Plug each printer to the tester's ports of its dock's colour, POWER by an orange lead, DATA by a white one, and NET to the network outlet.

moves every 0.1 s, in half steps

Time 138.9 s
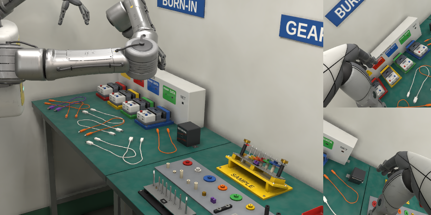C521 R489615666500600500595500532104t509490633i525612635m507613635r489613631e487584576 L402591769500600500405500469104t509510633i525388635m507387635r489387631e305590755

R498498497 L498498497
E490502
E465508
E431516
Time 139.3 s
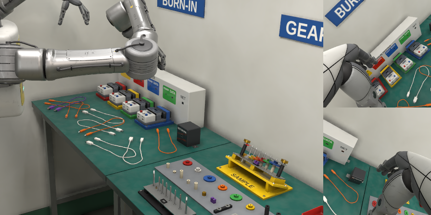C521 R488615666500600500595500532104t509490633i525612635m507613635r489613631e486584576 L402591769500600500405500469104t509510633i525388635m507387635r489387631e305590755

E402523
E388526
E395525
E421519
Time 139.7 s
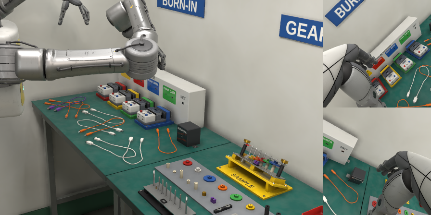C521 R488615666500600500595500532104t509490633i525612635m507613635r489613631e486584576 L402591769500600500405500469104t509510633i525388635m507387635r489387631e305590755

hold
hold
hold
hold
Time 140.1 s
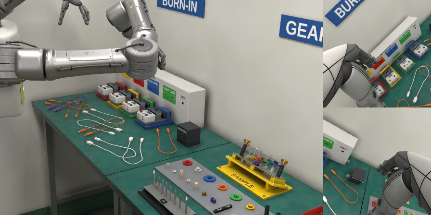C521 R488615666500600500595500532104t509490633i525612635m507613635r489613631e486584576 L402591769500600500405500469104t509510633i525388635m507387635r489387631e305590755

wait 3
R499496497 L499494497
R499488497e499492502 L499486497e500486500
R499474497e499478502 L499474496e499472502
R499460496e499462502 L497460495e499460502
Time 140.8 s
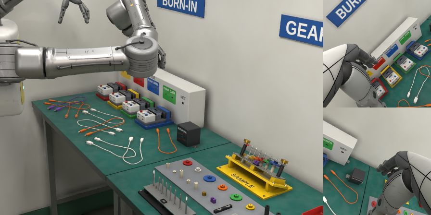C521 R489613666500600500595500532104t509490633i525612635m507613635r489613631e486582576 L402589769500600500405500469104t509510633i525388635m507387635r489387631e305587755

R497450495e499454502 L497450495e501452503
R497442495e499448504 L497442497e503446503
R499444497e499450504 L499444497e503446503
R499450497e499452504 L499448497e503450503
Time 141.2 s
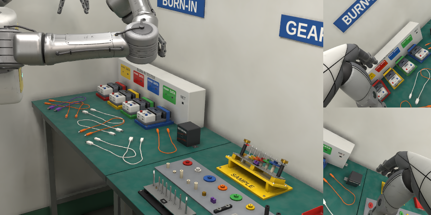C521 R489601666500600500595500532104t509490633i525612635m507613635r489613631e486571576 L402577769500600500405500469104t509510633i525388635m507387635r489387631e305576756

R499456497e499456502 L499454497e501454503
R499454497e499456502 L499452496e499452502
R499452497e499456502 L497452495e502452501
R497454495e499458502 L497454495e501456503
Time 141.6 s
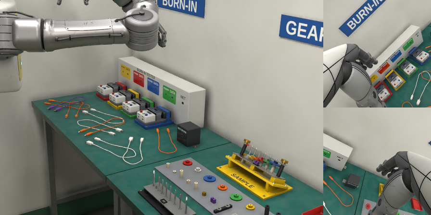C521 R489591666500600500595500532104t509490633i525612635m507613635r489613631e486561576 L402567769500600500405500469104t509510633i525388635m507387635r489387631e306566756

R497456495e499460502 L497456497e499456502
R499456497e499458502 L499454497e499452502
R499456497e499456504 L499454497e499452502
R499460497e499460502 L497460497e498456499
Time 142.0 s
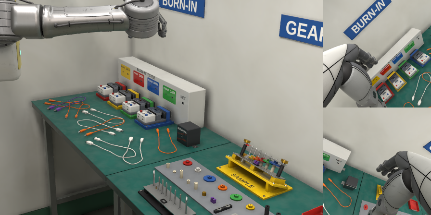C521 R489582666500600500595500532104t509490633i525612635m507613635r489613631e486551576 L402558769500600500405500469104t509510633i525388635m507387635r489387631e305557756

R497472497e499470502 L497472495e498466499
R497486497 L497486495
hold
L499496497
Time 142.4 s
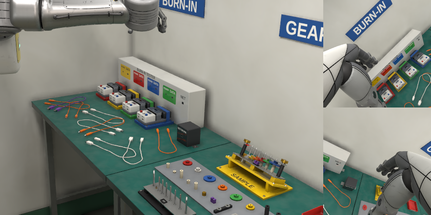C521 R488579666500600500595500532104t509490633i525612635m507613635r489613631e486548576 L402555769500600500405500469104t509510633i525388635m507387635r489387631e305553755

hold
hold
hold
B503500508
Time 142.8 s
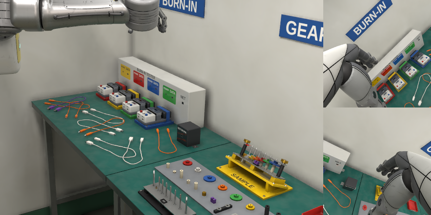C521 R488579666500600500595500532104t509490633i525612635m507613635r489613631e486547576 L402554769500600500405500468104t509510633i525388635m507387635r489387631e305553755

B510501524
B518502542
B523502554
B524502557
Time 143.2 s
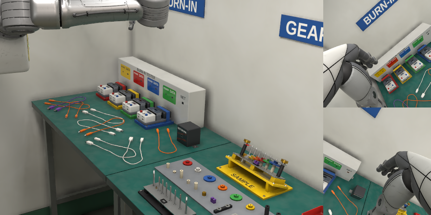C521 R487579687500600500590500544104t509490633i525612635m507613635r489613631e495548594 L388555777500600500410500456104t509510633i525388635m507387635r489387631e295553752

B523502552
B518502540
B509501523
hold
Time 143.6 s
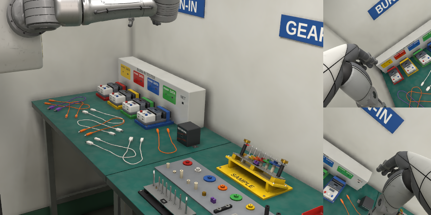C521 R484579704500600499585500553104t509490633i525612635m507613635r489613631e503547614 L376555783500600500415500448104t509510633i525388635m507387635r489387631e285553747

hold
hold
hold
hold
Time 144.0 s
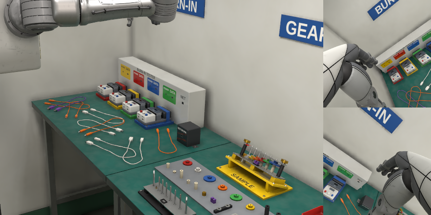C521 R484578702500600500585500552104t509490633i525612635m507613635r489613631e502547614 L376554782500600500415500448104t509510633i525388635m507387635r489387631e285553747

R502500501
hold
hold
hold
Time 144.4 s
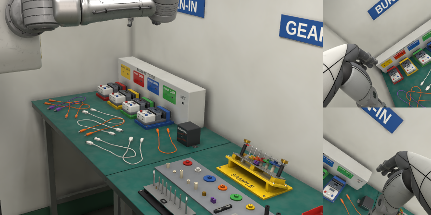C521 R484578703500600500585500552104t509490633i525612635m507613635r489613631e503547614 L376554783500600500415500448104t509510633i525388635m507387635r489387631e285553747

hold
Li499500500m500502500
Li497500500m499521498r499511501
Li494500500m498547484r499545493
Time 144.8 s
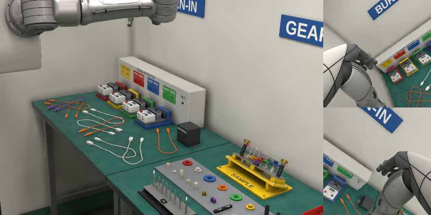C521 R484579703500600500585500552104t509490633i525612635m507613635r489613631e503547614 L376555783500600500415500448100t509510633i523387635m506400635r488393632e285553747

Li493500500m500559458r500564468
Lm501543453r501555443
Li497500500m502519466r502527449
hold
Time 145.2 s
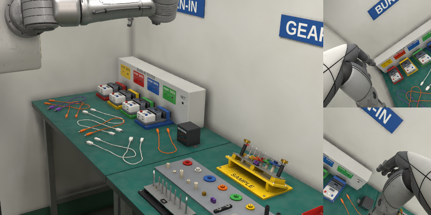C521 R484578702500600500585500552104t509490633i525612635m507613635r489613631e503547614 L376554782500600500415500448074t509510633i517388635m506452586r489457576e285553747

Lm500502493
Lt500498501i499503501m500500495r500500497
R503498488500504500500e501492498 L503502495503502499500t501494501i500507501m500500496
R510498473500510500500e506476483 L510510495507502497500t501491501i500510501
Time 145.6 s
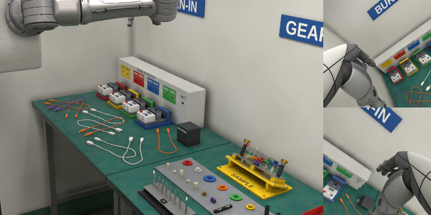C521 R484578701500600500586500551104t509490633i525612635m507613635r489613631e503547613 L377555783500600501414501448068t509507634i516393636m506453581r489457572e285553747

R520500449500520500500e511456462 L521522492514506492500t501490500i500510500
R530504425500530500500e514440443 L532536489521510489500i500510500
R537512410503536499500e513438433 L545548488527512486500i500510497
R539530402504540500500e509442428 L555562487534514483500t500498498i500511493
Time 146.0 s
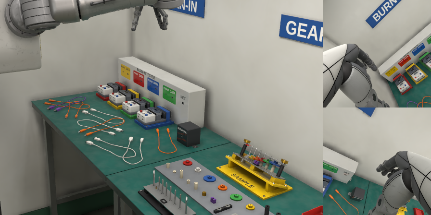C521 R491581686501600501595499530104t509490633i525612635m507613635r489613631e506536601 L386564782509598517412516456052t511498634i516407634m507453581r489457572e283559746

R540550405504540500500e511470429 L562572487539518479500t501495499i500510490
R539564409506538499500 L567578487542520477500t502491497i500510491
R537574413508538498500 L567580487542522477500t502490493i500510494
R536578412508538498500 L565582486540524477500t503489491i501510498
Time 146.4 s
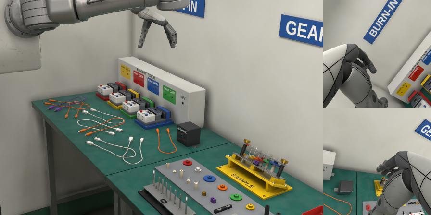C521 R500595667502600507600497501104t509490633i525612635m507613635r489613631e508535586 L400580781527586542411539478035t513487629i517421624m507453581r489457572e282574742

R536578412506536499500 L558586482538526481500t502490491i501510499
R536578412506536499500 L549590481533530485500t502490495i500505500
R534578411508536498500 L535592482527538491500t502492498i501505500
R533576412509536496500 L522594483522542495500t501493499i500504500
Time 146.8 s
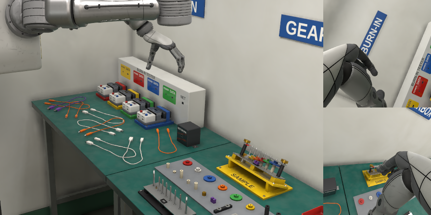C521 R508613649506599512597497474104t509490633i525612635m507613635r489613631e510545572 L411599778546572551413549509020t515476622i518428624m507453580r489457572e283593735

R533576412508536498500 L513596482517546499500t501495500
R535576413508536498500 L509598482513548501500t501495500i500502500
R536576414507536497500 L505600484512548503500t501496500
R536578414507536497500 L505600484513548506500t501495500
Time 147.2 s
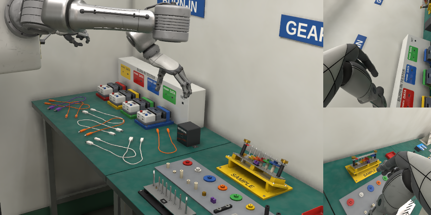C521 R516629631511598516586498449104t509490633i525612635m507613635r489613631e508554558 L414620774562568540422545544013t516471622i518430624m507453580r489457572e281580740

R533574419508534498500 L505596484513550506500t500497499i500504499
R530568425508532498500 L504592486512550507500t501491497i502511496m500500497r500499497
R524552437507526497500 L506582487512548512500t500499500i500501500m500499500r500499500
R516536456504518498500 L508568486511546516500m500500501
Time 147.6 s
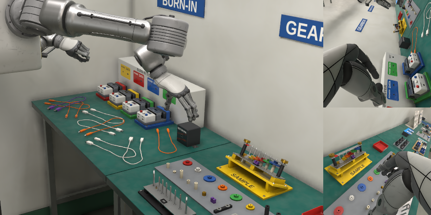C521 R522643617517597518574500432104t509490633i525612635m507613635r489613631e505561547 L417639770569568523441536572005t517465621i519435622m507453579r489456570e297564756

R506518475501510498500 L515552483511544521500i499494502m500500502
R502506489 L521540480509542527500
L525528478509540531500
L530520478510540534500
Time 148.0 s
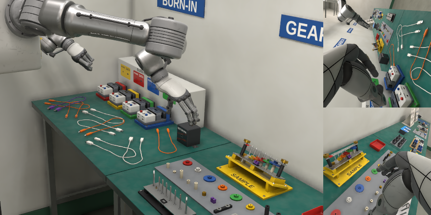C521 R523644615518597518571500430104t509490633i525612635m507613635r489613631e505563546 L421648765560579509460521590009t517467622i518431624m507453580r489456571e314562764

L533516478511540535500
L535514477511538535500
L535514477511538535500
L535514477511538535500
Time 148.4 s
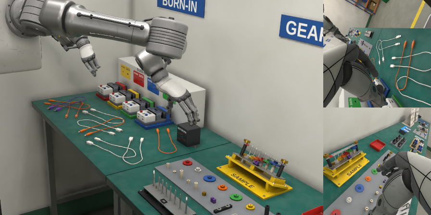C521 R523644615518597518572500430104t509490633i525612635m507613635r489613631e505563546 L427653760541591501485506599009t517467622i518431624m507453580r489456571e333561770

L535514477511538535500
L535514477511538535500
L536514475511538535500
L537516474512538533500
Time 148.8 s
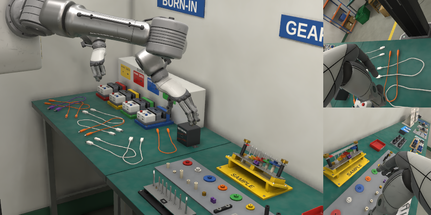C521 R523644615518597518572500430104t509490633i525612635m507613635r489613631e505563546 L434657755517598500513498599009t517467622i518431624m507453580r489456571e357562772

L538516472512538533500
L537516471512538533500
L536516473512536533500
L535516474512534533500
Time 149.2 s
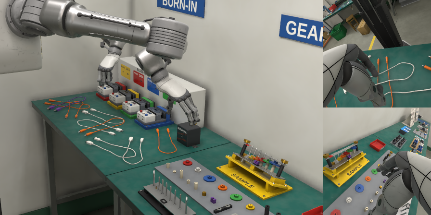C521 R523644615518597518572500430104t509490633i525612635m507613635r489613631e505563546 L440661750494600506540497592009t517467622i518431624m507453580r489456571e383565766

L532512475511532528500
L528510477510528522500
L518508483508520517500
L512504488505514510500
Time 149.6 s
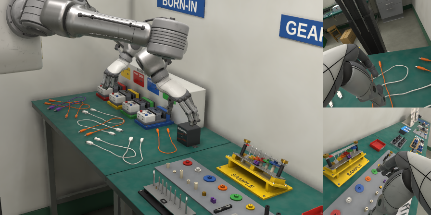C521 R523644614517597518572500430104t509490633i525612635m507613635r489613631e504562546 L445664746481597514557499582009t517467622i518431624m507453580r489456571e401568757

L503502495503508507500
L499500497
hold
hold
hold
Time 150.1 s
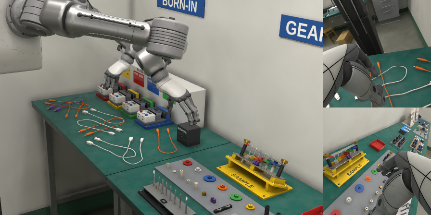C521 R523644615517597518572500430104t509490633i525612635m507613635r489613631e504562545 L445664746479597515558500581009t517467622i518431624m507453580r489456571e404569755

hold
R496496500 L497498498
hold
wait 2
B500505500
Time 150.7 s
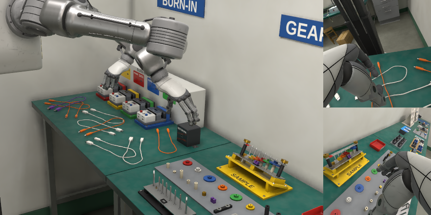C521 R523644615517597518572500430104t509490633i525612635m507613635r489613631e504562545 L445664746479597515558500581009t517467622i518431624m507453580r489456571e404569755

B500516500
L494498501 B500532500
B500545500
B500554500
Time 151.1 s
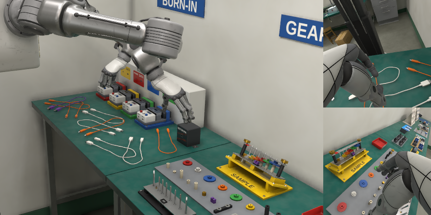C521 R517645624517597518572501430104t509490633i525612635m507613635r489613631e498563556 L439663755479596516559500581009t517467622i518431624m507453580r489456571e397569766

B500557500
B500554500
B501546500
B501532499
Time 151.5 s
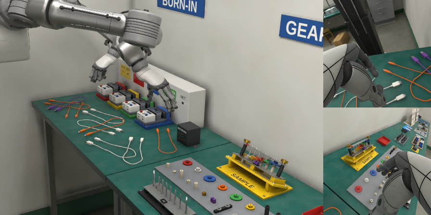C521 R504644645518597517572499430104t509490633i525612635m507613635r489613631e486562575 L426664776479597515558500581009t517467622i518431624m507453580r489456571e386569785

B500517500
hold
hold
hold
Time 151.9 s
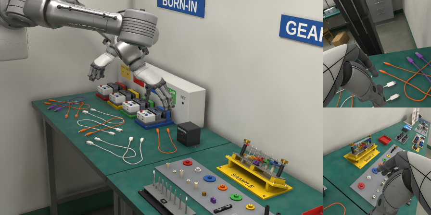C521 R502644647518597518571500430104t509490633i525612635m507613635r489613631e484562578 L425664778479597515558500581009t517467622i518431624m507453580r489456571e384569789

hold
hold
hold
hold
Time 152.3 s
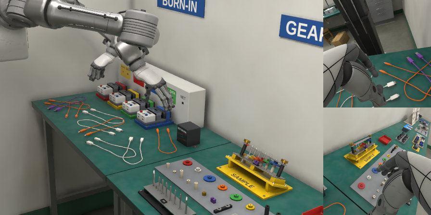C521 R502644648517597518572500430104t509490633i525612635m507613635r489613631e484562579 L424664779479597515558500581009t517467622i518431624m507453580r489456571e384569789

hold
L498500496
L498510499
L497526501
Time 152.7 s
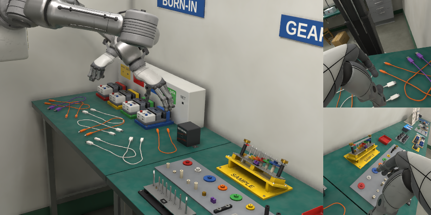C521 R502644648517597518572500430104t509490633i525612635m507613635r489613631e484562579 L425665779479597515558500581009t517467622i518431624m507453580r489456571e384570788

L497550501500498500500
L496570502
L496580502500498500500
L497580501501496498500
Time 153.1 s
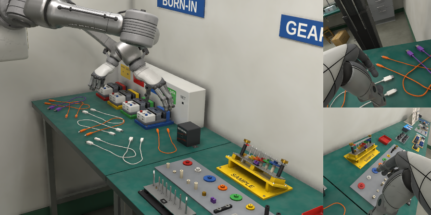C521 R502644648517597518572500430104t509490633i525612635m507613635r489613631e484562579 L424679779478596515557501582009t517467622i518431624m507453580r489456571e386581783

L497572501
L497560501501498498500
L496544500
L496528500
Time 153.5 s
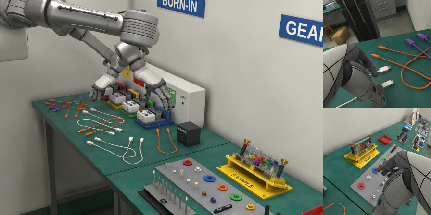C521 R502644648517597518572500430104t509490633i525612635m507613635r489613631e484562579 L424692779478597514555501583009t517467622i518431624m507453580r489456571e388594775

L497510501
L497502498
hold
hold
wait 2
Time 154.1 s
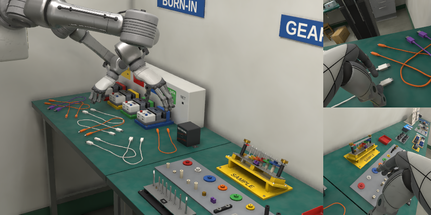C521 R502644648517597518572500430104t509490633i525612635m507613635r489613631e484562579 L425694780478597515556500583009t517467622i518431624m507453580r489456571e389595774

hold
L496496500
hold
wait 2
L492508498
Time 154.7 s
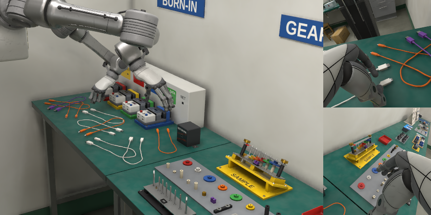C521 R502644648517597518572500430104t509490633i525612635m507613635r489613631e484562579 L424694780478597515556500583009t517467622i518431624m507453580r489456571e389595774

L487518494500502500500
L482526491
L482530491500504500500
L485530493
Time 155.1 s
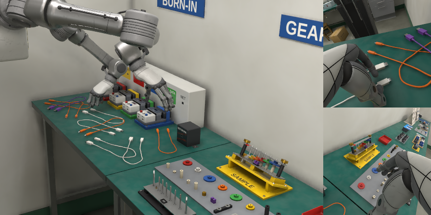C521 R502644648517597518572500430104t509490633i525612635m507613635r489613631e484562579 L422700779478597515557500582009t517467622i518431624m507453580r489456571e388599772

L493526496
L497518498
L496514495
L497506498
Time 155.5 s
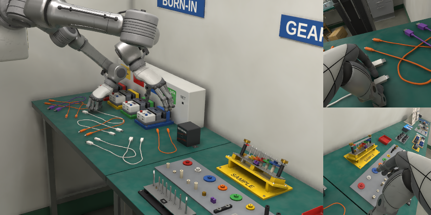C521 R502644648517597518572500430104t509490633i525612635m507613635r489613631e484562579 L421704778478596515557501582009t517467622i518431623m507453580r489456571e389604767

Lt500499501i500501501
Lt501496501i500504501
hold
Lt501496500i500504500
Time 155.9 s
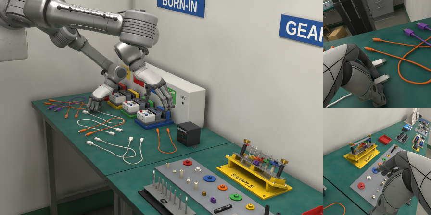C521 R502644648517597518572500430104t509490633i525612635m507613635r489613631e484562579 L422704778479597515557500582005t517465622i519434623m507453580r489456571e389605766

Lt501496500i500504500
Lt500496501i500504501
hold
Lt500499500i500501500
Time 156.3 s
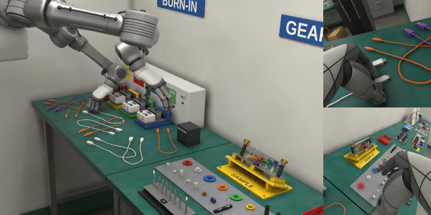C521 R502644648517597518572500430104t509490633i525612635m507613635r489613631e484562579 L422704778479597515557500582001t518462622i519436624m507453580r489456571e389605766

Lt500497498i500503498m500500497r500500498
Lt500496498i501504498r500500497
Lt500495498i501505498m500500496r500500497
Lt500495499m500500497r500500497
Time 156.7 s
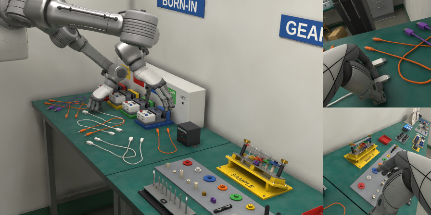C521 R502644648517597518572500430104t509490633i525612635m507613635r489613631e484562579 L422705778478597515558500582000t518462621i519437622m507453577r489456569e389605766

Lt500496499m500500497r500500497
Li500504499m500500497r500500497
hold
Lm500500497r500499497
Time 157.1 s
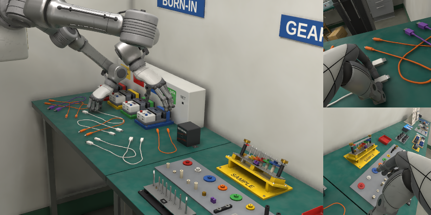C521 R502644648517597518572500430104t509490633i525612635m507613635r489613631e484562579 L422705778479597515558500582000t518462621i519437622m507453573r489456565e389605766

hold
Lm500500497r500499497
hold
Lm500499497r500499497
hold
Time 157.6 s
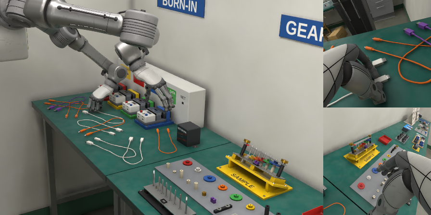C521 R502644648517597518572500430104t509490633i525612635m507613635r489613631e484562579 L422705778479597515558500582000t518462621i519437622m507453570r489455562e389605766

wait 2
Lt500498500i500502500
Lt500499500i500501500
Lt500501500i500499500
hold
Lt500502500i500498500
hold
Lt499503501i499497501
Lt499503501i499497501
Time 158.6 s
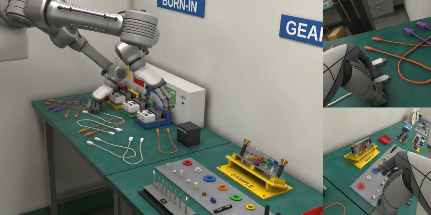C521 R502644648517597518572500430104t509490633i525612635m507613635r489613631e484562579 L422705778479597515558500582003t518463620i519436621m507452568r489454560e389605766

L494496499t499504501i499497501
L494492499i499497501
L496482500i499497501
L501470503m500501503r500501503
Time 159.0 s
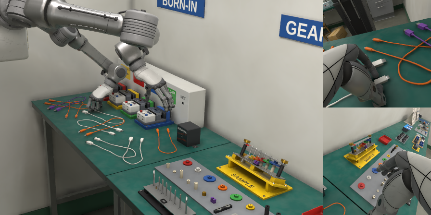C521 R502644648517597518572500430104t509490633i525612635m507613635r489613631e484562579 L421703778479597515558500582008t517466621i518433623m507452568r489454560e388603769

L505462503m500501506r500501506
L511462502t500500501i500500501m500500506r500502508
L512466503i500500501m500500507r500502507
L509478501t500501501m500500506r500501505
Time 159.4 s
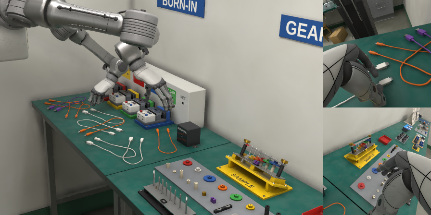C521 R502644648517597518572500430104t509490633i525612635m507613635r489613631e484562579 L424696779479597515558500582008t517467622i518432624m507453575r489456568e389597773

L504486500m500501504
L501492498m500500502r500500502
L498496499501500498500m500500501
hold
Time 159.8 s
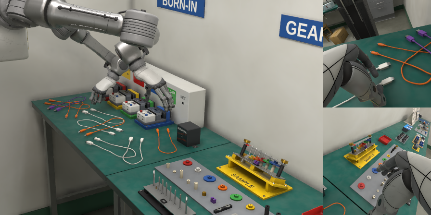C521 R502644648517597518572500430104t509490633i525612635m507613635r489613631e484562579 L425695779479597515558500582009t517467622i518432624m507454579r489457571e390596773

hold
hold
L490506496
L484516495500502500500
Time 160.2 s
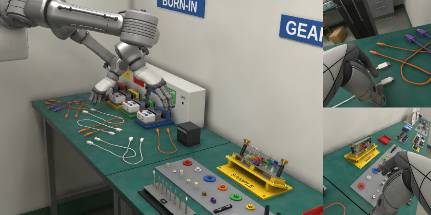C521 R502644648517597518572500430104t509490633i525612635m507613635r489613631e484562579 L425696779479597515558500582009t517467622i518432624m507454579r489457571e389596773

L481524493m500499501
L481528493497502501500
L484528495
L490524496500502500500
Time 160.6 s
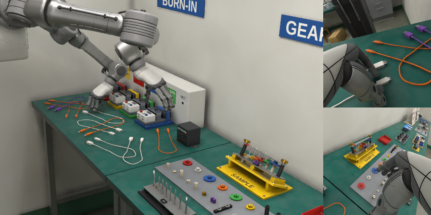C521 R502644648517597518572500430104t509490633i525612635m507613635r489613631e484562579 L422702778479597514559501581009t517467622i518432624m507453580r489457571e389601770

L495516497
L495512497
hold
L497502498t500499500i500502500
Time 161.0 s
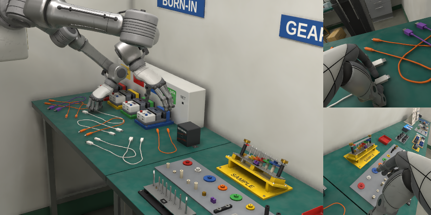C521 R502644648517597518572500430104t509490633i525612635m507613635r489613631e484562579 L422704778479597515559501581009t517467622i518432623m507453580r489457571e389604767

Lt501496500i500504500
hold
Li500504501
Lt500497501i500504501
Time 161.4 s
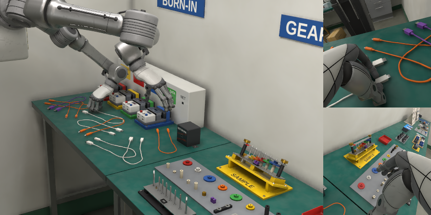C521 R502644648517597518572500430104t509490633i525612635m507613635r489613631e484562579 L422704778479597515559501581003t517464622i519436623m507453580r489457571e389605766

Lt500497501
Lt500499501i500501501
Lt500498499i500502499m500500499r500500499
Lt500496498i501505497m500500496r500500497
Lt500495498
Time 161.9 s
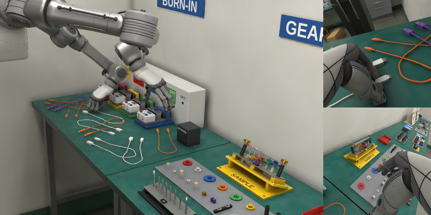C521 R502644648517597518572500430104t509490633i525612635m507613635r489613631e484562579 L422704778479597515559501581002t518463622i519437623m507453579r489457570e389605766

Lt500495499m500500496r500500497
Lt500495499i501504499m500500497r500500497
Lt500496499m500500497r500500497
Lm500500497r500500497
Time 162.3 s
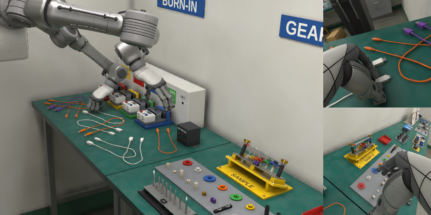C521 R502644648517597518572500430104t509490633i525612635m507613635r489613631e484562579 L422704778479597515559500581001t518462621i519438622m507453574r489457566e389605766

hold
Li500504499m500500497r500499497
hold
Lt500495499m500500497r500499497
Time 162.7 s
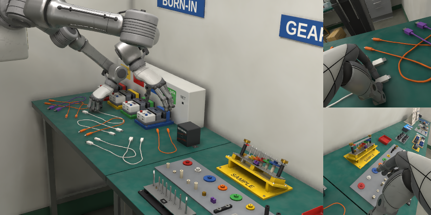C521 R502644648517597518572500430104t509490633i525612635m507613635r489613631e484562579 L422704778479597515559501581001t518463621i519438622m507453571r489456563e389605766

hold
Lt500495499m500499497r500499498
hold
hold
Lt500495499r500498499
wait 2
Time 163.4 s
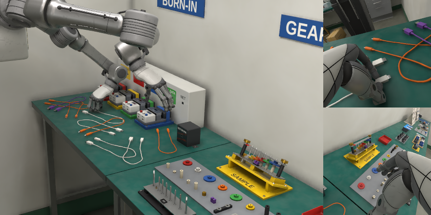C521 R502644648517597518572500430104t509490633i525612635m507613635r489613631e484562579 L422704778479597515559501581001t518462621i519438623m507452568r489453560e389605766

L494496499
L494490499
L496480500t500496499i500503499
L496470502500502500500t500498500i500502500m500500502r500501502
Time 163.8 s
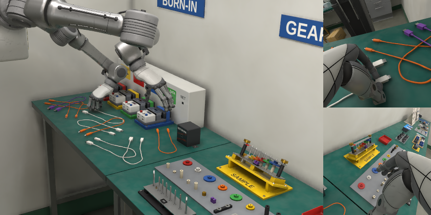C521 R502644648517597518572500430104t509490633i525612635m507613635r489613631e484562579 L422703778479597515559500581001t518462622i519438623m507452568r489453560e389602769

L492466509500510500500i500501500m500501503r500502503
L490466517500522500500m500501504r500502504
L489468529500538500500t500497499i500503498m500501503r500501503
L489470538500548500500
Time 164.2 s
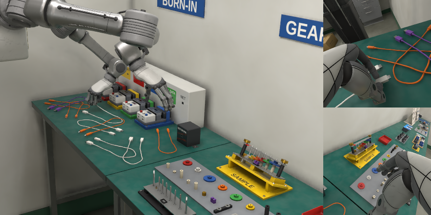C521 R502644648517597518572500430104t509490633i525612635m507613635r489613631e484562579 L421696782482597518572500570001t518462622i519437624m507453571r489455564e389594775

L487474541503554499500
L487482541508556498500
L487488537511556497500t501496499i501504499
L486494534511556497500i501505499m500499500r500500499e516460505
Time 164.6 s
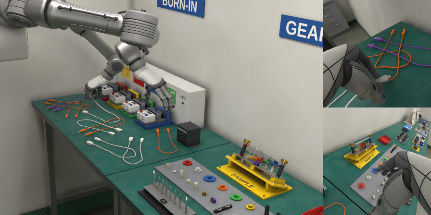C521 R502644648517597518572500430104t509490633i525612635m507613635r489613631e484562579 L419693791493596528594496535001t518462622i519437623m507453572r489455564e390584779

L487496532512556496500t501495498i501505498m500499499e513462506
L487496532514556497500t501494498i501506497m500499498r500499498e510466504
L486496534514554497500m500500497r500499498e499474509
L488498535513554494500i501505498m500500497r500499498e495480511
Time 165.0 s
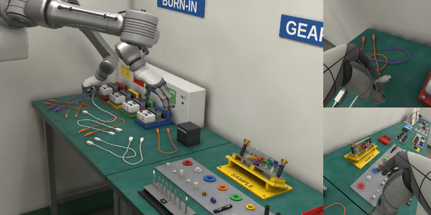C521 R502644648517597518572500430104t509490633i525612635m507613635r489613631e484562579 L417692799510593536599492493001t518462622i519438623m507452570r489454562e391576782

L486498534512554496500r500499498e485486517
L485496536514556497500e476490520
L485498536515556495500e473496521
L487498537513554494500e474494519
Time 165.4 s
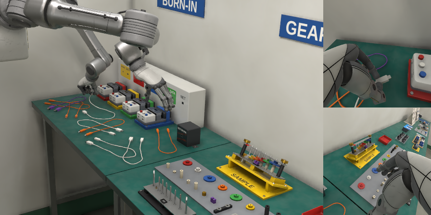C521 R502644648517597518572500430104t509490633i525612635m507613635r489613631e484562579 L416692807529589537588491453001t518462622i519438624m507452568r489453560e386572786

L487498537513554494500e468498522
L489500538515554495500e466500521
L492506535512546496500e482506510
L497514531509536496500e492512502
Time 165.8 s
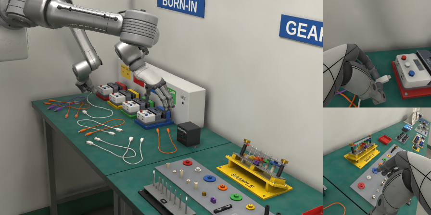C521 R502644648517597518572500430104t509490633i525612635m507613635r489613631e484562579 L415692814545584530563494422001t518462622i519438624m507452568r489453560e380571790

L509526524507522497500
L517536518504510498500
L518538513
L512536507
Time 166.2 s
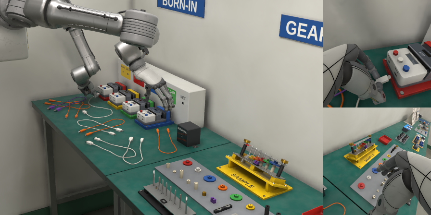C521 R502644648517597518572500430104t509490633i525612635m507613635r489613631e484562579 L418700818549583527554495416001t518462622i519438624m507452568r489453560e380578788

L504528505
L500524500
L497516501t500495499
L498512499t500496499i500504498m500500501r500501501
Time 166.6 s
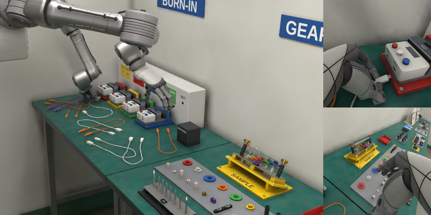C521 R502644648518597518572500430104t509490633i525612635m507613635r489613631e484562579 L419704819549583527554496416001t518462621i520438623m507452568r489453560e381583786

Li500504499
Lt501495499
hold
Lm500499499r500499499
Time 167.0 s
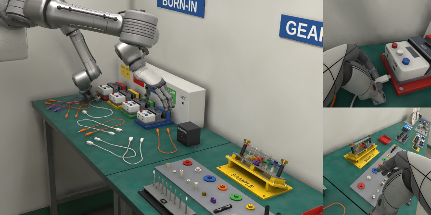C521 R502644648517597518572500430104t509490633i525612635m507613635r489613631e484562579 L419704819549583528554496416001t518462621i519439622m507451569r489454561e381583786

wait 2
L497504498t501491498i501508497
L495494497499500502500t502486496i502512495m500501501r500501501
L493482496498500508500t502486496m500501500
L490468496495498516500t502486495i503513494r500501500
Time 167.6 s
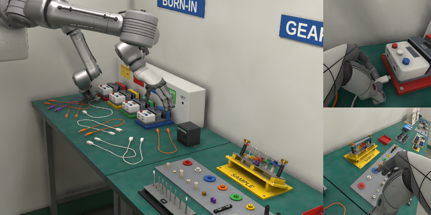C521 R502644648517597518572500430104t509490633i525612635m507613635r489613631e484562579 L419703819547584527554496416000t518461622i519438623m507452569r489454561e381581787

L490460496490496527500t501491497i502509496m500500499r500499499e499464513
L496460495487496537500t501493497i501508496e498470511
L498470496488496535500t501491497i500510495e502480504
L499480497491498525500t501489496i501511495
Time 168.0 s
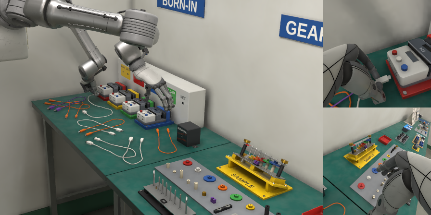C521 R502644648518597518572500430104t509490633i525612635m507613635r489613631e484562579 L417696818526594521557503418000t518462622i519438623m507452568r489453560e381574789

L499490497494498513500t502490497i502509496
Lt501494499i501506498
Lt501494498
hold
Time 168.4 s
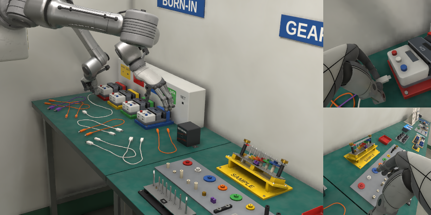C521 R502644648517597518572500430104t509490633i525612635m507613635r489613631e484562579 L417695818520596519557504418001t518462622i519438624m507452568r489453560e381573789

Li501506497
L503498502499500502500
L509498505
L512496507499500502500
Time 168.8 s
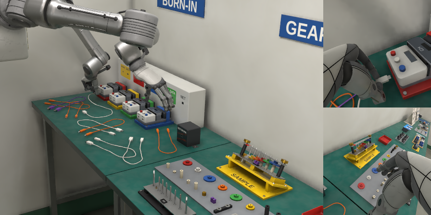C521 R502644648517597518572500430104t509490633i525612635m507613635r489613631e484562579 L418695818520596519557504418001t518462622i519438624m507452568r489453560e382574789

L514496508497500501500
L510496506497500501500
L505498503
Lt501493498i501507497
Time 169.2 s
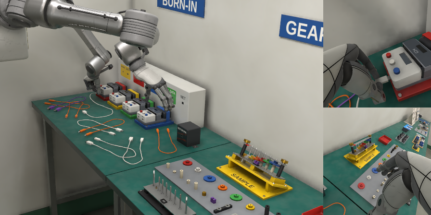C521 R502644648517597518572500430104t509490633i525612635m507613635r489613631e484562579 L420695820519597517557504418001t518462622i519438623m507452568r489453560e382574789

Lt501492497i501508496
Lt502490497i502510496
Lt501489496i502511495
L502498501t502484494i503515492m500500501
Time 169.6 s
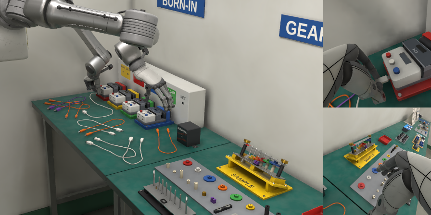C521 R502644648517597518572500430104t509490633i525612635m507613635r489613631e484562579 L420695820519597517557504418000t518462622i519438623m507452568r489453560e382574788

L502498501501498498500t503474488i505524484r500501501
L502500501502498497500t504469484i507529479
L506500501504500498500t504469483i507529478
L510500504506500499500t504469483i507530478m500500499
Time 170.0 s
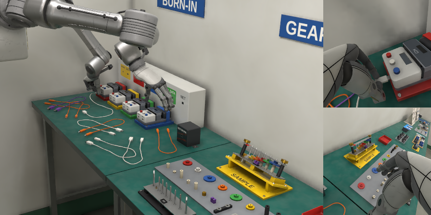C521 R502644648518597518572500430104t509490633i525612635m507613635r489613631e484562579 L420695820520596519558504418000t518460622i519438623m507452569r489454561e382575788

L511500505504500500500t504469483r500499499
L514500504504500500500t504469484
L513500506499500497500t504469484
L514500508491500495500t504469483
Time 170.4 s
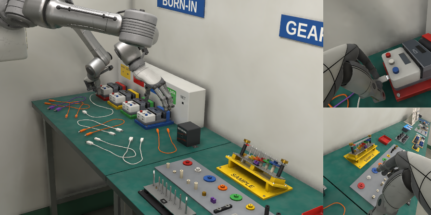C521 R502644648518597518572500430104t509490633i525612635m507613635r489613631e484562579 L420695820520596521558505419000t518459622i519439623m507452568r489453560e383576787

L514500508490500494500t504470483
L515498509t504470483
L515498509503502499500t504470483
L516498508510502504500t504470483
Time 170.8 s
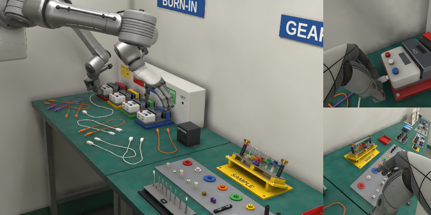C521 R502644648518597518572500430104t509490633i525612635m507613635r489613631e484563579 L421696820522596517558501419000t518459622i519439623m507452568r489453560e381575788

Lt504470483
L516496508503500502500t504470483
Lt504470483
Lt504470483
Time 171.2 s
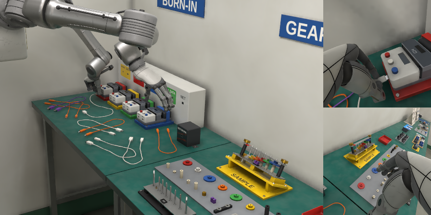C521 R502644648518597518572500430104t509490633i525612635m507613635r489613631e484563579 L421696820520596520558505419000t518459622i519439623m507452568r489453560e383576787

Lt504470483
L513498506t504470483
L505498503t504470483
L498498499t504470483
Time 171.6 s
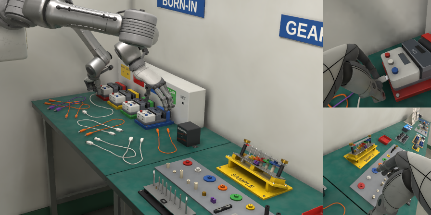C521 R502644648518597518572500430104t509490633i525612635m507613635r489613631e484563579 L421695820520596520558505419000t518459622i519439623m507452568r489453560e383576787

L493498496t504470483
L490498494t504470483
Lt504469482i507529480
Lt504469482
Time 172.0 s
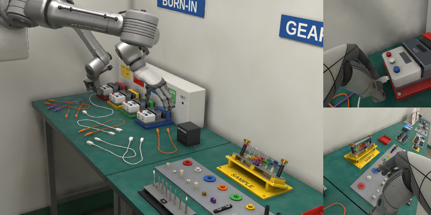C521 R502644648517597518572500430104t509490633i525612635m507613635r489613631e484562579 L420696819520596520558505419000t518459623i519440623m507452568r489453560e383575788

Lt503473485i505525484m500499499
Lt502478488i504520488m500499498r500499498
Lt502483491i503515492
Lt501485492i502513493r500500499
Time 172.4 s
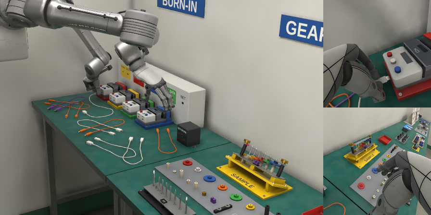C521 R502644648517597518572500430104t509490633i525612635m507613635r489613631e484562579 L420695819520596520558505419000t518460623i519440623m507451566r489452559e382575788

L495500497t501488494i501511495m500500501
L488498493t501490495i502509496r500501501
L485498491t501491495i501507497
L483498490t501491496i501506498
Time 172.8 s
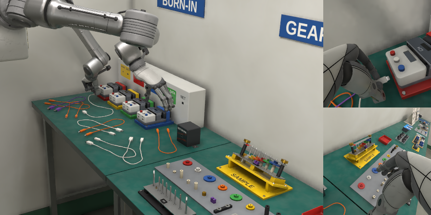C521 R502644648517597518572500430104t509490633i525612635m507613635r489613631e484562579 L418696818520596520558505419000t518461623i519440623m507451567r489453559e382574789

L486498492t501491496i501505498
Lt501492496
L497498498t501492496
Li501504498
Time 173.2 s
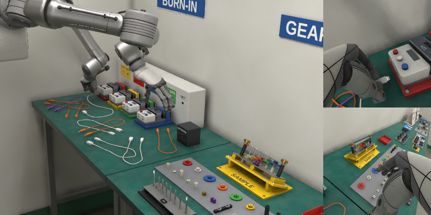C521 R502644648517597518572500430104t509490633i525612635m507613635r489613631e484562579 L416696817520596520558505419000t518461623i519440623m507451567r489453560e381574789

hold
L500498500i500504499
L503496502501502498500t501493497
L509496505500502496500
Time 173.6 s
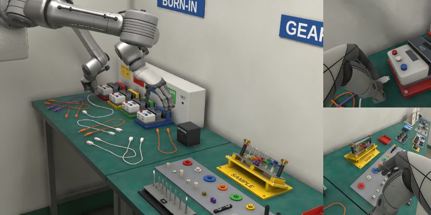C521 R502644648517597518572500430104t509490633i525612635m507613635r489613631e484562579 L417695818521596520557505418000t518460622i519439624m507451567r489453560e382574789

L513494510501504494500
L514494511501504494500
L513496510
L509496505501502498500
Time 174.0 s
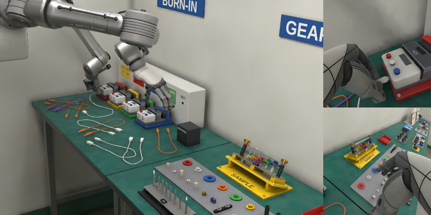C521 R502644648517597518572500430104t509490633i525612635m507613635r489613631e484562579 L420695820524595520556504417000t518460622i519439624m507451567r489453560e382574789

L505498503
L503498502i501506497m500500501
Lt501491496i501507497
Lt502490495i502509495
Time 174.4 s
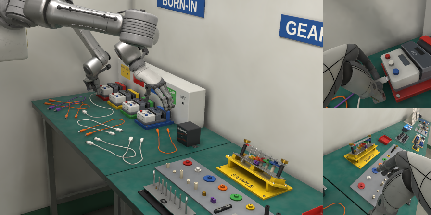C521 R502644648517597518572500430104t509490633i525612635m507613635r489613631e484562579 L421695820524595520555504417000t518460622i519439624m507451568r489453560e382574789

Lt502488495i502510495
Lt502487494i502511494
L500496500t502485493i502513493
L497496498t502485494
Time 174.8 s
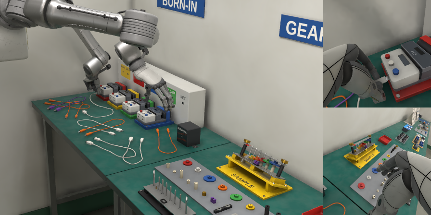C521 R502644648517597518572500430104t509490633i525612635m507613635r489613631e484562579 L421695820524595520555504417000t518460622i519439624m507451568r489453560e382574789

L491498495t502485494
L485498491t502485494
L482498491t502490495i502508496
L485498493t501494497i501504499
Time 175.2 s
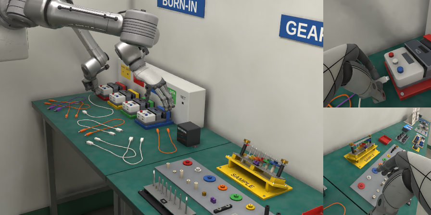C521 R502644648517597518572500430104t509490633i525612635m507613635r489613631e484562579 L418695819525595520555504417000t518460623i519439623m507451568r489453560e381573789

L490498496
L495498497
hold
hold
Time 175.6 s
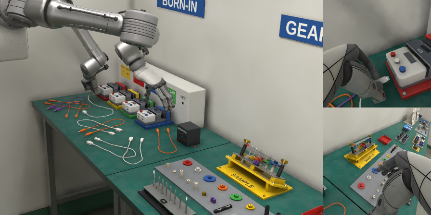C521 R502644648517597518572500430104t509490633i525612635m507613635r489613631e484562579 L418695818525595520555504417000t518460622i519439624m507451568r489453560e381573790

L490492494
L481484488
L476476478499500497500
L475474464496500495500
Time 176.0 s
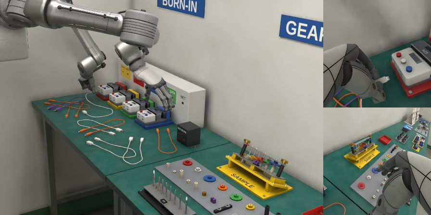C521 R502644648517597518572500430104t509490633i525612635m507613635r489613631e484562579 L414691815526595520555502417000t518460622i519439624m507451568r489453560e379570791

L485478448491502492500
L498484438488502488500t502492496i501506497e497480505
L509492428485502486500t502493497i501505498e502488501
L517498423484504483500e503496499
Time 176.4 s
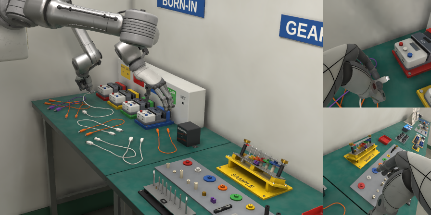C521 R502644648517597518572500430104t509490633i525612635m507613635r489613631e484562579 L415689801535593511554490416000t518460622i519439624m507451568r489453560e378565793

L520500421483504482500e504502498
L520502421483504482500
L519506427483504482500i500505498
L515510434484504483500
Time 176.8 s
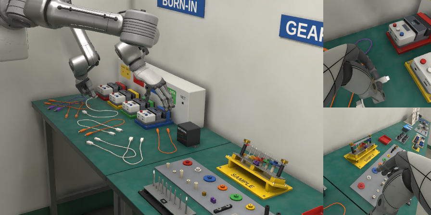C521 R502644648517597518572500430104t509490633i525612635m507613635r489613631e484562579 L420690784547588499549473417000t518460622i519439624m507451568r489453560e378566792

L511522448488502488500
L508534465494502491500
L504542482496502495500
L499542494
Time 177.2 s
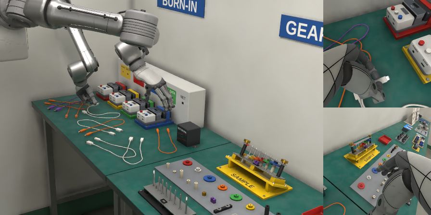C521 R502644648517597518572500430104t509490633i525612635m507613635r489613631e484562579 L422697777551586494546467418000t518460622i519439624m507451568r489453560e379573791

L497536498t502491496i501507497
L498526499t502493496i501506497
L497516501t502493497i501505498
L498508499t502493497e507510493
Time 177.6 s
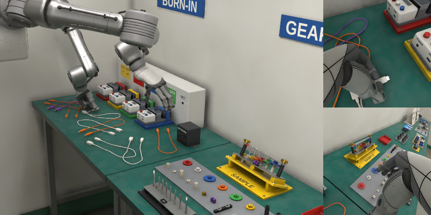C521 R502644648517597518572500430104t509490633i525612635m507613635r489613631e484562579 L422703777551586494546467418000t518461622i519439624m507451568r489453560e379579789

L498504499t502493497e508502495
Lt502493497e505502496
hold
Lt502493497
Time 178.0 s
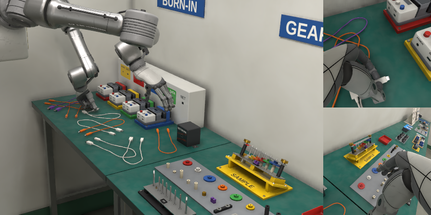C521 R502644648517597518572500430104t509490633i525612635m507613635r489613631e484562579 L422703777551586494546467418000t518461622i519439624m507451568r489453560e380579788

Lt502493497
Lt502492497
Lt502493497
Lt502493497
Lt502493497
Lt502493497
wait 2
Lt501496499i500502499
Lt500499500i500501500
Lt500501500i500499500
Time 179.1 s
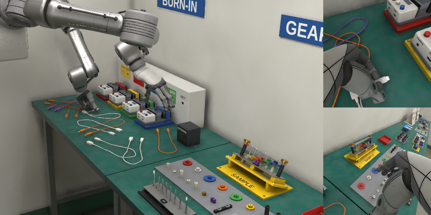C521 R502644648517597518572500430104t509490633i525612635m507613635r489613631e484562579 L422703777551586494546467418000t518461622i519438624m507451568r489453560e380579788

hold
Lt500502500i500499500
Li500498500
Lt499505500i499493500m500500501
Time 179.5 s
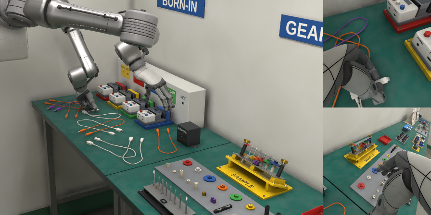C521 R502644648517597518572500430104t509490633i525612635m507613635r489613631e484562579 L422703777551586494546467418002t517463622i519438624m507451568r489453560e380579788

Li499491500m500501505r500502505
Li498491500m500501506
L497500501i499492501m499500506r500501506
L497496501m499500506r500501506
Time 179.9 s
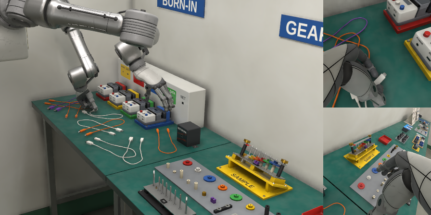C521 R502644648517597518572500430104t509490633i525612635m507613635r489613631e484562579 L422703777551586494546467418009t517467622i518432622m507452574r489455565e380579788

L497488501m500501505r500501506
L498474496i499496502m500500502r500501505
L496460488i500502501m500500502
L493456481i500504500m500501502
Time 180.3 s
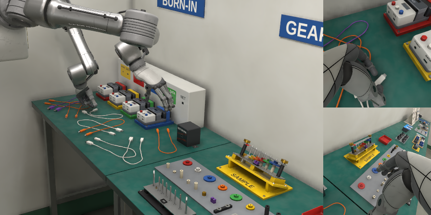C521 R502644648517597518572500430104t509490633i525612635m507613635r489613631e484562579 L422698776551586494546467418012t517467622i517427624m507452578r489457571e379575790

L494464480m500500502
L496476483i500503499m500501501
L496490491m500500501
hold
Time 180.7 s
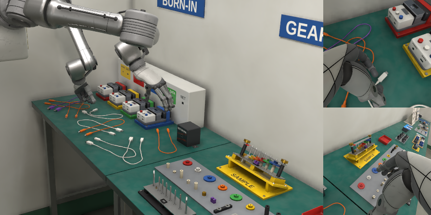C521 R502644648517597518572500430104t509490633i525612635m507613635r489613631e484562579 L421693773551586494546467418009t517467622i518430624m507453580r489456571e379572791

hold
L500498500502496504500
L501498498507492511500
L505498496512488522500
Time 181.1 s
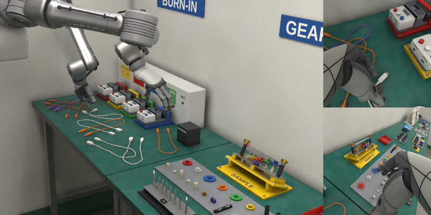C521 R502644648517597518572500430104t509490633i525612635m507613635r489613631e484562579 L421693773548588497550470418009t517467622i518431624m507453580r489456571e381572789

L507500497516482531500e556512459
L509500496517474534500
L509502496516470531500
L507502497511466523500
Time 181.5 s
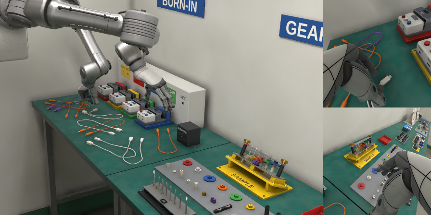C521 R502644648517597518572500430104t509490633i525612635m507613635r489613631e484562579 L422693773526596514567493426009t517467622i518431624m507453580r489456571e392576781

L506502499505466515500
L503502499503472507500
L502502501502480501500
L498500499500490500500
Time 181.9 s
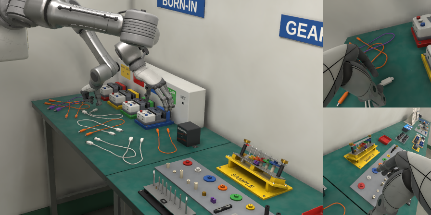C521 R502644648517597518572500430104t509490633i525612635m507613635r489613631e484562579 L423694773515597521582500442009t517467622i518431624m507453580r489456571e394581777

L497498501
hold
hold
L497508505
L495518511498502499500
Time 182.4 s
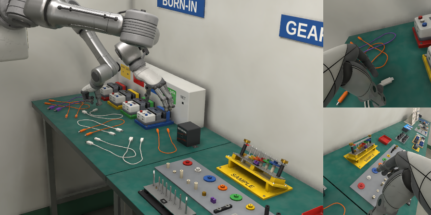C521 R502644648517597518572500430104t509490633i525612635m507613635r489613631e484562579 L423695774515597521582500443009t517467622i518431624m507453580r489456571e394581777

L492526516
L491530518500502500500
L492530514
L494526506
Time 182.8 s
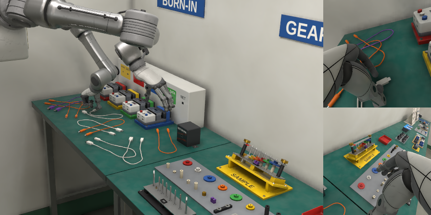C521 R502644648517597518572500430104t509490633i525612635m507613635r489613631e484562579 L422701777515597521582500442009t517467622i518431624m507453580r489456571e393586776

L497520501
L498514499
L498506499
hold
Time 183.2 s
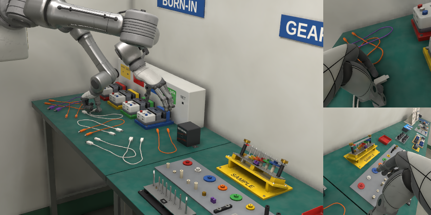C521 R502644648517597518572500430104t509490633i525612635m507613635r489613631e484562579 L422704777515597521582500442009t517467622i518431623m507453580r489456571e393588775

Lt500499500
Lt501496500i501504500
hold
Li500504501
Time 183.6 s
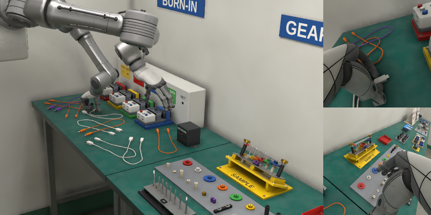C521 R502644648517597518572500430104t509490633i525612635m507613635r489613631e484562579 L422704777515597521581500442004t517464622i519434623m507453580r489456571e393588775

L497502501t501496501i500504501
hold
Lt500496501i500504501
Lt500499499i500501499
Lt500496498i500504498m500500497r500500498
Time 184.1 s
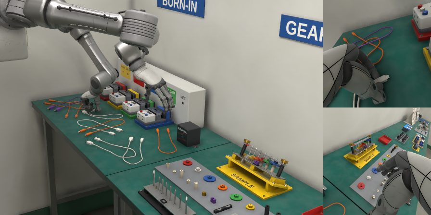C521 R502644648517597518572500430104t509490633i525612635m507613635r489613631e484562579 L422704777515597521582500442001t518462623i519436624m507453580r489456571e393588775

Lt500495497i501505497r500500497
Lt500495498m500500496r500500497
Lt500495499m500500497r500500497
Lt500496499m500500497r500500497
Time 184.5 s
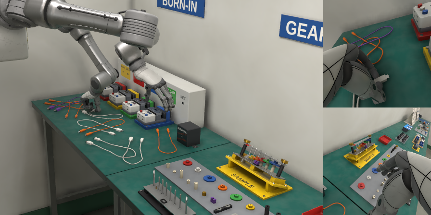C521 R502644648517597518572500430104t509490633i525612635m507613635r489613631e484562579 L422704777515597521582500442000t518461621i519437622m507453576r489456568e393588775

Lt500496499m500500497r500500497
hold
Lt500496499m500500497r500499497
hold
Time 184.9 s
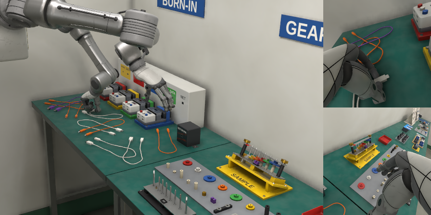C521 R502644648517597518572500430104t509490633i525612635m507613635r489613631e484562579 L422704777515597521582500442000t518461621i519437622m507453572r489456564e393588775

Lt500496499m500500497r500499497
hold
Lt500496499m500500497r500499498
hold
hold
Lt500496499m500498499r500499499
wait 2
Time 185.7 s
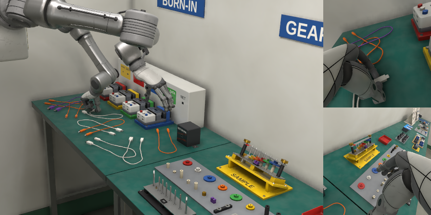C521 R502644648517597518572500430104t509490633i525612635m507613635r489613631e484562579 L422704777515597521582500442001t518461621i519437622m507451568r489454560e393588775

L497496501
L497490501
L497480501t500496499i500503499
L497472501500502500500t500498500i500502500m500501502r500500501
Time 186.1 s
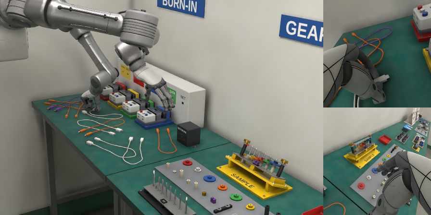C521 R502644648517597518572500430104t509490633i525612635m507613635r489613631e484562579 L422703777515597521581500442001t518461622i519436623m507451568r489454560e393587775

L494468513500504500500i500501500m500501503r500501503
L491464530501508498500m500501504r500501504
L489464552502514497500i500503499m500501503r500501503
L485468570504518493500
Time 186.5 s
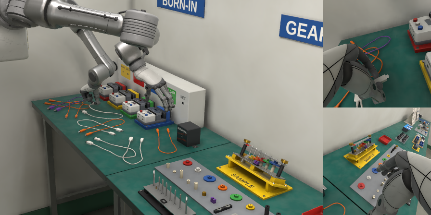C521 R502644648517597518572500430104t509490633i525612635m507613635r489613631e484562579 L421696783517596521578499437001t518461622i519436623m507452572r489455564e390579781

L481476585508522486500
L476486593514528481500
L475492597517530475500
L478498592518530474500e466488524
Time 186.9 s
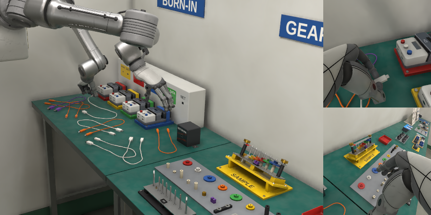C521 R502644648517597518572500430104t509490633i525612635m507613635r489613631e484562579 L418692803534591524564496423001t518462622i519436623m507453572r489455564e382572789

L487508579515524479500t500496499i501504499
L496516563512518484500t500495498m500499499r500500499
L509528543508510491500t500495498i501505498m500499498
L515538526503504495500t500494498r500499498
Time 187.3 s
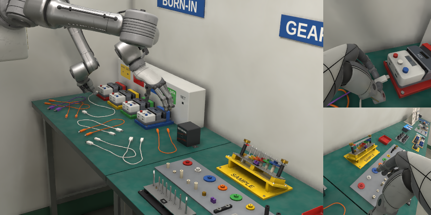C521 R502644648517597518572500430104t509490633i525612635m507613635r489613631e484562579 L417696817548584525551496414001t518461622i519436624m507452571r489455563e377575791

L516538512t500495498m500500497r500499498
L510534506t500494498i501505498r500499498
L506526501t500495499r500499498
L501522498t500495499
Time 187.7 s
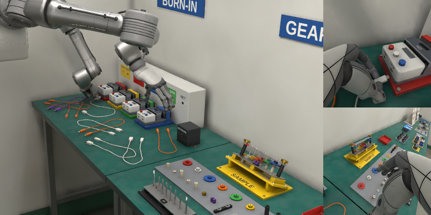C521 R502644648517597518572500430104t509490633i525612635m507613635r489613631e484562579 L420703819549584525551496414000t518461622i519437623m507452568r489454561e378582788

L498516499t500496499i500504499
L498514499t500495499i500504499m500500501r500501501
L498512499t500495499
Lt500494499m500499500
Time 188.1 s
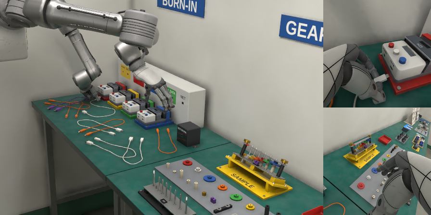C521 R502644647517597518572500430104t509490633i525612635m507613635r489613631e484562579 L420704819549583526551496414000t518461621i519437622m507452569r489454561e379584787

Lt500494499i501505499r500500499
Lt500494499r500499499
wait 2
L497504498t501491497i501508497r500500501
L495496497499500502500t501486496i502512495
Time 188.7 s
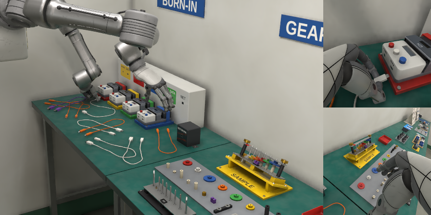C521 R502644648517597518572500430104t509490633i525612635m507613635r489613631e484562579 L420704819549583525551496414000t518461621i519437623m507451568r489453561e379584787

L495482497498500508500t501486495i502513494
L493468496494498517500t501486495r500500499
L493460496493496531500t501488496i502512495m500500499
L493462496489496540500t501487495i502513494
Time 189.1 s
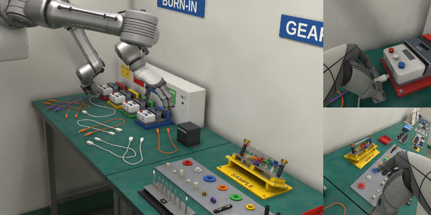C521 R502644648518597518572500430104t509490633i525612635m507613635r489613631e484562579 L419698819534591523553501415000t518460622i520437623m507451568r489453560e380577789

L499472494488498535500t501487495
L500480496491498525500t501487495i502514493
L498490499496498514500t501489496i502512495
Lt500493498i501507497
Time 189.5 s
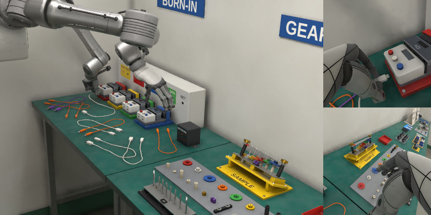C521 R502644648517597518572500430104t509490633i525612635m507613635r489613631e484562579 L418696818518597518554506416000t518460622i519437623m507451568r489453560e382574789

Lt500495498i501506497
L497498498t500495498i501506497
L498498499t500494498
L503496502497500501500t500494498
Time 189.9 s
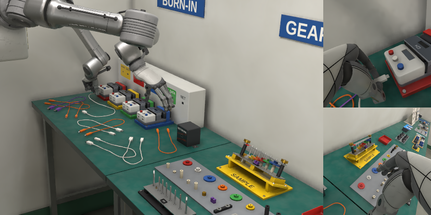C521 R502644648517597518572500430104t509490633i525612635m507613635r489613631e484562579 L418696818518597518554505416001t518461622i519437623m507451568r489453560e382574789

L507496504496500502500
L510496506497500505500
L510498506
L509498505499498502500
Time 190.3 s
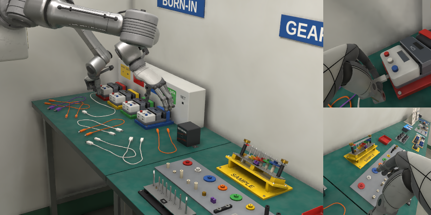C521 R502644648517597518572500430104t509490633i525612635m507613635r489613631e484562579 L420695819516597516554505416001t518461622i519437623m507451568r489453560e383574788

L505498503
Lt500493498i501507497
L502498501t500491497i501508496
Lt501490497i502509496
Lt501489496i502511495
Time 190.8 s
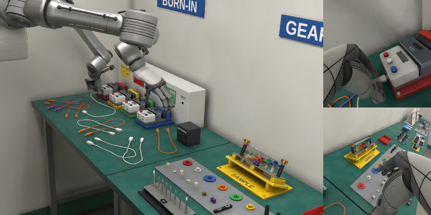C521 R502644648517597518572500430104t509490633i525612635m507613635r489613631e484562579 L421695820515598516555505416000t518461622i519437623m507451568r489453560e383575788

Lt501484494i503515493m500500501
L502498501499500497500t503475488i505524485r500501501
L502500501502500497500t504469483i507529480r500500501
L503500502t503469483i506529479
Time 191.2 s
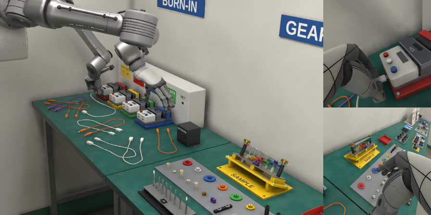C521 R502644648517597518572500430104t509490633i525612635m507613635r489613631e484562579 L421695820517597516555505416000t518460621i519438623m507451568r489454561e383575788

L508500502504500498500t504469483
L511500505504500500500t504469484m500500499r500500499
L513498506t504469484
L511498505498500499500t503469484
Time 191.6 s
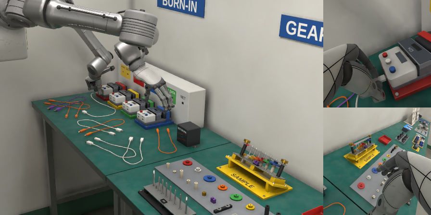C521 R502644648518597518572500430104t509490633i525612635m507613635r489613631e484562579 L422695820516597518555507417000t518459621i519438623m507451568r489454560e384576787

L510498506493500493500t503469484
L510498506491500492500t503470484
L512498507t503469484
L512498507502502501500t503470484
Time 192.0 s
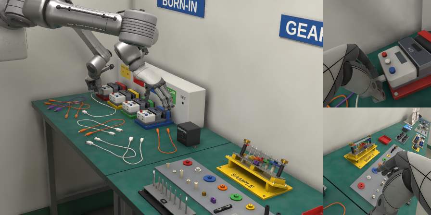C521 R502644648518597518572500430104t509490633i525612635m507613635r489613631e484562579 L422696820519597514555501417000t518459621i519438623m507451568r489454560e382575788

L513498506509502505500t504469484
Lt504469484
Lt504469484
L510496504t504470484
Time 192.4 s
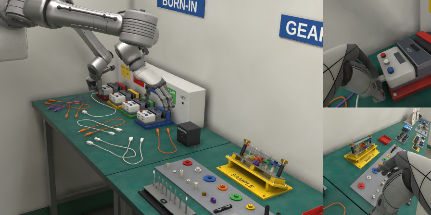C521 R502644648517597518572500430104t509490633i525612635m507613635r489613631e484562579 L422696820517597517555505417000t518459621i519437623m507451568r489454560e383576787

Lt504470484
Lt504470484
L506496501t504469484
L501496498t504469484
L497496498t504470484
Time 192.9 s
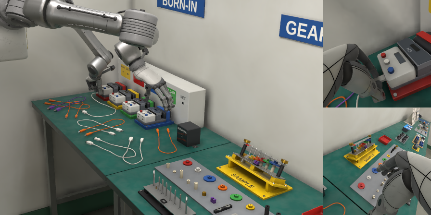C521 R502644648517597518572500430104t509490633i525612635m507613635r489613631e484562579 L422696820517597517555505416000t518459621i519437623m507451568r489454560e383576787

L493496496498500499500t504470484
Lt504470484
Lt504470484
L496496495t503471485i506528481
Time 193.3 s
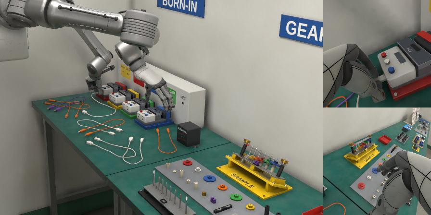C521 R502644648517597518572500430104t509490633i525612635m507613635r489613631e484562579 L422696820517597517555505416000t518459621i519437623m507451568r489454560e383575788

Lt503471485
Lt504469483i507529479
L499496497t504469483
L503496499t503476489i505524486
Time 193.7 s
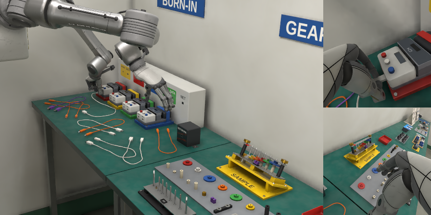C521 R502644648517597518572500430104t509490633i525612635m507613635r489613631e484562579 L422696820517597517555505416000t518459621i519437623m507451568r489454560e383575788

L502496501t501492497i502509496
Lt500501500i501500500
L502498501i500500499
Li500500499
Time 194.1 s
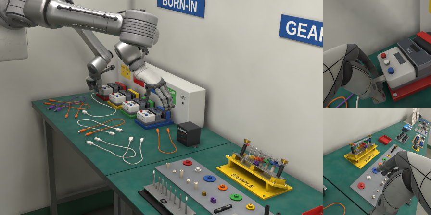C521 R502644648517597518572500430104t509490633i525612635m507613635r489613631e484562579 L422695821517597517555505416002t518461622i519435624m507451568r489454560e383575788

Lt500500499i500500499
Lt500502500i500498500
Lt499504500i499497500
Li499497500
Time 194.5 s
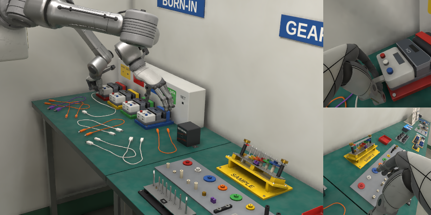C521 R502644648517597518572500430104t509490633i525612635m507613635r489613631e484562579 L423695821517597517555505416005t517464621i518433623m507451568r489454560e383575787

Lm500501502r500501502
L497496498t500502500m500501506r500502505
L497492498r500503507
L495482497t500502501m500500507r500502507
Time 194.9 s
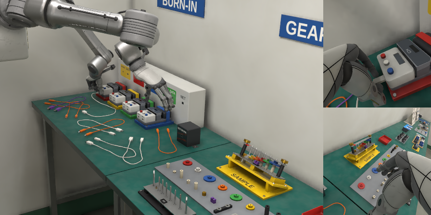C521 R502644648517597518572500430104t509490633i525612635m507613635r489613631e484562579 L423695820517597517555505416008t517466621i518431623m507452573r489456566e383575788

L487468494m500500506r500501506e500470507
L480452490m500500506
L474442484m500501504
L469438481m500500502r500500501
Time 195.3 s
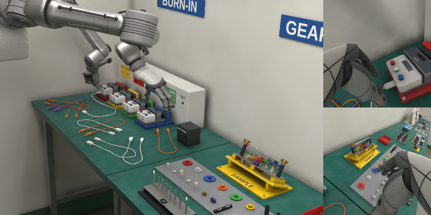C521 R502644648517597518572500430104t509490633i525612635m507613635r489613631e484562579 L418684818518597517555504416009t517467622i518431623m507453580r489457571e381565791

L473448483e477458519
L481464488e470484519
L489482495
hold
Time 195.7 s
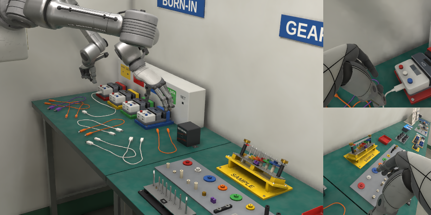C521 R502644648517597518572500430104t509490633i525612635m507613635r489613631e484563579 L415678816518597517555505416009t517467622i518431623m507453580r489457571e376559795

L498498499
hold
hold
hold
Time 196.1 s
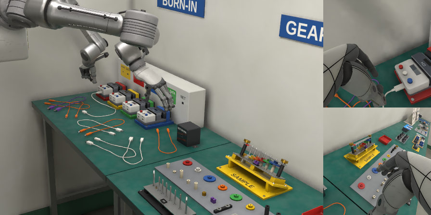C521 R502644648517597518572500430104t509490633i525612635m507613635r489613631e484562579 L415678816517597517555505416009t517467622i518431623m507453580r489457571e376559795

L498496492501492498500t500503500i500498500
L498494480504484498500
L498490466507472497500
L499488452507458497500
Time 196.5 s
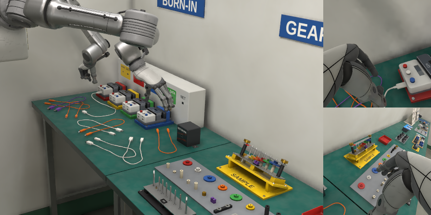C521 R502644648517597518572500430104t509490633i525612635m507613635r489613631e484563579 L415677811516596522567506426012t516469622i518429623m507453580r489457571e378560794

L501484444508450495500
L500484439510444495500
L501484437510442495500
L501484437509442496500
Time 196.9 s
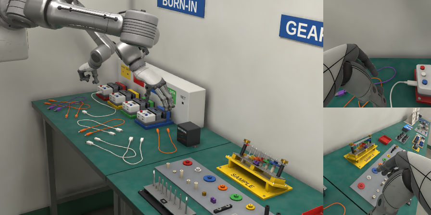C521 R502644648517597518572500430104t509490633i525612635m507613635r489613631e484563579 L415673799508594534591507460012t516470622i518429623m507453580r489457571e384564790

L500482439509442496500
L500484439510442495500
L501484437509444494500
L502484440509444494500
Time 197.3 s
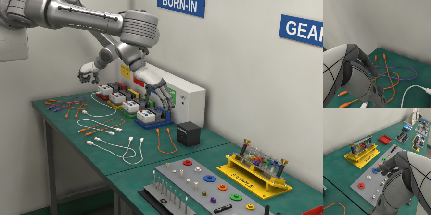C521 R502644648517597518572500430104t509490633i525612635m507613635r489613631e484563579 L415669786496591542600504501012t516470622i518429623m507453580r489457571e388568786

L501488442509444494500
L500498446508446495500
L499520455507454497500
L500540465504460498500
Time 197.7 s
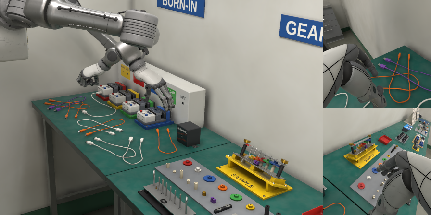C521 R502644648517597518572500430104t509490633i525612635m507613635r489613631e484562579 L415671775482588543593501537012t516470622i518429623m507453580r489457571e389574783

L500564474501468498500
L499578478501474498500
L499580483501478498500
L499572486499482497500
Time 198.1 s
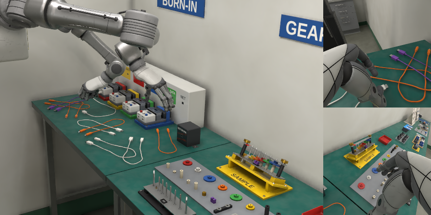C521 R502644648517597518572500430104t509490633i525612635m507613635r489613631e484562579 L415687771474588540583500555012t516470622i518429623m507453580r489457571e390588777

L497554489499488497500
L497534493499492497500
L498514496
hold
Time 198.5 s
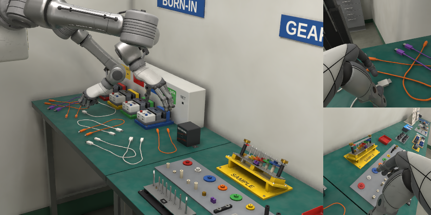C521 R502644648517597518572500430104t509490633i525612635m507613635r489613631e484562579 L415694769472588538580500559012t516470622i518429623m507453580r489457571e391595772

hold
L497498501
L497500501500500500500
L492506502500498500500
L485516502
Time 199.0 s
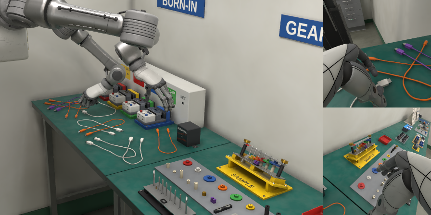C521 R502644648517597518572500430104t509490633i525612635m507613635r489613631e484562579 L415695769472588538580500560012t516470622i518429623m507453580r489457571e390596772

L479526504500496500500
L477532502500494500500
L483530501
L490526501500498500500
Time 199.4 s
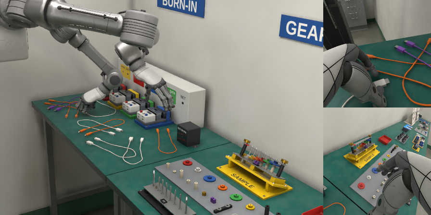C521 R502644648517597518572500430104t509490633i525612635m507613635r489613631e484563579 L411701770471588537578500562012t516470622i518429623m507453580r489457571e388600771

L496520500
L497514498
L497506501
hold
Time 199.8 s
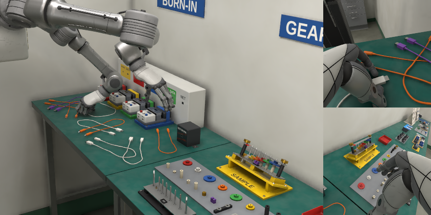C521 R502644648517597518572500430104t509490633i525612635m507613635r489613631e484562579 L411704770470588537578500563012t516469621i518429623m507453580r489457571e389603768

Lt500498501i500503501
L497504501t500496501i500504501
hold
Lt500496500i500505500
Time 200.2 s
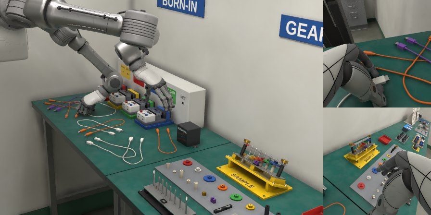C521 R502644648517597518572500430104t509490633i525612635m507613635r489613631e484563579 L411704770471588536578500563008t517467622i518432624m507453580r489457571e389603768

Lt500496500i500505500
Lt500496500
Lt500501500i500499500
Lt500498500i501503499
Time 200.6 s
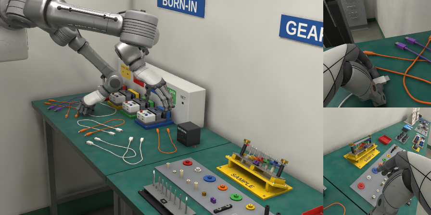C521 R502644648517597518572500430104t509490633i525612635m507613635r489613631e484563579 L411704770471588536578500562005t517465622i519435623m507453580r489457571e389603768

Lt500494498i501507497m500500496r500500497
Lt500491498i501510496
Lt500491498r500500497
L496502500t500491498m500500497r500500497
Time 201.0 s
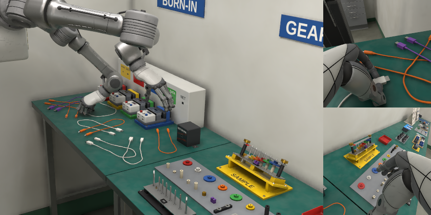C521 R502644648517597518572500430104t509490633i525612635m507613635r489613631e484563579 L411704770471588537578500562003t517464621i519437622m507453576r489457568e389603768

Lt500491498m500500497r500500497
Lt500491498m500500497r500500497
Lt500491498m500500497r500499497
hold
Lt500491498m500500497r500499497
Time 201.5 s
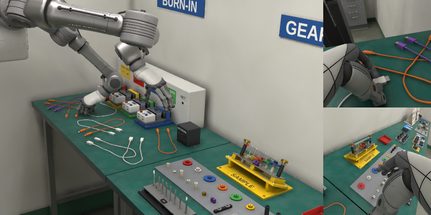C521 R502644648517597518572500430104t509490633i525612635m507613635r489613631e484563579 L411704770471588537578500562003t517464621i519437622m507452572r489456564e389603768

L496500500
L496496500t500491498m500500497r500499498
L496488500
L497476501t500492498i501506498m500499498r500498499
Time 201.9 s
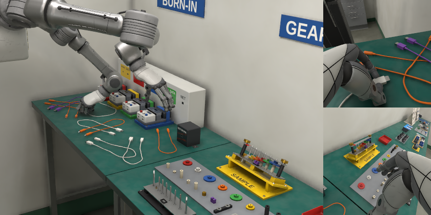C521 R502644648517597518572500430104t509490633i525612635m507613635r489613631e484563579 L411704770471588537578500562003t517464621i519437622m507452569r489455561e389602769

L501464503500502500500t500496499i500503499
L506454506500506500500t500497499i500502499
L517442510500512500500t500497499m500500501
L527430514500518500500t500497499r500500501
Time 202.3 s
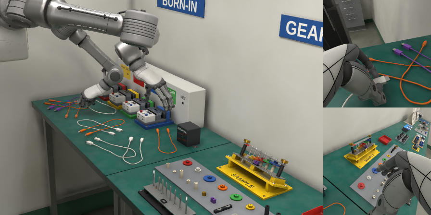C521 R502644648517597518572500430104t509490633i525612635m507613635r489613631e484562579 L413694771473588538581500558004t517464621i519436623m507452568r489454561e389595774

L533422518500522500500i501504498
L537418520502524501500t500496499i501505498
L536420522502526501500t500495499i501506498
L537424520499526502500t500494499i501507498r500500499
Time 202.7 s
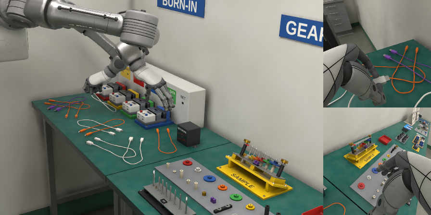C521 R502644648517597518572500430104t509490633i525612635m507613635r489613631e484562579 L422677776480588543590499543004t517464622i519436623m507452569r489454561e393582777

L536436522499532502500i501505498m500500499
L534452521500540500500t500496499e531454488
L534470521500548500500t500496499i500503499
L534484521500554500500m500500501r500500501
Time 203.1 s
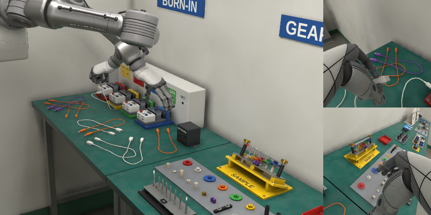C521 R502644648517597518572500430104t509490633i525612635m507613635r489613631e484562579 L430667781493589546599500515004t517464622i519436623m507452568r489454561e398571777

L534494521501556498500t500495498i500504498
L533496523501558498500t500494498i501505498
L531496522500560500500t500493498i501507497r500500499
L533496523500560500500t500492498m500500499
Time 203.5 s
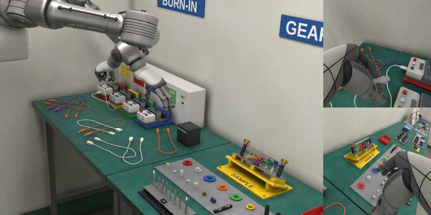C521 R502644648517597518572500430104t509490633i525612635m507613635r489613631e484562579 L439666785513589545596500472004t517464622i519436623m507452569r489454561e401565775

L533496523501558498500t501491497i502508496
L532496524501558498500t501490497i502509496
L532496524500558500500t501491497
L534496525498556499500t500490497i501510496
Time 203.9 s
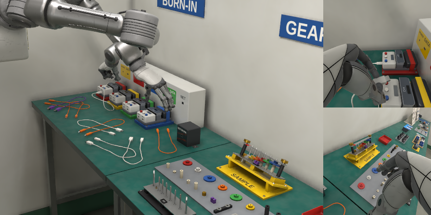C521 R502644648517597518572500430104t509490633i525612635m507613635r489613631e484562579 L448666790531589535575500434003t517463622i519436623m507452568r489454560e400559777

L535502526498546499500t501490497
L537508528501534498500
L540516527501522498500
L542522528
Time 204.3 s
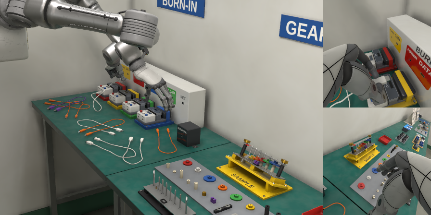C521 R502644648517597518572500430104t509490633i525612635m507613635r489613631e484562579 L457668795539589525554500416003t517463622i519437623m507452568r489454560e400559777

L540524527498502499500
L536524525
L530518521
L520512513
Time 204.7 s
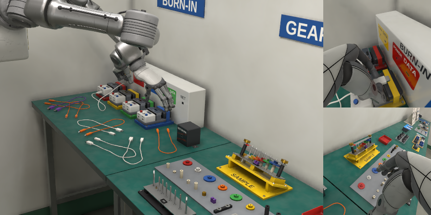C521 R502644648517597518572500430104t509490633i525612635m507613635r489613631e484562579 L465673801539589524553499415003t517463622i519437623m507452568r489454560e402566774

L509506508t501490496
L501502503501500498500t500493498i501507497
Lt500496499i501504499
Lt500496499
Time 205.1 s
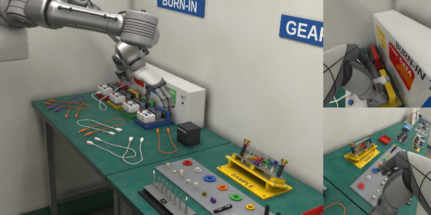C521 R502644648517597518572500430104t509490633i525612635m507613635r489613631e484562579 L467674802540589524553499415004t517464622i519436624m507452568r489454560e402568773

Lm500500501r500500501
L499498502
L504498505
L509498508499500502500
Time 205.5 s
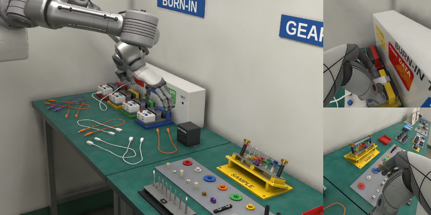C521 R502644648517597518572500430104t509490633i525612635m507613635r489613631e484562579 L468674802540589524553499415004t517464622i519436624m507452569r489454561e403568773

L514498511498500503500
L518496513
L520496513499500502500
L519496512499500502500
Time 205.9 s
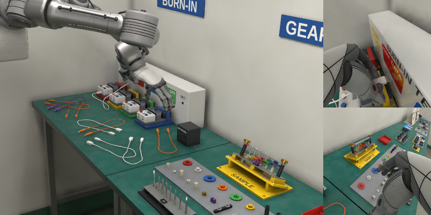C521 R502644648517597518572500430104t509490633i525612635m507613635r489613631e484562579 L472674805538590523553499415004t517464622i519436624m507452569r489454561e404571771

L513498510497498501500
L509498508
L506498506500500500500
hold
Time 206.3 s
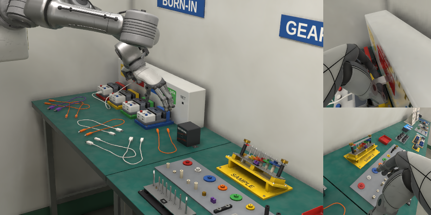C521 R502644648517597518572500430104t509490633i525612635m507613635r489613631e484562579 L475674806536590522554499416004t517464622i519436624m507452569r489454561e405573769

Lt501495498i501506497
Lt501493498i501507497
Lt501492498i501508496m500500499r500500499
L500498500t501491497i502509496
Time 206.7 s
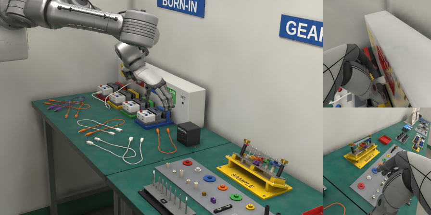C521 R502644648517597518572500430104t509490633i525612635m507613635r489613631e484562579 L475674806536590523554499416004t517464622i519436624m507452569r489454561e405573769

Lt501483494i503517491m500500501r500500501
Lt503473487i505526483
L501498503t504468484i507529479m500500501r500500501
L504498505t504468484i507530479m500500499r500500499
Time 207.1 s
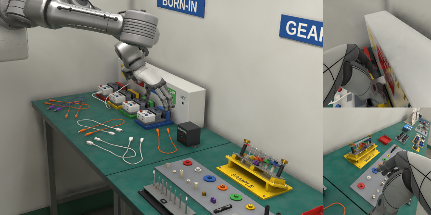C521 R502644648517597518572500430104t509490633i525612635m507613635r489613631e484562579 L475674807536590523554499416003t517463622i519437623m507452569r489454562e405573769

L505498503t504468484
L504498505t504468484
Lt504468484
Lt504468484
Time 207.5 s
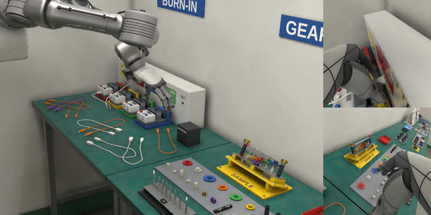C521 R502644648517597518572500430104t509490633i525612635m507613635r489613631e484562579 L475674807536590522554499416002t518463622i519437623m507452568r489454561e405574768

Lt504468483
Lt504468483
Lt504468483
L504498505t504468484
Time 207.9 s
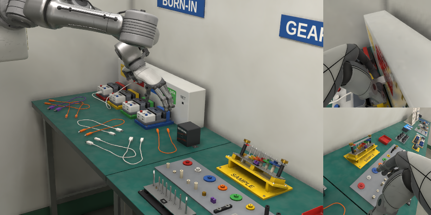C521 R502644648517597518572500430104t509490633i525612635m507613635r489613631e484562579 L475674807537590522554499416002t518463622i519437623m507452568r489454561e405574768

L507498507t504468484
L512498507t504468484
L515498509t504468484
L515498509500502500500t504468484
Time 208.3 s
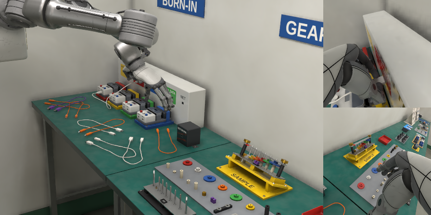C521 R502644647518597518572500430104t509490633i525612635m507613635r489613631e484562579 L477674807536590522554499416002t518462622i519436623m507452568r489454561e406575767

Lt504468483
L506500506t504469483
Lt504469484
Lt504469484
L506498506500500500500t504469484
L502498504t504469484
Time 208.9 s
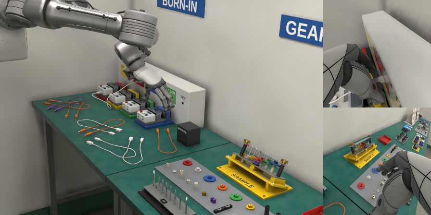C521 R502644648518597518572500430104t509490633i525612635m507613635r489613631e484563579 L477674807536591522554499416002t518462622i519436623m507452568r489454561e406576766

L499498502t504469484
L496498500t504469484
L492498498t504469484
L492498498t504469484
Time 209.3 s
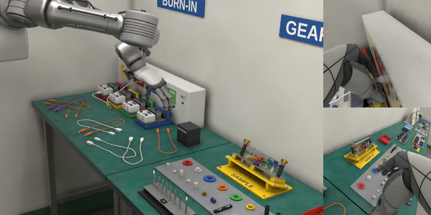C521 R503644648517597518572500430104t509490633i525612635m507613635r489613631e484562579 L477674807536590522554499416002t518462622i519436623m507452568r489454561e406574767

Lt504469484
Lt504469484
Lt504469484
Lt504469483
L497498501t504469483
L501498503t503471485i506528481
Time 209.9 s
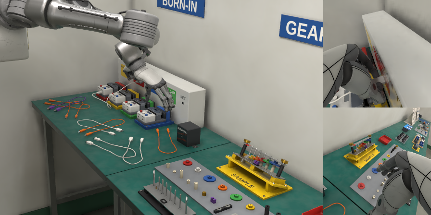C521 R502644648517597518572500430104t509490633i525612635m507613635r489613631e484562579 L477674807536591522554499416002t518462622i519437623m507452568r489454561e405574767

L502498504t501486495i502514493
Lt500500501i500500501
Lt500501500i500499500
hold
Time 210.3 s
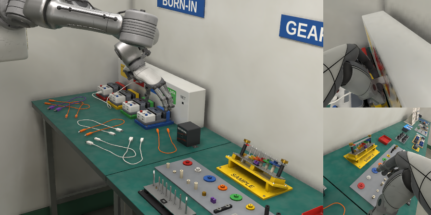C521 R502644648517597518572500430104t509490633i525612635m507613635r489613631e484562579 L477674808536591522554499416004t517464623i518435624m507452568r489454561e406575767

L499500502t500500499i500499499
Lt500501500i500499500
Lt499505500i499494500m500500502r500501502
Lt499506500i499494500m500501506r500502505
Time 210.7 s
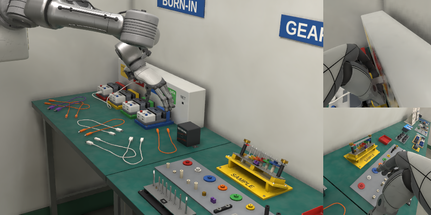C521 R502644648517597518572500430104t509490633i525612635m507613635r489613631e484562579 L477674808536591522554499416007t517466622i518433624m507452569r489454561e406575767

Lm500502508r500501506
Lt500501500i500499500m499501508r500501506
L496492500m499500506r500501506
L494486499
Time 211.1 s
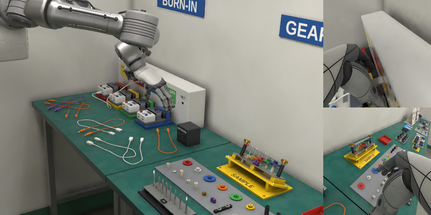C521 R502644648517597518572500430104t509490633i525612635m507613635r489613631e484562579 L477674808536591522554499416013t516470622i518429624m507453578r489456568e406575767

L489472495
L483456490m500500501
L475442487
L468436483
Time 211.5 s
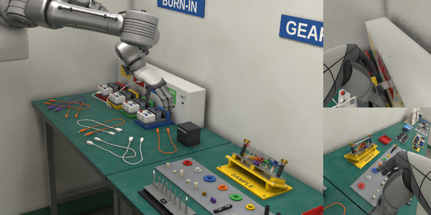C521 R502644648517597518572500430104t509490633i525612635m507613635r489613631e484562579 L474666806536590522554499416012t516469622i518428624m506453580r489456571e404565772

L470444484
L477458488
L485476493
hold
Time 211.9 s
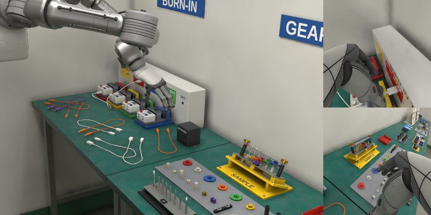C521 R502644648517597518572500430104t509490633i525612635m507613635r489613631e484562579 L470657803536590522554499416012t516469622i518428624m506453580r489456571e401555777

hold
L494500491499492502500
L487500483497482501500
L481502470497470501500t500493498i501507497m500500499r500500499
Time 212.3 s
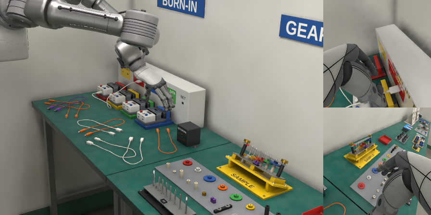C521 R502644648517597518572500430104t509490633i525612635m507613635r489613631e484562579 L469657802534591524559499419012t516469622i518428624m506453580r489456571e402556776

L477502458497458501500t500499500i500501500m500500501r500500501
L472504450497448501500t500497499i500503499
L468506445496444502500t501489497i502511496m500499498r500500498
L468506445496442502500t500500501i500501500m500499500r500501500
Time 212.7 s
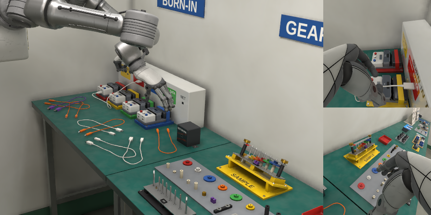C521 R502644648517597518572500430104t509490633i525612635m507613635r489613631e484562579 L463658792524592532583498445005t517464621i519433622m507453580r489456571e406561771

L468506445496440502500t500493499i501507498m500500498r500500498
L468506445496440502500t499507502i499494503m500500502r500500502
L468506445496442502500i499496502
L467506447496440502500
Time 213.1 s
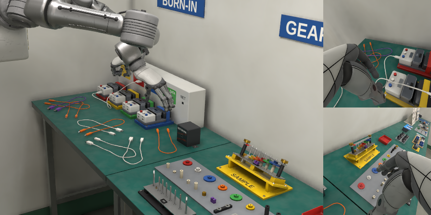C521 R502644648517597518572500430104t509490633i525612635m507613635r489613631e484562579 L456659780507593537599498485005t517465622i519434623m507453580r489457571e408568766

L467506447496440500500
L466506449496440500500
L468506450494442501500
L466506449494442501500
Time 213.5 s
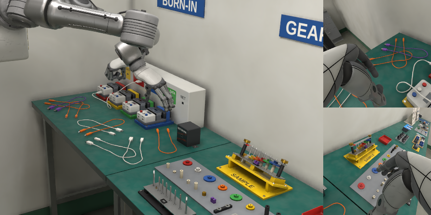C521 R502644648517597518572500430104t509490633i525612635m507613635r489613631e484562579 L450661768491594534596499529008t517467622i518432624m507453580r489457572e407575765

L466506449497440501500
L465506450498440499500
L465506450498442496500
L465506450496440495500
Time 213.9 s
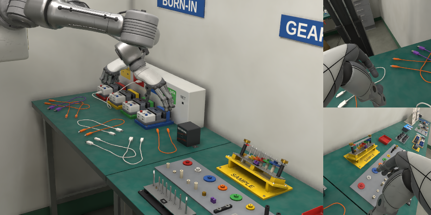C521 R502644648517597518572500430104t509490633i525612635m507613635r489613631e484562579 L443662757479594526575499567008t517467622i518432624m507453580r489457572e400580771

L465506450496440495500e453514542
L465506450498440496500e446516542
L465506450498440496500
L465506450496440495500
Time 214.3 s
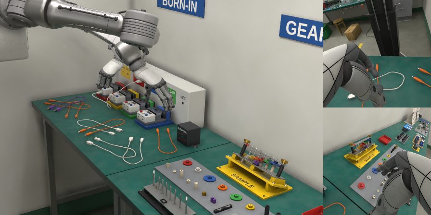C521 R502644648517597518572500430104t509490633i525612635m507613635r489613631e484562579 L436664745472595514539498592008t517467622i518432624m507453580r489457572e389583781

L464506452496440495500
L462506451496440495500
L463506449498440496500
L465512450498440496500
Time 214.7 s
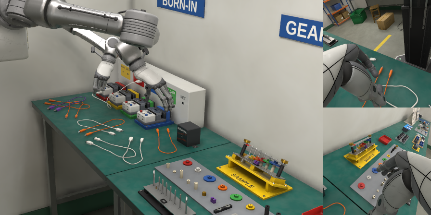C521 R502644648517597518572500430104t509490633i525612635m507613635r489613631e484562579 L429665734472596500496498600008t517467622i518432624m507453580r489457572e373586789

L466522453498442496500
L468538457498446496500
L472554462498448496500
L474570465499450497500
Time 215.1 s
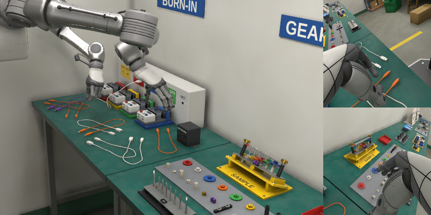C521 R502644648517597518572500430104t509490633i525612635m507613635r489613631e484562579 L423673724475596489457500590008t517467622i518432624m507453580r489457572e360591793

L475578468499454497500
L477576469499458497500
L479570473501462498500
L484552481501472498500
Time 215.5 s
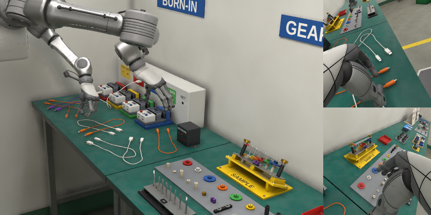C521 R502644648517597518572500430104t509490633i525612635m507613635r489613631e484562579 L419689718480596481431500573008t517467622i518432624m507453580r489457572e353600791

L488532488499482497500
L494514494
L495504497501498498500
hold
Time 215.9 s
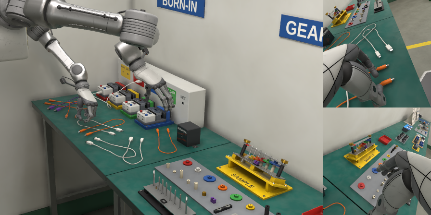C521 R502644648517597518572500430104t509490633i525612635m507613635r489613631e484562579 L417694716482596480426500567008t517467622i518432624m507453580r489457572e352602790

L498498499
L499500497
L500508493
L498516487501502498500
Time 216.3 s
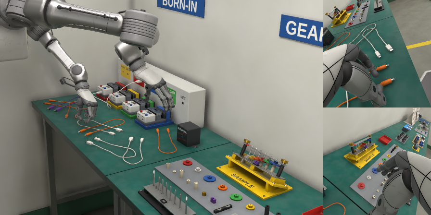C521 R502644648517597518572500430104t509490633i525612635m507613635r489613631e484562579 L418694715482596480426500567008t517467622i518432624m507453580r489457572e352603789

L499526483503504499500
L500534481
L501532484500502500500
L500526493
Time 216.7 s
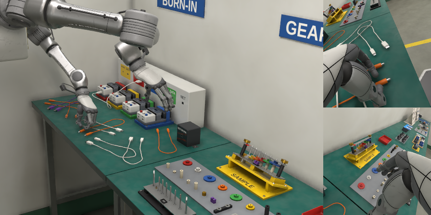C521 R502644648517597518572500430104t509490633i525612635m507613635r489613631e484562579 L418701712482597481427500568008t517467622i518432624m507453580r489457572e354608785

L498520496
L496516500
L497508501
hold
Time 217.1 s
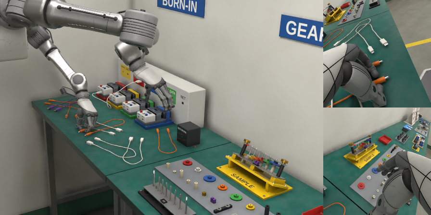C521 R502644648518597518572500430104t509490633i525612635m507613635r489613631e484562579 L418704712482597481427500569008t517467622i518432623m507453580r489457572e353610784

L499504502t500498501i500503501
Lt500496501i500504501
hold
Lt500496500i500504500
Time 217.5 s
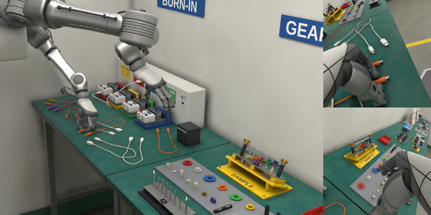C521 R502644648517597518572500430104t509490633i525612635m507613635r489613631e484562579 L418704712482597481427500568004t517464622i519435623m507453580r489457572e353610784

Lt501495500i501504500
L496504500i501504500
Li500504501
Lt500499500i500501500r500500499
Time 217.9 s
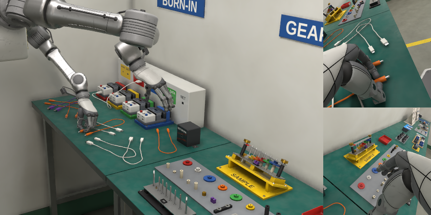C521 R502644648517597518572500430104t509490633i525612635m507613635r489613631e484562579 L418704712482597481427500568000t518461622i519438623m507453580r489457572e353610784

Lt500495498i500505497m500500497r500500497
Lt501491496i502508495
Lt501491497m500500496r500500497
Lt500491498i501508497m500500497r500500497
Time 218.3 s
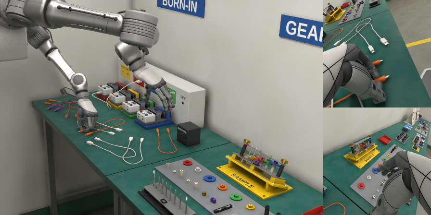C521 R502644648517597518572500430104t509490633i525612635m507613635r489613631e484562579 L418705712482597481427500568000t518460621i520439622m507453577r489456569e353610784

Lt500491498m500500497r500500497
Lt500492498m500500497r500500497
Lt500492497m500500497r500500497
Lt500491497m500500497r500499497
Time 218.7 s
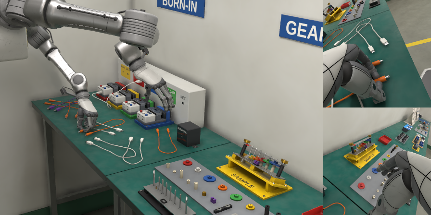C521 R502644648517597518572500430104t509490633i525612635m507613635r489613631e484562579 L418704712482597481427500568000t518460621i519439622m507453573r489456565e353610784

hold
L497500498t500491498m500500497r500499497
L497496498t500492497m500500497
L497488498500502500500t500492497m500499497r500499498
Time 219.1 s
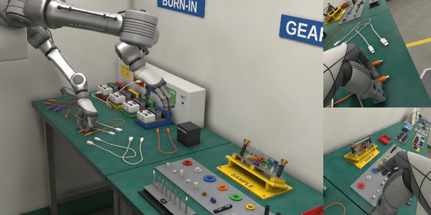C521 R502644648517597518572500430104t509490633i525612635m507613635r489613631e484562579 L418704712482597481427500568000t518460622i519439623m507453570r489455562e353610784

L497478498t500493498i501506497
L490470496500506500500t500497499i501503499m500499499r500498499
L479464492500514500500t500498499i501502499
L464458485500526500500t500497499m500500501r500499500
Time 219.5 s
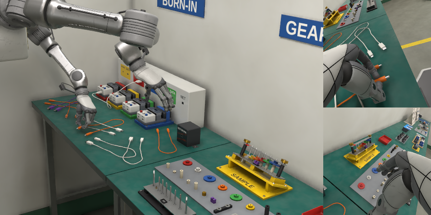C521 R502644648517597518572500430104t509490633i525612635m507613635r489613631e484562579 L416699711481597482431500572000t518461622i519439623m507452568r489453560e354606786

L450452481500538500500t500496499
L443444486500546504500i500505498
L442432495500550507500t500494498i500506497
L446422504499552509500t500493498i501507497m500499499
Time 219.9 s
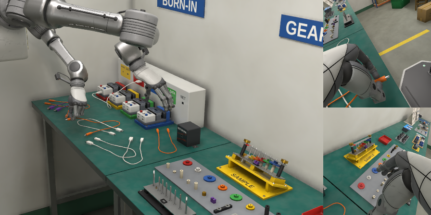C521 R502644648517597518572500430104t509490633i525612635m507613635r489613631e484562579 L405687709475596490457499590000t518461622i519439623m507452569r489453561e356598791

L448412512498552511500t500492497i501507496
L450408516499550513500t501491497i502508496
L451408519500550512500t500492497
L451408519500550512500t501490496i502509496
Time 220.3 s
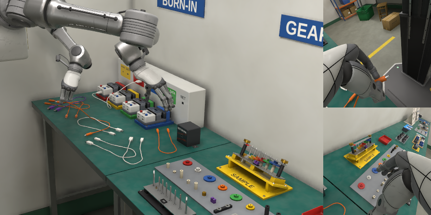C521 R502644648517597518572500430104t509490633i525612635m507613635r489613631e484562579 L394668712467595500493497600000t518460622i520439623m507451568r489453561e360586795

L448408520501550514500t500491497
L451410519501552514500t501491497
L453412518499552513500t501491497
L462426519500552512500t501490497i501510496
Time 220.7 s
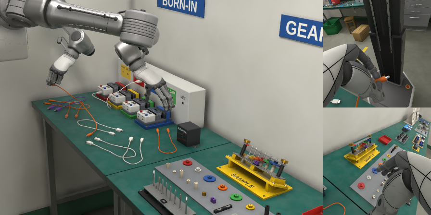C521 R502644648517597518572500430104t509490633i525612635m507613635r489613631e484562579 L384649717463592513530498595000t518460622i520439623m507451568r489453561e366575797

L477448521499552509500t501490497
L496474521499554506500t501490496
L518500520498556503500
L531518522498558503500
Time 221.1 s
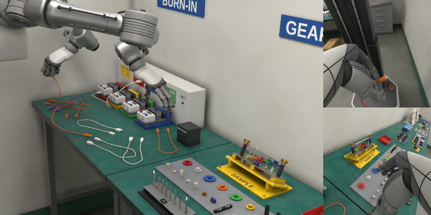C521 R502644648518597518572500430104t509490633i525612635m507613635r489613631e484562579 L383643722468591526564501577000t518460622i519439623m507451568r489453561e376571793

L537526523497560501500
L539528524496560500500t501490496
L537530523496560500500t501490496
L536530525497560498500t501490496e556494459
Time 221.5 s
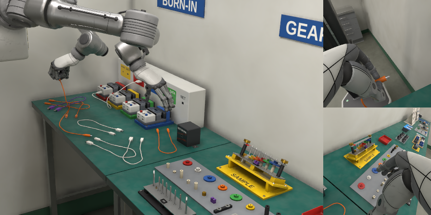C521 R502644648517597518572500430104t509490633i525612635m507613635r489613631e484562579 L392649728480592535591503542000t518459622i519439624m507451568r489453561e388573785

L538528526497558498500t501490496e549492462
L538528526497558498500t501490496
L536530525497558498500t501490496
L536530525497558498500t501490496i502510495
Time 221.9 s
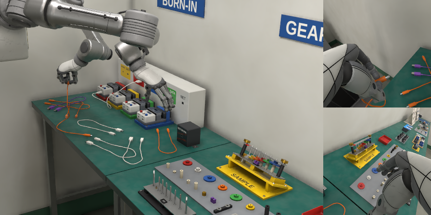C521 R502644648517597518572500430104t509490633i525612635m507613635r489613631e484562579 L401656734497593536600503501000t518460622i519439624m507451568r489453561e397571778

L537528528496560500500t501490496
L537528528496560500500t501490496
L537530528497558498500t500490496
L536530534497556498500t500490496
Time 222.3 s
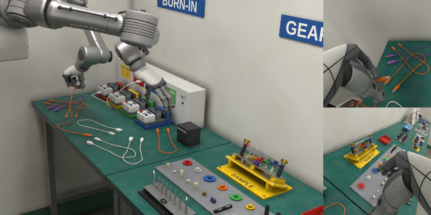C521 R502644648517597518572500430104t509490633i525612635m507613635r489613631e484562579 L410662739512594531591502458000t518459622i520439624m507451568r489453561e402569773

L530532542496552500500t500490496
L525534555494544501500t500490496
L514538572494534501500t500490496
L509540585494526501500t500490497
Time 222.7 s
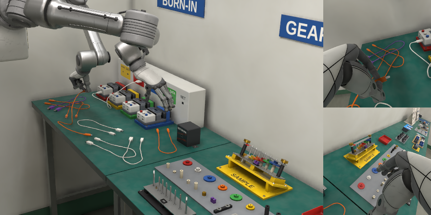C521 R502644648517597518572500430104t509490633i525612635m507613635r489613631e484562579 L416670750520595523573501432000t518459622i520439624m507451568r489453561e400567775

L506542593496520502500t500490497
L509540597496516502500t500490496
L513540597496516502500t501490496
L520538594499514502500t501490496
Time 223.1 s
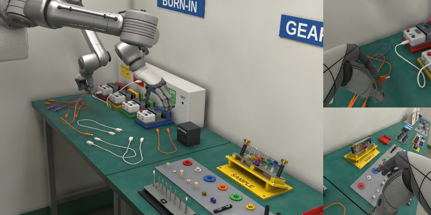C521 R502644648517597518572500430104t509490633i525612635m507613635r489613631e484562579 L419679771520597517563500422000t518459622i520439624m507451568r489453561e393567783

L524536590500514500500t500490496
L530534582500512500500t501490496
L529536567501508498500t501490496
L528538550501506498500t501490496
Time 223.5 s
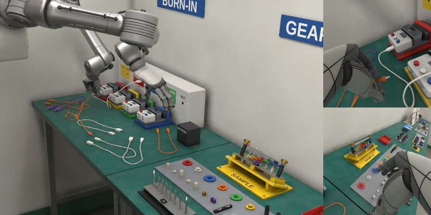C521 R502644648517597518572500430104t509490633i525612635m507613635r489613631e484562579 L425687788521597515556501417000t518459622i520439624m507451568r489453561e389570785

L526538530t501490496
L517528515t501490496
L507512504t501490496
Lt500492497i501508496
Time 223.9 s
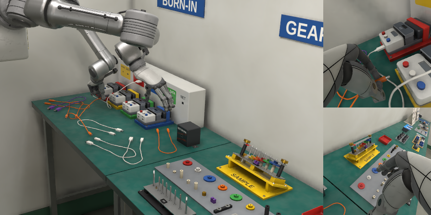C521 R502644648517597518572500430104t509490633i525612635m507613635r489613631e484562579 L429693793521597515555501416000t518459622i520439624m507451568r489453561e390575783

Lt500495498i500505497r500500499
L498498499t500497499i500504498r500501500
Lm500501501
Lt500496498r500501501
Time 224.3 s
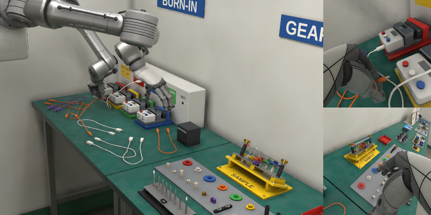C521 R502644648517597518572500430104t509490633i525612635m507613635r489613631e484562579 L430693793521597515555501416000t518460622i519439623m507451568r489454560e390575783

Lt500495498r500500501
L498498499
hold
hold
hold
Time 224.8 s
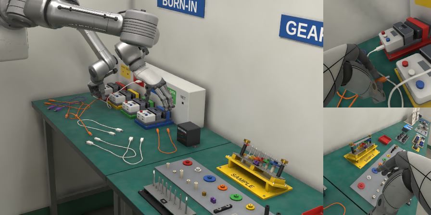C521 R502644648517597518572500430104t509490633i525612635m507613635r489613631e484562579 L430693792521597515555501416000t518460622i519439623m507452569r489454561e390575782

L503504502
L507510504
L502508504
hold
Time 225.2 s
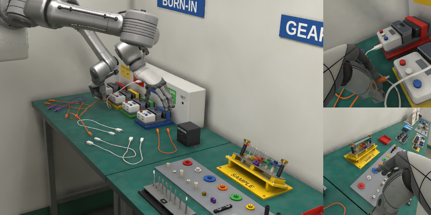C521 R502644648517597518572500430104t509490633i525612635m507613635r489613631e484562579 L431695793521597515555501416000t518460622i519439623m507452569r489454561e390577782

hold
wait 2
L505498503497500501500
L512498507495500504500
L516498512494500506500
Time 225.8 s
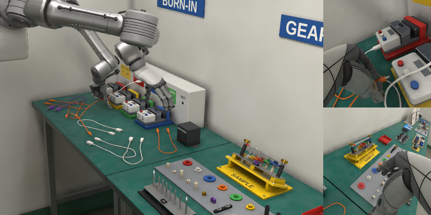C521 R502644648517597518572500430104t509490633i525612635m507613635r489613631e484562579 L432695794520597513555500417000t518460622i519439623m507452569r489454561e390577782

L518498513494500506500
L513498510
L507498504
L502498501500500500500
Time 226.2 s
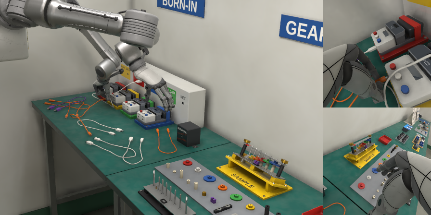C521 R502644648517597518572500430104t509490633i525612635m507613635r489613631e484562579 L435695796517598511555499417000t518460622i519439623m507452569r489454561e391578781

hold
L499498502t500494498i501506498
Lt500493498i501507497
Lt501489496i502510495
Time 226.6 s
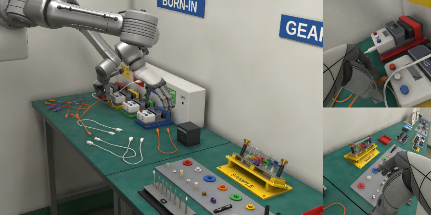C521 R502644648517597518572500430104t509490633i525612635m507613635r489613631e484562579 L435695796517598511555500417000t518460622i519439624m507452569r489454561e391578781

Lt502480491i504518489m500500501r500500501
L500498500t504470484i507527480
L503498502t504468482i507529478r500500499
L507498504t504468482m500499499
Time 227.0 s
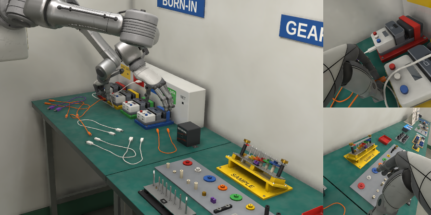C521 R502644648517597518572500430104t509490633i525612635m507613635r489613631e484562579 L435695796517598511555500417000t518459622i519440623m507452569r489454562e391578781

L510500506t504468482
L512500507t504468482
L514498508t504468482m500500499r500499500
L513500510t504468482
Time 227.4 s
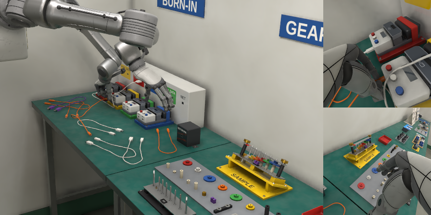C521 R502644648518597518572500430104t509490633i525612635m507613635r489613631e484562579 L437695797517598511555500417000t518458622i519440623m507451568r489454561e392579780

Lt504468481
L510498506t504468482
Lt504468482
Lt504468482
Lt504468482
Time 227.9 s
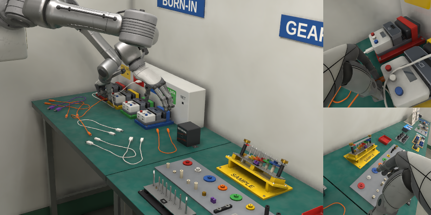C521 R502644648518597518572500430104t509490633i525612635m507613635r489613631e484562579 L437695797517598511555500417000t518458622i519440623m507451568r489453561e392579780

L506498506t504469481
L501498503t504469481i507530478
L497498501t504468481
L494496499t504468482
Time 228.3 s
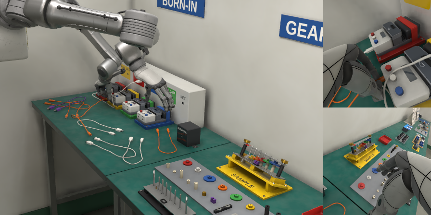C521 R502644648517597518572500430104t509490633i525612635m507613635r489613631e484562579 L437695797517598511555499416000t518458622i519440623m507451568r489453561e392579780

Lt504468482
L495498497t504468481
Lt504472485i506526482r500500499
Lt503478489i505522487m500499498r500499498
Lt502480491i504520489
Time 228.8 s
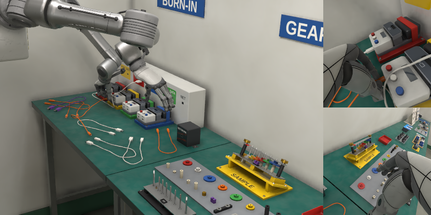C521 R502644648517597518572500430104t509490633i525612635m507613635r489613631e484562579 L437695797517598511555500417000t518458622i519440623m507451567r489453560e391578780

L497498501t503477488i505522486m500500499
L501500503t503473486i506525483m500501501r500501501
L502500504t503474486
L504498505t503477488i505523486
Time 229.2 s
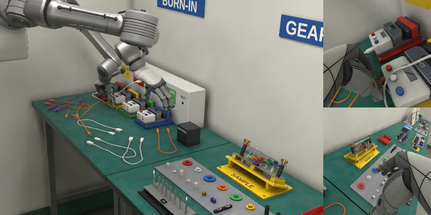C521 R502644648518597518572500430104t509490633i525612635m507613635r489613631e484562579 L437695797517598511555500417000t518458622i519440623m507451567r489453560e391578780

Lt501484492i503516491m500500503r500501502
L504500505t500497497i501503497m500501506r500501505
Lt499507500i499493500m500503509r500504508
Lt498508500i498491501m500501509r500503508
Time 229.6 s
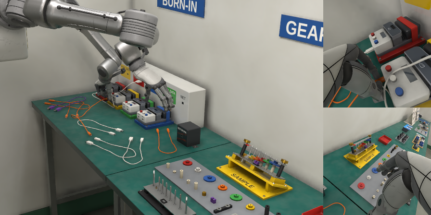C521 R502644648517597518572500430104t509490633i525612635m507613635r489613631e484562579 L437695797517598511555499417000t518460622i520439623m507453573r489455565e392579780

Lt499509501i498491501m500500507r500501507
Lt499505500i499496500
Lt500501500m500500502
L496496500i500501500
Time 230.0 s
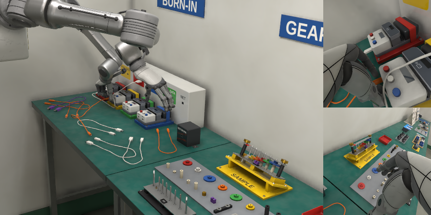C521 R502644648517597518572500430104t509490633i525612635m507613635r489613631e484562579 L438695797517598511555499417010t517468622i518431623m507453579r489456571e392579780

L496490500
L495482497
L490468494
L482454491
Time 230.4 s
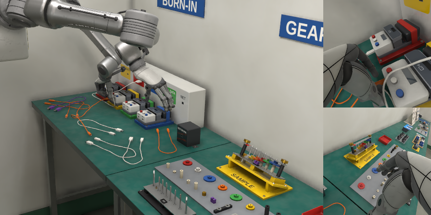C521 R502644648517597518572500430104t509490633i525612635m507613635r489613631e484562579 L437692797517598511555500417009t517467622i518431624m507453580r489456571e391575782

L473442486e496446518
L468438483e493444519
L473448483
L480464487
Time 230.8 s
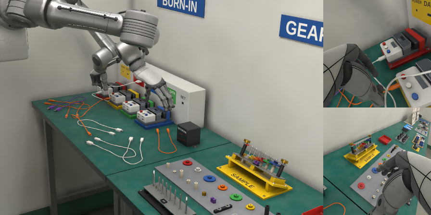C521 R502644648517597518572500430104t509490633i525612635m507613635r489613631e484562579 L431680794518598511555499417009t517467622i518431624m507453580r489456571e389563786

L490482494
hold
hold
hold
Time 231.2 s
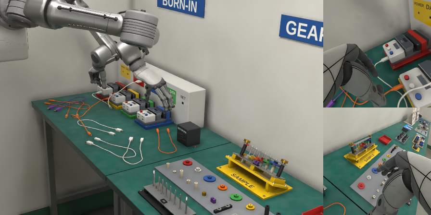C521 R502644648517597518572500430104t509490633i525612635m507613635r489613631e484562579 L430678793517598511555500417009t517467622i518431624m507453580r489456571e388562787

hold
hold
L496498500
hold
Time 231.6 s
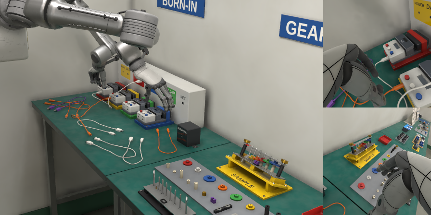C521 R502644648517597518572500430104t509490633i525612635m507613635r489613631e484562579 L430678793517598511555500417009t517467622i518431624m507453580r489456571e388562787

hold
hold
L497496493500492500500
L497494486501484498500
L499494476503470499500
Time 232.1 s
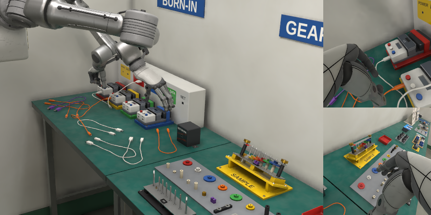C521 R502644648517597518572500430104t509490633i525612635m507613635r489613631e484562579 L430677792517598512560499420009t517467622i518431624m507453580r489456571e389562786

L498494468503458499500
L501492461504450498500
L500490458504446498500
L498492457504444498500
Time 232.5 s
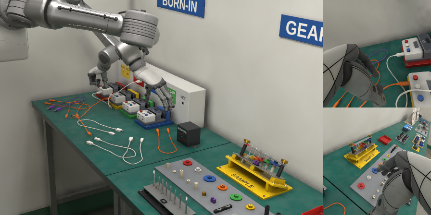C521 R502644648517597518572500430104t509490633i525612635m507613635r489613631e484562579 L430676784512597520584500446009t517467622i518431624m507453580r489456571e393567783

L498492457502442497500
L498490457502442497500
L500490458503442499500
L500492458503444499500
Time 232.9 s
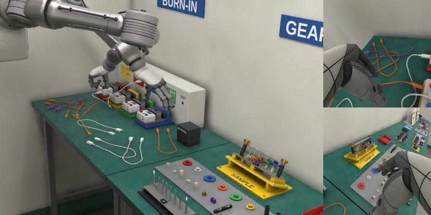C521 R502644648517597518572500430104t509490633i525612635m507613635r489613631e484562579 L430674775504597526599500486009t517467622i518431624m507453580r489456571e395572779

L500492458504444498500
L499490460502442497500
L499490460502442497500
L499492460502444497500
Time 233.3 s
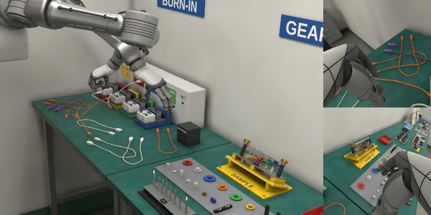C521 R502644648517597518572500430104t509490633i525612635m507613635r489613631e484562579 L430672766494596528596498529009t517467622i518431624m507453580r489456571e395576778

L499492460504444498500
L499490460504442498500
L499490460502442497500
L498490461504444498500
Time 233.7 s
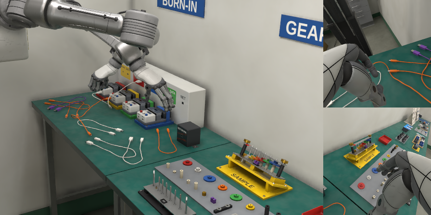C521 R502644648517597518572500430104t509490633i525612635m507613635r489613631e484562579 L430670757483595526575495566009t517467622i518431624m507453580r489456571e392580780

L498492461504444500500
L495494462502444504500
L495496462503444507500
L494498464505444510500
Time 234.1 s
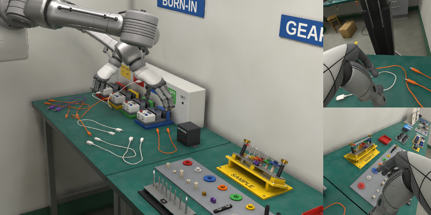C521 R502644648517597518572500430104t509490633i525612635m507613635r489613631e484562579 L430669748471594520542494591009t517467622i518431624m507453580r489456571e387583782

L494498464506444513500
L494496464503444514500
L491498464503446514500
L491498464503446514500
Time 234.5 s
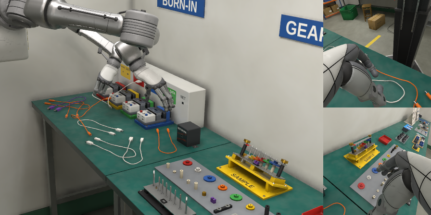C521 R502644648517597518572500430104t509490633i525612635m507613635r489613631e484562579 L429668740455589508502493600009t517467622i518431624m507453580r489456571e383586784

L490498466505444515500e476504513
L490498466505444515500
L490498466503444514500
L490498466504444512500
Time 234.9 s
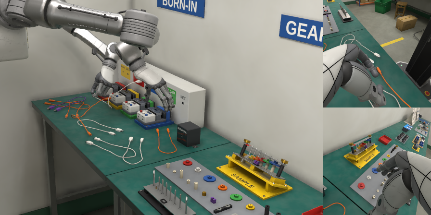C521 R502644648517597518572500430104t509490633i525612635m507613635r489613631e484562579 L427668731445583490463487592009t517467622i518431624m507453580r489456571e377586787

L490498466506446513500
L489498465505446515500
L489498465503444514500
L489496465503444514500
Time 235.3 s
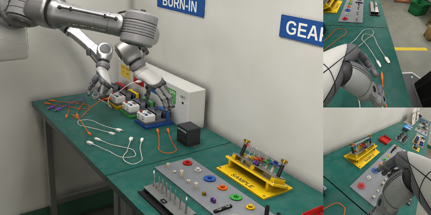C521 R502644648517597518572500430104t509490633i525612635m507613635r489613631e484562579 L425667723445578470431478569009t517467622i518431624m507453580r489456571e369585792

L487496464506444513500
L489498465506444513500
L488504462504444509500e518448509
L489516465505446503500e555416499
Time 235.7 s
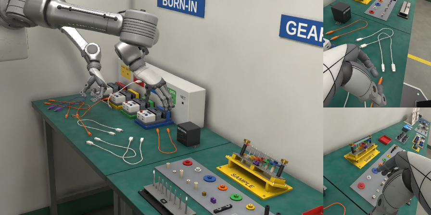C521 R502644648517597518572500430104t509490633i525612635m507613635r489613631e484562579 L424668714454574452412468535009t517467622i518431624m507453580r489456571e368578795

L488528474509448494500
L488544481512448484500
L485558482515448479500e532522478
L484564483517450475500e495576485
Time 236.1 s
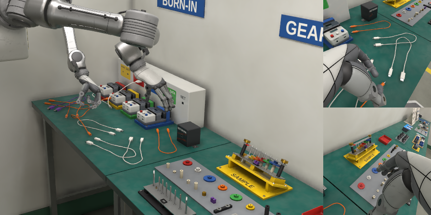C521 R502644648517597518572500430104t509490633i525612635m507613635r489613631e484562579 L423676709481581444403475497009t517467622i518431624m507453580r489456572e380569791

L482568484518452474500e462620486
L484564483518454474500e439640481
L487558483516458477500e427640474
L491544485510470483500e438610471
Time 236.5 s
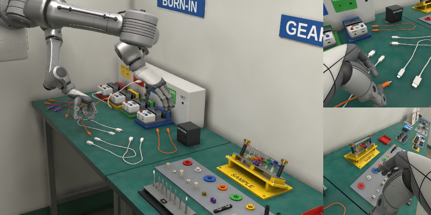C521 R502644648517597518572500430104t509490633i525612635m507613635r489613631e484562579 L421690707512588454407493463009t517467622i518431624m507453580r489456572e369595787

L495528490507480488500e455574474
L499514494504488493500
L499504497
hold
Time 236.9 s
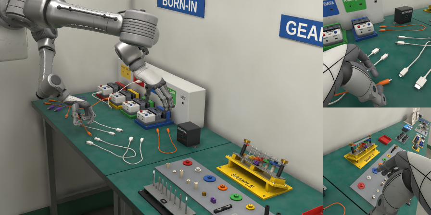C521 R502644648517597518572500430104t509490633i525612635m507613635r489613631e484562579 L421694705521588458411499454009t517467622i518431624m507453580r489456572e363605784

hold
L504506498
L510516495501500498500e492520490
L517524492e483534482
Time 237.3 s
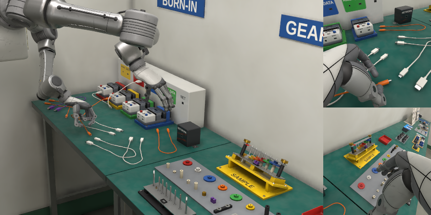C521 R502644648517597518572500430104t509490633i525612635m507613635r489613631e484562579 L423696705521588459411500454009t517467622i518431624m507453580r489456572e362607783

L520530491499498497500e479540477
L514530492e480536479
L507528497e482528484
L500522500e481522488
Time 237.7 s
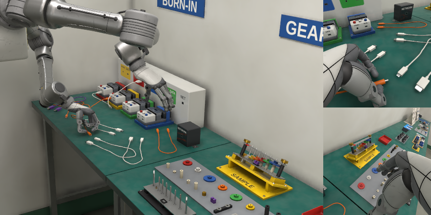C521 R502644648517597518572500430104t509490633i525612635m507613635r489613631e484562579 L426703704522588458412500453009t517467622i518431624m507453580r489456572e358614779

L498514499e482518491
L497508501e483514494
Le484512495
hold
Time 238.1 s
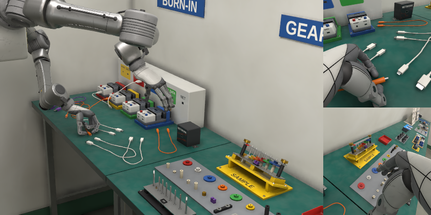C521 R502644648518597518572500430104t509490633i525612635m507613635r489613631e484562579 L426704703523588458412501453008t517467622i518431623m507453580r489456572e354617778

Lt500496500i500504499m500500499r500500499
Lt500492498i501508497m500500497r500500497
Lt501490497i502510496m500500496
Lt500491498i501508497r500500497
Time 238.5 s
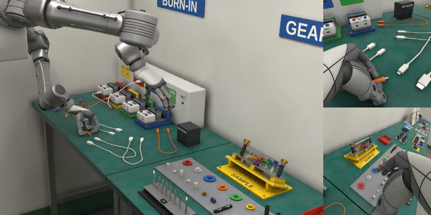C521 R502644648517597518572500430104t509490633i525612635m507613635r489613631e484563579 L426705704523588458412501453000t518461620i519438621m507453577r489456569e354618777

Lt500493499i501506499m500500497r500500497
Lt500494499m500500497r500500497
Lt500494499i501506498m500500497r500500497
Lt500493498i501507497m500500497r500499497
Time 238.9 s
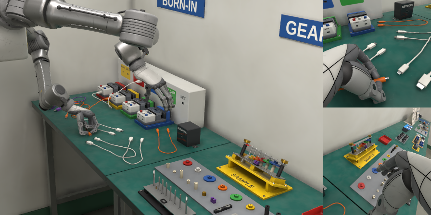C521 R502644648517597518572500430104t509490633i525612635m507613635r489613631e484562579 L426704704523588458412501453000t518460620i519439622m507453573r489456566e354618777

Lt500493498m500500497r500499497
Lt500492498m500500497r500499497
Lt500492498m500499497r500499497
L498498499
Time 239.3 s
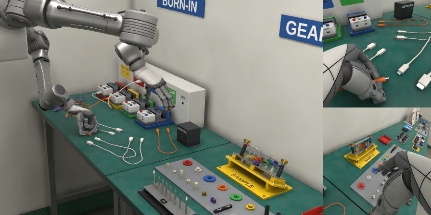C521 R502644648517597518572500430104t509490633i525612635m507613635r489613631e484562579 L426704704523588458412501453000t518460621i519439622m507453570r489455562e354618777

L498496499
L498488499t500492498i501507497m500499499r500499499
L497478501500502500500t500495499i501504499
L500470504501506503500t499498500i500502500
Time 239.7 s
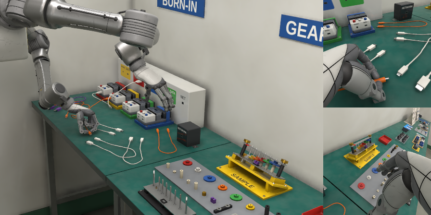C521 R502644648517597518572500430104t509490633i525612635m507613635r489613631e484562579 L426702704522588458411501454000t518460621i519439622m507452568r489454560e354617778

L502462508501514503500r500500501
L504456512500528504500t500497499i500504499m500500501
L509452520499540509500t500496499e546412547
L511448523500550512500t500495498i501505498e561392547
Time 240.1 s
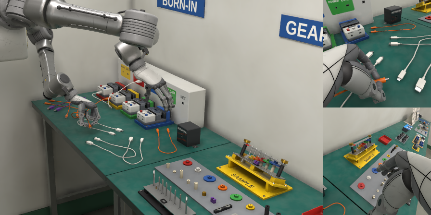C521 R502644648518597518572500430104t509490633i525612635m507613635r489613631e484562579 L427694706511589456404497471000t518460622i519439623m507452569r489454561e359605786

L512446526501554514500t500494498i501506498e563384539
L511446528501556514500t500493497i501507497m500500499r500500499e566382526
L510444525499558513500t500492497i501508496
L510444525501558514500t501491497i502508496
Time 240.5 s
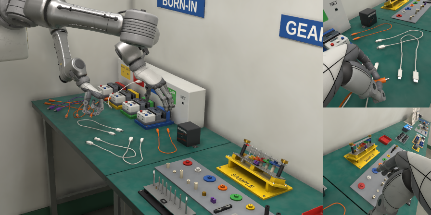C521 R502644648517597518572500430104t509490633i525612635m507613635r489613631e484562579 L428683711485589457401488511000t518460622i519440623m507452568r489454561e372581792

L510446525499558516500t501490496i502509495
L508450529499558513500t501490496i502509496
L505454534500558512500t500490496
L498464541499558509500t501490496
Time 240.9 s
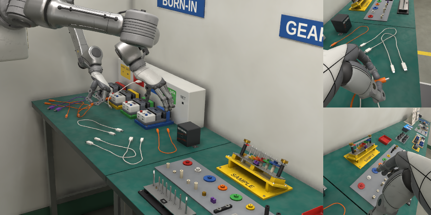C521 R502644648517597518572500430104t509490633i525612635m507613635r489613631e484562579 L429672718461586469416480550000t518460622i520440623m507452568r489454560e384563789

L494472548498558503500t501490496
L488478554494560501500t501490496e512494491
L484480556494560501500e516502489
L483484558496558500500
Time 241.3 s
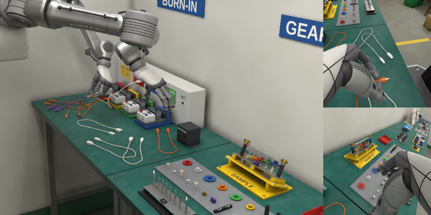C521 R502644648517597518572500430104t509490633i525612635m507613635r489613631e484562579 L427667729450585486445481581000t518460622i520440623m507452568r489454560e388560787

L484484556496558500500
L483482555497560501500
L483482555497560501500
L483484555496560500500e516510486
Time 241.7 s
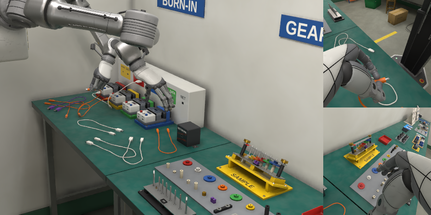C521 R502644648517597518572500430104t509490633i525612635m507613635r489613631e484562579 L424664742449586505483484597000t518460622i520440623m507452568r489454560e391558785

L482484557496560500500e515512488
L480484558497558501500
L481484558497558501500
L480482558497560501500e513498490
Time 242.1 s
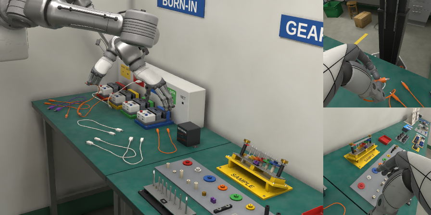C521 R502644648517597518572500430104t509490633i525612635m507613635r489613631e484562579 L421661755456587523525488596000t518460622i520440623m507452568r489454560e393557783

L480482556497560501500e505500496
L479484557497558501500
L478484559496558500500
L481484561497560501500
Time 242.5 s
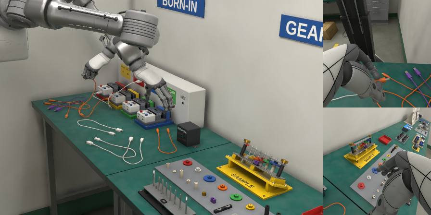C521 R502644648517597518572500430104t509490633i525612635m507613635r489613631e484562579 L417657768469588536563490577000t518460622i520440623m507452568r489454560e393554784

L486490562499560502500
L491496565499558502500e500498500
L498502569501558503500e500504500
L503510572502558504500
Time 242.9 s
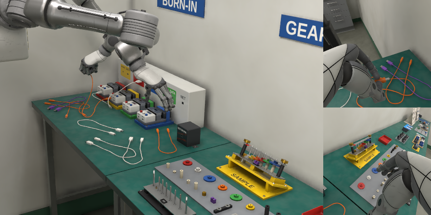C521 R502644648517597518572500430104t509490633i525612635m507613635r489613631e484562579 L416657782486589544590492544000t518460622i520440623m507452568r489454560e392551784

Re501504503 L506512574502560504500e504506498
Re501504503 L508512575502560504500e492510505
L507512577503558502500
L508512578503560502500
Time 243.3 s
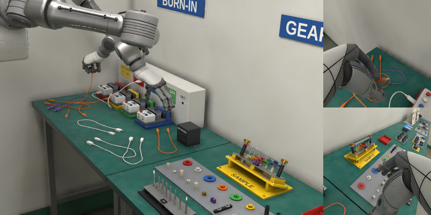C521 R502644648517597518572500430104t509490633i525612635m507613635r489613631e484563579 L419659798504588547600494502000t518460622i520440623m507452568r489454560e391551785

L508510578503560502500e481502516
L508510578503560502500e473504521
L507512577503558502500e466506524
L508512578503558502500e461508525
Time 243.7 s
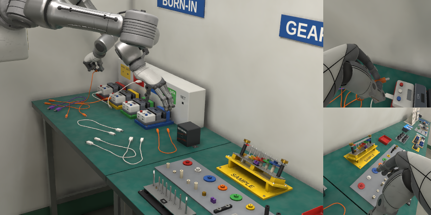C521 R502644648517597518572500430104t509490633i525612635m507613635r489613631e484563579 L422662815522588543592497460000t518460622i520440623m507452568r489454560e385551789

L507514580503560502500e465504523
L510512579502558501500e463502522
L512512573502554501500e455512524
L509508555503542499500
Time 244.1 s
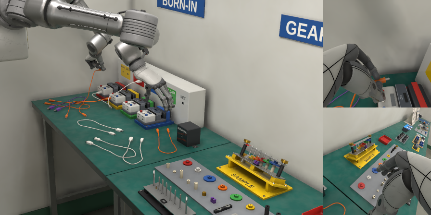C521 R502644648517597518572500430104t509490633i525612635m507613635r489613631e484563579 L426665831535588531568499427000t518460622i520440623m507452568r489454560e376552795

L502504527
hold
Lt502491497i501507496
Lt502495498i500504498
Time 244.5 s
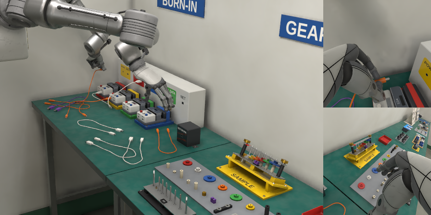C521 R502644648517597518572500430104t509490633i525612635m507613635r489613631e484563579 L426666834539588529561499421000t518460622i520440623m507452568r489454560e374552796

L498498499t502496499i500503499
L501500503500502500500t502496499m500500501r500500501
L512506519500510500500t502496499
L525516536502516501500t502495498i501505498
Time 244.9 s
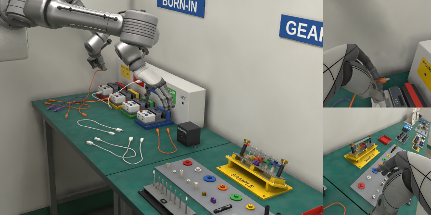C521 R502644648517597518572500430104t509490633i525612635m507613635r489613631e484563579 L428667836539588527559499419000t518460622i519439623m507452569r489454561e374553796

L534522537502512501500t502495498
L540522530t502493498i501506497
L540522522t502492497i501507496
L535518519t502491497i501508496m500500499r500500499
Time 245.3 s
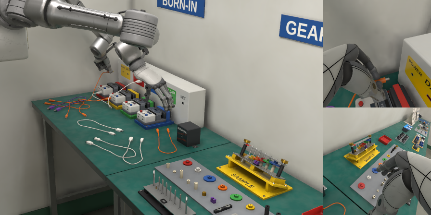C521 R502644648517597518572500430104t509490633i525612635m507613635r489613631e484563579 L436672843540588526554500416000t518459622i520440623m507452569r489454561e378561793

L524514515t502491496i501509495
L515508509t502489496i501510495
L507502504t502491496i501508496
Lt502494498i501505498
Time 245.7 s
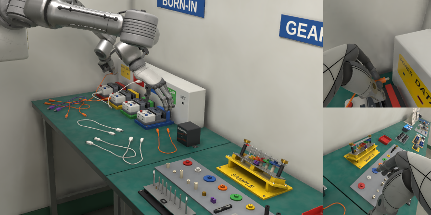C521 R502644648517597518572500430104t509490633i525612635m507613635r489613631e484563579 L440674846540588526554500416000t518459622i519440623m507452568r489454560e381566791

Lt502495498i501504498
Lt502495498m500500501r500500501
L498498499t502495498
L503498502499502502500t502495498
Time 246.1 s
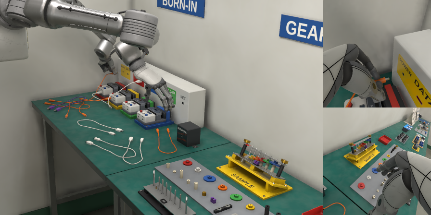C521 R502644648517597518572500430104t509490633i525612635m507613635r489613631e484563579 L440674846540588526554500416000t518460622i519439623m507452569r489454561e381566791

L510498506
L519496512498500503500
L522496514497498505500
L524496515497500505500
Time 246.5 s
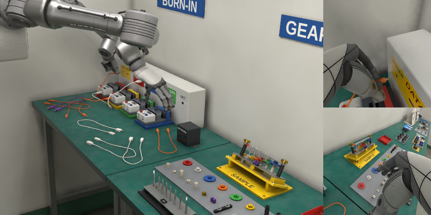C521 R502644648517597518572500430104t509490633i525612635m507613635r489613631e484563579 L444674848538589524554500416000t518460622i519439623m507452569r489454561e383569789

L520496513498500503500t502494498i501506498
L515496507t502496498i501505498
L505498503t502496498
Lt502495498
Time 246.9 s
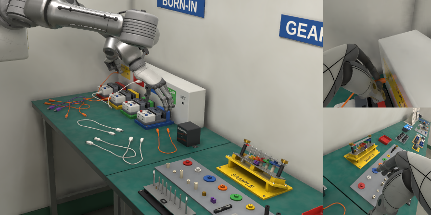C521 R502644648517597518572500430104t509490633i525612635m507613635r489613631e484563579 L448674850536590523554500416000t518460622i520440623m507452569r489454561e385573787

Lt502494498
L500498500t502493498i500506497
Lt502492497i501507496m500500499r500500499
Lt502491497i501508496
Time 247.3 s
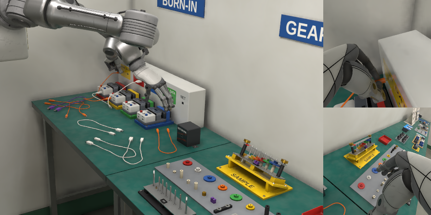C521 R502644648517597518572500430104t509490633i525612635m507613635r489613631e484563579 L448674850536590523554500416000t518460622i519440623m507452569r489454561e385573787

Lt503486495i502512494
Lt504476489i505521487m500500501r500501501
Lt505468482i507528479r500500501
L502498501t505468481i507529478
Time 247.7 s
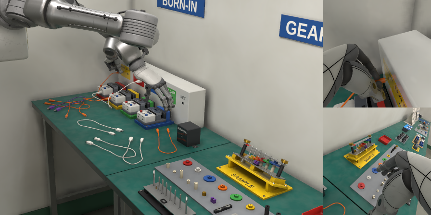C521 R502644648517597518572500430104t509490633i525612635m507613635r489613631e484563579 L448674850536590523554500416000t518459622i519440623m507452569r489454561e385573787

L508498502t505467481m500500499r500499499
L511498505t505468481
L512498507t505468481
L514498508t505468481
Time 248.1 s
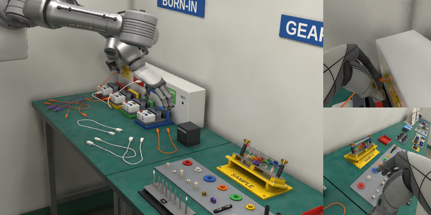C521 R502644648518597518572500430104t509490633i525612635m507613635r489613631e484563579 L449675851536590523554500416000t518459622i519440623m507452568r489453560e386575786

L514496508t505468481
L512498507t505468481
L509498505t504468482
Lt504468482
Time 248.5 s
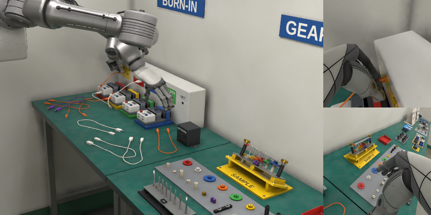C521 R502644648518597518572500430104t509490633i525612635m507613635r489613631e484563579 L450674851536590523554500416000t518459622i519440623m507452568r489453560e387577784

Lt504468482
Lt504468482
L503498502t504468482
L500498500t504468482
L495498497t504468482
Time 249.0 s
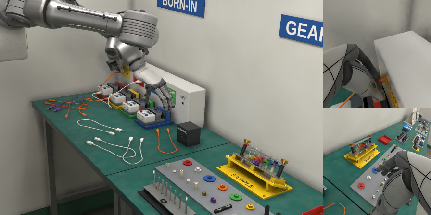C521 R502644648517597518572500430104t509490633i525612635m507613635r489613631e484563579 L450674851536590523554500416000t518459622i519440623m507452568r489453560e386576785

L491498495t504468482
Lt504468481
Lt504468481
Lt504468481
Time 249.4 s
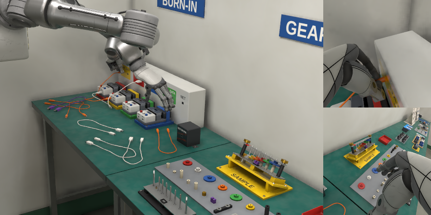C521 R502644648517597518572500430104t509490633i525612635m507613635r489613631e484563579 L450674851536590523554500416000t518458622i519440623m507452568r489453560e386574786

Lt504468481
Lt504469481
L495498497t504468481
L498498499t504468481
L501498503t504468481
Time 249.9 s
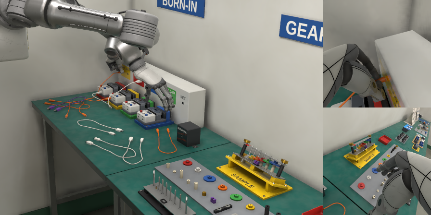C521 R502644648517597518572500430104t509490633i525612635m507613635r489613631e484563579 L450674851536590523554500416000t518458622i519440623m507452568r489453560e386574786

L502498504t504468481
L504498505t502483492i503517491
Lt500499500i500501500
Lt500501500i500499500
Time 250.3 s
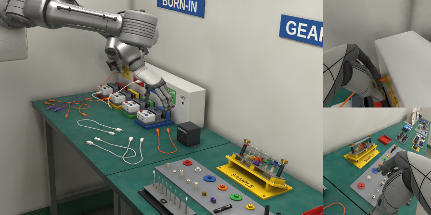C521 R502644648518597518572500430104t509490633i525612635m507613635r489613631e484563579 L450674851536590523554500416000t518459622i520440623m507452568r489453560e386576785

L503498502
Lt500500499i500498500
Lt500501500
Lt499505500i499495500m500500501r500500501
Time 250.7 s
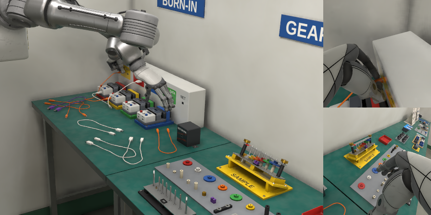C521 R502644648517597518572500430104t509490633i525612635m507613635r489613631e484563579 L451674852536590523554500416000t518461622i519438623m507452568r489453560e387576785

Lt499507500i499492500m500501506r500502505
Lt499507500i498493500
Lt499503500i499497501m500500506r500501506
L498494496m499500506r500501506
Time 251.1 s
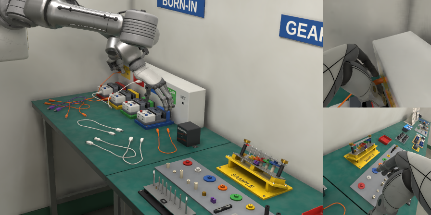C521 R502644648517597518572500430104t509490633i525612635m507613635r489613631e484563579 L451674852536590523554500416010t517468622i518430623m507453574r489455565e387576785

L496486495t500499500i500501500m499500506r500501505
L490474494i500501500m500500502r500501504
L484458492m500500502
L475444487m500500502
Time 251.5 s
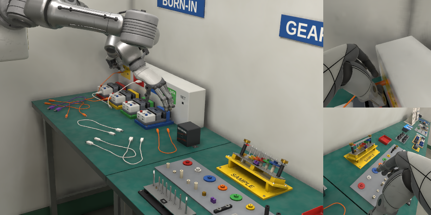C521 R502644648517597518572500430104t509490633i525612635m507613635r489613631e484563579 L449670851536590524554500416009t517467622i518431624m507453578r489456571e385569788

L469436481
L469440481
L476454485
L485472491
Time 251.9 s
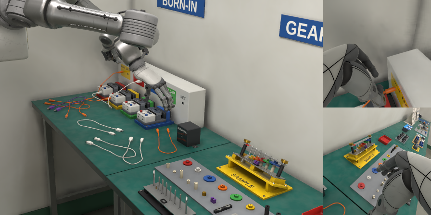C521 R502644648518597518572500430104t509490633i525612635m507613635r489613631e484563579 L444658848537590524554500416009t517467622i518431624m507453580r489456571e379555793

hold
L497496498
hold
hold
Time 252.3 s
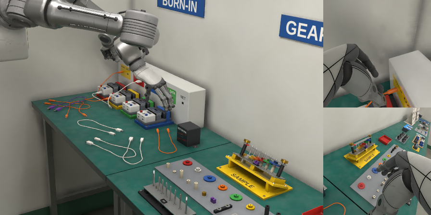C521 R502644648517597518572500430104t509490633i525612635m507613635r489613631e484563579 L443657847536590523554500416009t517467622i518431624m507453580r489456571e378553794

hold
L502510501
L509524505501502498500
L515540507502502497500
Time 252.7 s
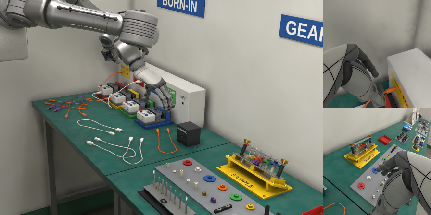C521 R502644648518597518572500430104t509490633i525612635m507613635r489613631e484563579 L445660848537590523554500416009t517467622i518431624m507453580r489456571e379556793

L520548510503504495500
L518550509
L512546507502502497500
L505536503
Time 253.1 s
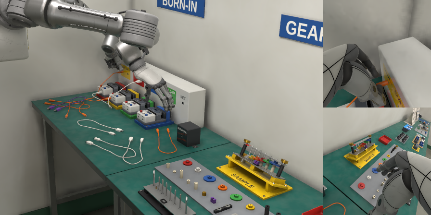C521 R502644648517597518572500430104t509490633i525612635m507613635r489613631e484563579 L448671850539589524552500415009t517467622i518431624m507453580r489456571e383568789

L500526500
L498516496
L498512496
hold
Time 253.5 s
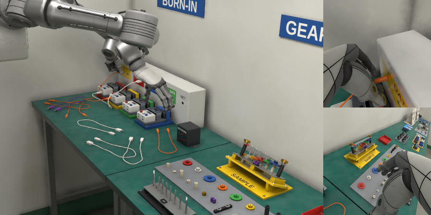C521 R502644648517597518572500430104t509490633i525612635m507613635r489613631e484563579 L449675850540589524552500415009t517467622i518431624m507453580r489456571e384573787

hold
hold
Lt501497500i501504500
Lt501495500i501505500
L497498498i501505500
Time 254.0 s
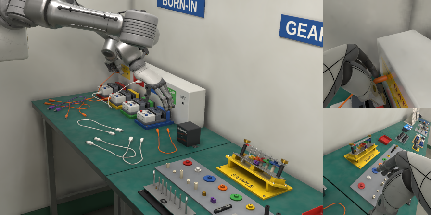C521 R502644648517597518572500430104t509490633i525612635m507613635r489613631e484563579 L449675850540589524552500415005t517465622i519434624m507453580r489456571e384573787

Lt501495500i500505500
Lt501495500i500505500
Li500501499
Lt500498499i500504498
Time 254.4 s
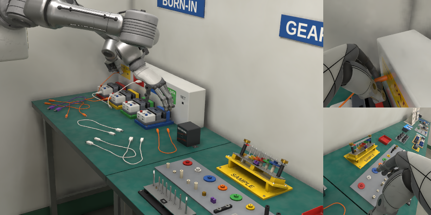C521 R502644648517597518572500430104t509490633i525612635m507613635r489613631e484563579 L449675850540589524552500415000t518461623i519436624m507453580r489456571e384573787

Lt501493497i502509495m500500498r500500498
Lt501488495i503514493m500500496r500500497
Lt501486494i503515492r500500497
Lt501486495i502514493m500500497r500500497
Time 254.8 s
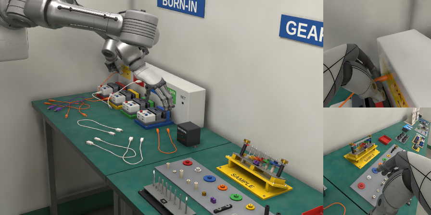C521 R502644648517597518572500430104t509490633i525612635m507613635r489613631e484563579 L449675850540589524552500415000t518460622i520438623m507453577r489456568e384573787

Lt501487495m500500497r500500497
Lt501487495m500500497r500500497
Lt501487495m500500497r500500497
Lt501487495m500500497r500499497
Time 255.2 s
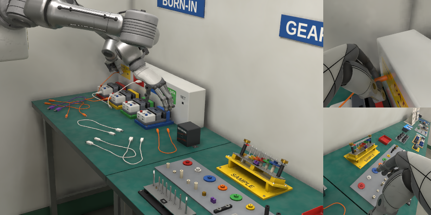C521 R502644648517597518572500430104t509490633i525612635m507613635r489613631e484563579 L449675850540589524552500415000t518460622i519438623m507453573r489456565e384573787

Lt501487495m500500497r500499497
Lt501487495m500500497r500499497
L498496496t501487495m500500497
Lt501487495m500499498r500499498
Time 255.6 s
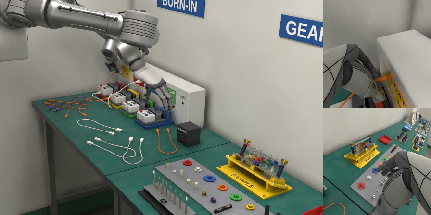C521 R502644648517597518572500430104t509490633i525612635m507613635r489613631e484563579 L449675850540589524552500415000t518460622i519438623m507453569r489455561e384573787

Lt501487495m500499498
Lt501487495m500499499r500499499
Lt501487495m500499499
Lt501483493i503517491
L501496498t503474486i506526483m500500501r500500501
L506496501t504469483i506530479m500500501
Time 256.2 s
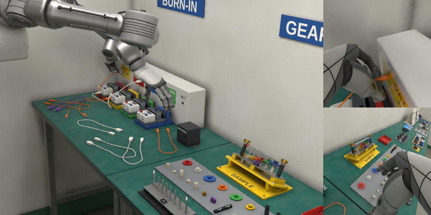C521 R502644648517597518572500430104t509490633i525612635m507613635r489613631e484563579 L448675851539589524552500415000t518459621i522438624m507451568r489454560e384573787

L511496502t504470483i504530478
L512496503t503470484m500500499
Lt503470485r500500499
Lt503471485
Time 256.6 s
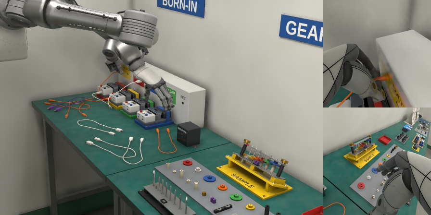C521 R502644648518597518572500430104t509490633i525612635m507613635r489613631e484563579 L449675851539589524552500415000t518458620i519438623m507451568r489454561e385575786

L508496502t503471485
Lt503471485
Lt503471486
L504496500t503471486
L499496497t503471486
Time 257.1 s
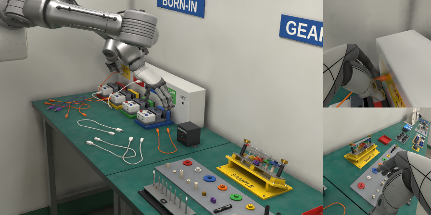C521 R502644648518597518572500430104t509490633i525612635m507613635r489613631e484563579 L449675851540589524552500415000t518458620i519439623m507452567r489454560e385575786

L496496495t503471485
L494496494t503471485
Lt503471485
Lt503471485
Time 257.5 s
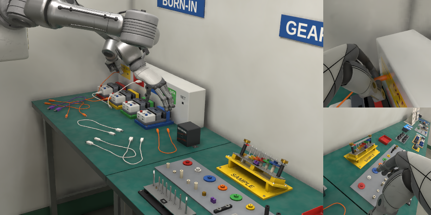C521 R502644648517597518572500430104t509490633i525612635m507613635r489613631e484563579 L449675850540589524552500415000t518458620i519438623m507452567r489454560e385573787

Lt503471485
L496496495t503471485
Lt503471485
L498496496t503471485
L501496498t503471485
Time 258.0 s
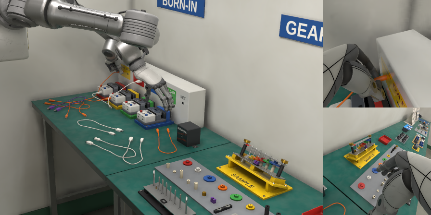C521 R502644648517597518572500430104t509490633i525612635m507613635r489613631e484563579 L449675850540589524552500415000t518458621i519438623m507452567r489454560e385573787

L504496500t503471485
L506496501t502477490i505524485
Lt501492497i502509496
Lt500501500i500500501
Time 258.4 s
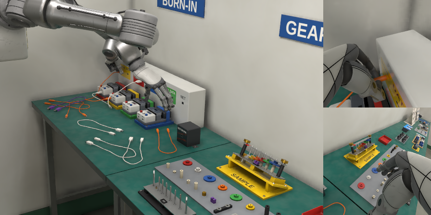C521 R502644648518597518572500430104t509490633i525612635m507613635r489613631e484563579 L449675851539589524552500415000t518458621i519438624m507452567r489454560e385574786

Li500499500
hold
Lt500500499i500500499
Lt500503500i500499499
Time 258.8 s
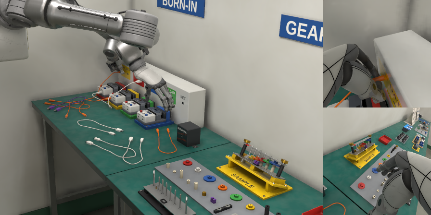C521 R502644648517597518572500430104t509490633i525612635m507613635r489613631e484563579 L450675851540589524552500415000t518460621i519435624m507452567r489454560e385575786

Lt499505500i499497499
L497496498t499504500
Lt500501500
L497496498t500501501i500499500m500501505r500501504
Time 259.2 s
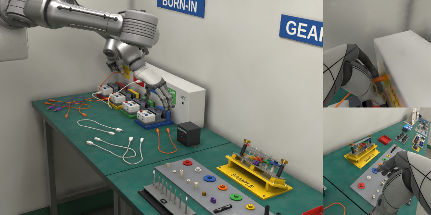C521 R502644648517597518572500430104t509490633i525612635m507613635r489613631e484563579 L450675851540589524552500415006t517464620i518433623m507452567r489454560e385574786

L495490497t500502501m500501506r500503507
L493482496m500500508r500502508
L488466493t500502501m500500507r500501506
L481452488m500500506r500500504
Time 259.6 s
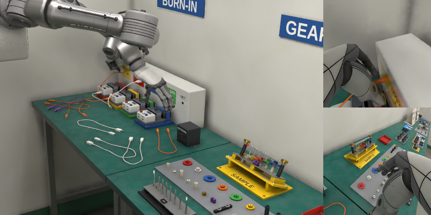C521 R502644648517597518572500430104t509490633i525612635m507613635r489613631e484563579 L449672850540589524552500415007t517466621i518432623m507452576r489456568e384570788

L472440485m500500502r500500503e484436523
L467436482m500500502e480428521
L473446483m500500502e481448516
L480462487e484470511
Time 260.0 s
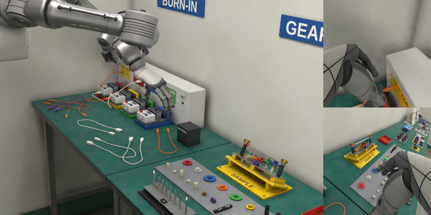C521 R502644648517597518572500430104t509490633i525612635m507613635r489613631e484562579 L444660847540588524552500415008t517466622i518432623m507453579r489456571e379555793

L490482494e496488502
L495494497
hold
hold
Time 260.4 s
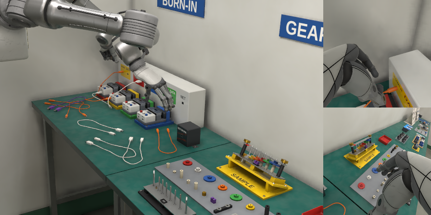C521 R502644648517597518572500430104t509490633i525612635m507613635r489613631e484563579 L443658846540589524552500415008t517466622i518432623m507453580r489456571e378552794

L498498485500508500500t500501500i500499500
L500498465499516502500
L502498440497528505500
L503502415496540507500
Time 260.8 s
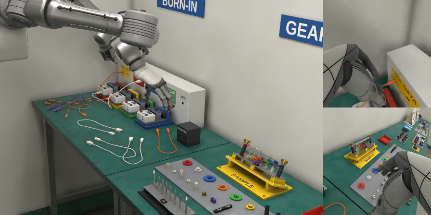C521 R502644648517597518572500430104t509490633i525612635m507613635r489613631e484563579 L443658839541590518542500409009t517467622i518431623m507453580r489456571e377549795

L504502399496548510500
L504502390495552511500
L506502387494554510500
L507504385494554510500
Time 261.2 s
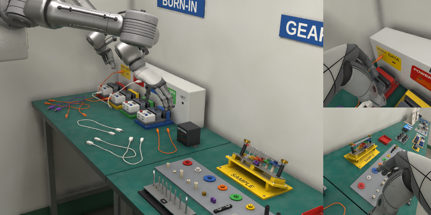C521 R502644648517597518572500430104t509490633i525612635m507613635r489613631e484563579 L444659816537593501505499400009t517467622i518431623m507453580r489456571e376543795

L507504385494556510500e519482488
L506504387493554512500e511490493
L507504385494550510500e507504497
L506504384496546507500
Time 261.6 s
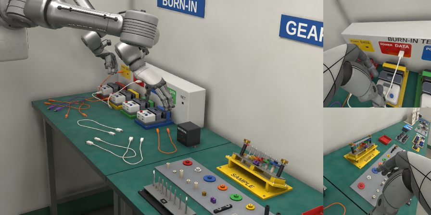C521 R502644648517597518572500430104t509490633i525612635m507613635r489613631e484563579 L446660791527595484467494406009t517467622i518431623m507453580r489456571e377540794

L503506384500538504500
L501508383501528503500
L499510380500520500500e547522473
L498510381501516498500
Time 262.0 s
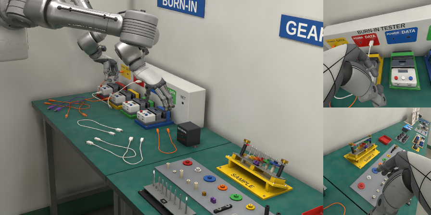C521 R502644648517597518572500430104t509490633i525612635m507613635r489613631e484563579 L447662765520596479446493416009t517467622i518431623m507453580r489456571e385543790

L496510380503512499500
L496510380504512498500
L497512383502512497500e560538452
L497514386502512497500
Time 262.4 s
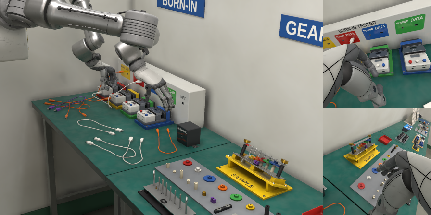C521 R502644648517597518572500430104t509490633i525612635m507613635r489613631e484563579 L446664740520596480439496421009t517467622i518431623m507453580r489456571e397550781

L497522395504508498500e563542436
L497534406503504499500e559548431
L497548425503500499500e543560442
L496562441501496498500e528576447
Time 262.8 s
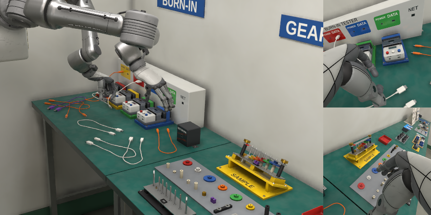C521 R502644648517597518572500430104t509490633i525612635m507613635r489613631e484563579 L446672719520596481436498423009t517467622i518431623m507453580r489456571e409561767

L494570452501492498500
L495570455503490499500
L496568457503492499500
L496560460503492499500
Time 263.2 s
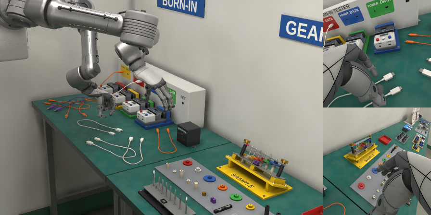C521 R502644648517597518572500430104t509490633i525612635m507613635r489613631e484563579 L446687709521596484440500420009t517467622i518431623m507453580r489456571e412578756

L496542472
L494526482500496500500e490538489
L495512492
hold
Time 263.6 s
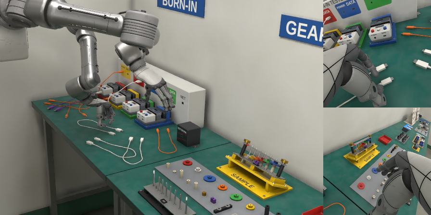C521 R502644648517597518572500430104t509490633i525612635m507613635r489613631e484563579 L446694705521597486443500418009t517467622i518431623m507453580r489456571e411587752

hold
hold
hold
hold
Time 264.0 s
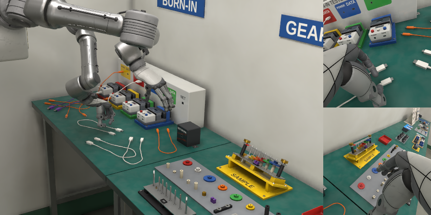C521 R502644648517597518572500430104t509490633i525612635m507613635r489613631e484563579 L446694705521597485443500418009t517467622i518431623m507453580r489456571e411587752

L498500503
hold
L498500503
hold
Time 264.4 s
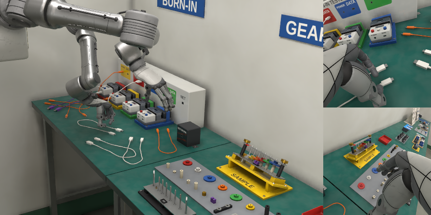C521 R502644648517597518572500430104t509490633i525612635m507613635r489613631e484563579 L446694705521597485443500418009t517467622i518431623m507453580r489456571e411587752

hold
hold
L502506501
L507516504
L513526506
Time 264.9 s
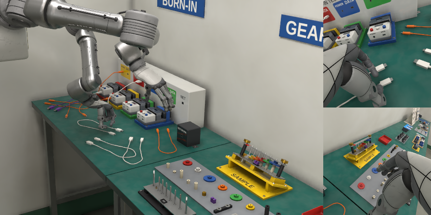C521 R502644648517597518572500430104t509490633i525612635m507613635r489613631e484563579 L447697706521597486443500418009t517467622i518431623m507453580r489456571e410588752

L515530507
L509530505
L503526502
L500518500
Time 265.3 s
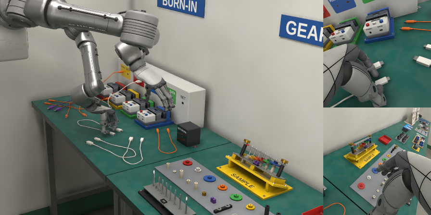C521 R502644648517597518572500430104t509490633i525612635m507613635r489613631e484563579 L450703707521597485443500418009t517467622i518431623m507453580r489456571e409592750

L497512501
L497506501
L497502501
Lt500499500i500501500
Lt501496501i500504501
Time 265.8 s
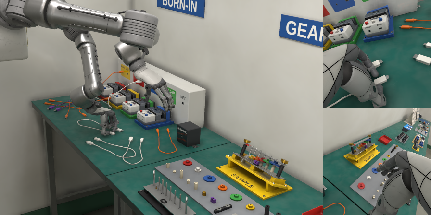C521 R502644648517597518572500430104t509490633i525612635m507613635r489613631e484563579 L450704707522597485443500418009t517467622i518431623m507453580r489456571e409593749

hold
Li500504501
Lt501495500i501505500
Lt501495500
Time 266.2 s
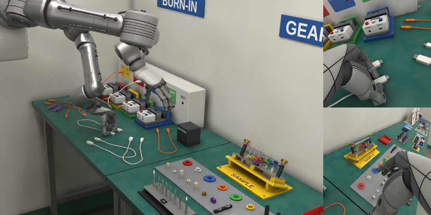C521 R502644648517597518572500430104t509490633i525612635m507613635r489613631e484563579 L450704707522597486443500418003t517463622i519435624m507453580r489456571e409593749

Lt501495500i500505500
Lt500498499i500502499m500500499
Lt500495498i500505498m500500497r500500497
Li501505497m500500496
Lt501494498i501506498r500500497
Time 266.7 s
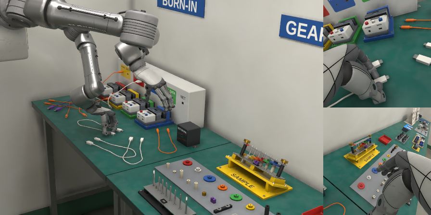C521 R502644648517597518572500430104t509490633i525612635m507613635r489613631e484563579 L450704707522597486443500418000t518461622i519437623m507453578r489456569e409593749

Lt500494498m500500497r500500497
Lt500494498m500500497r500500497
hold
Lt500494498m500500497r500499497
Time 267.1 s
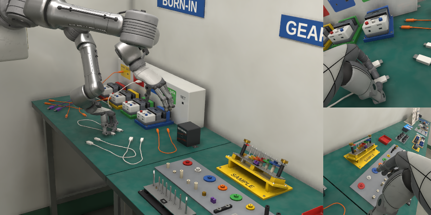C521 R502644648517597518572500430104t509490633i525612635m507613635r489613631e484563579 L450704707522597486443500418000t518461622i519437623m507453574r489456565e409594749

hold
Lt500494498m500500497r500499497
hold
L496496500t500494498m500500497r500499497
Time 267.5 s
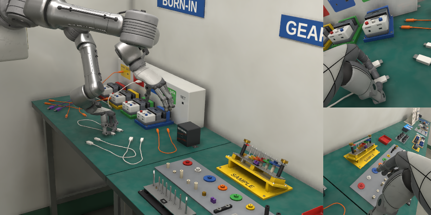C521 R502644648517597518572500430104t509490633i525612635m507613635r489613631e484563579 L450704707522597486443500418000t518461622i519437623m507453571r489455562e409594749

L496490500
L497480501t500495499i500504498m500499498r500499499
L498472503498498499500t500497500i500503499m500499500r500500501
L494464513498490496500i500502499m500500502r500500503
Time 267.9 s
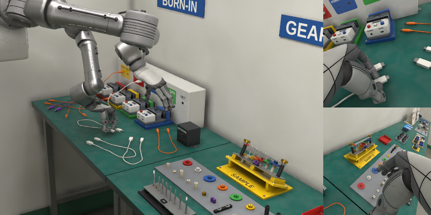C521 R502644648517597518572500430104t509490633i525612635m507613635r489613631e484563579 L450700707522596485444500417001t518462623i519437624m507452569r489454561e410591750

L492456528499480494500t500497499m500501503r500501503
L486450545495470492500m500501503r500501503
L483446558495460490500
L486456569496454488500t500496498i501504498
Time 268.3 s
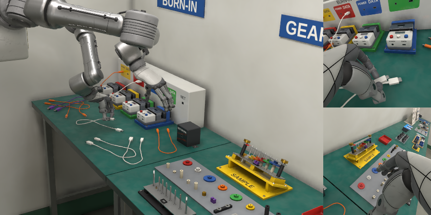C521 R502644648517597518572500430104t509490633i525612635m507613635r489613631e484563579 L448689717532594489466500406001t518461622i519436624m507453572r489455564e407586758

L487468579497450486500i501505498m500499499r500499499
L489488587499446486500t500495498m500499498r500499498
L493502592501444484500t500495498i501506497r500499497
L495510596503444483500t500494499m500499498
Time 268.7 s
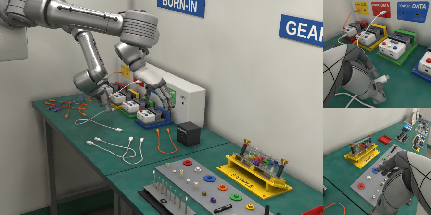C521 R502644648517597518572500430104t509490633i525612635m507613635r489613631e484563579 L447687737544590503506501400001t518461622i519437623m507452570r489454562e400588767

L496512598502446485500t500495499i501506498m500500498r500499498
L497514597502446485500t500494498i501505498
L498516595502446485500
L500520580503456488500
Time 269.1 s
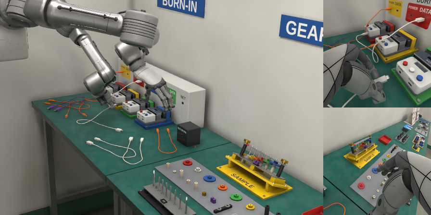C521 R502644648517597518572500430104t509490633i525612635m507613635r489613631e484563579 L447691758548585523544500410000t518461622i519437623m507452569r489453561e394593771

L508526564502468489500
L516534543501482494500
L518540525501492498500t500495498
L516538512t500494498e511522471
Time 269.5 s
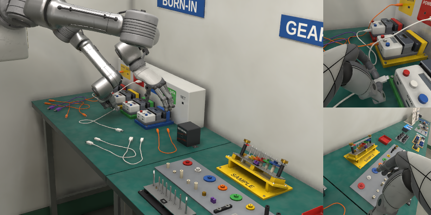C521 R502644648517597518572500430104t509490633i525612635m507613635r489613631e484563579 L451699767547583530555499416001t518461622i519437623m507452568r489453561e393599768

L509534508t500494498e517512473
L504526505t500494498m500499499e512510477
L502522501t500494498e504514482
L497516501t500495498i500504498e501514487
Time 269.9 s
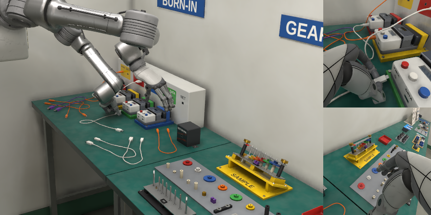C521 R502644648517597518572500430104t509490633i525612635m507613635r489613631e484563579 L452704768547583530555499416001t518461622i519437623m507451568r489453561e395601763

L496512500t500496499i500503499m500501501
L497510501t500496499i500504499r500501501
Lt500495499
Lt500495499i501505499r499500500
Lt500495499m500499499r500499499
Lt500495500
Lt500495500
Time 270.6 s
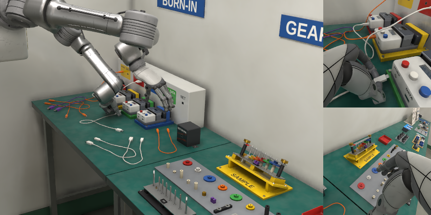C521 R502644648517597518572500430104t509490633i525612635m507613635r489613631e484563579 L452704768548583530555499416001t518461621i519437623m507451568r489453561e395602763

L496508500t500493499i501506498
L492504498t500489497i501511496m500501501r500501501
L486496496t501486496i502513494r500501500
L481486493t501486496
L475474491t501486495m500499499r500500499
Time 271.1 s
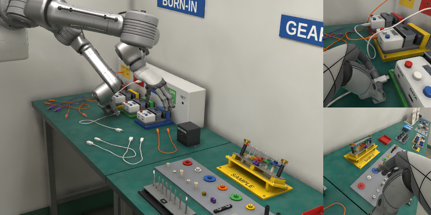C521 R503644648517597518572500430104t509490633i525612635m507613635r489613631e484563579 L450703767547583529555499416000t518460622i519438623m507452569r489454561e394601764

L470466491500500500500t500491497i501509496r500499499
L466466493498500503500t500492497i501508497
L459468505493498515500t500491497i502509496
L447470517489496526500t500489496i502511495
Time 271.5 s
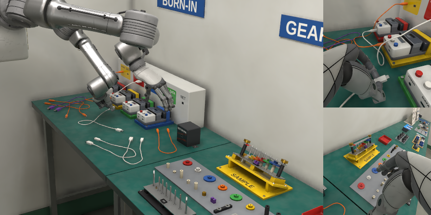C521 R502644648517597518572500430104t509490633i525612635m507613635r489613631e484563579 L443697766544586528555499416000t518460622i519437624m507451568r489453560e392595771

L440474529485496536500t500488496i502513494
L436478538484496537500t501487495i503514493
L445490551488496528500t501487495i503514493
L462500559492498516500t501486495
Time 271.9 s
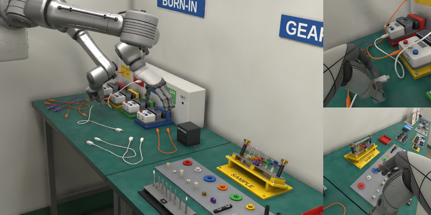C521 R502644648517597518572500430104t509490633i525612635m507613635r489613631e484563579 L430693773522596520557504418000t518460622i520438624m507451568r489453560e387588780

L488506554t500489496i500511494
L516506543t500493498i500507497
L534506533t500495498i500506497
L539502524500500500500t500494498
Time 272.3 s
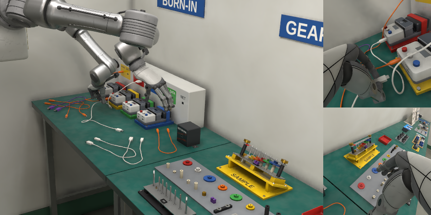C521 R502644648517597518572500430104t509490633i525612635m507613635r489613631e484563579 L432695783518597518557505418001t518461622i519437624m507451568r489453560e385588781

L532502517t500492497i501508496
L521500511t500493498i501507497
L510498506i501506497
hold
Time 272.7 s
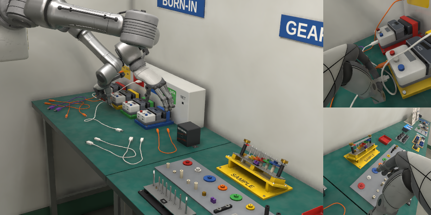C521 R502644648517597518572500430104t509490633i525612635m507613635r489613631e484563579 L438695786518597518557505418001t518461622i519437624m507451568r489453560e387588779

hold
hold
L501500503499500502500
L506500506498500503500
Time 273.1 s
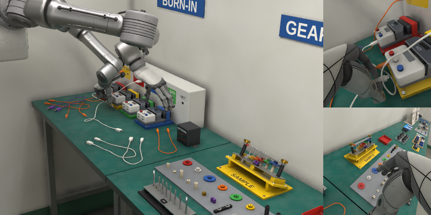C521 R502644648517597518572500430104t509490633i525612635m507613635r489613631e484563579 L438695786517597518557505418001t518461622i519437623m507451568r489453560e388588779

L510498506498498503500
L512498507
L509498508499500502500
L504498505
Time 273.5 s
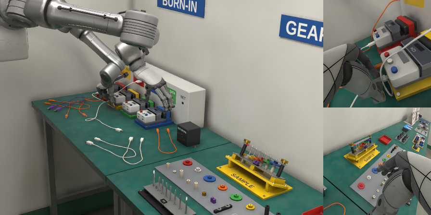C521 R502644648517597518572500430104t509490633i525612635m507613635r489613631e484563579 L440695788515597517557505418001t518461622i519437623m507451568r489453560e389589778

Lt500492497i501507497
L501498503t501491497i502509496
Lt501489496i502510495
Lt501488496i502511495
Lt502484494i503516492m500501501r500500501
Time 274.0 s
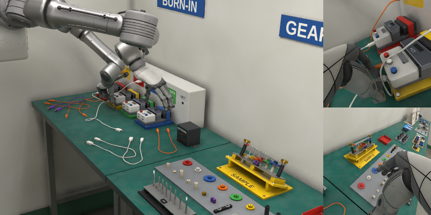C521 R502644648517597518572500430104t509490633i525612635m507613635r489613631e484563579 L440695788515597517557505418000t518461622i519437623m507451568r489453560e389589777

Lt503474488i505524485r500501501
Lt504468483i507529479
L505500503501498503500t504468483i506530479
L510500504502498504500t504468483
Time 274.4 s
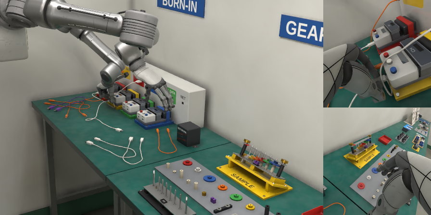C521 R502644648517597518572500430104t509490633i525612635m507613635r489613631e484563579 L441695788515597517558506418000t518459621i519438623m507452568r489454561e390589777

L510498504503500502500t504469483m500499499r500499499
L509498505t504469483
L507500507498500499500t504469483i507530479
L506498509491500495500t504469484
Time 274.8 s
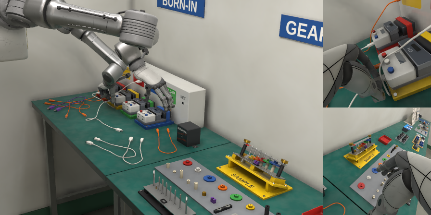C521 R502644648517597518572500430104t509490633i525612635m507613635r489613631e484563579 L442696788513598518558507419000t518459621i519437623m507451568r489453560e391590775

L505498508491500492500t504469484
Lt504469484
L509498505502500501500t504469483
L510498506509500505500t504469483
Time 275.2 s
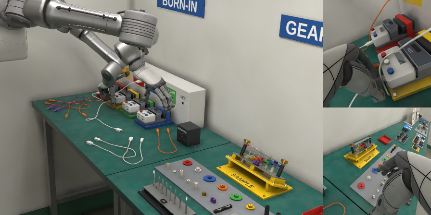C521 R502644648518597518572500430104t509490633i525612635m507613635r489613631e484563579 L442696788516598514558503419000t518459621i519437623m507451567r489453560e390589777

Lt504469484
Lt504470484
Lt504470484
Lt504470484
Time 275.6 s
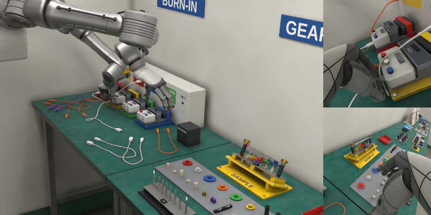C521 R502644648518597518572500430104t509490633i525612635m507613635r489613631e484563579 L442696788514597517558506419000t518459621i519437623m507451567r489453560e391590775

Lt504470484
L504496505t504470484
L499496502t504470484
L496496500t504470484
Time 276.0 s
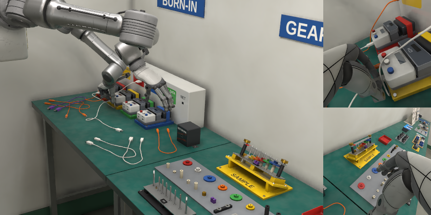C521 R502644648517597518572500430104t509490633i525612635m507613635r489613631e484563579 L442696788514597517558506419000t518459621i519437623m507451567r489453560e391590776

L494496499498500499500t504470484
L494496499t504469484
Lt504469484
Lt503474487i506526483
Lt502479490i504522487m500500499r500500499
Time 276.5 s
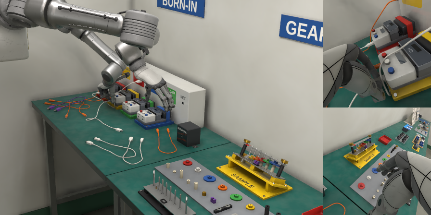C521 R502644648517597518572500430104t509490633i525612635m507613635r489613631e484563579 L442695788515598517558505418000t518459621i519437623m507451567r489453560e390589777

Lt502476489i505524486
L500498500t503473487i506526483
L503498502t503472486i505528481m500500501r500500501
Lt502480490i504521487m500501503r500501503
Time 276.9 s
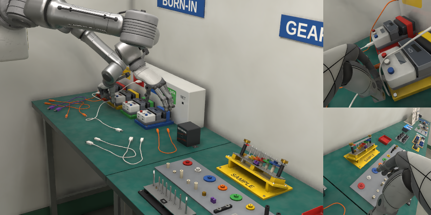C521 R502644648517597518572500430104t509490633i525612635m507613635r489613631e484563579 L442695788514598517558505419000t518459622i519437623m507451567r489453559e390589776

Lt500496498i502506496m500501506r500501507
L501498503t499507501i499495500m500502509r500503509
Lt498509501i498494500m500500507r500501507
Lt498509501i498494500m499500507r500501505
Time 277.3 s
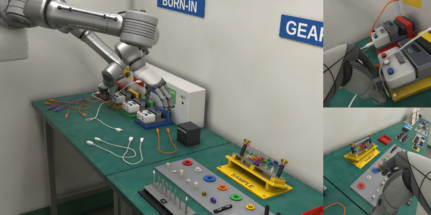C521 R502644648517597518572500430104t509490633i525612635m507613635r489613631e484563579 L442695789515598517558505419004t517464622i519434623m507453575r489456568e390589776

Lt499505500m499500502r500501503
Lt500501500i500499500m500500502
L497496501t500499500m500500502
L496490500
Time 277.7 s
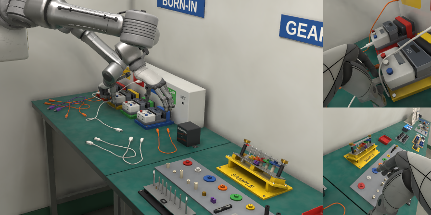C521 R502644648517597518572500430104t509490633i525612635m507613635r489613631e484563579 L442695789515598517558505419011t517468622i518430623m507453579r489457571e390589776

L494482499
L487468494
L482454491
L473444486
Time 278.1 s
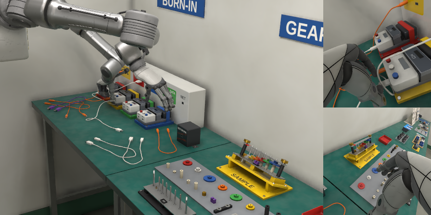C521 R502644648517597518572500430104t509490633i525612635m507613635r489613631e484563579 L440689787515597517558505419010t517468622i518430623m507453580r489457571e389584780

L469438481
L473448483
L480464490
L489482495
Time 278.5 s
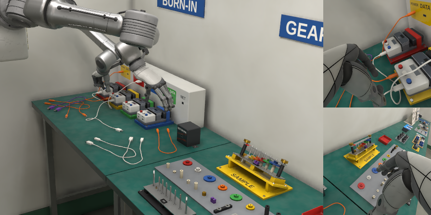C521 R502644648517597518572500430104t509490633i525612635m507613635r489613631e484563579 L435678784515597517558505418010t517468622i518430623m507453580r489457571e386576785

hold
hold
hold
hold
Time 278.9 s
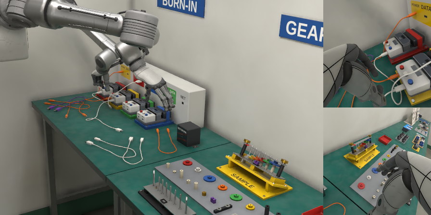C521 R502644648517597518572500430104t509490633i525612635m507613635r489613631e484563579 L435678784515598517558505419010t517468622i518430623m507453580r489457571e385576786

hold
hold
L501496484500508500500t500502500i500499500
L505492465499516497500
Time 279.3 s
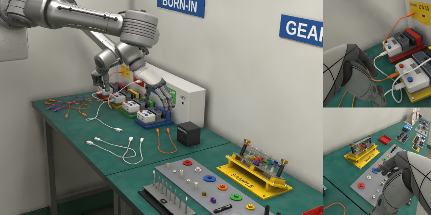C521 R502644648517597518572500430104t509490633i525612635m507613635r489613631e484563579 L435678782515598516555505416011t517468622i518430623m507453580r489457571e386576786

L512488442500526496500
L519484420499536494500
L522480403499544494500
L524478395497548493500
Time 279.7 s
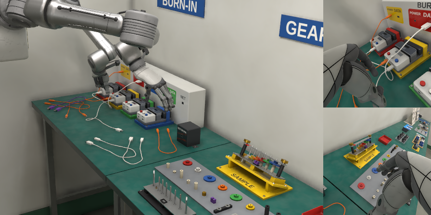C521 R502644648517597518572500430104t509490633i525612635m507613635r489613631e484563579 L440674764523597510530503405012t516470622i518429624m507453580r489457571e391573783

L525478391494550494500
L525478391493548496500
L527478392492548498500
L526478394491548499500
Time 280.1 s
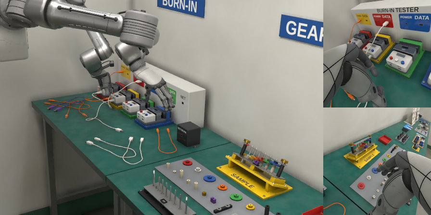C521 R502644648517597518572500430104t509490633i525612635m507613635r489613631e484563579 L446670740526596496493497400012t516470622i518429624m507453580r489457571e399570776

L523486401491544499500
L521500412492542498500
L516526432494538494500
L510548452496532491500
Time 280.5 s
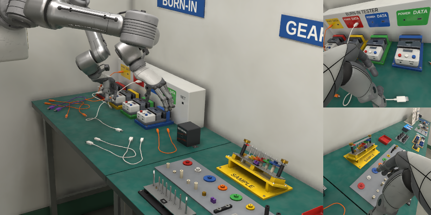C521 R502644648517597518572500430104t509490633i525612635m507613635r489613631e484563579 L451672722526595484464494407012t516470622i518429624m507453580r489457571e405570770

L504568470497528489500
L502576478500526488500
L502576482501524487500
L501568484500520488500
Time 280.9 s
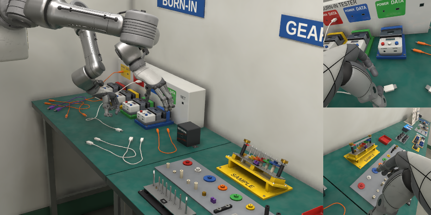C521 R502644648517597518572500430104t509490633i525612635m507613635r489613631e484563579 L453688716530593479447498415012t516470622i518429624m507453580r489457571e405581765

L499552490501514491500
L499534494501510494500
L497516498
hold
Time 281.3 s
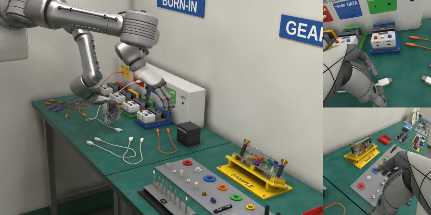C521 R502644648517597518572500430104t509490633i525612635m507613635r489613631e484563579 L453694715531592477441500419012t516470622i518429624m507453580r489457571e404588763

hold
hold
L504506505
L512516507498502499500e507502488
L517526506498506499500e519496477
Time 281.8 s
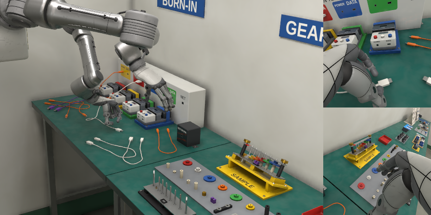C521 R502644648517597518572500430104t509490633i525612635m507613635r489613631e484563579 L454696715531592477441499419012t516470622i518429624m507453580r489457571e404588762

L519528507501506498500e524494468
L511528505501504498500e520502468
L505524503e515504472
L499520502e511504479
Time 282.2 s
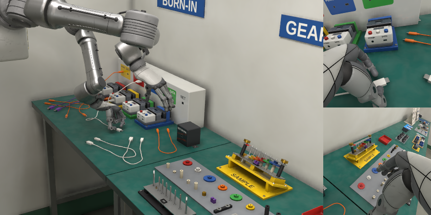C521 R502644648517597518572500430104t509490633i525612635m507613635r489613631e484563579 L457702716531592476438500421012t516470622i518429624m507453580r489457571e408588756

L496514502500500500500e508504484
L497506501
hold
hold
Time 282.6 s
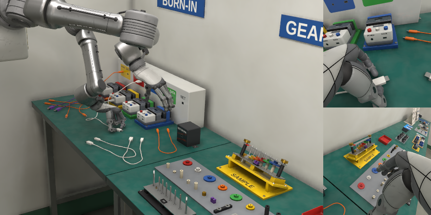C521 R502644648517597518572500430104t509490633i525612635m507613635r489613631e484563579 L457704716531592476438500421012t516470622i518429623m507453580r489457571e409588754

Lt500499501i499501501
Lt501496501i500504501
hold
L497504501t501495500i501505500
Lt501495500i501505500
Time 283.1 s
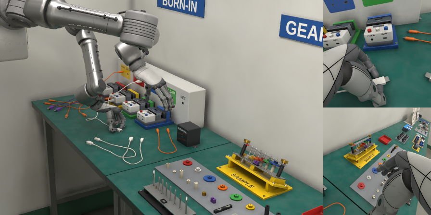C521 R502644648517597518572500430104t509490633i525612635m507613635r489613631e484563579 L458704716531592476438500421006t517466622i519433624m507453580r489457571e409588754

Lt501495500i500505500
Lt500499500i499500500
Lt500497499i500503498m500500499
Lt500493498i501507497m500500496r500500497
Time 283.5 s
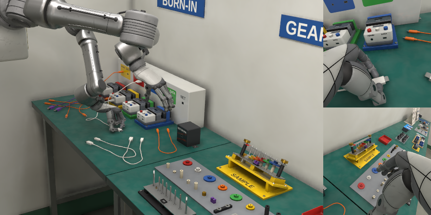C521 R502644648517597518572500430104t509490633i525612635m507613635r489613631e484563579 L458704716531592476438500421004t517464622i519435623m507453580r489457571e409588754

Lt501490497i502510496
Lt501490497m500500497r500500497
Lt500490497m500500497r500500497
Lt500491497i501509496m500500497r500500497
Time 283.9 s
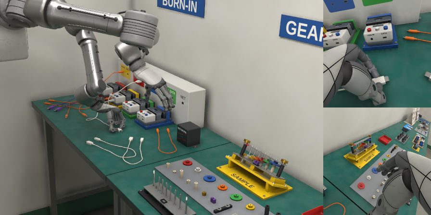C521 R502644648517597518572500430104t509490633i525612635m507613635r489613631e484563579 L457704716531592476438500421003t518463621i519436623m507453575r489457567e409588754

Lt500491497m500500497r500500497
Lt500491497m500500497r500499497
Lt500491498m500500497r500499497
Lt500491498m500500497r500499497
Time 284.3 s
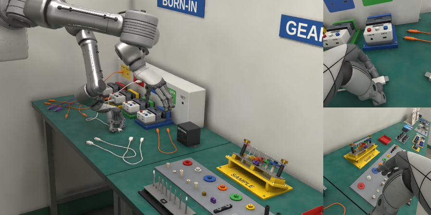C521 R502644648517597518572500430104t509490633i525612635m507613635r489613631e484563579 L458704716531592476438500421003t517463621i519436623m507453571r489456563e409588754

Lt500491498m500500497
L496496502t500491497m500499497r500499498
L496492502t500491497
L497482501t500492497i501507497r500499499
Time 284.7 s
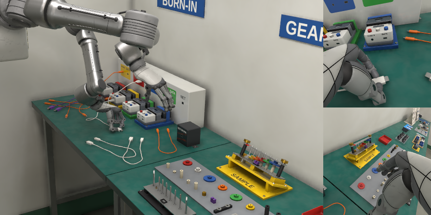C521 R502644648517597518572500430104t509490633i525612635m507613635r489613631e484563579 L457703716531592476438500421003t517463622i519436623m507452568r489455561e409588754

L497472501t500495499i501504499r500498499
L494462506500498500500t500497499i501503499r500499500
L491452511500494500500t500497499m500500501
L488438519500488500500t499496499r500501501
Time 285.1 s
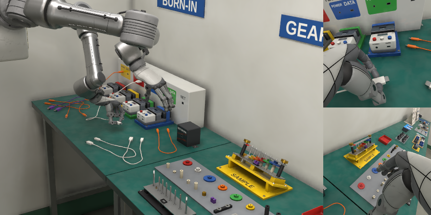C521 R502644648517597518572500430104t509490633i525612635m507613635r489613631e484563579 L456695718532592477441500419004t517464622i519435623m507452568r489454561e410582757

L484428526499484502500t500495499i501505498
L484422530497484501500t500494498i501506497
L483420532498482499500t500493498i501507497m500500499r500499499e496438530
L481422538500480500500t500492497i501508496
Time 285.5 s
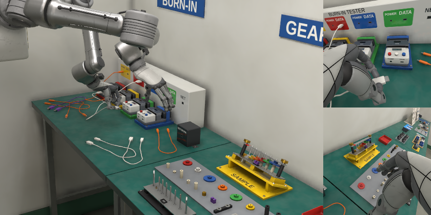C521 R502644648517597518572500430104t509490633i525612635m507613635r489613631e484563579 L453678725535592480452499412003t517463622i519436623m507452568r489454561e409569764

L480430544499480502500t500491497i501509496
L479444560499478502500t500490497
L476458574500474500500t500490497
L473470586500472500500t500490497
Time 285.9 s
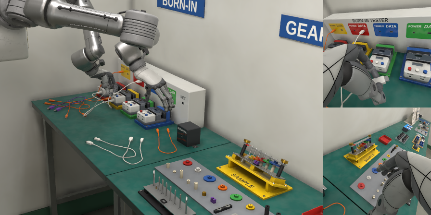C521 R502644648517597518572500430104t509490633i525612635m507613635r489613631e484562579 L449667739537592486468499405003t517463622i519436623m507452568r489453560e404559773

L470478594502472501500t500492497i501508497
L472480595503472499500t500493498i501507498e461476540
L472480595503470499500t499497499i500504499e463472538
L472480595500470500500t500496499i501504498
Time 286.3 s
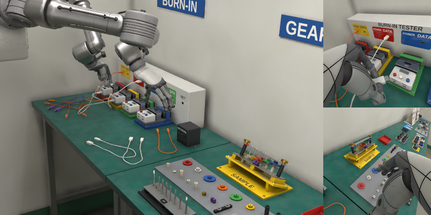C521 R502644648517597518572500430104t509490633i525612635m507613635r489613631e484563579 L444663759539592495489499401004t517463622i519435624m507452568r489453560e395553782

L474482596500470500500t500496499i501504498m500500501r500501501
L474486596502470501500t500496499
L476488596502470501500t500496499
L478496597500468500500t499496499m500500501
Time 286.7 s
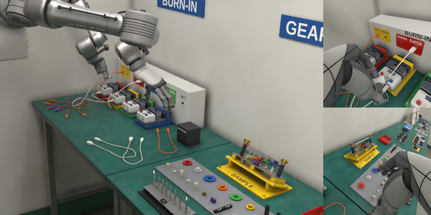C521 R502644648517597518572500430104t509490633i525612635m507613635r489613631e484562579 L439660781539592504512499401004t517463622i519435623m507452569r489454561e385549790

L482504597500468500500t499496499r500500501
L485510597500466500500t499496499
L487510598500466500500t499496499e487512510
L487512598500466500500t500495498
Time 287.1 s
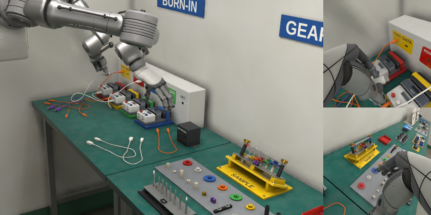C521 R502644648517597518572500430104t509490633i525612635m507613635r489613631e484563579 L436663802537592513536499407004t517464622i519435623m507452569r489454562e379550794

L490512597501466498500t500494498i501506498m500500499r500500499
L492514594501468498500t500493497i501507497
L496514587500472500500t500492498i501508497
L505516571500478500500t500491497i502509496m500500499r500499499
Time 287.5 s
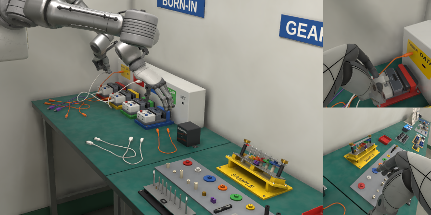C521 R502644648517597518572500430104t509490633i525612635m507613635r489613631e484563579 L435666823533592521556499417003t517463622i519436623m507452568r489454561e376555795

L519518554500486500500t500490497i502510496
L533520539501492498500t500490497
L536524529t500490497
L537522523t500490497
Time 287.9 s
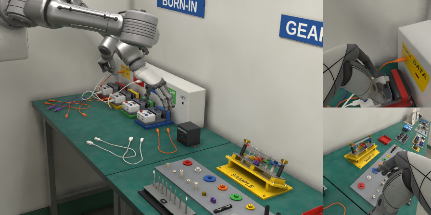C521 R502644648517597518572500430104t509490633i525612635m507613635r489613631e484563579 L442672831532592523561498421003t517463622i519436624m507452568r489453560e380564792

L533518518t500490496
L525512513t500490496
L515508507t500490496i501510495
L505502503t500492497i501509496
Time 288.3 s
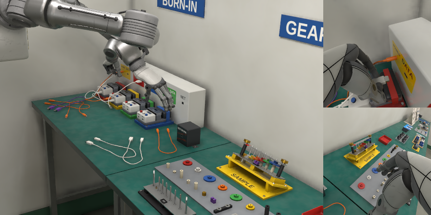C521 R502644648517597518572500430104t509490633i525612635m507613635r489613631e484563579 L447675834532592523561499420003t518463622i519436623m507452568r489453560e384570788

L501500498t499495499i500505498
Lt499496499i501504498
Lt499496499m500500501r500501501
Lt499495499
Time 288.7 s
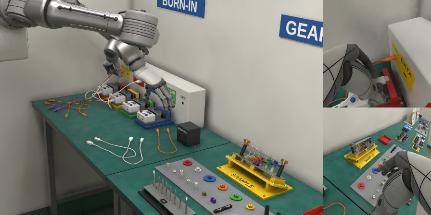C521 R502644648517597518572500430104t509490633i525612635m507613635r489613631e484563579 L447675834532592523560499420004t517464622i519436623m507452568r489454561e385570788

Lt499495498
Lt499495498m500500501
Lt499495498
Lt499496499
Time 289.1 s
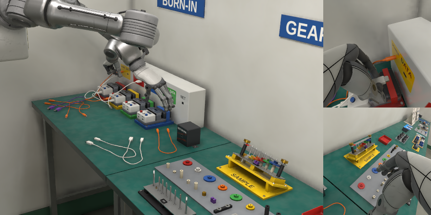C521 R502644648517597518572500430104t509490633i525612635m507613635r489613631e484563579 L447675834532592523560499420004t517463622i519435623m507452569r489454561e385570788

Lt499496499
Lt499496499
Lt499495499
L500496500499500502500t499495499
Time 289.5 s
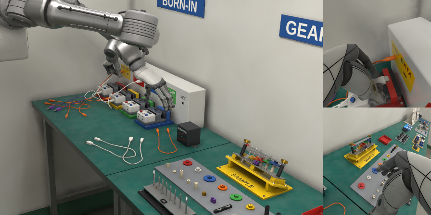C521 R502644648517597518572500430104t509490633i525612635m507613635r489613631e484563579 L447675834532592523560499420004t517464622i519436623m507452569r489454561e385570788

L506496501t499495499
L511496505500500504500t499495498
L518496509500500507500t499495498
L521494511499502509500t499495498
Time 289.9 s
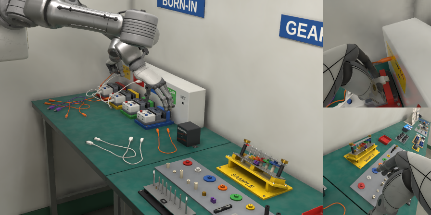C521 R502644648517597518572500430104t509490633i525612635m507613635r489613631e484563579 L451674836528593522560501420004t517463622i519436623m507452569r489454561e387572785

L521496511498502508500t499495499
L518496509499500506500t499496499
L514496508500500504500t499495498i501505498
L512494507499500502500t499495498
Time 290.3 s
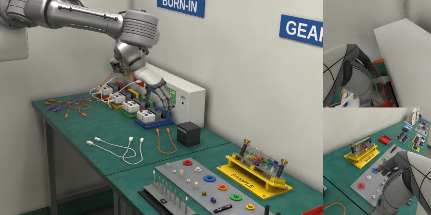C521 R502644648517597518572500430104t509490633i525612635m507613635r489613631e484563579 L455674838524595521560502420004t517463622i519436623m507452569r489454561e392576781

L507496504t499495498
Lt499496499
L500498500t499495499i501506498
Lt499493498i501507497m500500499
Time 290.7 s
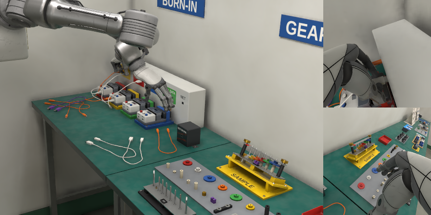C521 R502644648518597518572500430104t509490633i525612635m507613635r489613631e484563579 L456674839524595520560502420004t517463622i519436623m507452569r489454561e393578779

Lt499492498i501508497r500499499
Lt499491497i501509496
Lt500483494i503517492m500500501r500500501
Lt502472487i506526484
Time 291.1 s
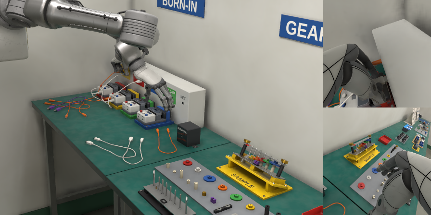C521 R502644648517597518572500430104t509490633i525612635m507613635r489613631e484563579 L456674839524595520560502420003t517463622i519437623m507452569r489454561e393578779

L500498500t503468484i507529480r500500501
L503500502t503467483i507529479m500500499r500500499
L503500502t503467483
Lt503468483
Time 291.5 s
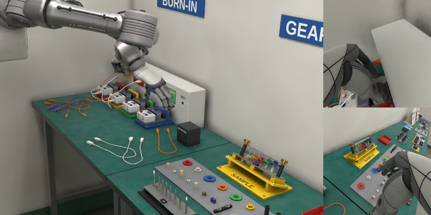C521 R502644648518597518572500430104t509490633i525612635m507613635r489613631e484563579 L456674839524595520560502420002t518463622i519436623m507452568r489454561e394579778

Lt503468483m500500499
Lt503468483
Lt503468483
L503498502501500498500t503468483
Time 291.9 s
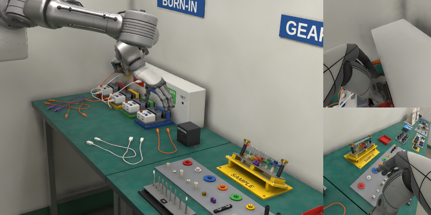C521 R502644648517597518572500430104t509490633i525612635m507613635r489613631e484563579 L456674839524595521560502420002t518463622i519436623m507452568r489454561e394579778

L509500505502502497500t503468483
L512500507503504495500t503468483
L514500508503504495500t503468484
L514500508503502495500t504468484
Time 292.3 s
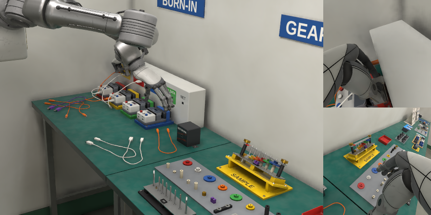C521 R502644648518597518572500430104t509490633i525612635m507613635r489613631e484563579 L457674840527594522559502419002t518462621i519437623m507452568r489454561e394580777

Lt504468484i507529480
Lt504468484
Lt504468484
Lt504468484
L505498503t504468484
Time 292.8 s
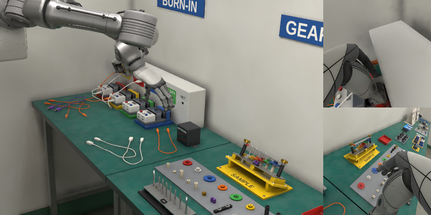C521 R502644648518597518572500430104t509490633i525612635m507613635r489613631e484563579 L458675840528594522559502419002t518462621i519437623m507452568r489454561e394580777

L502498501t504468484
L498498499t504468484
L493498496t504468484
L493498496t504468484
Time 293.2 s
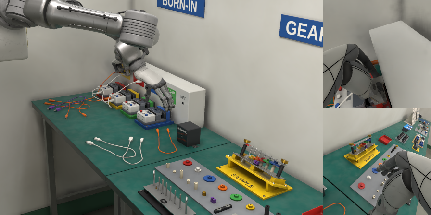C521 R502644648517597518572500430104t509490633i525612635m507613635r489613631e484563579 L458674840528593522559501419002t518462621i519436623m507452568r489454561e393578779

L493498496t504468484
Lt504468484
Lt504468484
Lt504468484
L497498498t504468484
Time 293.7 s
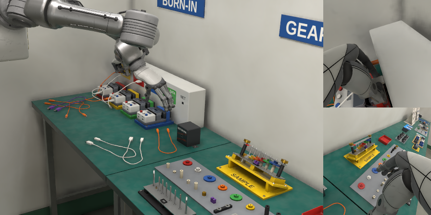C521 R502644648517597518572500430104t509490633i525612635m507613635r489613631e484563579 L457674839528593522559501419002t518462622i519436623m507452568r489454561e393578780

L500498500t504468483
L502498501t501483493i503517491
Lt500499500i500501500
Lt500501500i500499500
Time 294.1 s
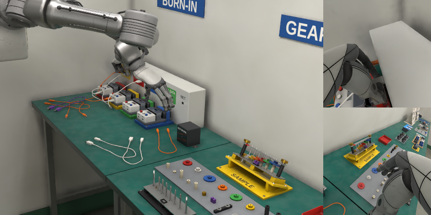C521 R502644648518597518572500430104t509490633i525612635m507613635r489613631e484563579 L457674840528593522559502419003t517463622i519436623m507452568r489454561e393579779

hold
Lt500500499i500499500
Lt500501500
Lt499504500i499496500m500500501r500500501
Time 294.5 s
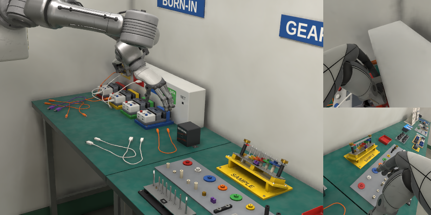C521 R502644648517597518572500430104t509490633i525612635m507613635r489613631e484563579 L458675840528593522559502419006t517465622i518434623m507452568r489454561e393579778

Lt499506501i499495500m500501506r500502505
Lt499505500i499495500m500502508r500503507
Lt500502500i500498500m500502508r500502507
L497494498m500500506r500501506
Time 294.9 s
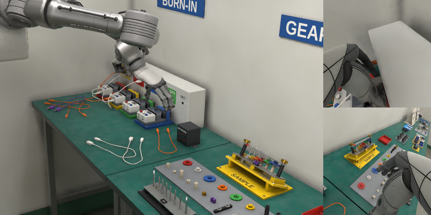C521 R502644648517597518572500430104t509490633i525612635m507613635r489613631e484563579 L458674840528593522559502419012t516470622i518429623m507454576r489457568e393579778

L495488497m500499504
L490474496m500499503
L485458491
L478444486
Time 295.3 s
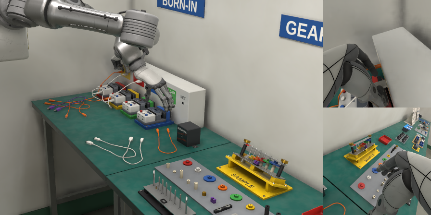C521 R502644648517597518572500430104t509490633i525612635m507613635r489613631e484563579 L456668839528593523559502419012t516469622i518429623m507453580r489457571e391573782

L469436481
L467440482
L473454486
L485472491
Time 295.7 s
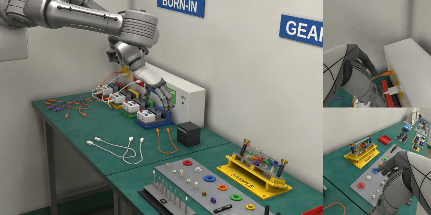C521 R502644648517597518572500430104t509490633i525612635m507613635r489613631e484563579 L451658835528593523559502419012t516469622i518429623m507453580r489457571e385559790

L494488494
hold
hold
hold
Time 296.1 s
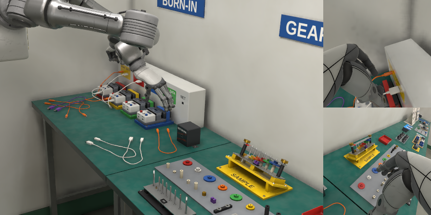C521 R502644648517597518572500430104t509490633i525612635m507613635r489613631e484563579 L451657835528593522559502419012t516469622i518429623m507453580r489457571e384558790

B500498500
B500491500
B500482500
B500472501
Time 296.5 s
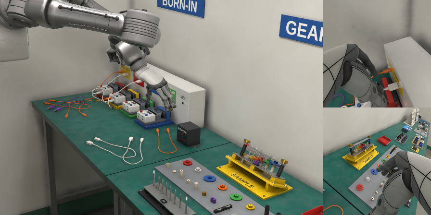C521 R504644645518597517572499430104t509490633i525612635m507613635r489613631e486563576 L452658832528593522559501419012t516469622i518429623m507453580r489457571e386558787

B500463500
B500455500
B500448500
B500442500
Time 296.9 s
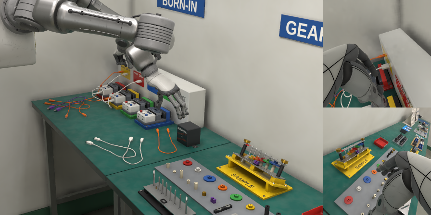C521 R515644626518597518572500430104t509490633i525612635m507613635r489613631e496562560 L464657814528593522559502419012t516469622i518429623m507453580r489457571e396558771

B499438500
B499435501
B500433501
B500433500
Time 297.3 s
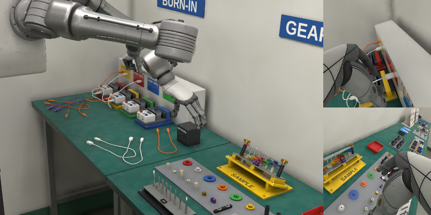C521 R530644603517597518572500430104t509490633i525612635m507613635r489613631e510563537 L478657790528593522559502419012t516469622i518429623m507453580r489457571e410558748

B500433500
L498498499 B500436500
B500441500
B499446500
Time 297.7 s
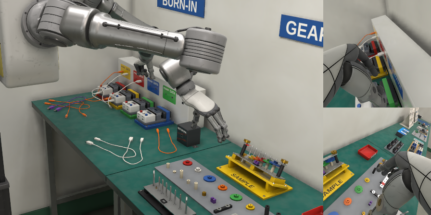C521 R545644579517597518572500430104t509490633i525612635m507613635r489613631e525563513 L492657767528593523559502419012t516469622i518429623m507453580r489457571e424558724

B499453500
B500460500
B500469500
B500478500
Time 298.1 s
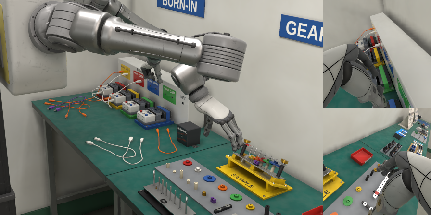C521 R553644566517597518572500430104t509490633i525612635m507613635r489613631e534563498 L500657753528593523559502419012t516469622i518429623m507453580r489457571e433558709

B500488500
hold
hold
hold
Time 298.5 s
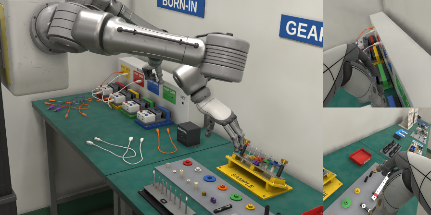C521 R553644565517597518572500430104t509490633i525612635m507613635r489613631e536563496 L501657752528593522559502419012t516469622i518429623m507453580r489457571e435558707

hold
hold
L497498479500494500500t500499500i500501500
L494502461499488502500t500498500i500502500
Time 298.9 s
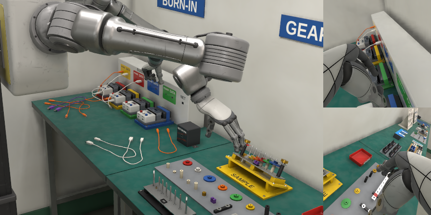C521 R553644565517597518572500430104t509490633i525612635m507613635r489613631e535563495 L501657749527593523561502421012t516469622i518429623m507453580r489457571e435558706

L489508434498480503500t500491498i501509497m500500498r500499498
L483512410496472502500t500499500i500501500m500500501r500500501
L482516388496464502500t500492498i501508497m500500499r500500499
L483518376495460504500t499503501i499497502m500500502r500500502
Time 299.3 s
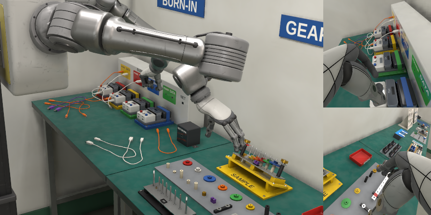C521 R553644565517597518572500430104t509490633i525612635m507613635r489613631e535563495 L497660730520594526577501436003t517463621i519435622m507453579r489457570e440559703

R498498499 L480518372493458503500m500500501r500500501
L475520374493458503500
L473524380493458503500
L475528388492460502500
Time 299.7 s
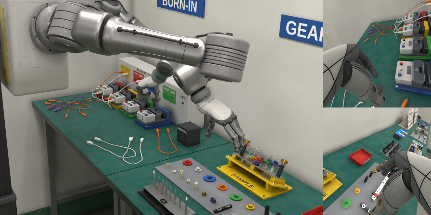C521 R553644565517597518572500430104t509490633i525612635m507613635r489613631e535563496 L493665704511596527593500462008t517467622i518431624m507453580r489457572e446565697

L476542405492466502500
L480558426494472501500
L487574449497480501500
L491582466497486501500
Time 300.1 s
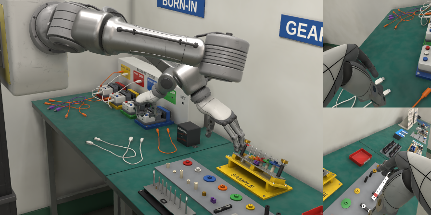C521 R553644565517597518572500430104t509490633i525612635m507613635r489613631e535563496 L489679690505596526598500480009t517467622i518431624m507453580r489457572e449577691

L492580474498488499500
L492572479500490500500
L493554484501494498500
L495534490501496498500
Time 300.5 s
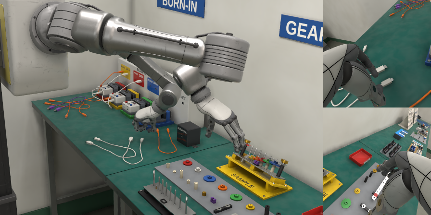C521 R553644565517597518572500430104t509490633i525612635m507613635r489613631e535563496 L488693686503596526599501486009t517467622i518431624m507453580r489457572e451590682

L495514497
L496502500
hold
hold
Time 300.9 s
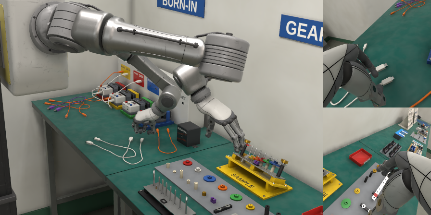C521 R553644565517597518572500430104t509490633i525612635m507613635r489613631e535563496 L488694685503596526599501487009t517467622i518431624m507453580r489457572e451592681

L495506504498498499500
L489516510498496499500
L484526514498494499500
L482530514498492499500
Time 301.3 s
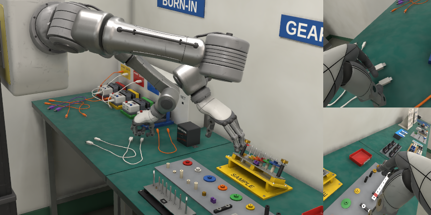C521 R553644565517597518572500430104t509490633i525612635m507613635r489613631e535563496 L486698687502597525600500490009t517467622i518431624m507453580r489457572e450594681

L486530510
L491524506
L494520501
L497514498
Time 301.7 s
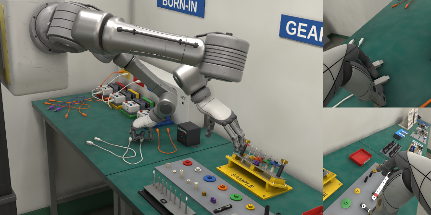C521 R553644565517597518572500430104t509490633i525612635m507613635r489613631e535563496 L485704688502597525600500492009t517467622i518431624m507453580r489457572e449598678

hold
L497502501
Lt500499500i500501500
Lt501496500i501504500
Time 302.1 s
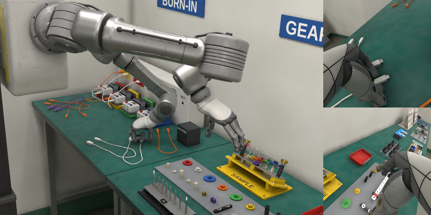C521 R553644565517597518572500430104t509490633i525612635m507613635r489613631e535563496 L485704688502597525600500492008t517467622i518432623m507453580r489457572e449599677

hold
Lt501496500i501504500
Lt501496501i500504501
Lt501496501i500504501
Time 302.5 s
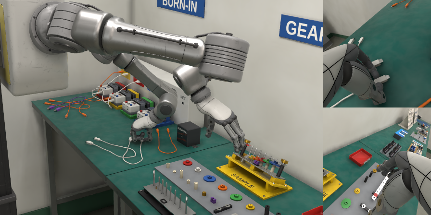C521 R553644565517597518572500430104t509490633i525612635m507613635r489613631e535563496 L485704688502597525600500492002t518462622i519436624m507453580r489457572e449599677

Lt499500500i499500500
Lt500497498i500502498m500500498r500500499
Lt500495497i500505497m500500496r500500497
Lt500495498
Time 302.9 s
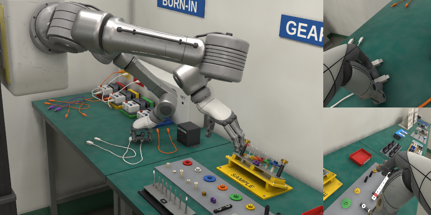C521 R554644565517597518572500430104t509490633i525612635m507613635r489613631e535563496 L485704688502597525600500492001t518462621i519437623m507453578r489457570e449599677

Lt500495499m500500496r500500497
Lt500495499i501504499m500500497r500500497
Lt500495499m500500497r500500497
Lt500495499m500500497r500500497
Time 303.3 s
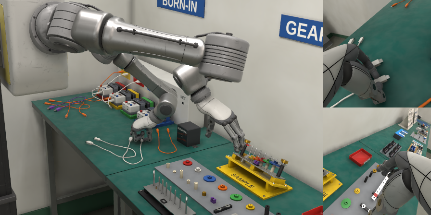C521 R553644565517597518572500430104t509490633i525612635m507613635r489613631e535563496 L485704688502597525600500492000t518461622i519437623m507453574r489457566e449599677

hold
Lt500496499m500500497r500499497
L496494500
L496490500t500496499m500500497r500499497
L497480501t500496499m500499497r500499498
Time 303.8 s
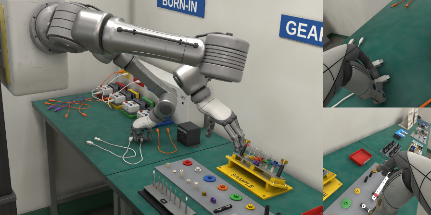C521 R553644565517597518572500430104t509490633i525612635m507613635r489613631e535563496 L485704688502597525600500492000t518461622i519437623m507453570r489456563e449599678

L496472502t500498499i500502499m500499499r500498499
L495466509503508499500t500498499m500500502r500499501
L489462517507520497500t500498499m500500503r500500502
L485458528511534497500t500498499m500500503r500501503
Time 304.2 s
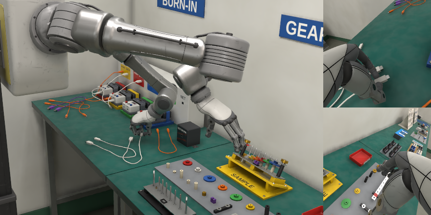C521 R553644565517597518572500430104t509490633i525612635m507613635r489613631e535563496 L484697690505596527599499485001t518462622i519437623m507452571r489454563e448592684

L483458539514544497500
L479466548515548495500t500497499
L474478557515550491500t500496499i501504499
L468490563516552489500t500496499m500500499r500500499
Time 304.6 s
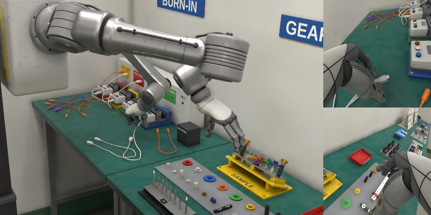C521 R553644565517597518572500430104t509490633i525612635m507613635r489613631e535563496 L481690700521592533587498451001t518462622i519437623m507452572r489455565e445580694

L467500569515552488500t500495499i501505498r500499498
L467506569515550488500t500495499m500500497r500499497
L470508568513546487500t500495499
L479516557511538490500t500494498m500499497r499499498
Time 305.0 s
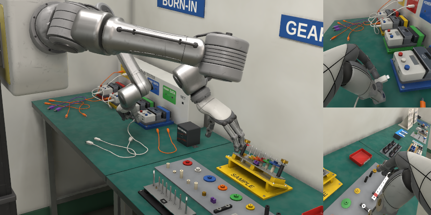C521 R553644565517597518572500430104t509490633i525612635m507613635r489613631e535563496 L476691715541586531563497422001t518462622i519437623m507452570r489454562e438574701

L491524544509528494500t500494498i501505498
L507532530505516496500
L517538522
L516538512
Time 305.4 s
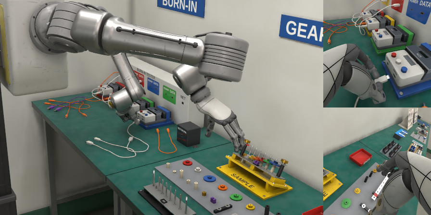C521 R553644565517597518572500430104t509490633i525612635m507613635r489613631e535563496 L477698722548583527551498414001t518461622i520437623m507451568r488453561e436579701

L510532506
L502528501
L500520500t500495498i500505498
L498514499t500497499i500503499m500501501r501501501
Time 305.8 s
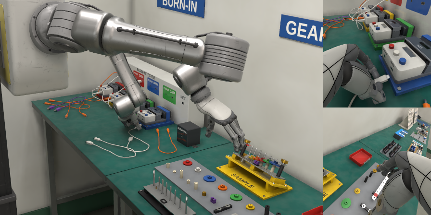C521 R553644565517597518572500430104t509490633i525612635m507613635r489613631e535563496 L479704724548583528552499414001t518461622i520437623m507451568r488453561e437585698

L498512499t500498500i500502500m500501503r501501502
Lt500497500i500503500m500501504r500501503
Lt500496500i500503499r500501502
L498510499t499496500i500504499m500500501
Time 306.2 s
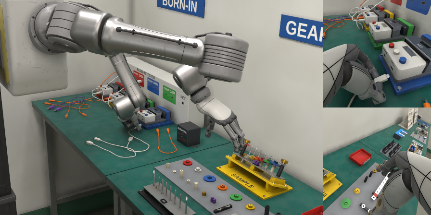C521 R553644564517597518572500430104t509490633i525612635m507613635r489613631e535563496 L479704723548583528552499414000t518461621i519437623m507452572r489455564e437586698

Lt500495499m500500499r500500499
Lt500495499i501505498m500499498r500499498
Lt500495499m500499497
L498508499t500493499i501507498
L497502498t500489497i501511496m500500499
L495492497499500502500t500486496i502513494r500500499
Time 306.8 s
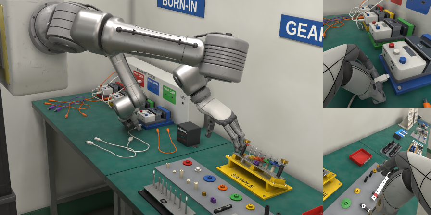C521 R553644565517597518572500430104t509490633i525612635m507613635r489613631e535563496 L479704723548583527552499414000t518461621i519438623m507451569r489454562e437586698

L493478496496500510500t501486496i503513494
L493466496493498519500t501486495m500500499
L495460497488494530500t500488495i502512494
L496462495484492537500t500487495i501514493r500499499
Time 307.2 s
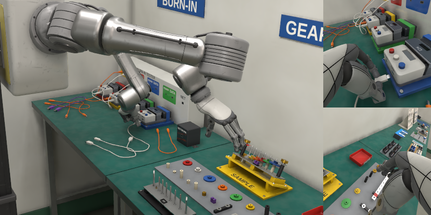C521 R553644565517597518572500430104t509490633i525612635m507613635r489613631e535563496 L477698722532592523554502416000t518460622i520437623m507451568r489454561e437579700

L498470496485494535500t500487495e513474498
L498480496489496526500t500487495e509486496
L499488497493498515500t500489496i502512494e508496495
Lt499494498i501508497
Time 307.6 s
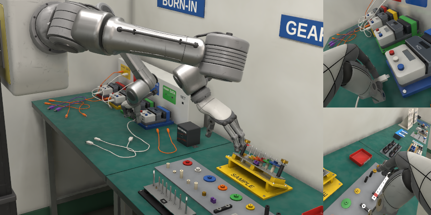C521 R553644565517597518572500430104t509490633i525612635m507613635r489613631e535562496 L476695722516597517556505417000t518460622i519437623m507451568r489453560e439575700

Lt499495499i501506498
Lt499495498
L497500501t499494498
L502500504t499494498
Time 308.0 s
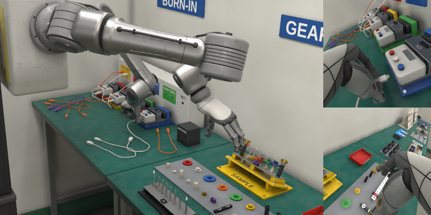C521 R553644565517597518572500430104t509490633i525612635m507613635r489613631e535563496 L476695722516597517556505417001t518461622i519437624m507451568r489453560e439575700

L506500506500502500500t499494498
L510500506t499494498
L510500506t499494498
L509498505t499494498
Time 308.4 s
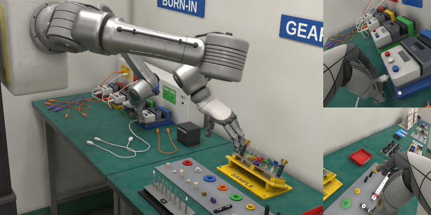C521 R553644565517597518572500430104t509490633i525612635m507613635r489613631e535563496 L479695723516597517555505417001t518461622i519437624m507451568r489453560e440576699

L504498505t499494498i501507497
L502498504t499493498
Lt500492497i502509496
Lt500490497i502510495
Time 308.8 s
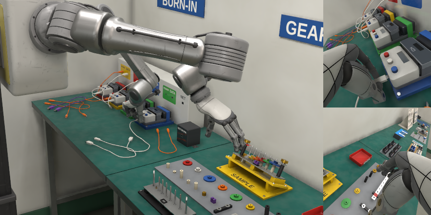C521 R553644565517597518572500430104t509490633i525612635m507613635r489613631e535563496 L479695724516597517555505417000t518461622i519437623m507451568r489453560e440576699

Lt500489496i502511494
L502498501t500484494i503515492r500501501
L502496501499498502500t502474488i505524485m500500501
L502496501498496503500t503468483i507529479
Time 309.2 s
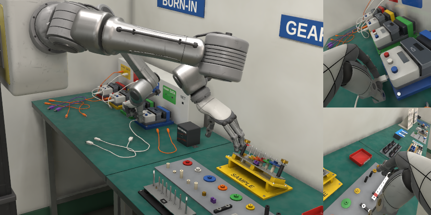C521 R553644565517597518572500430104t509490633i525612635m507613635r489613631e535563496 L479695724515597516556505417000t518460622i520438623m507451568r489454561e440576699

L506498501t503469483
L510498504501498503500t503469483i506530478m500500499
L511498505502500504500t503469484r500499499
L510498506503500502500t503469484
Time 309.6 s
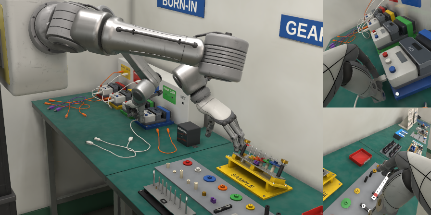C521 R553644565517597518572500430104t509490633i525612635m507613635r489613631e535563496 L480695724512598517556507418000t518459621i519438623m507451568r489453560e441577698

L510498506499500497500t503470484i507530479
L510498506493500493500t503470484
L509498508490500494500t503470484
L507498507493500496500t502470485
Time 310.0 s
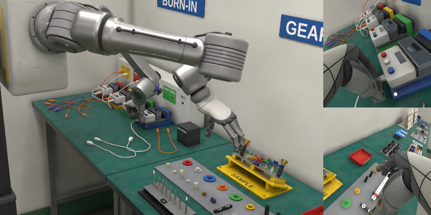C521 R553644565517597518572500430104t509490633i525612635m507613635r489613631e535563496 L481696724515598513557502418000t518459621i519438623m507452568r489453560e440577699

L508496505502500501500t502470485
L511496505510502504500t502470485
L511496505508502503500t502470484
L511496505503500502500t502470484i507530478
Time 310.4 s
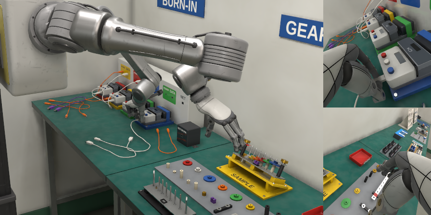C521 R553644565517597518572500430104t509490633i525612635m507613635r489613631e535563496 L481696724513598516556506418000t518459621i519438623m507452568r489453560e441578698

Lt502470485
Lt504469484i507529479
L510496504t504469484
L506496501t504469484
L502496501499500497500t504470484
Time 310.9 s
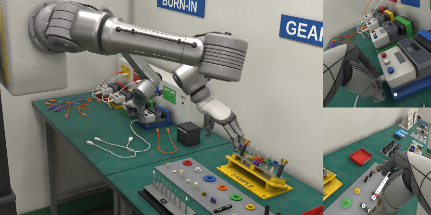C521 R553644565517597518572500430104t509490633i525612635m507613635r489613631e535563496 L481696724513598517557507418000t518459621i519438623m507452568r489453560e441578698

L497496498t504470484i507530479
L495494497498500499500t504470484
L495494497t504469484
Lt504469484
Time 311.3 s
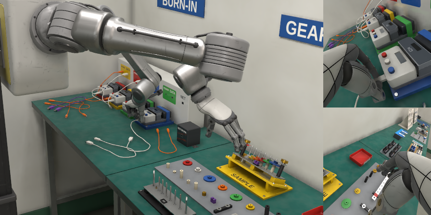C521 R554644565517597518572500430104t509490633i525612635m507613635r489613631e535563496 L480695724514598516556505418000t518459621i519438623m507452568r489453560e441577699

Lt504469484
Lt504469484
Lt504469483
L500496500t504469483
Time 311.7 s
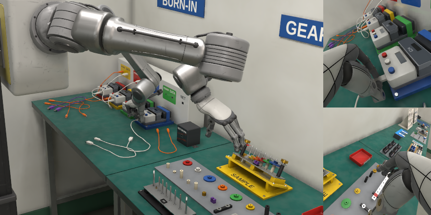C521 R553644565517597518572500430104t509490633i525612635m507613635r489613631e535562495 L480695724513598516556505418000t518459621i519438623m507452568r489453560e440577699

L503498502t503476488i505524485
Lt501492497i502509496
Lt500500501i500500501
Lt500501500i500499500
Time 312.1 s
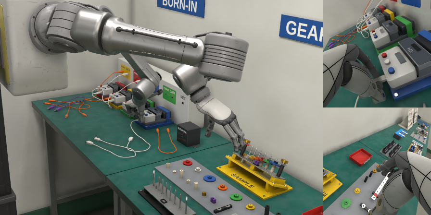C521 R553644565517597518572500430104t509490633i525612635m507613635r489613631e535563496 L480695724514598516557505418001t518461622i519436624m507452568r489453560e440577699

L502498501
Lt500500499i500500499
Lt500502499i500498499
Lt499505500i499496499m500501504r500502503
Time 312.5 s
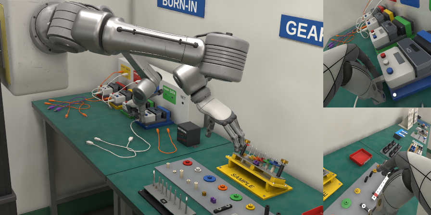C521 R553644565517597518572500430104t509490633i525612635m507613635r489613631e535563496 L481695724514598516557505418003t518462621i519434623m507452568r489453560e441577698

Lt499506500i499496499m500501506r500503507
Lt499504501i499497500m500501506r500503507
Li500499501m500500507r500502507
L496492500m499500506r500501505
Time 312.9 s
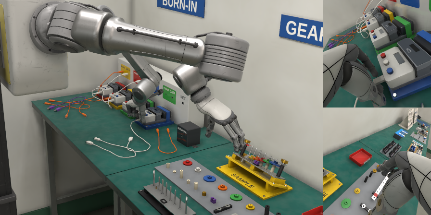C521 R553644565517597518572500430104t509490633i525612635m507613635r489613631e535563496 L481695724514598516557505418009t517467622i518430624m507453576r489457568e441577698

L494482499m499500505
L488466493i500501500
L481454488m500500502
L474442484
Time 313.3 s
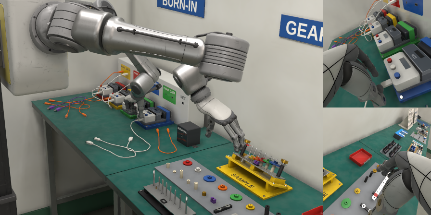C521 R553644565517597518572500430104t509490633i525612635m507613635r489613631e535563496 L478687723514598516557505418009t517467622i518431624m506453580r489457571e439571701

L468438483
L472448485
L480464490
L490482494
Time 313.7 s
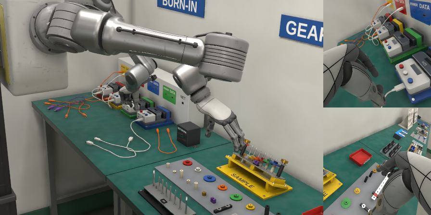C521 R553644565517597518572500430104t509490633i525612635m507613635r489613631e535563496 L474678720514598516556505418009t517467622i518431624m507453580r489457571e436560705

hold
hold
hold
L496494491502496497500t500502500i500499500
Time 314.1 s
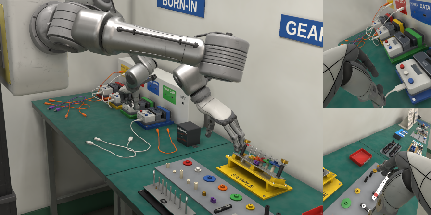C521 R553644565517597518572500430104t509490633i525612635m507613635r489613631e535563496 L473678720514598516557505418009t517467622i518431624m507453580r489457571e436560705

L497488479505488491500i500498500
L498480461511480486500
L499476445514472481500
L499470426515464479500
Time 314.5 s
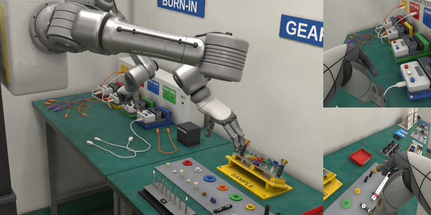C521 R553644565517597518572500430104t509490633i525612635m507613635r489613631e535563496 L474673711522594527570504429012t516469622i518429624m507453580r489457571e439559704

L499470415514458481500e542510467
L501478416511456486500
L502494421507458488500
L500522439504464493500
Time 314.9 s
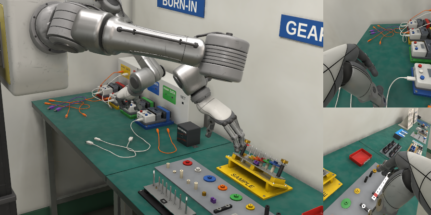C521 R553644565517597518572500430104t509490633i525612635m507613635r489613631e535562496 L474670694521589541589500454012t516469622i518429624m507453580r489457571e446562697

L502546459502470497500
L501566475501476498500
L502576485500478500500
L502574489498480499500
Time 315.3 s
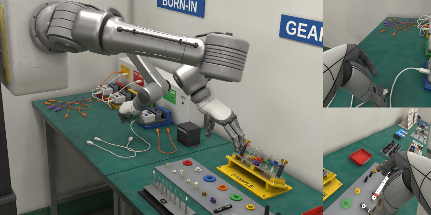C521 R553644565517597518572500430104t509490633i525612635m507613635r489613631e535562496 L475685689513588545596501472012t516469622i518429624m507453580r489457571e450577690

L502564489498484499500
L501546491501490498500
L499530494501494498500
L497514498
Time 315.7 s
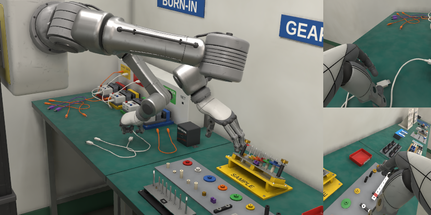C521 R553644565517597518572500430104t509490633i525612635m507613635r489613631e535562496 L475694688509588546598500480012t516469622i518429624m507453580r489457571e450587685

hold
hold
hold
hold
L494506506500498500500
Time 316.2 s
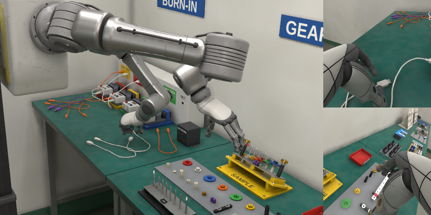C521 R553644565517597518572500430104t509490633i525612635m507613635r489613631e535562496 L475694687510588546598500479012t516469622i518429624m507453580r489457571e450588685

L491516511500496500500
L487526513500496500500
L486530515498496499500
L488530511498496499500
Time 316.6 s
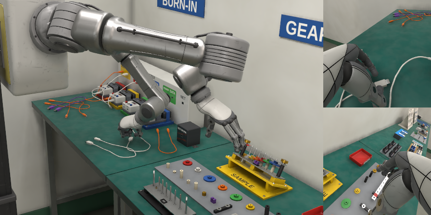C521 R553644565517597518572500430104t509490633i525612635m507613635r489613631e535562496 L473699690508588546598500482012t516469622i518429624m507453580r489457571e448592684

L494526506
L496520500
L496514500
L497506501
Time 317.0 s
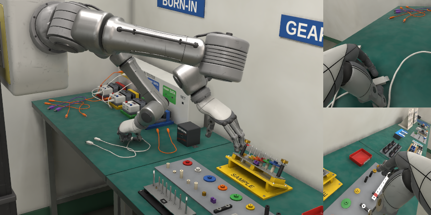C521 R553644565517597518572500430104t509490633i525612635m507613635r489613631e535562496 L473704691508588546599500483012t516469622i518429624m507453580r489457571e448595682

hold
Li499500500
Lt500499500i499502500
Lt501496500i500505500
hold
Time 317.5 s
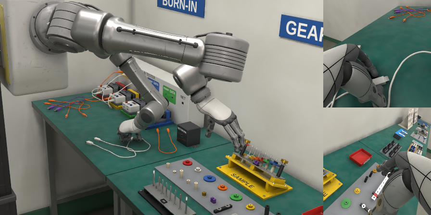C521 R553644565517597518572500430104t509490633i525612635m507613635r489613631e535563496 L473704691508588546599500483011t517468622i518430623m507453580r489457571e448595682

Lt501496501
Lt500496501i500504501
L498502499t500496501i500504501
Lt501495500i501505500
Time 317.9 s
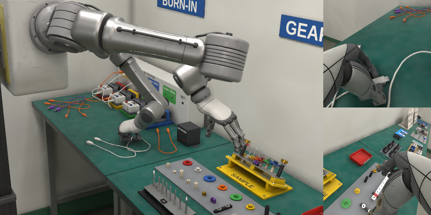C521 R553644565517597518572500430104t509490633i525612635m507613635r489613631e535563496 L473704691508588546599500483004t517464623i518434624m507453580r489457571e448595682

Lt500498499i500502499
Lt500494498i501506497m500500498r500499498
Lt501490496i502510495m500500496r500500497
Lt501490497r500500497
Lt501490497m500500497r500500497
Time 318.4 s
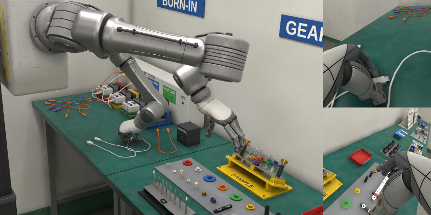C521 R554644565517597518572500430104t509490633i525612635m507613635r489613631e535563496 L473704691508588546599500483002t518463622i519436623m507453577r489457568e448595682

Lt501490497m500500497r500500497
Lt501490497m500500497r500500497
Lt501490497m500500497r500499497
Lt501490497m500500497r500499497
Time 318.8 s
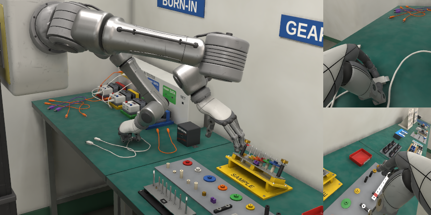C521 R553644565517597518572500430104t509490633i525612635m507613635r489613631e535562496 L473704691508588546599500483002t518463622i520436623m507453573r489456565e448595682

hold
Lt501490497m500500497r500499497
L496498500
L496492500t501490497m500499497r500499498
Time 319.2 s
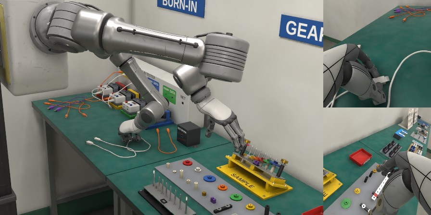C521 R553644565517597518572500430104t509490633i525612635m507613635r489613631e535562496 L473704691508589546599500483002t518462622i520436623m507453570r489455561e448595682

L497482501t501492498i501508497r500498499
L498474503t501495499i500505498
L495464509500504500500t501496499i500504499r500499500
L489456517500510500500m500500501r500500501
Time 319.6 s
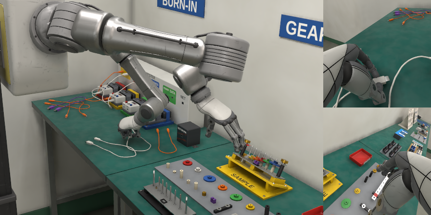C521 R553644565517597518572500430104t509490633i525612635m507613635r489613631e535562496 L473699691509588546598500482003t517463622i519435623m507452568r489453560e447591685

L482446529500516500500r500501501
L477438540502522501500i501505498
L476434546502526501500
L476432551500528500500t501494498i501506497
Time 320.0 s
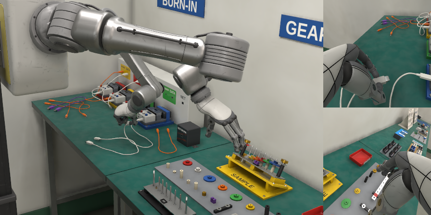C521 R553644565517597518572500430104t509490633i525612635m507613635r489613631e535562496 L469687699516588544594500467003t517463622i519435624m507452569r489454561e444577695

L476436558500528500500t501493498i501507497m500500499
L478440566502530501500t501492497i501508496r500499499
L483446577502530501500t501495498i500505498
L487452586500528500500t501496499
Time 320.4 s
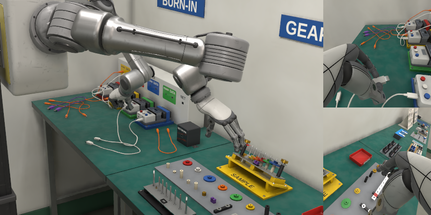C521 R553644565517597518572500430104t509490633i525612635m507613635r489613631e535562496 L465674713526588540584500446003t518463622i519435623m507452568r489453560e437561705

L489458590500528500500i501504499
L490458592500528500500i501504498m500500501r500501501
L496464594502526501500i501505498
L503472594500522500500t501494498i501506497e449480525
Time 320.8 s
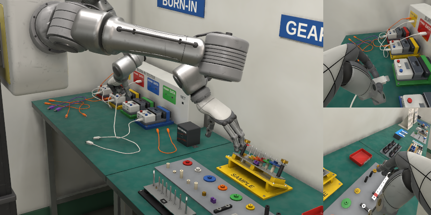C521 R553644565517597518572500430104t509490633i525612635m507613635r489613631e535562496 L464666733533588533572500430003t517463622i519435624m507452569r489454561e426550712

L515486594500518500500t501493497i501507497m500500499e457500520
L522496594500516500500t501492497i501508496r500499499
L530504589501514498500t501491497i501509496
L533512579501510498500t502490497i502510496
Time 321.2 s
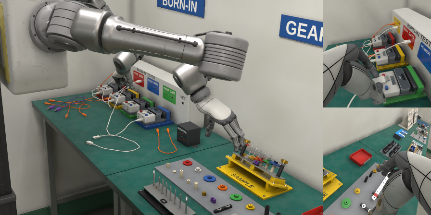C521 R553644565517597518572500430104t509490633i525612635m507613635r489613631e535562496 L469665752536589529562500422003t518463622i519435623m507452568r489453560e419551715

L537516565501506498500m500499500
L539518550498504499500
L541520537
L541524525501502498500
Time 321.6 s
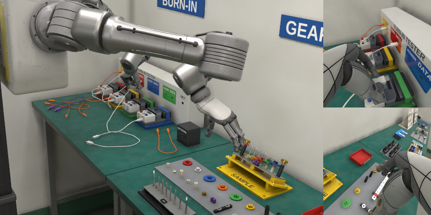C521 R553644565517597518572500430104t509490633i525612635m507613635r489613631e535562496 L478669765537589526560499420003t518462622i519436623m507451568r489453560e422558713

L540524520
L534522517
L524516510
L516510505
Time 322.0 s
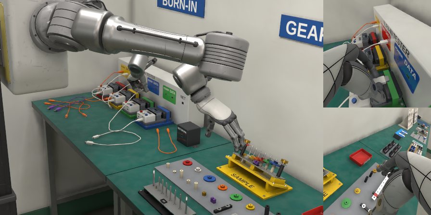C521 R553644565517597518572500430104t509490633i525612635m507613635r489613631e535562496 L485674769537589527559499419003t518462622i519436623m507451568r489453560e427567710

Lt501492497i501508496
Lt501495499i500505498
Lt501496499i500504499
Lm500501501r500501501
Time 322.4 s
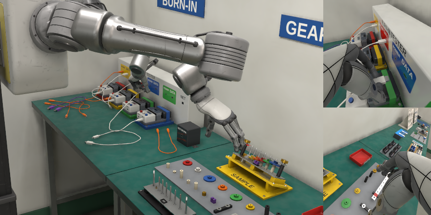C521 R553644565517597518572500430104t509490633i525612635m507613635r489613631e535562496 L486674770538589527559499419004t517463622i518435624m507451568r489453560e428568709

Li501504498
L501498498
L504498500499500502500
L510496504498500503500
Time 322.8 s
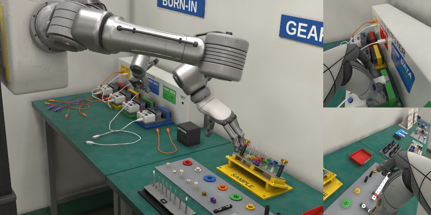C521 R553644565517597518572500430104t509490633i525612635m507613635r489613631e535562496 L487674770537589527559499419003t517463622i519435624m507452569r489454561e428569709

L516496508499500506500
L520496510497500508500
L521494511497500508500
L523494509499502506500
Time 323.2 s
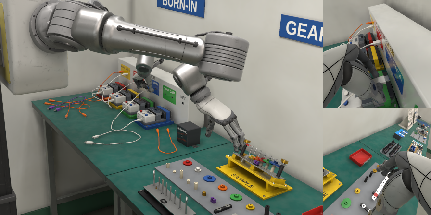C521 R553644565517597518572500430104t509490633i525612635m507613635r489613631e535562496 L491674772532591525559501419003t517463622i519435624m507452569r489454561e432573706

L518496509500502504500
L515496507498500503500
L509496505m500500501
Lr500500501
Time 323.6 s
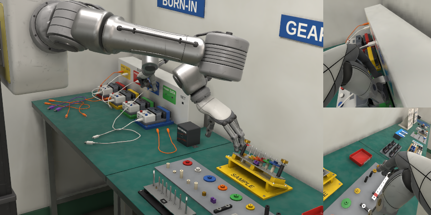C521 R553644565517597518572500430104t509490633i525612635m507613635r489613631e535562496 L494674774530593523559501419003t517463622i519435623m507452569r489454561e435578702

L502498501t501494498i500506498
Lt501493498i501507498m500500499r500500499
Lt501492497i501508497
Lt501491497m500499498
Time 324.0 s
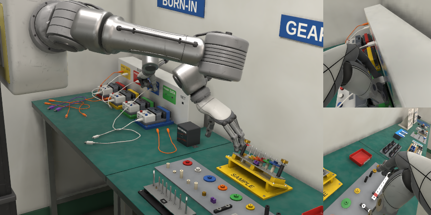C521 R553644565517597518572500430104t509490633i525612635m507613635r489613631e535562496 L495674775530593523559501419003t518463622i519435623m507452569r489454561e436579701

Lt502487495i502512494m500499500
L499496497500500500500t503477491i505522488m500500501r500500501
L501494498499500502500t505468484i507529480
L503496499498498503500t505468484i507529480m500501500
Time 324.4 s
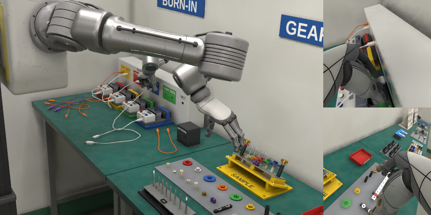C521 R553644565517597518572500430104t509490633i525612635m507613635r489613631e535562496 L495674774529593523559502419002t518462622i519436623m507452569r489454561e436579701

L506496501t504468483i507530479m500500499r500499499
L510496504t504468483
L513496506t504468483
L514498508t504468483e526536466
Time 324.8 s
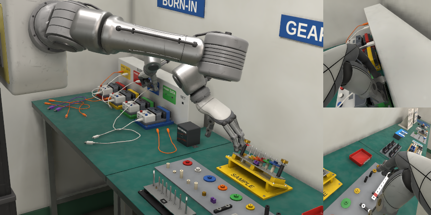C521 R553644565518597518572500430104t509490633i525612635m507613635r489613631e535562496 L496674775528593522560502420002t518462622i519436623m507452568r489453560e439583698

L515498507t504468483e524536465
L511496505t504468484e519526474
Lt504468484e511516483
Lt504468484
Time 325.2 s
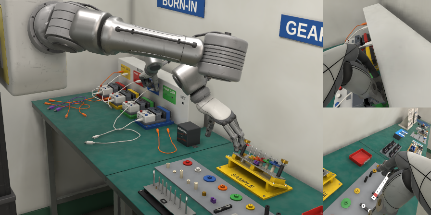C521 R553644565518597518572500430104t509490633i525612635m507613635r489613631e536562496 L497674776528593522560501420002t518461621i519436623m507452568r489453560e441586694

Lt504468484
Lt504469484
L502496501t504469484
L498498499t503476489i505524486
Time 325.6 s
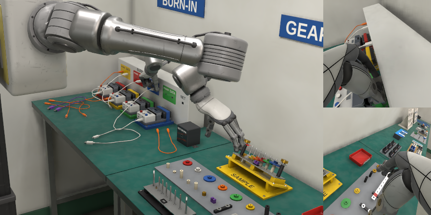C521 R553644565517597518572500430104t509490633i525612635m507613635r489613631e536563496 L497674776528593523560501420002t518461621i519436623m507452568r489453560e441586695

Lt501491497i502509496
Lt500501500i500500501
L499498497i500499500
L499498497t500501500
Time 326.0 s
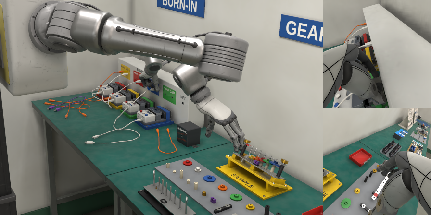C521 R553644565517597518572500430104t509490633i525612635m507613635r489613631e535563496 L497674776528593523560502420004t517463621i519434624m507452568r489453560e440584696

Li500499499
Lt500501500i500499500
L487494490t500501500
L478496486t500501500
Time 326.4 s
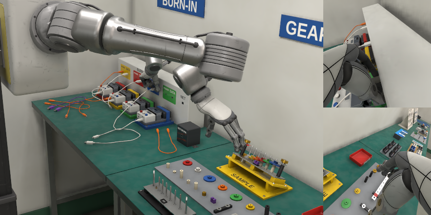C521 R553644565517597518572500430104t509490633i525612635m507613635r489613631e535562496 L497675775528593523559502420006t517464621i518432623m507452568r489453560e439582697

L473498486e481482523
L473500483m500500501r500501501
L474500484m500500502r500501502
L480498487t500501500m500501505r500502504
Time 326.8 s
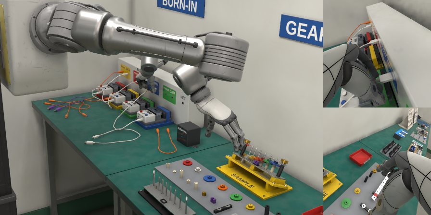C521 R553644565517597518572500430104t509490633i525612635m507613635r489613631e535563495 L492675773528593523559502420007t517465621i518433623m507452569r489454561e434576703

L486498492t500501501i500499500m500501507r500502506
Lt500502501m500501508r500502507
Lm500500506r500501506
Lt500499500i500502500m500500505r500501505
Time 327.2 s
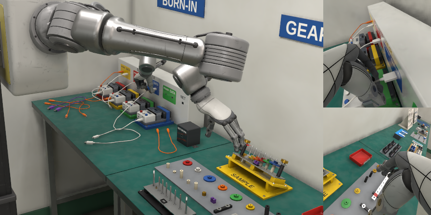C521 R553644565517597518572500430104t509490633i525612635m507613635r489613631e535563496 L491675772528593523559502420008t517466622i518431624m507453578r489456569e434575704

Lt501495500i500505500
hold
Lt501495500i501505500
Lt500499500i500501500
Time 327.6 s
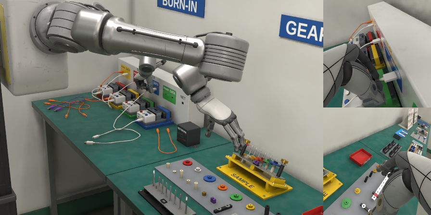C521 R553644565517597518572500430104t509490633i525612635m507613635r489613631e535563496 L491675772528593523559502420001t518462622i519436624m507453580r489457571e433575704

Lt501492497i502509496m500500498r500499498
Lt500499500i500501500m500499500r500499500
Lt500496499i500504499m500499500
Lt501489496i501509495m500500498r500500498
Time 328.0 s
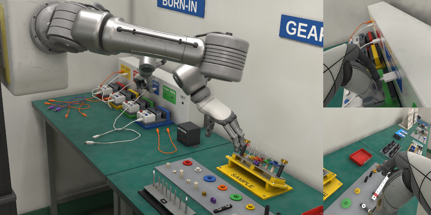C521 R553644565517597518572500430104t509490633i525612635m507613635r489613631e535563496 L491675772528593523559502420000t518459621i519439623m507453580r489456571e434575704

Lt502484493i503515491m500500496r500500497
Lt501486494i502513493
Lt500493498i501507497m500500497r500500497
Lt499499500i500501500m500500497r500500497
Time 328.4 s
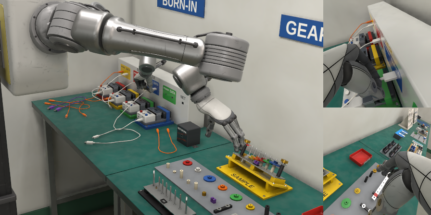C521 R553644565517597518572500430104t509490633i525612635m507613635r489613631e535563496 L491675772528593523559502420000t519456620i520442622m507453576r489456568e433575704

Lm500500497
Lt500499500i500501500m500500497r500499497
Lt500499500i500501500m500500497
L501498498m500500499
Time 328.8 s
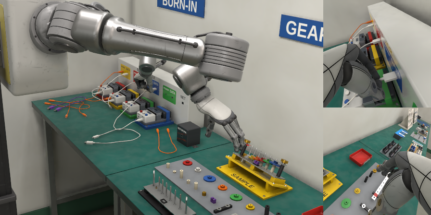C521 R553644565517597518572500430104t509490633i525612635m507613635r489613631e535563496 L491675772528593523559502420000t518457621i519441623m507453572r489455564e434575704

L504496500m500500501
L509496505r500500501
L514496508
L515498507t500498500i500501500m500500501r500500502
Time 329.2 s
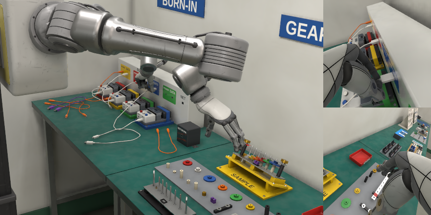C521 R553644565517597518572500430104t509490633i525612635m507613635r489613631e535563496 L492675773528593523560502420000t518458622i519440623m507453573r489455564e435577703

L512498507t500497499i500502499
L514498508t501495499i501504498r500500499
Lt501493498i501505497m500499498r500499497
Lt501491498i502507497m500500497
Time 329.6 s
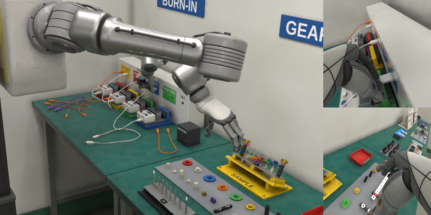C521 R553644564518597518572500430104t509490633i525612635m507613635r489613631e536563496 L492675773528593523560502420000t518459621i519441623m507453573r489455564e436580701

L512498507500500500500t501488496i502510495m500500497r500499497
Lt501486495i502512494m500500497
Lt501486495m500499498
L513496506t501486496m500499498
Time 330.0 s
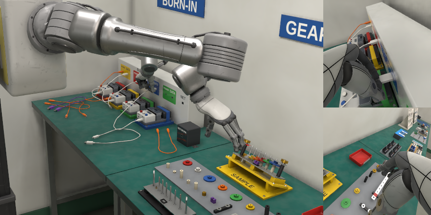C521 R553644564518597518572500430104t509490633i525612635m507613635r489613631e536563496 L492675773528593523559502420000t518458621i519442622m507452569r489454561e436580701

L510496504t501485495r500500499
L505496503t501485495i502512494
L500498500t501486495i502511494
L497498498t501487496i502511495
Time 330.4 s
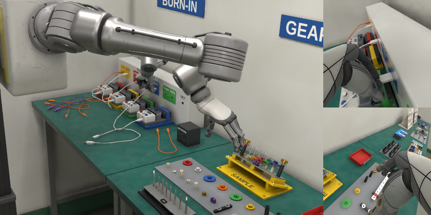C521 R553644565517597518572500430104t509490633i525612635m507613635r489613631e536563496 L492675773528593523559502419000t518458621i519441622m507451568r489454560e435578702

L497498498t500492497i501506496m500500502r500500502
Lt499502500i500497500m500503505r500501506
Lt498510501i498489501m499501510r500504508
Lt498512501i498488501m499501506r500503508
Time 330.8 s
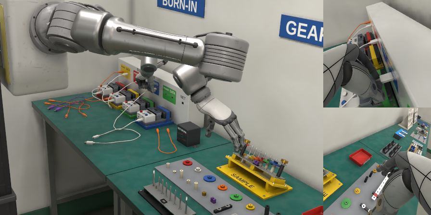C521 R553644565517597518572500430104t509490633i525612635m507613635r489613631e535563496 L492675773528593523559502419002t518463622i519435623m507454575r489457567e435577703

Lt498512501i499490501m500500504r500501506
Lt499506500i499496500m500500502
Lt500501500
L495494497i500501500m500499503
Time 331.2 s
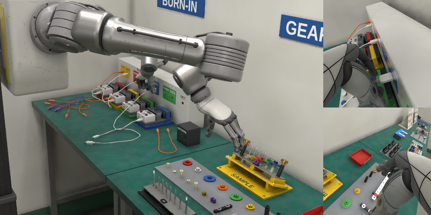C521 R553644565517597518572500430104t509490633i525612635m507613635r489613631e535563496 L492675773528593523559502420014t516471622i518428623m507453578r489457571e435577703

L495490497
L493482496t500499500
L491468492m500500501
L484454488
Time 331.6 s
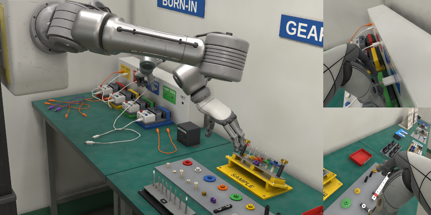C521 R553644565517597518572500430104t509490633i525612635m507613635r489613631e535563496 L491671772528593523559502420013t516470622i518429624m507453580r489456571e433573705

L473442483
L466434479
L471444482
L480460487
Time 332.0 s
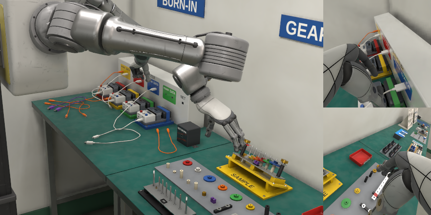C521 R553644565517597518572500430104t509490633i525612635m507613635r489613631e535563495 L485659769528593523559502420012t516470622i518429624m507453580r489456571e427557711

L488480493
hold
hold
hold
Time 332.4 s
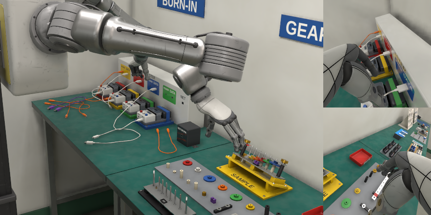C521 R553644565517597518572500430104t509490633i525612635m507613635r489613631e535563496 L485658769528593523559502420012t516470622i518429624m507453580r489456571e425555712

L494498491500492500500t500499500i500501500
L490498486500484500500t500498499i500502499
L485500479499472502500t501491498i502509497m500500498r500500498
L482502472499460502500t500499500i500501500m500500501r500501500
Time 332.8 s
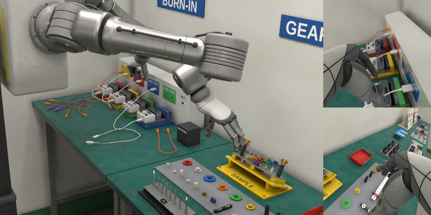C521 R553644565517597518572500430104t509490633i525612635m507613635r489613631e535563496 L482658766524594526571502430005t517465621i519434622m507453579r489456570e427555711

L479502466501450503500t500493499i501506498m500500499r500500499
L477502465500444504500t499503501i499497502m500500501r500500501
L477502462500442504500
L477502462498442503500
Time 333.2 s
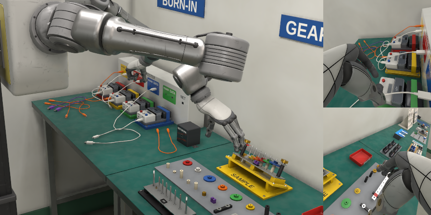C521 R553644565517597518572500430104t509490633i525612635m507613635r489613631e535563496 L477659759509594533593504464007t517466622i518432624m507453580r489457571e433560708

L474504463499442502500
L475504464501444503500
L474504465500444504500
L474504465498444503500
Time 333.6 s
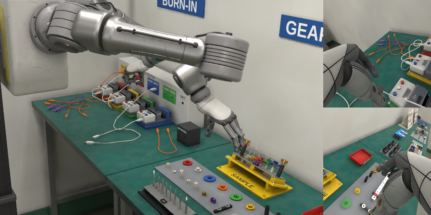C521 R553644565517597518572500430104t509490633i525612635m507613635r489613631e535563496 L472660751493594533600506505008t517467622i518432624m507453580r489457571e437568704

L474502465499442502500
L474502465501442503500
L472504466500444504500
L473504464498444503500
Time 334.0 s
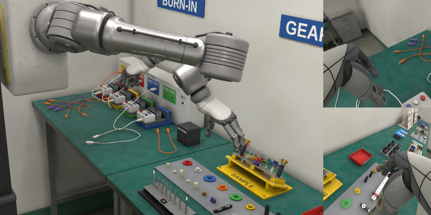C521 R553644565517597518572500430104t509490633i525612635m507613635r489613631e535563496 L467661744478594526588508546008t517467622i518432624m507453580r489457571e440578699

L470504460499444502500
L465502457500444500500
L458502453502444497500
L452504449500444496500
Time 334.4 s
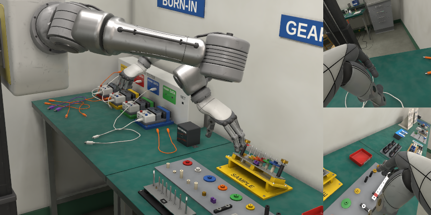C521 R554644565517597518572500430104t509490633i525612635m507613635r489613631e535562496 L460662735470594516562506578008t517467622i518432624m507453580r489457571e433581702

L450504448501444494500
L451504446501444494500
L455504444501444494500
L456504442500444493500
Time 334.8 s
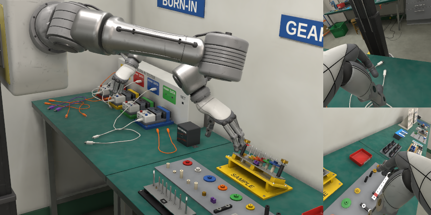C521 R553644565517597518572500430104t509490633i525612635m507613635r489613631e535563495 L450664723469595505525503597008t517467622i518432624m507453580r489457571e412578714

L455504444500442493500
L454504445501442491500
L454512445503444492500e396488516
L459522449501446494500
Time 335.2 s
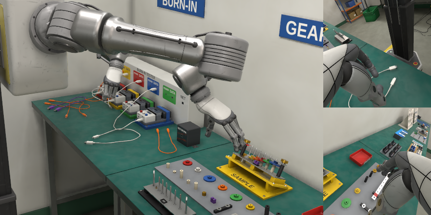C521 R553644565517597518572500430104t509490633i525612635m507613635r489613631e535563496 L441666711473596495484500599009t517467622i518432624m507453580r489457571e388576719

L465540457500448496500
L473556464499450497500
L477572469499452497500
L479578473502454497500
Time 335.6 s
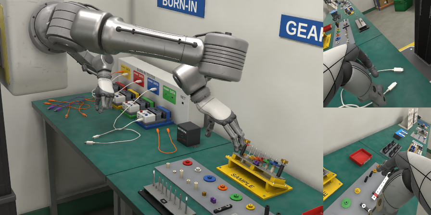C521 R553644565517597518572500430104t509490633i525612635m507613635r489613631e535563496 L436680704477596486450501586009t517467622i518432624m507453580r489457571e374580718

L480578476502458497500
L483568478501464498500
L488552481501472498500
L493532489503482499500
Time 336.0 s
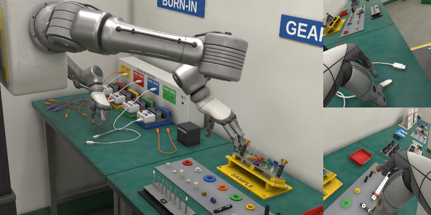C521 R553644565517597518572500430104t509490633i525612635m507613635r489613631e535563496 L434693700481596481430500572009t517467622i518432624m507453580r489457571e367588714

L497514493
L498502496501498498500
hold
L498498499
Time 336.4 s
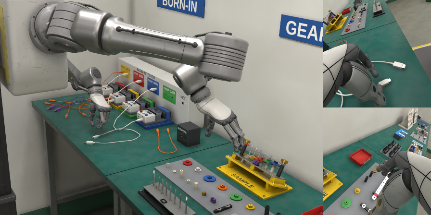C521 R553644565517597518572500430104t509490633i525612635m507613635r489613631e536563496 L433694700482596481429500570009t517467622i518432624m507453580r489457571e366589714

L499500497
L503508492
L506516490501500498500
L508526486
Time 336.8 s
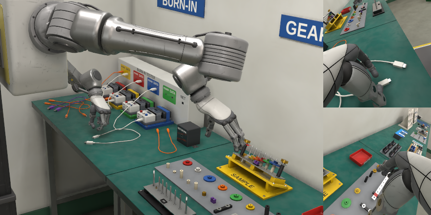C521 R553644565517597518572500430104t509490633i525612635m507613635r489613631e536563496 L434697699482597481429501570009t517467622i518432624m507453580r489457571e367591713

L509532485503498499500
L506530490
L501524494
L499518497
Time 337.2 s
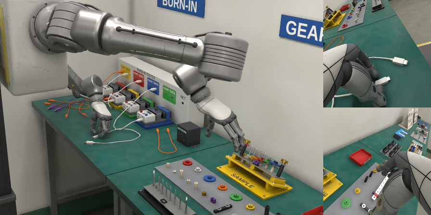C521 R553644565517597518572500430104t509490633i525612635m507613635r489613631e536563496 L436703697482597482428500570009t517467622i518432624m507453580r489457571e369596711

L499514497
hold
L498502499
Li500498501
Lt500498501i500502501
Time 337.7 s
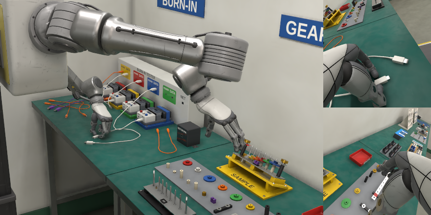C521 R553644565517597518572500430104t509490633i525612635m507613635r489613631e535563496 L436704697483597482428500570008t517467622i519432623m507453580r489457571e370598711

Lt500496501i500504501
hold
Lt501495500i501505500
Lt501495500i501505500
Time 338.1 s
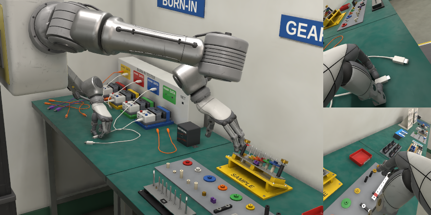C521 R553644565517597518572500430104t509490633i525612635m507613635r489613631e535563496 L436704697483597482428500570002t517463622i519437624m507453580r489457571e370597711

Lt501495500
Lt500498499i500501499
Lt500495498i500504498m500500497r500500497
Li500505497
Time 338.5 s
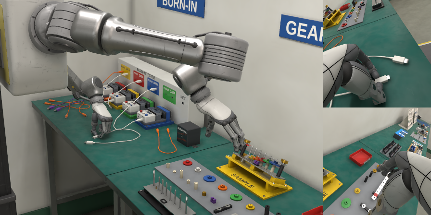C521 R553644565517597518572500430104t509490633i525612635m507613635r489613631e535563496 L436704697483597482428500570001t518462622i519437623m507453578r489457570e370598711

Lm500500496r500500497
Lt500495499m500500497r500500497
Lt500495499m500500497r500500497
Lt500495499m500500497r500500497
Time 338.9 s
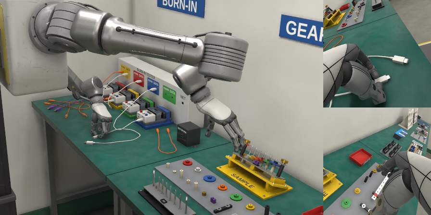C521 R553644565517597518572500430104t509490633i525612635m507613635r489613631e535563496 L436704697482597482428500570000t518462622i519437623m507453574r489457566e370598711

Lt500495499m500500497r500499497
hold
L497498498t500495499m500500497r500499497
L497494498
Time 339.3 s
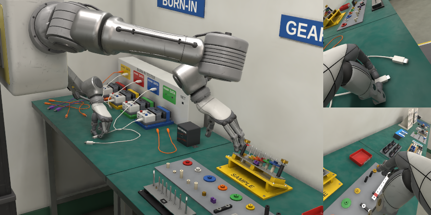C521 R553644565517597518572500430104t509490633i525612635m507613635r489613631e536563496 L436704697482597482428500570000t518462622i519437623m507453571r489455563e370597711

L498486499t500496499i501504499m500500497r500499498
L498474499500502500500t500498499i500502499m500499499
L497468501500508500500t500498499m500499501r500499501
L497466505499518502500t500498499i500502499m500500503r500500502
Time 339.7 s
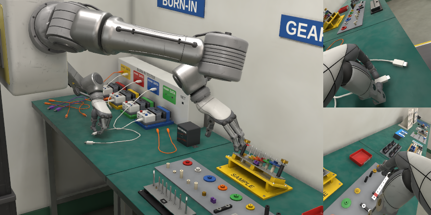C521 R553644565517597518572500430104t509490633i525612635m507613635r489613631e535563496 L435699698482597483431500573001t518462622i519437623m507452570r489454562e369594712

L495466509498532503500t500498499r500501503
L494466513498546503500
L495468516498556503500
L494466517499558506500t500496499i501504499
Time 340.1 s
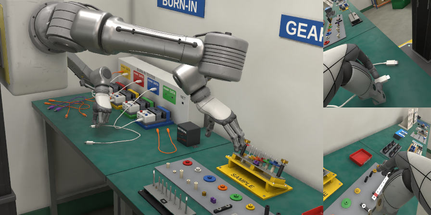C521 R553644565517597518572500430104t509490633i525612635m507613635r489613631e535563496 L434692701475596489460500592001t518462622i519437623m507453572r489456564e377590715

L494466517500560507500t500496499m500500499r500499499
L492468516499560506500t500495499r500499498
L494472522499560506500t500495499i501505498m500499498
L496476526501560506500t500495499m500499498r500499498
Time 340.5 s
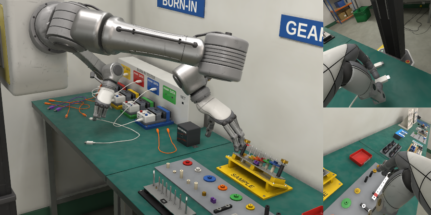C521 R553644565517597518572500430104t509490633i525612635m507613635r489613631e536563496 L432686706470595502503499600001t518462622i519437623m507452570r489455563e388586716

L501482533504560505500t500494498i500506497m500499498r500499498
L502488539506560506500t500494498m500499498
L505494541506560506500
L504496543507560504500
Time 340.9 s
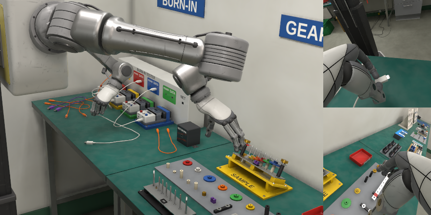C521 R553644565517597518572500430104t509490633i525612635m507613635r489613631e535563496 L433685716471594518545497589001t518462622i519438623m507451568r489454561e399583715

L504496543507560504500
L501494543507560504500
L501494543507560504500
L503494544507562504500
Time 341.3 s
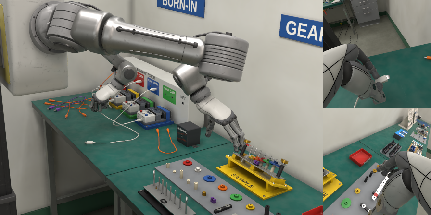C521 R553644565517597518572500430104t509490633i525612635m507613635r489613631e535563496 L434684726480592533579495561001t518462622i519438623m507451568r489454561e407580715

L503496544507560504500
L501496543507560504500e527478498
L501496543507560504500
L503494544507560504500
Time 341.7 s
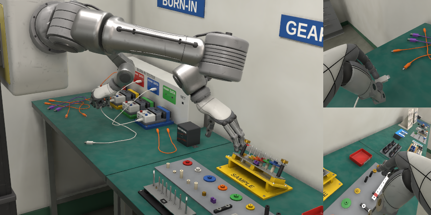C521 R553644565517597518572500430104t509490633i525612635m507613635r489613631e535562496 L435683736495590543598496521001t518462622i519438623m507451568r489454561e411575715

L503496544508560503500
L504500543506560501500
L511504540507560500500
L517510537508558498500
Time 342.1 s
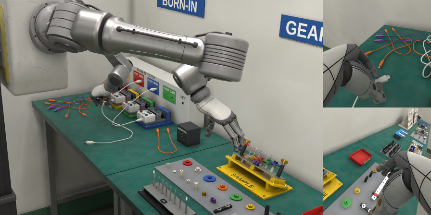C521 R553644565517597518572500430104t509490633i525612635m507613635r489613631e535563496 L438684746514588545597496477001t518462622i519438623m507451568r489454561e410570716

L524514534508558498500
L528516531507560497500
L528518531508560495500
L528518531508560495500
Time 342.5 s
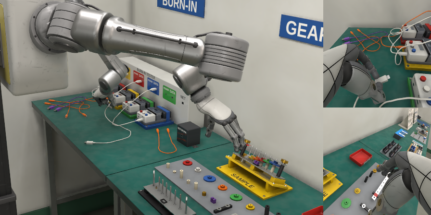C521 R553644565517597518572500430104t509490633i525612635m507613635r489613631e535563496 L445688753534585539578497438001t518462622i519438623m507451568r489454561e410570716

L526520530506554494500
L527524529505546496500
L526532526505534496500t500494498i501505498r500500499
L528540520504520498500t500494498
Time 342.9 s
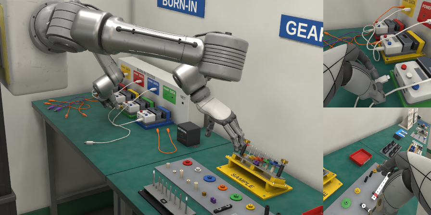C521 R553644565517597518572500430104t509490633i525612635m507613635r489613631e535563496 L452694759547583529556497417001t518462622i519438623m507451568r489454560e410573716

L524540515501508498500t500494498
L518538509t500494498
L511534505e523538479
L502528501
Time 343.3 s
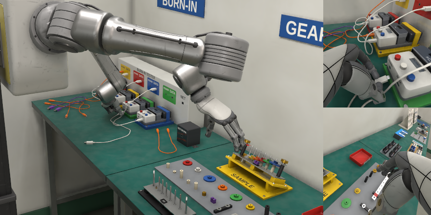C521 R553644565517597518572500430104t509490633i525612635m507613635r489613631e535563496 L456702761548583528555497416001t518462622i519438623m507451568r489454560e414582712

L500520500t501495498
L499516497t500497499i500503499m500501501r500500502
L498512496t500496499m500501502r500501503
Li500504499
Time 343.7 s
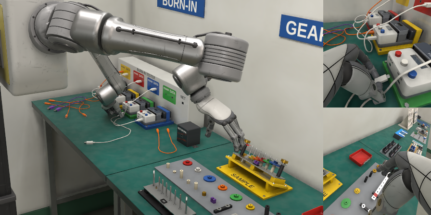C521 R553644565517597518572500430104t509490633i525612635m507613635r489613631e535563496 L456704761548583529555497416001t518462622i519437623m507452569r489454562e415585710

Lt500495499i501505499
Lr500500499
Lt500494499i501506499m500500499r500499498
hold
Lt500494499m500499498
L498504496t501491497i502509496m500500499
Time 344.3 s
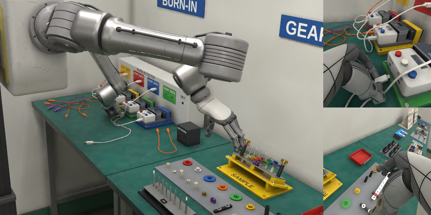C521 R553644565517597518572500430104t509490633i525612635m507613635r489613631e535563496 L456704761548583529555497417001t518462622i519438623m507451569r489454561e415585710

L498496496t501486495i502513493
L498486492500500504500t501486495i502514493
L500472486497500512500t501486495
L504462479492498521500t501490497i502509496m500499499r500500499
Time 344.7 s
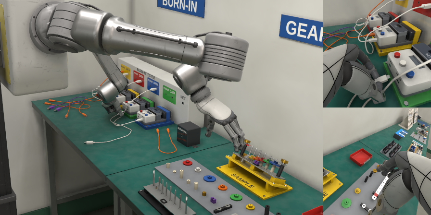C521 R553644565517597518572500430104t509490633i525612635m507613635r489613631e535563496 L456701759543586527555499417000t518461622i519438623m507452568r489454561e415581712

L508460472487498532500t501492498i502508497
L510466473487498537500t501490497i502509496
L510476476488498530500t501489496i502511495
L505484484493498519500t501487495i502513493
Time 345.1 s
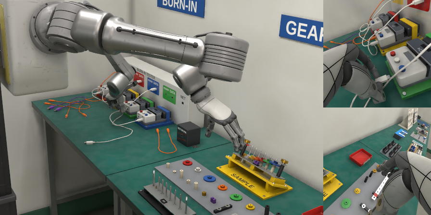C521 R553644565517597518572500430104t509490633i525612635m507613635r489613631e535563496 L457695754522595521556505417000t518461622i520438624m507451567r489454560e420574712

Lt501489496i501511495
Lt500493498i500507497
Lt500494498i500506497
Lt500494498
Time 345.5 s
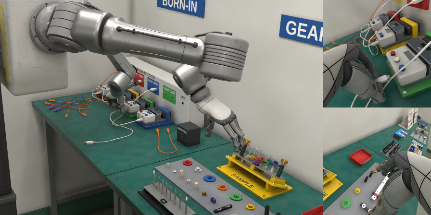C521 R553644565517597518572500430104t509490633i525612635m507613635r489613631e535562496 L457695754520596520556505418001t518461622i519438624m507451567r489454560e420574712

Lt500494498
L503498502497500501500
L509500505495500504500
L510500506497500505500
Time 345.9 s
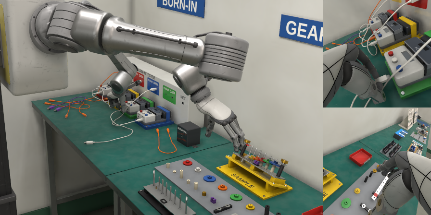C521 R553644565517597518572500430104t509490633i525612635m507613635r489613631e535563496 L458695755518597518556505417001t518461622i519438624m507451567r489454560e421574711

L512500507497500505500
L509498505
L505498503
Lt500493498i501507497
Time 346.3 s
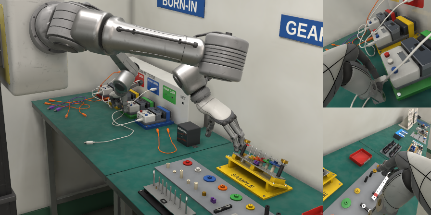C521 R553644565517597518572500430104t509490633i525612635m507613635r489613631e535563496 L459695756516597517556505418001t518462622i519438623m507451567r489454560e422576711

Lt500491497i501509496
Lt501490496i502510495
Lt501488496i502511495
Lt501485494i503515492m500501501r500500501
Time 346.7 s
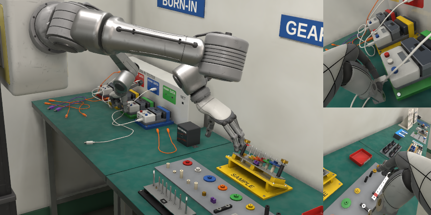C521 R553644565517597518572500430104t509490633i525612635m507613635r489613631e535563496 L459695756516597517556505417001t518461622i519438623m507451567r489454560e422576710

L503498499501498498500t503475489i505523486
Lt504468483i507529479
L504498500503500499500t504468483i507529479
L508498503t504468483
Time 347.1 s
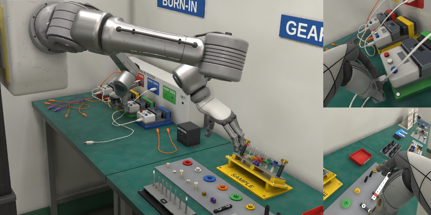C521 R553644565517597518572500430104t509490633i525612635m507613635r489613631e535563496 L460696756516597518557506418000t518460621i519438623m507452568r489454561e422576710

L510498504504500500500t504469483r500500499
L511498505504500500500t504469483m500499499
L510498504498500499500t504469484
L507498504492500495500t504469484
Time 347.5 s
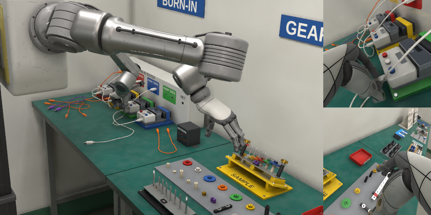C521 R553644565517597518572500430104t509490633i525612635m507613635r489613631e535563496 L461696756516597518557505418000t518459621i519438623m507451567r489454560e423577709

L507496504491500492500t504469484
L508496505494500494500t504469484
L510498504502500501500t504469484
L511498502508500505500t504469484
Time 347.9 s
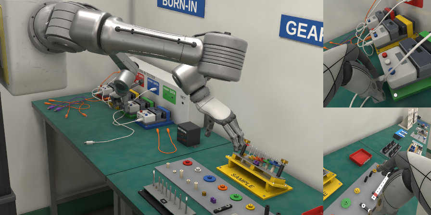C521 R553644565518597518572500430104t509490633i525612635m507613635r489613631e535563496 L461696756518597516557503418000t518459621i519438623m507451567r489454560e421577710

L512496503t504469484
L511496505504500500500t504470484
L510496504t504470484
Lt504470484
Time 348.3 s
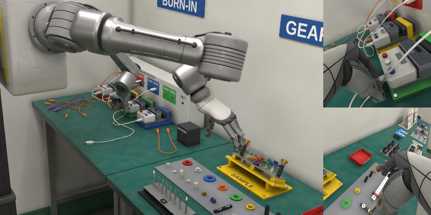C521 R553644565517597518572500430104t509490633i525612635m507613635r489613631e536563496 L461696756517597519557506418000t518459621i519438623m507451567r489454560e423578709

Lt504470485
L506496501t504470485
L503496499498502499500t504470485
L498496499t504470484
L495496497498500499500t504470484
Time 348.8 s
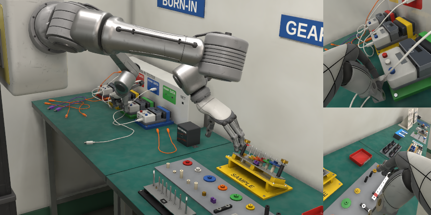C521 R553644565517597518572500430104t509490633i525612635m507613635r489613631e535563496 L461696756517597518557505418000t518459621i519438623m507451567r489454560e422577710

L496496495t504470484
Lt503471485i506529480
Lt502476489i505525485r500499500
Lt503474488i506526483
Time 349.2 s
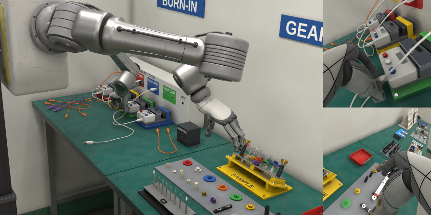C521 R553644565517597518572500430104t509490633i525612635m507613635r489613631e535562496 L461696756517597518557505418000t518459621i519438624m507451567r489453560e422576710

Lt504469484i507530478
L501496498t504469484
L504498500t503475488i506525484
Lt501490496i502511495
Lt500501500i500500501
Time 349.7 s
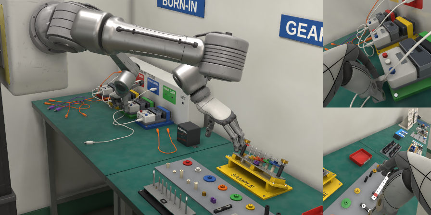C521 R553644565517597518572500430104t509490633i525612635m507613635r489613631e535562496 L461696756517597518557505418000t518460621i519438624m507451567r489453560e422577710

L502498501i500499500
Lt500501500
Li500500499
Lt500502500i500498499
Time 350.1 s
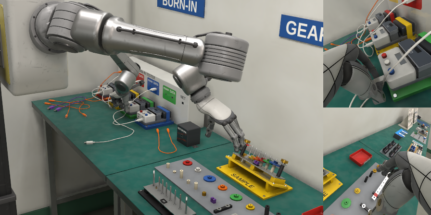C521 R553644565517597518572500430104t509490633i525612635m507613635r489613631e535563496 L461696757517597518557505418003t518462622i519436624m507451567r489453560e422577710

Lt499505500i499495499m500501503r500501503
Lt499506500i500495499m500501506r500503506
Lm500501506r500503507
L498496499t500502501i500499501m499500507r500502507
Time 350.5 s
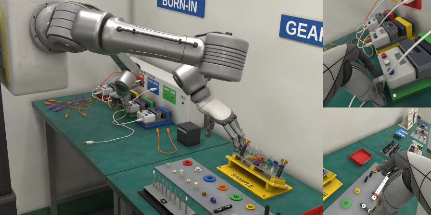C521 R553644565517597518572500430104t509490633i525612635m507613635r489613631e535563496 L461696757517597518557505418010t517467622i518431623m507452573r489455565e422577710

L497490498i500501501m499500506r500501505
L495484497m500501506r500501504
L490470494m500500502
L481454488m500500502r500500501
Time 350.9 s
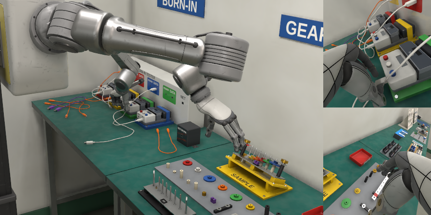C521 R553644565517597518572500430104t509490633i525612635m507613635r489613631e535563496 L461692756517597518557505418010t517468622i518431624m507453579r489457571e421573711

L474440484m500500501
L468438480e482438517
L470448484
L480462487
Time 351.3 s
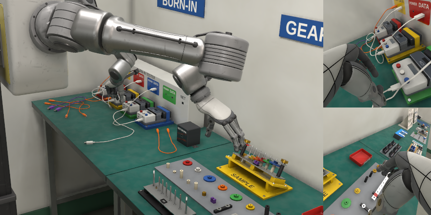C521 R553644565517597518572500430104t509490633i525612635m507613635r489613631e535562496 L455680753518597518557505418009t517468622i518431624m507453580r489457571e417560715

L490480494
L497492498
hold
hold
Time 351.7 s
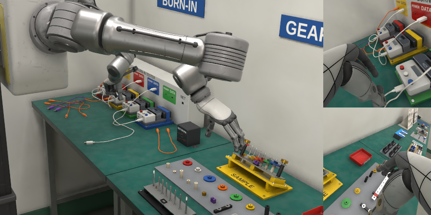C521 R553644565517597518572500430104t509490633i525612635m507613635r489613631e535562496 L454678752517597518557505418009t517468622i518431624m507453580r489457571e415558716

hold
hold
L507494488500504500500t500499500
L522492476500508500500
L542488455498514499500
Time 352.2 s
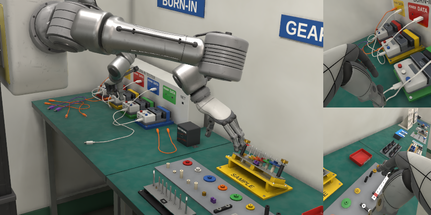C521 R553644565517597518572500430104t509490633i525612635m507613635r489613631e535562496 L456677750518597517555505416009t517467622i518431624m507453580r489457571e417557716

L558484440498518499500
L570478428498522499500
L577478421498524499500
L579476417498526499500
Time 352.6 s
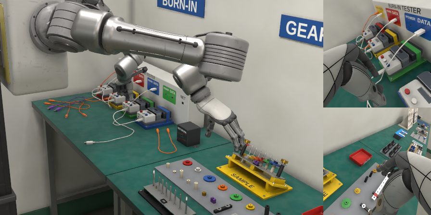C521 R553644565517597518572500430104t509490633i525612635m507613635r489613631e535562496 L471674735521597513541503409009t517467622i518431624m507453580r489457571e424554712

L579478417498526499500e555486473
L580478420497526498500e554490470
L577480421497524498500e553494467
L572486425498524499500
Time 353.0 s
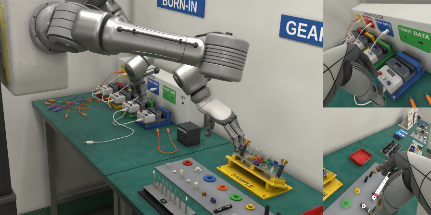C521 R553644565517597518572500430104t509490633i525612635m507613635r489613631e535562496 L488669718523597507523501403009t517467622i518431624m507453580r489457571e436552706

L565500432498522499500
L552522447498518499500
L536546461498514499500
L525566471499510497500
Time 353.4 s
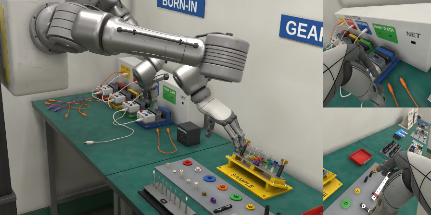C521 R553644565517597518572500430104t509490633i525612635m507613635r489613631e535563496 L501674706524597503509500400009t517467622i518431624m507453580r489457571e444557700

L518576478499508497500
L515574483498508499500
L510564487500506500500
L506548490501504498500
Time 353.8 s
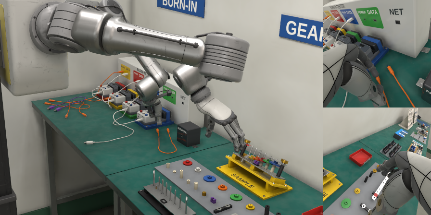C521 R553644565517597518572500430104t509490633i525612635m507613635r489613631e535563496 L505690701524597501504500400009t517467622i518431624m507453580r489457571e448570694

L503530492
L499514497501502498500
hold
L497498501
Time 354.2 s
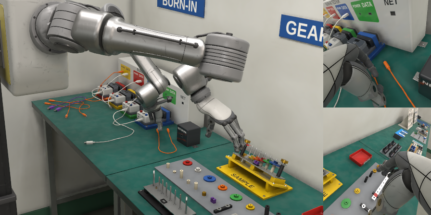C521 R553644565517597518572500430104t509490633i525612635m507613635r489613631e535563496 L505694700525597501502500400009t517467622i518431624m507453580r489457571e449575692

hold
Lt500498500i500502500
L501502503t501495500i500505500
L503508507t501495500i500505500
L505514510t501495500i501505500
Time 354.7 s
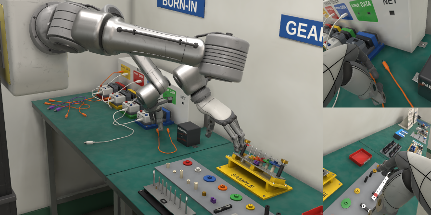C521 R553644565517597518572500430104t509490633i525612635m507613635r489613631e535563496 L506695701525597501502500400002t517463622i518435624m507453580r489457571e449575692

L505516510t501495500i501506500
L506518513t501495500
L507520511498500499500t501495500i500506500
L503520507t501495500i500505500
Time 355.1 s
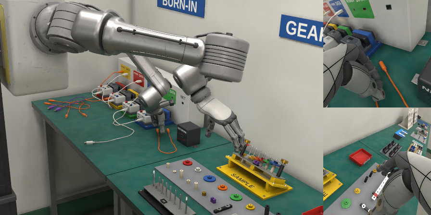C521 R553644565517597518572500430104t509490633i525612635m507613635r489613631e535563496 L508700704525597500502500400000t518457623i519441624m507453580r489457571e449580690

L498522503t501492497i502509496m500500499r500500499
L497520501t502480491i504519488m500500497r500500497
L494514499t503476487i505523484m500500496
L484506495t503483492i503517489r500500497
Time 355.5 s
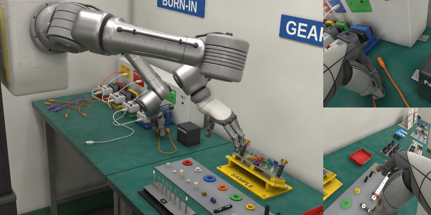C521 R553644565517597518572500430104t509490633i525612635m507613635r489613631e535563496 L508704704525597500502499400000t519454622i520444623m507453577r489457568e449584688

L476500492t502490496i502511494m500500497r500500497
L471498489t501497498i501504497m500500497r500500497
L468498487t500500499i500500499m500500497r500500497
L468498487i498501499m500500497r500499497
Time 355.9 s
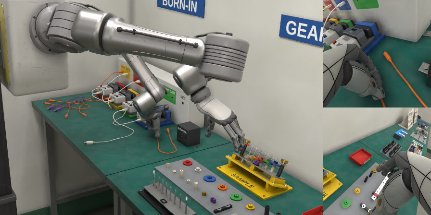C521 R553644565517597518572500430104t509490633i525612635m507613635r489613631e535563496 L502704701525597500502500400000t519455621i520443623m507453573r489457565e447583690

L467498489t503487494i502513492m500499498r500499498
L467500489t505475487i505524483r500498499
L468500487t507469481i508529476m500499498r500499499
L468498487t506470482i507528477m500499497r500499498
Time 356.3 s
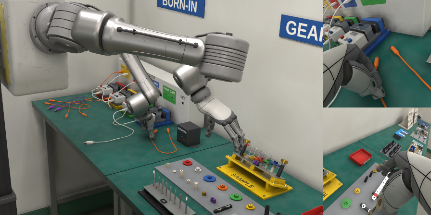C521 R553644565517597518572500430104t509490633i525612635m507613635r489613631e535563496 L496704699525597500502500400000t519454621i520444622m507452571r489455563e446581692

L467498489r500499498
L467498489i507528478r500499498e499498502
L468500487t504469482i507529478m500500499
L474498489t504469482
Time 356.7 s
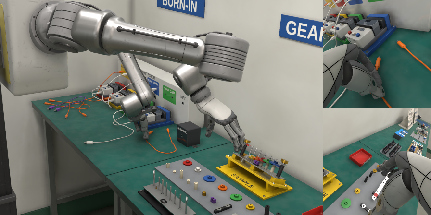C521 R553644565517597518572500430104t509490633i525612635m507613635r489613631e535562496 L489704696525597500502500400000t519453621i520444623m507451568r489454561e445580694

L480494495t504469481i507529477
L488480497500498500500t504470481
L497470501500492500500t504471482i507529477
L507472504500476500500t502479488i505521485m500500502r500501502
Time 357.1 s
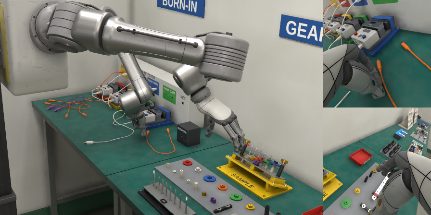C521 R553644565517597518572500430104t509490633i525612635m507613635r489613631e535562496 L488700696525597501507500400000t519453621i520444623m507451568r489454561e444577695

L514480508500460500500t499498497i501503496m500502505r500502506
L518484509500450500500t498513501i499489501m500501507r500501508
L519486512500444500500t497515501i498486501r500501506
L520488513500442500500t498513502m500500503r500501505
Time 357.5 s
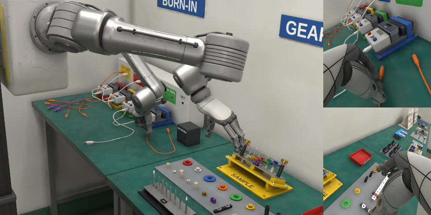C521 R553644565517597518572500430104t509490633i525612635m507613635r489613631e535562496 L492697699523597511544500410006t517465622i519433624m507453575r489455568e446579693

L520488513500442500500i499495501m500500502r500501503
L520488513500442500500t500501500m499500505
L519490512500444500500r500500501
L515490509501456498500m500500502
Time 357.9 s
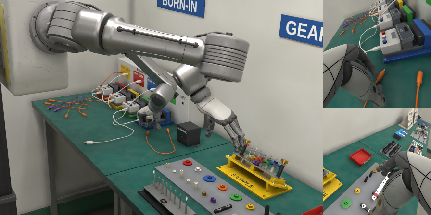C521 R553644565517597518572500430104t509490633i525612635m507613635r489613631e535562496 L497695702516597519577500436010t517468622i518430624m506453579r489456571e449585687

L509492508501468498500m500500501
L504496505500482500500
L499498502m500500501
hold
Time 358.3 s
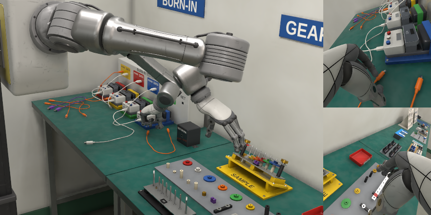C521 R553644565517597518572500430104t509490633i525612635m507613635r489613631e535562496 L498694703514597521584500445010t517468622i518430624m507453580r489456571e451588684

hold
hold
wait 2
L499498502
hold
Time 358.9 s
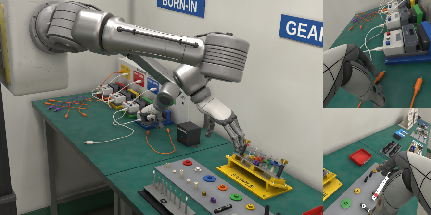C521 R553644565517597518572500430104t509490633i525612635m507613635r489613631e535562496 L498694703514597521583500445010t517468622i518430624m507453580r489456571e451588684

hold
hold
L488504504502488497500
L481512512505474496500
L473522516507460497500
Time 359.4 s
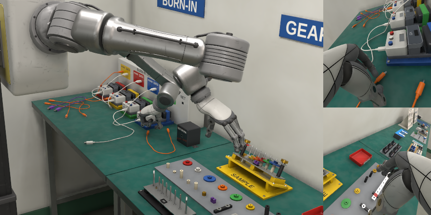C521 R553644565517597518572500430104t509490633i525612635m507613635r489613631e535562496 L496695704513596524588500453010t517468622i518430624m507453580r489456571e450590683

L468528518508452498500
L474530515507462497500
L482526510505476496500
L490522505
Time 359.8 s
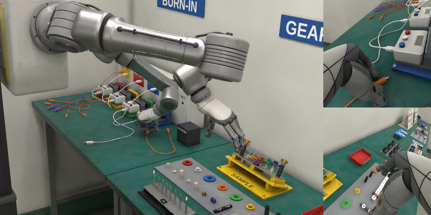C521 R554644565517597518572500430104t509490633i525612635m507613635r489613631e535562496 L491702708507595531598500479010t517468622i518430624m507453580r489456571e450599676

L494518501
L494510499500500500500
L497502498t500499500i500502500
L497502498500500500500t501496500i500504500
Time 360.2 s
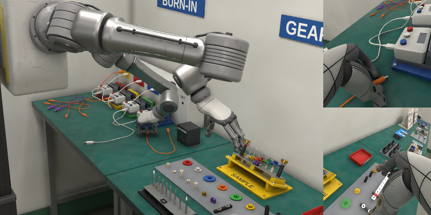C521 R553644565517597518572500430104t509490633i525612635m507613635r489613631e535562496 L491704708507595532598500480009t517467622i518431623m507453580r489456571e451602672

hold
Lt500496501i500504501
Lt500496501i500504501
Li500504501
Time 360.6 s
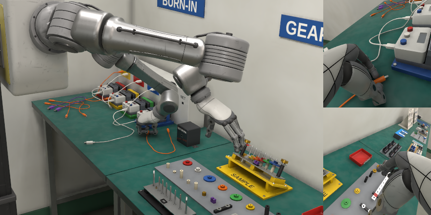C521 R553644565517597518572500430104t509490633i525612635m507613635r489613631e535563496 L491704708507595532598500480003t517463622i519436623m507453580r489456571e451602672

Lt501495500i501505500
Lt501495500i501505500
Lt500498499i500502499
Lt500494498i500505497m500500498r500500498
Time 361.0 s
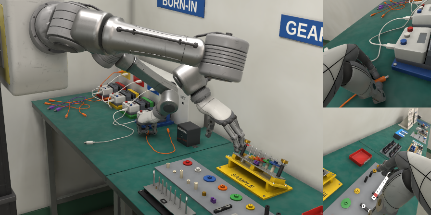C521 R553644565517597518572500430104t509490633i525612635m507613635r489613631e535563496 L491704708507595532598500480000t518461623i519438624m507453580r489456571e451602672

Lt501490496i501509495m500500496r500500497
Lt501490497r500500497
Lt501490497m500500497r500500497
Lt501491497m500500497r500500497
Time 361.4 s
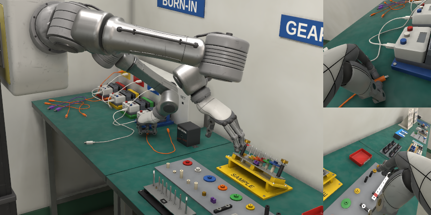C521 R553644565517597518572500430104t509490633i525612635m507613635r489613631e535562496 L491704708507595532598500480000t518460622i519439623m507453576r489456567e451602672

Lt501491497m500500497r500500497
hold
Lt501491497m500500497r500499497
hold
Lt501491497m500500497r500499497
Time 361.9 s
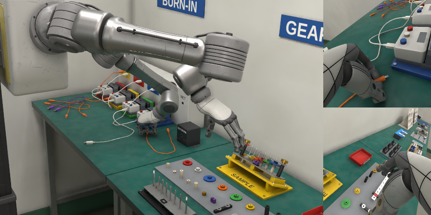C521 R553644565517597518572500430104t509490633i525612635m507613635r489613631e535562496 L491704708507595532598500480000t518460621i519439623m507453572r489455563e451602672

Lt501491497m500500497r500499497
L496496500
L496490500
L496482500t500493498i501507497m500499499r500499499
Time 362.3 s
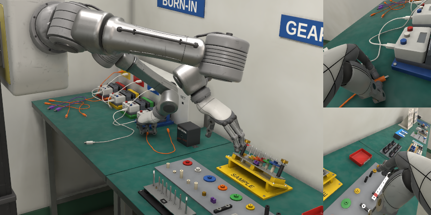C521 R553644565517597518572500430104t509490633i525612635m507613635r489613631e535563496 L491704708507595532598500480000t518460622i519439623m507453569r489454561e451601673

L496474500t500496499i501504499
L487466502499508497500t500497499i501503499r500499500
L477460502499516494500t500497499m500500501r500500501
L464452506497528493500t500496499i501505498
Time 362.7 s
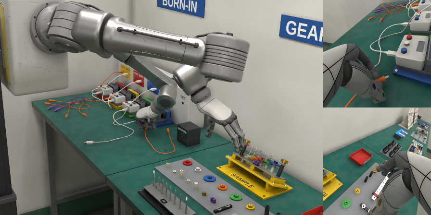C521 R554644565517597518572500430104t509490633i525612635m507613635r489613631e535562496 L489698708511594531597498474000t518460622i519438623m507452568r489453560e447593684

L450448509495538490500t500494498i500506497m500499500
L442446514493546489500t501493498i501507497
L436450519493550489500t500492497i501508496r500500499
L438464532491550488500t501491497i502509496
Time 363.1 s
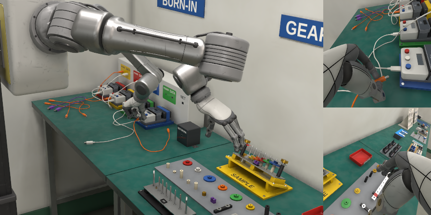C521 R553644565517597518572500430104t509490633i525612635m507613635r489613631e535562496 L479687711527594522583489445000t518460622i519438623m507451568r489454561e434575704

L442482544490550489500t501491496i502509495
L446500556489550491500t501490496i502510495
L455514561488546493500t501490496
L470524557490536494500
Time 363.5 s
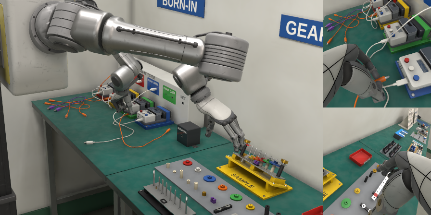C521 R553644565517597518572500430104t509490633i525612635m507613635r489613631e535562496 L469686721539592502556478420000t518459622i519439623m507451568r489454560e417566715

L485528547493524496500
L503530533497514498500
L513532520
L515524509
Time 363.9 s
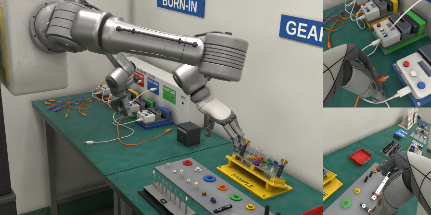C521 R553644565517597518572500430104t509490633i525612635m507613635r489613631e535562496 L469693728540591494546474415000t518459622i519439623m507451568r489454560e414569715

L510514504
L502506501t500492497i501508496m500500499
Lt500495498i500505498
L498498499t500496499i500504499m500501500r500500501
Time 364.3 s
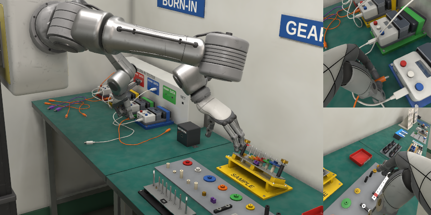C521 R553644565517597518572500430104t509490633i525612635m507613635r489613631e535562496 L470696729540591494546474415000t518460622i519439623m507451568r489454560e415572714

Lt500496499m500501501
Lt500496499
Lt500496499m500500501r500500501
L499498497
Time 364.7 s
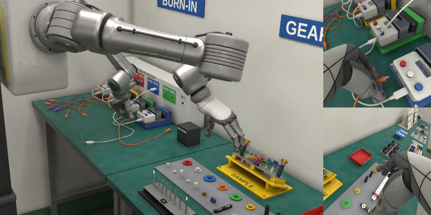C521 R553644565517597518572500430104t509490633i525612635m507613635r489613631e535562496 L470696729540591494546474415000t518460622i519438624m507452569r489454561e415572714

L499498494
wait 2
L498498499
hold
L502498501
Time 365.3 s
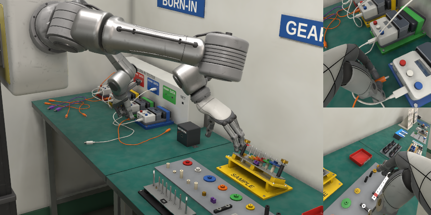C521 R553644565517597518572500430104t509490633i525612635m507613635r489613631e535562496 L470696729540591494546474415000t518460622i519438624m507452569r489454562e415572714

L507496504499500502500e515500495
L514496508498498503500
L518494513498498503500
L516496512
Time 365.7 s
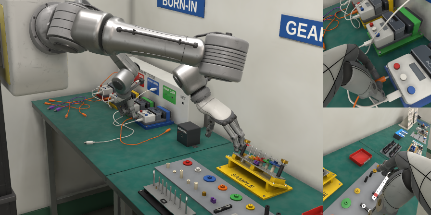C521 R553644565517597518572500430104t509490633i525612635m507613635r489613631e535563496 L473695731538592493547474416000t518460622i519438624m507452569r489454562e418572713

L511496509i501506497m500500501
L505498503
L501498498500500500500
L501498498t500494498
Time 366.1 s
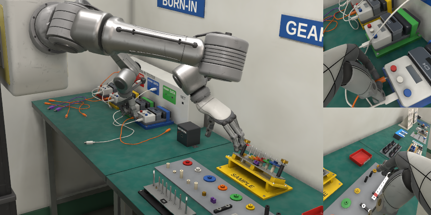C521 R553644565517597518572500430104t509490633i525612635m507613635r489613631e535563496 L474695732538592493547474416000t518460622i519439623m507452570r489454562e418572713

L500498500t500493498i501507497m500500499r500500499
Lt500494498i501506497
Lt501488495i502511494m499500500r500501500
Lt502480491i504519489m500500501r500501501
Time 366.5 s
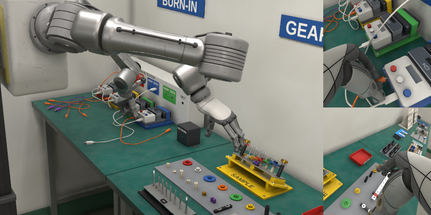C521 R553644565517597518572500430104t509490633i525612635m507613635r489613631e535563496 L475695732538592493547474416000t518459622i519440623m507452569r489454561e418572713

L503498499t503471484i506527481r500500501
L504498500t504468482i507529479m500500499r500499500
L510498504t504468482r500499499
L511500505t504468482
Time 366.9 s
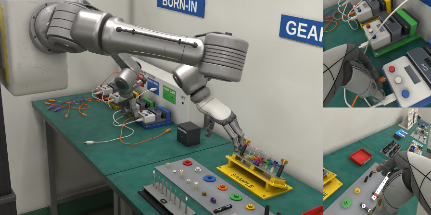C521 R553644565517597518572500430104t509490633i525612635m507613635r489613631e535563496 L475695733538592493548474416000t518459622i519440623m507452568r489454561e419572713

L515498507t504468482
L515498507t504469482
L513498506t504469482
Lt504469482
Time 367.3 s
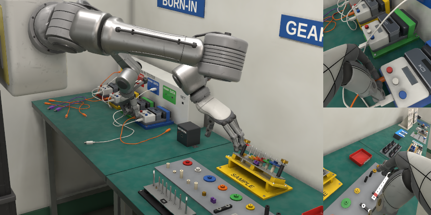C521 R553644565518597518572500430104t509490633i525612635m507613635r489613631e536563496 L476695733538592493548474416000t518459622i519440623m507452568r489454561e419573712

Lt504468482m500499499
Lt504468482
Lt504468482
L510498504t504469482
L504498500t504469482
L500498500t504469482
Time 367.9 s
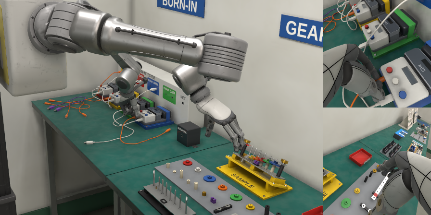C521 R553644565517597518572500430104t509490633i525612635m507613635r489613631e535563496 L476695733538592493548474416000t518458622i519440623m507451567r489454561e419573712

L497498498t504469482
L495498497t504469482
Lt504469482
Lt504469482
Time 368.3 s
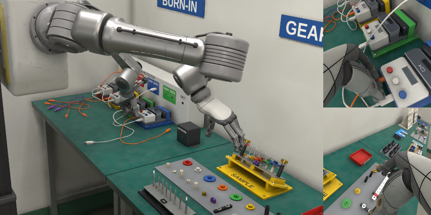C521 R554644565517597518572500430104t509490633i525612635m507613635r489613631e535563496 L476695733538592493548474416000t518458622i519440623m507451567r489454561e419573713

Lt503471484i506526482r500500499
Lt504469482i507529479
L498498496t504469482
L501498498t504469482
L504498500t504469482
L505498503t504469482
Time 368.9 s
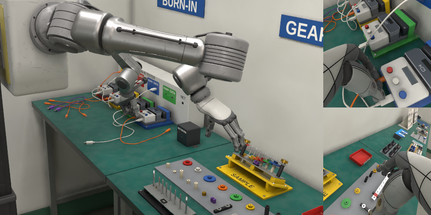C521 R553644565517597518572500430104t509490633i525612635m507613635r489613631e535563496 L476695733538592493548474416000t518458622i519440623m507451567r489454560e419573712

L507498504t502483492i504516491
Lt500499500i500501500
Lt500501500i500499500
hold
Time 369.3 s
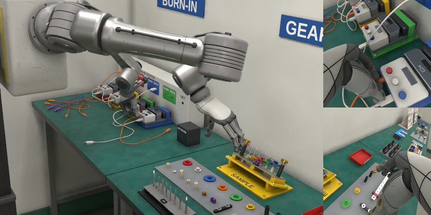C521 R553644565517597518572500430104t509490633i525612635m507613635r489613631e535563496 L477695733538592493547474416000t518460622i519439623m507451567r489454560e419573712

Lt500501500i500499500
Li500499500
Lt499505500i499495500m500500501r500500501
Lt499507500i499493500m500501506r500502505
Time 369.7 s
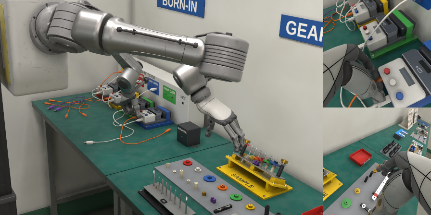C521 R553644565517597518572500430104t509490633i525612635m507613635r489613631e535563496 L478695734538592493547474416002t518462622i519437623m507451567r489454560e420573712

Li499493500m500502508r500503507
Lt500503500i500497501m500502508r500503507
L497494498m500500506r500501506
L495488497t500499500i500501500m500500505r500500504
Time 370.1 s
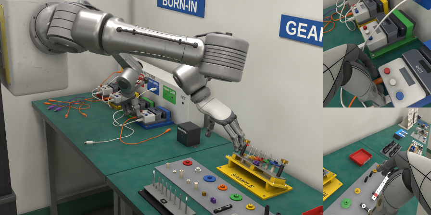C521 R553644565517597518572500430104t509490633i525612635m507613635r489613631e535563496 L477695734538592493547474416009t517468622i518431624m507453576r489457568e419573712

L491476495m500500502r500500503
L486460492m500500502r500500502
L478446486
L469438481
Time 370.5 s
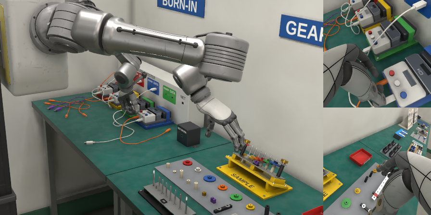C521 R553644565517597518572500430104t509490633i525612635m507613635r489613631e535563496 L475687732538592493547474416008t517467622i518431623m507453579r489457571e416566715

L469440481m500500501
L476454485e489462507
L486474492e499478502
L496488495e500494500
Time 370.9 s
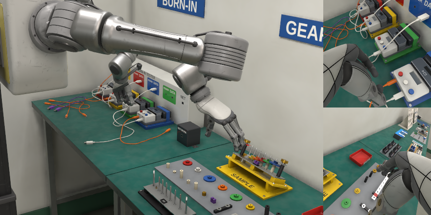C521 R553644565518597518572500430104t509490633i525612635m507613635r489613631e535562496 L470678729538592493547474416008t517467622i518431623m507453580r489457571e412557717

L497498498
hold
hold
hold
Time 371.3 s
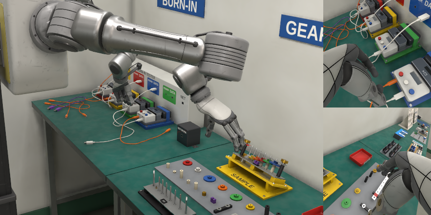C521 R553644565517597518572500430104t509490633i525612635m507613635r489613631e535562496 L470678729538592493547474416008t517467622i518431623m507453580r489457571e411557717

L508494495503504495500
L519490493507508488500
L535486489511516479500
L548480483516522470500
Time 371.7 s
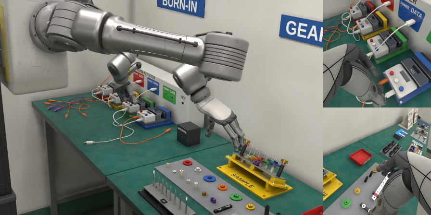C521 R553644565517597518572500430104t509490633i525612635m507613635r489613631e535562496 L476675728548588495537475411008t517467622i518431623m507453580r489457571e411557717

L559476478521524466500
L566474477523520467500
L569476472524506477500
L567478468525488490500
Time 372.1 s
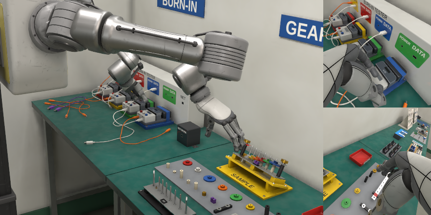C521 R553644565518597518572500430104t509490633i525612635m507613635r489613631e535562496 L490670723563578503524484404008t517467622i518431623m507453580r489457571e414561716

L568482467525470501500
L567484464525456509500
L563492463522452514500
L557502465518456513500
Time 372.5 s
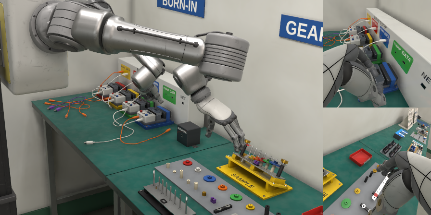C521 R554644565517597518572500430104t509490633i525612635m507613635r489613631e535562496 L504668717552579534552502415008t517467622i518431623m507453580r489457571e435569705

L546522472511464509500
L534544479503470507500
L526566485496478502500
L521576489491484499500
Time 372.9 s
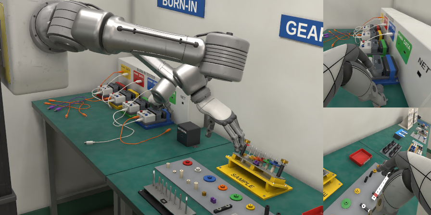C521 R553644565517597518572500430104t509490633i525612635m507613635r489613631e535562496 L512679714540581544568506427008t517467622i518431623m507453580r489457571e448582690

L514578492490488496500
L513568494492490497500
L510550495494494499500
L505532496495496497500
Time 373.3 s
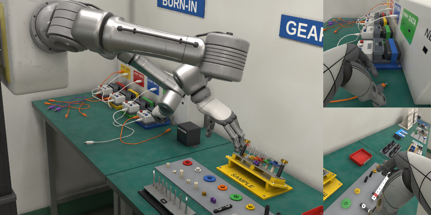C521 R554644565517597518572500430104t509490633i525612635m507613635r489613631e535562496 L515693712538583542573501432008t517467622i518431623m507453580r489457571e452595677

L500514500
hold
hold
L497496501500500500500
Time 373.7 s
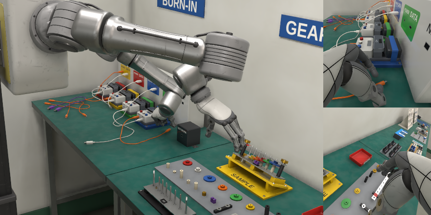C521 R553644565517597518572500430104t509490633i525612635m507613635r489613631e535562496 L515694712538582542574500432008t517467622i518431623m507453580r489457571e452596676

hold
hold
L496498500
hold
L495502504
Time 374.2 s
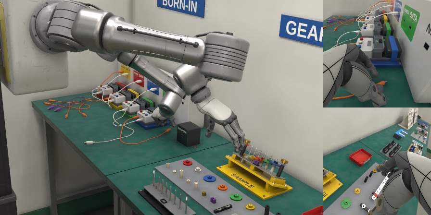C521 R553644565517597518572500430104t509490633i525612635m507613635r489613631e535562496 L515694712538583542574500432008t517467622i518431623m507453580r489457571e452596676

L493510507
L491520511
L491528515500498500500
L492530514
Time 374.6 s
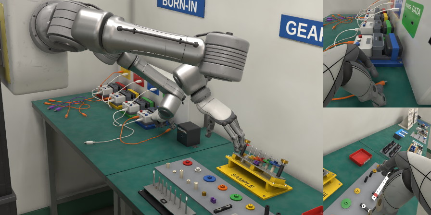C521 R553644565517597518572500430104t509490633i525612635m507613635r489613631e535562496 L514699715538583542574500433008t517467622i518431623m507453580r489457571e452600672

L493526507
L496520502e506524464
L496516500e507522466
L494508499e505516473
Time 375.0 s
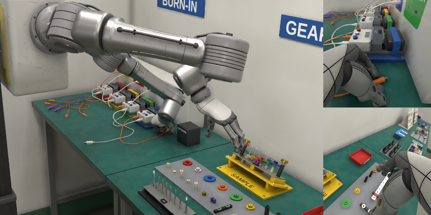C521 R553644565517597518572500430104t509490633i525612635m507613635r489613631e535563496 L514704716538583542574500433008t517466622i518431623m507453580r489457571e453605666

L494502499e504508479
Lt500501501
Li500501501
Lt500498501i500503501
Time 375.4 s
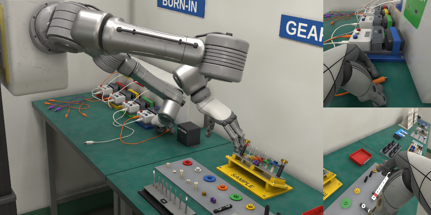C521 R553644565517597518572500430104t509490633i525612635m507613635r489613631e535563496 L514704716538582542574500433008t517466622i518432623m507453580r489457571e453605665

Lt500496501i500504501
Li500505500
Lt501495500i501505500
Lt501495500i501505500
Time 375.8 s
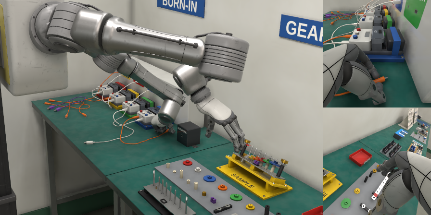C521 R553644565517597518572500430104t509490633i525612635m507613635r489613631e536563496 L514704716538583542574500433001t518462622i519437624m507453580r489457571e453605665

Li501505500
L493502500t499500500i500501500
Lt500497499i500504498m500500499r500500499
Lt501492497i501507496m500500496r500500497
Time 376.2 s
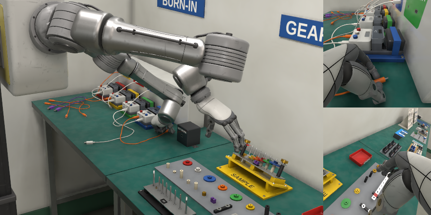C521 R553644565517597518572500430104t509490633i525612635m507613635r489613631e536563496 L514704716538582542574500433000t518461622i519438623m507453580r489457571e453605665

Lt501490496i501509495
Lt501490497m500500496r500500497
Lt500491497m500500497r500500497
Lt500491498m500500497r500500497
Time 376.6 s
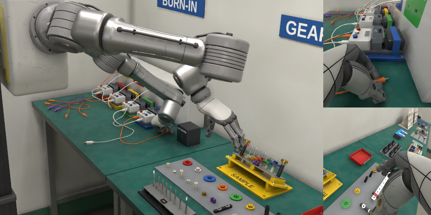C521 R553644565517597518572500430104t509490633i525612635m507613635r489613631e536563496 L514704716538583542574500433000t518460621i519439622m507453575r489457567e453605665

Lt500491498m500500497r500500497
Lt500491498m500500497r500499497
hold
Lt500491498m500500497r500499497
L493498500t500491498m500500497r500499497
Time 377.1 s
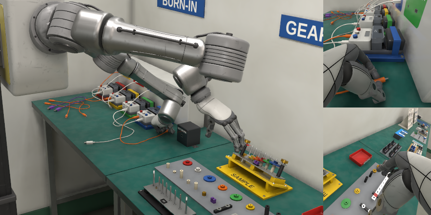C521 R553644565517597518572500430104t509490633i525612635m507613635r489613631e536563496 L514704716538583542574500433000t518460621i519439622m507453571r489456563e453605665

L493494500t500491498m500499497
L493488500t500491497r500499499
L494476501t501491496i502509496m500498499r500498499
L494464499500498500500t500494498i501506498
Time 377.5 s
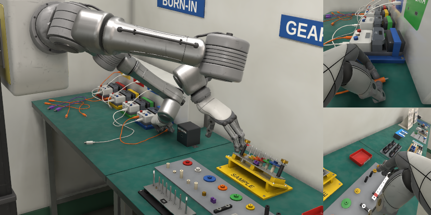C521 R554644565517597518572500430104t509490633i525612635m507613635r489613631e535563496 L514702716538583542574500433000t518460622i519439623m507452568r489454561e452603669

L489454495t500495498i501505498
L484442492496496502500t500496499i501504499
L476430490495492504500t500495499i501506498
L470422491495490504500t500494498i501507497
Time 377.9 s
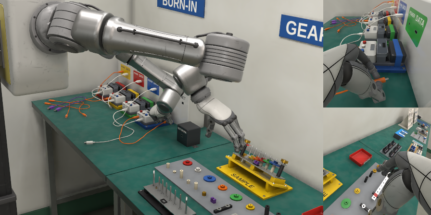C521 R553644565517597518572500430104t509490633i525612635m507613635r489613631e535562496 L511691714535584542576500436000t518460622i520439624m507451568r489453560e450593682

L463420498495492504500t500493497i501508496
L454422509495494504500t500491497i501508496
L445426525496498502500t500490496i501509495
L436432538494500501500t500491496
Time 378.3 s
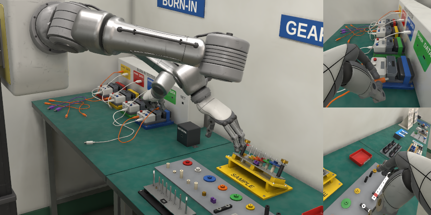C521 R554644565517597518572500430104t509490633i525612635m507613635r489613631e535562496 L502674716532585541579500438000t518459622i519439623m507451568r489453560e443579696

L433440548496502500500t500490496i502510495
L434450558497506498500t500490496
L436466569495512497500t500490497
L443480577496514495500t500492497i501508496
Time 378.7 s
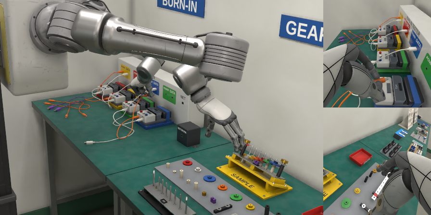C521 R553644565517597518572500430104t509490633i525612635m507613635r489613631e535562496 L488664727535586536575497434000t518460622i519439623m507451568r489453560e427567710

L446492587497518493500t500493498i501507497
L449502593498520492500t500496499i501504499
L449504593498520492500t500495498i501505498
L449504593498520492500t500494498i501506497
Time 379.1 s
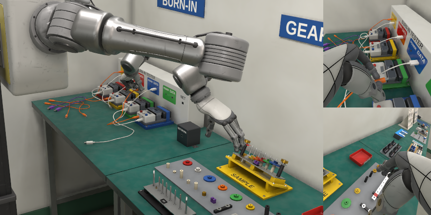C521 R553644565517597518572500430104t509490633i525612635m507613635r489613631e535562496 L478664747545585529565491425000t518460622i519439624m507451568r489453560e410562717

L449504593498522492500t500493497i501508496
L453504591498522492500t500492497
L460504588498520492500t500491497i502509496e460496508
L473508577498516492500t500490496i502510495
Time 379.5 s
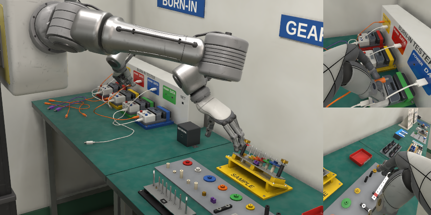C521 R553644565517597518572500430104t509490633i525612635m507613635r489613631e535563496 L469666766553582520552487416000t518460622i519439624m507451568r489453560e397560721

L494512562499510494500t500490496
L515518547499506497500t500489496
L533522534t500489496i502510495
L541522525t500489496
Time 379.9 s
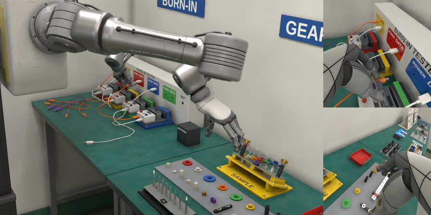C521 R553644565517597518572500430104t509490633i525612635m507613635r489613631e535563496 L471670777556581516547484413000t518459622i519440624m507451568r489453560e400565720

L540522520t500490496
L531518515t500490496
L523510509t500490496
L511504505t500491497i501509496
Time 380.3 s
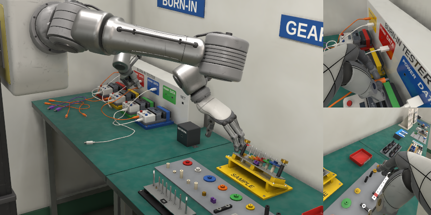C521 R553644565517597518572500430104t509490633i525612635m507613635r489613631e535563496 L478674781556581516547484413000t518459622i520440624m507451568r489453560e407572717

Lt500495498i500506497
Lt500496498i500504498
L499496497t500495498m500501501r500501501
Lt500495498
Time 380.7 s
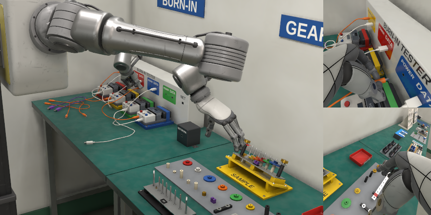C521 R553644565517597518572500430104t509490633i525612635m507613635r489613631e535563496 L479674782556581516547485413000t518460622i519439624m507451568r489453560e408573716

Lt500495499
hold
L502496497
L506496499
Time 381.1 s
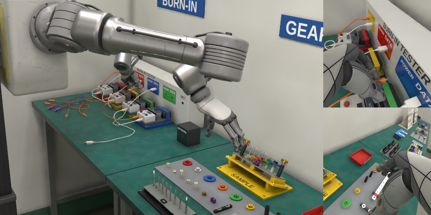C521 R553644565517597518572500430104t509490633i525612635m507613635r489613631e535563496 L479674782556581516547485413000t518460622i519439624m507452569r489454561e408573716

L511496505
L517496506501500498500
L521496508
L521496511503498499500
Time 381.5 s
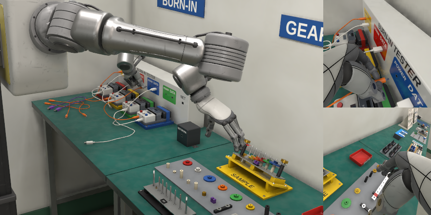C521 R553644565517597518572500430104t509490633i525612635m507613635r489613631e535563496 L483674784557581516547484413000t518460622i519439624m507452569r489454561e411575715

L521496508t500495498m500500501r500500501
L516496505
L510496504
L505496503
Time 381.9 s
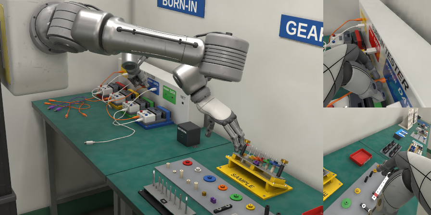C521 R553644565517597518572500430104t509490633i525612635m507613635r489613631e535563496 L487674786556581518548485414000t518460622i519439624m507452569r489454562e415578712

L504496500
hold
Lt500494498i501506497r500500499
Lt500493498i501507497m500500499
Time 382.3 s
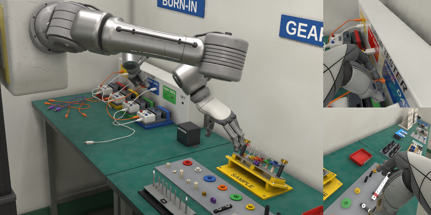C521 R553644565517597518572500430104t509490633i525612635m507613635r489613631e535563496 L487674787556581518548485414000t518460622i519439624m507452570r489454562e416579712

Lt500492497i501508496
Lt501484494i503515492m499500500
Lt502474487i505524484m500500501r500500501
L501496498t504468482i506529479
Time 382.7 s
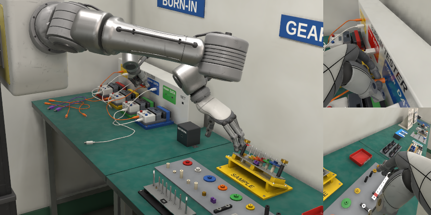C521 R553644565517597518572500430104t509490633i525612635m507613635r489613631e535563496 L487674787556581518548485414000t518459622i522440624m507452569r489454561e416579712

L507496497t504468481i504530477m500500499r500499500
L510496499t504467481
L512494503t504468481r500500499
L514494504t504468481i507530478
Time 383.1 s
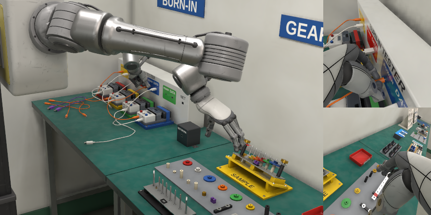C521 R553644565517597518572500430104t509490633i525612635m507613635r489613631e535563496 L488674787556581518548485414000t518459622i519440623m507452568r489453561e417581711

L516494505t504467481m500499499r500500499
L516494505t504467481
Lt504467481
Lt504467481
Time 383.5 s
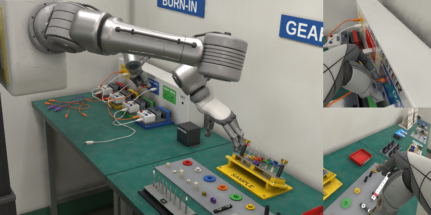C521 R553644565517597518572500430104t509490633i525612635m507613635r489613631e536563496 L489674788556581518548486414000t518459622i519440623m507451567r489453560e419583709

Lt504467481
Lt504467481
L509496501t504467481
L506494499t504467481
L502494497t504467481
L497494493t504467481
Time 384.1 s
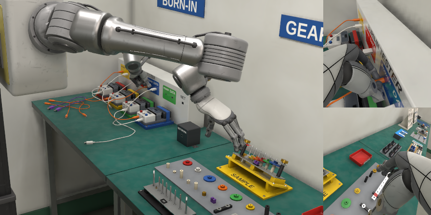C521 R553644565517597518572500430104t509490633i525612635m507613635r489613631e535563496 L489674788556581518548486414000t518459622i519440623m507451567r489453560e419582710

L497494493t504468482
L497494493t504468481
Lt504468481i507530477
Lt504471484i507528480
Lt504468481i507530477
L499496494t504468481
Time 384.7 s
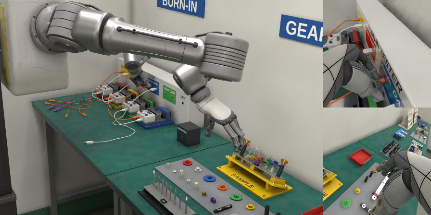C521 R553644565517597518572500430104t509490633i525612635m507613635r489613631e535563496 L489674787556581518548485414000t518459622i519440623m507451567r489453560e418580711

L502496497t504468481
L504494498t504470483i507528479
L506494501t503475487i505524484r500500499
L506496501t501487494i502513493
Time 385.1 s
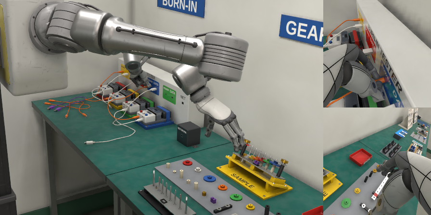C521 R553644565517597518572500430104t509490633i525612635m507613635r489613631e535563496 L489674788556581518548485414000t518459622i519440623m507451567r489453560e418582710

Lt500499500i500500501r500500501
Lt500501500i500499500r500500501
L507496500
Li500499500
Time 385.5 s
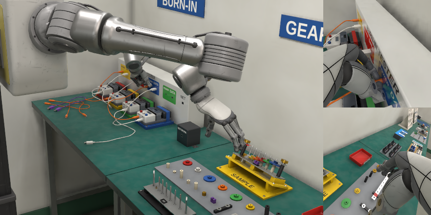C521 R553644565517597518572500430104t509490633i525612635m507613635r489613631e535563496 L490674788556581518548485413000t518461622i519439624m507451567r489453561e419582710

Lt500501500i500499500
Lt499505500i499495500m500500501
Lt499508500i499492500m500501506r500502505
Lt499506500i499491500r500503507
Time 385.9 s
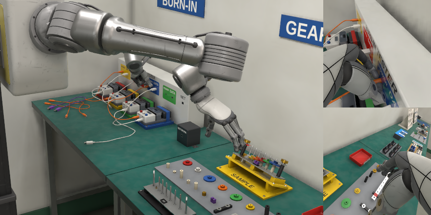C521 R553644565517597518572500430104t509490633i525612635m507613635r489613631e535563496 L491674788556581518548485413006t517465622i518435623m507451569r489454561e420582709

Lt500502500m500500506r500503507
L496492495i499496501m500500506r500501506
L494486494m500501506
L491472492i500502500m500501505r500500503
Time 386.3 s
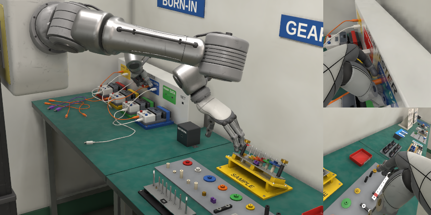C521 R553644565517597518572500430104t509490633i525612635m507613635r489613631e535563496 L491673788556581518548485413011t517467622i518428624m507452577r489456570e419581710

L485458491i500503500m500500502
L476444485i500504500m500500501
L469436478i500502500m500500501
L467440477
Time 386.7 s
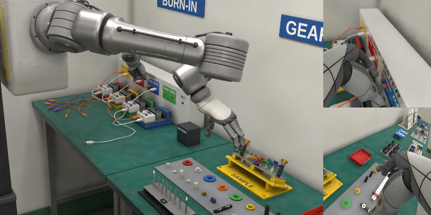C521 R553644565517597518572500430104t509490633i525612635m507613635r489613631e535563496 L486663786557580518548486413009t517467622i518431624m507453580r489457571e411568716

L474454481
L486472489
L494488494
hold
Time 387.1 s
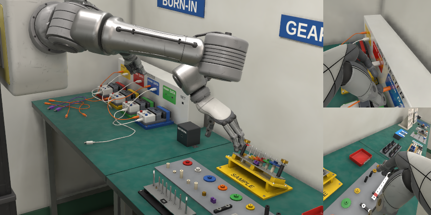C521 R553644565517597518572500430104t509490633i525612635m507613635r489613631e535563496 L483656783557581518548486414009t517467622i518431624m507453580r489457571e405561719

hold
hold
hold
L498496496
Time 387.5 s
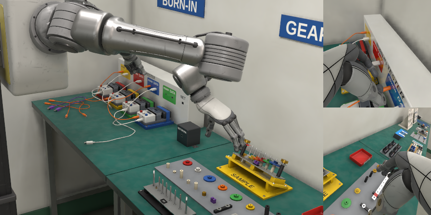C521 R553644565517597518572500430104t509490633i525612635m507613635r489613631e535563496 L483657783556581518548485414009t517467622i518431624m507453580r489457571e405561719

L498496496
L498496496
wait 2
L494498487500492500500t500503500i500498500
L487500475499484502500
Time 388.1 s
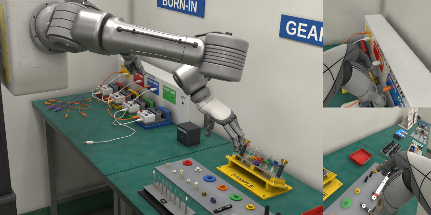C521 R553644565517597518572500430104t509490633i525612635m507613635r489613631e535563496 L482657782556581519550485415009t517467622i518431624m507453580r489457571e405561719

L480500460499472502500
L475502445500460504500t500501500e530494493
L473504434500450504500
L471504425500446504500
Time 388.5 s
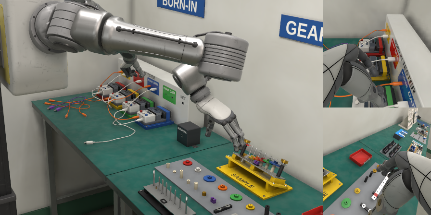C521 R553644565517597518572500430104t509490633i525612635m507613635r489613631e535562496 L477657773548582533571486431012t516469622i518429624m507453580r489457571e409559718

L469504424499444506500
L468504426499442506500
L468506426499442506500
L470506427499444506500
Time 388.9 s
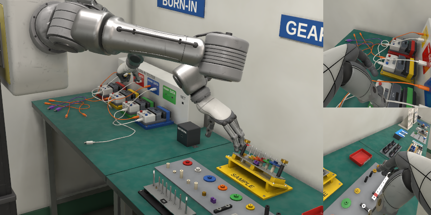C521 R553644565517597518572500430104t509490633i525612635m507613635r489613631e535563496 L470659758528583548593488466012t516469622i518429624m507453580r489457571e415561716

L470506427499444506500
L470506427497442505500
L467508428497442505500
L465508427497444505500
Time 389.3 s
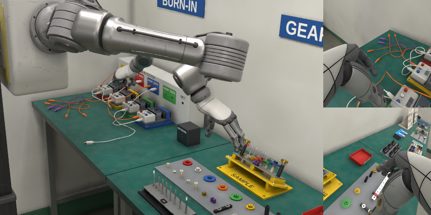C521 R553644565517597518572500430104t509490633i525612635m507613635r489613631e535562496 L462660743504584554599491507012t516469622i518429624m507453580r489457571e420567713

L463510423496444502500
L462510420494442501500
L460510421493442503500
L460510421493444503500
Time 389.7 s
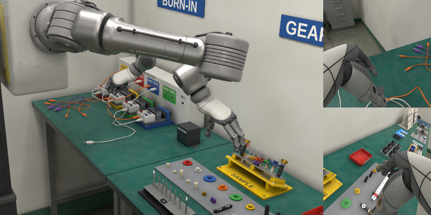C521 R553644565517597518572500430104t509490633i525612635m507613635r489613631e535562496 L454662726481586548588494546012t516469622i518429624m507453580r489457571e419573712

L460510421494444501500
L458510420493442500500
L456510419493442500500
L459510423493444500500
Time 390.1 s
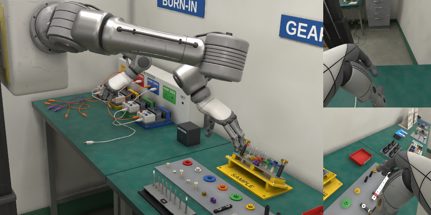C521 R553644565517597518572500430104t509490633i525612635m507613635r489613631e535562496 L445664709463587533562497578012t516469622i518429624m507453580r489457571e411579714

L460518428494444501500
L463528435496446500500
L469546443496450500500
L476560455497452498500
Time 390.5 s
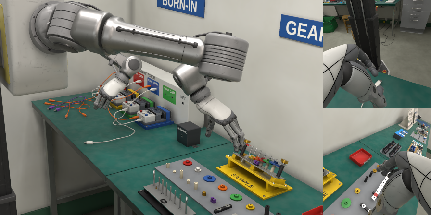C521 R553644565517597518572500430104t509490633i525612635m507613635r489613631e535563496 L437671694453587515529499596012t516469622i518429624m507453580r489457571e400585715

L481572462498454496500
L482576465498456496500
L484574469499460497500
L485566474499464497500
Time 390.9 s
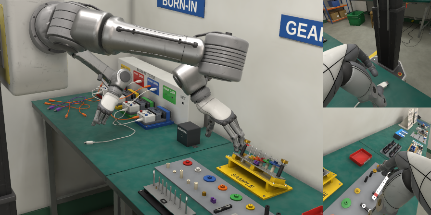C521 R553644565517597518572500430104t509490633i525612635m507613635r489613631e535563496 L433686686452588499497500600012t516469622i518429624m507453580r489457571e392595712

L488548481500474496500
L491532488501484498500
L495514492501492498500
hold
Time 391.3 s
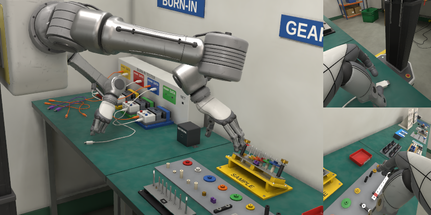C521 R553644565517597518572500430104t509490633i525612635m507613635r489613631e535563496 L432694683453588492484500599012t516469622i518429624m507453580r489457571e388600710

hold
hold
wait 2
L500500500
hold
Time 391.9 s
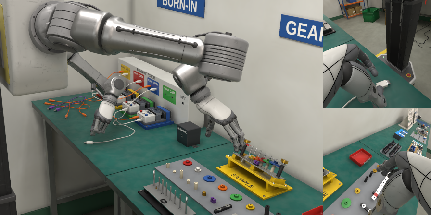C521 R553644565517597518572500430104t509490633i525612635m507613635r489613631e535563496 L432694684454588492484500599012t516469622i518429624m507453580r489457571e388600710

hold
hold
L497508493500498500500
L495518490
L491526485500496500500
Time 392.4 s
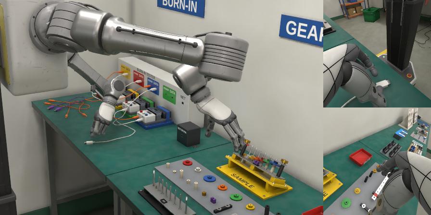C521 R553644565517597518572500430104t509490633i525612635m507613635r489613631e535563496 L432696683453588492483500599012t516469622i518429624m507453580r489457571e388601709

L491532485
L493530489499498497500
L497524493
L498518496
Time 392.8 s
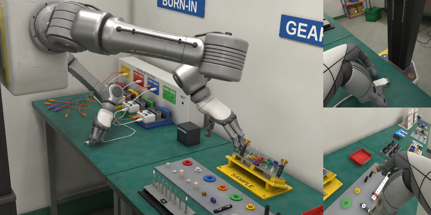C521 R553644565517597518572500430104t509490633i525612635m507613635r489613631e535563496 L431702680454588491481501598012t516469622i518429624m507453580r489457571e388605707

L497514498
L498508499
hold
Lt500497500i500504500
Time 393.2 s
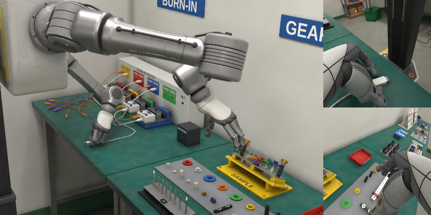C521 R553644565517597518572500430104t509490633i525612635m507613635r489613631e535563496 L430704680455589491481501598012t516469622i518429624m507453580r489457571e389606706

Lt501496500i500505500
hold
Lt500496501i500504501
Lt500497501i500504501
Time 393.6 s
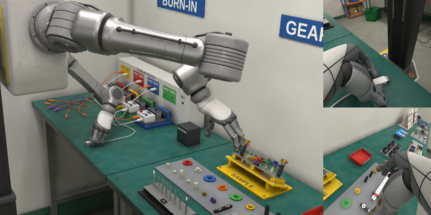C521 R553644565517597518572500430104t509490633i525612635m507613635r489613631e535563496 L431704680455589491481501598007t517466622i518433623m507453580r489457571e389606706

Lt500497501i500504501
Lt500501500i500501500
Lt500496499i500504498m500500499r500500499
Lt500492497i501507496m500500497r500500497
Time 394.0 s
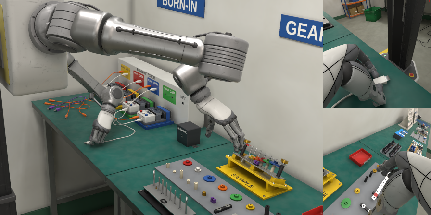C521 R553644565517597518572500430104t509490633i525612635m507613635r489613631e536563496 L431704680455589491481501598005t517465622i519435623m507453580r489457571e389606706

Lt501489497i502510496m500500496
Lt501490497r500500497
Lt500491498m500500497r500500497
Lt500491498m500500497r500500497
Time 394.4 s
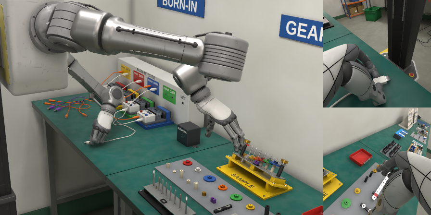C521 R553644565517597518572500430104t509490633i525612635m507613635r489613631e536563496 L431704681455589491481500598003t517463621i519436623m507453576r489457567e389606706

Lt501491497m500500497r500500497
Lt501491497m500500497r500499497
hold
Lt501491498m500500497r500499497
L497500498
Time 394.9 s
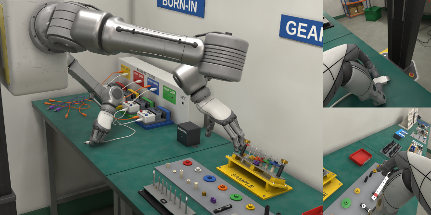C521 R553644565517597518572500430104t509490633i525612635m507613635r489613631e535563496 L431704680455589491481500598003t517464621i519436623m507453572r489456563e389606706

L497496498t501491498m500500497r500499498
L497488498
L498478499t501492498i501507497m500499498r500499499
L503470502500506500500t500496499i500504498r500499499
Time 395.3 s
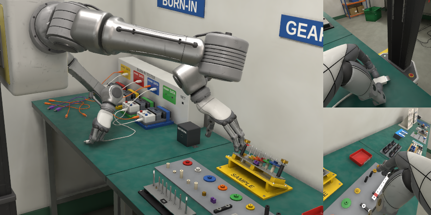C521 R553644565517597518572500430104t509490633i525612635m507613635r489613631e535563496 L430702680455589491481500598003t517463622i519436623m507453569r489454561e388605707

L506464506500516500500t500497499i500503499
L513458513500528500500m500500501
L520454517500540500500t501496498r500500501
L524452522501550503500t501495498i501505497
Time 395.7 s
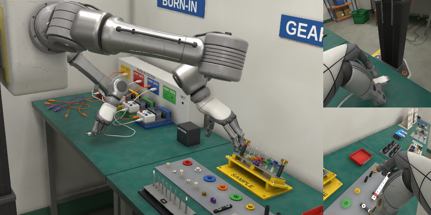C521 R553644565517597518572500430104t509490633i525612635m507613635r489613631e535563496 L433694684454589500501500600004t517464622i519435624m507452569r489454560e393600709

L526452523501558503500t501494498i501506497m500499499
L526450526502560501500t500493498i501507496r500500499
L526450526500560500500t501492498i502508497
L525450527500560500500t501491497i502509496
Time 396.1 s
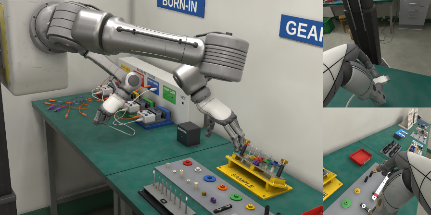C521 R553644565517597518572500430104t509490633i525612635m507613635r489613631e536563496 L439684690458589519542500591004t517463621i519436623m507451568r489454560e406593710

L527454529502560501500t501491497
L531458529502558501500t501490497
L538462530501558503500t501490497i501509496
L544466532501560503500
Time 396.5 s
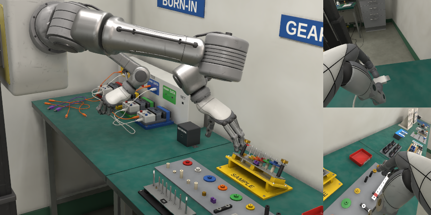C521 R553644565517597518572500430104t509490633i525612635m507613635r489613631e535563496 L446675697470589535576500565003t518463622i519436623m507451568r489454560e417585710

L545470533500560500500
L547472534500560500500
L547472534502558501500
L547472534502560501500
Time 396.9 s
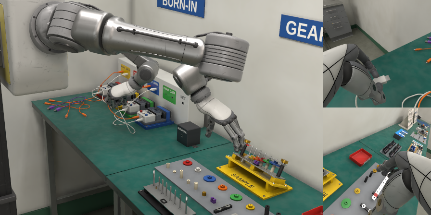C521 R553644565517597518572500430104t509490633i525612635m507613635r489613631e535563496 L458669705488589544597500526003t517463622i519436623m507451568r489454560e426578708

L546472536500560500500
L545472537501558498500
L545474537501558498500
L548480537500560500500
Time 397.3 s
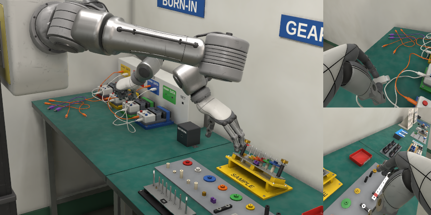C521 R553644565517597518572500430104t509490633i525612635m507613635r489613631e535563496 L469664713508589545598500482003t517463622i519436623m507451568r489454560e430569708

L548486539500560500500e515466498
L550496541501558498500
L550504541501558498500
L551508539501556498500
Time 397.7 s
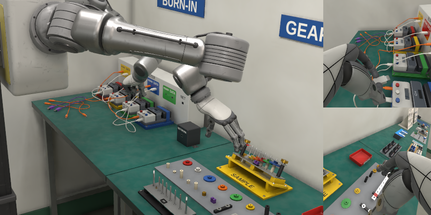C521 R553644565517597518572500430104t509490633i525612635m507613635r489613631e535563496 L481663721526589537582500442003t517463622i519436623m507451568r489454560e431562709

L553510540501554498500
L551514539501546498500
L548518537499536497500
L546522533499522497500
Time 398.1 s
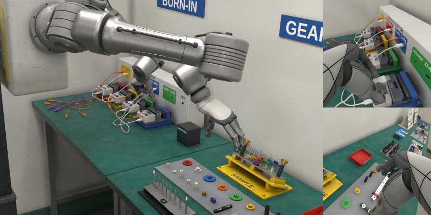C521 R553644565517597518572500430104t509490633i525612635m507613635r489613631e535563496 L493666729538589527557500418003t517463622i519436623m507451568r489454560e431562709

L543526529
L541524525
L538522521
L529520518
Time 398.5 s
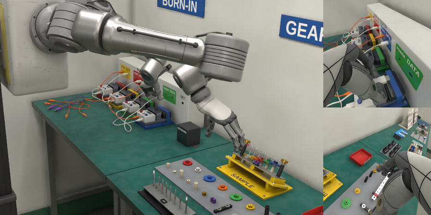C521 R553644565517597518572500430104t509490633i525612635m507613635r489613631e535563496 L503672735539589525554500416003t517463622i519436623m507451568r489454560e435568705

L518514513
L509506508
Lt501492497i501508497
Lt501495499i501504499
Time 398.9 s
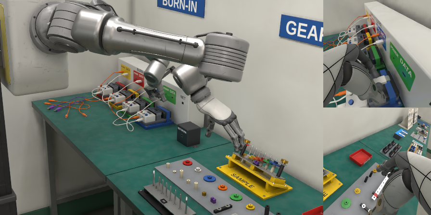C521 R553644565517597518572500430104t509490633i525612635m507613635r489613631e535562496 L506674737539588525554500416003t517463622i519436623m507451568r489454560e437571703

Lt500496499i500503499
Lm500501501r500500501
L500498500i500504498
L505498503499500502500
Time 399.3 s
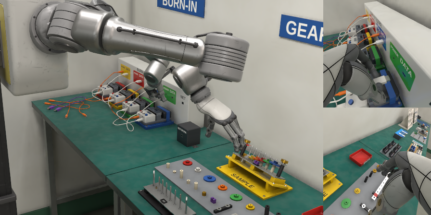C521 R553644565517597518572500430104t509490633i525612635m507613635r489613631e535563496 L506674738540588525554500416004t517463622i518435624m507452569r489454561e437571703

L510498506
L515498509498502503500
L519498512499502506500
L520498513
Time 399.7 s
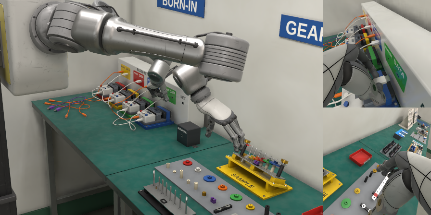C521 R553644565517597518572500430104t509490633i525612635m507613635r489613631e535563496 L510674740537590524553500415003t517463622i519435624m507452569r489454561e440573701

L519498512499500502500
L515498509499500502500
L510498506
L507496504
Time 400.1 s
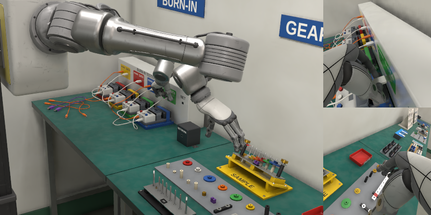C521 R553644565517597518572500430104t509490633i525612635m507613635r489613631e535563496 L513674742535591523553501415003t517463622i519435624m507452569r489454561e442575698

L503496502
hold
Lt501495499i501505498
Lt500494498i501507497
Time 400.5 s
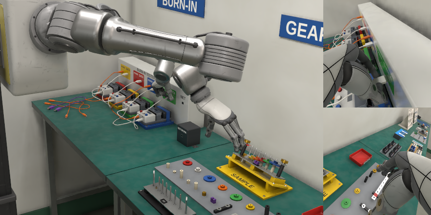C521 R553644565517597518572500430104t509490633i525612635m507613635r489613631e535563496 L514674742535591523553501415003t517463622i519435623m507452569r489454561e443575697

Lt500493498m500499499
Lt501492498i502508497r500500499
Lt501491497i502509496
Lt502482493i504518491m500501501r500500501
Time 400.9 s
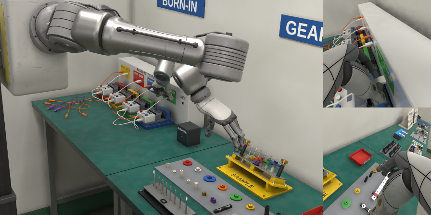C521 R553644565517597518572500430104t509490633i525612635m507613635r489613631e535563496 L514674742535591523553501415003t518463622i519436623m507451568r489454560e443576697

L497498501501502498500t503472486i505527483
L500500500t504470485i504530480m500500501r500500501
L506500499501502498500t504470484i498529479m500499499r500500499
L506500501t504472485i503528481
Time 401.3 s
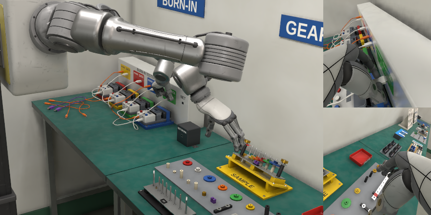C521 R553644565517597518572500430104t509490633i525612635m507613635r489613631e535563496 L514674742536590523553501415002t518462622i520436623m507452569r489454561e443576697

L509498505t504470484
L513498506t504469483i506530479
L514500508t505469483
L511500505t505469483
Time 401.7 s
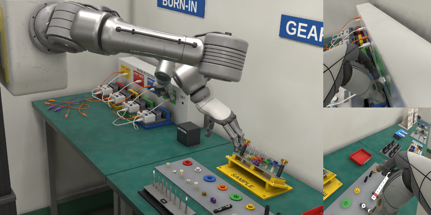C521 R553644565517597518572500430104t509490633i525612635m507613635r489613631e535563496 L516674743536590524553501415002t518462622i519436623m507451568r489454560e444577696

L508500503t505469483
Lt505469483
Lt505469483
Lt505469482
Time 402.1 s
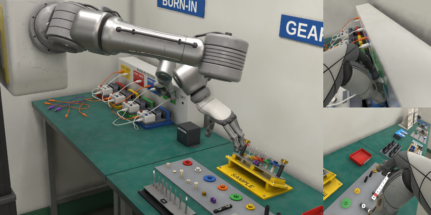C521 R553644565517597518572500430104t509490633i525612635m507613635r489613631e535563496 L517674744536590524553501415003t518462622i519436622m507451568r489454560e445577695

Lt504468483
L498506499t504468483
L495504497t502477489i504523487
L495502497t501493498i501507497
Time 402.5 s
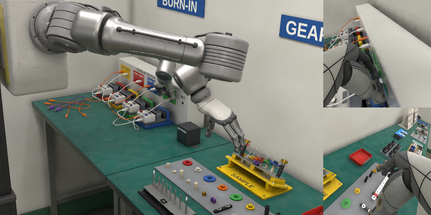C521 R553644565517597518572500430104t509490633i525612635m507613635r489613631e535563496 L517673744537590524553501415002t518462622i519436623m507451568r489454560e444577696

Lt500501500i500499500
hold
Lt500502500i500498500
hold
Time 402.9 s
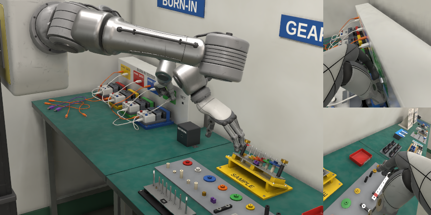C521 R553644565517597518572500430104t509490633i525612635m507613635r489613631e535563496 L517674744537590524553501415004t517463622i519435623m507451568r489454560e444577696

Lt500503500i500497500
Lm500501502r500501502
Lt500502500i499498501m500501506r500502505
Lt500502500r500503507
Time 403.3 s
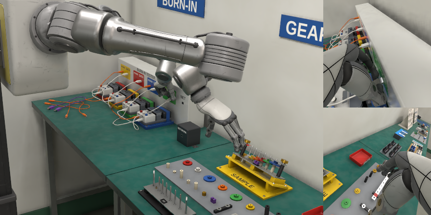C521 R553644565517597518572500430104t509490633i525612635m507613635r489613631e535562496 L517674744537590523552501415007t517466622i519433623m507452570r489455562e444577696

L495498497m500500507r500502507
L490500494m500500506r500500506
L484500492m500501505
L480502490m500500502r500500502
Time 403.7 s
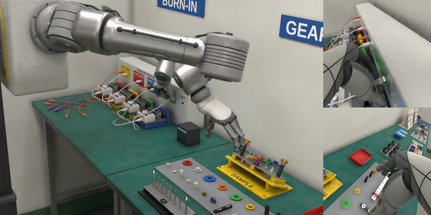C521 R553644565517597518572500430104t509490633i525612635m507613635r489613631e535562496 L515674743537590524553501415009t517467622i518432624m507453578r489456570e443576697

L479502489m500500502
L480502487
L483500489
L489500495
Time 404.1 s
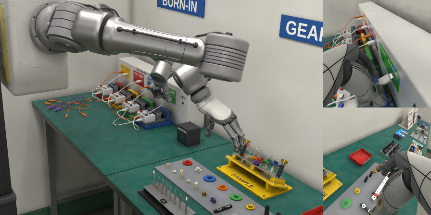C521 R553644565517597518572500430104t509490633i525612635m507613635r489613631e535562496 L511675740537590524552501415009t517467622i518432624m507453580r489457571e441575699

hold
L497500498i500501500
Lt500496500i500504500
Lt501495500i500506500
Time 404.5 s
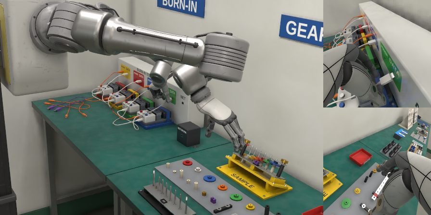C521 R553644565517597518572500430104t509490633i525612635m507613635r489613631e535563496 L511675740537590523553501415008t517467622i518433624m507453580r489457571e441575699

Lt501495500
Lt501495500i501505500
Lt500496499i501505498
Lt501488496i502513494m500500497r500499497
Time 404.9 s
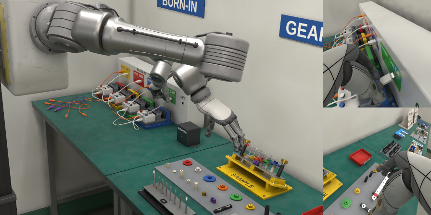C521 R553644565517597518572500430104t509490633i525612635m507613635r489613631e535563496 L511675740537590523553501415000t518460622i519439624m507453580r489457571e441575699

Lt500499499i500502499m500500501r500499500
Lt500501501i500497502m500500501r500500501
Li499496502
hold
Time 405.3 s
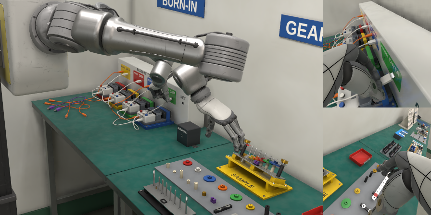C521 R553644565517597518572500430104t509490633i525612635m507613635r489613631e535563496 L511675740537590523553501415000t518459622i519440624m507453580r489457571e441575699

hold
L500496500
L503496502
L507498504
L507498507
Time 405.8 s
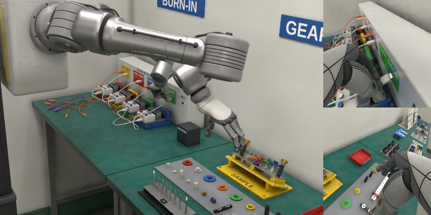C521 R553644565517597518572500430104t509490633i525612635m507613635r489613631e535562496 L512675741537590523552501415000t518459622i519440624m507453580r489457571e442575698

L507498507
L506498506
L503498502
Li500499500
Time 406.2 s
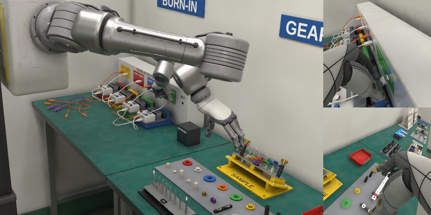C521 R553644565517597518572500430104t509490633i525612635m507613635r489613631e535562496 L514675742536590523553501415000t518459622i519440624m507453580r489457571e443576697

hold
hold
L497498498
L495498497t500502500i500498500
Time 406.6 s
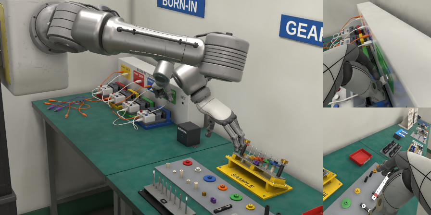C521 R553644565517597518572500430104t509490633i525612635m507613635r489613631e535563496 L514675742537590523553501415000t518459622i519440623m507453580r489457571e443576697

Lt499506500i499494500
Lt499509500i499491500
Lt499509500i499491500
Li499495500
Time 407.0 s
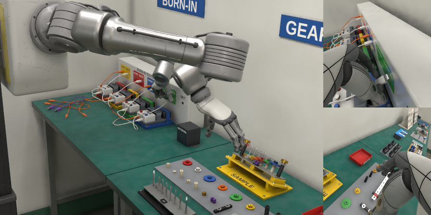C521 R553644565517597518572500430104t509490633i525612635m507613635r489613631e535563496 L514675742537590523553501415009t517467622i518431623m507453580r489457571e443576697

hold
hold
L495492497
L493482496
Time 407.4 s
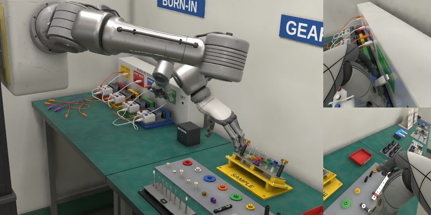C521 R553644565517597518572500430104t509490633i525612635m507613635r489613631e535563496 L514675742537590524553501415012t516470622i518429623m507453580r489457571e442576697

L487466494
L480452490
L472442485
L468438483
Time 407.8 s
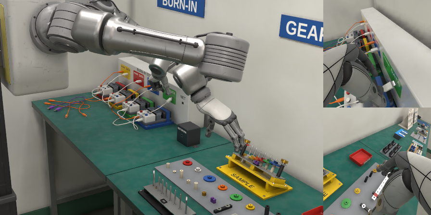C521 R553644565517597518572500430104t509490633i525612635m507613635r489613631e535562496 L509664739537590524552501415012t516470622i518429623m507453580r489457571e439567703

L472448485
L480464487
L490480494
hold
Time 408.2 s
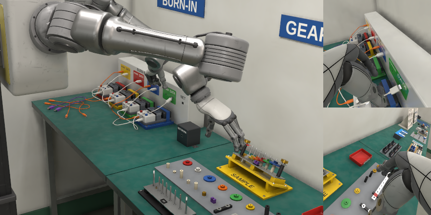C521 R553644565517597518572500430104t509490633i525612635m507613635r489613631e535563496 L506658737537590524552501415012t516470622i518429623m507453580r489457571e435559707

hold
hold
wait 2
L496498500
L496498500
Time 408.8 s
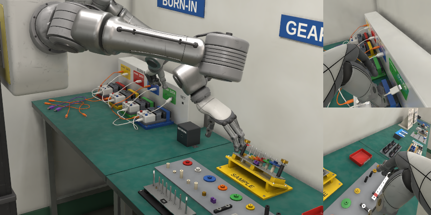C521 R553644565517597518572500430104t509490633i525612635m507613635r489613631e535562496 L506658737537590523553501415012t516470622i518429623m507453580r489457571e435559707

hold
hold
L499508502504502493500i500499500
L502518504508502486500
L507532504512502477500
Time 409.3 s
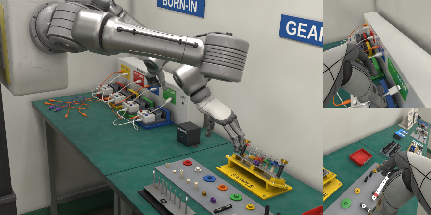C521 R553644565517597518572500430104t509490633i525612635m507613635r489613631e535563496 L507660738541588526552501414013t516470622i518429623m507453580r489457571e435561706

L509542508516504470500
L511548509518504467500
L510548506517504468500
L507538504514502473500
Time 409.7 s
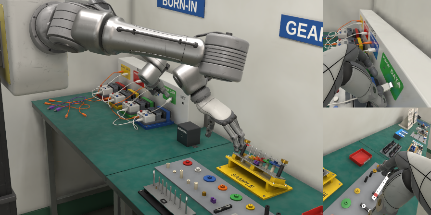C521 R553644565517597518572500430104t509490633i525612635m507613635r489613631e535563496 L510669740560573534550500413013t516470622i518429623m507453580r489457571e436571704

L505526503512502481500
L502512501506502490500
L498504499503500495500
hold
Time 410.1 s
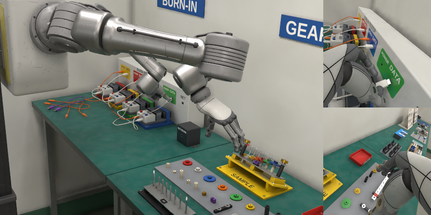C521 R553644565517597518572500430104t509490633i525612635m507613635r489613631e535562496 L512673741566565537549500413013t516470622i518429623m507453580r489457571e436576702

hold
L499500502503500499500
L501506503506502499500
L503512502508502498500e521518478
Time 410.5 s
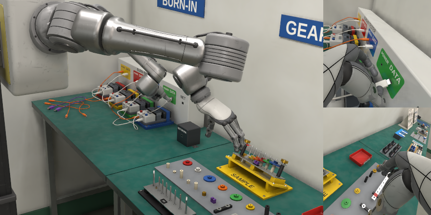C521 R553644565517597518572500430104t509490633i525612635m507613635r489613631e535563496 L512673741567564538548501412013t516470622i518429623m507453580r489457571e437577701

L505514503510502499500e527522472
L507514504508502498500e524522473
L504514505e518520478
L502510504e516514482
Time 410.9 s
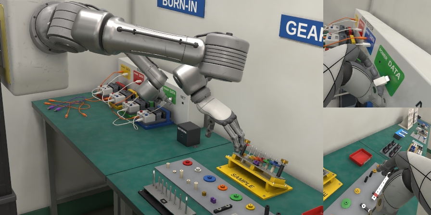C521 R553644565517597518572500430104t509490633i525612635m507613635r489613631e535563496 L514677742568561540547505412013t516470622i518429623m507453580r489457571e441581697

L501504503e518508483
L500500500e513506487
Le507508493
hold
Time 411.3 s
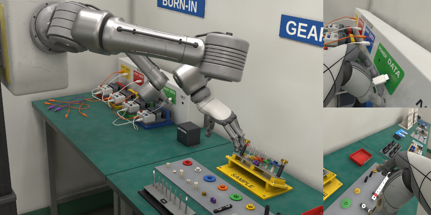C521 R553644565517597518572500430104t509490633i525612635m507613635r489613631e535563496 L514678743568561540547505412013t516470622i518429623m507453580r489457571e443581695

L497498501t500498500i500501500
Lt501495500i501505500
hold
Lt501495500i500505500
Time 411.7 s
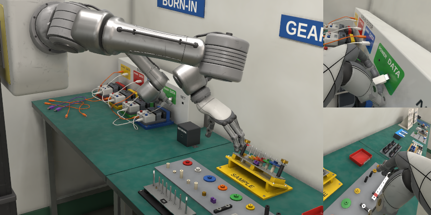C521 R553644565517597518572500430104t509490633i525612635m507613635r489613631e535563496 L514678743568561540547505412007t517466622i519432623m507453580r489457571e443581695

Lt501495500i500505500
Lt501495500
Lt500498499i500502499
Lt500495498i501506497m500500498r500500498
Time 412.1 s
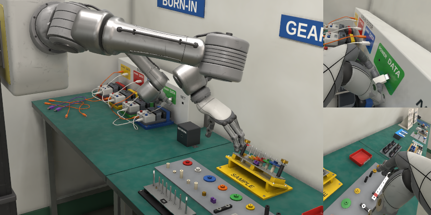C521 R553644565517597518572500430104t509490633i525612635m507613635r489613631e535563496 L514678743568561540547505412004t517463623i518434624m507453580r489457571e443581695

Lt501491496i502510495m500500496r500500497
Lt501490496i502510495r500500497
Lt501490497i502510496m500500497r500500497
Lt501490497m500500497r500500497
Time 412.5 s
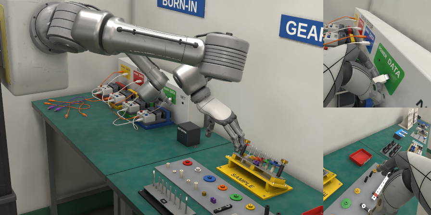C521 R553644565517597518572500430104t509490633i525612635m507613635r489613631e535563496 L514678743568561540547505412002t518462621i519435623m507453576r489457568e443581695

Lt501490498m500500497r500500497
Lt500491497m500500497r500500497
Lt500491497m500500497r500499497
Lt501491497i502511495m500500497r500499497
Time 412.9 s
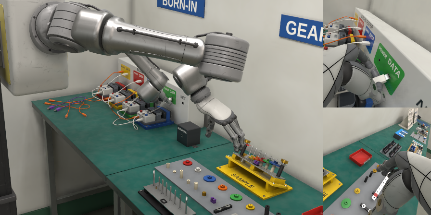C521 R553644565517597518572500430104t509490633i525612635m507613635r489613631e535563496 L514678743568561540547505412002t518462622i519435624m507453572r489456564e443581695

Lt500491497m500500497r500499497
Lt500491497m500500497
L495496497t500491497m500499497r500499498
L493494496498500503500t500491497
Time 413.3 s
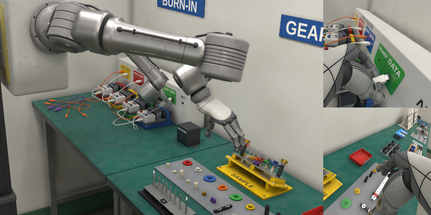C521 R553644565517597518572500430104t509490633i525612635m507613635r489613631e535563496 L514678743568562540547505412002t518462622i519435624m507452568r489455561e443581695

L491492495494498510500t500491497r500498499
L491490495487496518500t500491497
L493490496482496522500
L496488500478496524500
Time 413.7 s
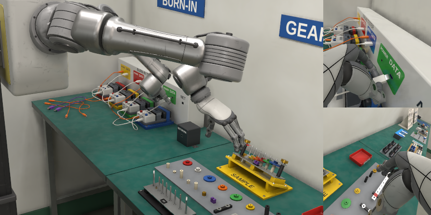C521 R553644565517597518572500430104t509490633i525612635m507613635r489613631e535563496 L513677742558574535549503413002t518462622i519435624m507452568r489453560e442576698

L497486498478498524500
L497486498479498527500
L498486499479496527500
L499488497478496524500
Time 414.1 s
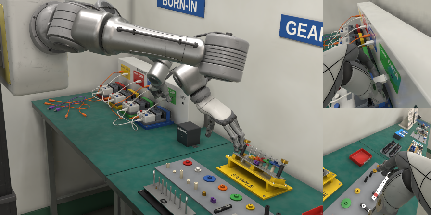C521 R553644565517597518572500430104t509490633i525612635m507613635r489613631e535563496 L512675741541588524552499414002t518462622i519435624m507452568r489453560e442572699

L498490496483498520500
L497492498489498514500
L497496498493500507500
hold
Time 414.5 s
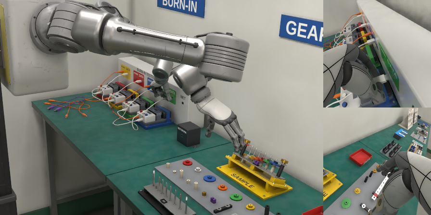C521 R553644565517597518572500430104t509490633i525612635m507613635r489613631e535563496 L512674740533593517552497415002t518462622i519435624m507452568r489453560e442572699

hold
hold
L501496503
L504496505500498500500
L506498506
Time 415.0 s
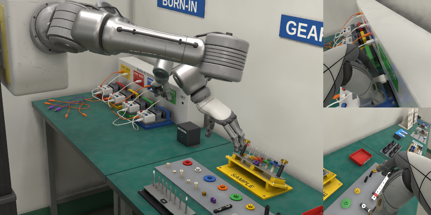C521 R553644565517597518572500430104t509490633i525612635m507613635r489613631e535563496 L512674741533593517553497415002t518462622i519435624m507452568r489453560e443573698

L506498506
L505498503
L503498502
hold
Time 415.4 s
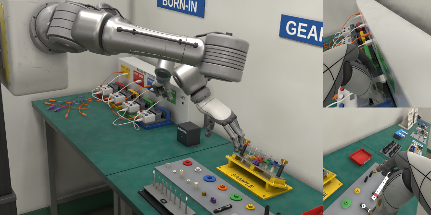C521 R553644565517597518572500430104t509490633i525612635m507613635r489613631e535563496 L514674742533593517553497415002t518462622i519435624m507452568r489453560e444574697

hold
hold
Lt502487496i502514493m500500501
Lt503477490i504523486r500501501
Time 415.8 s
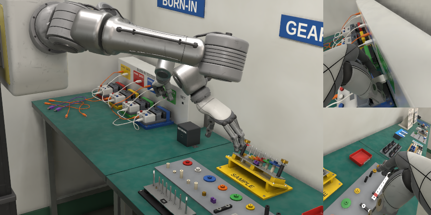C521 R553644565517597518572500430104t509490633i525612635m507613635r489613631e535563496 L514674742533593517553497415002t518462622i519435623m507452568r489453560e444574697

L502498504t504469484i506529479
L506498506t504469484
Lt504468484i506529480r500499500
Lt504469485m500500499
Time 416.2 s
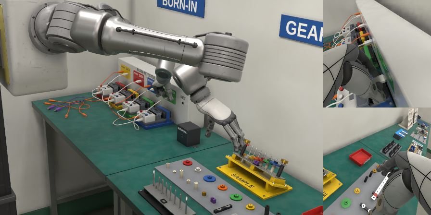C521 R553644565517597518572500430104t509490633i525612635m507613635r489613631e535563496 L514675742533593517553497415001t518462621i519437622m507452569r489454561e444575696

Lt504469485r500499499
Lt504469485
Lt504470486i506527483
L501496503t503475490i505523487
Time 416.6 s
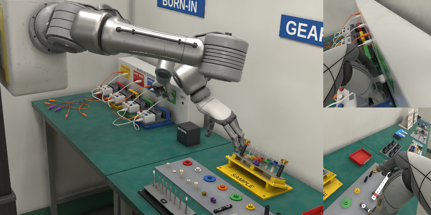C521 R553644565517597518572500430104t509490633i525612635m507613635r489613631e535563496 L514675742533593517553497415001t518462621i519437622m507452568r489453560e444575696

L496496500t502480493i503518491
L490498496t502483494i503516492
L484498492t502485495i502515493
L485496491t502487495i499514493
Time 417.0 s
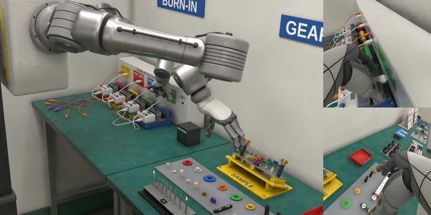C521 R554644565517597518572500430104t509490633i525612635m507613635r489613631e535563496 L513675741533593517553497415002t518462622i519436623m507452568r489453560e443573698

L485496491t502488496i502513494
Li501512494
Lt502489496
hold
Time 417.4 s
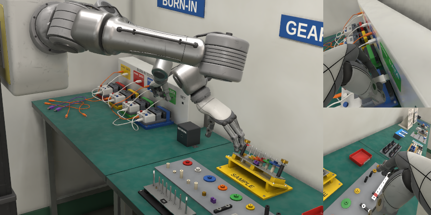C521 R553644565517597518572500430104t509490633i525612635m507613635r489613631e535563495 L511674740533593517553497415002t518462622i519436623m507452568r489453560e442572699

Lt502489496i502511495
hold
L501496503496498502500
L505496503491498506500t502490496
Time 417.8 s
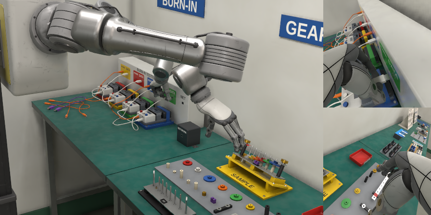C521 R553644565517597518572500430104t509490633i525612635m507613635r489613631e535563496 L511674741531594515554496416002t518462622i519436623m507452568r489453560e442572699

L510496506489498510500
L512496507489498510500i502510495
L510496506
L504496505497500501500
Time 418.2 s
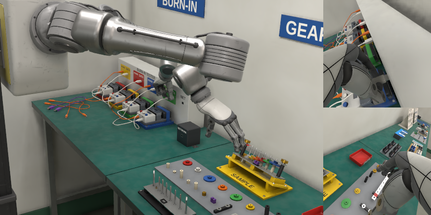C521 R553644565517597518572500430104t509490633i525612635m507613635r489613631e535563496 L514674742526596510555494417003t518462622i519436623m507452568r489453560e445576695

hold
hold
hold
hold
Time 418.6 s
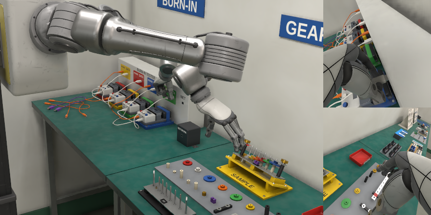C521 R553644565517597518572500430104t509490633i525612635m507613635r489613631e535563496 L514674742526596509555493417003t518462622i519436623m507452568r489453560e445576695

L498498499
L498498499501500498500t502482493i503518490m500500501r500501501
L498500499503500495500t504471486i506527482
L500500500503500495500t504468484i505530479
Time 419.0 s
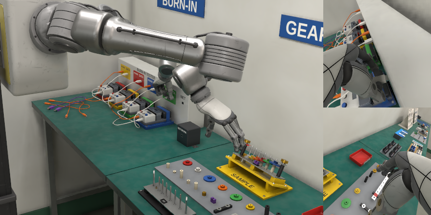C521 R553644565517597518572500430104t509490633i525612635m507613635r489613631e535563496 L514674742528595511555493417001t518461621i522436623m507452568r489454561e445576695

L506498499503500495500t504469484i502530478
L506498501t504469484i505530479m500500499r500499499
L509498505t504469484
L512498507t504469484
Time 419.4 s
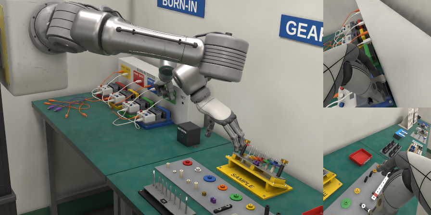C521 R553644565517597518572500430104t509490633i525612635m507613635r489613631e535563496 L515675743529595512555493417001t518461621i519436623m507452568r489453560e445577695

L514498508t504469484
L510498506t504469484
Lt504468484i507529481
Lt504468484
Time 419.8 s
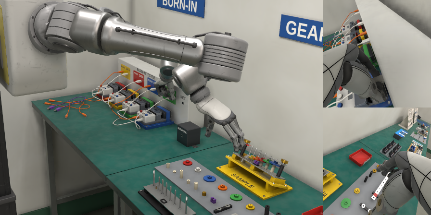C521 R553644565517597518572500430104t509490633i525612635m507613635r489613631e535563496 L516675743529595512555494417001t518461621i519436622m507452568r489453560e447578693

Lt504468484i507529481
Lt504469484
Lt504469484
L505496503t504469484
L502496501t504469484
L498498499t504469484
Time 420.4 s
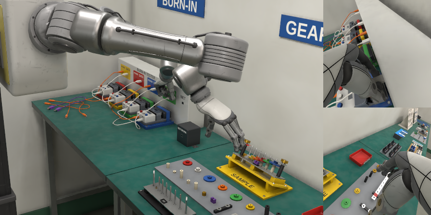C521 R553644565517597518572500430104t509490633i525612635m507613635r489613631e535563496 L516675743529595512555493417001t518461621i519436622m507452568r489453560e446578693

L497498498t503476489i505523487
Lt501491497i502509496
Lt500501500i500500501
L498498499i500499500
Lt500501500
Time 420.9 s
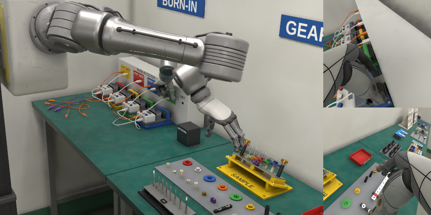C521 R553644565517597518572500430104t509490633i525612635m507613635r489613631e535563496 L516675743530595512555493417004t517463621i519434623m507452568r489453560e446577694

Li500500499
L497498498t500501500i500499500
L490498494
L482498491
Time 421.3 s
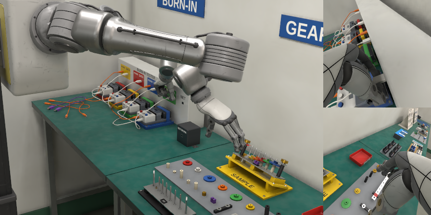C521 R554644565517597518572500430104t509490633i525612635m507613635r489613631e535563496 L515675742529595512555493417006t517464621i519433623m507452568r489453560e445577695

L479498489
L477498488
L476498490i500501500
L480498490t500501500m500501504r500501503
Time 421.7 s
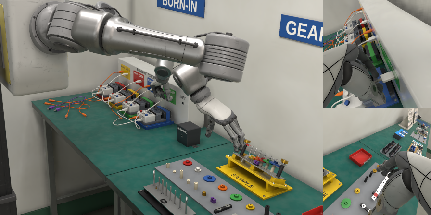C521 R553644565517597518572500430104t509490633i525612635m507613635r489613631e535563495 L511675740530595512555493417006t517465621i519433623m507452568r489453560e442574698

L487498494i500499500m500501506r500503506
Lt500502501m500500506r500503507
Lm500500507r500502507
Lt500500501i500501501m499500507r500501506
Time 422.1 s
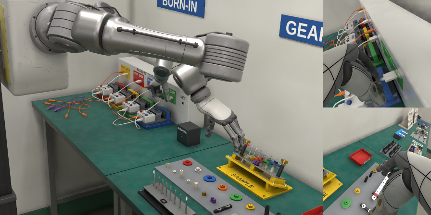C521 R553644565517597518572500430104t509490633i525612635m507613635r489613631e535563496 L510675740529595512555493417008t517466622i519432623m507453576r489456568e442573699

Lt501496500i500504501
Lt501495500
Lt501495500i500505500m500500501
Lt500497499i500504498
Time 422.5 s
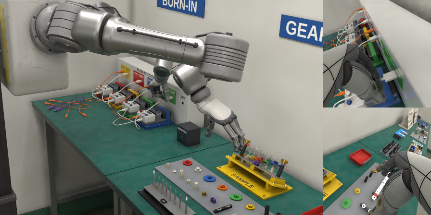C521 R553644565517597518572500430104t509490633i525612635m507613635r489613631e535563496 L510675740529595512555493417001t518461622i519436624m506453580r489457571e442573699

Lt501487495i502514493m500500498r500499498
Lt500498500i500503500m500500501r500499500
Lt500493498i501506498m500500499r500500499
Lt501487495i502511494m500500497r500500497
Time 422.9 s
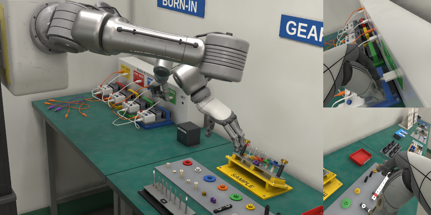C521 R553644565517597518572500430104t509490633i525612635m507613635r489613631e535563496 L510675740529595512555493417000t518457621i519442622m507453579r489456570e442573699

Lt501486494i502513493
Lt501491497i502508497m500500497r500500497
Lt500498499i500502500m500500497r500500497
Lt499502501i499498502m500500497r500500497
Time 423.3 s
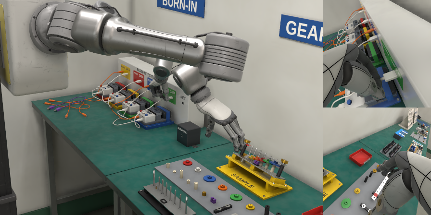C521 R553644565517597518572500430104t509490633i525612635m507613635r489613631e535563496 L510675740529595512555493417000t519456621i520443622m507453574r489456566e441573699

L498498499r500499497
L500498500m500500501r500499500
L503500502m500500503r500500503
L509500505m500500504r500501504
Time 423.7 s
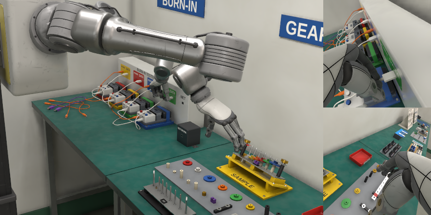C521 R553644565517597518572500430104t509490633i525612635m507613635r489613631e535563496 L511675740529595512555493417000t518458622i519440624m507453575r489456566e442573699

L512498507
L511498509m500500503r500500502
L509498508
L511498509r500500501
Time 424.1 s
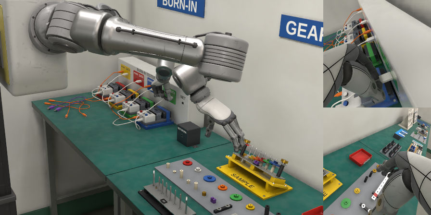C521 R553644564518597518572500430104t509490633i525612635m507613635r489613631e535563496 L512675741529595512555493417000t518459622i519440624m507454578r489456569e443575697

hold
hold
hold
L504498505t500497500
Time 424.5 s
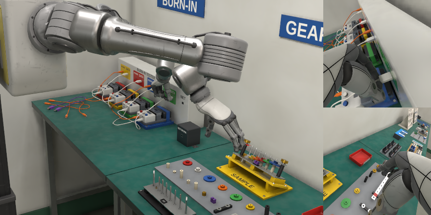C521 R553644565517597518572500430104t509490633i525612635m507613635r489613631e536563496 L512675741529595512555493417000t518459622i519440624m507454578r489456569e444576696

L501498503t501495499i501503499m500499499r500500499
L497498501i501504499m500499498r500500498
L494498499m500500498
L494498499t500500499i500500499m500500499r500500499
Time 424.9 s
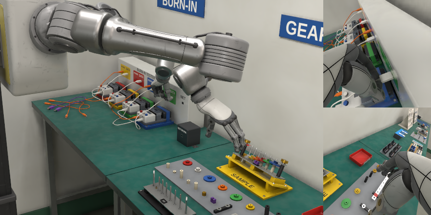C521 R554644565517597518572500430104t509490633i525612635m507613635r489613631e535563496 L512675741530595512555493417000t518459622i519440624m507453576r489456567e443575698

Lt499506500i499494499m500500502r500500502
Lt498510500i498490500r500500504
Lt498510500i498490500
Lt499507500i499494500m499500502
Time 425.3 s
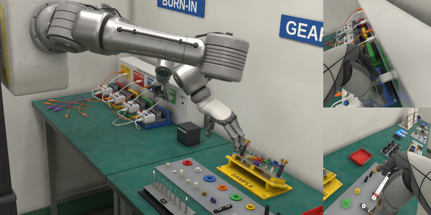C521 R553644565517597518572500430104t509490633i525612635m507613635r489613631e535563496 L512675741529595512555493417010t517468622i518430624m507453578r489456571e443574698

Lt500503500
Lm500500502
Lm500500501
L497490498
L493482496
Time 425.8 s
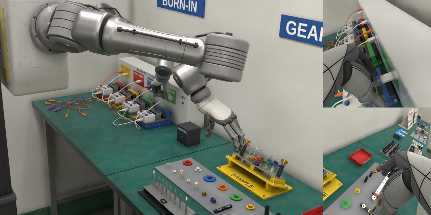C521 R553644565517597518572500430104t509490633i525612635m507613635r489613631e535563496 L511674741529595512555493417012t516470622i518429623m507453580r489456571e442574698

L487466494
L480452490
L473440483
L469438481
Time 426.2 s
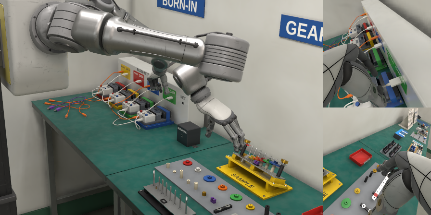C521 R553644565517597518572500430104t509490633i525612635m507613635r489613631e535563495 L507664738530595512555493417013t516470622i518429623m507453580r489456571e438564703

L473446483
L480462487
L488482493
L495494497
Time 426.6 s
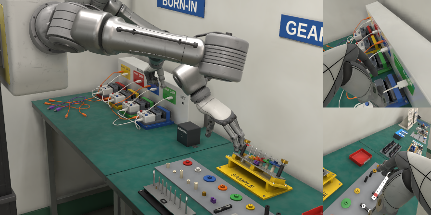C521 R553644565517597518572500430104t509490633i525612635m507613635r489613631e535563496 L504658736530595512555493417013t516470622i518429623m507453580r489456571e434557707

hold
hold
L482500503t500499500i500501500
L463500510500502500500t500497499i500503499
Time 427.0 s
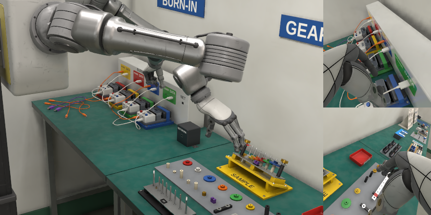C521 R554644565517597518572500430104t509490633i525612635m507613635r489613631e535563496 L502658737529595512555493417012t516469622i518429623m507453580r489456571e433556708

L435500518t500499500i500501500
L411502525500504500500
L394504531500506500500
L385506534499506502500
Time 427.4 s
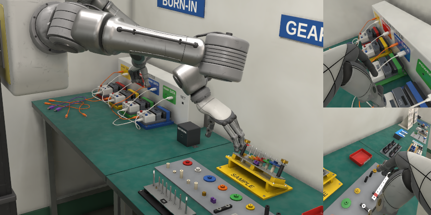C521 R553644565517597518572500430104t509490633i525612635m507613635r489613631e535563495 L483659743530595511552494415011t517468622i518430623m507453580r489456571e420552714

L382504535499506502500e419476528
L380504534499506502500
L381504532499504502500
L384506532498502503500
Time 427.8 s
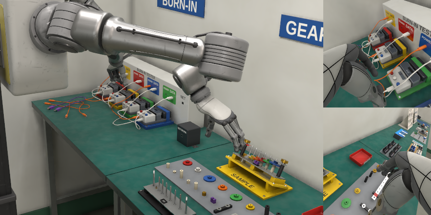C521 R553644565517597518572500430104t509490633i525612635m507613635r489613631e535563496 L457660750529595509549493413011t517468622i518430623m507453580r489456571e401547720

L383506533497496505500
L383506533496490507500
L384508532494484510500
L385508530493482512500
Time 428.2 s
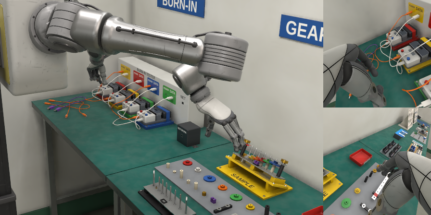C521 R553644565517597518572500430104t509490633i525612635m507613635r489613631e535563496 L432662757523597508556493417011t517468622i518430623m507453580r489456571e385544722

L384508532491480511500e456492499
L386508533491478511500
L386508533493478512500
L387510531493480512500
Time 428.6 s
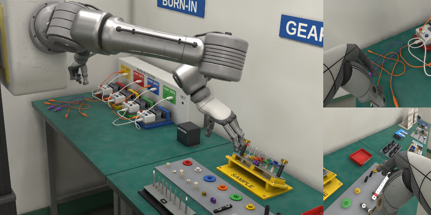C521 R553644565517597518572500430104t509490633i525612635m507613635r489613631e535563496 L407665765514599505569494428011t517468622i518430623m507453580r489456571e374543721

L395516529494482510500
L407528525495484509500
L426546520497486508500
L441560515501488506500
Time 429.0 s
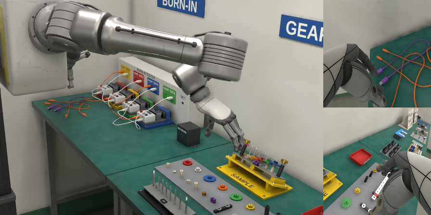C521 R553644565517597518572500430104t509490633i525612635m507613635r489613631e535563496 L389673770508600502577495436011t517468622i518430623m507453580r489456571e370548721

L451570510502490504500
L457574509502490504500
L463568507504492505500
L465560507505494503500
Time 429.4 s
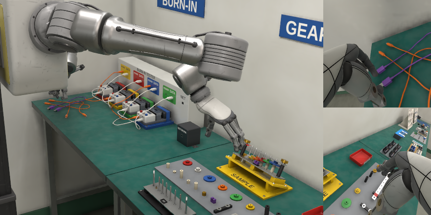C521 R553644565517597518572500430104t509490633i525612635m507613635r489613631e535563496 L380689773505600504581499441011t517468622i518430623m507453580r489456571e373561721

L475544503503494502500
L483526501
L491510499
hold
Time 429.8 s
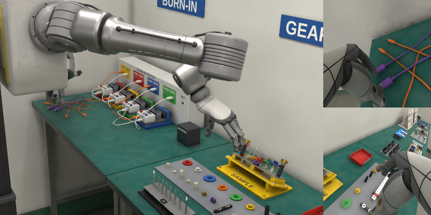C521 R553644565517597518572500430104t509490633i525612635m507613635r489613631e535563496 L376694774504600505582500443011t517468622i518430623m507453580r489456571e375569720

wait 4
L502496497
hold
hold
hold
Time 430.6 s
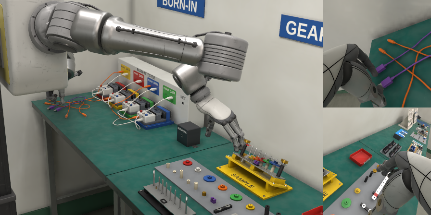C521 R553644565517597518572500430104t509490633i525612635m507613635r489613631e535563496 L377694773504600505582500443011t517468622i518430623m507453580r489456571e375568720

L501506503501498498500
L500516507501494498500
L499524513502492501500
L498528515502492501500
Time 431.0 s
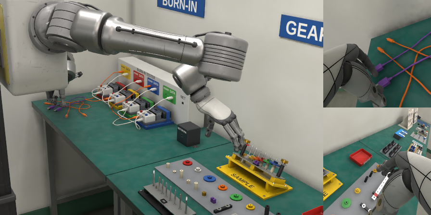C521 R553644565517597518572500430104t509490633i525612635m507613635r489613631e535563496 L377698775504600506584500446011t517468622i518430623m507453580r489456571e376573720

L499528509
L499524502501498498500
L498518499
L499512497
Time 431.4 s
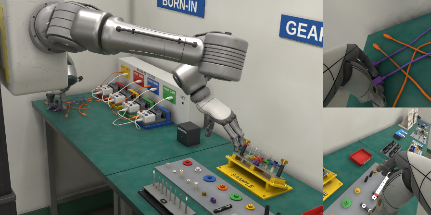C521 R553644565517597518572500430104t509490633i525612635m507613635r489613631e535563496 L377704777504600506586500448011t517468622i518430623m507453580r489456571e378581718

hold
hold
Li500499501
Lt500497500i500502501
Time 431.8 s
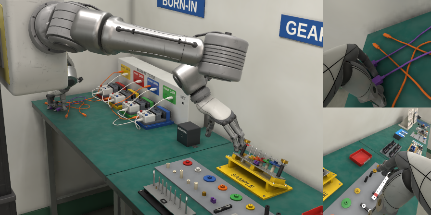C521 R553644565517597518572500430104t509490633i525612635m507613635r489613631e535563496 L377704777504600506586500448010t517468622i518430623m507453580r489456571e378582718

Lt500496500i500504501
L499500497
Lt501496500i501505500
Lt501496500i501505500
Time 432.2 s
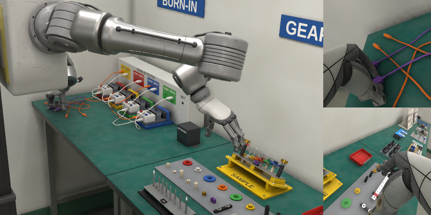C521 R553644565517597518572500430104t509490633i525612635m507613635r489613631e536563496 L376704777504600507586500448005t517465622i518434623m507453580r489456571e378581718

Lt501496500
Lt500499500i500501500
Lt500495498i500505498m500500498r500500498
Lt501491497i501509496m500500496r500500497
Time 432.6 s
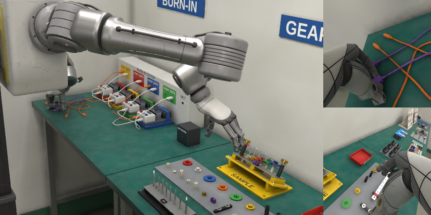C521 R553644565517597518572500430104t509490633i525612635m507613635r489613631e535563496 L377704777504600507586500448003t517463622i519435623m507453580r489456571e378582718

Lt501490496i502510495r500500497
Lt501490497i502510496m500500497r500500497
Lt501490497m500500497r500500497
Lt501490497m500500497r500500497
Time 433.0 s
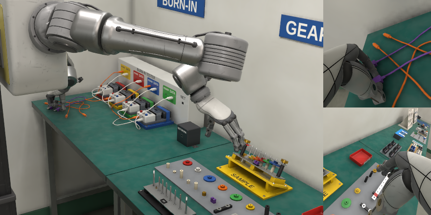C521 R553644565517597518572500430104t509490633i525612635m507613635r489613631e536563496 L377704777504600506586500448001t518462622i519436623m507453575r489456567e378582718

Lt501490497m500500497r500500497
Lt501490497m500500497r500499497
Lt501490497m500500497r500499497
Lt501490496m500500497r500499497
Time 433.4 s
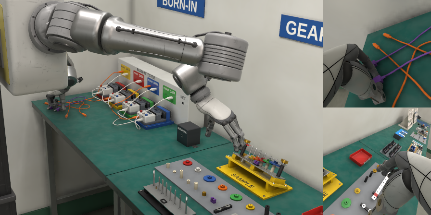C521 R553644565517597518572500430104t509490633i525612635m507613635r489613631e536563496 L377704777504600506586500448001t518462622i519436623m507453571r489455563e378582718

L501496498t501490496m500499497
L501492498t501491496r499499498
L499484497t500491497
L498476496t500491497m500499499r500498499
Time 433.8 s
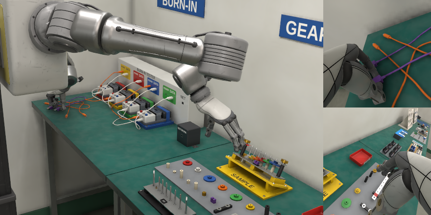C521 R553644565517597518572500430104t509490633i525612635m507613635r489613631e535563496 L377703777504600506586500448002t518462622i519436623m507452568r489454561e378580718

L500462500t501490497
L504448505500498500500e501456510
L506432509500494500500
L510418514500492500500
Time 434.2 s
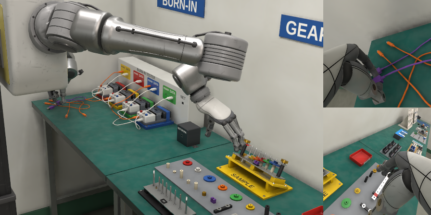C521 R553644565518597518572500430104t509490633i525612635m507613635r489613631e535563496 L378693778504600507586500450002t518462622i519436623m507451568r489453560e377570720

L510406518500492500500
L512402519500492500500
L513398520500492500500
L515400521500492500500
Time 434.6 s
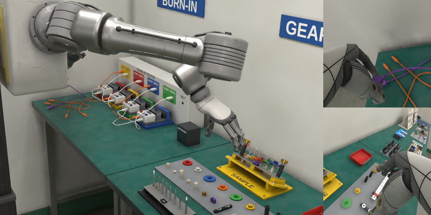C521 R553644565517597518572500430104t509490633i525612635m507613635r489613631e535563496 L380673783504600507589500455002t518462622i519436623m507451568r489453560e372556721

L515400521500492500500
L515400521498492499500
L512400522498490499500
L514400523500488500500
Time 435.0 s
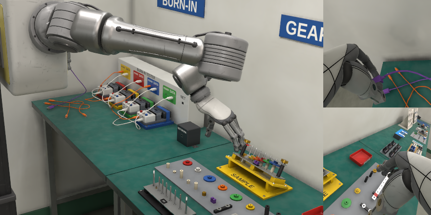C521 R553644565517597518572500430104t509490633i525612635m507613635r489613631e535563496 L384652788504600507592499461002t518462622i519436623m507451568r489453560e368544720

L514400523500488500500
L514400523500490500500
L513400525500488500500e513472498
L513402525500488500500e520472498
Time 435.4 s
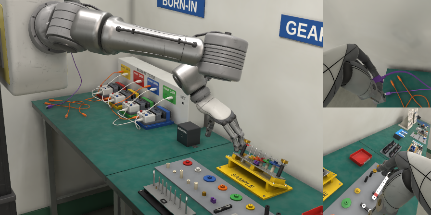C521 R553644565517597518572500430104t509490633i525612635m507613635r489613631e535563496 L387631794504600507595499469002t518462622i519436623m507451568r489453560e367537719

L516400524500488500500
L514400523500488500500
L514402523500490500500
L512406522500490500500
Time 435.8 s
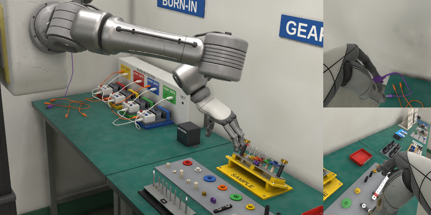C521 R553644565517597518572500430104t509490633i525612635m507613635r489613631e535563496 L390610800504600507597498477002t518462622i519436623m507451568r489453560e370532719

L511414516500490500500
L507424511500490500500
L506430506500492500500
L505438503502494501500
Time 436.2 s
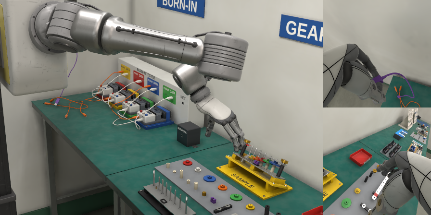C521 R553644565517597518572500430104t509490633i525612635m507613635r489613631e535563496 L392593803504600506599497484002t518462622i519436623m507451568r489453560e375528719

L502442501502494501500
L502442501500494500500
L503442499500494500500
L503442499501494503500
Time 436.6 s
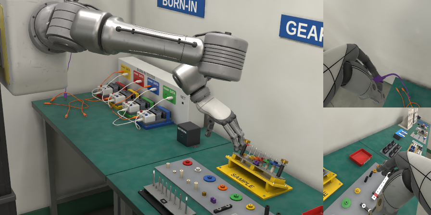C521 R553644565518597518572500430104t509490633i525612635m507613635r489613631e535563496 L392581804504600507599497489002t518462622i519436623m507451568r489453560e380525718

L501446498501494503500
L501450498500494500500
L501458498500494500500
L501470498
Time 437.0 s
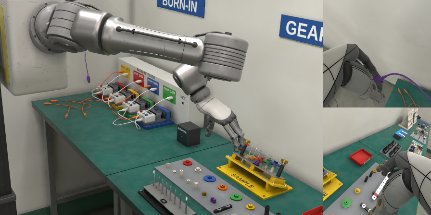C521 R553644565517597518572500430104t509490633i525612635m507613635r489613631e535563496 L393571805503600506600498493002t518462622i519436623m507451568r489453560e387524718

L499482497502498501500
hold
L497496493
hold
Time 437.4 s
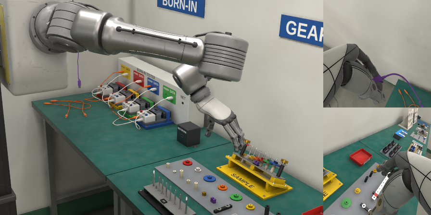C521 R553644565517597518572500430104t509490633i525612635m507613635r489613631e535563496 L393569806502600507600498494002t518462622i519436623m507451568r489453560e388524718

hold
hold
hold
hold
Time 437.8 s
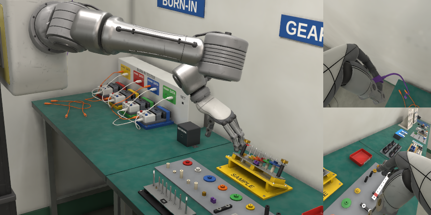C521 R553644565517597518572500430104t509490633i525612635m507613635r489613631e535563496 L393569805502600507600498494002t518462622i519436623m507451568r489453560e388523718

hold
hold
hold
hold
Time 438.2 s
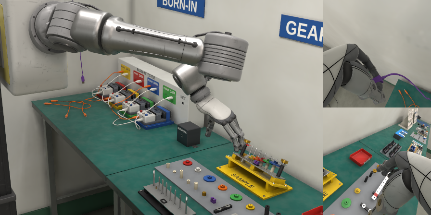C521 R553644565517597518572500430104t509490633i525612635m507613635r489613631e535563496 L393569805502600507600498494002t518462622i519436623m507451568r489453560e388523718

hold
hold
hold
hold
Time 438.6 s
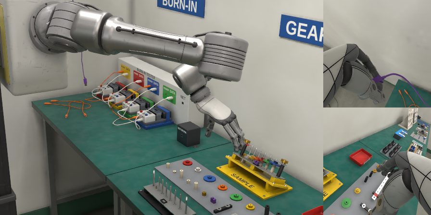C521 R553644565517597518572500430104t509490633i525612635m507613635r489613631e535563496 L393569805502600507600498494002t518462622i519436623m507451568r489453560e388523718

hold
hold
hold
hold
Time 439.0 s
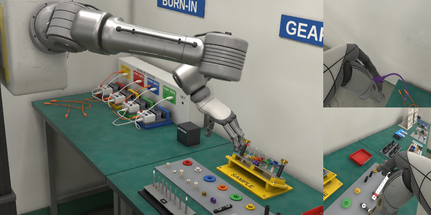C521 R553644565517597518572500430104t509490633i525612635m507613635r489613631e535563496 L393569805502600507600498494002t518462622i519436623m507451568r489453560e388523718

hold
hold
hold
hold
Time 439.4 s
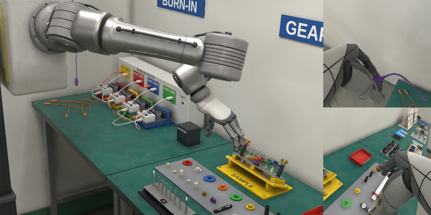C521 R553644565517597518572500430104t509490633i525612635m507613635r489613631e535563496 L393569805502600507600498494002t518462622i519436623m507451568r489453560e388523718

hold
hold
hold
hold
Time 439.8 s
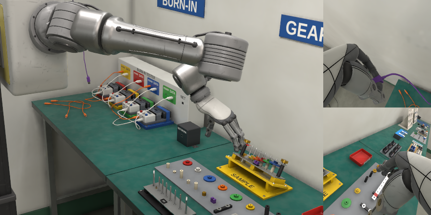C521 R553644565517597518572500430104t509490633i525612635m507613635r489613631e535563496 L393569805502600507600498494002t518462622i519436623m507451568r489453560e388523718

hold
hold
hold
hold
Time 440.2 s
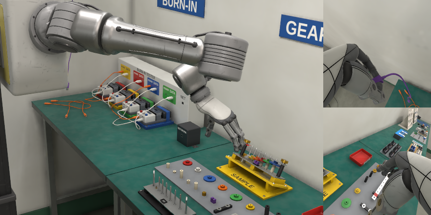C521 R553644565517597518572500430104t509490633i525612635m507613635r489613631e535563496 L393569805502600507600498494002t518462622i519436623m507451568r489453560e388523718

hold
hold
hold
hold
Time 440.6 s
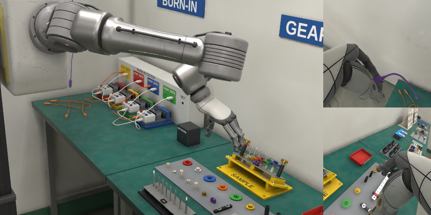C521 R553644565517597518572500430104t509490633i525612635m507613635r489613631e535563496 L393569805502600507600498494002t518462622i519436623m507451568r489453560e388523718

hold
hold
hold
hold
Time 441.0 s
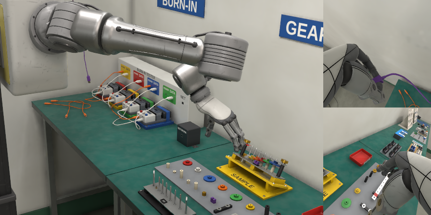C521 R553644565517597518572500430104t509490633i525612635m507613635r489613631e535563496 L393569805502600507600498494002t518462622i519436623m507451568r489453560e388523718

hold
hold
hold
hold
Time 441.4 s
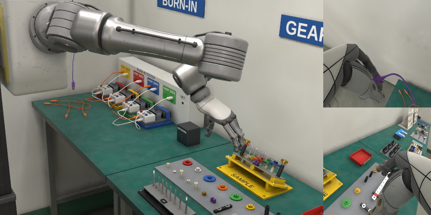C521 R553644565517597518572500430104t509490633i525612635m507613635r489613631e535563496 L393569805502600507600498494002t518462622i519436623m507451568r489453560e388523718

hold
hold
hold
hold
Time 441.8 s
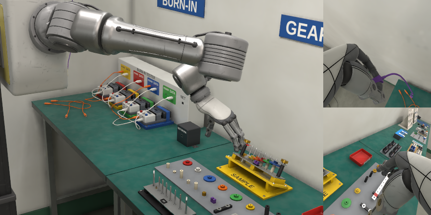C521 R553644565517597518572500430104t509490633i525612635m507613635r489613631e535563496 L393569805502600507600498494002t518462622i519436623m507451568r489453560e388523718

hold
L500496493
L502496482500498500500
L503496469500494500500
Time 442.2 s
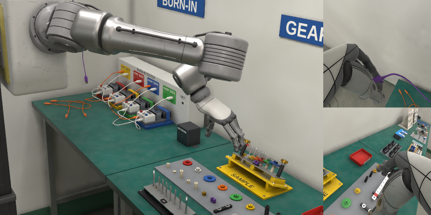C521 R553644565517597518572500430104t509490633i525612635m507613635r489613631e535563496 L393569805502600507600498495002t518462622i519436623m507451568r489453560e387523718

L507494448500490500500
L509492428500488500500
L512490416501484498500
L515492408501482498500
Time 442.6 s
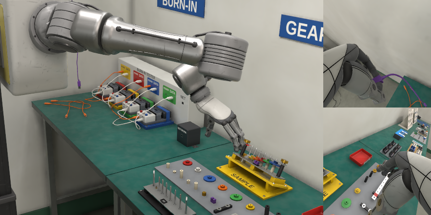C521 R553644565517597518572500430104t509490633i525612635m507613635r489613631e535563496 L395568792502600509600498503002t518462622i519436623m507451568r489453560e373517715

L517492405500482500500e460484489
L517492407497482501500e472480488
L519494408498480499500e483470485
L522496408498480499500e492464483
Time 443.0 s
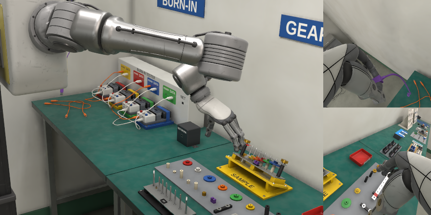C521 R553644565517597518572500430104t509490633i525612635m507613635r489613631e535563496 L399567773501599510599498516002t518462622i519436623m507451568r489453560e364512712

L524498409497482501500e498468485
L529502412496484500500e506474490
L537508414497484498500e513482494
L542512418498482499500e517490499
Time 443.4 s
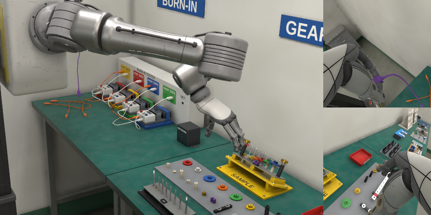C521 R553644565517597518572500430104t509490633i525612635m507613635r489613631e536563496 L406568754500599510596497528002t518462622i519436623m507451568r489453560e362507709

L541514419497482501500e520496503
L542514418496484500500e524494503
L542514418497484498500
L543514419498484499500
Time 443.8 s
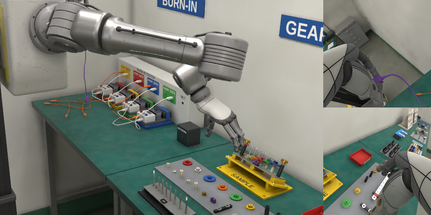C521 R553644565517597518572500430104t509490633i525612635m507613635r489613631e536563496 L415572738498600510592498540002t518462622i519436623m507451568r489453560e365506709

L543516419498484499500e530504509
L543516419498484499500
L541522422498484499500
L539530425497486498500
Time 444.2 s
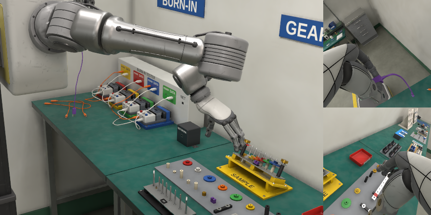C521 R553644565517597518572500430104t509490633i525612635m507613635r489613631e535562496 L424576721497599510587498550002t518462622i519436623m507451568r489453560e370506710

L538542432497486498500
L536552435497484498500
L533556438498486499500e544522513
L532560440499486497500
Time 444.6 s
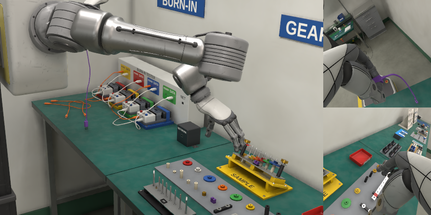C521 R553644565517597518572500430104t509490633i525612635m507613635r489613631e535563496 L432587707496600509581498558002t518462622i519436623m507451568r489453560e378508712

L532562440498486496500e545530514
L532562440497486498500e550534514
L532562440498486499500
L532562440499486497500
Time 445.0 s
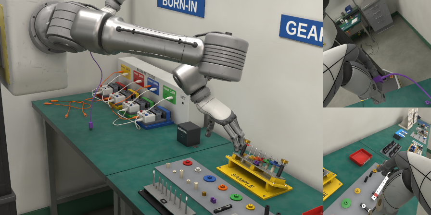C521 R553644565517597518572500430104t509490633i525612635m507613635r489613631e535563496 L439600695495600508575498566002t518462622i519436623m507451568r489453560e388514715

L535560439498486496500
L533560438497486498500
L532562440498486499500
L531562442499486497500
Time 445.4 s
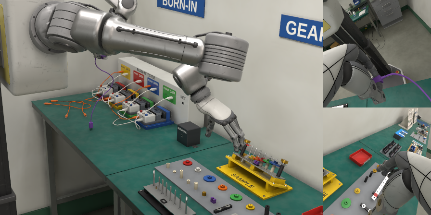C521 R553644565517597518572500430104t509490633i525612635m507613635r489613631e535563496 L446613682494600507568498573002t518462622i519436623m507451568r489453560e400520715

L532564440498486496500
L532562440498486496500e563536494
L534562441499486497500
L534562441499486497500
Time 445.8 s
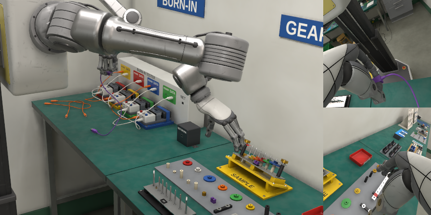C521 R553644565517597518572500430104t509490633i525612635m507613635r489613631e535562496 L453627670494600507560498580002t518462622i519436623m507451568r489453560e412527714

L534564441499486497500
L534564446499484497500
L536566454497482498500
L539568463498478496500
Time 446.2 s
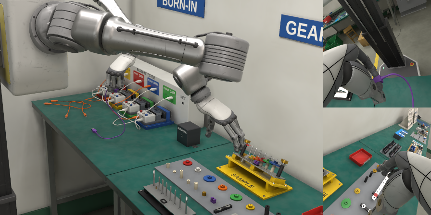C521 R553644565517597518572500430104t509490633i525612635m507613635r489613631e535563496 L460640659493600505550499586002t518462622i519436623m507451568r489453560e424538712

L543574477499472497500
L545576488499468497500
L547578492499468494500
L548578495499468494500
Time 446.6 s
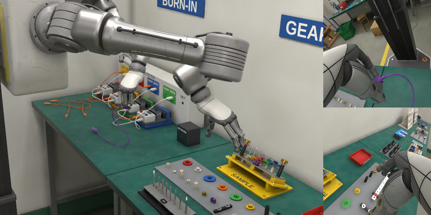C521 R553644565517597518572500430104t509490633i525612635m507613635r489613631e535562496 L470656655493600503531499595002t518462622i519436623m507451568r489453560e429551710

L547578496500466496500
L545572495500468496500
L528546496499480497500
L510518499499492497500
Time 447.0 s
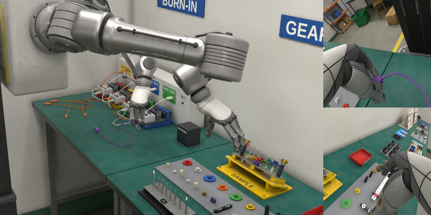C521 R553644565517597518572500430104t509490633i525612635m507613635r489613631e535562496 L479670654493600502511499599002t518462622i519436623m507451568r489453560e432564708

hold
hold
hold
hold
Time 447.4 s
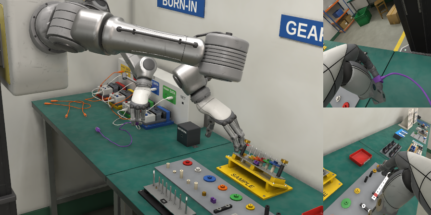C521 R553644565517597518572500430104t509490633i525612635m507613635r489613631e535562496 L479670654494600501510499599002t518462622i519436623m507451568r489453560e431564708

L499500502
L496500502
L497500501
hold
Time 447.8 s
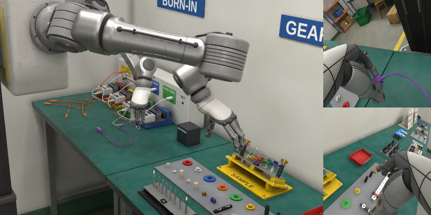C521 R553644565517597518572500430104t509490633i525612635m507613635r489613631e535562496 L479671654494600501510499599002t518462622i519436623m507451568r489453560e431564708

hold
hold
L517530499501486498500
L537562497501472498500
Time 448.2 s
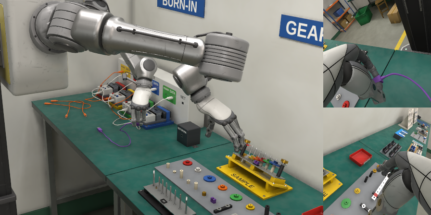C521 R553644565517597518572500430104t509490633i525612635m507613635r489613631e535562496 L481673654495600502506499600002t518462622i519436623m507451568r489453560e432566707

L544576494500468500500
L543576496498470499500
L537574497499476497500
L527568498502484497500
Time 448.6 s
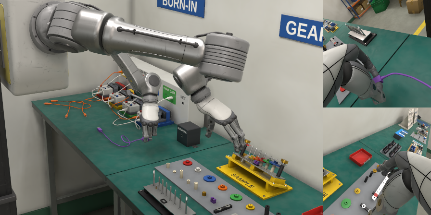C521 R554644565517597518572500430104t509490633i525612635m507613635r489613631e535562496 L490689653494600499485500599002t518462622i519436623m507451568r489453560e434582702

L519562500502492497500
L513554501
L507542500
L503530499
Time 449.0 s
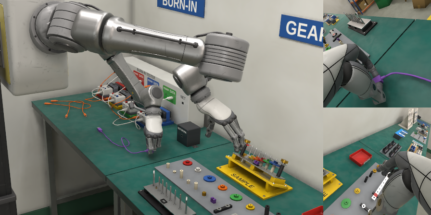C521 R553644565517597518572500430104t509490633i525612635m507613635r489613631e535562496 L494701653495600500482499598002t518462622i519436623m507451568r489453560e435593696

L499518502
L497510501
L497504501
L497500501500498500500
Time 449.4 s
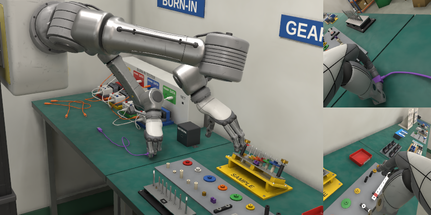C521 R553644565517597518572500430104t509490633i525612635m507613635r489613631e535562496 L494704653495600500482499598002t518462622i519436623m507451568r489453560e435595694

hold
hold
Lt501495498i501504498
Lt500499500i500501500
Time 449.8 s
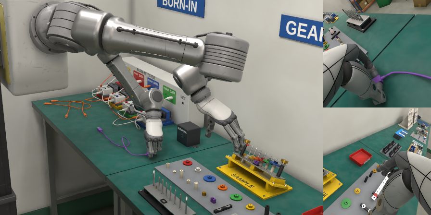C521 R553644565517597518572500430104t509490633i525612635m507613635r489613631e535563496 L494704654495600500481499598003t518462622i519436623m507451568r489453560e435595694

Lt500501500i500499500
Lt500501500
Lt500501500i500499500
Li500498500
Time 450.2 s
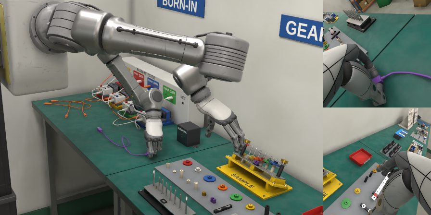C521 R553644565517597518572500430104t509490633i525612635m507613635r489613631e535563496 L494704654495600500481499598005t517464622i519435623m507451568r489453560e435595694

Lt499504500i499495500
Li499494500
Lt499505500
Li499496501
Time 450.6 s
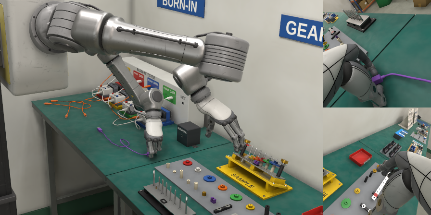C521 R553644565517597518572500430104t509490633i525612635m507613635r489613631e535562496 L494704654495600500481499598011t517468622i518430622m507451568r489453560e435595694

L498494499
L498486499m500502513r500504511
L500472504t500498500i500501500m500502512
L503458511t501492498i501507498m500501508r500502507e508466514
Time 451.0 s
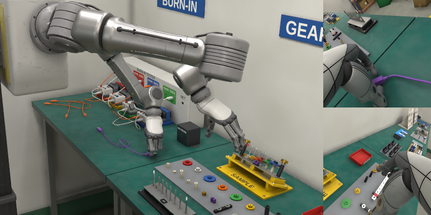C521 R553644565517597518572500430104t509490633i525612635m507613635r489613631e535563496 L494700654495600500481499598012t517469622i518428623m507454578r489457570e435593696

L508456514t500499500i499500500m500499503r500500503
L510464518i500500501
L506476513t499504501
L503488507m500500501
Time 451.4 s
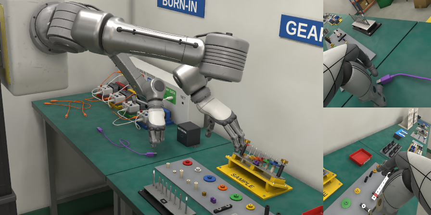C521 R553644565517597518572500430104t509490633i525612635m507613635r489613631e535563496 L496694657495600500481499598011t517468622i518429624m507453580r489457571e436587698

hold
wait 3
L496498500
hold
L496498500
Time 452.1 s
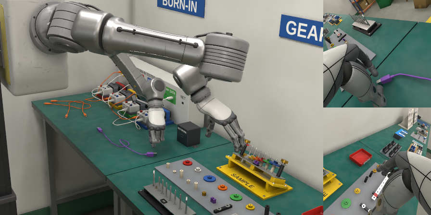C521 R553644565517597518572500430104t509490633i525612635m507613635r489613631e535563496 L496694657495600500481499598011t517469622i518429624m507453580r489457571e436586698

hold
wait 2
L497502493500504500500t499504500i499497499
L496506488500508500500t499507500i499494499
L494510480499510502500t499508500i499493500
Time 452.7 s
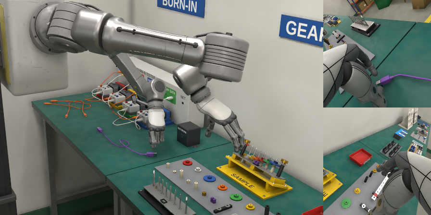C521 R553644565517597518572500430104t509490633i525612635m507613635r489613631e535563496 L496695656495600500484499599016t516472622i518427623m507453580r489457571e437587697

L493514477499512502500
L495516478499512502500
L494516480499510502500
L496518488499506502500
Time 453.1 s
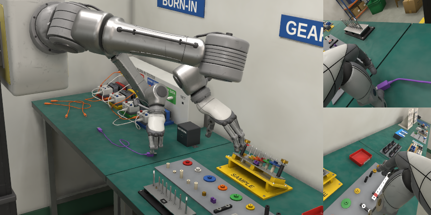C521 R553644565517597518572500430104t509490633i525612635m507613635r489613631e535563496 L495698651493600500492500600023t515477622i517422624m507453580r489457571e439590694

L497520493
L497516498
L497508498
L499502494
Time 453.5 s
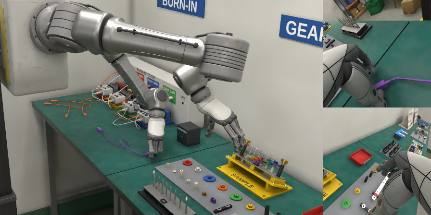C521 R553644565517597518572500430104t509490633i525612635m507613635r489613631e535563496 L495702650493600499493500600023t515477622i517422624m507453580r489457571e440594691

L500500488
L498498485
L498498485
L498498485
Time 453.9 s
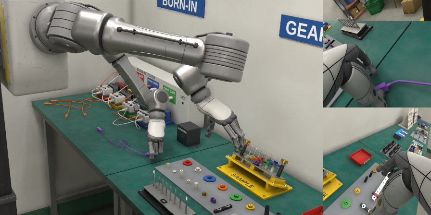C521 R553644565517597518572500430104t509490633i525612635m507613635r489613631e535563496 L495702648493600499493500600023t515477622i517422624m507453580r489457571e441594690

L499498483
L499498483
L498498485t500499500
L497494486
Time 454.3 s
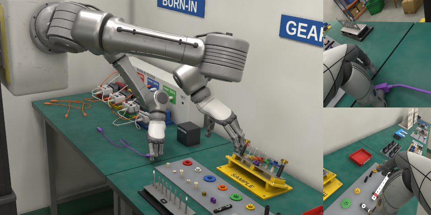C521 R553644565517597518572500430104t509490633i525612635m507613635r489613631e535563496 L495702644493600499493500600024t515477622i517422624m507453580r489457571e442594689

L498488492
L499478502
L499472516t500499500i500502500
L503472533t501495500i501505500
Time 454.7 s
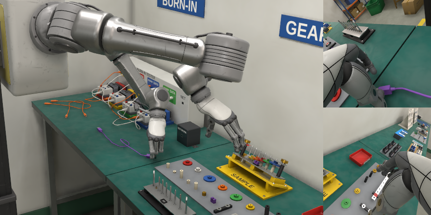C521 R553644565517597518572500430104t509490633i525612635m507613635r489613631e535563496 L496698644493600500493500600023t515476622i517422624m507453580r489457571e442591691

L504476543
L502480542t501495500i501505500
L501484533t500499500i500501500
L500490519t501492498i501508497m500500499r500500499
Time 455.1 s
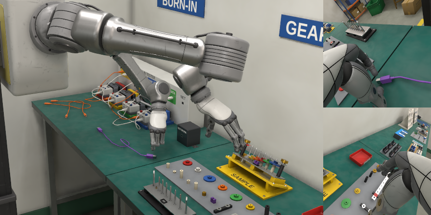C521 R553644565517597518572500430104t509490633i525612635m507613635r489613631e535563496 L497694653493600499493500600015t516471622i518428624m507453580r489457571e440588694

Lt500499500i500502500m499500500r500500501
Lt500497500i500503499m499500500r500500501
Lt500501501i500498501m500500501r500500501
L494498501500502500500i500499501
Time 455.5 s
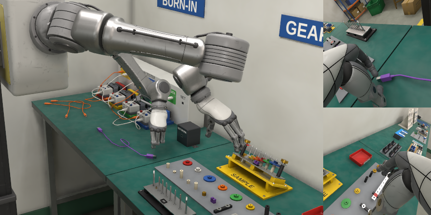C521 R553644565517597518572500430104t509490633i525612635m507613635r489613631e535563496 L497694653493600499493500600010t517468622i518431623m506453580r489457572e440588694

L486494510498506499500
L475490522497512498500
L455484543492524497500
L435478559489534498500
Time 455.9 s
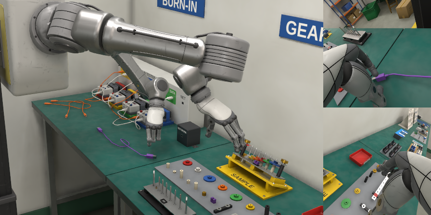C521 R554644565517597518572500430104t509490633i525612635m507613635r489613631e535563496 L492692658494600497503503600011t517469622i518430624m507453580r489457572e437586697

L424474570487540499500
L419472577487544499500
L418472579493546503500
L422474576500546507500
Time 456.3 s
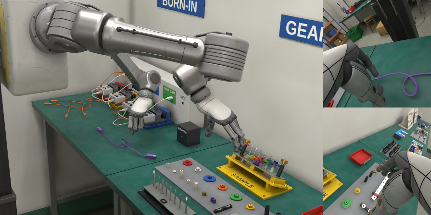C521 R553644565517597518572500430104t509490633i525612635m507613635r489613631e535563496 L476686674493599491534510594011t517469622i518430624m507453580r489457572e430582705

L427476572510546514500e517462503
L434478569520546517500
L434478569526546519500
L434482569528546520500e517474496
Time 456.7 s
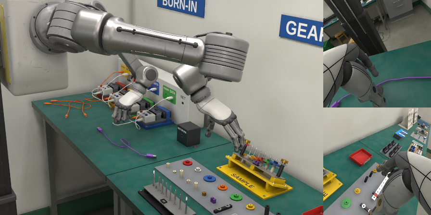C521 R553644565517597518572500430104t509490633i525612635m507613635r489613631e535563496 L461682690483598507562505578011t517469622i518430624m507453580r489457572e432572706

L435488568526546519500e506490499
L437496564527544517500e504498498
L445514555525538513500e510512492
L454534547520534510500e507530488
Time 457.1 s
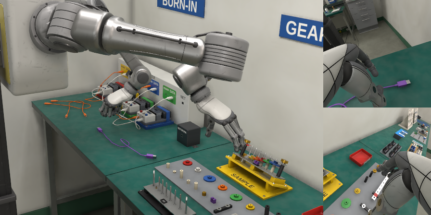C521 R553644565517597518572500430104t509490633i525612635m507613635r489613631e535562496 L448682704479593530583501556011t517469622i518430624m507453580r489457572e432570707

L463550536516530508500e508546484
L470554529513526506500
L480544518508518503500
L486528510506512501500e499530490
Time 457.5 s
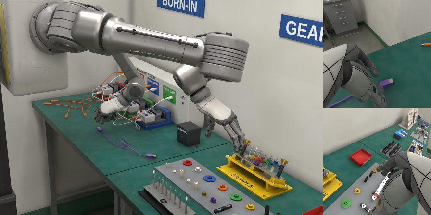C521 R553644565517597518572500430104t509490633i525612635m507613635r489613631e535563496 L442692711481589542592500540011t517469622i518430624m507453580r489457572e433578704

L492512505
hold
L500498500501500498500
L499500497
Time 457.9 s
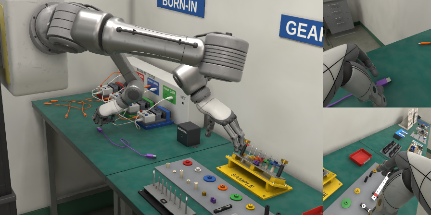C521 R553644565517597518572500430104t509490633i525612635m507613635r489613631e535563496 L441694712482588544593500538011t517469622i518430624m507453580r489457572e432580704

hold
hold
hold
L492506502500496500500
L486516503500494500500
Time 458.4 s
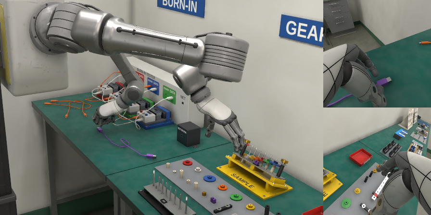C521 R553644565517597518572500430104t509490633i525612635m507613635r489613631e535563496 L441695712482588544592500539011t517469622i518430624m507453580r489457572e432581704

L479526503500490500500
L476530504500488500500
L483528504
L490526501
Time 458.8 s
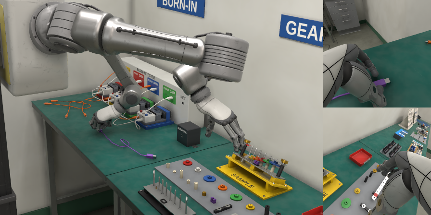C521 R553644565517597518572500430104t509490633i525612635m507613635r489613631e535563496 L437701713479588542589500545011t517469622i518430624m507453580r489457572e429587703

L497520498
L497514498
L498506499
Li499500500
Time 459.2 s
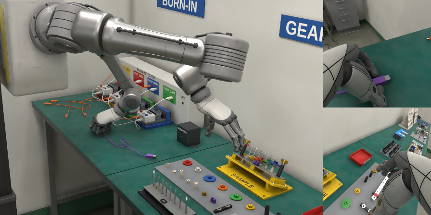C521 R553644565517597518572500430104t509490633i525612635m507613635r489613631e535563496 L437704713479588542589500545011t517469622i518430624m507453580r489457572e429589701

L498504499498498499500t500499500i499502500
Lt501496500i500505500
hold
hold
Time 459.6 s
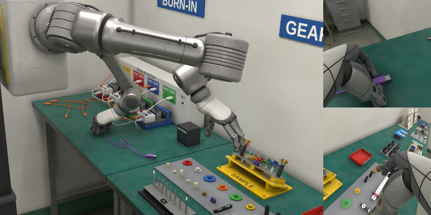C521 R553644565517597518572500430104t509490633i525612635m507613635r489613631e535563496 L437704713478588541589500546007t517466622i518433623m507453580r489457572e429590701

L497502501t500496501i500504501
Li500504501
Lt500496501i500504501
Lt500498499i500502499m500500499r500500499
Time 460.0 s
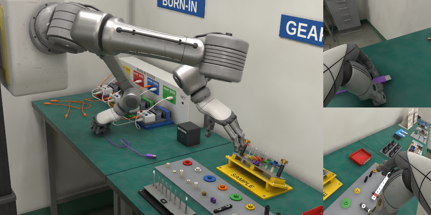C521 R553644565517597518572500430104t509490633i525612635m507613635r489613631e535563496 L437704713478588541589500546003t517464623i519435624m507453580r489457572e429590701

Lt500494498i501506497m500500497r500500497
Lt501491496i502510495m500500496
Lt501491497r500500497
Lt501490497i502510496m500500497r500500497
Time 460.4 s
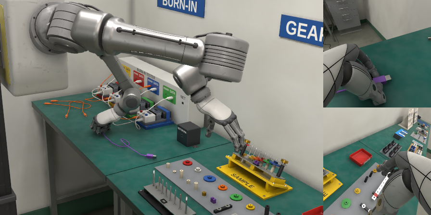C521 R553644565517597518572500430104t509490633i525612635m507613635r489613631e535563496 L437704713479588541589500546002t518463621i519437623m507453576r489457568e429590701

Lt500490497m500500497r500500497
Lt500490497i501509496m500500497r500500497
Lt501490497m500500497r500500497
hold
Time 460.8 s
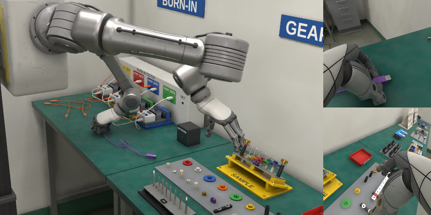C521 R553644565517597518572500430104t509490633i525612635m507613635r489613631e535563496 L437704713479588541589500546002t518463621i519437623m507453572r489457564e429590701

Lt501490497m500500497r500499497
hold
L497496501t501490497m500500497r500499498
L497492501
L498482499t500492498i501507497m500499498r500499499
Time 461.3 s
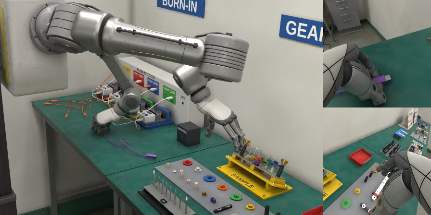C521 R553644565517597518572500430104t509490633i525612635m507613635r489613631e535563496 L437704713479589541589500546002t517463622i519437623m507453569r489455562e429589702

L499472497500504500500t500495499i501504499r500499499
L505462496500510500500t500496499i500503499m500499499r500498499
L510454495502520501500t500496499m500499500
L521444489502534501500t500496499m500500501r500500501
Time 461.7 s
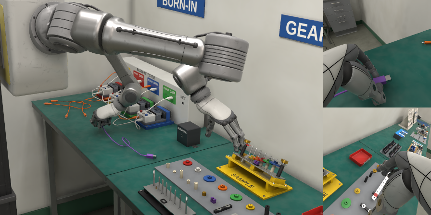C521 R553644565517597518572500430104t509490633i525612635m507613635r489613631e535563496 L438696713482588543592500538003t517463622i519436624m507452568r489454561e430582704

L528436485500544500500t500495499i501505498e521446504
L536430484500552500500t500494498i501506497e522442502
L539430486500556500500t500493498i501507497m500500499r499500499
L544436485502556501500t501492497i502508496
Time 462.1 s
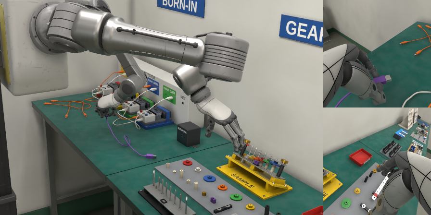C521 R553644565517597518572500430104t509490633i525612635m507613635r489613631e535563496 L446682710500589546600499501003t517463622i519436623m507452569r489454562e435568705

L552444488502556504500t501491497i502509496r500499499e526464488
L562454491502556504500t501490496i502510495e526474485
L569462495503556502500t500491497i501509496
L573468496503556502500t501492498i501507497
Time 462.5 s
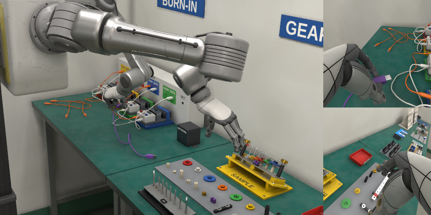C521 R553644565517597518572500430104t509490633i525612635m507613635r489613631e535563496 L460672708518588544592501460002t518463622i519437623m507452568r489453561e441559702

L576468495503558502500t500491497i501508496
L575468497504556500500t500492498i501507497
L575470497504554500500t500491497i501508496e514478490
L579476502502544501500t501490497i502509496e506490494
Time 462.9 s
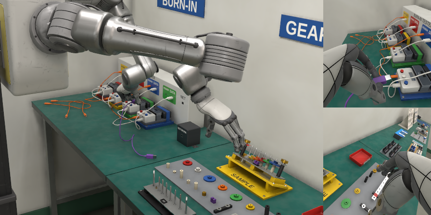C521 R554644565517597518572500430104t509490633i525612635m507613635r489613631e535563496 L478666707533587535567504426002t517463622i519437623m507452568r489453561e447552698

L582486508498532499500t501490497e506496494
L585498515495520497500t501490497e512504489
L587508519493508496500t500490497
L578516522495500497500t500491497
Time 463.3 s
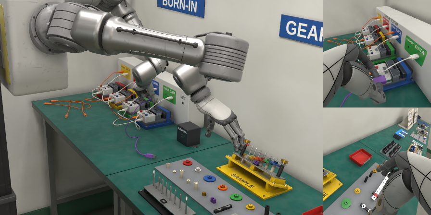C521 R553644565517597518572500430104t509490633i525612635m507613635r489613631e535563496 L497665709539588527554502416002t518462622i519437623m507452568r489453561e450553695

L564520526495498497500t501491497
L552524525t501491496
L543524526t501490497
L536524525t501491497
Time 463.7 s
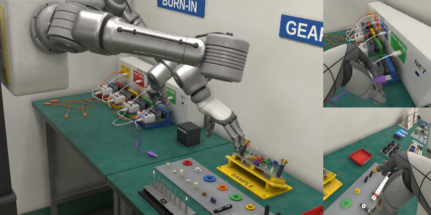C521 R553644565517597518572500430104t509490633i525612635m507613635r489613631e535563496 L510670714539588525555500416002t518462622i519437623m507452568r489453561e452560692

L530522523
L522518518
L511510512
L504504505t501492497i501508496
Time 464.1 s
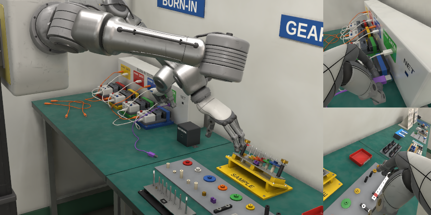C521 R554644565517597518572500430104t509490633i525612635m507613635r489613631e535563496 L516674718539588525555499416002t518462622i519437623m507452568r489453561e454566689

Lt500495498i500505498m500499499
Lt500497499i500504499m500499500
Lt500496499m500500501
L497498501r500501501
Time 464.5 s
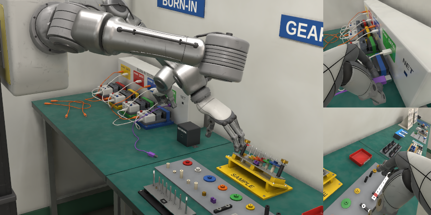C521 R553644565517597518572500430104t509490633i525612635m507613635r489613631e535563496 L516674718540588525555499416003t517463622i519436624m507451568r489453561e454567689

L502498504i501504498
L507498507499500502500
L513498510
L516498512499500502500
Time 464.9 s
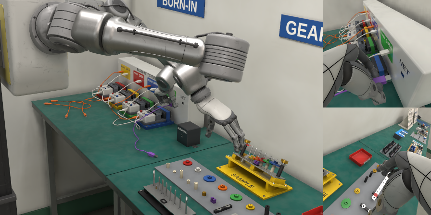C521 R553644565517597518572500430104t509490633i525612635m507613635r489613631e535563496 L518674720539589525555499416003t517463622i519436624m507452569r489454561e454568688

L518498513499500502500
L519498512499500502500
L517498511
L513498510
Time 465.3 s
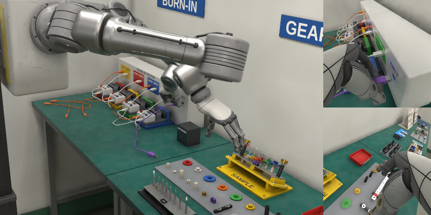C521 R553644565517597518572500430104t509490633i525612635m507613635r489613631e535563496 L523674722537590524555500417003t517463622i519436624m507452569r489454561e456571686

L507498507500500500500
L502498504
L499498502
hold
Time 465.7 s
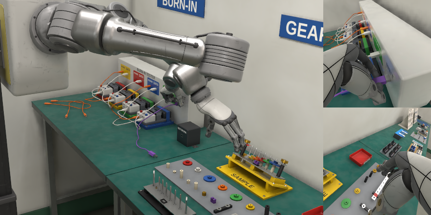C521 R553644565517597518572500430104t509490633i525612635m507613635r489613631e535563496 L524674723537590524555500417003t517463622i519436624m507452569r489454561e456572685

hold
hold
hold
Lt501494498i501506497m500500501r500500501
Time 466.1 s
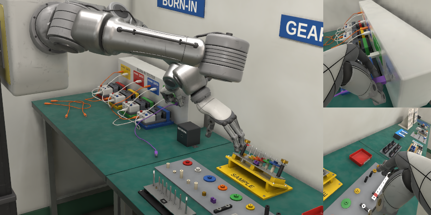C521 R553644565517597518572500430104t509490633i525612635m507613635r489613631e535563496 L524674723537590524555500417003t517463622i519436624m507452569r489454561e456572685

L499498502500498500500t501489496i502510495
L503498502t502485495i503514493
L507498504t502483494i503516492m500500499r500500499
L510500506t502481492i503519489r500499498
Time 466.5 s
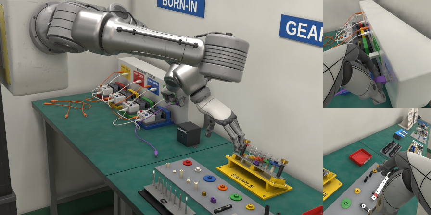C521 R553644565517597518572500430104t509490633i525612635m507613635r489613631e535563496 L525674724537590525556500417001t518462622i521436623m507452569r489454562e456573684

L512500507t503478490i503522487
L515498507t503475489i504524485m500500499
L515498509t504472486i506527482
Lt504469484i507529480
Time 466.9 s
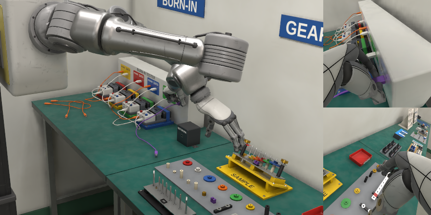C521 R553644565517597518572500430104t509490633i525612635m507613635r489613631e535563496 L527675725537590525556500417002t518462622i519437623m507452568r489453560e457576682

Lt504469484
Lt504469484
Lt504469484
Lt504469484
L504498505t504469484
L501498503t504469484
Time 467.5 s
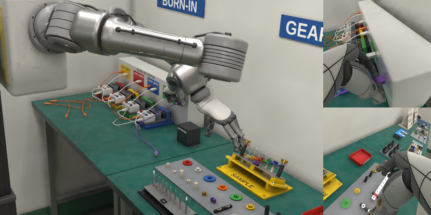C521 R553644565517597518572500430104t509490633i525612635m507613635r489613631e535563496 L527675725537590525556500417002t518462622i519437623m507452568r489453560e457576682

L496496500t504469484
L494496499t504469484
L494496499t504469484
Lt504469484
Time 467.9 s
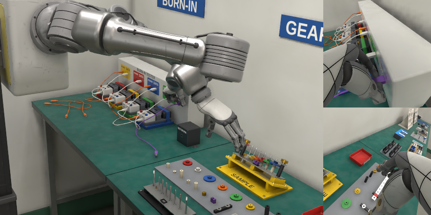C521 R554644565517597518572500430104t509490633i525612635m507613635r489613631e536563496 L527674725537589525556500417002t518462622i519437623m507452568r489453560e457574683

Lt503473487i506526484m500499499r500500499
L494498499t502478491i504521488m500499498r500499498
Lt501484493i503516491
Lt501486494i502514493
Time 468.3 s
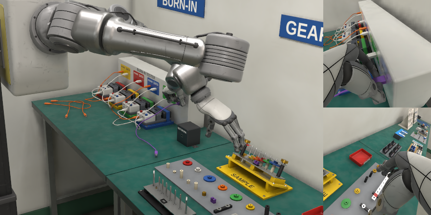C521 R553644565517597518572500430104t509490633i525612635m507613635r489613631e535563495 L527674725537590525556500417002t518462622i519437623m507451566r489453559e457574683

Lt501486494m500500501r500500501
L494498499t501486494i503514493
Lt501484494i503515492r500501501
Lt502480492i504518490
Lt502477490i504521487
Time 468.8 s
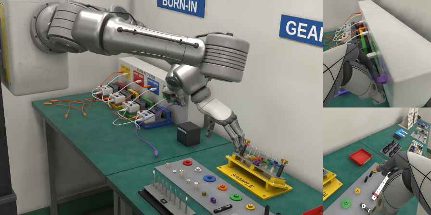C521 R554644565517597518572500430104t509490633i525612635m507613635r489613631e535563495 L527674725537590525556500417002t518462622i519437623m507451567r489453560e457574683

Lt503474488i505524485
L497498501t503470484i506528481
L502498501t504469483i506529479
L507498504t504469483
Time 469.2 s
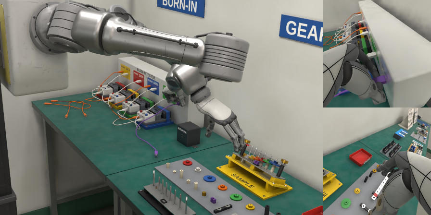C521 R553644565517597518572500430104t509490633i525612635m507613635r489613631e535563495 L527675725537590525556500417002t518462622i519437623m507451567r489453560e457575683

L512498507t504469483
L511498509t504469484
L509498508t504469484
Lt504469484
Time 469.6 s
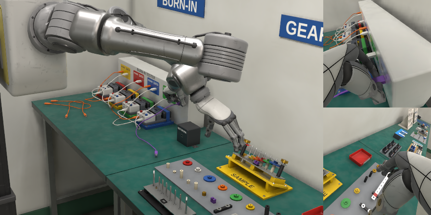C521 R553644564517597518572500430104t509490633i525612635m507613635r489613631e535563496 L527675725537590525556500417002t518462622i519437623m507451567r489453560e457576682

Lt504469484
Lt504469484
L507498507t504469484
L502498504t504469484
L496496502t504469484
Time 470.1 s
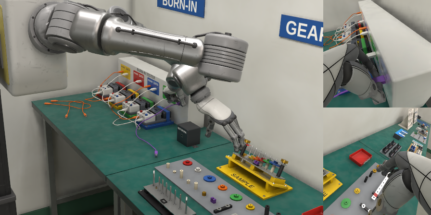C521 R553644565517597518572500430104t509490633i525612635m507613635r489613631e535563496 L527675725537590525556500417002t518462622i519437623m507451567r489453560e457576682

L491496499t504469484
L490496496t504469484
Lt504469484
Lt503473487i505526484
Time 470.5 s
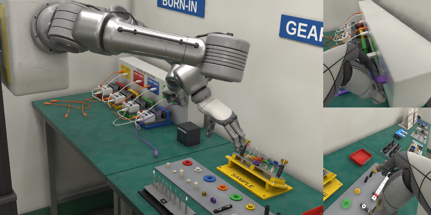C521 R554644565517597518572500430104t509490633i525612635m507613635r489613631e536563495 L527674725537590525556500417002t518462622i519437623m507451567r489453560e457574684

Lt503475488i505524485
Lt503472485i505527482
Lt504469483i506529479
L497498501t504469483
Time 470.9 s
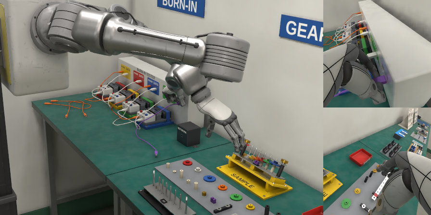C521 R554644565517597518572500430104t509490633i525612635m507613635r489613631e535562495 L526674725537590525556500417002t518462622i519437623m507451567r489453560e457574684

L501498503t504469483
L502498504t504469483
L504498505t502483493i503516491
Lt500501500i500501500
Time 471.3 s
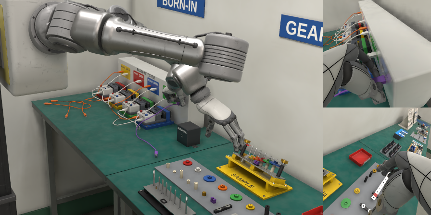C521 R553644565517597518572500430104t509490633i525612635m507613635r489613631e535563496 L527675725537590524556500417002t518462622i522437623m507451567r489453560e457575683

Li499500500
Li498499500
Lt500501500i499499500
Li500499500
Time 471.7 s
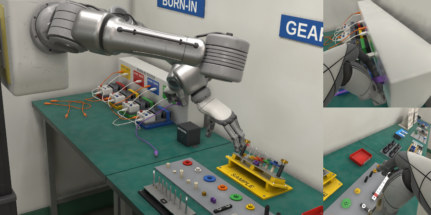C521 R554644565517597518572500430104t509490633i525612635m507613635r489613631e535563496 L528675725537590525556500417005t517464622i520435624m507451567r489453560e457575682

Lt499505500i498495500m500500501r500500501
Li498494500m500501505r500502505
Lm500502508r500503507
Li500498500m500502508r500502508
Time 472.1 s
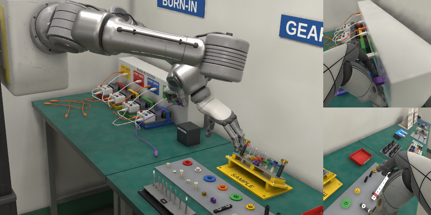C521 R553644565517597518572500430104t509490633i525612635m507613635r489613631e535563496 L528674725537590525556500417012t517469622i518429624m507452573r489456565e457575682

L496494500m500501507r500501506
L495488497i500501500m500500505r500500504
L490474496
L485458493m500500502r500500501
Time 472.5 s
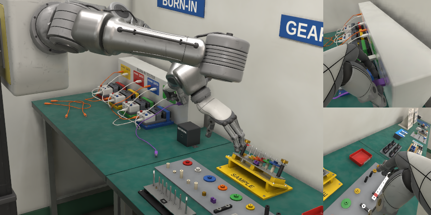C521 R554644565517597518572500430104t509490633i525612635m507613635r489613631e535563496 L527671725537589525556500417012t516469622i518429624m507453579r489456570e457572684

L477446488r500500501
L468438483
L468442483
L475454487
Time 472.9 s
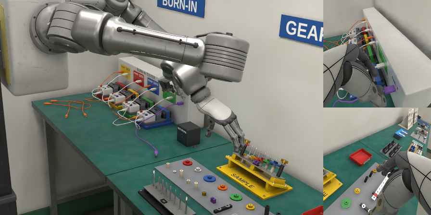C521 R553644565517597518572500430104t509490633i525612635m507613635r489613631e535563495 L521659721538589525556500417012t516469622i518430624m507453580r489456571e454558691

L485472493
L492488497
hold
hold
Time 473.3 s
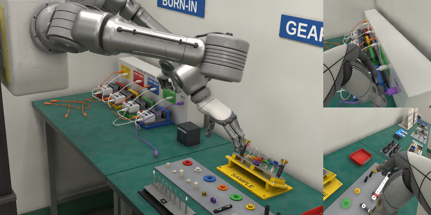C521 R554644565517597518572500430104t509490633i525612635m507613635r489613631e535563496 L520657721537590525556500417012t516469622i518430624m507453580r489456571e453555692

hold
hold
hold
L498498499
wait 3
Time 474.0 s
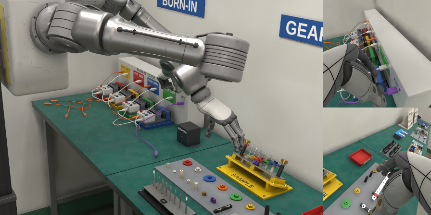C521 R553644565517597518572500430104t509490633i525612635m507613635r489613631e535563496 L520657721537590525556500417012t516469622i518430624m507453580r489456571e453555692

L494496494497506501500
L491496488493516503500
L488498478490528508500
L485500467486538510500
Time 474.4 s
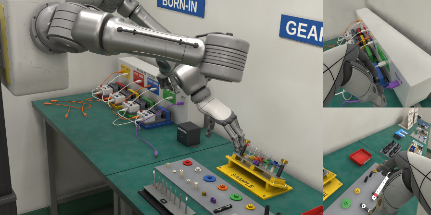C521 R553644565517597518572500430104t509490633i525612635m507613635r489613631e535563496 L519657717536592514543497410012t516469622i518430624m507453580r489456571e450552694

L483500459483546513500
L482498456479552515500
L482498456479554515500
L482500453479554515500e476486520
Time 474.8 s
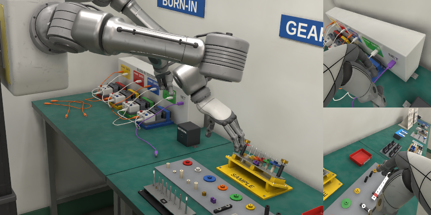C521 R553644565517597518572500430104t509490633i525612635m507613635r489613631e535563495 L515657706526596489507487401012t516469622i518430624m507453580r489456571e444547700

L481504451483554513500
L482506446486556510500
L479510442490558508500
L475512438492558505500
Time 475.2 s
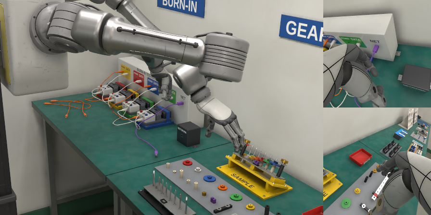C521 R553644565517597518572500430104t509490633i525612635m507613635r489613631e535563496 L511659693510596473468478408012t516469622i518430624m507453580r489456571e439544704

L472514435494558501500
L472516435498558499500
L471518433498558499500
L471518433498558499500
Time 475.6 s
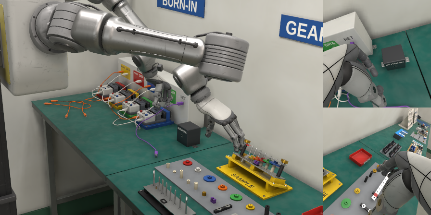C521 R553644565517597518572500430104t509490633i525612635m507613635r489613631e535563496 L505663679497595470432476431012t516469622i518430624m507453580r489456571e438545705

L472522435498558499500
L472528438498558496500e516510489
L477540446498554492500e515528491
L482554453500550486500
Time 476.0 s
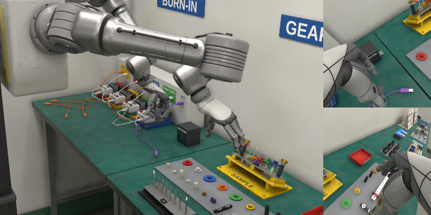C521 R553644565517597518572500430104t509490633i525612635m507613635r489613631e535563496 L500671667489596473409480465012t516469622i518430624m507453580r489456571e439548704

L484572462500546481500
L486582470499542478500
L487580475498538477500
L491572480498534480500e468596502
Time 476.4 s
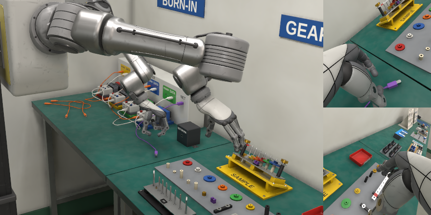C521 R553644565517597518572500430104t509490633i525612635m507613635r489613631e535563496 L498688660495597474400494496012t516469622i518430624m507453580r489456571e435567705

L492554486498526485500
L495534492500516488500
L498516496500506493500
hold
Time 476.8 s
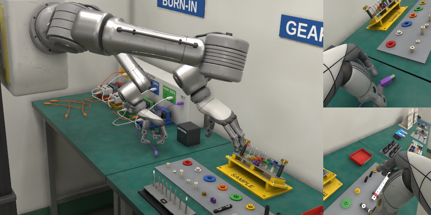C521 R553644565517597518572500430104t509490633i525612635m507613635r489613631e535563496 L498694659499597475400500506012t516469622i518430624m507453580r489456571e431578705

hold
L497498501
Lt500499500i500502500
L497500498497500498500t500498500i500503499
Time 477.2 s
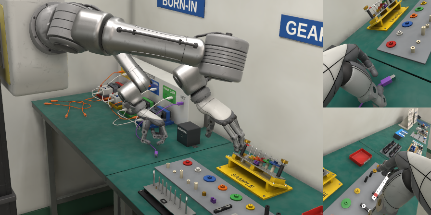C521 R553644565517597518572500430104t509490633i525612635m507613635r489613631e535563496 L498694659499597474400501506011t517469622i518430624m507453580r489456571e430578706

L498504496496498495500t501490497i502510496m500500498r500500498
L498506496494496491500t500498500i500501500m500500501r500501500
L497508498490496489500t500494498i501506498m500500499r500500499
L495510497489496488500t499503501i499496502m500500501r500500501
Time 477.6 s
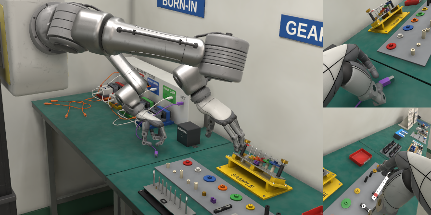C521 R553644565517597518572500430104t509490633i525612635m507613635r489613631e535563496 L498696658505595469400507504002t518463621i519436622m507453579r489457570e424584707

L496510495490496486500
L496510495490496486500
L498510496490496486500t500502501
L498510496490494486500
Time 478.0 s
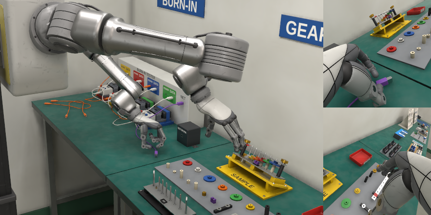C521 R553644565517597518572500430104t509490633i525612635m507613635r489613631e535563496 L498698657515591462401516500007t517466622i518432623m507453580r489457571e415594707

L496508495490494489500e474540489
L496508495492496490500
L500504500494498491500
L497502498
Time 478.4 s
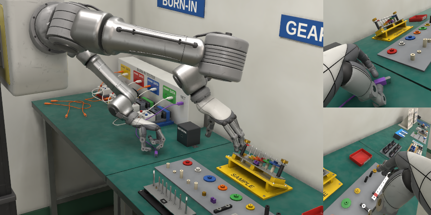C521 R553644565517597518572500430104t509490633i525612635m507613635r489613631e535563496 L498700656521588457403522497007t517466622i518432623m507453580r489456571e410600705

hold
hold
hold
L498502499
L499506497
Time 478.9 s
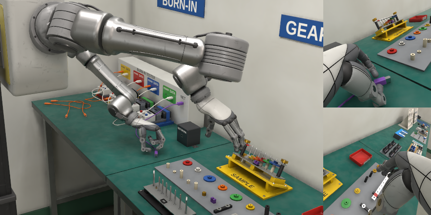C521 R553644565517597518572500430104t509490633i525612635m507613635r489613631e535563496 L498700656521588457403522497007t517466622i518432623m507453580r489456571e409601705

L498508496
L498508496e511504493
Le513502494
L501504498
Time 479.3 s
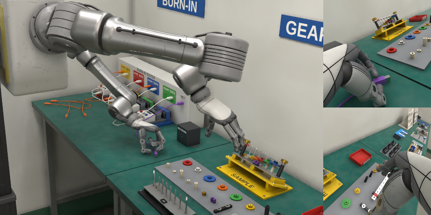C521 R553644565517597518572500430104t509490633i525612635m507613635r489613631e535563496 L498701656522588457403523497007t517466622i518433622m507453580r489456571e410602704

L503504499
L504504498i499498502
L506506499
L506506499i499498503
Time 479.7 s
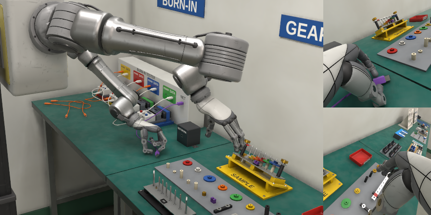C521 R553644565517597518572500430104t509490633i525612635m507613635r489613631e535563496 L500702656522588457403523497009t517466622i518430624m507453580r489457571e412601703

L504506498
L506502499
L503500499
L503500499i500502499
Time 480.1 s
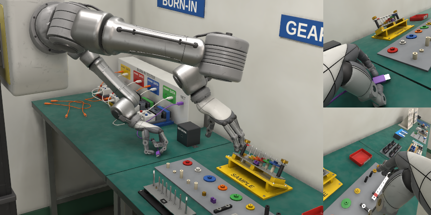C521 R553644565517597518572500430104t509490633i525612635m507613635r489613631e535563496 L501703656521588457403522497008t517466622i518431625m507453580r489457571e414602703

L503500499
hold
Li500501499
L498500499
hold
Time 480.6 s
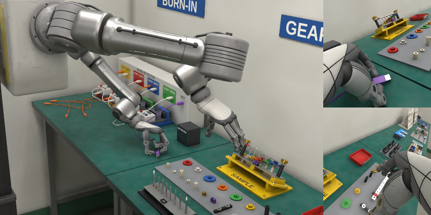C521 R553644565517597518572500430104t509490633i525612635m507613635r489613631e535563496 L502703655521588457403522497007t517466622i518432624m507453580r489456571e415602702

hold
L498498499t500499500i500502500
L500498500t500498500i500503499
Lt500494498i501507497m500500498r500500498
L501498498t500499500i500501500m500500501r500500501
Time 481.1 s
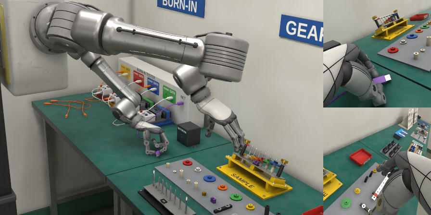C521 R553644565517597518572500430104t509490633i525612635m507613635r489613631e535563496 L502703656521588457403522497004t517464622i519435623m507453579r489456570e415602702

L503500499i500499501r500500501
L503500499499498502500
L501500498499500506500
L501500498499500509500t500501501
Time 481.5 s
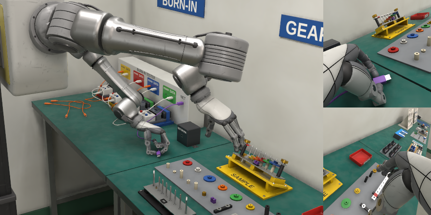C521 R553644565517597518572500430104t509490633i525612635m507613635r489613631e535563496 L503703655519588457402519496005t517464622i519433624m507453581r489456572e417601702

L503500499500500512500
L503500499502500513500
L501502498500500514500
L500502500499500516500
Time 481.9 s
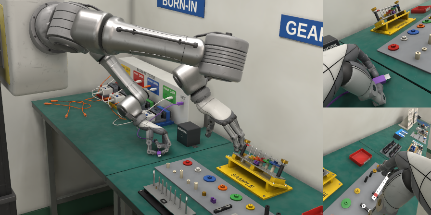C521 R553644565517597518572500430104t509490633i525612635m507613635r489613631e535563496 L503704655510589456401509496005t517465622i519433624m507453581r489456572e425595701

L500502500500500514500
L500502500500500512500
L500502500501500510500
L500502500500500507500
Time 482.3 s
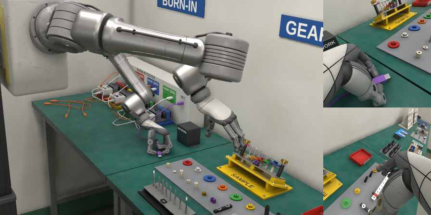C521 R553644565517597518572500430104t509490633i525612635m507613635r489613631e535563496 L504704655503590456400501496005t517465622i519434624m507453581r489456572e434589698

L497502501
hold
hold
Lt501497500i500504500
Lt501495500i500505500
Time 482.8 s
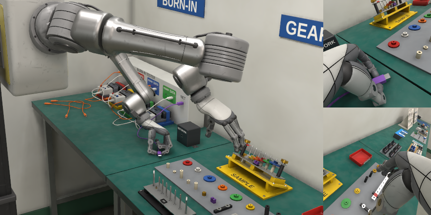C521 R553644565517597518572500430104t509490633i525612635m507613635r489613631e535563496 L504704656502590456400500496004t517464622i519435624m507453581r489456572e436588698

hold
Lt500498499i500502499m500500499r500500499
Lt500494498i501506497m500500497r500500497
Lt501490496i502510495m500500496
Lt501490496i502510495r500500497
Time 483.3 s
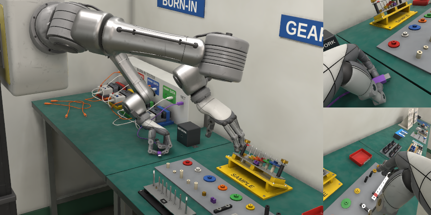C521 R553644565517597518572500430104t509490633i525612635m507613635r489613631e535563496 L504704656502590456400500496002t517463622i519436623m507453578r489456569e436588698

Lt501489496i502510495m500500497r500500497
Lt501490497m500500497r500500497
Lt500490497m500500497r500500497
Lt500490497m500500497r500499497
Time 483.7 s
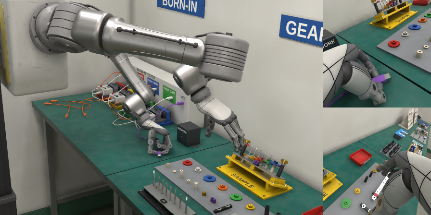C521 R553644565517597518572500430104t509490633i525612635m507613635r489613631e535563496 L504704656502590456400500496001t518462622i519437623m507453574r489456566e436588698

Lt500490497m500500497r500499497
Lt500490497m500500497r500499497
L497498498t500490497m500500497r500499497
L497494498
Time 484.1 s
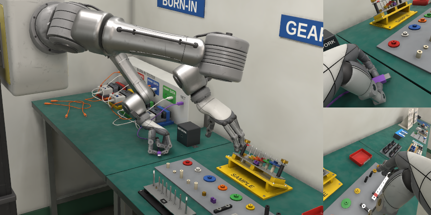C521 R553644565517597518572500430104t509490633i525612635m507613635r489613631e535563496 L503704656502590456400500496001t518462622i519437623m507453571r489455562e436588698

L498486499t500492498i501508497m500499498r500499498
L498476499t500495499i500505499m500499498r500499499
L496472500499494502500t500496499i500504499m500498499
L494474501498484503500t500496499m500499500r500500501
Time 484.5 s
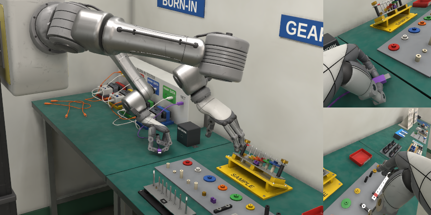C521 R553644565517597518572500430104t509490633i525612635m507613635r489613631e535563496 L504700656502590456400500494003t517463622i519436624m507452568r489454560e434585700

L491476499495472504500t500496499
L487478499492460505500t500495498i501506497
L483480501491450506500t500494498i501507497
L483482504493444507500t500493497i501508496r500499499
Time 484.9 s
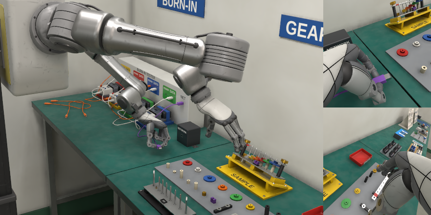C521 R553644565517597518572500430104t509490633i525612635m507613635r489613631e535563495 L502696655510588454406494467003t517463622i519436624m507451569r489454561e413597705

L484482507493442507500t501492497i502508496m500500499
L487482506493442507500t501491497i502509495
L489482503493442507500t501490497i502510495
L488482500491440506500t500490497
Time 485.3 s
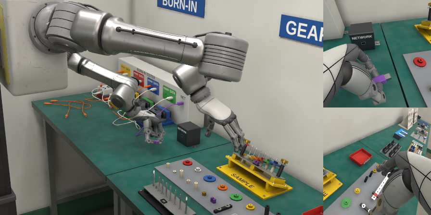C521 R553644565517597518572500430104t509490633i525612635m507613635r489613631e535563496 L500692657524587457428486432002t518463622i519437623m507451568r489453560e396613700

L488484497493440507500t500490497
L489484498495442509500t501490497e510528473
L492486497497442508500t501490497e564474507
L497488501502442508500t501490497e594450519
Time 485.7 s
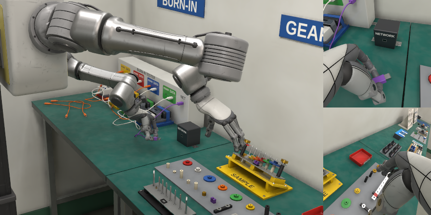C521 R553644565517597518572500430104t509490633i525612635m507613635r489613631e536563496 L498689658536587465465478409002t518462622i519437623m507451568r489453560e398617696

L502490508508442510500t501490497e596464501
L504494509513442510500t501490497e586488478
L504496509514444511500t501490497e587494467
L504496509514444511500t501490497e595484465
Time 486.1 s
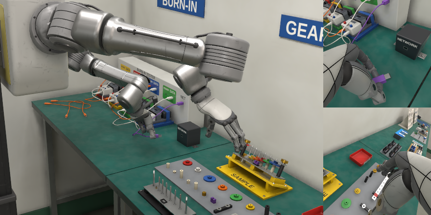C521 R554644565517597518572500430104t509490633i525612635m507613635r489613631e536563496 L498688662540591488507484402002t518462622i519437623m507451568r489453560e415613694

L508496510514446511500t501490497e599474462
L511498512514448511500t501490497e595474457
L517504515511456509500t501490497e583476457
L523510519510466506500t501490497e567480459
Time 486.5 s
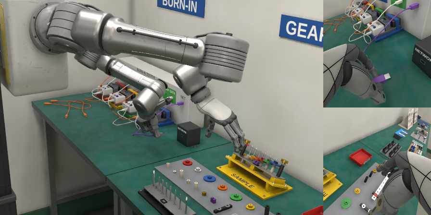C521 R554644565517597518572500430104t509490633i525612635m507613635r489613631e535563496 L500688665534593511544494410002t518462622i519437623m507451568r489453560e433608686

L533514523507480504500t501490497e560478464
L536520525503492502500t501490497e554474470
L540522527500498500500t501490497e547472473
L536520525t501490497e543478472
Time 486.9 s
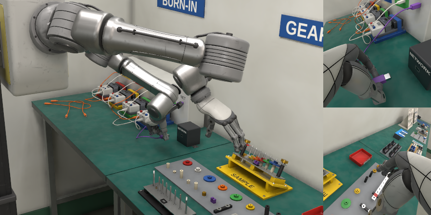C521 R553644565517597518572500430104t509490633i525612635m507613635r489613631e535562496 L508693671531594517552498415002t518462622i519437623m507451568r489453560e444603680

L530516521t501490497e532488475
L520510513t501490497
L509504508500500500500t501490497
L502500504t500491497i501508497
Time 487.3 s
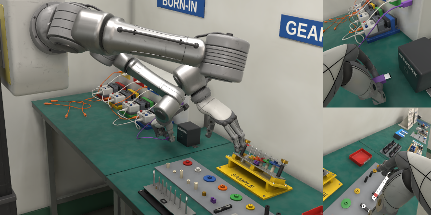C521 R554644565517597518572500430104t509490633i525612635m507613635r489613631e535563496 L514696674530594517552498415002t518462622i519437623m507451568r489453560e448602676

Lt500495498i501505498
Lt500496499i501504499
Lt500496499m500500501r500501501
L499498502t500496499
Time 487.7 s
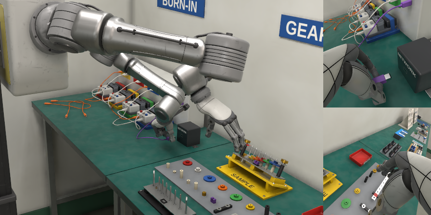C521 R553644565517597518572500430104t509490633i525612635m507613635r489613631e535563496 L514696674531594517552498415003t517463622i519436624m507451568r489453560e449602676

L504498505t500496499i500505498
L512498507499500502500
L517498511498498503500
L519498514498498503500
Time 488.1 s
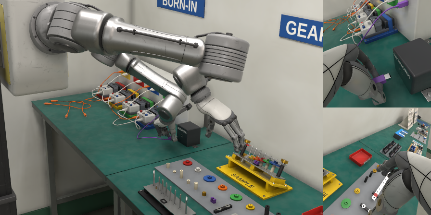C521 R553644565517597518572500430104t509490633i525612635m507613635r489613631e535563496 L517696676529594516553498415003t517463622i519436624m507451569r489454561e450601674

L519498514498498503500
L518498513
L514496511499500502500
L509496508
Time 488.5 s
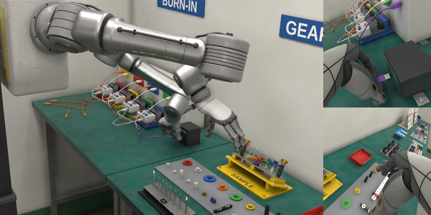C521 R554644565517597518572500430104t509490633i525612635m507613635r489613631e535563496 L521696678527595515554499416003t517463622i519436624m507451569r489454561e453601670

L506498506
hold
L499496502
Lt500495498i501506497m500500501
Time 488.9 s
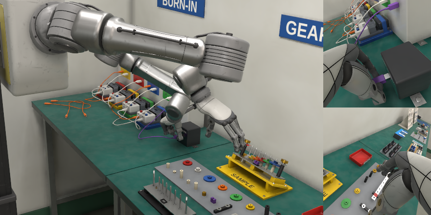C521 R553644565517597518572500430104t509490633i525612635m507613635r489613631e535563496 L522696679527595515554499416003t517463622i519436624m507451569r489454561e454601670

Lt500495498
Lt500494498i501507497m499500500
Lt500487496i502512494m500501501r500500501
L497500501501500498500t501478491i504521488
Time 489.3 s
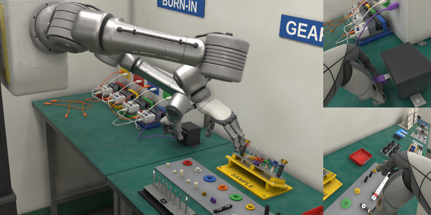C521 R553644565517597518572500430104t509490633i525612635m507613635r489613631e535563496 L522696679527595515554499416002t518463622i519436624m507452569r489454561e454600670

L501500503t503469485i507529480
L505500503501502498500t503469484i507530479m500499499r500500499
L510498506t503468483m500499498
L514498508t503468483
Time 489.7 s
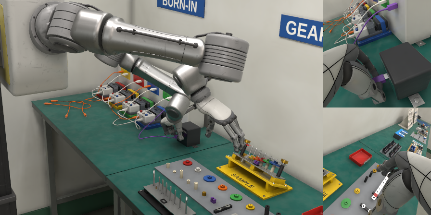C521 R553644565517597518572500430104t509490633i525612635m507613635r489613631e535563496 L523696680528595516553499415001t518461622i519437623m507451569r489454561e454601669

L514498508t503468483r500499499
L515496509t503469483
L516496512t503469483i507530479
Lt504468483
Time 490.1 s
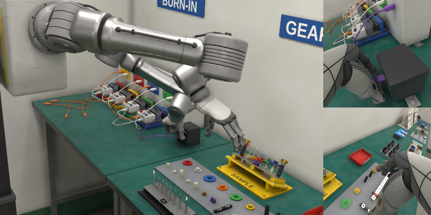C521 R553644565517597518572500430104t509490633i525612635m507613635r489613631e535563496 L525696680527595516553499415001t518461622i519437623m507451568r489453560e455601666

Lt504468483
Lt504468483
Lt504468483
L507496504t504468483
L503496502t504468483
L500496500t504469483
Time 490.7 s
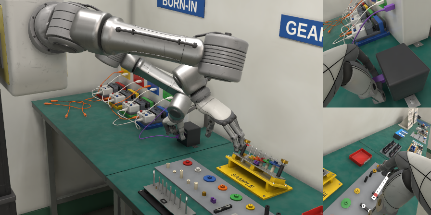C521 R553644565517597518572500430104t509490633i525612635m507613635r489613631e536563496 L525696680528595516553499415001t518461622i519437623m507451568r489453560e455601667

L496496500t504469483
L494496499t504469483
L495496497t504468483
Lt504468483
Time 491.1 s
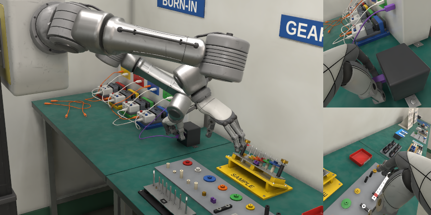C521 R554644565517597518572500430104t509490633i525612635m507613635r489613631e536563496 L524696680528595516553499415001t518461622i519437623m507451568r489453560e455600668

Lt503473487i506526484m500500499r500500499
Lt503474488i506525485
L498496499t504470484i507529481
L500496500t504468483i507530479
L503496502t504468483r500500501
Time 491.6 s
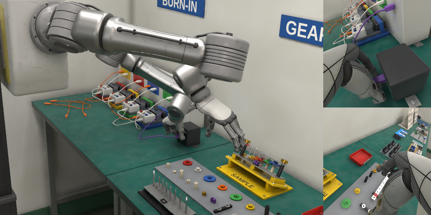C521 R553644565517597518572500430104t509490633i525612635m507613635r489613631e535563496 L524696680528595516553499415001t518461622i519437623m507451567r489453559e455600668

L507496504t504468483
L506496506t501483493i503517491
Lt500501500i500501500r500500499
Li500499500r500500499
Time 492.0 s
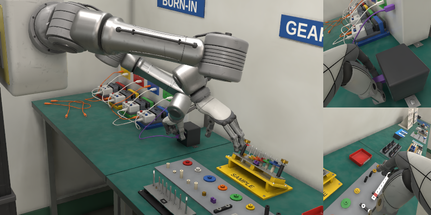C521 R553644565517597518572500430104t509490633i525612635m507613635r489613631e535563496 L525696681528595516553499415003t518463622i519436624m507451567r489453560e455600667

Lt500501500
hold
Lt500501500i500500499
L496498500t499505500i499497500m500500501r500500501
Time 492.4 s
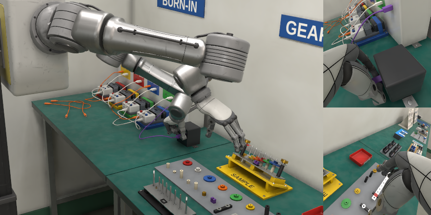C521 R554644565517597518572500430104t509490633i525612635m507613635r489613631e536563496 L526696681528595516553499415005t517464622i518434623m507451567r489453559e455600667

Lt499506500i499495500m500501506r500502505
Li499495500
Lt500502500i500498500m500500506r500501506
L496494500m499500506r500501506
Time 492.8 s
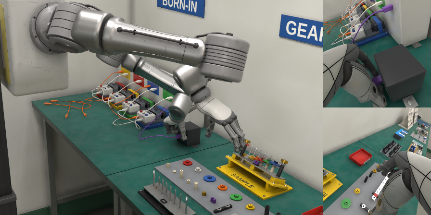C521 R554644565517597518572500430104t509490633i525612635m507613635r489613631e535563496 L526696681528595516553499415012t516469622i518429624m507452574r489455565e455600667

L494488499m499500506r500501506
L490474496m500501505
L485460493m500500502r500501502
L477448488m500500502
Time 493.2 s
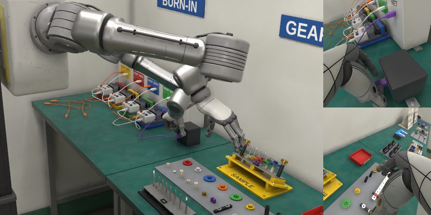C521 R553644565517597518572500430104t509490633i525612635m507613635r489613631e535563496 L524690680528595516553499415011t517469622i518429624m507453579r489456571e454598671

L469438485m500500501r500500501
L469440485
L475454487
L484472492e493496512
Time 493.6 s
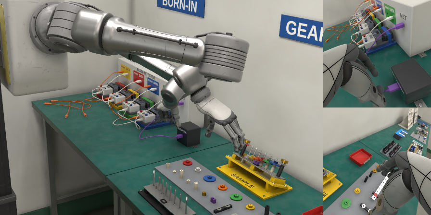C521 R553644565517597518572500430104t509490633i525612635m507613635r489613631e535563496 L518679677528595516552499415011t517469622i518429624m507453580r489456571e451591681

Le496504502
hold
hold
hold
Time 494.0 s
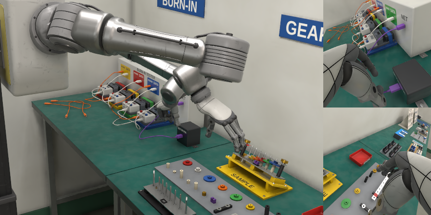C521 R554644565517597518572500430104t509490633i525612635m507613635r489613631e535563496 L518679677528595516553499415011t517469622i518429624m507453580r489456571e450592682

L482494506
L464490513t501494499i501506498m500500499r500500499
L436484524t500499500i500501500m500499500r500501500
L411480534t500496499i500504499m500500499
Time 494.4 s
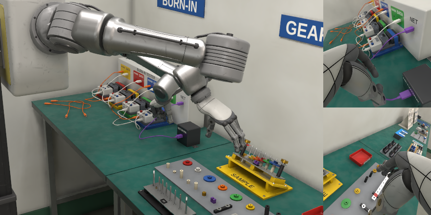C521 R554644565517597518572500430104t509490633i525612635m507613635r489613631e535563496 L509676680528595516553499415007t517466622i519432623m507453580r489457571e446590688

L392478541t500501501i500499501m500500501r500500501
L383476545i500500501
L381474544500500500500
L381474544
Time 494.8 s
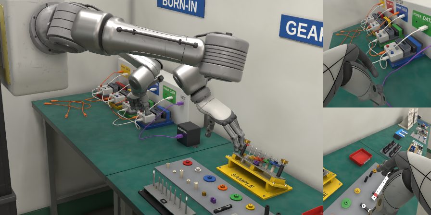C521 R553644565517597518572500430104t509490633i525612635m507613635r489613631e535563495 L485671689529594516552498415008t517466622i518432624m507453580r489457572e429584704

L388476541
L401478538
L427484527
L452490517
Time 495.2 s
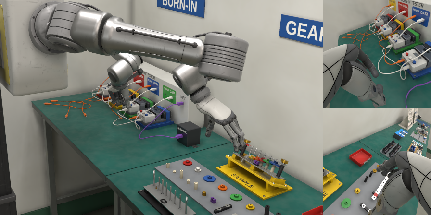C521 R553644565517597518572500430104t509490633i525612635m507613635r489613631e535563496 L466667696529594516552498415008t517466623i518432624m507453580r489457572e412578714

L476494509
hold
hold
hold
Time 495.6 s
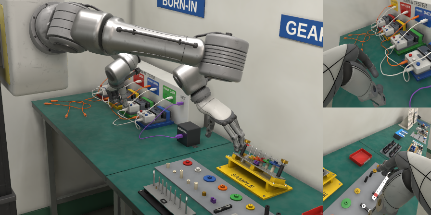C521 R553644565517597518572500430104t509490633i525612635m507613635r489613631e535563496 L465667697528595516552499415008t517466623i518432624m507453580r489457572e410577715

hold
hold
B500504500
B500514500
B500528500
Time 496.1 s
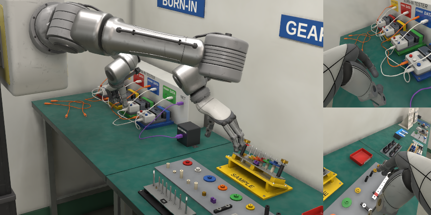C521 R553644566517597518572500430104t509490633i525612635m507613635r489613631e534563498 L464666698528595516553499415008t517466623i518432624m507453580r489457572e409577717

B500542501
B500553501
B501559501
B501560501
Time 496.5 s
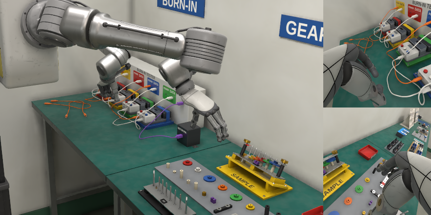C521 R541644586517597518572500431104t509490633i525612635m507613635r489613631e524563517 L452667718528595516553499415008t517467623i518432624m507453580r489457572e397577735

B500557502
B500550501
B500539501
B500525501
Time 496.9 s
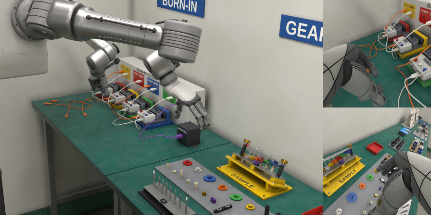C521 R529644605518597518572500431104t509490633i525612635m507613635r489613631e512563535 L440667736528595516553498415008t517466623i518432624m507453580r489457572e385577753

B500510500
hold
hold
hold
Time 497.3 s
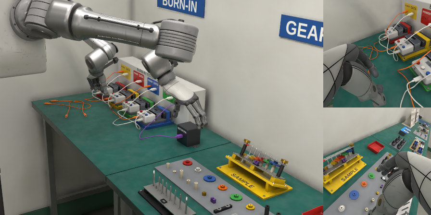C521 R529644606517597518572500431104t509490633i525612635m507613635r489613631e511563537 L439666737528595516553499415008t517467623i518432624m507453580r489457572e384577755

hold
hold
hold
hold
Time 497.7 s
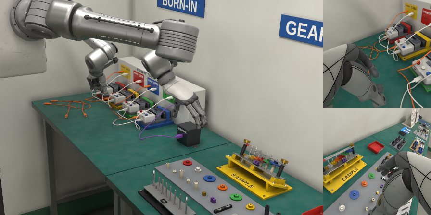C521 R528644607517597518572500431104t509490633i525612635m507613635r489613631e511563537 L439667738528595516553498415008t517467623i518432624m507453580r489457572e384577755

hold
hold
L486500508499508502500
L468504520498516503500
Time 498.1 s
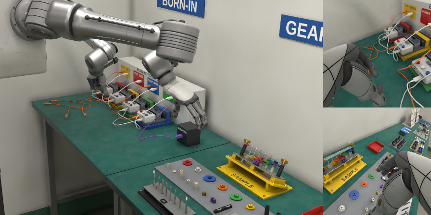C521 R529644606517597518572500431104t509490633i525612635m507613635r489613631e511563537 L438667738528595515551499414008t517467623i518432624m507453580r489457572e383576756

L446508537499528506500
L427510549497538508500
L412512561495548511500
L405512565495552511500
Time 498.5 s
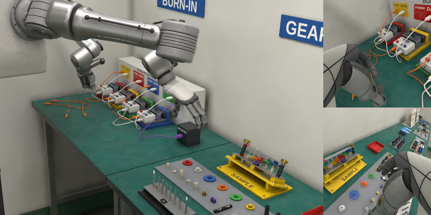C521 R528644606517597518572500431104t509490633i525612635m507613635r489613631e511563537 L424669748525597506526499404008t517467623i518432624m507453580r489457572e366567761

L402512566495550511500
L402514566498546511500
L403514564500536507500
L405512561502524504500
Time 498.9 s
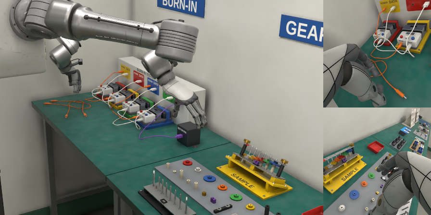C521 R528644606517597518572500431104t509490633i525612635m507613635r489613631e511563537 L403673762518598497493498400008t517467623i518432624m507453580r489456572e344556761

L423508548503510502500
L444506533504502500500e458496492
Re501502503 L455506526504500500500e435518483
Re501502503 L458504526504500500500e413532474
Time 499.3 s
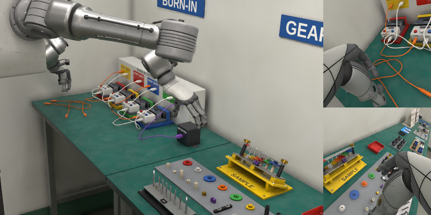C521 R528644606517597518572500431104t509490633i525612635m507613635r489613631e511563537 L390675771517599498488500401008t517467623i518432624m507453580r489456572e330554759

Re501500503 L451502529506500499500e409534469
L450504527e412534464
L451504529504500498500e422534463
L453504530506500499500e427534462
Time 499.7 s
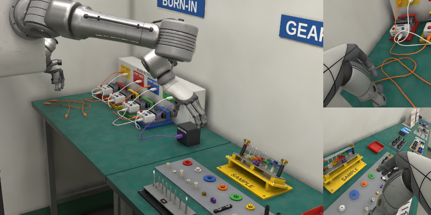C521 R528644606517597518572500431104t509490633i525612635m507613635r489613631e511562537 L380676777517599501487503401008t517467623i518432624m507453580r489456572e312561751

L447508533506500499500e433534460
L431516542504500500500e437534458
L425528548503500502500e455532467
L428540547501500506500e480528483
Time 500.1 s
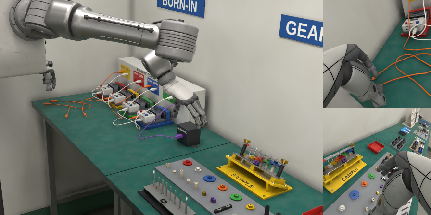C521 R528644606517597518572500431104t509490633i525612635m507613635r489613631e511563537 L366680786515599503487505401008t517467623i518432624m507453580r489456572e299566743

L441550541497500508500
L457552534496500510500
L467546526496500510500
L475532517497498508500
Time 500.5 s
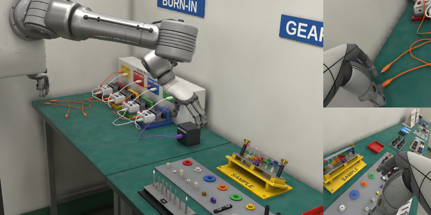C521 R528644607517597518572500431104t509490633i525612635m507613635r489613631e511563537 L356691795509600500486501401008t517467623i518432624m507453580r489456572e301573743

L486518508
L494504501499500502500
L497498498
hold
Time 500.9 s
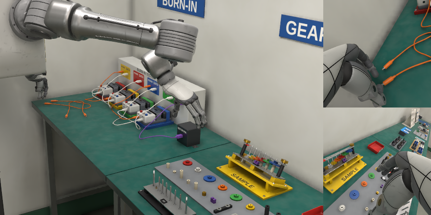C521 R528644606517597518572500431104t509490633i525612635m507613635r489613631e511563537 L354694796507600499487500401008t517467623i518432624m507453580r489456572e302574744

hold
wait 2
L500498496
hold
hold
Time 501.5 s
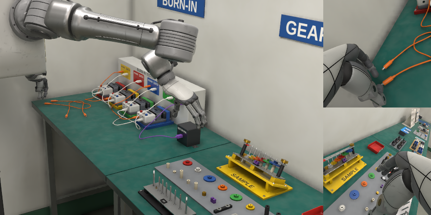C521 R528644607517597518572500431104t509490633i525612635m507613635r489613631e511563537 L354694796507600499487500401008t517467623i518432624m507453580r489456572e302574744

hold
L507504500500498500500
L514514504500494500500
L519524507502492501500
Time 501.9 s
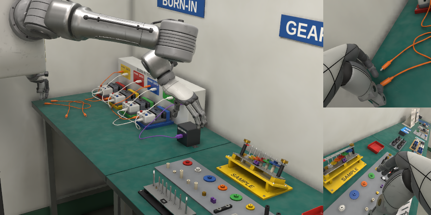C521 R528644606517597518572500431104t509490633i525612635m507613635r489613631e511563537 L356696797507600499489500401008t517467623i518432624m507453580r489456572e303576744

L519530507502490501500
L514528504
L506524501500496500500
L501518498
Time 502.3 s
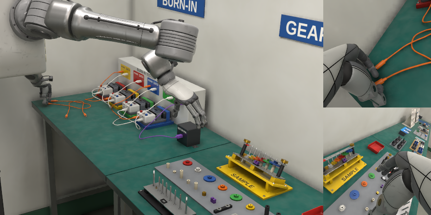C521 R528644607517597518572500431104t509490633i525612635m507613635r489613631e511563537 L358703798507600499494500400008t517467623i518432624m507453580r489456572e306584743

L499514497
hold
hold
L499500497t501498500i500501500
Lt501495500i500505500
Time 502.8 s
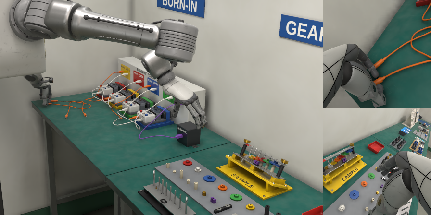C521 R528644606517597518572500431104t509490633i525612635m507613635r489613631e511563537 L358704798507600500494500400007t517466623i518432623m507453580r489456572e307586743

Lt501495500
Lt501495500
Lt501494500i501504501
L498500496i501504501
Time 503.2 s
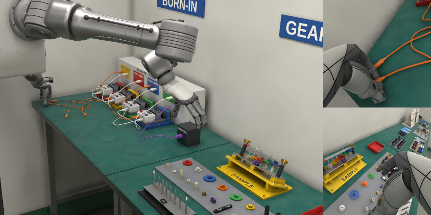C521 R528644606517597518572500431104t509490633i525612635m507613635r489613631e511563537 L359704798507600500494500400000t518460623i519436624m507453580r489456572e307586743

Lt500499500i500501500
Lt500496498i500504498m500500499r500500498
Lt501492496i501508495m500500496r500500497
Lt501489495i502510495r500500497
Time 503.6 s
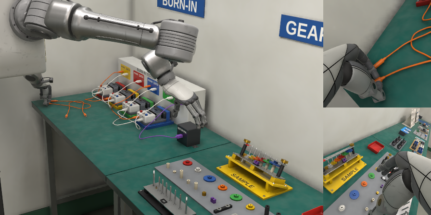C521 R528644606517597518572500431104t509490633i525612635m507613635r489613631e511563537 L358704798507600500494500400000t518459622i519438623m507453578r489456570e307586743

Lt501490496m500500496r500500497
Lt501490496m500500497r500500497
Lt501490497m500500497r500500497
Lt501490497i501510496m500500497r500500497
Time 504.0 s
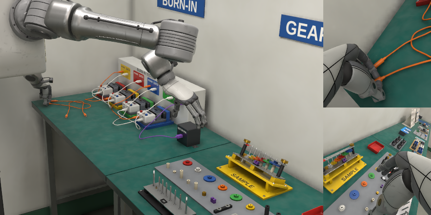C521 R528644606517597518572500431104t509490633i525612635m507613635r489613631e511563537 L358704798507600500494500400000t518458622i520438623m507453574r489456566e307586743

Lt501490497m500500497r500499497
hold
Lt501490496m500500497r500499497
hold
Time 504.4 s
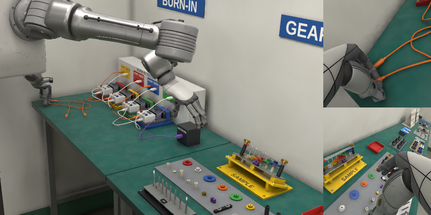C521 R528644606517597518572500431104t509490633i525612635m507613635r489613631e511563537 L358704798507600500494500400000t518458622i519438623m507453571r489455563e307586743

L499496497
L499490497t500493498i501507497m500499498r500499498
L499482497t500494498i501506497m500499499r500499500
L499474497
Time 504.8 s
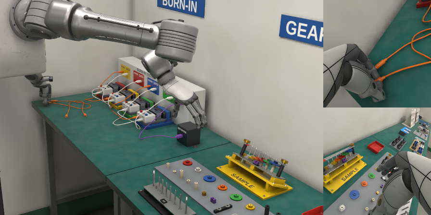C521 R528644607517597518572500431104t509490633i525612635m507613635r489613631e511563537 L358702798507600500494500400000t518459622i519438623m507452569r489454561e306585743

L500462496500498500500t500494497m500500502
L503452495501496503500
L504440493501494503500
L506430490500490504500
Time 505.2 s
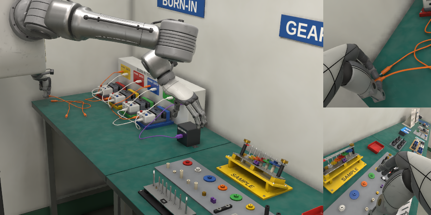C521 R528644607517597518572500431104t509490633i525612635m507613635r489613631e511563537 L359691797505600500498500400000t518459622i519438623m507452570r489454562e305577745

L507424488500488504500
L507420488499486506500
L507420488499486506500
L509420489500488507500
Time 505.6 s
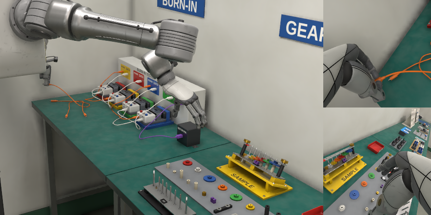C521 R528644606517597518572500431104t509490633i525612635m507613635r489613631e511563537 L361675795501600501508500400000t518459622i519438623m507452570r489454562e304564747

L509420489500488507500
L509420489499486506500
L509420489498486503500
L509422489498486503500
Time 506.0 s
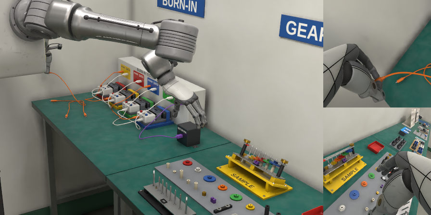C521 R528644607517597518572500431104t509490633i525612635m507613635r489613631e511563537 L362658793497600500517501402000t518459622i519438623m507452570r489454562e306551748

L511422490495484504500
L513424491492482502500
L513426491490482501500
L513430491488482500500
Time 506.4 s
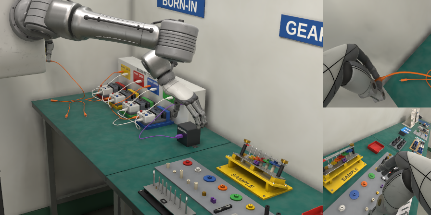C521 R528644607517597518572500431104t509490633i525612635m507613635r489613631e511563537 L365643791496600494530496405000t518459622i519438623m507452570r489454562e308539748

L513430491488482500500
L511428493488482500500
L511428493489480498500
L513430491489480498500
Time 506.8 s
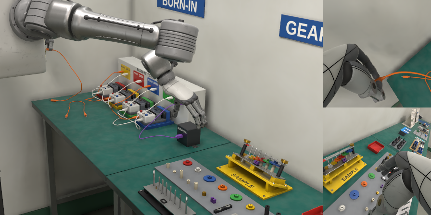C521 R528644607517597518572500431104t509490633i525612635m507613635r489613631e511563537 L368628790498599486543488411000t518459622i519438623m507452570r489454562e310530746

L511434490490484501500
L510442492490486501500
L508456495494488499500
L503472495496492500500
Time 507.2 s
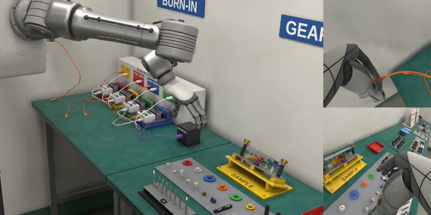C521 R528644606517597518572500431104t509490633i525612635m507613635r489613631e511563537 L370618788500598481552483416000t518459622i519438623m507452570r489454562e311525745

hold
L499494497
hold
hold
L501488491501494498500
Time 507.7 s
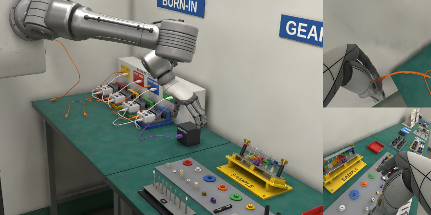C521 R528644607517597518572500431104t509490633i525612635m507613635r489613631e511563537 L370617788500598480553483417000t518459622i519438623m507452570r489454562e311525745

L505474484501488498500
L511456474503478499500
L518442464503470499500
L523430456504464498500
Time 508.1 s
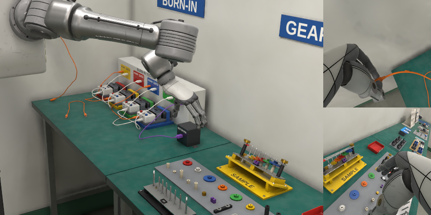C521 R528644606517597518572500431104t509490633i525612635m507613635r489613631e511563537 L373609784504598482564483425000t518459622i519438623m507452570r489454562e311523745

L525426452504460498500
L527428449504460498500
L530438445504464498500t500494498r500500501
L530456445504472500500e524568534
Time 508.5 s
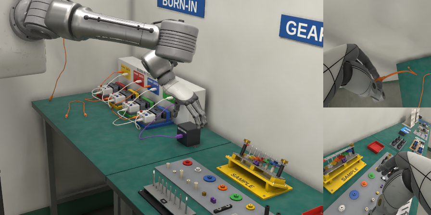C521 R528644606517597518572500431104t509490633i525612635m507613635r489613631e511563537 L380594774511599488583484446000t518459622i519438623m507452570r489454562e312528747

L531474446503478502500e535554534
L534486446504482500500e542522527
L536494442504486500500e544496520
L537496438504490500500e552488519
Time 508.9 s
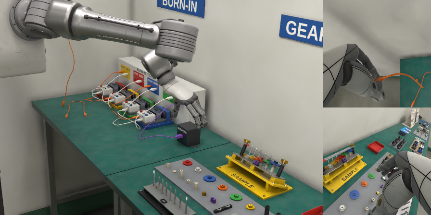C521 R528644607517597518572500431104t509490633i525612635m507613635r489613631e511563537 L387591763512599493589486457000t518459622i519438623m507452570r489454563e320533752

L538498432506488501500e560486521
L542498425506486501500e573486522
L547498421506484501500e588484522
L551500419506484501500e595490522
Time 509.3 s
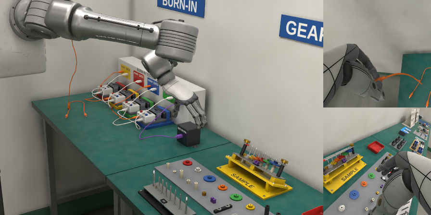C521 R528644606517597518572500431104t509490633i525612635m507613635r489613631e511563537 L396591749511599500593490466000t518459622i519438623m507452570r489454563e334529756

L549500418506486501500e604486515
L550500416506484501500e606484512
L550500416506484501500e612472502
L549502418506484501500e614462491
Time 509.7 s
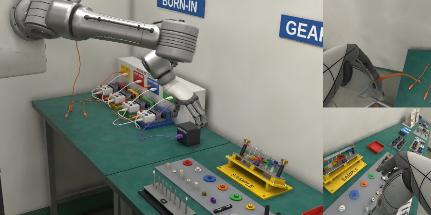C521 R528644606517597518572500431104t509490633i525612635m507613635r489613631e511563537 L407591732509599507597493477000t518459622i519438623m507452570r489454563e356525759

L549502418504484500500e614454480
L549504418504484500500e613462474
L547514421503482502500e609488476
L543528428502478501500e600512480
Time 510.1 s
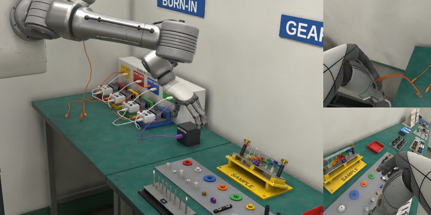C521 R528644606517597518572500431104t509490633i525612635m507613635r489613631e511563537 L417592715506599514599495489000t518459622i519438623m507452570r489454563e380517754

L540542433497474501500
L535554437496472500500
L531562439496472500500t500494498
L531566439496470500500t500494498
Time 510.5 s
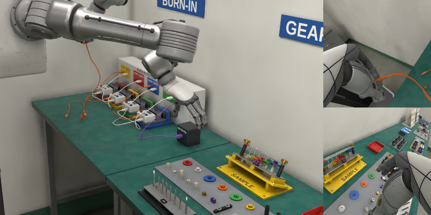C521 R528644606517597518572500431104t509490633i525612635m507613635r489613631e511563537 L425603702502599515600496508000t518459622i519438623m507452570r489454563e397524750

L533566440494470501500t500494498
L533566440496470500500t500494498
L531566439494470499500t500494498
L531566439494470499500t500494498
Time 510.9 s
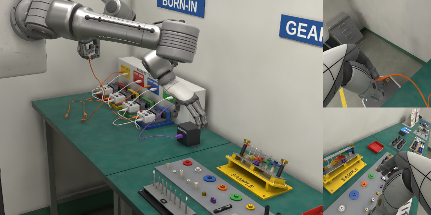C521 R529644606517597518572500431104t509490633i525612635m507613635r489613631e511563537 L433616690498599513595498530000t518459622i519438623m507452570r489454563e409535746

L533566440496470500500t500494498
L533566440496468500500t500494498
L531566439494468499500t500494498
L531566439494470499500t500494498
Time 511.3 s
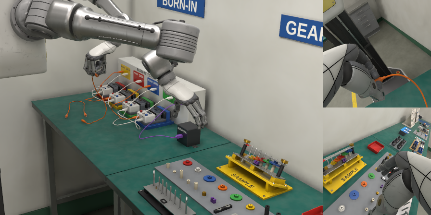C521 R529644606517597518572500431104t509490633i525612635m507613635r489613631e511563537 L440630677494599511586500551000t518459622i519438623m507452570r489454563e418548741

L532566442494472499500t500494498
L532568445496472500500t500494498
L533570452497476498500t500494498
L534574460495482497500t500494498
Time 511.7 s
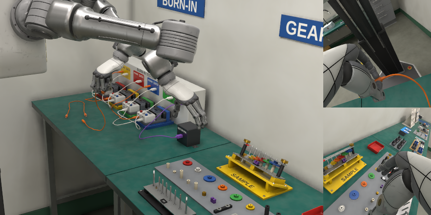C521 R529644606517597518572500431104t509490633i525612635m507613635r489613631e511563537 L447645666491599508575501567000t518459622i519438623m507452570r489454563e425560735

L536576466496486495500t500494498
L537578471496490495500t500494498
L538582474498492496500t500494498
L537582476498492496500t500494498
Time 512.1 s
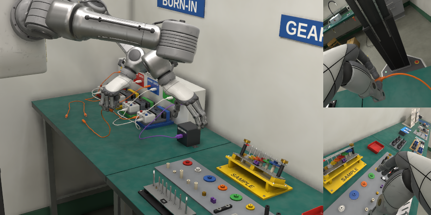C521 R529644606517597518572500431104t509490633i525612635m507613635r489613631e511563537 L455661660491599506569502572000t518459622i519438623m507452570r489454563e429573727

L537582476499492494500t500494498
L537582476499492494500t500494498
L537580476499494494500t500494498
L537580476499494494500t500494497
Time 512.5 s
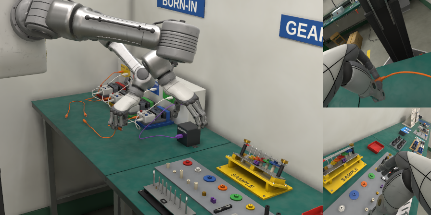C521 R529644606517597518572500431104t509490633i525612635m507613635r489613631e511563537 L464678655492600506565501576000t518459622i519438623m507452570r489454563e432586717

L526562481498494496500t500494497
L509530489t500494498
L499508497t500494498
Lt500494498
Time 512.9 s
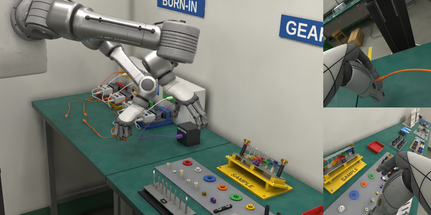C521 R529644606517597518572500431104t509490633i525612635m507613635r489613631e511563537 L468687653493600505563501577000t518459622i519438623m507452570r489454563e433593711

Lt500494498
Lt500494498
Lt500494498
L497500501t500494498
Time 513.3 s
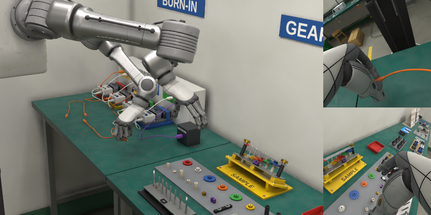C521 R529644606517597518572500431104t509490633i525612635m507613635r489613631e511563537 L468687653494600505563500577000t518459622i519438623m507452570r489454563e432593711

L496500502t500494498
Lt500494498
Lt500494498
Lt500494498
L498504499t500494498
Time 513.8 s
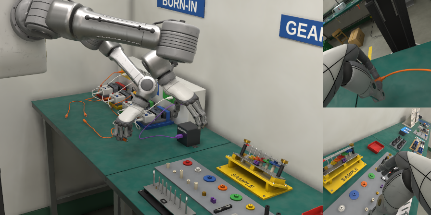C521 R529644606517597518572500431104t509490633i525612635m507613635r489613631e511563537 L468687653494600505563500578000t518459622i519438623m507452570r489454563e432593711

L507528493t500494498
L516554486501498498500t500494498
L516560486t500494498
L512552489t500494498
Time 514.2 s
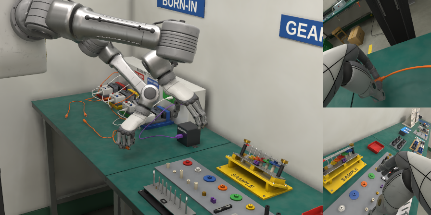C521 R529644606517597518572500431104t509490633i525612635m507613635r489613631e511563537 L471696651494600505562500578000t518459622i519438623m507452570r489454563e433600702

L507542493t499494498
L500532496t499494498
L498518499t499494498
L497510501t499494498
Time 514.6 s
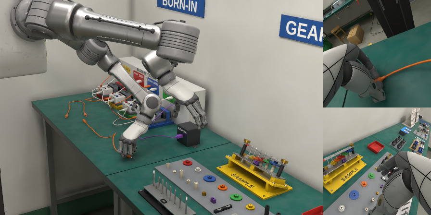C521 R528644606517597518572500431104t509490633i525612635m507613635r489613631e511563537 L472704650494600505562500578000t518459622i519438623m507452570r489454563e432606695

Lt499494497
Lt499493498
Lt499493498
Lt499493498i501507497
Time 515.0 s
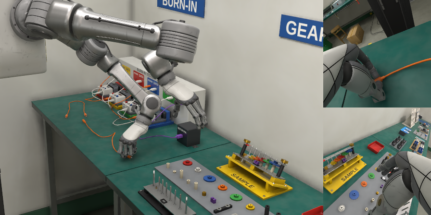C521 R528644606517597518572500431104t509490633i525612635m507613635r489613631e511563537 L472704650494600505562500578000t518459622i519438623m507452570r489454563e432606695

Lt499493498
Lt500497499i501503499
Lt500501500i500501500
Li500499500
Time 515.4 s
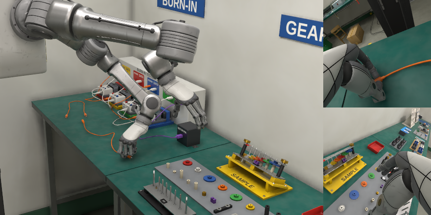C521 R528644606517597518572500431104t509490633i525612635m507613635r489613631e511563537 L472704650494600505562500578000t518460622i519437623m507452570r489454563e432606695

Lt500501500
Li500498500
Lt500501500
Lt499505500i499495500
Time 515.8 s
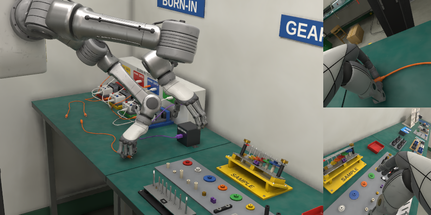C521 R529644606517597518572500431104t509490633i525612635m507613635r489613631e511563537 L472704650494600505562500578000t518460622i519436622m507452570r489454563e432606695

Lt499508500i499493501m500501505r500501504
Lt498508500i498493501m500500506r500501505
Lt499507501i499494502m500500507r500502507
L496494500t499503501i499497502m500500506r500501506
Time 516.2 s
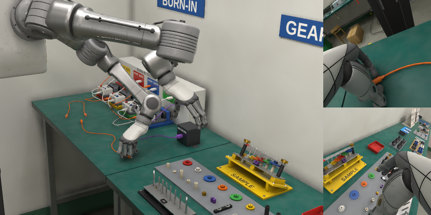C521 R529644606517597518572500431104t509490633i525612635m507613635r489613631e511563537 L472704650494600505562500578010t517468622i518431622m507453576r489456568e432606695

L496486500t500497499i500501500r500501503
L502472501t501487497i502511496m500500499r500500499
L510458504t502479493i504519491m500500496r500500497
L514456504t500502501i500499501m500500501r500500501
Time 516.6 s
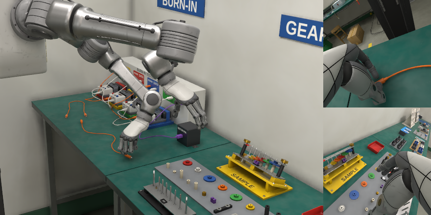C521 R529644606517597518572500431104t509490633i525612635m507613635r489613631e511563537 L473699650495600505563499578000t518458620i520439620m507453577r489456569e433603698

L518462504m500500502
L513476501
L504488500m500500501
hold
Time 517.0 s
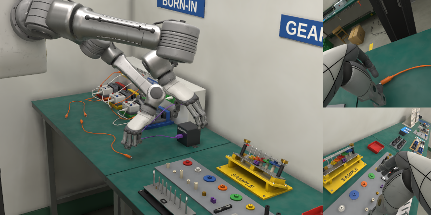C521 R529644606517597518572500431104t509490633i525612635m507613635r489613631e511563537 L477694650494600505562500578008t517467622i518432623m507453580r489456571e435599698

hold
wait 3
L496498502
hold
hold
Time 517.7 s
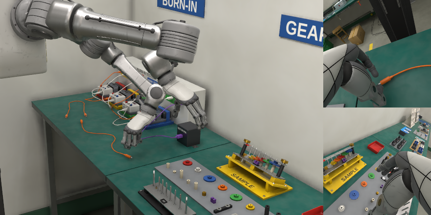C521 R529644606517597518572500431104t509490633i525612635m507613635r489613631e511563537 L476694651494600505562500578009t517467622i518432623m507453580r489456571e435599699

L496498500
hold
L491496506
L484492518500498500500
L470488540500496500500
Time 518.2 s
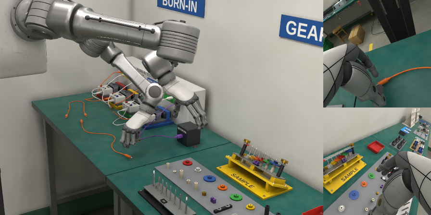C521 R529644606517597518572500431104t509490633i525612635m507613635r489613631e511563537 L474693653494600505562499579009t517467622i518432623m507453580r489456571e434599701

L453482563500494500500
L440476580499492502500
L432474590499490502500
L429474595499492502500
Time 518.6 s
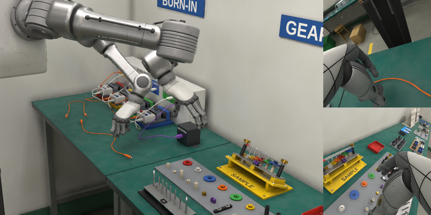C521 R528644606517597518572500431104t509490633i525612635m507613635r489613631e511563537 L462689670494600505557499582009t517467622i518432623m507453580r489456571e425593722

L427472594499492502500
L428474596501498503500
L428478596502510504500
L428480596503522507500
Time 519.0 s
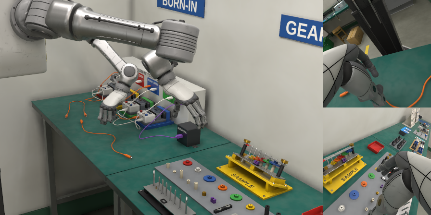C521 R528644606517597518572500431104t509490633i525612635m507613635r489613631e511563537 L447684691494600506559499581009t517467622i518432623m507453580r489456571e411585739

L431484596506534509500
L429486597509544508500
L431486596509548508500
L430490593508548510500e492460516
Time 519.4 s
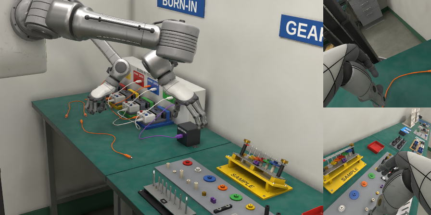C521 R529644606517597518572500431104t509490633i525612635m507613635r489613631e511563537 L432681711492599513581499558009t517467622i518432623m507453580r489456571e405577746

L435498589509546508500
L440512580509542508500
L449530570508536505500
L458544556507530504500
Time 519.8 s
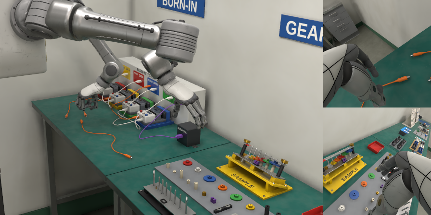C521 R528644606517597518572500431104t509490633i525612635m507613635r489613631e511563537 L420685728493598521594500533009t517467622i518432623m507453580r489456571e402573749

L466552547508526503500
L473548535506520501500
L482534522504514500500
L490516512
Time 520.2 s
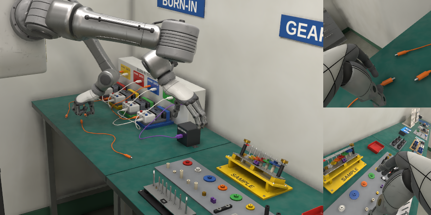C521 R528644606517597518572500431104t509490633i525612635m507613635r489613631e511563537 L416694735495597524598500520009t517467622i518432623m507453580r489456571e402578748

L495506504
hold
hold
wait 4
L499498497
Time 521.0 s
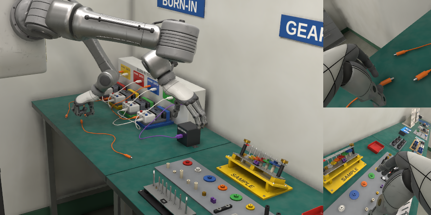C521 R528644606517597518572500431104t509490633i525612635m507613635r489613631e511563537 L415694735495597525598500520009t517467622i518432623m507453580r489456571e402578748

hold
hold
hold
L493506503
L487516506
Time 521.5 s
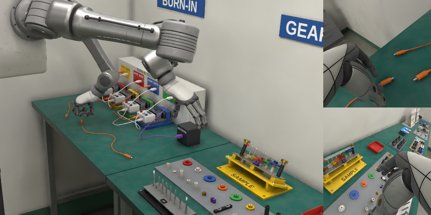C521 R528644606517597518572500431104t509490633i525612635m507613635r489613631e511563537 L415695735495597525598500520009t517467622i518432623m507453580r489456571e402579747

L482526510502498501500
L481530512
L486528508
L492524502
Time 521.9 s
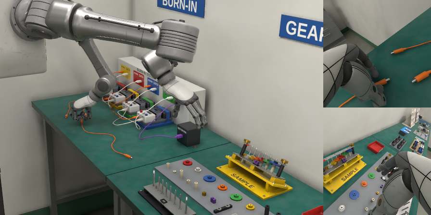C521 R528644606517597518572500431104t509490633i525612635m507613635r489613631e511563537 L412702737494597525598500521009t517467622i518432623m507453580r489456571e400583746

L497520501
L498516499
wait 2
L498502499
Li499500501
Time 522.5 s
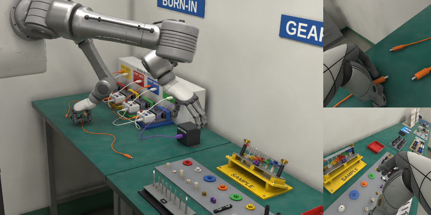C521 R528644606517597518572500431104t509490633i525612635m507613635r489613631e511563537 L412704738494597526598500521008t517467622i518432623m507453580r489456571e401586745

Lt500500501
hold
hold
hold
hold
hold
hold
Li499499501
hold
hold
hold
Li499499502
hold
hold
hold
hold
hold
Li499498501
hold
hold
Lt500501501
Li499498501
hold
hold
hold
hold
hold
Li499497501
hold
hold
hold
hold
Lt499502500
hold
hold
hold
hold
hold
hold
hold
hold
Lt499502501
Li499497502
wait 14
Li499497502
hold
L498500499
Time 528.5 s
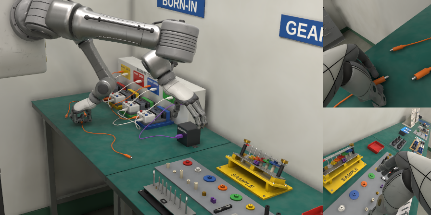C521 R528644606517597518572500431104t509490633i525612635m507613635r489613631e511563537 L412704737494597525598500521008t517467622i518432624m507453580r489456571e401586745

L498494499t500502501
L499484497i499496502
L502474497500498500500t500499500i499498501
L509466494i500502499
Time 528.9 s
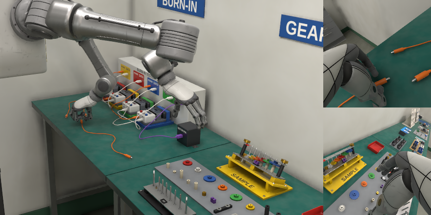C521 R528644606517597518572500431104t509490633i525612635m507613635r489613631e511563537 L413700737494597525598500522011t516468623i517428626m507453580r489456571e400584746

L514464490t500498499
L513470491500498500500
L510480492i500502499
L508488495
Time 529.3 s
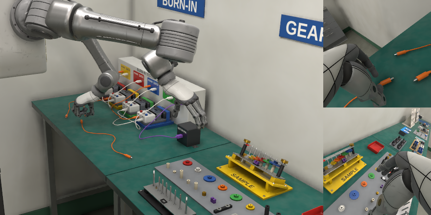C521 R528644606517597518572500431104t509490633i525612635m507613635r489613631e511563537 L416695735494597525597500523009t517467622i518431624m507453580r489456571e401580747

hold
L498498499
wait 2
L492506502
L486516503
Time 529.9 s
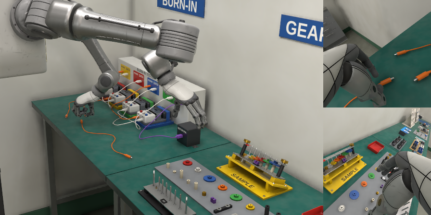C521 R528644606517597518572500431104t509490633i525612635m507613635r489613631e511563537 L415696735494597525597501523008t517467622i518432624m507453580r489456571e402580747

L482524505499502497500
L481530507
L485530505
L492524502
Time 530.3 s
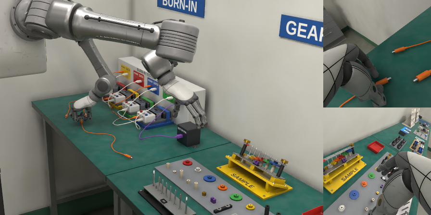C521 R528644606517597518572500431104t509490633i525612635m507613635r489613631e511563537 L412702737495597525598500522008t517467622i518432624m507453580r489456571e400584747

L497518501
L498514499
L499506497
hold
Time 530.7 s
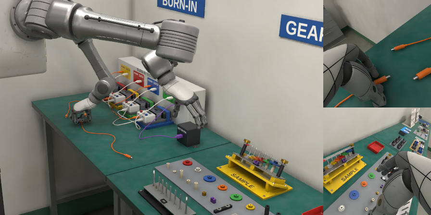C521 R528644606517597518572500431104t509490633i525612635m507613635r489613631e511563537 L412704737495597525598500522008t517467622i518432623m507453580r489456571e400586746

Lt500499500i500501500
L500502500t501496500i501504500
hold
Lt500496500
Lt501496501i500504501
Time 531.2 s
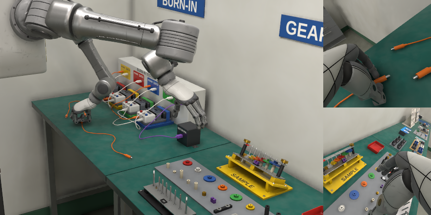C521 R528644606517597518572500431104t509490633i525612635m507613635r489613631e511563537 L412704737495597525598500522003t517463622i519436623m507453580r489456571e400586746

hold
Lt501496501i500504501
Lt500498499i500501499
Lt501494497i501505497m500500498r500500498
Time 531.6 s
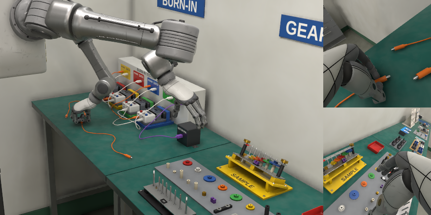C521 R528644606517597518572500431104t509490633i525612635m507613635r489613631e511563537 L412704737495597525598499522000t518461623i519438624m507453580r489456571e400586746

Lt501491496i502509495m500500496r500500497
Lt501490496r500500497
Lt500491497m500500497r500500497
Lt501491497m500500497r500500497
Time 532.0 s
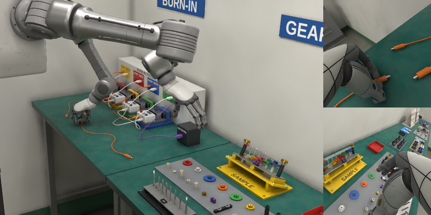C521 R528644606517597518572500431104t509490633i525612635m507613635r489613631e511563537 L412704737495597525598499522000t518460621i520439623m507453576r489456568e400586746

Lt501491497m500500497r500500497
Lt500493498i500507497m500500497r500500497
Lt500494498i500506498m500500497r500499497
Lt500493498i500507497m500500497r500499497
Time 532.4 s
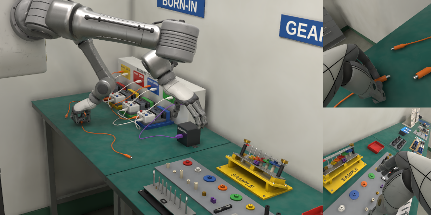C521 R528644606517597518572500431104t509490633i525612635m507613635r489613631e511563537 L412704737495597525598499522000t518460622i519439623m507453572r489456564e400586746

Lt501491497i502508496m500500497r500499497
L498496499t501491497m500500497
L498490499t501491497i502509496m500499498r500499498
L497482501500502500500t500494498i500506498m500499498
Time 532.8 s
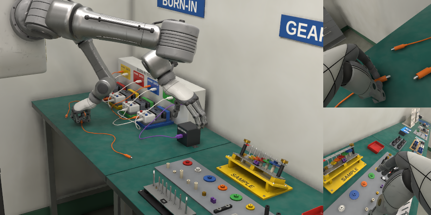C521 R528644606517597518572500431104t509490633i525612635m507613635r489613631e511563537 L412704737495597525598499522000t518460622i520439623m507453569r489455561e400586746

L499476502500504500500t500497499i500503499m500499499r500498499
L505472503501510498500t500497499m500499500r500499500
L511470509500520496500t500497499
L521472516500536493500m500500501r500501501
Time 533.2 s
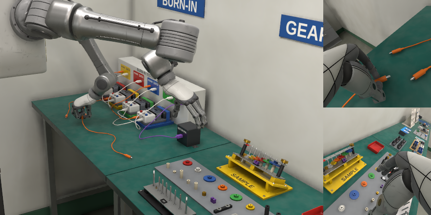C521 R528644606517597518572500431104t509490633i525612635m507613635r489613631e511563537 L414698738499597525599498514000t518460622i519438623m507451568r489453561e401580748

L528474520498546492500e524462499
L533474523499552490500
L535476524500556488500t500495499i500505498
L535480527499558490500t500496499i500504498
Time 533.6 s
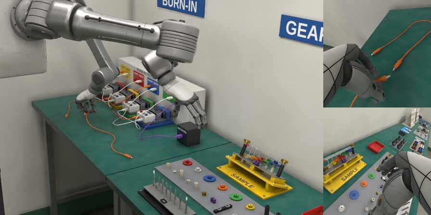C521 R529644606517597518572500431104t509490633i525612635m507613635r489613631e511563537 L421693743515596522597490476000t518460622i519438623m507452569r489454561e404571748

L539484529496556491500t500495499i501505498
L543494529493556489500t500494498i501506497r500499500
L546502531490556489500t500493497i501508496m500500499r500499499e487490509
L550508534491554492500t500492497e475502513
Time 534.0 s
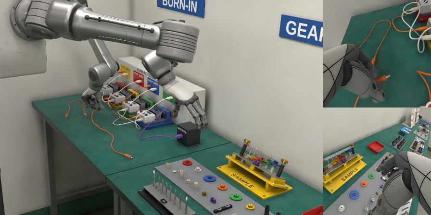C521 R528644606517597518572500431104t509490633i525612635m507613635r489613631e511563537 L432692748529595507577481439000t518460622i519439623m507452569r489454561e404566750

L550510534490550494500t501491497i502509496
L549510535492538495500t501490496i502509495
L549508535494524494500t501490496i502510495
L544506532498512496500t500490496
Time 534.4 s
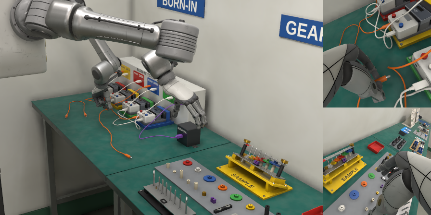C521 R528644606517597518572500431104t509490633i525612635m507613635r489613631e511563537 L443694755532594492556475421000t518459622i519439623m507452568r489453560e401567751

L539504529t500490497
L527502521t500490497
L515500514t501491497i502509496
L506498506t500492497i501508497
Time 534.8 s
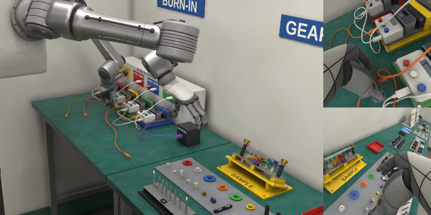C521 R528644606517597518572500431104t509490633i525612635m507613635r489613631e511563537 L449695760532594492554474420000t518459622i519439623m507452568r489453560e402569750

Lt500495498i500505498
hold
Li501505498m500500501r500500501
hold
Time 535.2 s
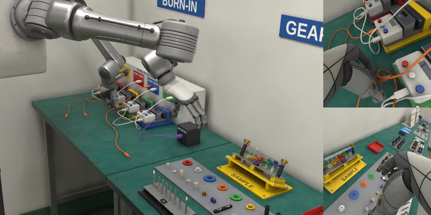C521 R528644606517597518572500431104t509490633i525612635m507613635r489613631e511563537 L450695761533594492554474420000t518460622i519439624m507452568r489453560e402569750

L500498500500502500500
L505498503498504503500
L509498508496504507500
L515498510495504508500
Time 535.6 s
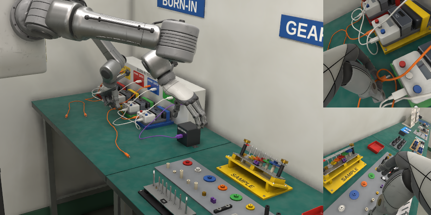C521 R528644606517597518572500431104t509490633i525612635m507613635r489613631e511563537 L451695761530595490553474419000t518460622i519438624m507452569r489453561e403569749

L519498512495504508500
L514498509
L508496505t500494498i501506497
Lt500495499i501505498
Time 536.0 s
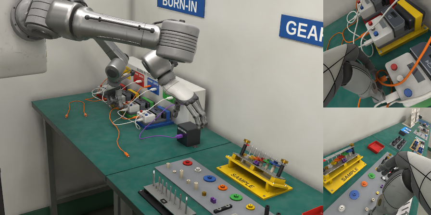C521 R528644606517597518572500431104t509490633i525612635m507613635r489613631e511563537 L454695763526596487553475419000t518460622i519438624m507452569r489453561e404571748

Lt500495498i501506497
Lt500494498i501507497
Lt501492497i502508496m500500499r500500499
Lt501489496i502511495m499500500
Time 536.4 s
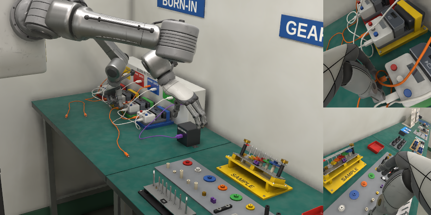C521 R528644606517597518572500431104t509490633i525612635m507613635r489613631e511563537 L454695763526596487553475419000t518460622i519439624m507452569r489453561e404571748

Lt502479491i504520488m500500501r500501501
Lt504469483i506529479
L503498502t504468482i507530478m501500500r500500501
L508500503t504468481m500500499r500499499
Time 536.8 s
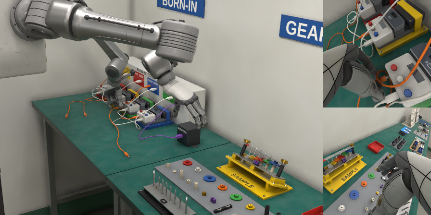C521 R528644606517597518572500431104t509490633i525612635m507613635r489613631e511563537 L454695763526596487553475419000t518458622i519440623m507452569r489454562e404571748

L513498506t505468481
L516498508t504468481
L520498510t504468481
L523500512t504468481
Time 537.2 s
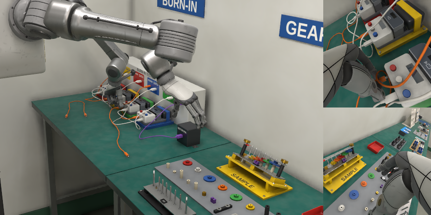C521 R528644606517597518572500431104t509490633i525612635m507613635r489613631e511563537 L455695764526596487553475419000t518458622i519440623m507452568r489453561e404572748

Lt504468481
Lt504468481
Lt504468481m500499499
Lt504468481
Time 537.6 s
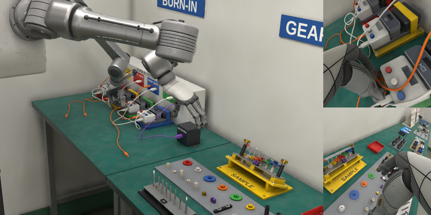C521 R528644606517597518572500431104t509490633i525612635m507613635r489613631e511563537 L457695765526596487553475419000t518458622i519440623m507452568r489453561e405573748

Lt504468481
L503498499t504468481
L498498499t504468482
Lt503476488i505522486m500501503r500501502
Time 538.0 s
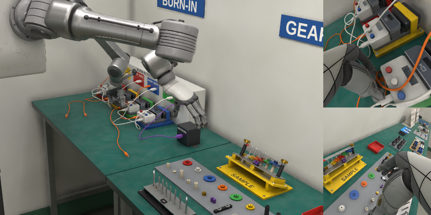C521 R528644606517597518572500431104t509490633i525612635m507613635r489613631e511563537 L456695765526596487553474419000t518458622i519440623m507451567r489453561e404572748

L498500499t500492496i501507496m500502508r500501505
Lt499504500i499495500m500501508r500504508
Lt499506500i499494501m500501505r500503507
Lt499506500i499493501m500500502r500501505
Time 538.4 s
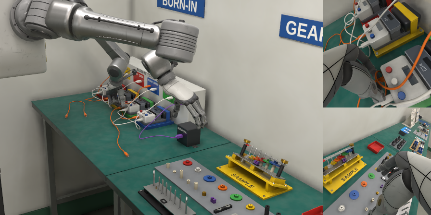C521 R528644606517597518572500431104t509490633i525612635m507613635r489613631e511563537 L457695765526596487553474419001t518461622i519437623m507453575r489457568e404572748

Lm499500502r500500503
Lt500501500i500499500m499500502
Li500501500m500500502
L492498495m500500502
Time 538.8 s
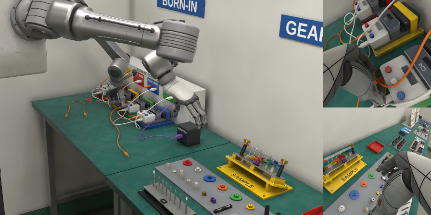C521 R528644606517597518572500431104t509490633i525612635m507613635r489613631e511563537 L457695765526596487553475419006t517465622i518433624m507453577r489457571e404572748

L485500490m500500502
L481502488m500500502
L480504487m500500502
L480504487
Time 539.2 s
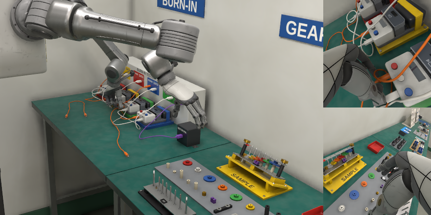C521 R528644606517597518572500431104t509490633i525612635m507613635r489613631e511563537 L453696763526596487553475419005t517465622i518433624m507453579r489457571e403572748

L483502489e504498498
L490500494
hold
hold
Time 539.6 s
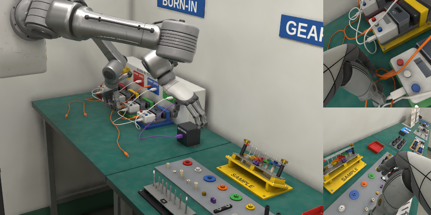C521 R528644606517597518572500431104t509490633i525612635m507613635r489613631e511563537 L451697761526596487553475419005t517465622i518433624m507453580r489457571e404571748

Lt500497500i500503500
Lt501496500i501505500
Lt501496500
Lt500499500i500501499
Lt501492497i501508496m500500499r500500499
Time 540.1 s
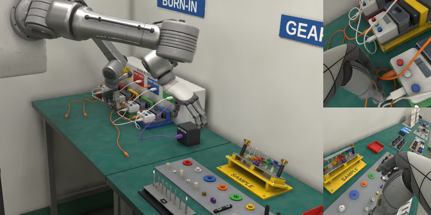C521 R528644606517597518572500431104t509490633i525612635m507613635r489613631e511563537 L451697761526596487553475419000t518461622i519437624m507453580r489457571e404571748

Lt500499500i500501500m500499500r500500501
Lt500497499i500503499r500499500
Lt501489496i502509495m500500498r500499498
Lt502482492i504517490m500500496r500500497
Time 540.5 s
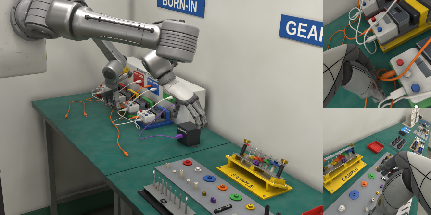C521 R528644606517597518572500431104t509490633i525612635m507613635r489613631e511563537 L451697761526596487553475419000t518457621i519441622m507453579r489456571e404571748

Lt501484494i503515492r500500497
Lt501488495i502512494m500500497r500500497
Lt500493498i501506497m500500497r500500497
Lt500498500i500502500m500500497r500500497
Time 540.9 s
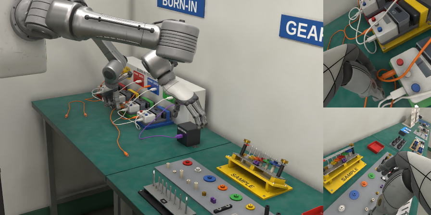C521 R528644606517597518572500431104t509490633i525612635m507613635r489613631e511563537 L451697761526596487553475419000t519456621i520442622m507453575r489456567e404571748

Lt500498500i500501500m500500497r500500497
Lt500498500m500500497r500499497
L500498500t500500501i500500501
L503498502m499500500r500499500
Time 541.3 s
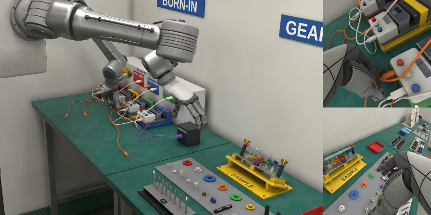C521 R528644606517597518572500431104t509490633i525612635m507613635r489613631e511563537 L451697761526596487553475419000t518457622i519441623m507453571r489455563e404571748

L507498504m500500503r500500502
L508498505m500500504r500501504
L510498506m500500504r500501504
L510498506m500500504r500501504
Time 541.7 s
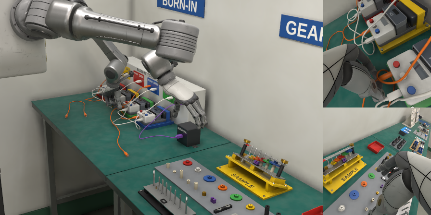C521 R528644606517597518572500431104t509490633i525612635m507613635r489613631e511563537 L453696762526596487553475419000t518459623i519440624m507453575r489456567e404572748

L508498505
L508498505m500500503
L508498505r500500501
hold
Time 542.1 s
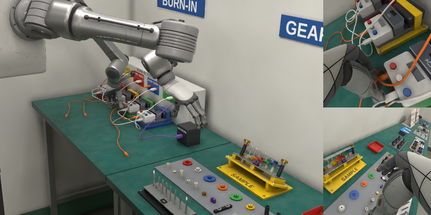C521 R528644606517597518572500431104t509490633i525612635m507613635r489613631e511563537 L455696763526596487553475419000t518461623i519438625m507453578r489456569e405572747

hold
hold
hold
L497498498
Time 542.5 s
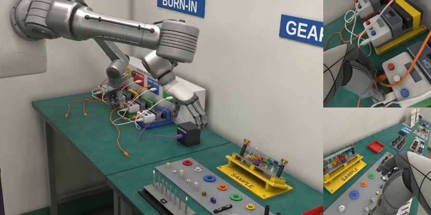C521 R528644606517597518572500431104t509490633i525612635m507613635r489613631e511563537 L455697764526596487553475419000t518461623i519438625m507453578r489456569e405573747

hold
L497498498t500499499i500501499r500500501
Lt500503499i500496499m500500501
L497498498t499506499i499494499m500500502r500500502
Lt499506499i499494499
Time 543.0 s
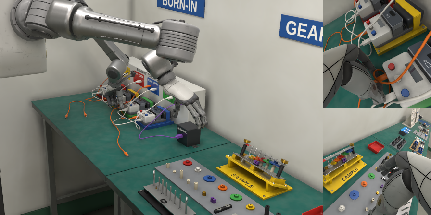C521 R528644606517597518572500431104t509490633i525612635m507613635r489613631e511563537 L455697764526596487553475419004t517464622i519434624m507453580r489457571e405572748

Lt499506500
hold
hold
Lt500503500
L498492496
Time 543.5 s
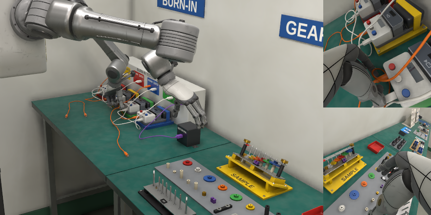C521 R528644606517597518572500431104t509490633i525612635m507613635r489613631e511563537 L455696764526596487553474419009t517467622i518432624m507453580r489456572e405572748

L496484495
L488468493500500500500t500500501
L480454490t500498500
L471440486
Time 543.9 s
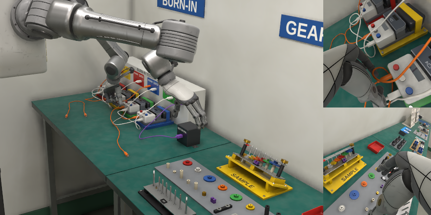C521 R529644606517597518572500431104t509490633i525612635m507613635r489613631e511563537 L453691762526596487553474419010t516469623i518432624m507453580r489456572e403566750

L468436483
L473448483t500499500
L481464488
L490482494
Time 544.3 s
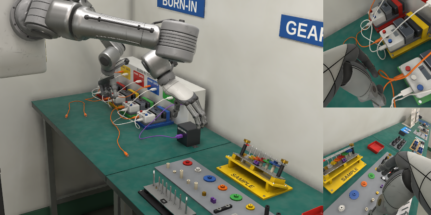C521 R528644606517597518572500431104t509490633i525612635m507613635r489613631e511563537 L448680759527596487553474419009t517467622i518432624m507453580r489456572e399556753

hold
hold
hold
hold
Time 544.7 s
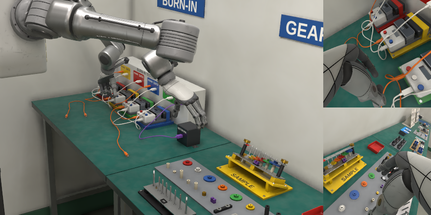C521 R528644606517597518572500431104t509490633i525612635m507613635r489613631e511563537 L447679759526596487553474419008t517467622i518432624m507453580r489456572e398555753

L497496486498506496500
L498496473494514491500
L501496453490524482500
L502494433485532474500
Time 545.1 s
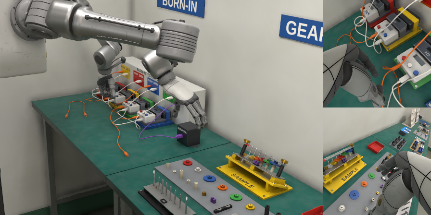C521 R528644606517597518572500431104t509490633i525612635m507613635r489613631e511563537 L448679751533592478539465415008t517467622i518432624m507453580r489456572e396554754

L503492419481538469500
L504492411478544467500
L504494408478546467500e468512510
L506494407479546466500
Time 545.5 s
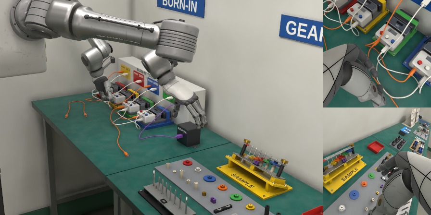C521 R528644606517597518572500431104t509490633i525612635m507613635r489613631e511562537 L450677731541578453501448415008t517467622i518432624m507453580r489456572e388554758

L508496408485546467500
L508496408492546471500
L511496408504546474500
L514498407517546477500e478566498
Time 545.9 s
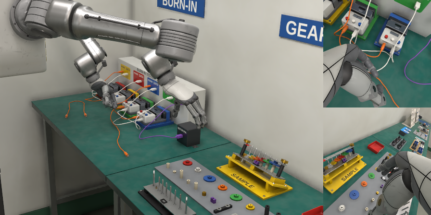C521 R528644606517597518572500431104t509490633i525612635m507613635r489613631e511562537 L452676711536569438462450422008t517467622i518431624m507453580r489456572e381563759

L515498408525546478500e478576493
L515498408530548479500e484580488
L515498408532548480500e492578483
L514500407532546480500e489588476
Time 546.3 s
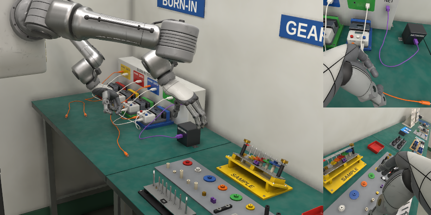C521 R528644606517597518572500431104t509490633i525612635m507613635r489613631e511563537 L455676692525578443430474433008t517467622i518431624m507453580r489456572e378578757

L513500404532546480500e472610466
L512502406532544480500e450630455
L511508410528540482500e443640436
L514518417523532486500e443642417
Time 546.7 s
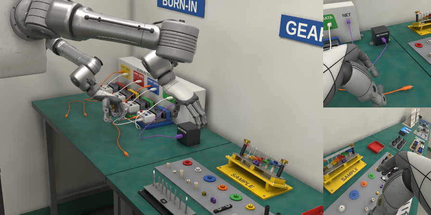C521 R528644606517597518572500431104t509490633i525612635m507613635r489613631e511563537 L458677673519587454410497456008t517467622i518431624m507453580r489456572e369603747

L521536426514518490500e443646396
L523552434506506494500e438646369
L523558444501498498500e434638345
L520558453499494502500e437622326
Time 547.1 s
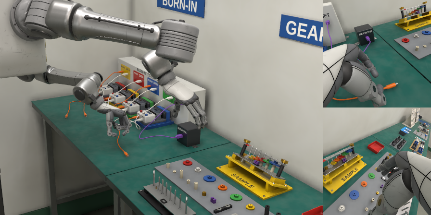C521 R528644606517597518572500431104t509490633i525612635m507613635r489613631e511563537 L464688660519588457408501460008t517467622i518431624m507453580r489456572e357633721

L511546467499492502500e450588346
L505532477e467554383
L502516489498496499500e485526434
L499506497e495508473
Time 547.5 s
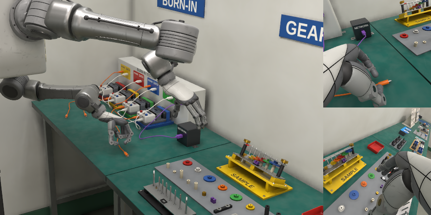C521 R528644606517597518572500431104t509490633i525612635m507613635r489613631e511563537 L465694656520588457410499457008t517467622i518431624m507453580r489456572e350646697

hold
hold
L504508498500502500500
L510516495
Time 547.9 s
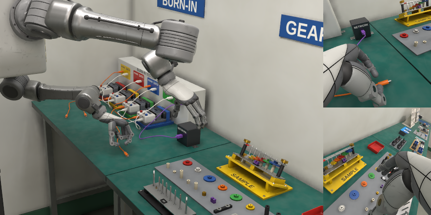C521 R528644606517597518572500431104t509490633i525612635m507613635r489613631e511563537 L466695655519588457409499458008t517467622i518431624m507453580r489456572e350646697

L516526493501502498500
L519532493501504498500
L513530494
L507526497
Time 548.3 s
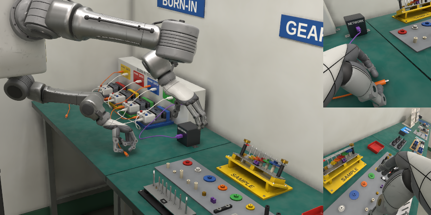C521 R529644606517597518572500431104t509490633i525612635m507613635r489613631e511563537 L470702654519588457408500460008t517467622i518431624m507453580r489456572e355646696

L500520500
L497516501
hold
hold
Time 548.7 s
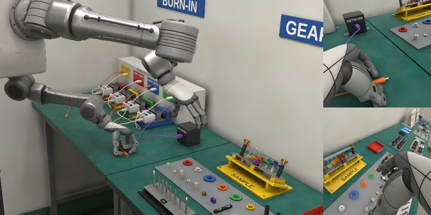C521 R528644606517597518572500431104t509490633i525612635m507613635r489613631e511563537 L470704654519588457409500460008t517467622i518432623m507453580r489456572e356646696

L497504501t500497500i500503500
Lt501496501i501504501
hold
Lt500496501i500504501
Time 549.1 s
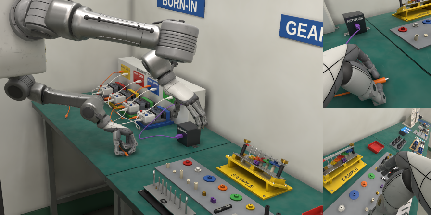C521 R528644606517597518572500431104t509490633i525612635m507613635r489613631e511563537 L470704654519588457409500460003t517463622i519435624m507453580r489456572e356646696

Lt501496500i500505500
Lt501495500i500505500
Lt501495500i501505500
Lt500497499i500503499m500500499r500500499
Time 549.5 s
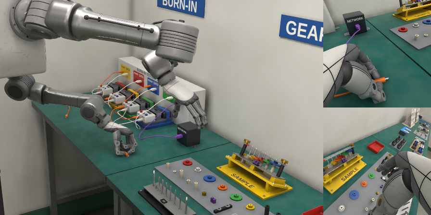C521 R528644606517597518572500431104t509490633i525612635m507613635r489613631e511563537 L470704654519588457409501460000t518461623i519438624m507453580r489456572e356646696

Lt500493497i501506496m500500497r500500497
Lt501490495i502510494m500500496
Lt501490496i502509495r500500497
Lt501490497m500500497r500500497
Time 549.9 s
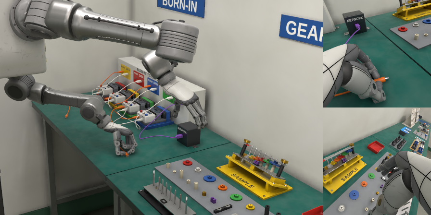C521 R528644606517597518572500431104t509490633i525612635m507613635r489613631e511563537 L470704654519588457409500460000t518460621i520439623m507453576r489456568e356646696

Lt501491497m500500497r500500497
Lt501491497m500500497r500500497
Lt501491497m500500497r500500497
Lt501491497m500500497r500499497
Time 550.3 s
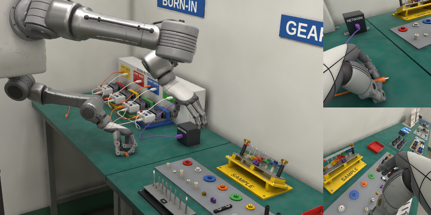C521 R528644606517597518572500431104t509490633i525612635m507613635r489613631e511563537 L470704654519588457409500459000t518460621i520439623m507453573r489456564e356646696

hold
L497500501t501491497m500500497r500499497
L497496501
L497488501
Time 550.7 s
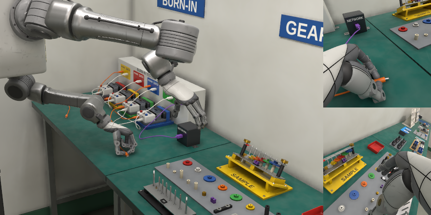C521 R529644606517597518572500431104t509490633i525612635m507613635r489613631e511563537 L470704654519588457409500459000t518460621i520439623m507453569r489455561e356646696

L496478500t501492497i501507497m500499498r500498499
L493468507499498502500t500496499i500504499
L492460521498496503500t500497499i500503499e493498507
L488454538496492507500m500499501r500500501e489496514
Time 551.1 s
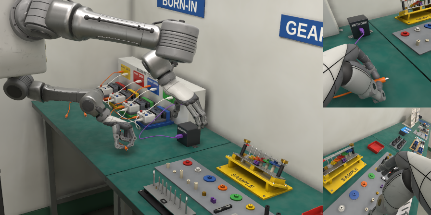C521 R528644606517597518572500431104t509490633i525612635m507613635r489613631e511563537 L469697657518588457410498457000t518460622i519439623m507452568r489453560e354646697

L483450550495488508500e487490525
L480444563492484509500t501495498i501504498e486486534
L479444572491482511500t501494498i501505498e487484536
L478442573490482512500t501493498i501507497m500500499r500500499e491484537
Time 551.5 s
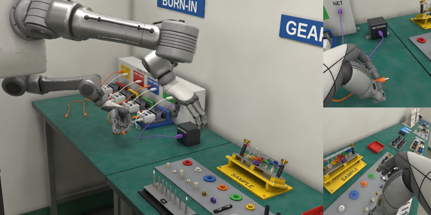C521 R528644606517597518572500431104t509490633i525612635m507613635r489613631e511563537 L465685671517587453416488447000t518460622i519439623m507451569r489454561e350643703

L479442572493482512500t501492498i501508497e494482536
L483446572494478510500t501492497i501509496e495486530
L491450570493472507500t501490496e498492518
L500456571492462505500t501490496i502509495e503500502
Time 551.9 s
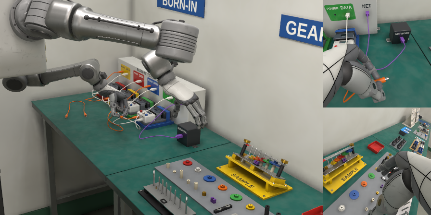C521 R528644606517597518572500431104t509490633i525612635m507613635r489613631e511563537 L463674686521585452428480433000t518459622i519439623m507451568r489454560e348641709

L510462570494454501500t501490496i502510495e510508485
L519468568497446498500t501490496e519516470
L524472567498442496500e529490521
L527472562498442496500e549426625
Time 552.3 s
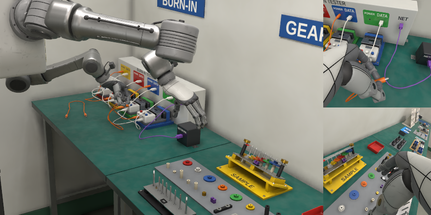C521 R528644606517597518572500431104t509490633i525612635m507613635r489613631e511563537 L468667700540583461459478412000t518459622i519439623m507451568r489454560e351641708

L527472566499440494500e570380674
L523474576499440497500e583378642
L525476577498440499500e587406587
L530482573502440501500e587434545
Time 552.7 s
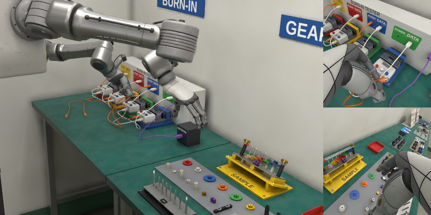C521 R529644607517597518572500431104t509490633i525612635m507613635r489613631e511563537 L474663717555581481501477403000t518459622i519439623m507451568r489454560e366619737

L533492572503442507500e588456518
L536504574504444509500e593466502
L539516577504446512500e601462497
L542522572506454513500e603454494
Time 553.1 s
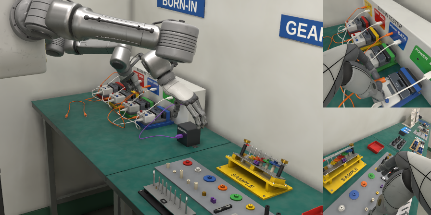C521 R528644606517597518572500431104t509490633i525612635m507613635r489613631e511563537 L483665735552585506541481411000t518459622i519439623m507451568r489454560e384610739

L543522563504466512500e594454490
L541522547503480507500e578458488
L540522534501492503500e567462488
L539522529e558466487
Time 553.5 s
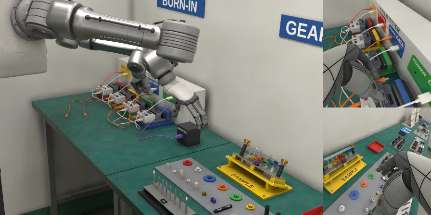C521 R529644606517597518572500431104t509490633i525612635m507613635r489613631e511562537 L492670745547587514553485416000t518459622i519439623m507451568r489454560e401600738

L537522523500500500500e554474482
L530516519e542482482
L520510513e531488484
L509506508e521492489
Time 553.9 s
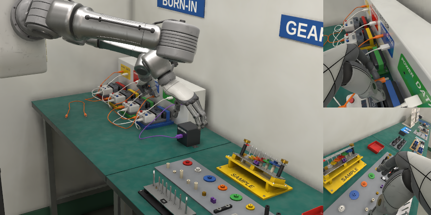C521 R529644606517597518572500431104t509490633i525612635m507613635r489613631e511562537 L499674749547587514553485416000t518459622i519439623m507451568r489454560e409596735

Lt501491497i501508497
Lt501495498i501505498
Lt500496499i500504499
Li501504498m500500501r500500501
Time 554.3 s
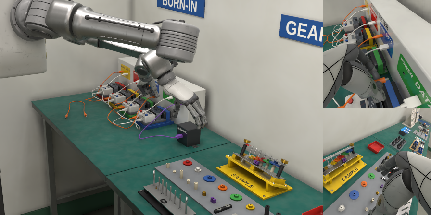C521 R528644606517597518572500431104t509490633i525612635m507613635r489613631e511562537 L499674749547587514553485416000t518460622i519439624m507451568r489454560e410595735

L500498500
L505498503
L512496507499500502500e524488489
L516496512e533482485
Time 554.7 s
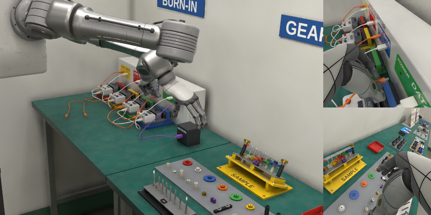C521 R528644606517597518572500431104t509490633i525612635m507613635r489613631e511563537 L501674750546588513553485416000t518460622i519439624m507451569r489454561e412594734

L519494514498498503500t501495498i501505498e532482482
L519496514e532486480
L516496512498500503500e530488479
L514496511m500500501e526488481
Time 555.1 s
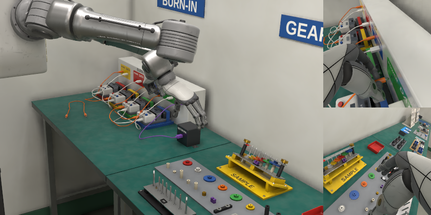C521 R529644606517597518572500431104t509490633i525612635m507613635r489613631e511562537 L505674753544589512554485417000t518460622i520439624m507451569r489454561e418591731

L508496510e521492485
L506496506
L502496504
hold
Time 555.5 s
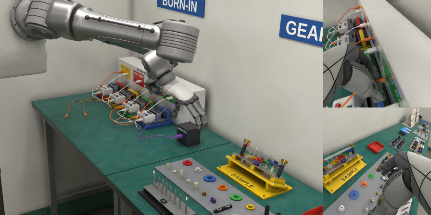C521 R528644606517597518572500431104t509490633i525612635m507613635r489613631e511563537 L507674754544589512554485417000t518460622i520439624m507451570r489454561e420589729

Lt501494498m500500499
Lt501493498i501507497
Lt501492497i501508496r500500499
Lt502485494i503515492r500500501
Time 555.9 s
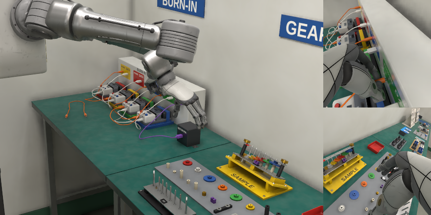C521 R528644606517597518572500431104t509490633i525612635m507613635r489613631e511563537 L507674754544589512554485417000t518459622i520439624m507451569r489454561e420589729

Lt503475488i505524484m500501501
L499498502t504468482i504529478r500500501
L504498500t505469482m500500499r500500499
L507498504t504472485i504527480
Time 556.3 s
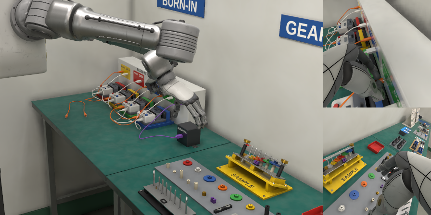C521 R528644606517597518572500431104t509490633i525612635m507613635r489613631e511563537 L507674754543589512554485417000t518458622i520439625m507452569r489454561e420589729

L508498505t503478489i504524484m500499497r499499497
L512498507t503482492i504520488
L513500506t503478490i505523485
L510498506t504475488i506525483r500500501
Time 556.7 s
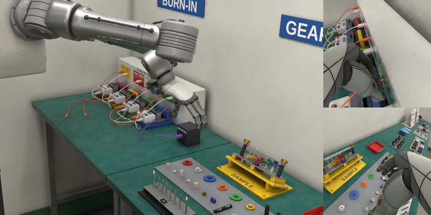C521 R528644606517597518572500431104t509490633i525612635m507613635r489613631e511563537 L509674755543589512554485417000t518459622i519439624m507451567r488453559e422589727

Lt504472485i506527481m500500501
Lt505469482i507529478
Lt505468481i508530477
Lt505468481
L505498503t504472485i506527481
L500498500t503476487i505524484
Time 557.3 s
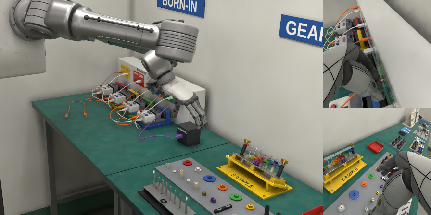C521 R528644606517597518572500431104t509490633i525612635m507613635r489613631e511563537 L509674755544589512554485417000t518458623i519439624m507451567r489453560e423589726

L496498500t502487494i503513493
Lt500500499i500501500
Lt500501500i499499500
Lt500501500i499498500
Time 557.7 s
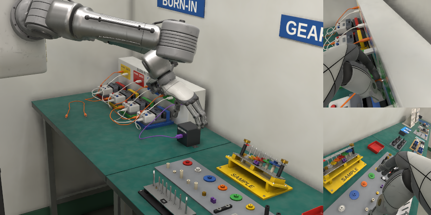C521 R529644606517597518572500431104t509490633i525612635m507613635r489613631e511563537 L509674755544589513554485417000t518459622i519438624m507451567r489453560e422589728

Lt500501500
Lt500502500i500499500
L497498498t499505500i499495500m500500501
Lt499505500i499494500m500501506r500502505
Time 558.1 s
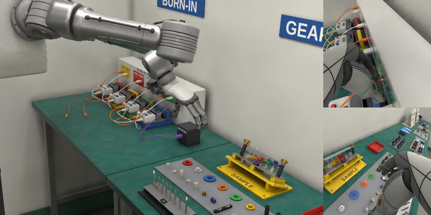C521 R529644606517597518572500431104t509490633i525612635m507613635r489613631e511563537 L509674755544589512554485417003t518462622i519435624m507451568r489453560e422589727

Lr501503507
Li500499500m500500506r501503507
L494498499501500498500i500502500m499500506r500501506
L489500495502502497500m499500506r500501504
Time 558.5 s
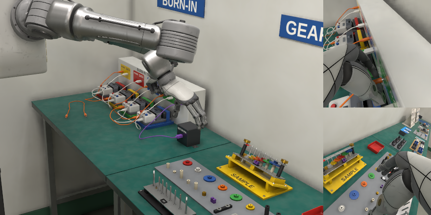C521 R529644606517597518572500431104t509490633i525612635m507613635r489613631e511563537 L509674755544589513553485417006t517465622i518433624m507452576r489456569e422589728

L485502493502502497500m500500502
L485504493501502494500m500500502r500500502
L487502494m500500502r500500501
Lm500500502
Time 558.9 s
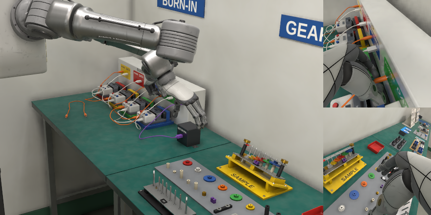C521 R528644606517597518572500431104t509490633i525612635m507613635r489613631e511563537 L506675753547587513552485416006t517465622i518433624m507453579r489456571e418590730

Lm500500502
Lt500498500i500502500m500500501
Lt501495500i501505500
Li501505500
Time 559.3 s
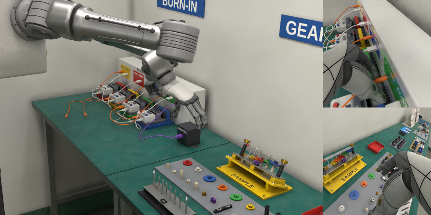C521 R529644606517597518572500431104t509490633i525612635m507613635r489613631e511563537 L506675754547587513552485416002t518462623i519436624m507453580r489457571e418590731

Lt501495500i501506500
Lt501495500i500501500
Lt501495498i501506497m500500499r500500499
Lt501490496i502511494m500500496r500500497
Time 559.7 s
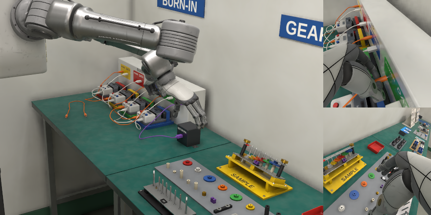C521 R528644606517597518572500431104t509490633i525612635m507613635r489613631e511563537 L506675754547587513552485416000t518459623i519437624m507453580r489457571e418590731

Lt502486493i503516491
Lt501486494m500500497r500500497
Lt501486494m500500497r500500497
Lt501486495m500500497r500500497
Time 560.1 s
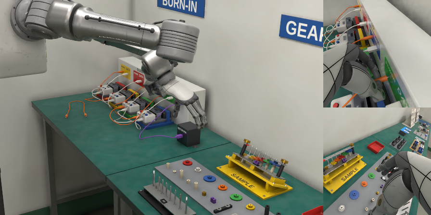C521 R528644606517597518572500431104t509490633i525612635m507613635r489613631e511563537 L506675754547587513552485416000t518458622i521438624m507453575r489456567e418590731

Lt501487495m500500497r500500497
Lt501487495m500500497r500499497
Lt502483493i501518490m500500497r500499497
L502498501t503474486i503527482m500500497
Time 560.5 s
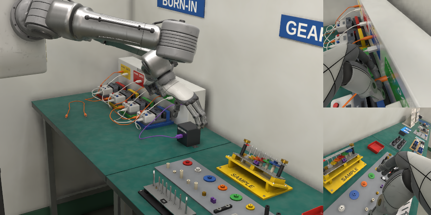C521 R528644606517597518572500431104t509490633i525612635m507613635r489613631e511563537 L506675754547587513552485416000t518458622i521439624m507453571r489456563e418590731

L507498504t504469483i505530478m500500497r500499498
L510496506t504469482m500499498r500499498
L514496509t504468482m500499498
L515498510t505468482r500499499
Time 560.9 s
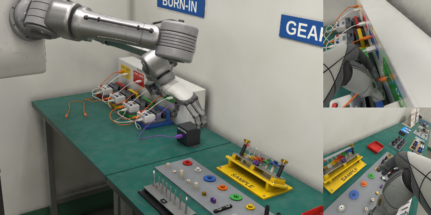C521 R528644606517597518572500431104t509490633i525612635m507613635r489613631e511563537 L507675754547587513552485416000t518458622i519440623m507452568r489455561e419590729

L515496510t505468482
L515496510t504468482
Lt504468482
L514496509501502498500t504468482
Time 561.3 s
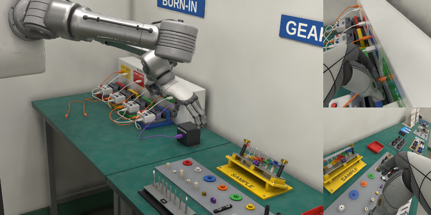C521 R528644606517597518572500431104t509490633i525612635m507613635r489613631e511563537 L507675754547587513552485416000t518458622i519440623m507452568r489454561e420591728

Lt504468482
Lt504468482
Lt504468482
Lt504468482
L514498509t504468482
Lt504468482
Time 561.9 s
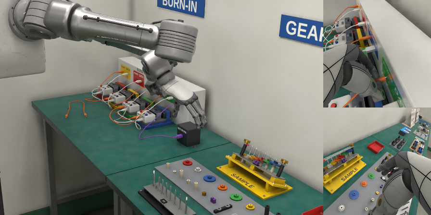C521 R528644606517597518572500431104t509490633i525612635m507613635r489613631e511563537 L508675754547587513552485416000t518458622i519440623m507452568r489454561e420591728

Lt504468482
L512496510t504468482
Lt504468482
L512494510t504468482
L515494510t504468482
Lt504468482
L516496508t504468482
Lt504468482
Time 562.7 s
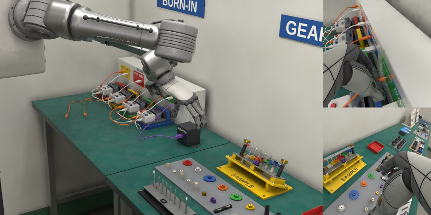C521 R528644606517597518572500431104t509490633i525612635m507613635r489613631e511563537 L508675754547587513552485416000t518458622i519440622m507452568r489454561e420591728

Lt504468482
Lt504468482
Lt504468482
L514496509t504468482
L510496506t504468482
L505496503t504468482
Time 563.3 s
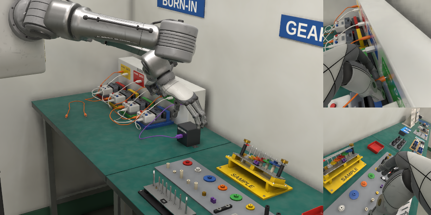C521 R528644606517597518572500431104t509490633i525612635m507613635r489613631e511563537 L508675754547587513552485416000t518458622i519440623m507452568r489454561e420591728

L502496501t504468482
L498498499t503475488i505523486
Lt501491497i502509496
Lt500501500i500500501
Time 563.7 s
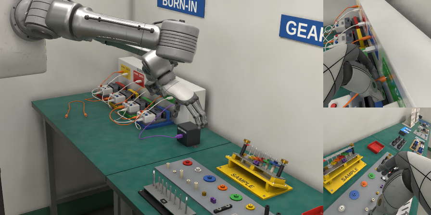C521 R529644606517597518572500431104t509490633i525612635m507613635r489613631e511563537 L507675754547587513552485416000t518459622i519439623m507452568r489454561e419590730

Li500499500
Lt500501500
Lt500501500i500500499
Lt500503500i500498500
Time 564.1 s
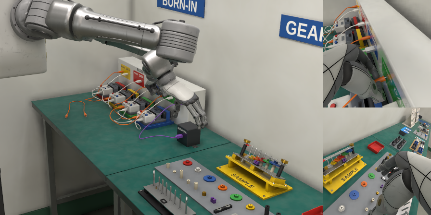C521 R529644606517597518572500431104t509490633i525612635m507613635r489613631e511563537 L508675754547587513551485416000t518461622i519437623m507452568r489454561e419590730

Li500498500
L497498498
Li499499499
L494498499
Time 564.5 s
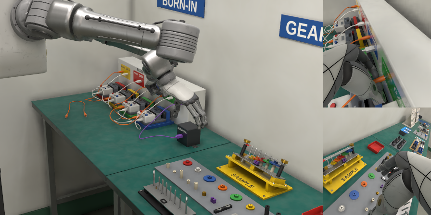C521 R529644606517597518572500431104t509490633i525612635m507613635r489613631e511563537 L508675754547587513551485416003t517463622i519435623m507452568r489454561e419590730

L489498495
L481498493
L478498491i500500501m500501504r500501503
L478498491t500501500m500501506r500502506
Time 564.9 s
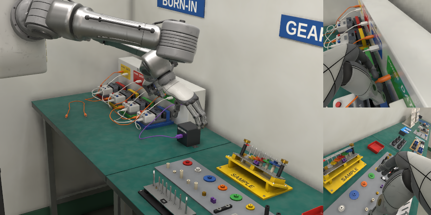C521 R528644606517597518572500431104t509490633i525612635m507613635r489613631e511563537 L504675752547587513551485416003t517463622i519435623m507452570r489455562e417590732

L485500493m500500506r500503507
Lm500500507r500501506
Li500499500m500500502r500500505
Lt500497500i500503500m500500505
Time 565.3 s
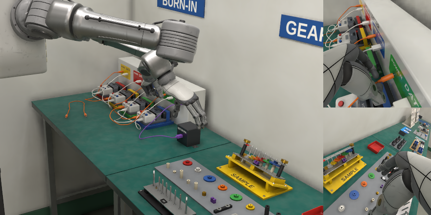C521 R529644606517597518572500431104t509490633i525612635m507613635r489613631e511563537 L504676752547587513551485416004t517464622i519434623m507453576r489456570e416590733

Lt500496500i500504500m500500504r500500502
hold
Lt500497499i500503499m500500501
Lt501489496i502511495m500500498r500500498
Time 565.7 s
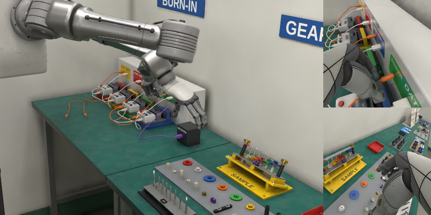C521 R528644606517597518572500431104t509490633i525612635m507613635r489613631e511563537 L503676752547587513551485416000t518460622i519438623m507453580r489456571e416590733

Lt500500501i500501500m499500500r500500501
Lt500493498i501507497m500500499r500500499
Lt500494498m500500497r500500497
Lt500495499i501504499r500500497
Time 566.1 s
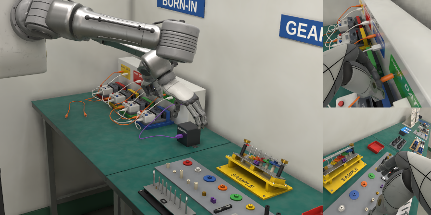C521 R528644606517597518572500431104t509490633i525612635m507613635r489613631e511563537 L503675752547587513551485416000t518457621i520442622m507453577r489456569e416590733

Lm500500497r500500497
Lt500494498i501505498m500500497r500500497
Lt500496498i500504498m500500497
Lt500497499i500503499m500500497r500500497
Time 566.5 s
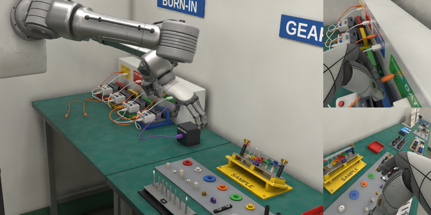C521 R528644606517597518572500431104t509490633i525612635m507613635r489613631e511563537 L503675752547587513551485416000t518457622i519442623m507453573r489456565e416590733

L499498502t500498499i500501500m500499497r500499498
L504498505t500499499m500500499r500499499
L508498505m500500502r500499501
L512496507t500499500m500500503r500500503
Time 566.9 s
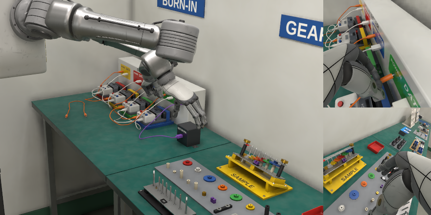C521 R528644606517597518572500431104t509490633i525612635m507613635r489613631e511563537 L504676752547587513552485416000t518458622i519442623m507453573r489455564e416590732

L514496511t500499500i500500501m500500504
L519494514r500501503
L519494514m500500503
Lt500499500i500499500r500501502
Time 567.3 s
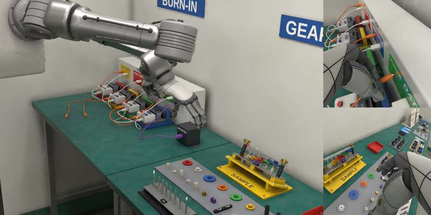C521 R528644606517597518572500431104t509490633i525612635m507613635r489613631e511563537 L504676752547588513552485416000t518458622i519442623m507453576r489456568e417591731

hold
Li500499501m499500501
Lr500500501
L519492514t500497500i500502500r500499500
L523492517m500500498r500499498
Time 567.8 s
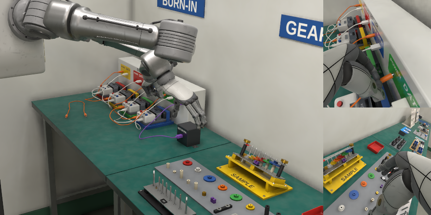C521 R528644606517597518572500431104t509490633i525612635m507613635r489613631e511563537 L504676752547588513552485416000t518458621i520442623m507453577r489456569e418591731

L524492518i500501500m500500497
L528492520t500498500r500500497
Lr500500499
Li500500501
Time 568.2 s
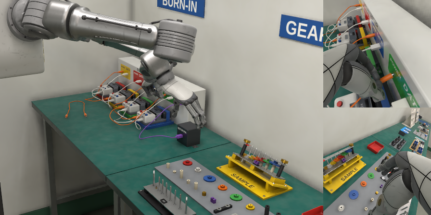C521 R528644606518597518572500431104t509490633i525612635m507613635r489613631e511563537 L504676752546588513552485416000t518458621i520442622m507453575r489456566e418591730

L528490520t500497500i500501500
Lt500496500i500502500m500500499r500500499
Lm500499498
L523490517r500499498
L516490512
L507492507t500497500i500501500
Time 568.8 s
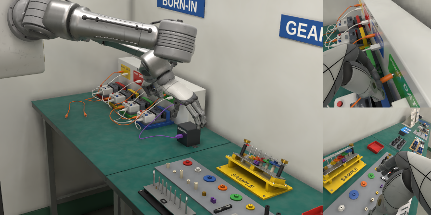C521 R528644606517597518572500431104t509490633i525612635m507613635r489613631e511563537 L504676752547587513551485416000t518458622i519442623m507452573r489455565e418591731

L499492502t500498500m500501501r500501501
L494492499t500499500i500501500r500500501
Lt500500499i500500499m500499500r500499500
Lt500501500i500499500m500499499r500499499
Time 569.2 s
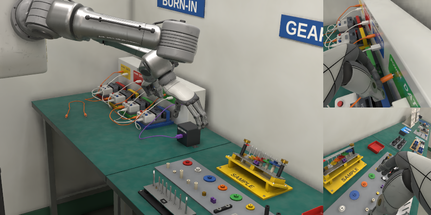C521 R529644606517597518572500431104t509490633i525612635m507613635r489613631e511563537 L504676752547587513551485415000t518458622i519442623m507453573r489455565e416590733

hold
Lt500502500i500498500
Lt500502500
Lt499506500i499494500m500500501r500501501
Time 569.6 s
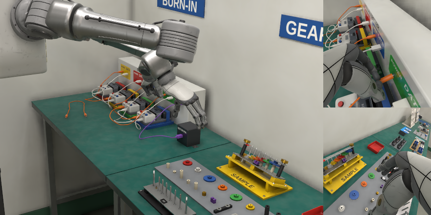C521 R529644606517597518572500431104t509490633i525612635m507613635r489613631e511563537 L504675752547587513551485416000t518459622i520440623m507452573r489454564e416590733

Li499493500m500501503r500501504
Lt499505500i499494501m500502504r500502505
Lm500502504r500501505
L497498501498500499500m500501504
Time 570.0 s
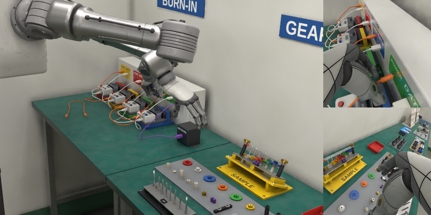C521 R528644606517597518572500431104t509490633i525612635m507613635r489613631e511563537 L504675752547587513551485416005t517465622i518434623m507454576r489456569e416590733

L503500502496498495500r500500502
L506502506495498490500
L507502507492498486500m500499501
L507502507492500486500m500499501
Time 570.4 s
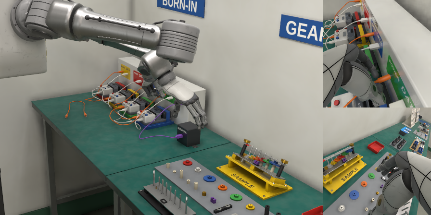C521 R529644606517597518572500431104t509490633i525612635m507613635r489613631e511563537 L505676753553584510551478417006t517465622i518433624m507454579r489456571e415591733

L506500506493500489500
L502498504495498492500
hold
L498498499499500497500
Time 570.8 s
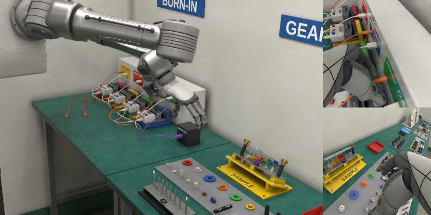C521 R528644606517597518572500431104t509490633i525612635m507613635r489613631e511563537 L507676754557582508551473418006t517465622i518433624m507453580r489456571e413591734

hold
hold
L496498500t500497500i500504500
Lt501496500i501505500
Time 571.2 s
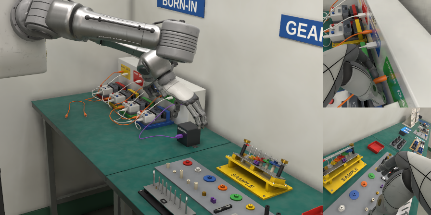C521 R528644606517597518572500431104t509490633i525612635m507613635r489613631e511563537 L507676754558581508550472418004t517464622i518435624m507453580r489456571e413592734

hold
Lt501496500i501505500
Lt500499500i500501499
Lt500495498i500506497m500500499r500500499
Lt501490496i502511494m500500497r500500497
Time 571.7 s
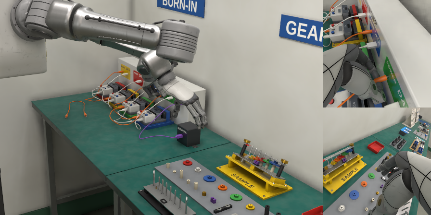C521 R528644606517597518572500431104t509490633i525612635m507613635r489613631e511563537 L507676754558581508550472418000t518462622i519438623m507453579r489456571e413592734

Lt501486495i502514493m500500496
L497496501498500503500t501487495r500500497
L497494501494500510500t501487495i503513493m500500497r500500497
L499492502490500515500t501487495m500500497r500500497
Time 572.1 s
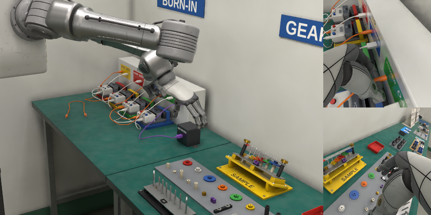C521 R528644606517597518572500431104t509490633i525612635m507613635r489613631e511563537 L507676754554584505552472419000t518460621i520439623m507453575r489456566e414591734

L499490502490500515500t501487495m500500497r500500497
L500490500493500512500t501487496m500500497r500499497
L500492500t501488496m500500497r500499497
Lt501488496m500500497r500499497
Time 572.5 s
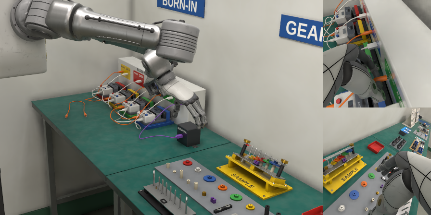C521 R528644606517597518572500431104t509490633i525612635m507613635r489613631e511563537 L506675754547588502554472420000t518460621i521439623m507453571r489455563e417590732

Lt501488496m500500497
Lt501488496m500499498r500499498
Lt502479491i502521487
L501498498t504470484i504529479
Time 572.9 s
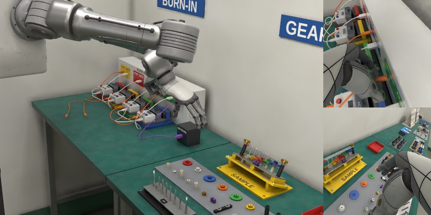C521 R528644606517597518572500431104t509490633i525612635m507613635r489613631e511563537 L506675754547588502554472420000t518459621i520439623m507452569r489454560e417590732

L503500499t504470484i505529478m500499499r500499500
L502502501t504470484i506529478
L505500503t504471485
L508498505t504471485i507529479
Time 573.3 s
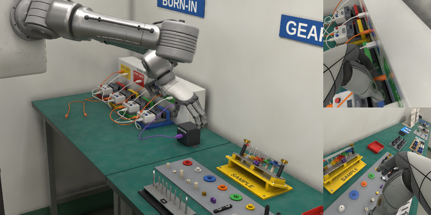C521 R528644606517597518572500431104t509490633i525612635m507613635r489613631e511563537 L507676753547588501554473420000t518458620i519439623m507451568r489453561e418590731

Lt504471485
L506498506t504471486
L506498506t504471486
Lt504471486
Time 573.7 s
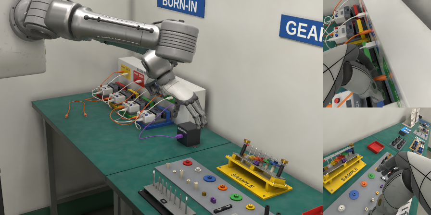C521 R528644606517597518572500431104t509490633i525612635m507613635r489613631e511563537 L507676754547588502554472420000t518459620i519439623m507451568r489453561e418590730

Lt504471486
L507496507t504471486
L511496509t504471486
L514496511t504471486
L512498510t504471486
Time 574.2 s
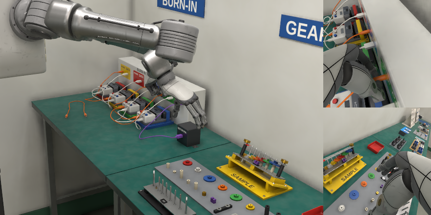C521 R528644606517597518572500431104t509490633i525612635m507613635r489613631e511563537 L508676754547588502554472420000t518459620i519440622m507451568r489453561e419590729

L512496510t504471486
Lt504471486
Lt504471485
Lt504471486
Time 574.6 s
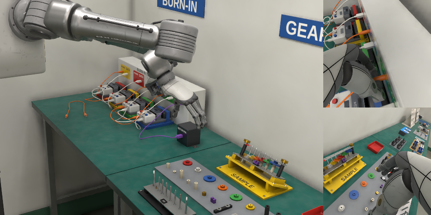C521 R528644606517597518572500431104t509490633i525612635m507613635r489613631e511563537 L509676754547588502554473420000t518459620i519440622m507451568r489453561e420590729

Lt504471486
L506494509t504471486
L500492504t503472486
L488482500t503473485i506525481
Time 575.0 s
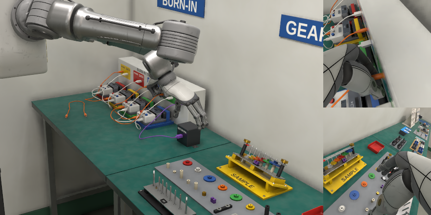C521 R529644606517597518572500431104t509490633i525612635m507613635r489613631e511563537 L510678754547588501554472420000t519454620i520445621m507451567r489453561e420591729

L483482497t503473485
L482484498t503473484i506526480
Lt504471483i507527479
L488486500t504471483i507527478
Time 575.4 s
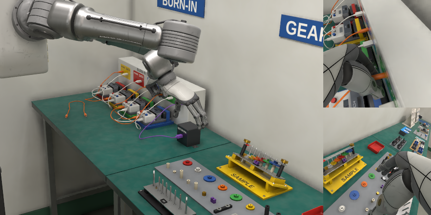C521 R529644606517597518572500431104t509490633i525612635m507613635r489613631e511562537 L509677754547588501553472420000t519454621i520445623m507451568r489453561e419590730

Lt504470482i507528477
Lt504470482
Lt504470482
L494488506t504470482
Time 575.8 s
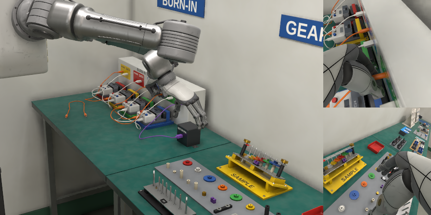C521 R529644606517597518572500431104t509490633i525612635m507613635r489613631e511562537 L509677754547588501553472420000t519454621i520445623m507451568r489453561e418590730

L497488508t504470481
L499486509t504470481
L499486509t503473484i506525480m500500501
Lt501488493i503511491m500500502r500502504
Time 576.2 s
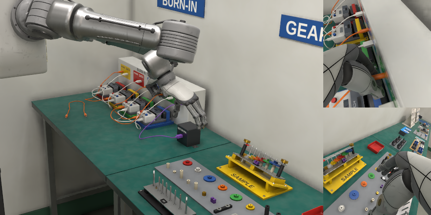C521 R528644606517597518572500431104t509490633i525612635m507613635r489613631e511562537 L509677754547588501554472420000t519454621i520445623m507451568r489453561e419590729

Lt498507500i499493499m500501506r500503507
Lt498514501i498486501m500501507r500502506
Lr500501506
Lt498511501i498489501r500500505
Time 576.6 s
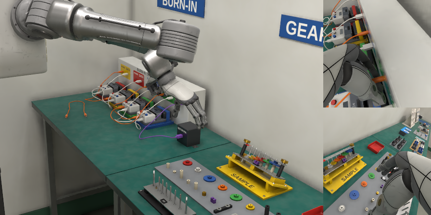C521 R528644606517597518572500431104t509490633i525612635m507613635r489613631e511562537 L509676755547588502554472420008t517466622i518432624m507452575r489456569e419590730

Lt499504500i499497500m499500502
Lt500501500m499501505r500500502
L497496498t500499500i500502500
L495488497m500500502
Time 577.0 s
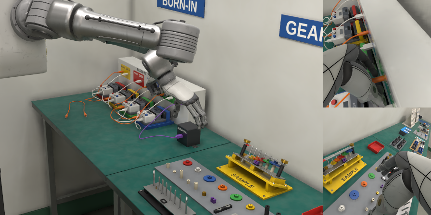C521 R529644606517597518572500431104t509490633i525612635m507613635r489613631e511563537 L509675755547588502554472420011t516469622i518430624m506454579r489456571e419590730

L490474496t500499500m500499501
L484460492
L477448488e477482528
L470438484m500500501e472480534
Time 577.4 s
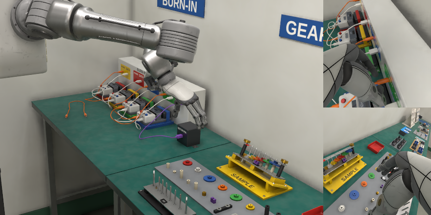C521 R529644606517597518572500431104t509490633i525612635m507613635r489613631e511563537 L506666753548588502554473420010t517468622i518430624m507453579r489456571e415586735

L469442485
L474454489
L484472492
L493488496
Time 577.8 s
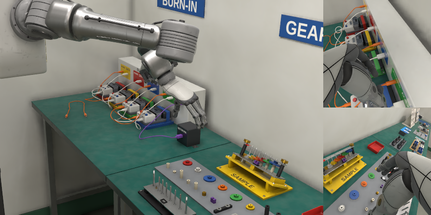C521 R528644606517597518572500431104t509490633i525612635m507613635r489613631e511563537 L502658751548588502553473420010t517468622i518430624m507453580r489456571e410582741

L497496498
hold
hold
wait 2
L497496501
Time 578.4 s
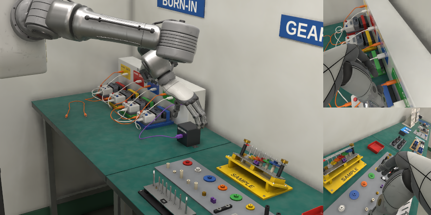C521 R528644606517597518572500431104t509490633i525612635m507613635r489613631e511563537 L502658750548588502554472420010t517468622i518430624m507453580r489456571e410582741

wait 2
L496498500
hold
L494498501500502500500
L485498502502508501500t500499500i500501500
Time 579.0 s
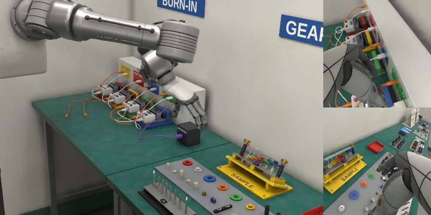C521 R528644606517597518572500431104t509490633i525612635m507613635r489613631e511563537 L501658751547588501553473420010t517468622i518430624m507453580r489456571e410581742

L467500503501516503500
L444502507501528506500
L422504512502538508500
L405504511503548511500
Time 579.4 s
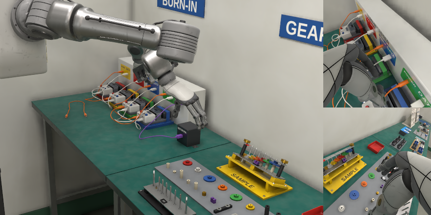C521 R529644606517597518572500431104t509490633i525612635m507613635r489613631e511563537 L491659752543590494538476411009t517467622i518431624m507453580r489456571e398579749

L397504513501554513500
L395504512501554513500
L394506514503554511500
L394508514503554507500
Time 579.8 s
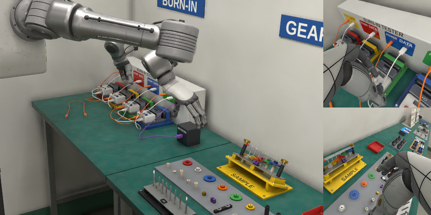C521 R528644606517597518572500431104t509490633i525612635m507613635r489613631e511563537 L468660754530593482502480402009t517467622i518431624m507453580r489456571e376572758

L392508515504556505500
L392508515506556501500
L391510516507554500500
L390510518507554500500
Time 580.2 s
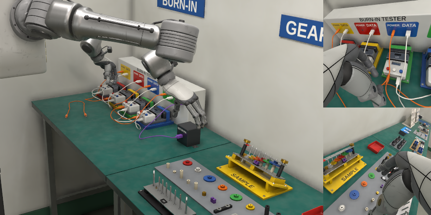C521 R528644606517597518572500431104t509490633i525612635m507613635r489613631e511563537 L445663757520595476463485408009t517467622i518431624m507453580r489456571e353564762

L392512517507556500500
L403520515507554497500
L414530512505550496500
L430548510505544496500
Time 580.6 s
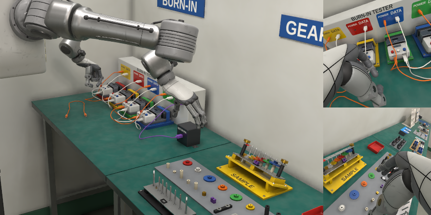C521 R528644606517597518572500431104t509490633i525612635m507613635r489613631e511563537 L423667760511596475430490430009t517467622i518431624m507453580r489456571e338556760

L447562509504542493500
L459572505503540492500
L465576504503538492500
L468572501504534493500
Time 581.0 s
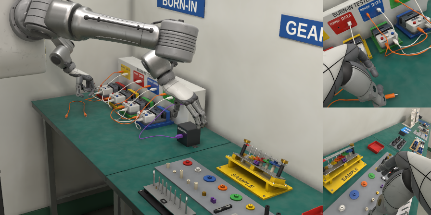C521 R528644607517597518572500431104t509490633i525612635m507613635r489613631e511563537 L413683762508596475412496453009t517467622i518431624m507453580r489456571e345558761

L472564499504530493500
L478548498503524495500e523540498
L487530499502514497500e514530497
L494512499501506498500e508516498
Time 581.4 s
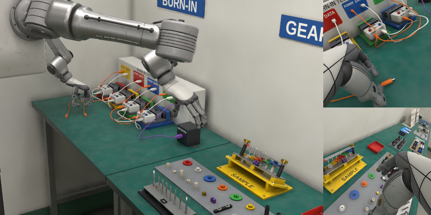C521 R528644606517597518572500431104t509490633i525612635m507613635r489613631e511563537 L409694763508597475405500470009t517467622i518431624m507453580r489456571e350567761

L497502498500502500500
hold
hold
hold
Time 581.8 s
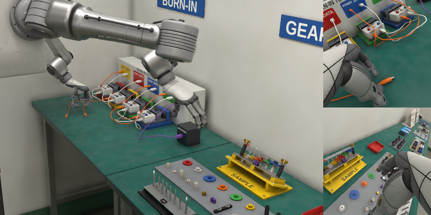C521 R528644606517597518572500431104t509490633i525612635m507613635r489613631e511563537 L409694763508597475404500471009t517467622i518431624m507453580r489456571e350567761

hold
L499498497
L502498497
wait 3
L504506493
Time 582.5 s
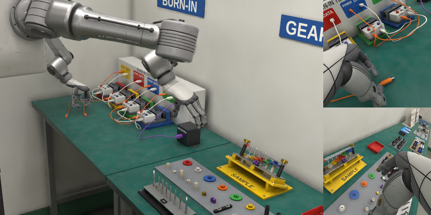C521 R528644606517597518572500431104t509490633i525612635m507613635r489613631e511563537 L409694763508597475404500471009t517467622i518431624m507453580r489456571e350567761

L508516491500498500500
L515526488
L518530490
L513530491500498500500
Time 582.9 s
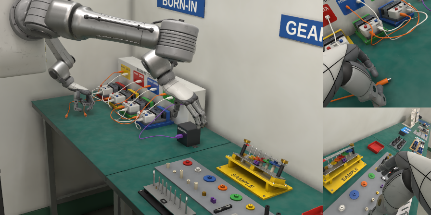C521 R528644606517597518572500431104t509490633i525612635m507613635r489613631e511563537 L412700761508596475405500470009t517467622i518431624m507453580r489456571e353573760

L505524496
L500518496
L498514499
L499506497
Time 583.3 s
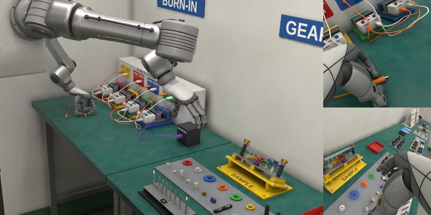C521 R528644606517597518572500431104t509490633i525612635m507613635r489613631e511563537 L413704761508596475405500469009t517467622i518431623m507453580r489456571e354577759

hold
hold
Lt500498500i500501500
Lt501495500i501505500
hold
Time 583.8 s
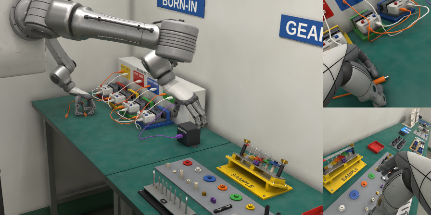C521 R528644606517597518572500431104t509490633i525612635m507613635r489613631e511563537 L413704761508597475405500469007t517466622i518432623m507453580r489456571e354577759

Lt501495500
Lt501496500i500504500
Lt501496501i500504501
Lt501496501
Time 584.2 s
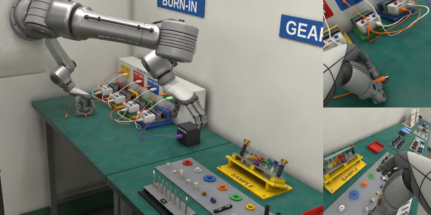C521 R528644606517597518572500431104t509490633i525612635m507613635r489613631e511563537 L413704760508597475405500469000t518461622i519437623m507453580r489456571e354577759

Lt500498499i500501499
Lt501494497i501505497m500500497r500500497
Lt501491495i502509494
Lt501491497m500500496r500500497
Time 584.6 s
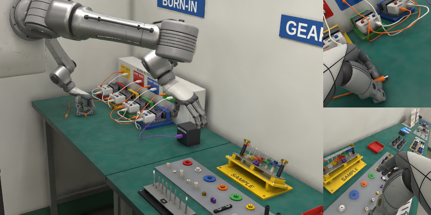C521 R528644606517597518572500431104t509490633i525612635m507613635r489613631e511563537 L413704760508597475405500469000t518459621i519438623m507453578r489456569e354577759

L498500499t500491497i501509496m500500497r500500497
Lt500494499i500506499m500500497r500500497
Lt500493498i500507498m500500497r500500497
Lt500492497i501508497m500500497r500500497
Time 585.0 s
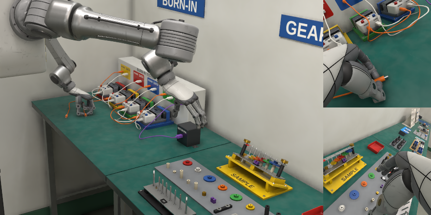C521 R528644606517597518572500431104t509490633i525612635m507613635r489613631e511563537 L413704760508597475405500469000t518460622i519438623m507453574r489456566e354577759

Lt501491497i502509496m500500497r500499497
Lt501491497m500500497r500499497
Lt501491497m500500497r500499497
L498496499t500491497i501508496m500499497
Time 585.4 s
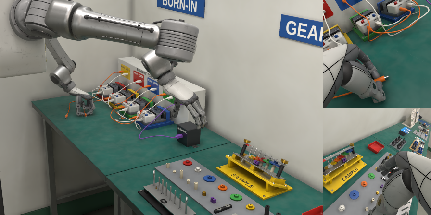C521 R528644606517597518572500431104t509490633i525612635m507613635r489613631e511563537 L413704761508597475405500469000t518459622i520439623m507453570r489455562e354577759

L498490499t500491497r500499498
L499482497t501492497i501507497m500499498
L498474499501498498500t500496499i501504499m500499499r499498499
L493468503501490498500t500497499i501503499
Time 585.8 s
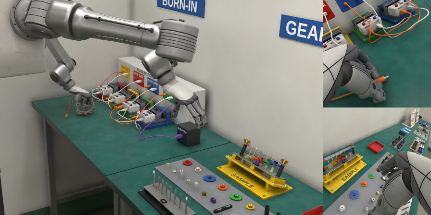C521 R528644607517597518572500431104t509490633i525612635m507613635r489613631e511563537 L413701761508597475405500468000t518459622i519438623m507452568r489454560e352575760

L489466510501482498500t500497499m500500501r500500501
L482464517501468498500i500503498
L478464524501458498500
L476468523501462498500t500496498i500504498
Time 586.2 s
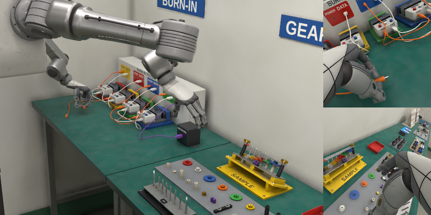C521 R528644606517597518572500431104t509490633i525612635m507613635r489613631e511563537 L410694765514597479414501449000t518460622i519438623m507452569r489454561e337573758

L482476517501470498500t500495498i501505498
L487480513502474497500t500494497i501506497
L486480515502476497500t500495499i501505498m500500499r500499499
L482474522502468497500t500494498i501506497
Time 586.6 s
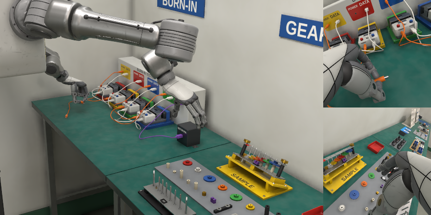C521 R528644606517597518572500431104t509490633i525612635m507613635r489613631e511563537 L407690769518597482426502432000t518460621i519438623m507452569r489454561e317583749

L478464531502454497500t500495499i501505498
L469458537504444498500t500496499i501504499
L470456540505442496500t500495498i501505498
L475460543504442498500t500494498i501506497
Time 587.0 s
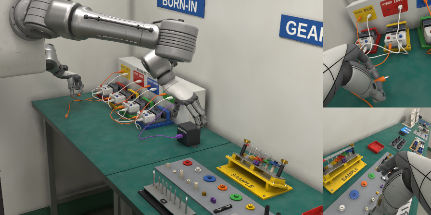C521 R528644606517597518572500431104t509490633i525612635m507613635r489613631e511563537 L401682776525596491456503410000t518460622i519438623m507452568r489453560e303594737

L481470549501444498500t500493497i501507496e497554467
L492484561494446499500t500492497i501508496e524542492
L500498575488446497500t500491497i501509496e546532513
L508506585483446497500t500491497
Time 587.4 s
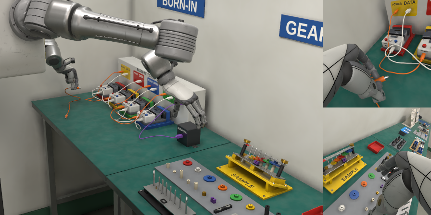C521 R528644606517597518572500431104t509490633i525612635m507613635r489613631e511563537 L398679790528596497495499400000t518459622i519438623m507452568r489453560e305602734

L509516591481448497500t500490497i502509496
L513518593481448497500t500490497
L513518593481448497500t500490496i502510495
L515518585483454497500t500491496
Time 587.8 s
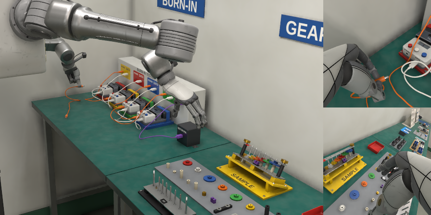C521 R528644607517597518572500431104t509490633i525612635m507613635r489613631e511563537 L399683810532595494533483407000t518459622i520438623m507452568r489453560e322607740

L521522572485462498500t500491496
L528524553489472498500t500491497
L535528534496484500500t500491497
L540530518500494500500t500491497
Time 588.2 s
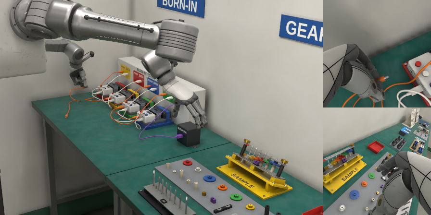C521 R528644607517597518572500431104t509490633i525612635m507613635r489613631e511563537 L404689822535593492551473418000t518459622i519438623m507452568r489453560e342609744

L540528511t500491496e572498510
L533520507t500491496e558492508
L523512505t500491496e543494506
L511504502t500493498i502508496e528496504
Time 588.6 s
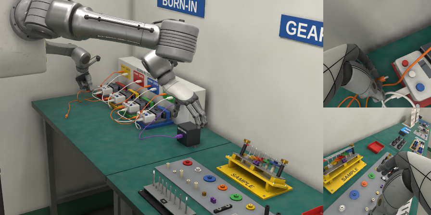C521 R528644606517597518572500431104t509490633i525612635m507613635r489613631e511563537 L411695825535593492552474419000t518459622i519438623m507452568r489453560e353609745

L504500498t500495499i501505498e515498502
Lt500496499i500504498
Lt500496499m500500501r500501501
hold
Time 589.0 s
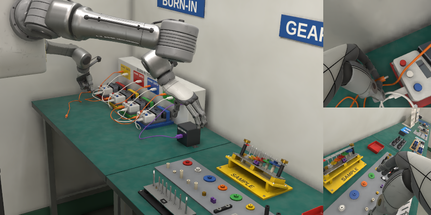C521 R528644606517597518572500431104t509490633i525612635m507613635r489613631e511563537 L412695825535593492552474419000t518459622i519438623m507452568r489453560e353608745

Li501505498
hold
L500496500
L505496503499500502500
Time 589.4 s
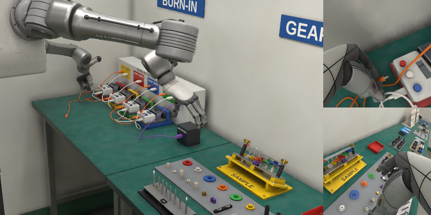C521 R528644606517597518572500431104t509490633i525612635m507613635r489613631e511563537 L412695825535593492552474419000t518459622i519438623m507452569r489454561e354608745

L512496507497500505500
L518496509497500508500
L520494510499500506500e561474512
L515494507
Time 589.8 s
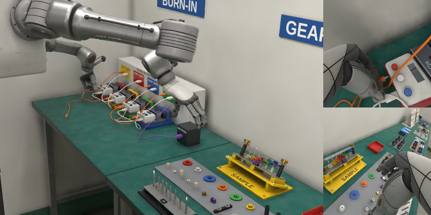C521 R528644607517597518572500431104t509490633i525612635m507613635r489613631e511563537 L416695828531595491553475419000t518459622i519438623m507452569r489454561e363605747

L507494504
hold
Lt500494498i501506498
Lt500493497i501507497
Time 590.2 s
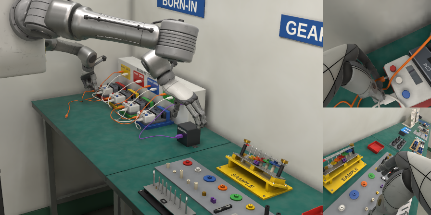C521 R528644606517597518572500431104t509490633i525612635m507613635r489613631e511563537 L416695828531595491553475419000t518459622i519438624m507452569r489454561e365604748

Lt501495498i501506498
Lt501491497i502509496
Lt501483493i503516491m500500501r500500501
L501496498t503474487i505524484
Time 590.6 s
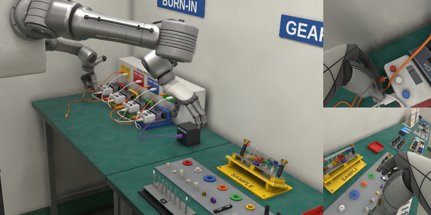C521 R528644606517597518572500431104t509490633i525612635m507613635r489613631e511563537 L416695828531595491553475419000t518458622i521439623m507452569r489454561e365604748

L504496500t504469483i506529479
L509496501t504468481i504530478m500500499r500500499
L513496501t504468481i506529478
L517496503t504468481r500499499
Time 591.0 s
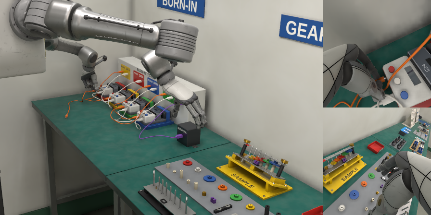C521 R528644606517597518572500431104t509490633i525612635m507613635r489613631e511563537 L417695829531595491553475419000t518458622i520440623m507452568r489454561e368603748

L518498504t504468481i506529479r500499499
L517496503t504467481
L516496505t504467482
L514496504t504467482
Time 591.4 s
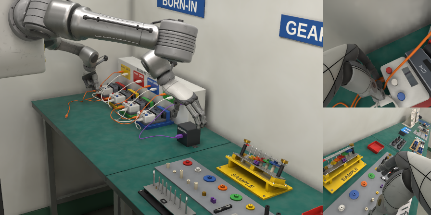C521 R528644606517597518572500431104t509490633i525612635m507613635r489613631e511563537 L418695829531595491553475419000t518458622i520440623m507452568r489453560e372602748

L511496502500500500500t504467481
Lt504467481
Lt504468481
L507496500t504468481
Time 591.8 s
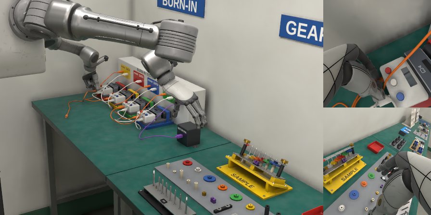C521 R528644606517597518572500431104t509490633i525612635m507613635r489613631e511563537 L418695829530595491553475419000t518458622i519440623m507452568r489453560e373602748

L506496499t504467481
L502496497t504468481
L499496494t504468481
L496496495t504468482
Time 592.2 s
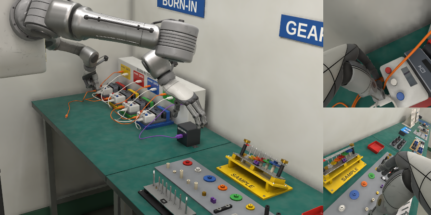C521 R528644606517597518572500431104t509490633i525612635m507613635r489613631e511563537 L418695829531595491553475419000t518458622i520440623m507452568r489453560e370602748

Lt504468482
Lt504468481
Lt504468481
Lt503472485i505525483m500499499
Lt503477489i504521487m500499497r500499498
Lt502483492i503516491
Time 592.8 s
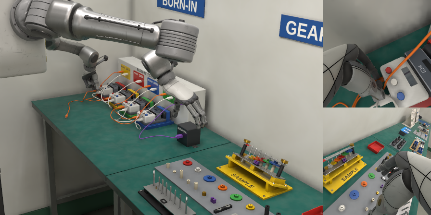C521 R528644606517597518572500431104t509490633i525612635m507613635r489613631e511563537 L418695829531595491553475419000t518458622i520440623m507451566r489453559e369603748

L496496495t502484493i503514492m500500499r500500499
L494496494t502484493m500500501
Lt502484493i501515492r500500501
Lt502481491i494517489r500500501
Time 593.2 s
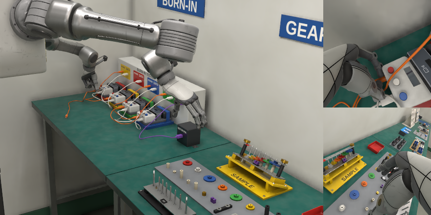C521 R528644607517597518572500431104t509490633i525612635m507613635r489613631e511563537 L417695829531595491554474420000t518458622i529439624m507451567r489453559e368603748

Lt502478489i493519487
Lt503474486i497524483
Lt503472484i503527481m500501501
Lt504472485i504527482
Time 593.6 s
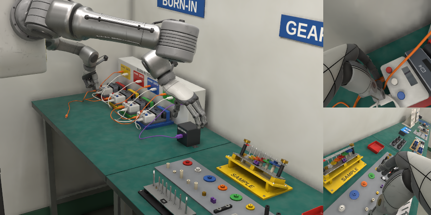C521 R528644606517597518572500431104t509490633i525612635m507613635r489613631e511563537 L418695829531595491553475419000t518458623i520440623m507451567r489453560e368603748

Lt503473485i504525483
Lt504468481i506529479
L493498493t504466480i506530478
L491498492t504466480
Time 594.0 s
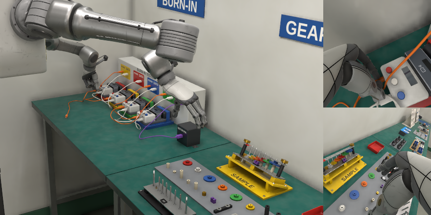C521 R528644606517597518572500431104t509490633i525612635m507613635r489613631e511563537 L418695829531595491553475419000t518458623i520440623m507452568r489453560e368603748

Lt505466480
Lt505467480i507530477
Lt505467480
Lt505467480
L492500495t505466480
L495500497t505466480
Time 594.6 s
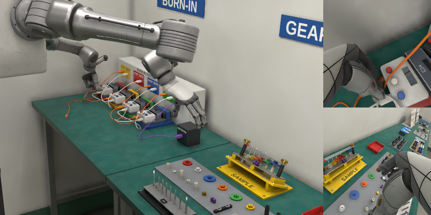C521 R528644606517597518572500431104t509490633i525612635m507613635r489613631e511563537 L418695829531595491553475419000t518458623i519440623m507452568r489453560e367603748

L498498499t505466479i507530477
L503498499t505466479
L504498500t504469482i506528479m500500501r500501501
Lt502482490i504516489m500501505r500502504
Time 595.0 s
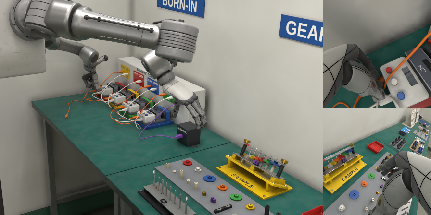C521 R528644606517597518572500431104t509490633i525612635m507613635r489613631e511563537 L418695829531595490553475419000t518458623i519440623m507452568r489453560e370602748

Lt499500498i500499498m500501506r500503508
Lt499508499i499492500m500501511r500503510
Lt499509500i499490501m500500508
Lt499509501i499491502
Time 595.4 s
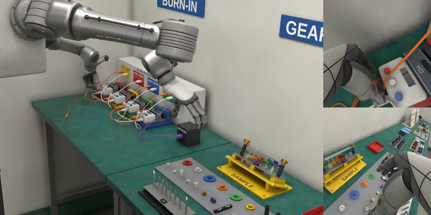C521 R528644607517597518572500431104t509490633i525612635m507613635r489613631e511563537 L419695829531595490553475419007t517466622i518432623m507453579r489457570e371602748

L499496497t499506501i500497501m500500502r500500502
Lt500504500r500500501
L498492496t500502500i500502500
L496486495
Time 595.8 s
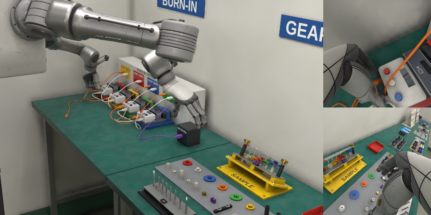C521 R528644606517597518572500431104t509490633i525612635m507613635r489613631e511563537 L419694830531595491553475419012t516470622i518431624m507453580r489457571e371602748

L492474495t500498500
L486460489t501497500
L479446484e435486513
L471436479
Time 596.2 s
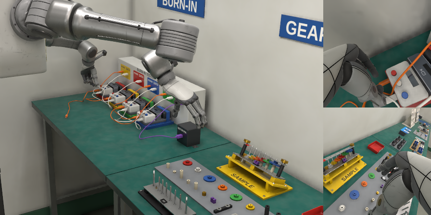C521 R528644606517597518572500431104t509490633i525612635m507613635r489613631e511563537 L416686828531595491553475419009t517468622i518432624m507453580r489457571e359601750

L471438479
L476452482
L486470489
L494486494
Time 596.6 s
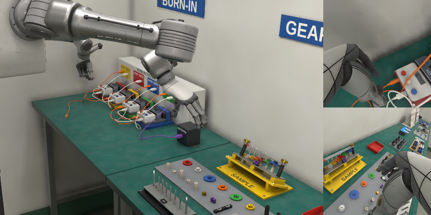C521 R528644606517597518572500431104t509490633i525612635m507613635r489613631e511563537 L411677825531595491553475419009t517467622i518432624m507453580r489457571e347597752

hold
hold
hold
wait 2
L498496499
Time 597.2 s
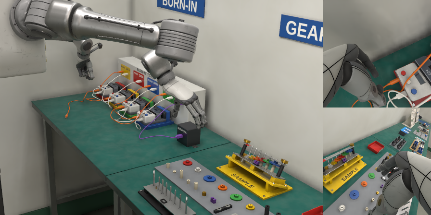C521 R528644606517597518572500431104t509490633i525612635m507613635r489613631e511563537 L411677825531595490553475419009t517467622i518432624m507453580r489457571e347597752

L500496500
hold
hold
hold
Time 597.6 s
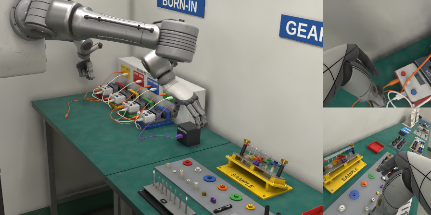C521 R528644607517597518572500431104t509490633i525612635m507613635r489613631e511563537 L411677825531595490553475419009t517467622i518432624m507453580r489457571e347597752

L495496490504506498500
L491494480508514495500
L484490469514526492500
L480488457521534489500
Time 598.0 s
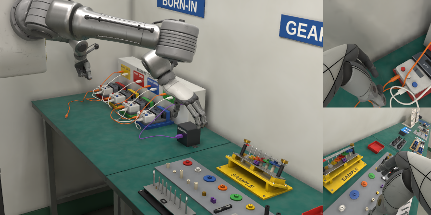C521 R528644607517597518572500431104t509490633i525612635m507613635r489613631e511563537 L409676821533594494540480411009t517467622i518432624m507453580r489457571e338596751

L474488448523542486500
L472488442523548486500e403486474
L473486441526548485500
L473486441526548485500
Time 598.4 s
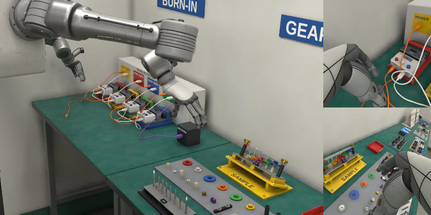C521 R528644606517597518572500431104t509490633i525612635m507613635r489613631e511563537 L404674809541591499507496400009t517467622i518432624m507453580r489457571e317592746

L473486441526550485500
L473488441524550484500
L473488441519550488500
L479488440511550493500
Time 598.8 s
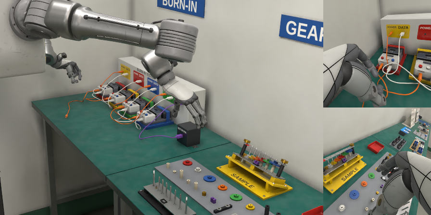C521 R528644606517597518572500431104t509490633i525612635m507613635r489613631e511563537 L399671797547588497470512405009t517467622i518432624m507453580r489457571e304585742

L485490441502550497500
L487488445496548502500
L483486452493546507500
L480486452491544511500
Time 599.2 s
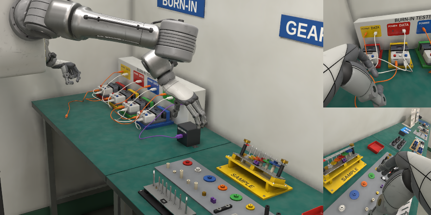C521 R528644607517597518572500431104t509490633i525612635m507613635r489613631e511563537 L397670785541589479440509421009t517467622i518432624m507453580r489457571e312564751

L480486452490544512500
L482486446488548511500
L483488440487552513500
L485496441489552514500
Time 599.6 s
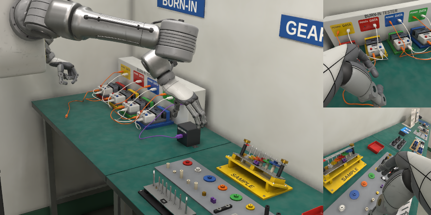C521 R528644606517597518572500431104t509490633i525612635m507613635r489613631e511563537 L392668773523589460416498446009t517467622i518432624m507453580r489457571e323550756

L487508445491550511500
L491526454494544506500e577504520
L491548461497540501500e571536519
L490566468500534496500e569556515
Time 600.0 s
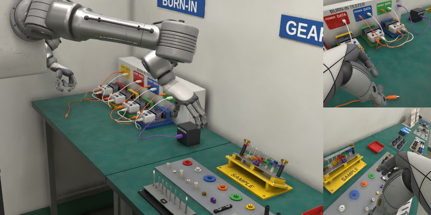C521 R528644606517597518572500431104t509490633i525612635m507613635r489613631e511563537 L390676763507588453403494475009t517467622i518432624m507453580r489457571e337551760

L490576470501530494500e563570509
L493576474503526492500e548578502
L493566477501522494500e542572498
L493548481502516497500e537554497
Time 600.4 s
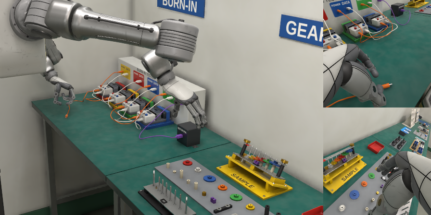C521 R528644607517597518572500431104t509490633i525612635m507613635r489613631e511563537 L388691758502588452400499493009t517467622i518432624m507453580r489457571e348566761

L496528488502510497500e525534497
L497512493
hold
hold
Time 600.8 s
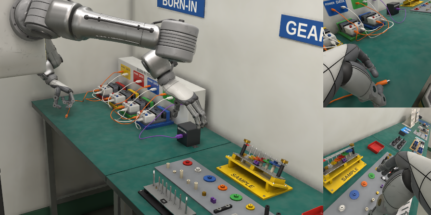C521 R528644606517597518572500431104t509490633i525612635m507613635r489613631e511563537 L387694757502588453400500496009t517467622i518432624m507453580r489457571e350570761

hold
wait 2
L503498499
hold
hold
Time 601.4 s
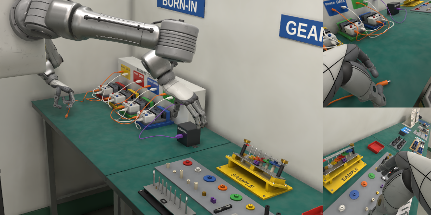C521 R528644606517597518572500431104t509490633i525612635m507613635r489613631e511563537 L388694757502588453400500496009t517467622i518432624m507453580r489457571e351570761

L499500497
L503506495500502500500
L508514491
L513524487
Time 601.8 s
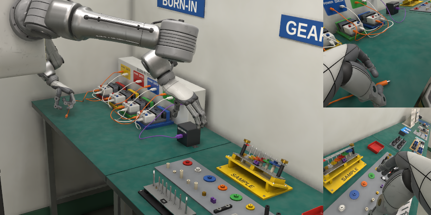C521 R528644606517597518572500431104t509490633i525612635m507613635r489613631e511563537 L389696756502588453400500497009t517467622i518432624m507453580r489457571e352572760

L515530488502502501500
L509530489
L504524493
L500518496
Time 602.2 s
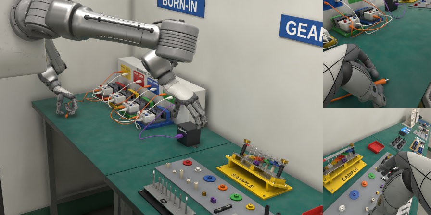C521 R528644606517597518572500431104t509490633i525612635m507613635r489613631e511563537 L391702755501588453400500498009t517467622i518432624m507453580r489457571e355578759

L498514499
hold
L498502499
Lt500498500i500503500
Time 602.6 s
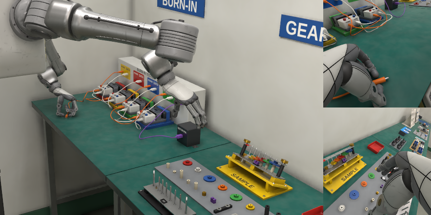C521 R528644606517597518572500431104t509490633i525612635m507613635r489613631e511563537 L391704755501588453400500498008t517467622i519432623m507453580r489457571e355580758

Lt500496500i500504500
hold
Lt500497501i500504501
Lt500497501i500504501
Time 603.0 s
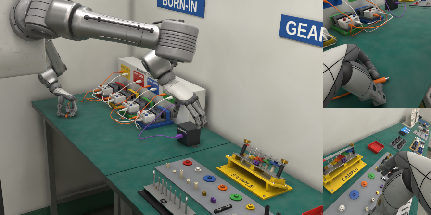C521 R528644606517597518572500431104t509490633i525612635m507613635r489613631e511563537 L391704755501588453400500497002t517464622i519437623m507453580r489457571e355580759

Lt500496501i500504501
Lt501496500i501505500
Lt500499500i500501500
Lt500496498i501504497m500500499r500500499
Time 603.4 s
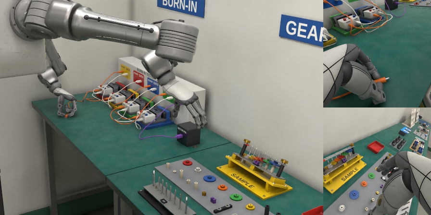C521 R528644606517597518572500431104t509490633i525612635m507613635r489613631e511563537 L391704755501588453400500497000t518462622i519439624m507453580r489457571e355580759

Lt500492497i501508496m500500497r500500497
Lt501490496i502510495m500500496
Lt501490497r500500497
Lt501491497m500500497r500500497
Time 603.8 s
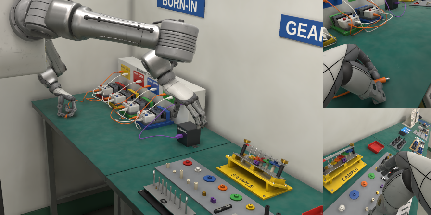C521 R528644606517597518572500431104t509490633i525612635m507613635r489613631e511563537 L391704755501588453400500497000t518461621i520440623m507453576r489457568e355580758

Lt501491497m500500497r500500497
Lt501491497m500500497r500500497
Lt501491497m500500497r500499497
hold
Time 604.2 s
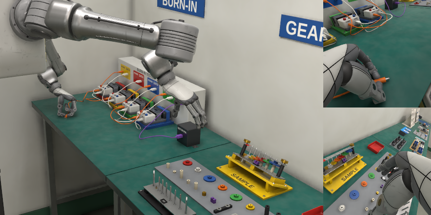C521 R528644606517597518572500431104t509490633i525612635m507613635r489613631e511563537 L391704755501588453400500497000t518461621i520440623m507453572r489456564e355580758

Lt501491497m500500497r500499497
hold
L499498497t501491497m500500497r500499498
L499494497
L498486499t501492498i501507497m500499498r500499499
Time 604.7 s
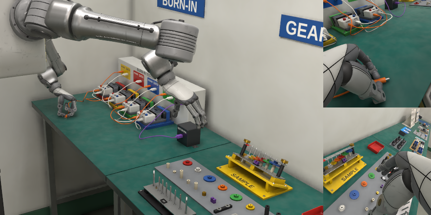C521 R528644606517597518572500431104t509490633i525612635m507613635r489613631e511563537 L391704755501588453400500497000t518461621i520440623m507453569r489455561e355580759

L498478499t501496499i500503499r500499499
L503468502500494500500t501497499m500498500
L510458506499488502500m500499501r500499500
L521446516498478503500r500500501
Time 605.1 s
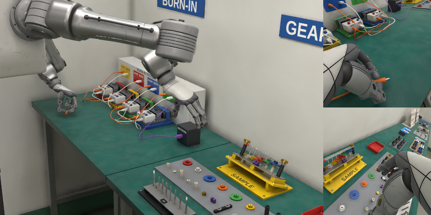C521 R528644606517597518572500431104t509490633i525612635m507613635r489613631e511563537 L392698756502588453400499493000t518461622i519439623m507451568r489454561e353573760

L532438525497468505500t501495499
L537432531497460505500t501496499
L542430531496456507500t501495498i501505497m500500499r500500499
L544430532496456507500t501494498i501506497
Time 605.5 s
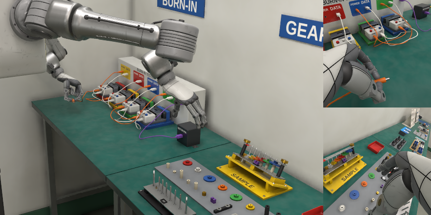C521 R528644607517597518572500431104t509490633i525612635m507613635r489613631e511563537 L400684762512587453406494466000t518461622i519439623m507451569r489454561e350560762

L544432535497456505500t501493497i501507496
L543438537497452505500t501492497i501508496
L542448538498448503500t501490497i501509496
L541460540499446502500t501491497r500499500
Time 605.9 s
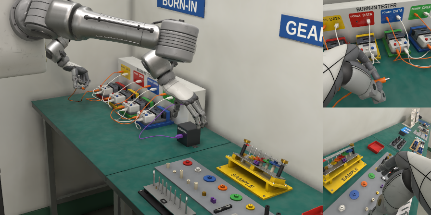C521 R528644606517597518572500431104t509490633i525612635m507613635r489613631e511563537 L411672771525587457425489435000t518461622i519440623m507451568r489454560e346549762

L540470542500444500500t501490497
L536480537500450500500
L524484529500462500500
L520486524500468500500
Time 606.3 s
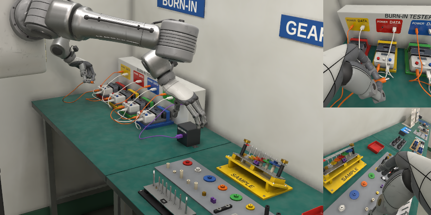C521 R528644606517597518572500431104t509490633i525612635m507613635r489613631e511563537 L419667779537587468452488413000t518460622i519440623m507452568r489453560e335554760

L517486525502470501500e464548489
L524486529503462499500i502510495e487540494
L538480538503452499500
L544480542501444498500
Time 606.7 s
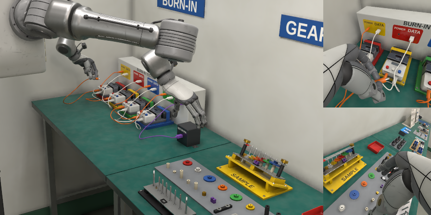C521 R528644606517597518572500431104t509490633i525612635m507613635r489613631e511563537 L424664787544587479479488403000t518460622i519440623m507452568r489453560e331563758

L547486541500440500500
L550496541500440500500
L555502540499442502500
L558510536499444502500
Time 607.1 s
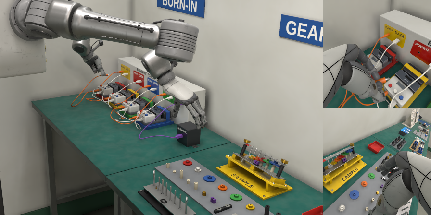C521 R528644607517597518572500431104t509490633i525612635m507613635r489613631e511563537 L435663797549587498522486403000t518460622i519440623m507451568r489453560e341573759

L559514534499446502500
L558516532500456500500
L556518528500468500500
L552522526502482501500
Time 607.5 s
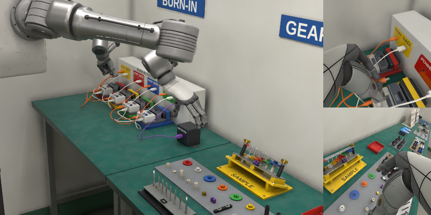C521 R528644607517597518572500431104t509490633i525612635m507613635r489613631e511563537 L447667805547587513552484416000t518460622i519440623m507451568r489453560e359583758

L548524525502492501500
L544522523
L541522521
L534516517
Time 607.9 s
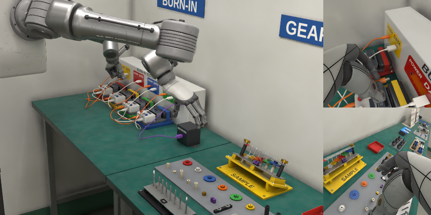C521 R528644606517597518572500431104t509490633i525612635m507613635r489613631e511563537 L456672811546588514555485418000t518460622i519440623m507452568r489453560e373588754

L524510510
L513502506
Lt501491497i501508497
Lt501495498i501505498
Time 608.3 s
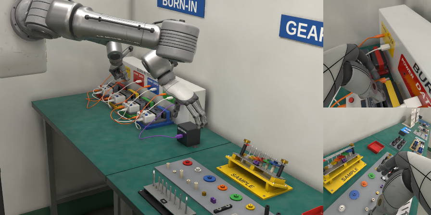C521 R528644606517597518572500431104t509490633i525612635m507613635r489613631e511563537 L459674813546588515555485418000t518460622i519440623m507452568r489453560e377589753

L499498497t501496499i501504499
Li501504498m500500501r500501501
L503498499
L507496504499500502500
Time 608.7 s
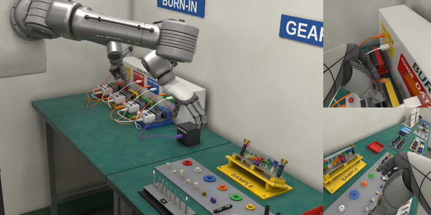C521 R528644606517597518572500431104t509490633i525612635m507613635r489613631e511563537 L460674813546588515555485418000t518460622i519440624m507452569r489454561e378590753

L512496507498500503500
L517496511497500505500
L520496513497500505500
L521496516497500505500
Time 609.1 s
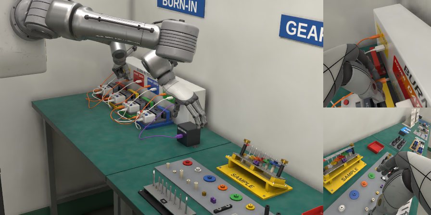C521 R528644606517597518572500431104t509490633i525612635m507613635r489613631e511563537 L463674816543589512555485418000t518460622i519440624m507452569r489454561e385590751

L519496512498500503500
L515496507498500503500
L511494505
L506496501
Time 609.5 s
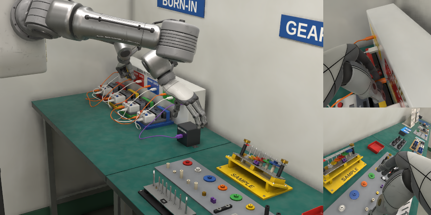C521 R528644606517597518572500431104t509490633i525612635m507613635r489613631e511563537 L467674818540591511555485418000t518460622i519440624m507452569r489454561e393589748

L502496501m500500501
hold
Lt501495498
hold
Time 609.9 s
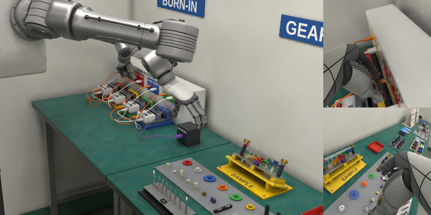C521 R528644606517597518572500431104t509490633i525612635m507613635r489613631e511563537 L468674819541591511555485418000t518461622i519440624m507452570r489454561e394589747

Li500505498m500500499
Lt502489496i502510495m500500501r500500501
Lt503480491i504518489
L499496497t504472485i506525482m500501500
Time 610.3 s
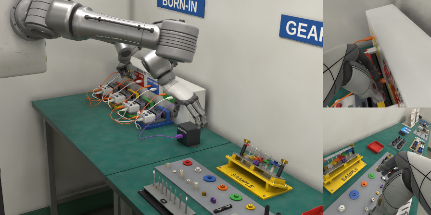C521 R528644606517597518572500431104t509490633i525612635m507613635r489613631e511563537 L468674819541591511555485418000t518460622i519440624m507452570r489454562e394589747

L503496499t504469483i506528479m500500499r500500499
L508496503t505468482i507529478m500500498
L510496504t505468482
L511496505t505468481r500499499
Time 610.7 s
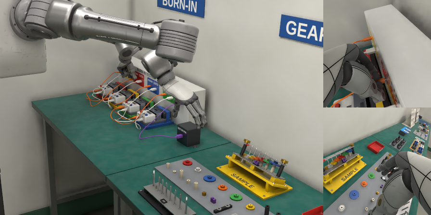C521 R528644606517597518572500431104t509490633i525612635m507613635r489613631e511563537 L469674819540591511555485418000t518460622i519441623m507452569r489454561e397589746

L513496506t505468481
L510496504t505468481
Lt504468482
Lt504468482
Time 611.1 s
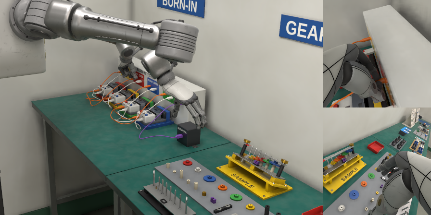C521 R528644606517597518572500431104t509490633i525612635m507613635r489613631e511563537 L470674820540591511555485418000t518460622i519441623m507452568r489453560e401589744

Lt504468482
Lt504468482
L504498500t504468482
L503498499t504468482
L499498497t504468482
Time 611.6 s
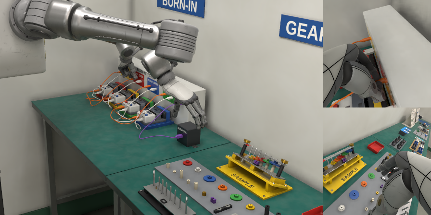C521 R528644606517597518572500431104t509490633i525612635m507613635r489613631e511563537 L470674820540591511555485418000t518460622i519441623m507452568r489453560e400589744

L496498495t504468482
L496498495t504468482
L496498495t504468482i507529478
Lt504468482
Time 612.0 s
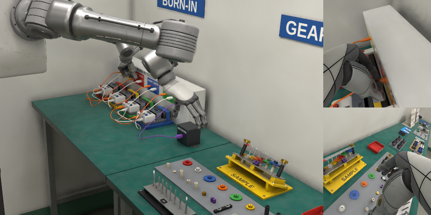C521 R528644606517597518572500431104t509490633i525612635m507613635r489613631e511563537 L470674819541591511555485418000t518460623i519441623m507452568r489453560e398589746

Lt504468482
Lt504468481
L498498496t504469481
L499498497t504469481
L503498499t504468481
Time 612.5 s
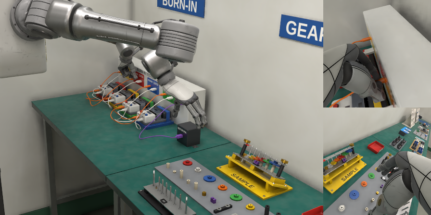C521 R528644606517597518572500431104t509490633i525612635m507613635r489613631e511563537 L470674820541591511555485418000t518460622i519441623m507452568r489453560e398589745

L504498500t504470483i507528479
L505498503t501484493i503515491
Lt500500499i500501500
Lt500501500i500499500
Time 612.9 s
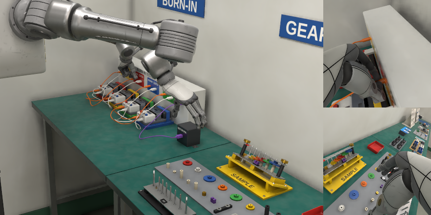C521 R528644606517597518572500431104t509490633i525612635m507613635r489613631e511563537 L470674820541591511555485418000t518461622i520441623m507452568r489453560e401589744

L504498500
Lt500501500i500498500
Lt500501500i500498500
Lt499505500i499494500m500500501r500501501
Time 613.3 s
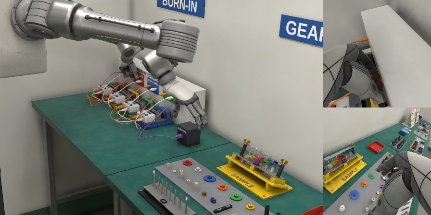C521 R529644606517597518572500431104t509490633i525612635m507613635r489613631e511563537 L471674820541591511555485418001t518462622i519438623m507452568r489453560e401588744

Lt499507500i499492500m500501506r500502505
Lt499505500i499493500r500503507
Lt500502500i500497500m500500507r500503507
L496492495t500499500m499500506r500501506
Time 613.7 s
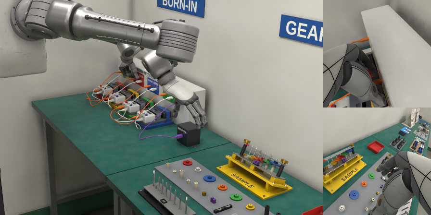C521 R528644606517597518572500431104t509490633i525612635m507613635r489613631e511562537 L471674820541591511555485418010t517468622i518431623m507453575r489457568e401589744

L494484494i500501500m499500505
L488470493
L483456489m500500502r500500501
L474444486
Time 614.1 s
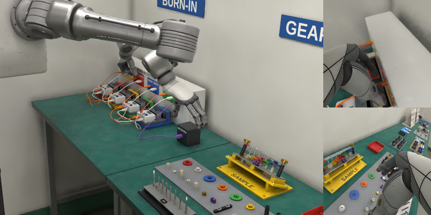C521 R528644606517597518572500431104t509490633i525612635m507613635r489613631e511562537 L469668819541591511556485418009t517467622i518431623m506453579r489456571e394586748

L470436481
L470440481
L477456483
L486474489
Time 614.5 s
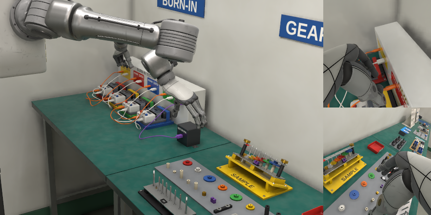C521 R528644606517597518572500431104t509490633i525612635m507613635r489613631e511563537 L463657816541591511556485418009t517467622i518431623m507453580r489456571e381580755

hold
L499496497
hold
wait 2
L497496498
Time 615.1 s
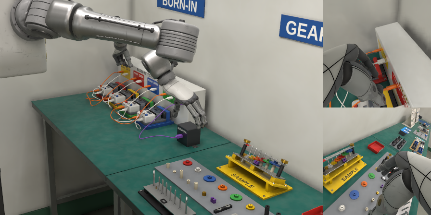C521 R528644606517597518572500431104t509490633i525612635m507613635r489613631e511563537 L463656815541591511555485418009t517467622i518431623m507453580r489456571e380580756

L497496498
hold
L497498498
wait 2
L492494483502500501500t500502500i500498500
L485494464t499506500i499495500
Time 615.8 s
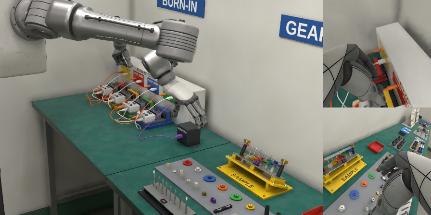C521 R528644606517597518572500431104t509490633i525612635m507613635r489613631e511563537 L462656814540591511555486418009t517467622i518431623m507453580r489456571e379579756

L476492440501502503500t499508500i499493500
L468490419501502506500i499494500
L461488400501502506500e460498508
L459488389500502507500
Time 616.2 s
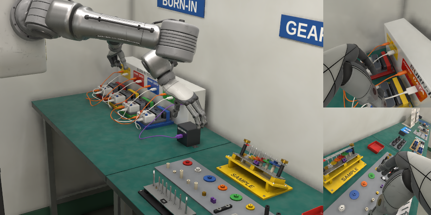C521 R528644606517597518572500431104t509490633i525612635m507613635r489613631e511563537 L456655799538592512555488417020t516475622i517424624m507453580r489456571e369577758

L460490387500502507500
L468494390500502507500
L480500393500502507500
L492506396500502507500
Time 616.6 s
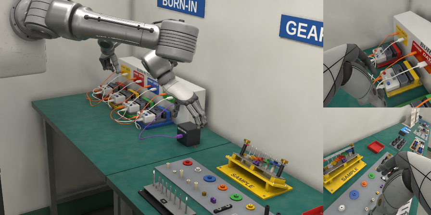C521 R528644606517597518572500431104t509490633i525612635m507613635r489613631e511563537 L449653775534593513554492416021t515475622i517423624m507453580r489456571e365577759

L503510398500502507500
L509512399500502507500
L509514399500502507500e558524482
L511512400500502507500e572506484
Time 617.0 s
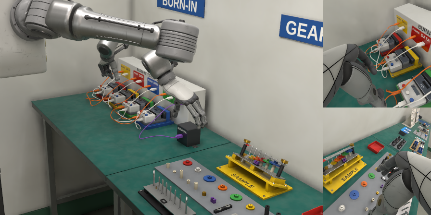C521 R528644606517597518572500431104t509490633i525612635m507613635r489613631e511563537 L450656754530594514553495416021t515475622i517423624m507453580r489456571e373582756

L511512400500502507500e589486483
L511512403500502507500e594480479
L510510409500502507500e592480473
L508510420500500507500e585484470
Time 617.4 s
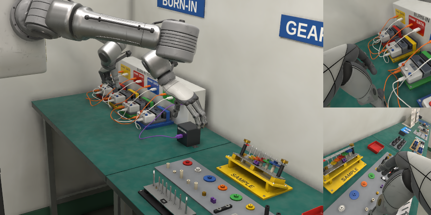C521 R528644606517597518572500431104t509490633i525612635m507613635r489613631e511563537 L452659734526595514552499415021t515475622i517423624m507453580r489456571e391579752

L507508440501500506500e568486474
L503504462e548486480
L499500483e525490490
hold
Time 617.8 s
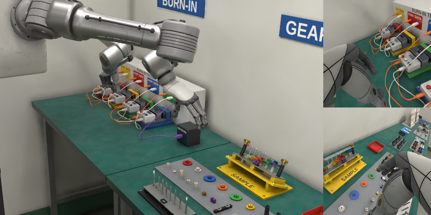C521 R529644606517597518572500431104t509490633i525612635m507613635r489613631e511563537 L454660725524596515552501415021t515475622i517423624m507453580r489456571e402576748

hold
L498498499
hold
hold
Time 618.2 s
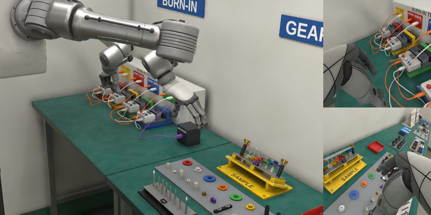C521 R528644606517597518572500431104t509490633i525612635m507613635r489613631e511563537 L454660725524596515552501415021t515475622i517423624m507453580r489456571e402576748

hold
hold
hold
hold
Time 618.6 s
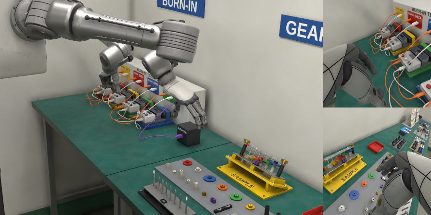C521 R528644606517597518572500431104t509490633i525612635m507613635r489613631e511563537 L454660725524596515552500415021t515475622i517423624m507453580r489456571e402576748

hold
hold
hold
hold
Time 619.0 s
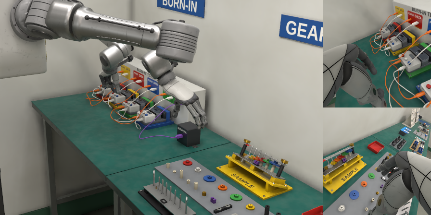C521 R528644606517597518572500431104t509490633i525612635m507613635r489613631e511563537 L454660725524596515552500415021t515475622i517423624m507453580r489456571e402576748

done
